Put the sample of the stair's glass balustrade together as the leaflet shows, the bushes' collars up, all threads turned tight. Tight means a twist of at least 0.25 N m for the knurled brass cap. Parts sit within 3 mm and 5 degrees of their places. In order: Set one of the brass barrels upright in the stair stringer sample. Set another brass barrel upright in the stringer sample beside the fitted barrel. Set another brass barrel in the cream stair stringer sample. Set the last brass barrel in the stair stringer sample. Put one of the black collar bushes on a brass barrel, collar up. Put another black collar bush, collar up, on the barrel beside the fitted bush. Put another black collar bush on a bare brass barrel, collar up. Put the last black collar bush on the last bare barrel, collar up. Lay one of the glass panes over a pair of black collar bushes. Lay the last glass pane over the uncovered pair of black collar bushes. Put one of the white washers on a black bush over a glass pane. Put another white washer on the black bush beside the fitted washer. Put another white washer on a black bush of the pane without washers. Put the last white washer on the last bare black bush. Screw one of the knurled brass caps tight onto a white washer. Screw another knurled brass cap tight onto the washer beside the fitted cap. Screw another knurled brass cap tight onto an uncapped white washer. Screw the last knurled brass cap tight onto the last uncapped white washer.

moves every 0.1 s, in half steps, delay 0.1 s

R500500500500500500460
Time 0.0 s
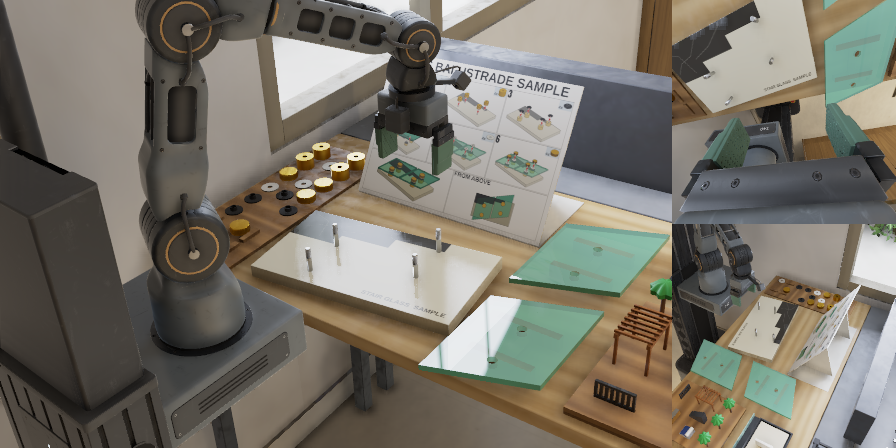C531 R517653555500600500575500434094e441581524

R500518500500508500460
R500548500500518500460
R500568500500524500500
R500570500500524500466
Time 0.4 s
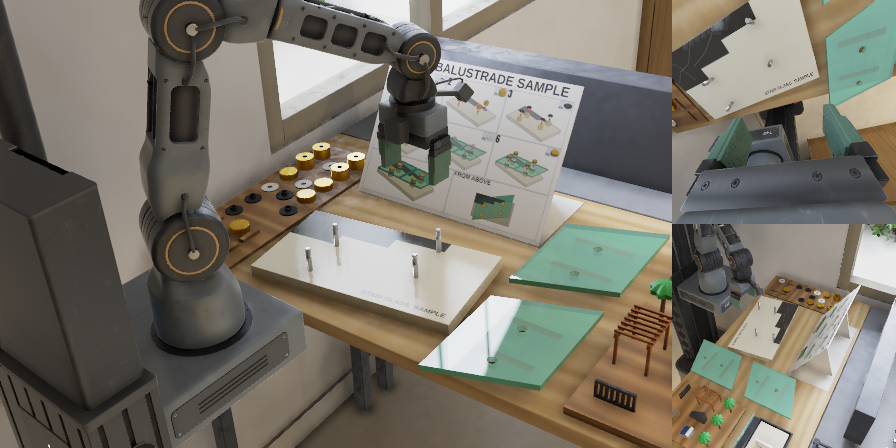C531 R517660555500600500569500428083e442581525

R499550499500516500500
R500524500
hold
R500498500500500500500
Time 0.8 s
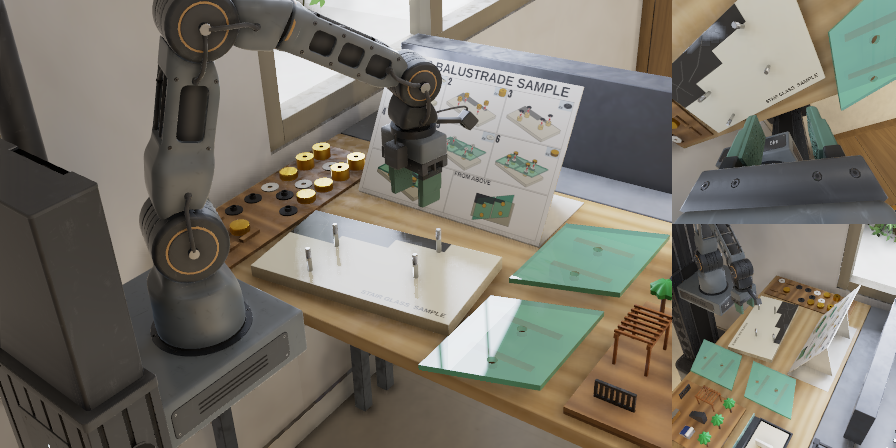C531 R517668555500600500562500421053e446582526

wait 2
R500500500
B500500503
B501500511
B501500523
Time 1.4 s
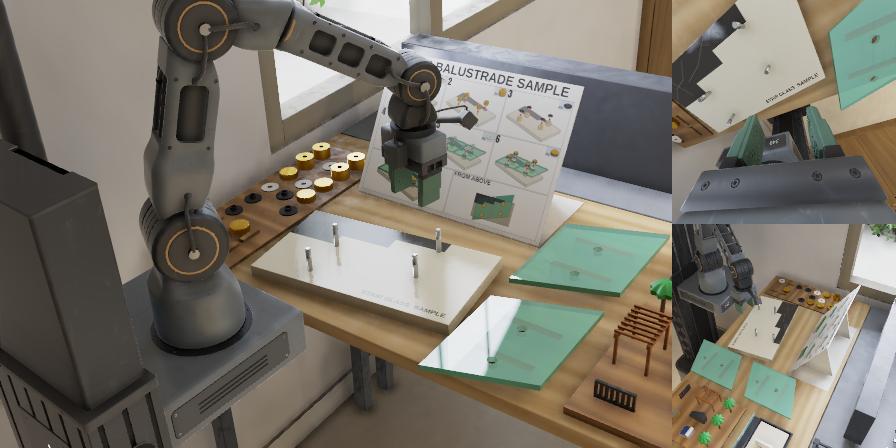C531 R517668555500600500562500422053e446582526

R500500503 B501500535
B502500545
B503500554
B503500562
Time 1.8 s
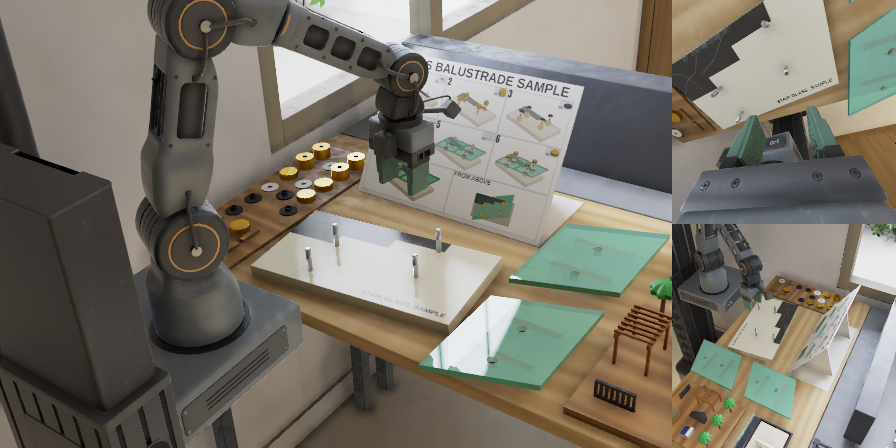C531 R512668566500600500570500429053e444582529

B503500569
R497500500 B503500574
R499500501 B504500579
B504500582
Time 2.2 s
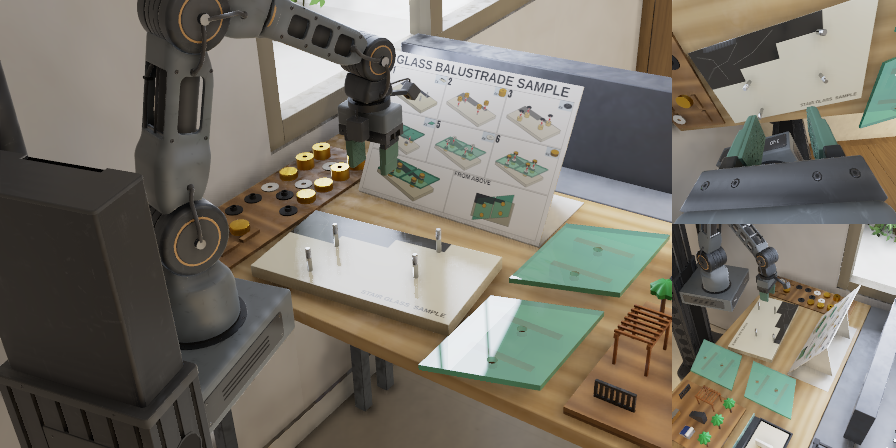C531 R499668585500600500583500444053e441582534

B504500583
B504500582
B504500580
B504500577
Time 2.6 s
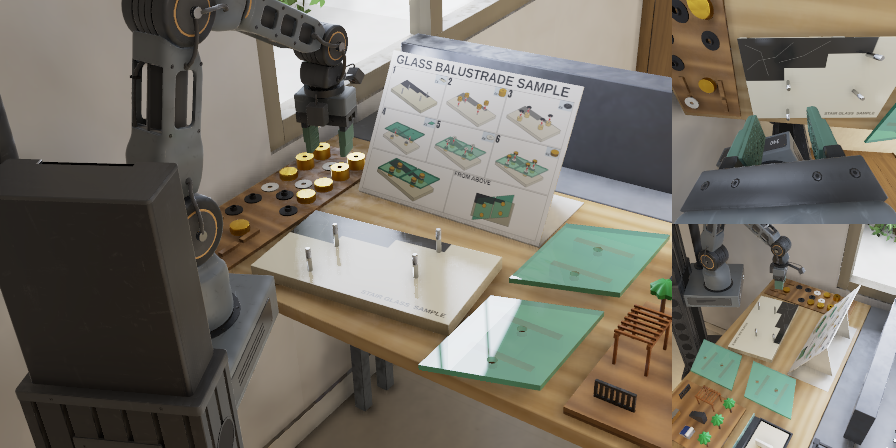C531 R482668601500600500593500463053e435582540

B503500571
B503500564
B503500556
B502500547
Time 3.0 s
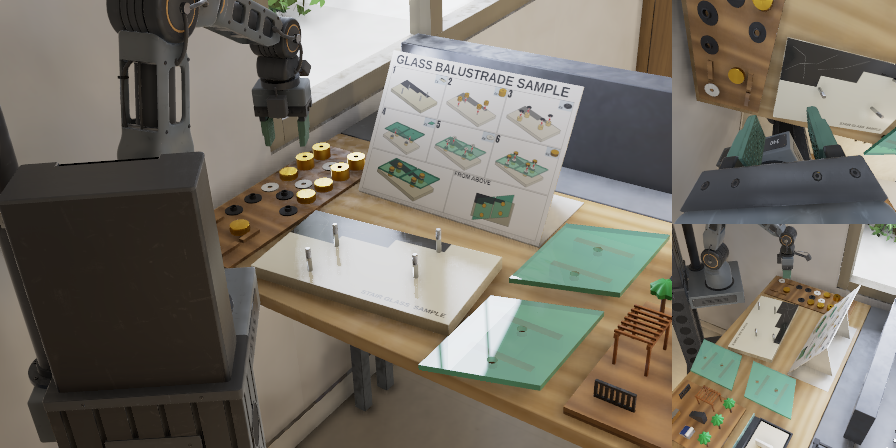C531 R460668614500600500599500485053e429582543

B501500536
R501500499 B501500525
R503500500 B501500514
R503500500
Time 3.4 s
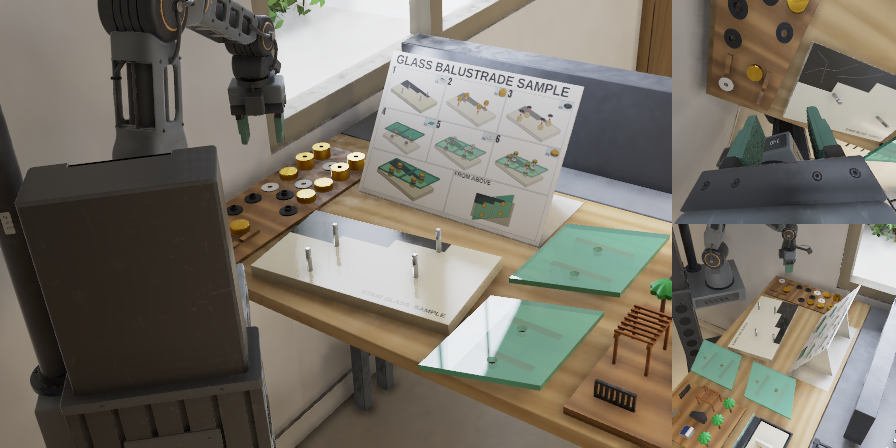C531 R450668617500600500600500495053e426582545

hold
hold
hold
R510512518
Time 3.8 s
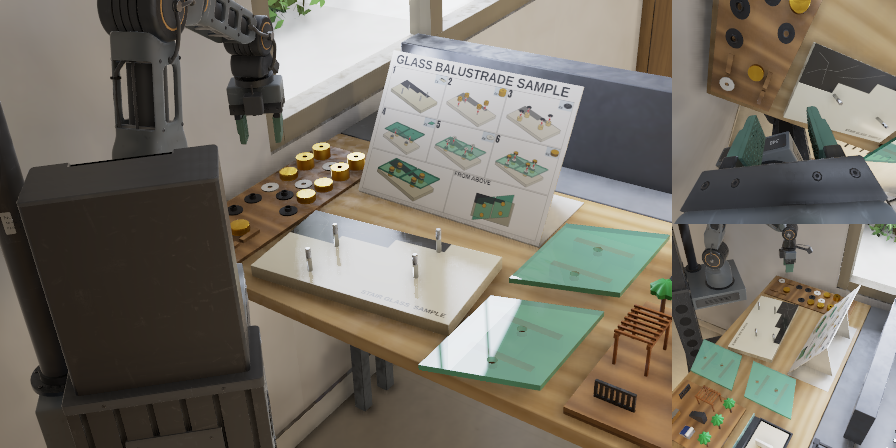C531 R450668618500600500600500495053e425582545

R523528536
R537546560500498500500
R545556574
R551562582500498500500
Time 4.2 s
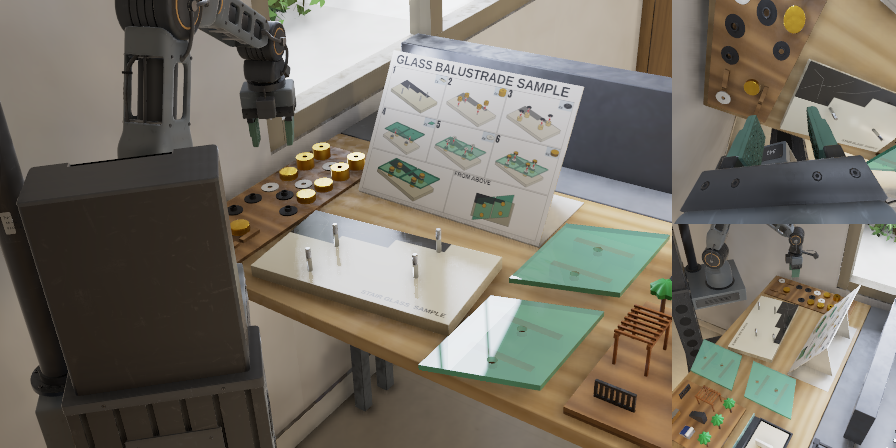C531 R455675627500600500600500496053e429584554

R553566587500498500500
R554566588500496500500
R553566589501496499500
R556566589
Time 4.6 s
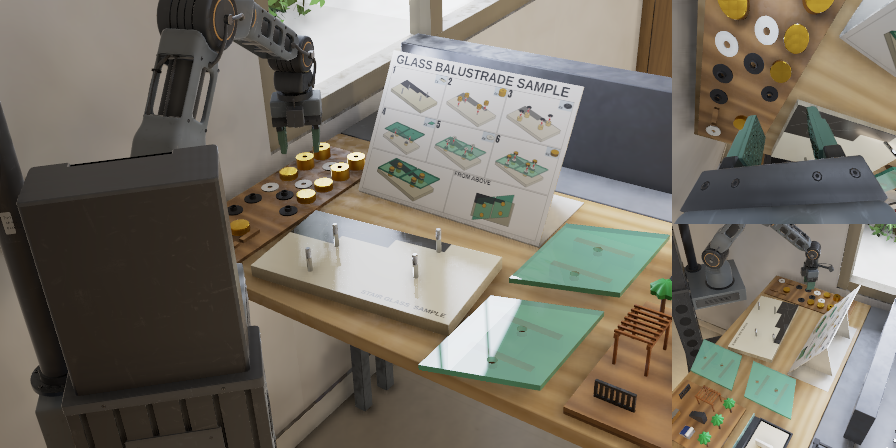C531 R466689645499600499600501498053e438596573

R554566588501498499500
R553566587
R550562581501498499500
R540548566
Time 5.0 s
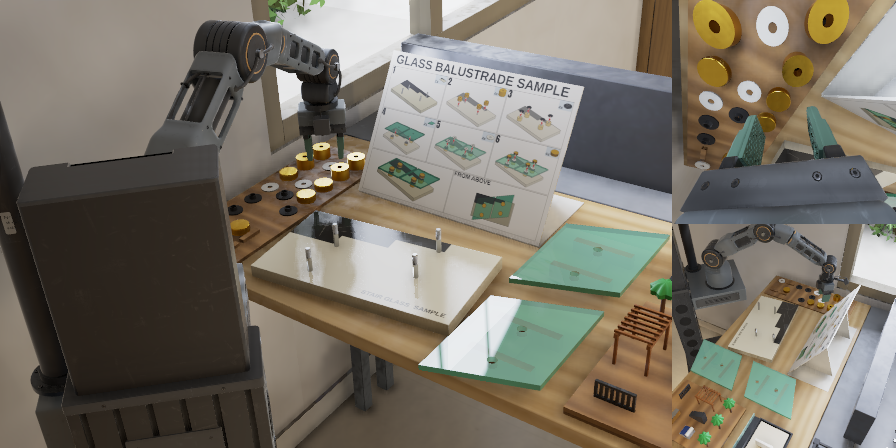C531 R477702663500600499600500499053e446616590

R529534547503498500500
R515516525
R506506508
hold
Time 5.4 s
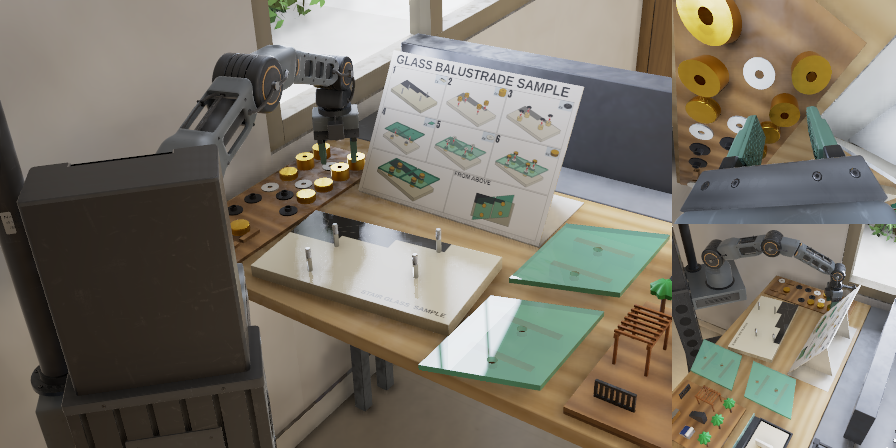C531 R482709671500600500600500500053e450633597

hold
R500520497
R500540497
R500546497
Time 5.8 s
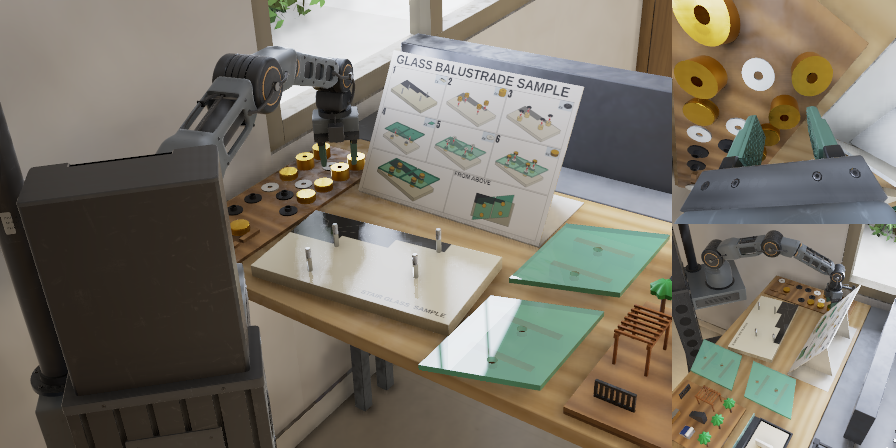C531 R482711671500600500600500500053e450633597

R500538497
R500526497
R500518500
hold
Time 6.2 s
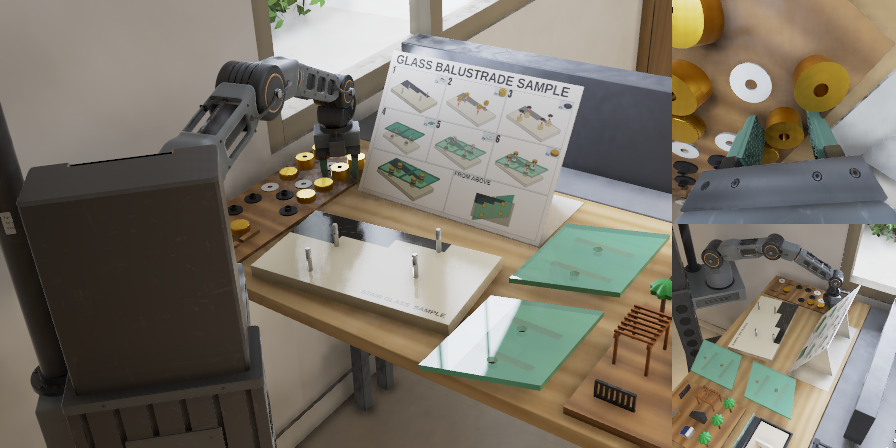C531 R482718670500600500600500500053e451637598

hold
hold
R500502500500500500478
hold
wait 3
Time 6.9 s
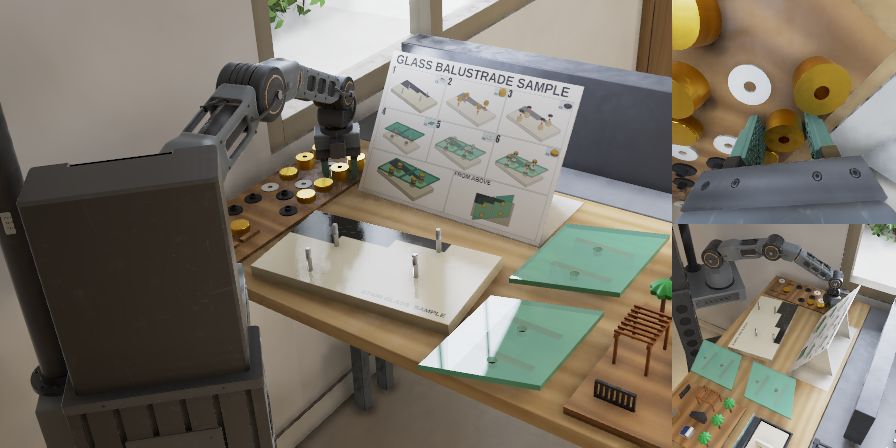C531 R482719670500600501600500500044e451638598

hold
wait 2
R500488500
R499462499
R495438479
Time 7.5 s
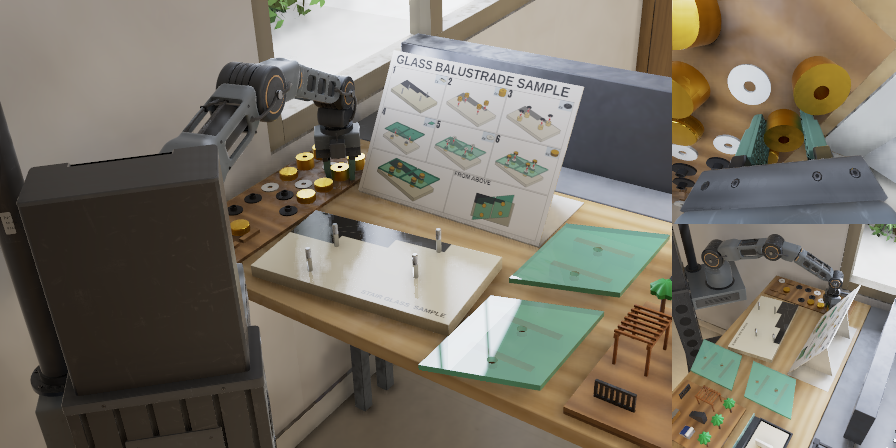C531 R482719670500600500600500500039e451637598

R490430441
R488444405
R485464383497498500500
R480482373497498500500
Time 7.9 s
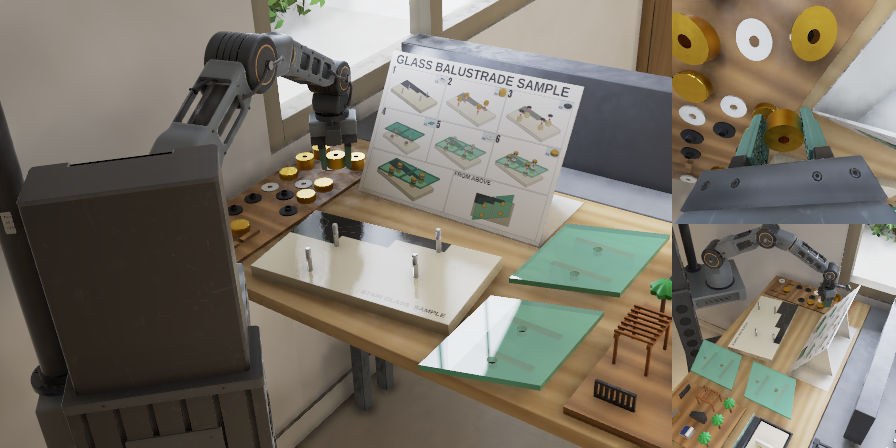C531 R481706660500600501600500500039e449619590

R479488372
R480488370
R482488372
R480488373499498501500
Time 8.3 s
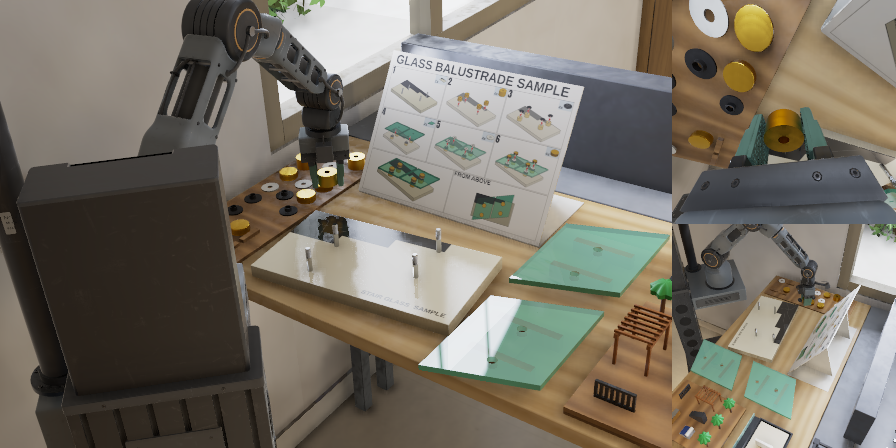C531 R477703633500600500600500501039e445600575

R480488373
R482488372
R482488372
R482490374
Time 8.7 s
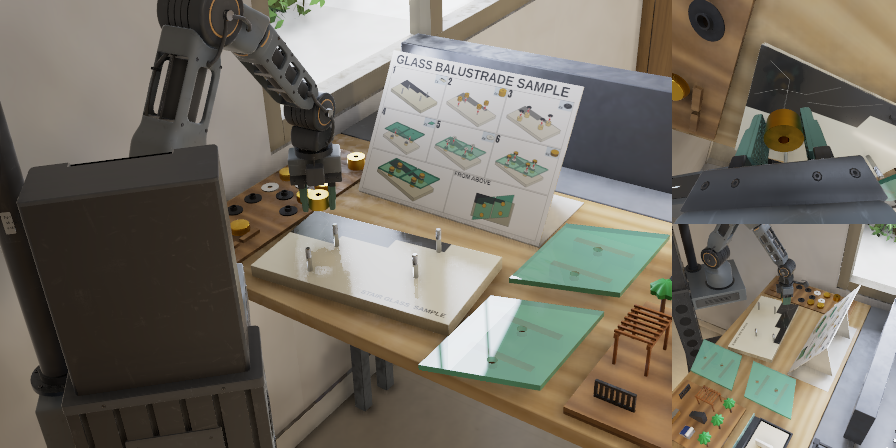C531 R474701607500600500600500502039e441589559

R482490380500498500500
R484492396
R487492418
R493494449
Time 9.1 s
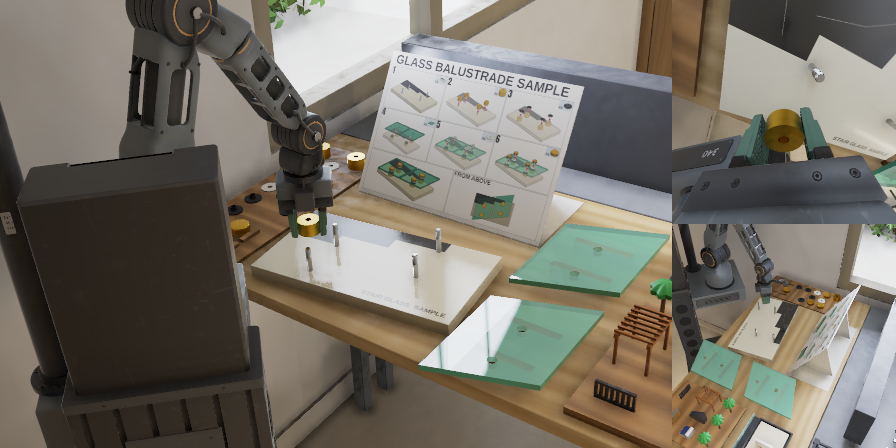C531 R470699582500600501600500503039e434583544

R498498479
hold
hold
R500498500
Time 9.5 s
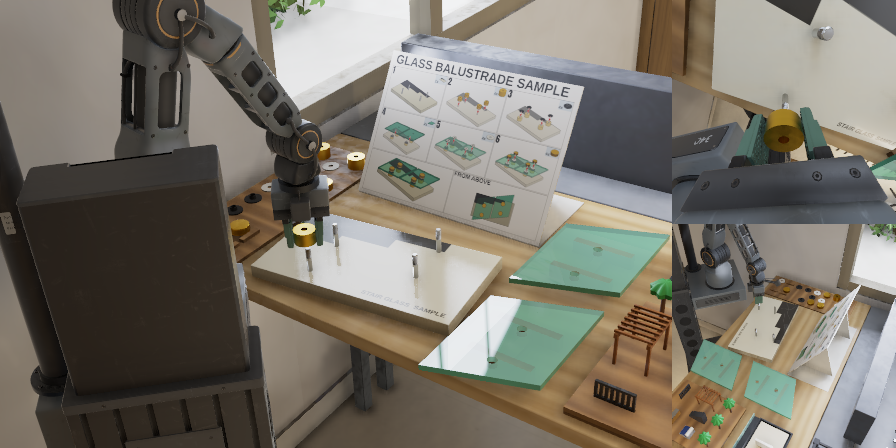C531 R469699575500600500600500503039e432582540

R503502500
R504514501
R506518503
R503514503
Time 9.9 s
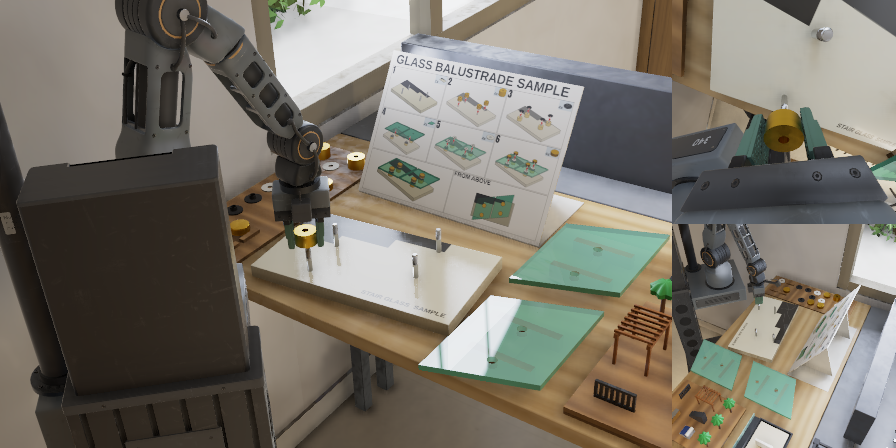C531 R470700575500600500600500503039e433582541

R500508500
R499508499
R500508500
hold
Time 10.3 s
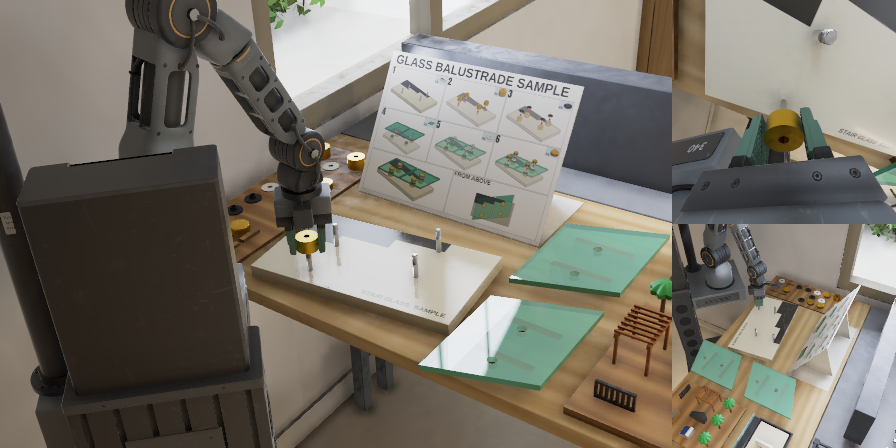C531 R470703575500600500600500503039e435583543

hold
hold
R500516500
R500536500
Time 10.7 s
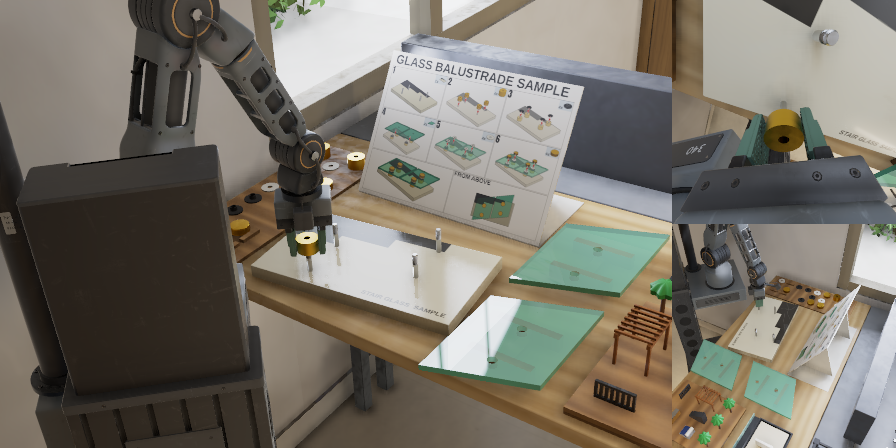C531 R470704576500600500600500503039e436583544

R500544500
R500540500
R500528500
R500516500
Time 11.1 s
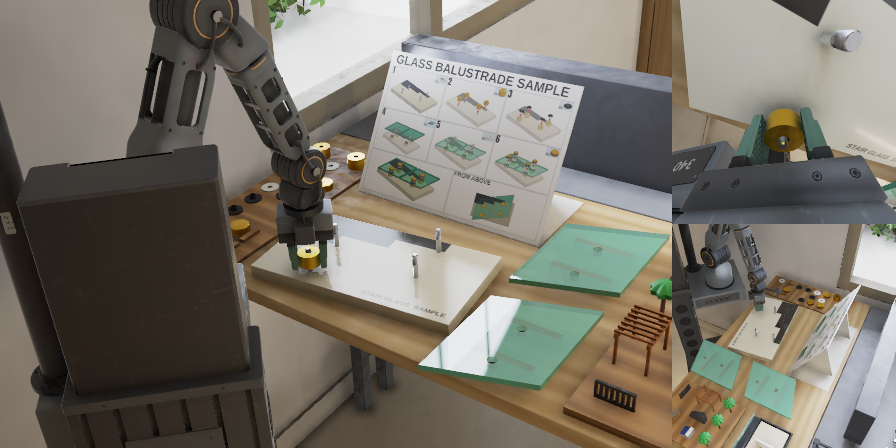C531 R470712575500600500600500503039e443586550

R500506500
hold
hold
hold
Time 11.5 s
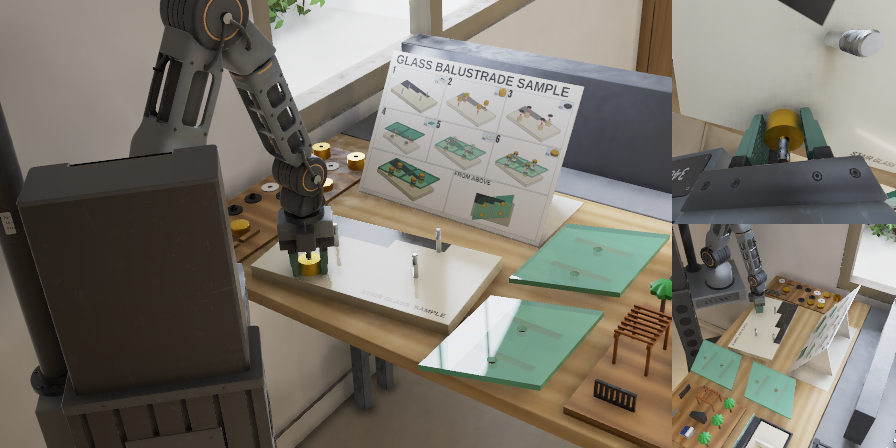C531 R470715576500600500600500503039e445587552

R500500500500500500513
hold
hold
R500498500
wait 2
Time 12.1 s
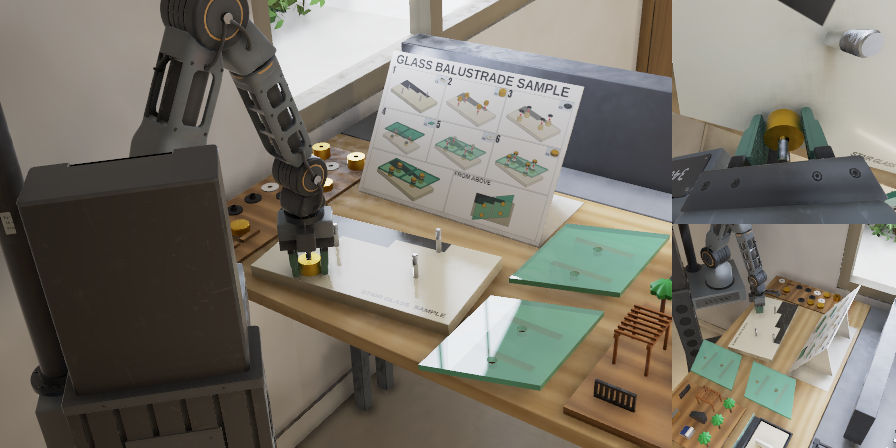C531 R470715576500600500600500503045e445587552

hold
hold
R500486500
R500462500
R499438513
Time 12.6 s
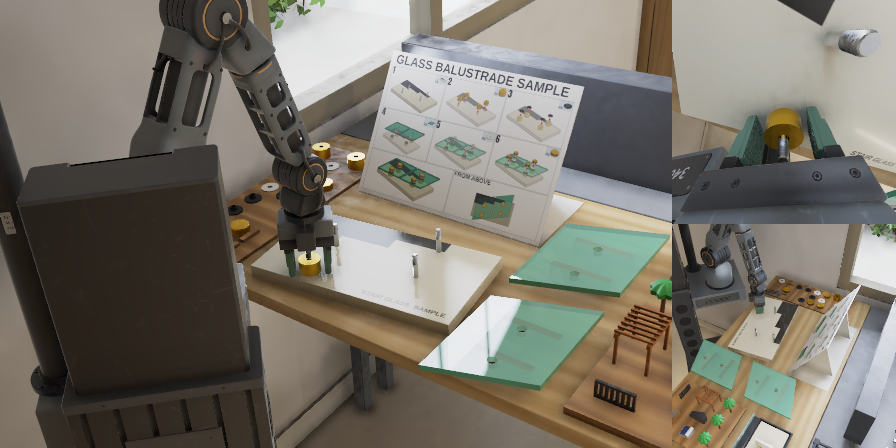C531 R470714576500600500600500503052e444587551

R501422537503502500500
R503434569506504500500
R504466603508508500500
R504496626510508501500
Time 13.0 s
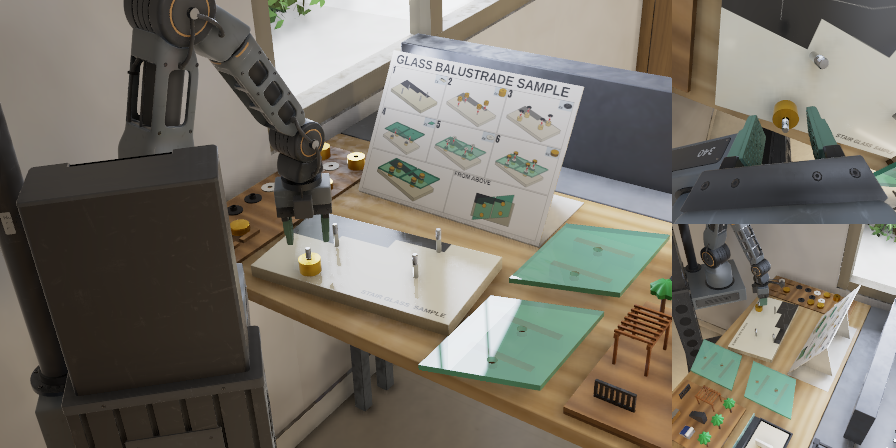C531 R470699583501600503600499501052e434583544

R503510633513510501500
R503512633514510500500
R503512633516512498500
R504512634518512498500
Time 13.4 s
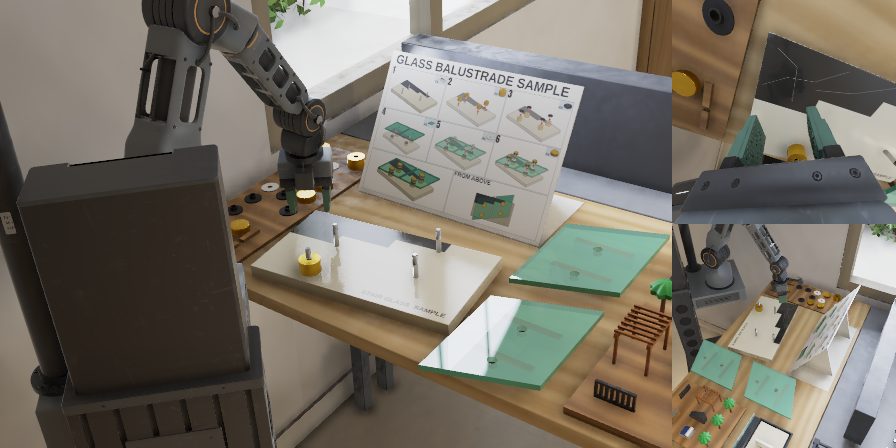C531 R470700610501599510600500494052e438587557

R504512631518512498500
R504512631517512497500
R504512634517512497500
R504512634517512497500
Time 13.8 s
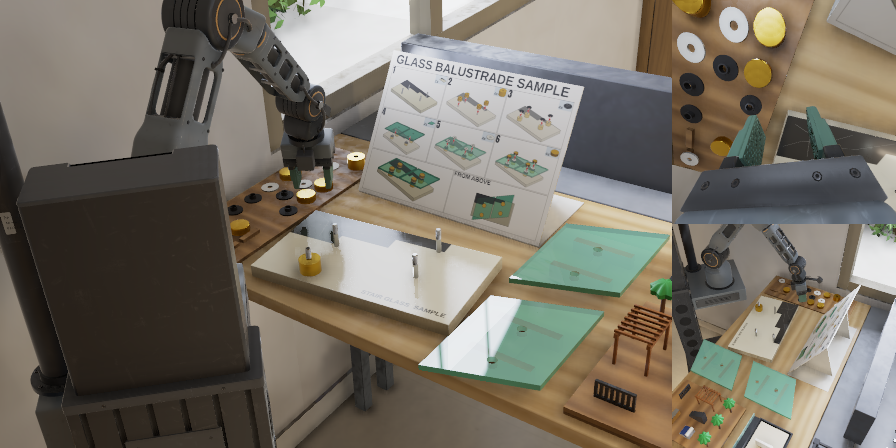C531 R471702637503598521599500486052e441595571

R506512633517512497500
R506514633517510497500
R504514634515510495500
R504512631515510495500
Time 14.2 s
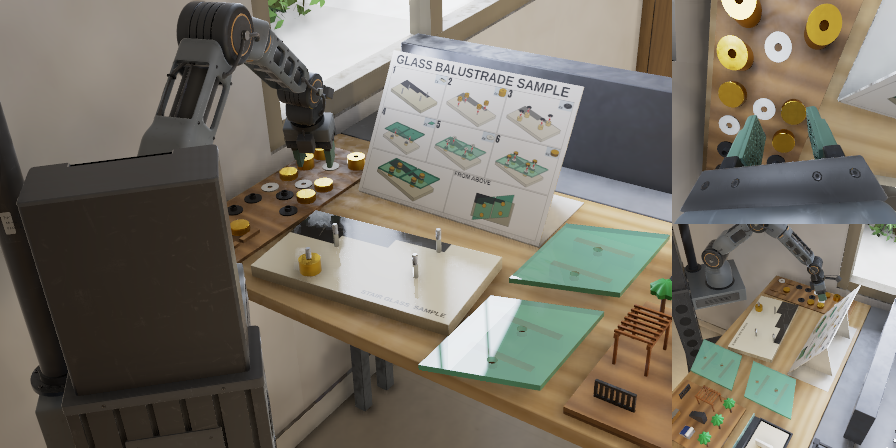C531 R471704665507595531597500478052e442608585

R504512629513508495500
R505512610511506497500
R505510585507504498500
R504506554504502498500
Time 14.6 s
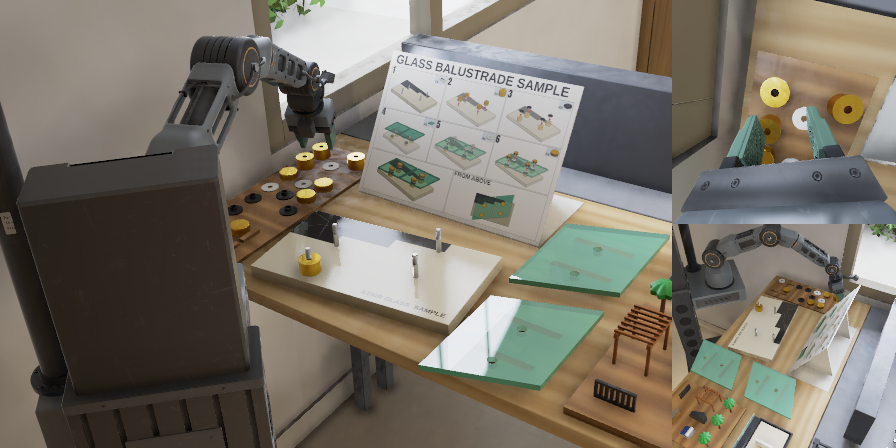C531 R471706691511592538596500472052e442627597

R502504524
R502502507
hold
hold
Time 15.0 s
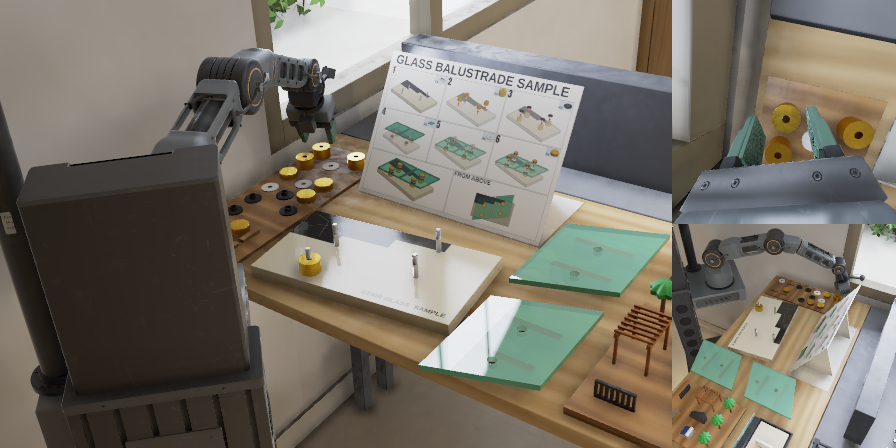C531 R472707698512591540596500471052e442635601

R501520501
R503540503
R503548503
R501540501
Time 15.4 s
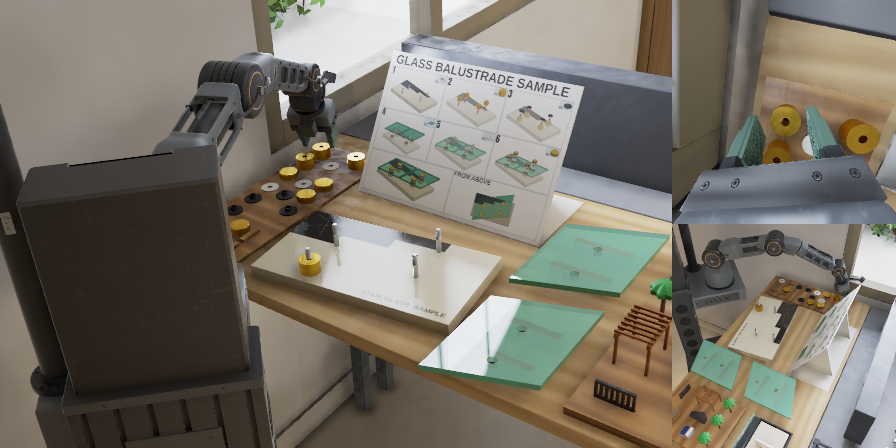C531 R472711698512591540596500471052e442638601

R500526500
R500516500
R500508500
hold
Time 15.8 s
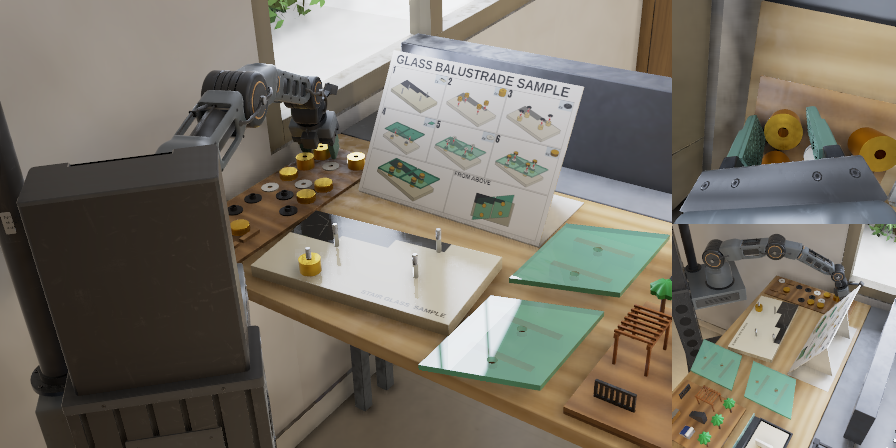C531 R472717698512591540596500471052e443642602

hold
R500504500500500500479
hold
hold
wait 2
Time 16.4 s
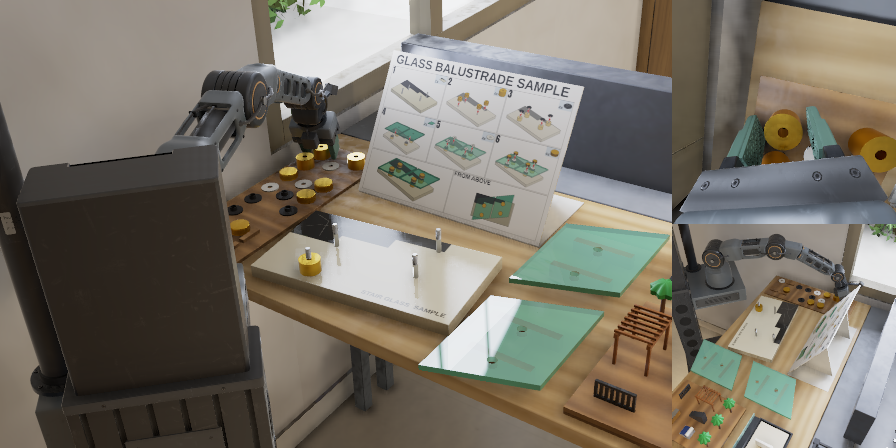C531 R472717698512591541596500471050e443642602

hold
hold
R504504498
R504488498500502500492
R504460496
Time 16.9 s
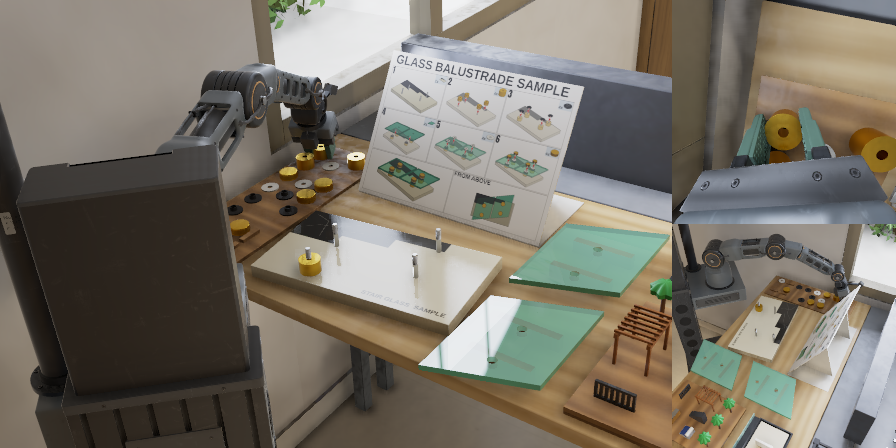C531 R472717698512591541596500471037e443642602

R502436477501496499500
R504432438500488500500
R506446404500482500500
R509466381500476500500
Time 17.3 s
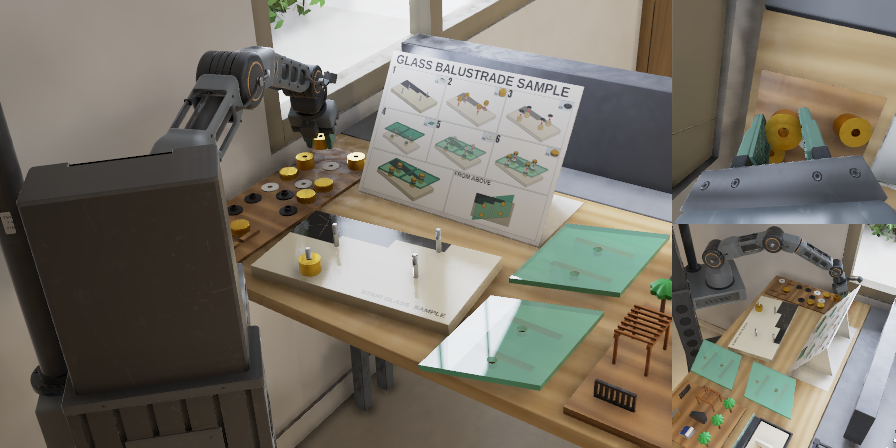C531 R473707693511591541597500474037e443629598

R507482368499472499500
R510490363497468500500
R511490364499466501500
R511490364499464501500
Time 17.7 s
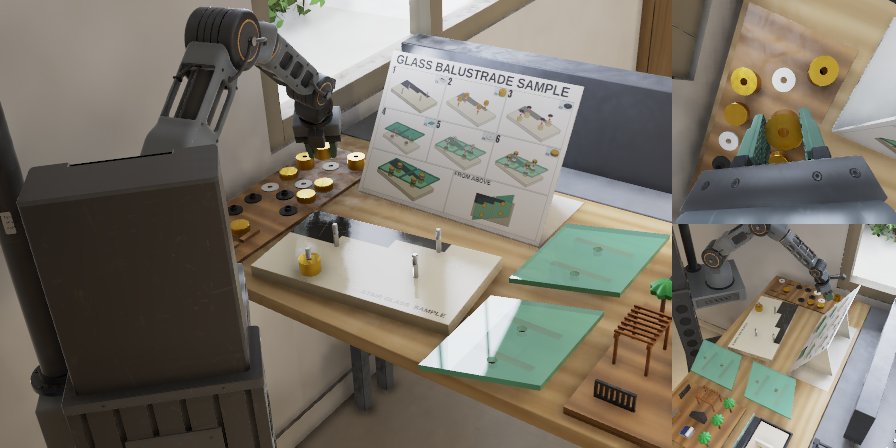C531 R475702667503590542600499493037e445607583

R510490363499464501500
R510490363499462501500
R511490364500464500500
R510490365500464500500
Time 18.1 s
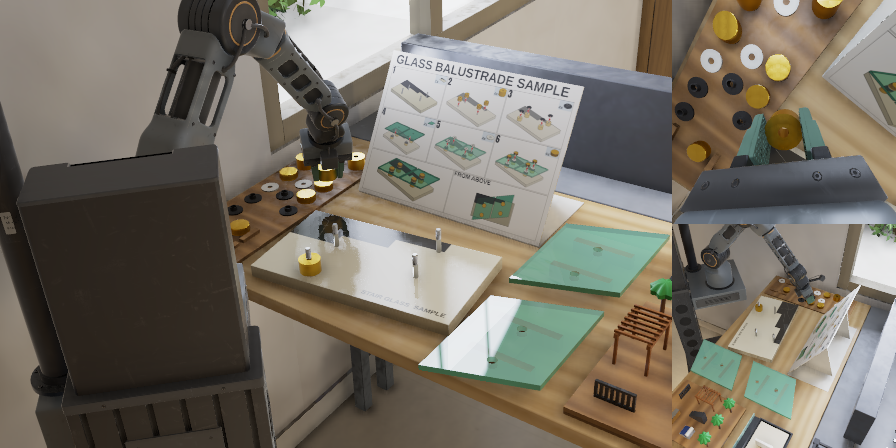C531 R478700638492591542598500519037e447595567

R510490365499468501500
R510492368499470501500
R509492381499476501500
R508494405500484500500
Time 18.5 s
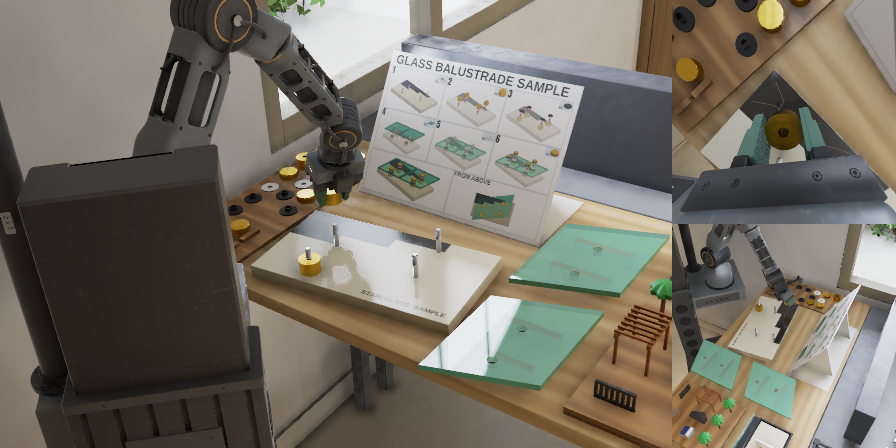C531 R480698610483590539591500541037e447589553

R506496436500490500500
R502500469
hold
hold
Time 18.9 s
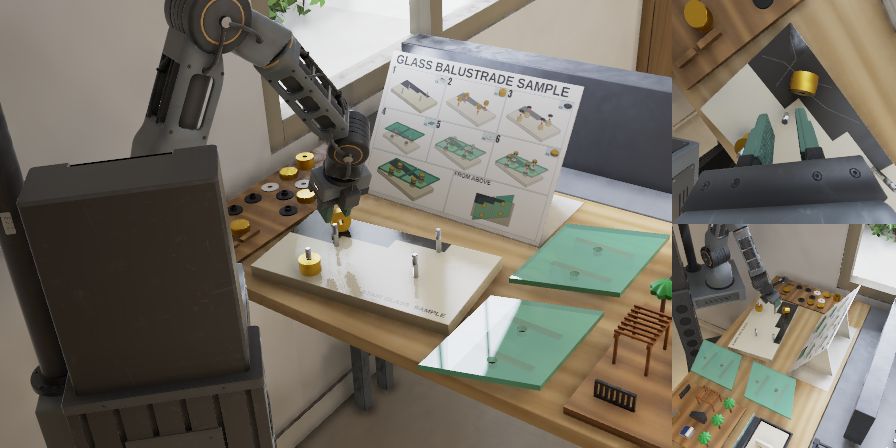C531 R482697596480590538588500548029e447587547

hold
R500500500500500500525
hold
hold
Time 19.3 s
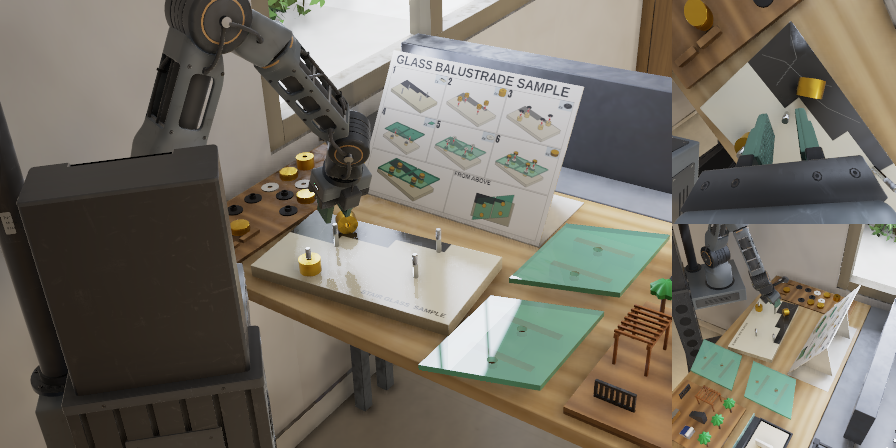C531 R482697596480590537588500548029e447587547

hold
hold
hold
hold
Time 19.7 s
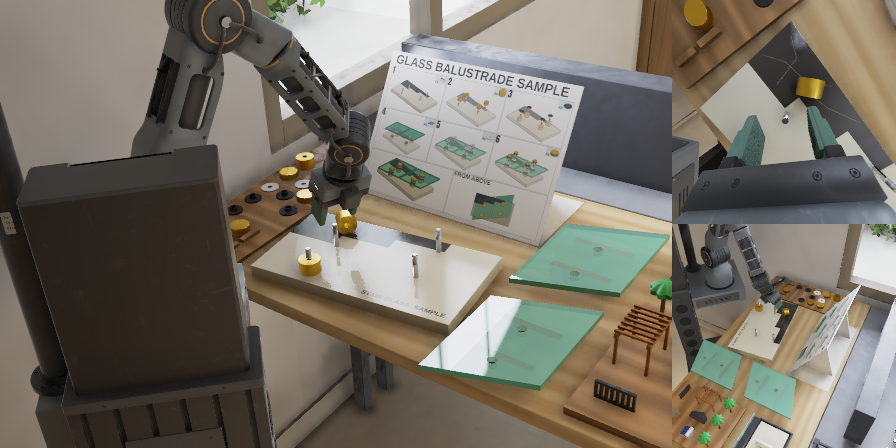C531 R482697596480590538588500548054e447587547

hold
R504502510477504489500
R509502520454510478500
R510500527444514471500
R512502522441514472500
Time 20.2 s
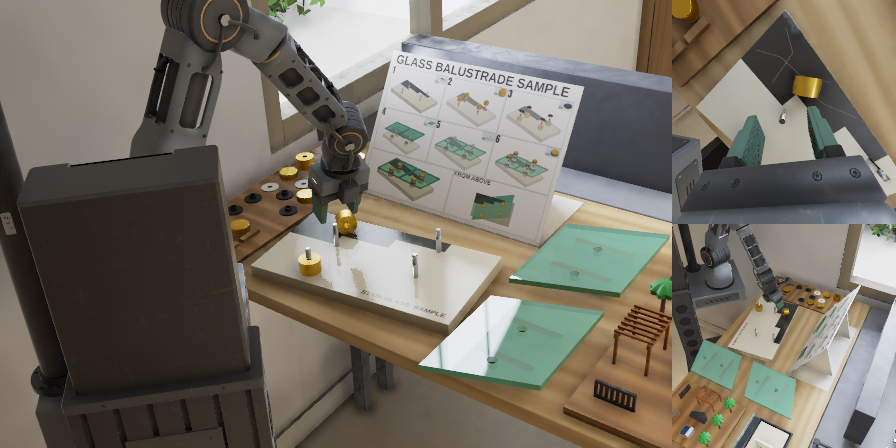C531 R482698597487596523589501545054e445587549

R513504518437514473500
R512504517434516473500
R513502515434516473500
R510502515434516476500
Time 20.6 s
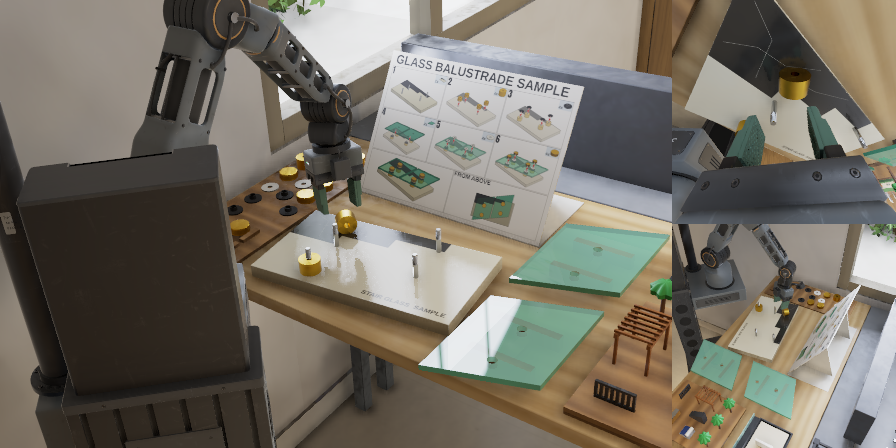C531 R484698602507598479593501536054e444591562

R507504515433516480500
R506506517432514482500
R506508520433514483500
R505510521437514487500
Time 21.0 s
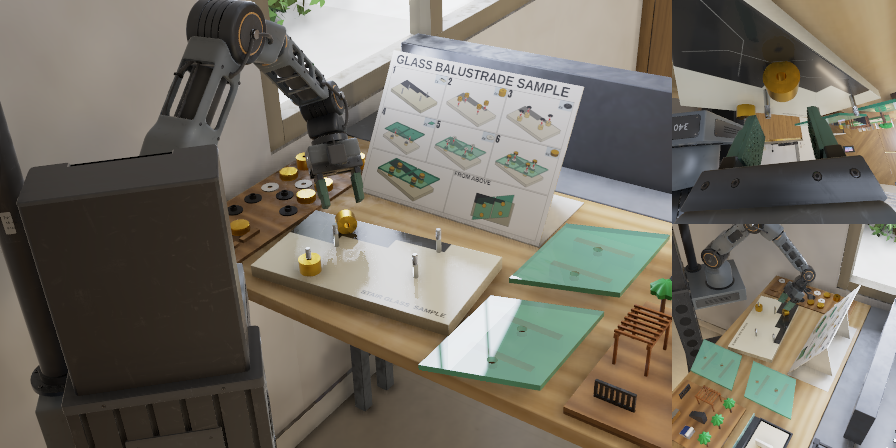C531 R486699605516574435597500525054e448606581

R503508514457510492500
hold
hold
hold
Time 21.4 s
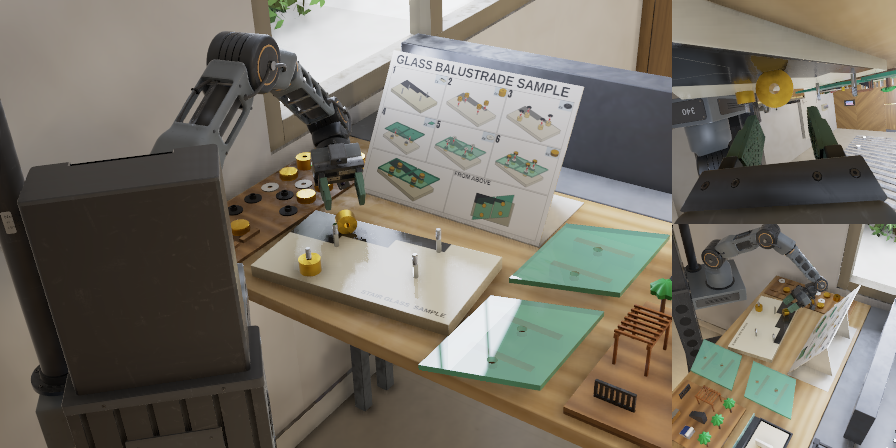C531 R486700609516550415598500518054e450622591

R499520499500502500500
R496540496500504500500
R496546496
R497538497
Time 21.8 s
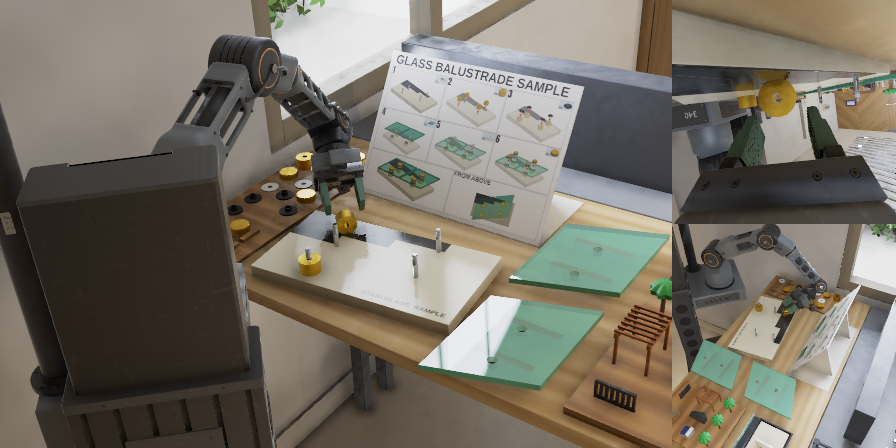C531 R486704608515550415599500517054e451624592

R499526499
R500516500
R500508500
hold
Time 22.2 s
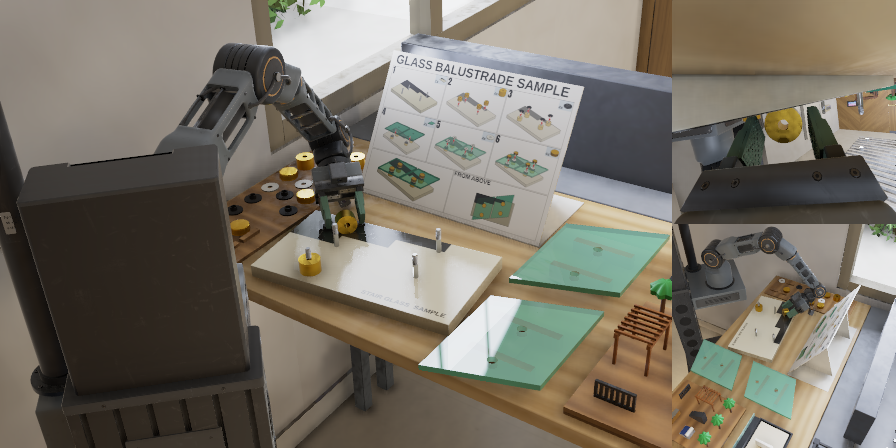C531 R486710608514550414599500516054e452628594

hold
hold
R500500500500500500477
hold
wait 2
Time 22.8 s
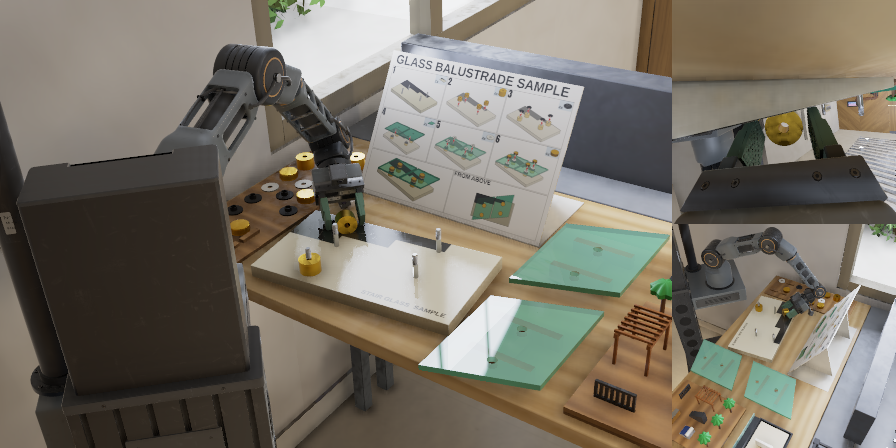C531 R486711608514550415599500516050e452628594

hold
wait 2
R500500500500500500492
R500488500501500501500
R500466500504500501500
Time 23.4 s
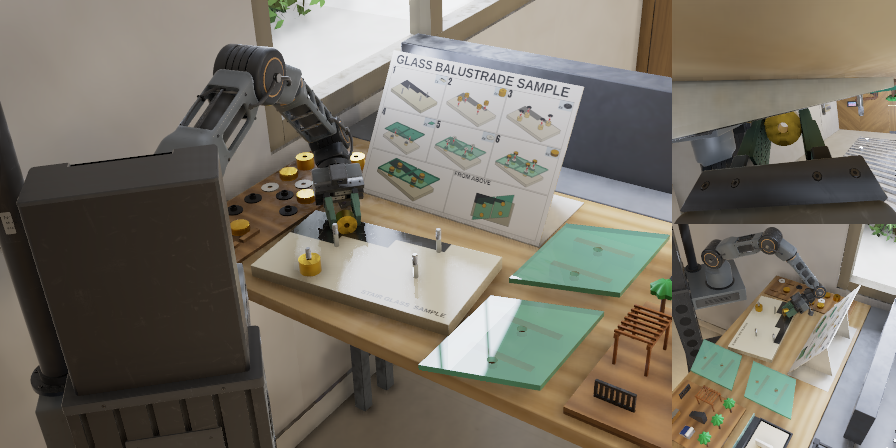C531 R486711608514550415599500516037e452628594

R500454500518496504500
R500454500540490508500
R500462497555488512500
R497470492561486514500
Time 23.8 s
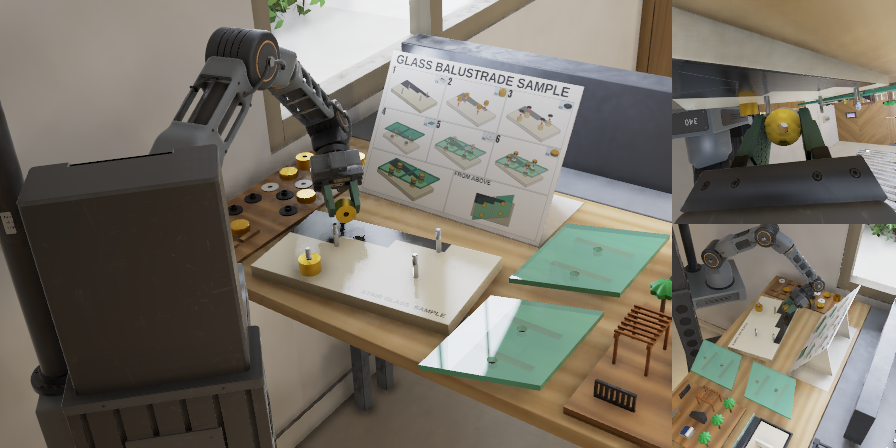C531 R486703608515562423598500520037e450617588

R495478487561486514500
R493484485560486516500
R494486483560486519500
R493488482560486521500
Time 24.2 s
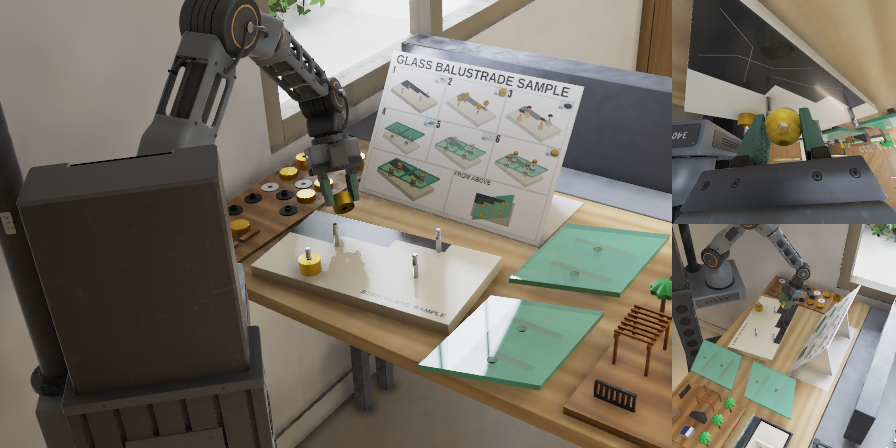C531 R485698605513590459595500530037e446597571

R492490479558486523500
R492490479557486524500
R491488478559486526500
R491486475557486527500
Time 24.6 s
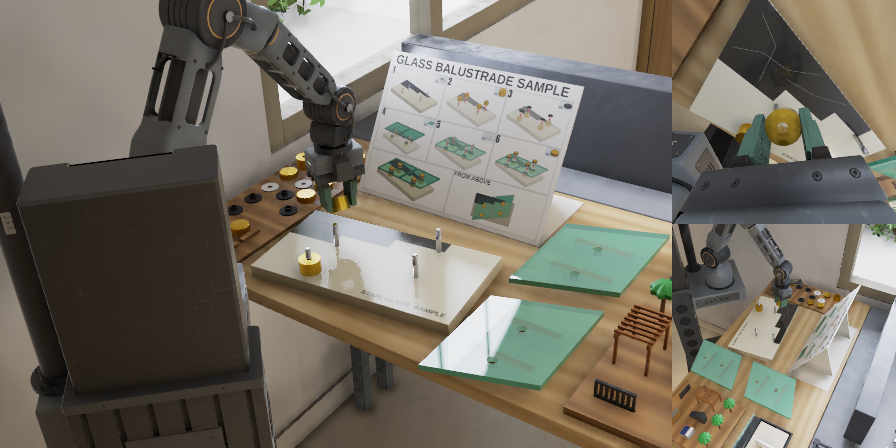C531 R484697601498600502592501540037e443588555

R491494475553486526500
R491508480544488523500
R494514489531492516500
R497508494517496508500
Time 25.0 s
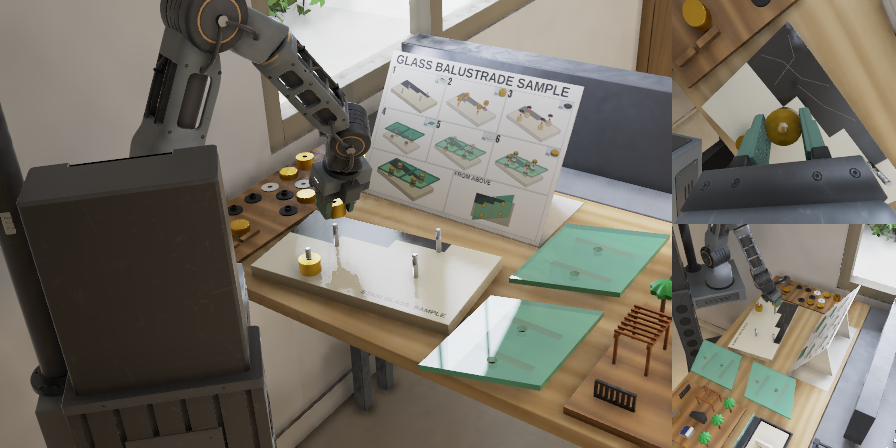C531 R482696596479590537587501549037e446587546

hold
R499498501
hold
R500502500
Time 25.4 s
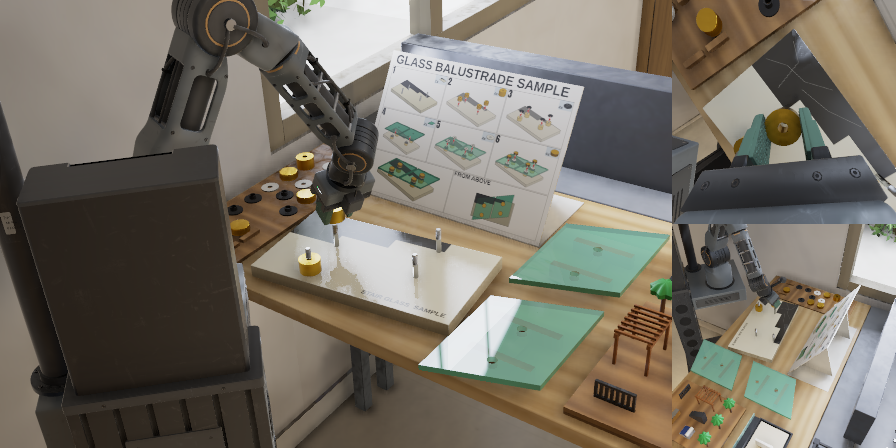C531 R482697595475586544587500550037e449587546

R500512500
R500516500
R500512500
R500508500
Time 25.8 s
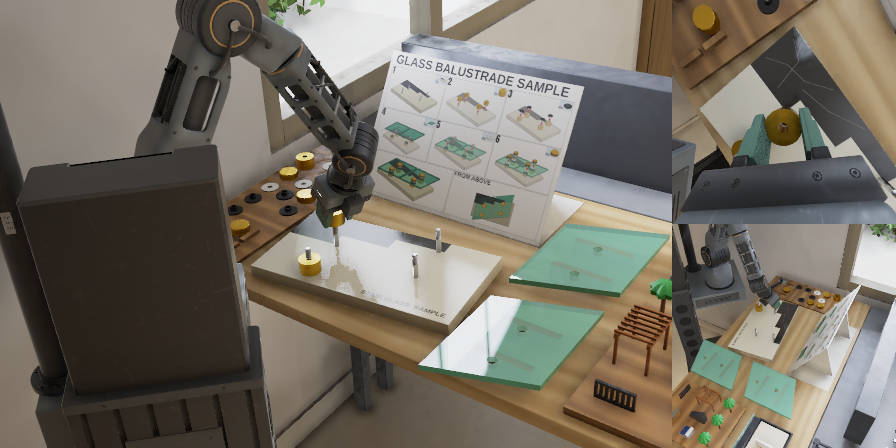C531 R482699595475587543587500550037e450588547

R499508499
R500508500
hold
hold
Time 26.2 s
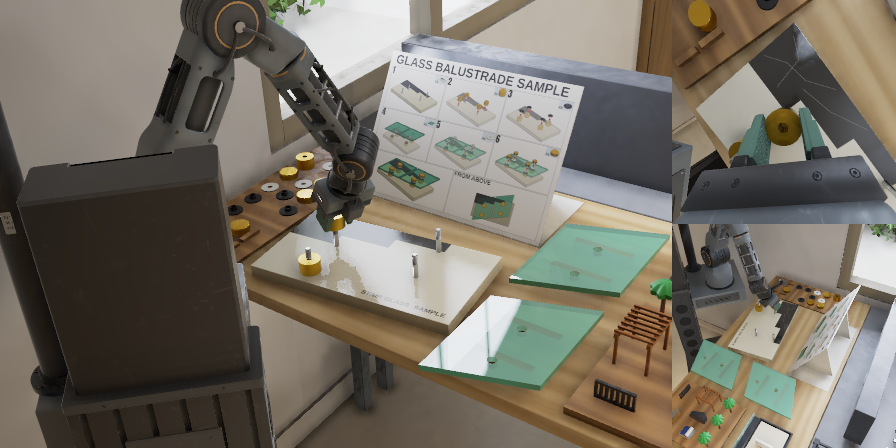C531 R482701595475587543587500550037e452589548

hold
R500516500
R500536500
R500546500
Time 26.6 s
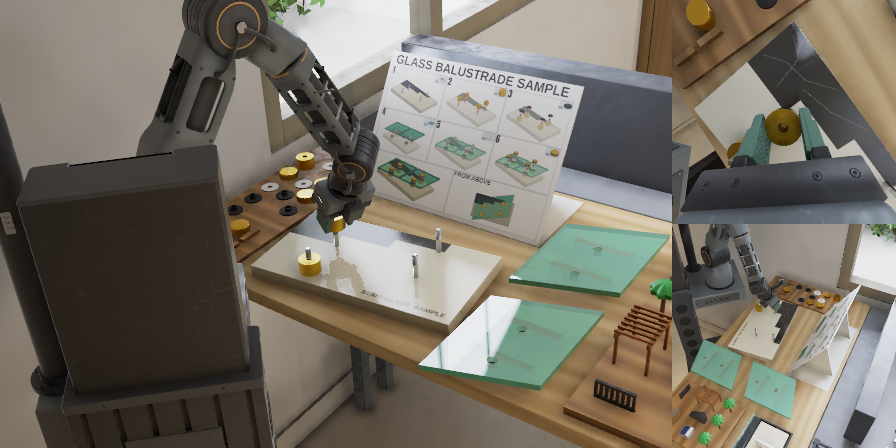C531 R482703595475587543586500550037e453590548

R500540500
R500528500
R500516500
R500506500
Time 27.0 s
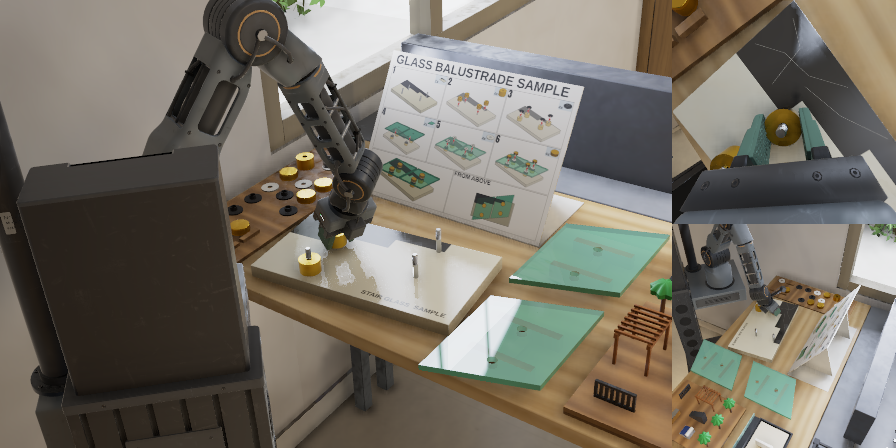C531 R482711595475586543587500550037e458594552

hold
R500500500
hold
R500500500500500500516
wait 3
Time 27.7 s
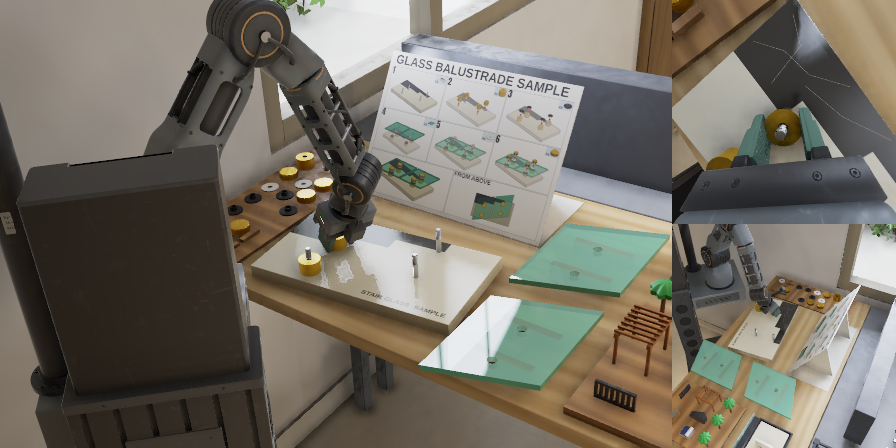C531 R482712595475587544587500550037e459595552

hold
hold
R500496500
R500476500
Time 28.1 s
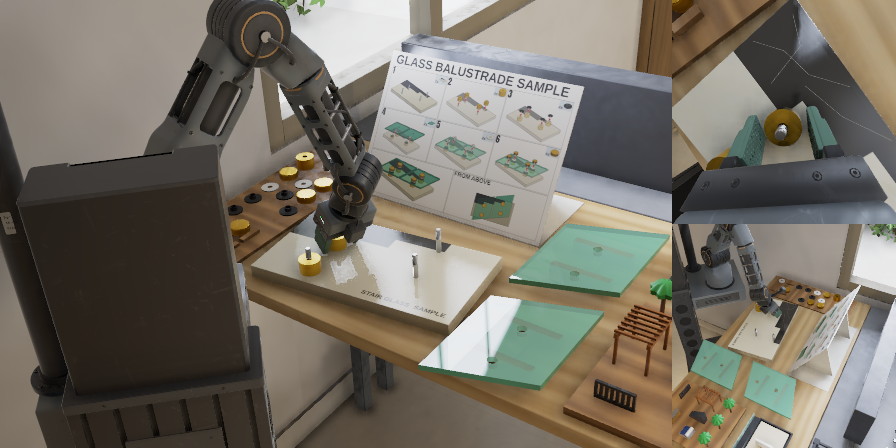C531 R482712595475587543587500550053e459595552

R499452504
R498436528499508499500
R497436561496520499500
R499462593494534497500
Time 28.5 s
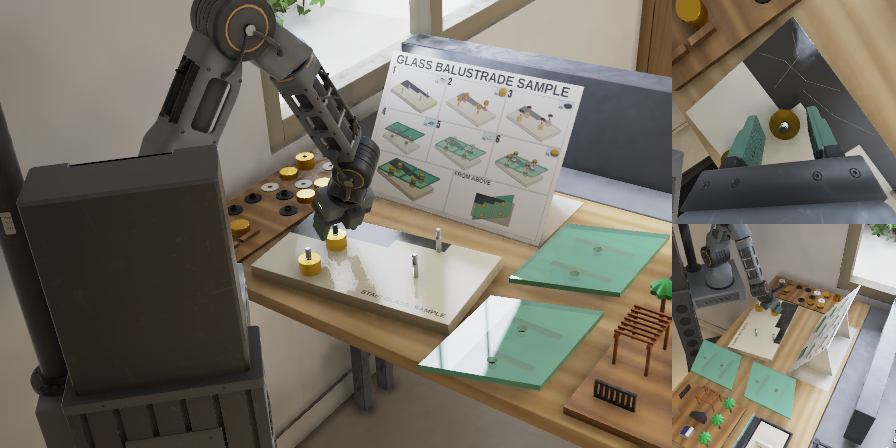C531 R481704597476587544588500548053e453590550

R498492615491546497500
R498512623491554497500
R497514622491558497500
R498514606493554499500
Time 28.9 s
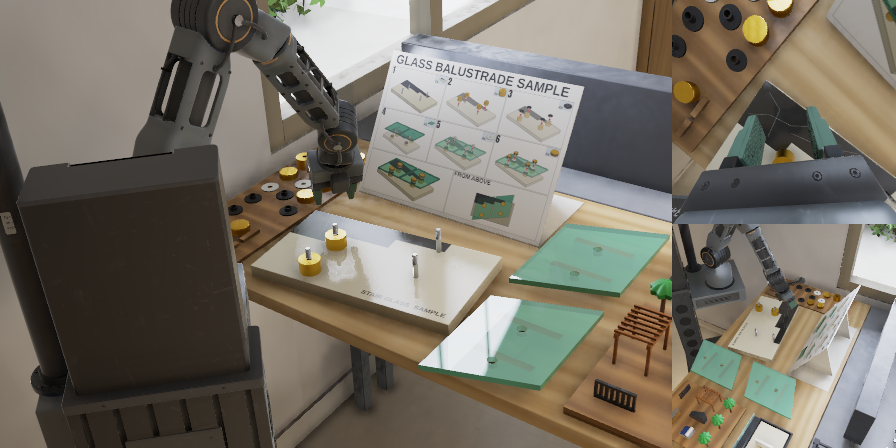C531 R481700620491590543598500520053e447590557

R501512592493548499500
R500512583492546500500
R502510585493546502500
R503512586494546503500
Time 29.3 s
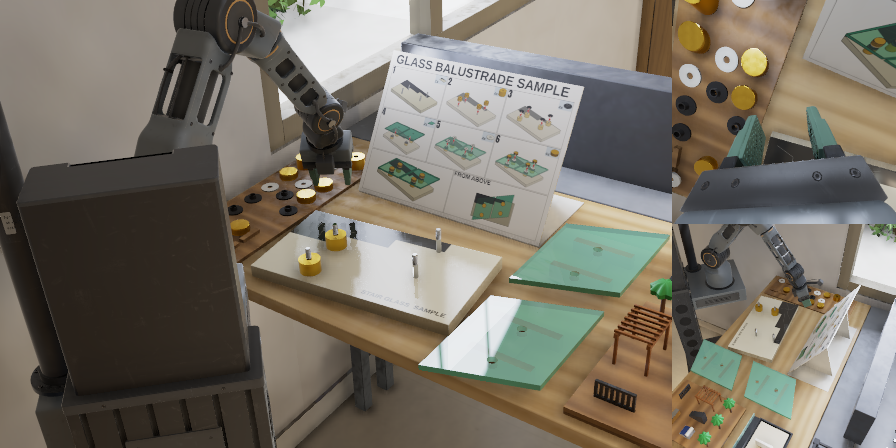C531 R480702640506592538599500484053e445596570

R510512590494548503500
R519514601492554503500
R528514610492556503500
R538514605493550504500
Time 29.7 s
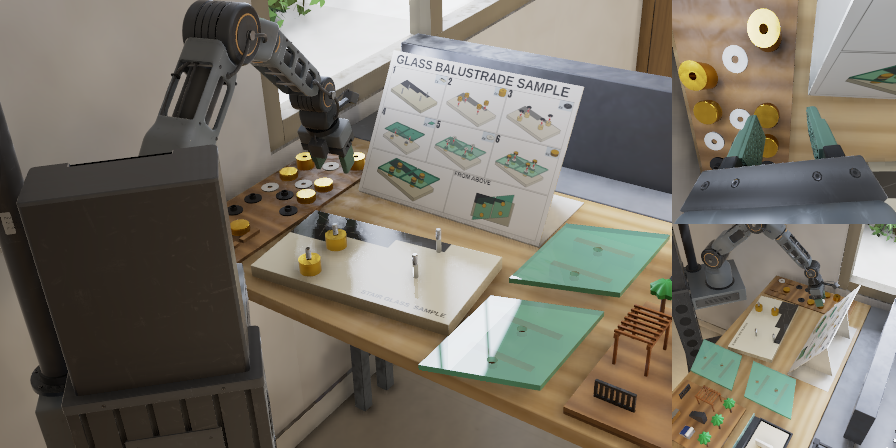C531 R482704660516594529587500451053e445607583

R544512592496542504500
R541510573499530504500
R534508554500518503500
R520504531500510500500
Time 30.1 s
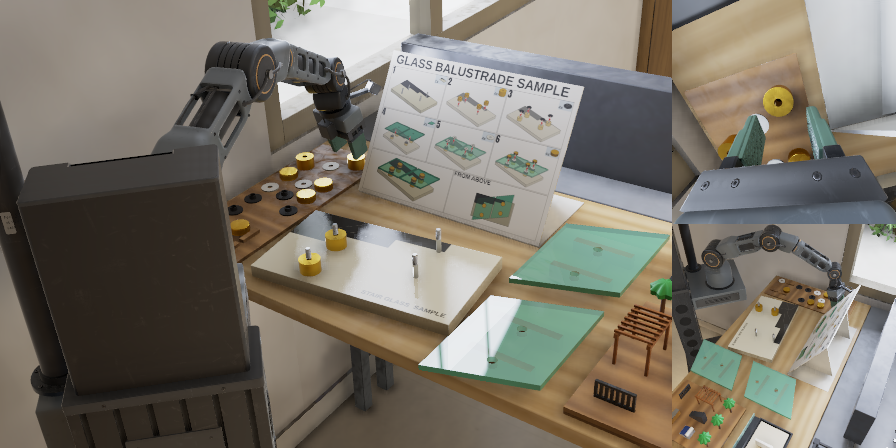C531 R489707679521596519568500427053e448630596

hold
hold
hold
R501520499
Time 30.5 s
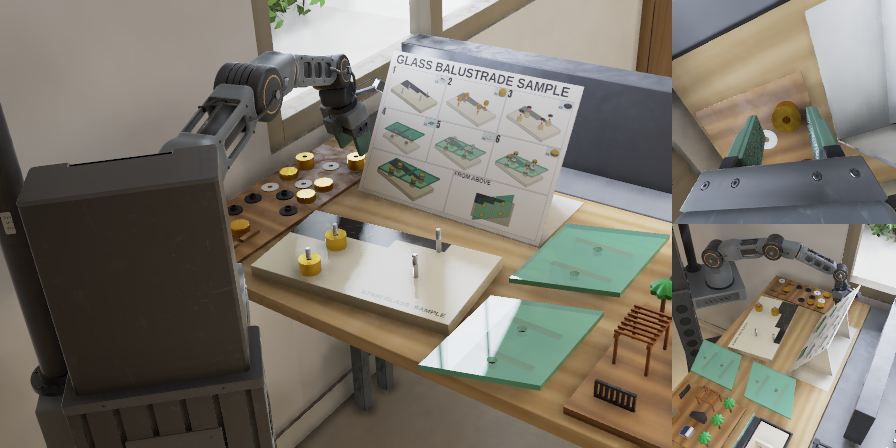C531 R492708683521596518565499424053e450638599

R500540497
R498546496
R499538499
R500526500
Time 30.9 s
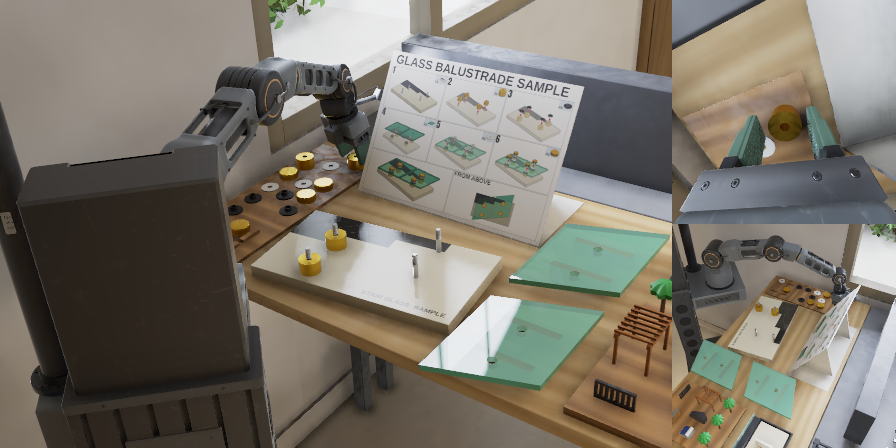C531 R492714682521596518565499424053e450640599

R500516500
R500508500
hold
hold
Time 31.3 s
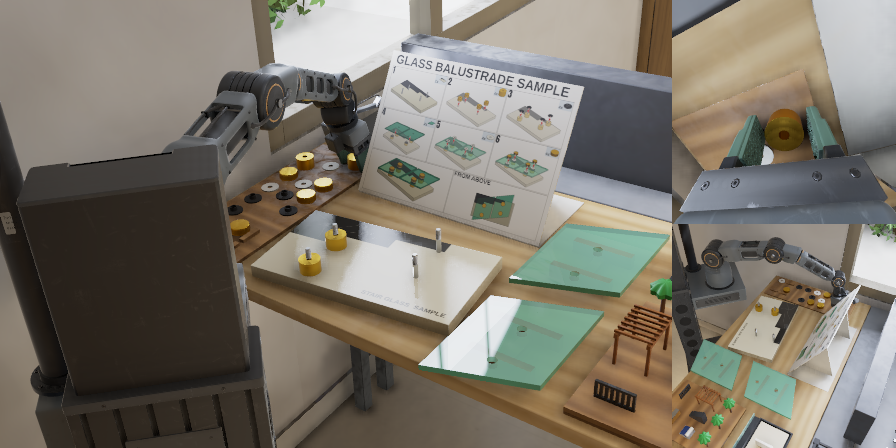C531 R492717682521596518565500424053e450642600

R500504500500500500478
hold
hold
hold
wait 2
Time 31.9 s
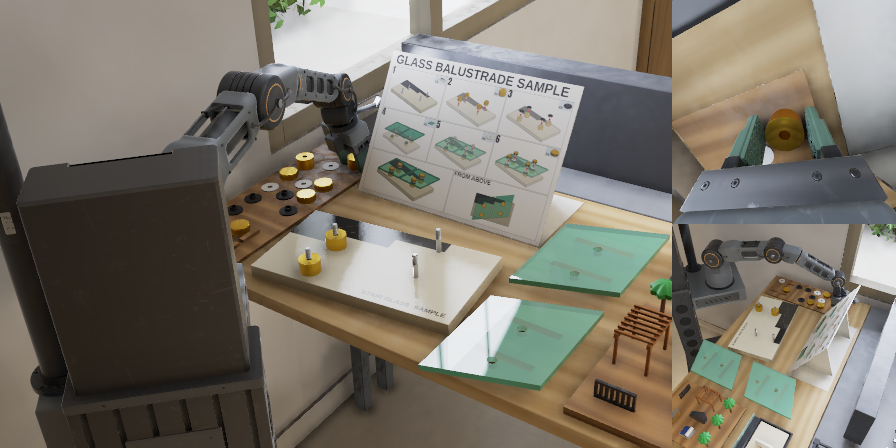C531 R492718683521596519565500424045e450642599

hold
hold
R500500497
R500476497
R500446494
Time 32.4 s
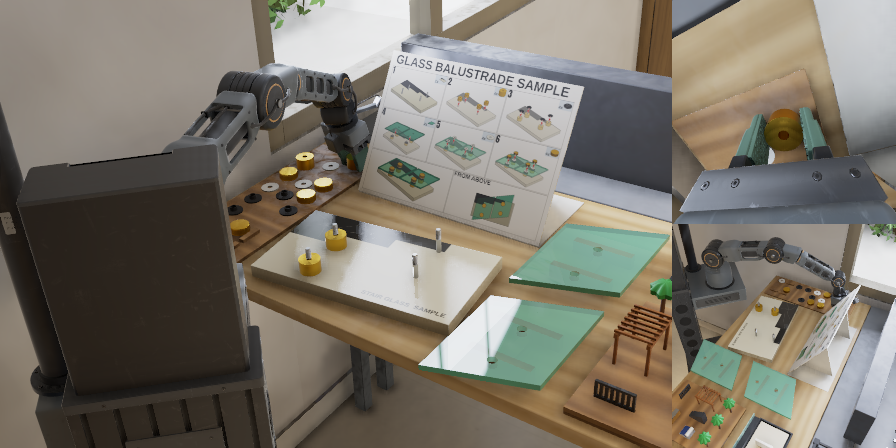C531 R492718683521596519565500424039e450642599

R498414482500494500500
R493406458500486500500
R489430425500482500500
R485464400499480501500
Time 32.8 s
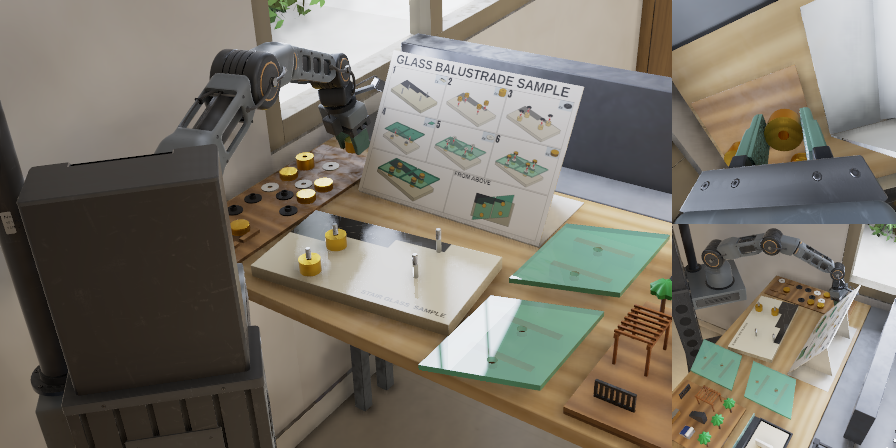C531 R491703678520596519569500427039e449628595

R490488383499478501500
R502494374499474501500
R513496368499472501500
R521498371500470500500
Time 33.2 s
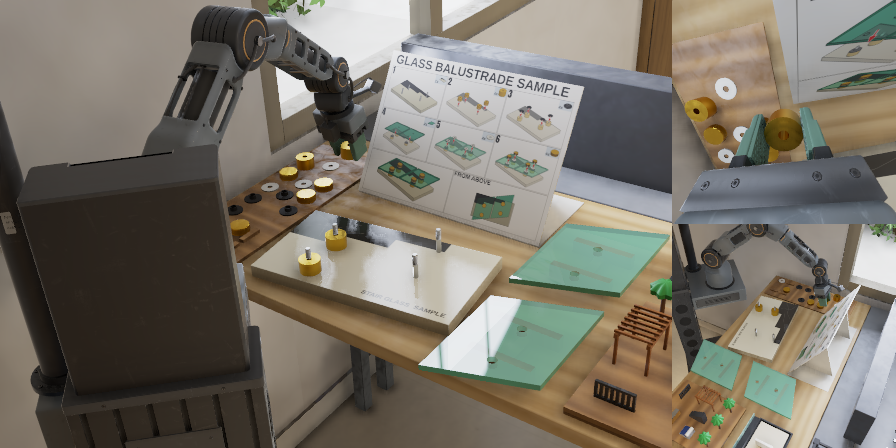C531 R490699659517596522578500438039e448606580

R528498372500468500500
R533498373499468501500
R536498373499468501500
R537498375500468500500
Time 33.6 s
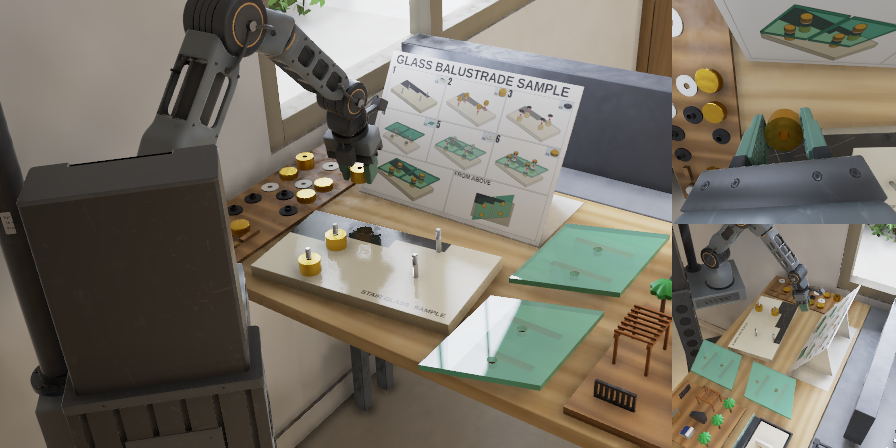C531 R495698632512596525590500457039e449595565

R538498376500468500500
R541498376499470499500
R543498377499470499500
R541498376500472500500
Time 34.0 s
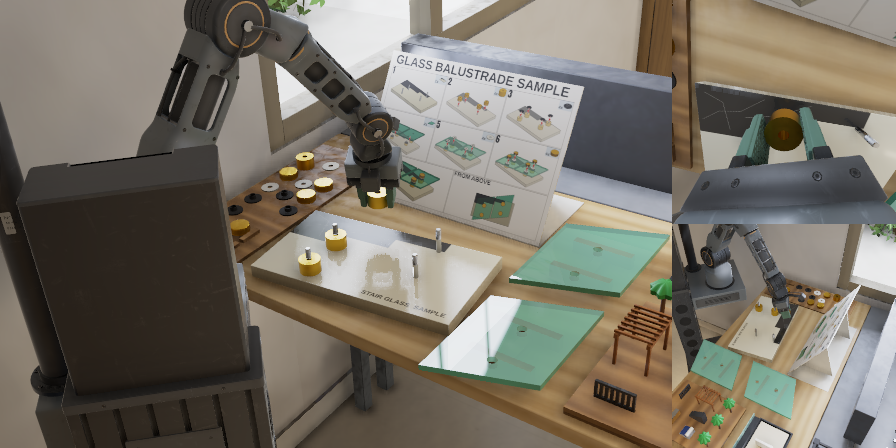C531 R504698603505596527598500481039e452591553

R543498377499476501500
R541498382499478501500
R535498400500482500500
R528498424500488500500
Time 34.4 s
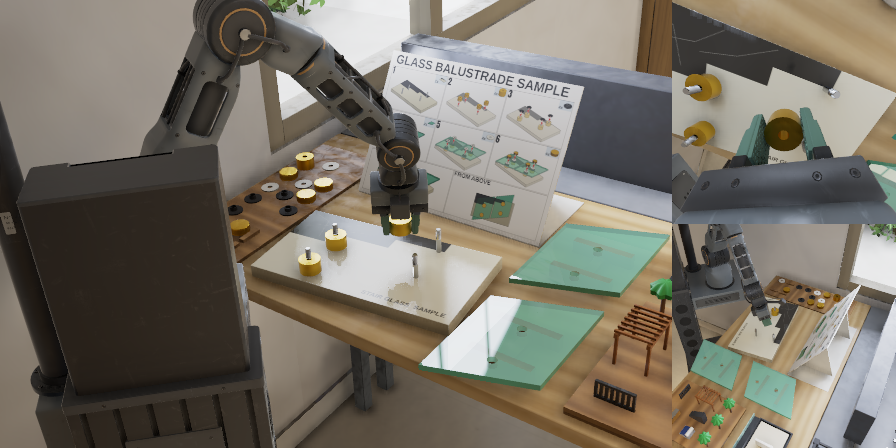C531 R512698577500596528600500499039e456590542

R517498456
R508500483
hold
hold
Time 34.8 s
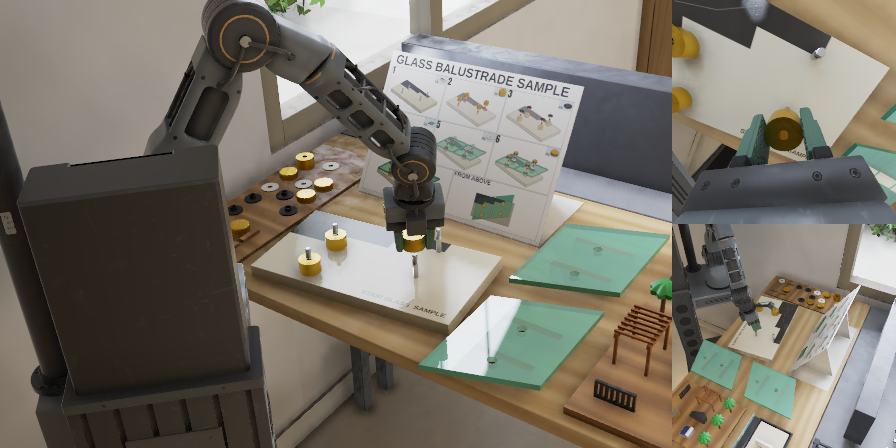C531 R516698566499596528600500505039e458590538

R503508497
R504518496
R503518497
R501512499
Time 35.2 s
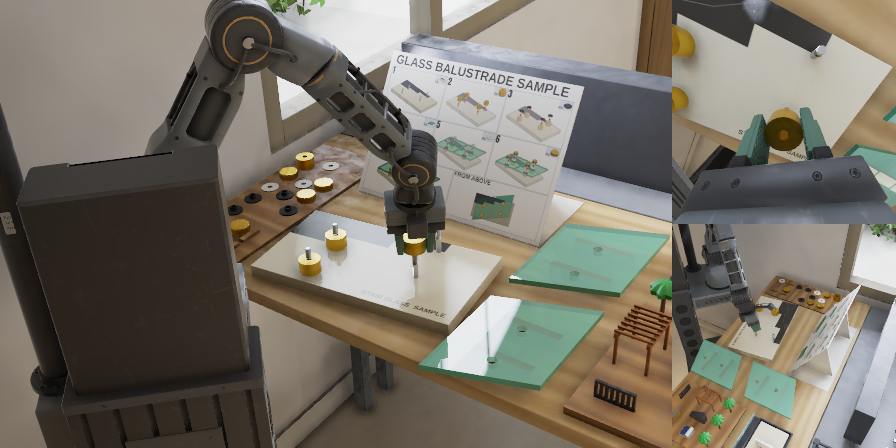C531 R517700566499596528600500505039e459591538

R499508499
R499508499
hold
hold
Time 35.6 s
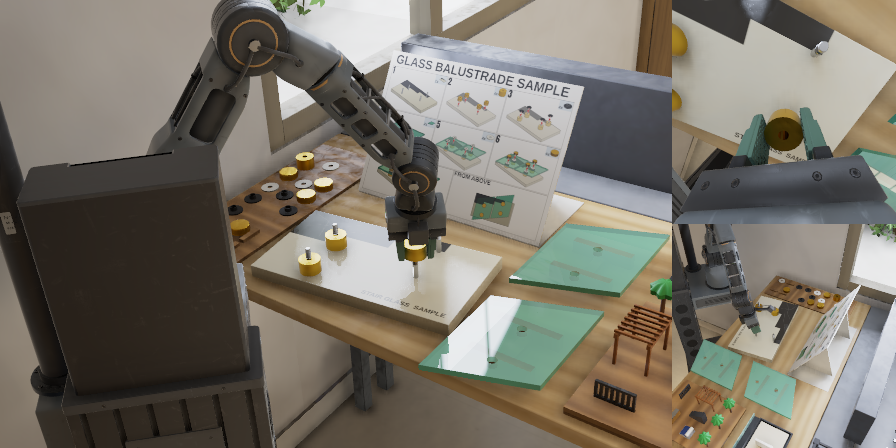C531 R517702566499596528600500505039e461592538

hold
R500516500
R500536500
R500546500
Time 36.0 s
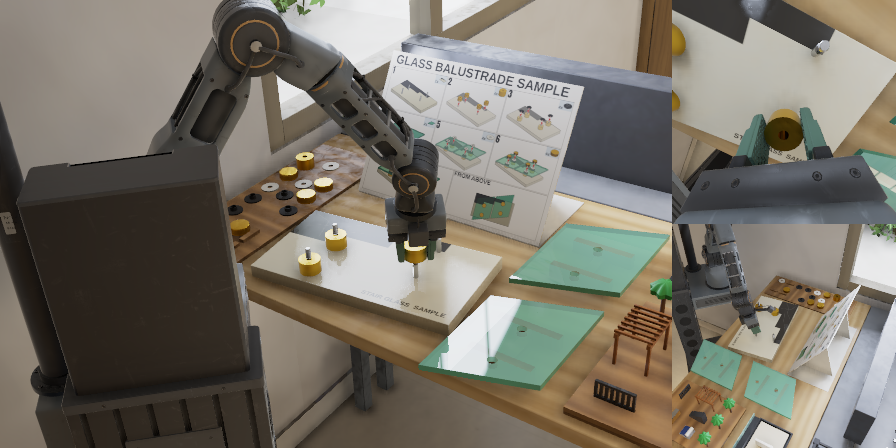C531 R517704566499596528600500504039e462593539

R500542500
R500528500
R500516500
hold
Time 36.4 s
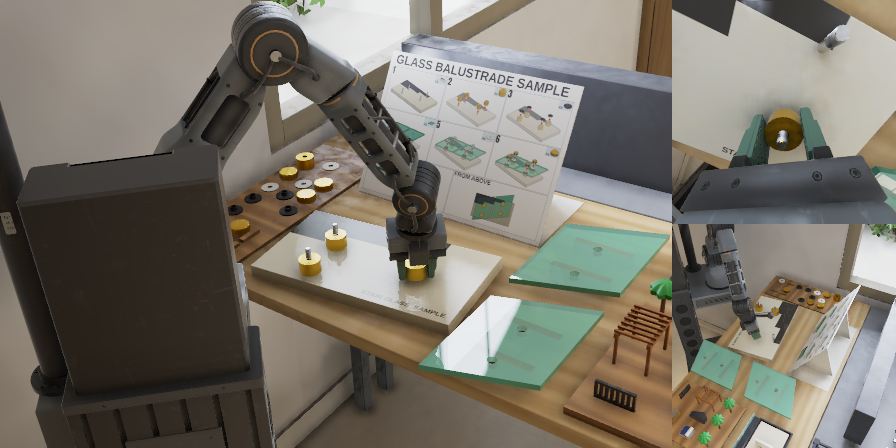C531 R517713566499596528600500504039e467597540

hold
hold
R500500500500500500514
hold
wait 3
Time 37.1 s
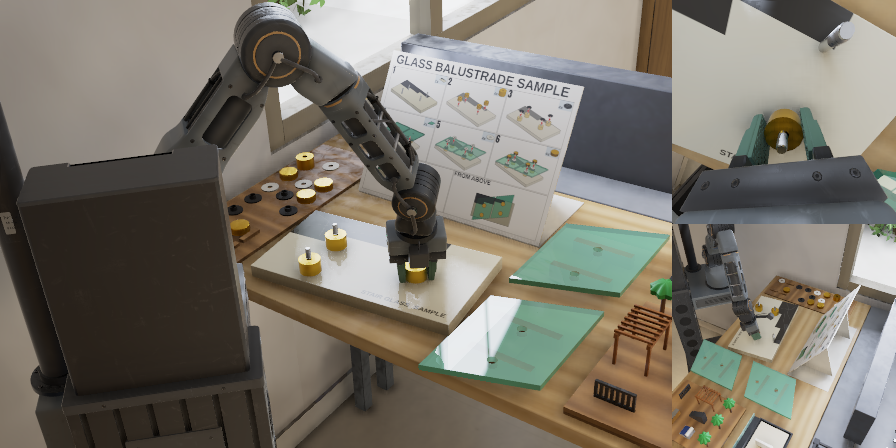C531 R517713566499596528600500504040e468597540

hold
hold
hold
R500486500
R500462500
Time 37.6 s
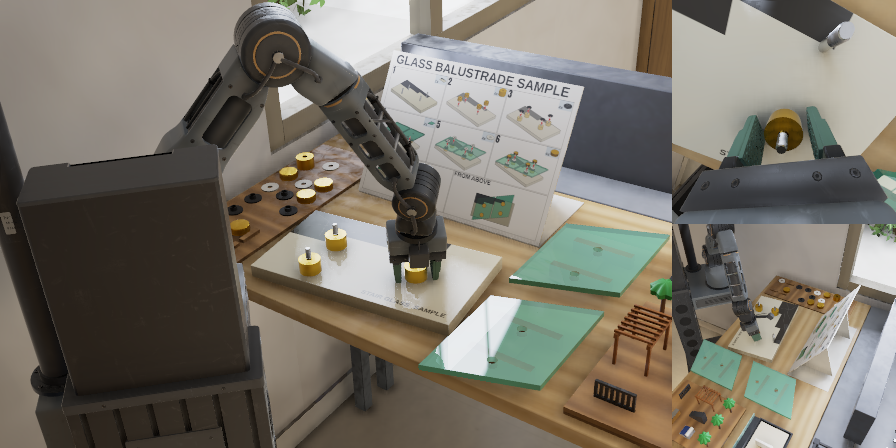C531 R517713566499596528600500504053e468597540

R493440513500502500500
R484426537500506500500
R470440569499510501500
R460470597497514500500
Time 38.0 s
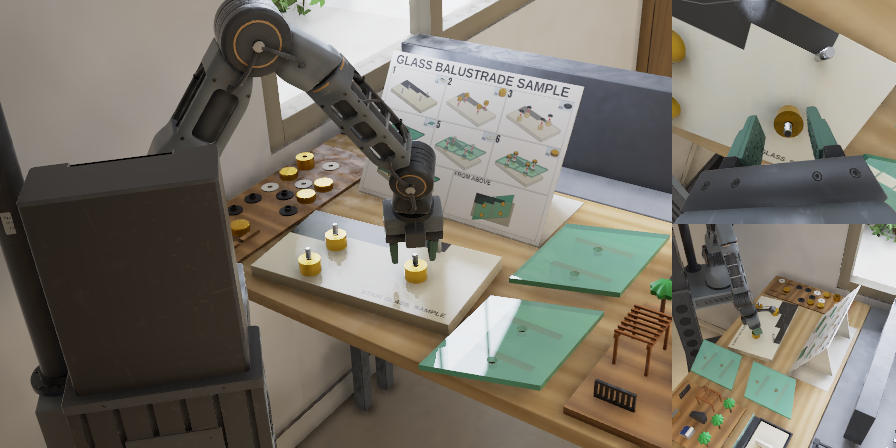C531 R515702569499596528600500502053e460592540

R453498613497520500500
R450508616500522500500
R451510614500524500500
R453512616500526500500
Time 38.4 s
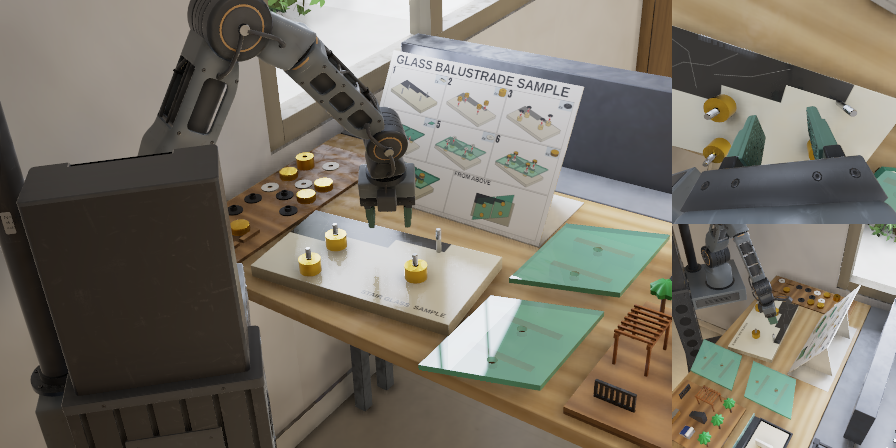C531 R506699591503597526599500489053e453590548

R452512617497528500500
R450512616499528501500
R452510617500528500500
R452510617500528500500
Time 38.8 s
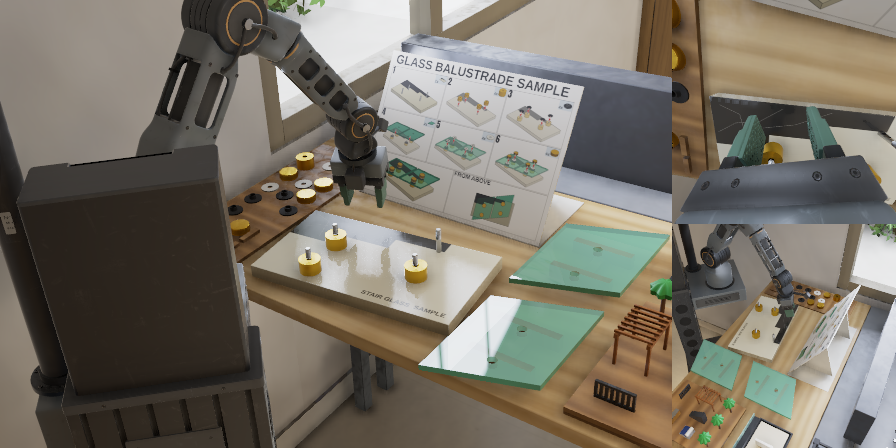C531 R495701615507597523595500470053e450593560

R450510618499530501500
R452512617499530501500
R452512617499528501500
R452512617499526501500
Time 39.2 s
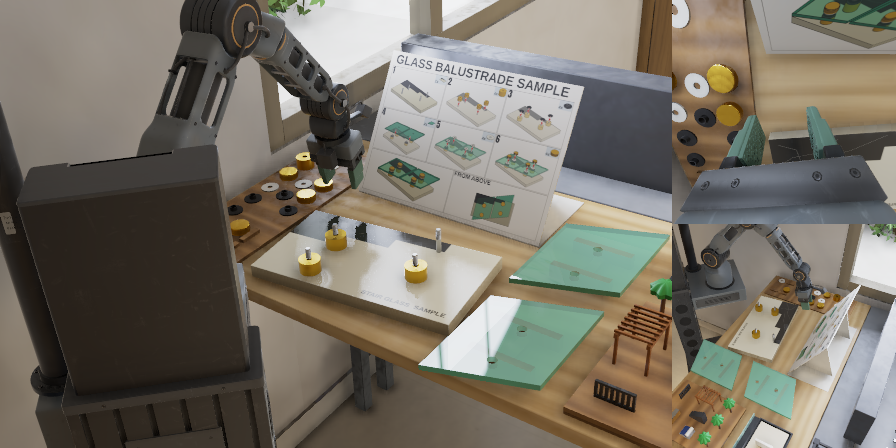C531 R484703640512597520587500451053e446600574

R452512617499526501500
R452512617500526500500
R451510614500522500500
R451510611501520501500
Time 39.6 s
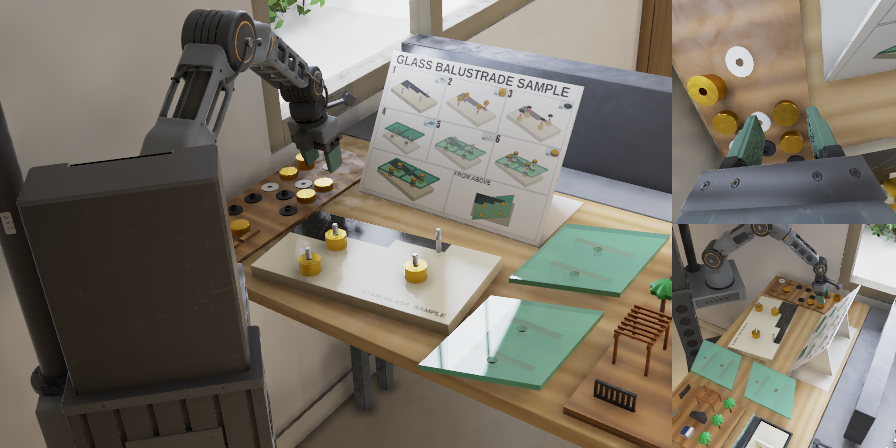C531 R474706664514598516576499435053e442612588

R460510597501516501500
R469508576500510500500
R483504547500506500500
R493502521
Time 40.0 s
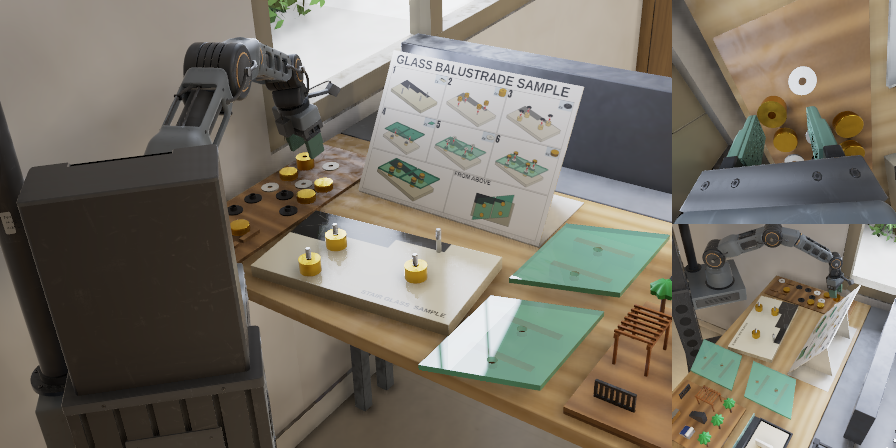C531 R464708684516598514568499427053e438629600

R500500506501500501500
hold
R501500499
hold
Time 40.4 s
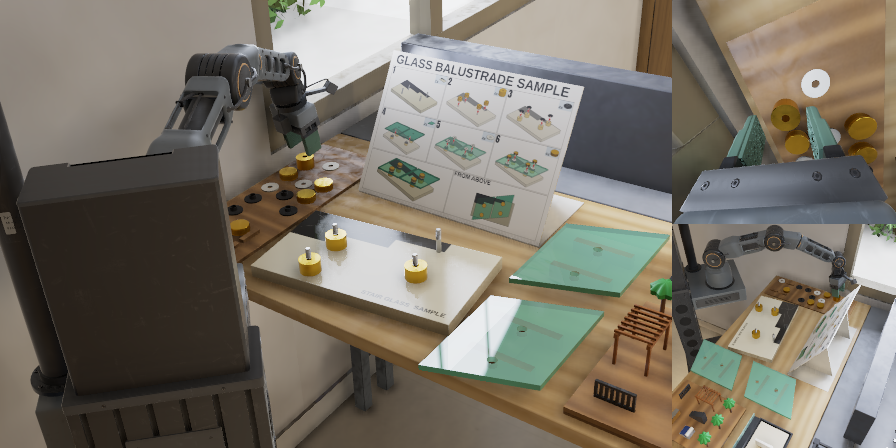C531 R463708687515598514568500426053e437633601

hold
R500520500
R500540500
R500546500
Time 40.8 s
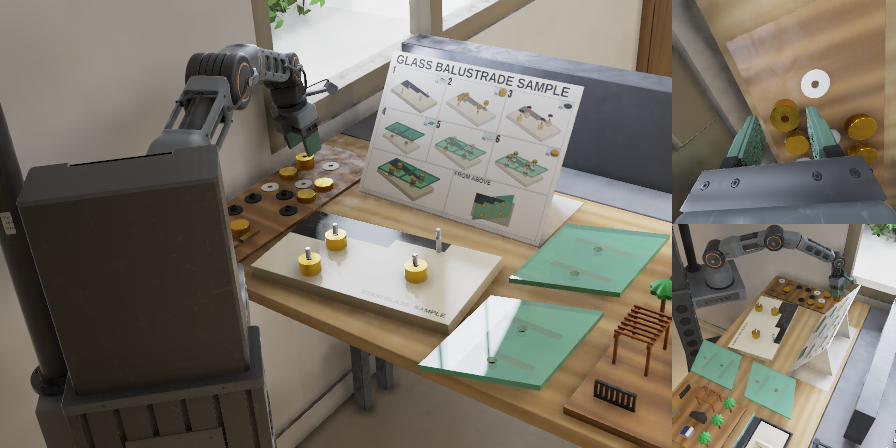C531 R463709687515598514568500426053e437633601

R500538500
R500526500
R499518499
R500508500
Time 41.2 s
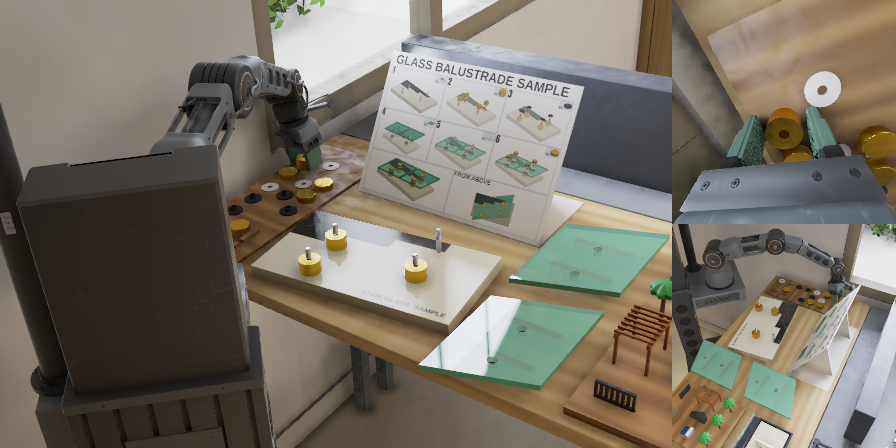C531 R463717687515598514568500426053e438638603

hold
hold
R500504500500500500478
hold
hold
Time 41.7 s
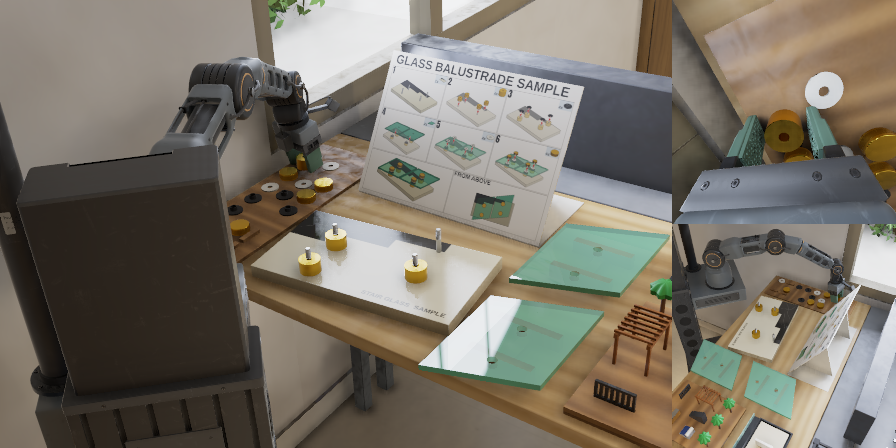C531 R463718687515598514568501426053e438638603

hold
hold
hold
hold
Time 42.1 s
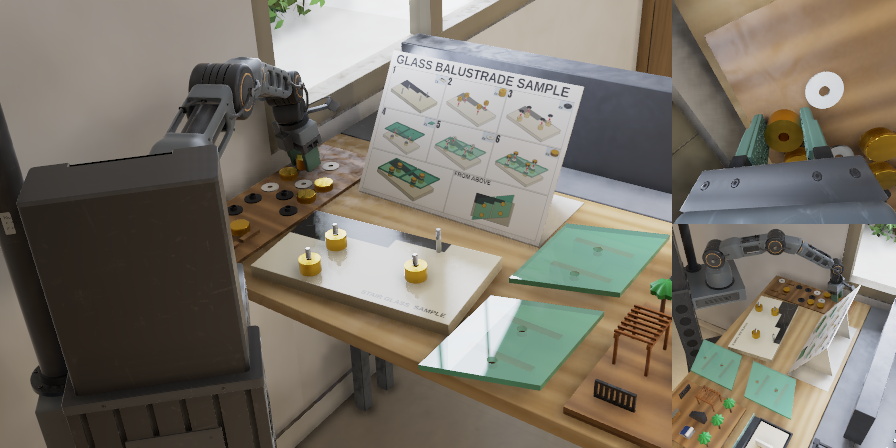C531 R463718687515598514568501426039e438638603

hold
R501490499
R501464499
R512438481500498500500
R531430450500492500500
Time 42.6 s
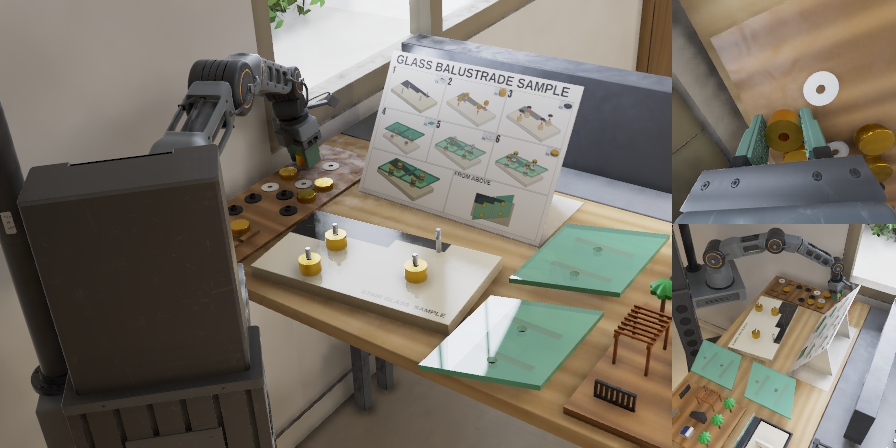C531 R464714687515598514568500426039e438636602

R549446420500488500500
R560468403500484500500
R564484395499482501500
R566490394497480500500
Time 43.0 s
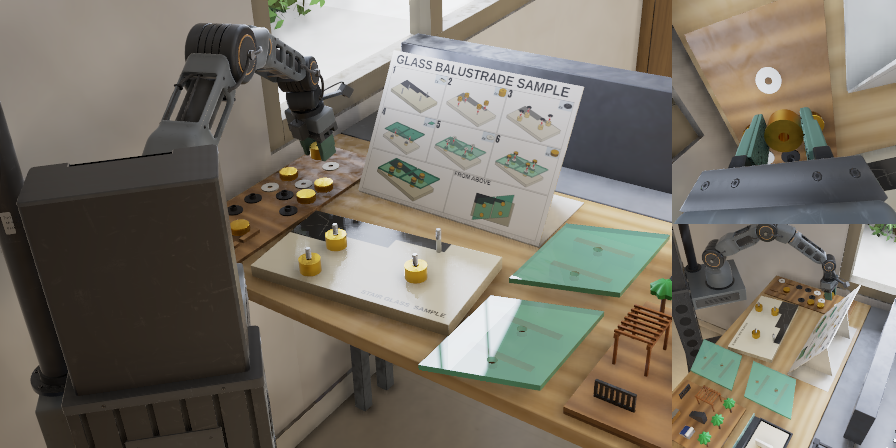C531 R474704670514598516575501433039e442618592

R566490394499478499500
R566490394500476500500
R566490394500476500500
R566492394500476500500
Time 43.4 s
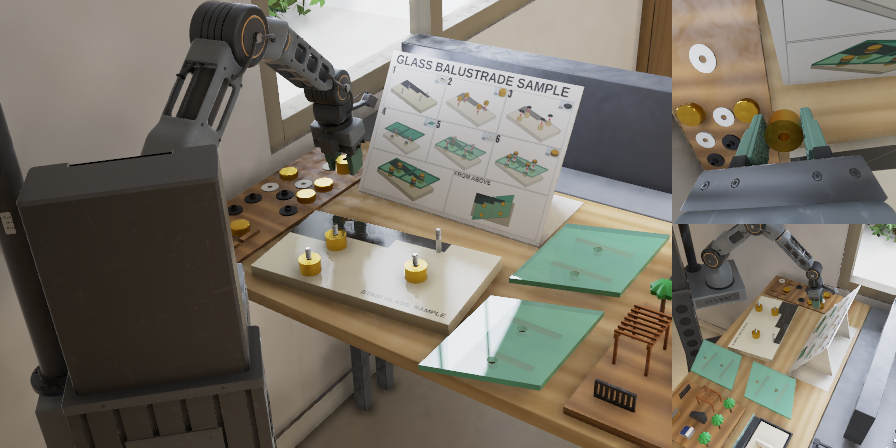C531 R489703647511598518584500447039e448606580

R566492394499474501500
R566492394497474500500
R566492394499474499500
R566492394500476500500
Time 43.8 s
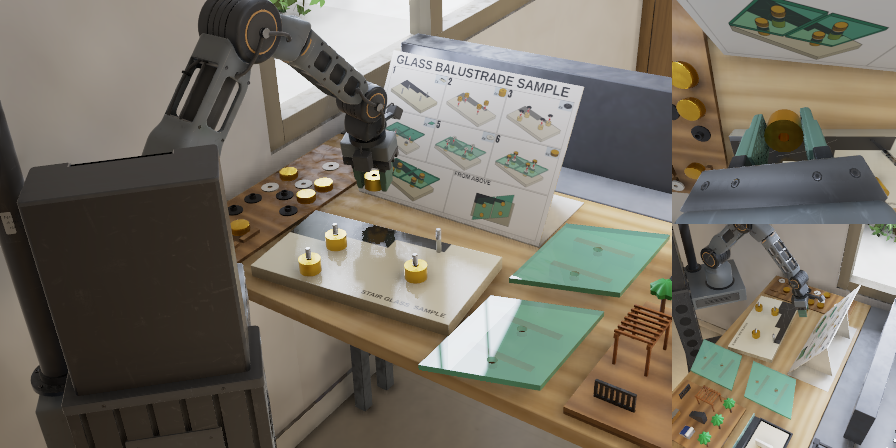C531 R503701625508598519593500463039e454599568

R567490395500476500500
R566492394499478501500
R564490398499480499500
R563492400499482499500
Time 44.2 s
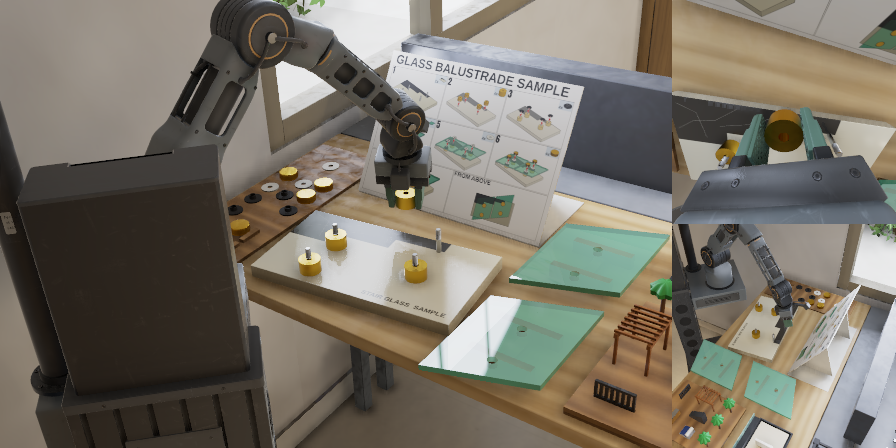C531 R517700603504598521598501479039e460597557

R556492413500486500500
R542494433500490500500
R526496458
hold
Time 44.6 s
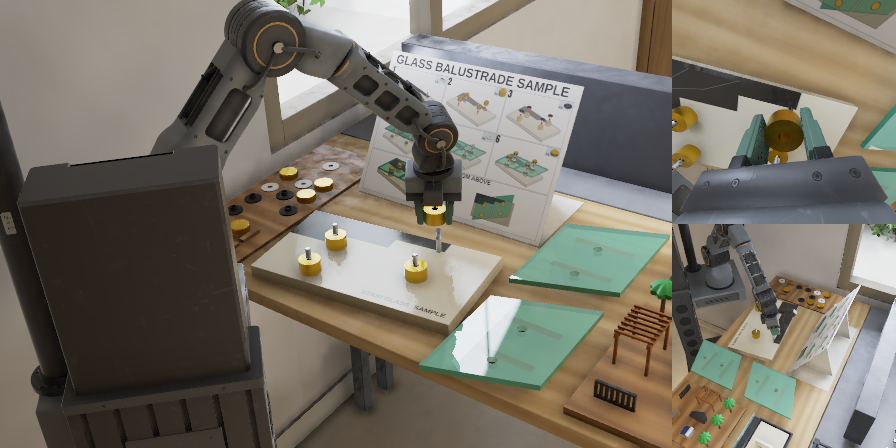C531 R528698586502598521599500488039e465597549

R503498497
hold
hold
R499508501
R499518501
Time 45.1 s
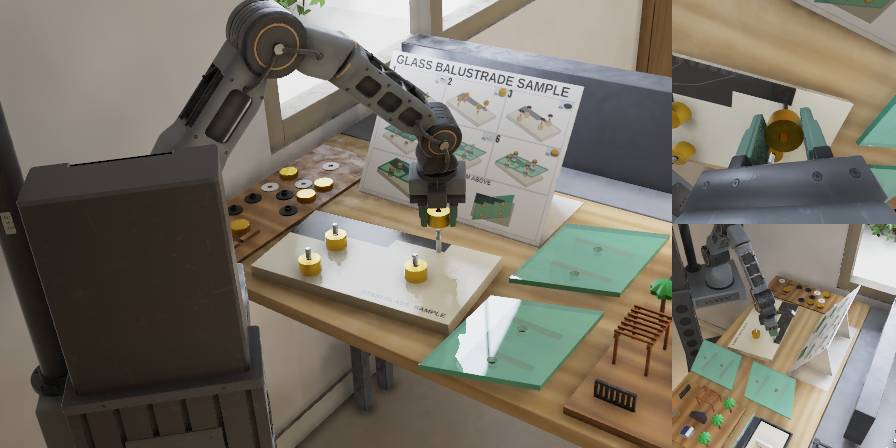C531 R529698585503598521599500488039e465597548

R499518501
R500512500
R500508500
R500508500
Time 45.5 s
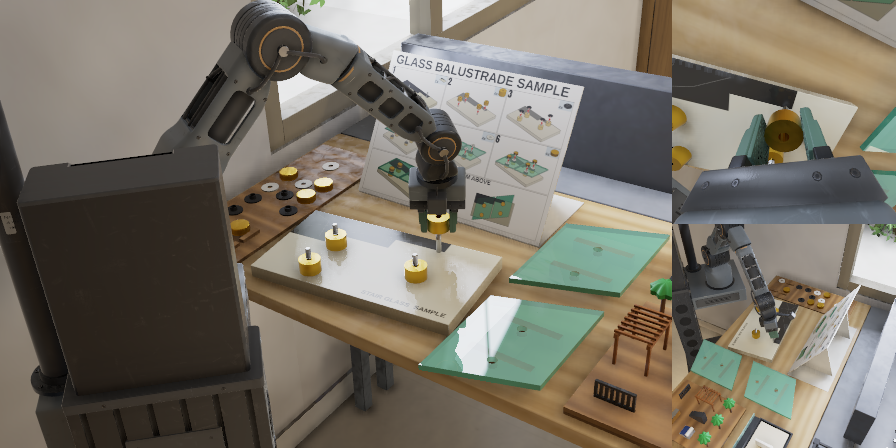C531 R529702585503598521599500488039e467599549

hold
hold
hold
R500518500
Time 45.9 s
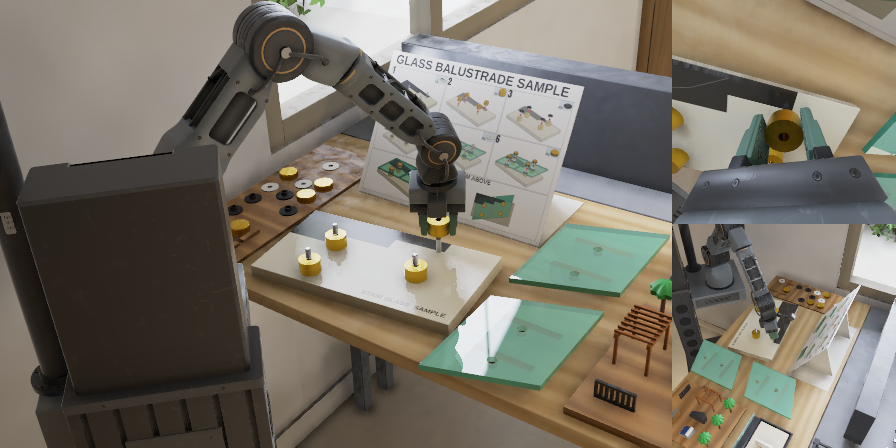C531 R529703585503598521599500488039e468599549

R500536500
R500546500
R500540500
R499528499
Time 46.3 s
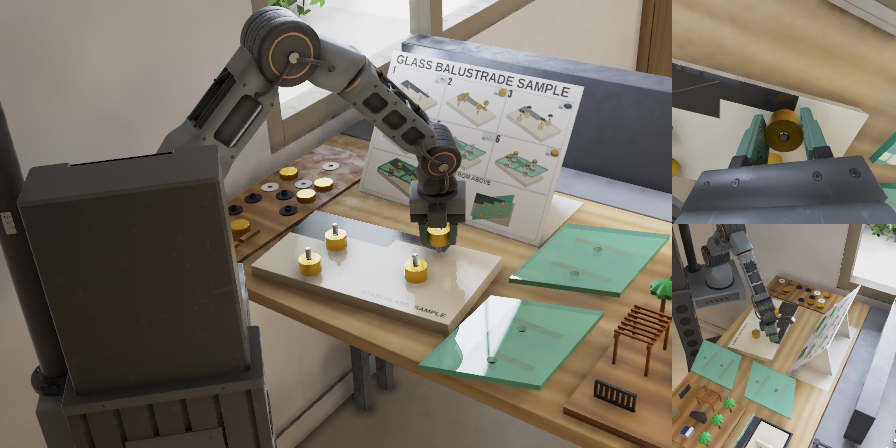C531 R529709585503598521599500488039e470602550

R500516500
hold
R500500500
hold
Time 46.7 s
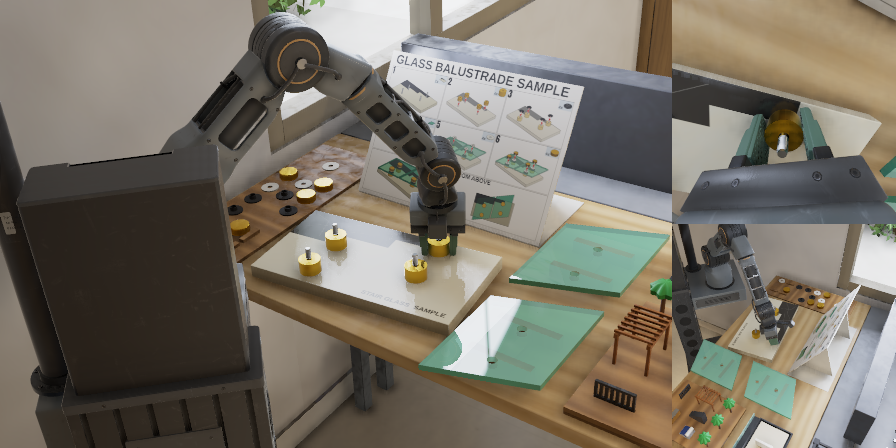C531 R529714585503598521599500488039e472604551

hold
R500502500500500500512
hold
hold
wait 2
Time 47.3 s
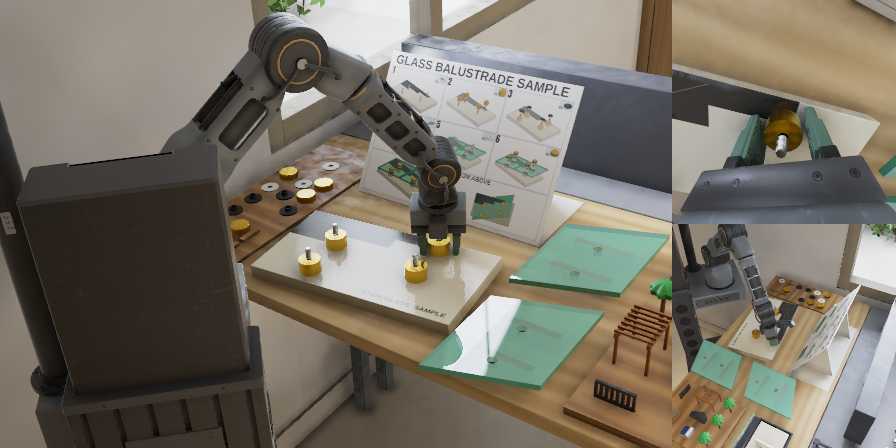C531 R529714585503598521599500488051e473604551

hold
R497488500
R497464500
R489438506
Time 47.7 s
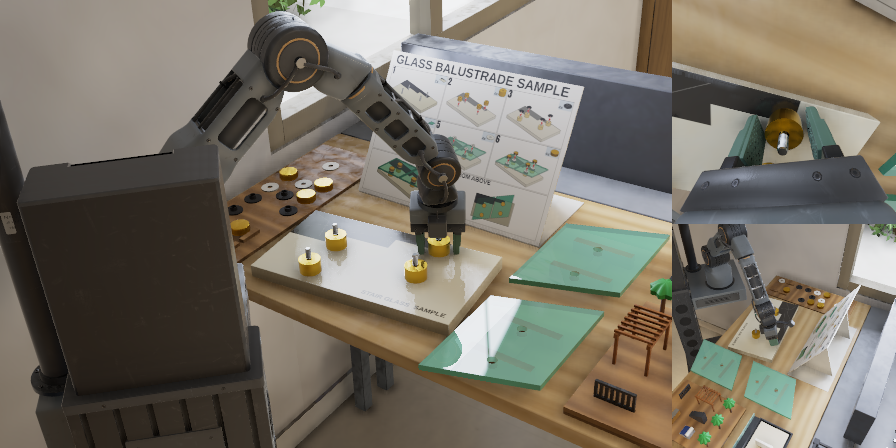C531 R528712585503598521599500488051e472604551

R469424518499500501500
R441438535496498502500
R415470548494498500500
R398498557494498500500
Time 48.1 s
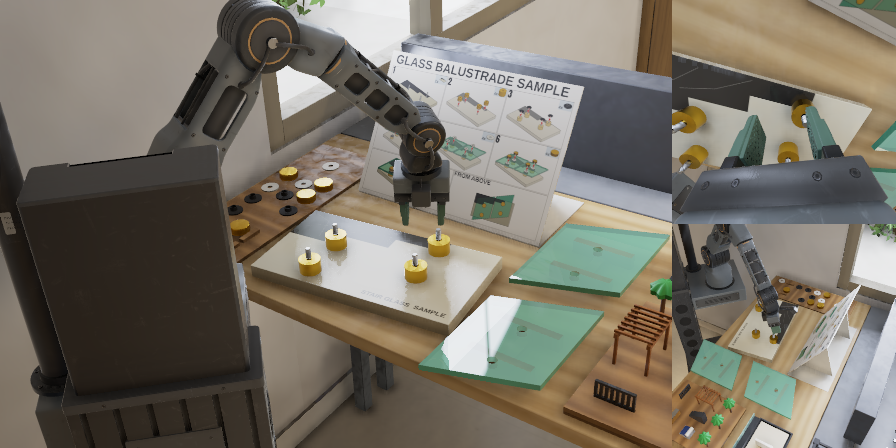C531 R520699590502598519599500488051e463596550

R392508560494498500500
R392510560493498502500
R392512560493498502500
R392512560493498502500
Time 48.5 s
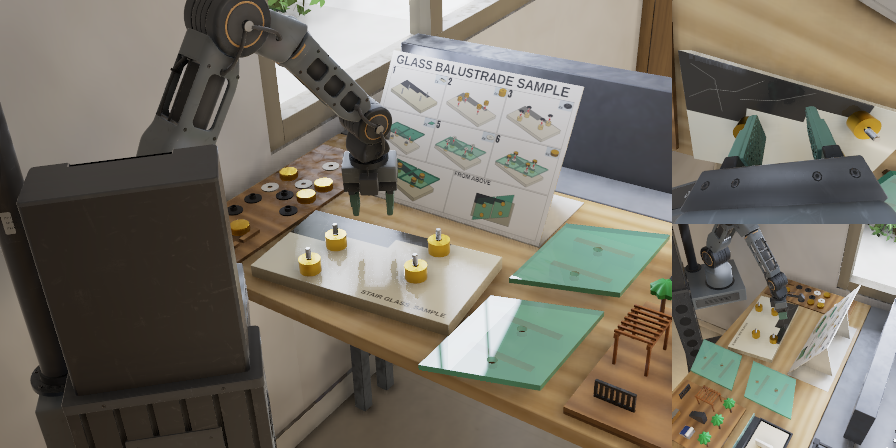C531 R500700601502599515599499489051e452591555

R392512560493498502500
R392512560493498502500
R392512560494498503500
R392512560494498503500
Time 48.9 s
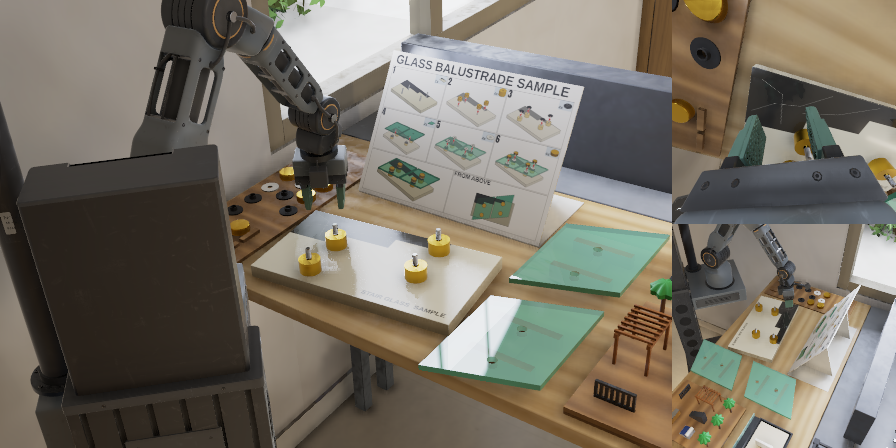C531 R474703615502600509600499491051e443591561

R394512562493498502500
R394512562493498502500
R392512563493498502500
R394512562493498502500
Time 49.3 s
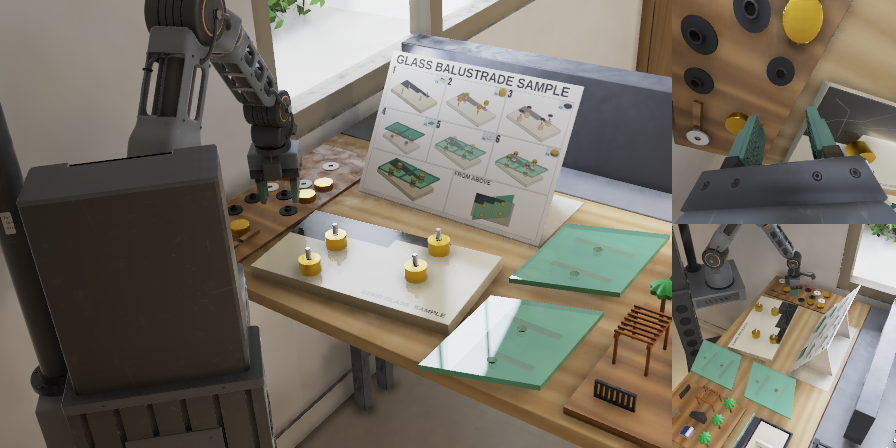C531 R451705628501600504600499492051e434593570

R398512560
R412510551497500503500
R433508541499500501500
R458506526
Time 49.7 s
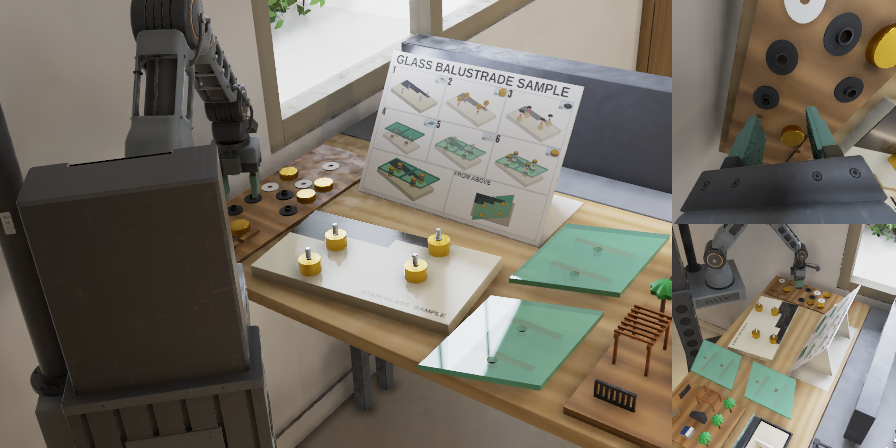C531 R431708639500600500600500493051e426597578

hold
R497500503
hold
hold
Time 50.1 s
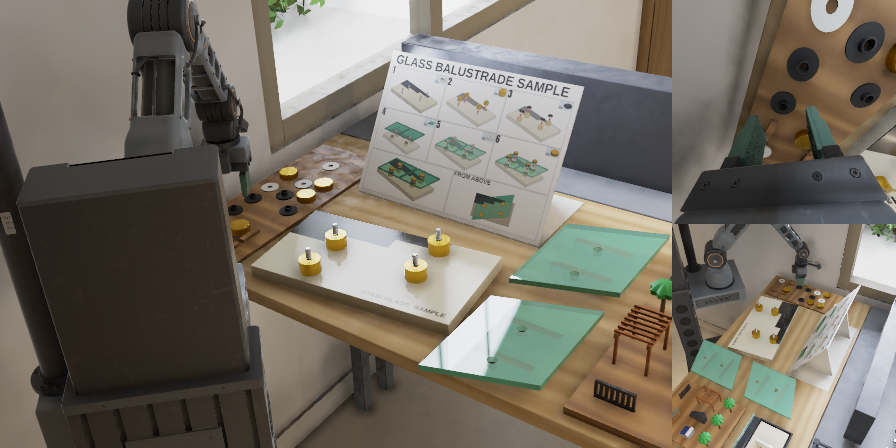C531 R427708641500600500600500493051e423599580

R500500500499500501482
hold
hold
hold
hold
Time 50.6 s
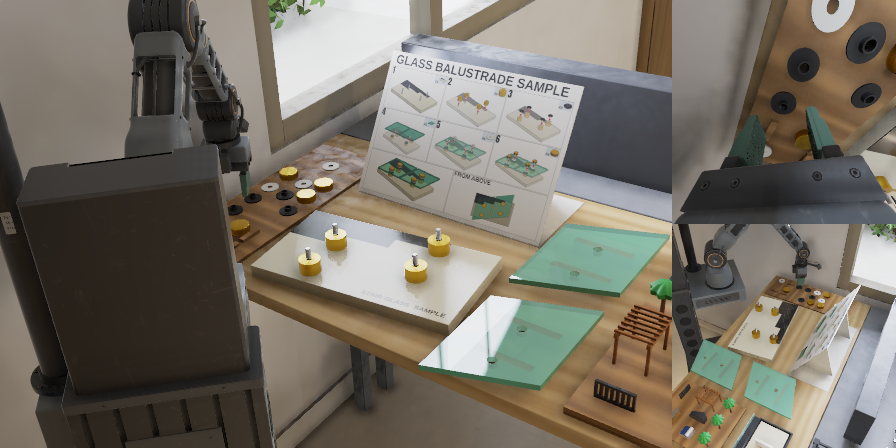C531 R427708641500600500600500493051e423599580

hold
hold
hold
R500510500
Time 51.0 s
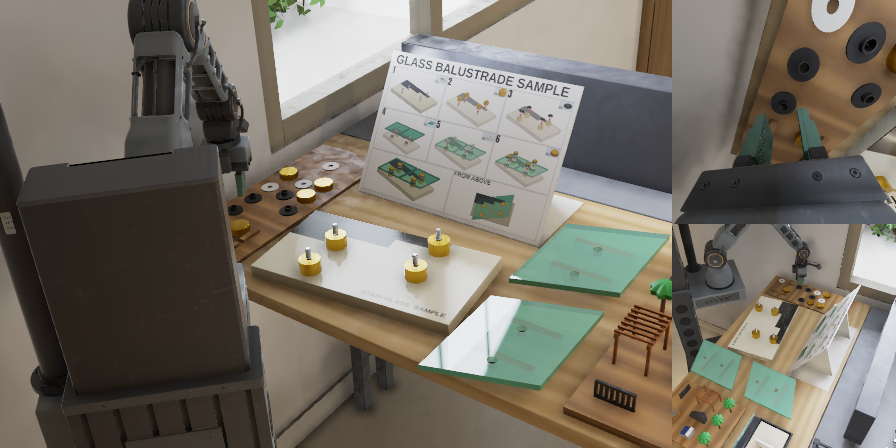C531 R427708641500600500600500493033e423599580

R500530503
R500542503
R500542503
R500532500
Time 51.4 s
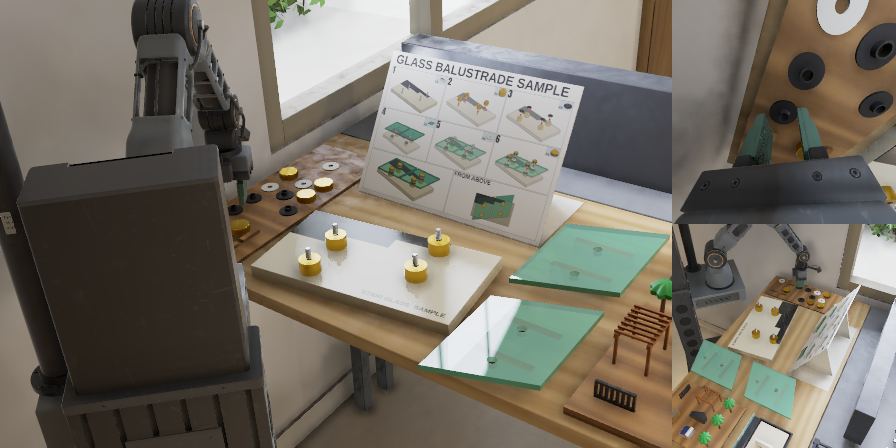C531 R427715641500600500600500493033e424602583

R500520500
R500512500
hold
hold
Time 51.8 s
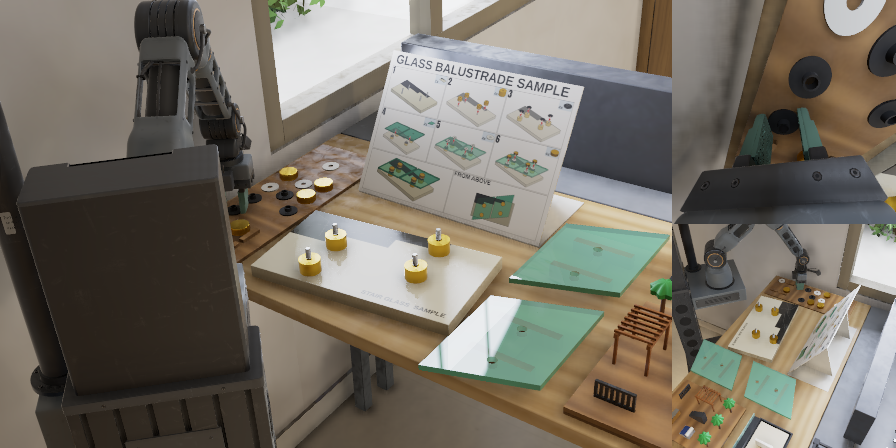C531 R427718641500600500600500493033e424604586

R500502500500500500477
hold
hold
hold
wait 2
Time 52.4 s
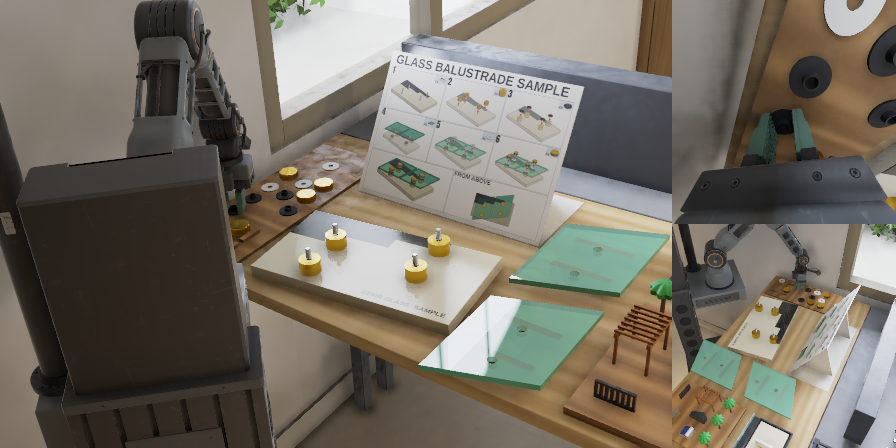C531 R427718641500600500600500493018e424604586

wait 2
R500498500500500500495
R500478500
R504452496
R519436468
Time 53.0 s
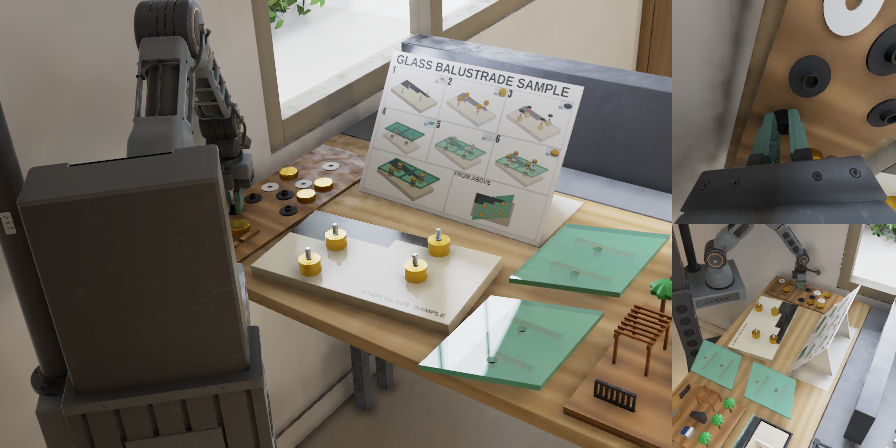C531 R427717642500600500600500493014e424603585

R538438440
R553456415
R562476401499502499500
R566486397499504499500
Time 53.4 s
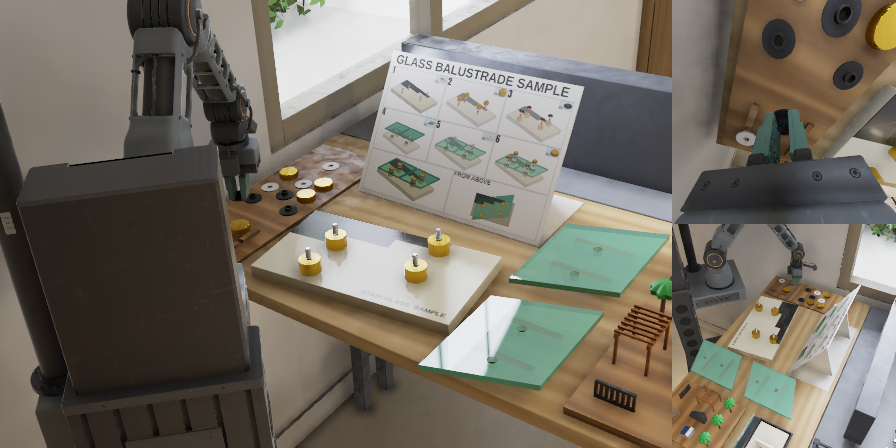C531 R434705631500600501600500493014e426593573

R567488395
R566490394
R564490395499504499500
R564488395
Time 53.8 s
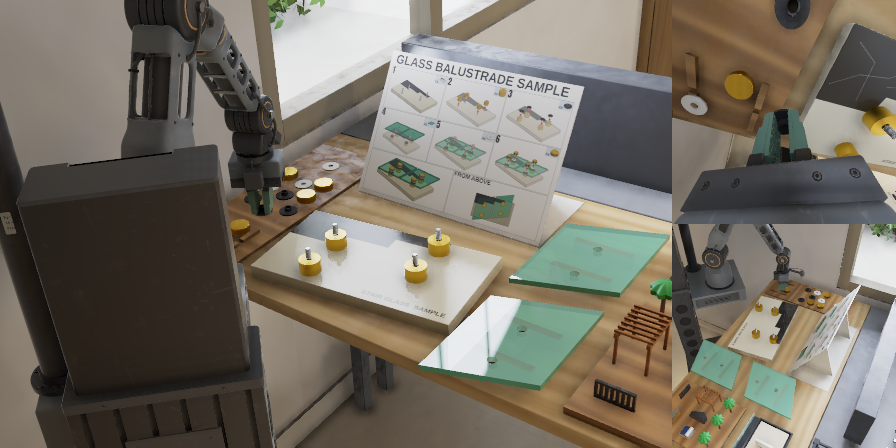C531 R447702612500600501600500491014e430586558

R566488397499502501500
R564490398499502501500
R560490405
R548492424499502499500
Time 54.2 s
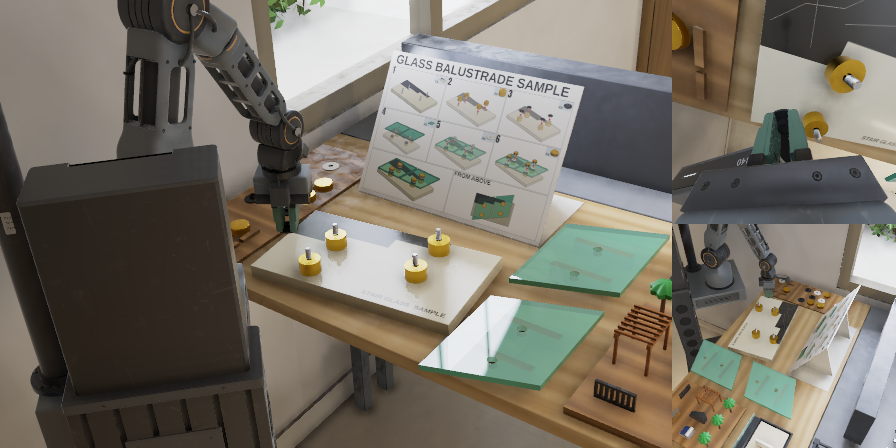C531 R462700588499600501599501489014e432583545

R534494447
R519498471
hold
hold
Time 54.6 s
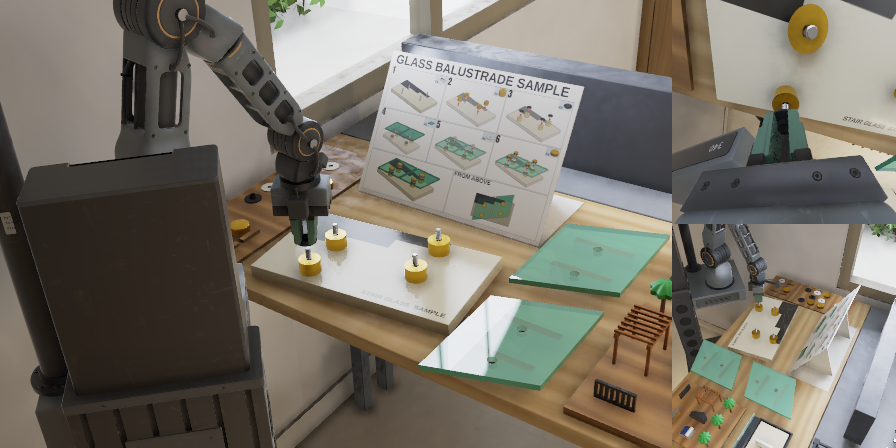C531 R470698576499600500599501488014e432582540

hold
hold
R501510501
R500518503
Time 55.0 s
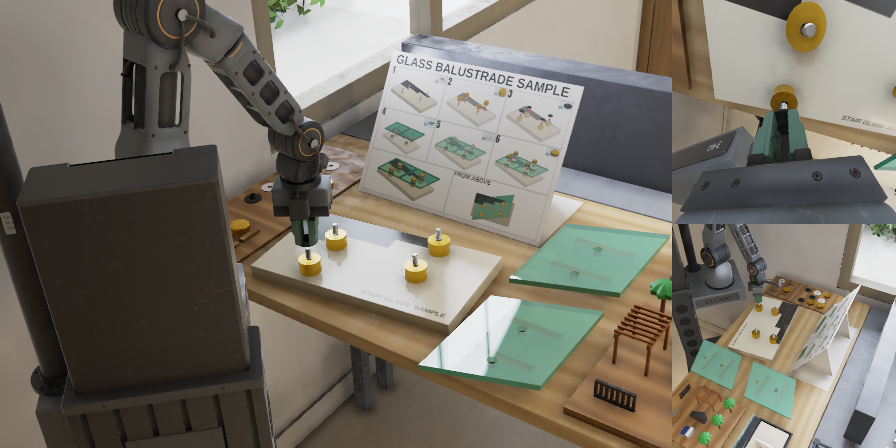C531 R470699576500600500599500488014e432582540

R500518503
R499512501
R500510500
R500510500
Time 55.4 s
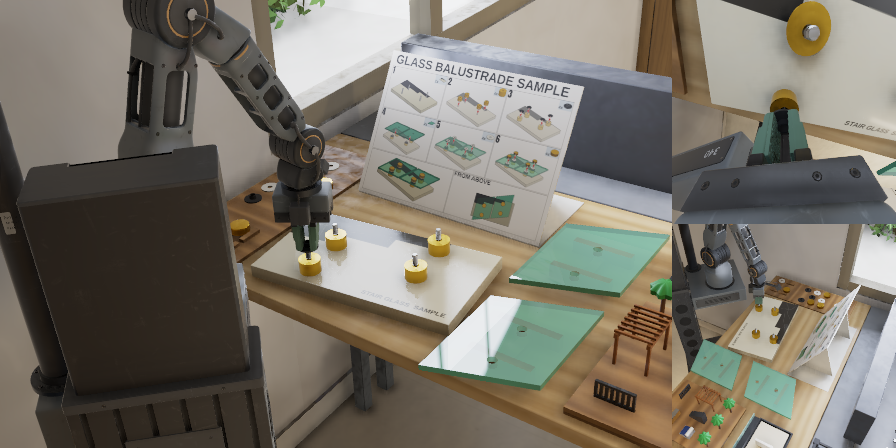C531 R470702576500600500599500488014e434582542

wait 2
R500500500
hold
R500502500
R500512500
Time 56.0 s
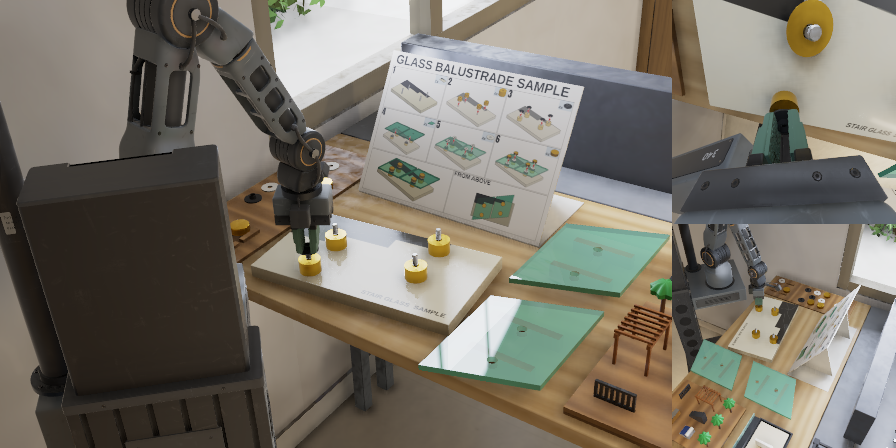C531 R470703576500600500599500488014e435583543

R500522500
R500522500
R500514500
hold
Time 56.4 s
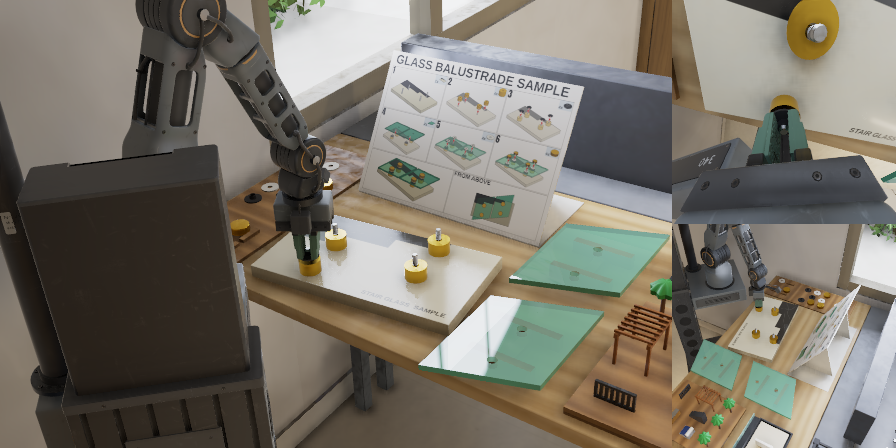C531 R470707576500600500599500488014e438584546

hold
hold
R500500500500500500519
hold
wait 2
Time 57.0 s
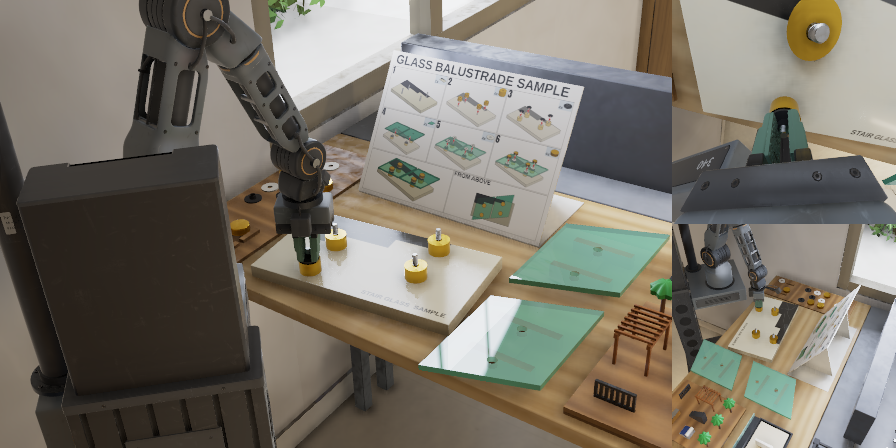C531 R470707576500600500599500488014e439584546

hold
hold
hold
hold
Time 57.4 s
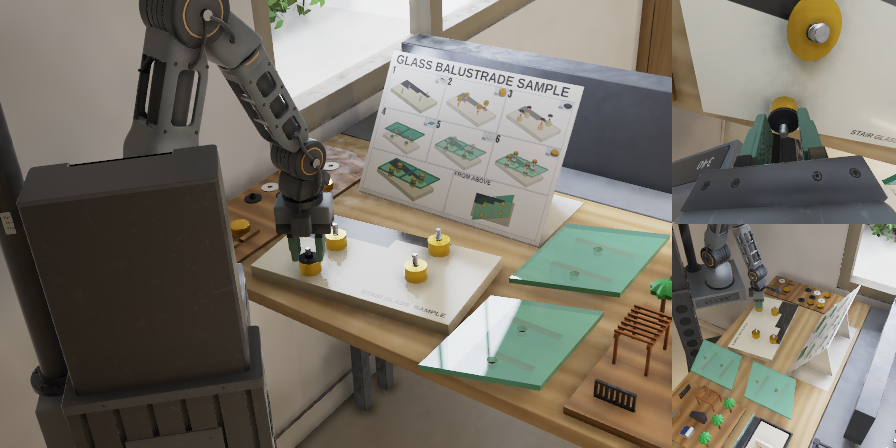C531 R470707576500600500599500488033e439584546

R499486504
R499462510
R491454538
R483470581500502500500
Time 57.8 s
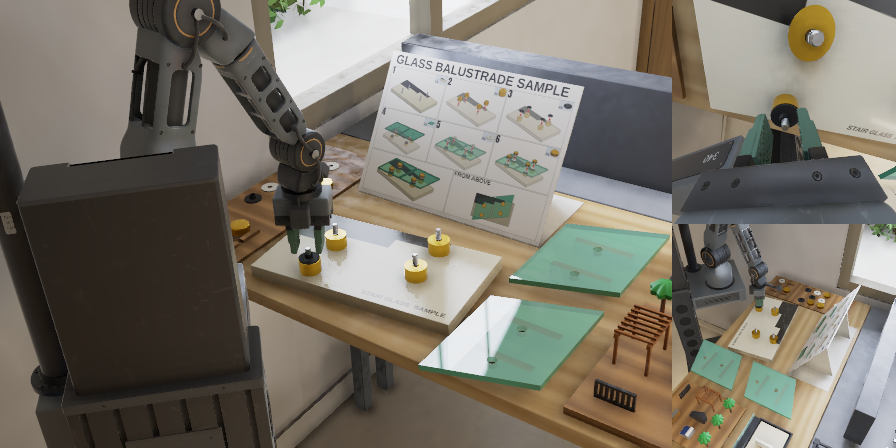C531 R470702578500600500599500488033e436583544

R476494615500504500500
R473514629500504500500
R472522631500504500500
R472524631500504500500
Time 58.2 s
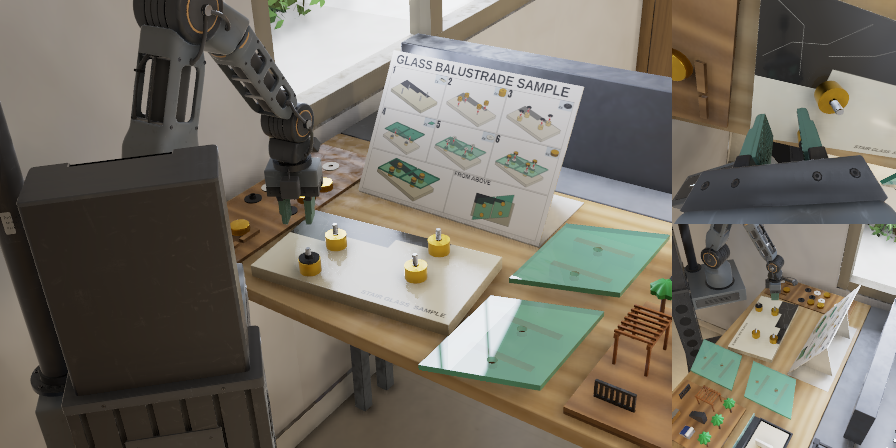C531 R464702601500600500599500486033e436585553

R472524628500504500500
R472524628503504500500
R475522612503504500500
R481518587
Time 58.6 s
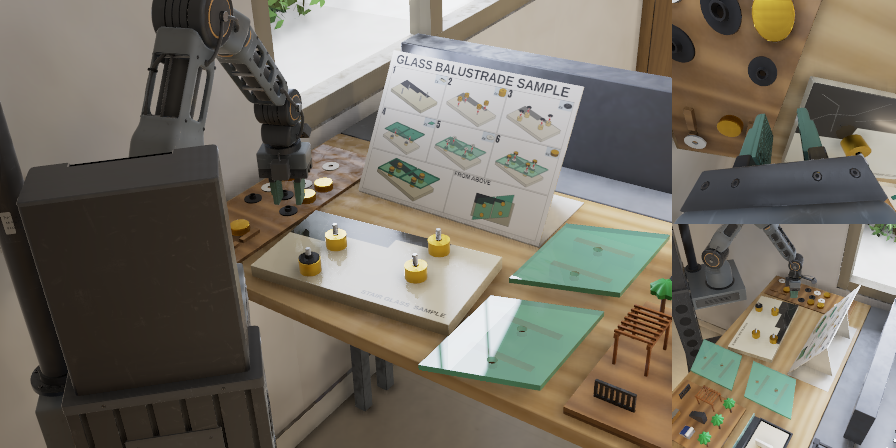C531 R458706628500600500598500483033e437594571

R490512554
R496506524
hold
hold
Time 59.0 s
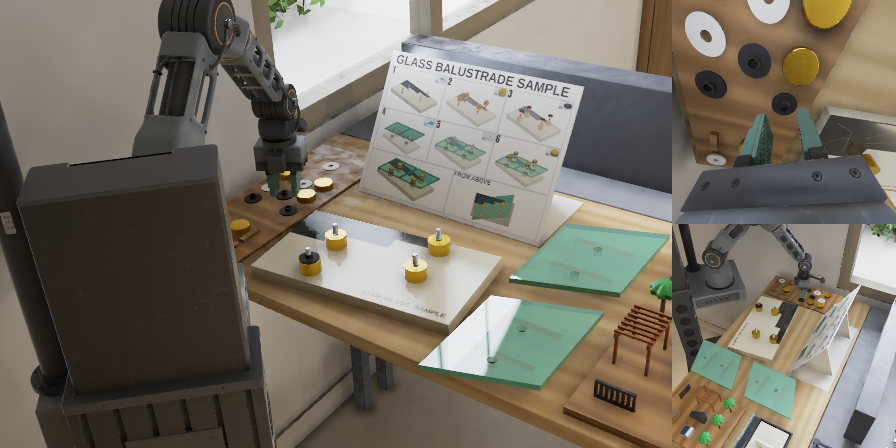C531 R456708637500600500598500482033e436600579

R500522500
R501540499
R501546499
R501538499
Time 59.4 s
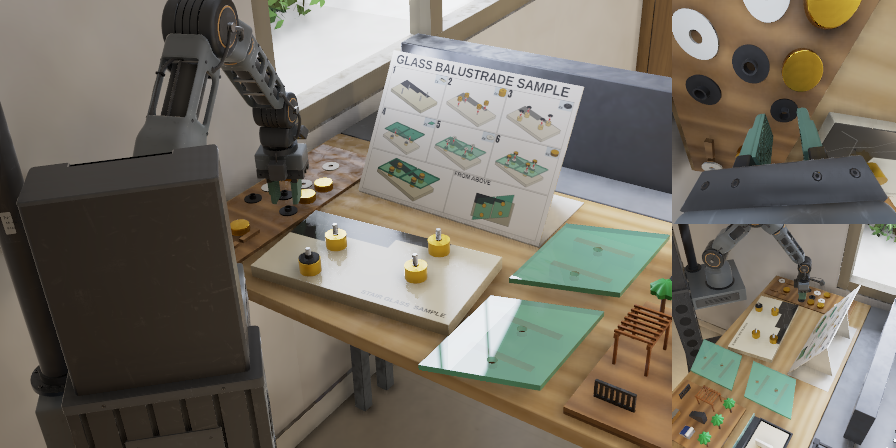C531 R456713637500600500598500482033e437602581

R500526500
R500516500
R500508500
hold
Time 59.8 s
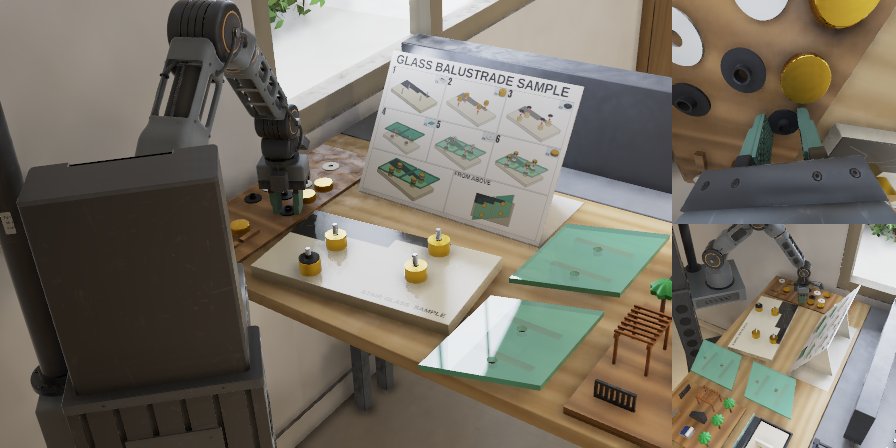C531 R456718637500600500598500482033e438605583

hold
R500502500499500501477
hold
hold
hold
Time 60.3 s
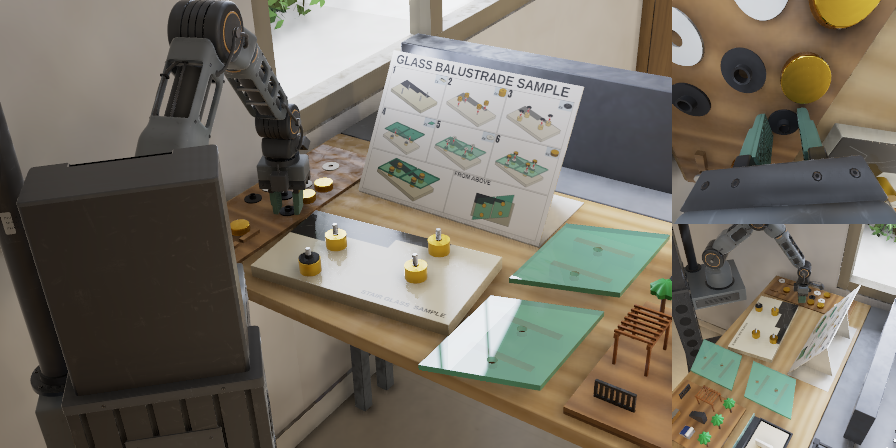C531 R456718637500600500598500482033e438605584

hold
hold
hold
hold
R499490499500500500495
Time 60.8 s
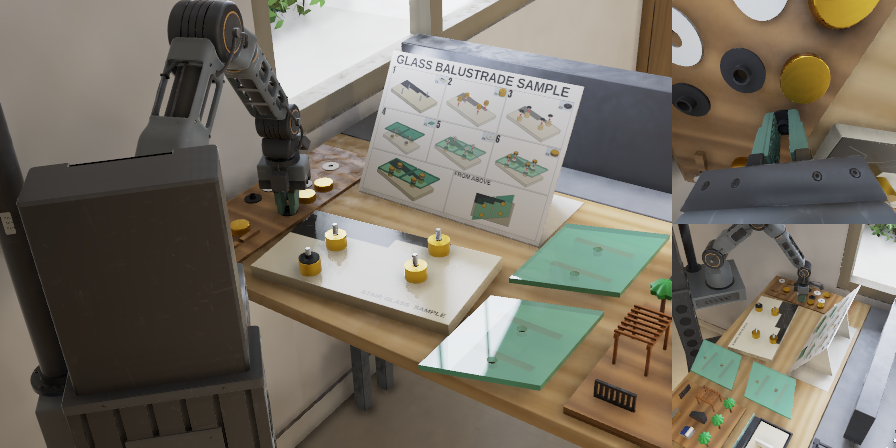C531 R456718637500600500598500482014e438605584

R499468499
R508444486
R525432460
R542440433
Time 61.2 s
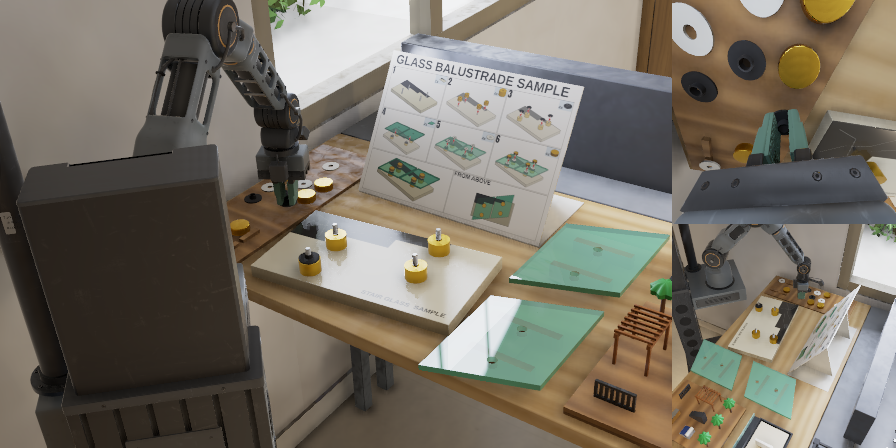C531 R457710635500600500598500482014e437601580

R553460413500502500500
R557476403
R560482400
R559484401
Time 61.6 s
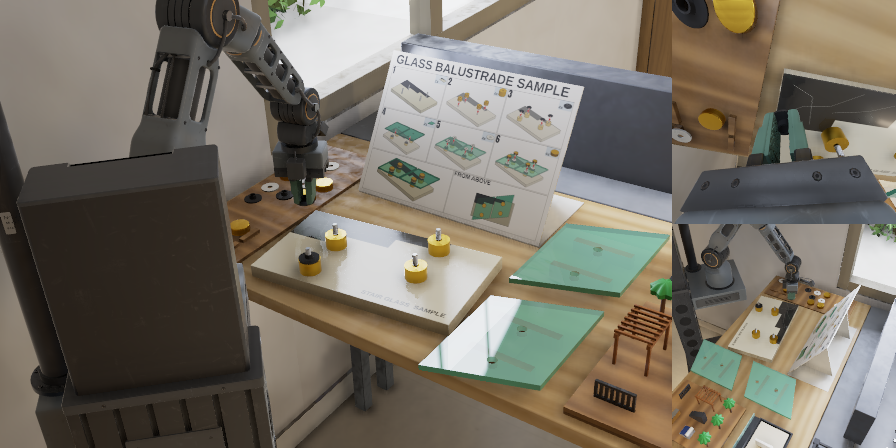C531 R468702617500600501598501481014e440592566

R557484405
R549486417
R538490437
R523494461
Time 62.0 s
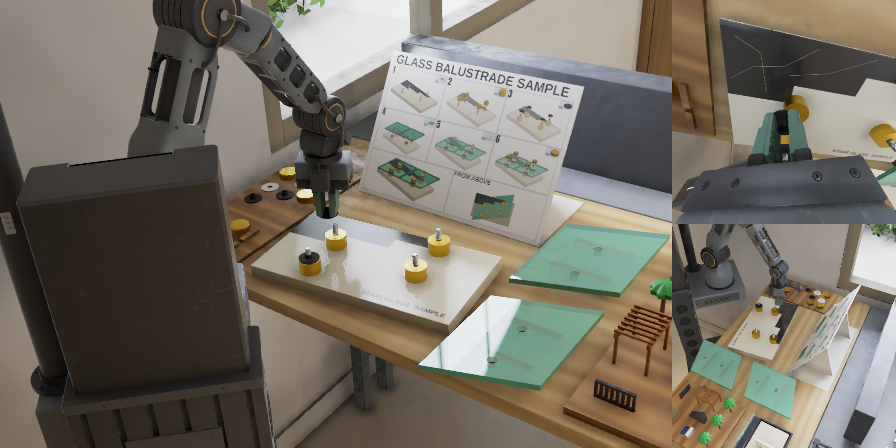C531 R479699600500600501598501481014e442588555

hold
R503500497
hold
hold
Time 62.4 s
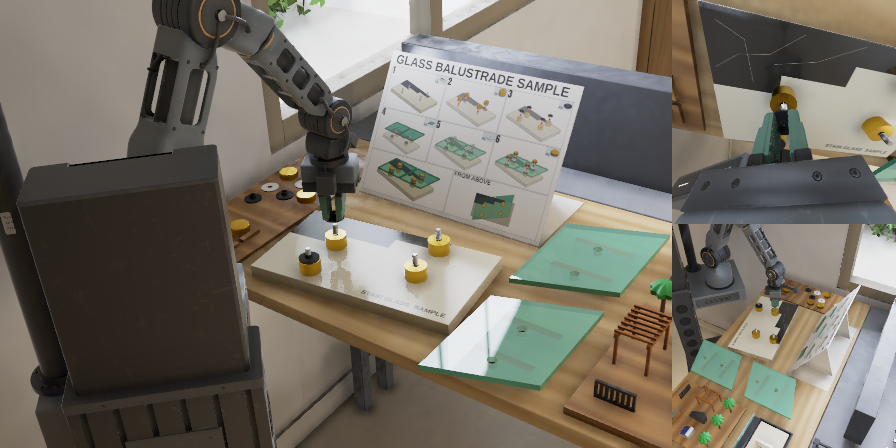C531 R482699595500600500598500481014e442587552

R500510500500502500500
R500518500
R500518500
R500512500
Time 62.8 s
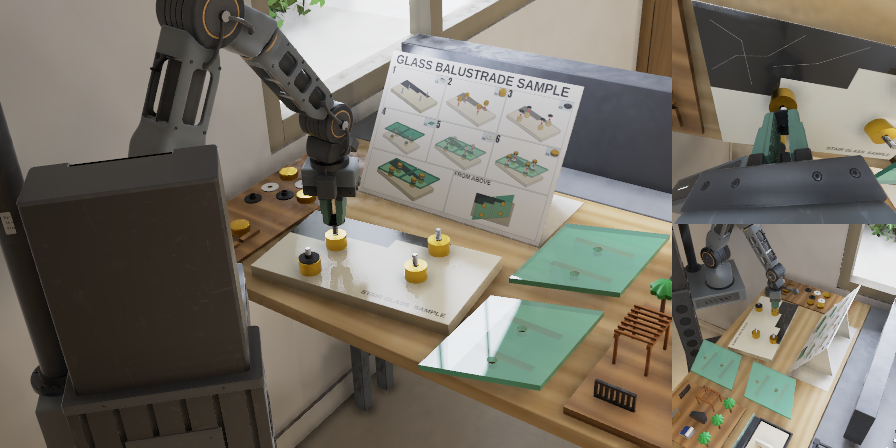C531 R482700595500600500598500480014e443587553

R499510501
R499510501
R500506500
hold
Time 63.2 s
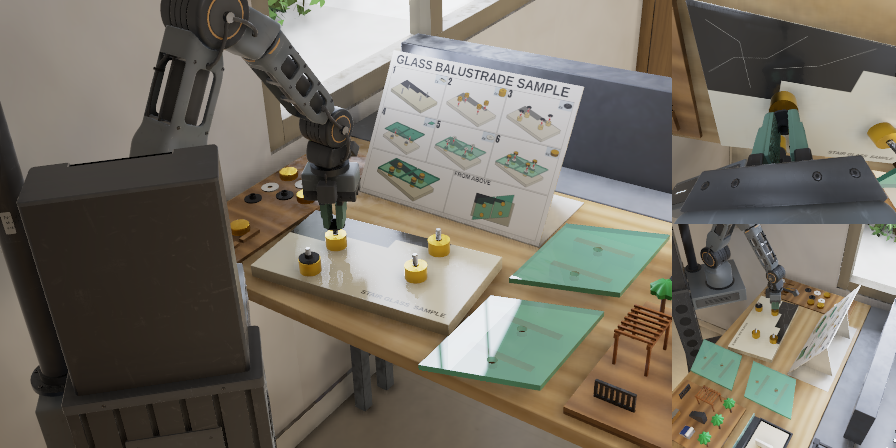C531 R482703595500600500598500480014e444588555

hold
hold
R500512500
R500522500
R500522500
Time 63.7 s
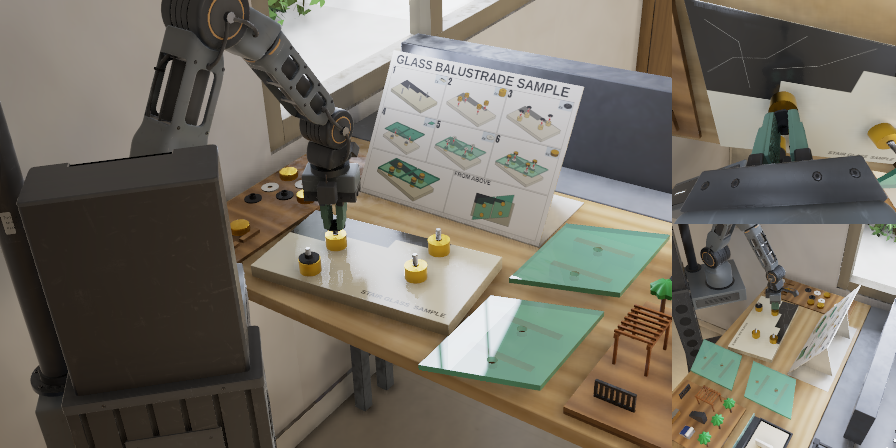C531 R482704595500600500598500480014e445589555

R500514500
hold
hold
hold
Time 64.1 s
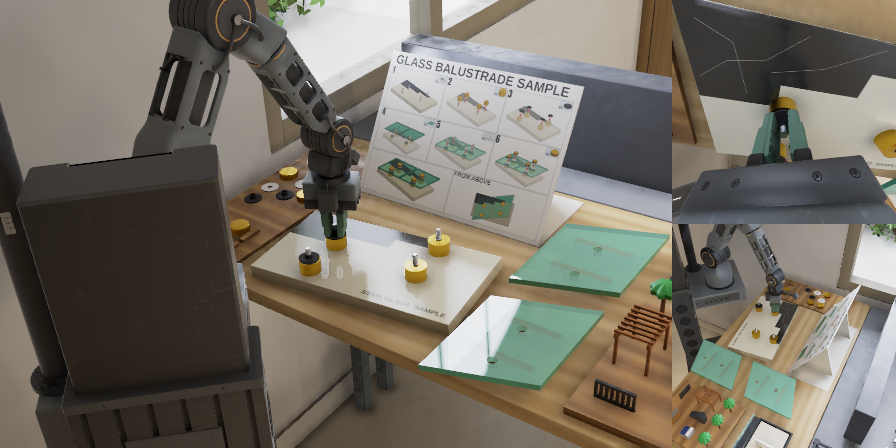C531 R482707595500600500598500480014e447590557

R500500500500500500519
hold
hold
hold
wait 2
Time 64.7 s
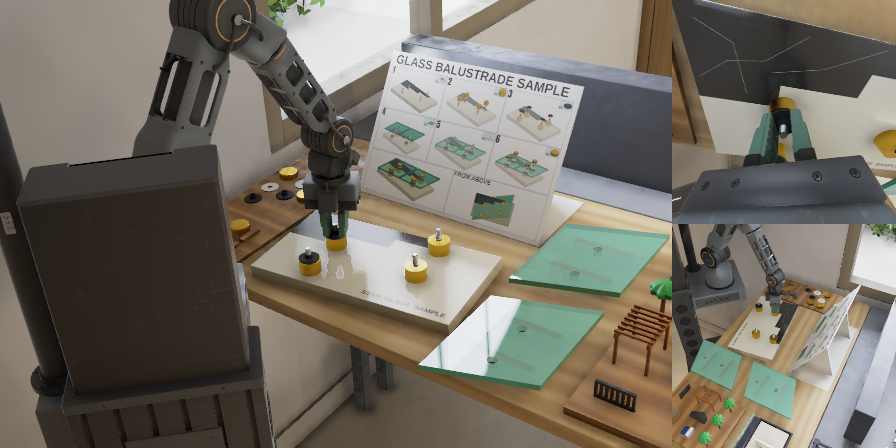C531 R482707595500600500598500480023e447590557

hold
hold
R499496501
R497476506
R489456514
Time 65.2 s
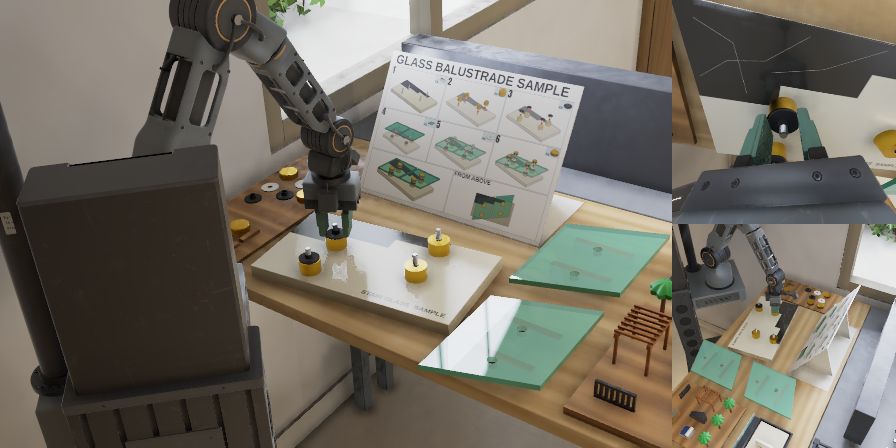C531 R482707595500600500598500480033e446590557

R466458545500498500500
R441476576
R427498596500498500500
R424512599500496500500
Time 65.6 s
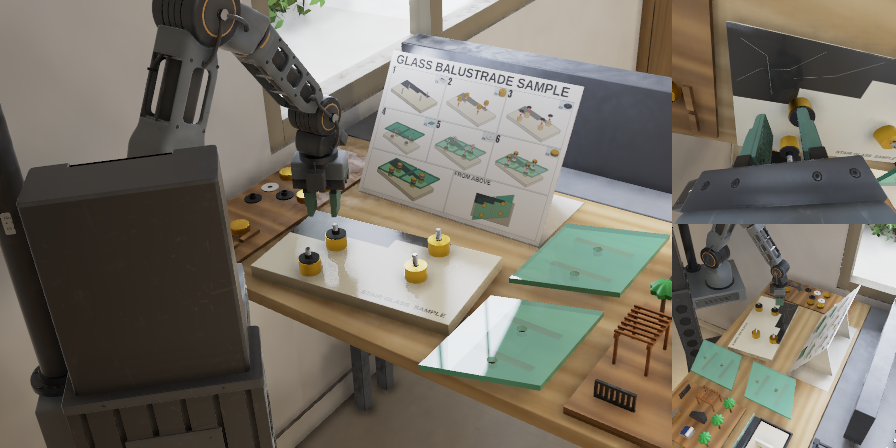C531 R475700604500600500598500481033e440588557

R423520601
R422522602500496500500
R420520604500496500500
R422520602501496501500
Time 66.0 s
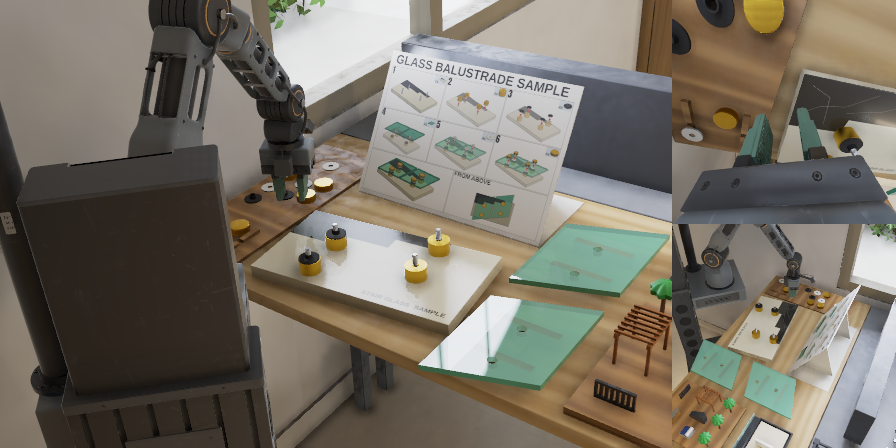C531 R458703625501600500599499484033e436593569

R424520599501496501500
R428520595
R441516576
R457512556
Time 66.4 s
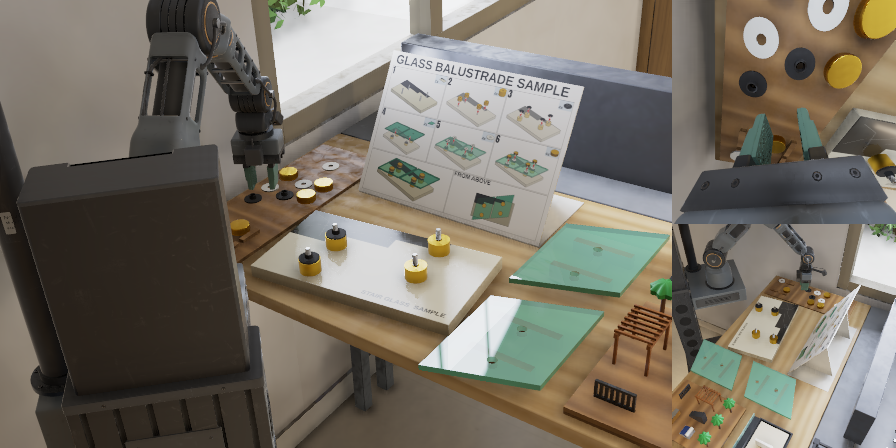C531 R442707645500600500599500486033e430601582

R478506529
R493504510
hold
hold
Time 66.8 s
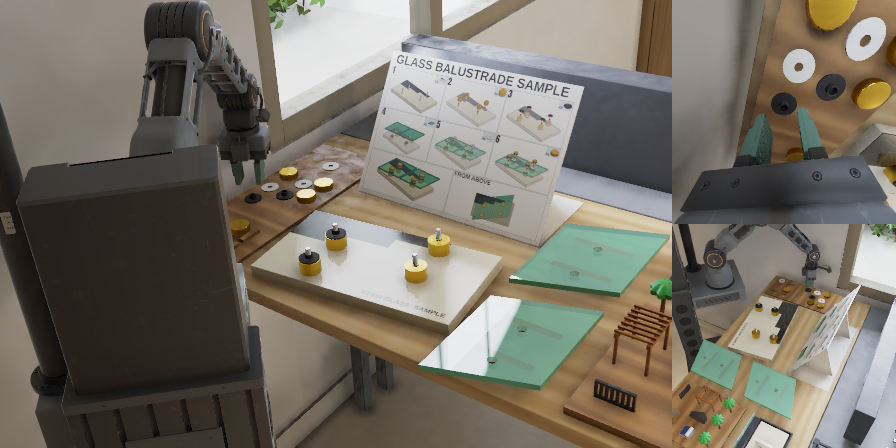C531 R436708653500600500599500486033e428606587

R500520500500498500500
R500538500
R500546500
R500538500
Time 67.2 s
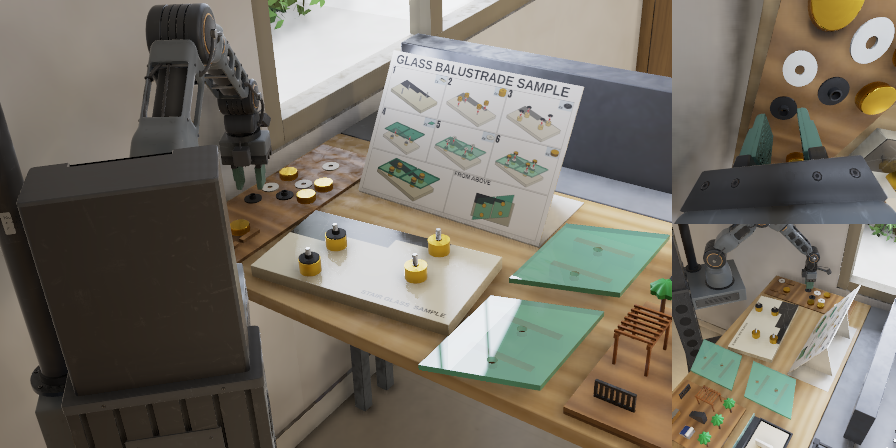C531 R436712653500600500599500487033e428608588

R500526500
R500516500
R500508500
hold
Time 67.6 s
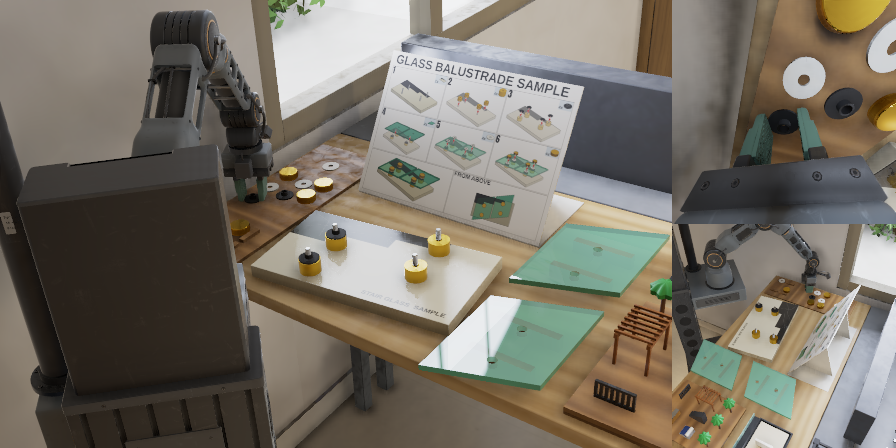C531 R436718653500600500599500487033e428611591

hold
R500504500500500500477
hold
hold
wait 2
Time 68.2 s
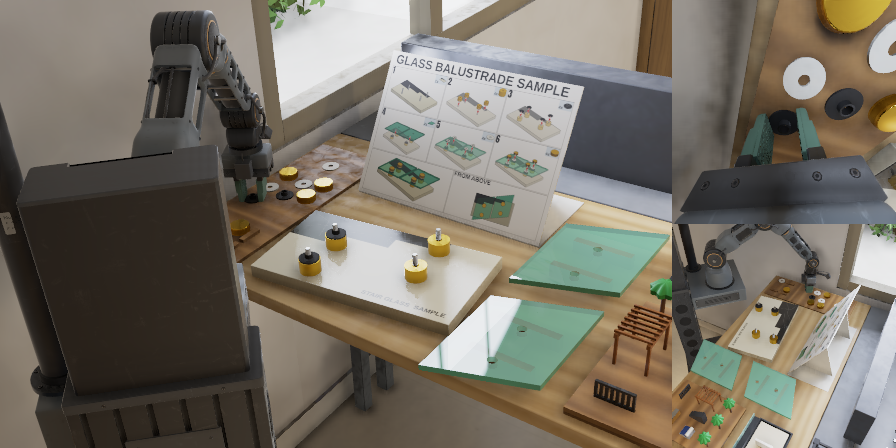C531 R436718653500600500599500487027e428611591

hold
hold
hold
R501490499500500500495
R501466499
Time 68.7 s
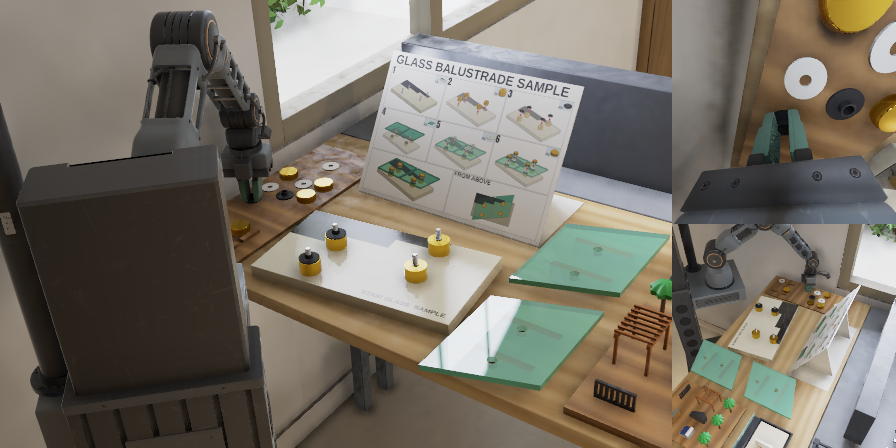C531 R436718653500600500599500487014e428611591

R517444486
R540436461
R565448438
R580468425
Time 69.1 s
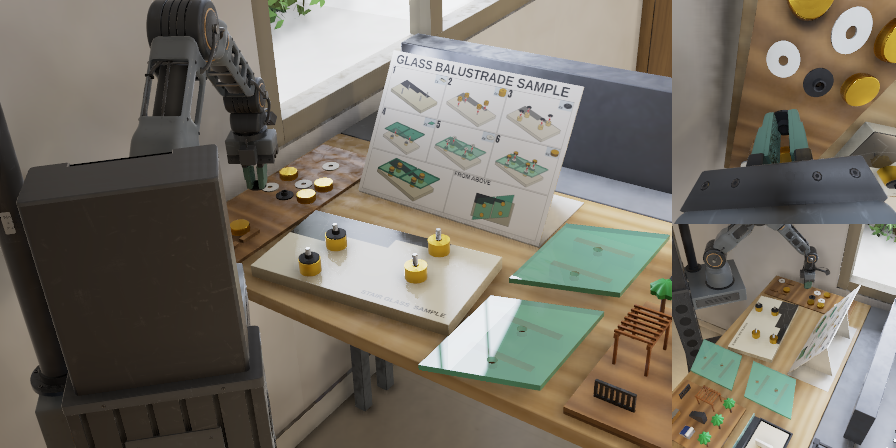C531 R442707648500600501599500487014e429604585

R587486418
R590492415497498500500
R590492415
R589492413
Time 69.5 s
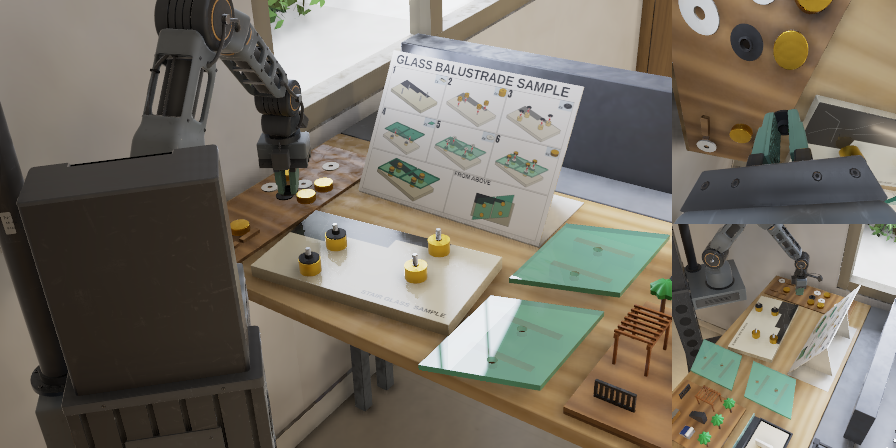C531 R460704631499600500599501488014e437596574

R587494412
R584494409500498500500
R583492408
R582492406499498499500
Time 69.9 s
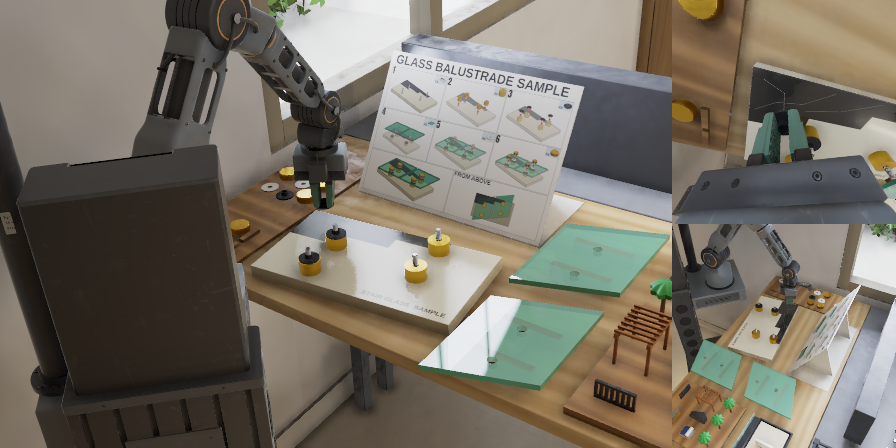C531 R478702612499600500599501489014e444592564

R582492406
R580494405499498499500
R579494404
R579492404
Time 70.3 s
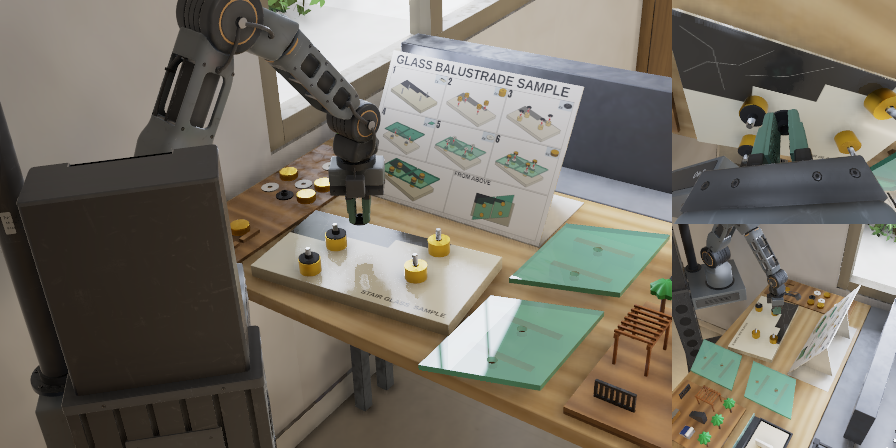C531 R495701592499600500599501490014e449590555

R576492406
R574492408500498500500
R563494419
R550496437
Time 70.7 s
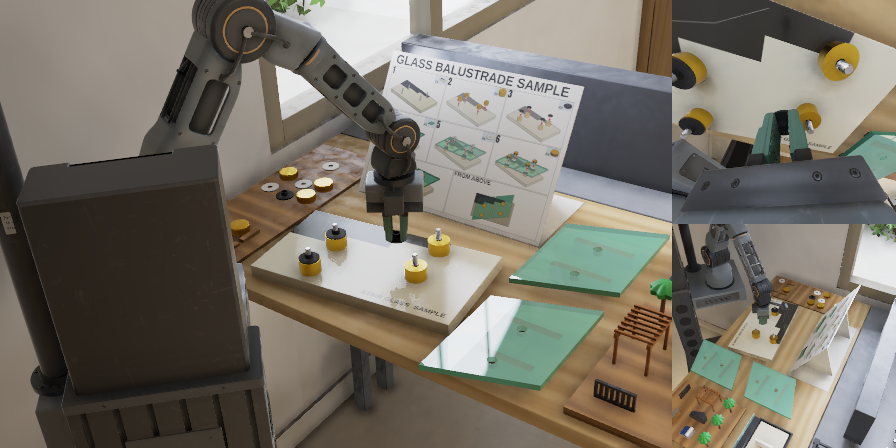C531 R511699573499600500600501491014e455590547

R532498461
R514500483499500499500
hold
hold
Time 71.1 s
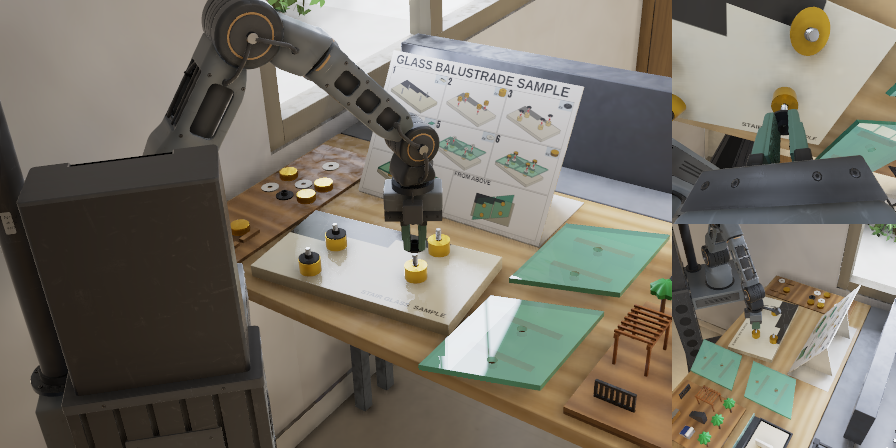C531 R517699566500600500600500491014e458591543

hold
R500510500
R501518499
R501518499
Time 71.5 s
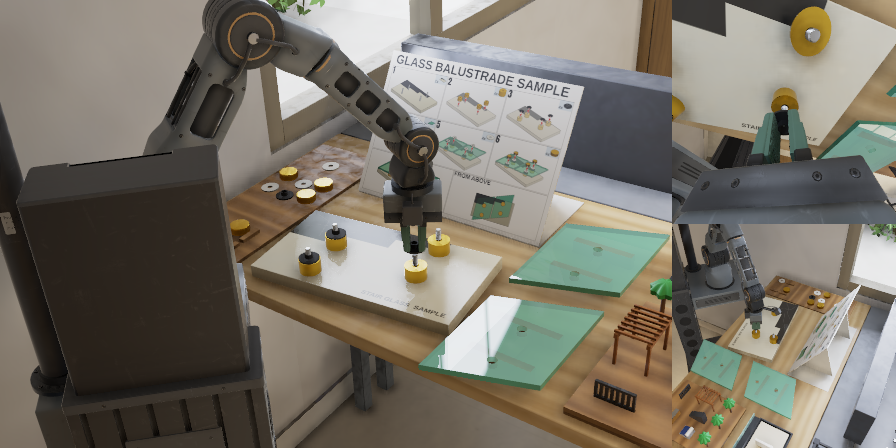C531 R516700566500600500600500491014e458592543

R500512500
R500510500
R500510500
hold
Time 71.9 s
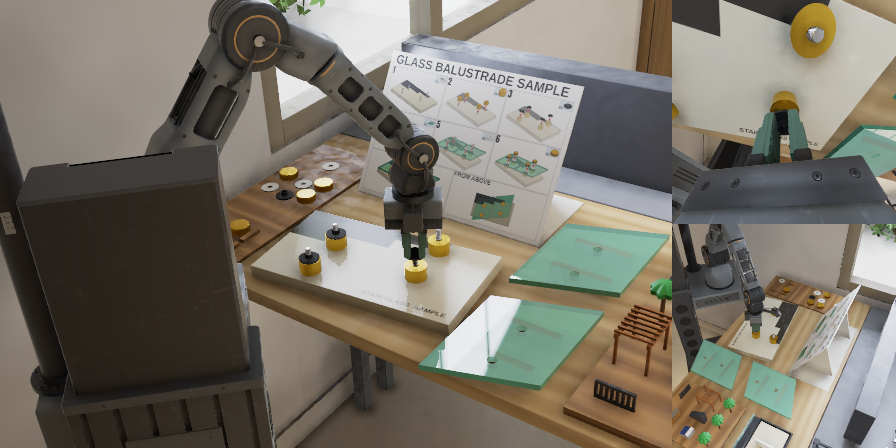C531 R517703565500600500600500491014e460593544

hold
hold
R500512500
R500522500
R500522500
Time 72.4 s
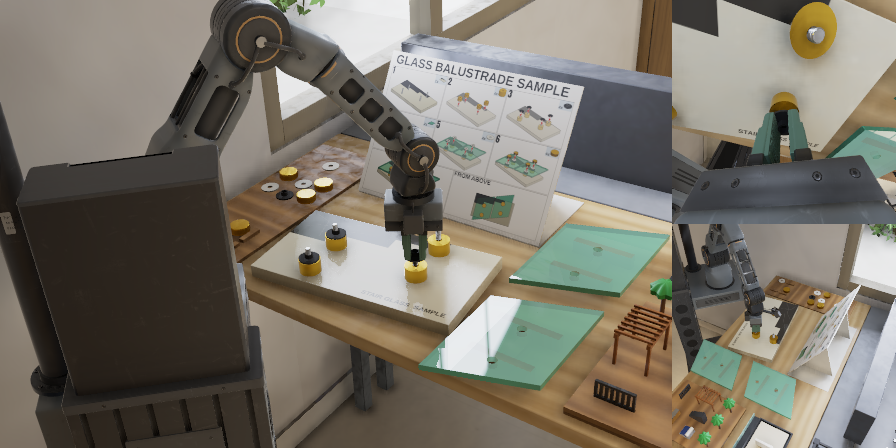C531 R517704565500600500600500491014e461593544

R500514500
hold
R500502500
hold
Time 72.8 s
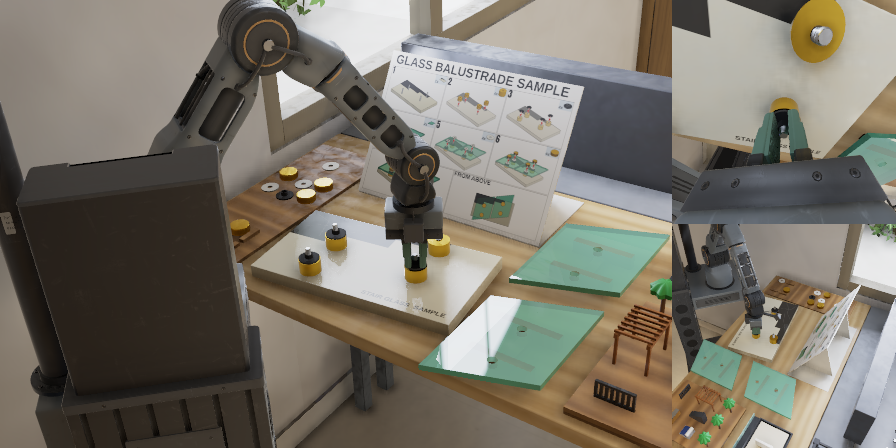C531 R517707565500600500600500491014e463595545

hold
R500500500500500500519
hold
hold
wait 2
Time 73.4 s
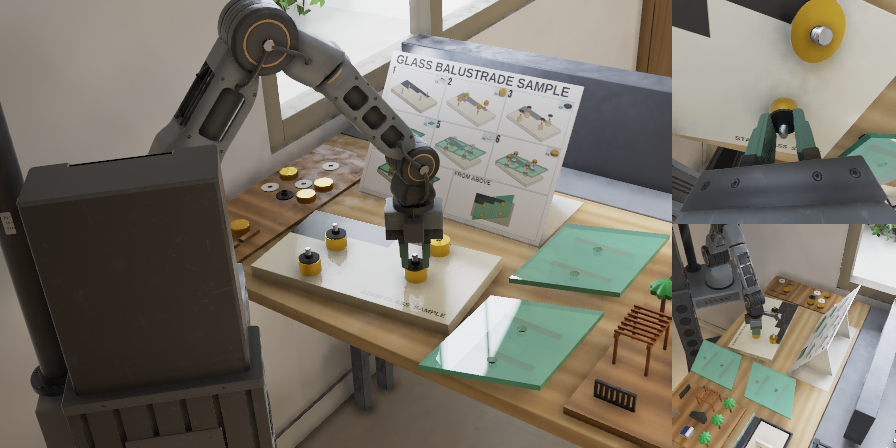C531 R517707565500600500600500491029e463595545

hold
R497488503
R494464506
R481454526500496500500
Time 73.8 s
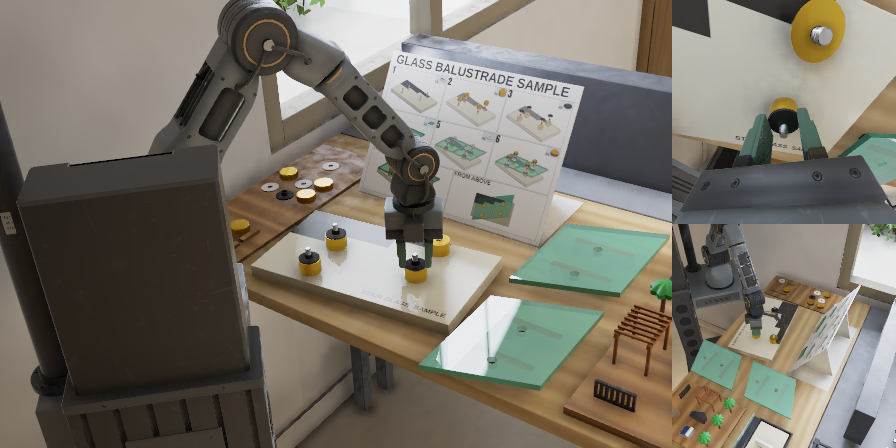C531 R517707566500600500600500491033e463594545

R459462557500490500500
R441480585500482500500
R431498598500478500500
R429508601500474500500
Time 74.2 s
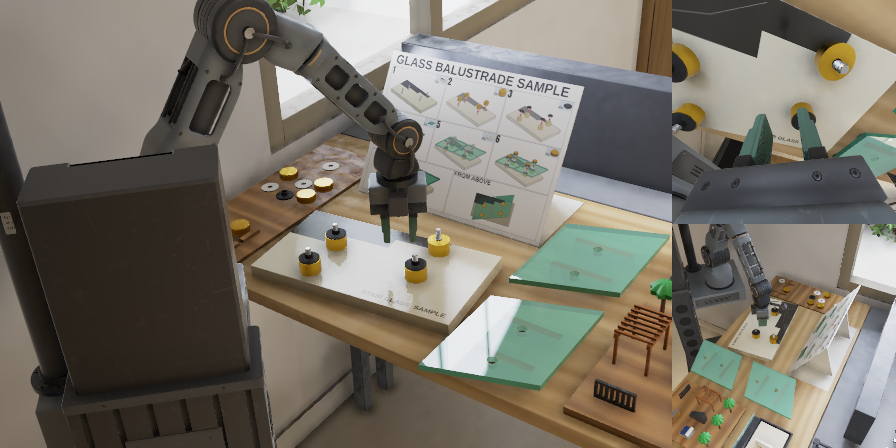C531 R509699576500600500600500497033e455590547

R429514601501472501500
R429514601501470501500
R430514602501468501500
R429514603500468500500
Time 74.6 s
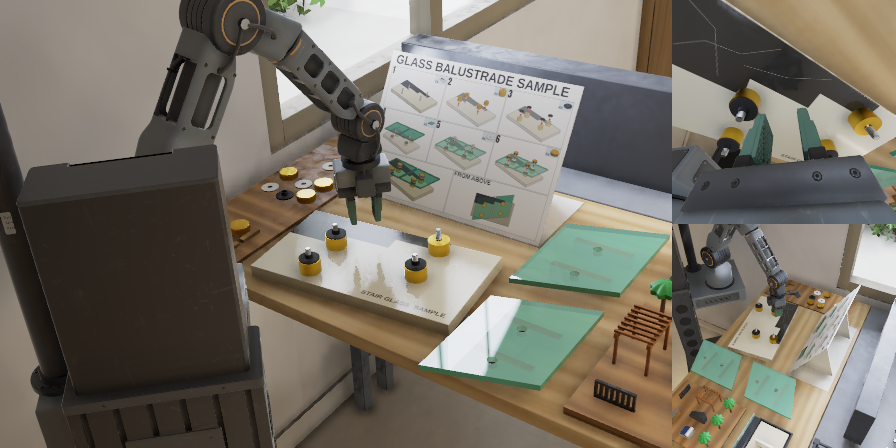C531 R494701597500600500599500517033e450591556

R429512603500468500500
R429514601501468501500
R430514602501468501500
R430514602501468501500
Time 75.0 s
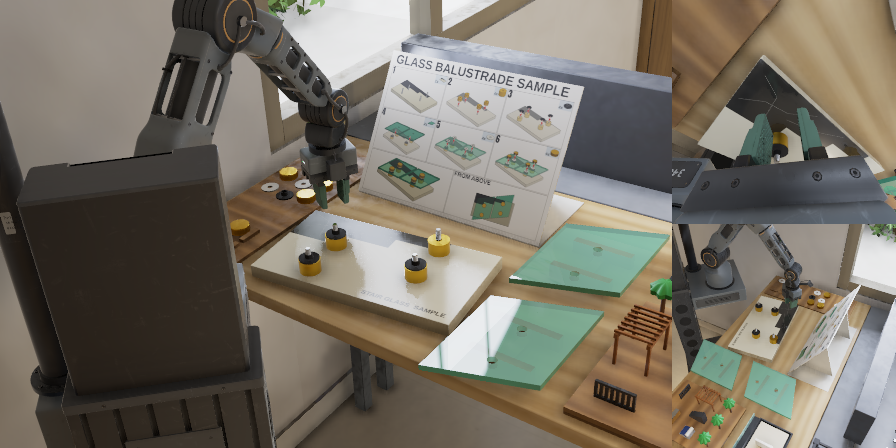C531 R478704618500600500592500539033e445595567

R429514603500470500500
R430512602500474500500
R433512599501478501500
R441512585501482501500
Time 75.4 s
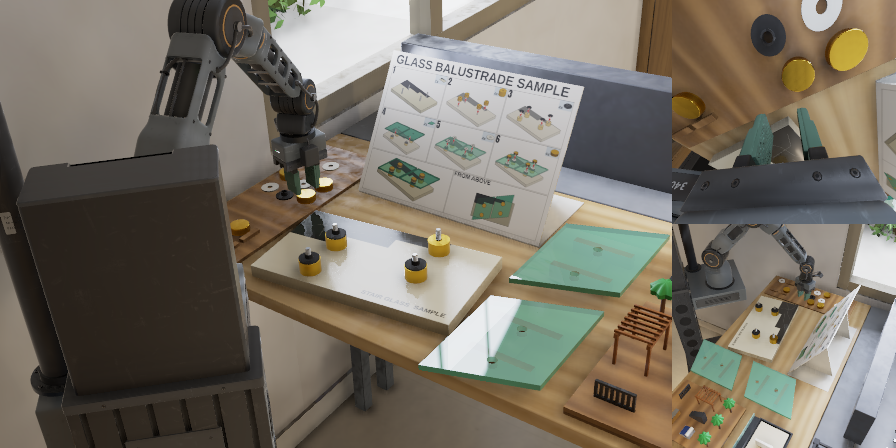C531 R463706640500600499581500558033e440602579

R455510565501488501500
R473506540501494501500
R489502517
R499500504
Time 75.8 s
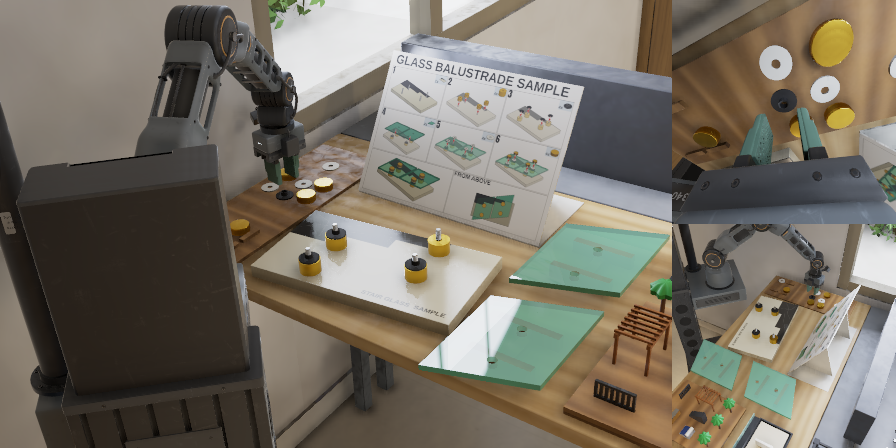C531 R453708654500600499576501565033e436608587

hold
hold
R500520500
R501540499
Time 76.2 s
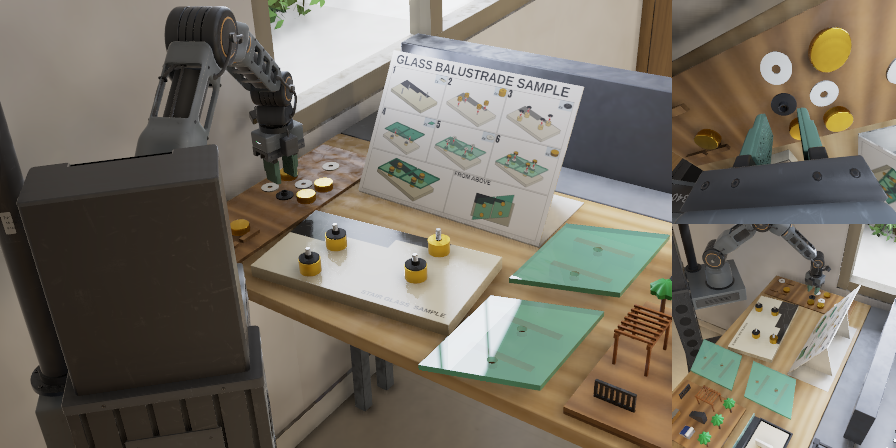C531 R453708654500600500576500565033e436609588

R500546500
R500538500
R500526500
R500518500
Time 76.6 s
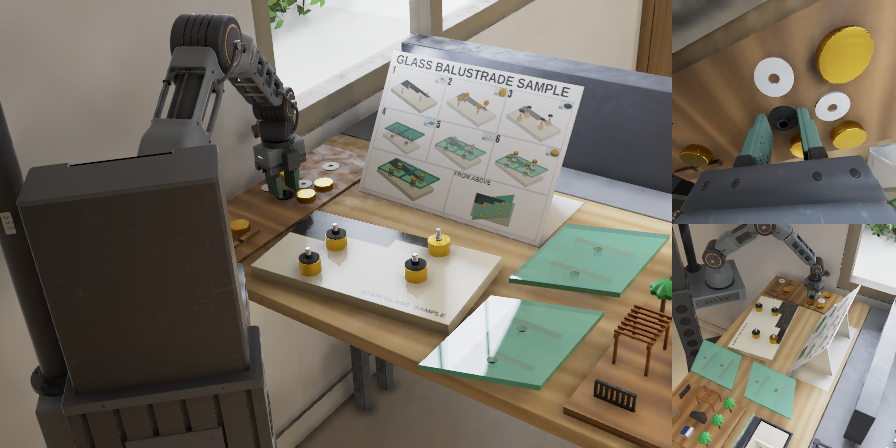C531 R453717654499600500576501565033e436613591

hold
R500504500
hold
hold
R500504500500500500477
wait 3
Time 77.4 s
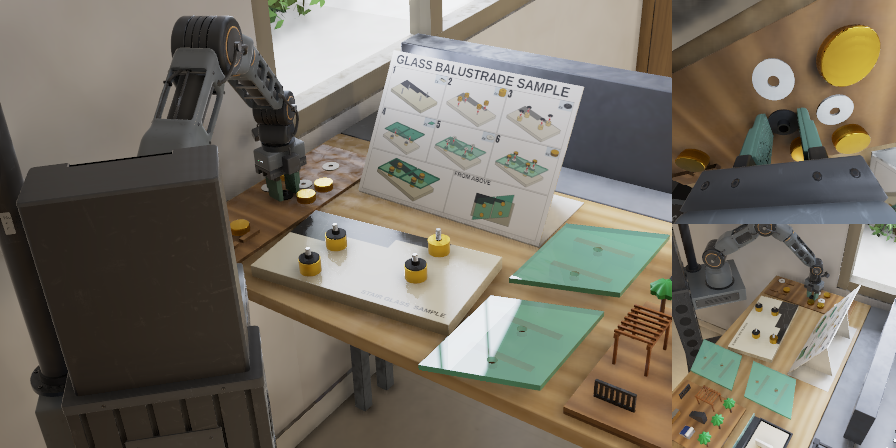C531 R453718654500600500576500565033e437614591

hold
hold
hold
hold
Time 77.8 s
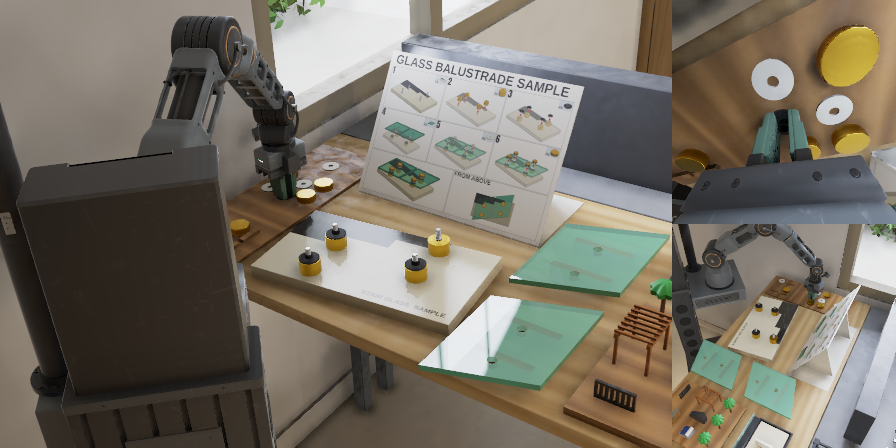C531 R453718654500600500576500565014e437614591

R500488497499500499496
R500460497499500499505
R519438483500502500500
R550436454500508500500
R578450428500516500500
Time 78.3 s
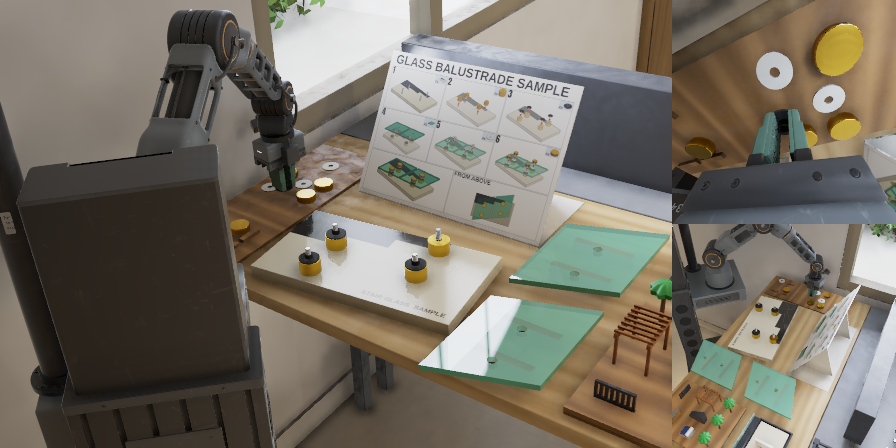C531 R454711653500600500576500565014e436609588

R590470415500522500500
R596486409499526501500
R599492409499530501500
R597490407499530499500
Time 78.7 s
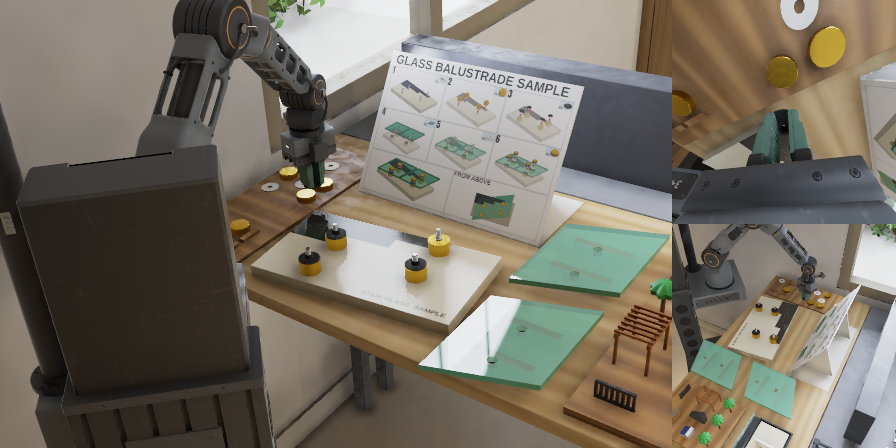C531 R470704639500600501583500555014e443601577

R597490407499530499500
R599490409499532499500
R599492409500532500500
R599492409500530500500
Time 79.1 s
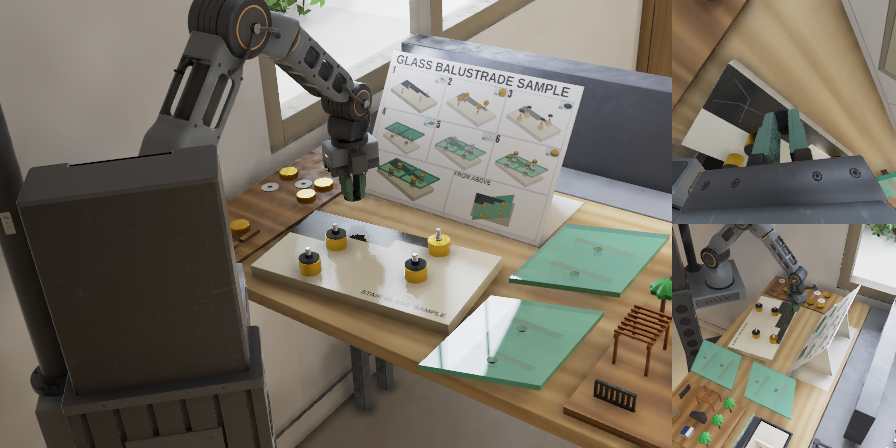C531 R490702619500600500593500536014e452597567

R599490409499530499500
R599490409499528499500
R596492412499524499500
R585494423499518499500
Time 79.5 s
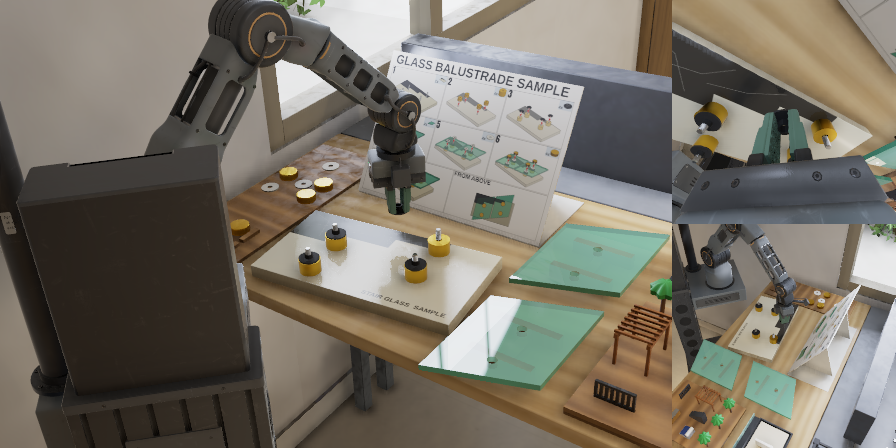C531 R514700598500600500599500512014e460597558

R565494441499512499500
R542496462500506500500
R518498484
hold
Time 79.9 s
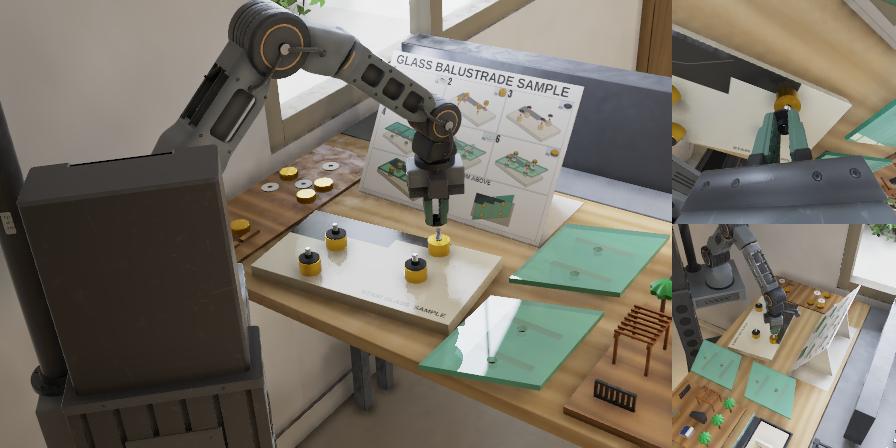C531 R528698585500600500600500502014e466600553

hold
R500500500
R500506500
R499514501
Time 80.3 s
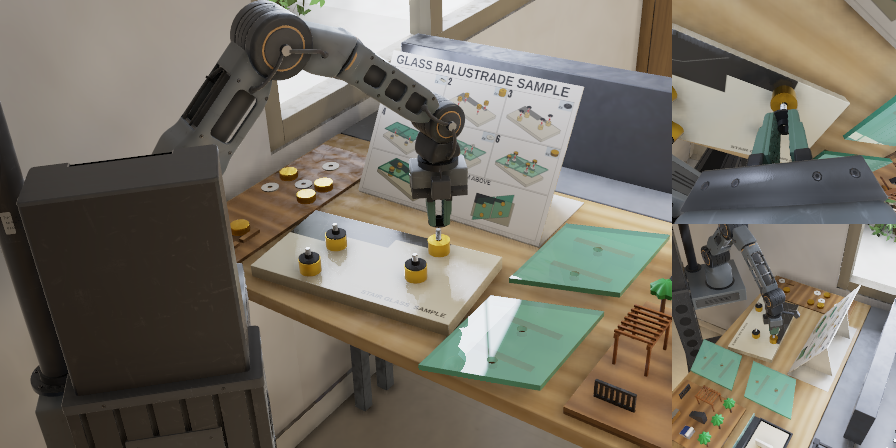C531 R529698584500600500600500502014e467600553

R499518501
R499514501
R500510500
R500510500
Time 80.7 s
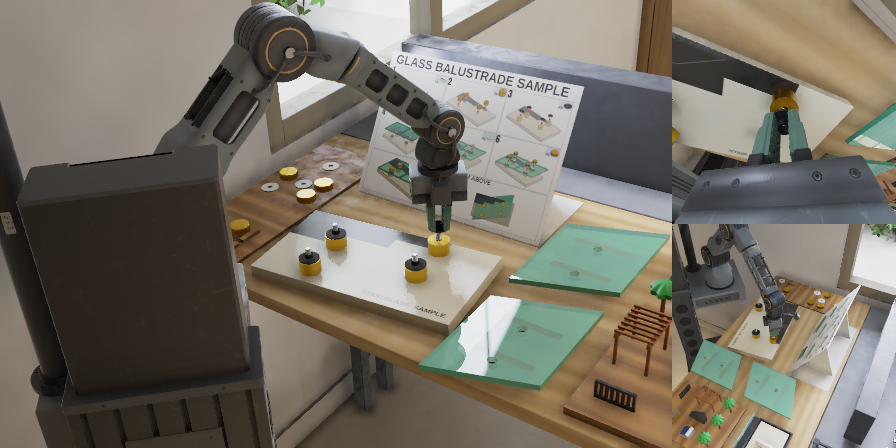C531 R528701585500600500600500502014e468601553

R500508500
R500504500
hold
hold
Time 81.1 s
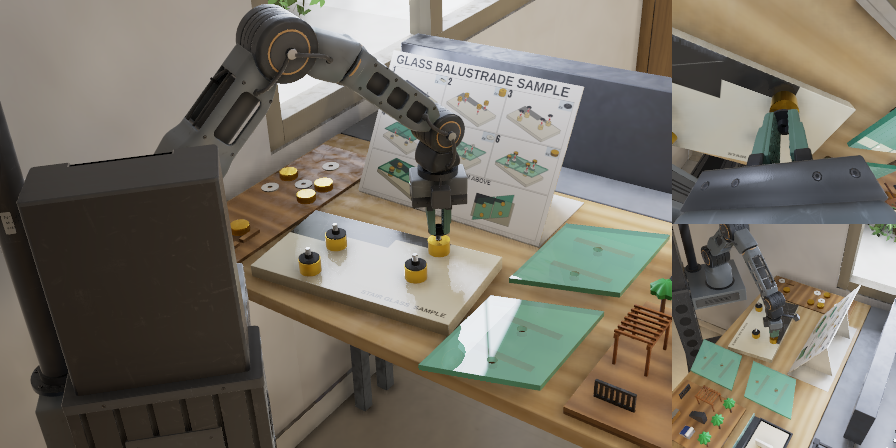C531 R528703585500600500600500502014e468602553

R500512500
R500522500
R500522500
R500514500
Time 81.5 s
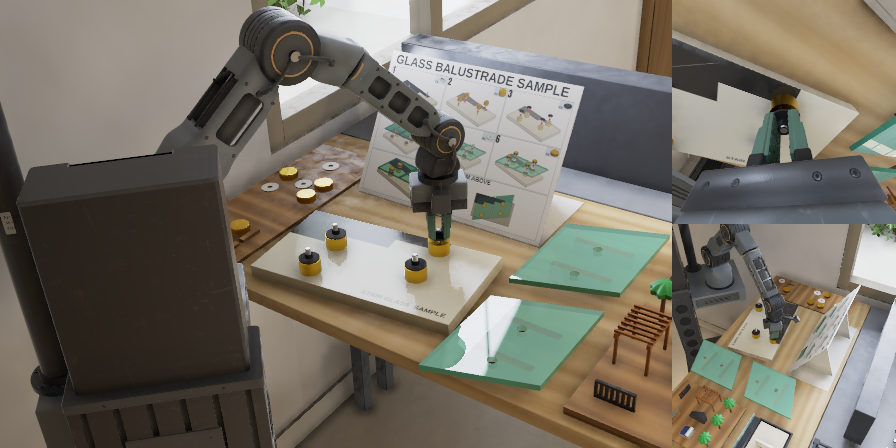C531 R528706584500600500600500502014e469603554

hold
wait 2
R500498500500500500540
R500498500500500500540
R500498500500500500540
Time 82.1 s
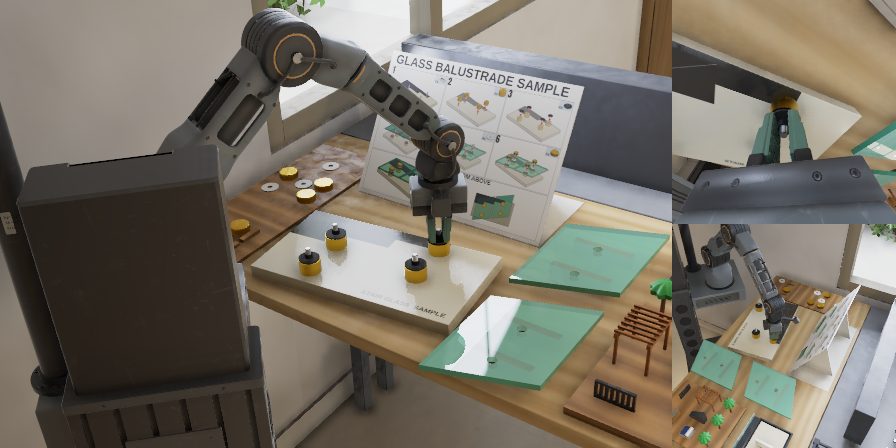C531 R528707584500600500600500502014e470604554

R500498500500500500540
R500496500500500500540
R500492500501500499540
R500474494501502496540
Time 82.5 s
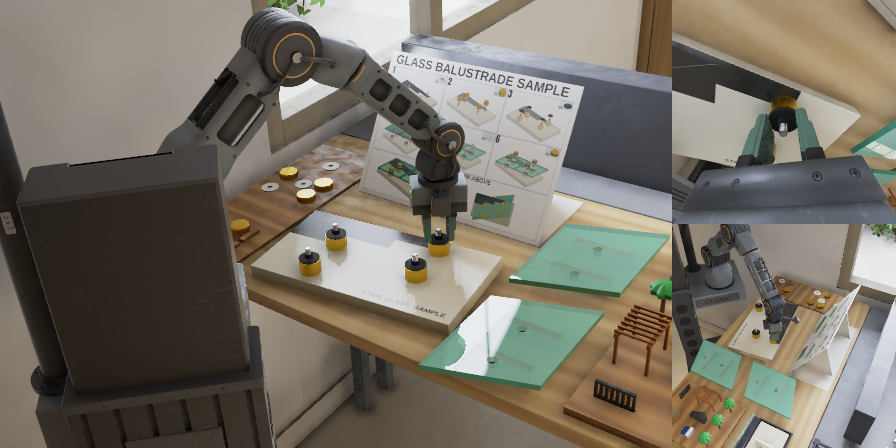C531 R528707584500600500600500502034e470603554

R498458484503508491540
R498458470500532486540
R499470458497558483533
R501484459497572480500
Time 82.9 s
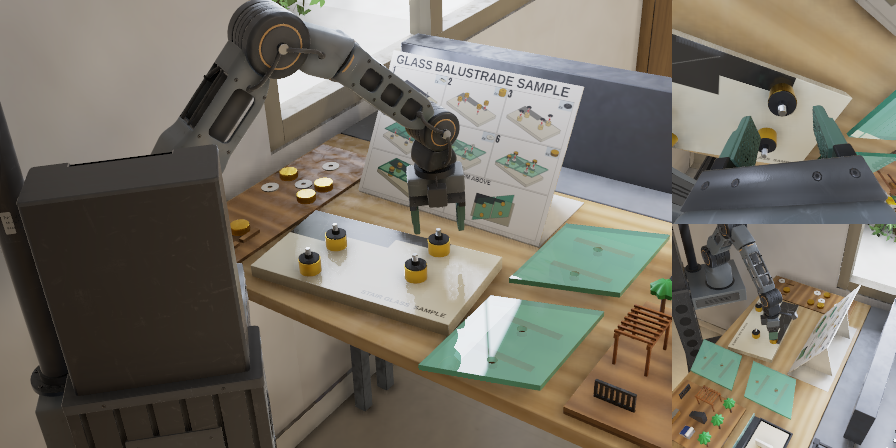C531 R528700581506600501600494492070e465598551

R501490462500576477500
R499494466504576479500
R499496469508576477500
R499498469511576477500
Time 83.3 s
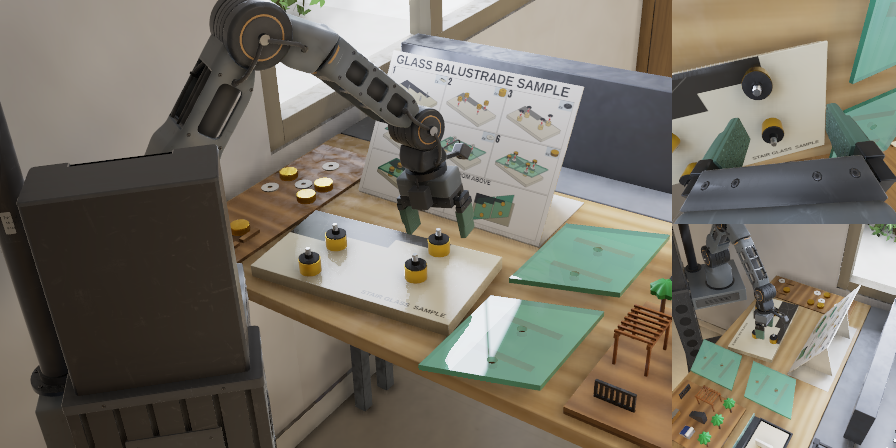C531 R528697573519598494580481443094e460594548

R499498469515574478500
R499498466521572478500
R499498466524572478500
R496498463525570480500
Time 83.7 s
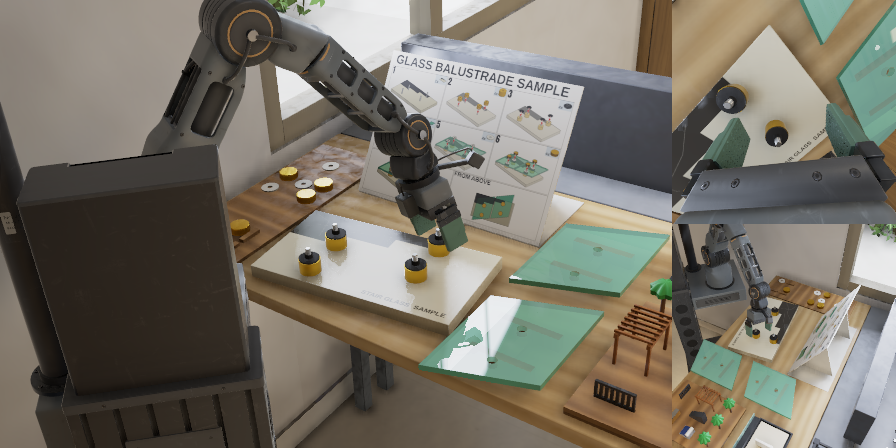C531 R529697566531595491536480409094e457591545

R498498465524564484500
R498500476515540490500
hold
R500500500
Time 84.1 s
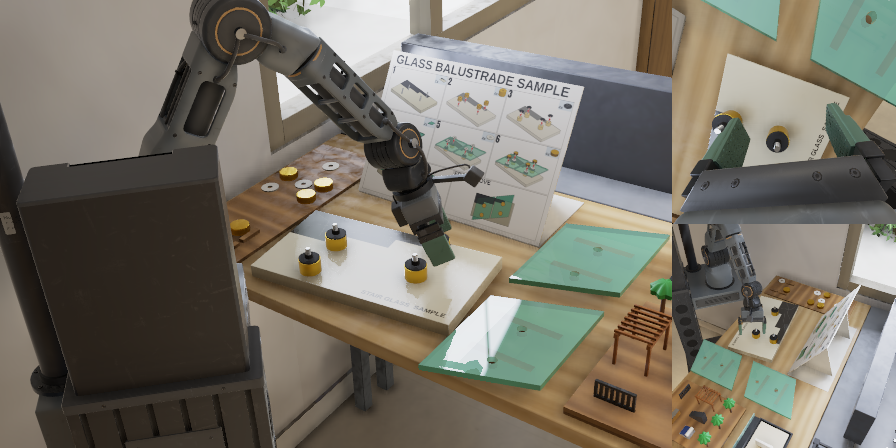C531 R528696559538592491493494400094e454589542

R500498500500500500500
hold
R500500500 B495500501
B485500503
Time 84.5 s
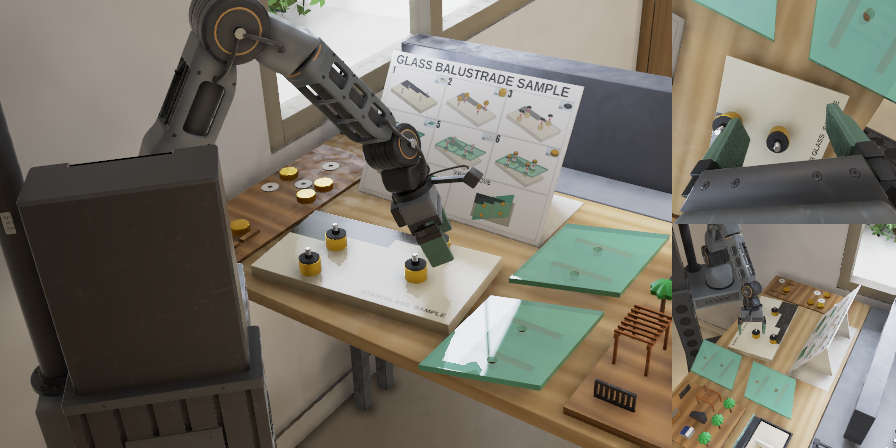C531 R528696559539592491492494401094e454589542

B473500505
B463500507
B454500509
B446499511
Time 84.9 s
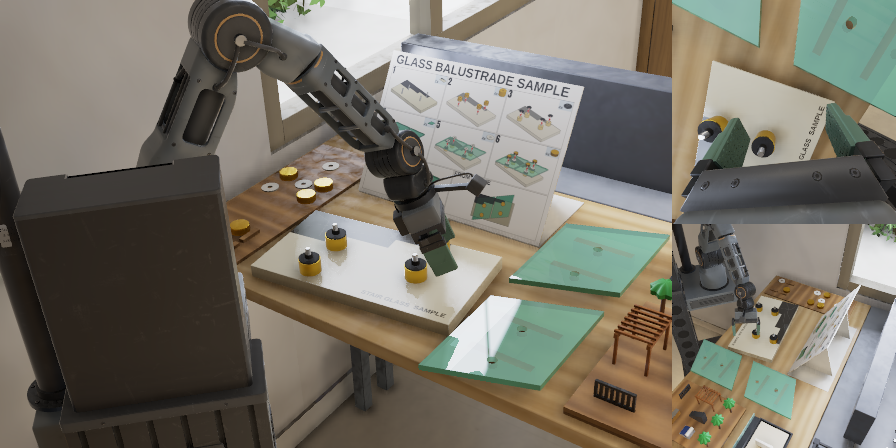C531 R529696551539592492493494400094e455589533

B440499512
B435499512
B432499511
B430499513
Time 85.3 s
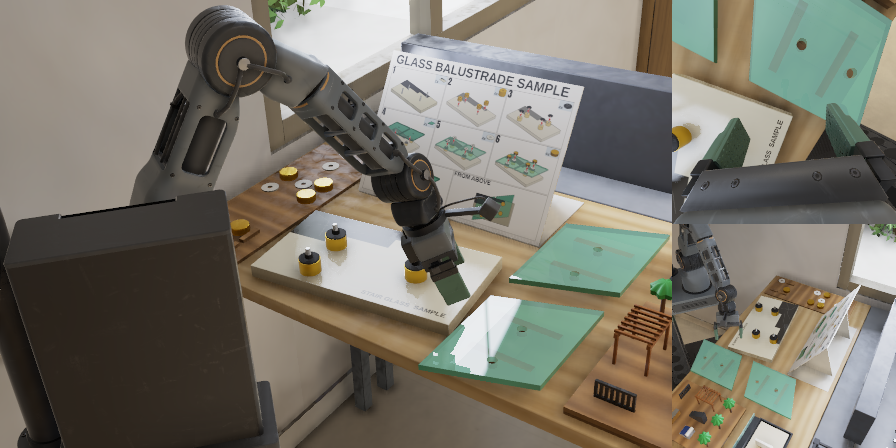C531 R531696530539592493496494400094e458589510

B431499513
B433499512
B437499511
B443500510
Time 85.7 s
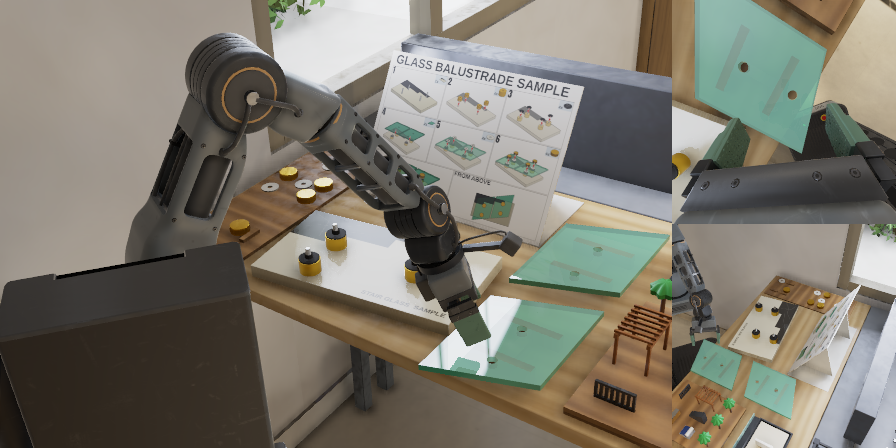C531 R535696506539592495500494400094e463589482

B451500509
B460500508
B470500507
B481500504
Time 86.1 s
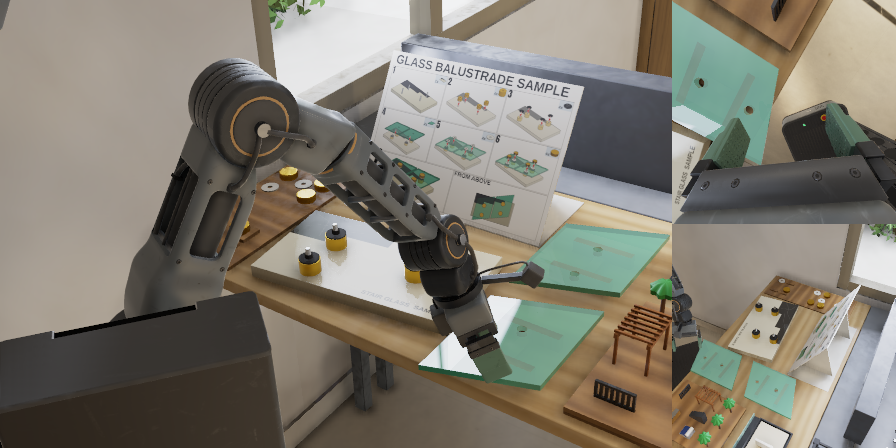C531 R538696487539592496503494400094e467589462

B491500502
hold
hold
hold
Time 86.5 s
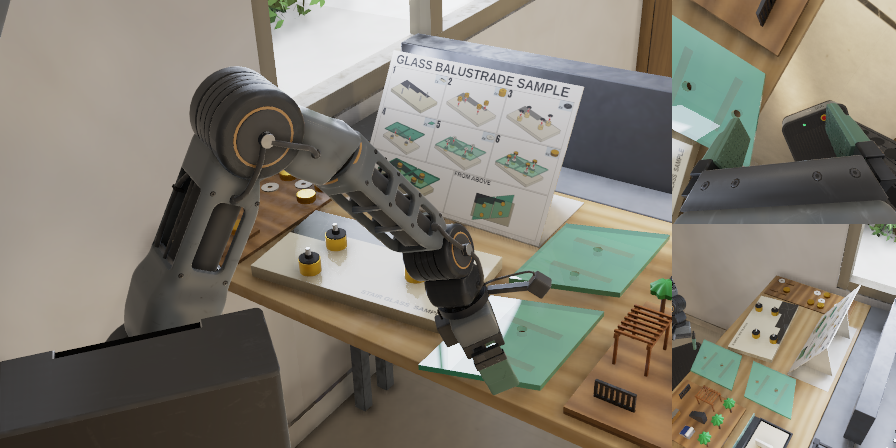C531 R539696483539592496504494400094e468589457

hold
hold
R501504501503500500500
R504508504508502497500
R510514507514502494500
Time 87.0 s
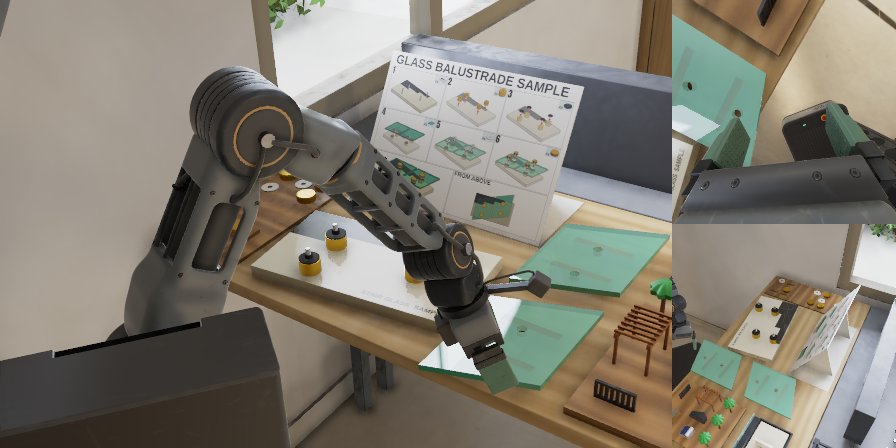C531 R539697484539592497504495400094e468589458

R513520510520502494500
R514524514525504494500
R514526517532506492500
R513526518538506492500
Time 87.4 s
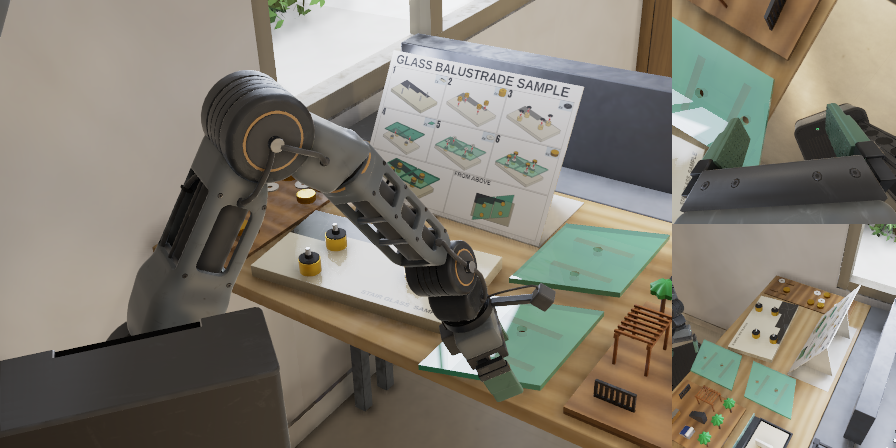C531 R542701486543590508502508400094e471591458

R513526518544506492500
R512520520548508491500
R507516518551508493500
R505508515554508493500
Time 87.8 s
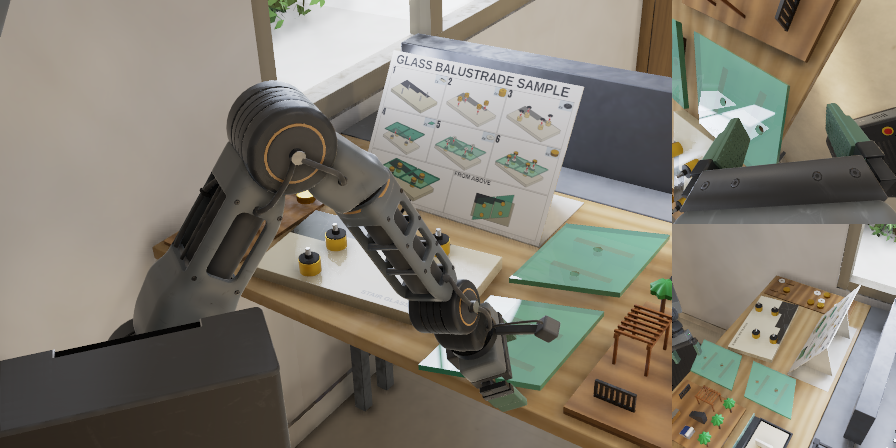C531 R545706489549581532498538408094e477594456

R500502511556510496500
R497494509558510495500
R494486506556508496500
R492480500555508497500
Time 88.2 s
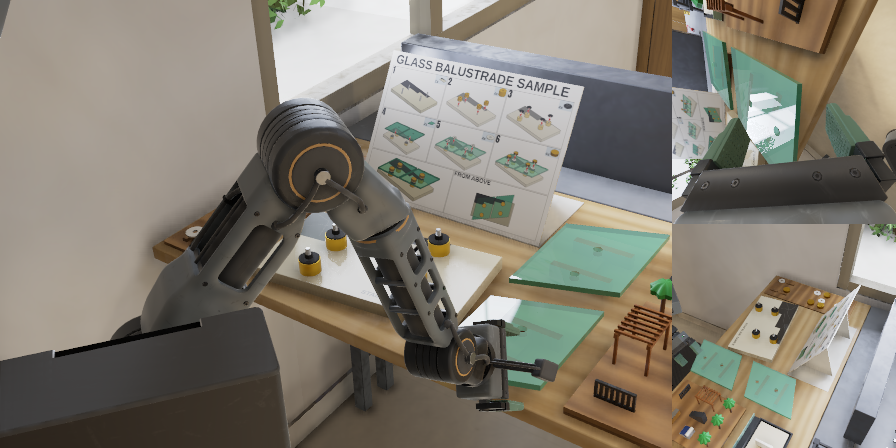C531 R545707492555561557494571430094e484599454

R490476496555508497500
R489474492549508498500
R490474487545506499500
R488476486540506499500
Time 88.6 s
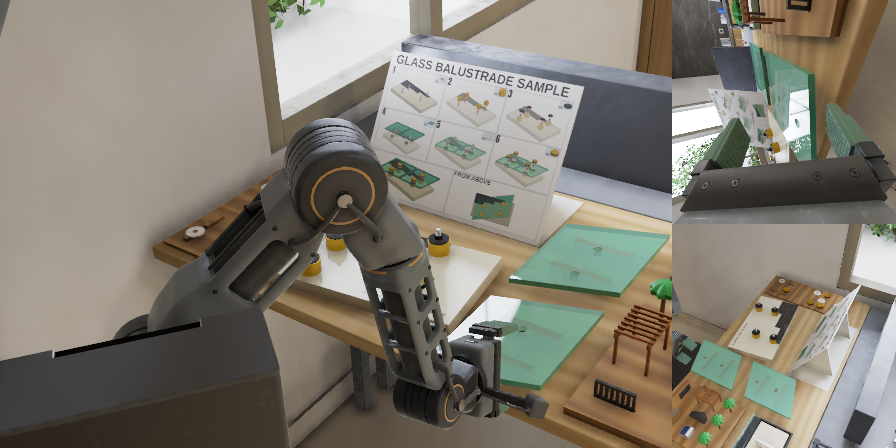C531 R543702491559534573492592462094e490603450

R490478487532504498500
R493482490524502498500
R494488492518502498500
R497494494
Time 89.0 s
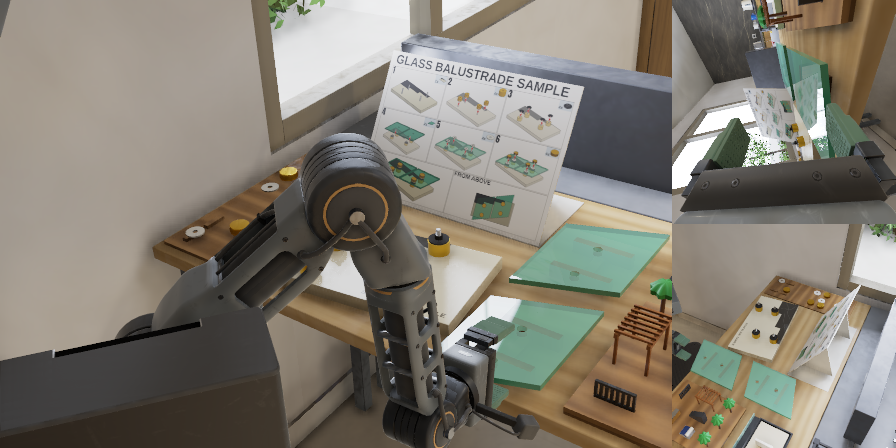C531 R541698488562516577492599486094e493606447

hold
hold
hold
R506518506
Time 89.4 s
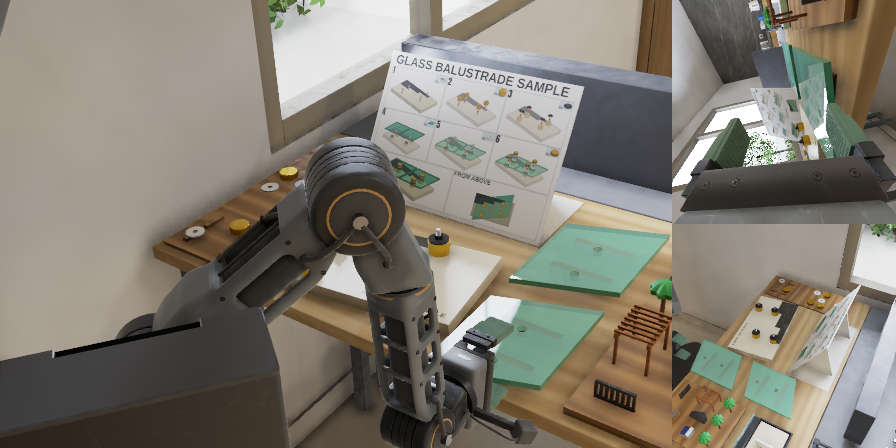C531 R540697488562512577492599490094e494607447

R513536510
R522544521
R527536529
R535522539
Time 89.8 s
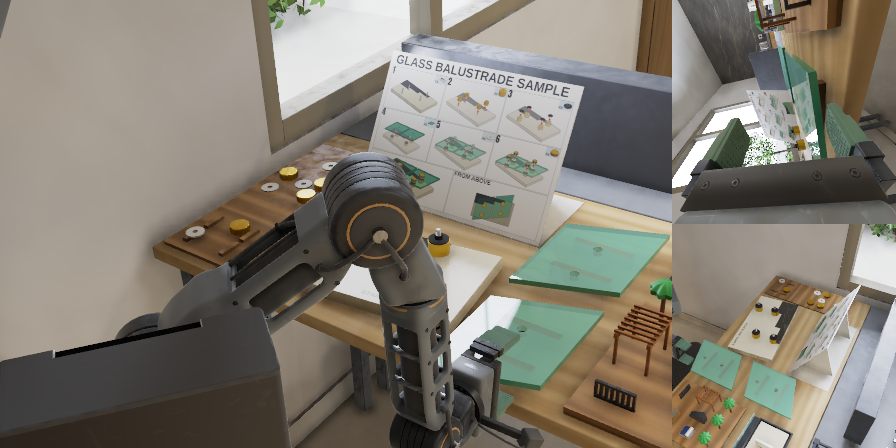C531 R544704491562512577493599490094e498613449

R539508543
R533500540
R525500532
R514500517
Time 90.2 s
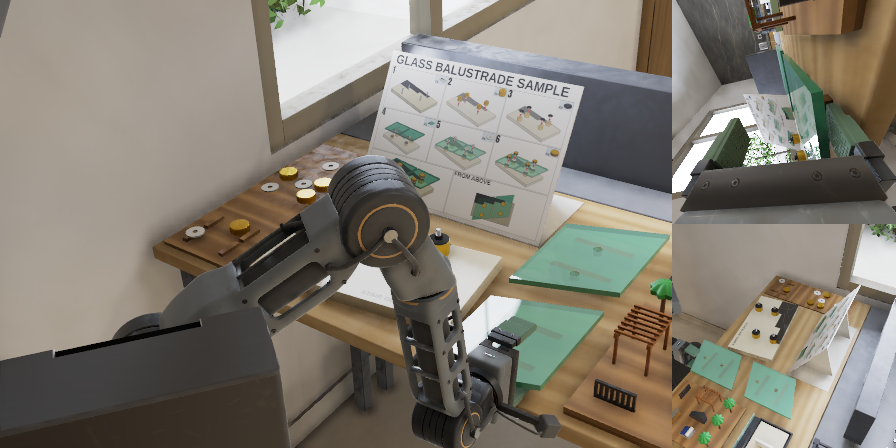C531 R551706499562512577492599490094e500617455

hold
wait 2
R500500500500500500460
R500500500500500500460
R499500501500500500460
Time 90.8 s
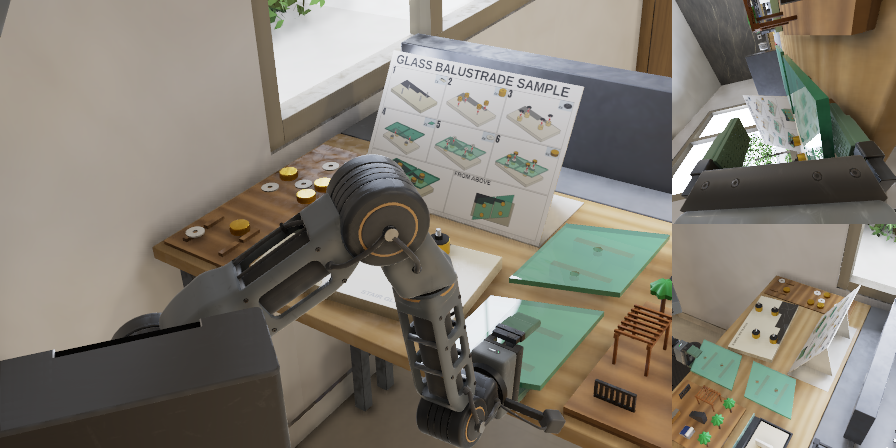C531 R552706501562512577492599490094e500617456

R499500501500500500460
R500498500500500500460
R500498500500500500460
R501498501500500500460
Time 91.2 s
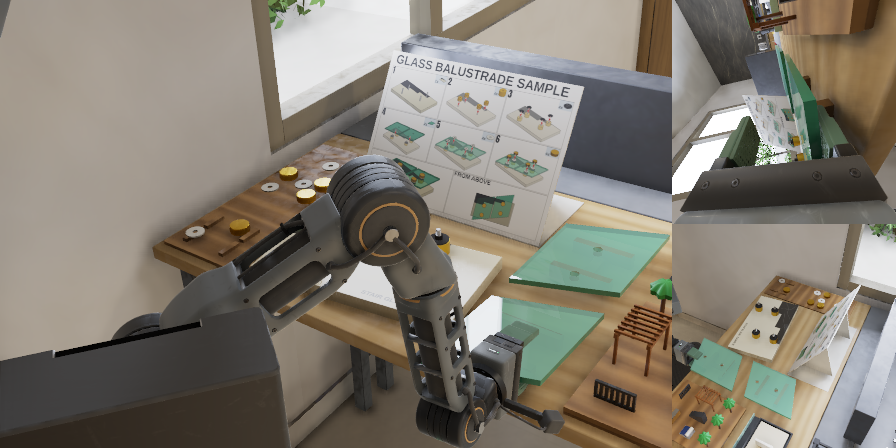C531 R552706501562513577492599490062e500617456

R501498501501500501460
R501498501501500501460
R500498500501500499464
hold
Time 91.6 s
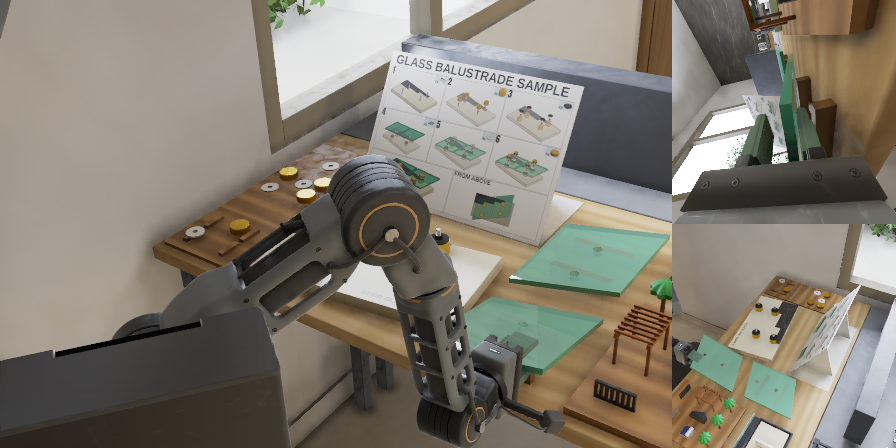C531 R552706501562513577492599490026e500617456

hold
hold
hold
hold
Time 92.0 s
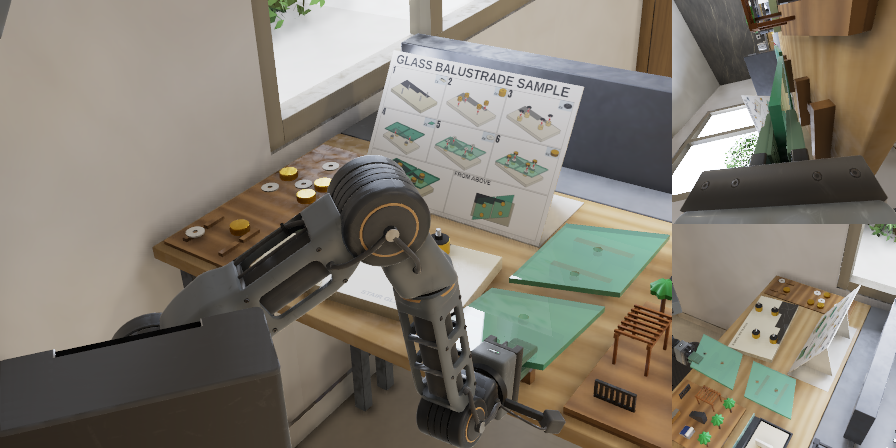C531 R552706501562513577492599489010e500617456

R486482512
R471468527
R451458548504498498500
R439456561504496498500
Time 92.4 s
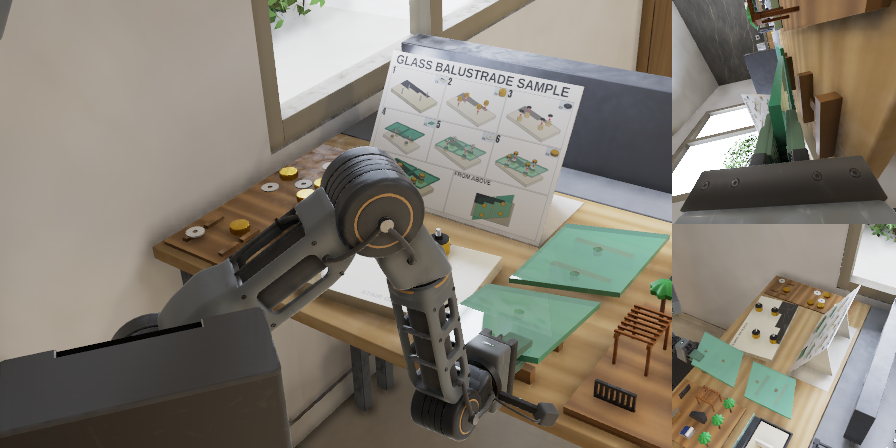C531 R549703503563514577492599488010e497614458

R429462571
R425472575506494500500
R422482578
R422486578506494500500
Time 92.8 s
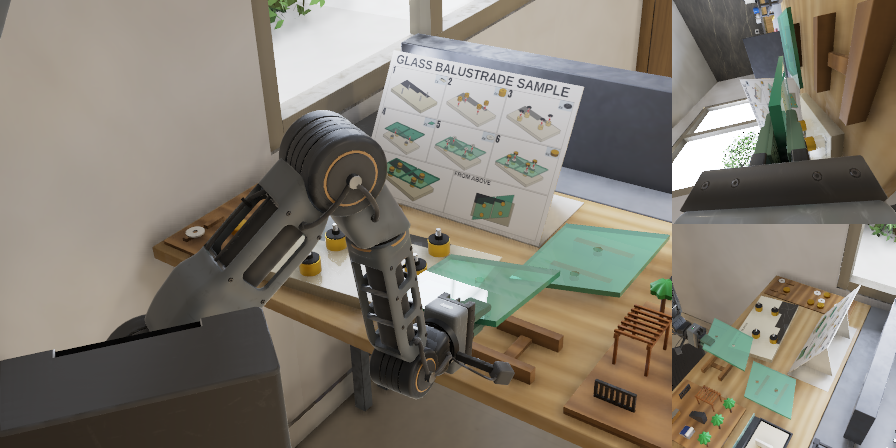C531 R535697517561514578492599488010e487607469

R421490579506494500500
R424490579504492498500
R422492578
R422494578506494500500
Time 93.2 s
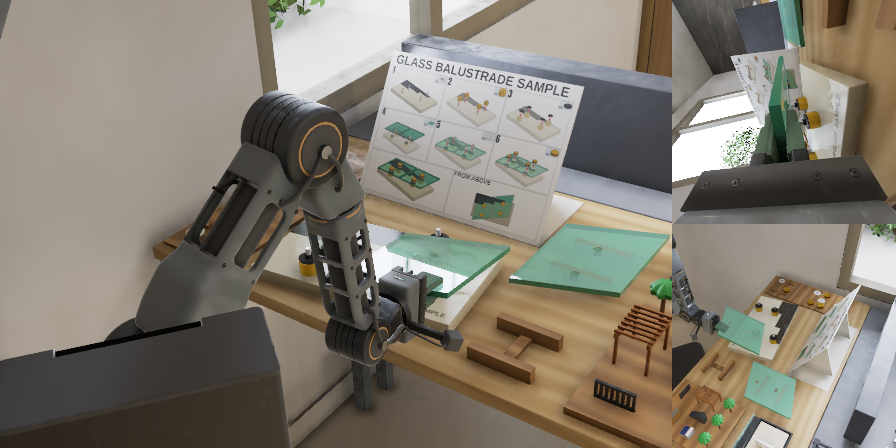C531 R519695534558515580492599488010e476605481

R421494579506494500500
R424496579506494500500
R422498578506494500500
R422500578506494500500
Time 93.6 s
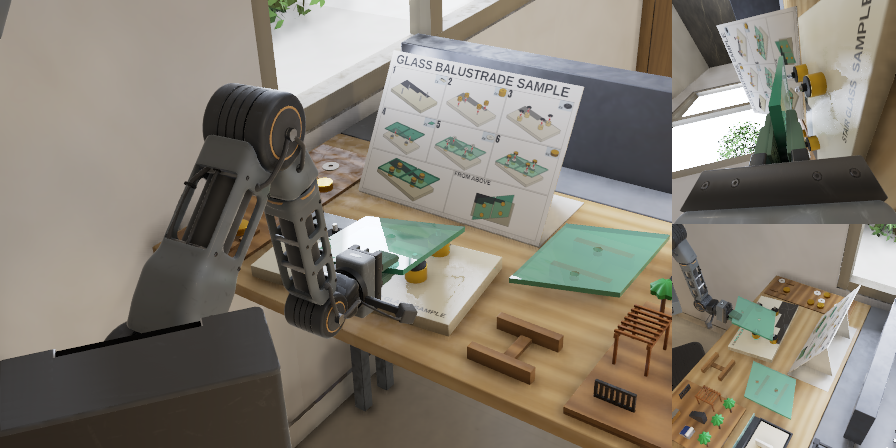C531 R502695551556515581492599487010e464606491

R425502575506494500500
R431506569
R445506555504496498500
R460504539
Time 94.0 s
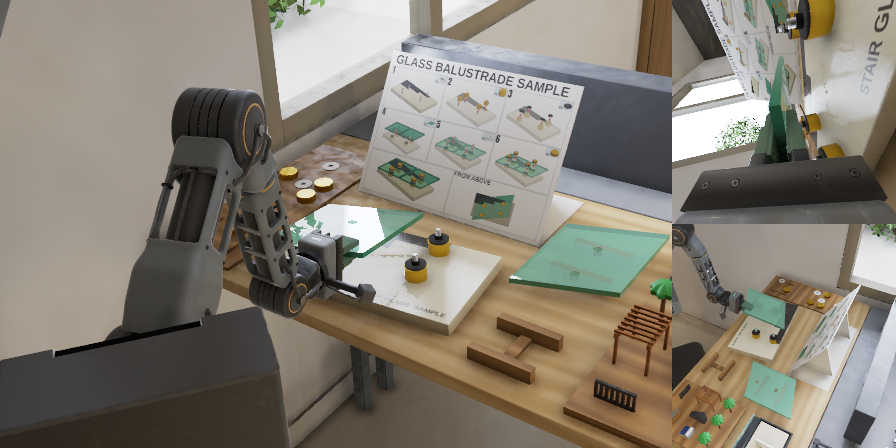C531 R487697567554515583493599487010e452609499

R479500519
hold
R500494500
R501494499508500500500
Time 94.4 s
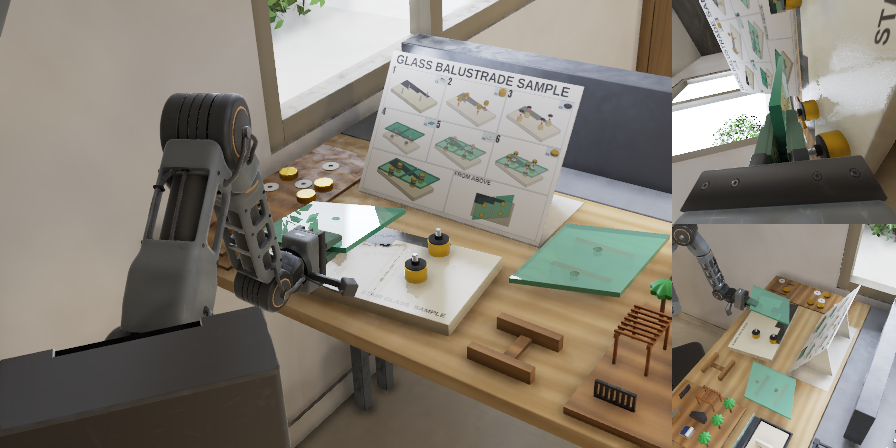C531 R481698572553515583493599487010e448611501

hold
hold
R500494500506500500500
R500494500508500500500
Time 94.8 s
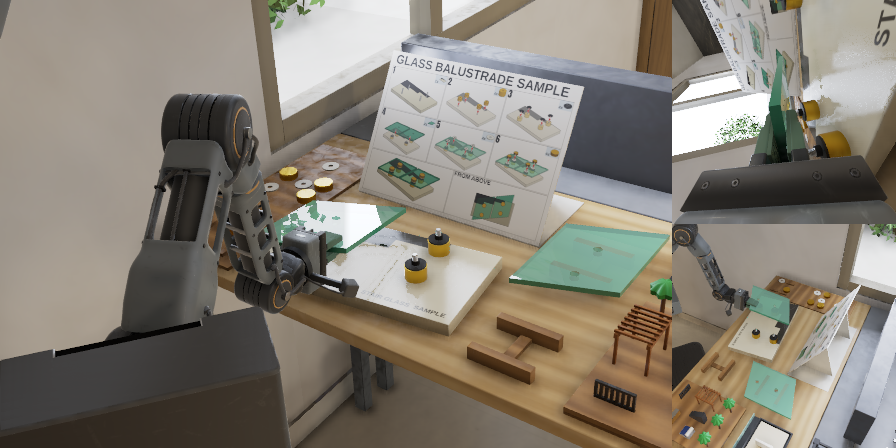C531 R481698572553514584493599488010e449611502

R500496503
R499500504
R497504506
R497514503507498498500
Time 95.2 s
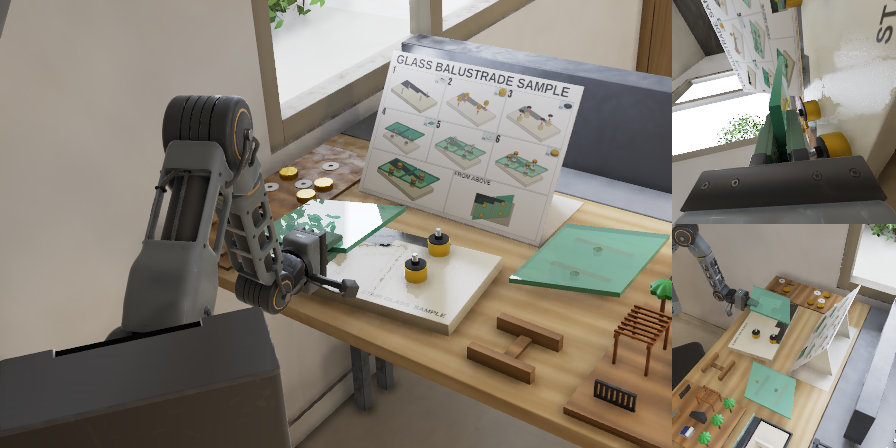C531 R481698573553513584493599489010e449612502

R500518500
R501516499
R500506500
R499504499504502501500
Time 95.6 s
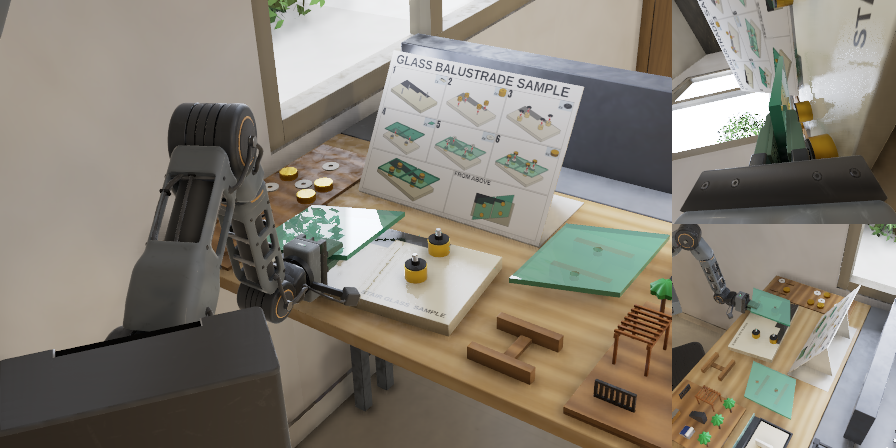C531 R481702573552511584494599490010e449616505

R497502497
R497502494
R496502493
R496502493
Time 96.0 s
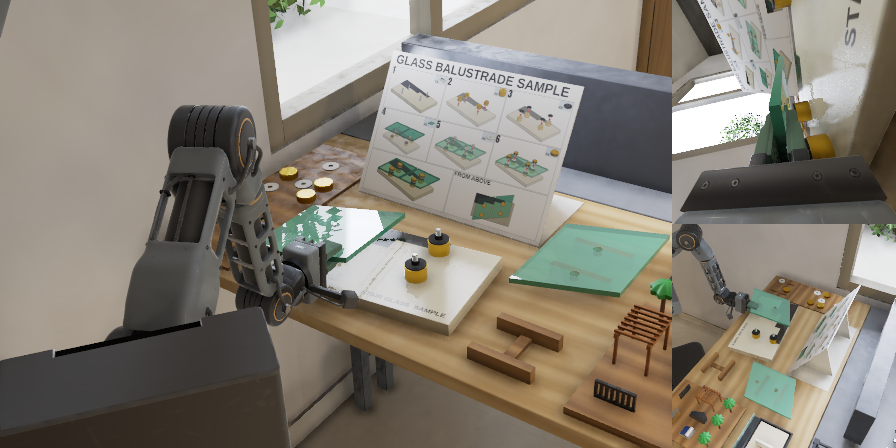C531 R480703573553510584493599492010e449617505

R497500494
R497496494
R498496496
R500496500
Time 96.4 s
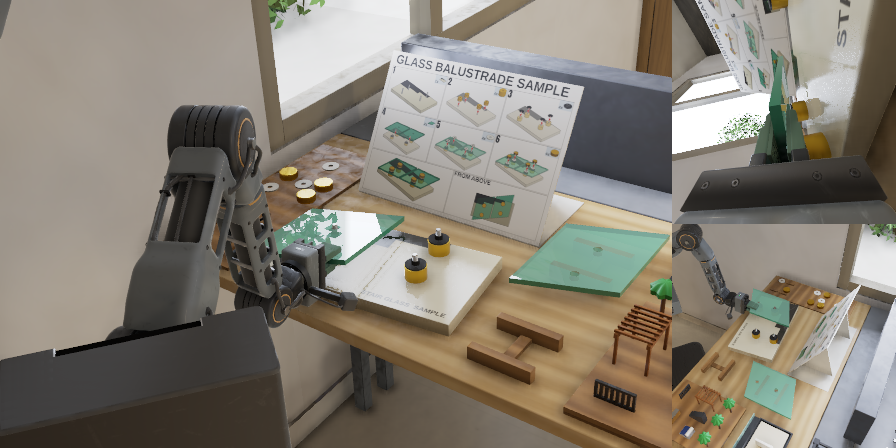C531 R480704572553511584493599491010e449617506

R501496501
R503496503
hold
hold
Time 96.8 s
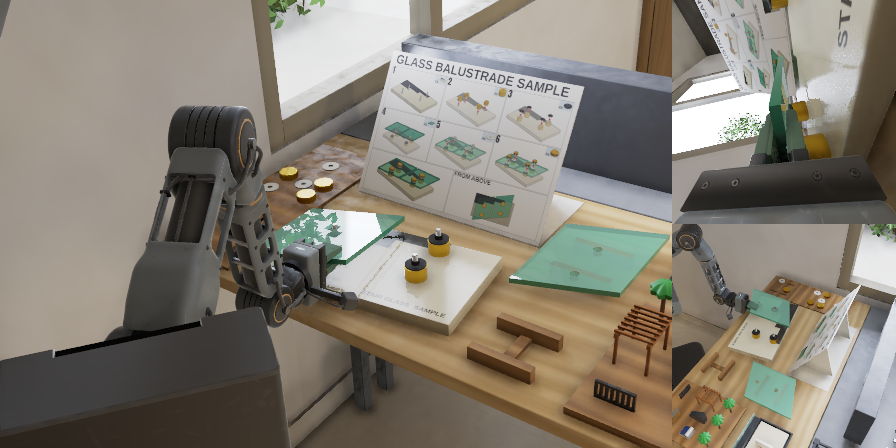C531 R480704573553512584493599491010e449617506

R500496500
hold
hold
R500498500500500500540
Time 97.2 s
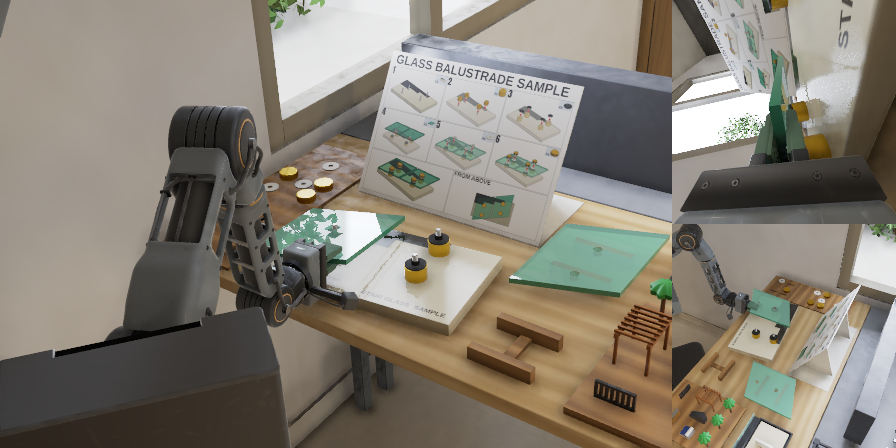C531 R480704573553512584493599491010e449617506

R500498500500500500540
R500500500500500500540
R500500500501500501540
R500500500501500501540
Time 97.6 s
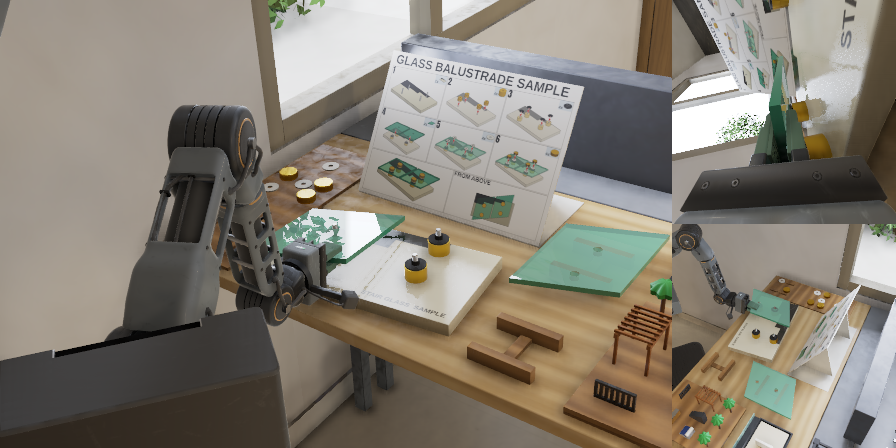C531 R480704573553512584494599490013e449617505

R500500500500500500535
R500500500500500500500
hold
hold
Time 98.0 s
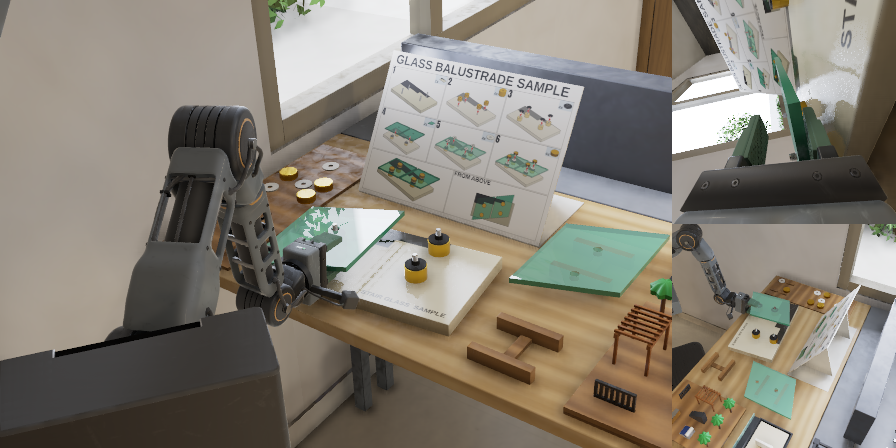C531 R480704573553512584494599490049e449617506

hold
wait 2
R488500483
R478498465
R468490450
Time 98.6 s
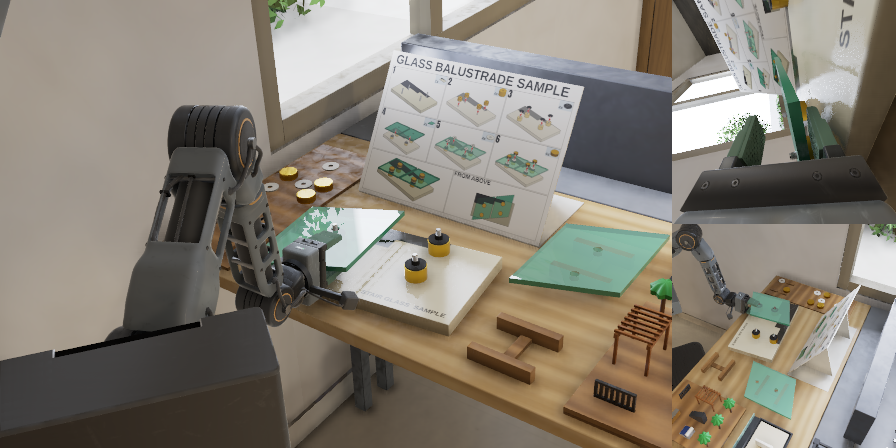C531 R480704573553512584493599490053e449616505

R465482444
R472472457
R484468476
R494478492
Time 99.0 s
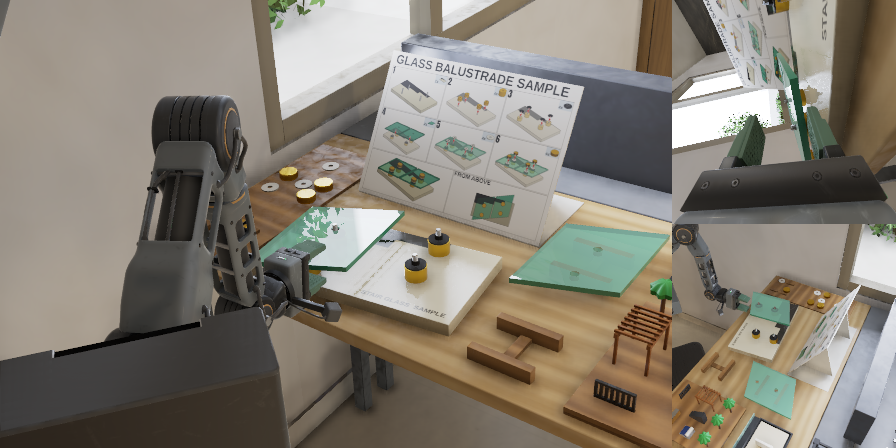C531 R474701562553512584493599490053e445611502

R498492496
hold
hold
R524498492500502500540
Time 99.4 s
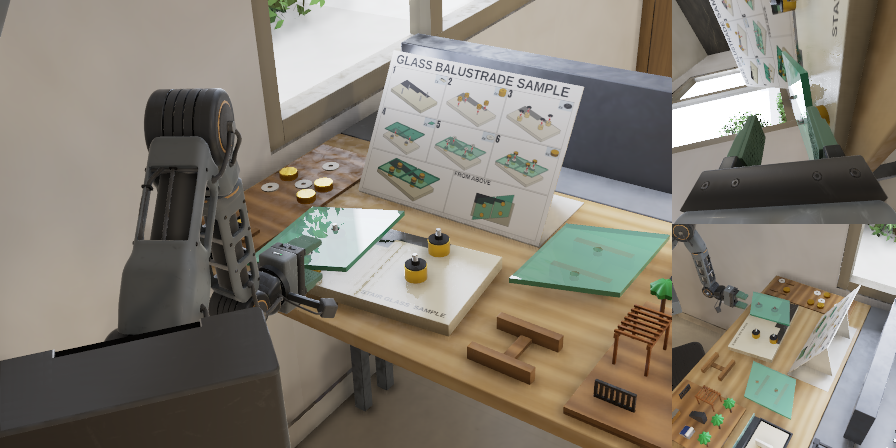C531 R472698560553512584493599490053e444608500

R552498481500502500540
R584498467500502500540
R605498460500502500540
R618496452500504500539
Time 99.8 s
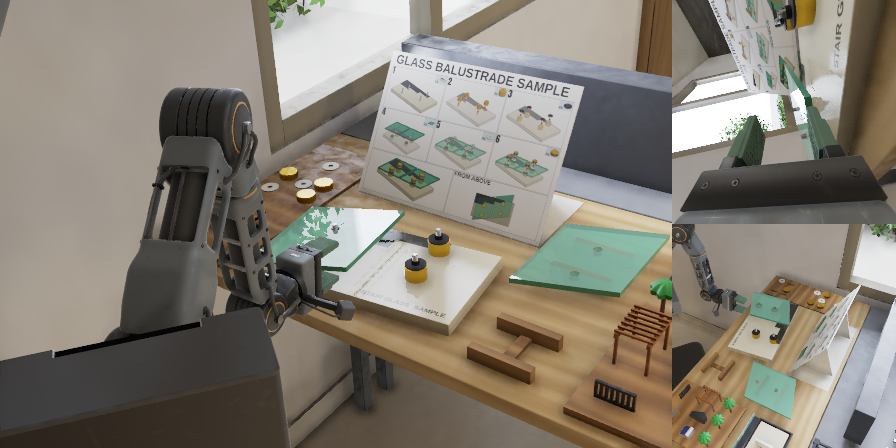C531 R482697557554512583493599490055e451608498

R622496451
R621496452500504500500
R621498452500504500500
R621498452500506500500
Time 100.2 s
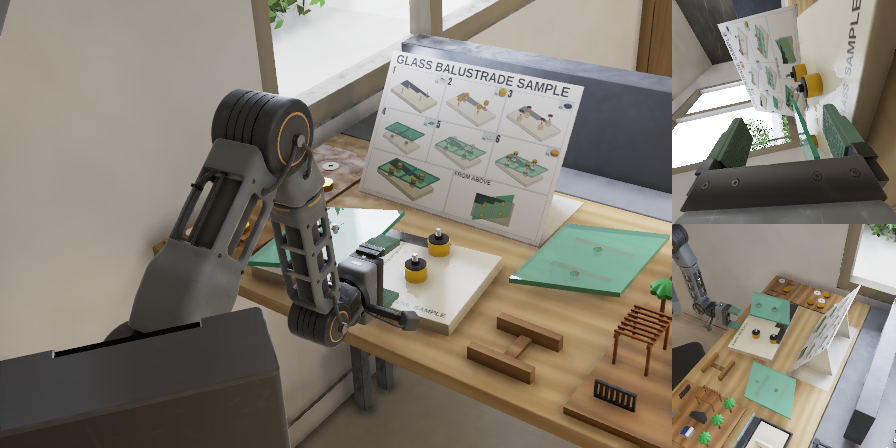C531 R508697547556512582493599490091e469608490

R621498452
R621498452500504500500
R622496451500506500500
R622496454
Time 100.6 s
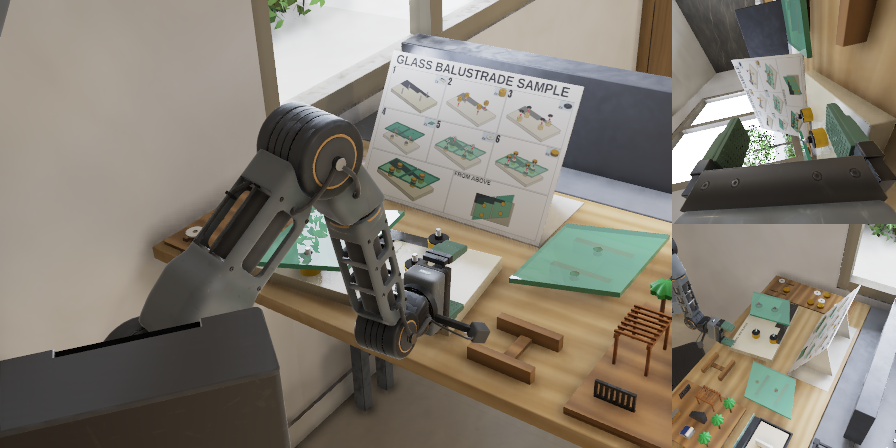C531 R530696538558512581493599490094e483610479

R621498455500504500500
R622500468500504500500
R620500488500506500500
R609504527
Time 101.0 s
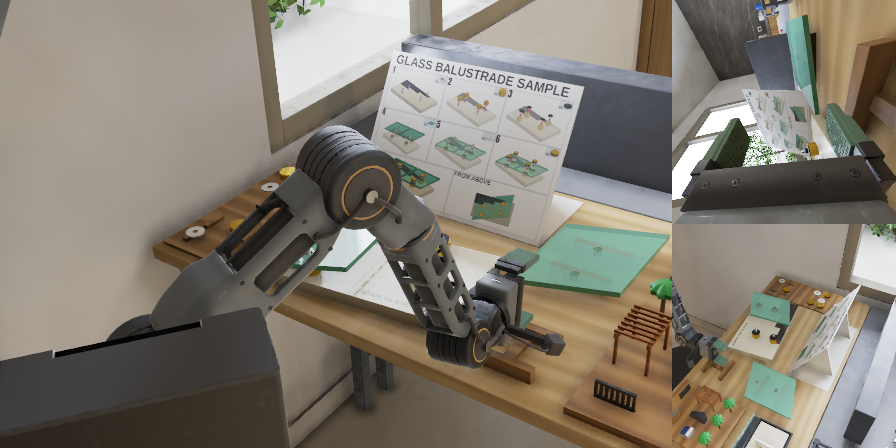C531 R560696528560512579493599491094e494615470

R593508562
R567508569499502501500
R544506556
R520502531
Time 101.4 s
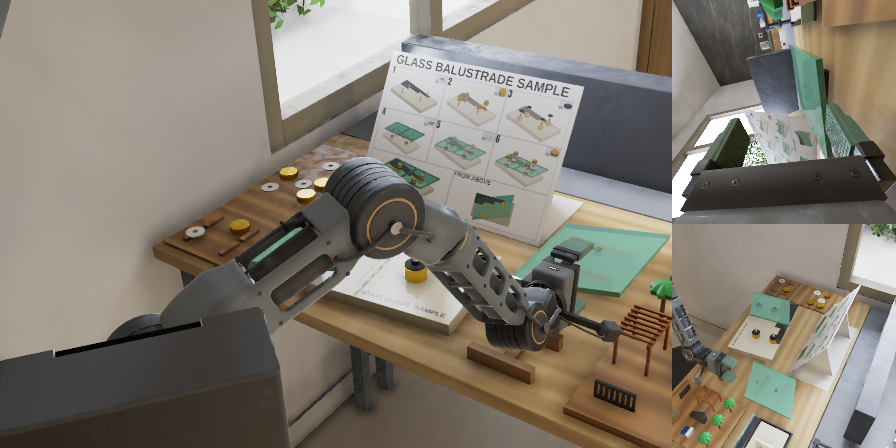C531 R580697537562512577493599490094e499626472

hold
hold
R497500503
R499504504
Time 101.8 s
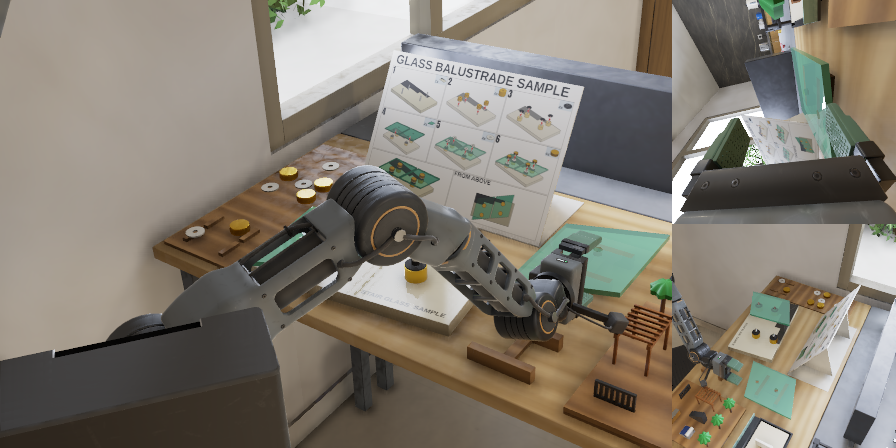C531 R583697540562513577492599490094e500629474

R504518507
R512532511
R522538521
R529532531
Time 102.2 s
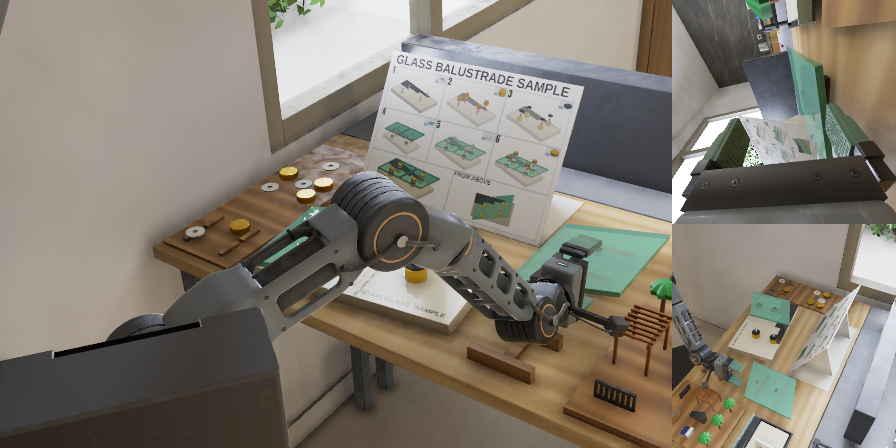C531 R584701542562513577492599490094e501633475

R535518539
R536506543
R532500539
R523500531
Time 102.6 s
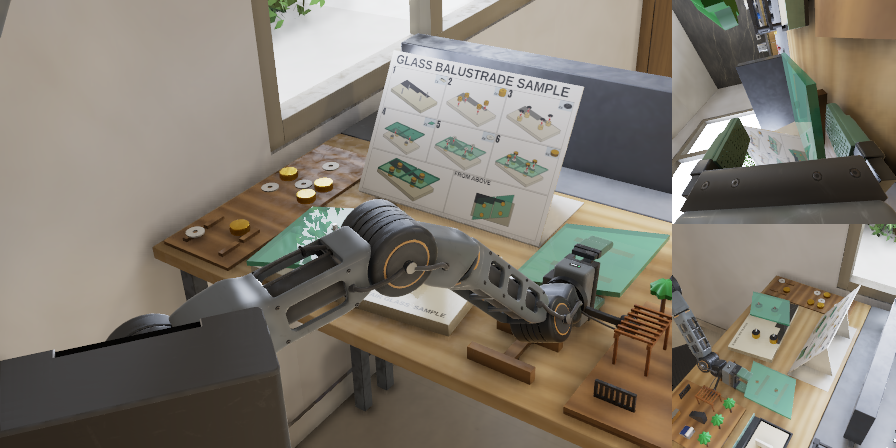C531 R591705549562513577492599490094e503645478

R514500517
hold
R500498500
hold
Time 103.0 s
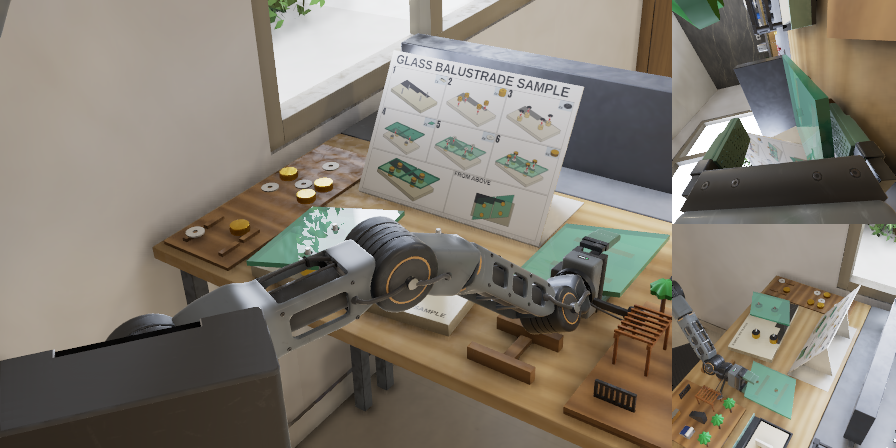C531 R594705553562513577492599490094e503651479

R499498501500500500460
R500500500500500500460
R500500500500500500460
hold
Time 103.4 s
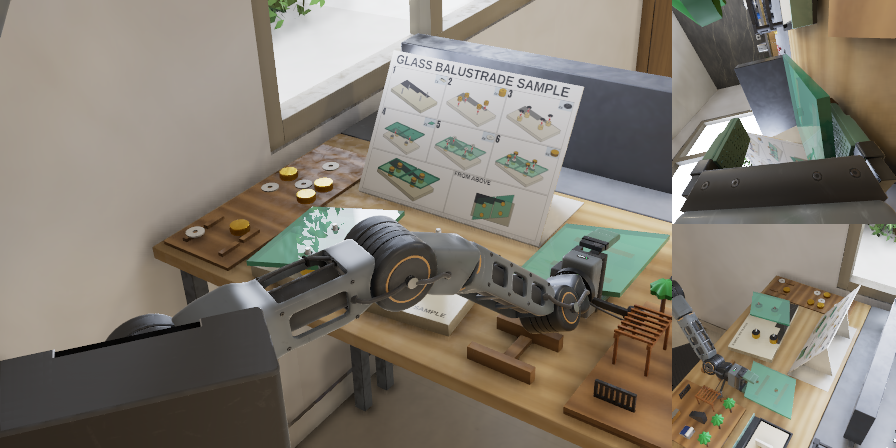C531 R594705553562513577492599490090e503650479

R500498500501500499460
R500496500501500499460
R500496500500500500460
R501498501500502500460
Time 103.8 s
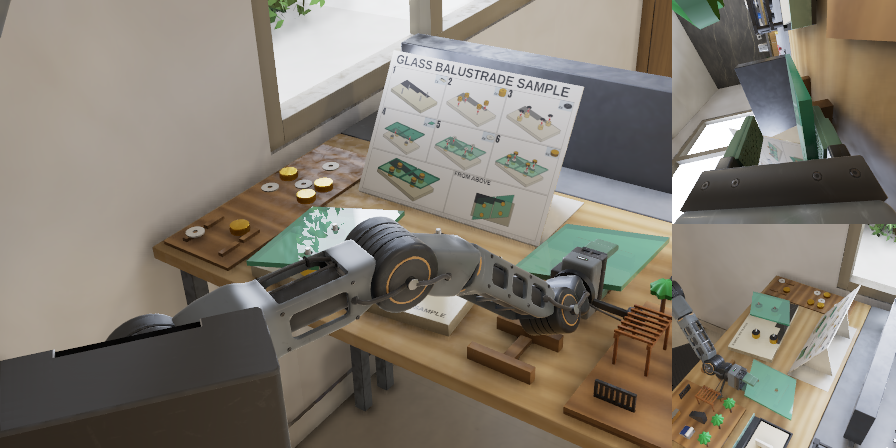C531 R594705553562512577493599491054e503651479

R501498501500502500460
R499498501500500500460
hold
hold
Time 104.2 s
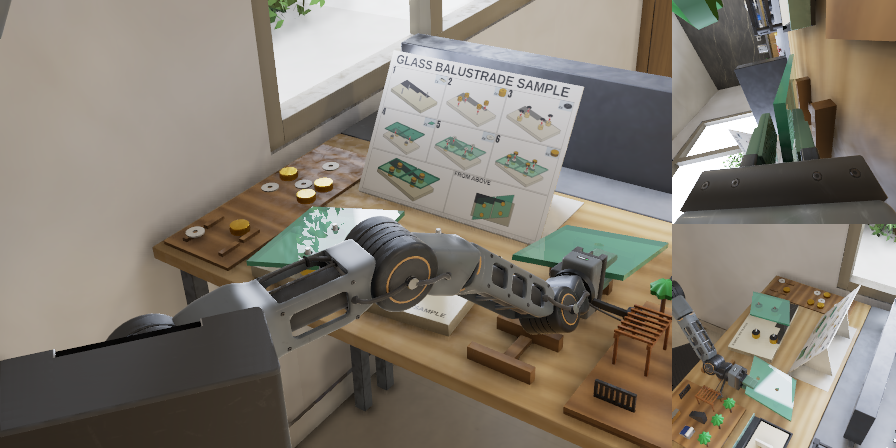C531 R594705553563512577492599490018e503650480

R500496500
hold
hold
hold
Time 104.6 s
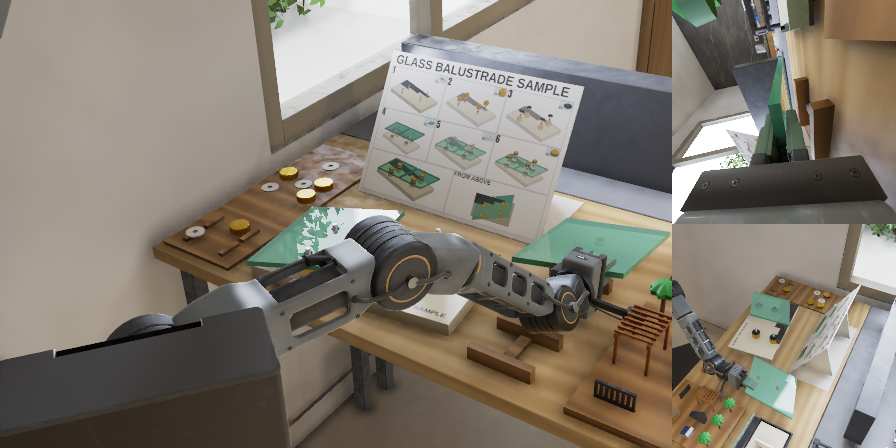C531 R594706554563514577492599488010e503650480

hold
R484488485
R465482470506498500500
R448474450
R434470442506496500500
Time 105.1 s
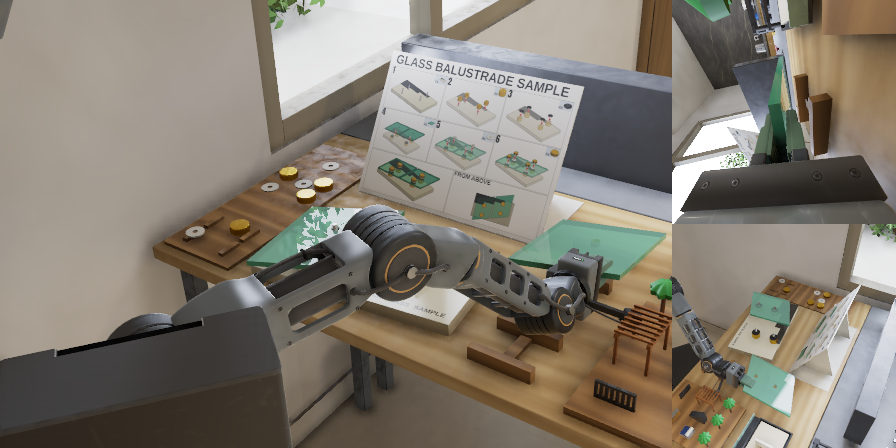C531 R591705551562514577492599488010e502644479

R418472455
R406474479504496498500
R398482513504496498500
R397488535504494498500
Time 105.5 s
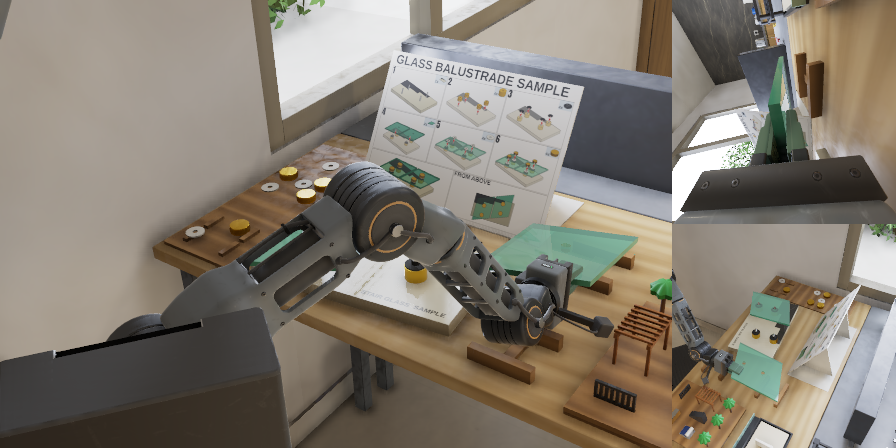C531 R575700542560514579492599488010e498627476

R399490547506494500500
R401490549506494500500
R401490549506494500500
R401492549504494498500
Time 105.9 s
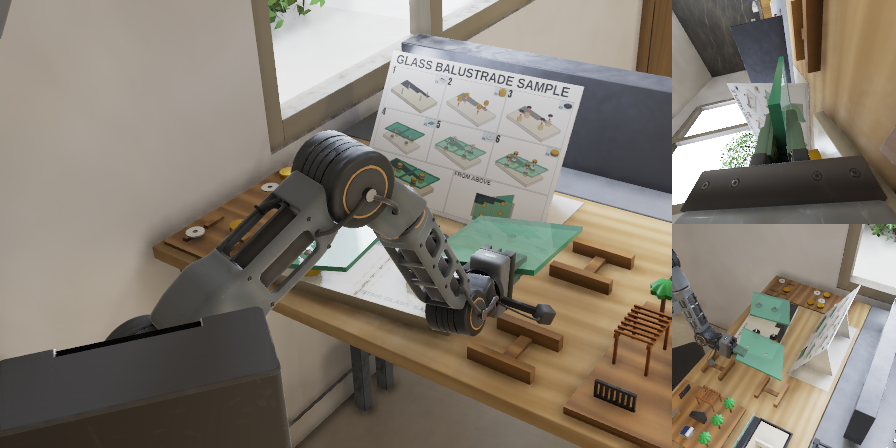C531 R554698550557514581492599488010e489619482

R405492547504494498500
R413490541506494500500
R430492533504496501500
R450492524
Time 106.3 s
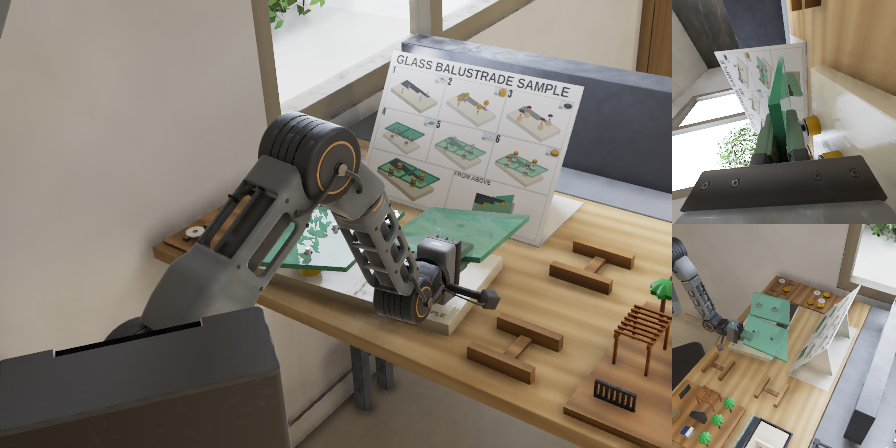C531 R534698560554514583493599488010e480615489

R473494513
hold
hold
R501494499507498498500
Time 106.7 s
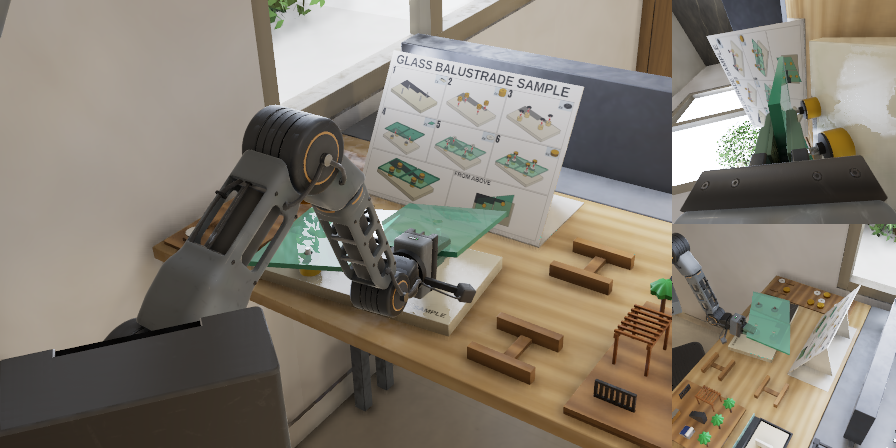C531 R527697563554515583493599487010e476614491

hold
R500496500508500500500
hold
hold
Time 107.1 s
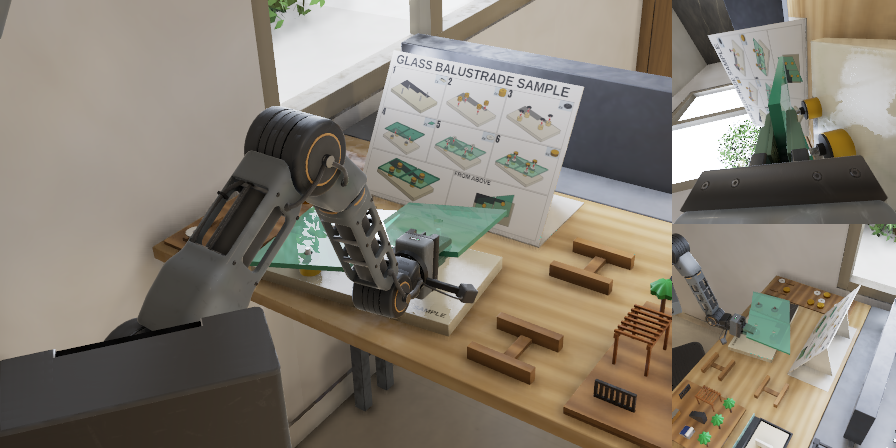C531 R527697563553513584493599488010e476615491

hold
hold
R499492499
hold
hold
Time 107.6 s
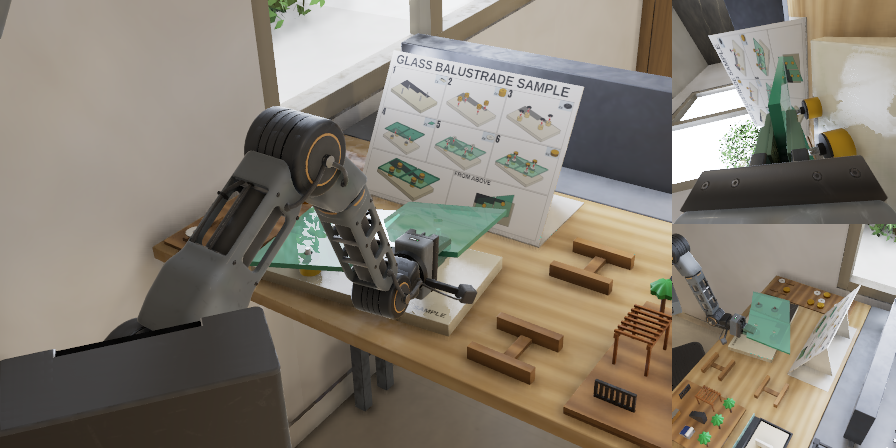C531 R527697563553513584493599489010e476615491

hold
R501510499507500498500
R503522500
R501524501
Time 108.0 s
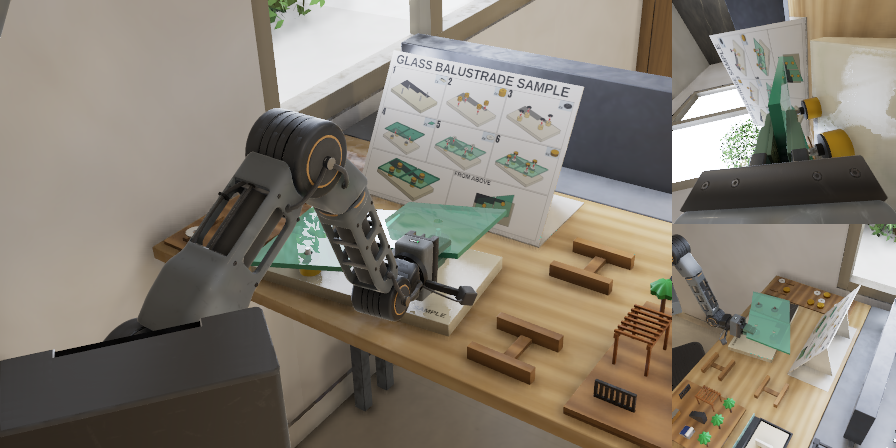C531 R527699563553512584494599490010e477616491

R500512500
R497506497
R500504497
R497500497
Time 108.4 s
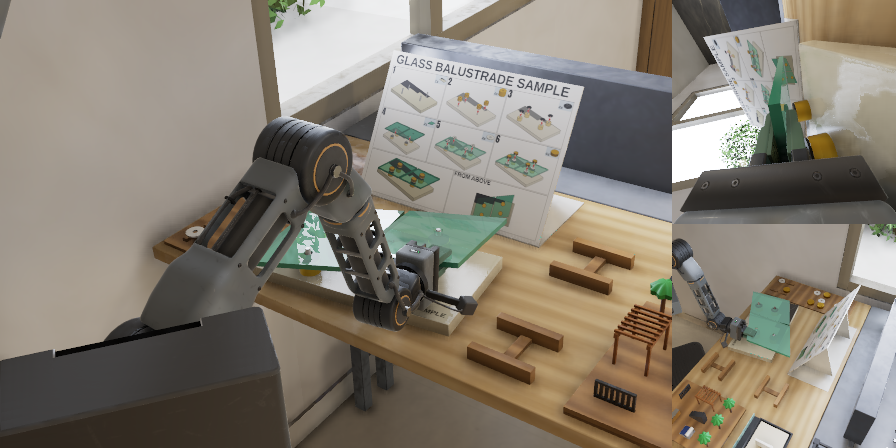C531 R527703563553512584494599490010e478619493

R497496494
R496496493
R497496494
R496496496
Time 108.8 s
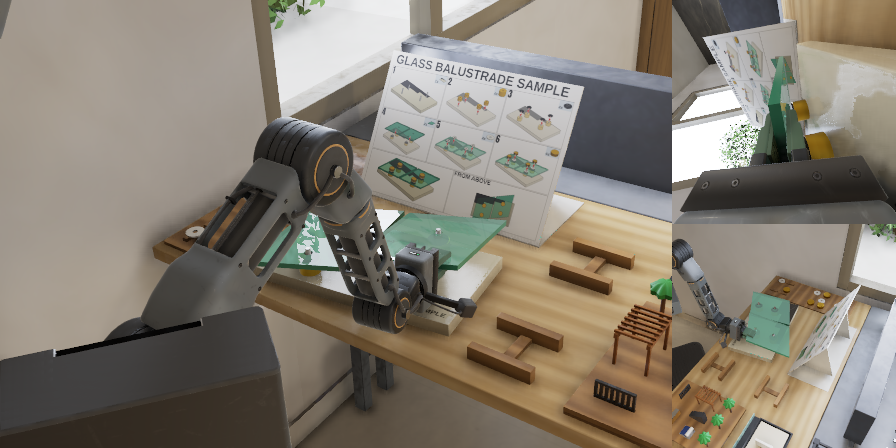C531 R527703562553512584494599490010e478619493

hold
R497496497
R500498500
R501498501
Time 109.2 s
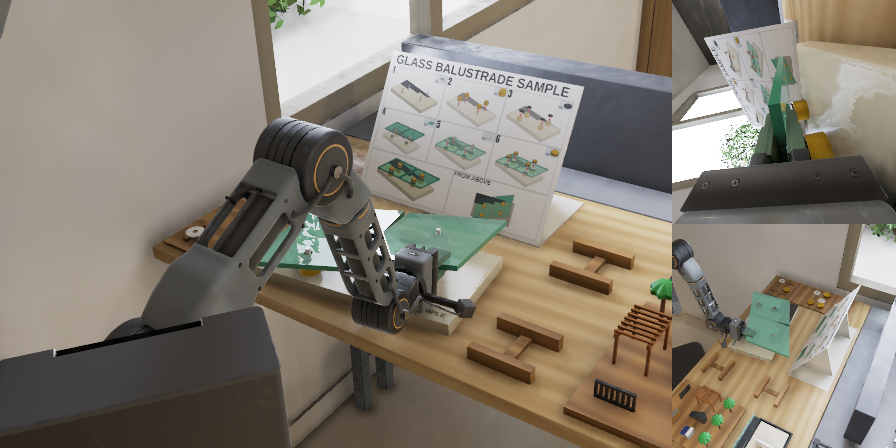C531 R527703562554512583494599490010e478620493

R503496503
hold
hold
hold
R499498501500500500540
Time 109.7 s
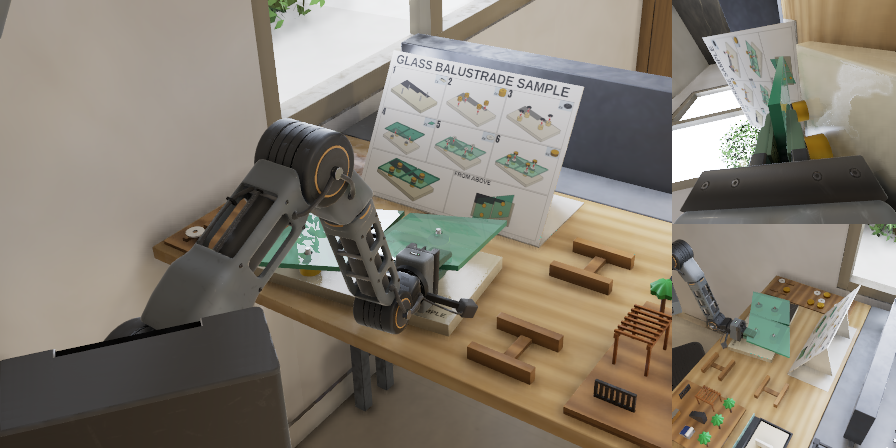C531 R527704563553512584494599490010e479620493

R499498501500500500540
R499498499503500500540
R499500499503500500540
R499502499500500500537
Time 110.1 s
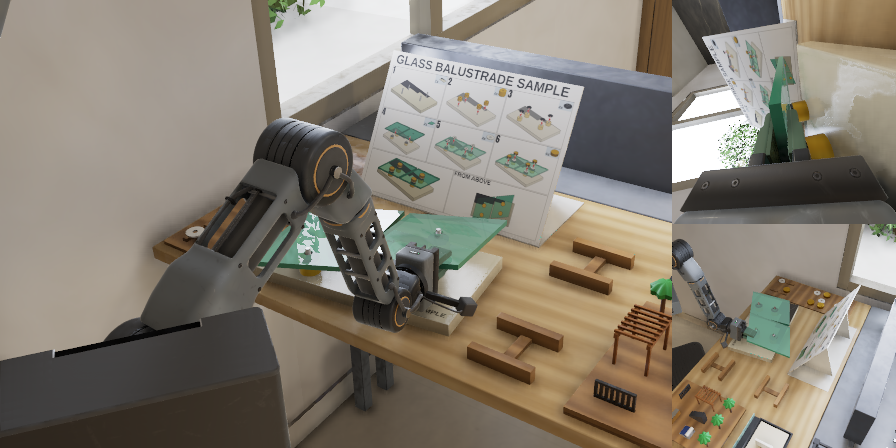C531 R527703563554512584494599490016e478620493

R499500499
hold
hold
hold
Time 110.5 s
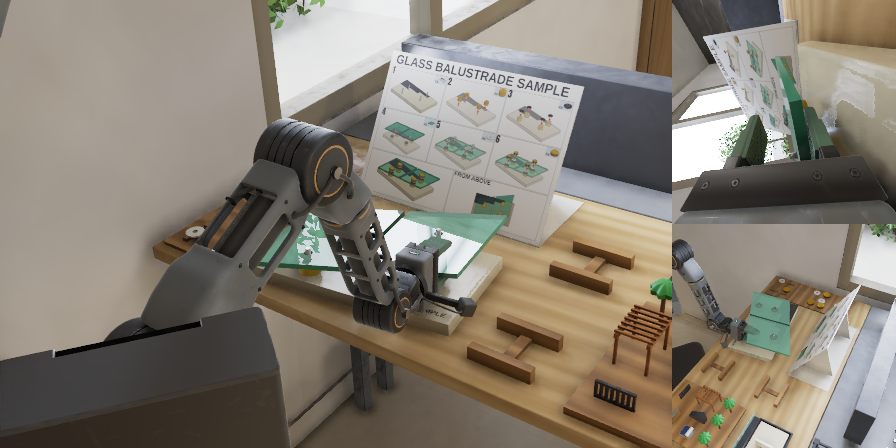C531 R527703563554512584494599490052e478620493

hold
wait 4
R500502500
hold
hold
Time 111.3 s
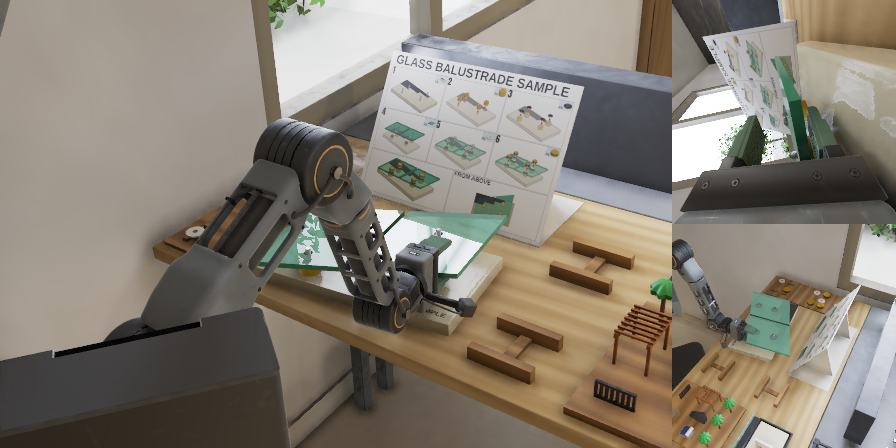C531 R527704563553512584494599490053e478620493

hold
R487500479496502504500
R471496458493502507500
R454480442490500507500
R438466440487498507500
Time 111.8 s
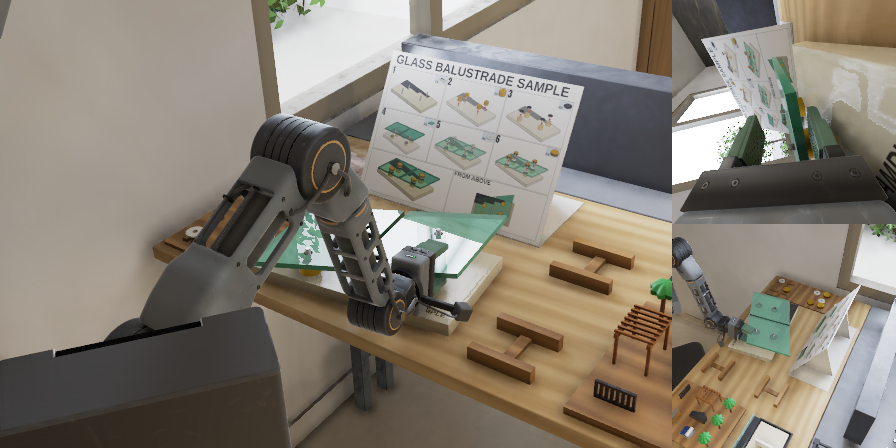C531 R524703558554516583491599487053e477617492

R411464457480490509500
R386472477473482510500
R374482490469476509500
R370486491466472506500
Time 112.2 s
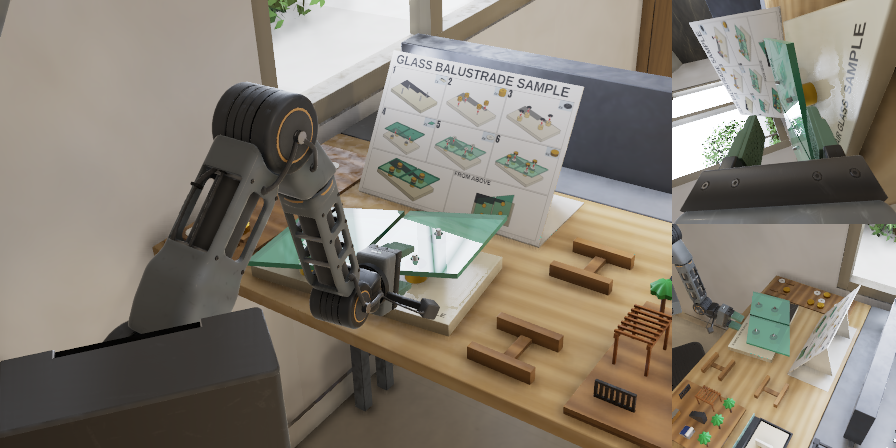C531 R507697549547530583487595473053e467602485

R368488493465470505500
R367488491466468504500
R370488491469466501500
R370488491470462499500
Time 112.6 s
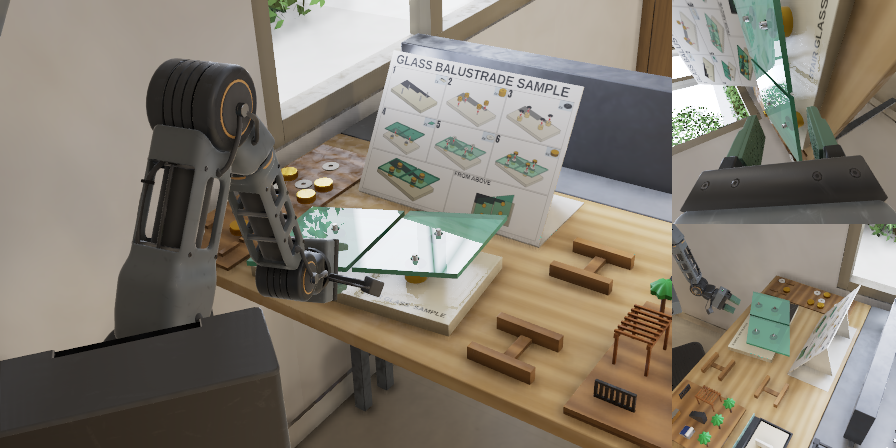C531 R480694547529551581491585449053e451590476

R373488491474462498500
R381488491479464496500
R404488494486470497500
R429492496490478499500
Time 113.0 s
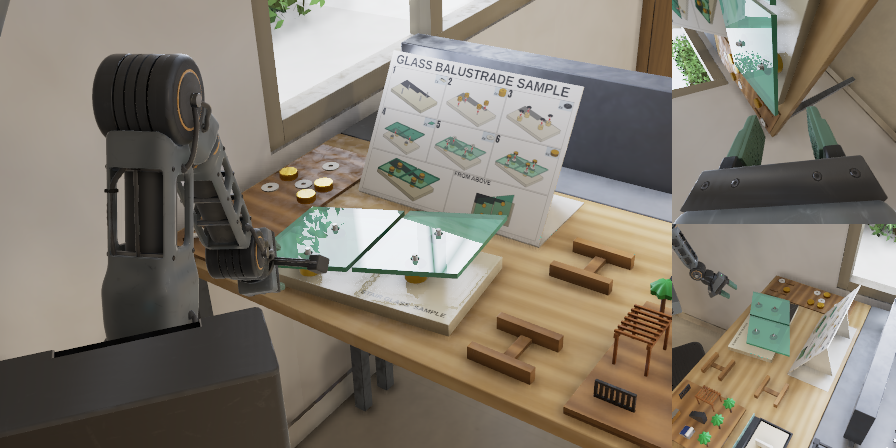C531 R453692545510565575508575434053e440585467

R462496499496488499500
R486498500
hold
hold
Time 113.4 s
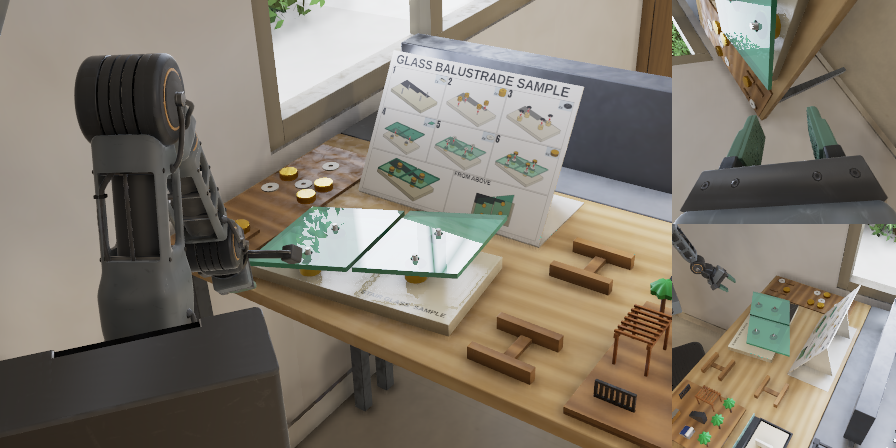C531 R444690544504568573516572432053e438584464

hold
B505500499
B514500498
B526500497
B536500496
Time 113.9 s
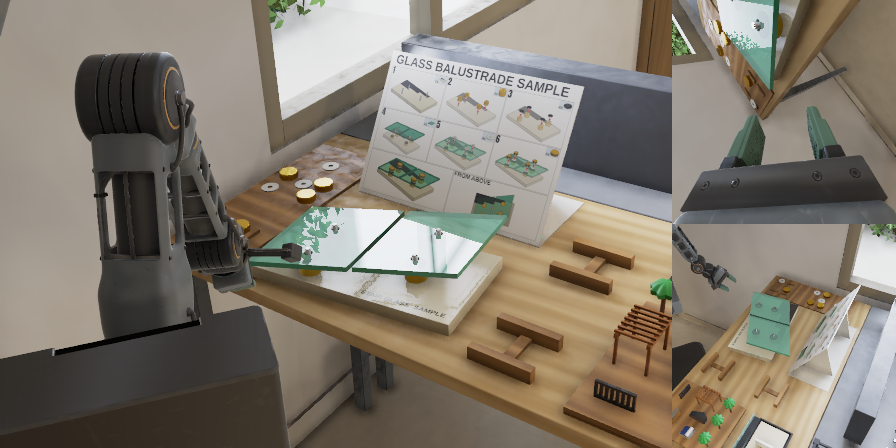C531 R444690546504568573516572432053e437584466

B545500494
B553500493
B560499492
B565499491
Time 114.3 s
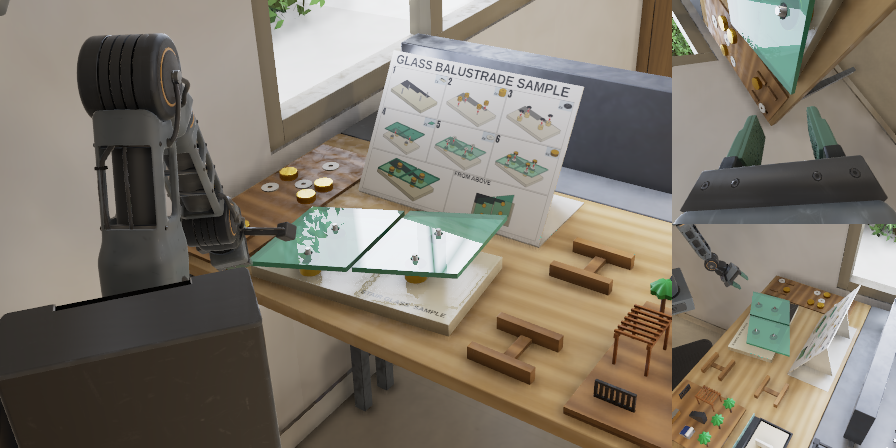C531 R441690564505568573515572432053e433584484

B568499492
B569500494
B570500493
B568499491
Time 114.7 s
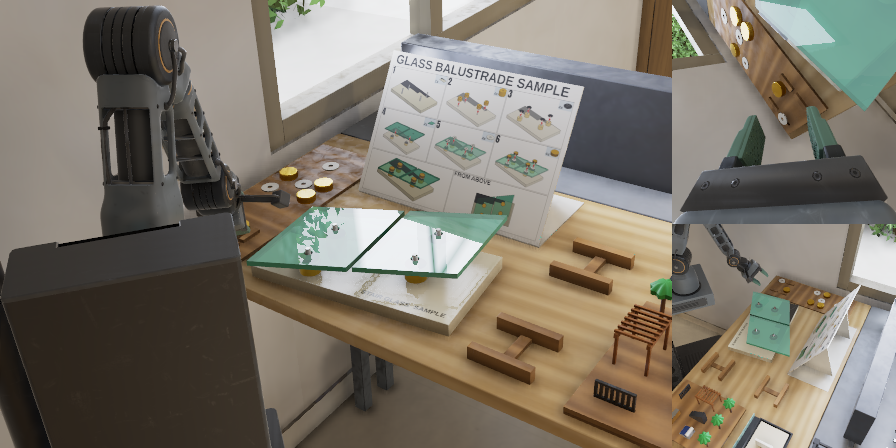C531 R437690591507568573513572432053e428584511

B565499490
B559499493
B553500496
B544500496
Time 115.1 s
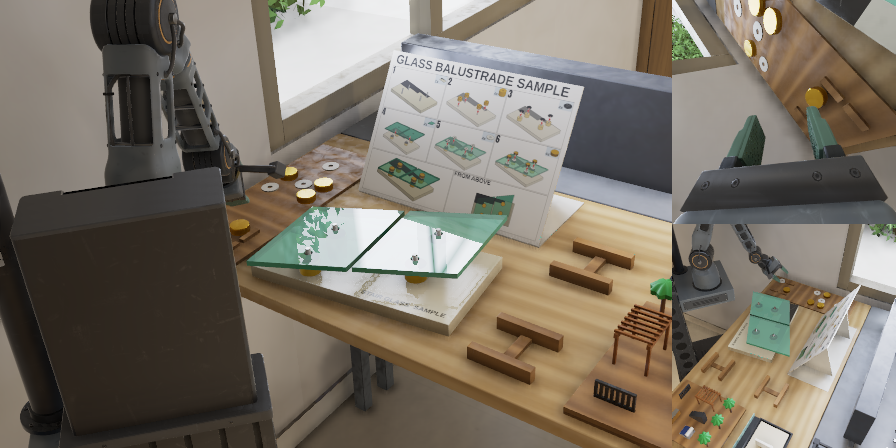C531 R435690618509568573511572431053e424584538

B535500496
B525500496
B515500498
hold
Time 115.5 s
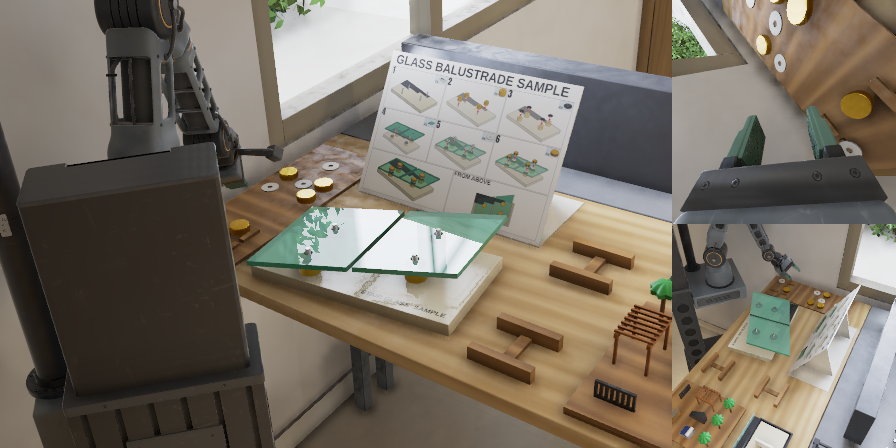C531 R434690633509568572511572431053e421584554

hold
hold
hold
hold
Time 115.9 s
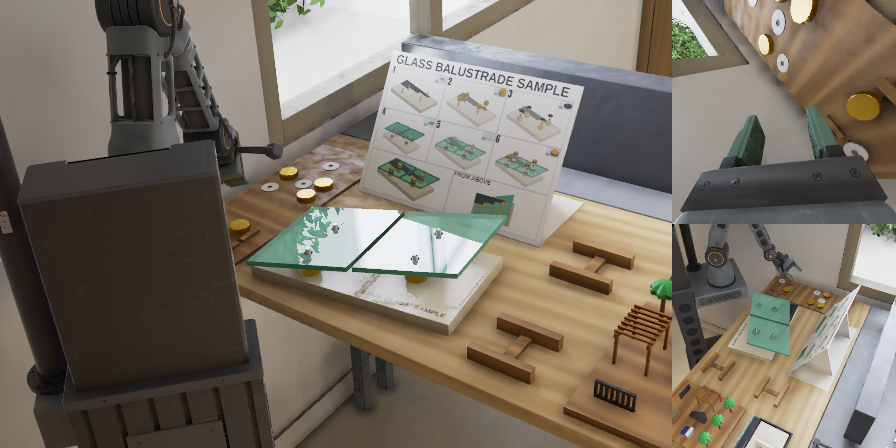C531 R434690634509568572510572431053e421584555

R499502499497498500500
R491512497490494496500
R482524496480488492500
R472536492469478489500
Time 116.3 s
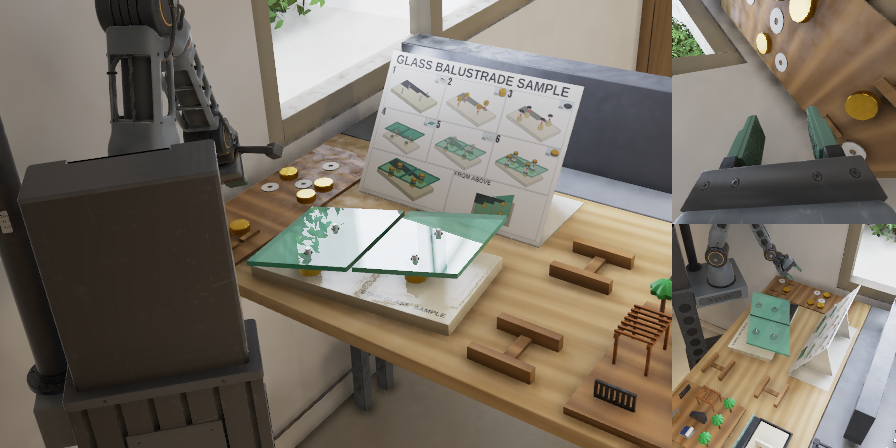C531 R433691634509570571512569429053e421584555

R461542485457470487500
R456546477450464485500
R448544470446458487500
R447538463446456490500
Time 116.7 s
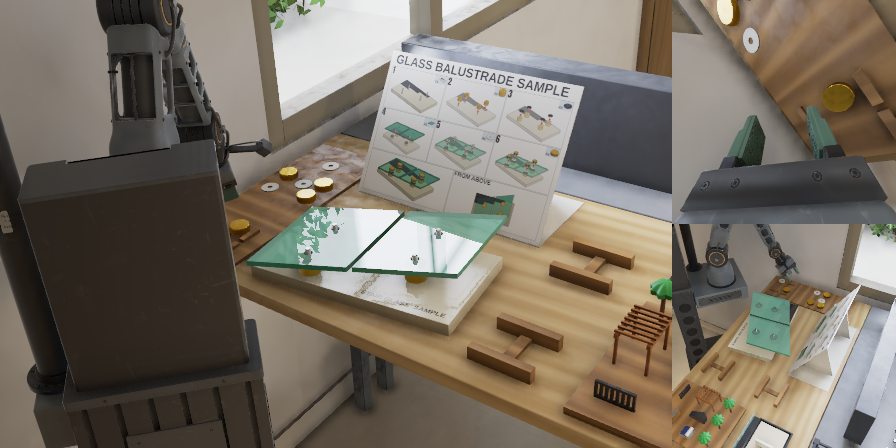C531 R425700631504587549534545417053e419585560

R445528459449456493500
R451520459453458494500
R461512465460464498500
R471506472470474499500
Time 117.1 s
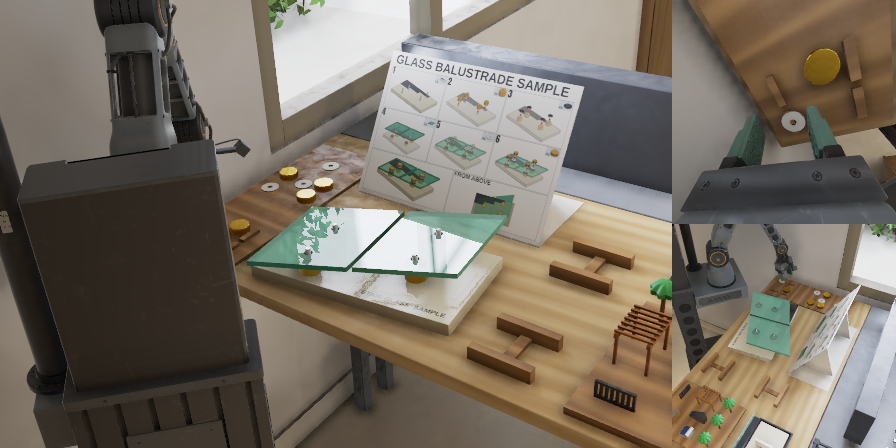C531 R414706623501599515562512422053e416588566

R483502483482484499500
hold
hold
hold
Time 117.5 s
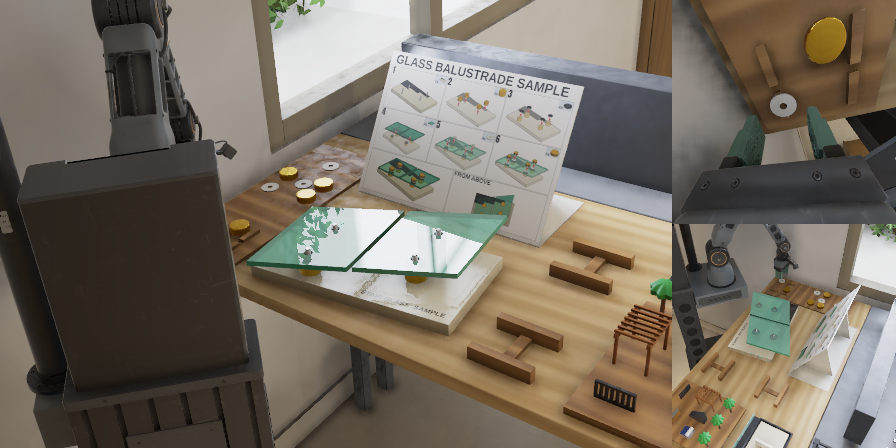C531 R410707619501600500572500430053e414589568

hold
R500518500499500501497
R499538501
R499544501500500500500
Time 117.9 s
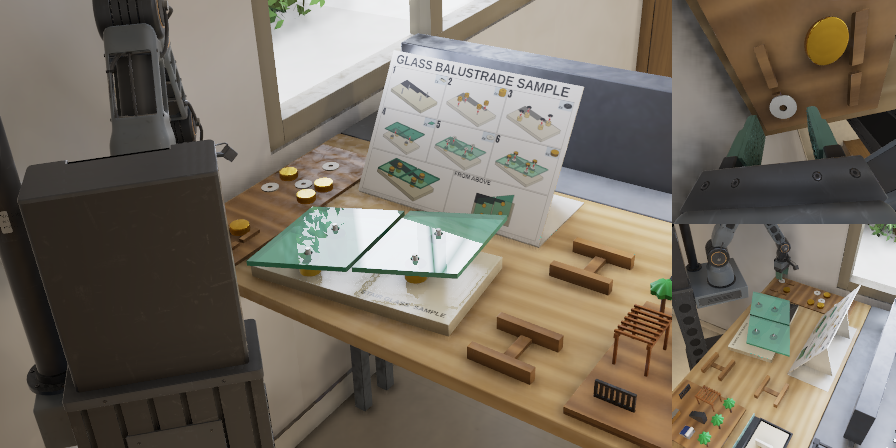C531 R410710619500600500572500430053e414590569

R500536500
R500524500
R500516500
hold
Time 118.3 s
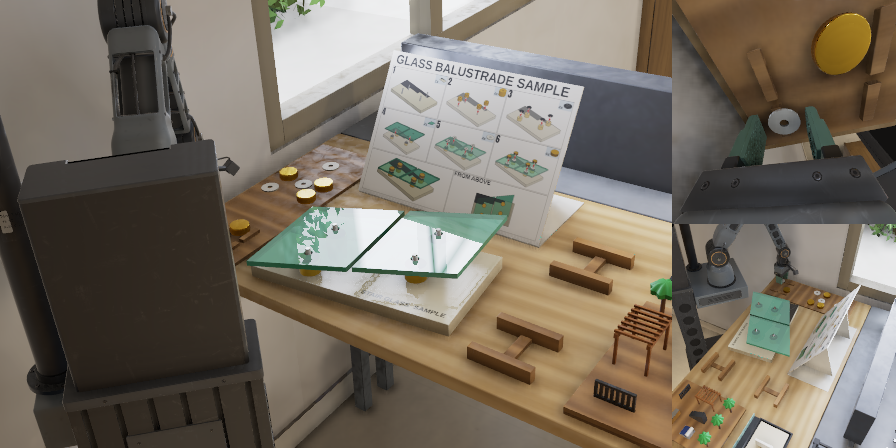C531 R410717619500600500572500430050e414593575

hold
R500500500
hold
R500500500500500500484
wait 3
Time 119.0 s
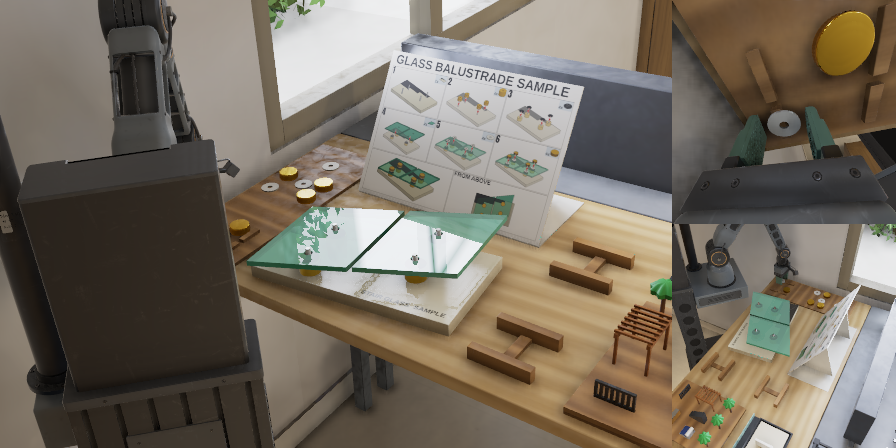C531 R410717619500600500572500430050e413594576

hold
hold
R500496500
R501472499
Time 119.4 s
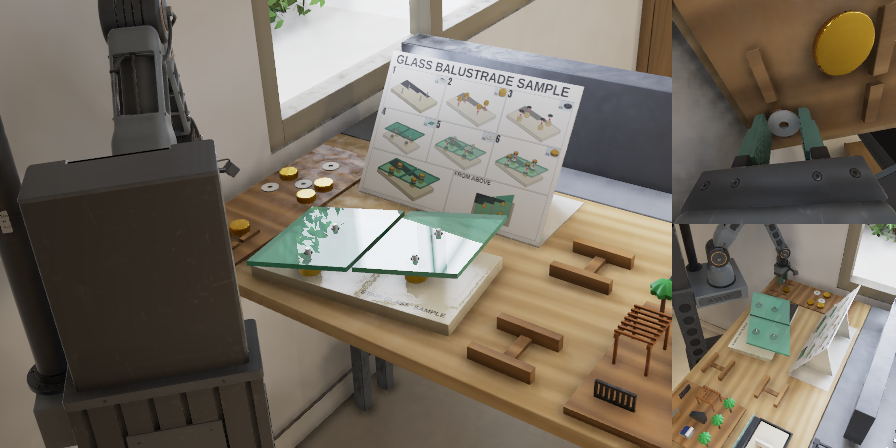C531 R410717619500600500572500430035e413594576

R508448494
R536434474
R568436449
R592450430500498500500
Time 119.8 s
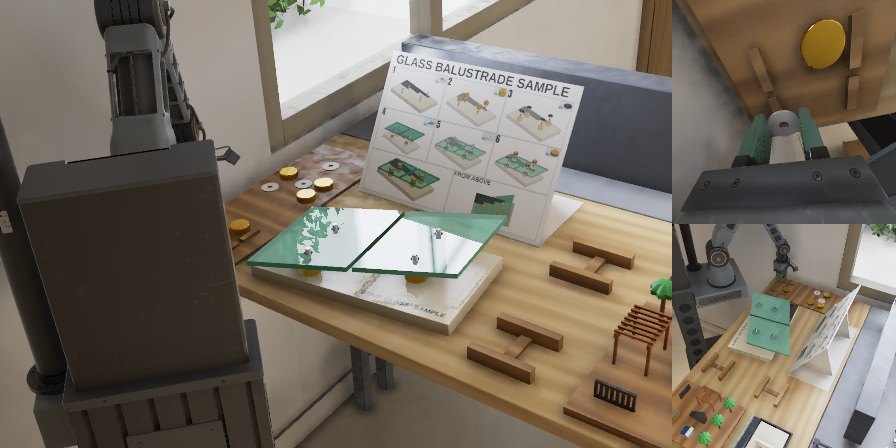C531 R413708617500600500572500430035e415589568

R602468423
R606478421
R607480420499498499500
R607480420
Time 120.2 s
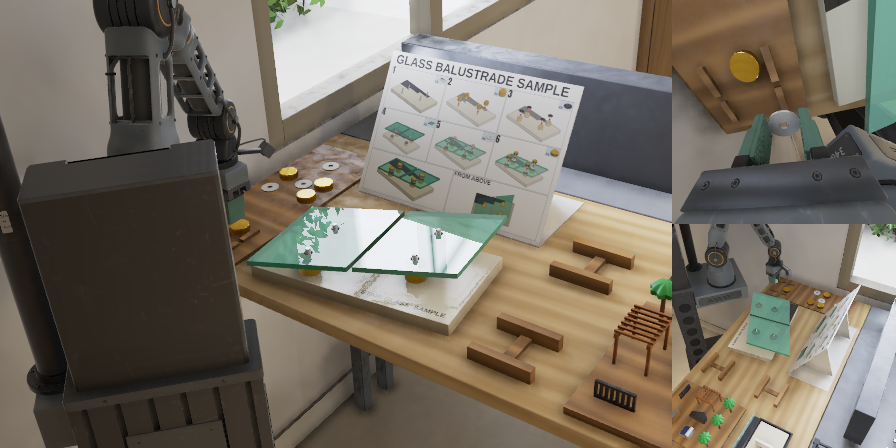C531 R434700602500600501572501431035e422583551

R607480420499498499500
R606480421499498499500
R600482424499498499500
R581486439499498499500
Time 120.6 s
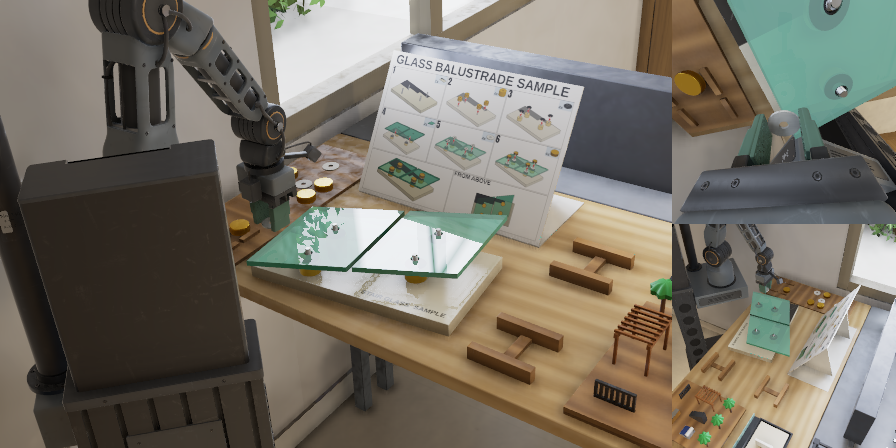C531 R457695585500600501573501432035e424581541

R558488456
R532494478
R513498493
hold
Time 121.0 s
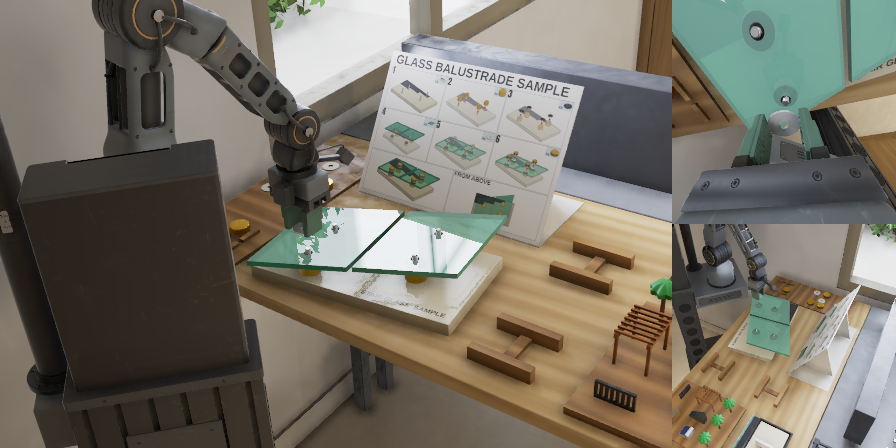C531 R469693576500600501574500433035e425581538

hold
R501520501
R501538501
R501544501
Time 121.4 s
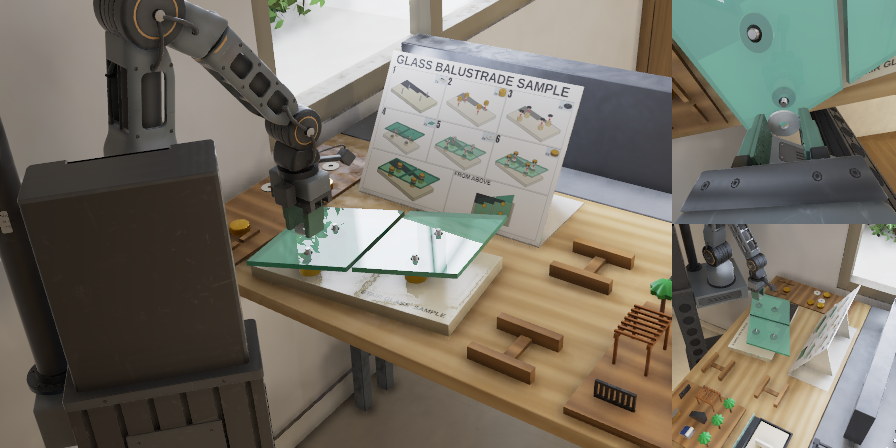C531 R470694576501600500574500433035e426581539

R500536500
R500526500
R500516500
R500510500
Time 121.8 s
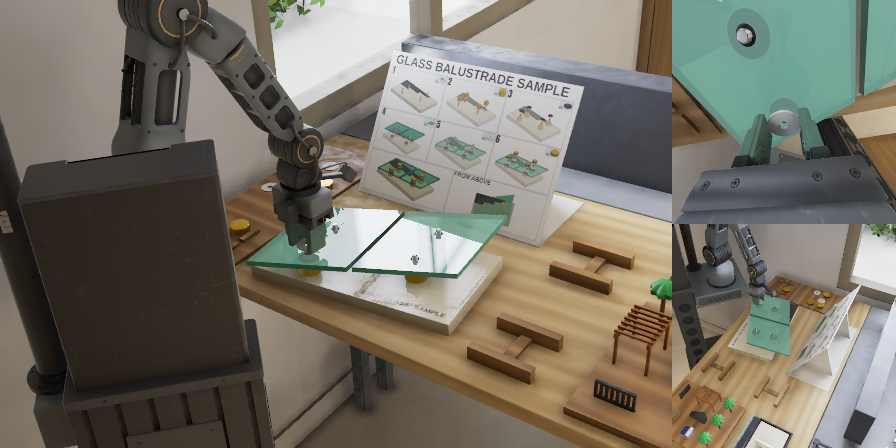C531 R470702576500600500574500433035e432583544

R500508500
hold
hold
hold
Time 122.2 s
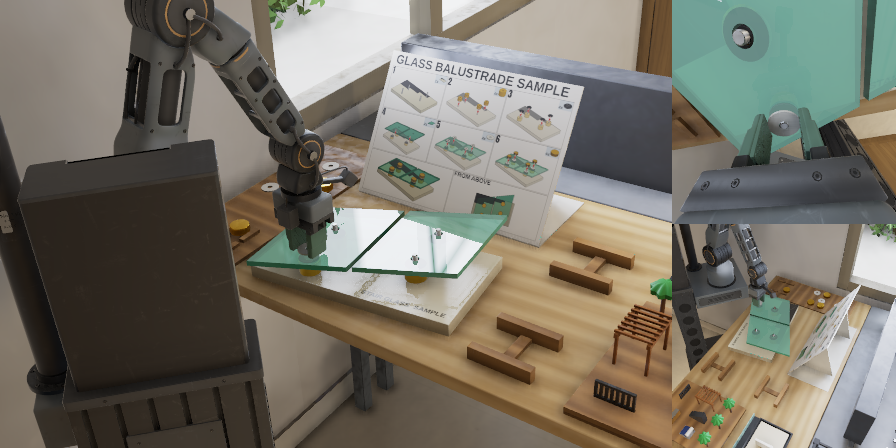C531 R470704576500600500574500433035e434583546

R500504500
R500508500
hold
hold
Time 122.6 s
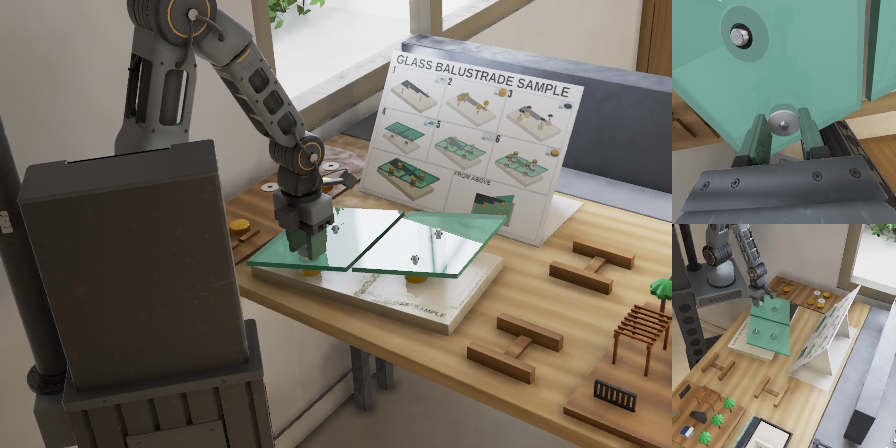C531 R470705576500600500574500433035e435583546

hold
R500500500500500500516
hold
hold
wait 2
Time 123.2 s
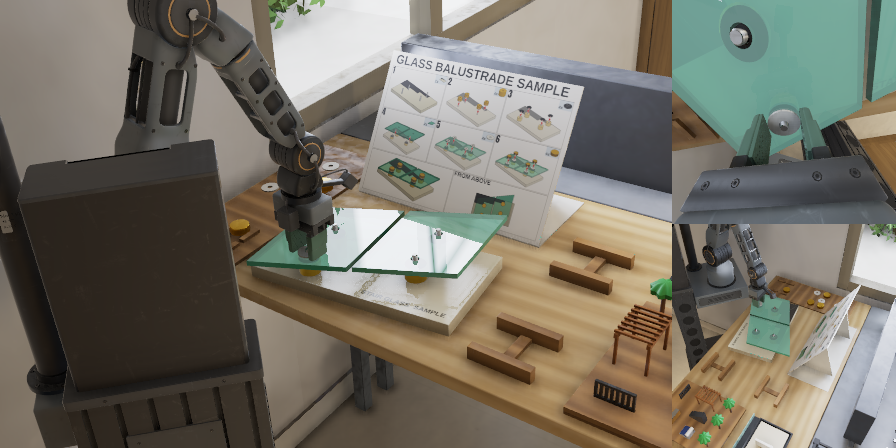C531 R470705576500600500574500433042e435583546

hold
R499488507
R496468518
R487464546
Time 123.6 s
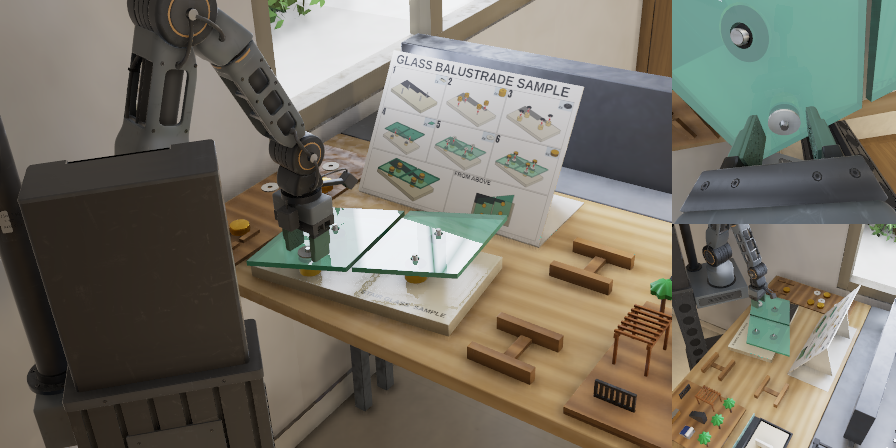C531 R470704576500600500574500433051e434583546

R476480585
R470500615
R466512625
R464516627501502501500
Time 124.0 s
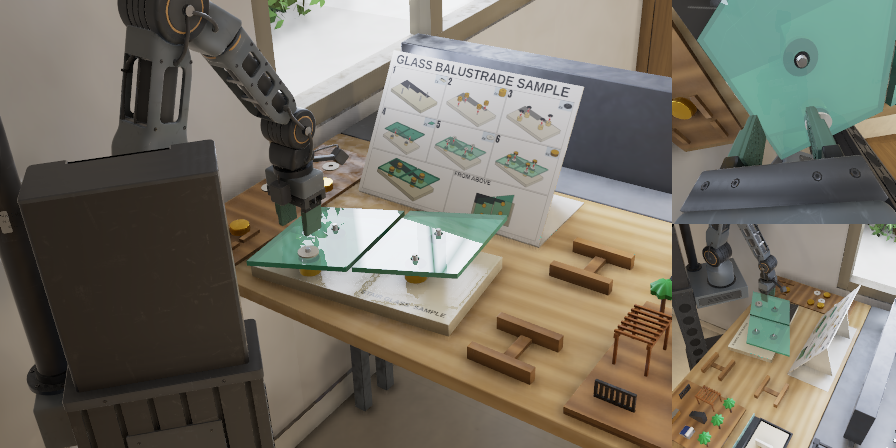C531 R465700592501600500574499433051e432584550

R463518628
R465518629501502501500
R465518629500502500500
R465518629
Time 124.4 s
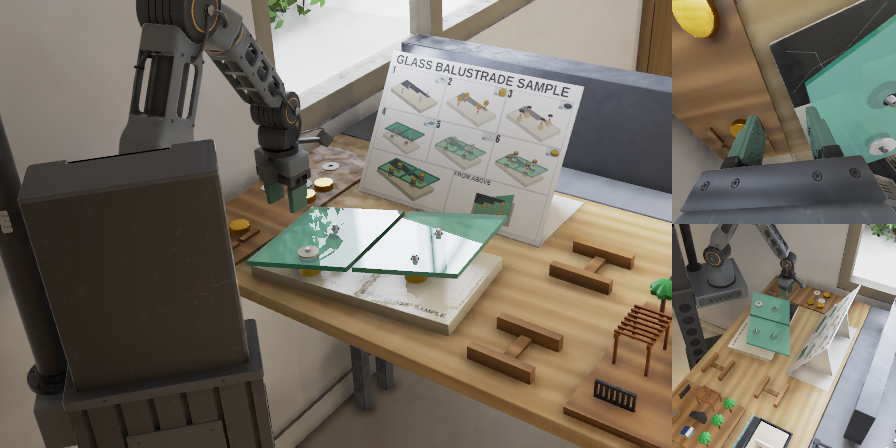C531 R457703619500600500573500432051e433590567

R465518629
R464518627501502501500
R466518625
R470516610
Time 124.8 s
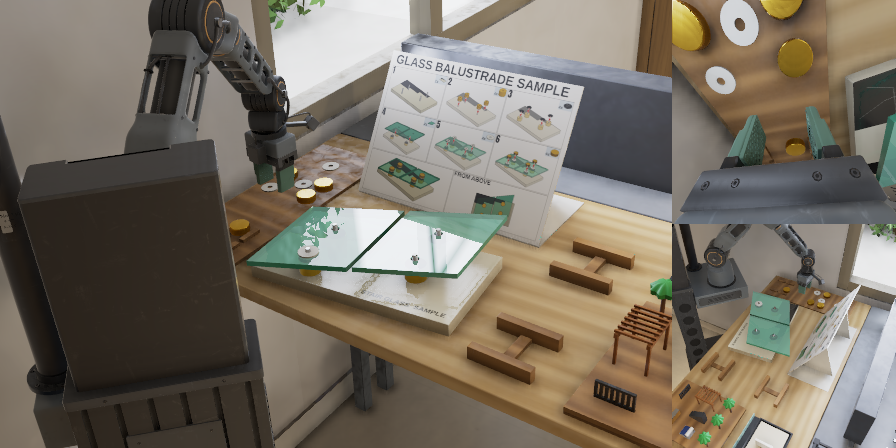C531 R449706645500600499572499431051e432601583

R478514584
R486508553
R495504523
R500502506
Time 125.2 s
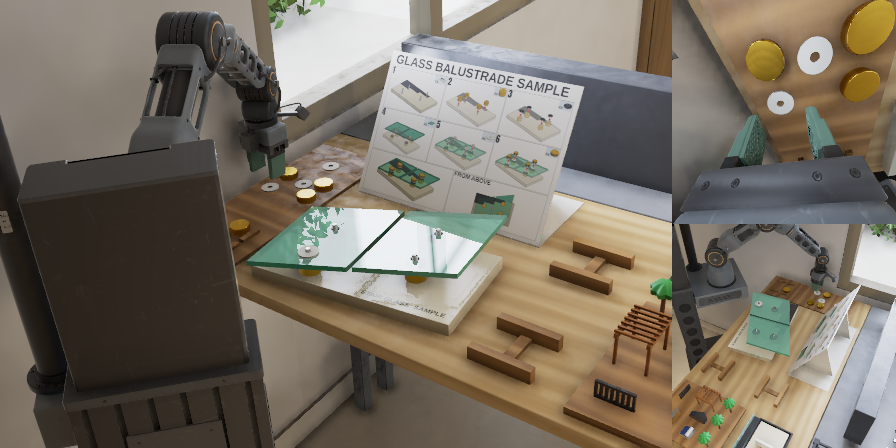C531 R444709663500600499572500431051e430613594

hold
hold
R500500500
R500502500
R500520500
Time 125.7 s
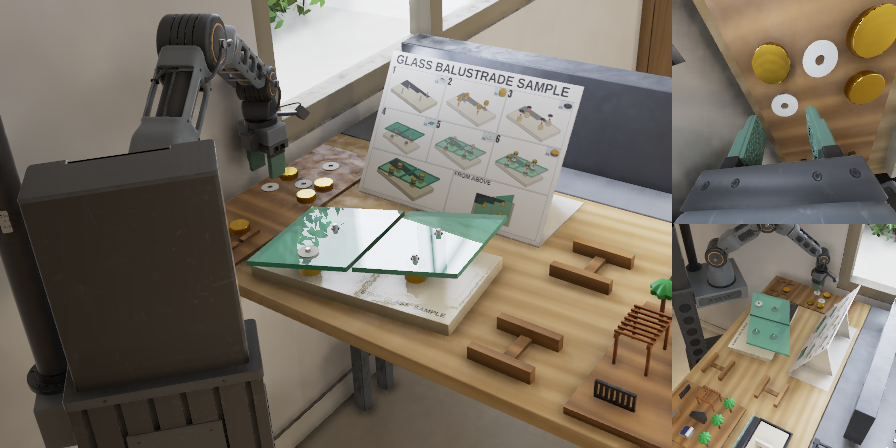C531 R444709664500600500572500431051e430613594

R501538499
R501544499
R501538499
R500526500
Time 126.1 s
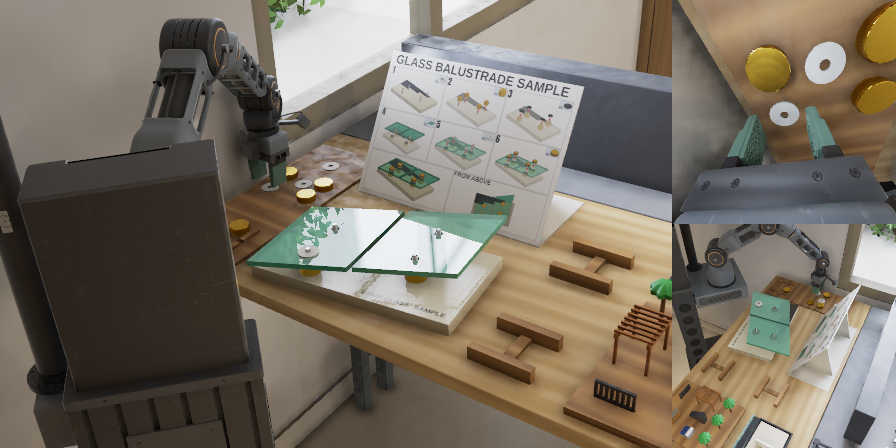C531 R444715664500600500572500431051e431616596

R500518500
hold
hold
R500504500500500500483
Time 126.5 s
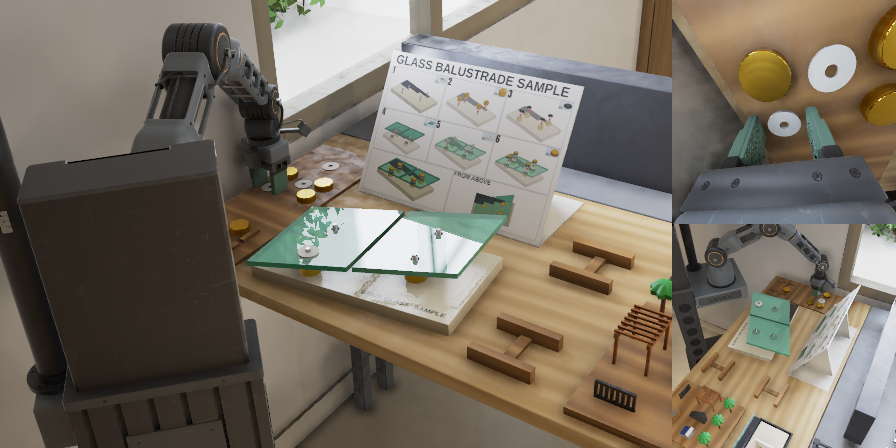C531 R444719664500600500572500431051e431618597

hold
hold
hold
hold
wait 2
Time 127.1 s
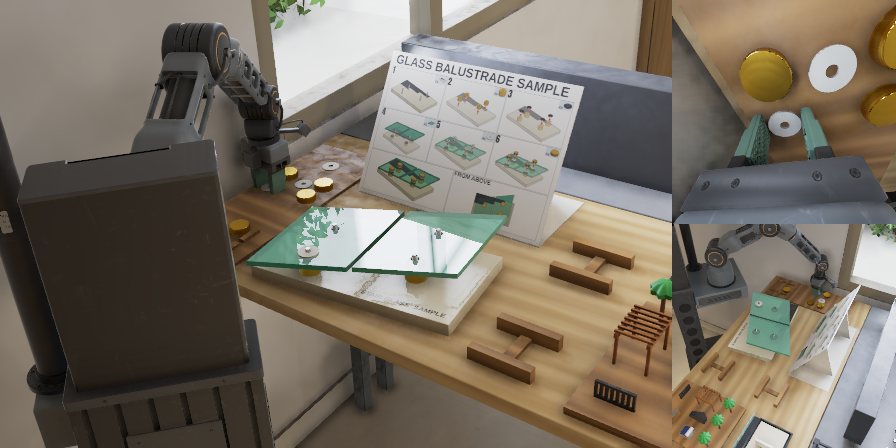C531 R444719664500600500572500431037e431618597

hold
R501500499499500499496
R501478499
R503452494
R516432469
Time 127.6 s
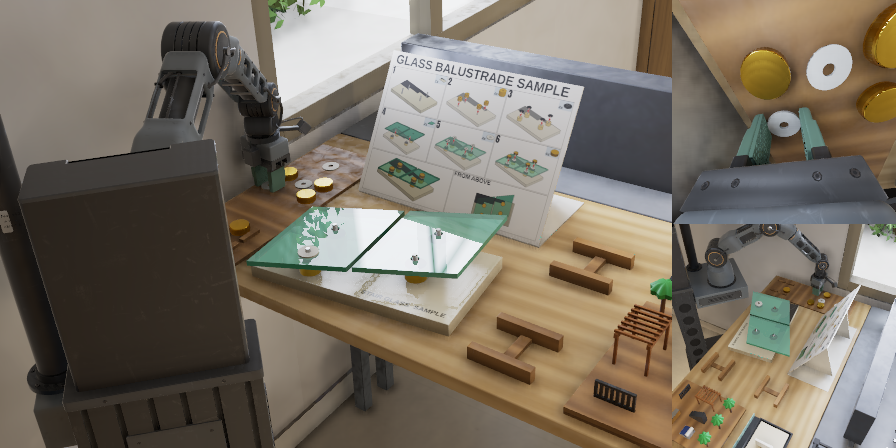C531 R444716664500600500572500431037e431617597

R533432437500502500500
R546446411
R553464398499502501500
R557476391
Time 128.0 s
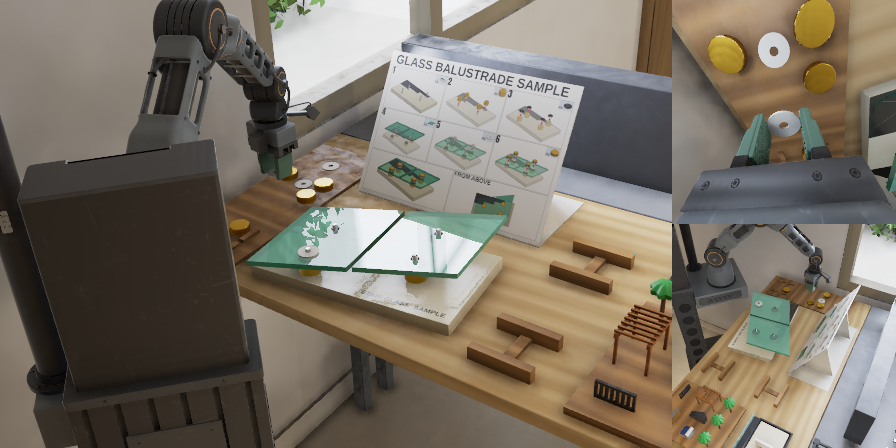C531 R452704650500600501572500430037e432604586

R559478390
R557478391500502500500
R557478391
R557480391
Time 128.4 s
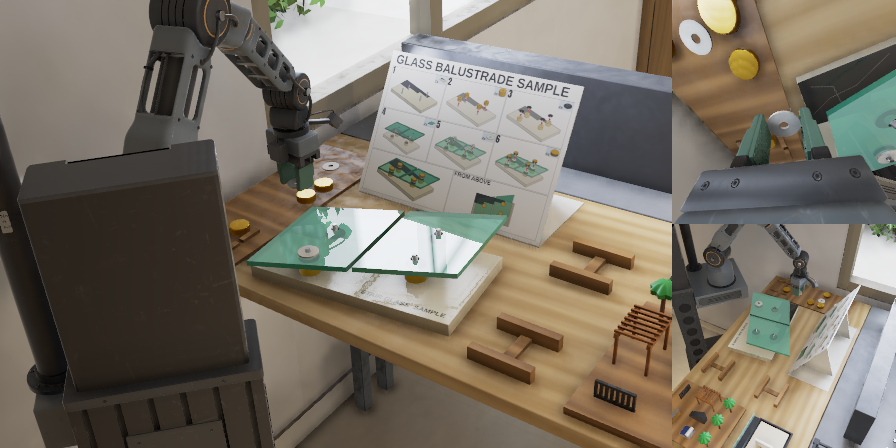C531 R464699627500600501571501429037e436594572

R557480391497502500500
R557480394
R553480401
R542484421
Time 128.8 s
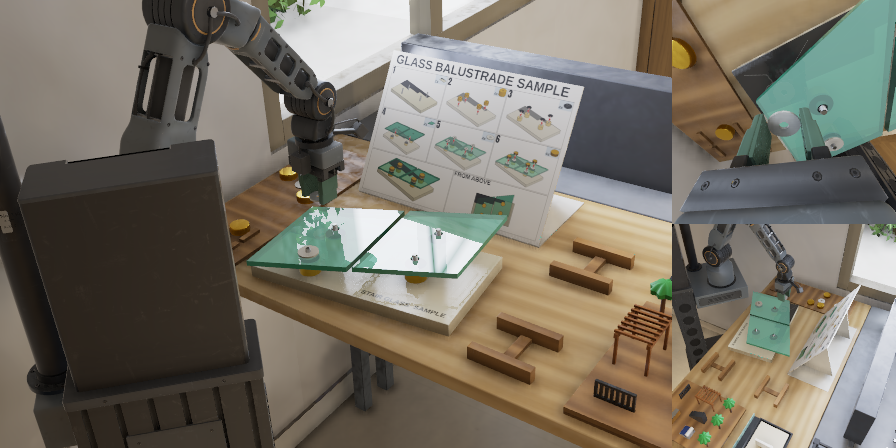C531 R476695605500600500570501429037e437587558

R530488443
R518494470
hold
hold
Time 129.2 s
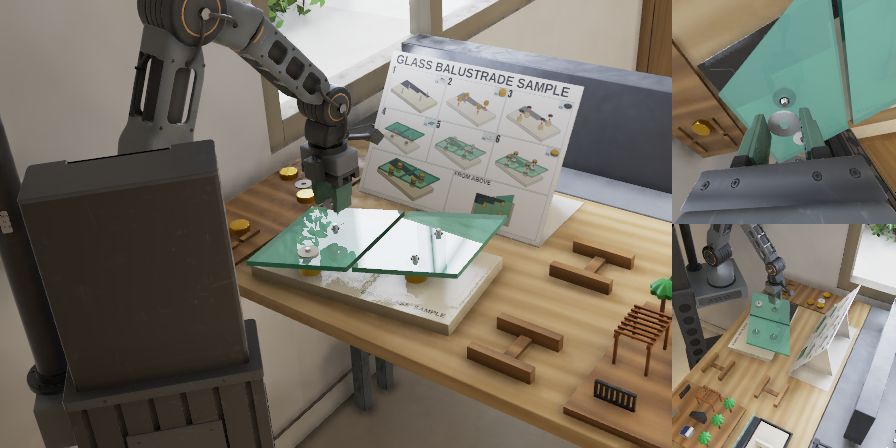C531 R482693595500600500570500429037e437585551

hold
R500520500
R499538501
R499546501
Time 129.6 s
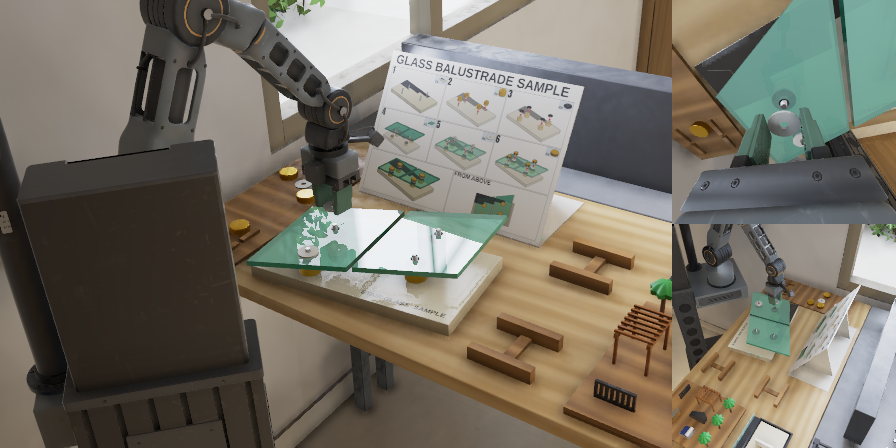C531 R482695595500600500570500429037e438586552

R499538501
R500526500
R500514500
R500510500
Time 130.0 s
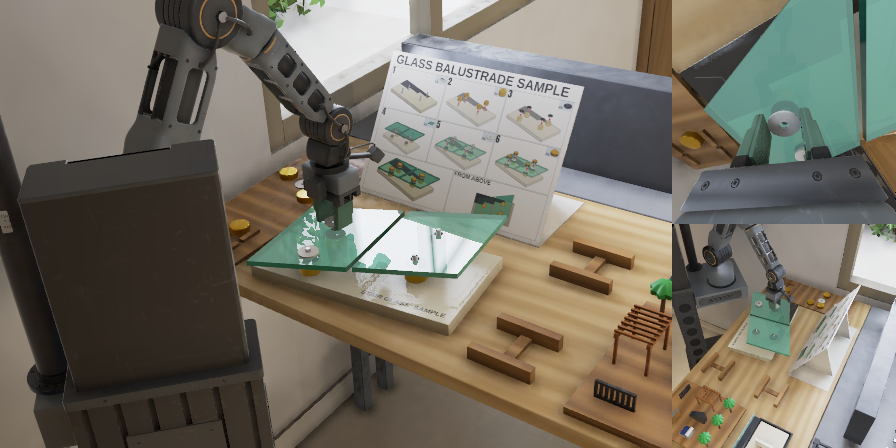C531 R482702595500600500570500429037e442588556

R500508500
R500506500
hold
hold
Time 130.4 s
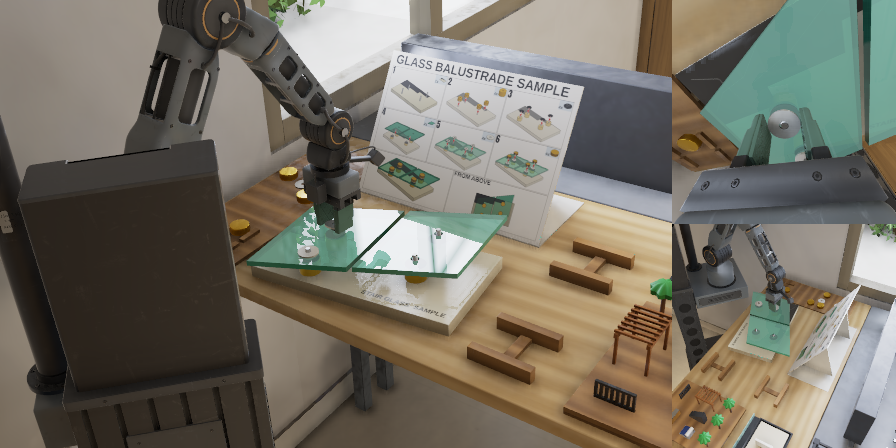C531 R482704595500600500570500429037e443589557

hold
R500504500
R500506500
R500506500
hold
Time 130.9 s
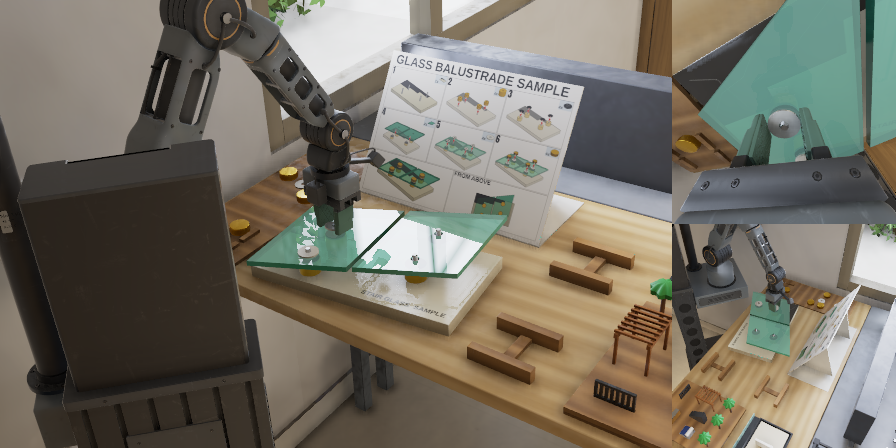C531 R482705595500600500570500429037e443589557

hold
hold
R500500500500500500514
hold
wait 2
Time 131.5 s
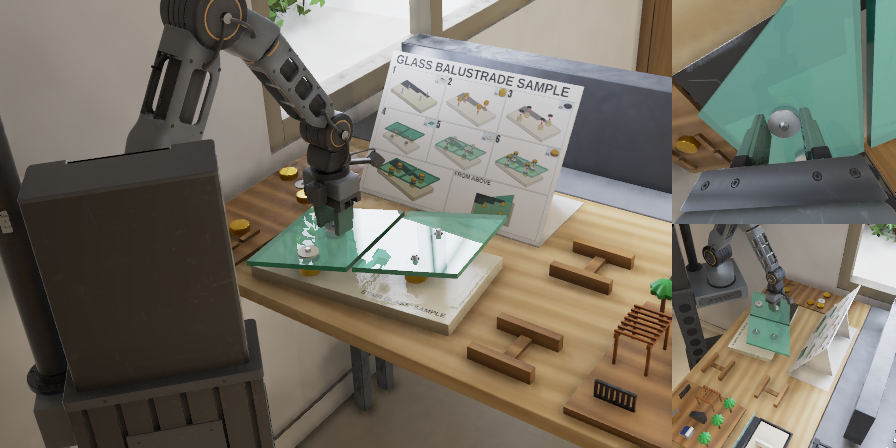C531 R482705595500600500570500429037e443589557

hold
hold
R499488507
R496470516500498500500
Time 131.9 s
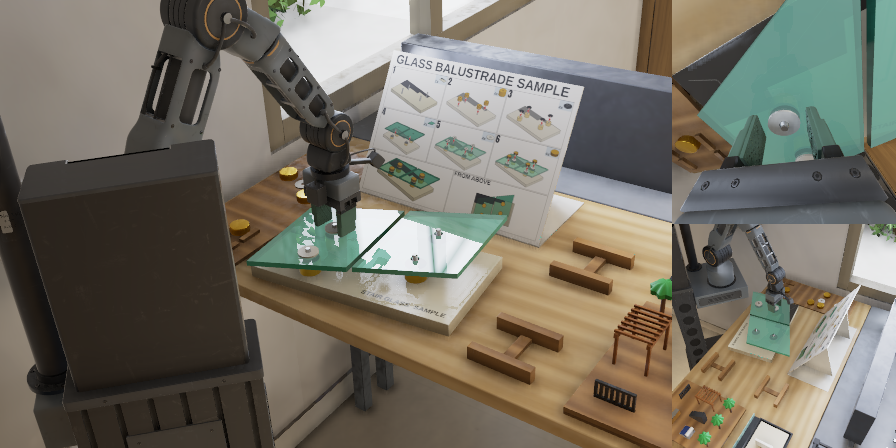C531 R482705595500600500570500429051e443589557

R490466543500482500500
R479482580500458500500
R473502609500436500500
R469514619500422500500
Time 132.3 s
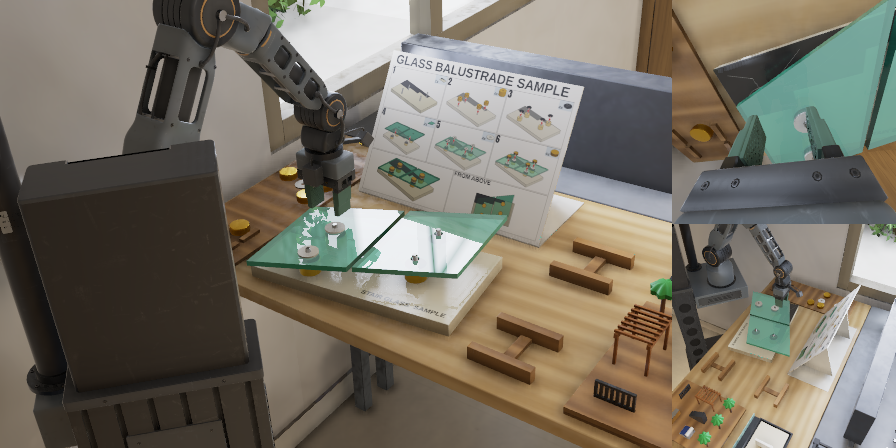C531 R478700607500600500583500444051e441589559

R469518619501412501500
R468520617501408501500
R468522617501408501500
R470522618500408500500
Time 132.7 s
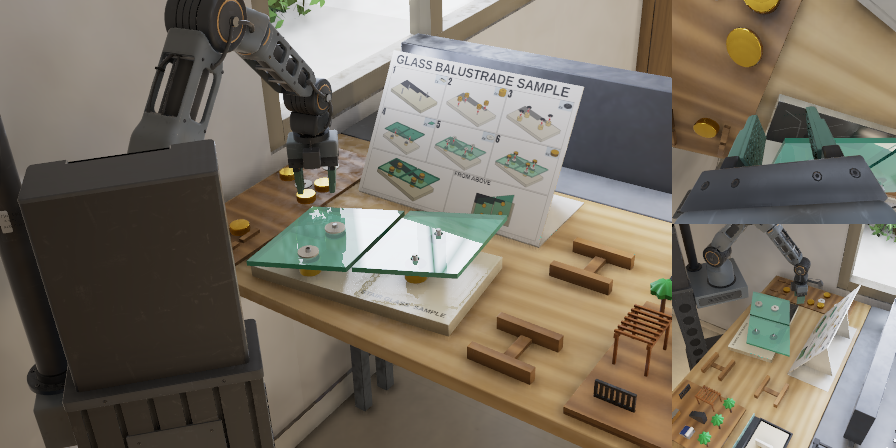C531 R471703632500600500600500504051e441597573

R470522618500412500500
R470520618501420501500
R474518602501438501500
R479514580503460500500
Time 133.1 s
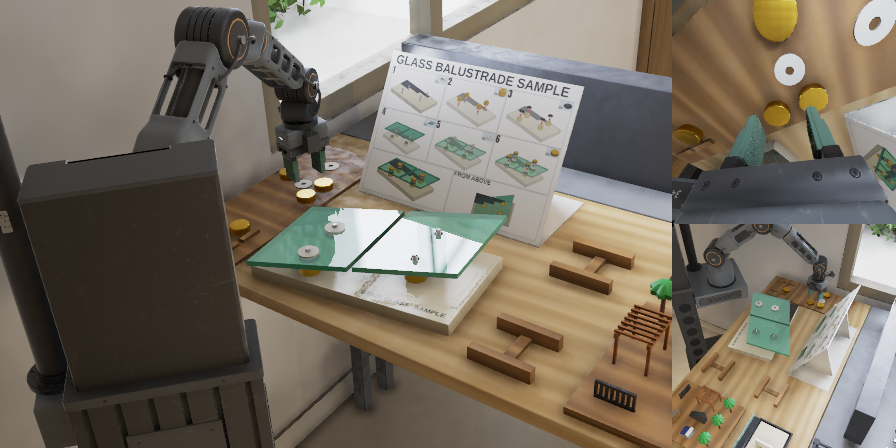C531 R465707656500600499580501560051e440609588

R487510548503478500500
R496504521
R500502506500498500500
R500500500
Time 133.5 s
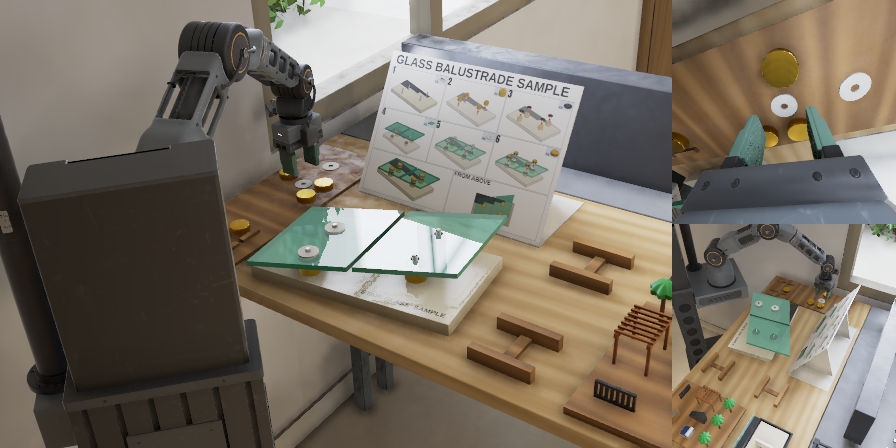C531 R462709665500600500571500571051e439617595

hold
R500510500
R501530499
R501542499
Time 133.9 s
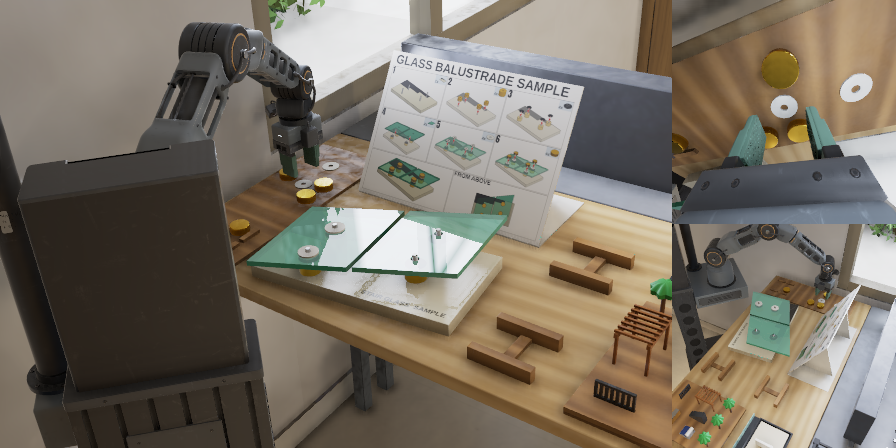C531 R462710665500600500571500571051e439618595

R500542500
R500532500
R499522499
R500512500
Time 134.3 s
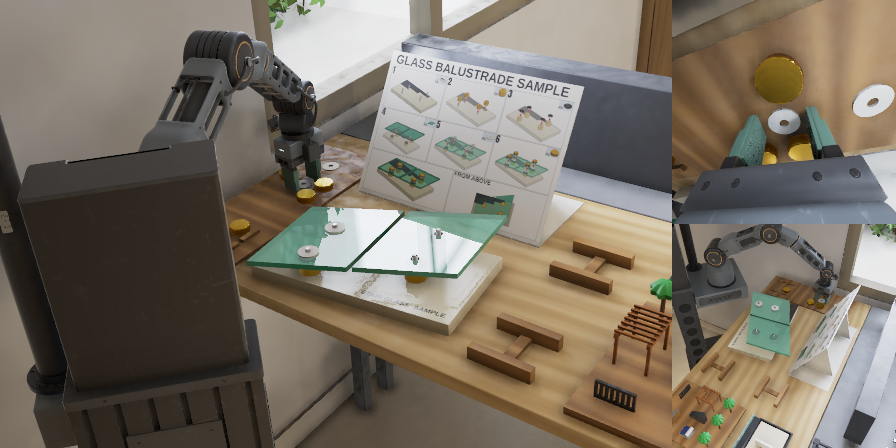C531 R462718665500600500571500571051e439622597

hold
hold
R500504500500500500483
hold
hold
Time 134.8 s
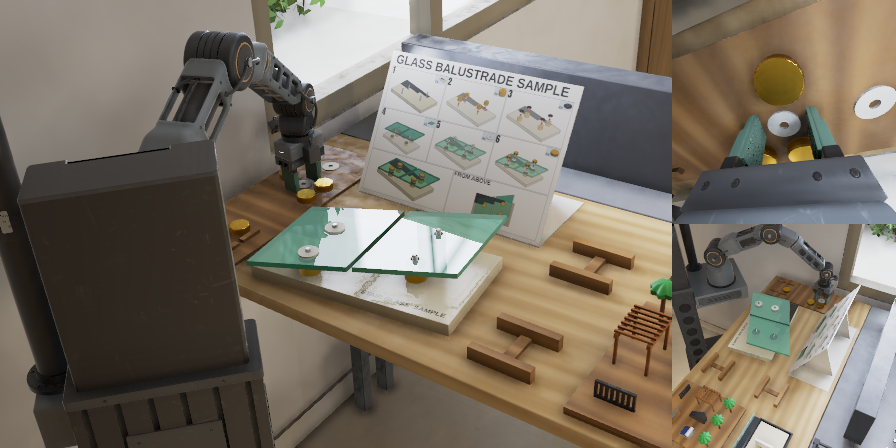C531 R462719665500600501571500571051e440622597

hold
hold
hold
R500488500
R501462499
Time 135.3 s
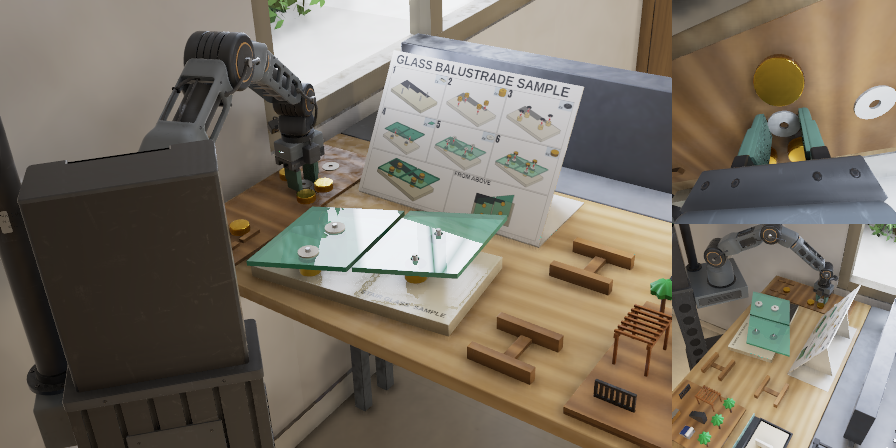C531 R462719665500600501571500571036e440622597

R512438479500504500500
R530432443500510500500
R545444413500516500500
R556464396500520500500
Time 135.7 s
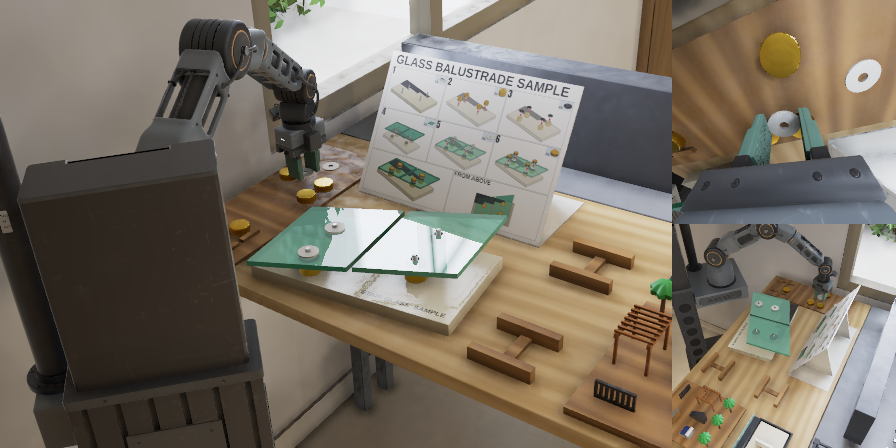C531 R465709660500600500573500568036e440614592

R561478387499524501500
R561484384497526500500
R561484384499528499500
R561484384500530500500
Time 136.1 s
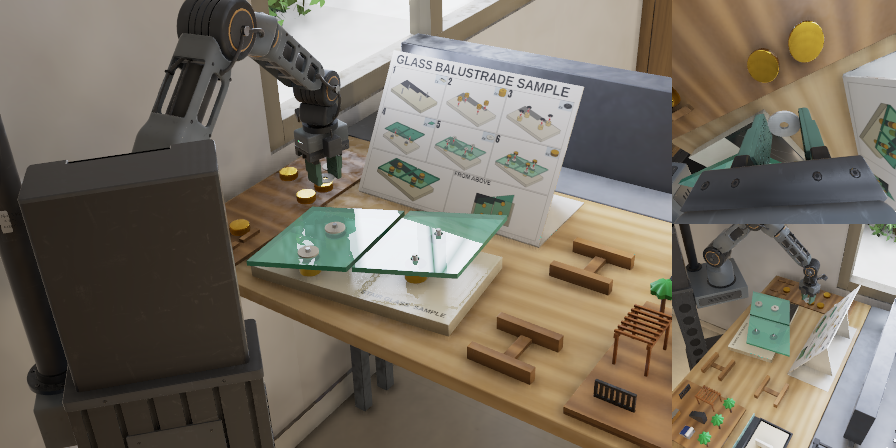C531 R478703637500600500583500556036e444601578

R561484384500530500500
R561484384497530500500
R561484384497532500500
R561484384500532500500
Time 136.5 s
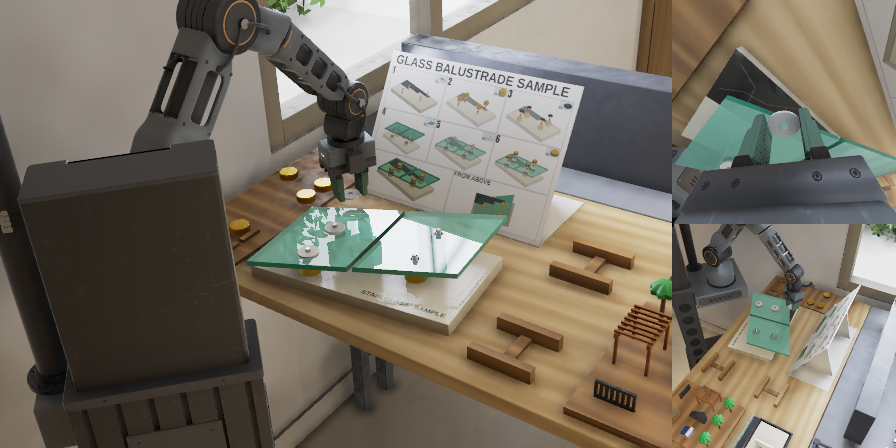C531 R491699613500600500593500537036e447594565

R563484386500530500500
R563484386499526499500
R563486386497524500500
R560486388497522500500
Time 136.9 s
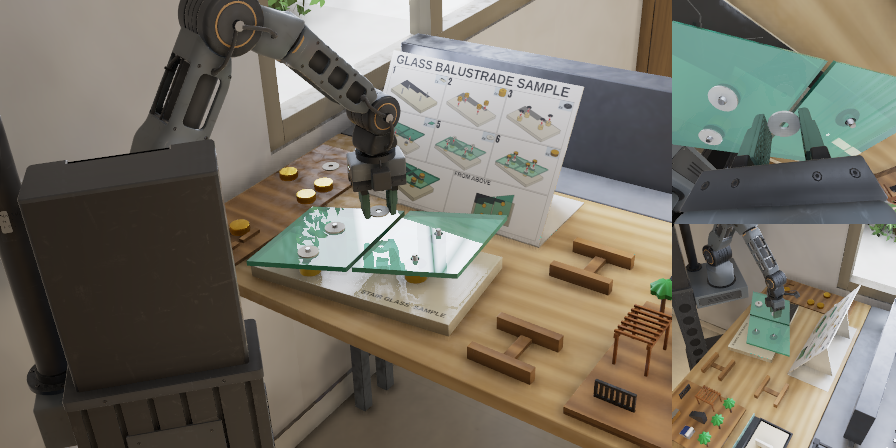C531 R504696589500600501599500516036e450591553

R555486403499518499500
R542490424499512499500
R526494453500506500500
R514498480
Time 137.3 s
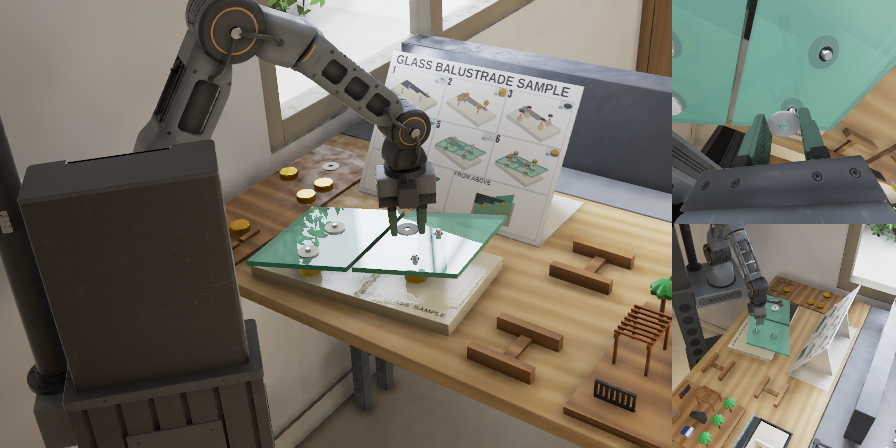C531 R515693568500600500600500503036e453590545

hold
hold
hold
R499518499
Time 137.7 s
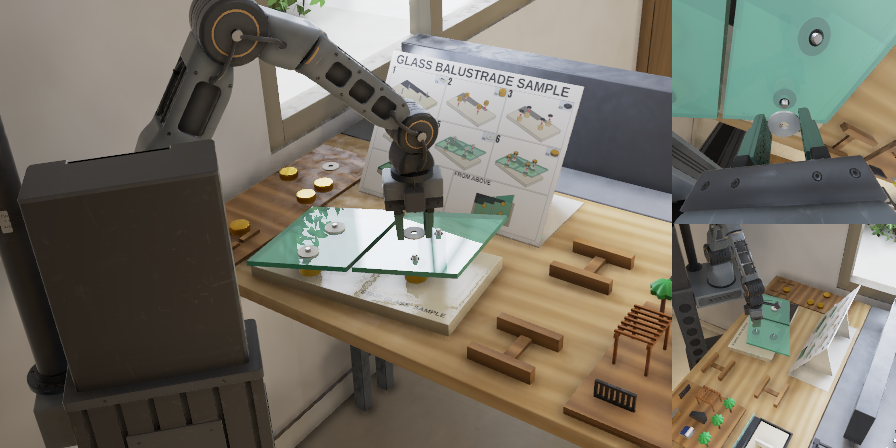C531 R517693566500600500600500502036e454590544

R500538497
R500544497
R500538497
R499526499
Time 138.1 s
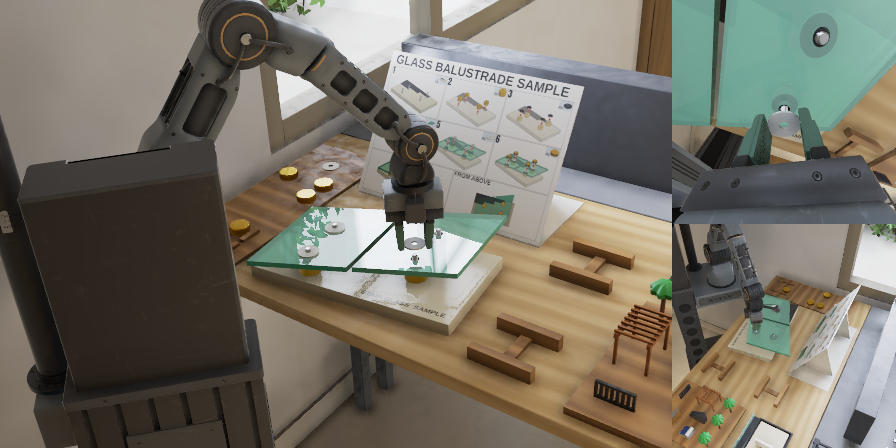C531 R517699565500600500600500502036e457592545

R500516500
R501510501
R500508500
hold
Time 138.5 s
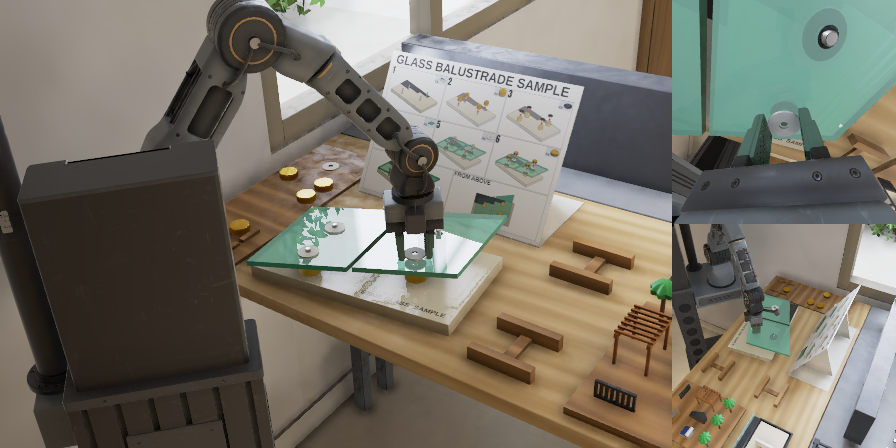C531 R517703565500600500600500502036e459594545

R500502500
hold
hold
R500502500
R500506500
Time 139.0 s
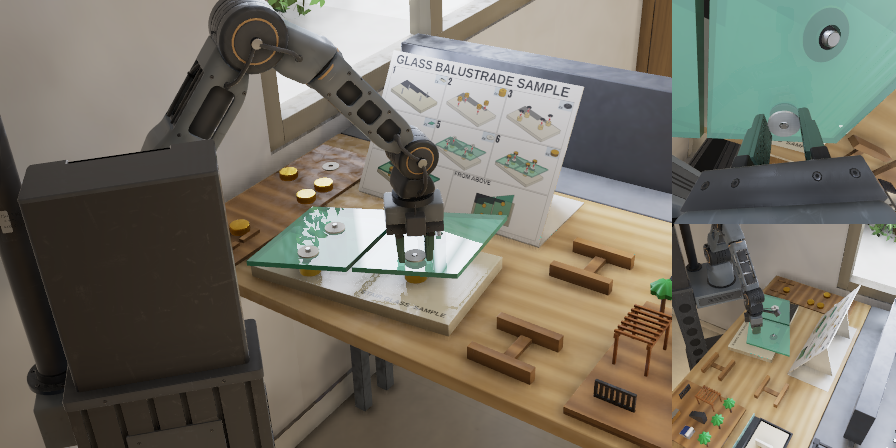C531 R517704565500600500600500502036e459594546

R500506500
hold
hold
R500500500500502500515
hold
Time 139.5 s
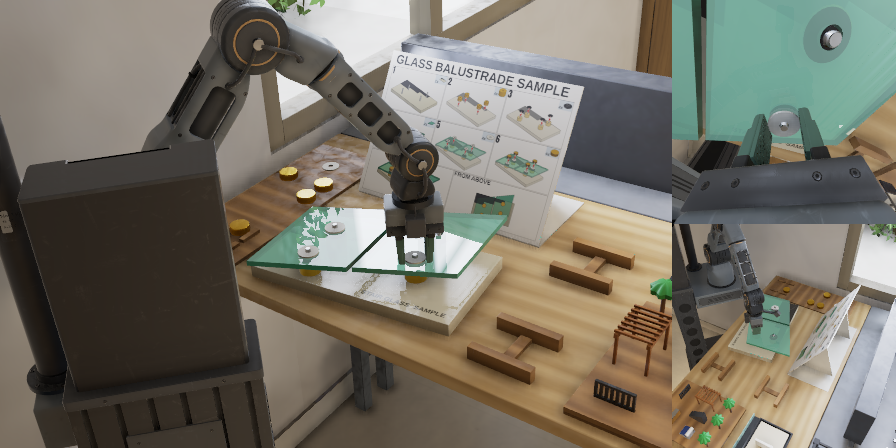C531 R517705565500600500600500502036e460594546

hold
hold
hold
hold
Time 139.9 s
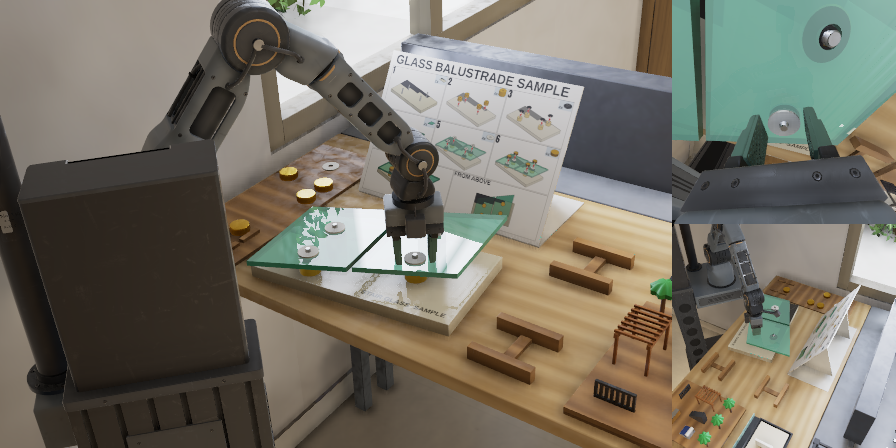C531 R517705565500600500600500501050e460595546

R499496501
R496478510
R492462523
R481468560
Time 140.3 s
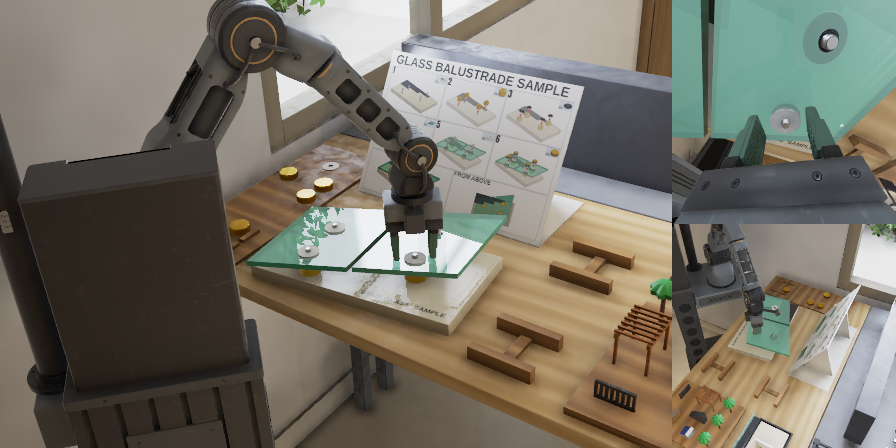C531 R516702567500600500600500501051e459594546

R471484594503502500500
R464500615
R463508620503502500500
R462512621504504501500
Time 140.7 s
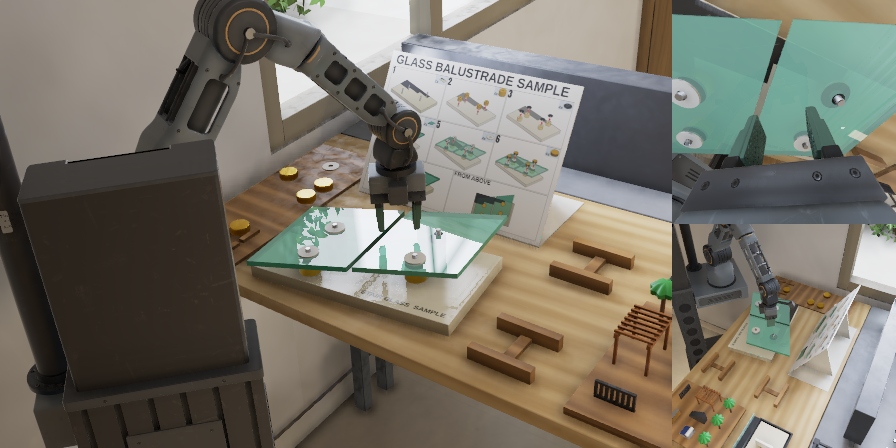C531 R510699586500600501600500500051e455593552

R462512621506504500500
R462512621506504500500
R463512622506504500500
R463512622506504500500
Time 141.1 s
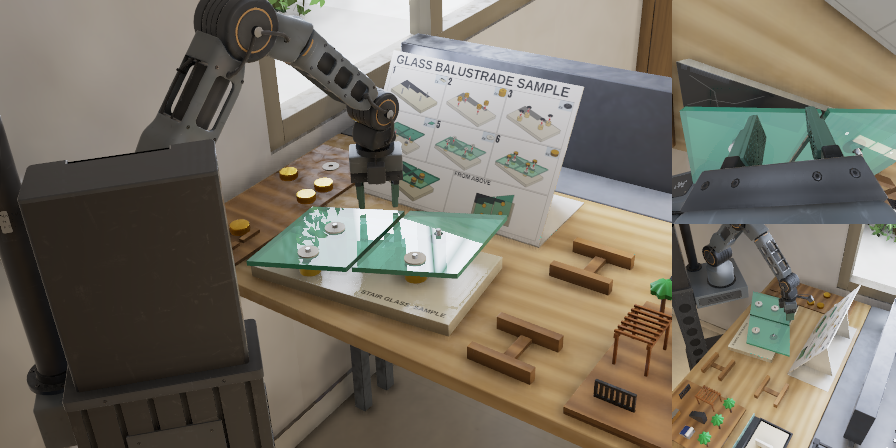C531 R501701612500600504600500497051e453597563

R463512622506504500500
R463512622506504500500
R463512622507504498500
R463512622507504498500
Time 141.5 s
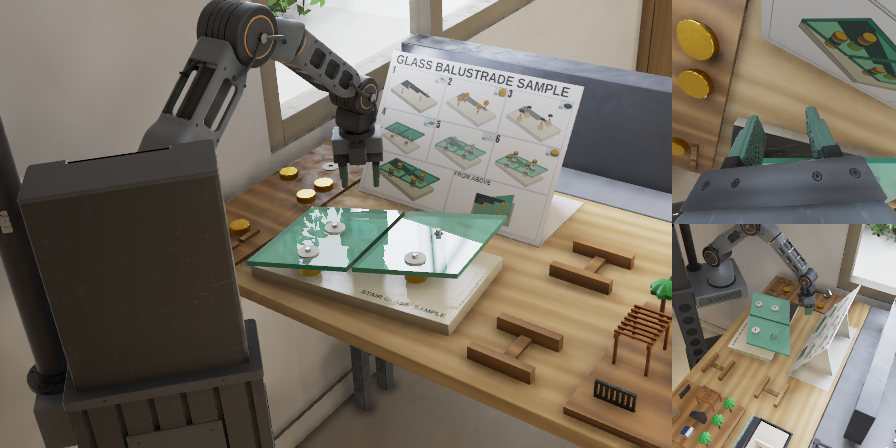C531 R493704637501600508600500494051e452604576

R463512622506504500500
R463512622506504500500
R463512622506504500500
R464512618506502500500
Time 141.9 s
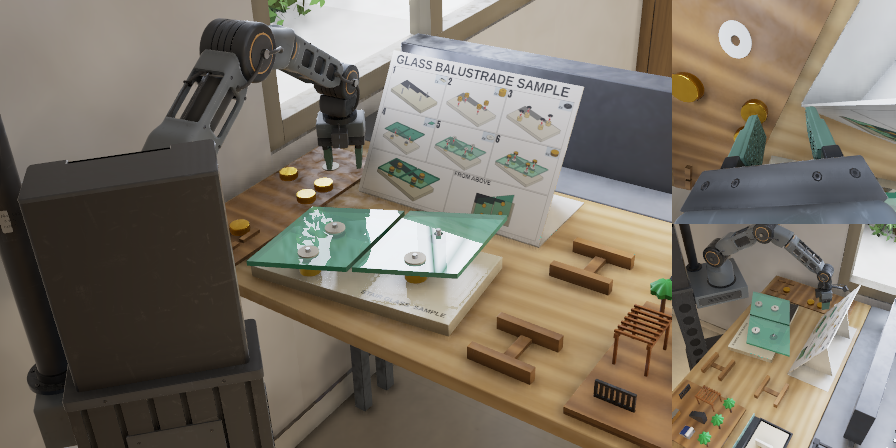C531 R485706663501599511600500492051e449615589

R467512612
R475510592503502500500
R482508565
R492506534
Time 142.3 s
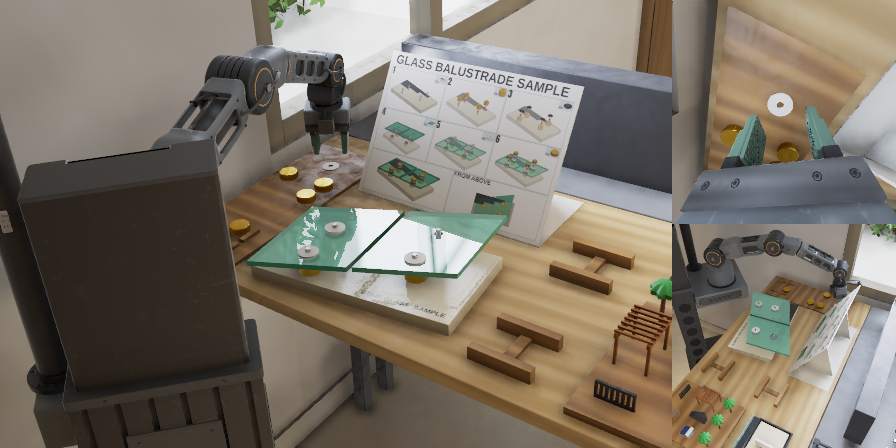C531 R478708684501599513600500490051e446635600

hold
R501500501
hold
hold
hold
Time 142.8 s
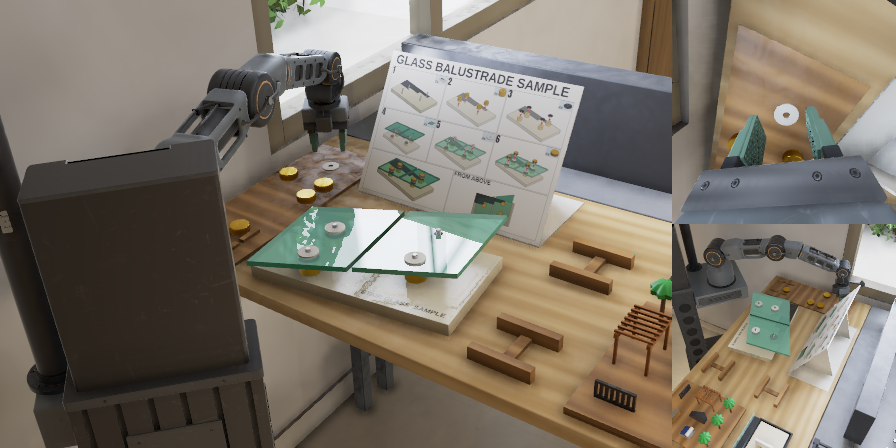C531 R477708686501599513600500490051e446642602

R500520500
R499540499
R499548499
R500538500
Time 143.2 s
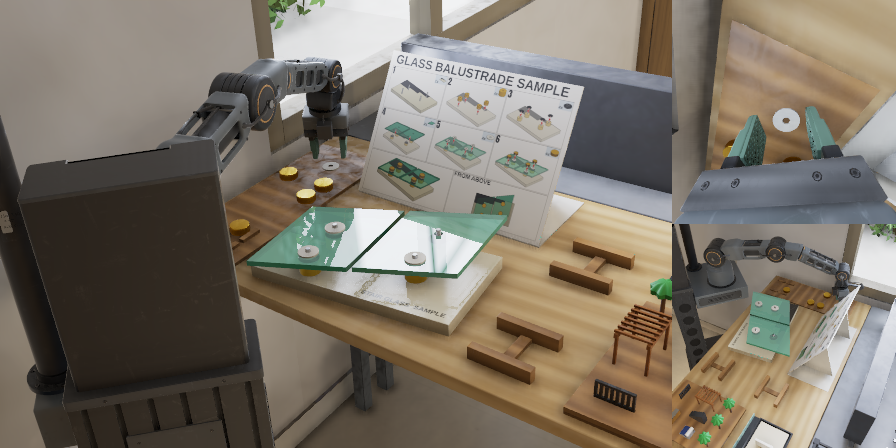C531 R477714686501599513600500490051e446644603

R500526500
R500516500
hold
hold
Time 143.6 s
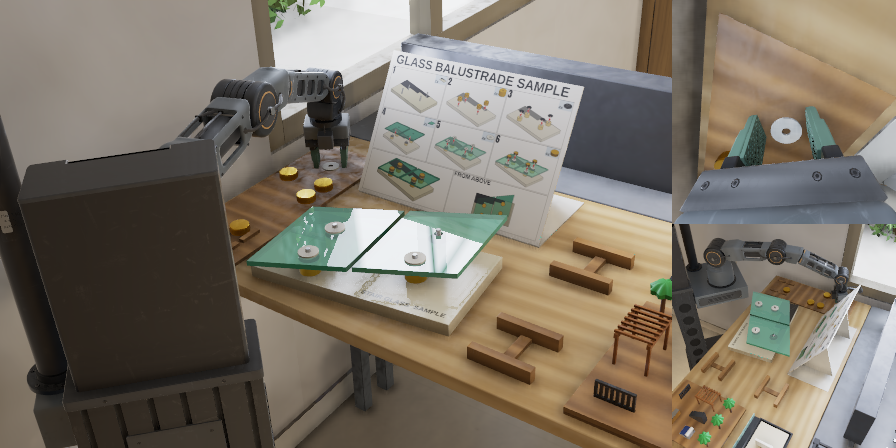C531 R477718686501599514600500490051e446647603

R501504499500500500483
hold
hold
hold
hold
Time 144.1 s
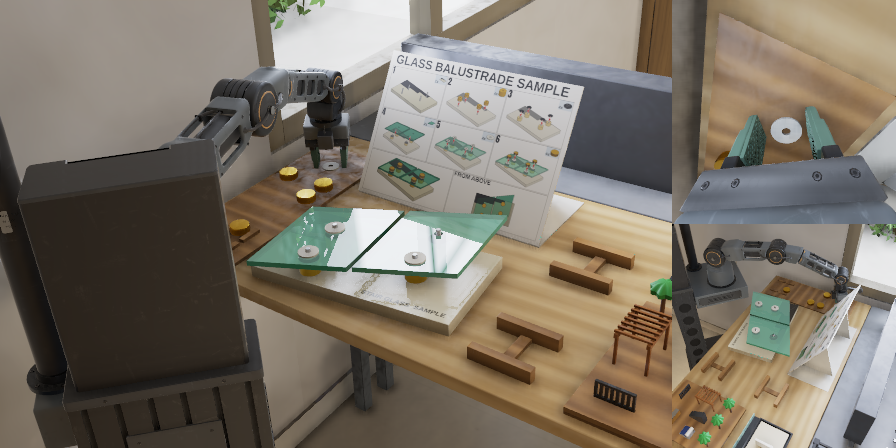C531 R477718686501599514600500490051e446647603

hold
hold
hold
R500500500
R500476500
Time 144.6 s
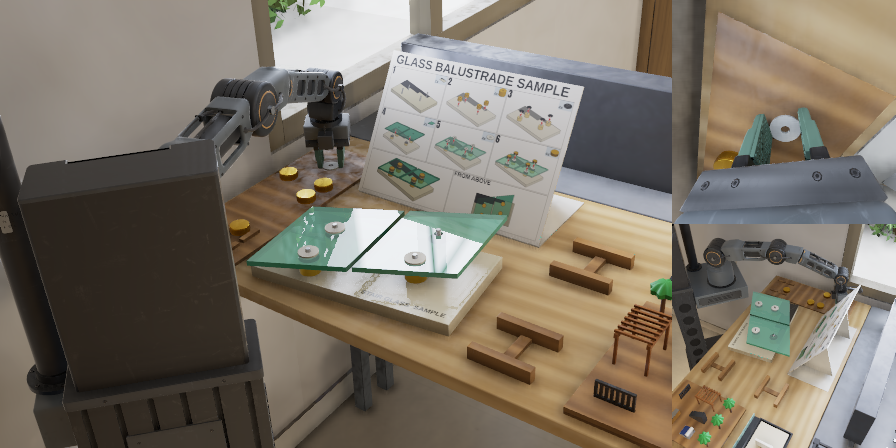C531 R477718686501599514600500490035e446647603

R503448494
R513432463
R528438427
R540452400500502500500
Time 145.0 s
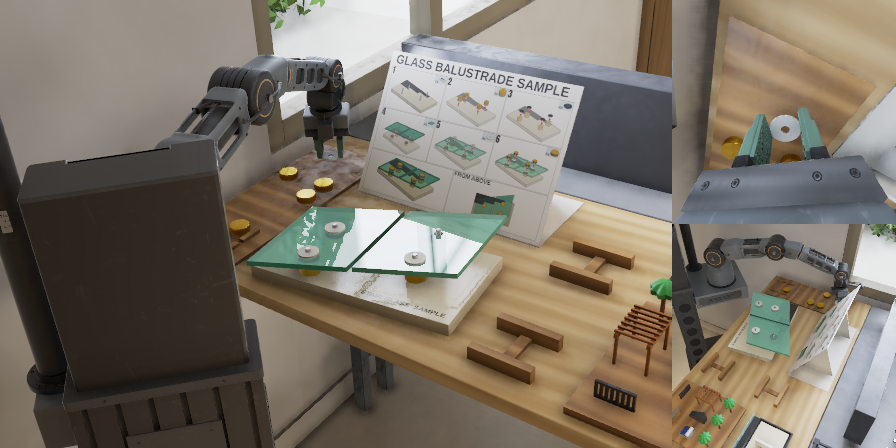C531 R478710683501599514600500490035e446637601

R546470386
R547482379
R548484377
R551484380499502501500
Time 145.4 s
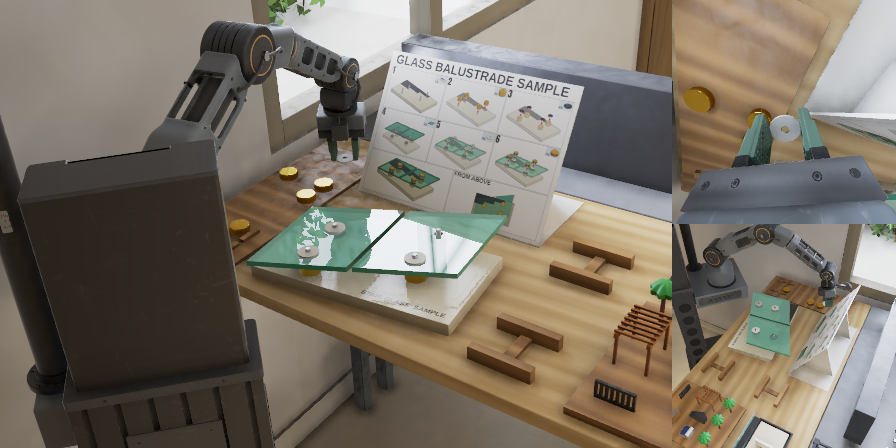C531 R488702661502599514599500489035e449615588

R556484381
R557484383500502500500
R561484384499502499500
R563484386
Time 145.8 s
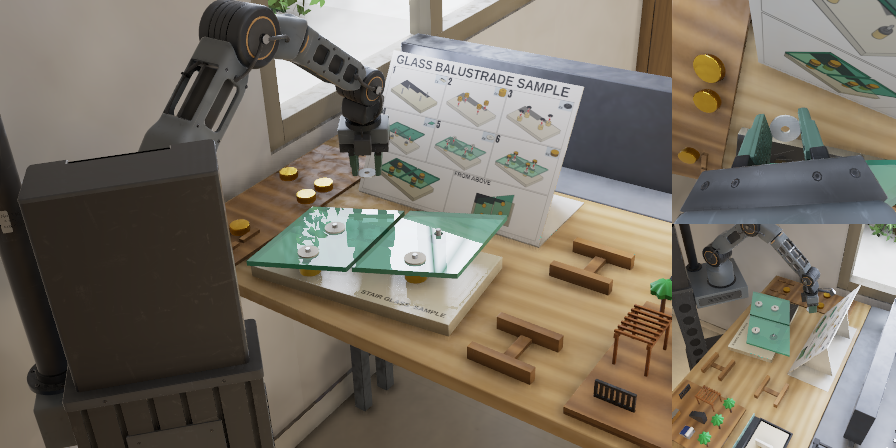C531 R499699636501599515599500488035e453603574

R564484387499502501500
R566484388499504501500
R567484390
R567486393
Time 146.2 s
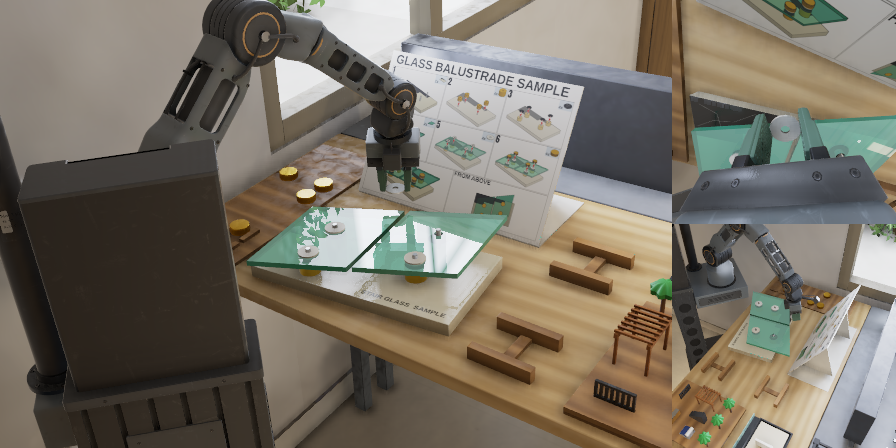C531 R513695612502599514599500486035e457598562

R564486398
R553488418500502500500
R540490441
R522496468
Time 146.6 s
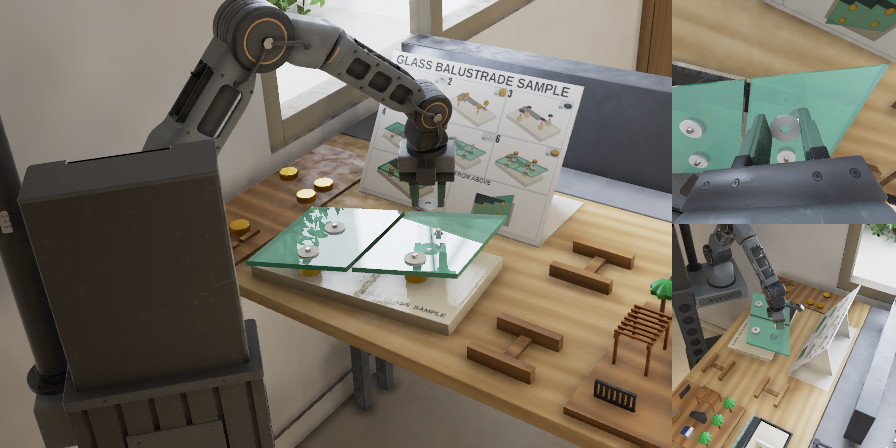C531 R526693591502599514599500486035e461597553

R508498489
R501500499
hold
R500502500
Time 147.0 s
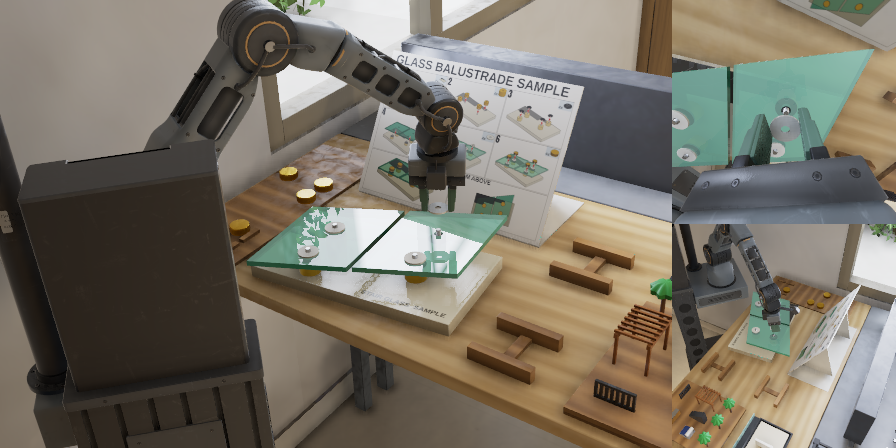C531 R529692587502599514599500485035e462597551

R499518499
R498536496
R498542496
R500538497
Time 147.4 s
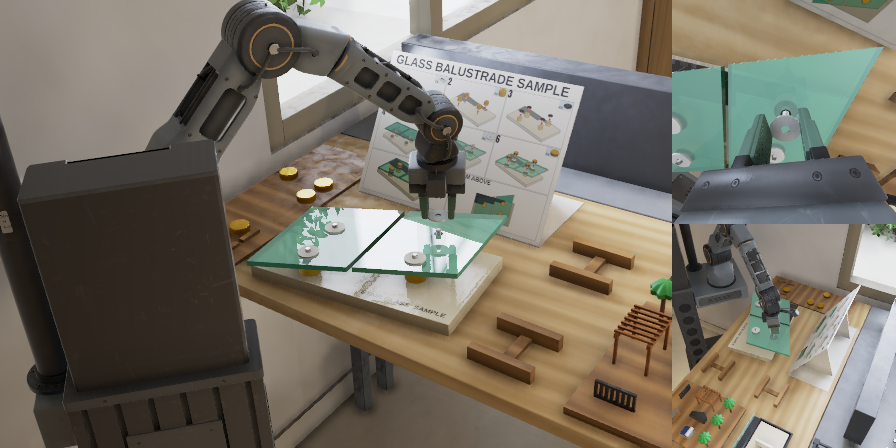C531 R529697586502599514599500485035e463599551

R499526499
R500518500
R500510500
R500508500
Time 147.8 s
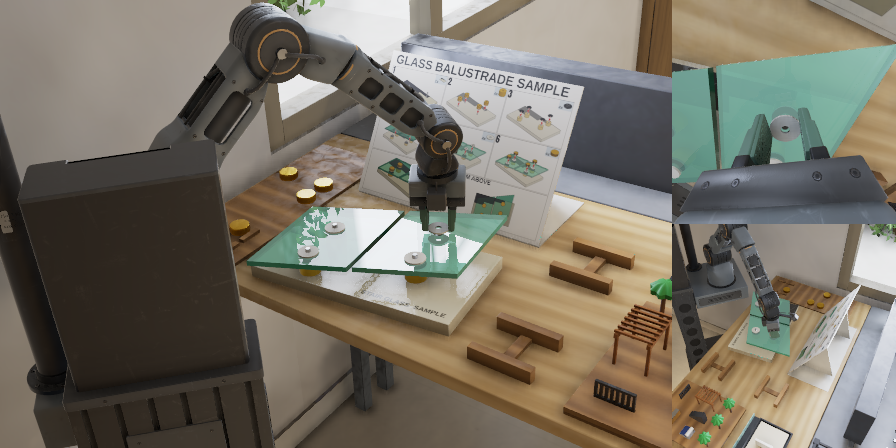C531 R529702586502599514599500485035e466601552

R500506500
hold
hold
hold
R500504500
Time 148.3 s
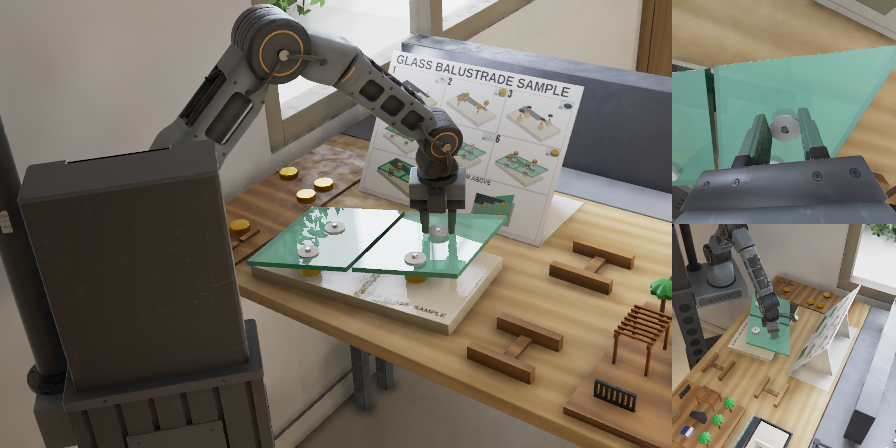C531 R529703586502599514599500485035e466601553

R500508500
hold
hold
hold
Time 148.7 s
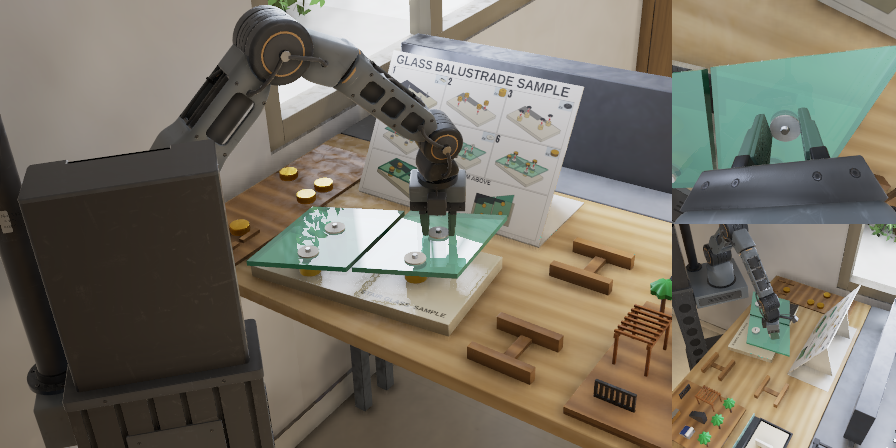C531 R529704586502599514599500485035e467602553

R500500500500500500518
hold
hold
hold
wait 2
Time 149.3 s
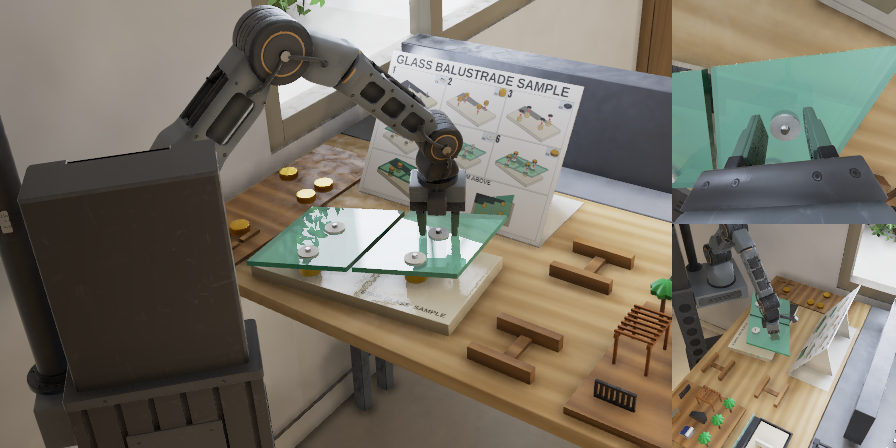C531 R529704586502599514599500485050e467602553

R492488503
R480470506500498500500
R454464517499490499500
R417476531497480500500
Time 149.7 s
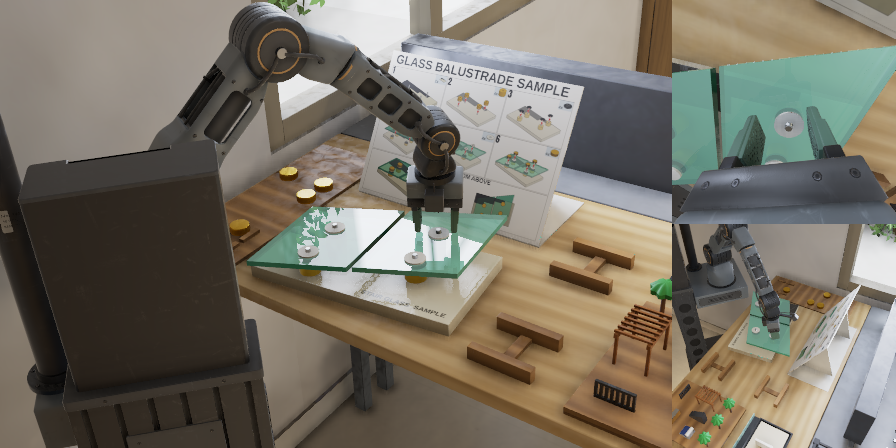C531 R527701587502599514599500486053e465600552

R388492542496470502500
R376502545494464500500
R376506545494458500500
R375508546494456500500
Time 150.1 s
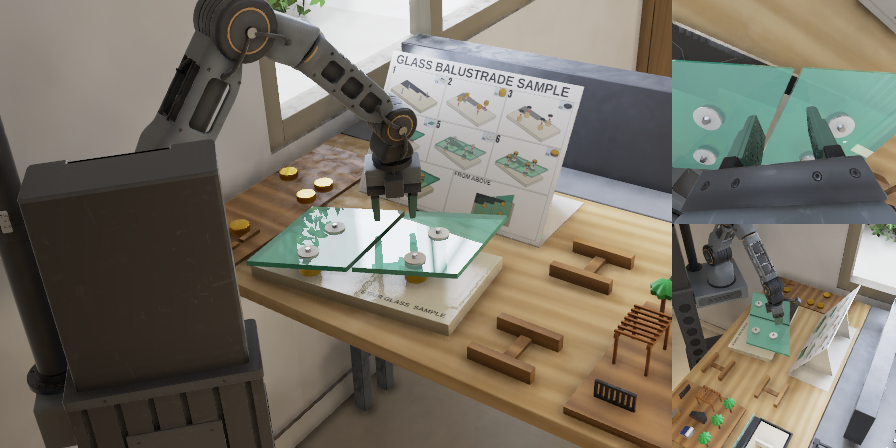C531 R506699594500599511600500505053e453593554

R376508545494454500500
R375508544494452500500
R376508545496452499500
R376508545496452499500
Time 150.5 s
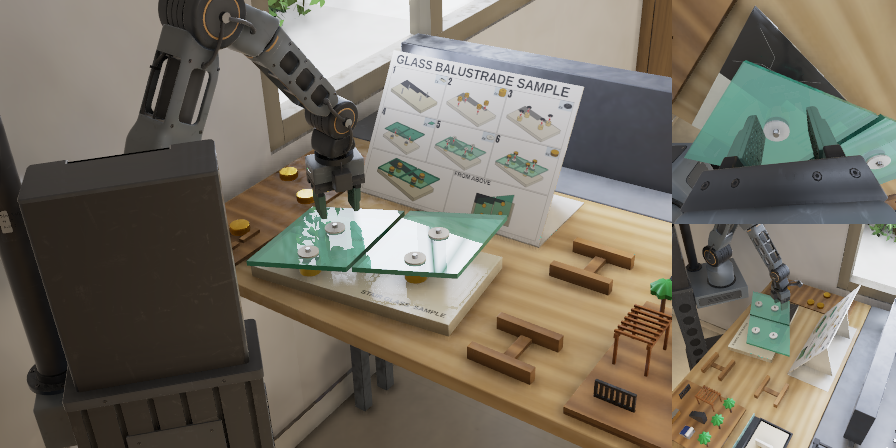C531 R480700604498600506593500537053e441589558

R378508546496454499500
R378508546496456499500
R378508546496460499500
R382510545497464497500
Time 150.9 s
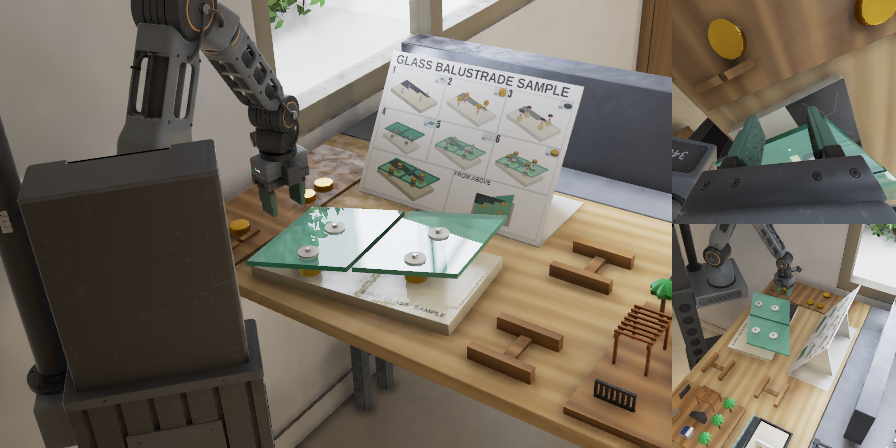C531 R454702613499600502576500566053e431588562

R403518537499472499500
R437532525500482500500
R468532513500490500500
R489518506
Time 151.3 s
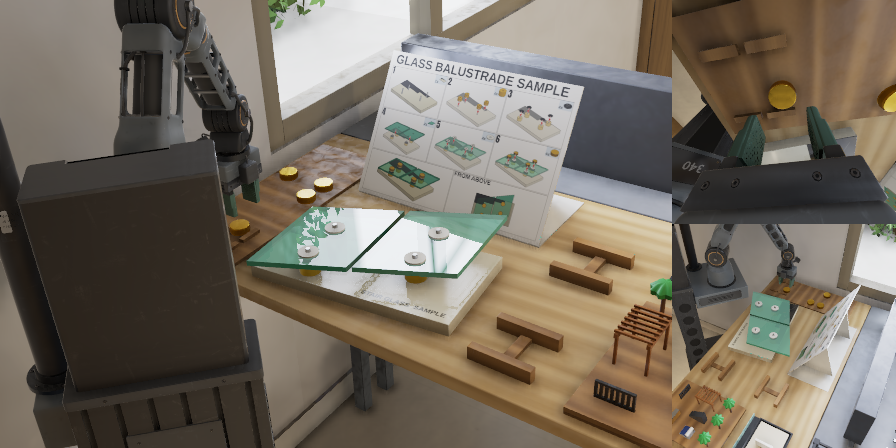C531 R434706620500600500560500580053e424589568

hold
hold
hold
hold
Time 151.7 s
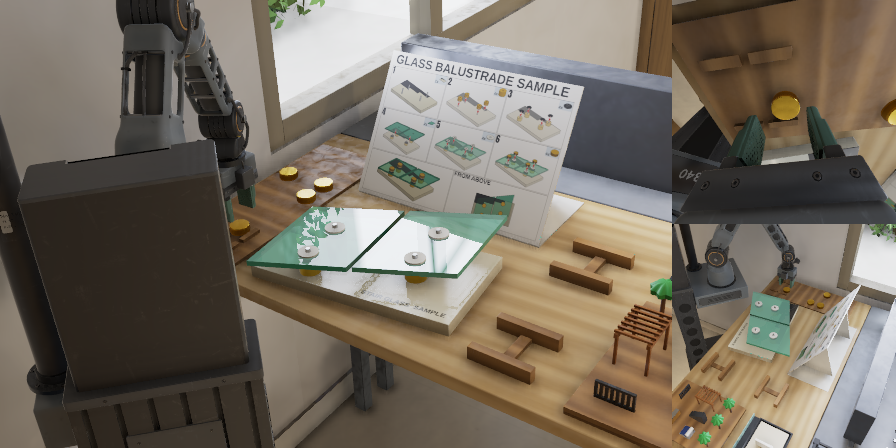C531 R432708621500600500559500581053e424591570

R501520501
R500538503
R500544503
R501536501
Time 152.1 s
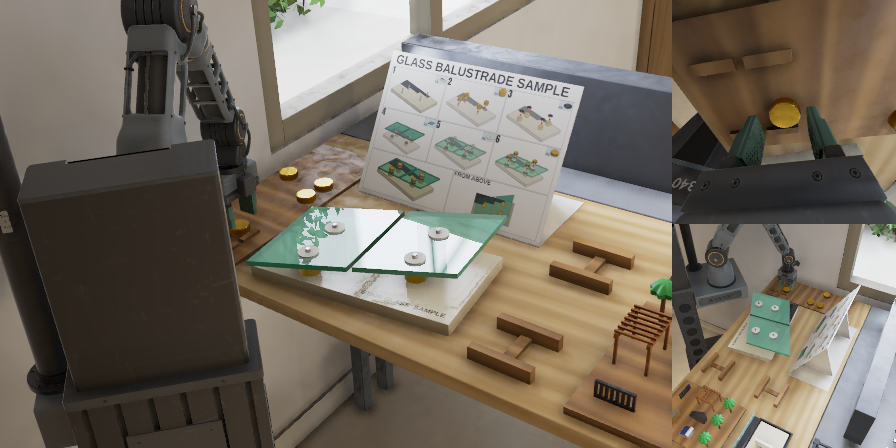C531 R432713621500600500559500581053e424592573

R500524500
R500516500
hold
hold
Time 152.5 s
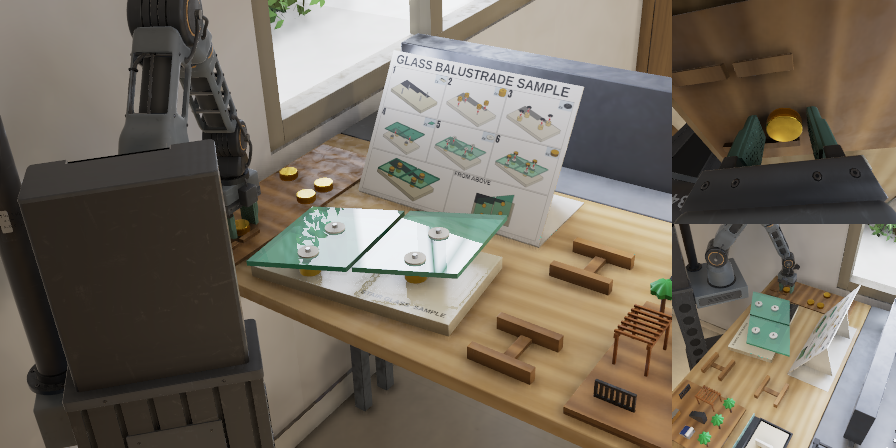C531 R432718621500600500559500581053e425596578

hold
hold
R500500500500500500477
hold
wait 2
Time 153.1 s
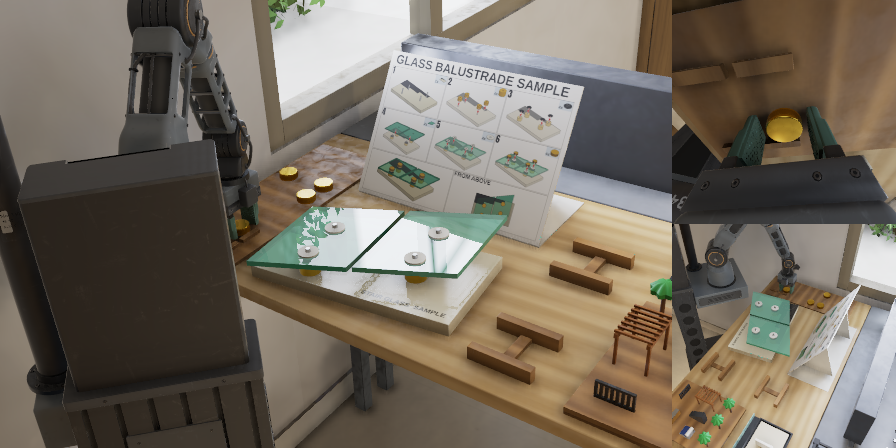C531 R432718621500600500559500581051e425596578

hold
hold
R500496500
R501472499
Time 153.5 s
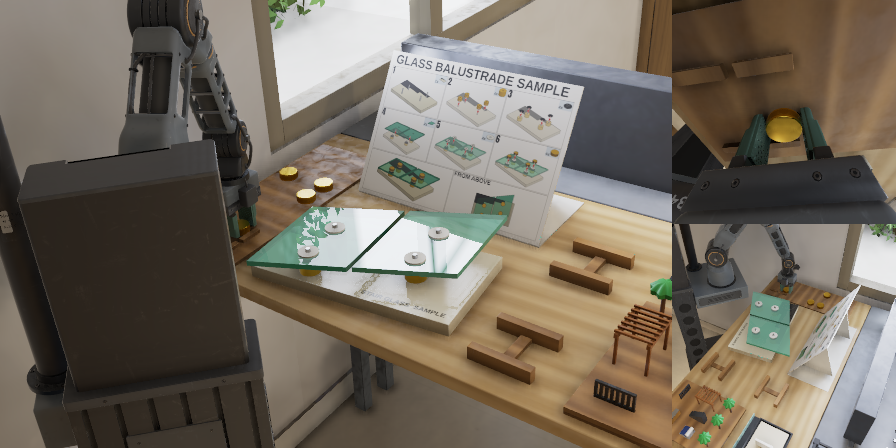C531 R432718621500600500559500581039e425596578

R507444493500496500500
R528428465500482500500
R551430435499464501500
R570444412499446501500
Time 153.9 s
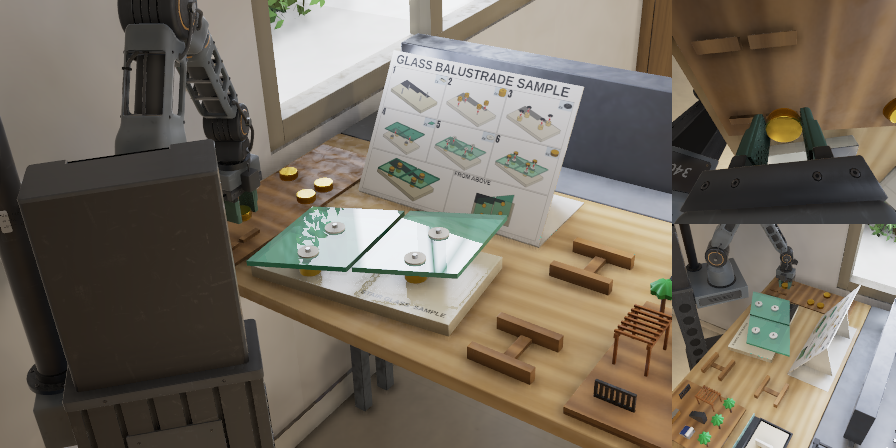C531 R436707617500600500552500586039e425590569

R579458401500434500500
R581468395500428500500
R583470394499426499500
R583470396499430499500
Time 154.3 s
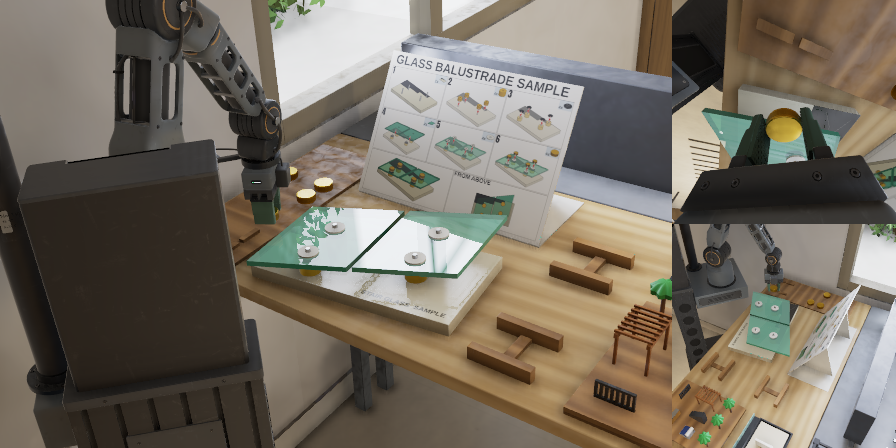C531 R453698596499600501507499600039e427583551

R577472402499440499500
R562476421499456499500
R546482444499474499500
R525492468497488500500
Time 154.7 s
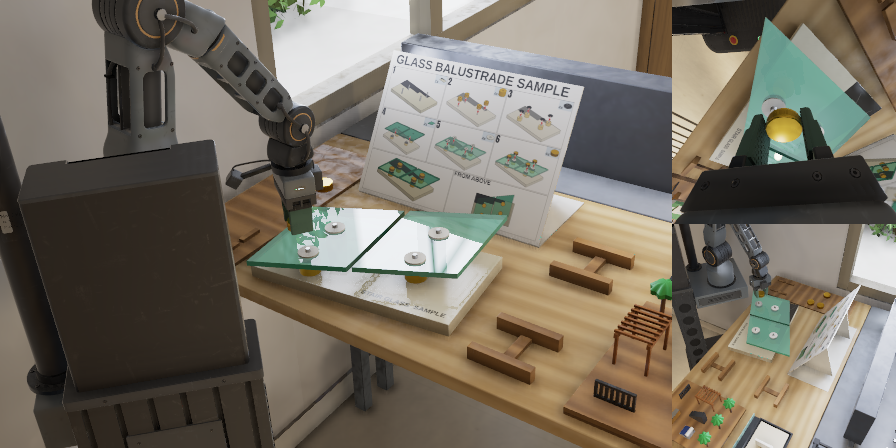C531 R468692578500600501469499595039e425581539

hold
R501500499500498500500
hold
hold
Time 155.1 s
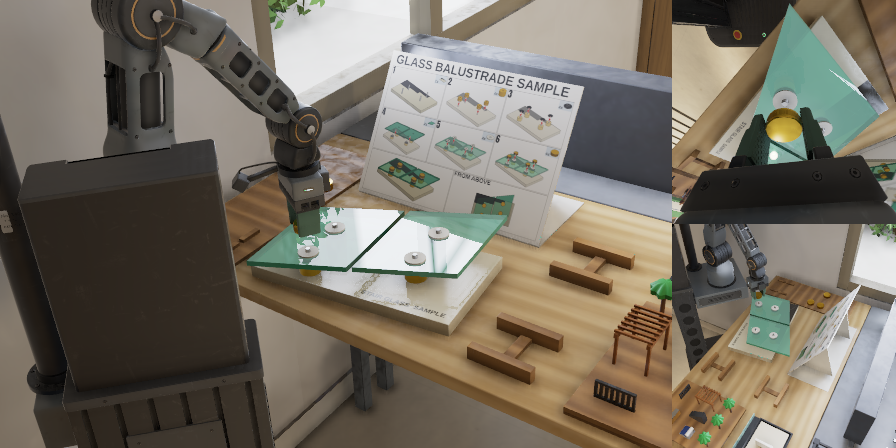C531 R470692575500600500466500594039e425581538

R501518501
R500538503
R500544503
R500536500
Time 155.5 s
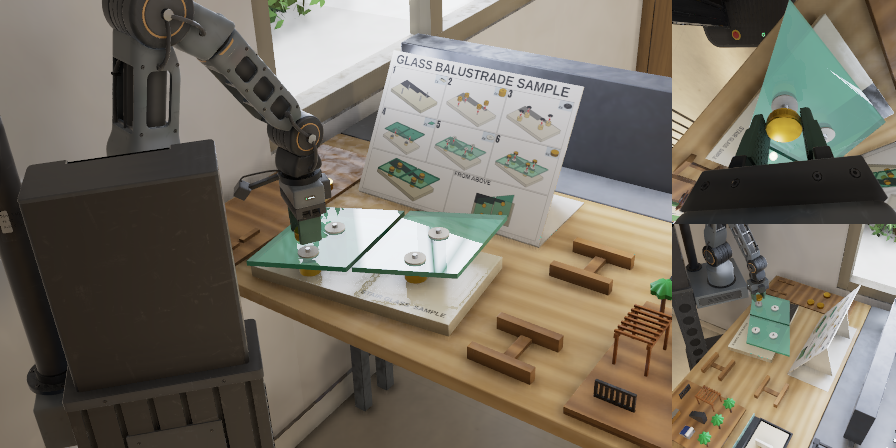C531 R470697576500600500466500594039e428581540

R499524499
R500514500
R500508500
R500506500
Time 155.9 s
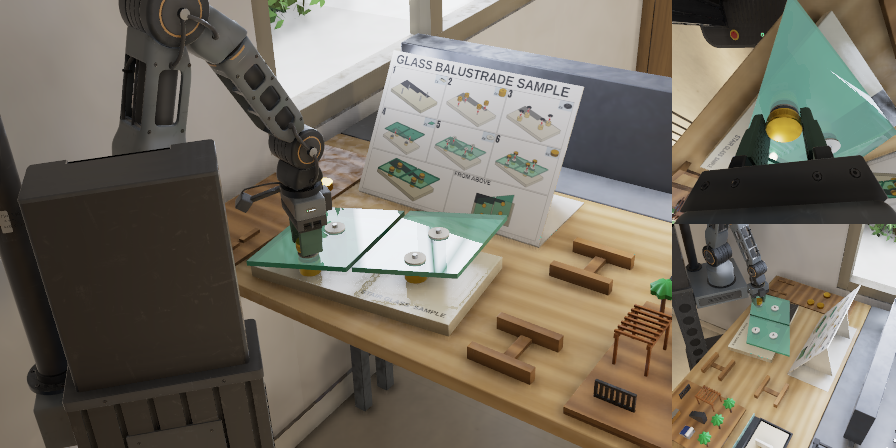C531 R470702576500600500466500594039e432582544

hold
hold
R500504500500550500500
R500504500500598500500
R500504500500620500500
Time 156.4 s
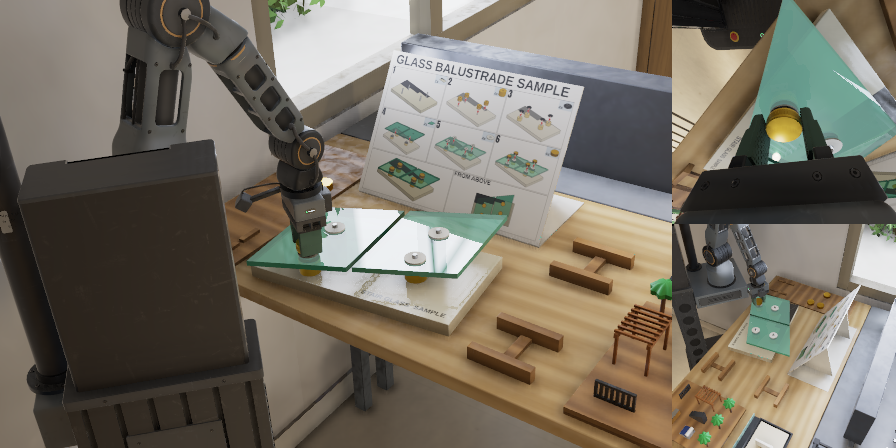C531 R470702576500600500478500598039e433583545

R500504500499622499500
R500502500499624499500
R500502500500624500500
R500502500500624500500
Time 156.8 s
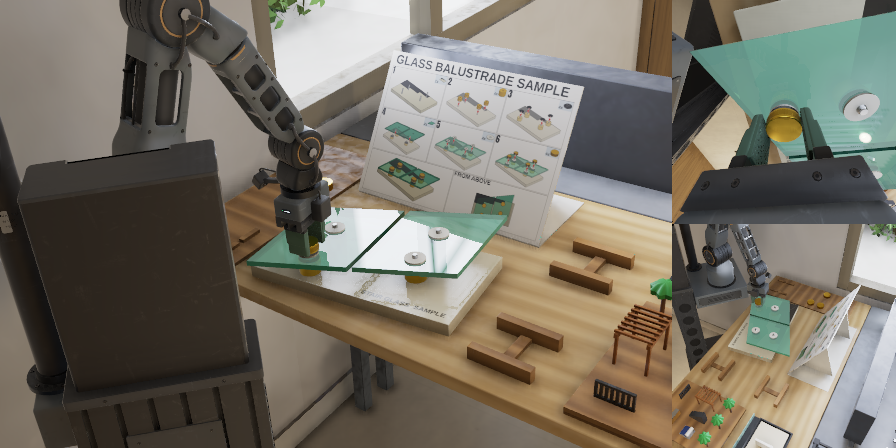C531 R470702576500600500551500586039e433583545

R500502500500624500500
R500502500500624500500
R500502500500624500500
R500502500500624500500
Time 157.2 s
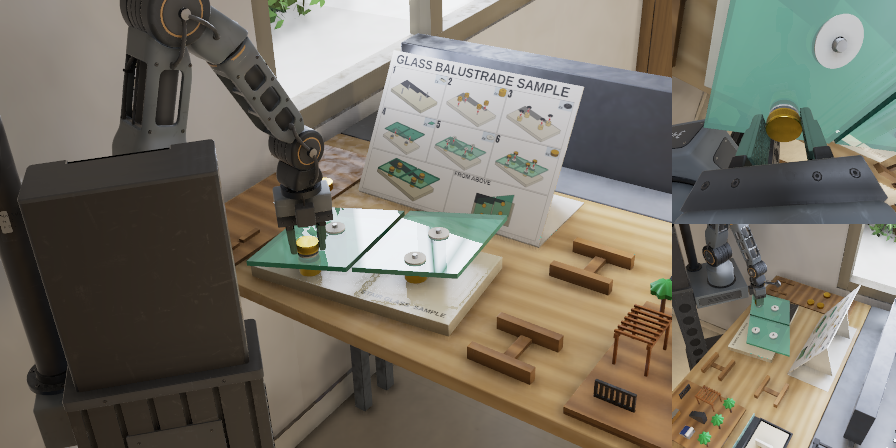C531 R470702576500600500600500504039e433583545

R500502500500624500500
R500502500500622500500
R500502500500622500500
R500502500499624499500
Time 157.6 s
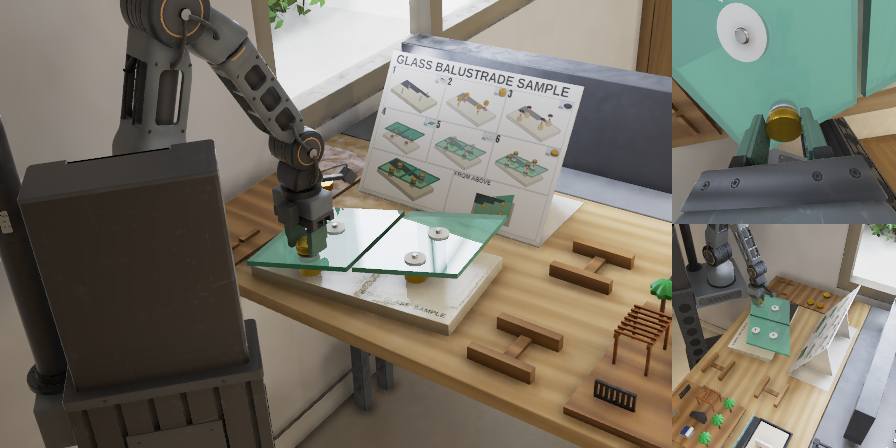C531 R470702576500600500566500425039e433583545

R500502500499624499500
R500502500500624500500
R500502500500624500500
R500502500500624500500
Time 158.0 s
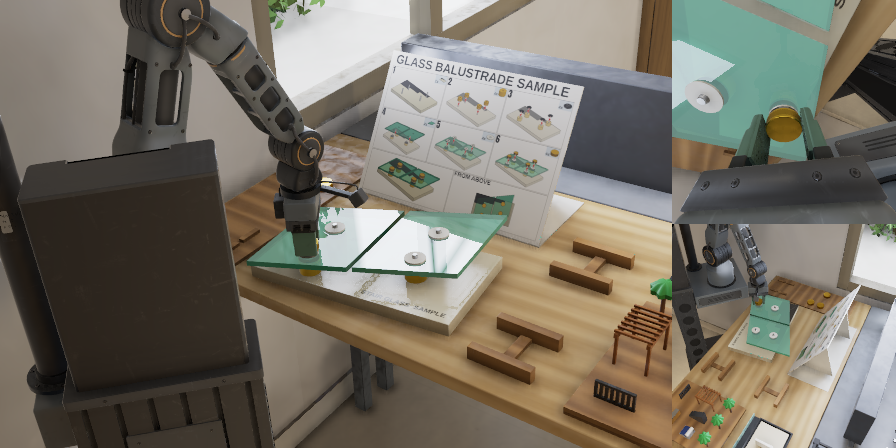C531 R470702576500600500484500401039e433583545

R500502500500624500500
R500502500500624500500
R500502500500622500500
R500502500500622500500
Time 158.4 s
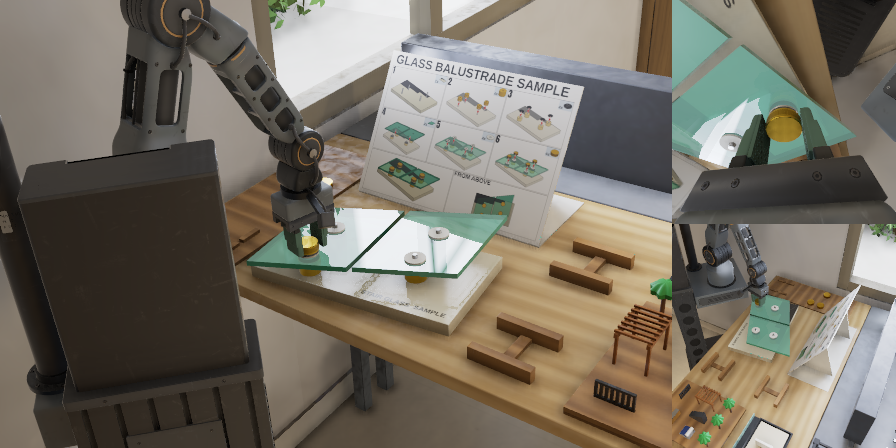C531 R470702576500600500413500450039e433583545

R500502500500624500500
R500500500500624500500
R500500500500616500500
R500500500500574500500
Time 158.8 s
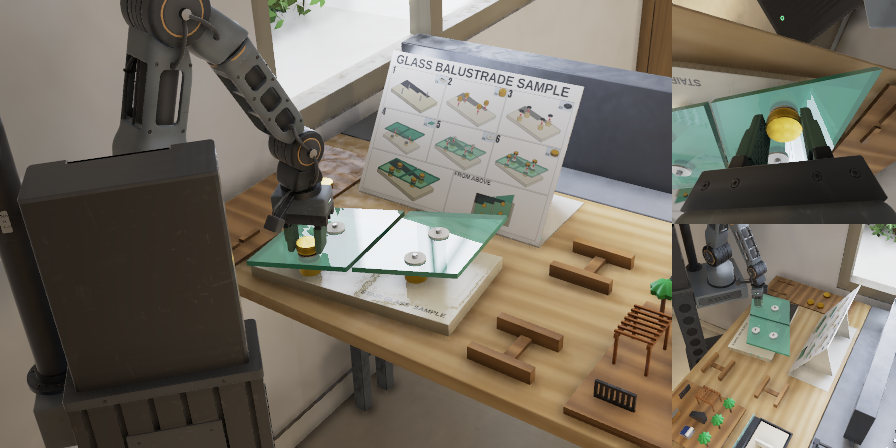C531 R470703576500600500403500525039e433583545

R500500500500528500500
hold
hold
R500502500499494501510
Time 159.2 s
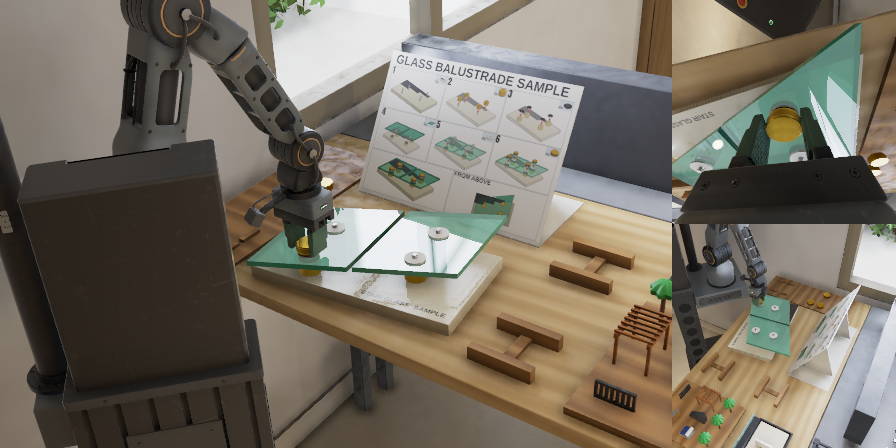C531 R470703576500600500423500564039e433583545

R500502500499482501508
R500502500500442500500
R500502500500400500500
R500500500500380500500
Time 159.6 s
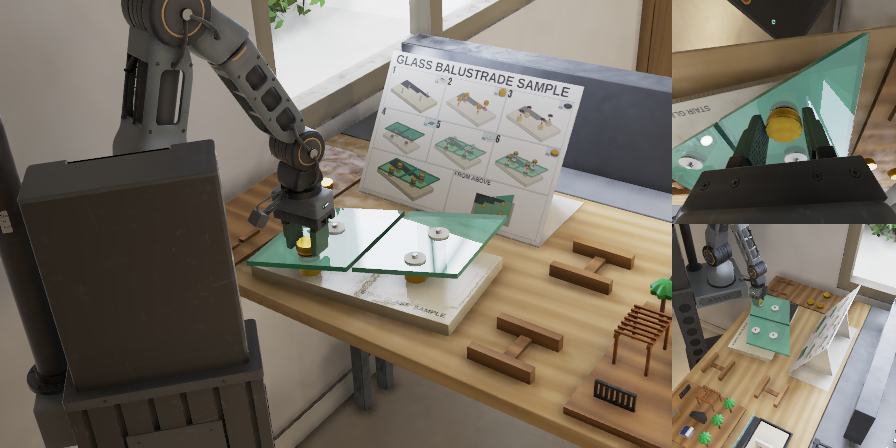C531 R470703576500600500412500548047e433583545

R500498500500376500500
R500500500501376501500
R500500500501376501500
R500500500500376500500
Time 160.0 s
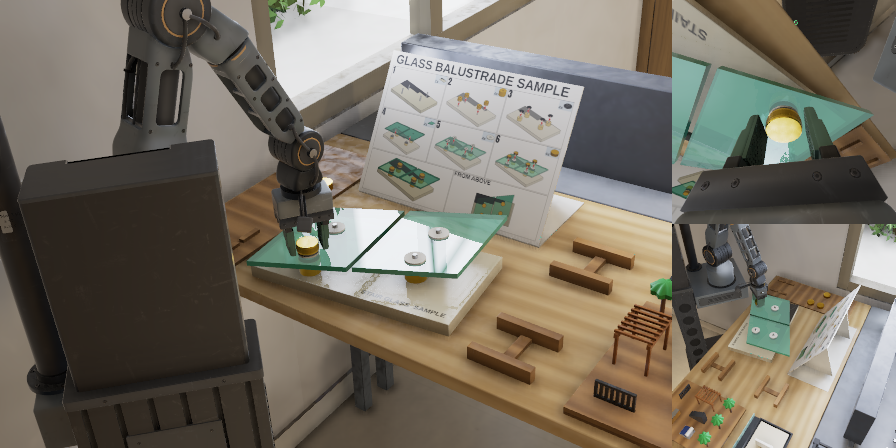C531 R470703576500600500407500463047e433583545

R500500500500376500500
R500500500500376500500
R501500501500376500500
R500500500500376500500
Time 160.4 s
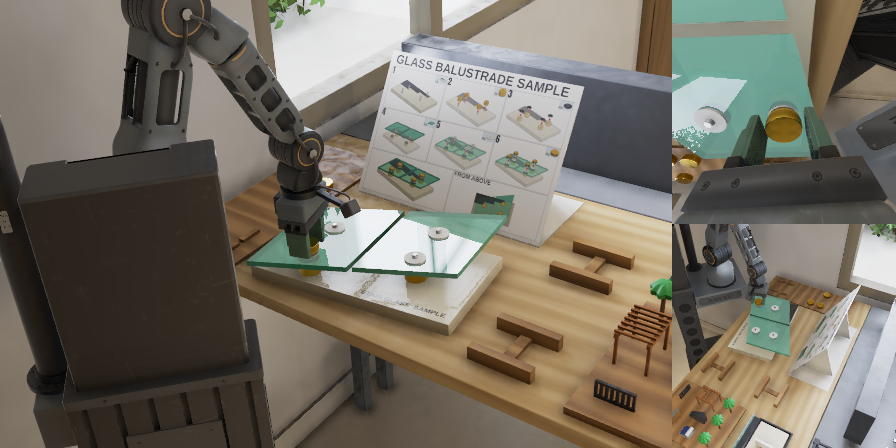C531 R470703576500600500471500404047e433583545

R500500500500376500500
R500500500499376501500
R500500500499376501500
R500500500501376501500
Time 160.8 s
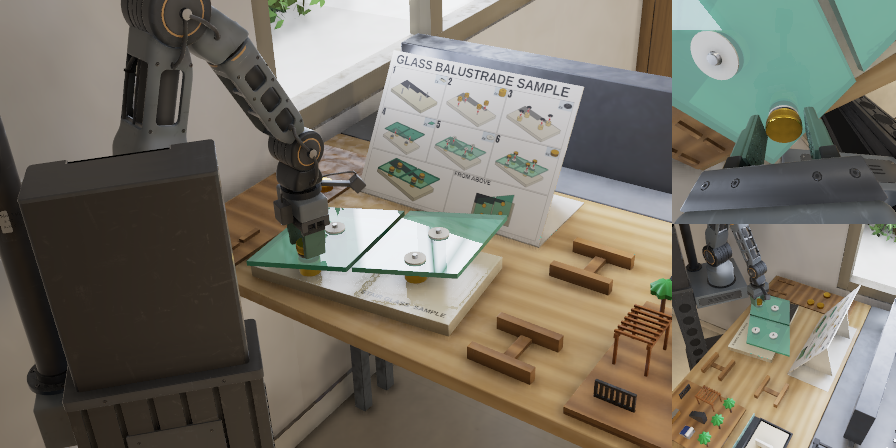C531 R470703576500600500557500418047e433583545

R500500500501376501500
R500500500500376500500
R500500500500376500500
R500500500500376500500
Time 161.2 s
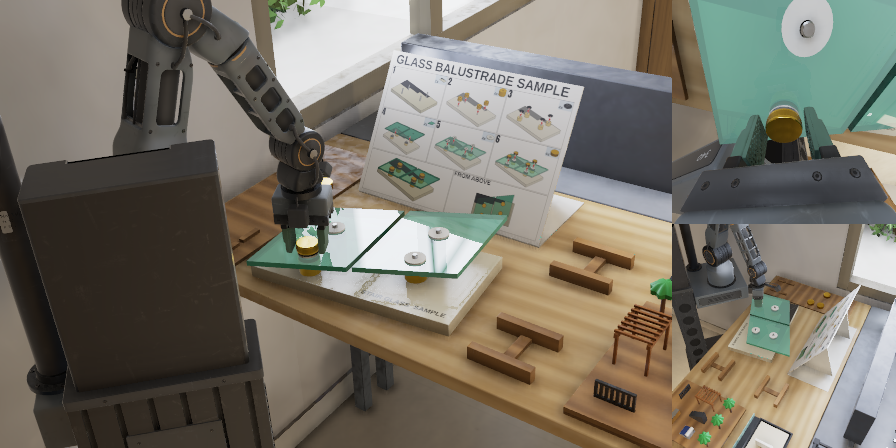C531 R470703576500600500600500494047e433583545

R500500500500378500500
R500500500500376500500
R500500500500376500500
R500500500500376500500
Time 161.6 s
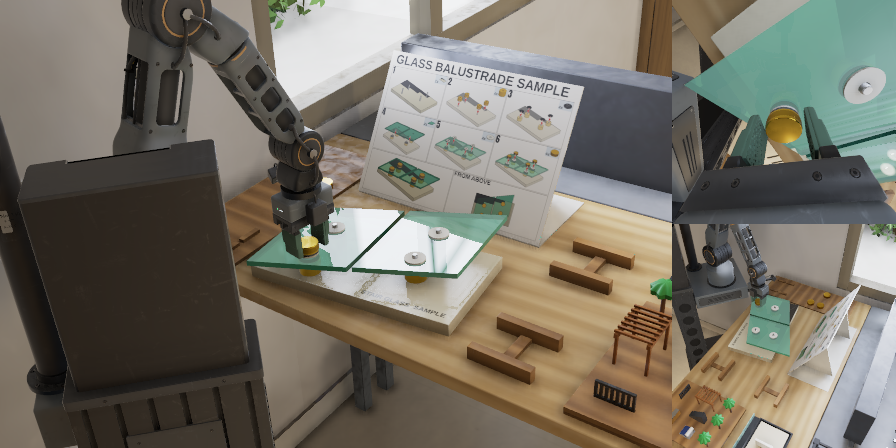C531 R470703576500600500567500574047e433583545

R500500500500376500500
R500500500501376501500
R500500500501384501500
R500500500500426500500
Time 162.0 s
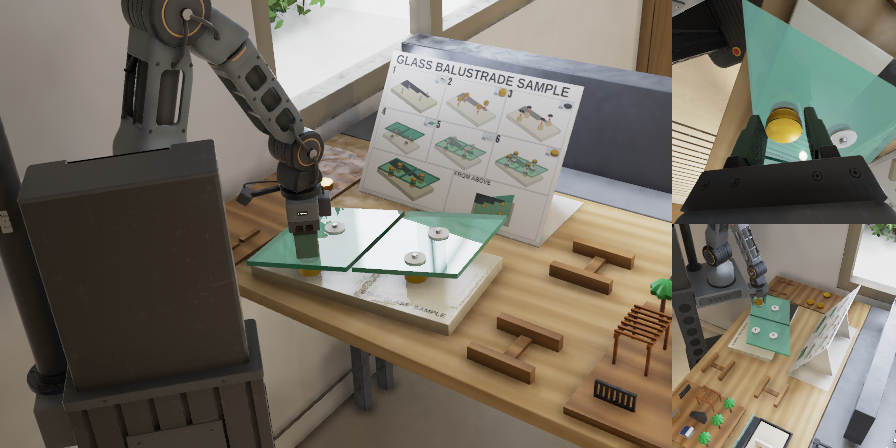C531 R470703576500600500484500599047e433583545

hold
R500498500500496500500
hold
hold
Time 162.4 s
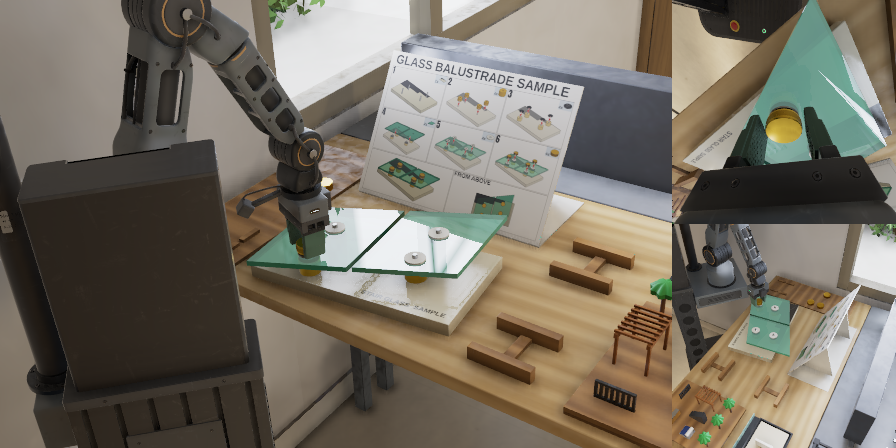C531 R470703576500600500453500588047e433583545

R500500500500508500483
R500500500500522500500
R500500500500562500500
R500502500500600500500
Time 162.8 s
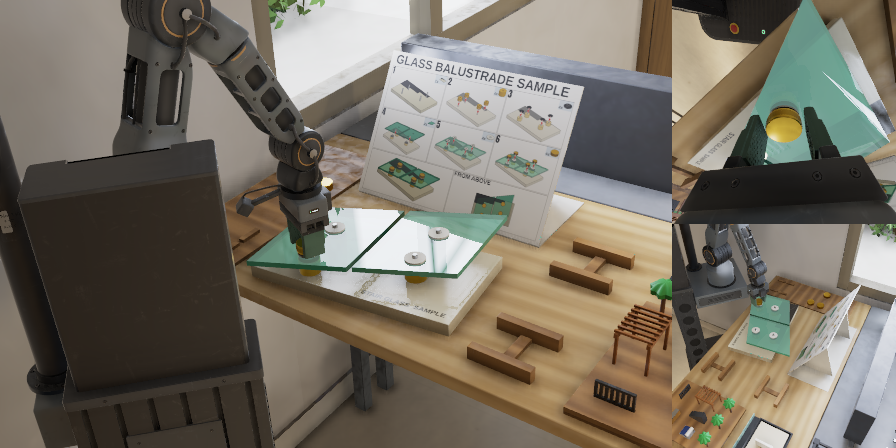C531 R470703576500600500459500591047e433583545

R500502500500618500500
R500502500499622499500
R500502500499624499500
R500502500500624500500
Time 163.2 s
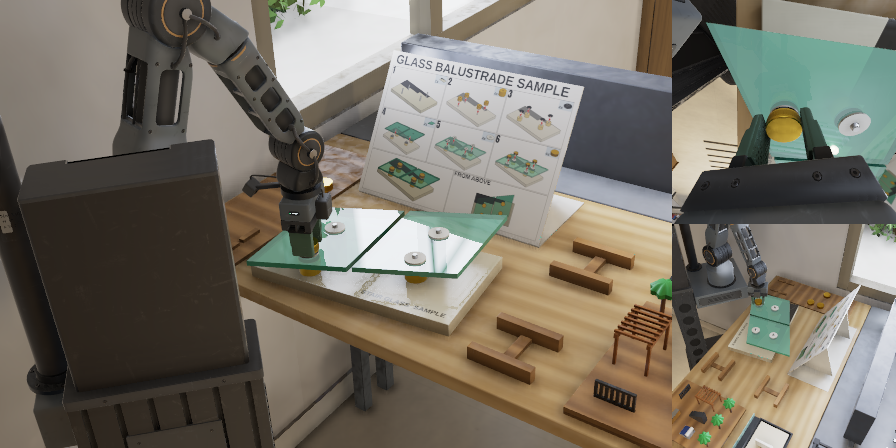C531 R470703576500600500536500593039e433583545

R500502500500624500500
R500502500500624500500
R500502500500624500500
R500502500500624500500
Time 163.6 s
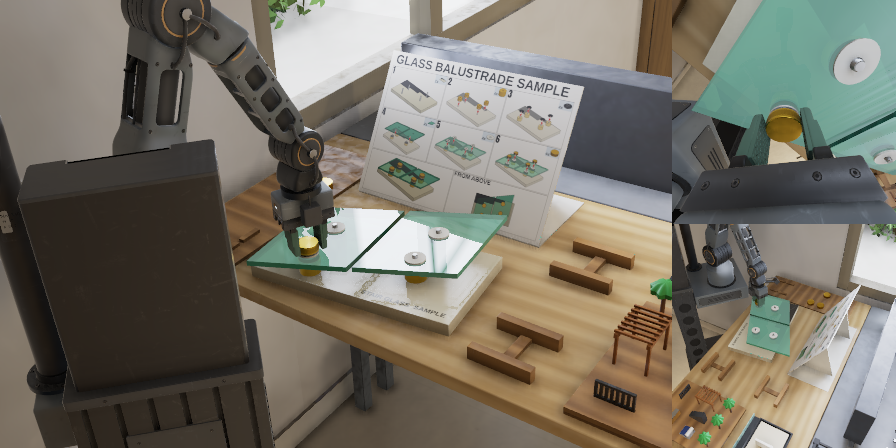C531 R470703576500600500595500530039e433583545

R500502500500624500500
R500502500500624500500
R500502500500624500500
R500502500500624500500
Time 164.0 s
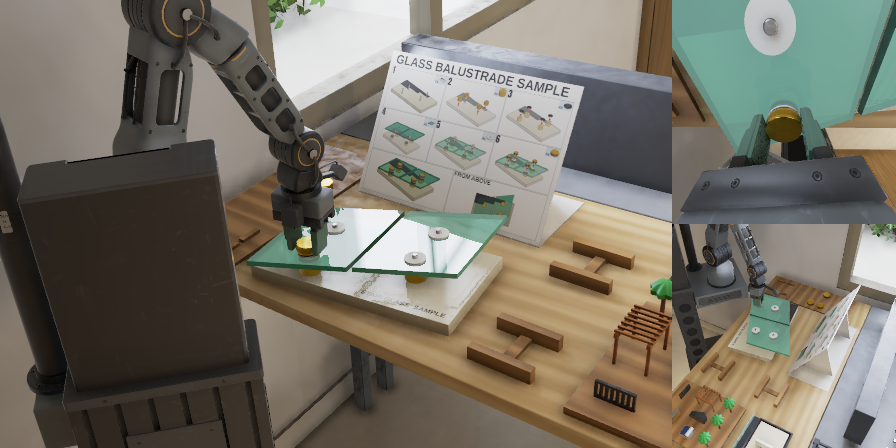C531 R470703576500600500583500444039e433583545

R500502500500624500500
R500502500499622499500
R500502500499622499500
R500502500500624500500
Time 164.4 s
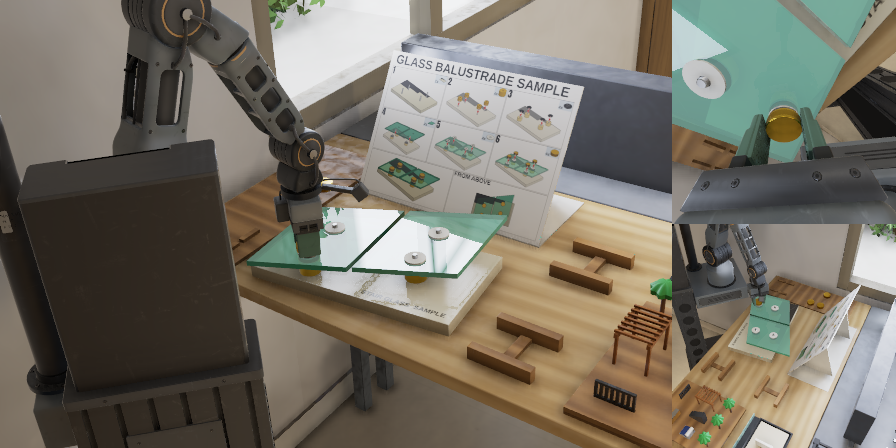C531 R470703576500600500509500400039e433583545

R500502500500624500500
R500502500500624500500
R500502500500624500500
R500502500500624500500
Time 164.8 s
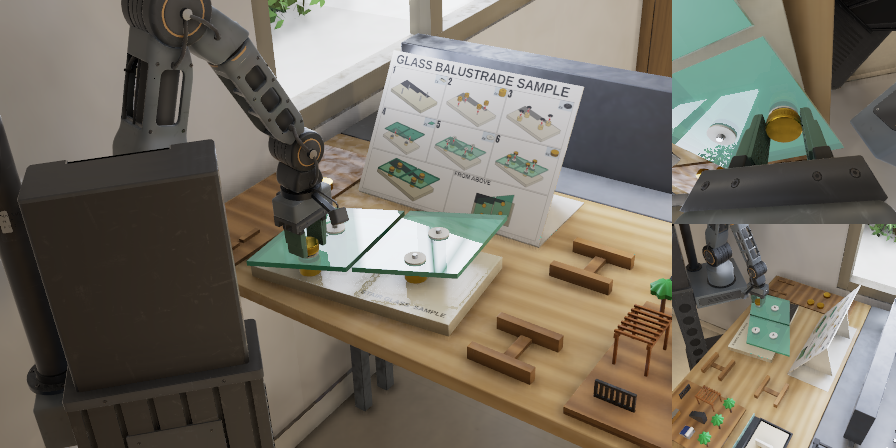C531 R470703576500600500428500431039e433583545

R500502500500624500500
R500502500500624500500
R500502500500624500500
R500502500500616500500
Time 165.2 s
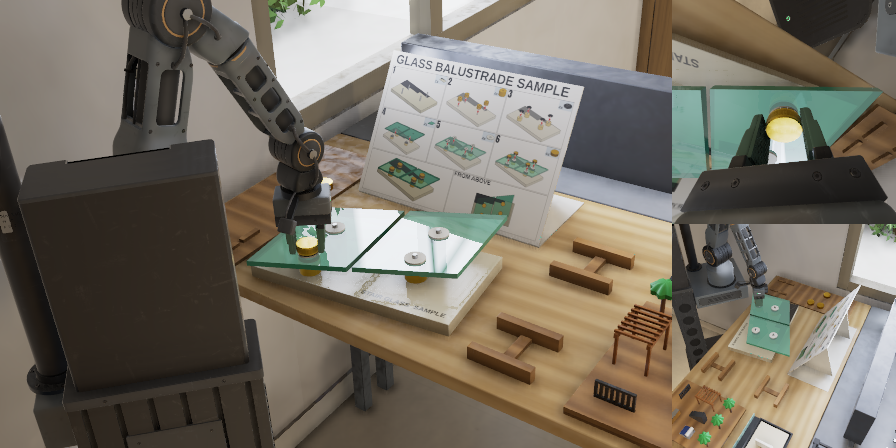C531 R470703576500600500401500514039e433583545

R500500500500574500500
R500500500499528501500
hold
R500500500500500500500
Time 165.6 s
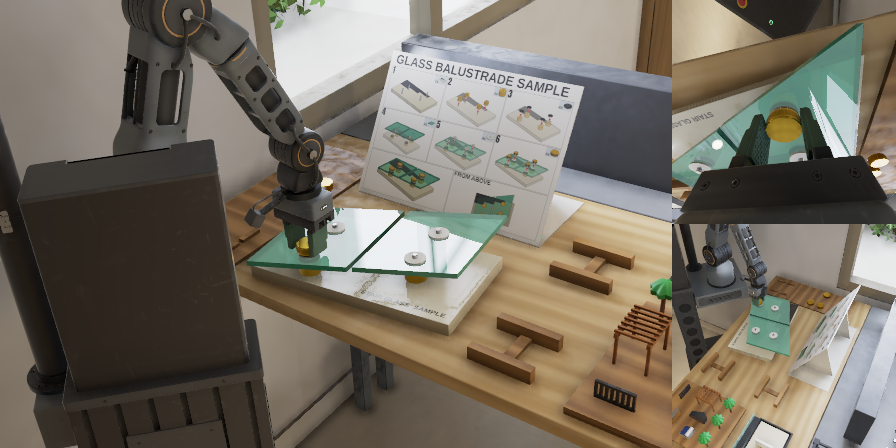C531 R470703576500600500423500564039e433583545

hold
hold
R500500500500494500510
R500500500500482500508
R500500500500442500500
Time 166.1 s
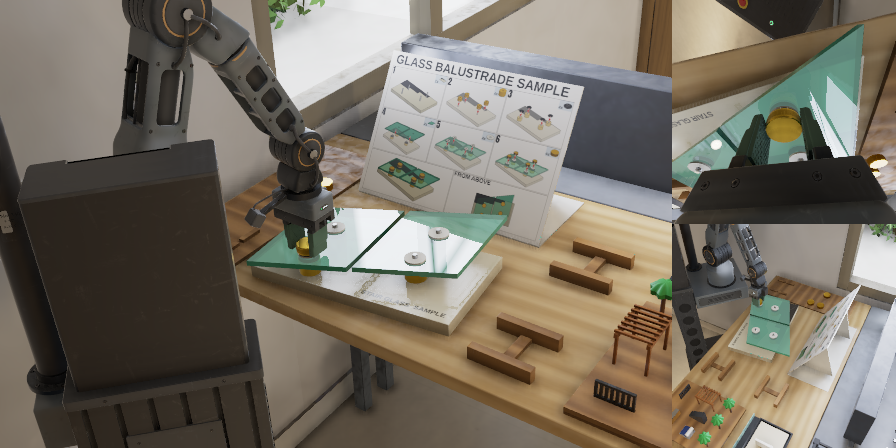C531 R470703576500600500421500561040e433583545

R500500500500400500500
R500500500500380500500
R500500500500376500500
R500500500501376501500
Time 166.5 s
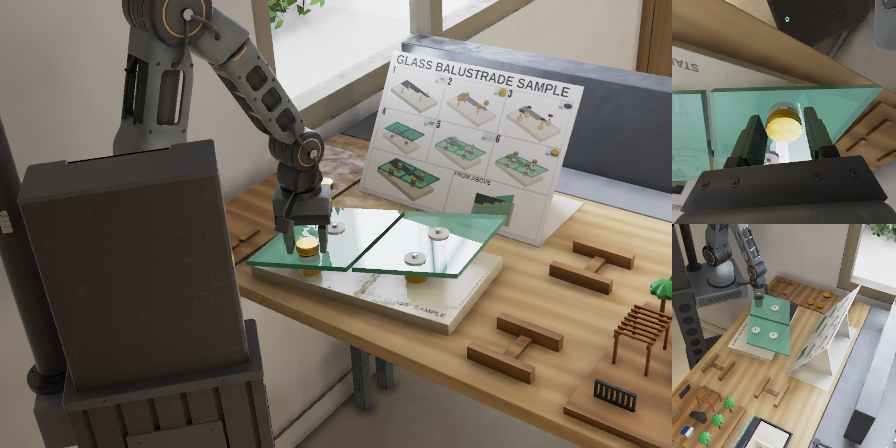C531 R470703576500600500400500496047e433583545

R500500500501376501500
R500500500500376500500
R500500500500376500500
R500500500500376500500
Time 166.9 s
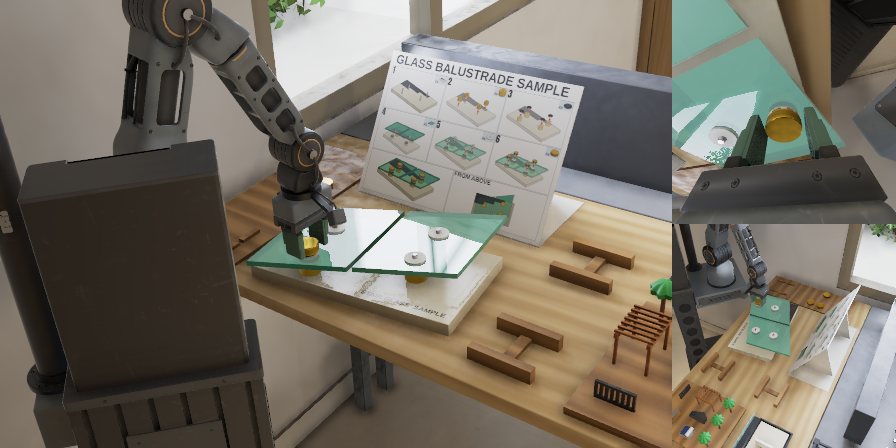C531 R470703576500600500441500419047e433583545

R501500501500376500500
R500500500500376500500
R500500500500376500500
R500500500499376501500
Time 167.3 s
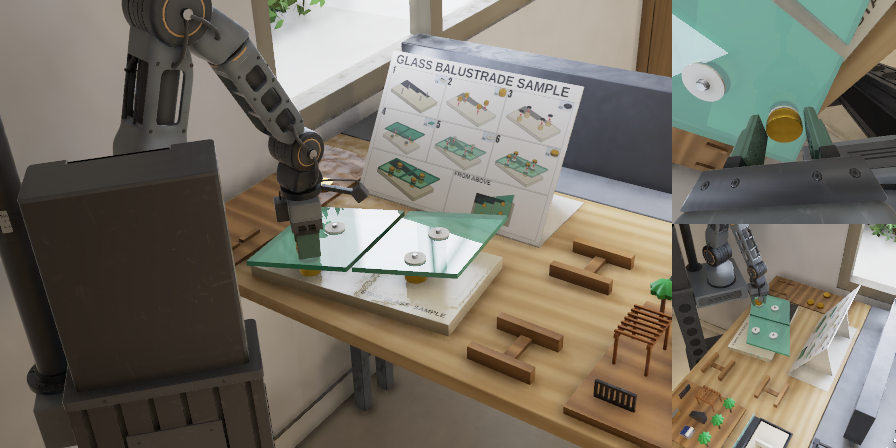C531 R470703576500600500527500404047e433583545

R500500500499376501500
R500500500501376501500
R500500500501376501500
R500500500500378500500
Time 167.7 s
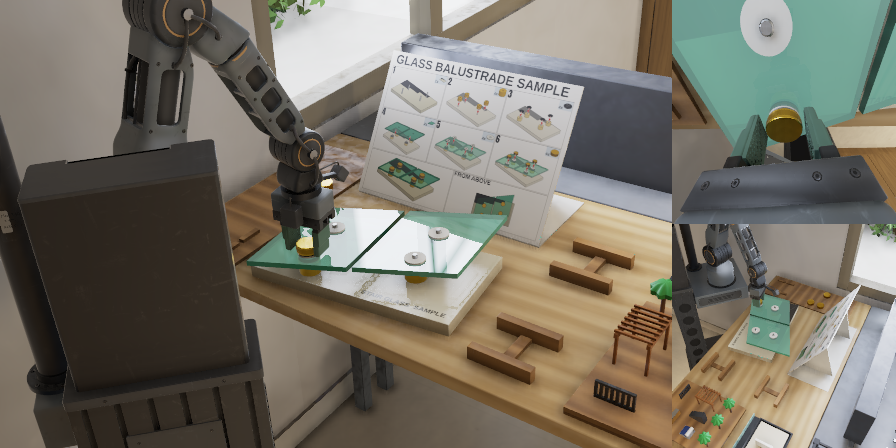C531 R470703576500600500592500461047e433583545

R500500500500376500500
R500500500500376500500
R500500500500376500500
R500500500500376500500
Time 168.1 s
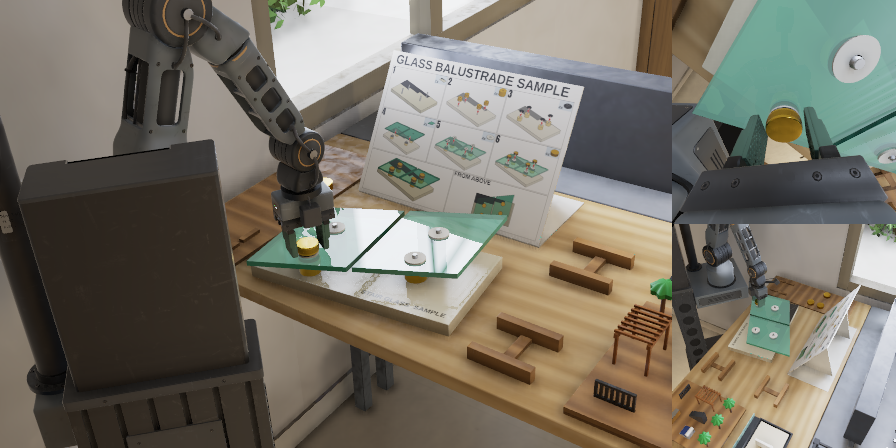C531 R470703576500600500588500548047e433583545

R500500500500376500500
R500500500500376500500
R500500500501376501500
R500500500501376501500
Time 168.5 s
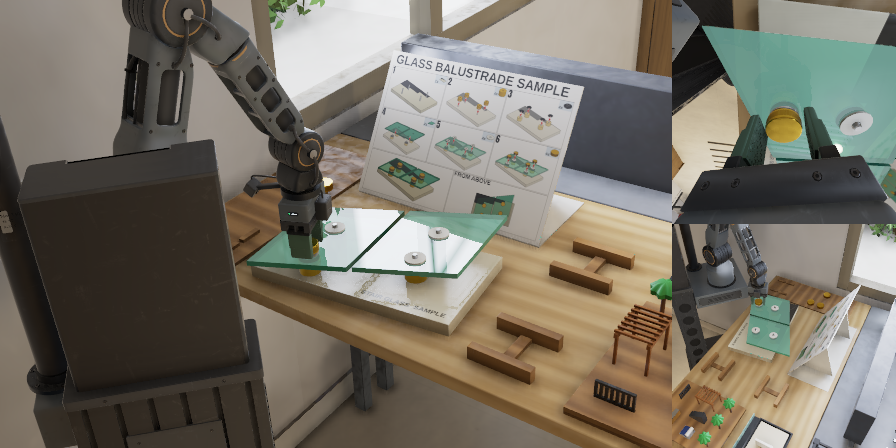C531 R470703576500600500517500598047e433583545

R500500500500384500500
R500500500500426500500
R500500500500472500500
hold
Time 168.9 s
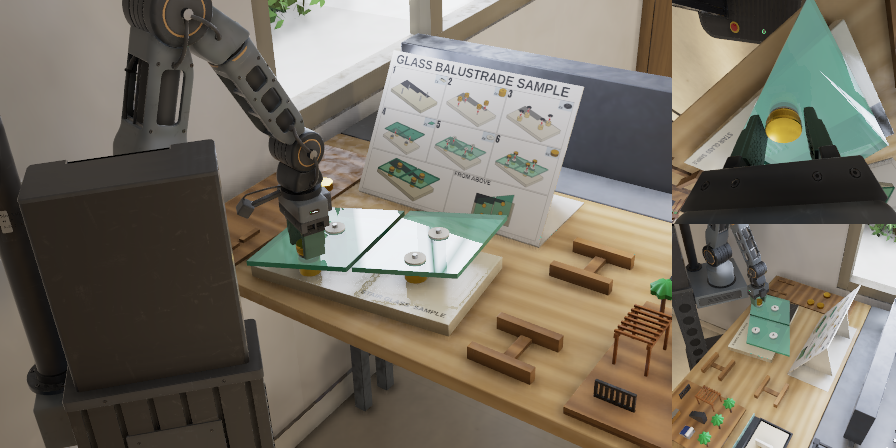C531 R470703576500600500453500588047e433583545

hold
R500500500500508500483
R500500500500522500500
R500500500500562500500
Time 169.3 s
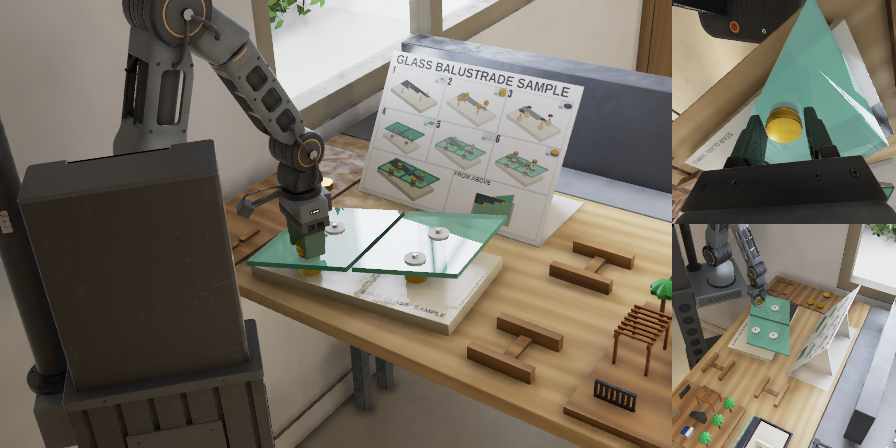C531 R470703576500600500456500590047e433583545

R500500500500600500500
R500500500500620500500
R500500500500624500500
R500500500499624499500
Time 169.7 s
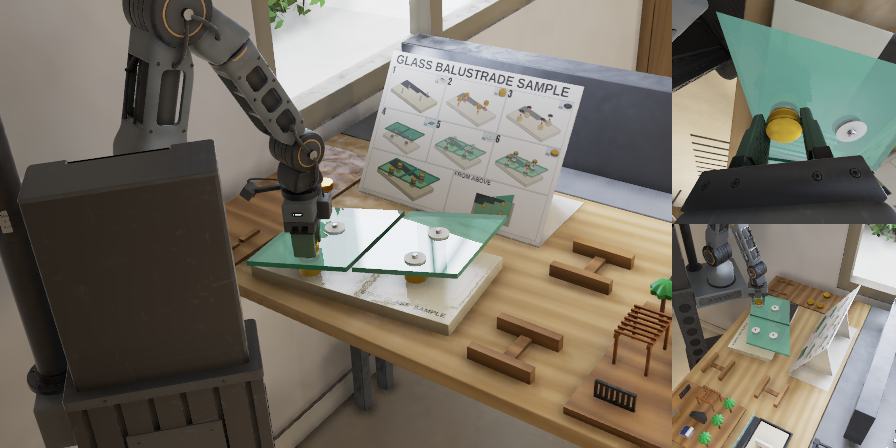C531 R470703576500600500525500597039e433583545

R500500500499624499500
R500500500500624500500
R500500500500624500500
R500500500500622500500
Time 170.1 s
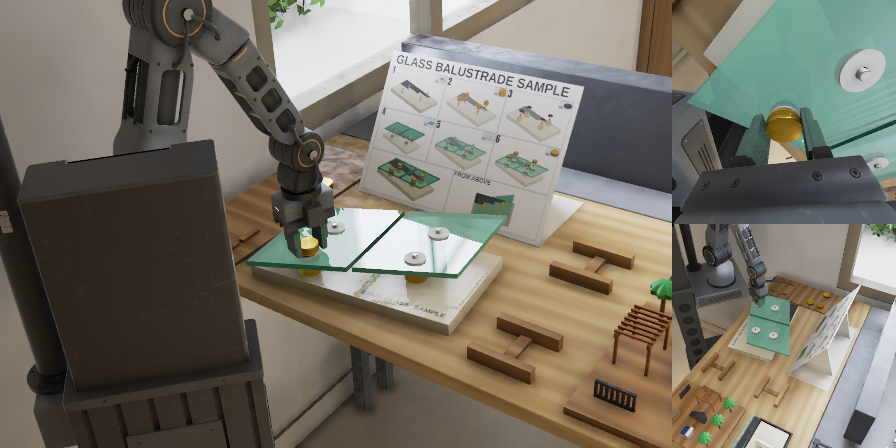C531 R470703576500600500592500540039e433583545

R500500500500622500500
R500500500500624500500
R500500500500624500500
R500500500500624500500
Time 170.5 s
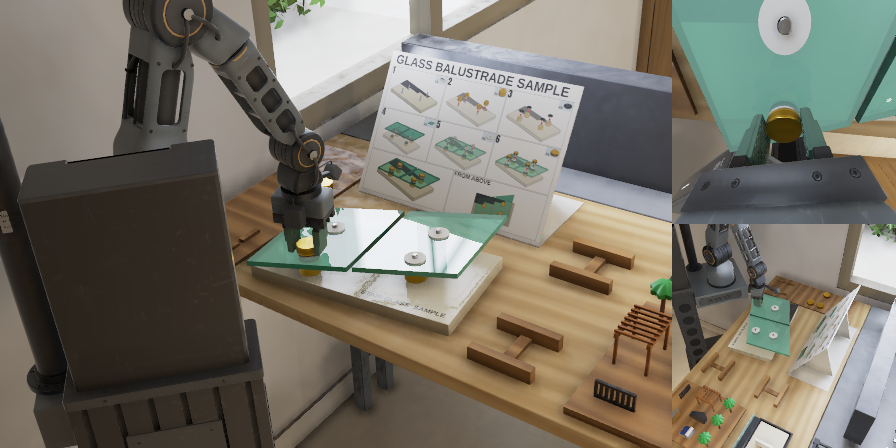C531 R470703576500600500589500454039e433583545

R500500500499624499500
R500500500499624499500
R500500500499624499500
R500500500499624499500
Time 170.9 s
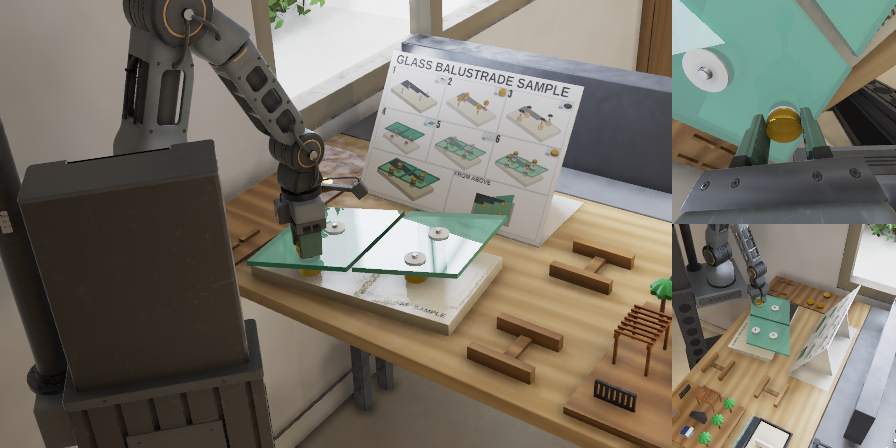C531 R470703576500600500520500402039e433583545

R500500500500624500500
R500500500499624501500
R500500500499624501500
R500500500499624501500
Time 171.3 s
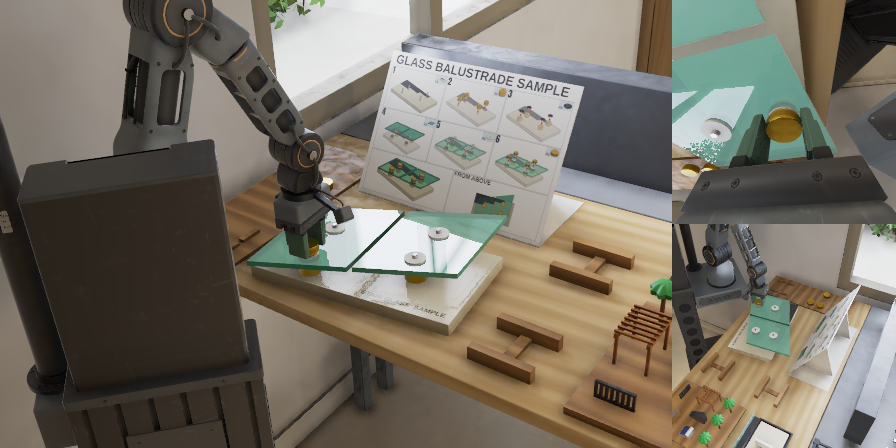C531 R470703576500600500436500423039e433583545

R500500500499624501500
R500500500499624501500
R500500500499624501500
R500500500499624501500
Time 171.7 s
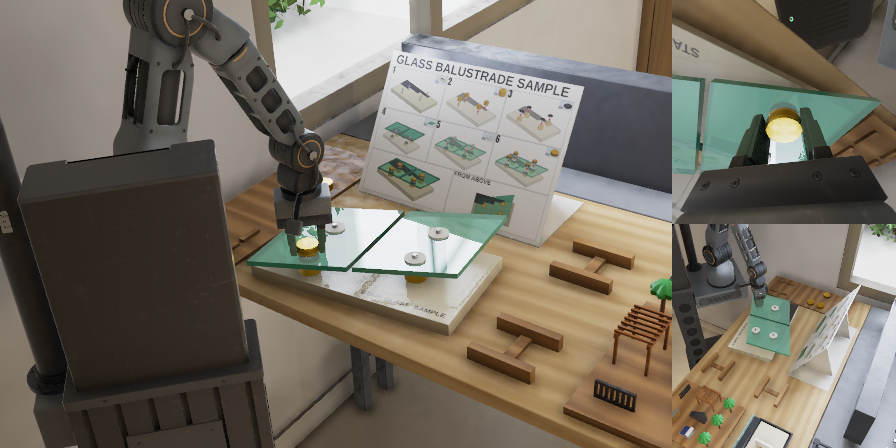C531 R470703576500600500400500503039e434583545

R500500500500616500500
R500500500500574500500
R500500500500528500500
hold
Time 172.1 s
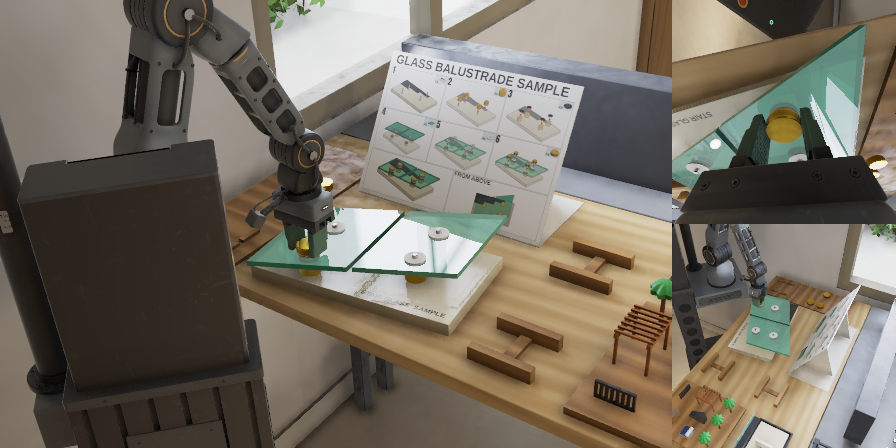C531 R470703576500600500423500563039e434583545

hold
R500500500500494500510
R500500500500482500508
R500500500500442500500
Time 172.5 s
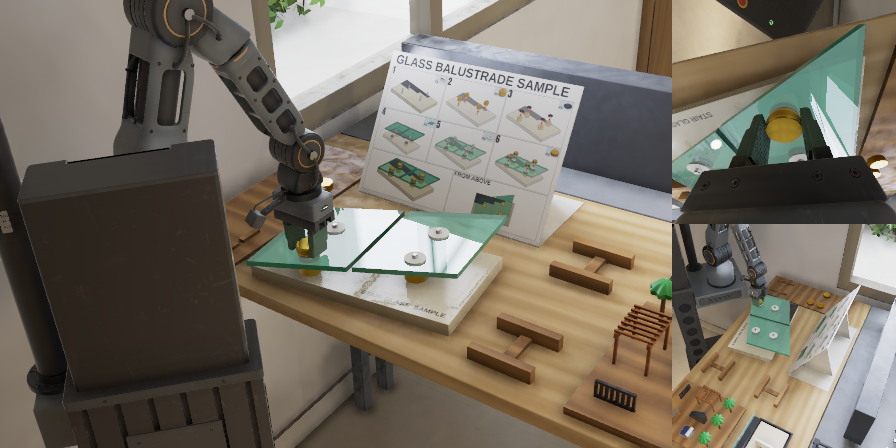C531 R470703576500600500421500561039e434583545

R500500500500400500500
R500500500500380500500
R500500500500376500500
R500500500500376500500
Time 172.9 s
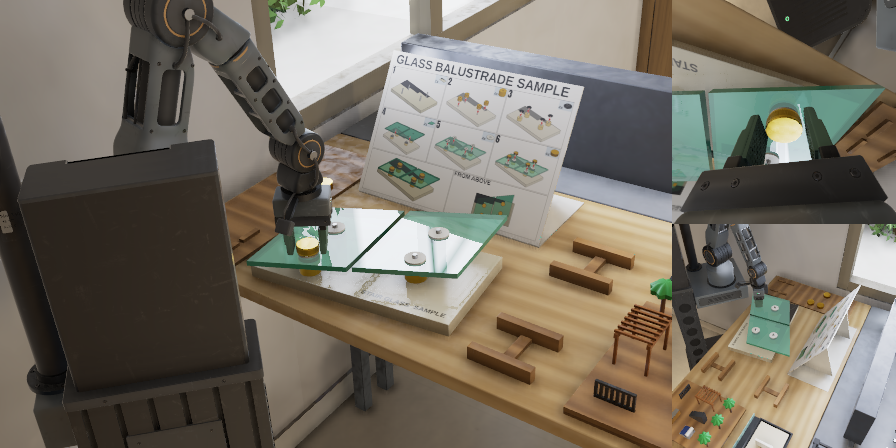C531 R470704576500600500400500496047e434583545

R500500500500376500500
R500500500500376500500
R500500500499376501500
R500500500499376501500
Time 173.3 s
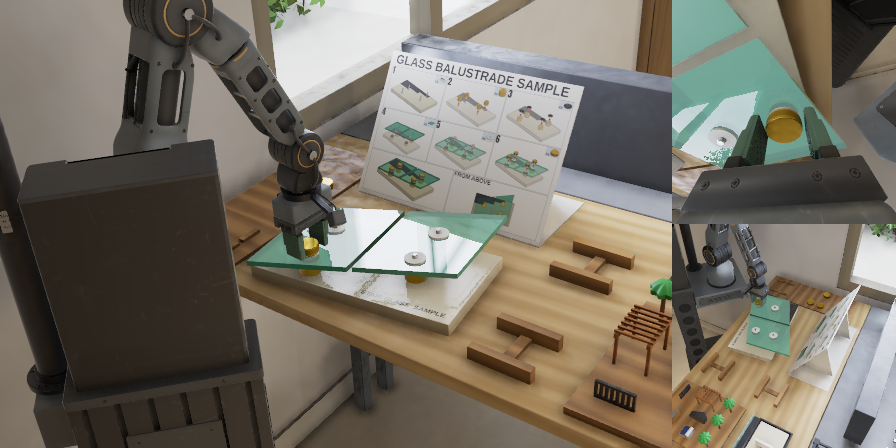C531 R470704576501600500441500419047e434583545

R500500500501376501500
R500500500501376501500
R500500500500376500500
R500500500500376500500
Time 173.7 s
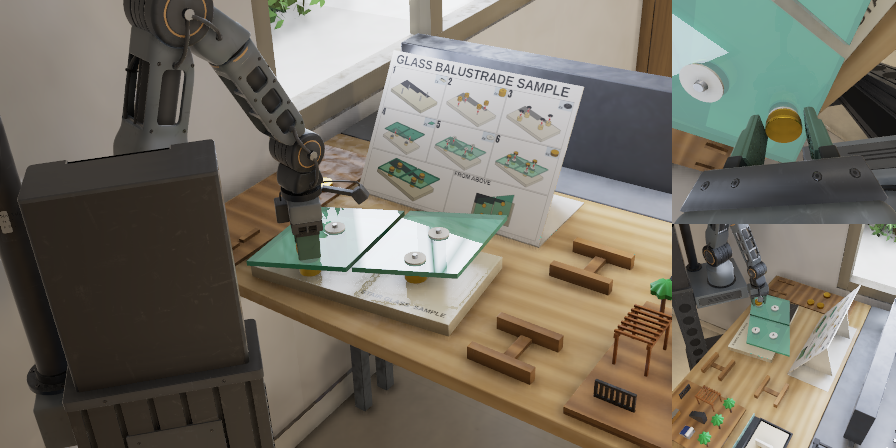C531 R470704576500600500527500404047e434583545

R500500500500376500500
R500498500500376500500
R500500500500376500500
R500500500499376501500
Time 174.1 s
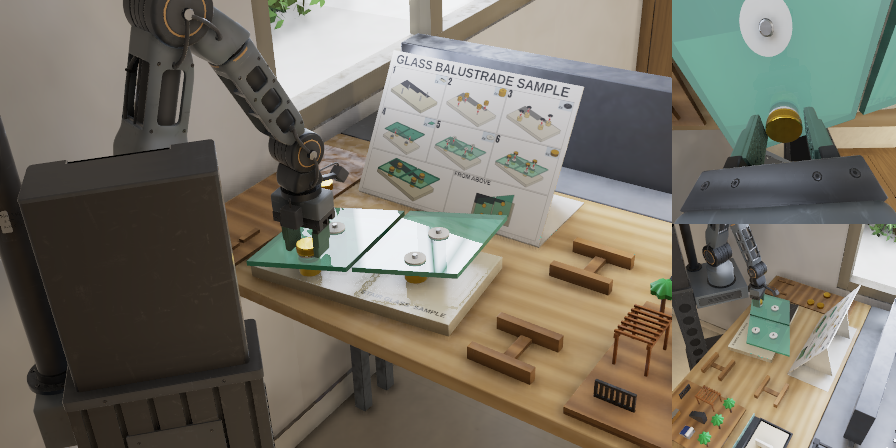C531 R470703576500600500592500461047e434583545

R500500500499378501500
R500500500501376501500
R500500500501376501500
R500500500500376500500
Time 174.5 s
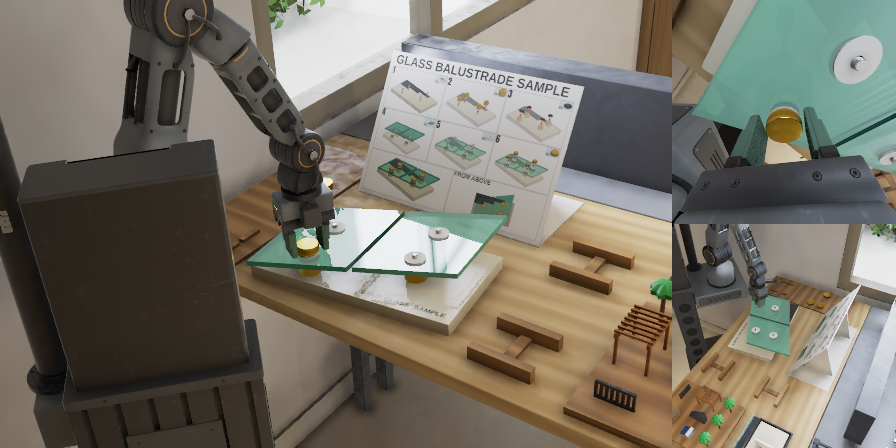C531 R470704576500600500588500548047e434583545

R500500500500376500500
R500500500500376500500
R500500500501376501500
R500500500501376501500
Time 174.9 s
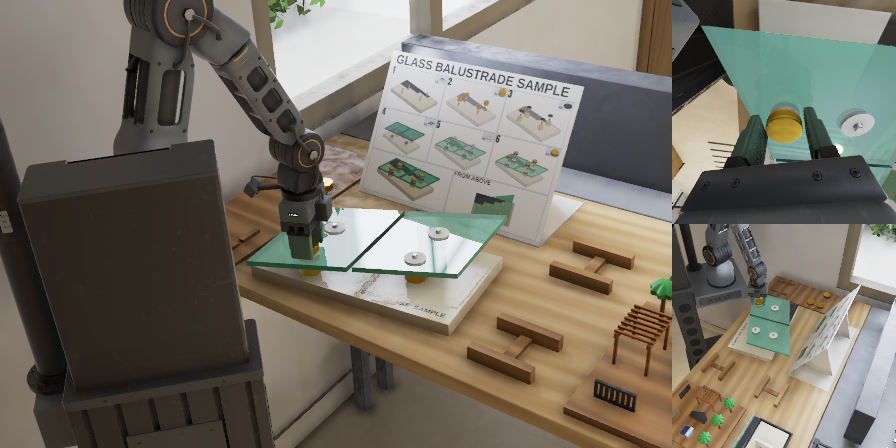C531 R470704576500600500517500598047e434583545

R500500500500384500500
R500500500500426500500
R500500500500472500500
hold
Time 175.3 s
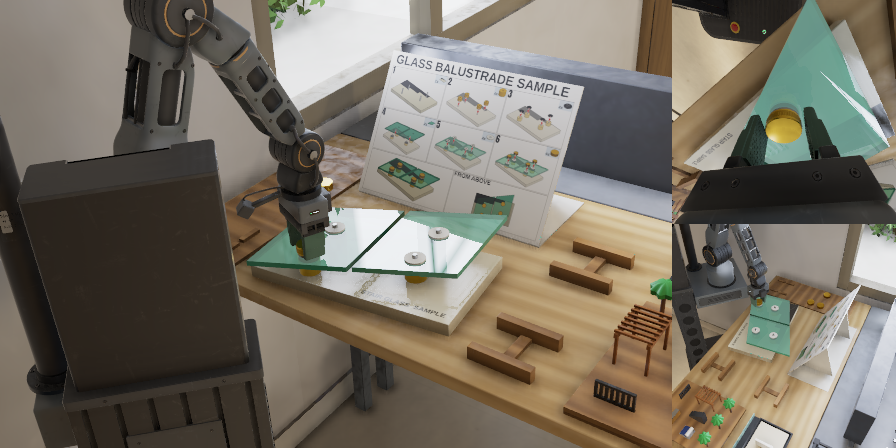C531 R470704576500600500453500588047e434583545

hold
R500500500500508500483
R500500500500522500500
R500500500500562500500
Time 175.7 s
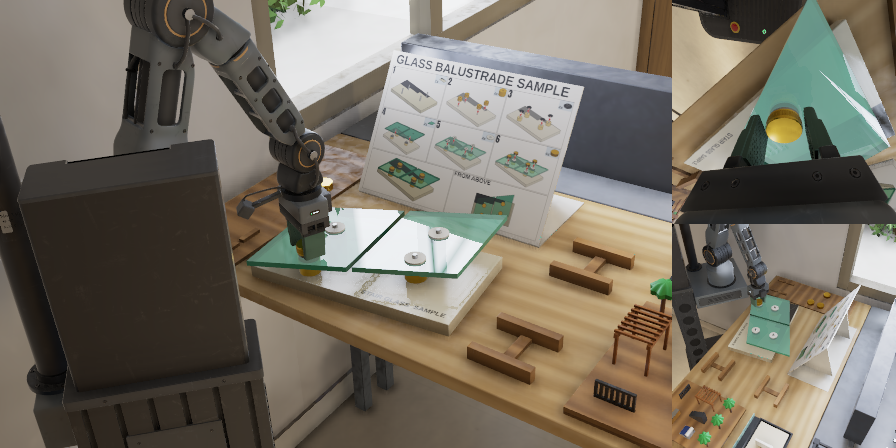C531 R470704576500600500456500590047e434583545

R500500500500600500500
R500500500500618500500
R500500500499622499500
R500500500499624499500
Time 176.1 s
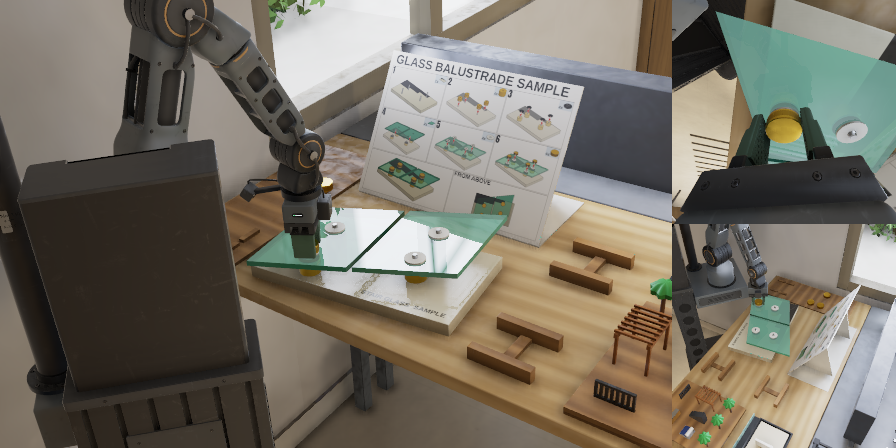C531 R470704576500600500525500597039e434583545

R500500500500624500500
R500500500500624500500
R500500500500624500500
R500500500499624499500
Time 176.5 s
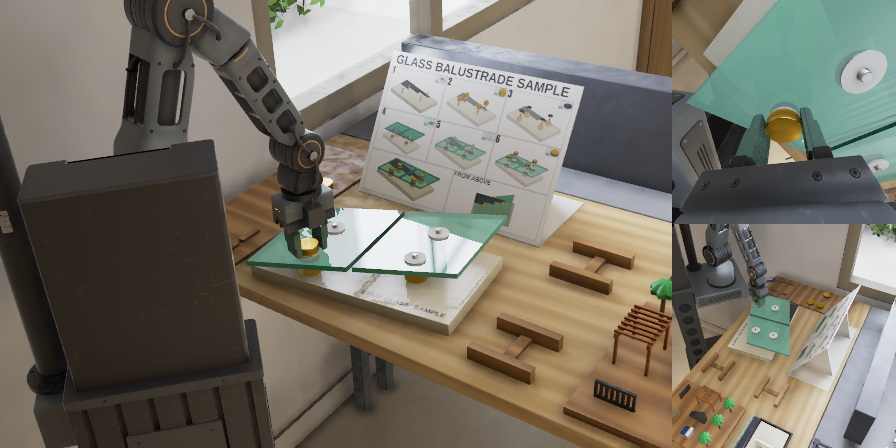C531 R470704576500600500591500541039e434583545

R500500500499624499500
R500500500500624500500
R500500500500624500500
R500500500500624500500
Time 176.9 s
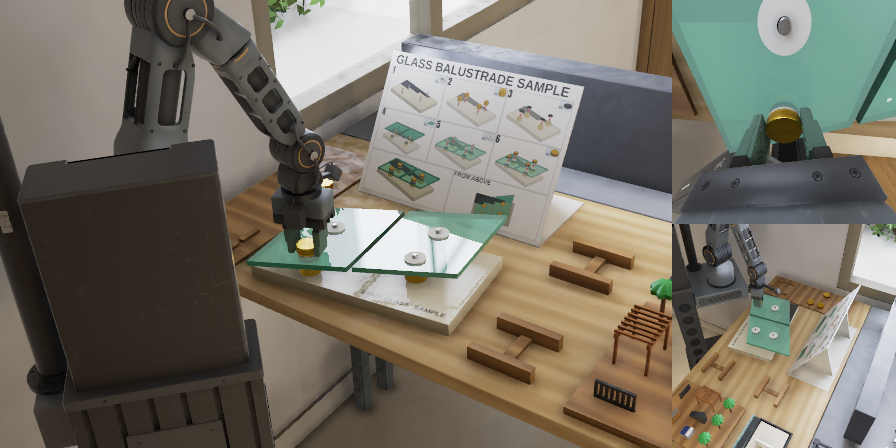C531 R470704576500600500589500454039e434583546

R500500500499624499500
R500500500499622499500
R500500500499622499500
R500500500499624499500
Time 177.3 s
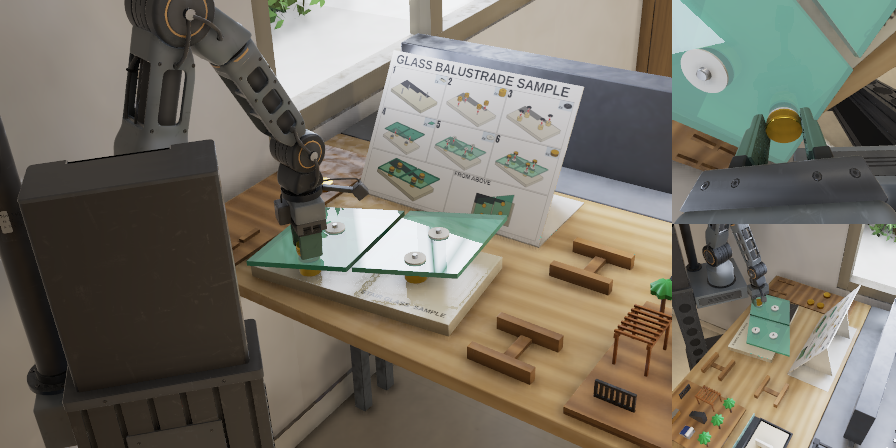C531 R470704576500600500520501402039e434583546

R500500500499624499500
R500500500499624499500
R500500500497624500500
R500500500499624501500
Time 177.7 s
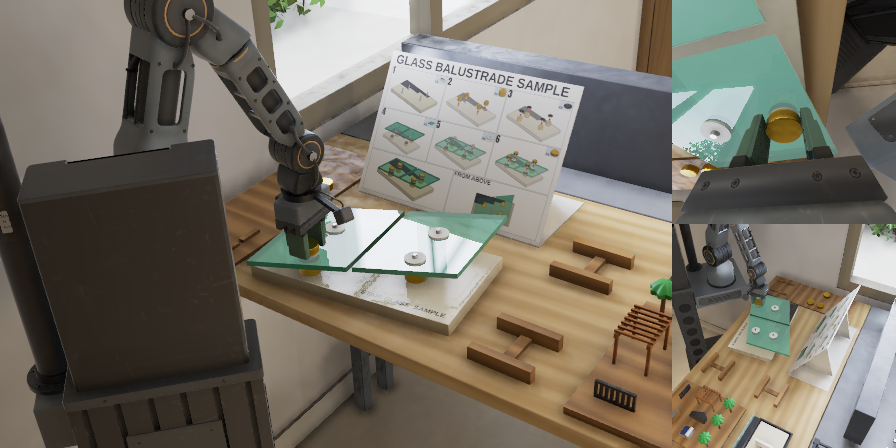C531 R470704576500600500436501423039e434583545

R500500500499622501500
R500500500499622501500
R500500500499624501500
R500500500500624500500
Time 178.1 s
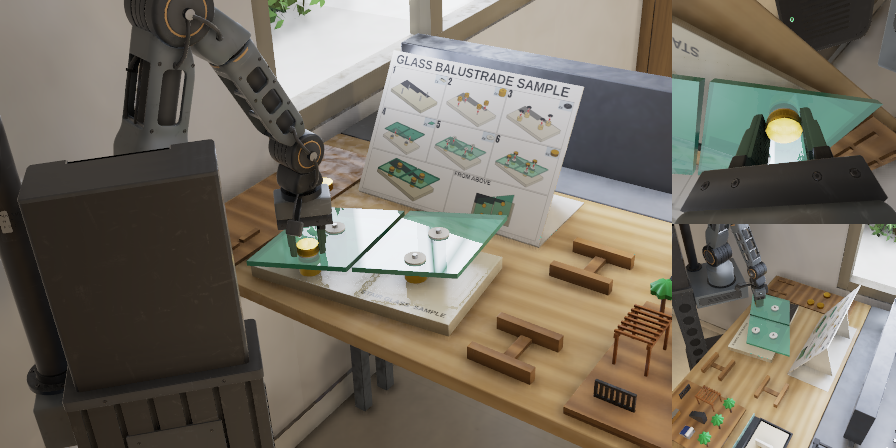C531 R470704576500600500400500501039e434583546

R500500500500616500500
R500500500500574500500
R500500500500530500500
hold
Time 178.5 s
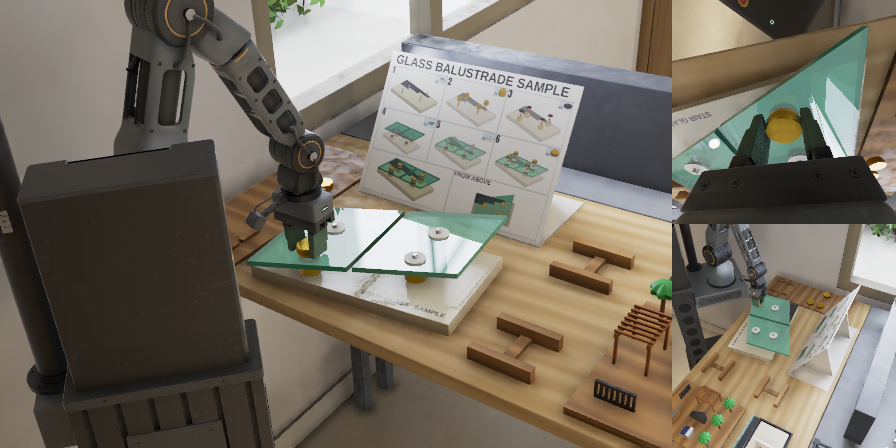C531 R470704576500600500422500563039e434583546

hold
R500500500500494500510
R500500500500480500508
R500500500500440500500
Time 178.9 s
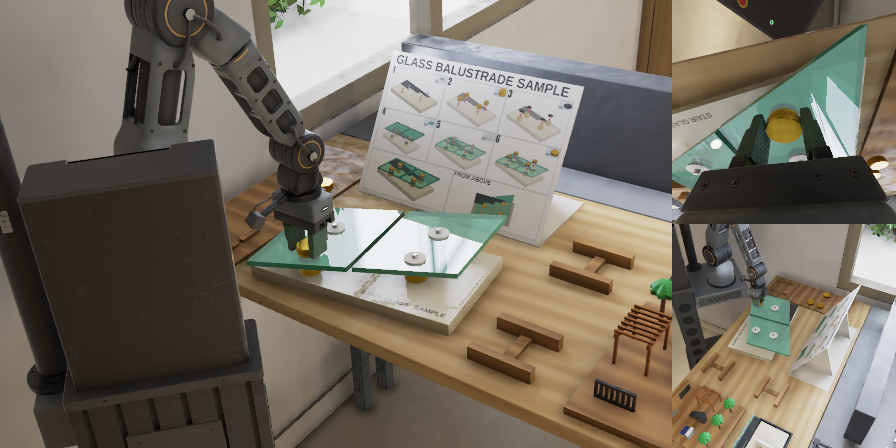C531 R470704576500600500421500561040e434583546

R500500500500402500500
R500500500500380500500
R500498500500376500500
R500498500500376500500
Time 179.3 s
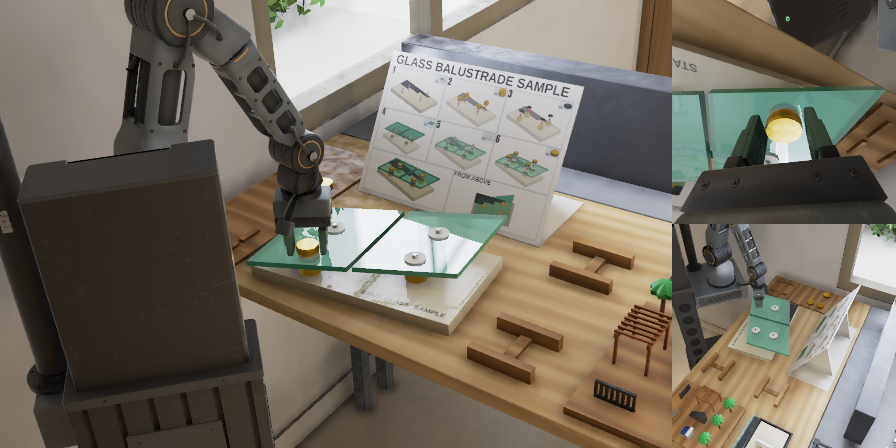C531 R470704576500600500400500495047e434583546

R500500500499376501500
R500500500499376501500
R500500500501376501500
R500500500501376501500
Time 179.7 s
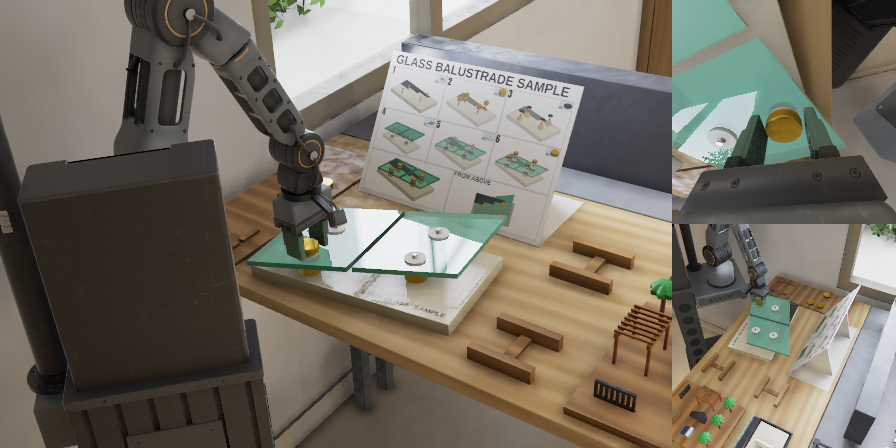C531 R470704576500600500442500419047e434583546

R500500500500376500500
R501500501500376500500
R500500500500376500500
R500500500500376500500
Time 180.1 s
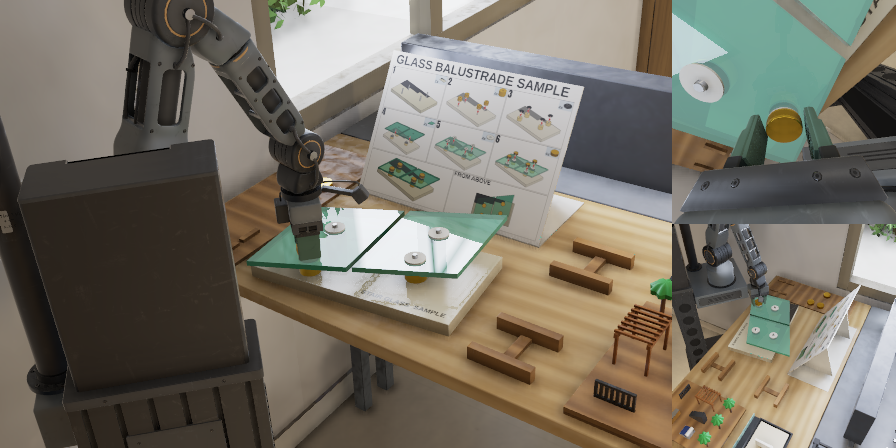C531 R470704576500600500527500404047e434583546

R500500500500376500500
R500500500499376501500
R500500500499376501500
R500500500501376501500
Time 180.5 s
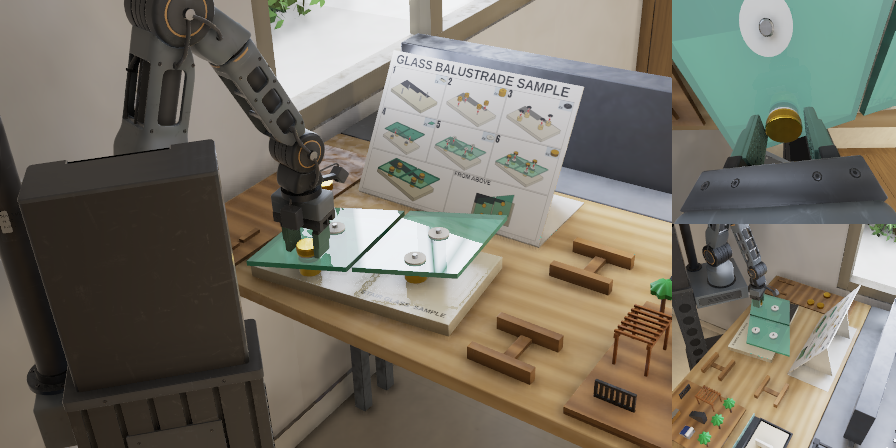C531 R470704576500600500592500462047e434583546

R500500500501376501500
R500500500500376500500
R500500500500384500500
R500500500500426500500
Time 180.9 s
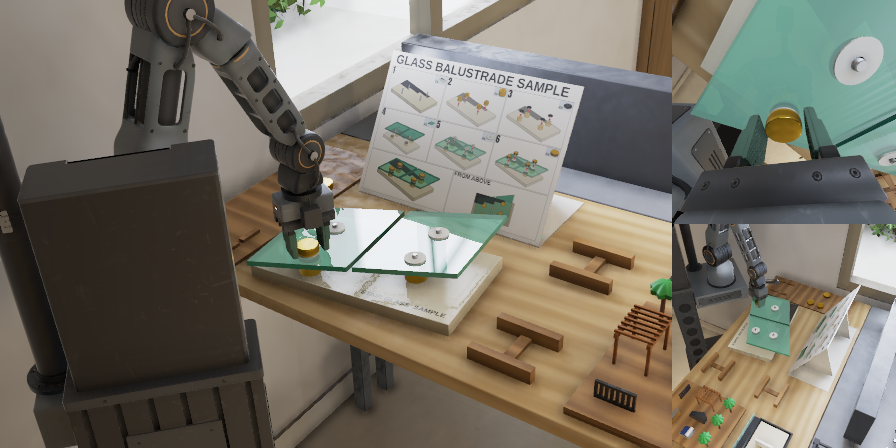C531 R470704576500600500588500548047e434583546

R500500500500472500500
hold
hold
R500500500500508500478
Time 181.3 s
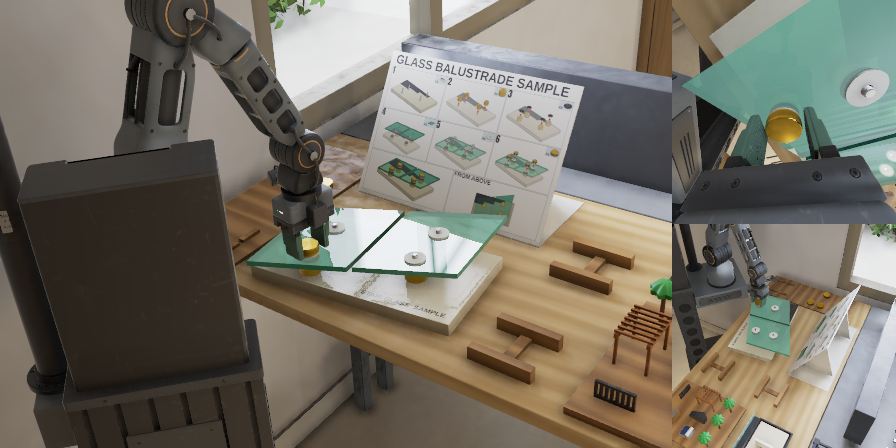C531 R470704576500600500575500566047e434583546

R500500500500522500500
R500500500500562500500
R500500500500600500500
R500500500500618500500
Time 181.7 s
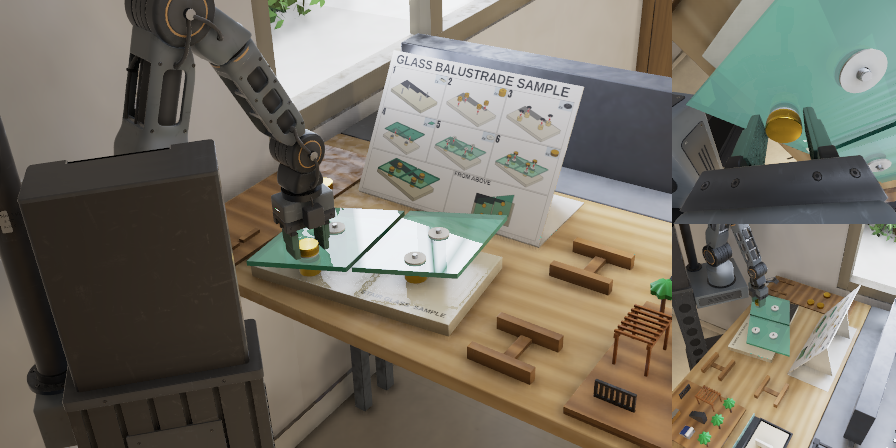C531 R470704576500600500592500540041e434583546

R500500500499620499500
R500500500499622499500
R500500500500622500500
R500500500501622499500
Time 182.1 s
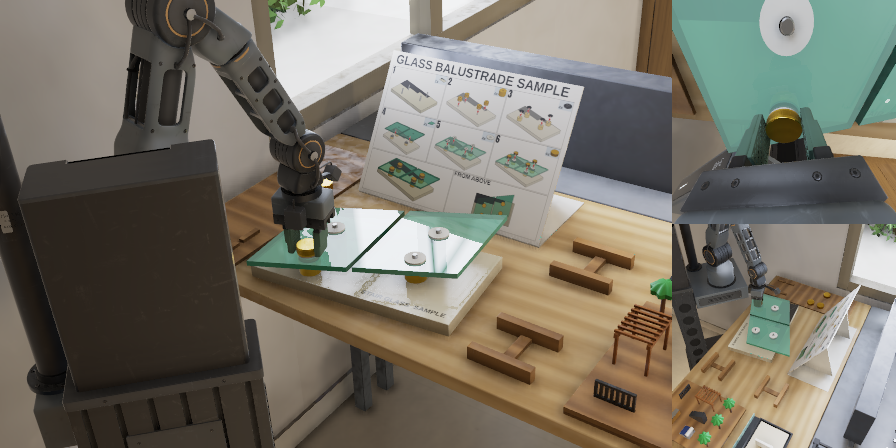C531 R470704576500600500590500456039e434583546

R500500500499622499500
R500500500499622499500
R500500500499622499500
R500500500499622499500
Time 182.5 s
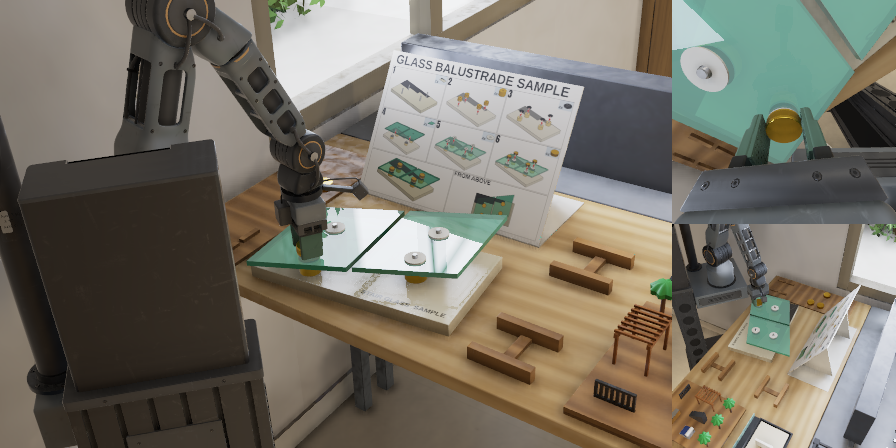C531 R470704576500600500533500406039e434583546

R500500500499622499500
R500500500499622499500
R500500500499622499500
R500500500500622500500
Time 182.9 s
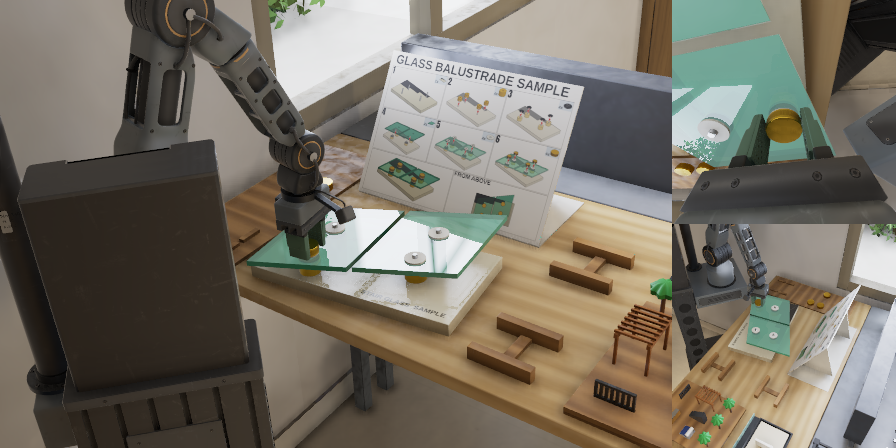C531 R470704576500600500439500421039e434583546

R500500500500624500500
R500500500500626500500
R500500500500618500500
R500500500500576500500
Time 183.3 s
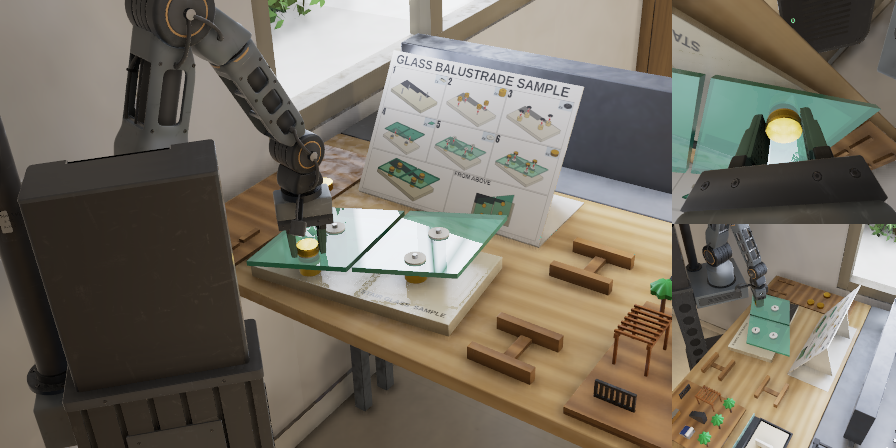C531 R470704576500600500400500495040e434583546

R500500500500532500500
hold
hold
R500500500500544500500
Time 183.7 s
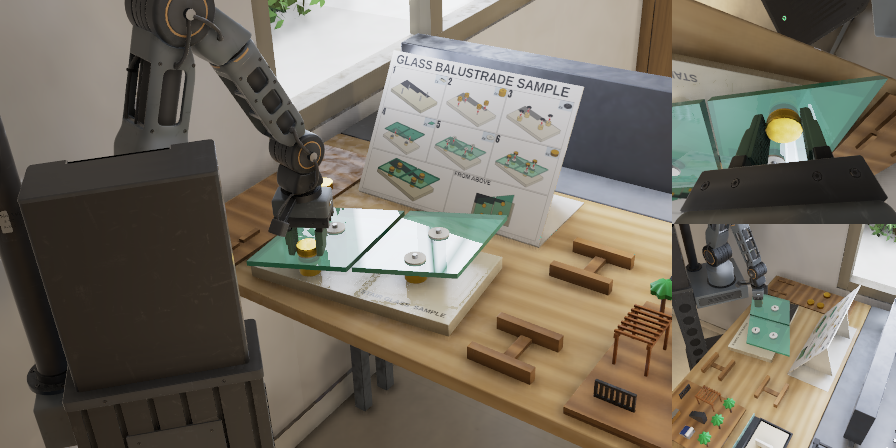C531 R470704576500600500402500518039e434583546

R500500500500580500500
R500500500500566500500
hold
hold
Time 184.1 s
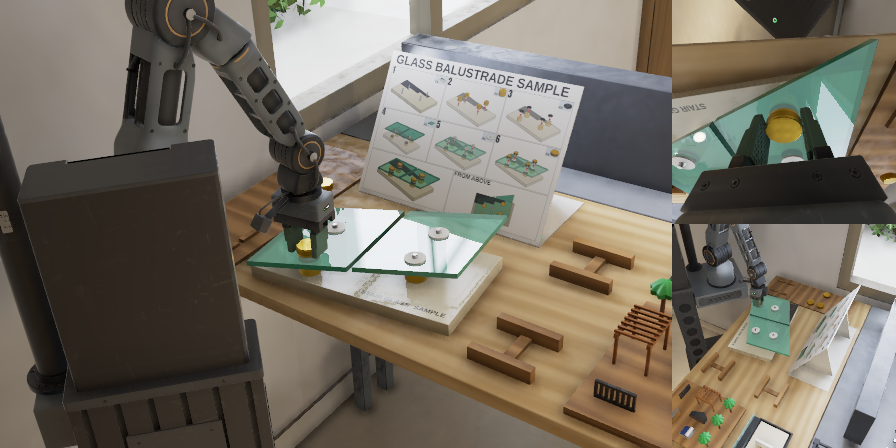C531 R470704576500600500414500551040e434583546

hold
R500500500500504500514
hold
hold
hold
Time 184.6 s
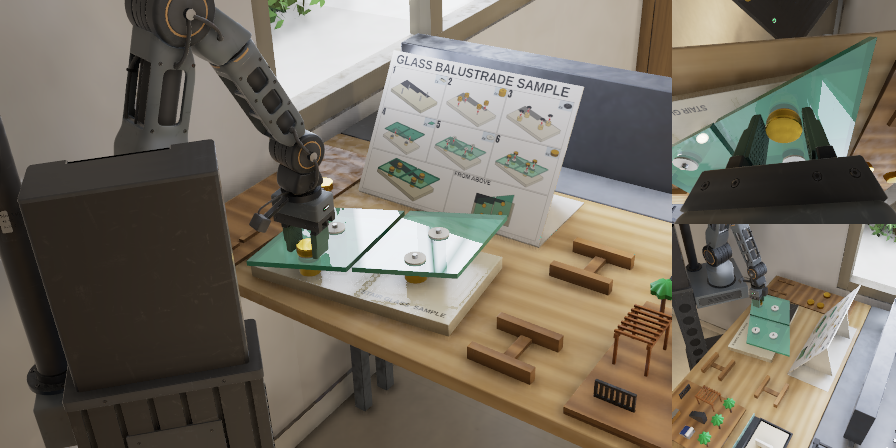C531 R470704576500600500415500553048e434583546

hold
hold
R499488504
R497466511
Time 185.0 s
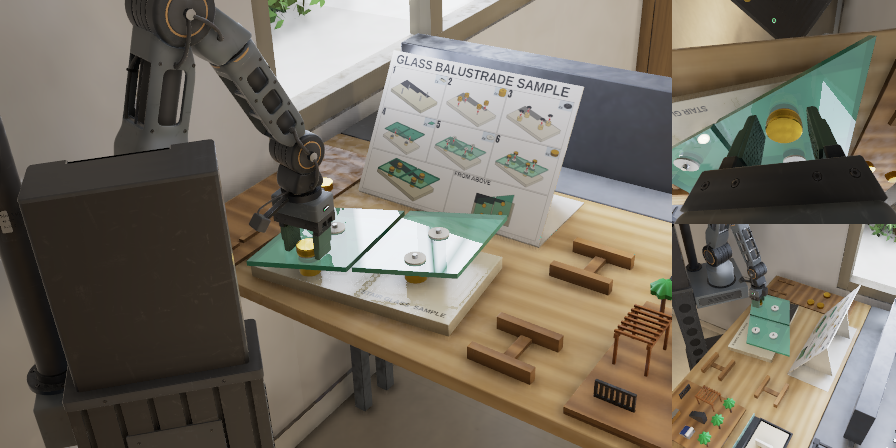C531 R470704576500600500416500554053e434583546

R495460534500480500500
R489474567500446500500
R483494587499420501500
R483506587499412501500
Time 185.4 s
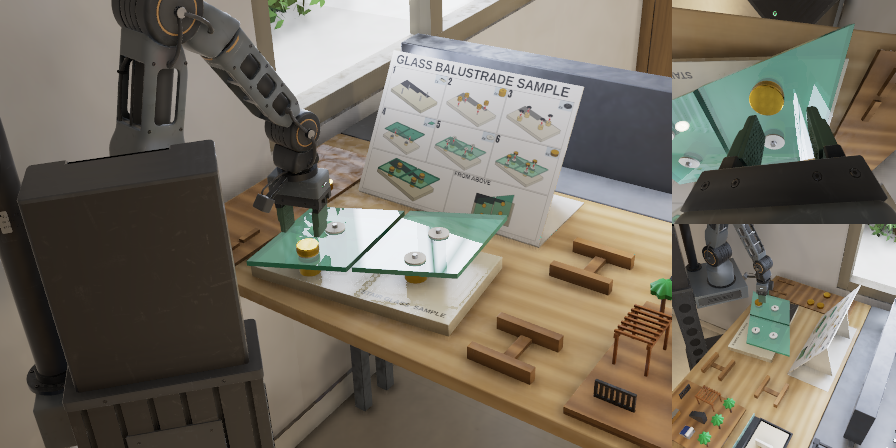C531 R468698585500600500405500531053e430582545

R486512578501410501500
R487514574501408501500
R490514571501408501500
R494514569501408501500
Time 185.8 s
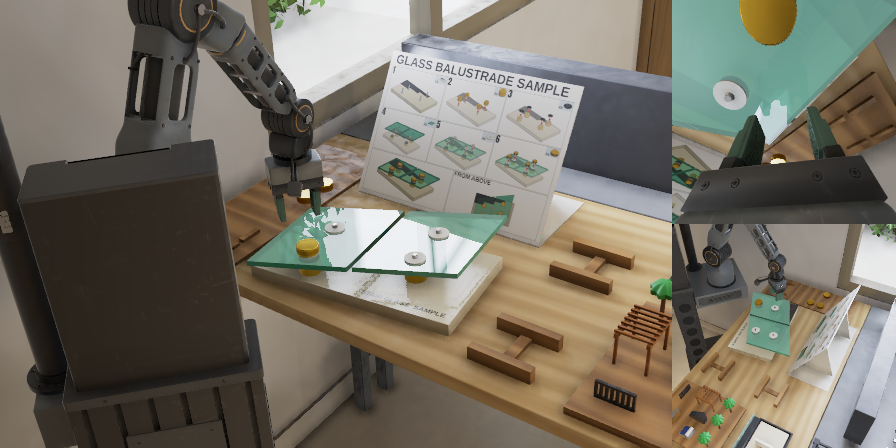C531 R465700602500600499406500466053e433585555

R496514568501410501500
R496512568500410500500
R499512568501410499500
R500512569503408500500
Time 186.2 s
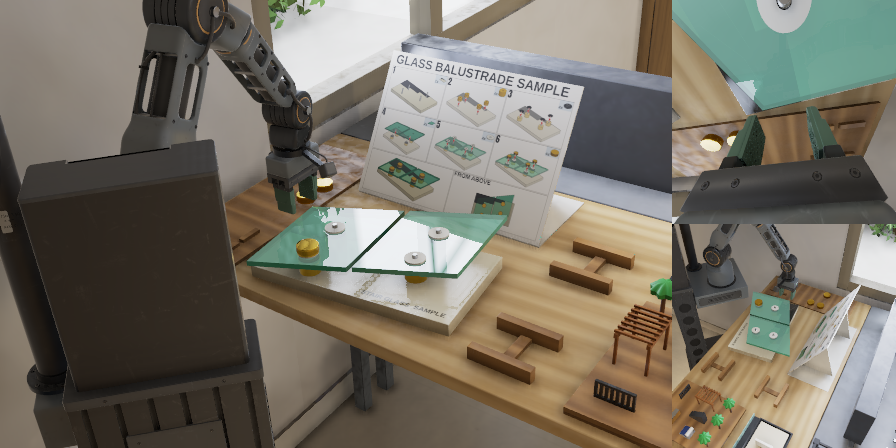C531 R463703616500600499446499416053e436590565

R501512571501408501500
R502514574500410500500
R504514579500410500500
R505516585500410500500
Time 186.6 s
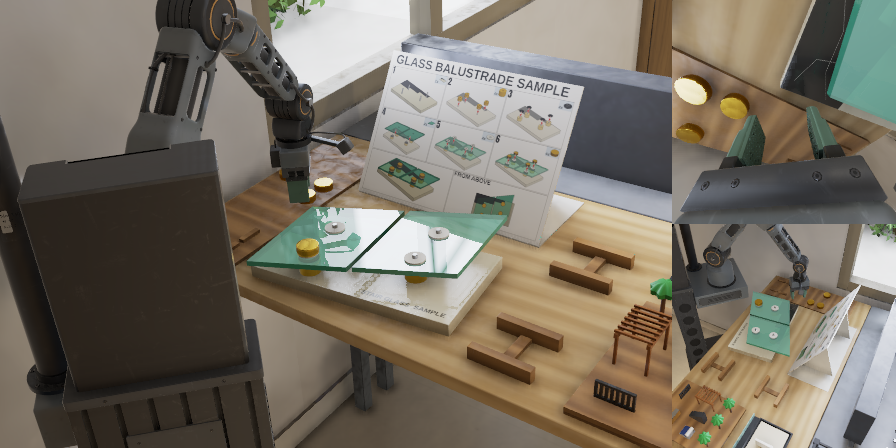C531 R464705632500600500510500400053e437596574

R506514581501422501500
R504512568501444501500
R504508545500468500500
R502504521
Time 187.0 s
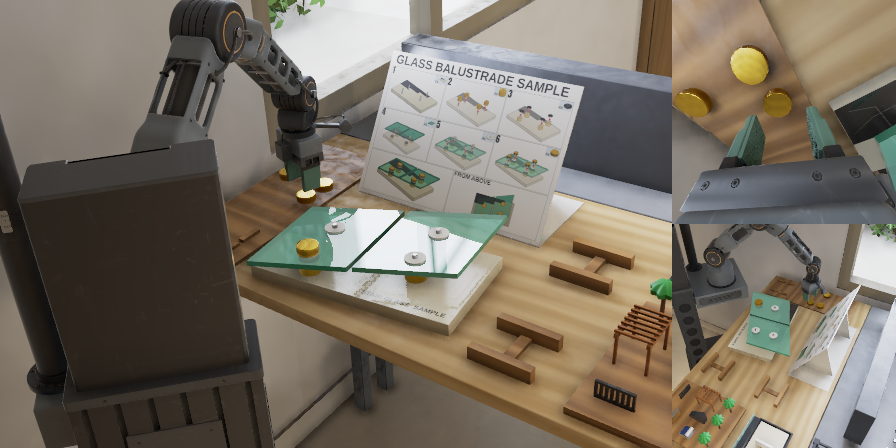C531 R465708647500600500556500417053e439605584

hold
hold
R500500500
R500510500
R501528499
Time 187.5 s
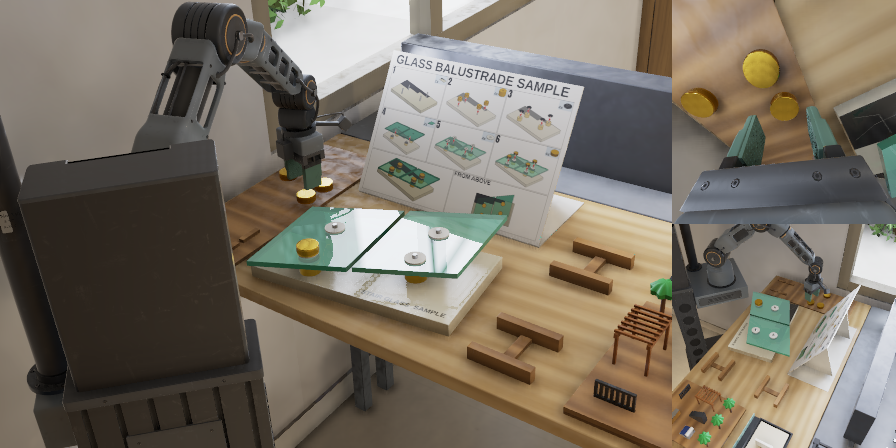C531 R465708649500600500558500419053e439607586

R501540499
R500540500
R500532500
R500520500
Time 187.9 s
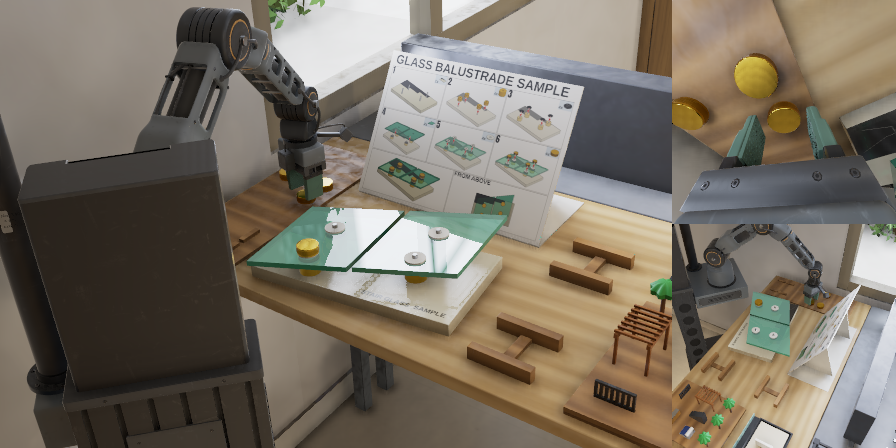C531 R465715648500600499558500418053e440610589

R500510500
R500504500
hold
hold
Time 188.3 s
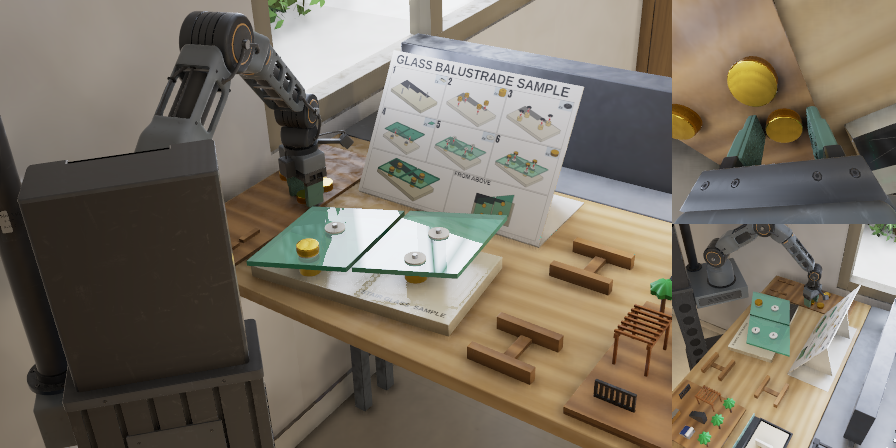C531 R465718648500600500558500418053e441612590

hold
R500500500500500500477
hold
hold
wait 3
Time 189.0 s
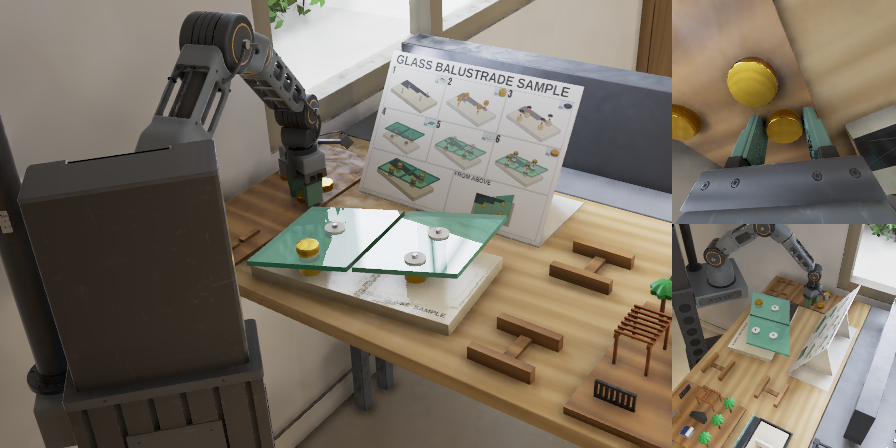C531 R465718648500600500558500418042e441612590

hold
hold
R500484500
R501458499
R505438486501482501500
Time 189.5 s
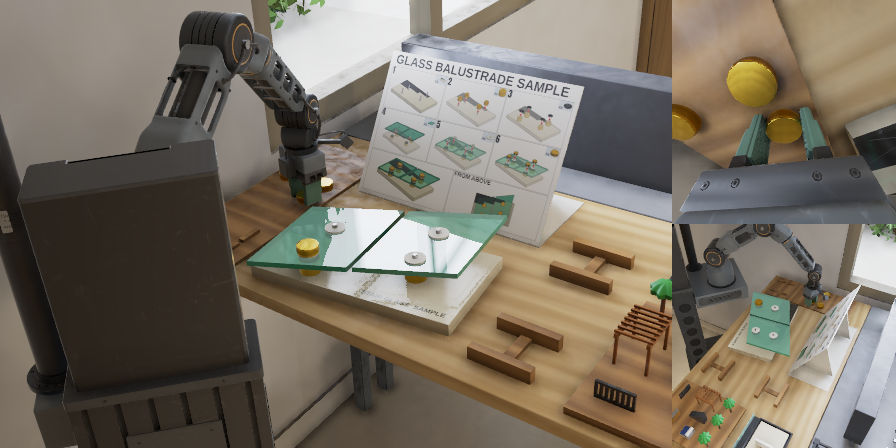C531 R465718648500600500558500418039e441611590

R510434460501450501500
R516446443500422500500
R518462437499410499500
R517476442497406500500
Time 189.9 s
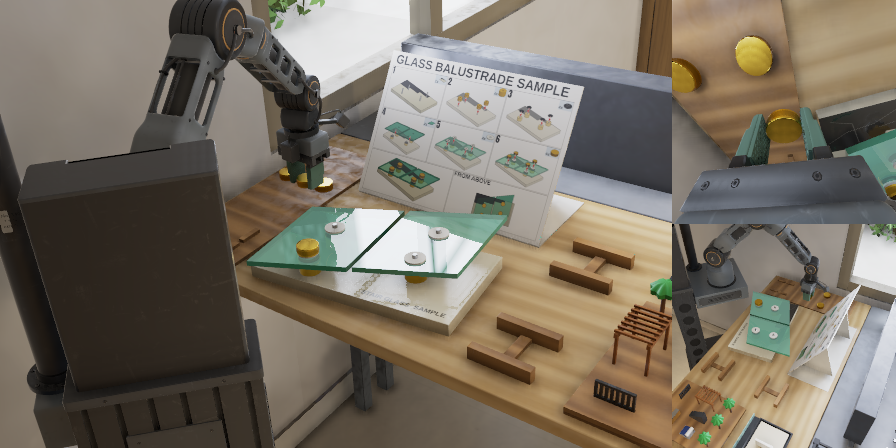C531 R467705642500600501581500441039e440602581

R517482444499404501500
R516486446499402501500
R516488446500402500500
R516486449500404500500
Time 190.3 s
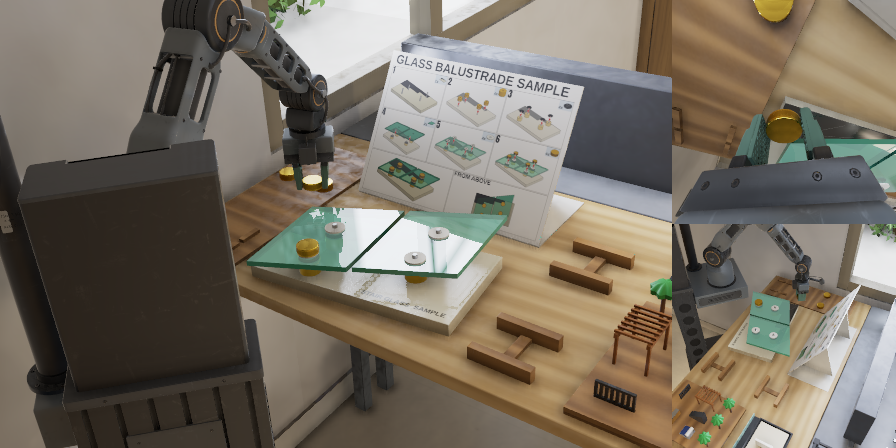C531 R471701630500600500600500506039e440596573

R515486450500404500500
R515486450500404500500
R516486449500402500500
R517486447500402500500
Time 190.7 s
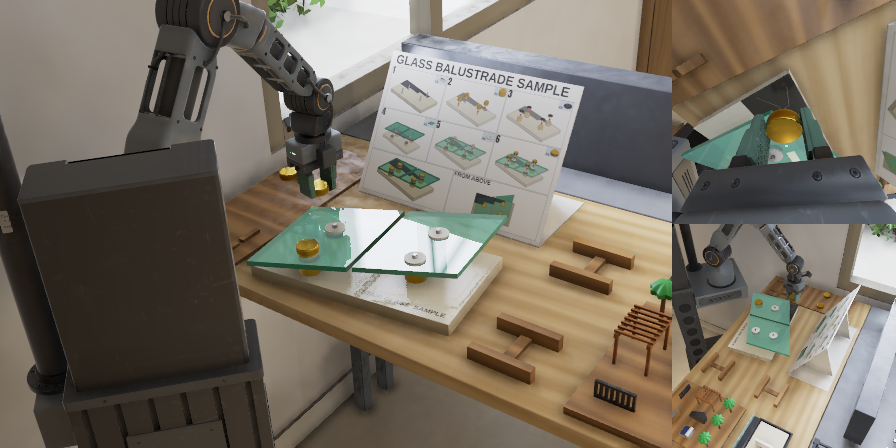C531 R474698619500600500572500569039e439592566

R516486446499404501500
R516484443499404501500
R518484437500402500500
R520484436500412500500
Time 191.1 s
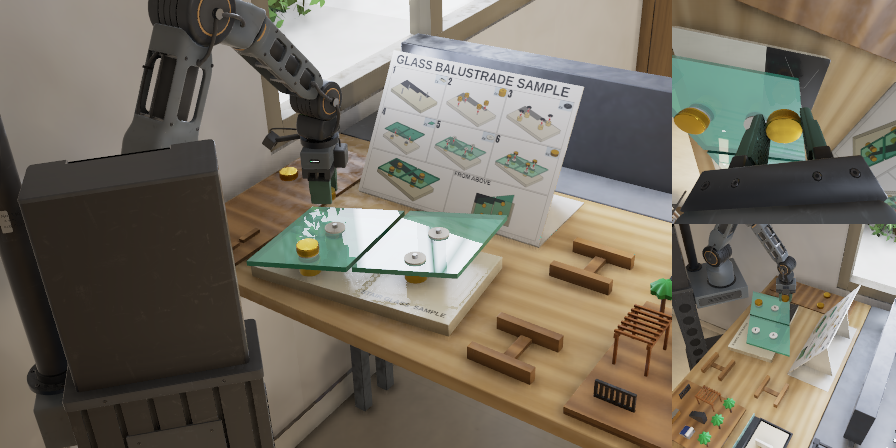C531 R478695607500600500511500599039e439588558

R517484439500430500500
R512488456500456500500
R507494479500480500500
hold
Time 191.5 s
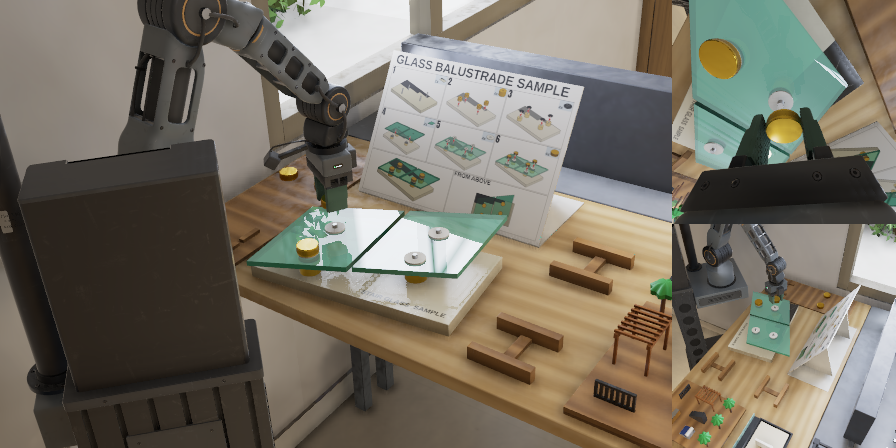C531 R481692595500600501461499592039e437585551

hold
hold
R499518501
R499536501
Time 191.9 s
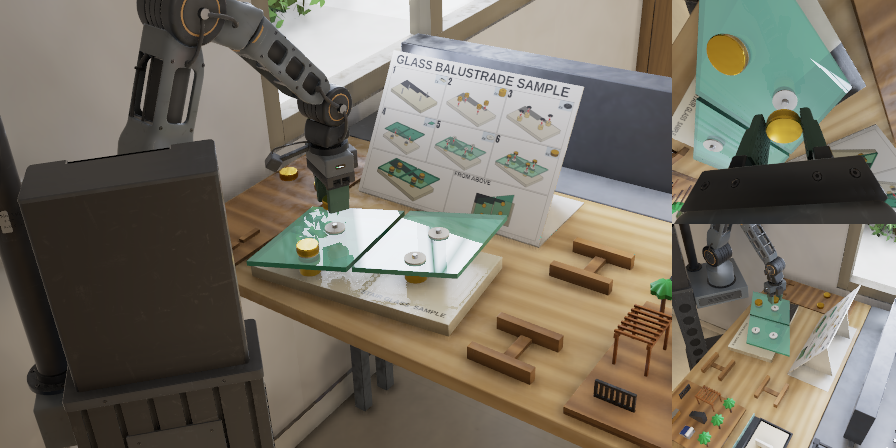C531 R482692595500600500459500591039e437585551

R499542501
R500534500
R499524499
R500516500
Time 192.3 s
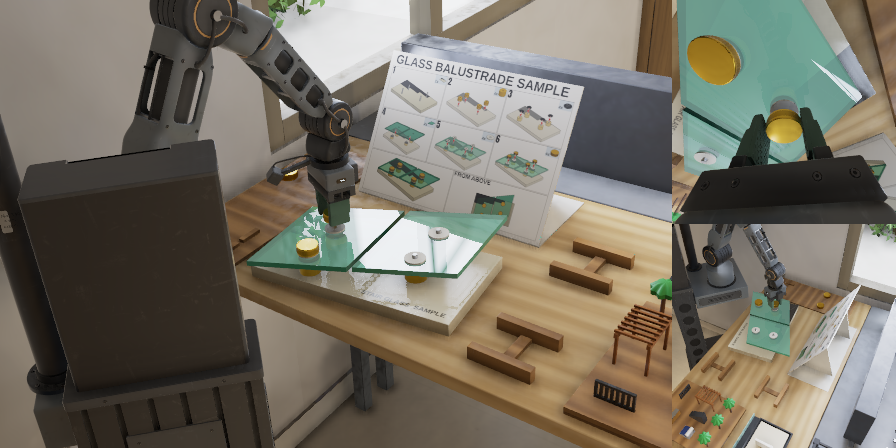C531 R482700595500600500459500591039e441587555

R500508500
R500504500
hold
R500502500
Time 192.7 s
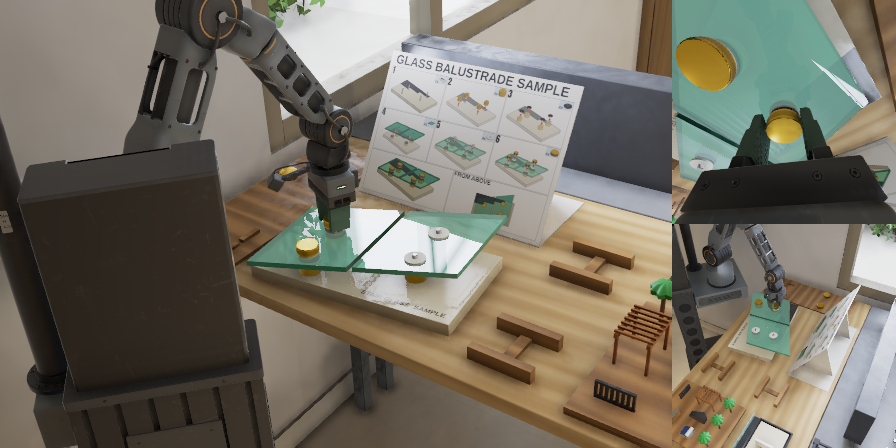C531 R482702595500600500459500591039e442588556

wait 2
R500502500499548499500
R500502500499598499500
R500502500499620499500
R500502500499622499500
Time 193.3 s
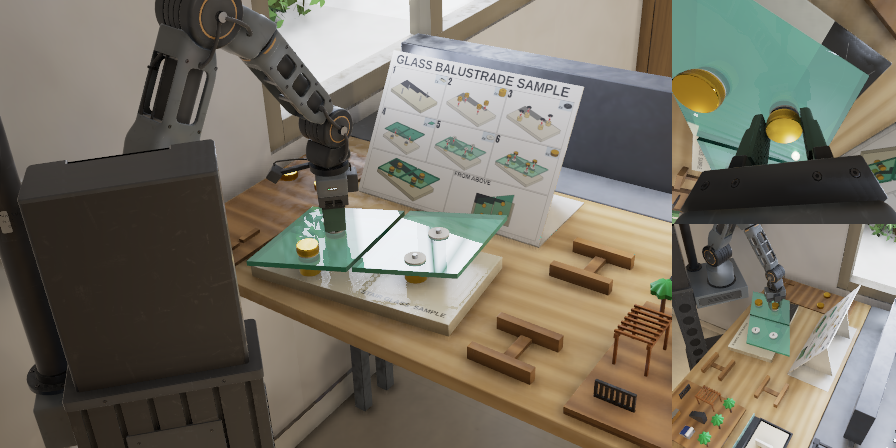C531 R482703595500600500502500600039e442588556

R500502500499624499500
R500502500500624500500
R500502500500624500500
R500502500500624500500
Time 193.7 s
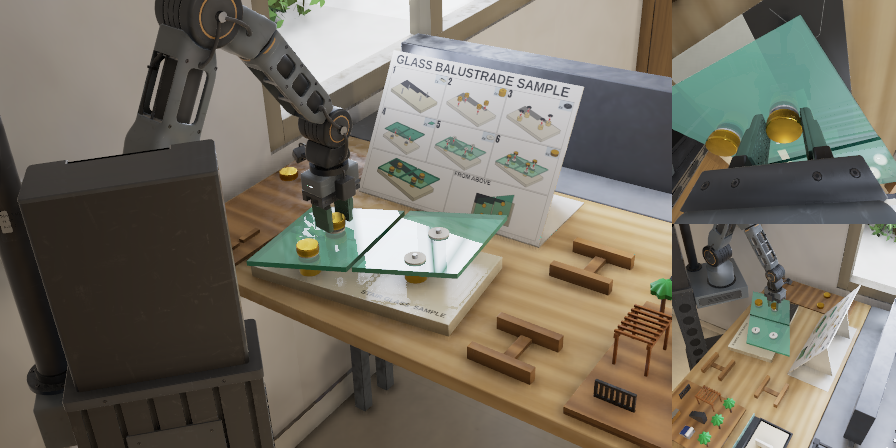C531 R482703595500600500579499562039e442588556

R500502500500622500500
R500502500500622500500
R500502500500624500500
R500502500500624500500
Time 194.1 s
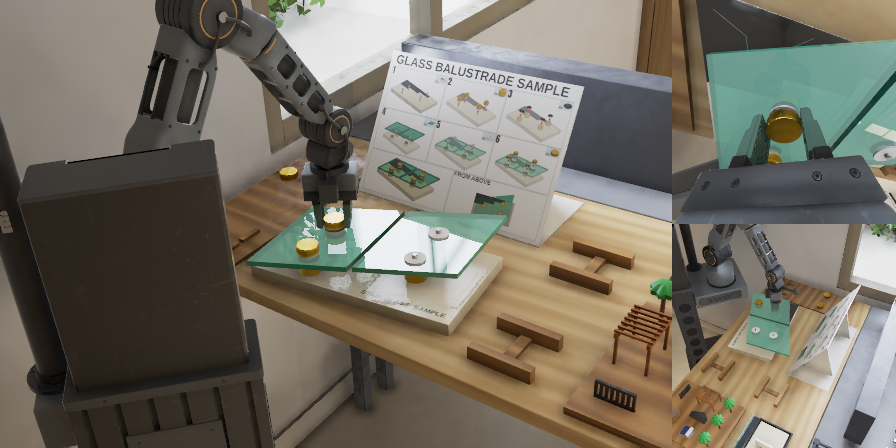C531 R482703595500600500598500479039e442588556

R500502500500622500500
R500502500500622500500
R500502500500622500500
R500502500500622500500
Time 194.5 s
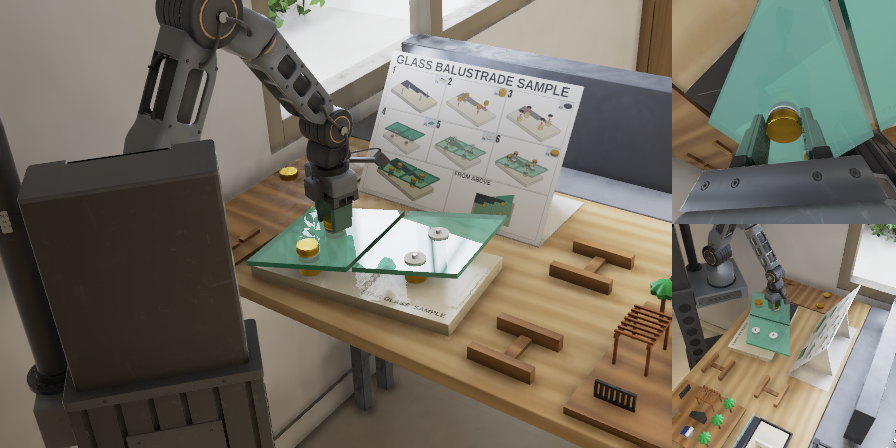C531 R482703595500600500545500411039e442588556

R500502500500622500500
R500502500500624500500
R500502500500624500500
R500500500500622500500
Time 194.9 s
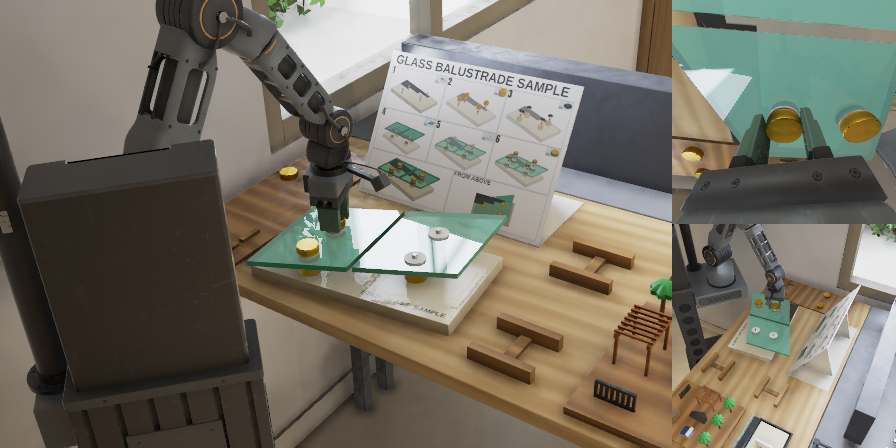C531 R482703595500600500459500409039e442588556

R500500500500622500500
R500500500499622499500
R500500500500622500500
R500500500500622500500
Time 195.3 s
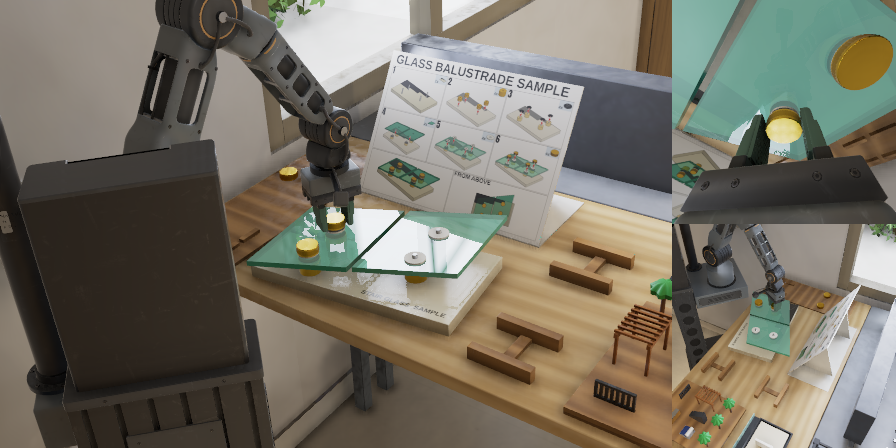C531 R482703595500600500404500474039e442588556

R500500500500622500500
R500500500500614500500
R500500500500574500500
hold
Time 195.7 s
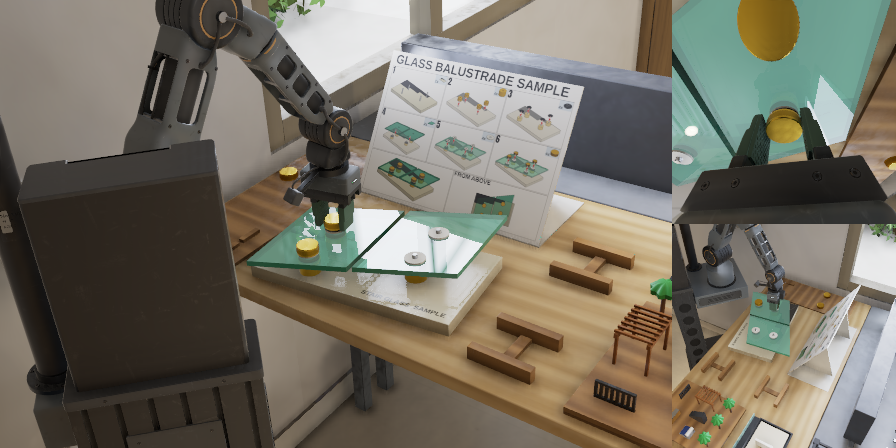C531 R482703595500600500415500553039e442588556

hold
hold
R500502500500494500510
R500502500500482500508
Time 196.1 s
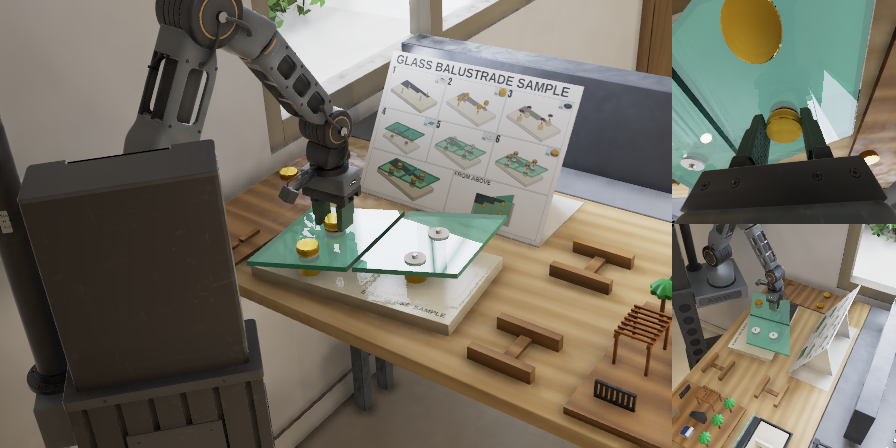C531 R482703595500600500418500557039e442588556

R500502500500442500500
R500500500500400500500
R500500500500380500500
R500500500500376500500
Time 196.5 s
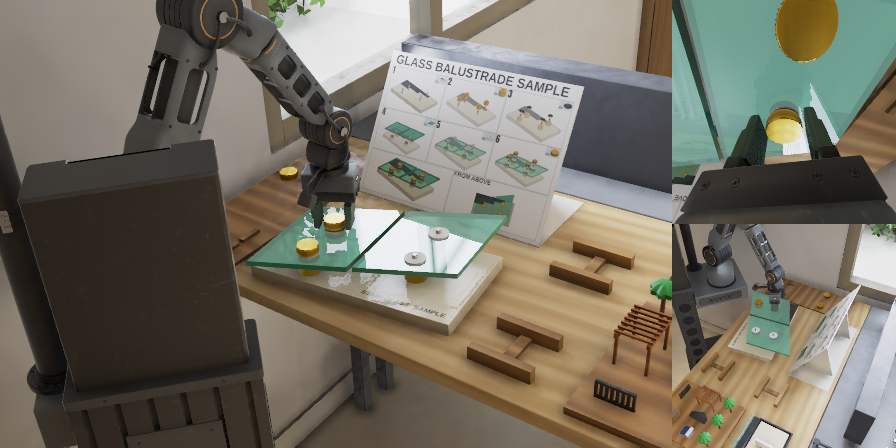C531 R482703595500600500401500510047e442588556

R500500500499376501500
R500500500499376501500
R500500500500376500500
R501500501501376501500
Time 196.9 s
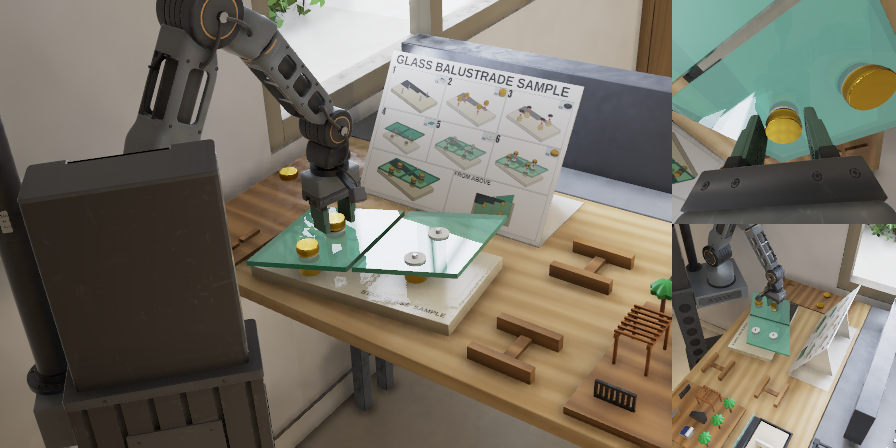C531 R482703595500600500422500437047e442588556

R500498500501376501500
R500500500500376500500
R500500500500376500500
R500500500500376500500
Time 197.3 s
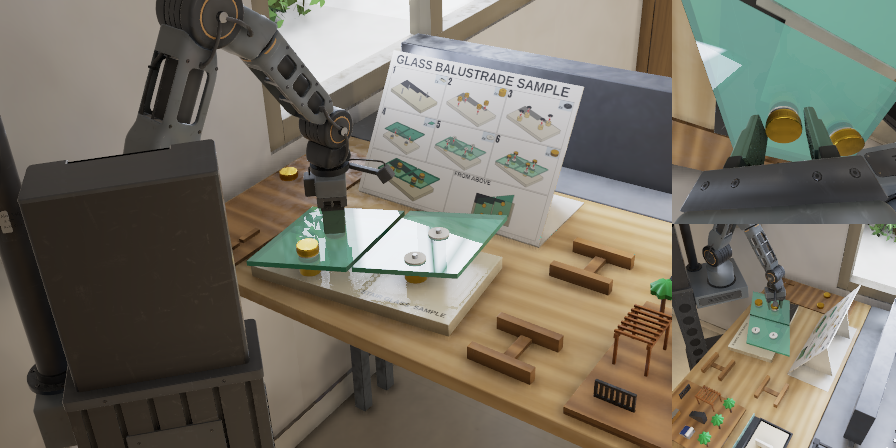C531 R482703595500600500513500401047e442588556

R500500500500376500500
R500500500500376500500
R499500501499376501500
R500500500499376501500
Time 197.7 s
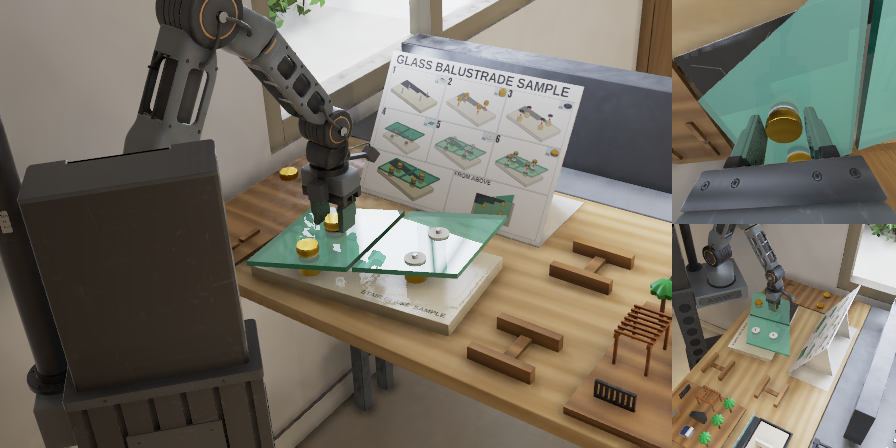C531 R482703595500600500585500448047e442588556

R500500500500376500500
R500500500501378501500
R500498500501376501500
R500500500500376500500
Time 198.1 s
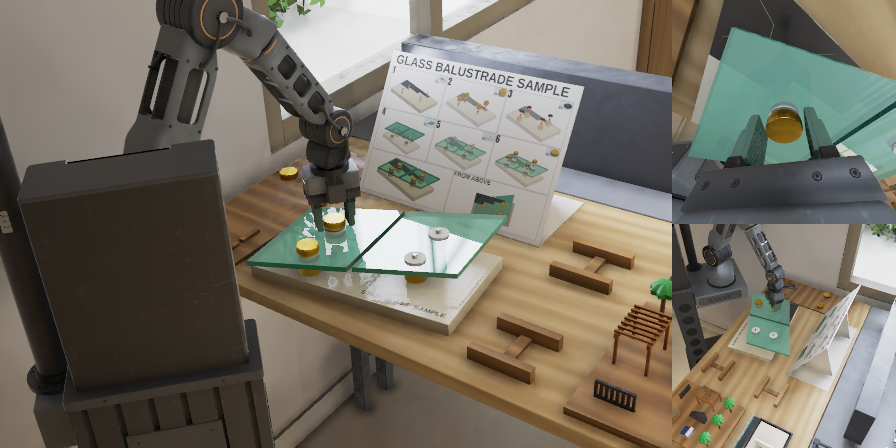C531 R482703595500600500594500534047e442588556

R500500500500376500500
R500500500500376500500
R500500500500376500500
R500500500500376500500
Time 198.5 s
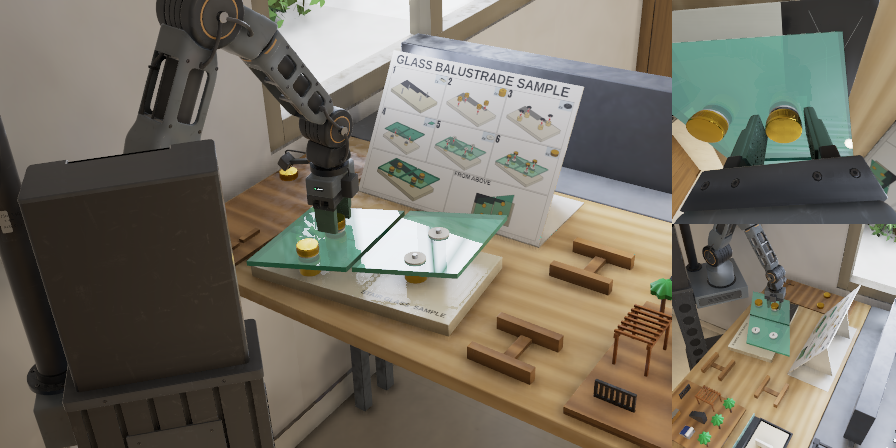C531 R482703595500600500532500595047e442588556

R500500500500376500500
R500500500501384501500
R500498500500426500500
R500498500500472500500
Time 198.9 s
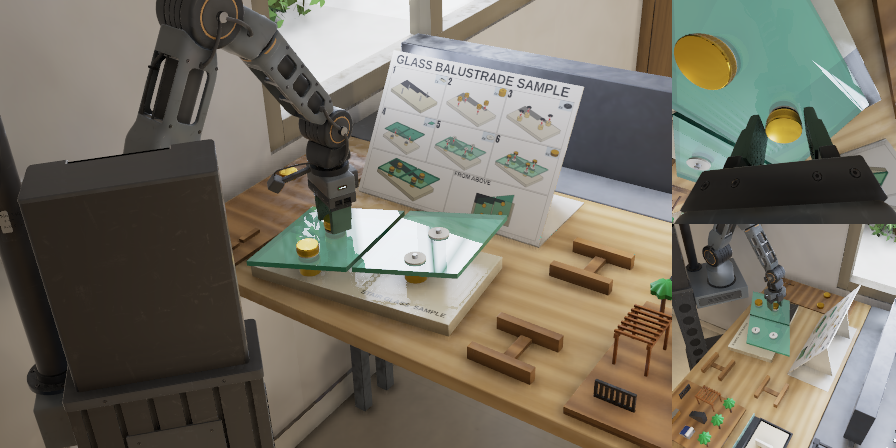C531 R482703595500600500450500587047e442588556

hold
hold
R500500500500508500483
R500500500500522500500
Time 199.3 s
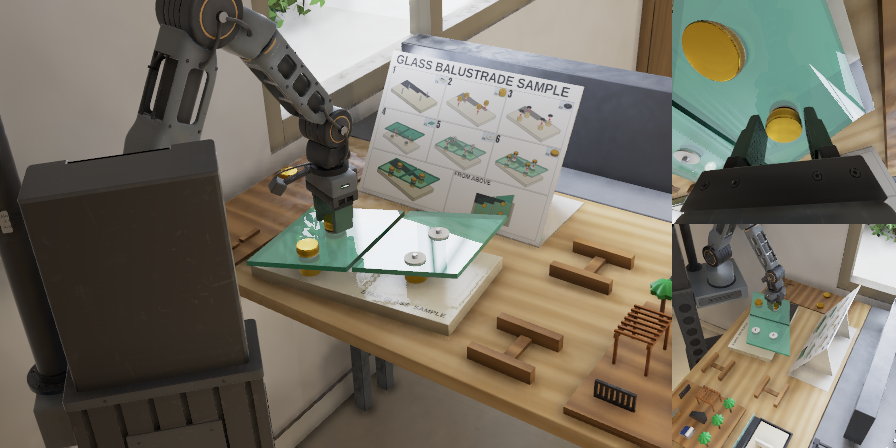C531 R482703595500600500446500584047e442588556

R500500500500562500500
R500500500500600500500
R500502500500620500500
R500502500500622500500
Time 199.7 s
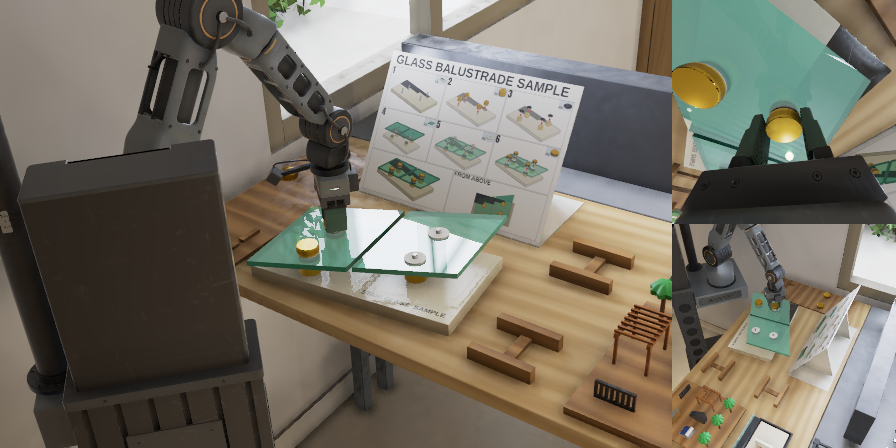C531 R482703595500600500495500600039e442588556

R500500500499624499500
R500500500499624499500
R500500500500624500500
R500500500500624500500
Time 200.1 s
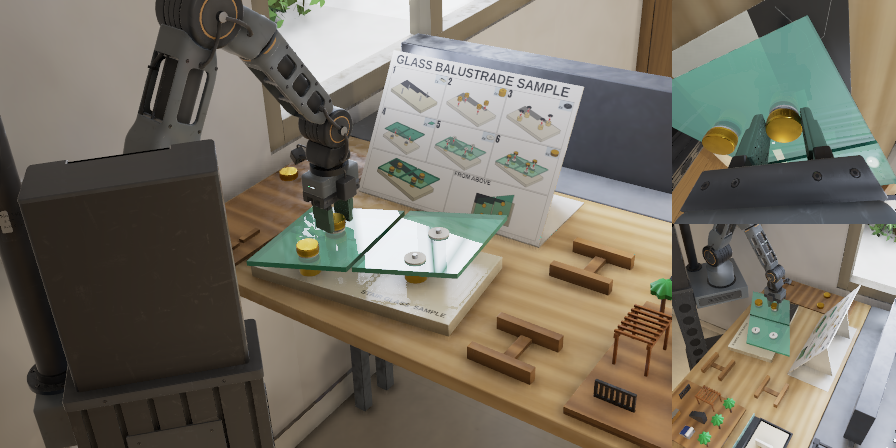C531 R482703595500600500575500566039e442588556

R500502500500624500500
R500502500500624500500
R500502500500624500500
R500502500500622500500
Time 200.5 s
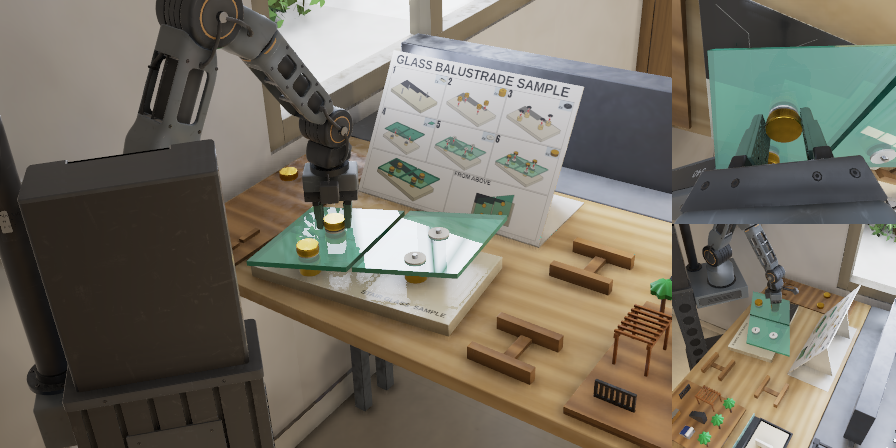C531 R482703595500600500598500482039e442588556

R500502500500622500500
R500502500499624499500
R500502500499624499500
R500502500499624499500
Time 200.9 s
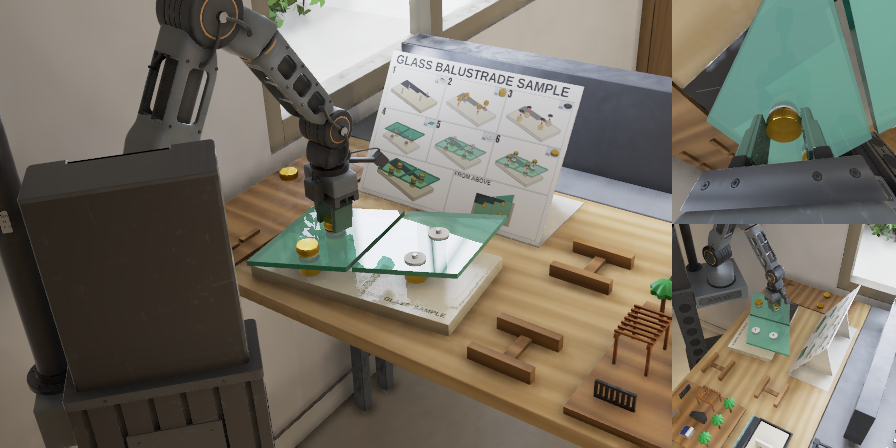C531 R482703595500600500548500412039e442588556

R500502500500624500500
R500500500500624500500
R500500500499624499500
R500500500499624499500
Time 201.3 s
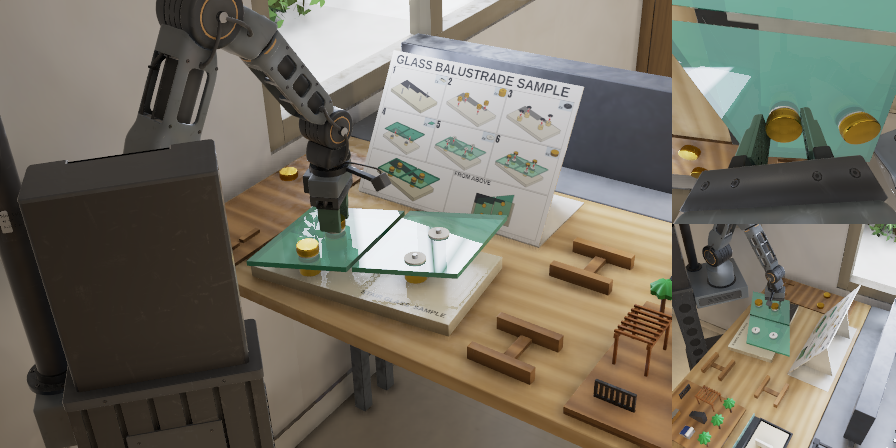C531 R482703595500600500462500408039e442588556

R500500500500624500500
R500500500500624500500
R500500500500624500500
R500500500500622500500
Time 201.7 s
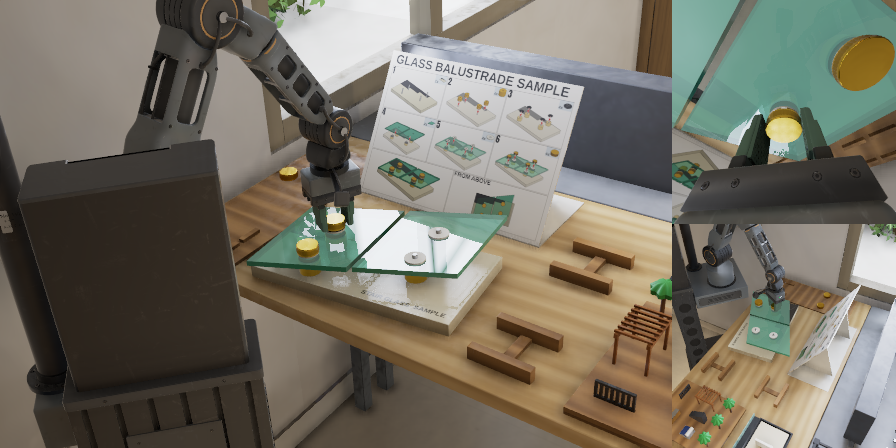C531 R482703595500600500404500472039e442588556

R500500500500624500500
R500500500500616500500
R500500500500574500500
R500500500500528500500
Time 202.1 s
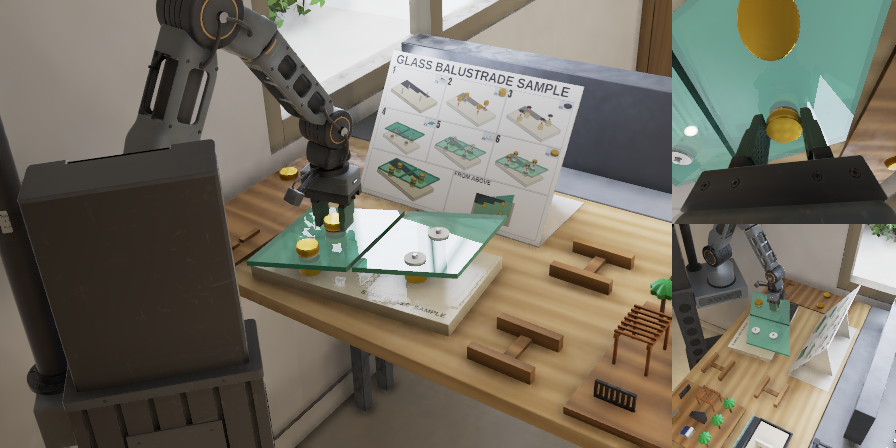C531 R482703595500600500415500553039e442588556

hold
hold
R500500500500494500510
R500500500500482500508
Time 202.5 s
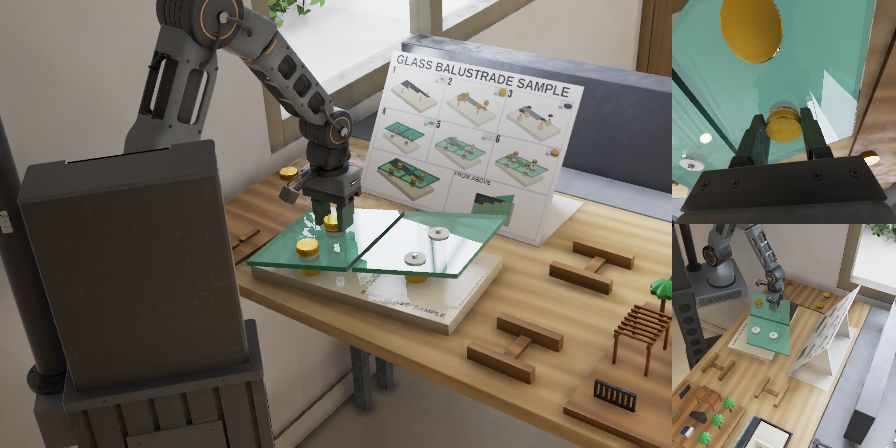C531 R482703595500600500418500557039e442588556

R500500500500442500500
R500500500500400500500
R500500500500380500500
R500500500500376500500
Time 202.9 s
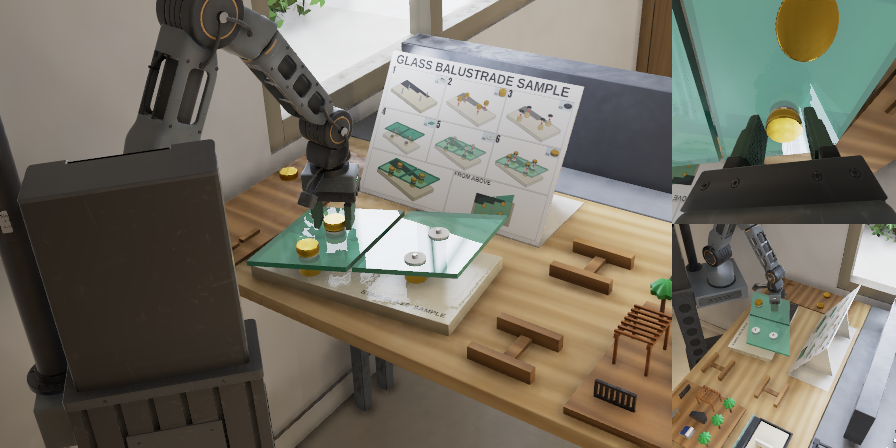C531 R482703595500600500400500510047e442588556

R500500500500376500500
R500500500500376500500
R500500500499376501500
R500500500499376501500
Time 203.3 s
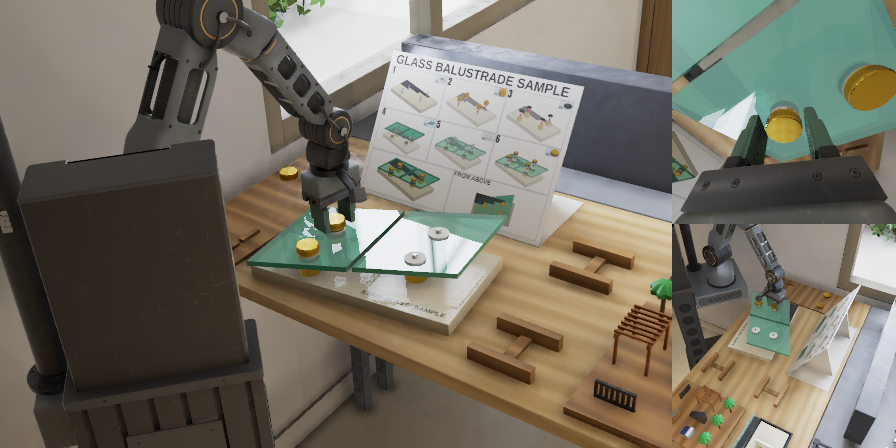C531 R482703595500600500430500428047e442588556

R500500500501376501500
R500500500501376501500
R500500500500376500500
R500500500500376500500
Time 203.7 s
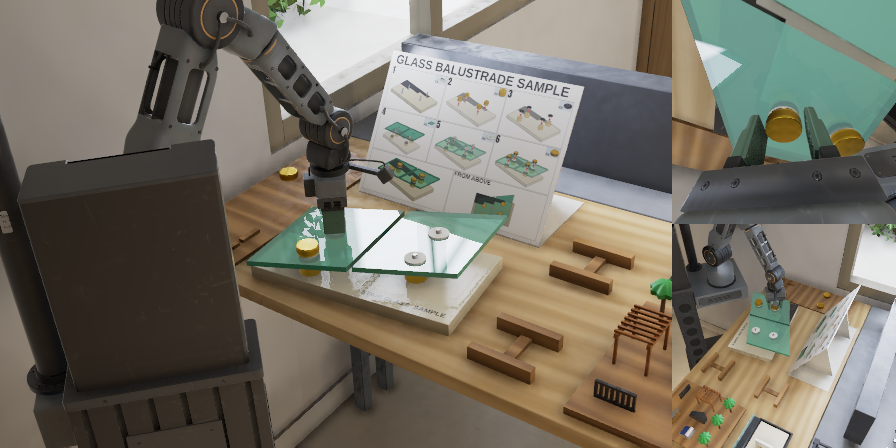C531 R482703595500600500513500401047e442588556

R500500500500376500500
R500500500500376500500
R500500500500376500500
R500500500499376501500
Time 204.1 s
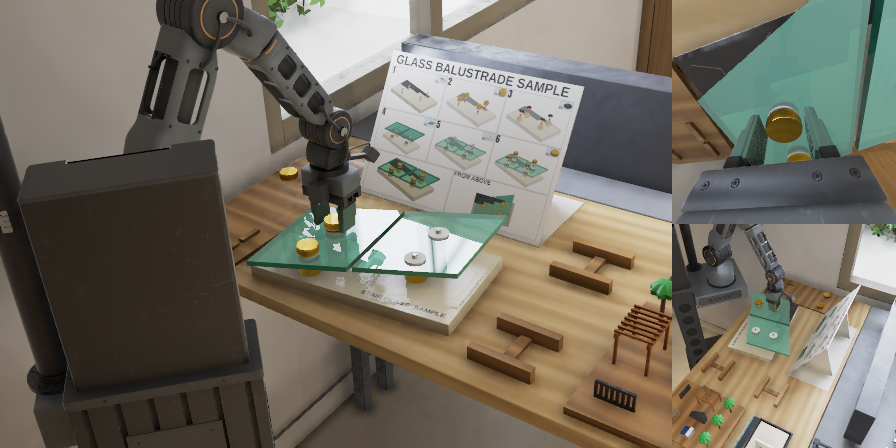C531 R482703595500600500586500448047e442588556

R500500500499376501500
R500500500500376500500
R500500500501376501500
R500500500501378501500
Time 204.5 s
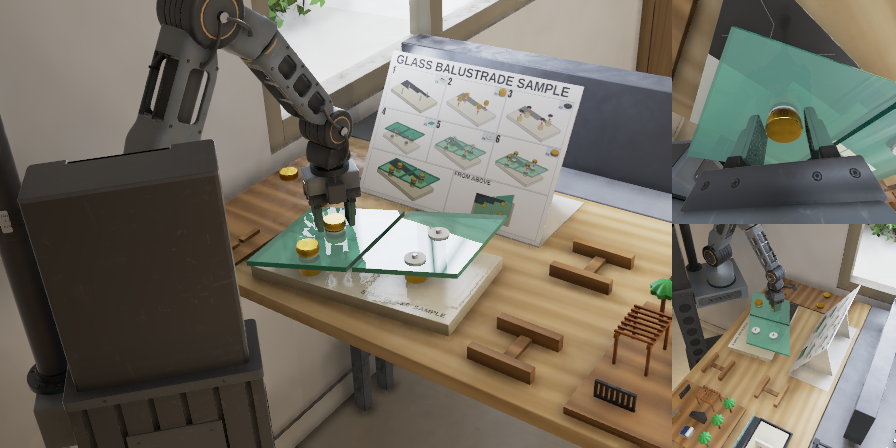C531 R482703595500600500594500535047e442588556

R500500500500378500500
R500500500500376500500
R500500500500376500500
R500500500500376500500
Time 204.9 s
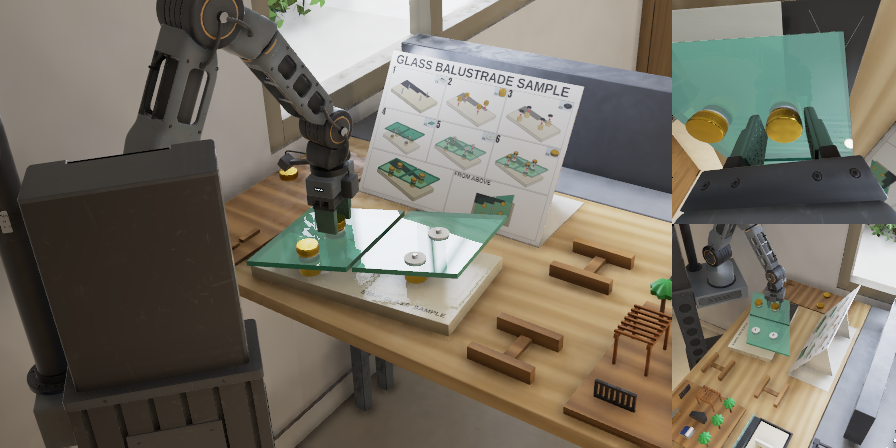C531 R482703595500600500542500591047e442588556

R500500500500376500500
R500500500501384501500
R500500500501426501500
R500500500500472500500
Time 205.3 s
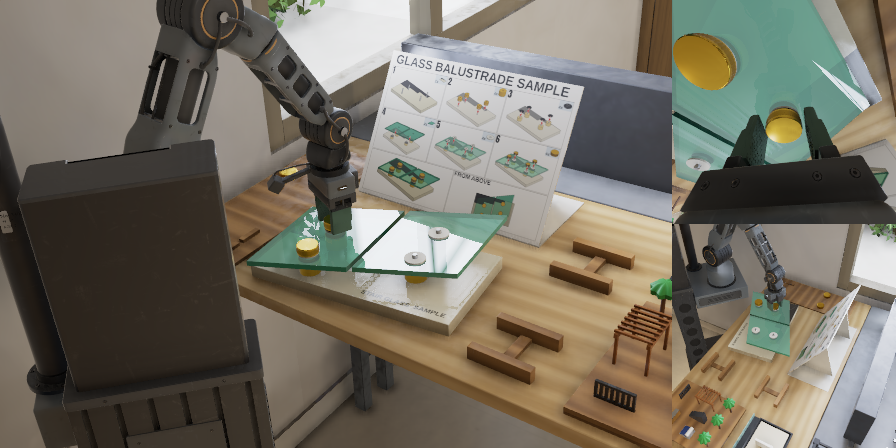C531 R482703595500600500450500587047e442588556

hold
R500500500500500500500
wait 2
R500500500500508500483
R500500500500522500500
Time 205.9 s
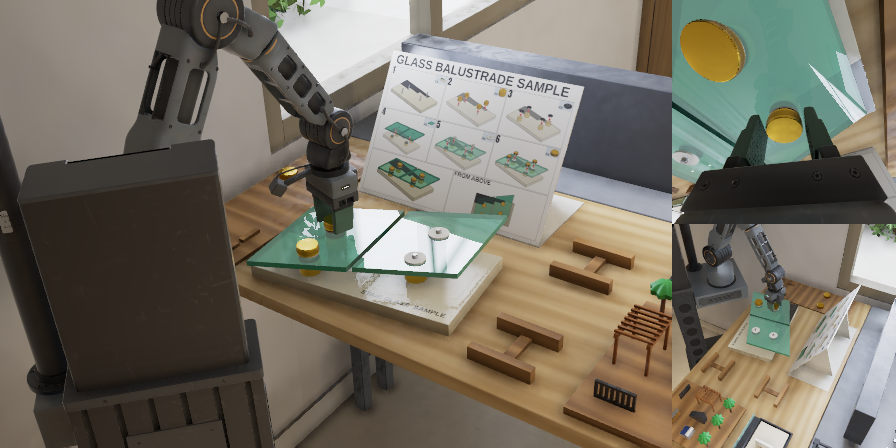C531 R482703595500600500446500584047e442588556

R500500500500562500500
R500500500500600500500
R500500500499618499500
R500500500499622499500
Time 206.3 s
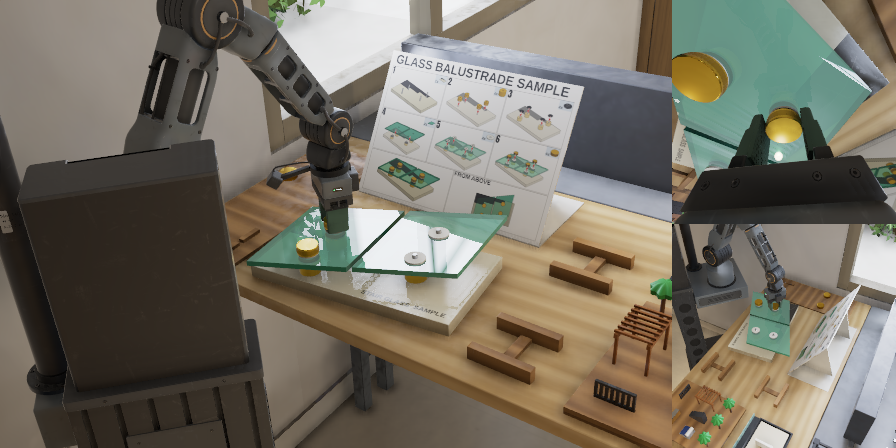C531 R482703595500600500484500599039e442588556

R500500500500624500500
R500500500500624500500
R500500500500624500500
R500500500500624500500
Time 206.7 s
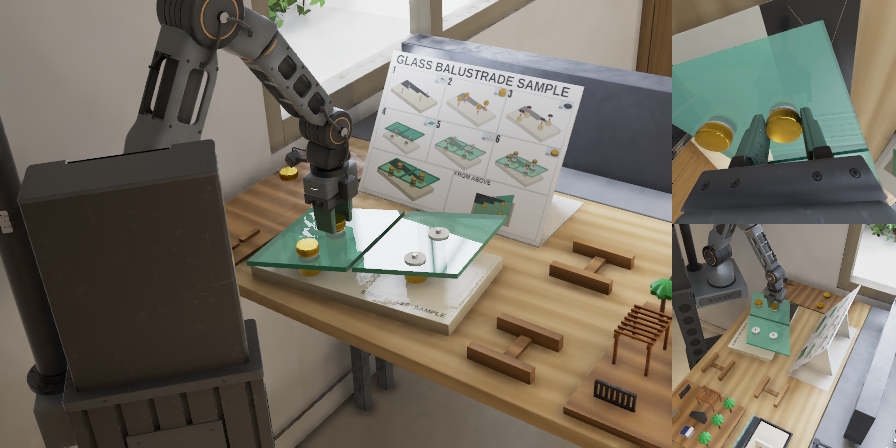C531 R482703595500600500567500574039e442588556

R500500500500624500500
R500500500500624500500
R500500500499624499500
R500500500499624499500
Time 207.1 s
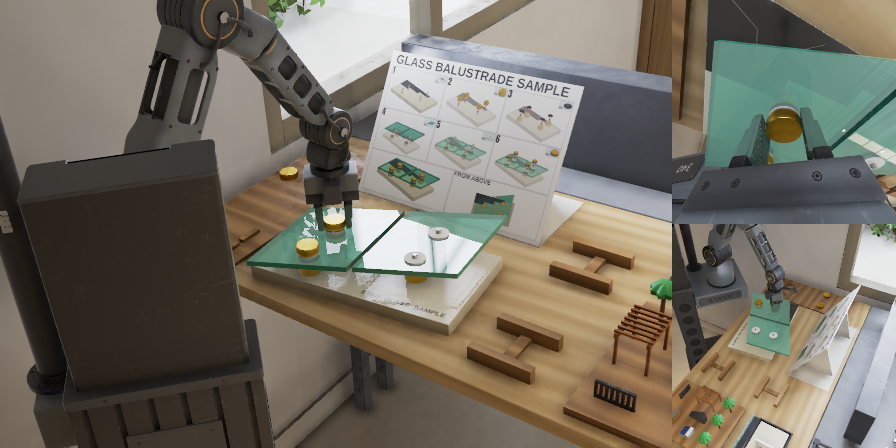C531 R482703595500600500600500494039e442588556

R500500500500624500500
R500500500500624500500
R500500500499624499500
R500500500499624499500
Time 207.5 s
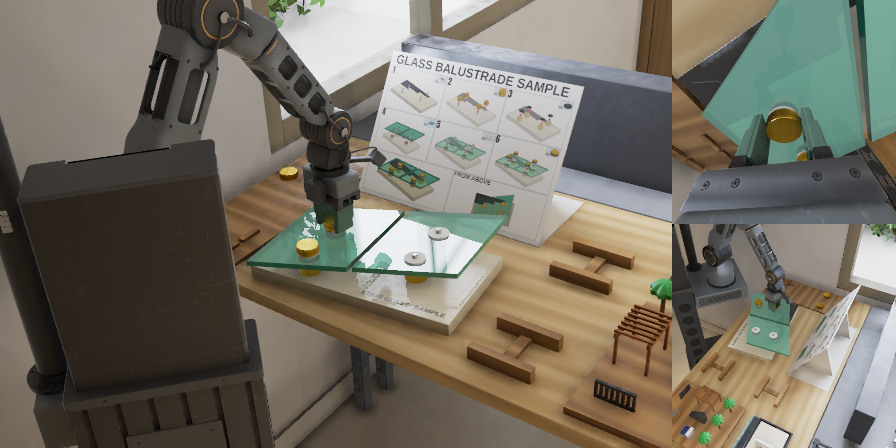C531 R482703595500600500558500418039e443589556

R500500500499624499500
R500500500499624499500
R500500500499624499500
R500500500499624499500
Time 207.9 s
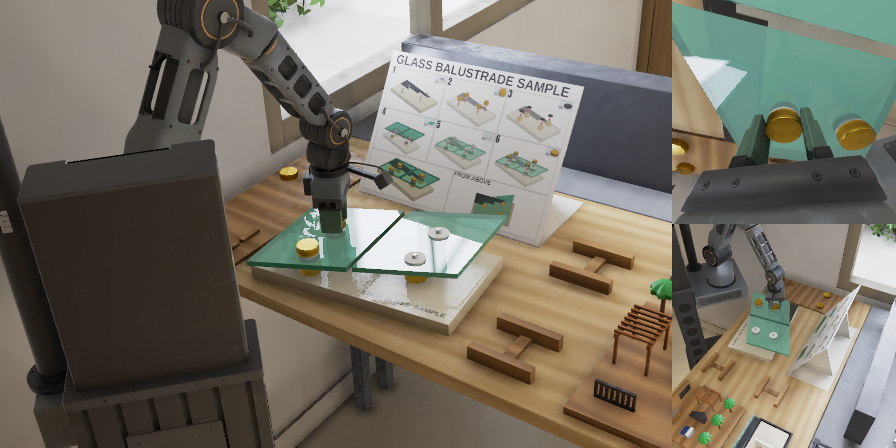C531 R482703595500600500472500404039e443589556

R500500500500624500500
R500500500500624500500
R500500500500624500500
R500500500500624500500
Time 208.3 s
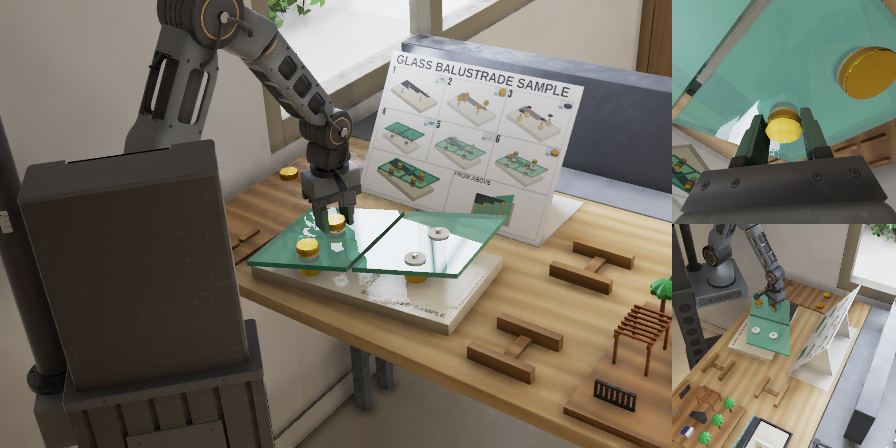C531 R482703595500600500408500462039e443589556

R500500500500624500500
R500500500500614500500
R500500500500574500500
hold
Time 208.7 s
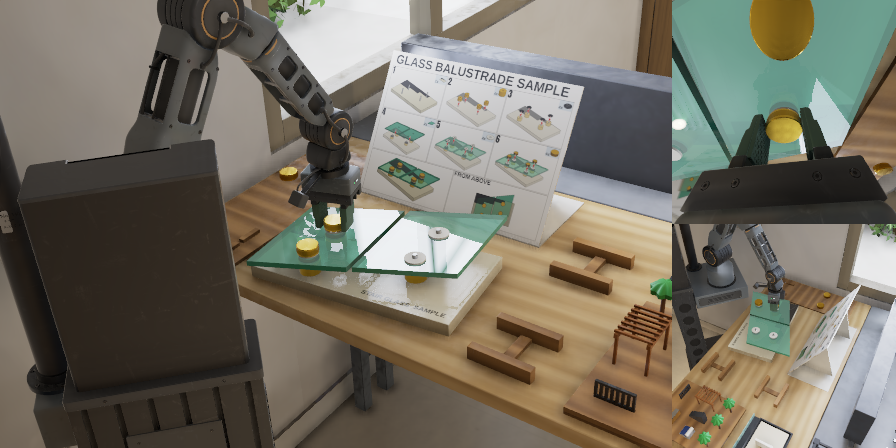C531 R482704595500600500411500546039e443589556

hold
hold
R500500500500494500510
R500500500500482500508
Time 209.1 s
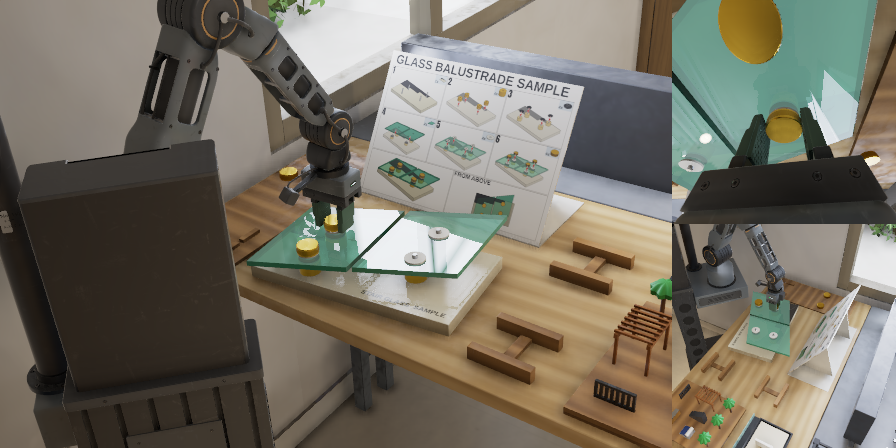C531 R482704595500600500418500557039e443589556

R500500500500442500500
R500500500500402500500
R500500500500380500500
R500500500500376500500
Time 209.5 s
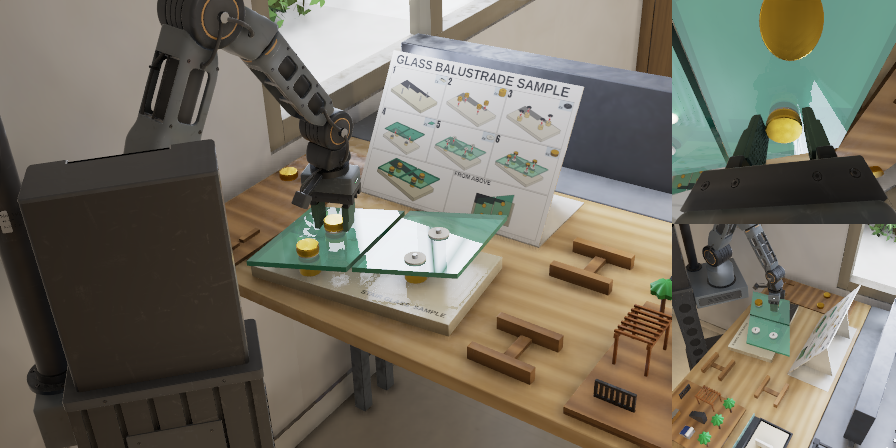C531 R482704595500600500402500521048e443589556

R500500500500376500500
R500500500500376500500
R500500500500376500500
R500500500499376501500
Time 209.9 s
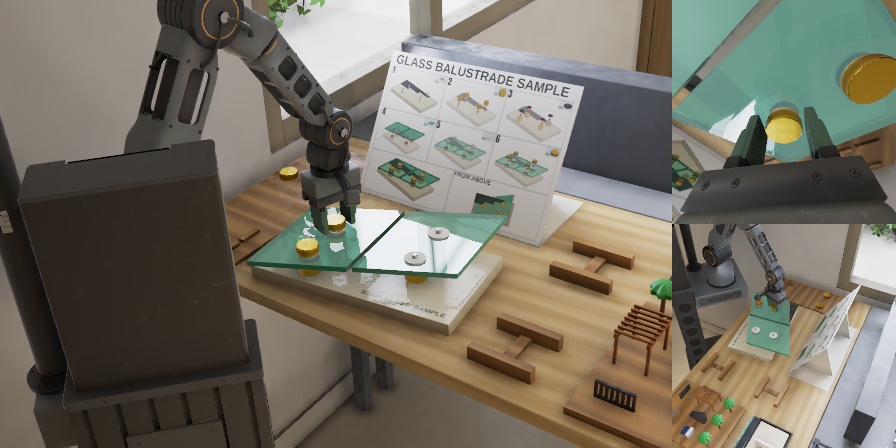C531 R482704595500600500422500437047e443589556

R500500500499376501500
R500500500501376501500
R500500500501376501500
R500498500500376500500
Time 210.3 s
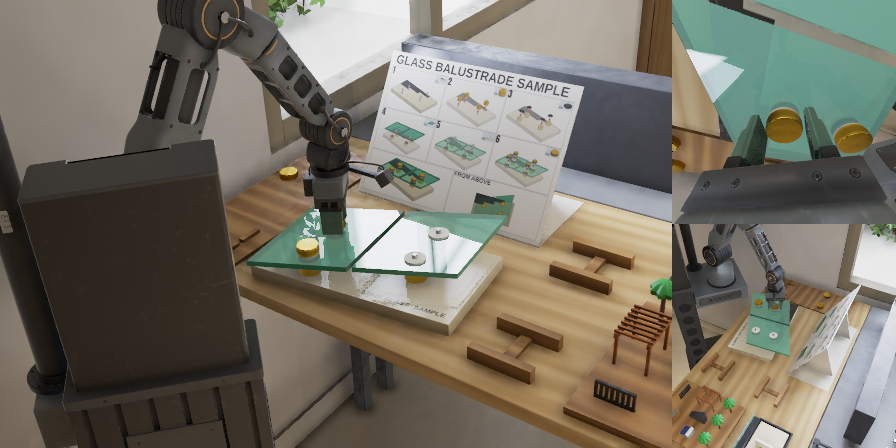C531 R482704595500600500501500400047e443589556

R500500500500376500500
R500500500500376500500
R500500500500376500500
R500500500500376500500
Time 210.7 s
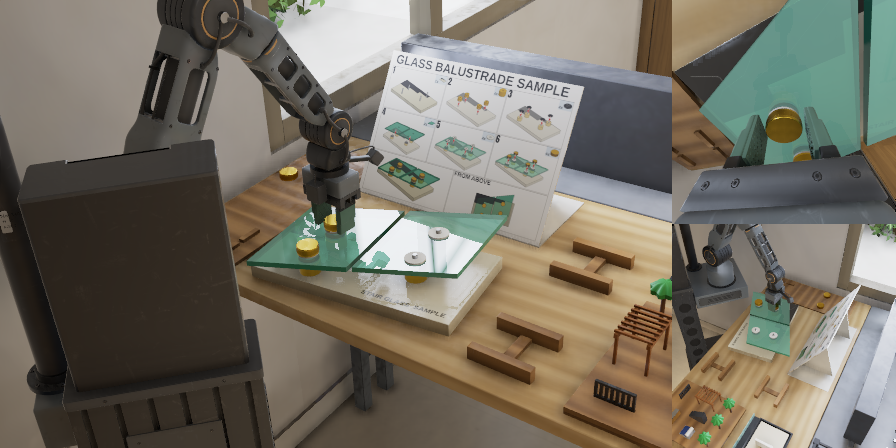C531 R482704595500600500579500439047e443589556

R500500500500376500500
R500500500499376501500
R500500500499376501500
R500500500500376500500
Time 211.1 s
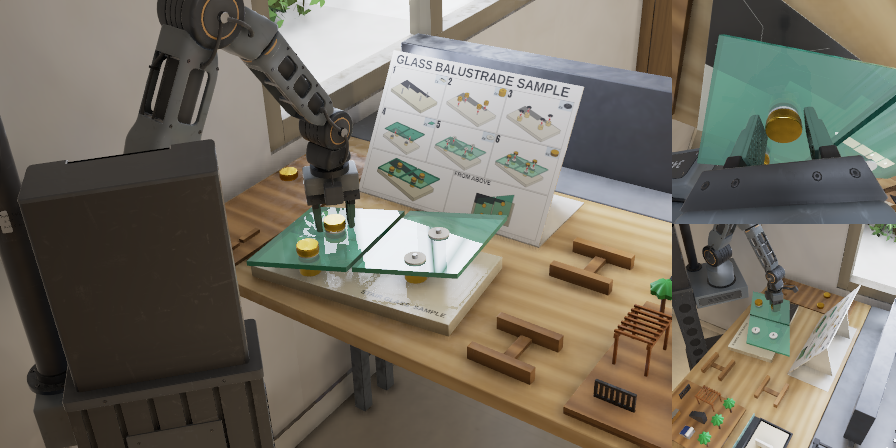C531 R482703595500600500597500524047e443589556

R500500500501376501500
R500500500501376501500
R500500500500376500500
R500500500500376500500
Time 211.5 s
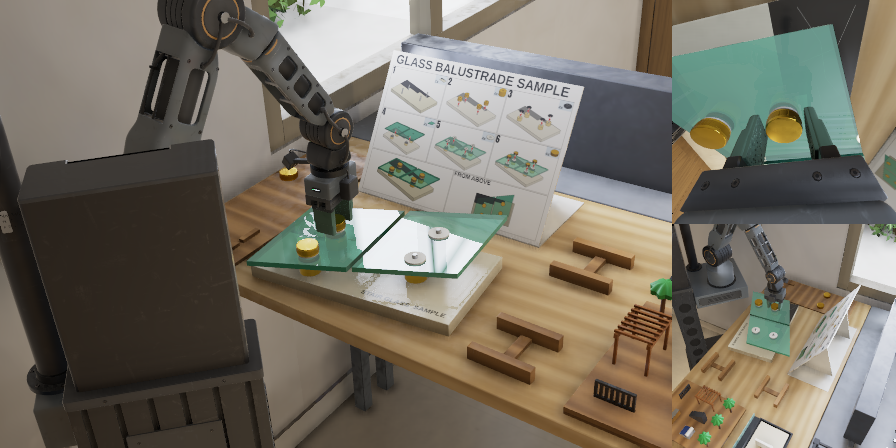C531 R482704595500600500542500591047e443589556

R500500500500376500500
R500500500500386500500
R500500500500426500500
hold
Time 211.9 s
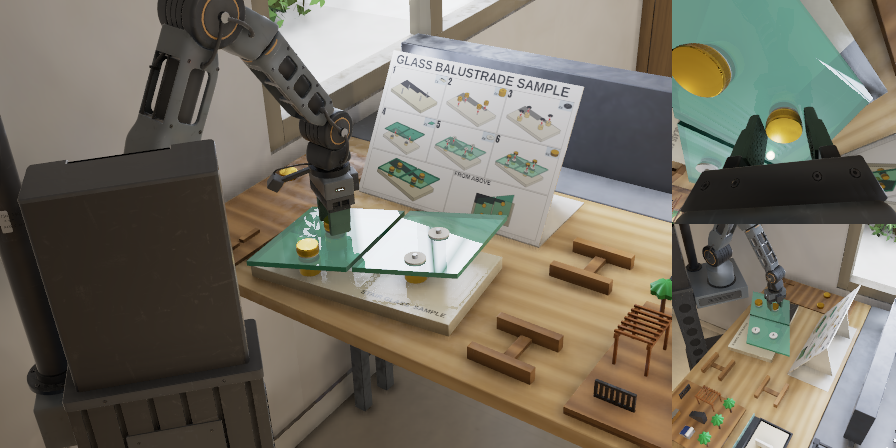C531 R482704595500600500457500590047e443589557

R500500500
R500500500500500500500
hold
hold
R500498500500508500483
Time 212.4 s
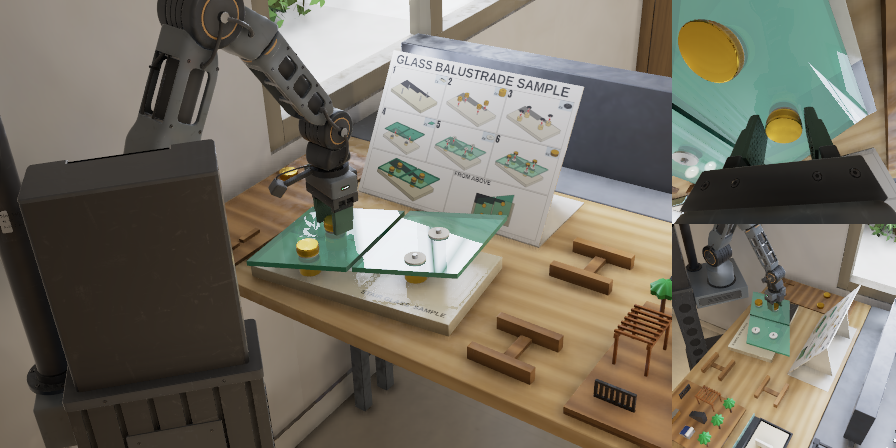C531 R482704595500600500446500584047e443589557

R500498500500522500500
R500500500500562500500
R500502500500600500500
R500500500500618500500
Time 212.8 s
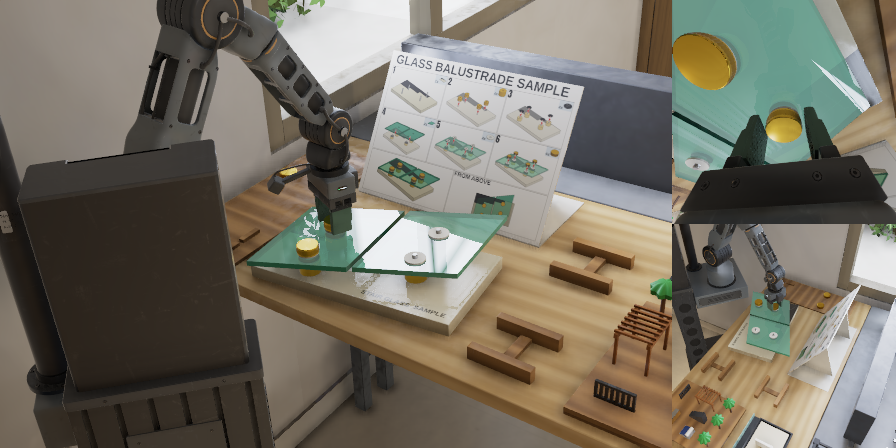C531 R482703595500600500456500590047e442589556

R500500500500622500500
R500500500500624500500
R500500500500624500500
R500500500499624499500
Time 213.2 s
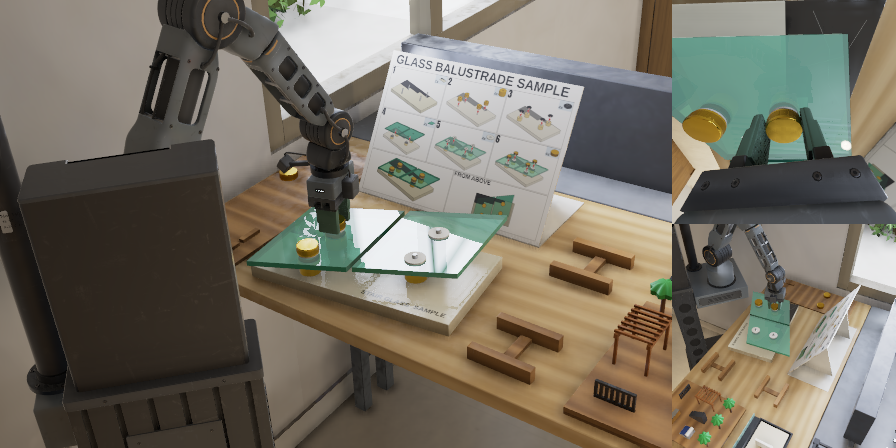C531 R482704595500600500549500587039e443589557

R500500500499624499500
R500500500500624500500
R500500500500624500500
R500500500499624499500
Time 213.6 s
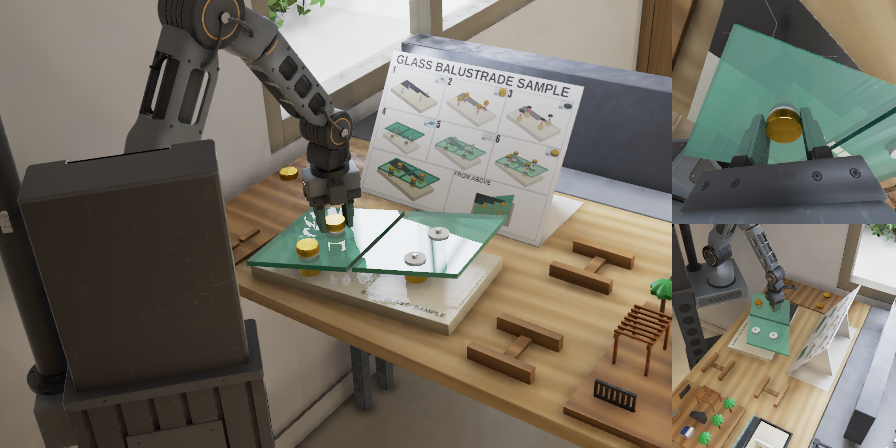C531 R482704595500600500599500516039e443589557

R500500500499622499500
R500500500499622499500
R500500500500624497500
R500500500499624499500
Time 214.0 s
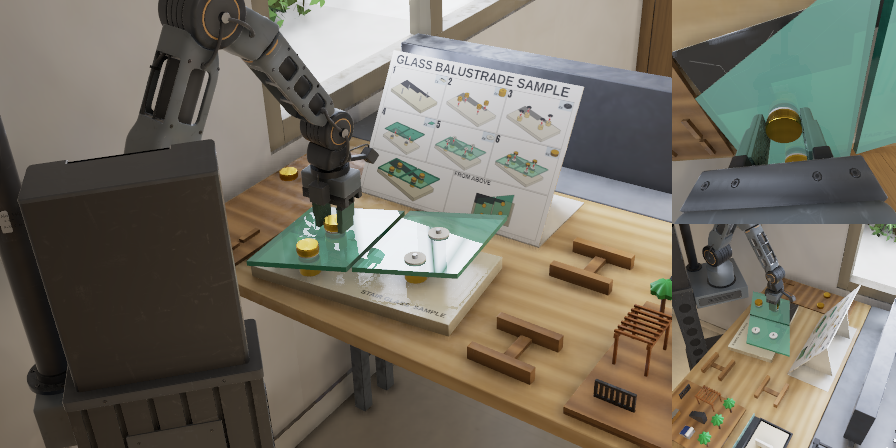C531 R482704595499600500575501434039e443589557

R500500500499624499500
R500500500499624499500
R500500500499624499500
R500500500497622500500
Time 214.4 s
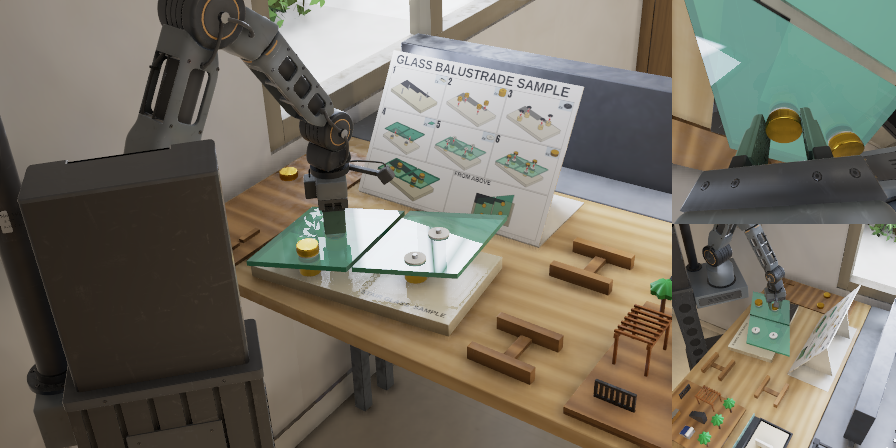C531 R482704595500600501494501400039e443589556

R500500500497622500500
R500500500499624501500
R500500500499624501500
R500500500500624500500
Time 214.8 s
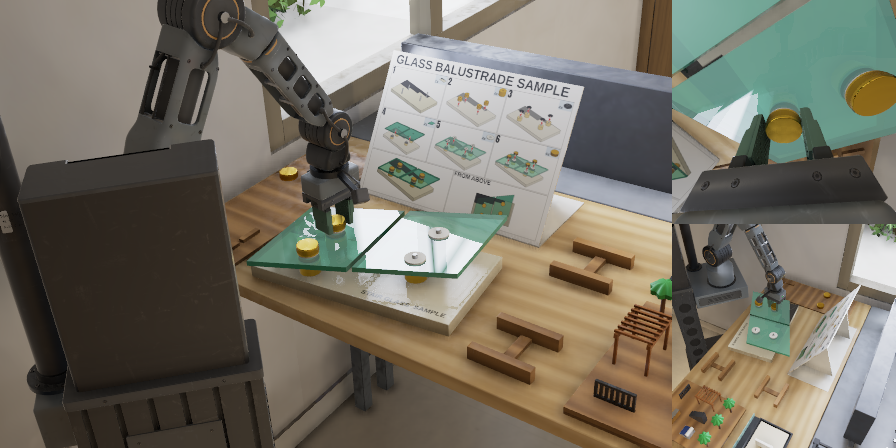C531 R482704595500600500419501441039e443589557

R500500500500624500500
R500500500500624500500
R500500500500616500500
R500500500500574500500
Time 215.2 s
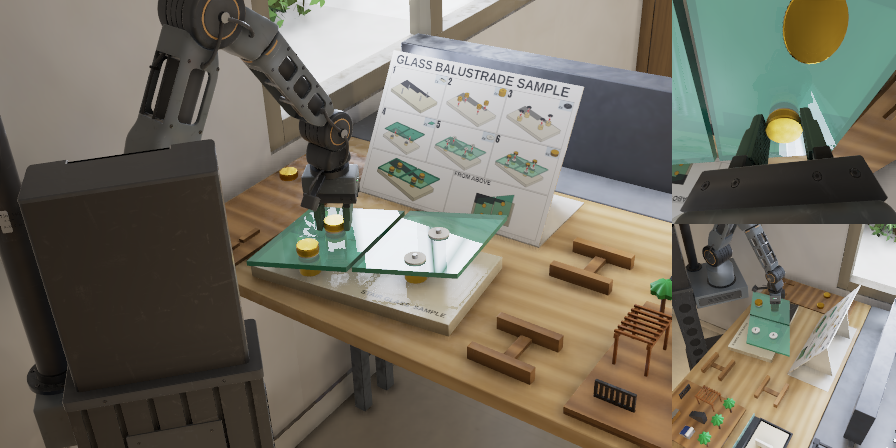C531 R482704595500600500404500527039e443589557

R500500500500528500500
hold
hold
R500500500500494500510
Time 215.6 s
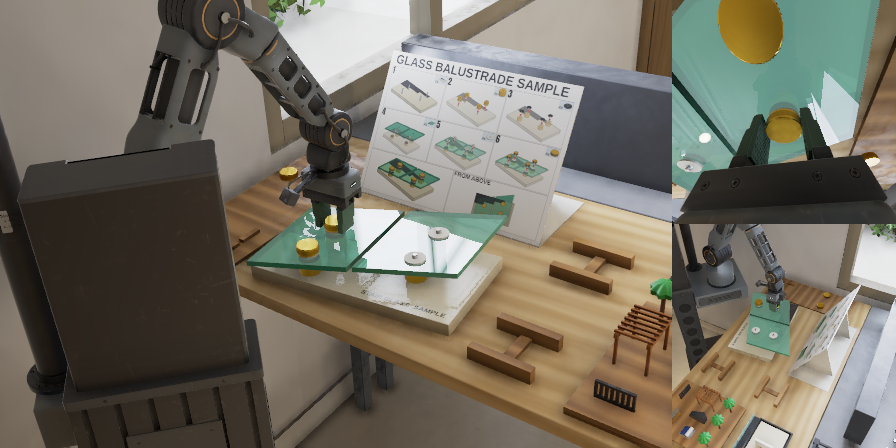C531 R482704595500600500417500556039e443589557

R500500500500482500508
R500500500500442500500
R500500500500402500500
R500500500500380500500
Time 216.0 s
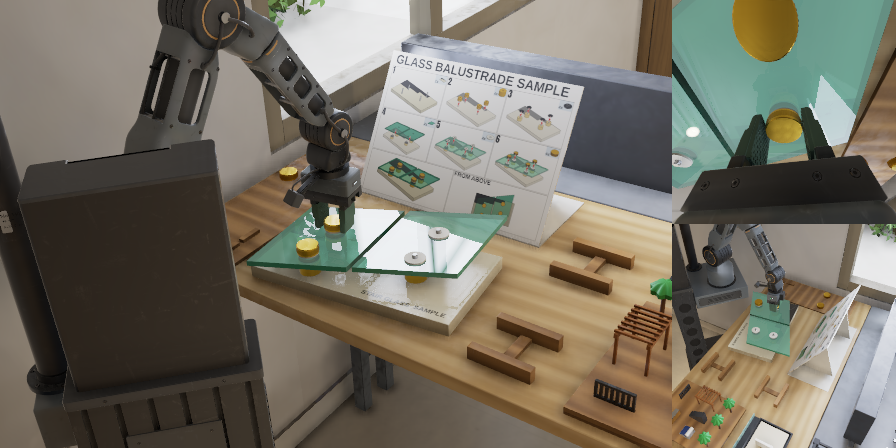C531 R482704595500600500408500540046e443589557

R500500500500376500500
R500500500500376500500
R500498500499376501500
R500498500499376501500
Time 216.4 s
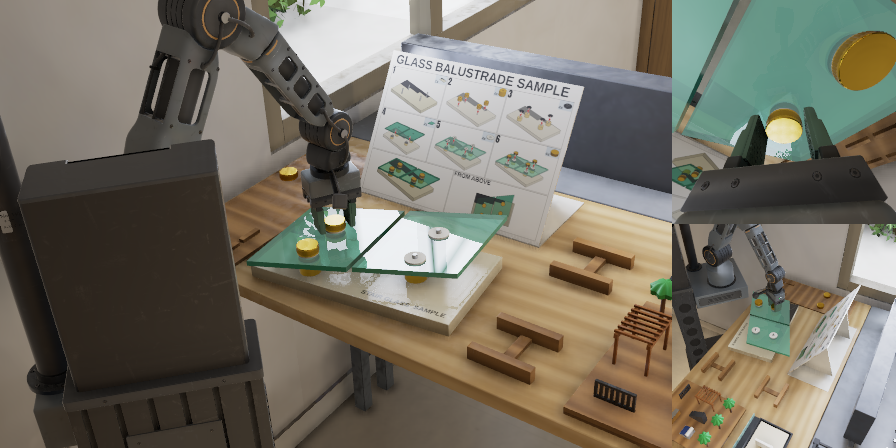C531 R482704595500600500411500455047e443589557

R500500500501376501500
R500500500501376501500
R500500500500376500500
R500500500500376500500
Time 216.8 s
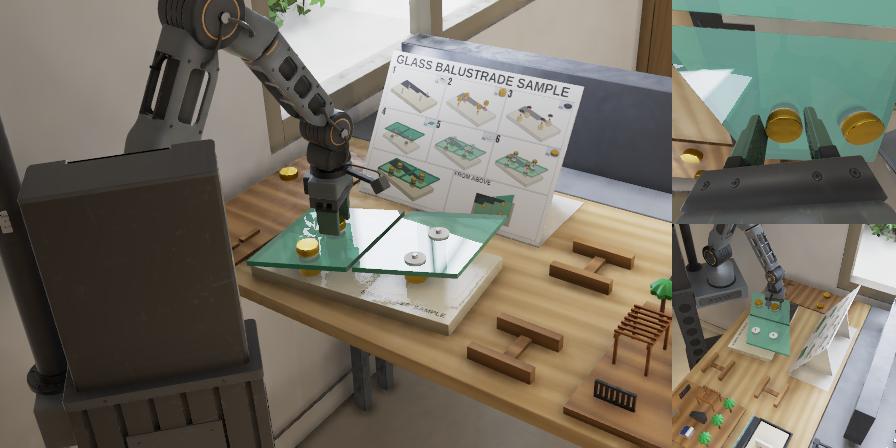C531 R482704595500600500480500402047e443589557

R500500500500376500500
R500500500500376500500
R500500500500376500500
R500500500500376500500
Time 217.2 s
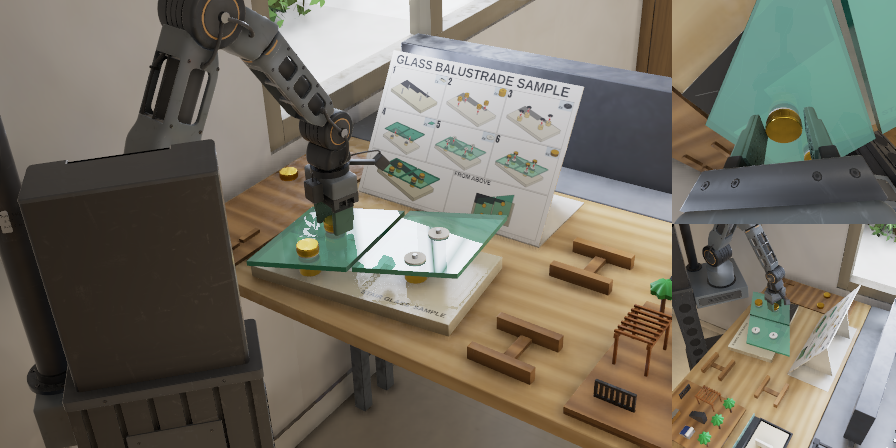C531 R482704595500600500564500423047e443589557

R500500500500376500500
R500500500499376501500
R500500500499376501500
R500500500500376500500
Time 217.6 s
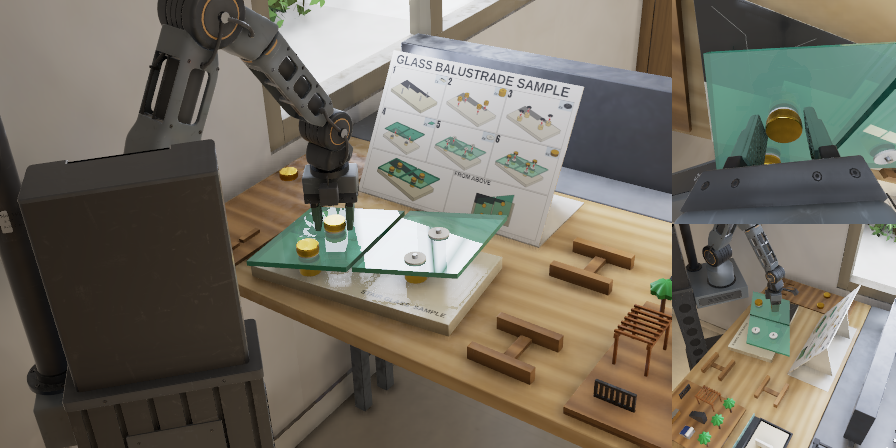C531 R482704595500600500600500502047e443589557

R500500500501384501500
R500500500500426500500
R500500500500472500500
hold
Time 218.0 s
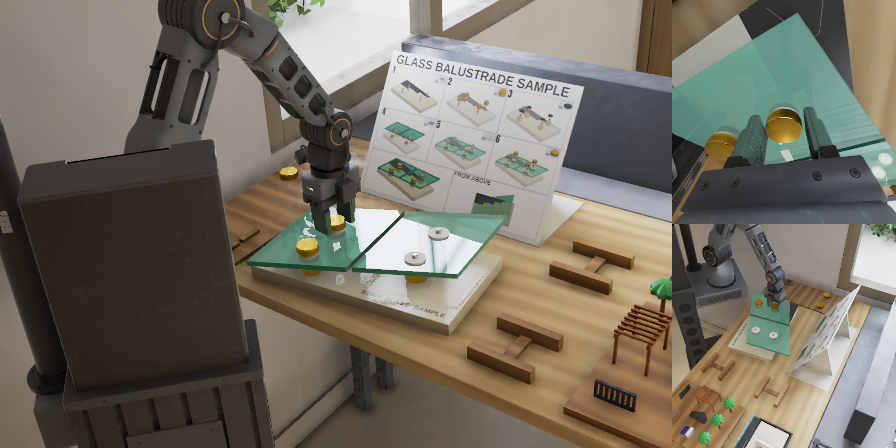C531 R482704595500600500571500571047e443589557

hold
R500500500500508500478
R500500500500522500500
R500500500500560500500
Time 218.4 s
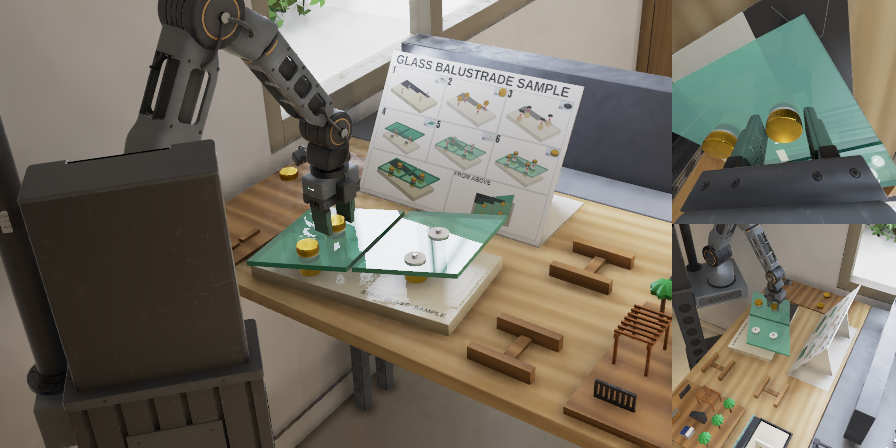C531 R482704595500600500571500571047e443589557

R500500500500598500500
R500500500500618500500
R500500500500622500500
R500500500499622499500
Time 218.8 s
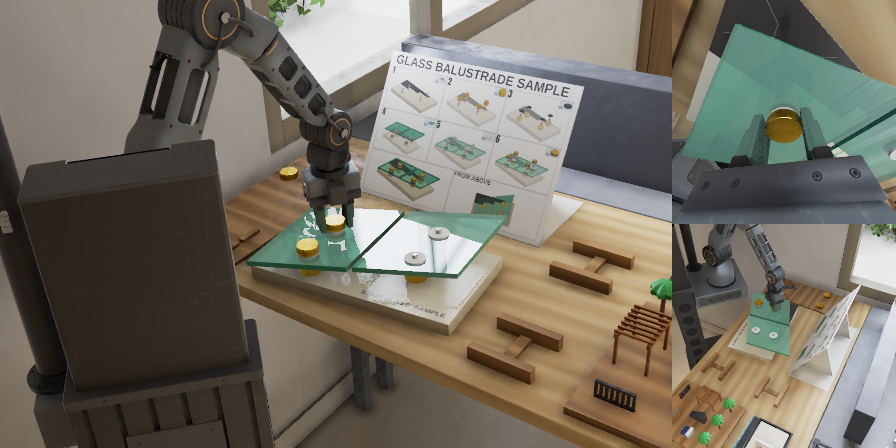C531 R482704595500600500598500518039e443589557

R500500500499622499500
R500500500500622500500
R500500500500622500500
R500500500499622499500
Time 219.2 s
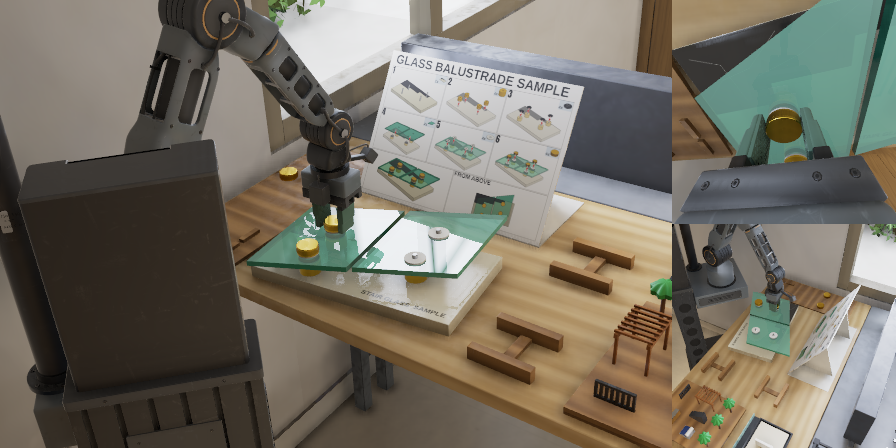C531 R482704595500600500576500435039e443589557

R500500500499622499500
R500500500499622499500
R500500500499622499500
R500500500499622499500
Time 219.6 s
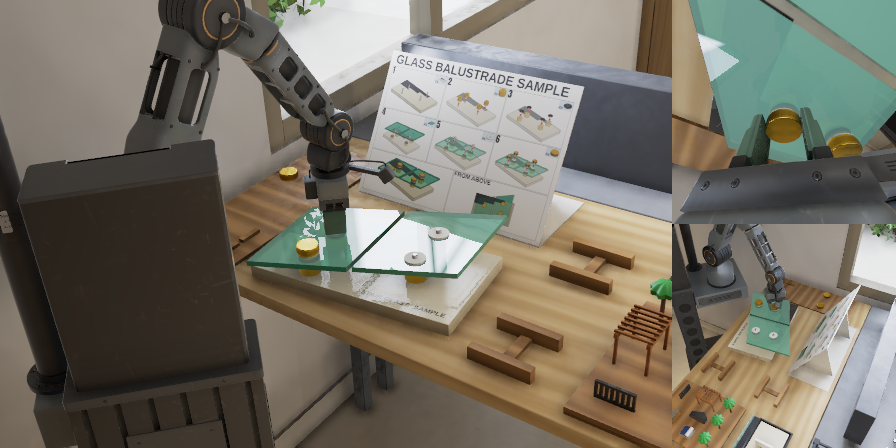C531 R482704595500600501498501400039e443589557

R500500500499622499500
R500500500499622499500
R500500500500622500500
R500500500500624500500
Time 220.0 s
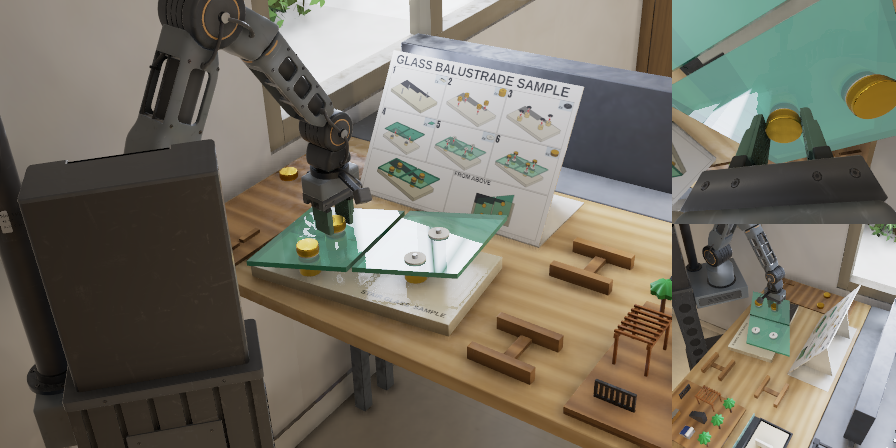C531 R482704595500600500421500438039e443589557

R500500500500616500500
R500500500500576500500
R500500500500532500500
hold
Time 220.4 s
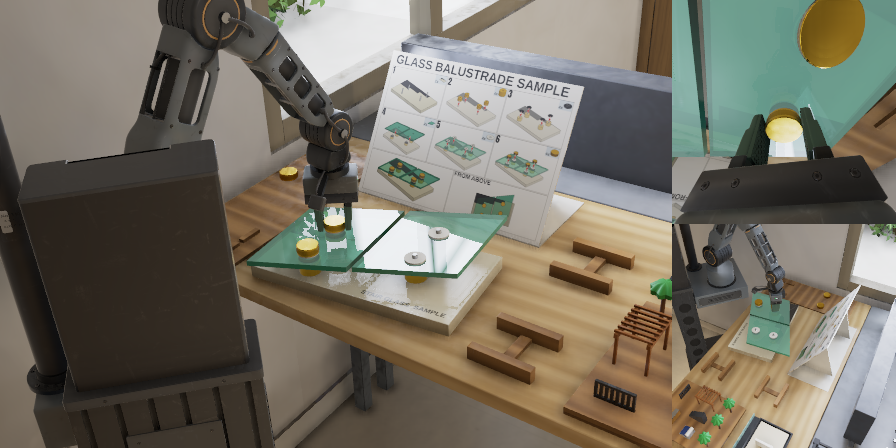C531 R482704595500600500400500506040e443589557

hold
R500500500500504500514
hold
hold
hold
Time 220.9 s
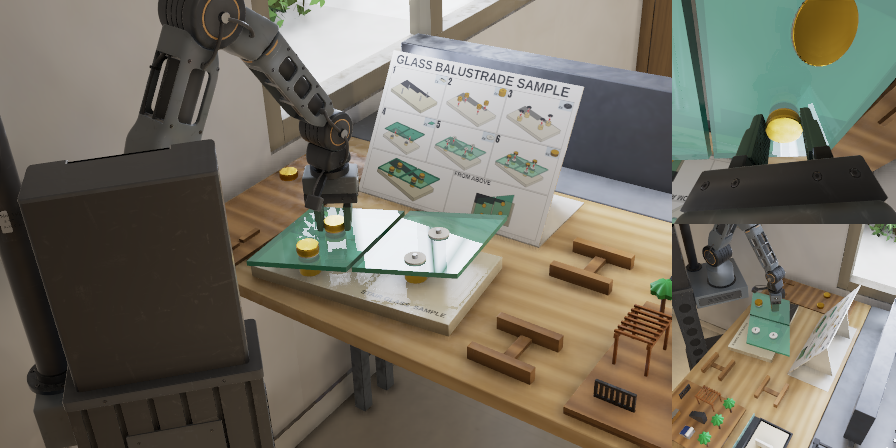C531 R482704595500600500400500509040e443589557

hold
hold
R499496501
R499476510500498500500
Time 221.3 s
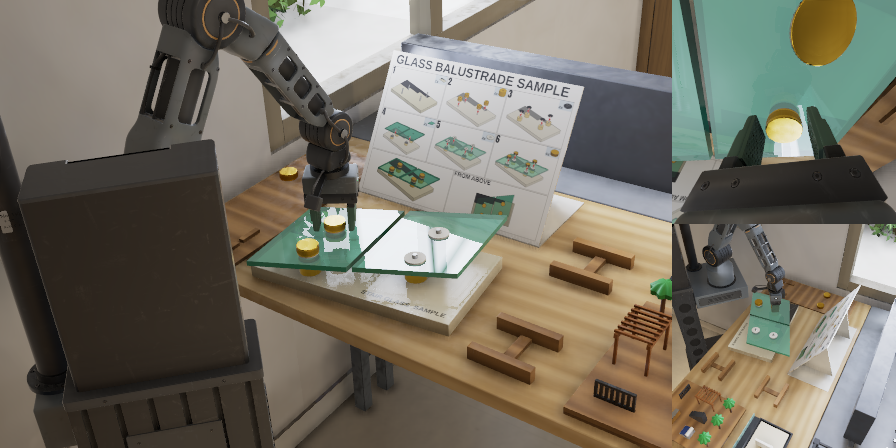C531 R482704595500600500401500510053e443589557

R498460526500492500500
R494468564500462500500
R491490599499430501500
R488510613499410501500
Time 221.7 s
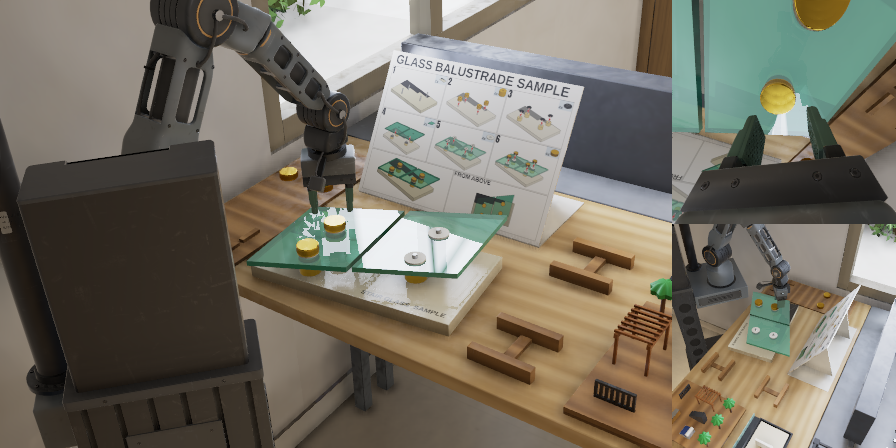C531 R481698604500600500400500492053e440588557

R488518608500404500500
R488520599501402501500
R489522598501402501500
R491522596501402501500
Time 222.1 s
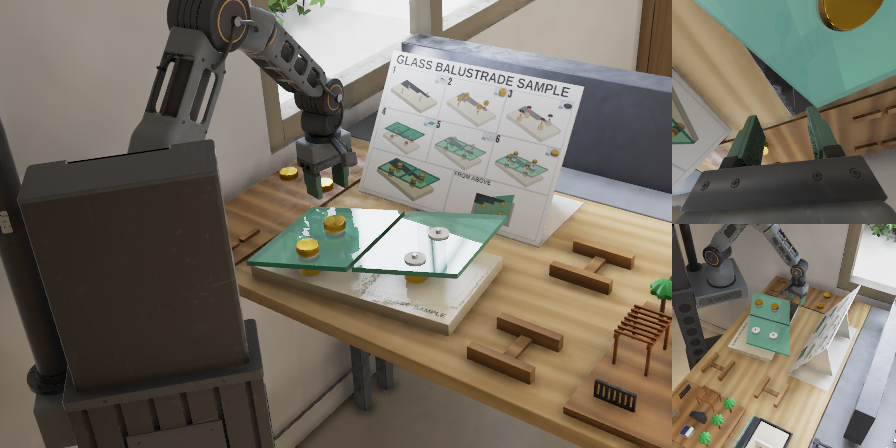C531 R478701626500600499429499430053e443595570

R489520598501404501500
R489520603500406500500
R488522608501412499500
R489520592503432500500
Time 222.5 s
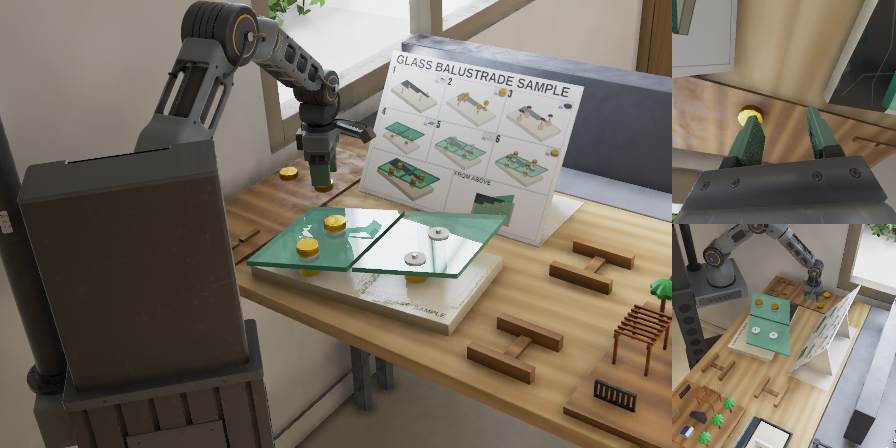C531 R475706648500600499490499401053e444606583

R493516568501458501500
R498508537500480500500
hold
hold
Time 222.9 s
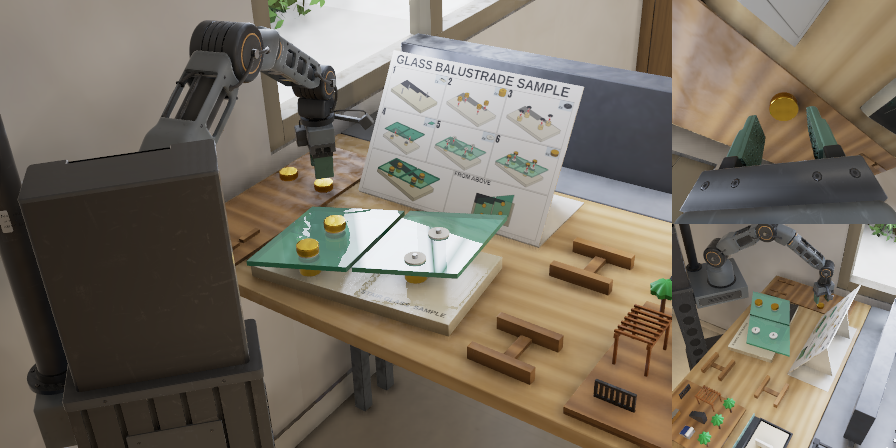C531 R474708660500600499518499402053e444617592

hold
hold
hold
R500518500
R500538500
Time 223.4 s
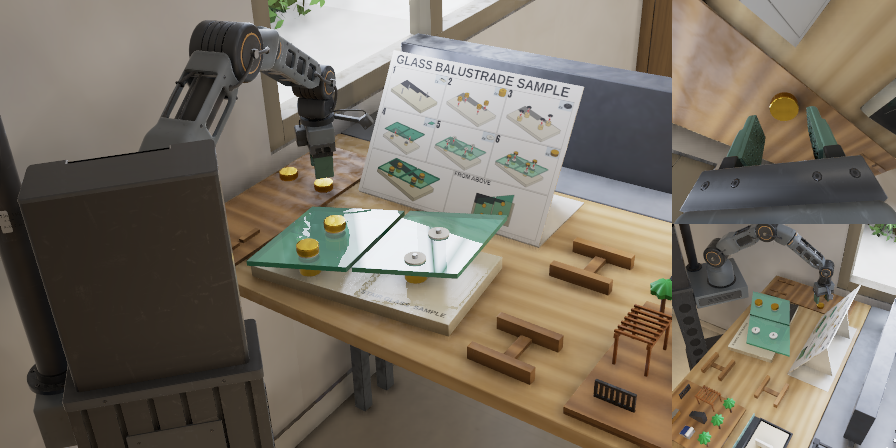C531 R474708660500600500517500402053e444617592

R500544500
R500536500
R500524500
R500516500
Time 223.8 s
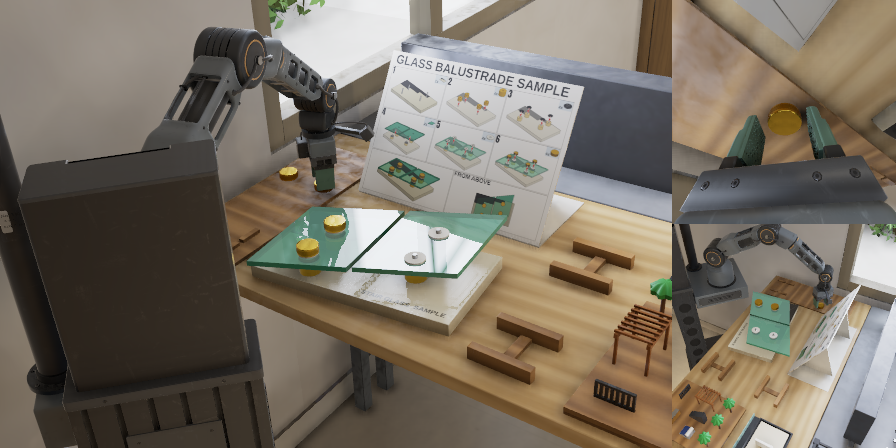C531 R474715660500600500517500402053e445621594

hold
hold
hold
R500500500500500500477
hold
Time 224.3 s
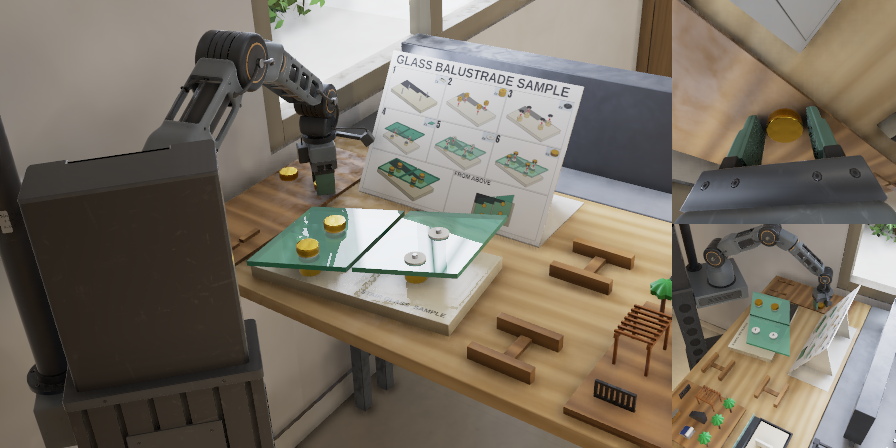C531 R474718660500600500517500402053e445622595

hold
hold
hold
hold
hold
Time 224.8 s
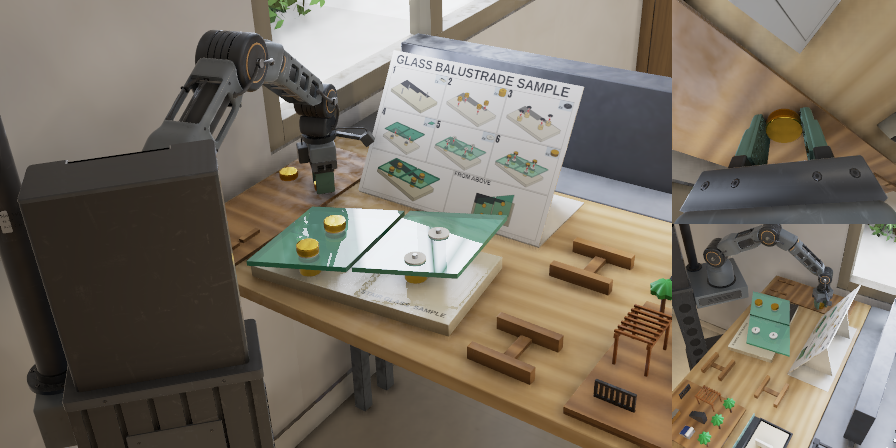C531 R474718660500600500517500402040e445622595

hold
R500486500
R501462499
R509440479501486501500
R522432446500464500500
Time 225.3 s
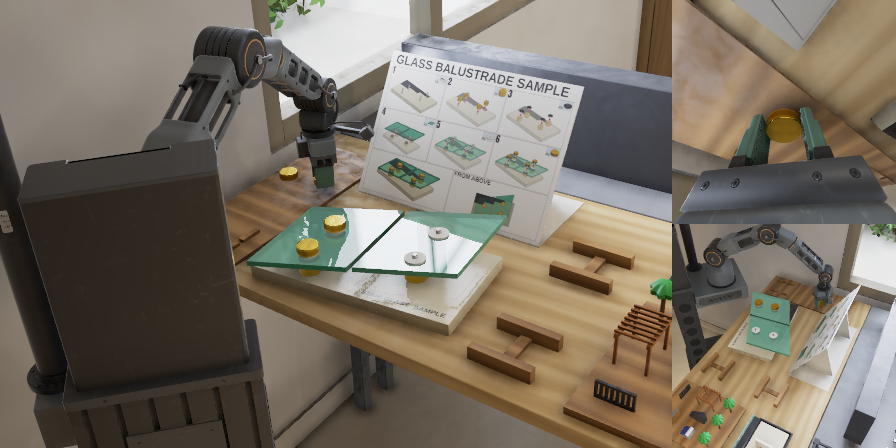C531 R474713659500600500518500402039e445620594

R536442416500440500500
R545462399499422501500
R547478396499412501500
R543484400499410501500
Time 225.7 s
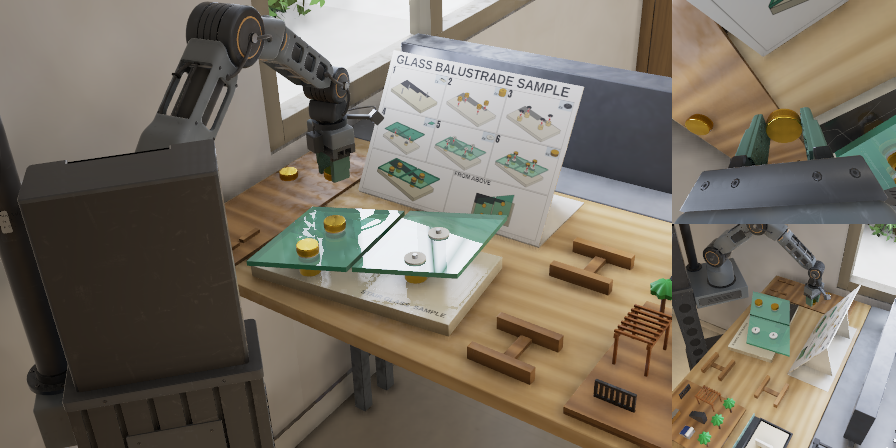C531 R482703642500600500560500420039e446607583

R540486406500408500500
R539488410500408500500
R539488413500408500500
R538486414499408499500
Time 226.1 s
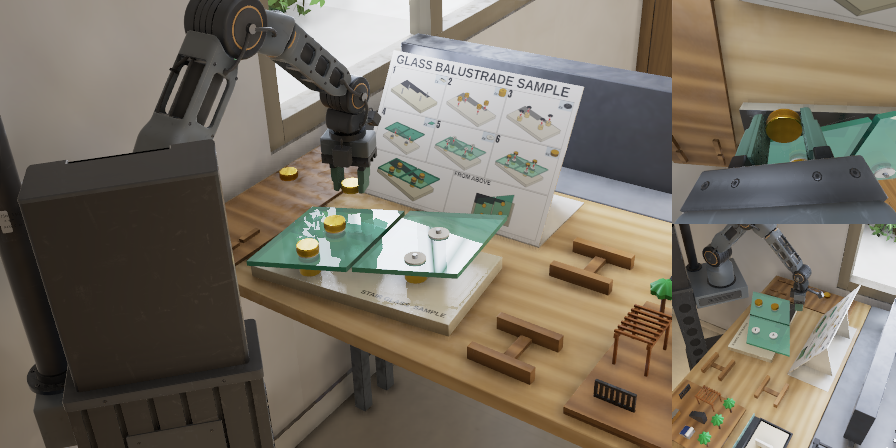C531 R491700622500600501597500474039e448599571

R538486414499406499500
R538486414499406501500
R539488413499408501500
R539486413500408500500
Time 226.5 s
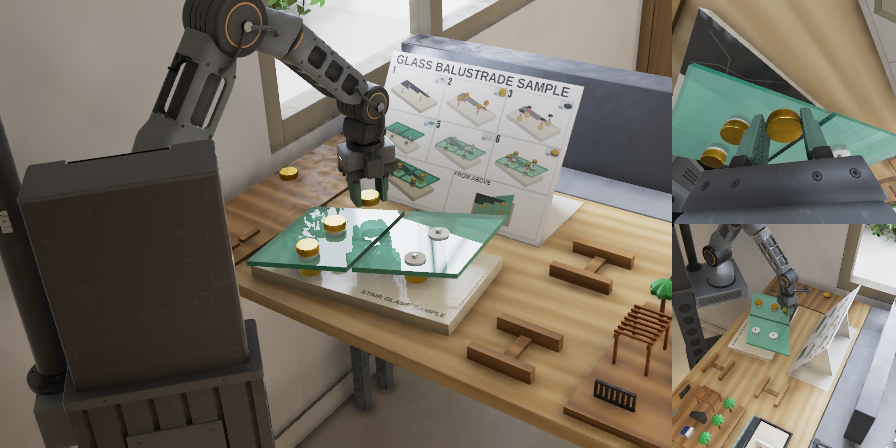C531 R499698604500600500591500541039e450594562

R539486410500406500500
R543486406500406500500
R546486400500410500500
R546484397500416500500
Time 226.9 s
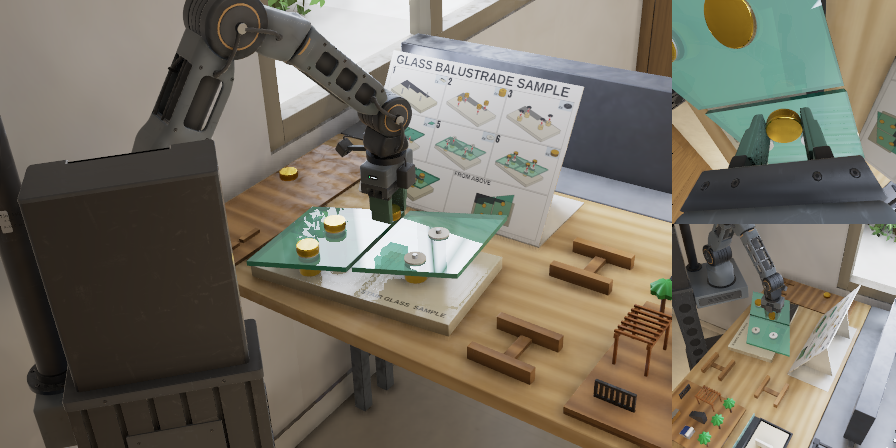C531 R508695585500600500546500589039e451591552

R540486406500430500500
R532488426499452499500
R522492454499474499500
R510496481
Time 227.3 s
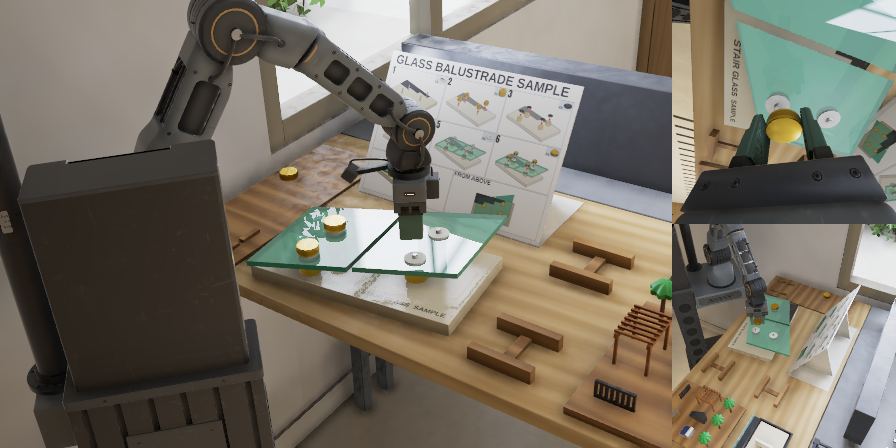C531 R516692567500600500504500600039e453590544

hold
hold
hold
hold
R499518499500498500500
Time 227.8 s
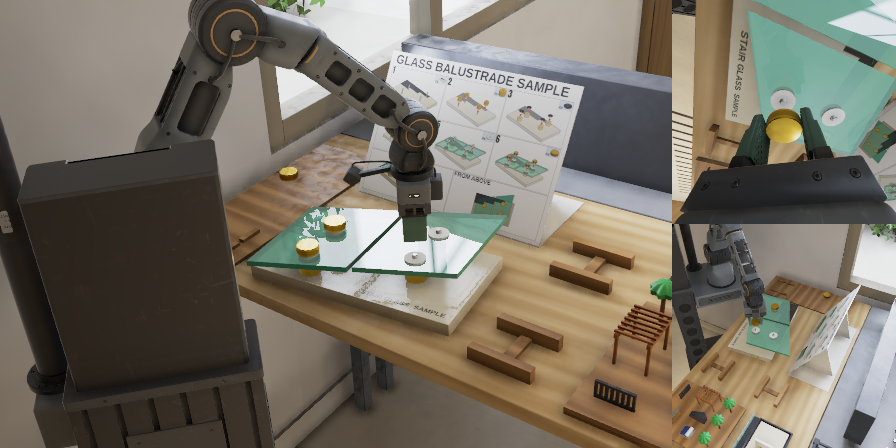C531 R517692565500600500502500600039e453590544

R497538497
R497544497
R499536501
R499524501
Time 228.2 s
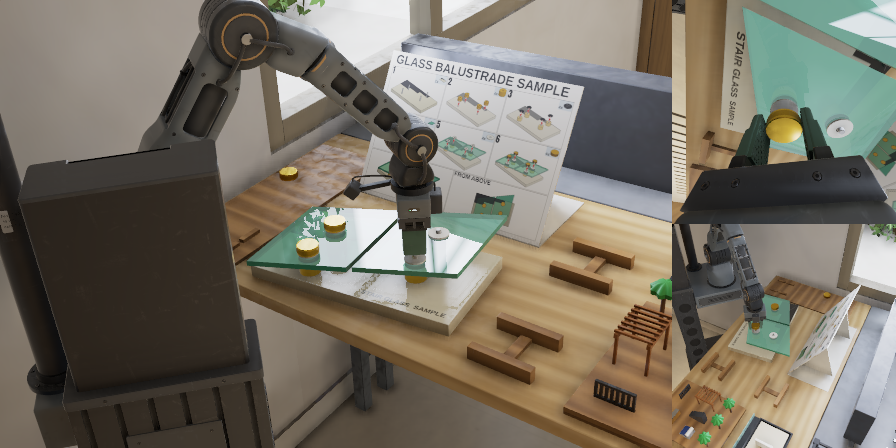C531 R516699565500600500502500600039e456592545

R500514500
R500508500
R500504500
hold
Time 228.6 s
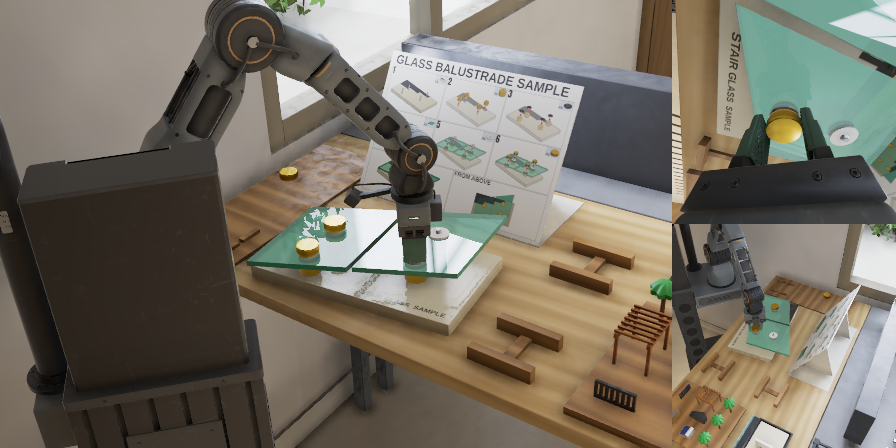C531 R516702565500600500502500600039e458593545

R500504500
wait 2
R500504500500550500500
R500504500500598500500
R500504500500622500500
R500504500500624500500
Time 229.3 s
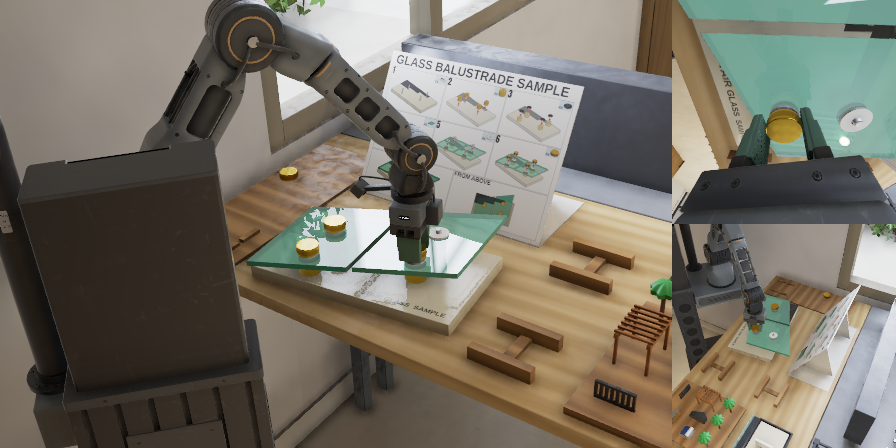C531 R516702565500600500544500590039e458593545

R500504500500624500500
R500504500500622500500
R500504500500622500500
R499504499500624500500
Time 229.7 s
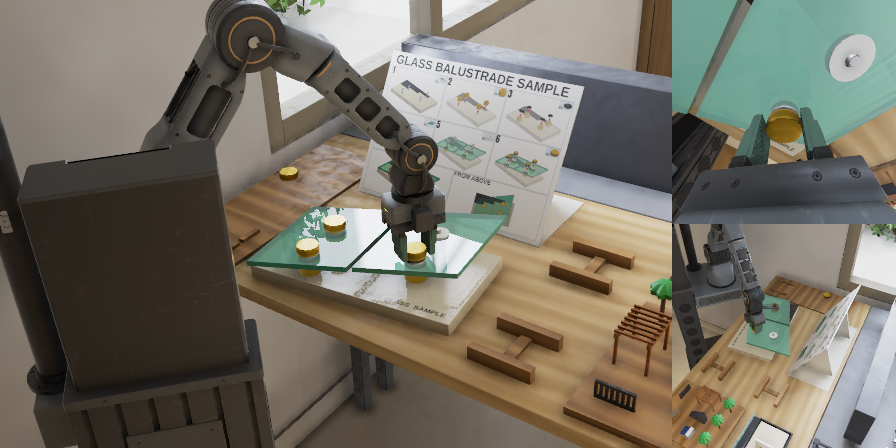C531 R517702565500600500597500523039e459593545

R499502499499624501500
R499502499499624501500
R499502499499624499500
R499502499500624500500
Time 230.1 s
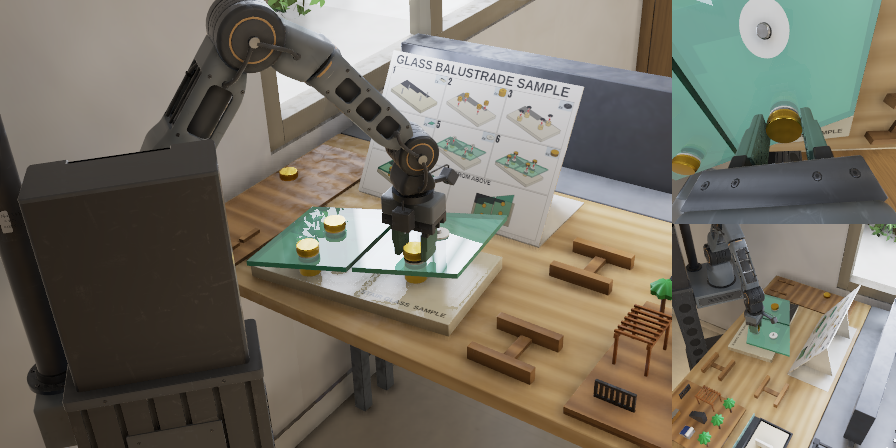C531 R517702565500600500579500439039e459594545

R497502500499622501500
R497502500499622501500
R497502500500622500500
R497502500500622500500
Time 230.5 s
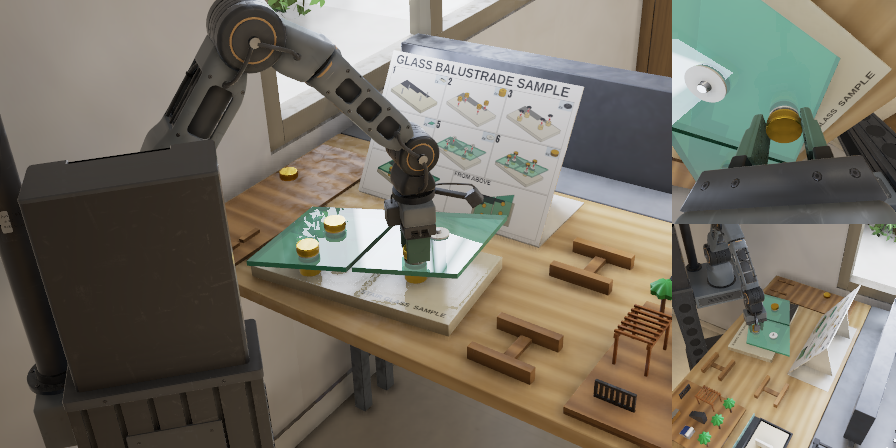C531 R517702565500600500513500401039e459594545

R497502500500622500500
R497502500499622501500
R497502500499622501500
R497502500500624500500
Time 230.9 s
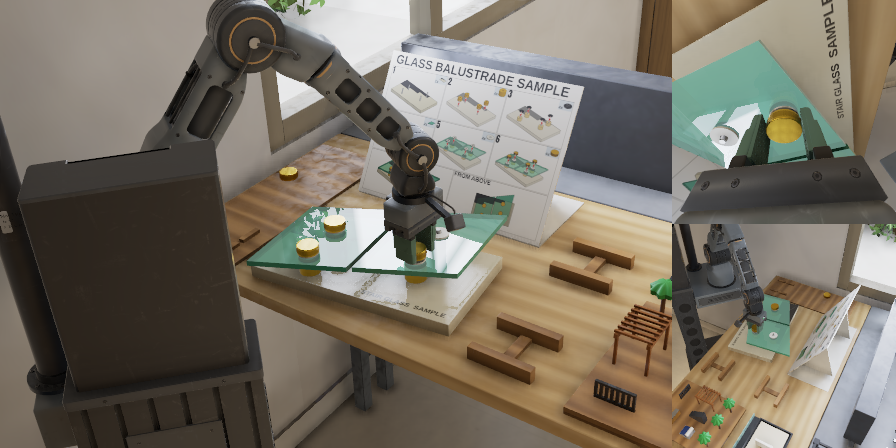C531 R517703565500600500424500435039e459594545

R497502500500624500500
R499502501500622500500
R499502501500622500500
R499502501500622500500
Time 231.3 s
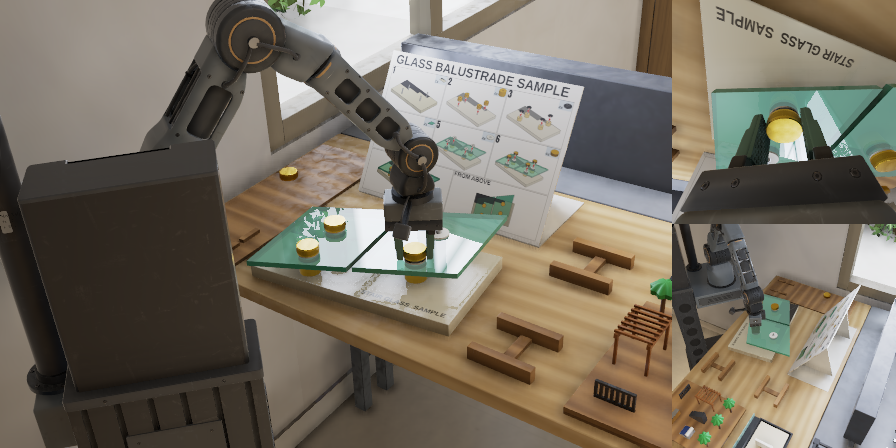C531 R517703565500600500402500517039e459593545

R499502501500622500500
R499500501500614500500
R499500501500574500500
hold
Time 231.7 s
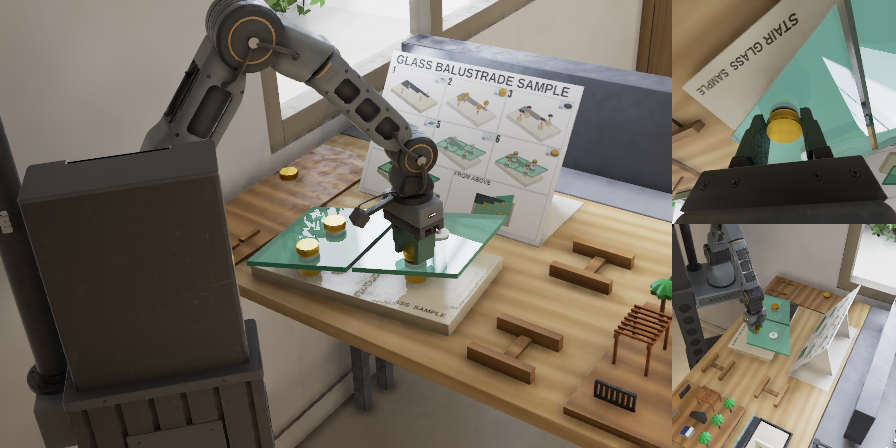C531 R516703565500600500446500584039e459593545

hold
R499500501499500501500
hold
hold
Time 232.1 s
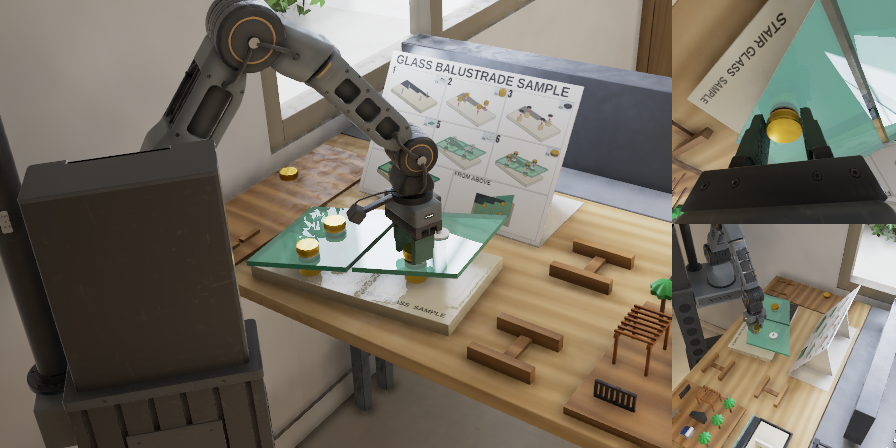C531 R516703565500600500450500587039e459593545

R500502500500494500510
R500502500500482500508
R500502500500442500500
R500502500500400500500
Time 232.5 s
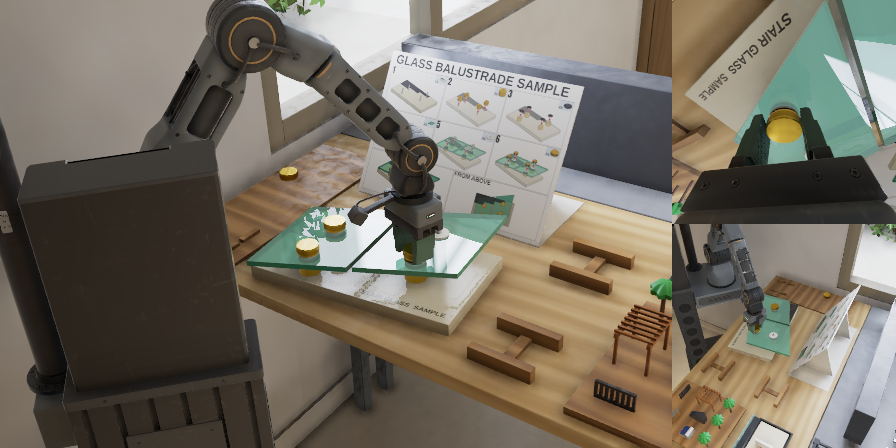C531 R516703565500600500442500582039e459594545

R500502500500380500500
R500500500500376500500
R500500500501376501500
R501500501501376501500
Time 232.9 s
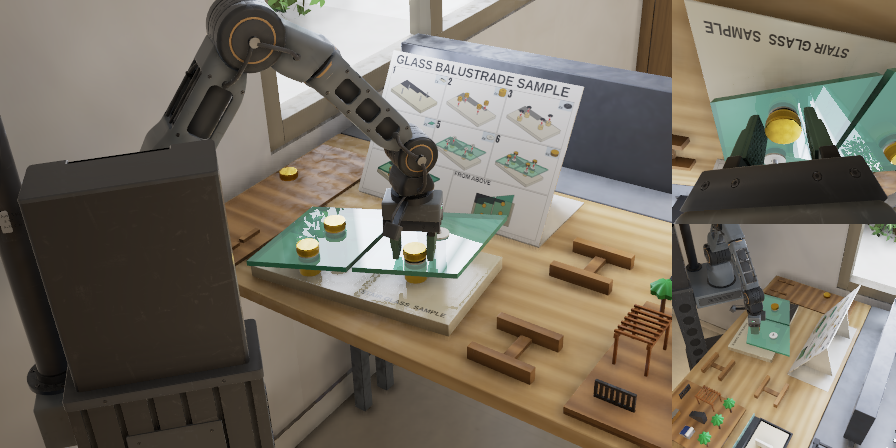C531 R516703565500600500400500510047e459594545

R501500501500376500500
R500498500500376500500
R500498500500376500500
R500500500501376501500
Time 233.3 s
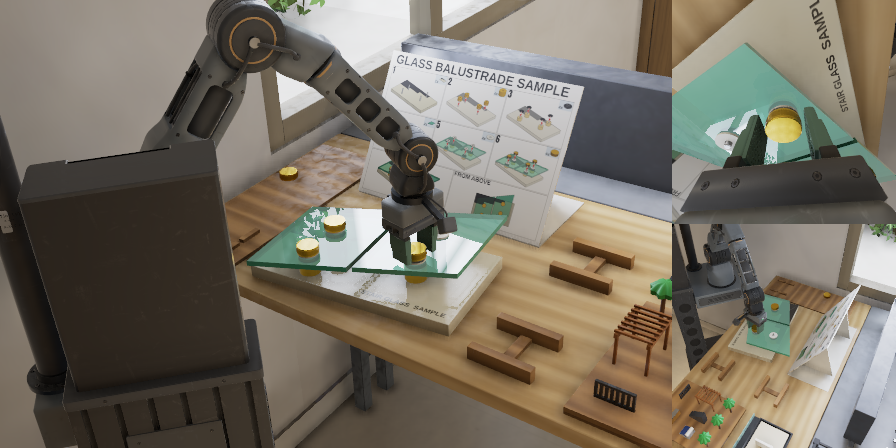C531 R516703565500600500430500428047e459594545

R500500500501376501500
R500500500500376500500
R500500500500376500500
R500500500500376500500
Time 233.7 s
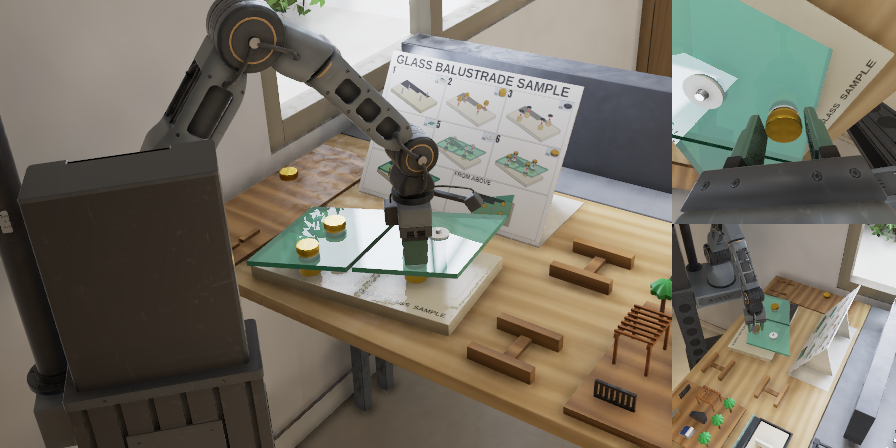C531 R516703565500600500513500401047e459594545

R500500500500376500500
R500500500500376500500
R499500501501376501500
R500500500501376501500
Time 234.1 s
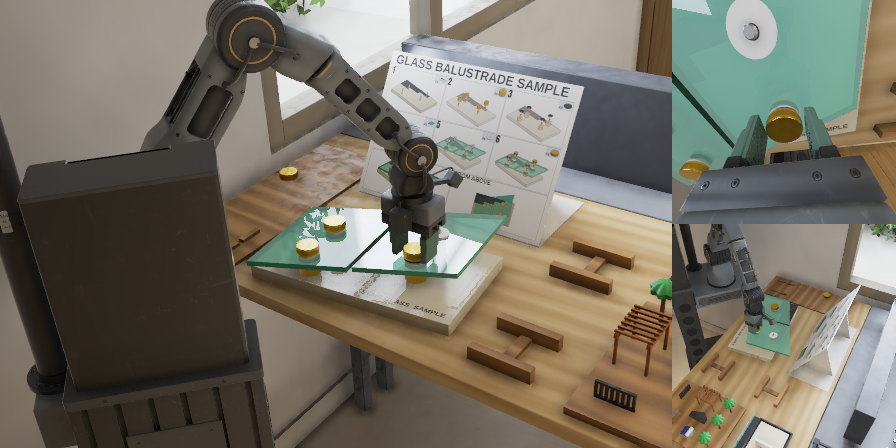C531 R516703565500600500586500448047e459594545

R500500500500376500500
R500500500500376500500
R500500500500376500500
R500500500500376500500
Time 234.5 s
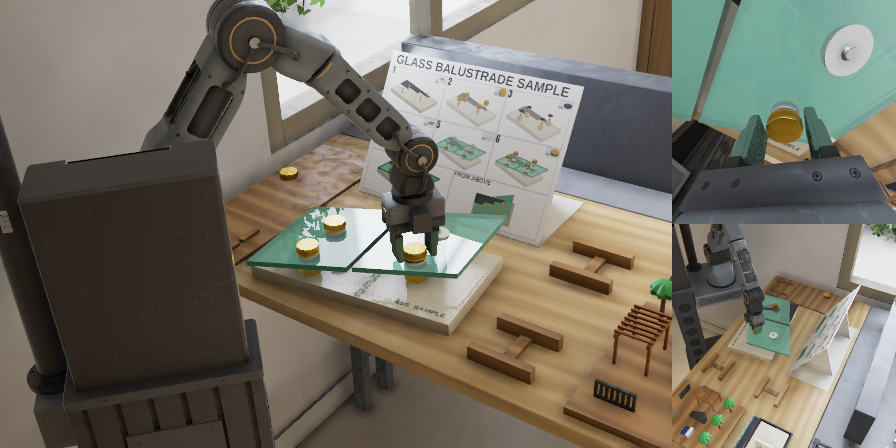C531 R516703565500600500594500535047e459594545

R500500500500376500500
R500500500500376500500
R500500500501376501500
R499500499501384501500
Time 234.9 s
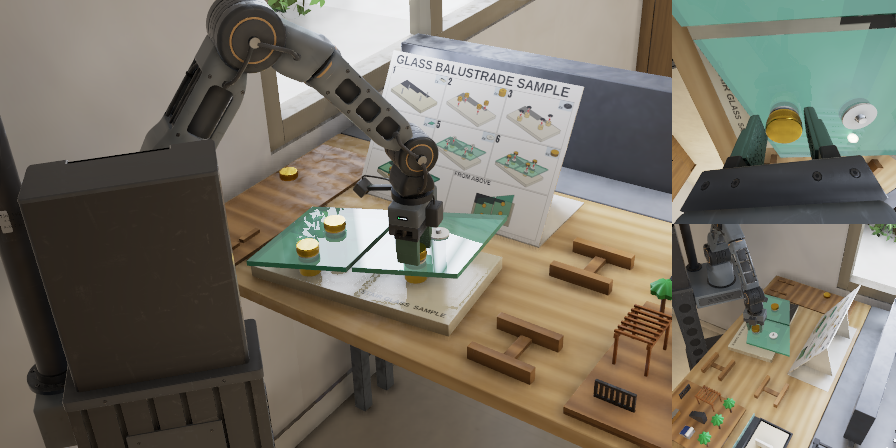C531 R516703565500600500531500595047e459594545

R500500500500426500500
hold
R500500500500496500500
hold
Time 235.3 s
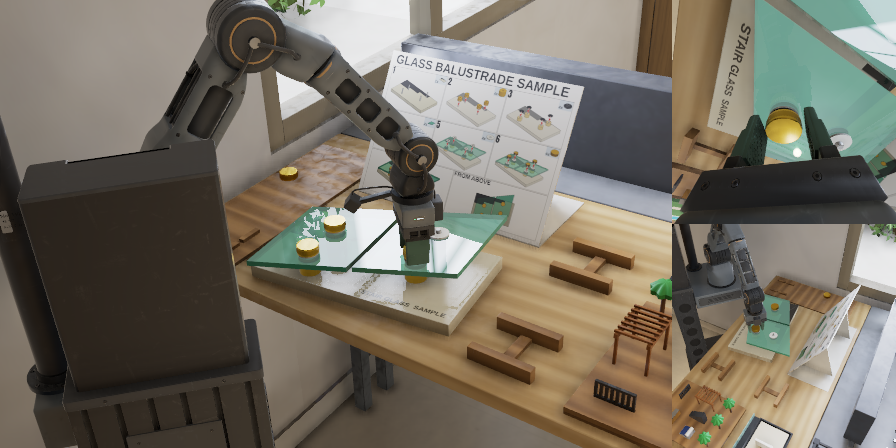C531 R516703565500600500487500599047e459594545

hold
R500500500500508500483
R500500500500522500500
R500500500500562500500
R500500500500600500500
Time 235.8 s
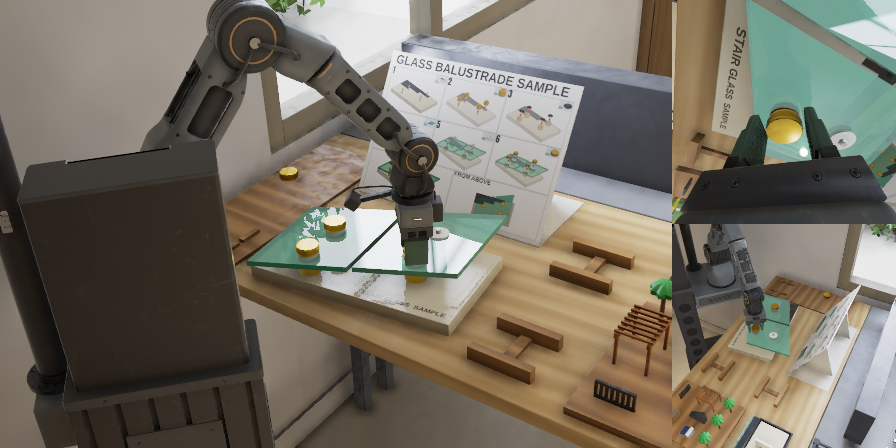C531 R516703565500600500499500600047e459594545

R500500500499618499500
R500500500499622499500
R500500500500624500500
R499500499500624500500
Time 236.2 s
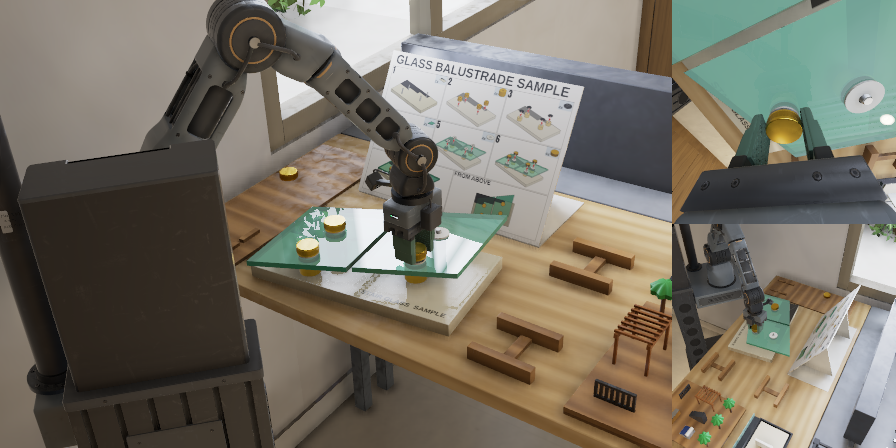C531 R516703565500600500574500567040e459594545

R499500499500624500500
R499500499499624501500
R499500499499624501500
R499500499499624499500
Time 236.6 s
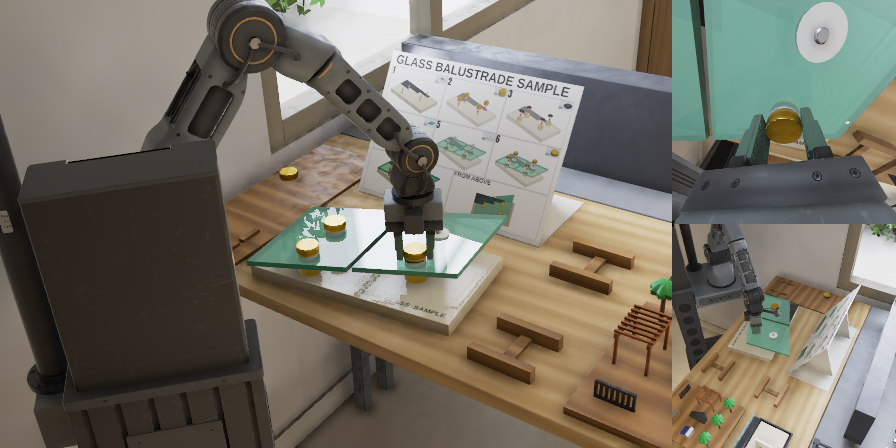C531 R517703565500600500599500483040e459594545

R499500499500624500500
R499500499499624501500
R499500499499624501500
R497500500500624500500
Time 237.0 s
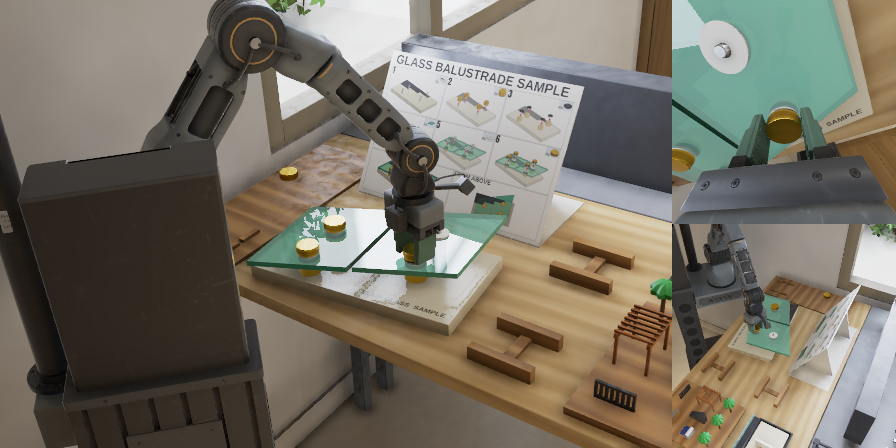C531 R517703565500600500558500418040e459594545

R497500500499624499500
R497500500500624500500
R497500500499624501500
R497500500499624501500
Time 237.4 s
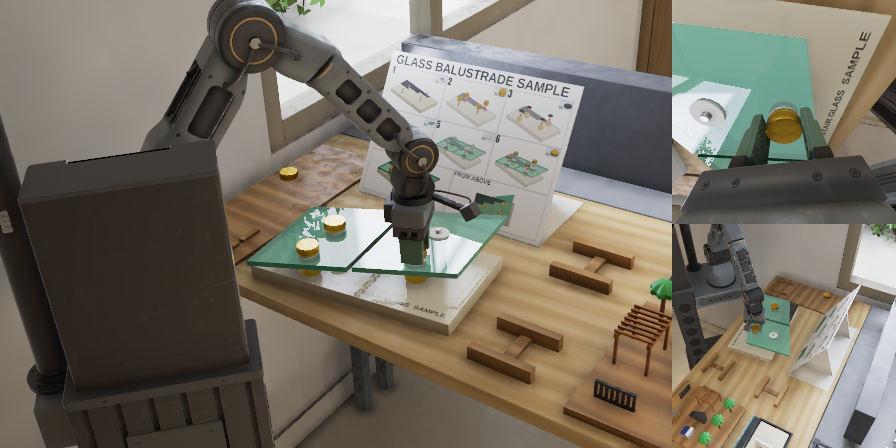C531 R517703565500600500462500408040e459594545

R497500500500624500500
R497500500499624501500
R497500500499622501500
R497500500499622501500
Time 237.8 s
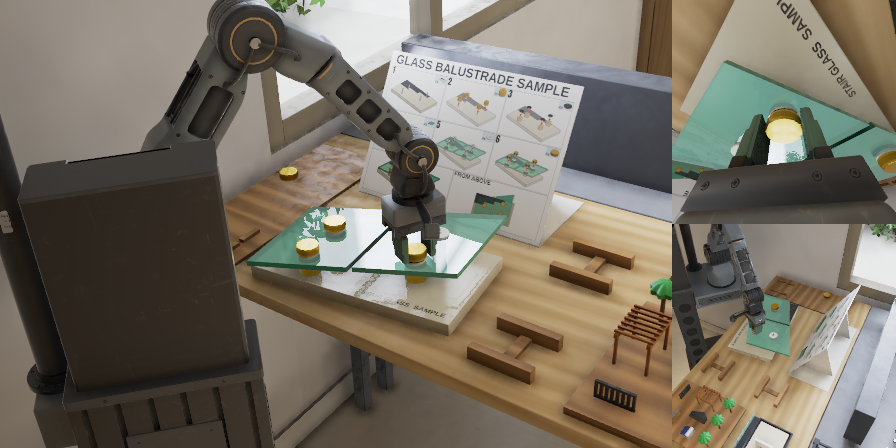C531 R517703565500600500404500472040e459594545

R499500501499624501500
R499500501500624500500
R499500501500624500500
R499500501500616500500
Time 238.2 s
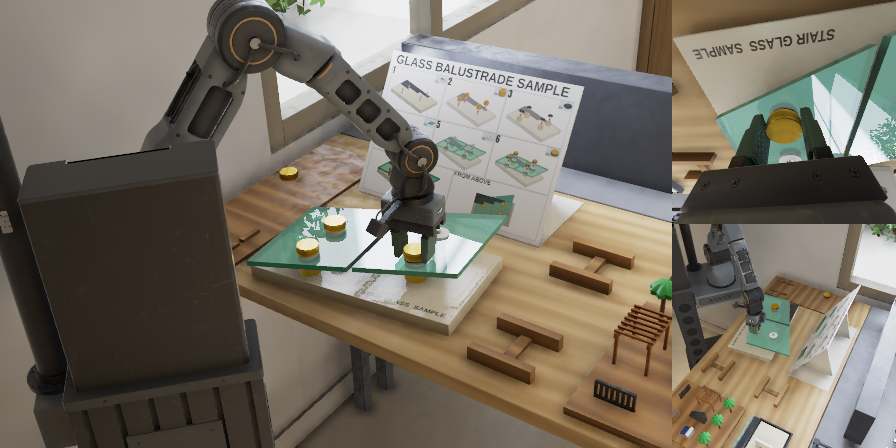C531 R516703565500600500418500557040e459594545

R500500500500574500500
R500500500500528500500
hold
hold
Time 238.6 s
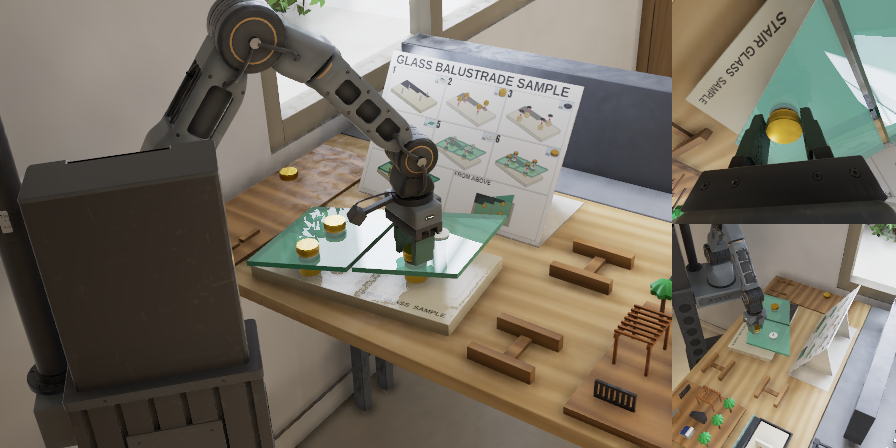C531 R516703565500600500450500587039e459594545

R500500500500496500510
R500500500500482500507
R500500500500442500500
R500500500500400500500
R500500500500380500500
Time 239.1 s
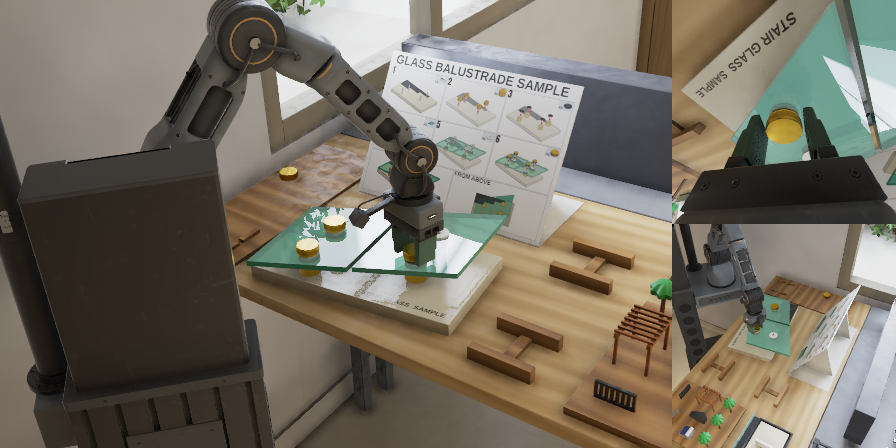C531 R516703565500600500442500581045e459594545

R500500500500376500500
R500500500500376500500
R500498500500376500500
R499498501500376500500
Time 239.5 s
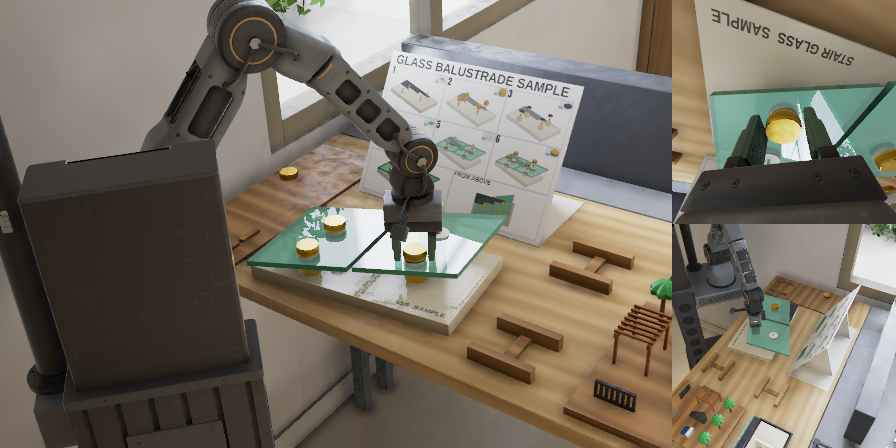C531 R516703565500600500400500498047e459594545

R499500501501376501500
R500500500501376501500
R501500499500376500500
R500500500500376500500
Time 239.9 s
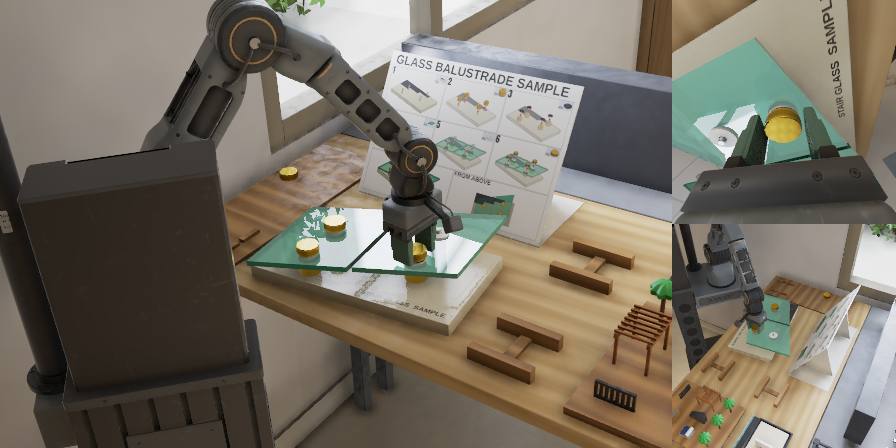C531 R516703565500600501439500421047e459594545

R500500500500376500500
R500500500500376500500
R500500500500376500500
R500500500500378500500
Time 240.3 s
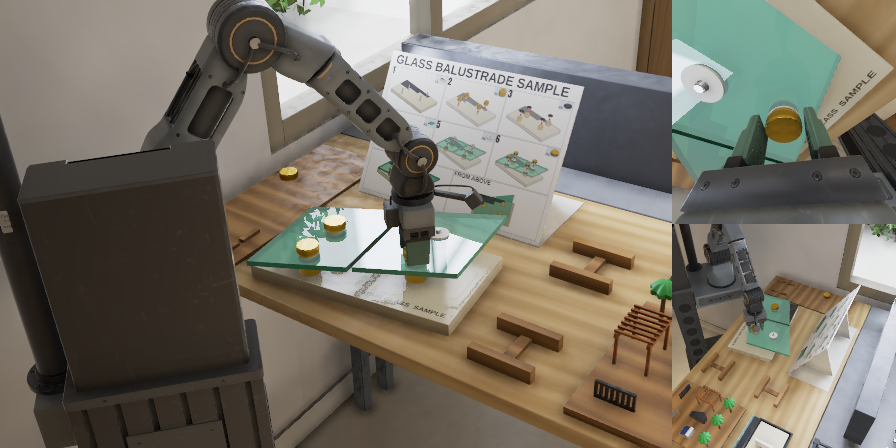C531 R516703565500600500524500403047e459594545

R500500500500378500500
R500500500500376500500
R500500500500376500500
R500500500500376500500
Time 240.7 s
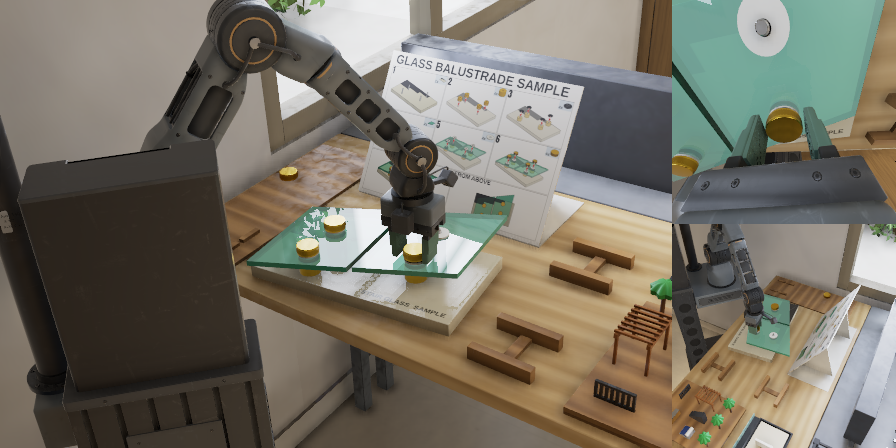C531 R516703565500600500591500458047e459594545

R500500500500376500500
R500500500500376500500
R500500500500376500500
R500500500500376500500
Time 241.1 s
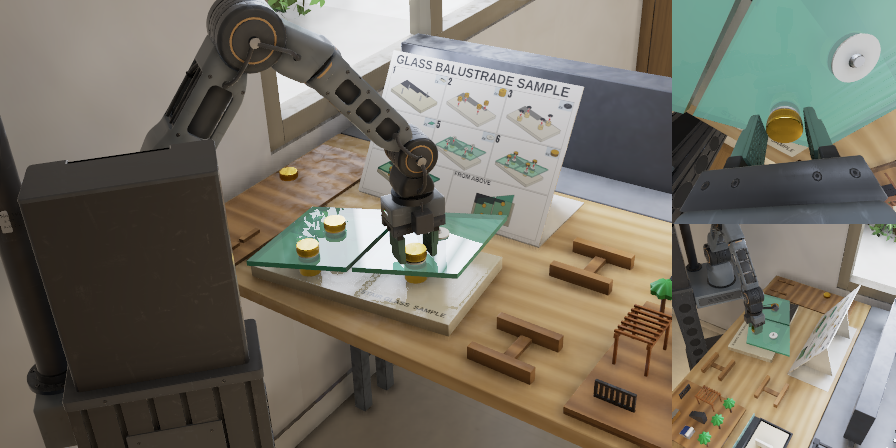C531 R516703565500600500589500545047e459594545

R500500500500376500500
R500500500500376500500
R500500500500384500500
R500500500500426500500
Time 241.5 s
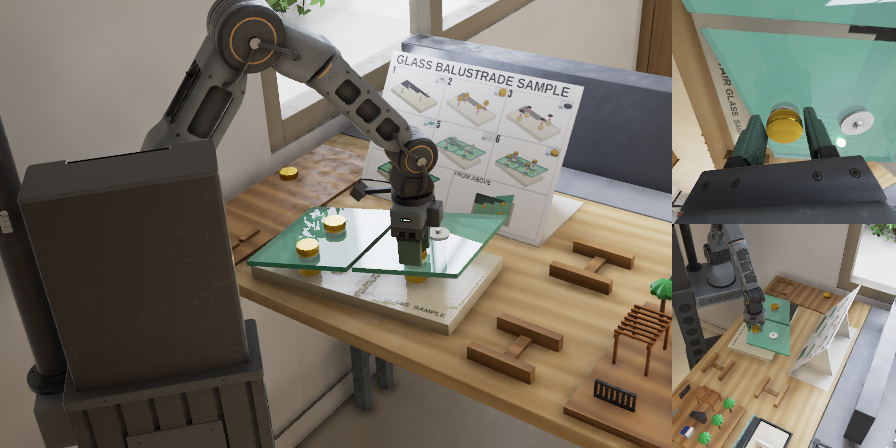C531 R516703565500600500520500598047e459594545

R500500500500472500500
hold
hold
R500500500500508500483
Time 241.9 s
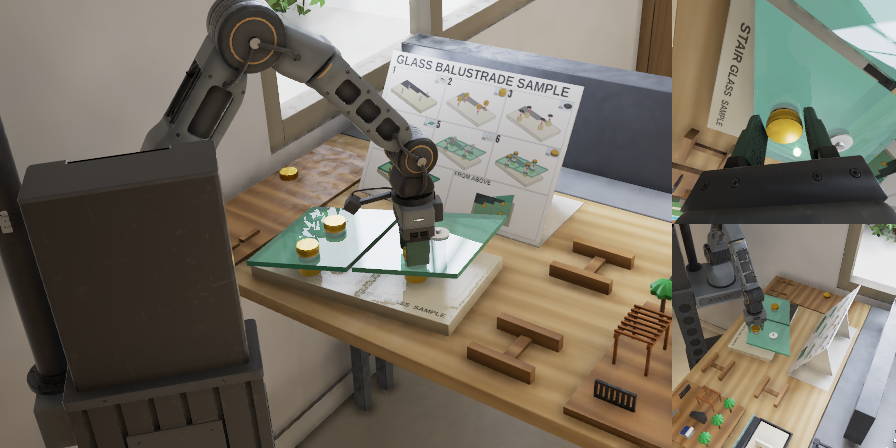C531 R517703565500600500487500599046e459594545

R500500500500522500500
R499500501500562500500
R499500501500600500500
R500500500500618500500
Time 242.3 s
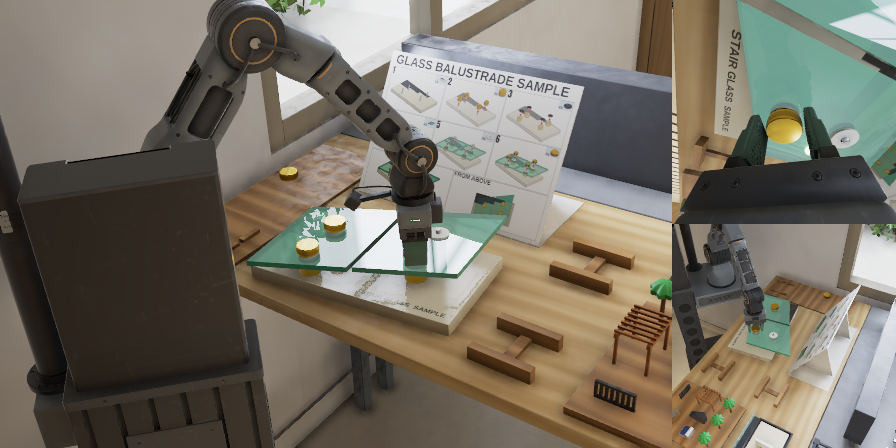C531 R516703565500600500509500600044e459594545

R500500500500622500500
R500500500500624500500
R499500499500624500500
R499500499500624500500
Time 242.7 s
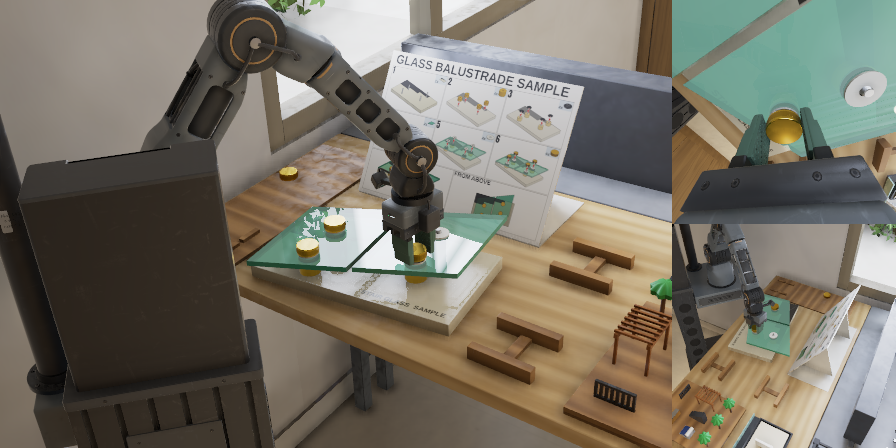C531 R516703565500600500582500558039e459594545

R499500499500624500500
R499500499500624500500
R499500499499624501500
R499500499499624501500
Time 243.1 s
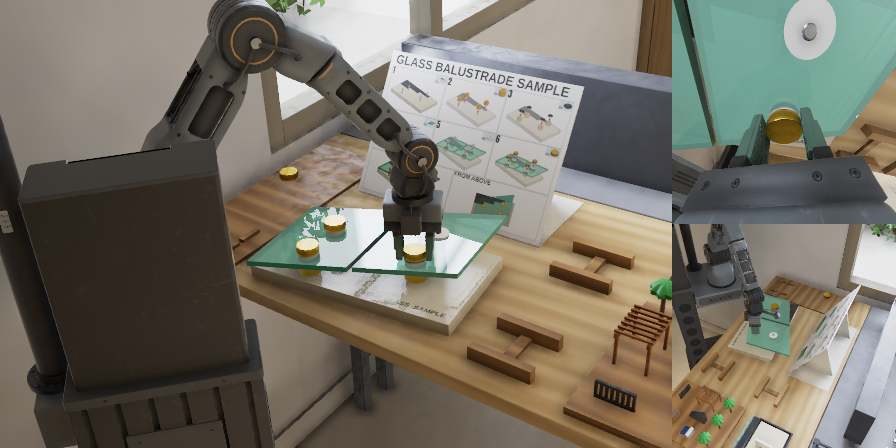C531 R517703565500600500599500483039e459594545

R497500497500624500500
R497500497500624500500
R496500499499624501500
R496500499499624501500
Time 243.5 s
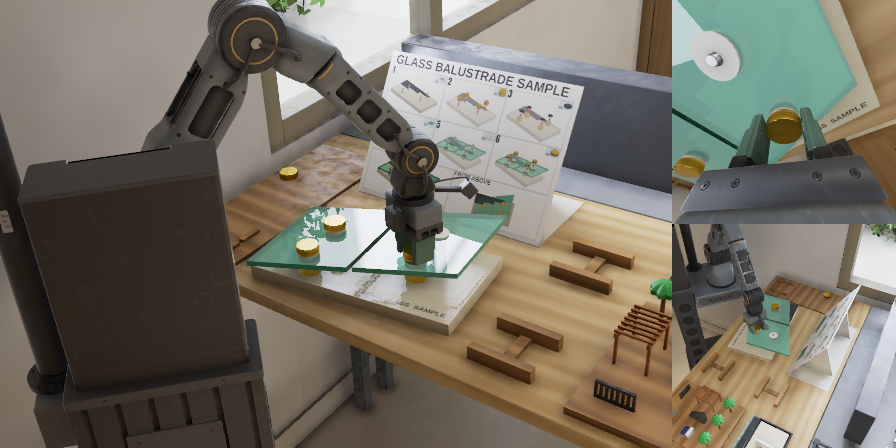C531 R517703565500600501538500408039e459594545

R497500500499624501500
R497500500499624501500
R497500500499624501500
R497500500499622501500
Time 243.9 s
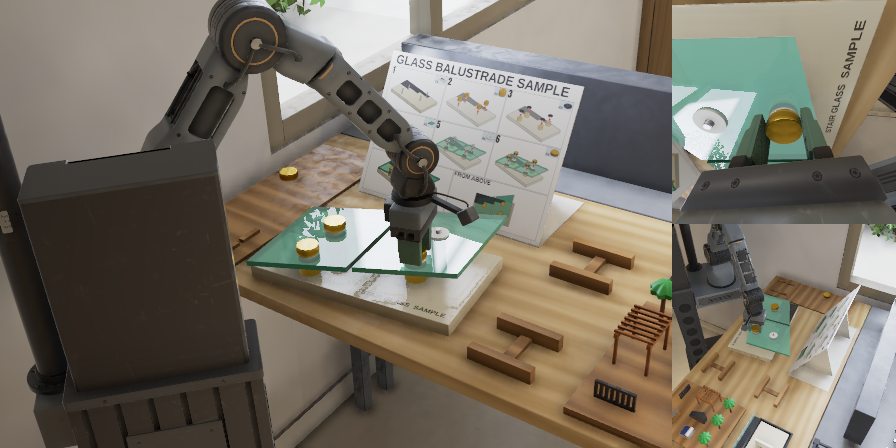C531 R517704565500600501461501408039e459594545

R497500500499622501500
R497500500499624501500
R499500501499624501500
R499500501499624501500
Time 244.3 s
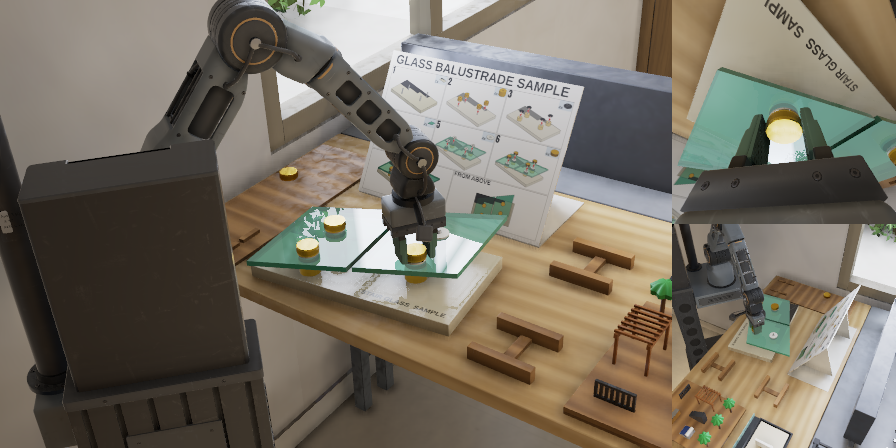C531 R517704565500600501401500483039e459594545

R499500501499624501500
R499500501500624500500
R499500501500616500500
R499500501500574500500
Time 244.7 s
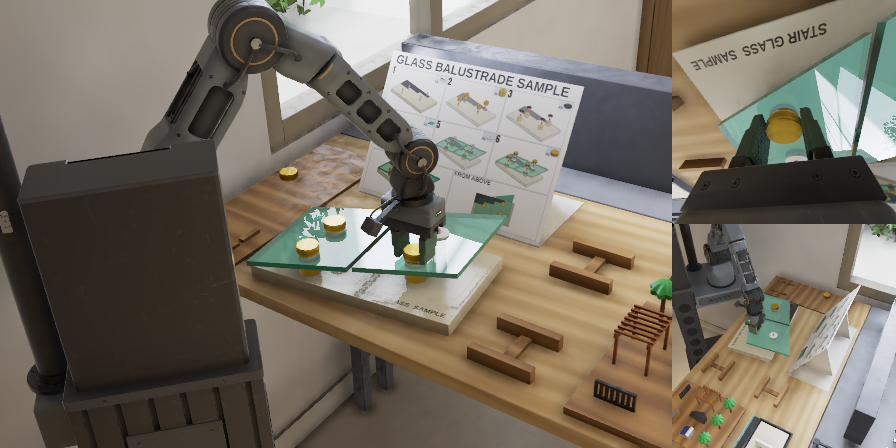C531 R516704565500600500425500566039e459594545

R500500500500528500500
hold
hold
R500498500500494500510
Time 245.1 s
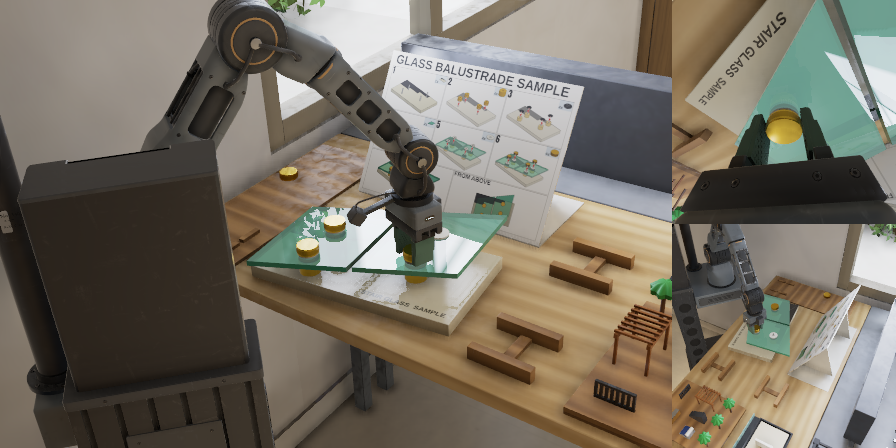C531 R516704565500600500450500587039e459594545

R500498500500482500508
R500498500500442500500
R500500500500402500500
R500500500500380500500
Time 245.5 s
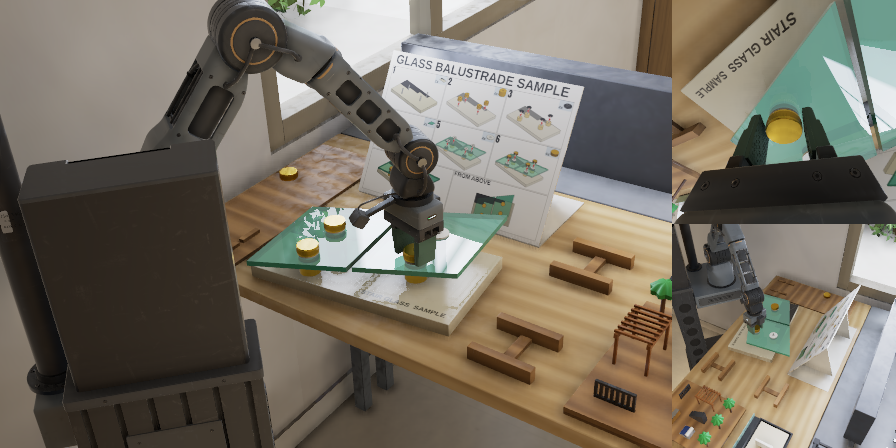C531 R516703565500600500435500576048e459594545

R500500500500376500500
R500500500501376501500
R499500501501376501500
R500500500500376500500
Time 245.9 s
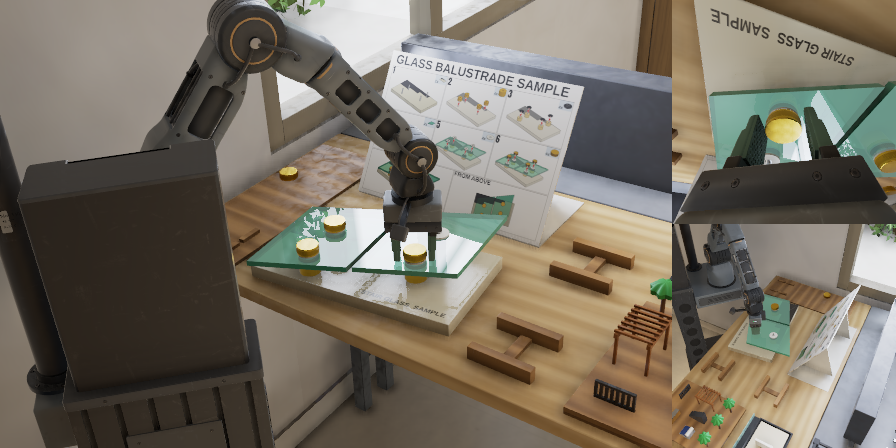C531 R516703565500600500400500499047e459594545

R500500500500376500500
R500500500500376500500
R500500500500376500500
R500500500500376500500
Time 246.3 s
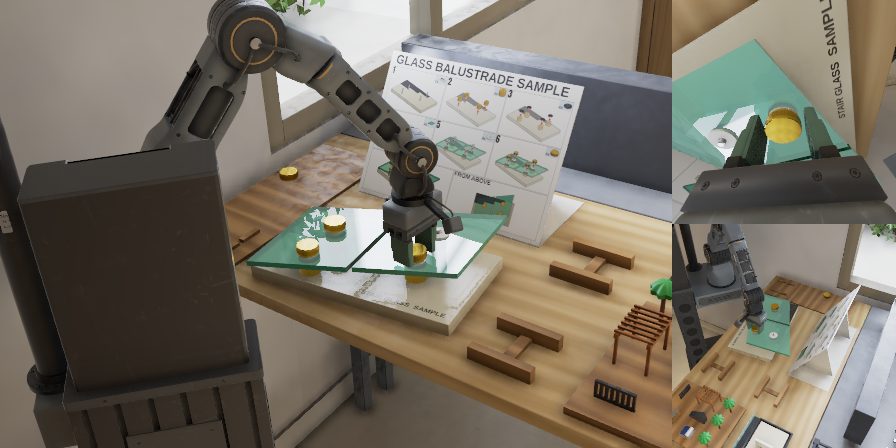C531 R516704565500600500439500421047e459594545

R500500500501376501500
R500500500501376501500
R500500500500376500500
R500500500500376500500
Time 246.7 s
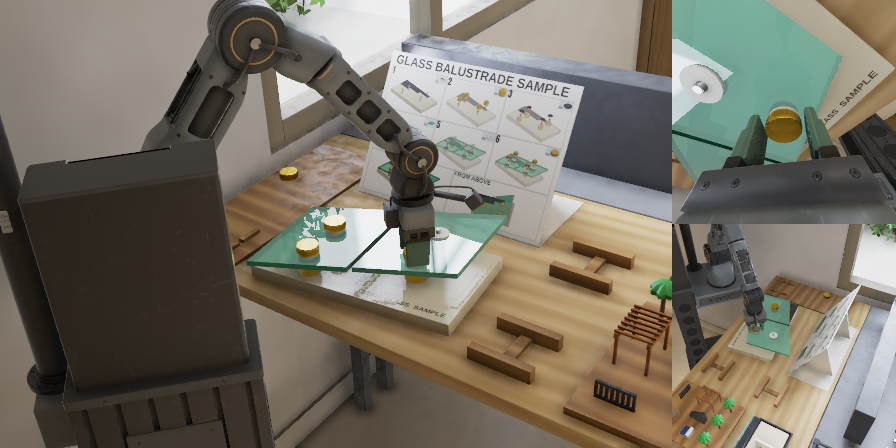C531 R516704565500600500524500403047e459594545

R500500500500376500500
R500500500500376500500
R500500500500376500500
R500500500500376500500
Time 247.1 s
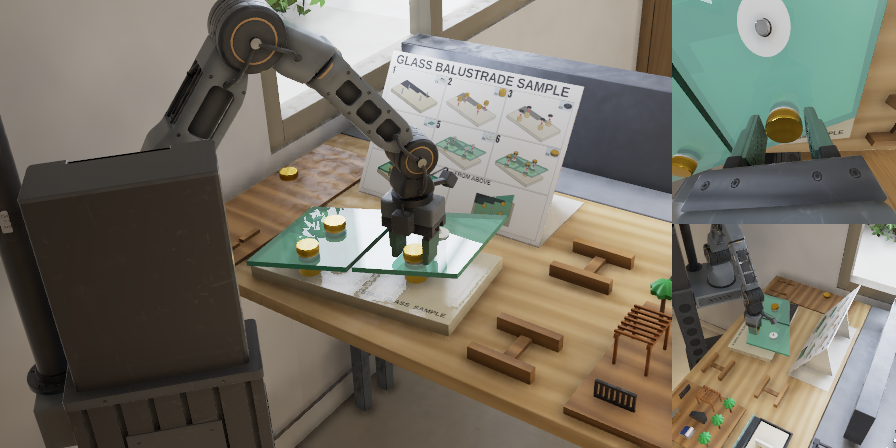C531 R516704565500600500591500458047e459594545

R500500500500376500500
R500500500500376500500
R500498500500376500500
R500500500500376500500
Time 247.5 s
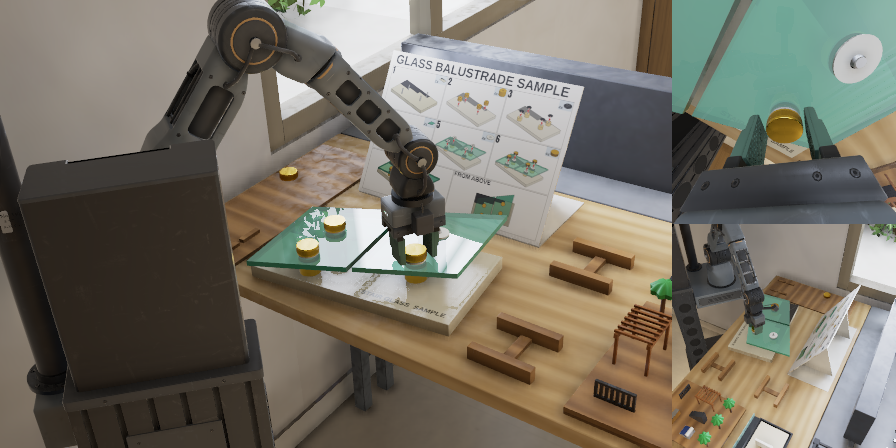C531 R516704565500600500589500545047e459594545

R500500500501376501500
R500500500501376501500
R500500500500386500500
R500500500500426500500
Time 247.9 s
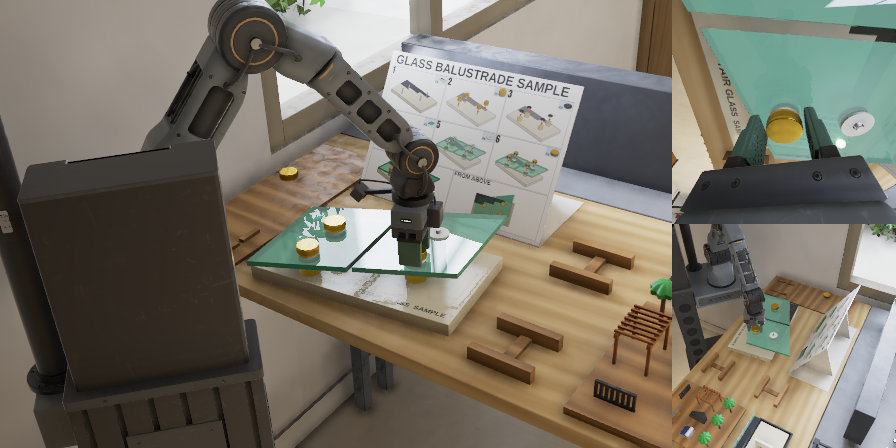C531 R517704565500600500520500598047e459594545

hold
R500500500500496500500
hold
R499498501500502500483
R500498500500508500500
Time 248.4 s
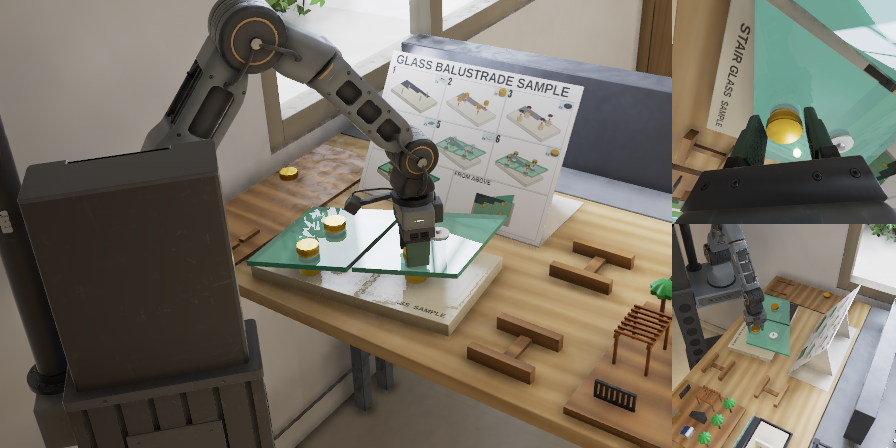C531 R516704565500600500487500599047e459594545

R500500500500522500500
R500500500500560500500
R500500500500600500500
R500502500499620499500
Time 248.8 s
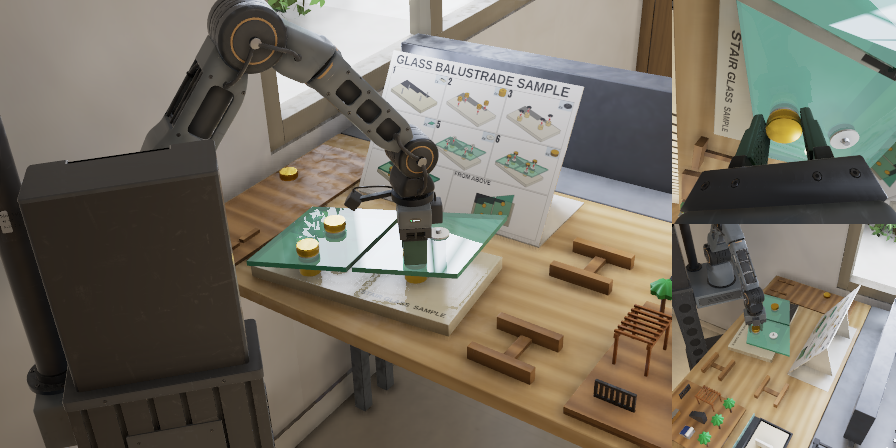C531 R516703565500600500508500600039e459594545

R500502500499624499500
R500500500500624500500
R499500499500624500500
R499500499500624500500
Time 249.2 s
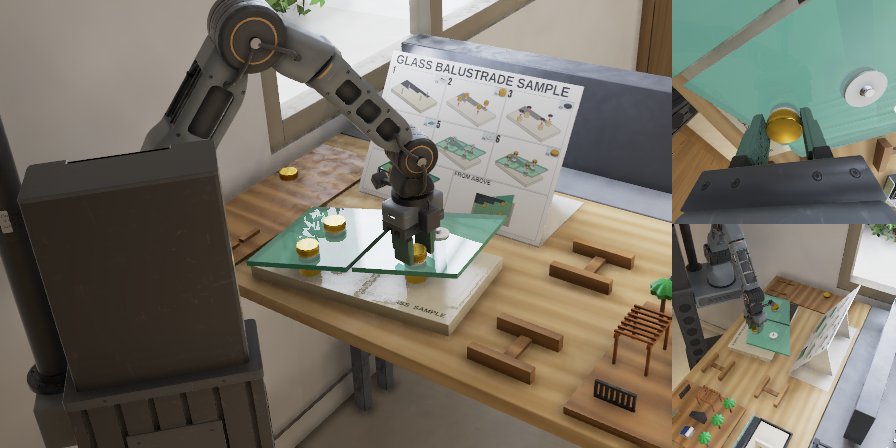C531 R516703565500600500582500557039e459594545

R499500499500624500500
R499502499500624500500
R499502499500624500500
R499502499500624500500
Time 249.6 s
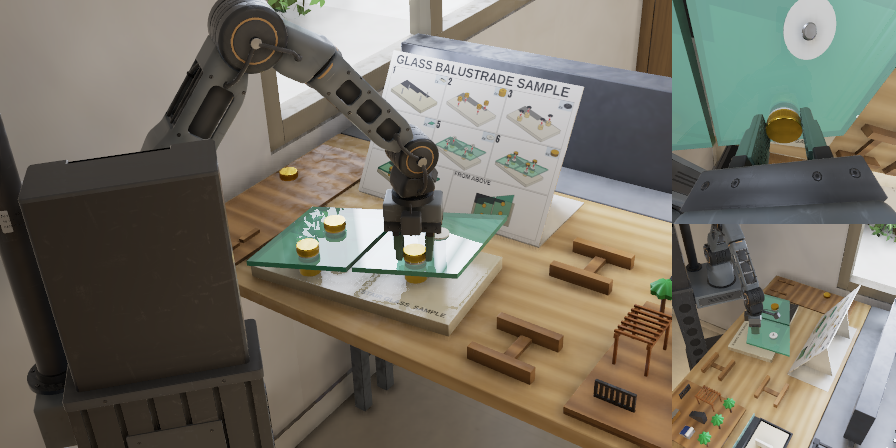C531 R517704565500600500596500472039e459594545

R499502499500624500500
R499502499499624501500
R497502500499624501500
R497502500499624499500
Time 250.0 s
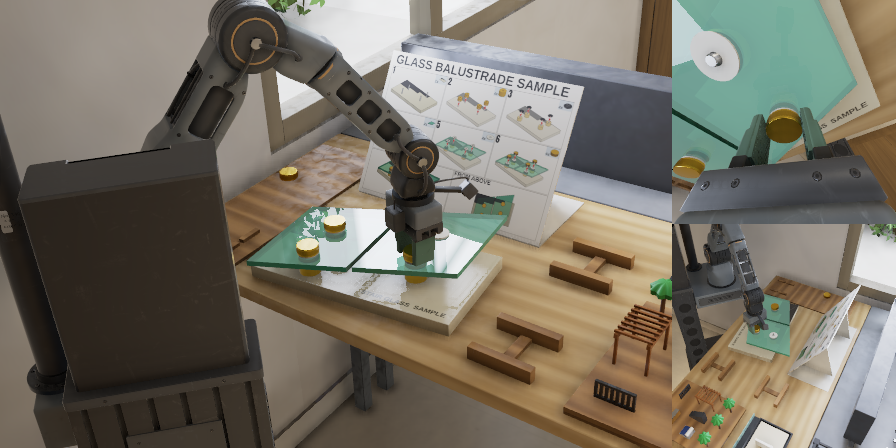C531 R517704565500600500538500407039e459594545

R497502500499624499500
R497502500499622501500
R497502500499624501500
R497502500499624501500
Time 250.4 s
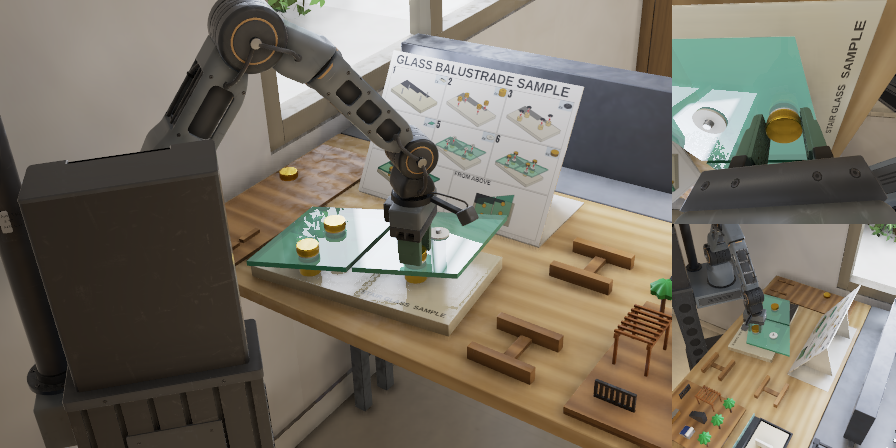C531 R517704565500600500452501412039e459594545

R497502500499624501500
R497502500499624501500
R497502500499624501500
R499502501499624501500
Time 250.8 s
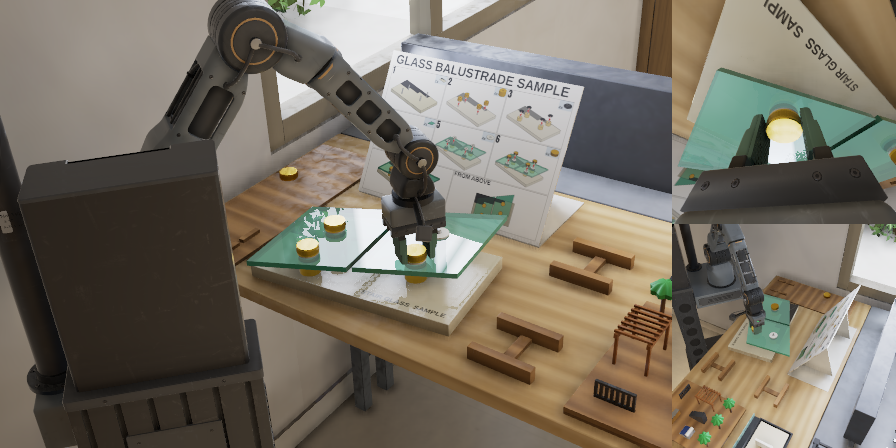C531 R517704565500600500401500483039e459594545

R499502501500624500500
R499502501500624500500
R499500501500616500500
R499500501500574500500
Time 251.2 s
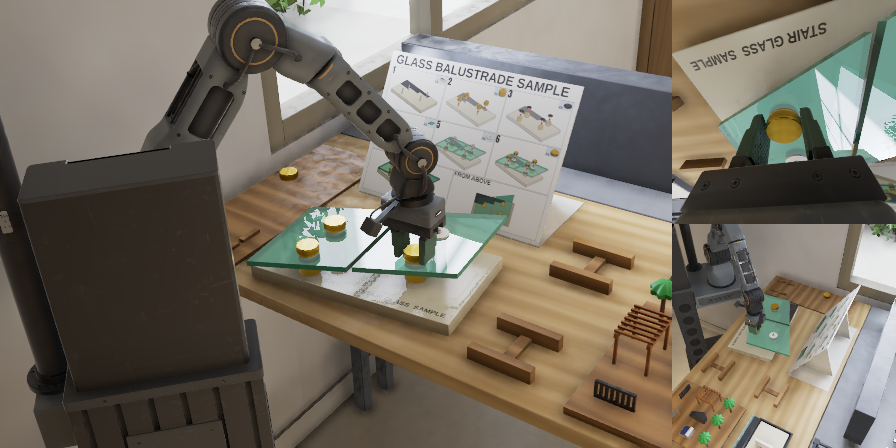C531 R516704565500600500418500558039e459594545

R500500500500528500500
hold
hold
R500500500500494500510
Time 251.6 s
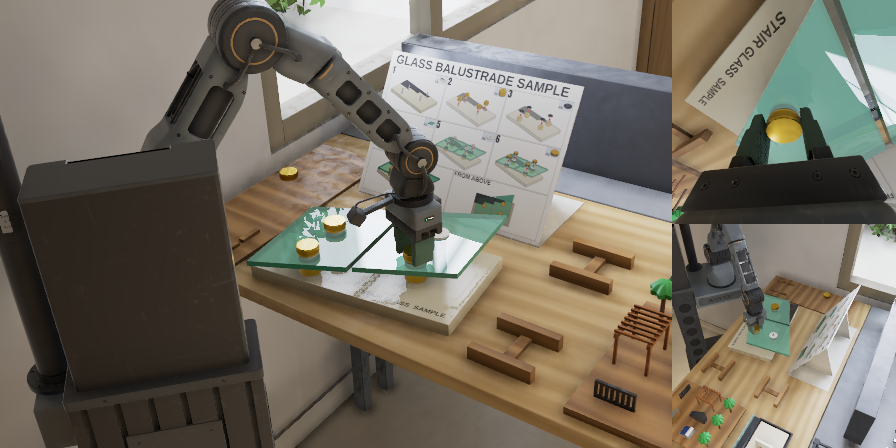C531 R516704565500600500451500587039e459594545

R500500500500482500508
R500500500500442500500
R500500500500400500500
R500500500500380500500
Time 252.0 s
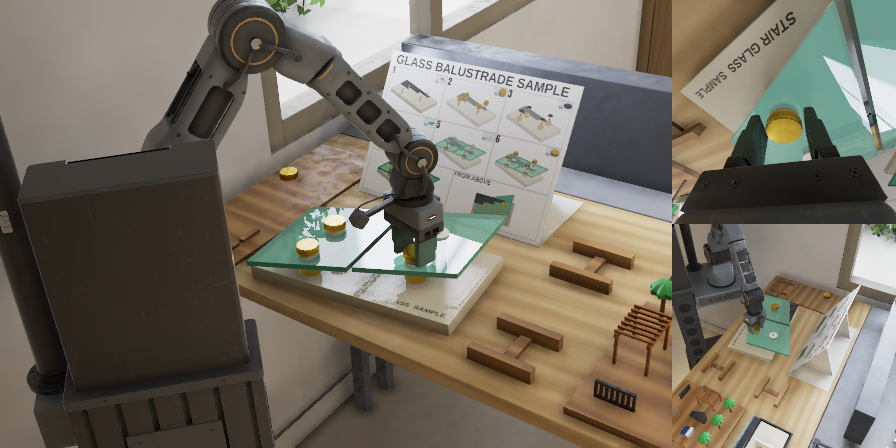C531 R516704565500600500436500576049e459594545

R500500500500376500500
R500500500500376500500
R500500500501376501500
R500500500501376501500
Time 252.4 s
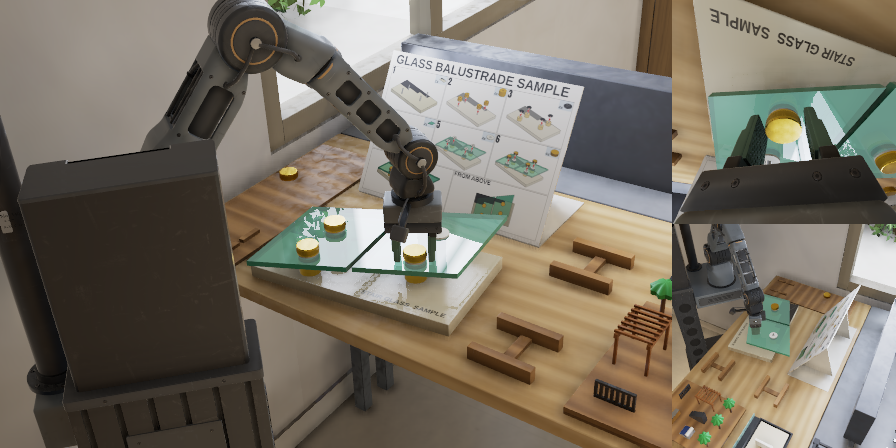C531 R516704565500600500400500499047e459594546

R500500500500376500500
R500500500500376500500
R499500501500376500500
R500500500500376500500
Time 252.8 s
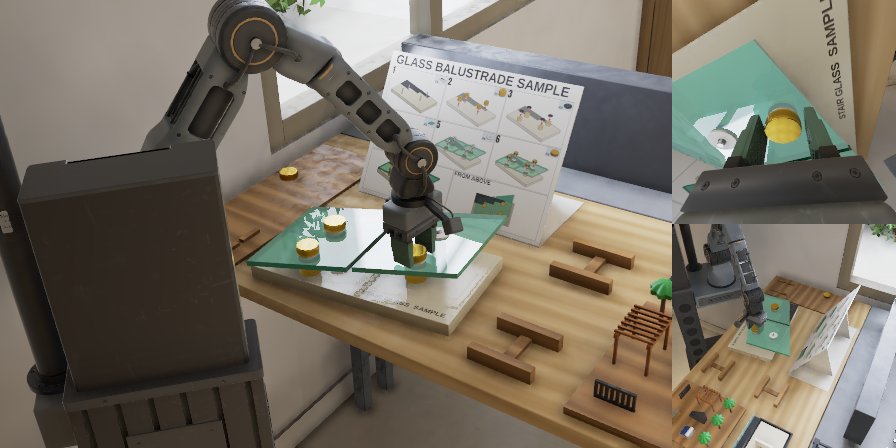C531 R516704565500600500439500421047e459594545

R500500500500376500500
R500500500500376500500
R500500500500376500500
R500500500500376500500
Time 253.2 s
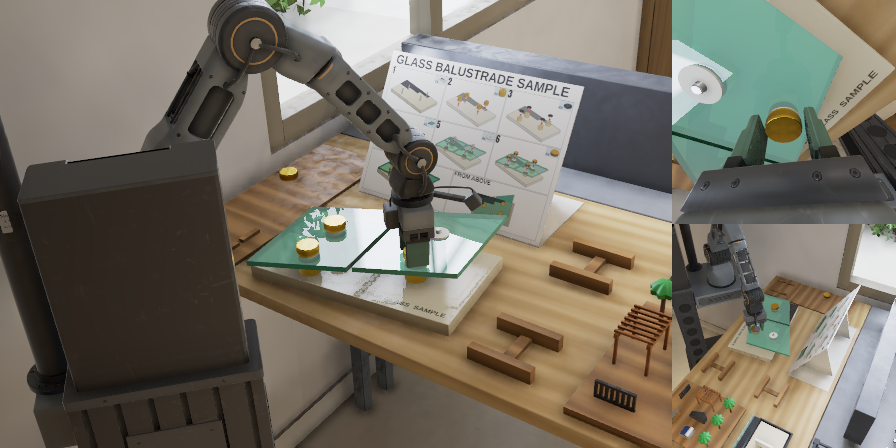C531 R516704565500600500524500403047e459594545

R500500500499376501500
R500500500499378501500
R500500500501376501500
R500500500501376501500
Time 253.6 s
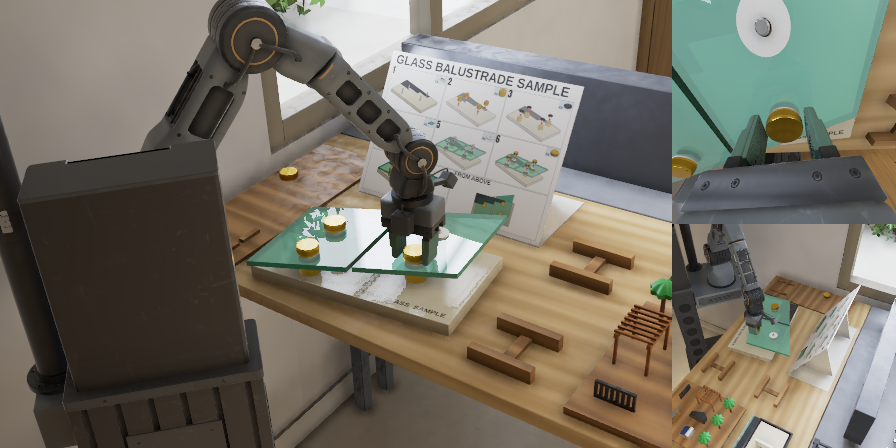C531 R516704565500600500591500458047e459594546

R500500500500384500500
R500500500500426500500
R500500500500472500500
hold
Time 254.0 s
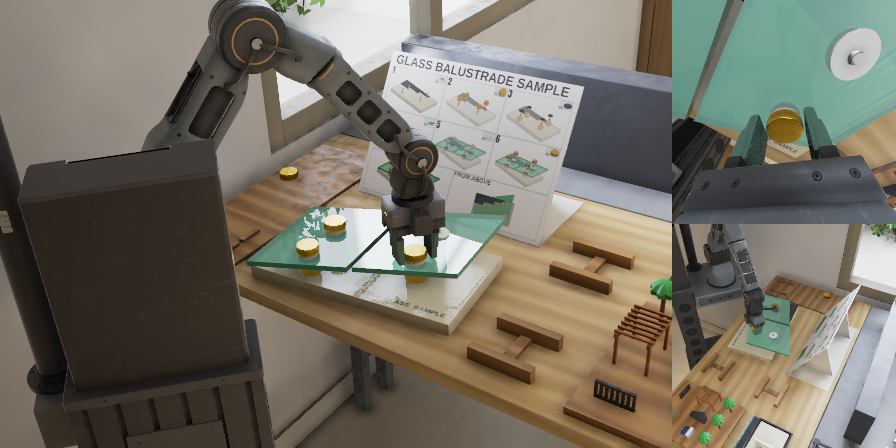C531 R516704565500600500595500532047e459594546

hold
R500498500500508500478
R500498500500522500500
R500500500500560500500
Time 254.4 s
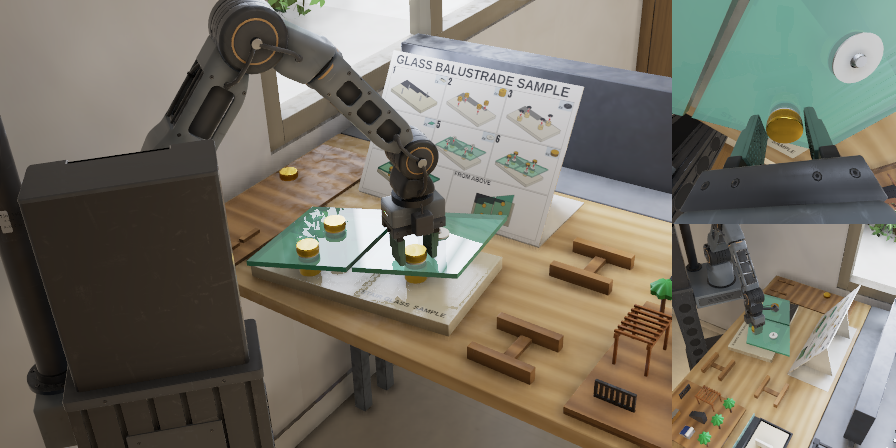C531 R516704565500600500595500532047e459594546

R500500500500598500500
R500500500500618500500
R497500500500622500500
R497500500499622499500
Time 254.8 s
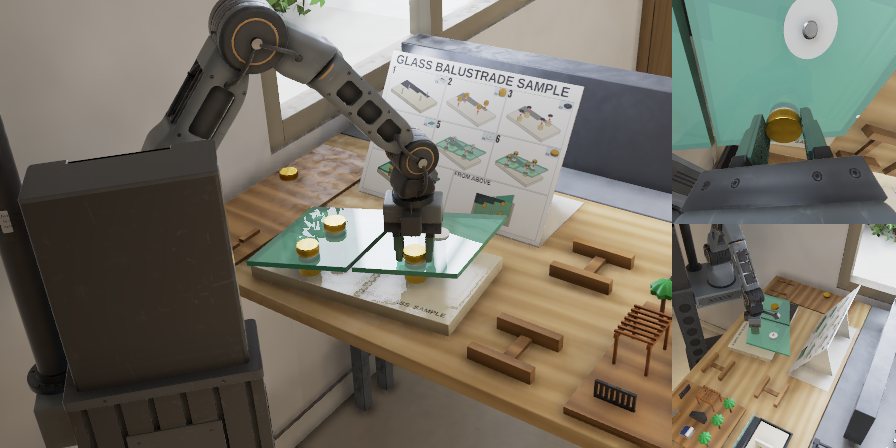C531 R517704565500600500596500472039e459594545

R499500499499622499500
R499500499500622500500
R499500499500622500500
R499500499499622499500
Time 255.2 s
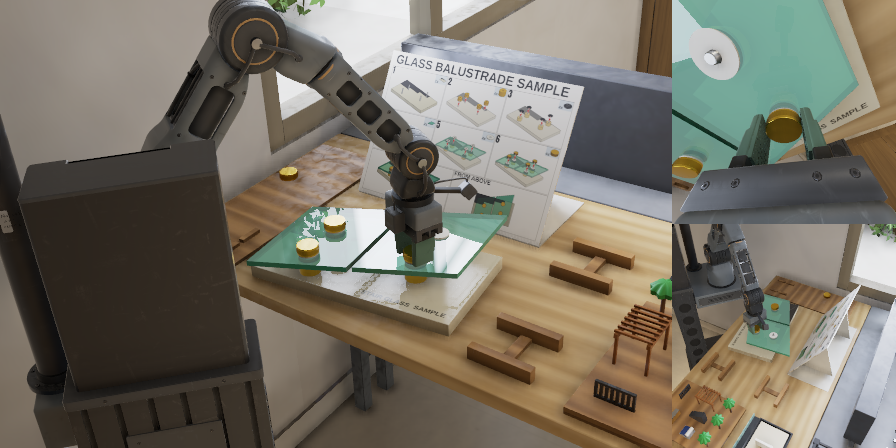C531 R517704565500600500540500408039e459594545

R499500499499622499500
R499500499499622501500
R499500499499622501500
R499500499499622501500
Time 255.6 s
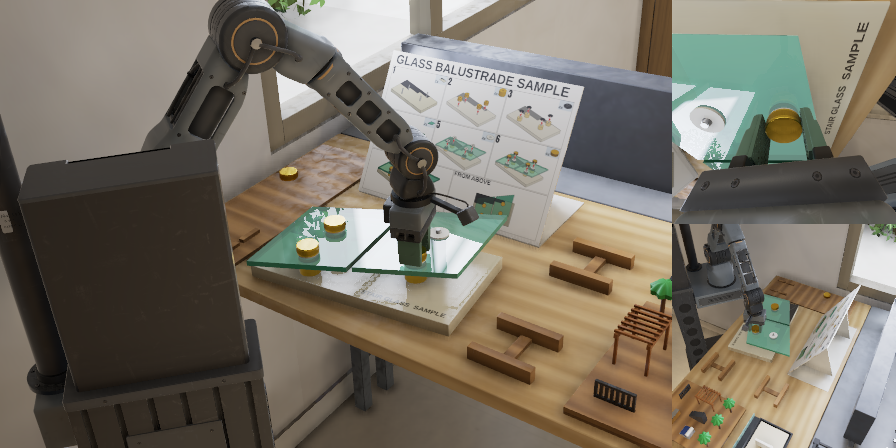C531 R517704565500600500454500411039e459594545

R499500499497622500500
R499500499497622500500
R499500499500622500500
R499500499500624500500
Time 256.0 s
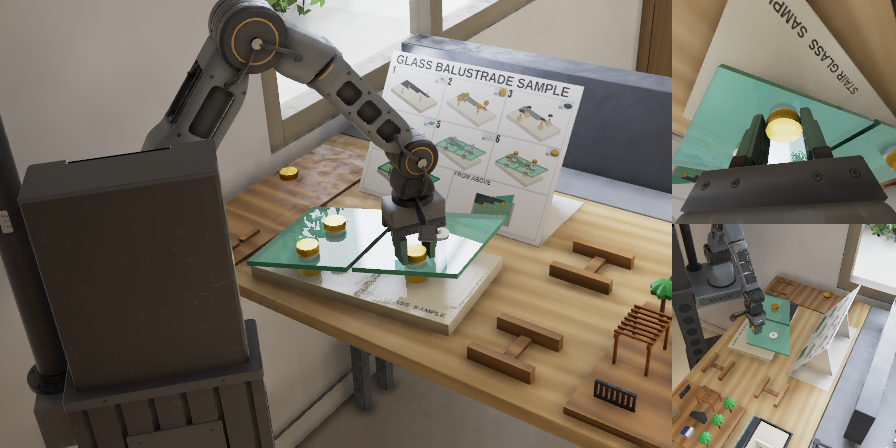C531 R517704565500600500403500478039e459594546

R499500501500618500500
R499500501500578500500
R499500501500532500500
hold
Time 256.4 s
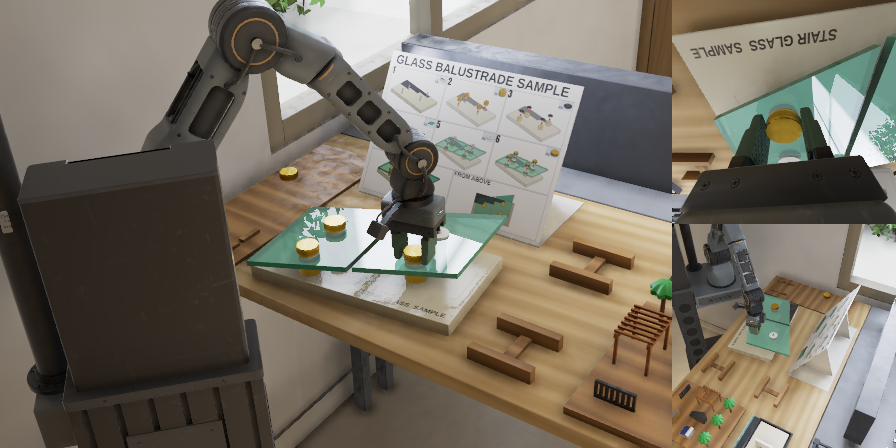C531 R517704565500600500413500550040e459594546

hold
R499500499500544500500
R499500499500580500500
R500500500500564500500
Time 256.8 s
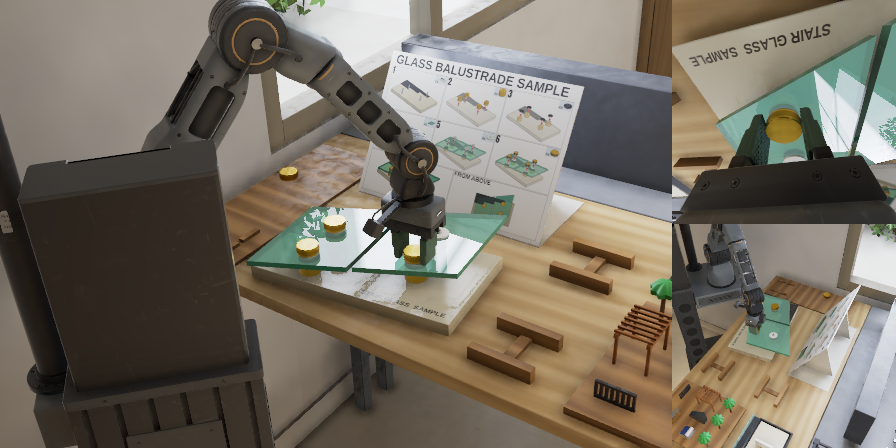C531 R517704565500600500421500561039e459594546

R500500500500528500500
hold
hold
R500500500500502500514
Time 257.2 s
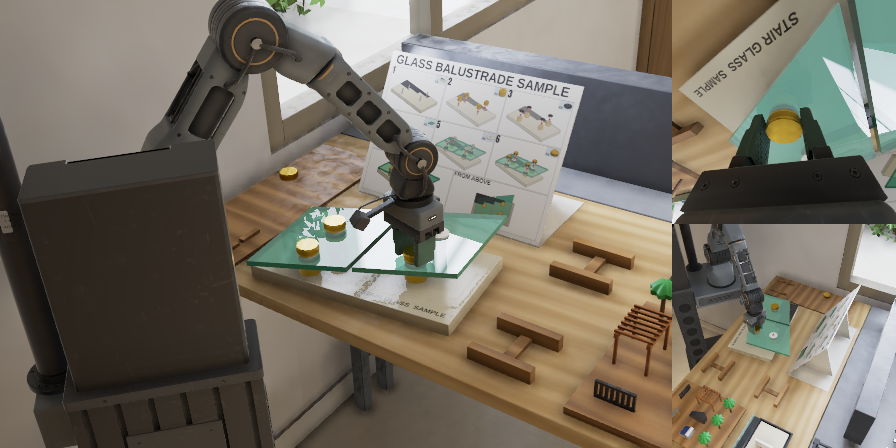C531 R516704565500600500440500580039e459594545

hold
hold
hold
hold
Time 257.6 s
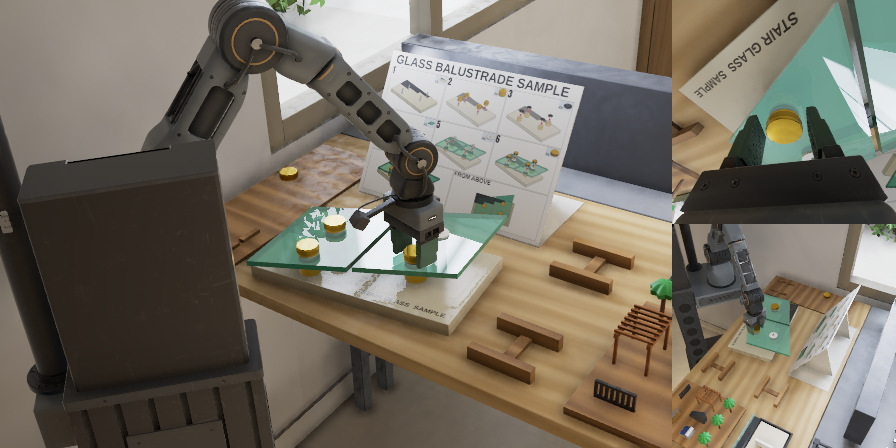C531 R516704565500600500441500581053e459594545

hold
R499496501
R496476507
R492458520500494500500
R476462554500472500500
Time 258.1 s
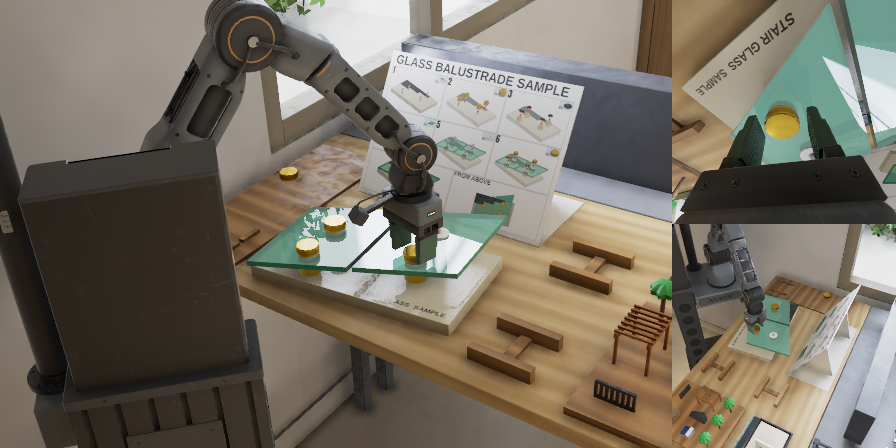C531 R516701566500600500441500581053e458593545

R461478587500446500500
R451496609499426501500
R449508611500416500500
R450514610501410501500
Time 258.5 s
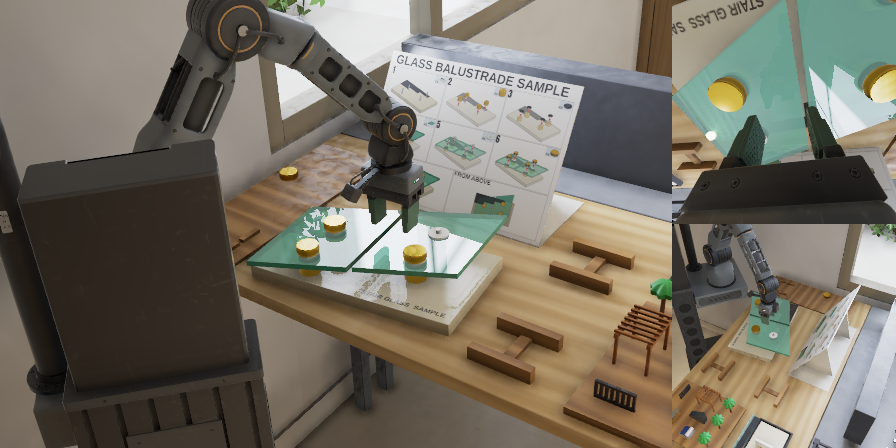C531 R507697584500600499413500550053e452591551

R453512607501408501500
R453512601501408501500
R454512597500408500500
R452512593500408500500
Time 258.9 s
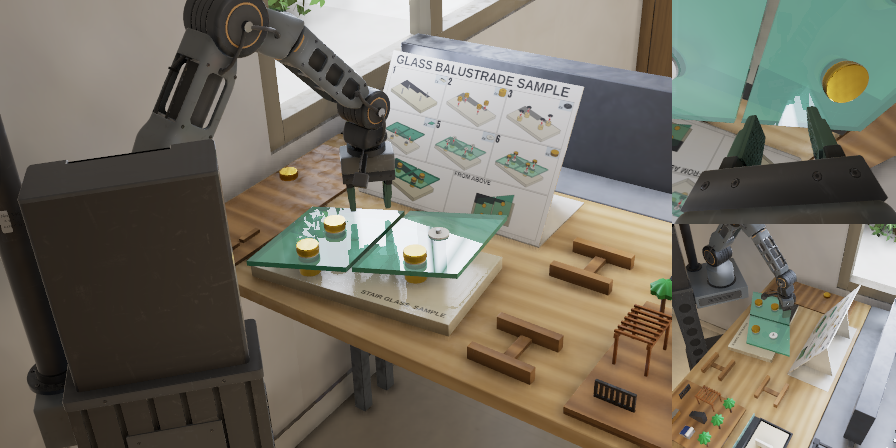C531 R497700606500600500401500486053e450594561

R451512592501406501500
R451512589501408501500
R449512587501408501500
R448510589501408501500
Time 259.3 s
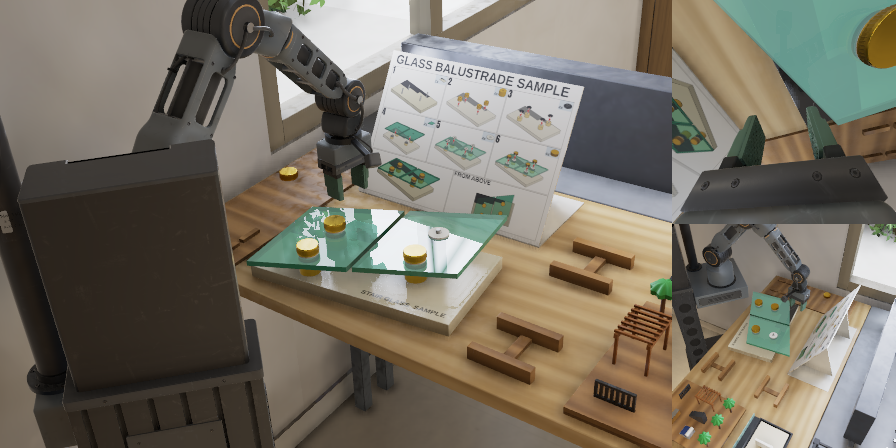C531 R486702625500600500431500427053e448598571

R448510589501408501500
R445512592500408500500
R441512593500408500500
R437512598501408501500
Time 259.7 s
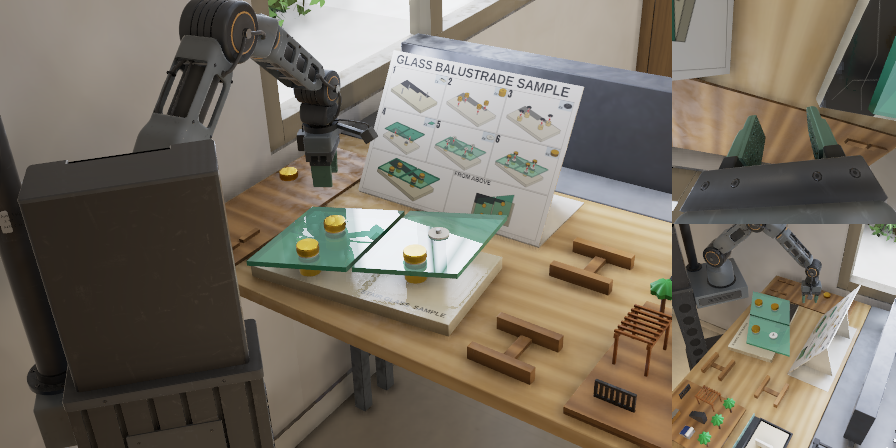C531 R475704644500600500492500400053e444604581

R437512600501410501500
R436514602500418500500
R437514598500428500500
R448510577501448501500
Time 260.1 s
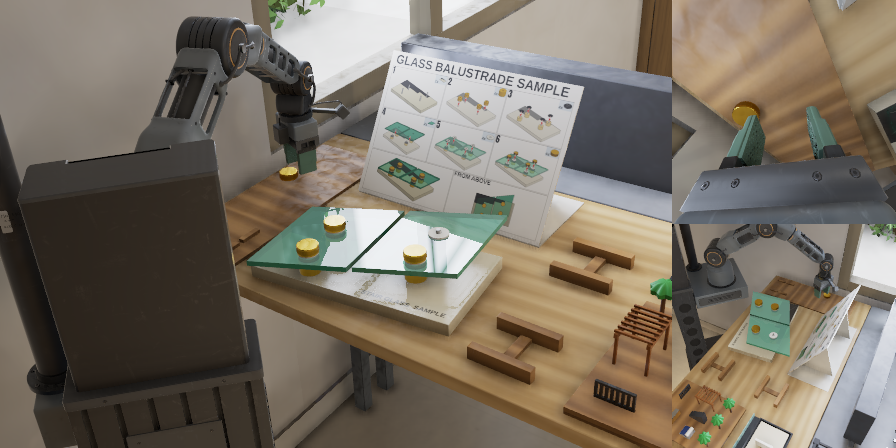C531 R461707665500600499552499415053e438615593

R464506554501468501500
R484502529
R493502510500496500500
hold
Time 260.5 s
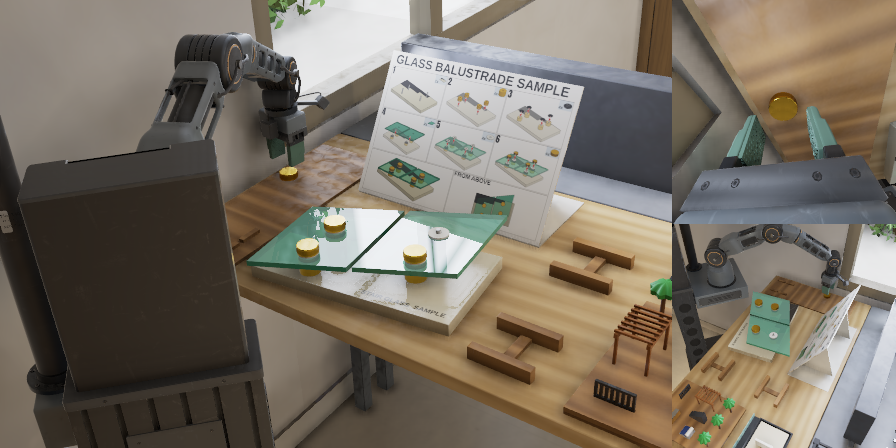C531 R454708675500600500569500427053e435624600

hold
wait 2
R503498500
R504498501
hold
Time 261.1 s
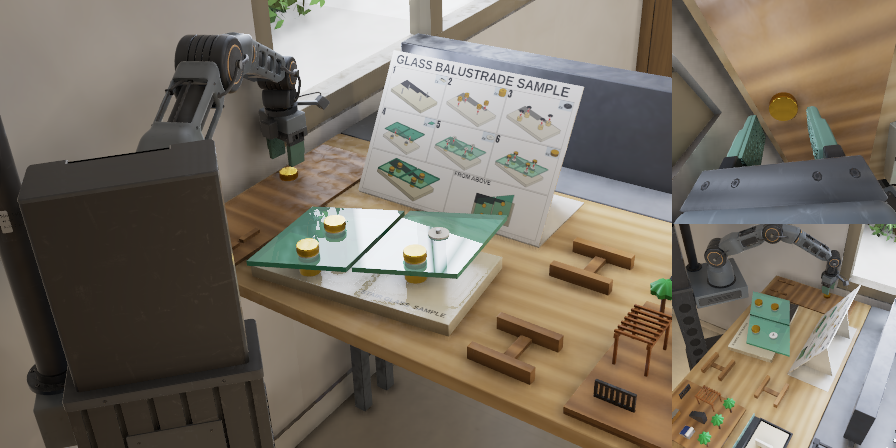C531 R454708675500600500569500427053e435624600

hold
hold
R497520500
R497538500
R497544500
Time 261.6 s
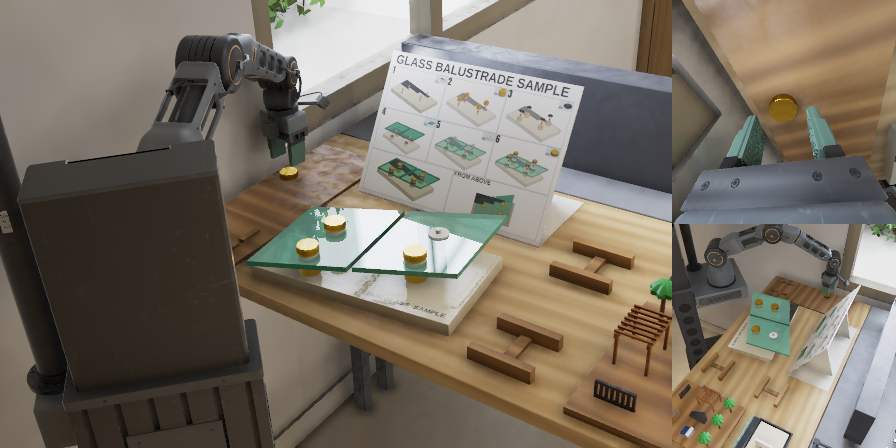C531 R454709675500600500569500427053e435625600

R500536500
R500526500
R500516500
R500506500
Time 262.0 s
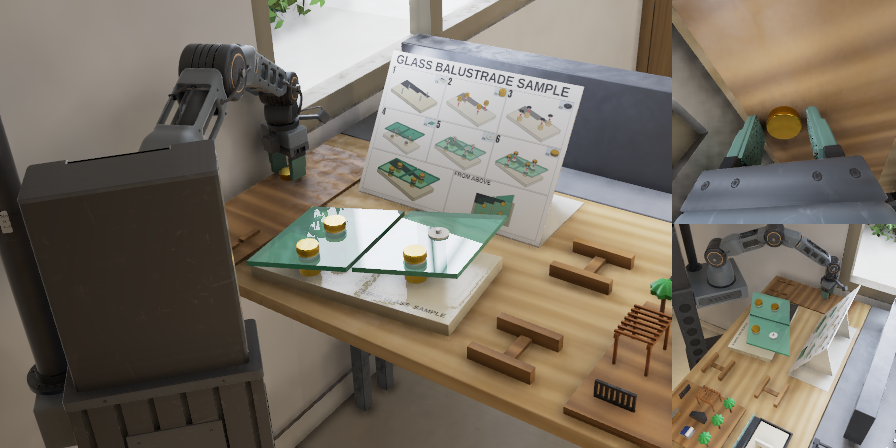C531 R454717675500600500569500427053e435629602

hold
hold
R500500500500500500477
hold
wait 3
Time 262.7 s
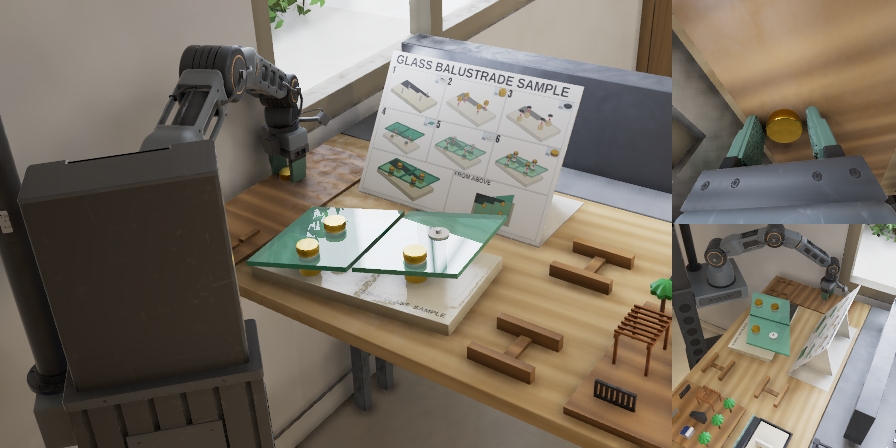C531 R454718675500600500569500427053e435630602

hold
hold
hold
R500496500
R501472499
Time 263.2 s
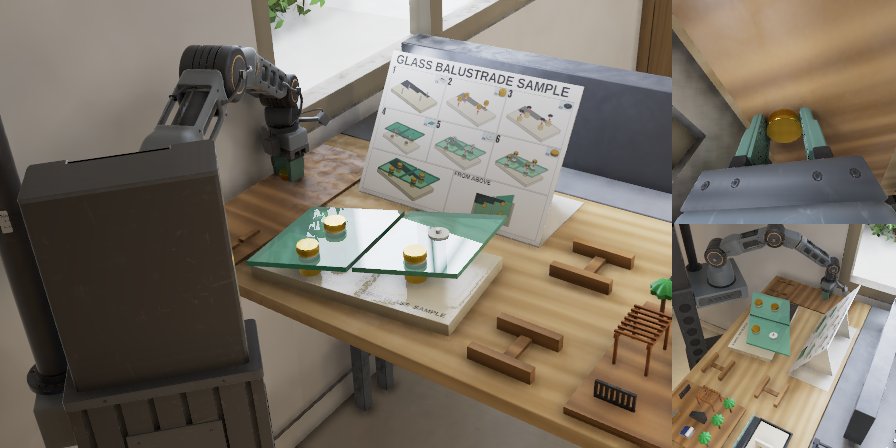C531 R454718675500600500569500427039e435630602

R505446491500496500500
R530432463500480500500
R555436431500458500500
R574454408501440501500
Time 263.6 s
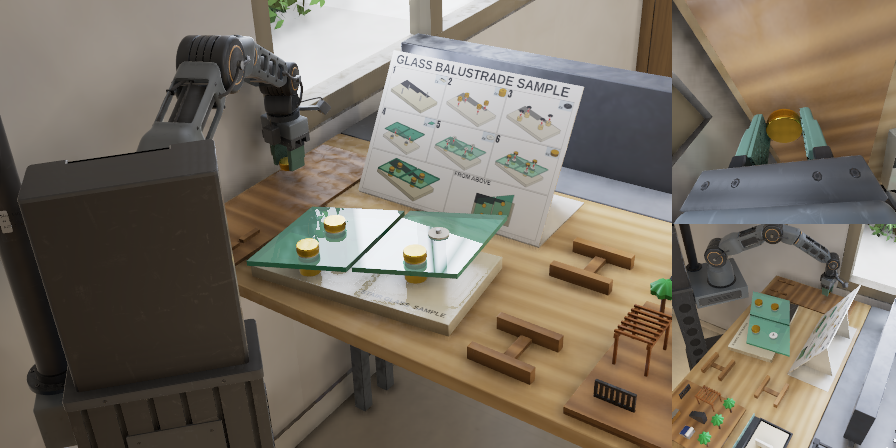C531 R456709672500600500573500432039e436622598

R580472396500428500500
R583482394499418501500
R584482395497412500500
R584484395500406500500
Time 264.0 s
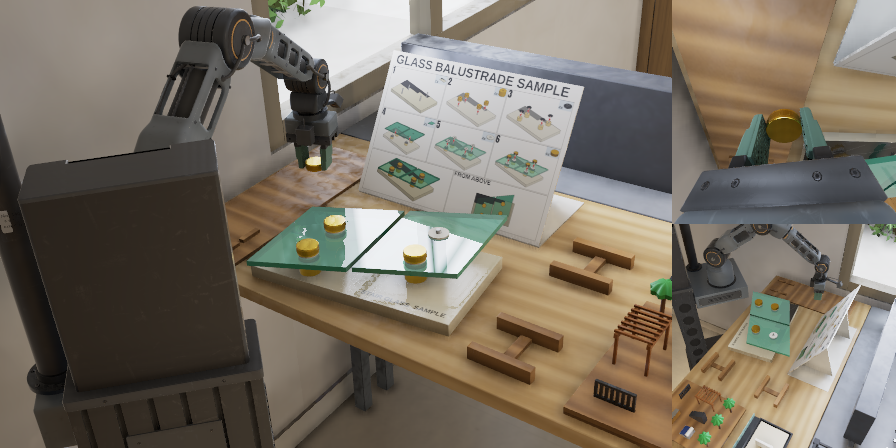C531 R473702652500600501597500475039e443608586

R584484395500404500500
R583484394500402500500
R584484395499402499500
R584484395499402499500
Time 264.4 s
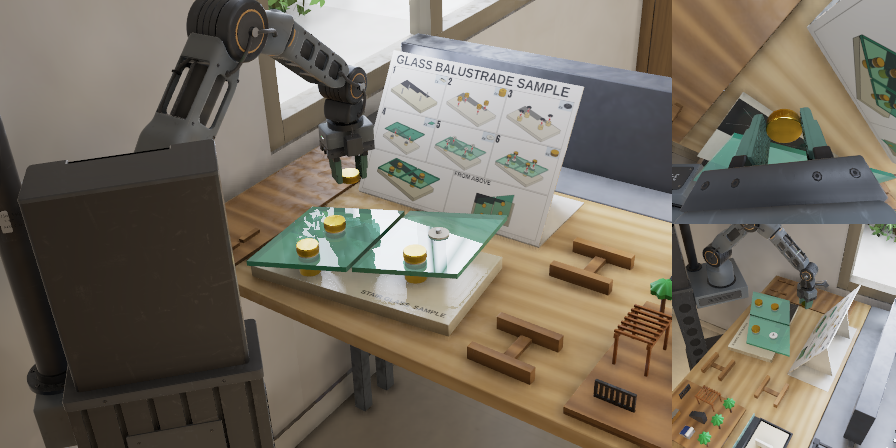C531 R491699630500600501591500542039e449601574

R584484395500404500500
R585484394500408500500
R585482394500414500500
R584482398499422499500
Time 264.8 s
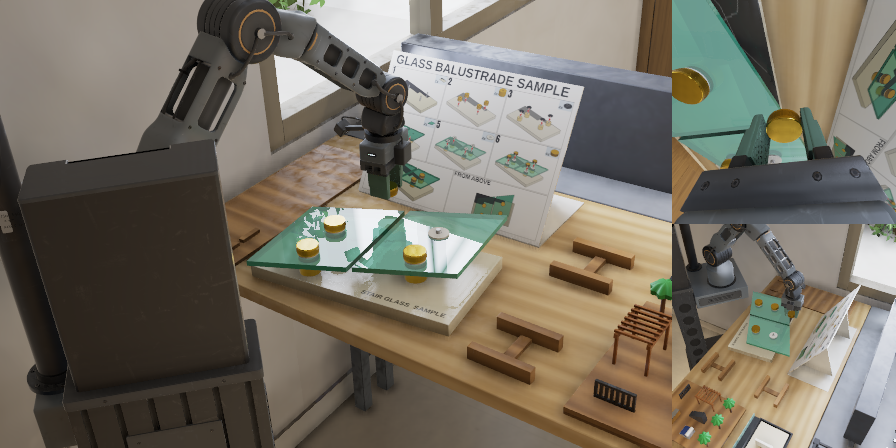C531 R509696608500600501543499590039e455597563

R581484404499434499500
R565488421499452499500
R547492442500470500500
R523496470500486500500
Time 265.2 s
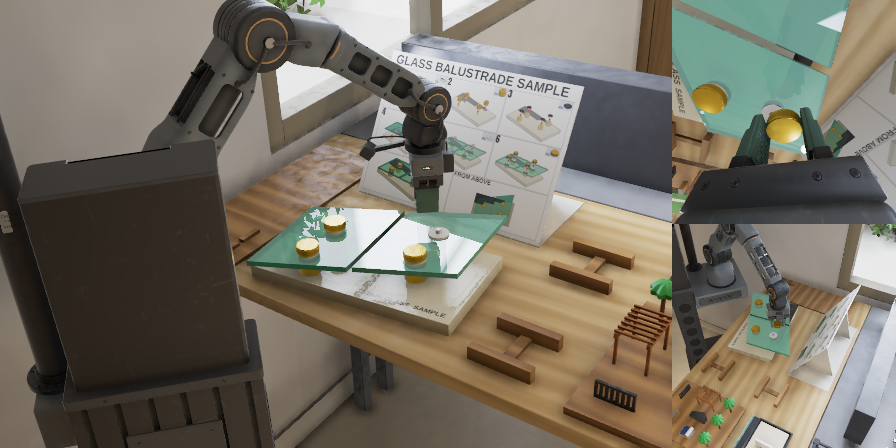C531 R525693588500600500497500600039e461598554

R510498490
hold
hold
hold
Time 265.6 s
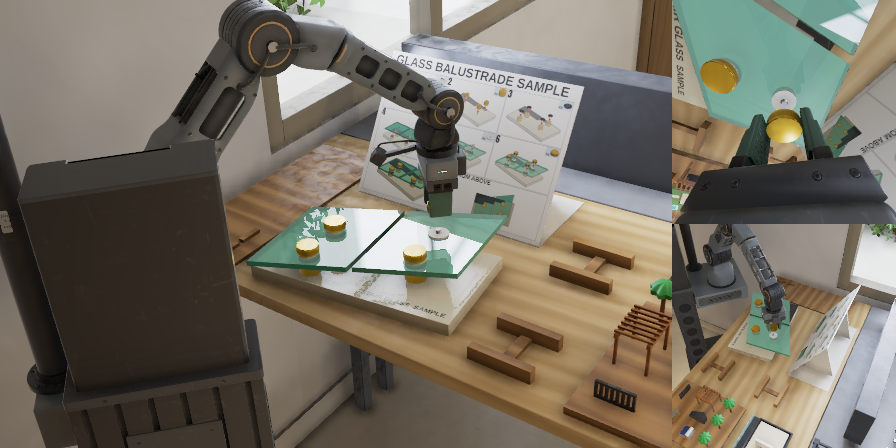C531 R528692584500600500491500600039e462598553

hold
R499500501
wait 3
R499516499
R499536499
R500542500
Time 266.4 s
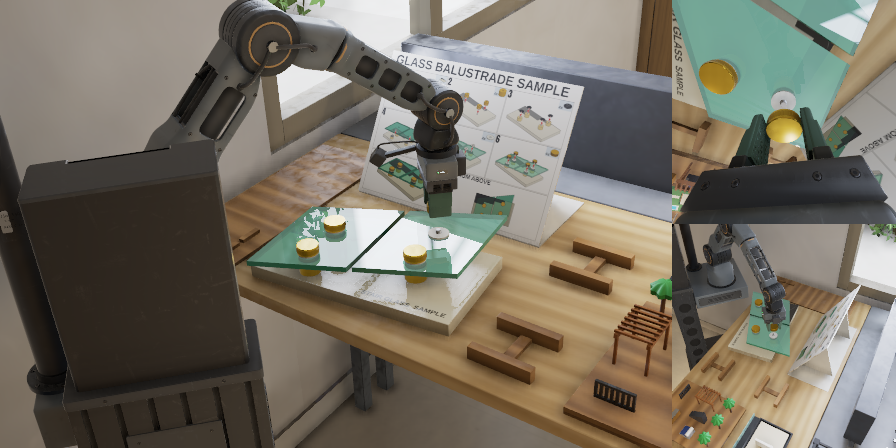C531 R528693584500600500491500600039e463599553

R500534500
R499522501
R500514500
R500508500
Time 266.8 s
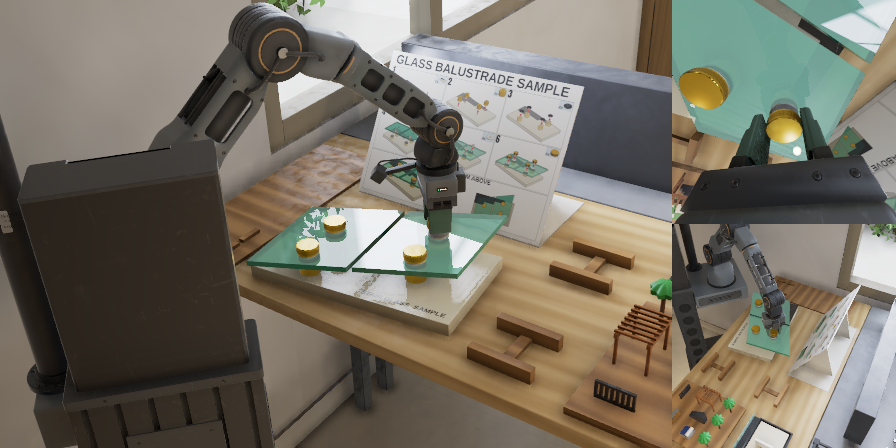C531 R528701584500600500491500600039e466601554

R500506500
hold
hold
R500502500500548500500
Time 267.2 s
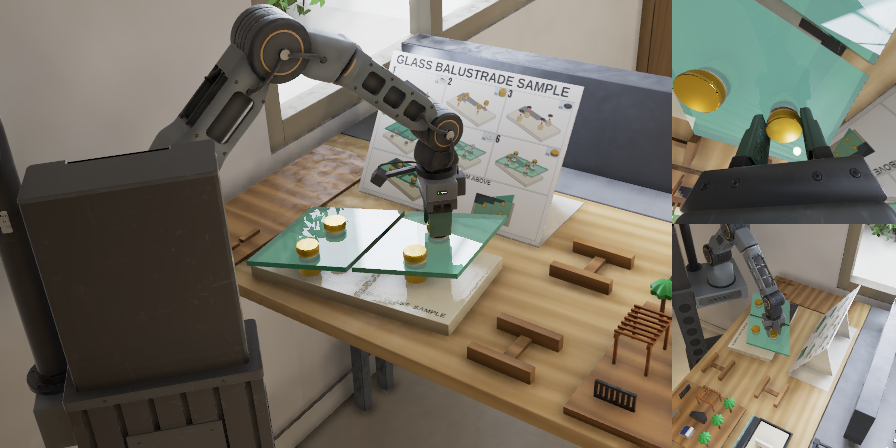C531 R528702584500600500491500600039e466602555

R500502500499598499500
R500502500499620499500
R500502500500622500500
R500502500499622501500
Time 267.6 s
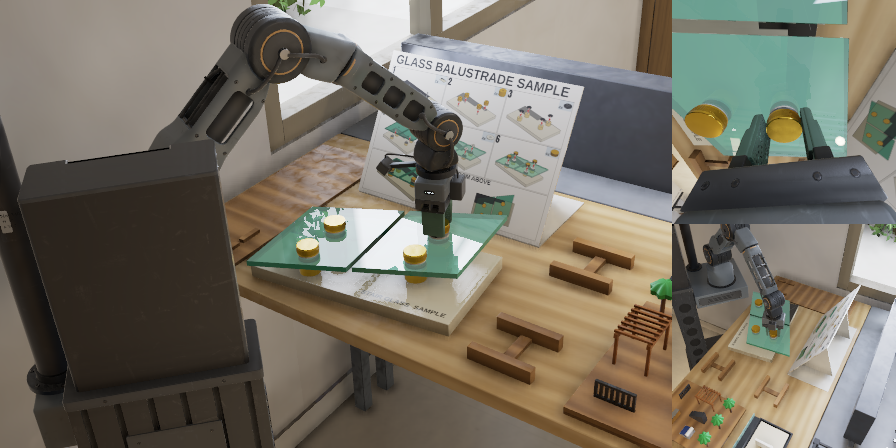C531 R528702584500600500545500590039e466602555

R500502500499622501500
R500502500500622500500
R500502500500622500500
R500502500499622501500
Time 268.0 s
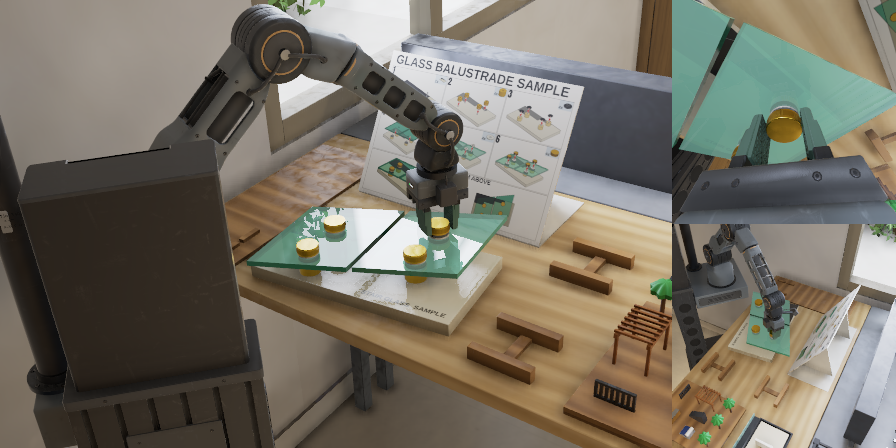C531 R528702585500600500597500523039e466602555

R500502500499622501500
R500502500500622500500
R500502500500622500500
R499502499500622500500
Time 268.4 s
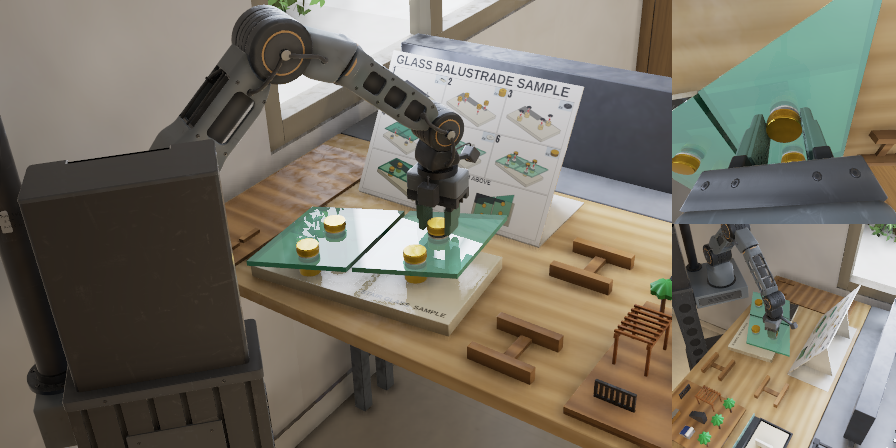C531 R528702584500600500579500439039e466602555

R499502499500622500500
R499502499500622500500
R499502499499622499500
R499502499499622499500
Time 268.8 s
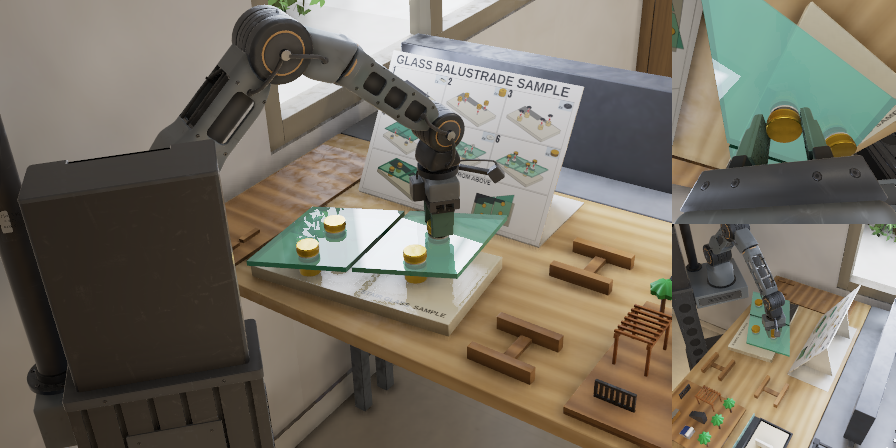C531 R529702584500600500503500400039e466602555

R499500499499622501500
R497500500499622501500
R497500500500622500500
R497500500499622499500
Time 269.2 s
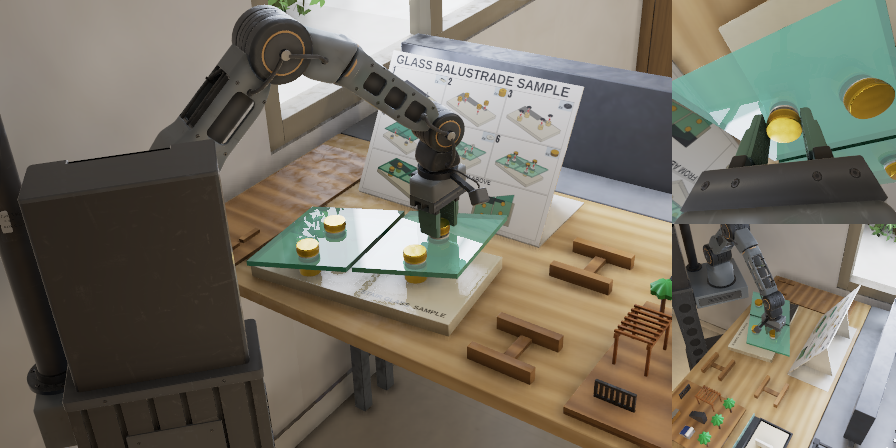C531 R528702584500600500425500434039e466602554

R497500500500622500500
R499500501500622500500
R499500501500622500500
R499500501500622500500
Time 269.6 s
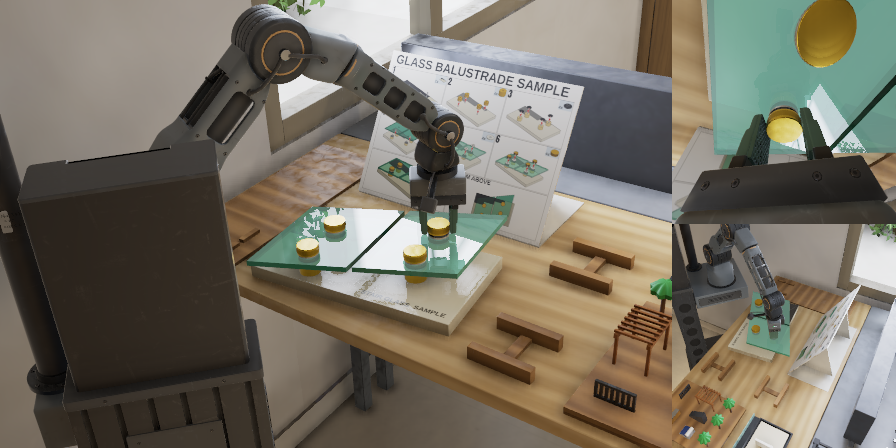C531 R528702584500600500401500516039e466602554

R499500501500614500500
R499500501500574500500
hold
R499500501500506500500
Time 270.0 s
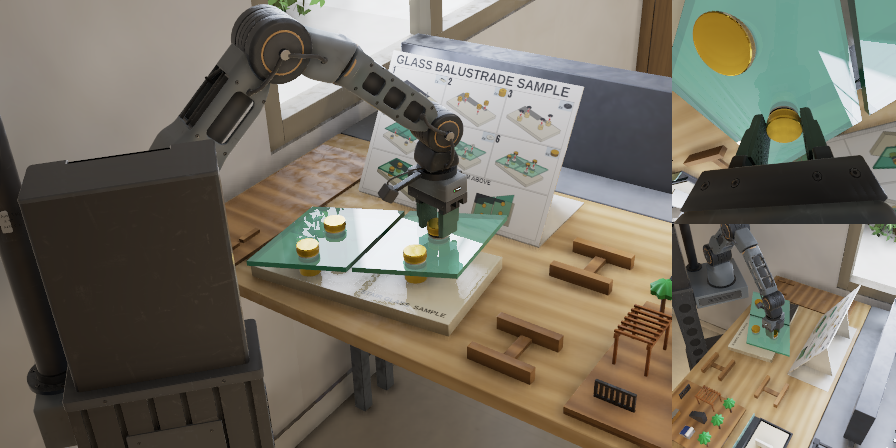C531 R528702584500600500439500579039e466602554

hold
hold
R500502500500494500510
R500502500500480500508
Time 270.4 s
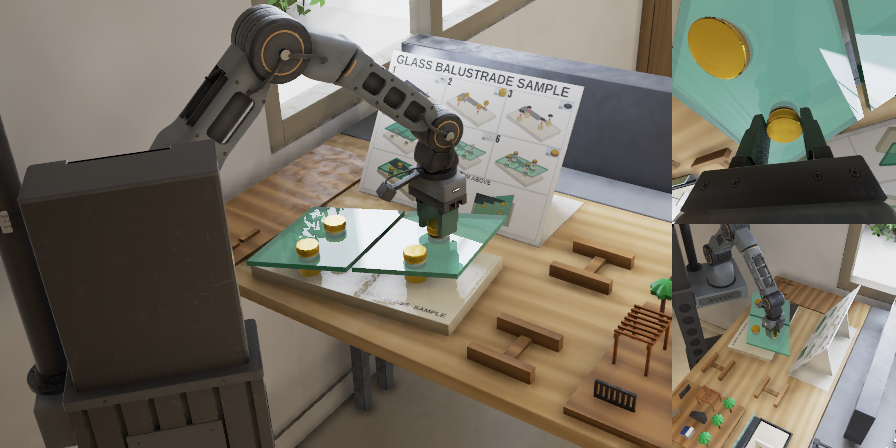C531 R528702584500600500441500581039e466602555

R500502500500440500500
R500502500500400500500
R500502500500380500500
R500500500500376500500
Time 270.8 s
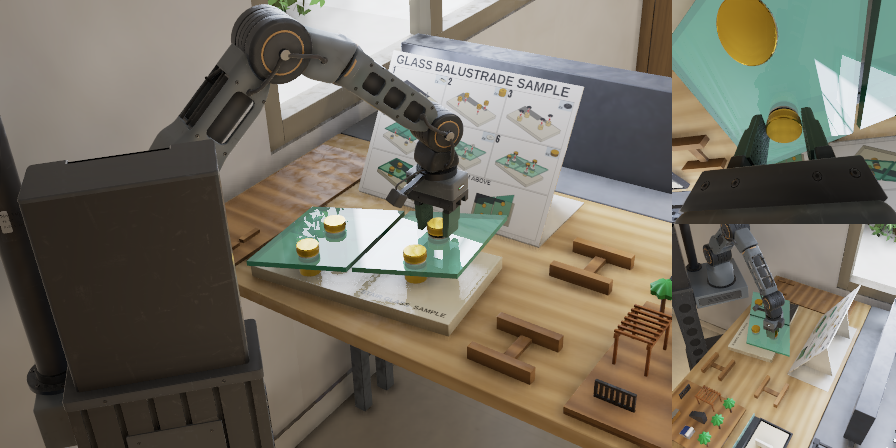C531 R528703584500600500414500552046e466602555

R500500500500376500500
R501500501500376500500
R501500501500376500500
R501498501501376501500
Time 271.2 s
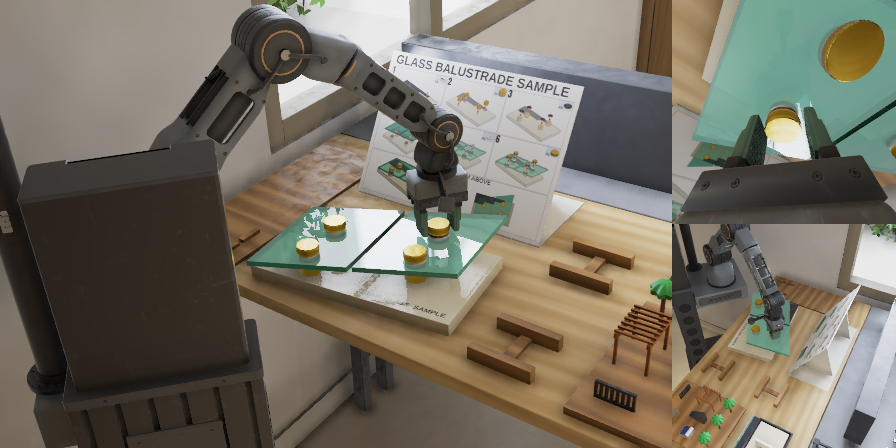C531 R528703584500600500406500465047e466602555

R500498500500376503500
R500500500500376500500
R500502500500376500500
R500500500500376500500
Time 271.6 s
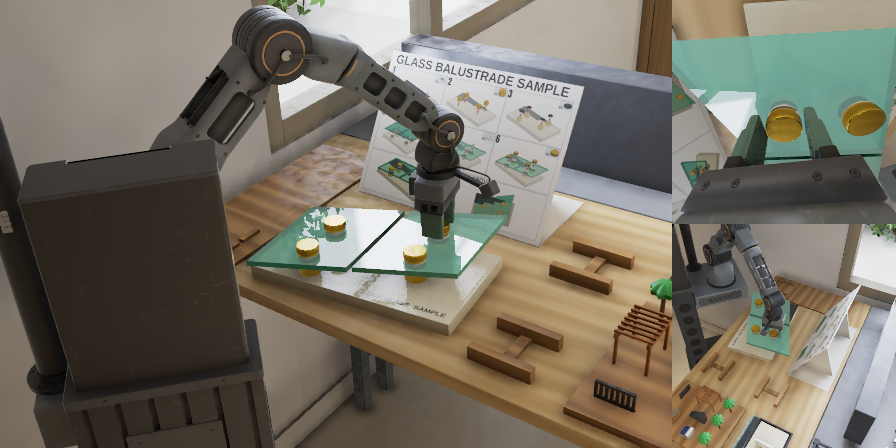C531 R528703584500600500469500405047e466602555

R500500500500376500500
R500500500500376500500
R500500500500376500500
R500500500501376501500
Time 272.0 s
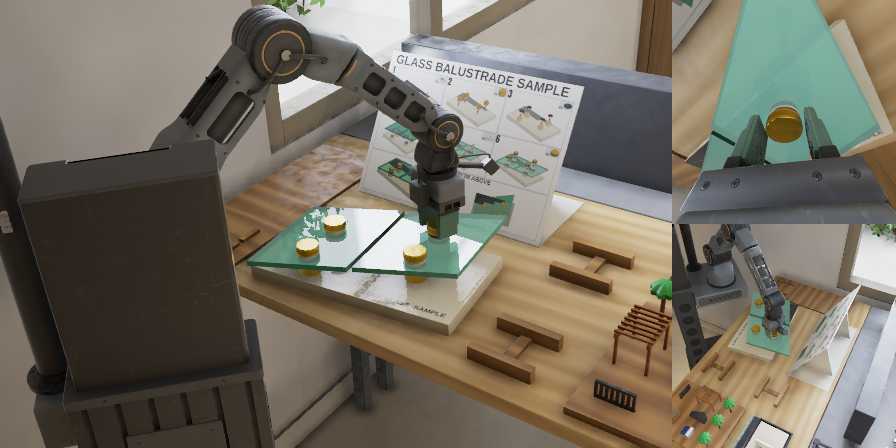C531 R528703584500600500555500417047e466602555

R499500501501376501500
R500500500500376500500
R500500500500376500500
R500500500500376500500
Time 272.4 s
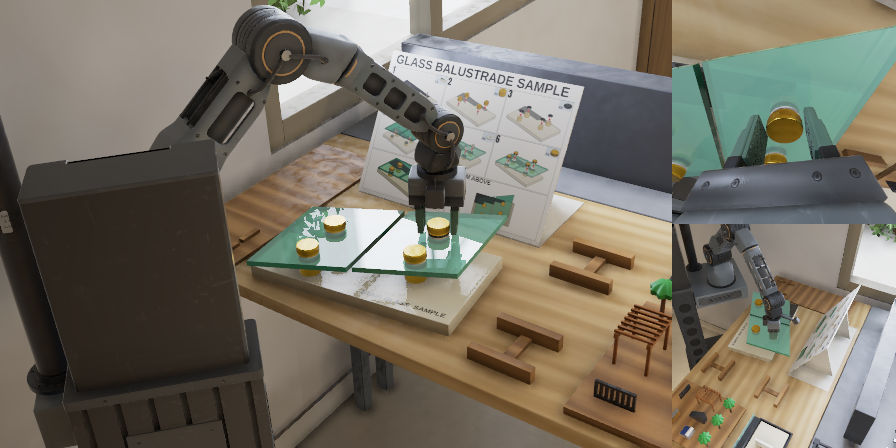C531 R528703584500600500600500491047e466602555

R500500500500376500500
R500500500500376500500
R500500500500376500500
R500500500500376500500
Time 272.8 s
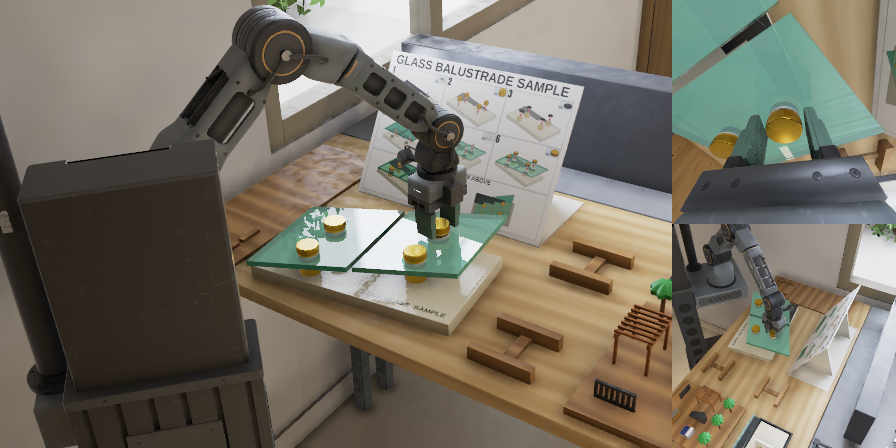C531 R528703584500600500569500573047e467602555

R500500500500376500500
R500500500500384500500
R500500500500426500500
R500500500500472500500
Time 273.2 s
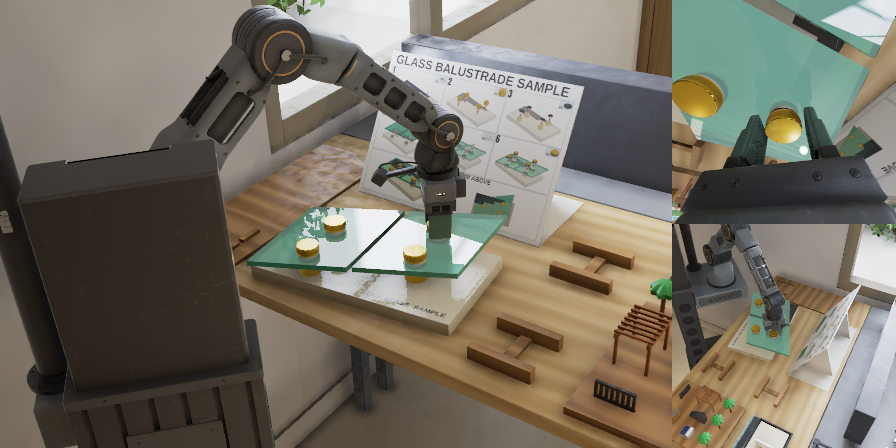C531 R528703584500600500488500599047e466602555

hold
hold
R500500500500508500483
R500500500500522500500
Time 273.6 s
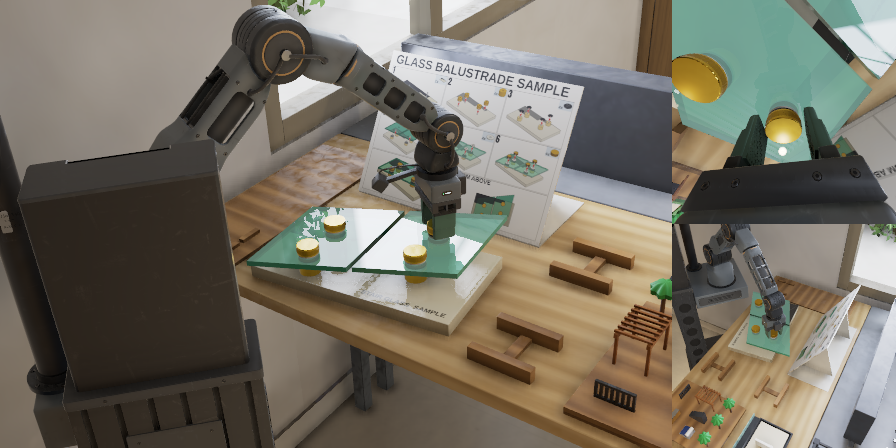C531 R528703584500600500475500597047e466602555

R500500500500562500500
R500500500500600500500
R499500501500620500500
R499500501500624500500
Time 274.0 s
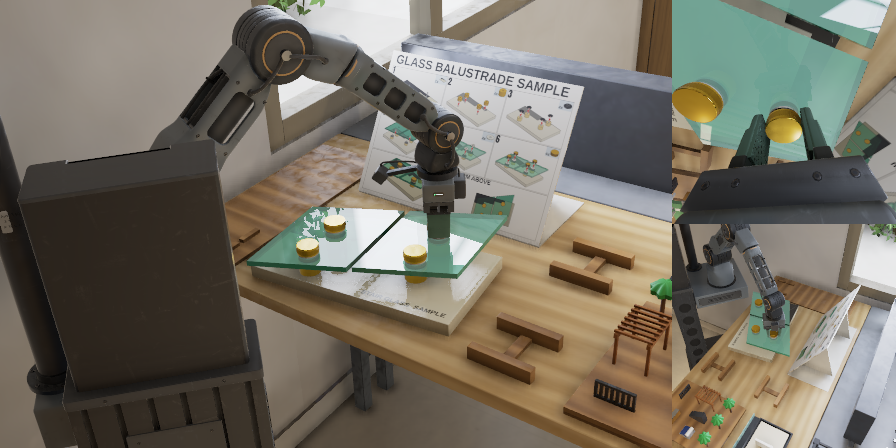C531 R528703584500600500517500599039e467602555

R499500501500624500500
R499500501500624500500
R499500501500624500500
R499500501499624499500
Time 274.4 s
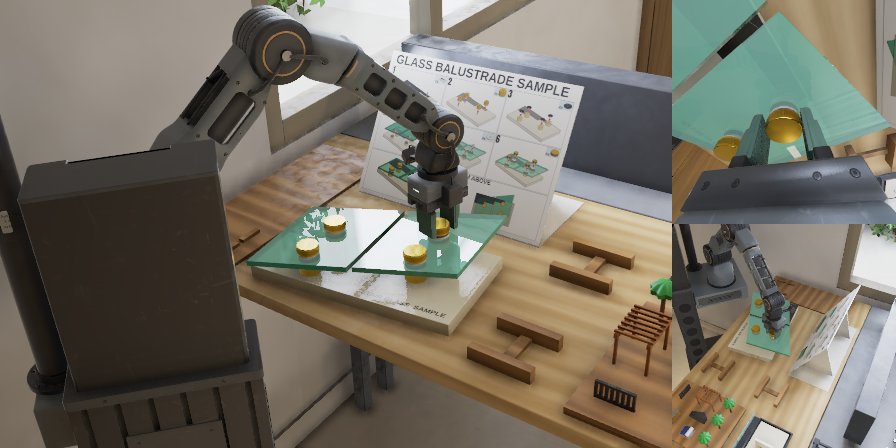C531 R528703584500600500587500549039e467603555

R499500501499624499500
R499500501500622500500
R499500501500624500500
R500500500499624499500
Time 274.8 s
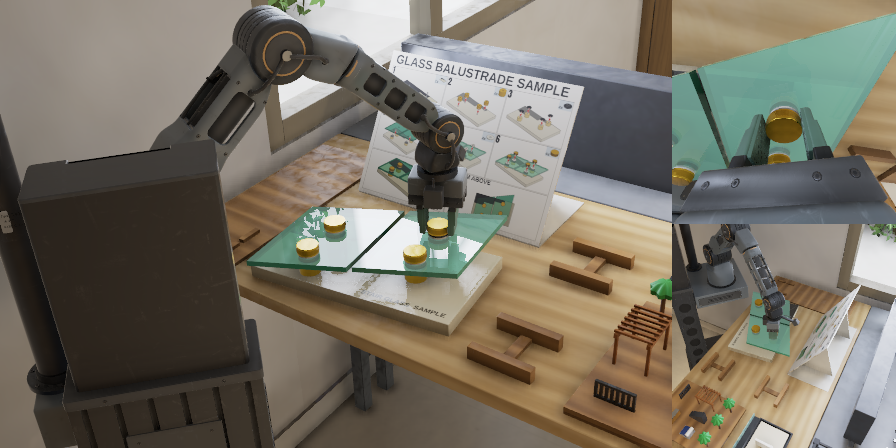C531 R528703584500600500593500463039e467603555

R500500500499624499500
R500500500499624499500
R500500500499624499500
R500500500499624499500
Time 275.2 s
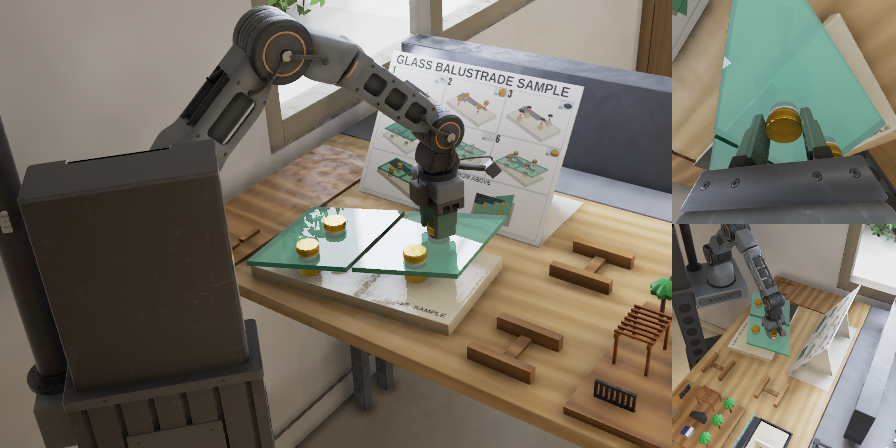C531 R528703584499600500528500404039e467603555

R500500500499624499500
R500500500499624499500
R499500501497622500500
R499500501499622501500
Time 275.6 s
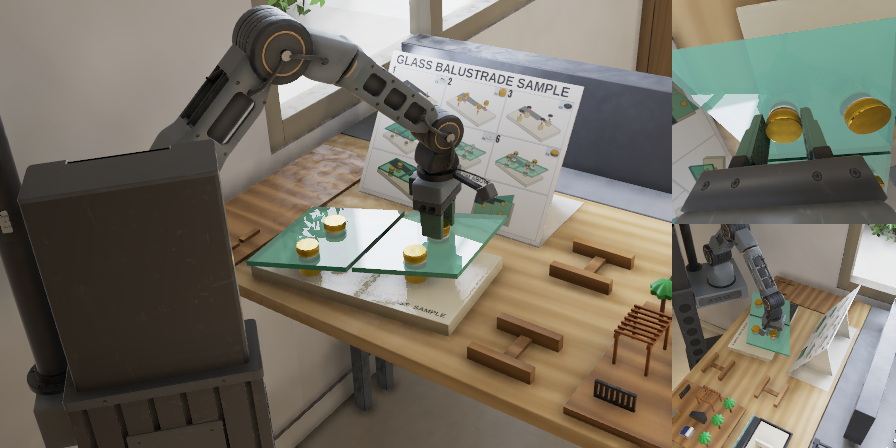C531 R528703584500600501443501418039e467602555

R499500501500624500500
R500500500500624500500
R500500500499624501500
R500500500500624500500
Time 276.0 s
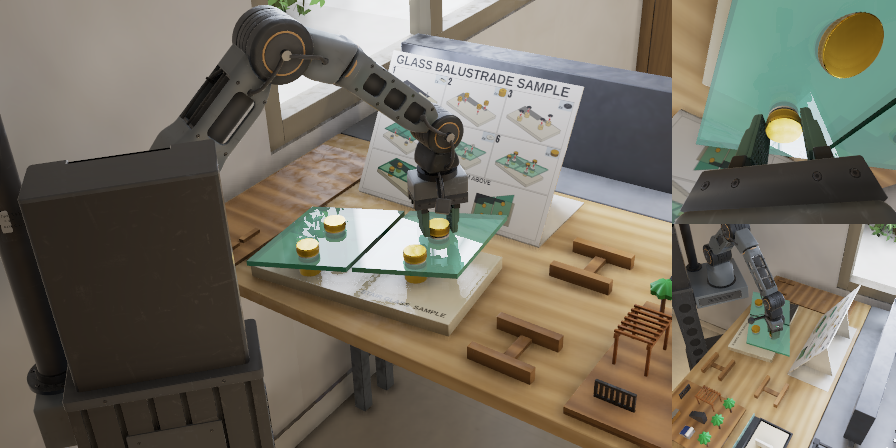C531 R528703584500600500400500493039e467602555

R500500500500624500500
R500500500500616500500
R499500501500574500500
R499498501500530500500
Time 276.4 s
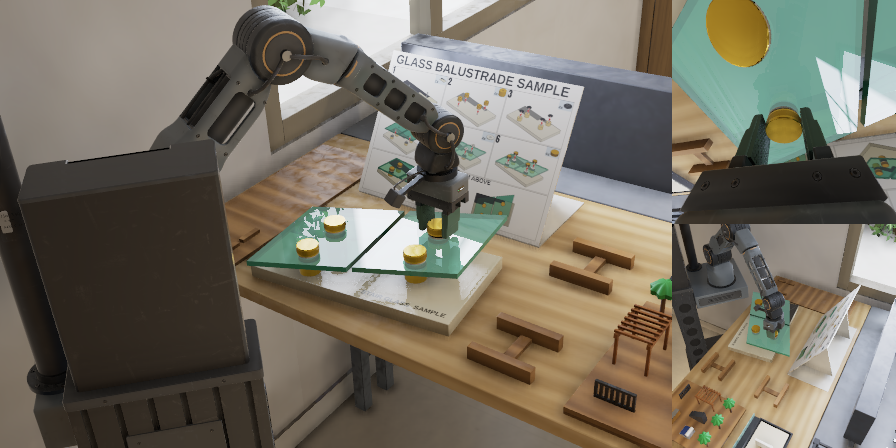C531 R528703584500600500431500572039e467603555

hold
hold
R500498500500494500510
R500498500500480500508
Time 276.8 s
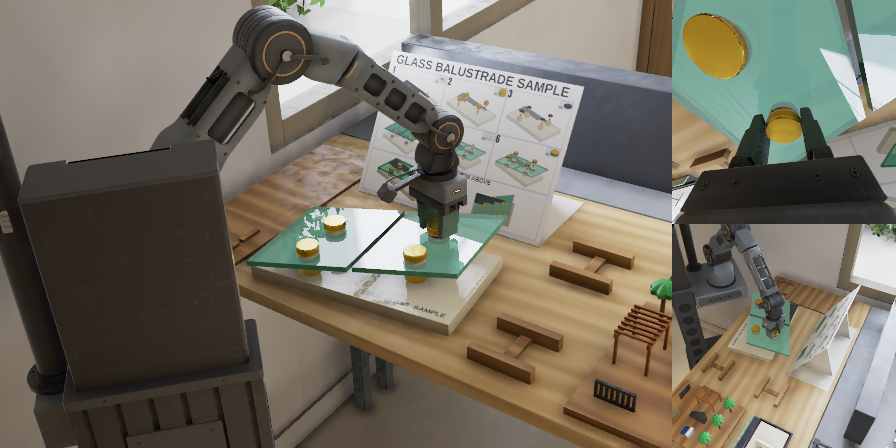C531 R528703584500600500441500581039e467603555

R500498500500440500500
R500498500500400500500
R499500501500380500500
R500500500500376500500
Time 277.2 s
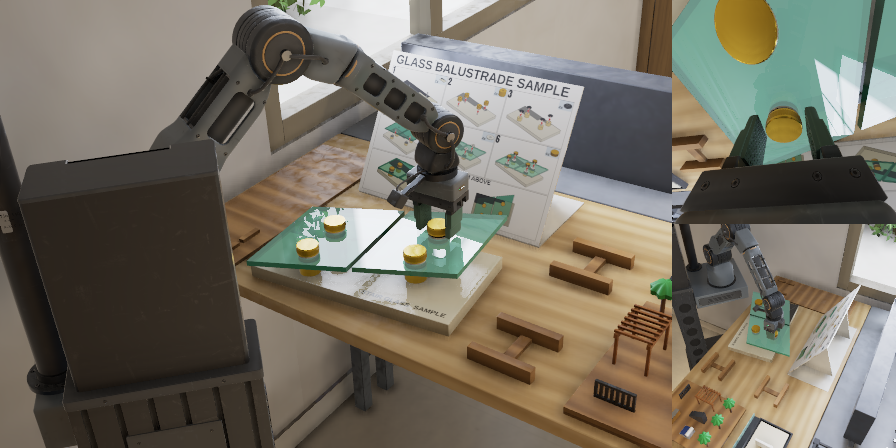C531 R528703584500600500414500551049e467602555

R499500499500376500500
R499500499500376500500
R500500500499376501500
R500500500499376501500
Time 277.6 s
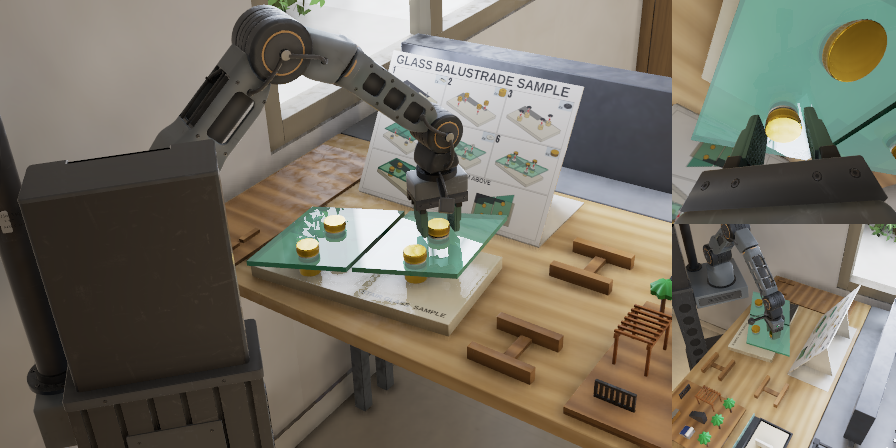C531 R528703584501600500406501465047e466602555

R500500500501376501500
R500500500501376501500
R500500500500376500500
R500500500500376500500
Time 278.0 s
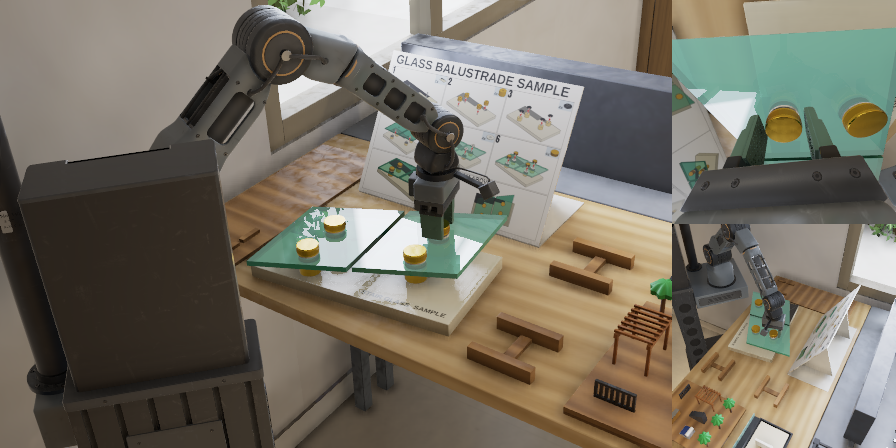C531 R528703584500600500470500405047e467602555

R500500500500376500500
R500500500500378500500
R500500500500376500500
R500500500500376503500
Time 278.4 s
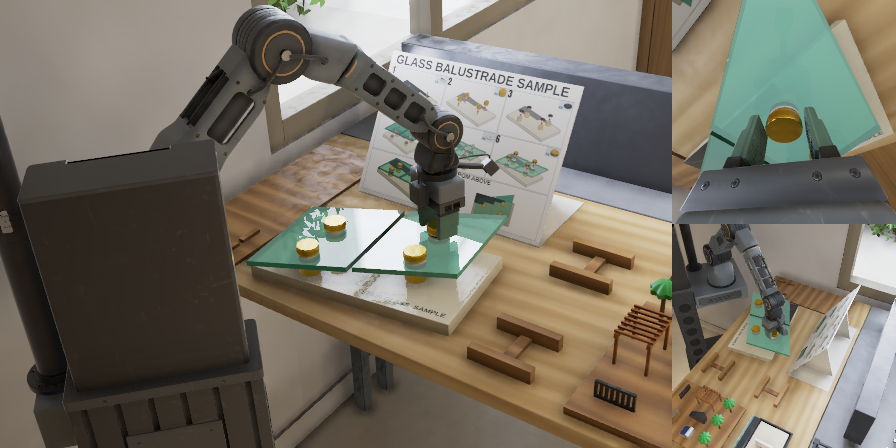C531 R528703584500600500555500417047e467602555

R500500500499376501500
R500500500500376500500
R500500500501376501500
R500500500501376501500
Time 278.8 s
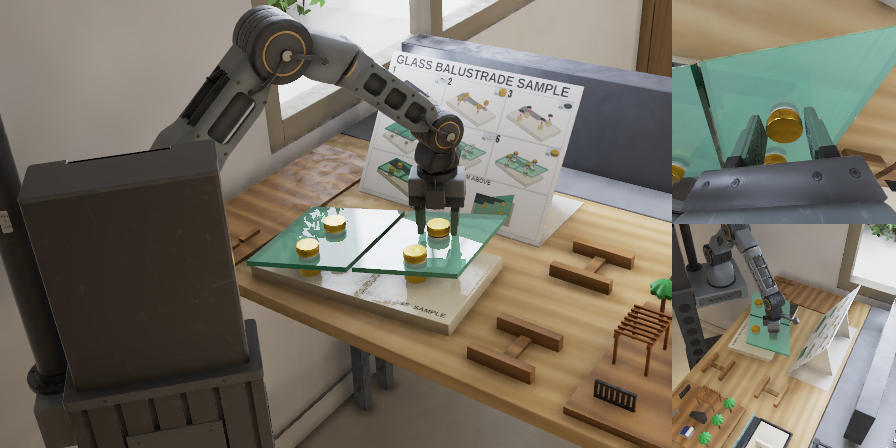C531 R528703584500600500600500492047e467603555

R500500500500376500500
R500500500500376500500
R500500500500376500500
R500500500501376501500
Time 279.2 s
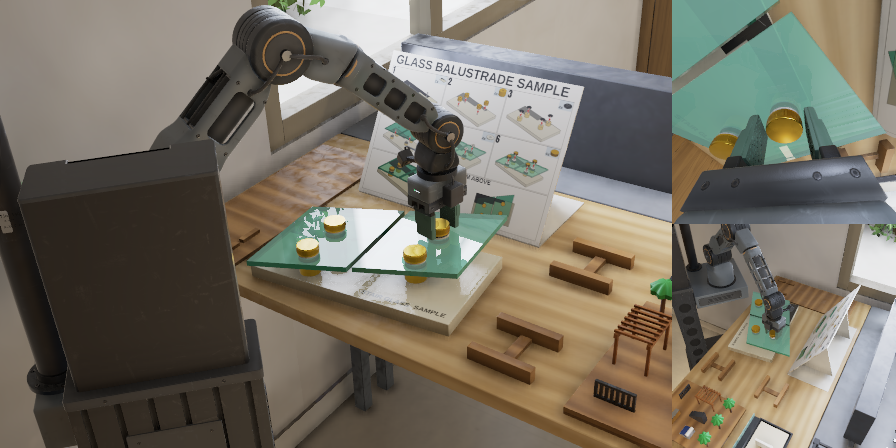C531 R528703584500600500576500565047e467603555

R500498500501376501500
R500500500500386500500
R500500500500426500500
hold
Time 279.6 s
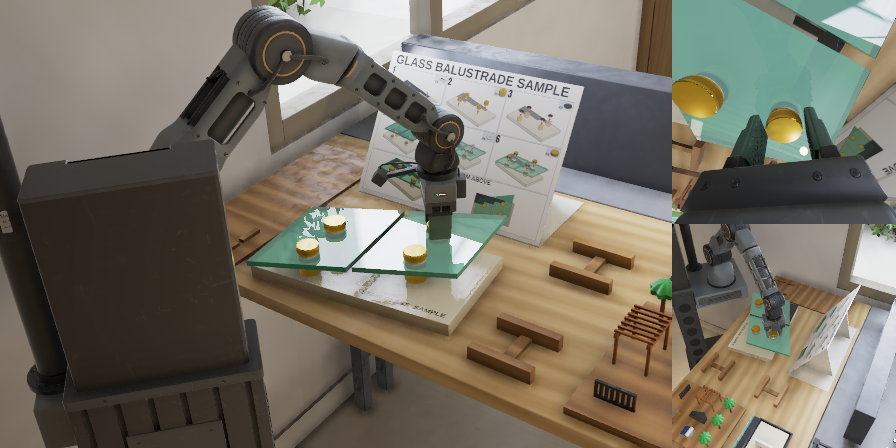C531 R528703584500600500488500599047e467603555

hold
hold
R500500500500508500483
R500500500500522500500
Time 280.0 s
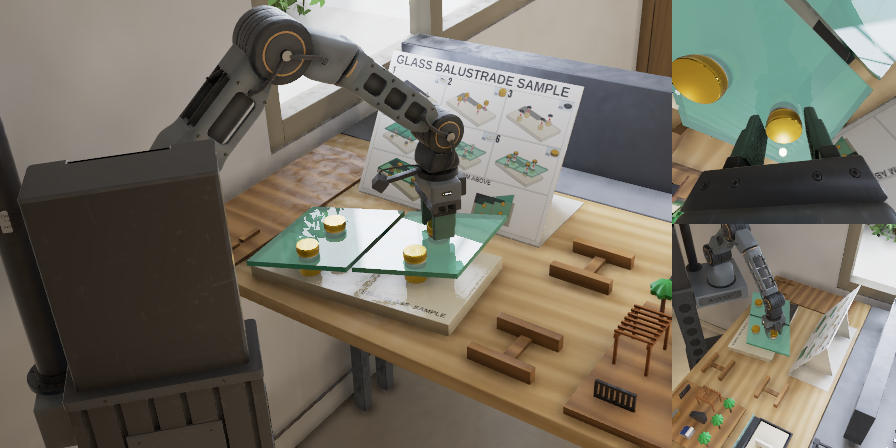C531 R528703584500600500476500597047e467603555

R500500500500560500500
R500500500500600500500
R500500500499620499500
R500500500499624499500
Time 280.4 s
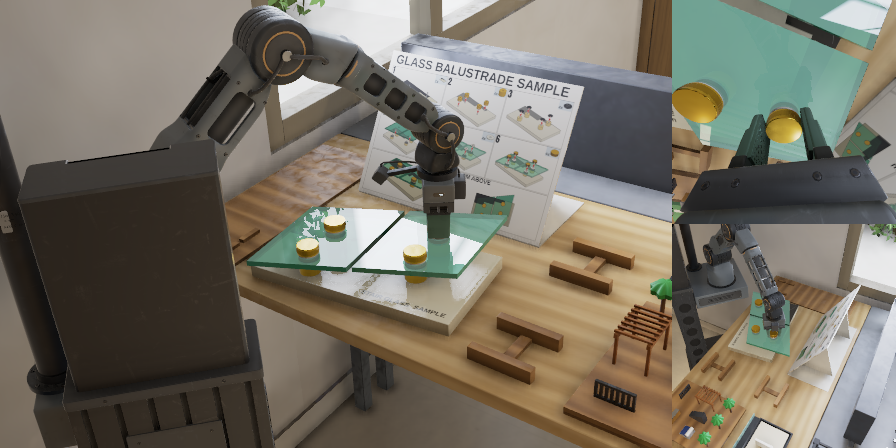C531 R528703584500600500516500599039e467603555

R500500500499624499500
R500500500500624500500
R500500500500624500500
R500500500499624499500
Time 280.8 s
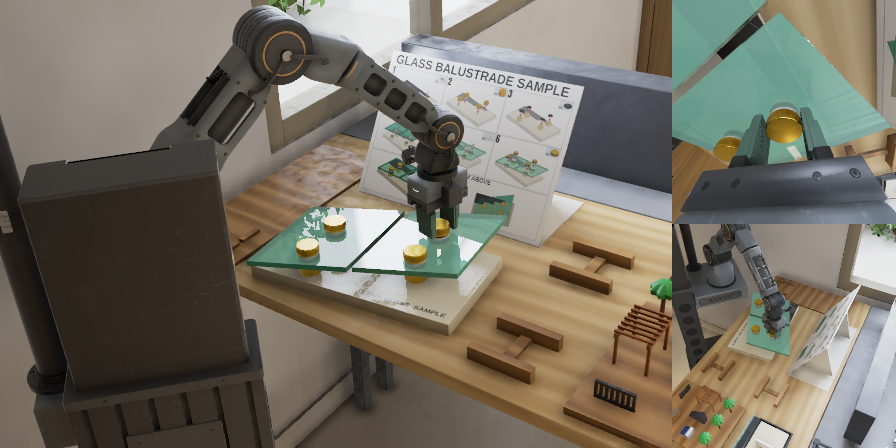C531 R528703584500600500587500549039e467603555

R500500500499624499500
R500500500499624499500
R500500500499624499500
R500500500499622499500
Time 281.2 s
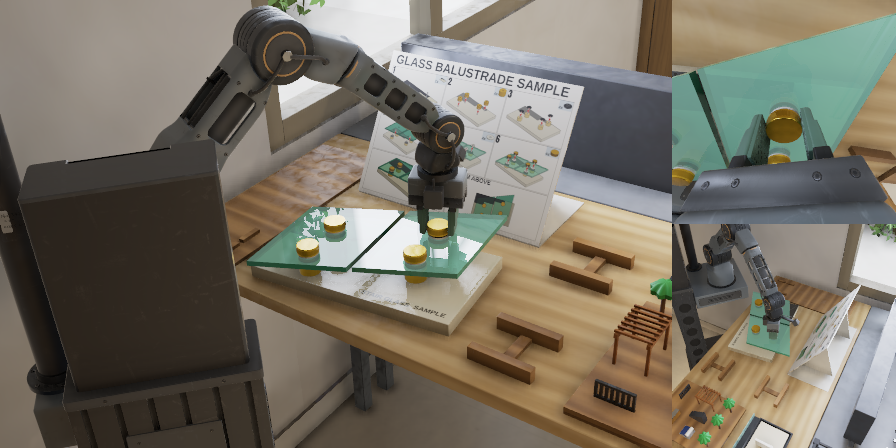C531 R528703584500600500593500462039e467603555

R500500500499622499500
R500500500499624499500
R500500500499624499500
R499500501499624499500
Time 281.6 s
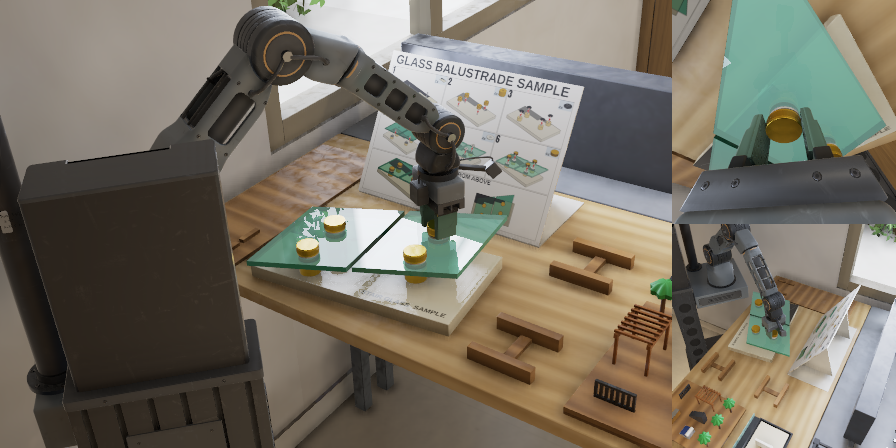C531 R528703584499600500529501404039e467603555

R499500501499624499500
R499500501497624500500
R499500501499624501500
R499500501499624501500
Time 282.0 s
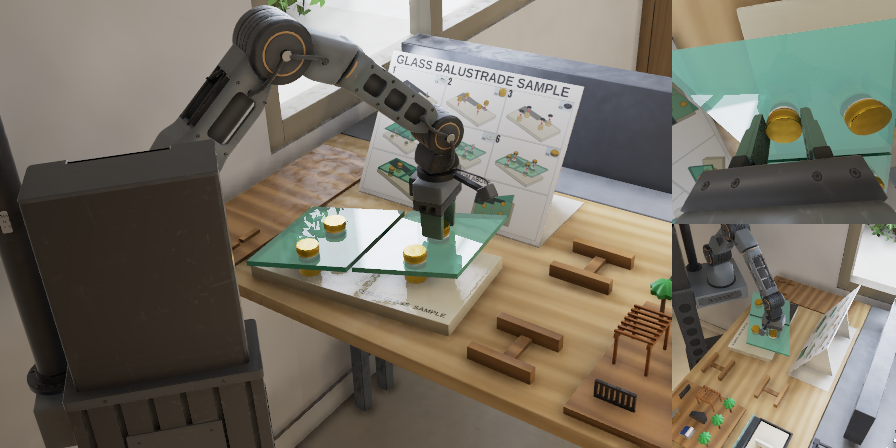C531 R528703584500600500443500418039e467603555

R499500501500624500500
R499500501500624500500
R499500501500624500500
R499500501500624500500
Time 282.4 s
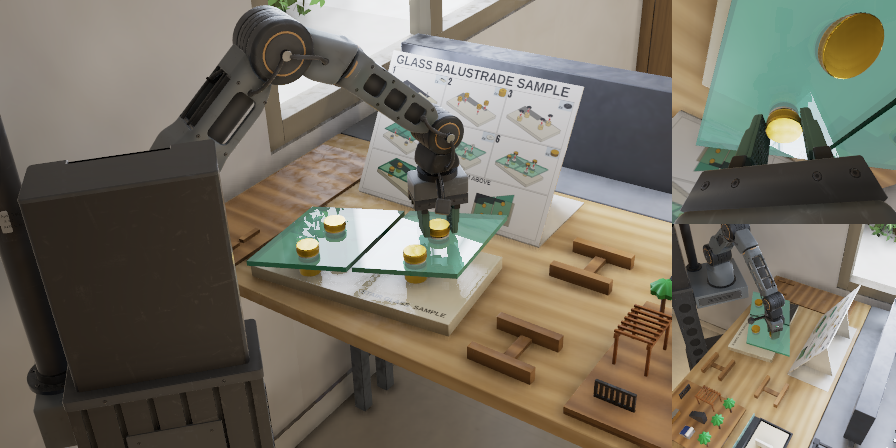C531 R528703584500600500400500493039e467603555

R499500501500624500500
R499500501500614500500
R499500501500574500500
hold
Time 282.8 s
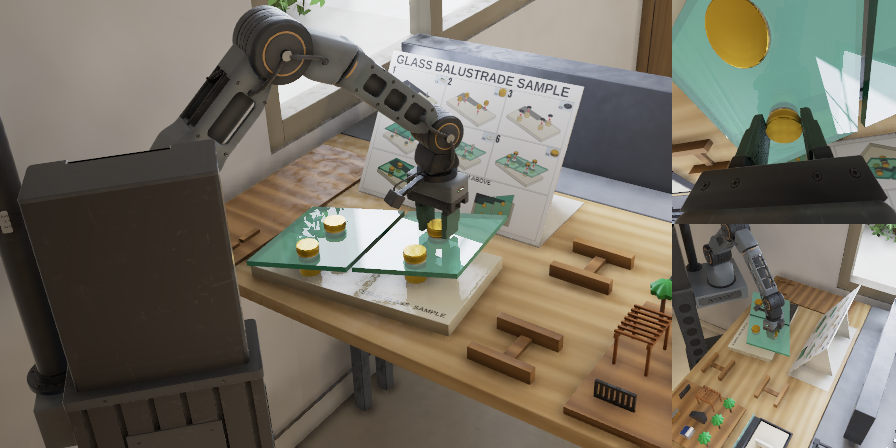C531 R528703584500600500431500572039e467603555

hold
R500500500499500501500
hold
hold
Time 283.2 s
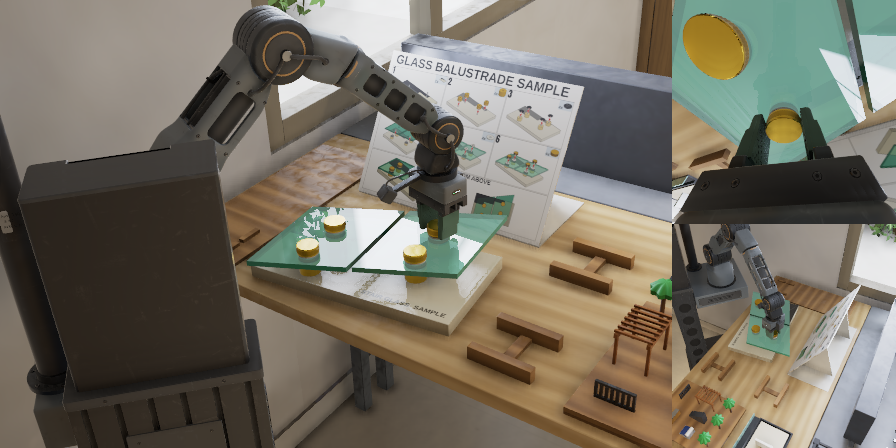C531 R528703584500600500441500580039e467603555

R499500501500494500510
R499500501500480500508
R499500501500442500500
R499500501500402500500
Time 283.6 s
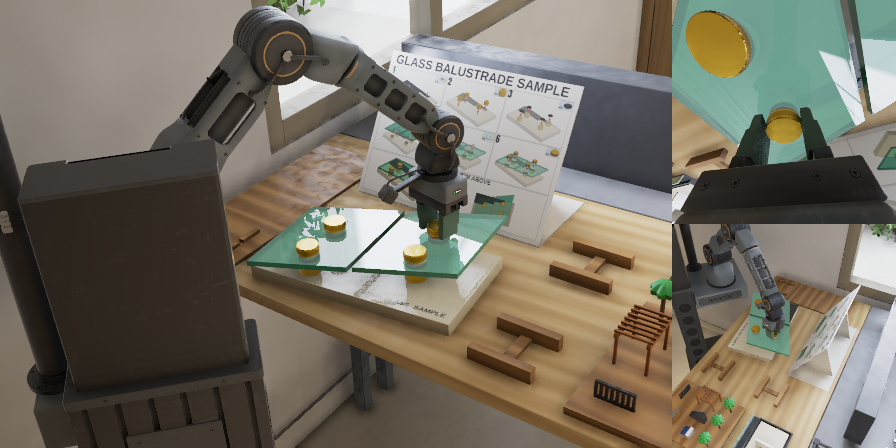C531 R528703584500600500436500577039e467603555

R500500500500380500500
R501500499500376500500
R500500500501376501500
R500500500501376501500
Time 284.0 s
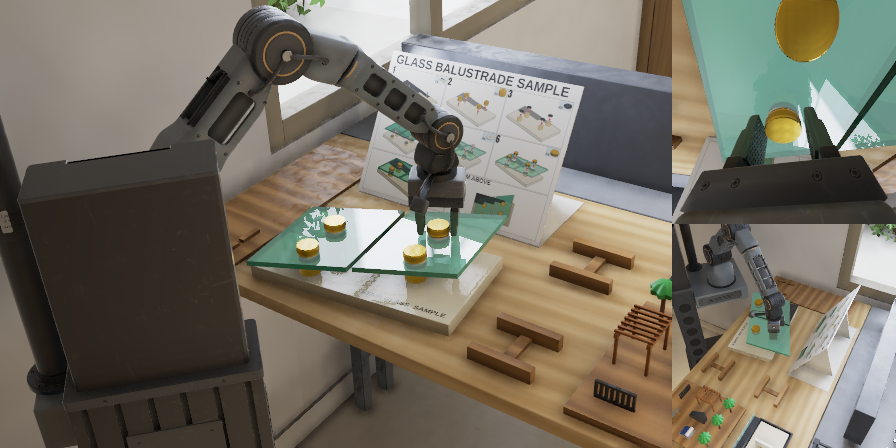C531 R528704584500600500400500509047e467603555

R500500500500376500500
R500500500500376500500
R500500500501376501500
R500500500501376501500
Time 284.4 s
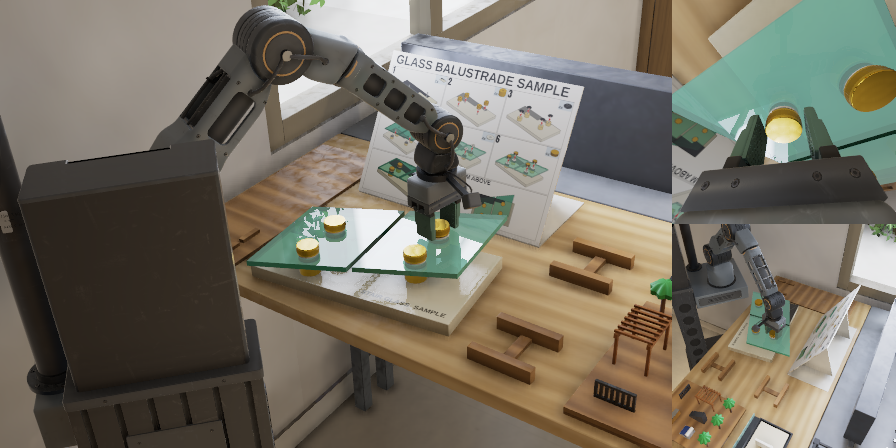C531 R528704584500600500431500428047e467603555

R500500500500376500500
R500498500500376500500
R500500500500376500500
R500500500500376500500
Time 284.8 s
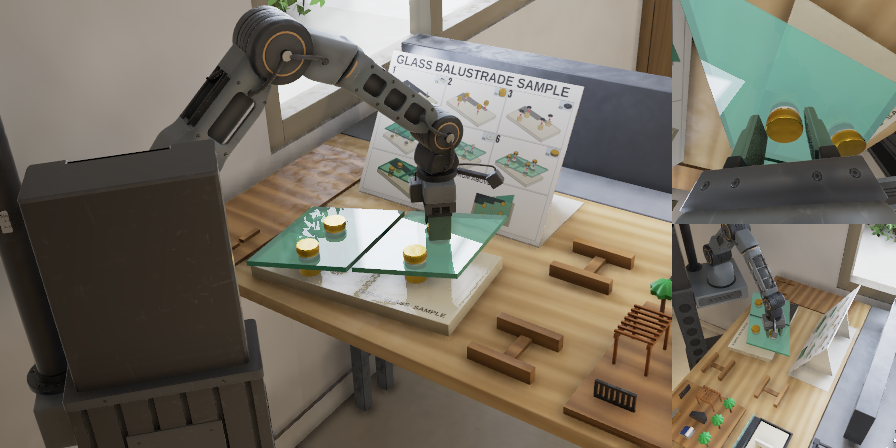C531 R528703584500600500514500401047e467603555

R500500500500376500500
R500500500500376500500
R500500500500376500500
R500500500499376501500
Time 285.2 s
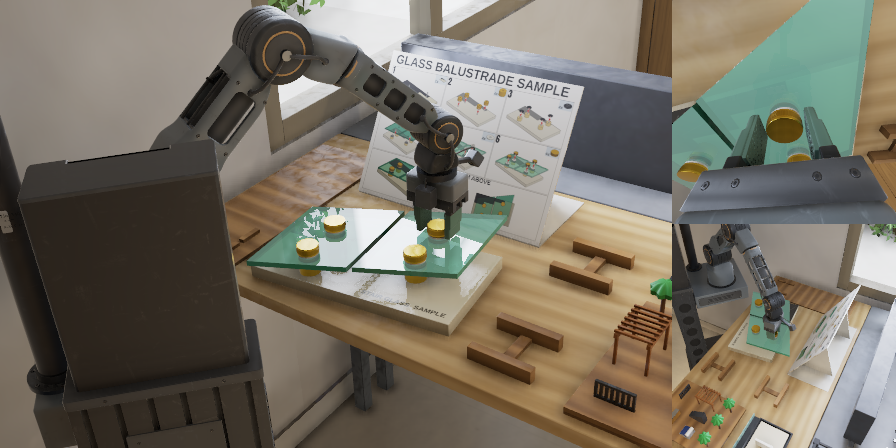C531 R528704584500600500586500449047e467603555

R500500500499376501500
R500500500501376501500
R500500500501376501500
R500500500500376500500
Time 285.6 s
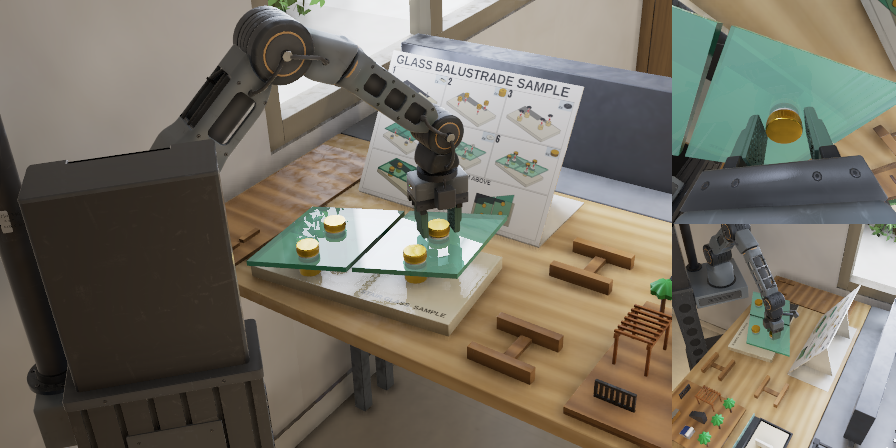C531 R528704584500600500593500536047e467603555

R500500500500376500500
R500498500500376500500
R500498500501376501500
R500500500501386501500
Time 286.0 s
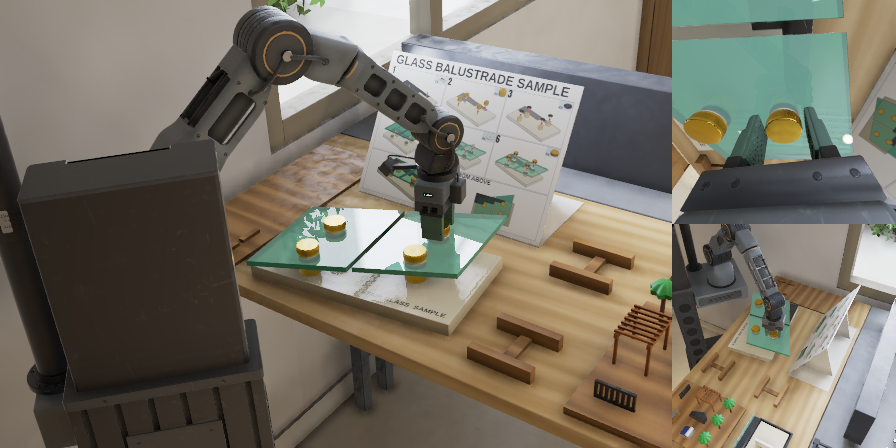C531 R528703584500600500530500595047e467603555

R500500500500426500500
R500500500
hold
hold
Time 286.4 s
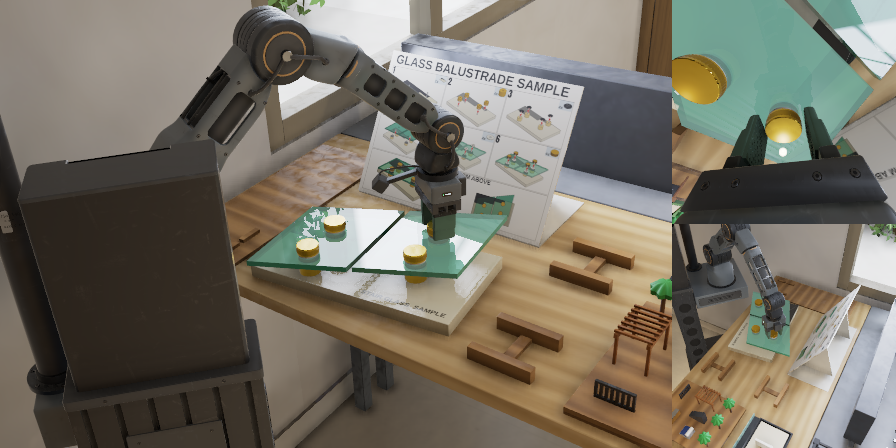C531 R528703584500600500475500597047e467603555

R500500500500508500483
R500500500500522500500
R500500500500562500500
R500500500500600500500
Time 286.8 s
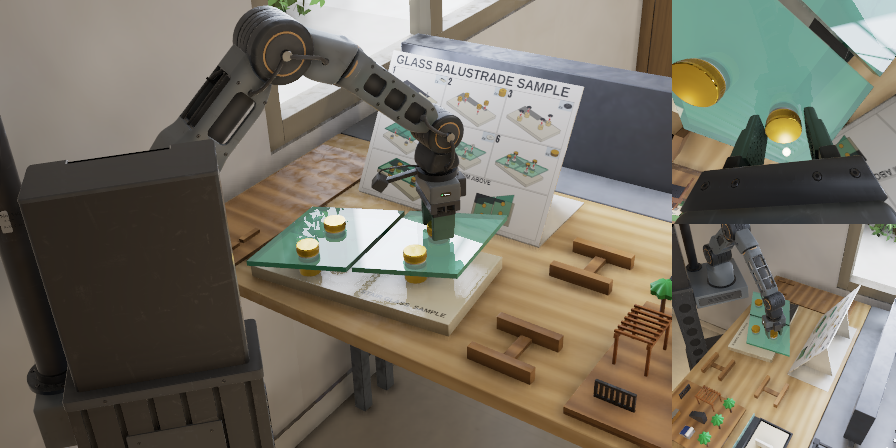C531 R528703584500600500482500598047e467603555

R500500500500618500500
R500500500500622500500
R500500500499624499500
R500500500499624499500
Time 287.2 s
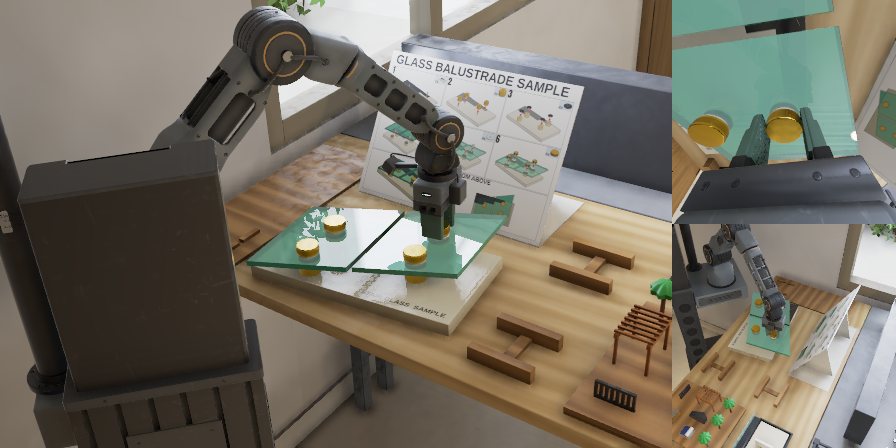C531 R528704584500600500557500582039e467603555

R499500501499624499500
R499500501500624500500
R499500501500624500500
R500500500499624499500
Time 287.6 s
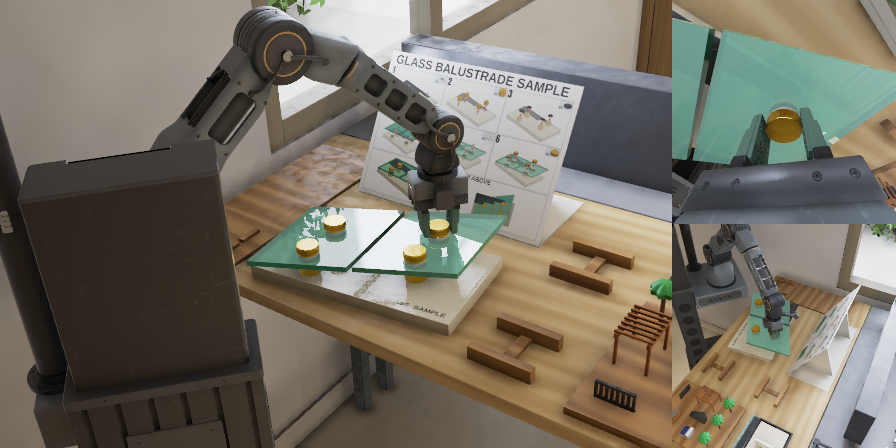C531 R528704584500600500600500506039e467603555

R500500500499624499500
R500500500499624499500
R500500500500624497500
R500500500499624499500
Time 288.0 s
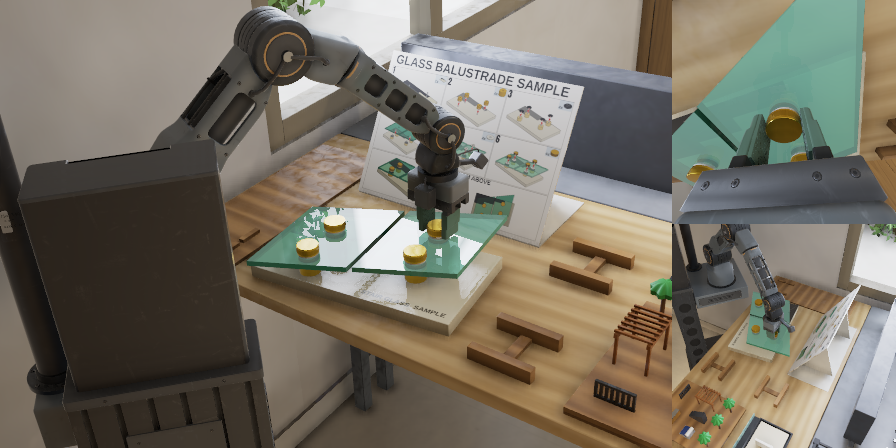C531 R528704584499600500567501426039e467603555

R500500500499624499500
R500500500497624500500
R500500500497622500500
R499500501497622500500
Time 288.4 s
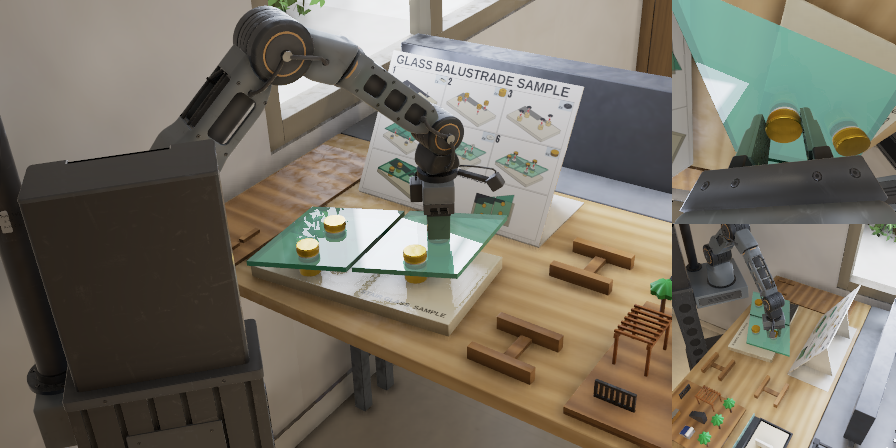C531 R528704584500600501484501401039e467603555

R499500501497624500500
R499500501499624501500
R499500501499624501500
R499500501499624501500
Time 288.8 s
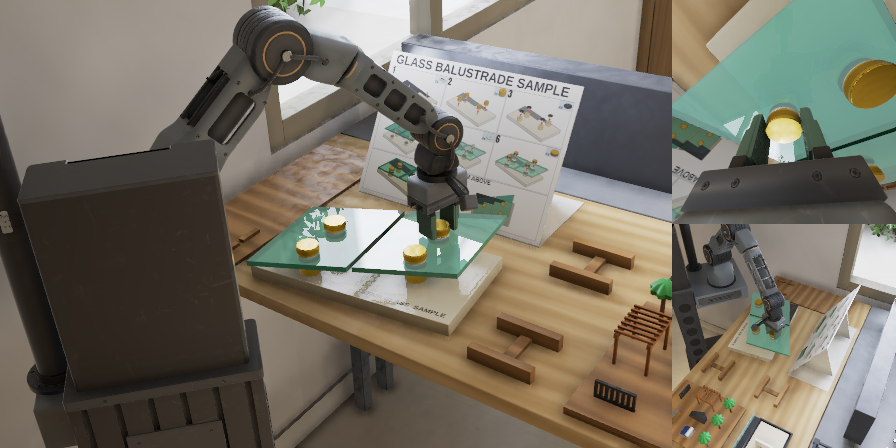C531 R528704584500600500413501450039e467603555

R499500501500624500500
R500500500500624500500
R500500500500624500500
R500500500500616500500
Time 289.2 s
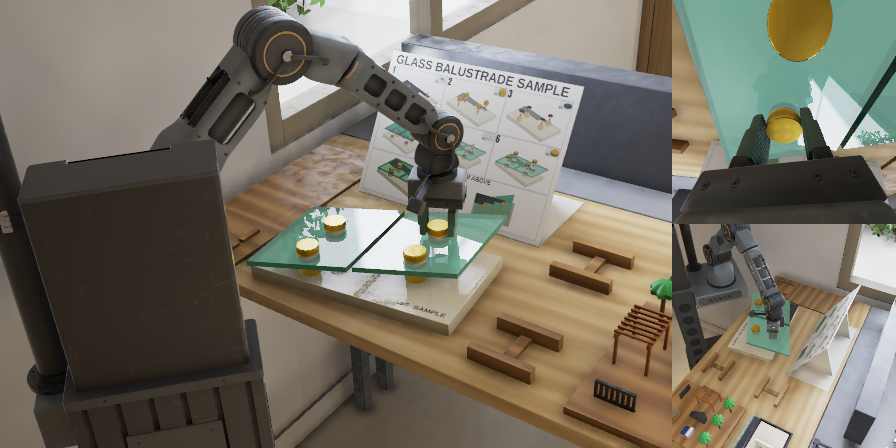C531 R528704584500600500407500537039e467603555

R499500501500574500500
R499500501500528500500
hold
hold
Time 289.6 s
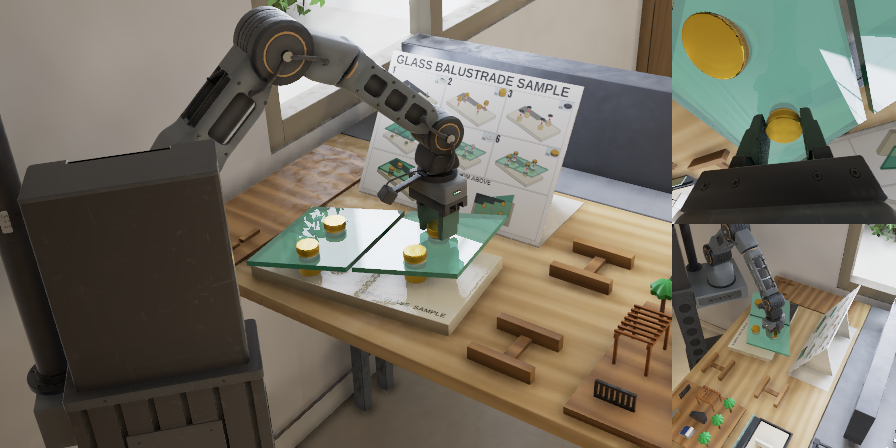C531 R528704584500600500440500580039e467603555

R500500500500494500510
R500500500500482500508
R500500500500442500500
R500500500500400500500
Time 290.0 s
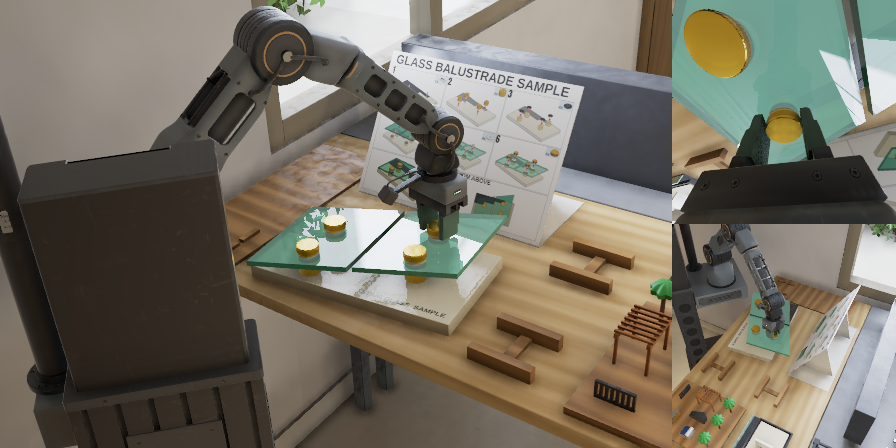C531 R528704584500600500436500577043e467603555

R499500501500380500500
R499500501500376500500
R500500500500376500500
R501500499501376501500
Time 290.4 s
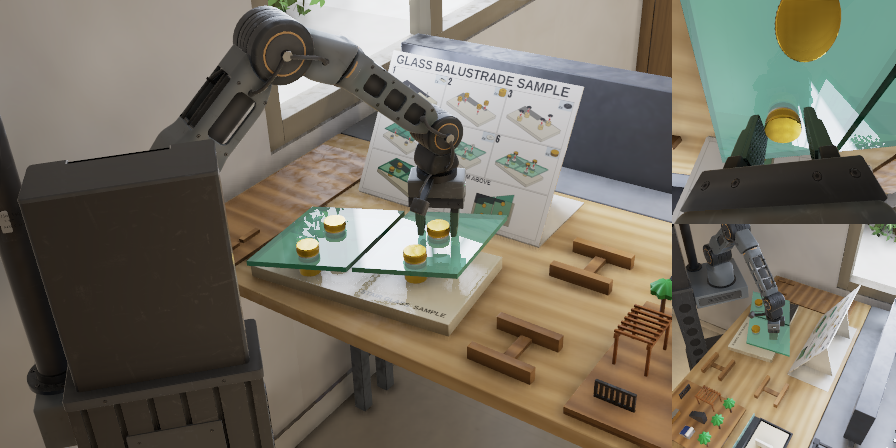C531 R528704584500600500400500509047e467603555

R500500500501376501500
R500500500500376500500
R500500500500376500500
R500500500500376500500
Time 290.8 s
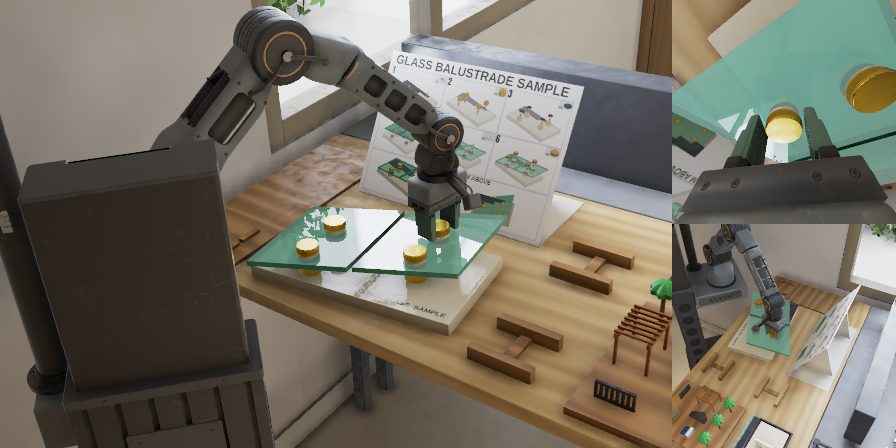C531 R528704584500600500431500427047e467603555

R500500500500376500500
R499500499500376500500
R499498499499376501500
R500500500499376501500
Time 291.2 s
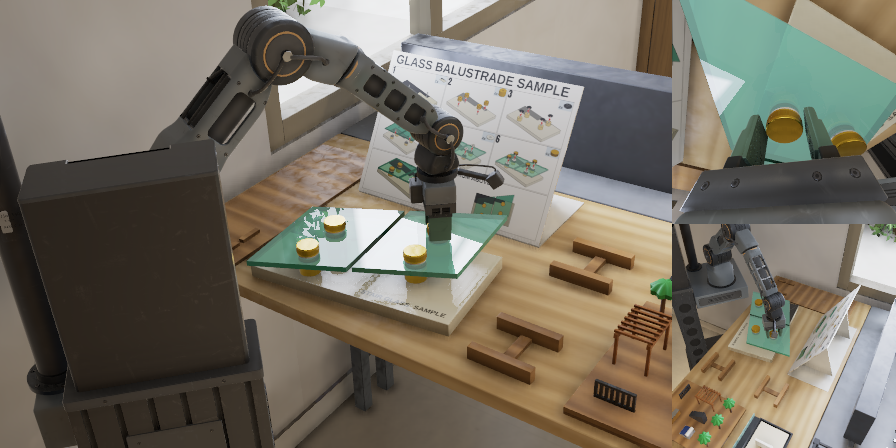C531 R528704584500600500514500401047e467603555

R501500501500376500500
R500500500501376501500
R500500500501376501500
R500500500500376500500
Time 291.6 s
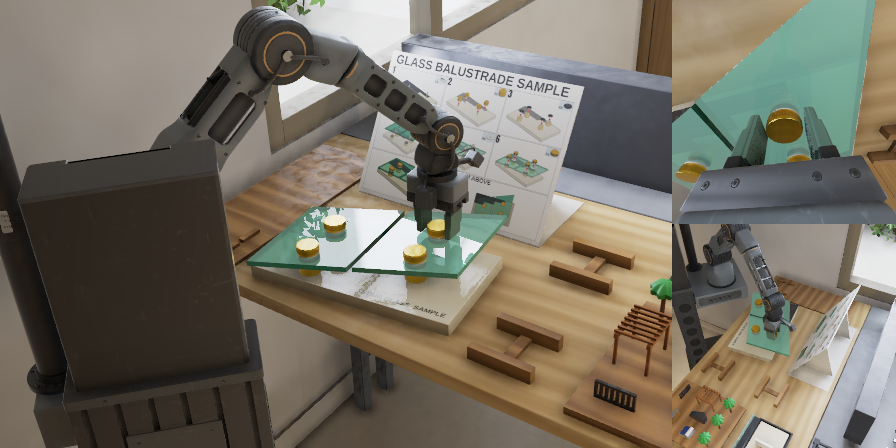C531 R528704584500600500586500449047e467603555

R500500500500376500500
R500500500500384500500
R500500500500426500500
R500500500500472500500
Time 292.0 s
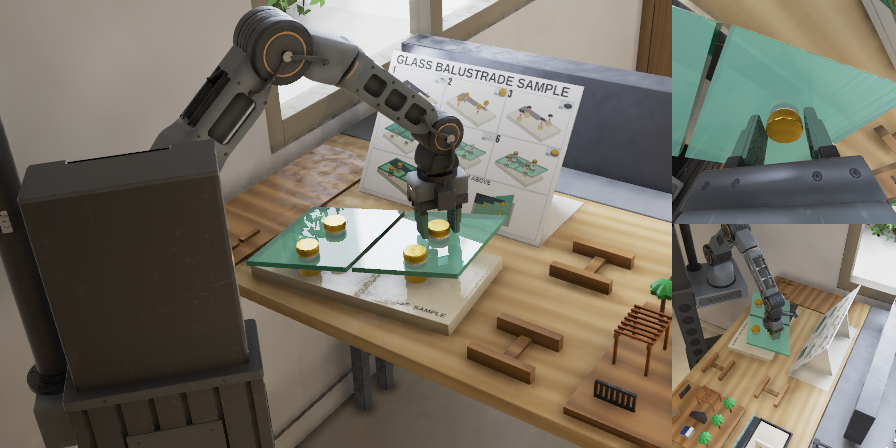C531 R528704584500600500594500534047e467603555

hold
hold
R500500500500508500478
R500500500500522500500
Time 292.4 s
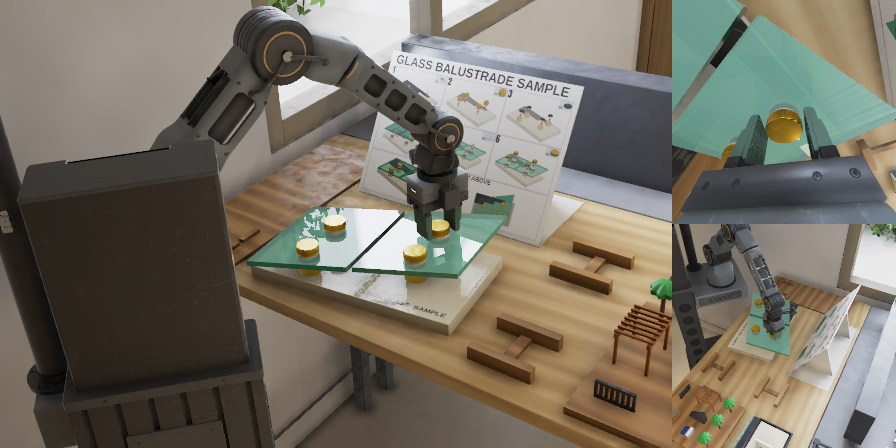C531 R528704584500600500589500546047e467603555

R500500500500562500500
R500500500500600500500
R500500500500618500500
R500500500500620500500
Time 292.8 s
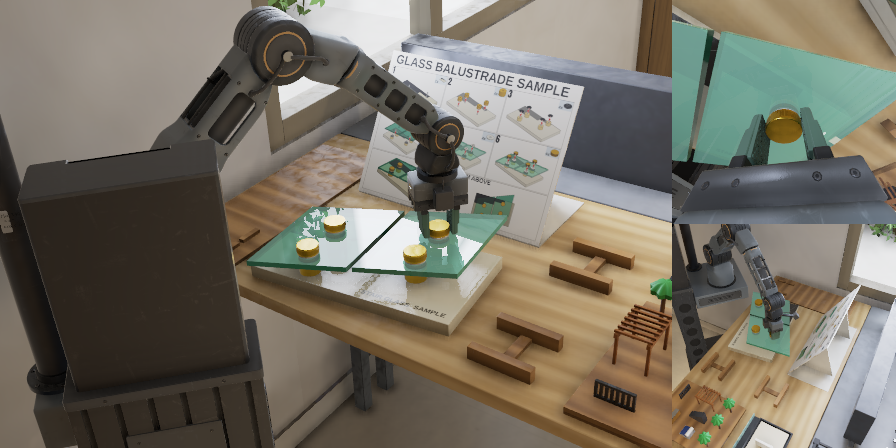C531 R528704584500600500600500506039e467603555

R500500500499622499500
R500500500499622499500
R499500499499622499500
R497500500499622499500
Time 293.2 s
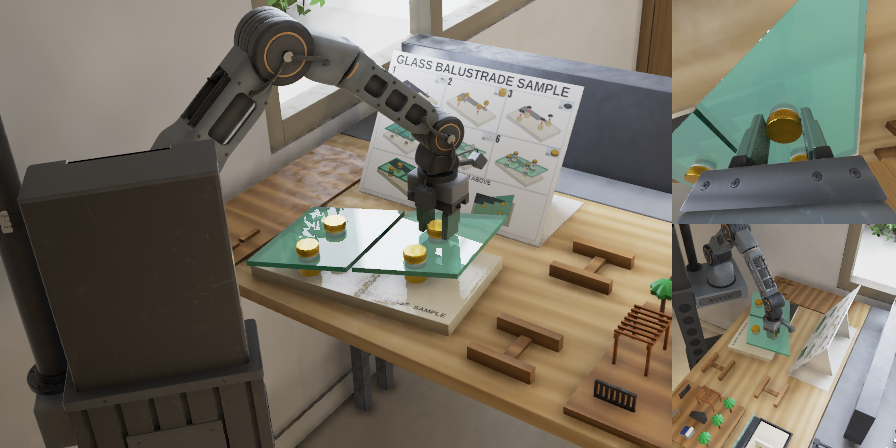C531 R528704584500600500568500427039e467603555

R497500500499622499500
R497500500499622499500
R499500501499622499500
R499500501499622501500
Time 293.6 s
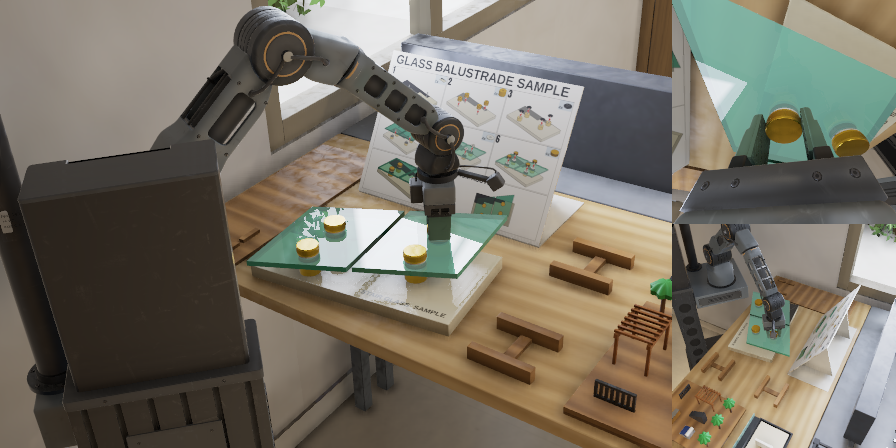C531 R528704584500600500487501401039e467603555

R499500501499622501500
R499500501499622501500
R500500500499624499500
R499500501500626500500
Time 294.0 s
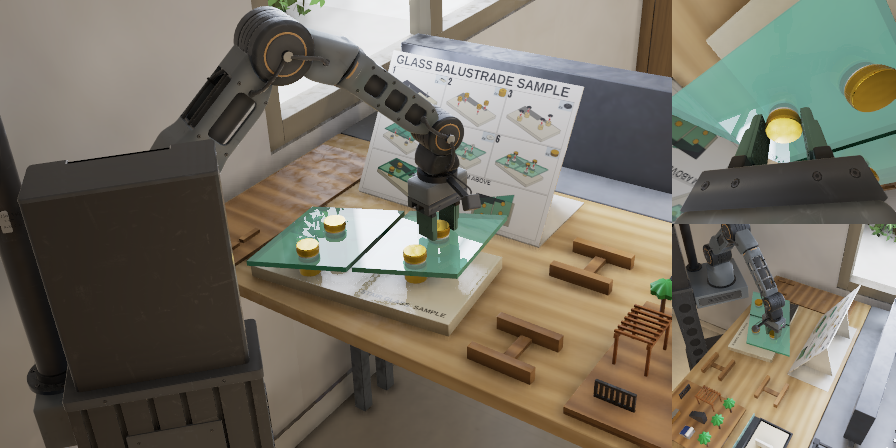C531 R528704584500600500416500446040e467603555

R499500501500626500500
R499500499499618499500
R499500499499576499500
R499500499500532500500
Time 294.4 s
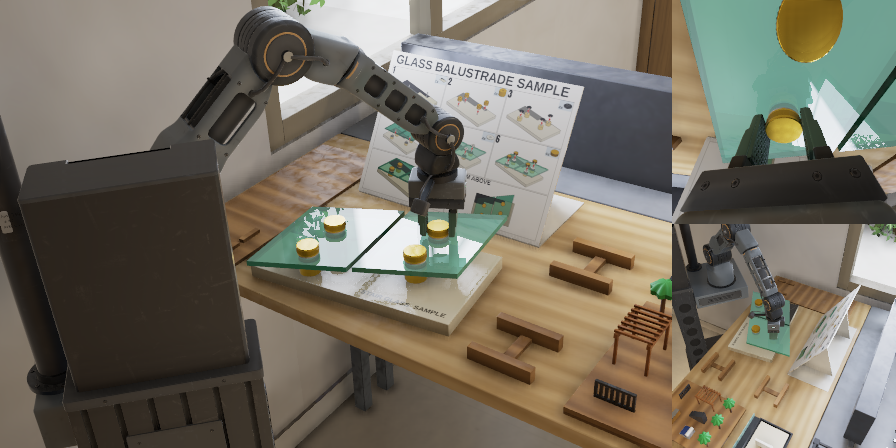C531 R528704584500600500404500529040e467603555

hold
hold
R499500501500544500500
R499500501500580500500
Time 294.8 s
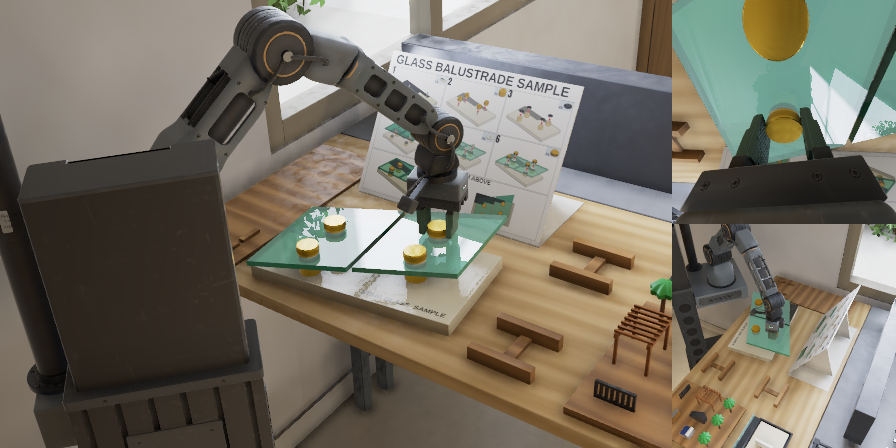C531 R528704584500600500409500541039e467603555

R499500501500564500500
R497500500500528500500
hold
hold
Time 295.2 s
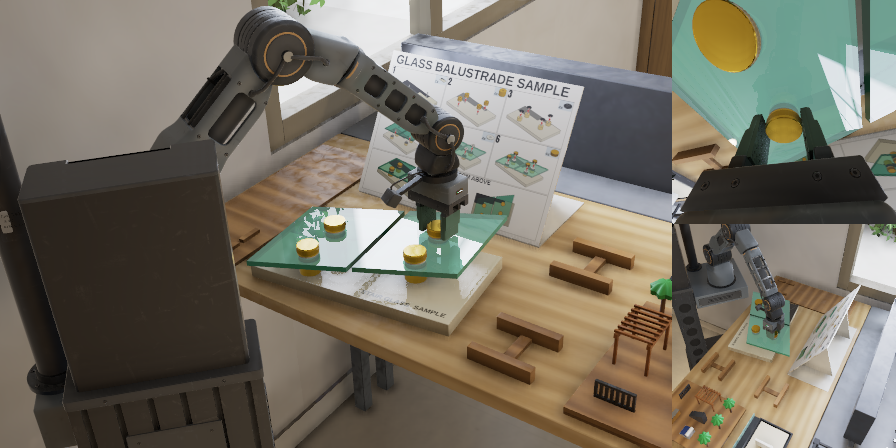C531 R528704584500600500431500572040e467603555

R500500500500516500500
R500500500500526500500
R500500500500520500500
R500500500500510500500
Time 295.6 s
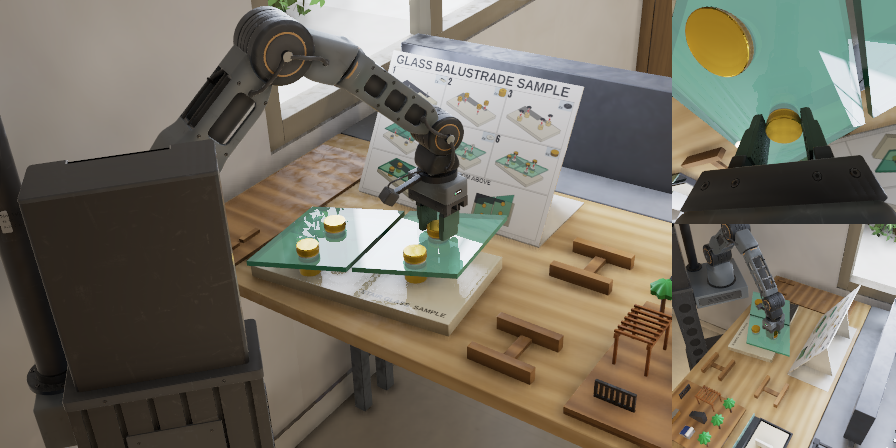C531 R528704584500600500438500578040e467603555

hold
hold
R499500501500502500531
hold
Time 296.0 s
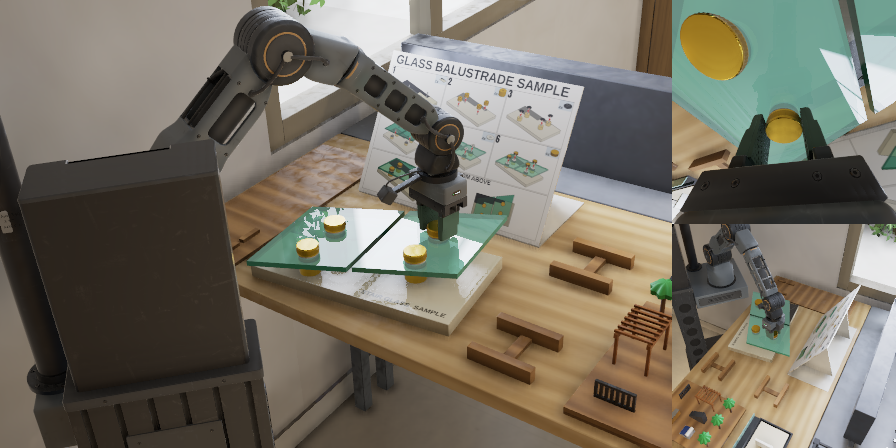C531 R528704584500600500441500581039e467603555

hold
hold
hold
hold
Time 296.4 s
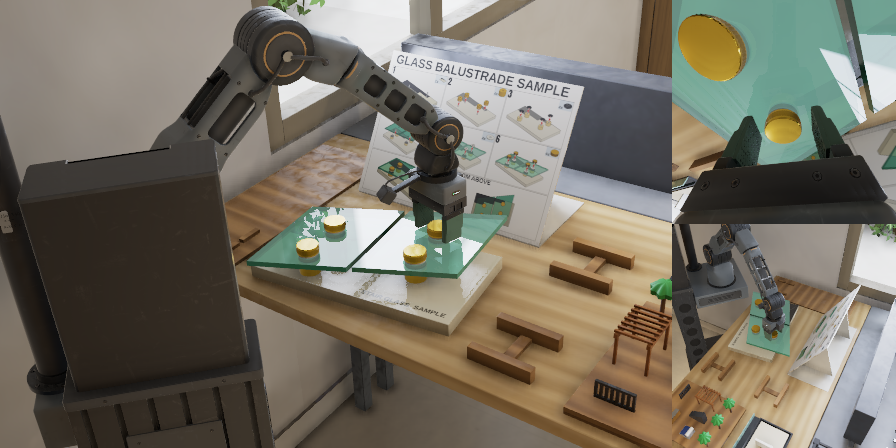C531 R528704584500600500441500581067e467603555

R500496500
R499474499
R493450496
R473426488
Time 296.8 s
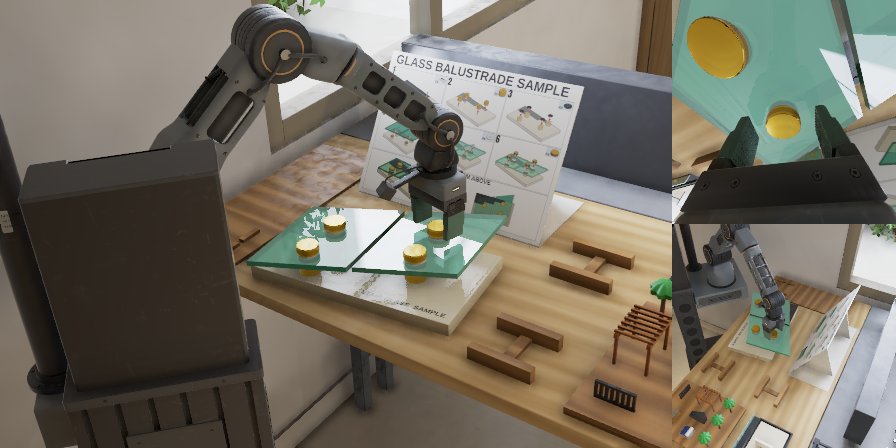C531 R528701584500600500441500581070e466602555

R449414476
R430414466
R421426463
R433444469
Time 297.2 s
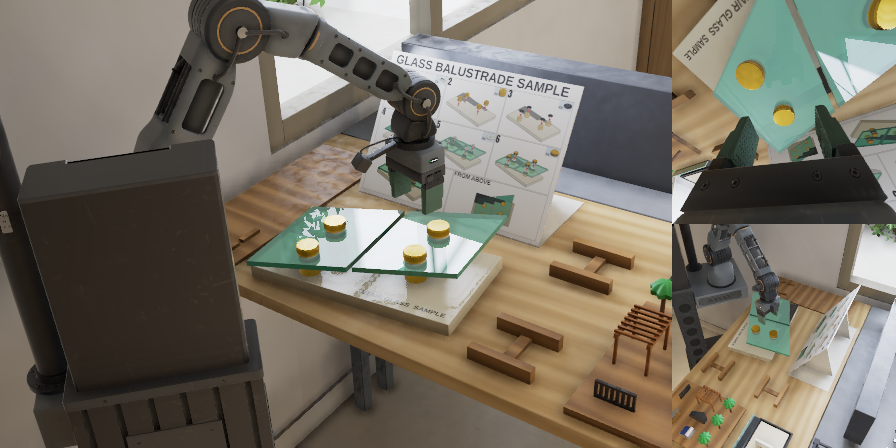C531 R517684579501600500441500581070e453591548

R450462477
R473480488
hold
hold
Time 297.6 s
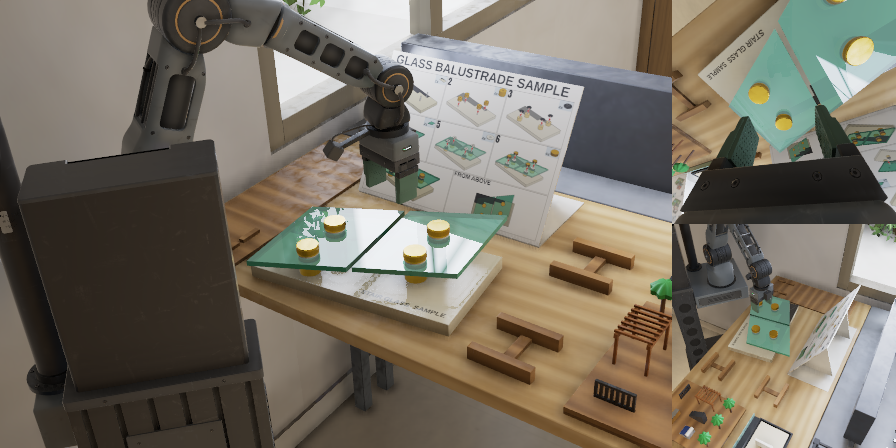C531 R508676575500600500441500581070e441585543

hold
hold
hold
hold
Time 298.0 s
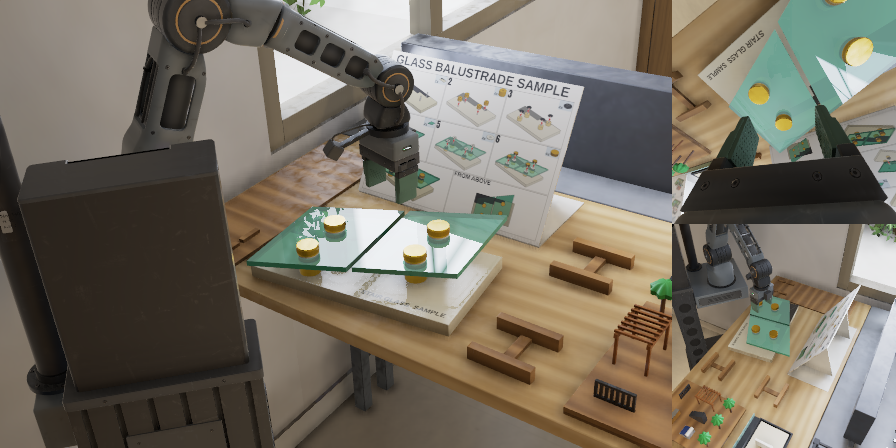C531 R508677575500600500441500581070e441585543

hold
hold
hold
hold
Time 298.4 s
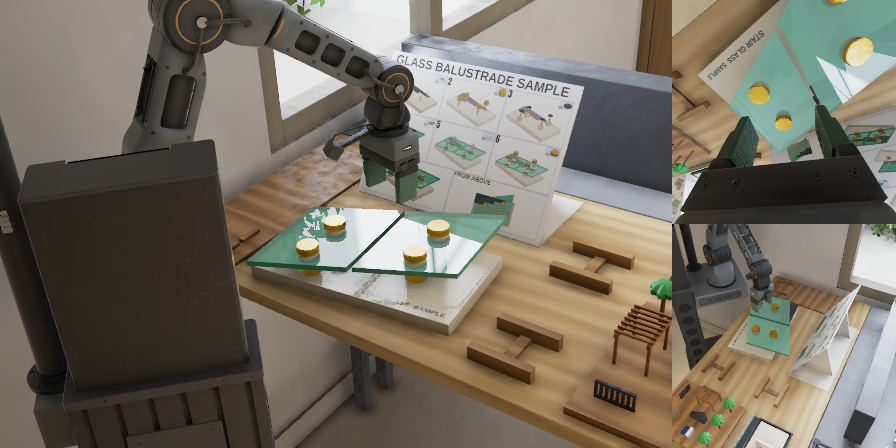C531 R508677575500600500441500581070e441585543

done
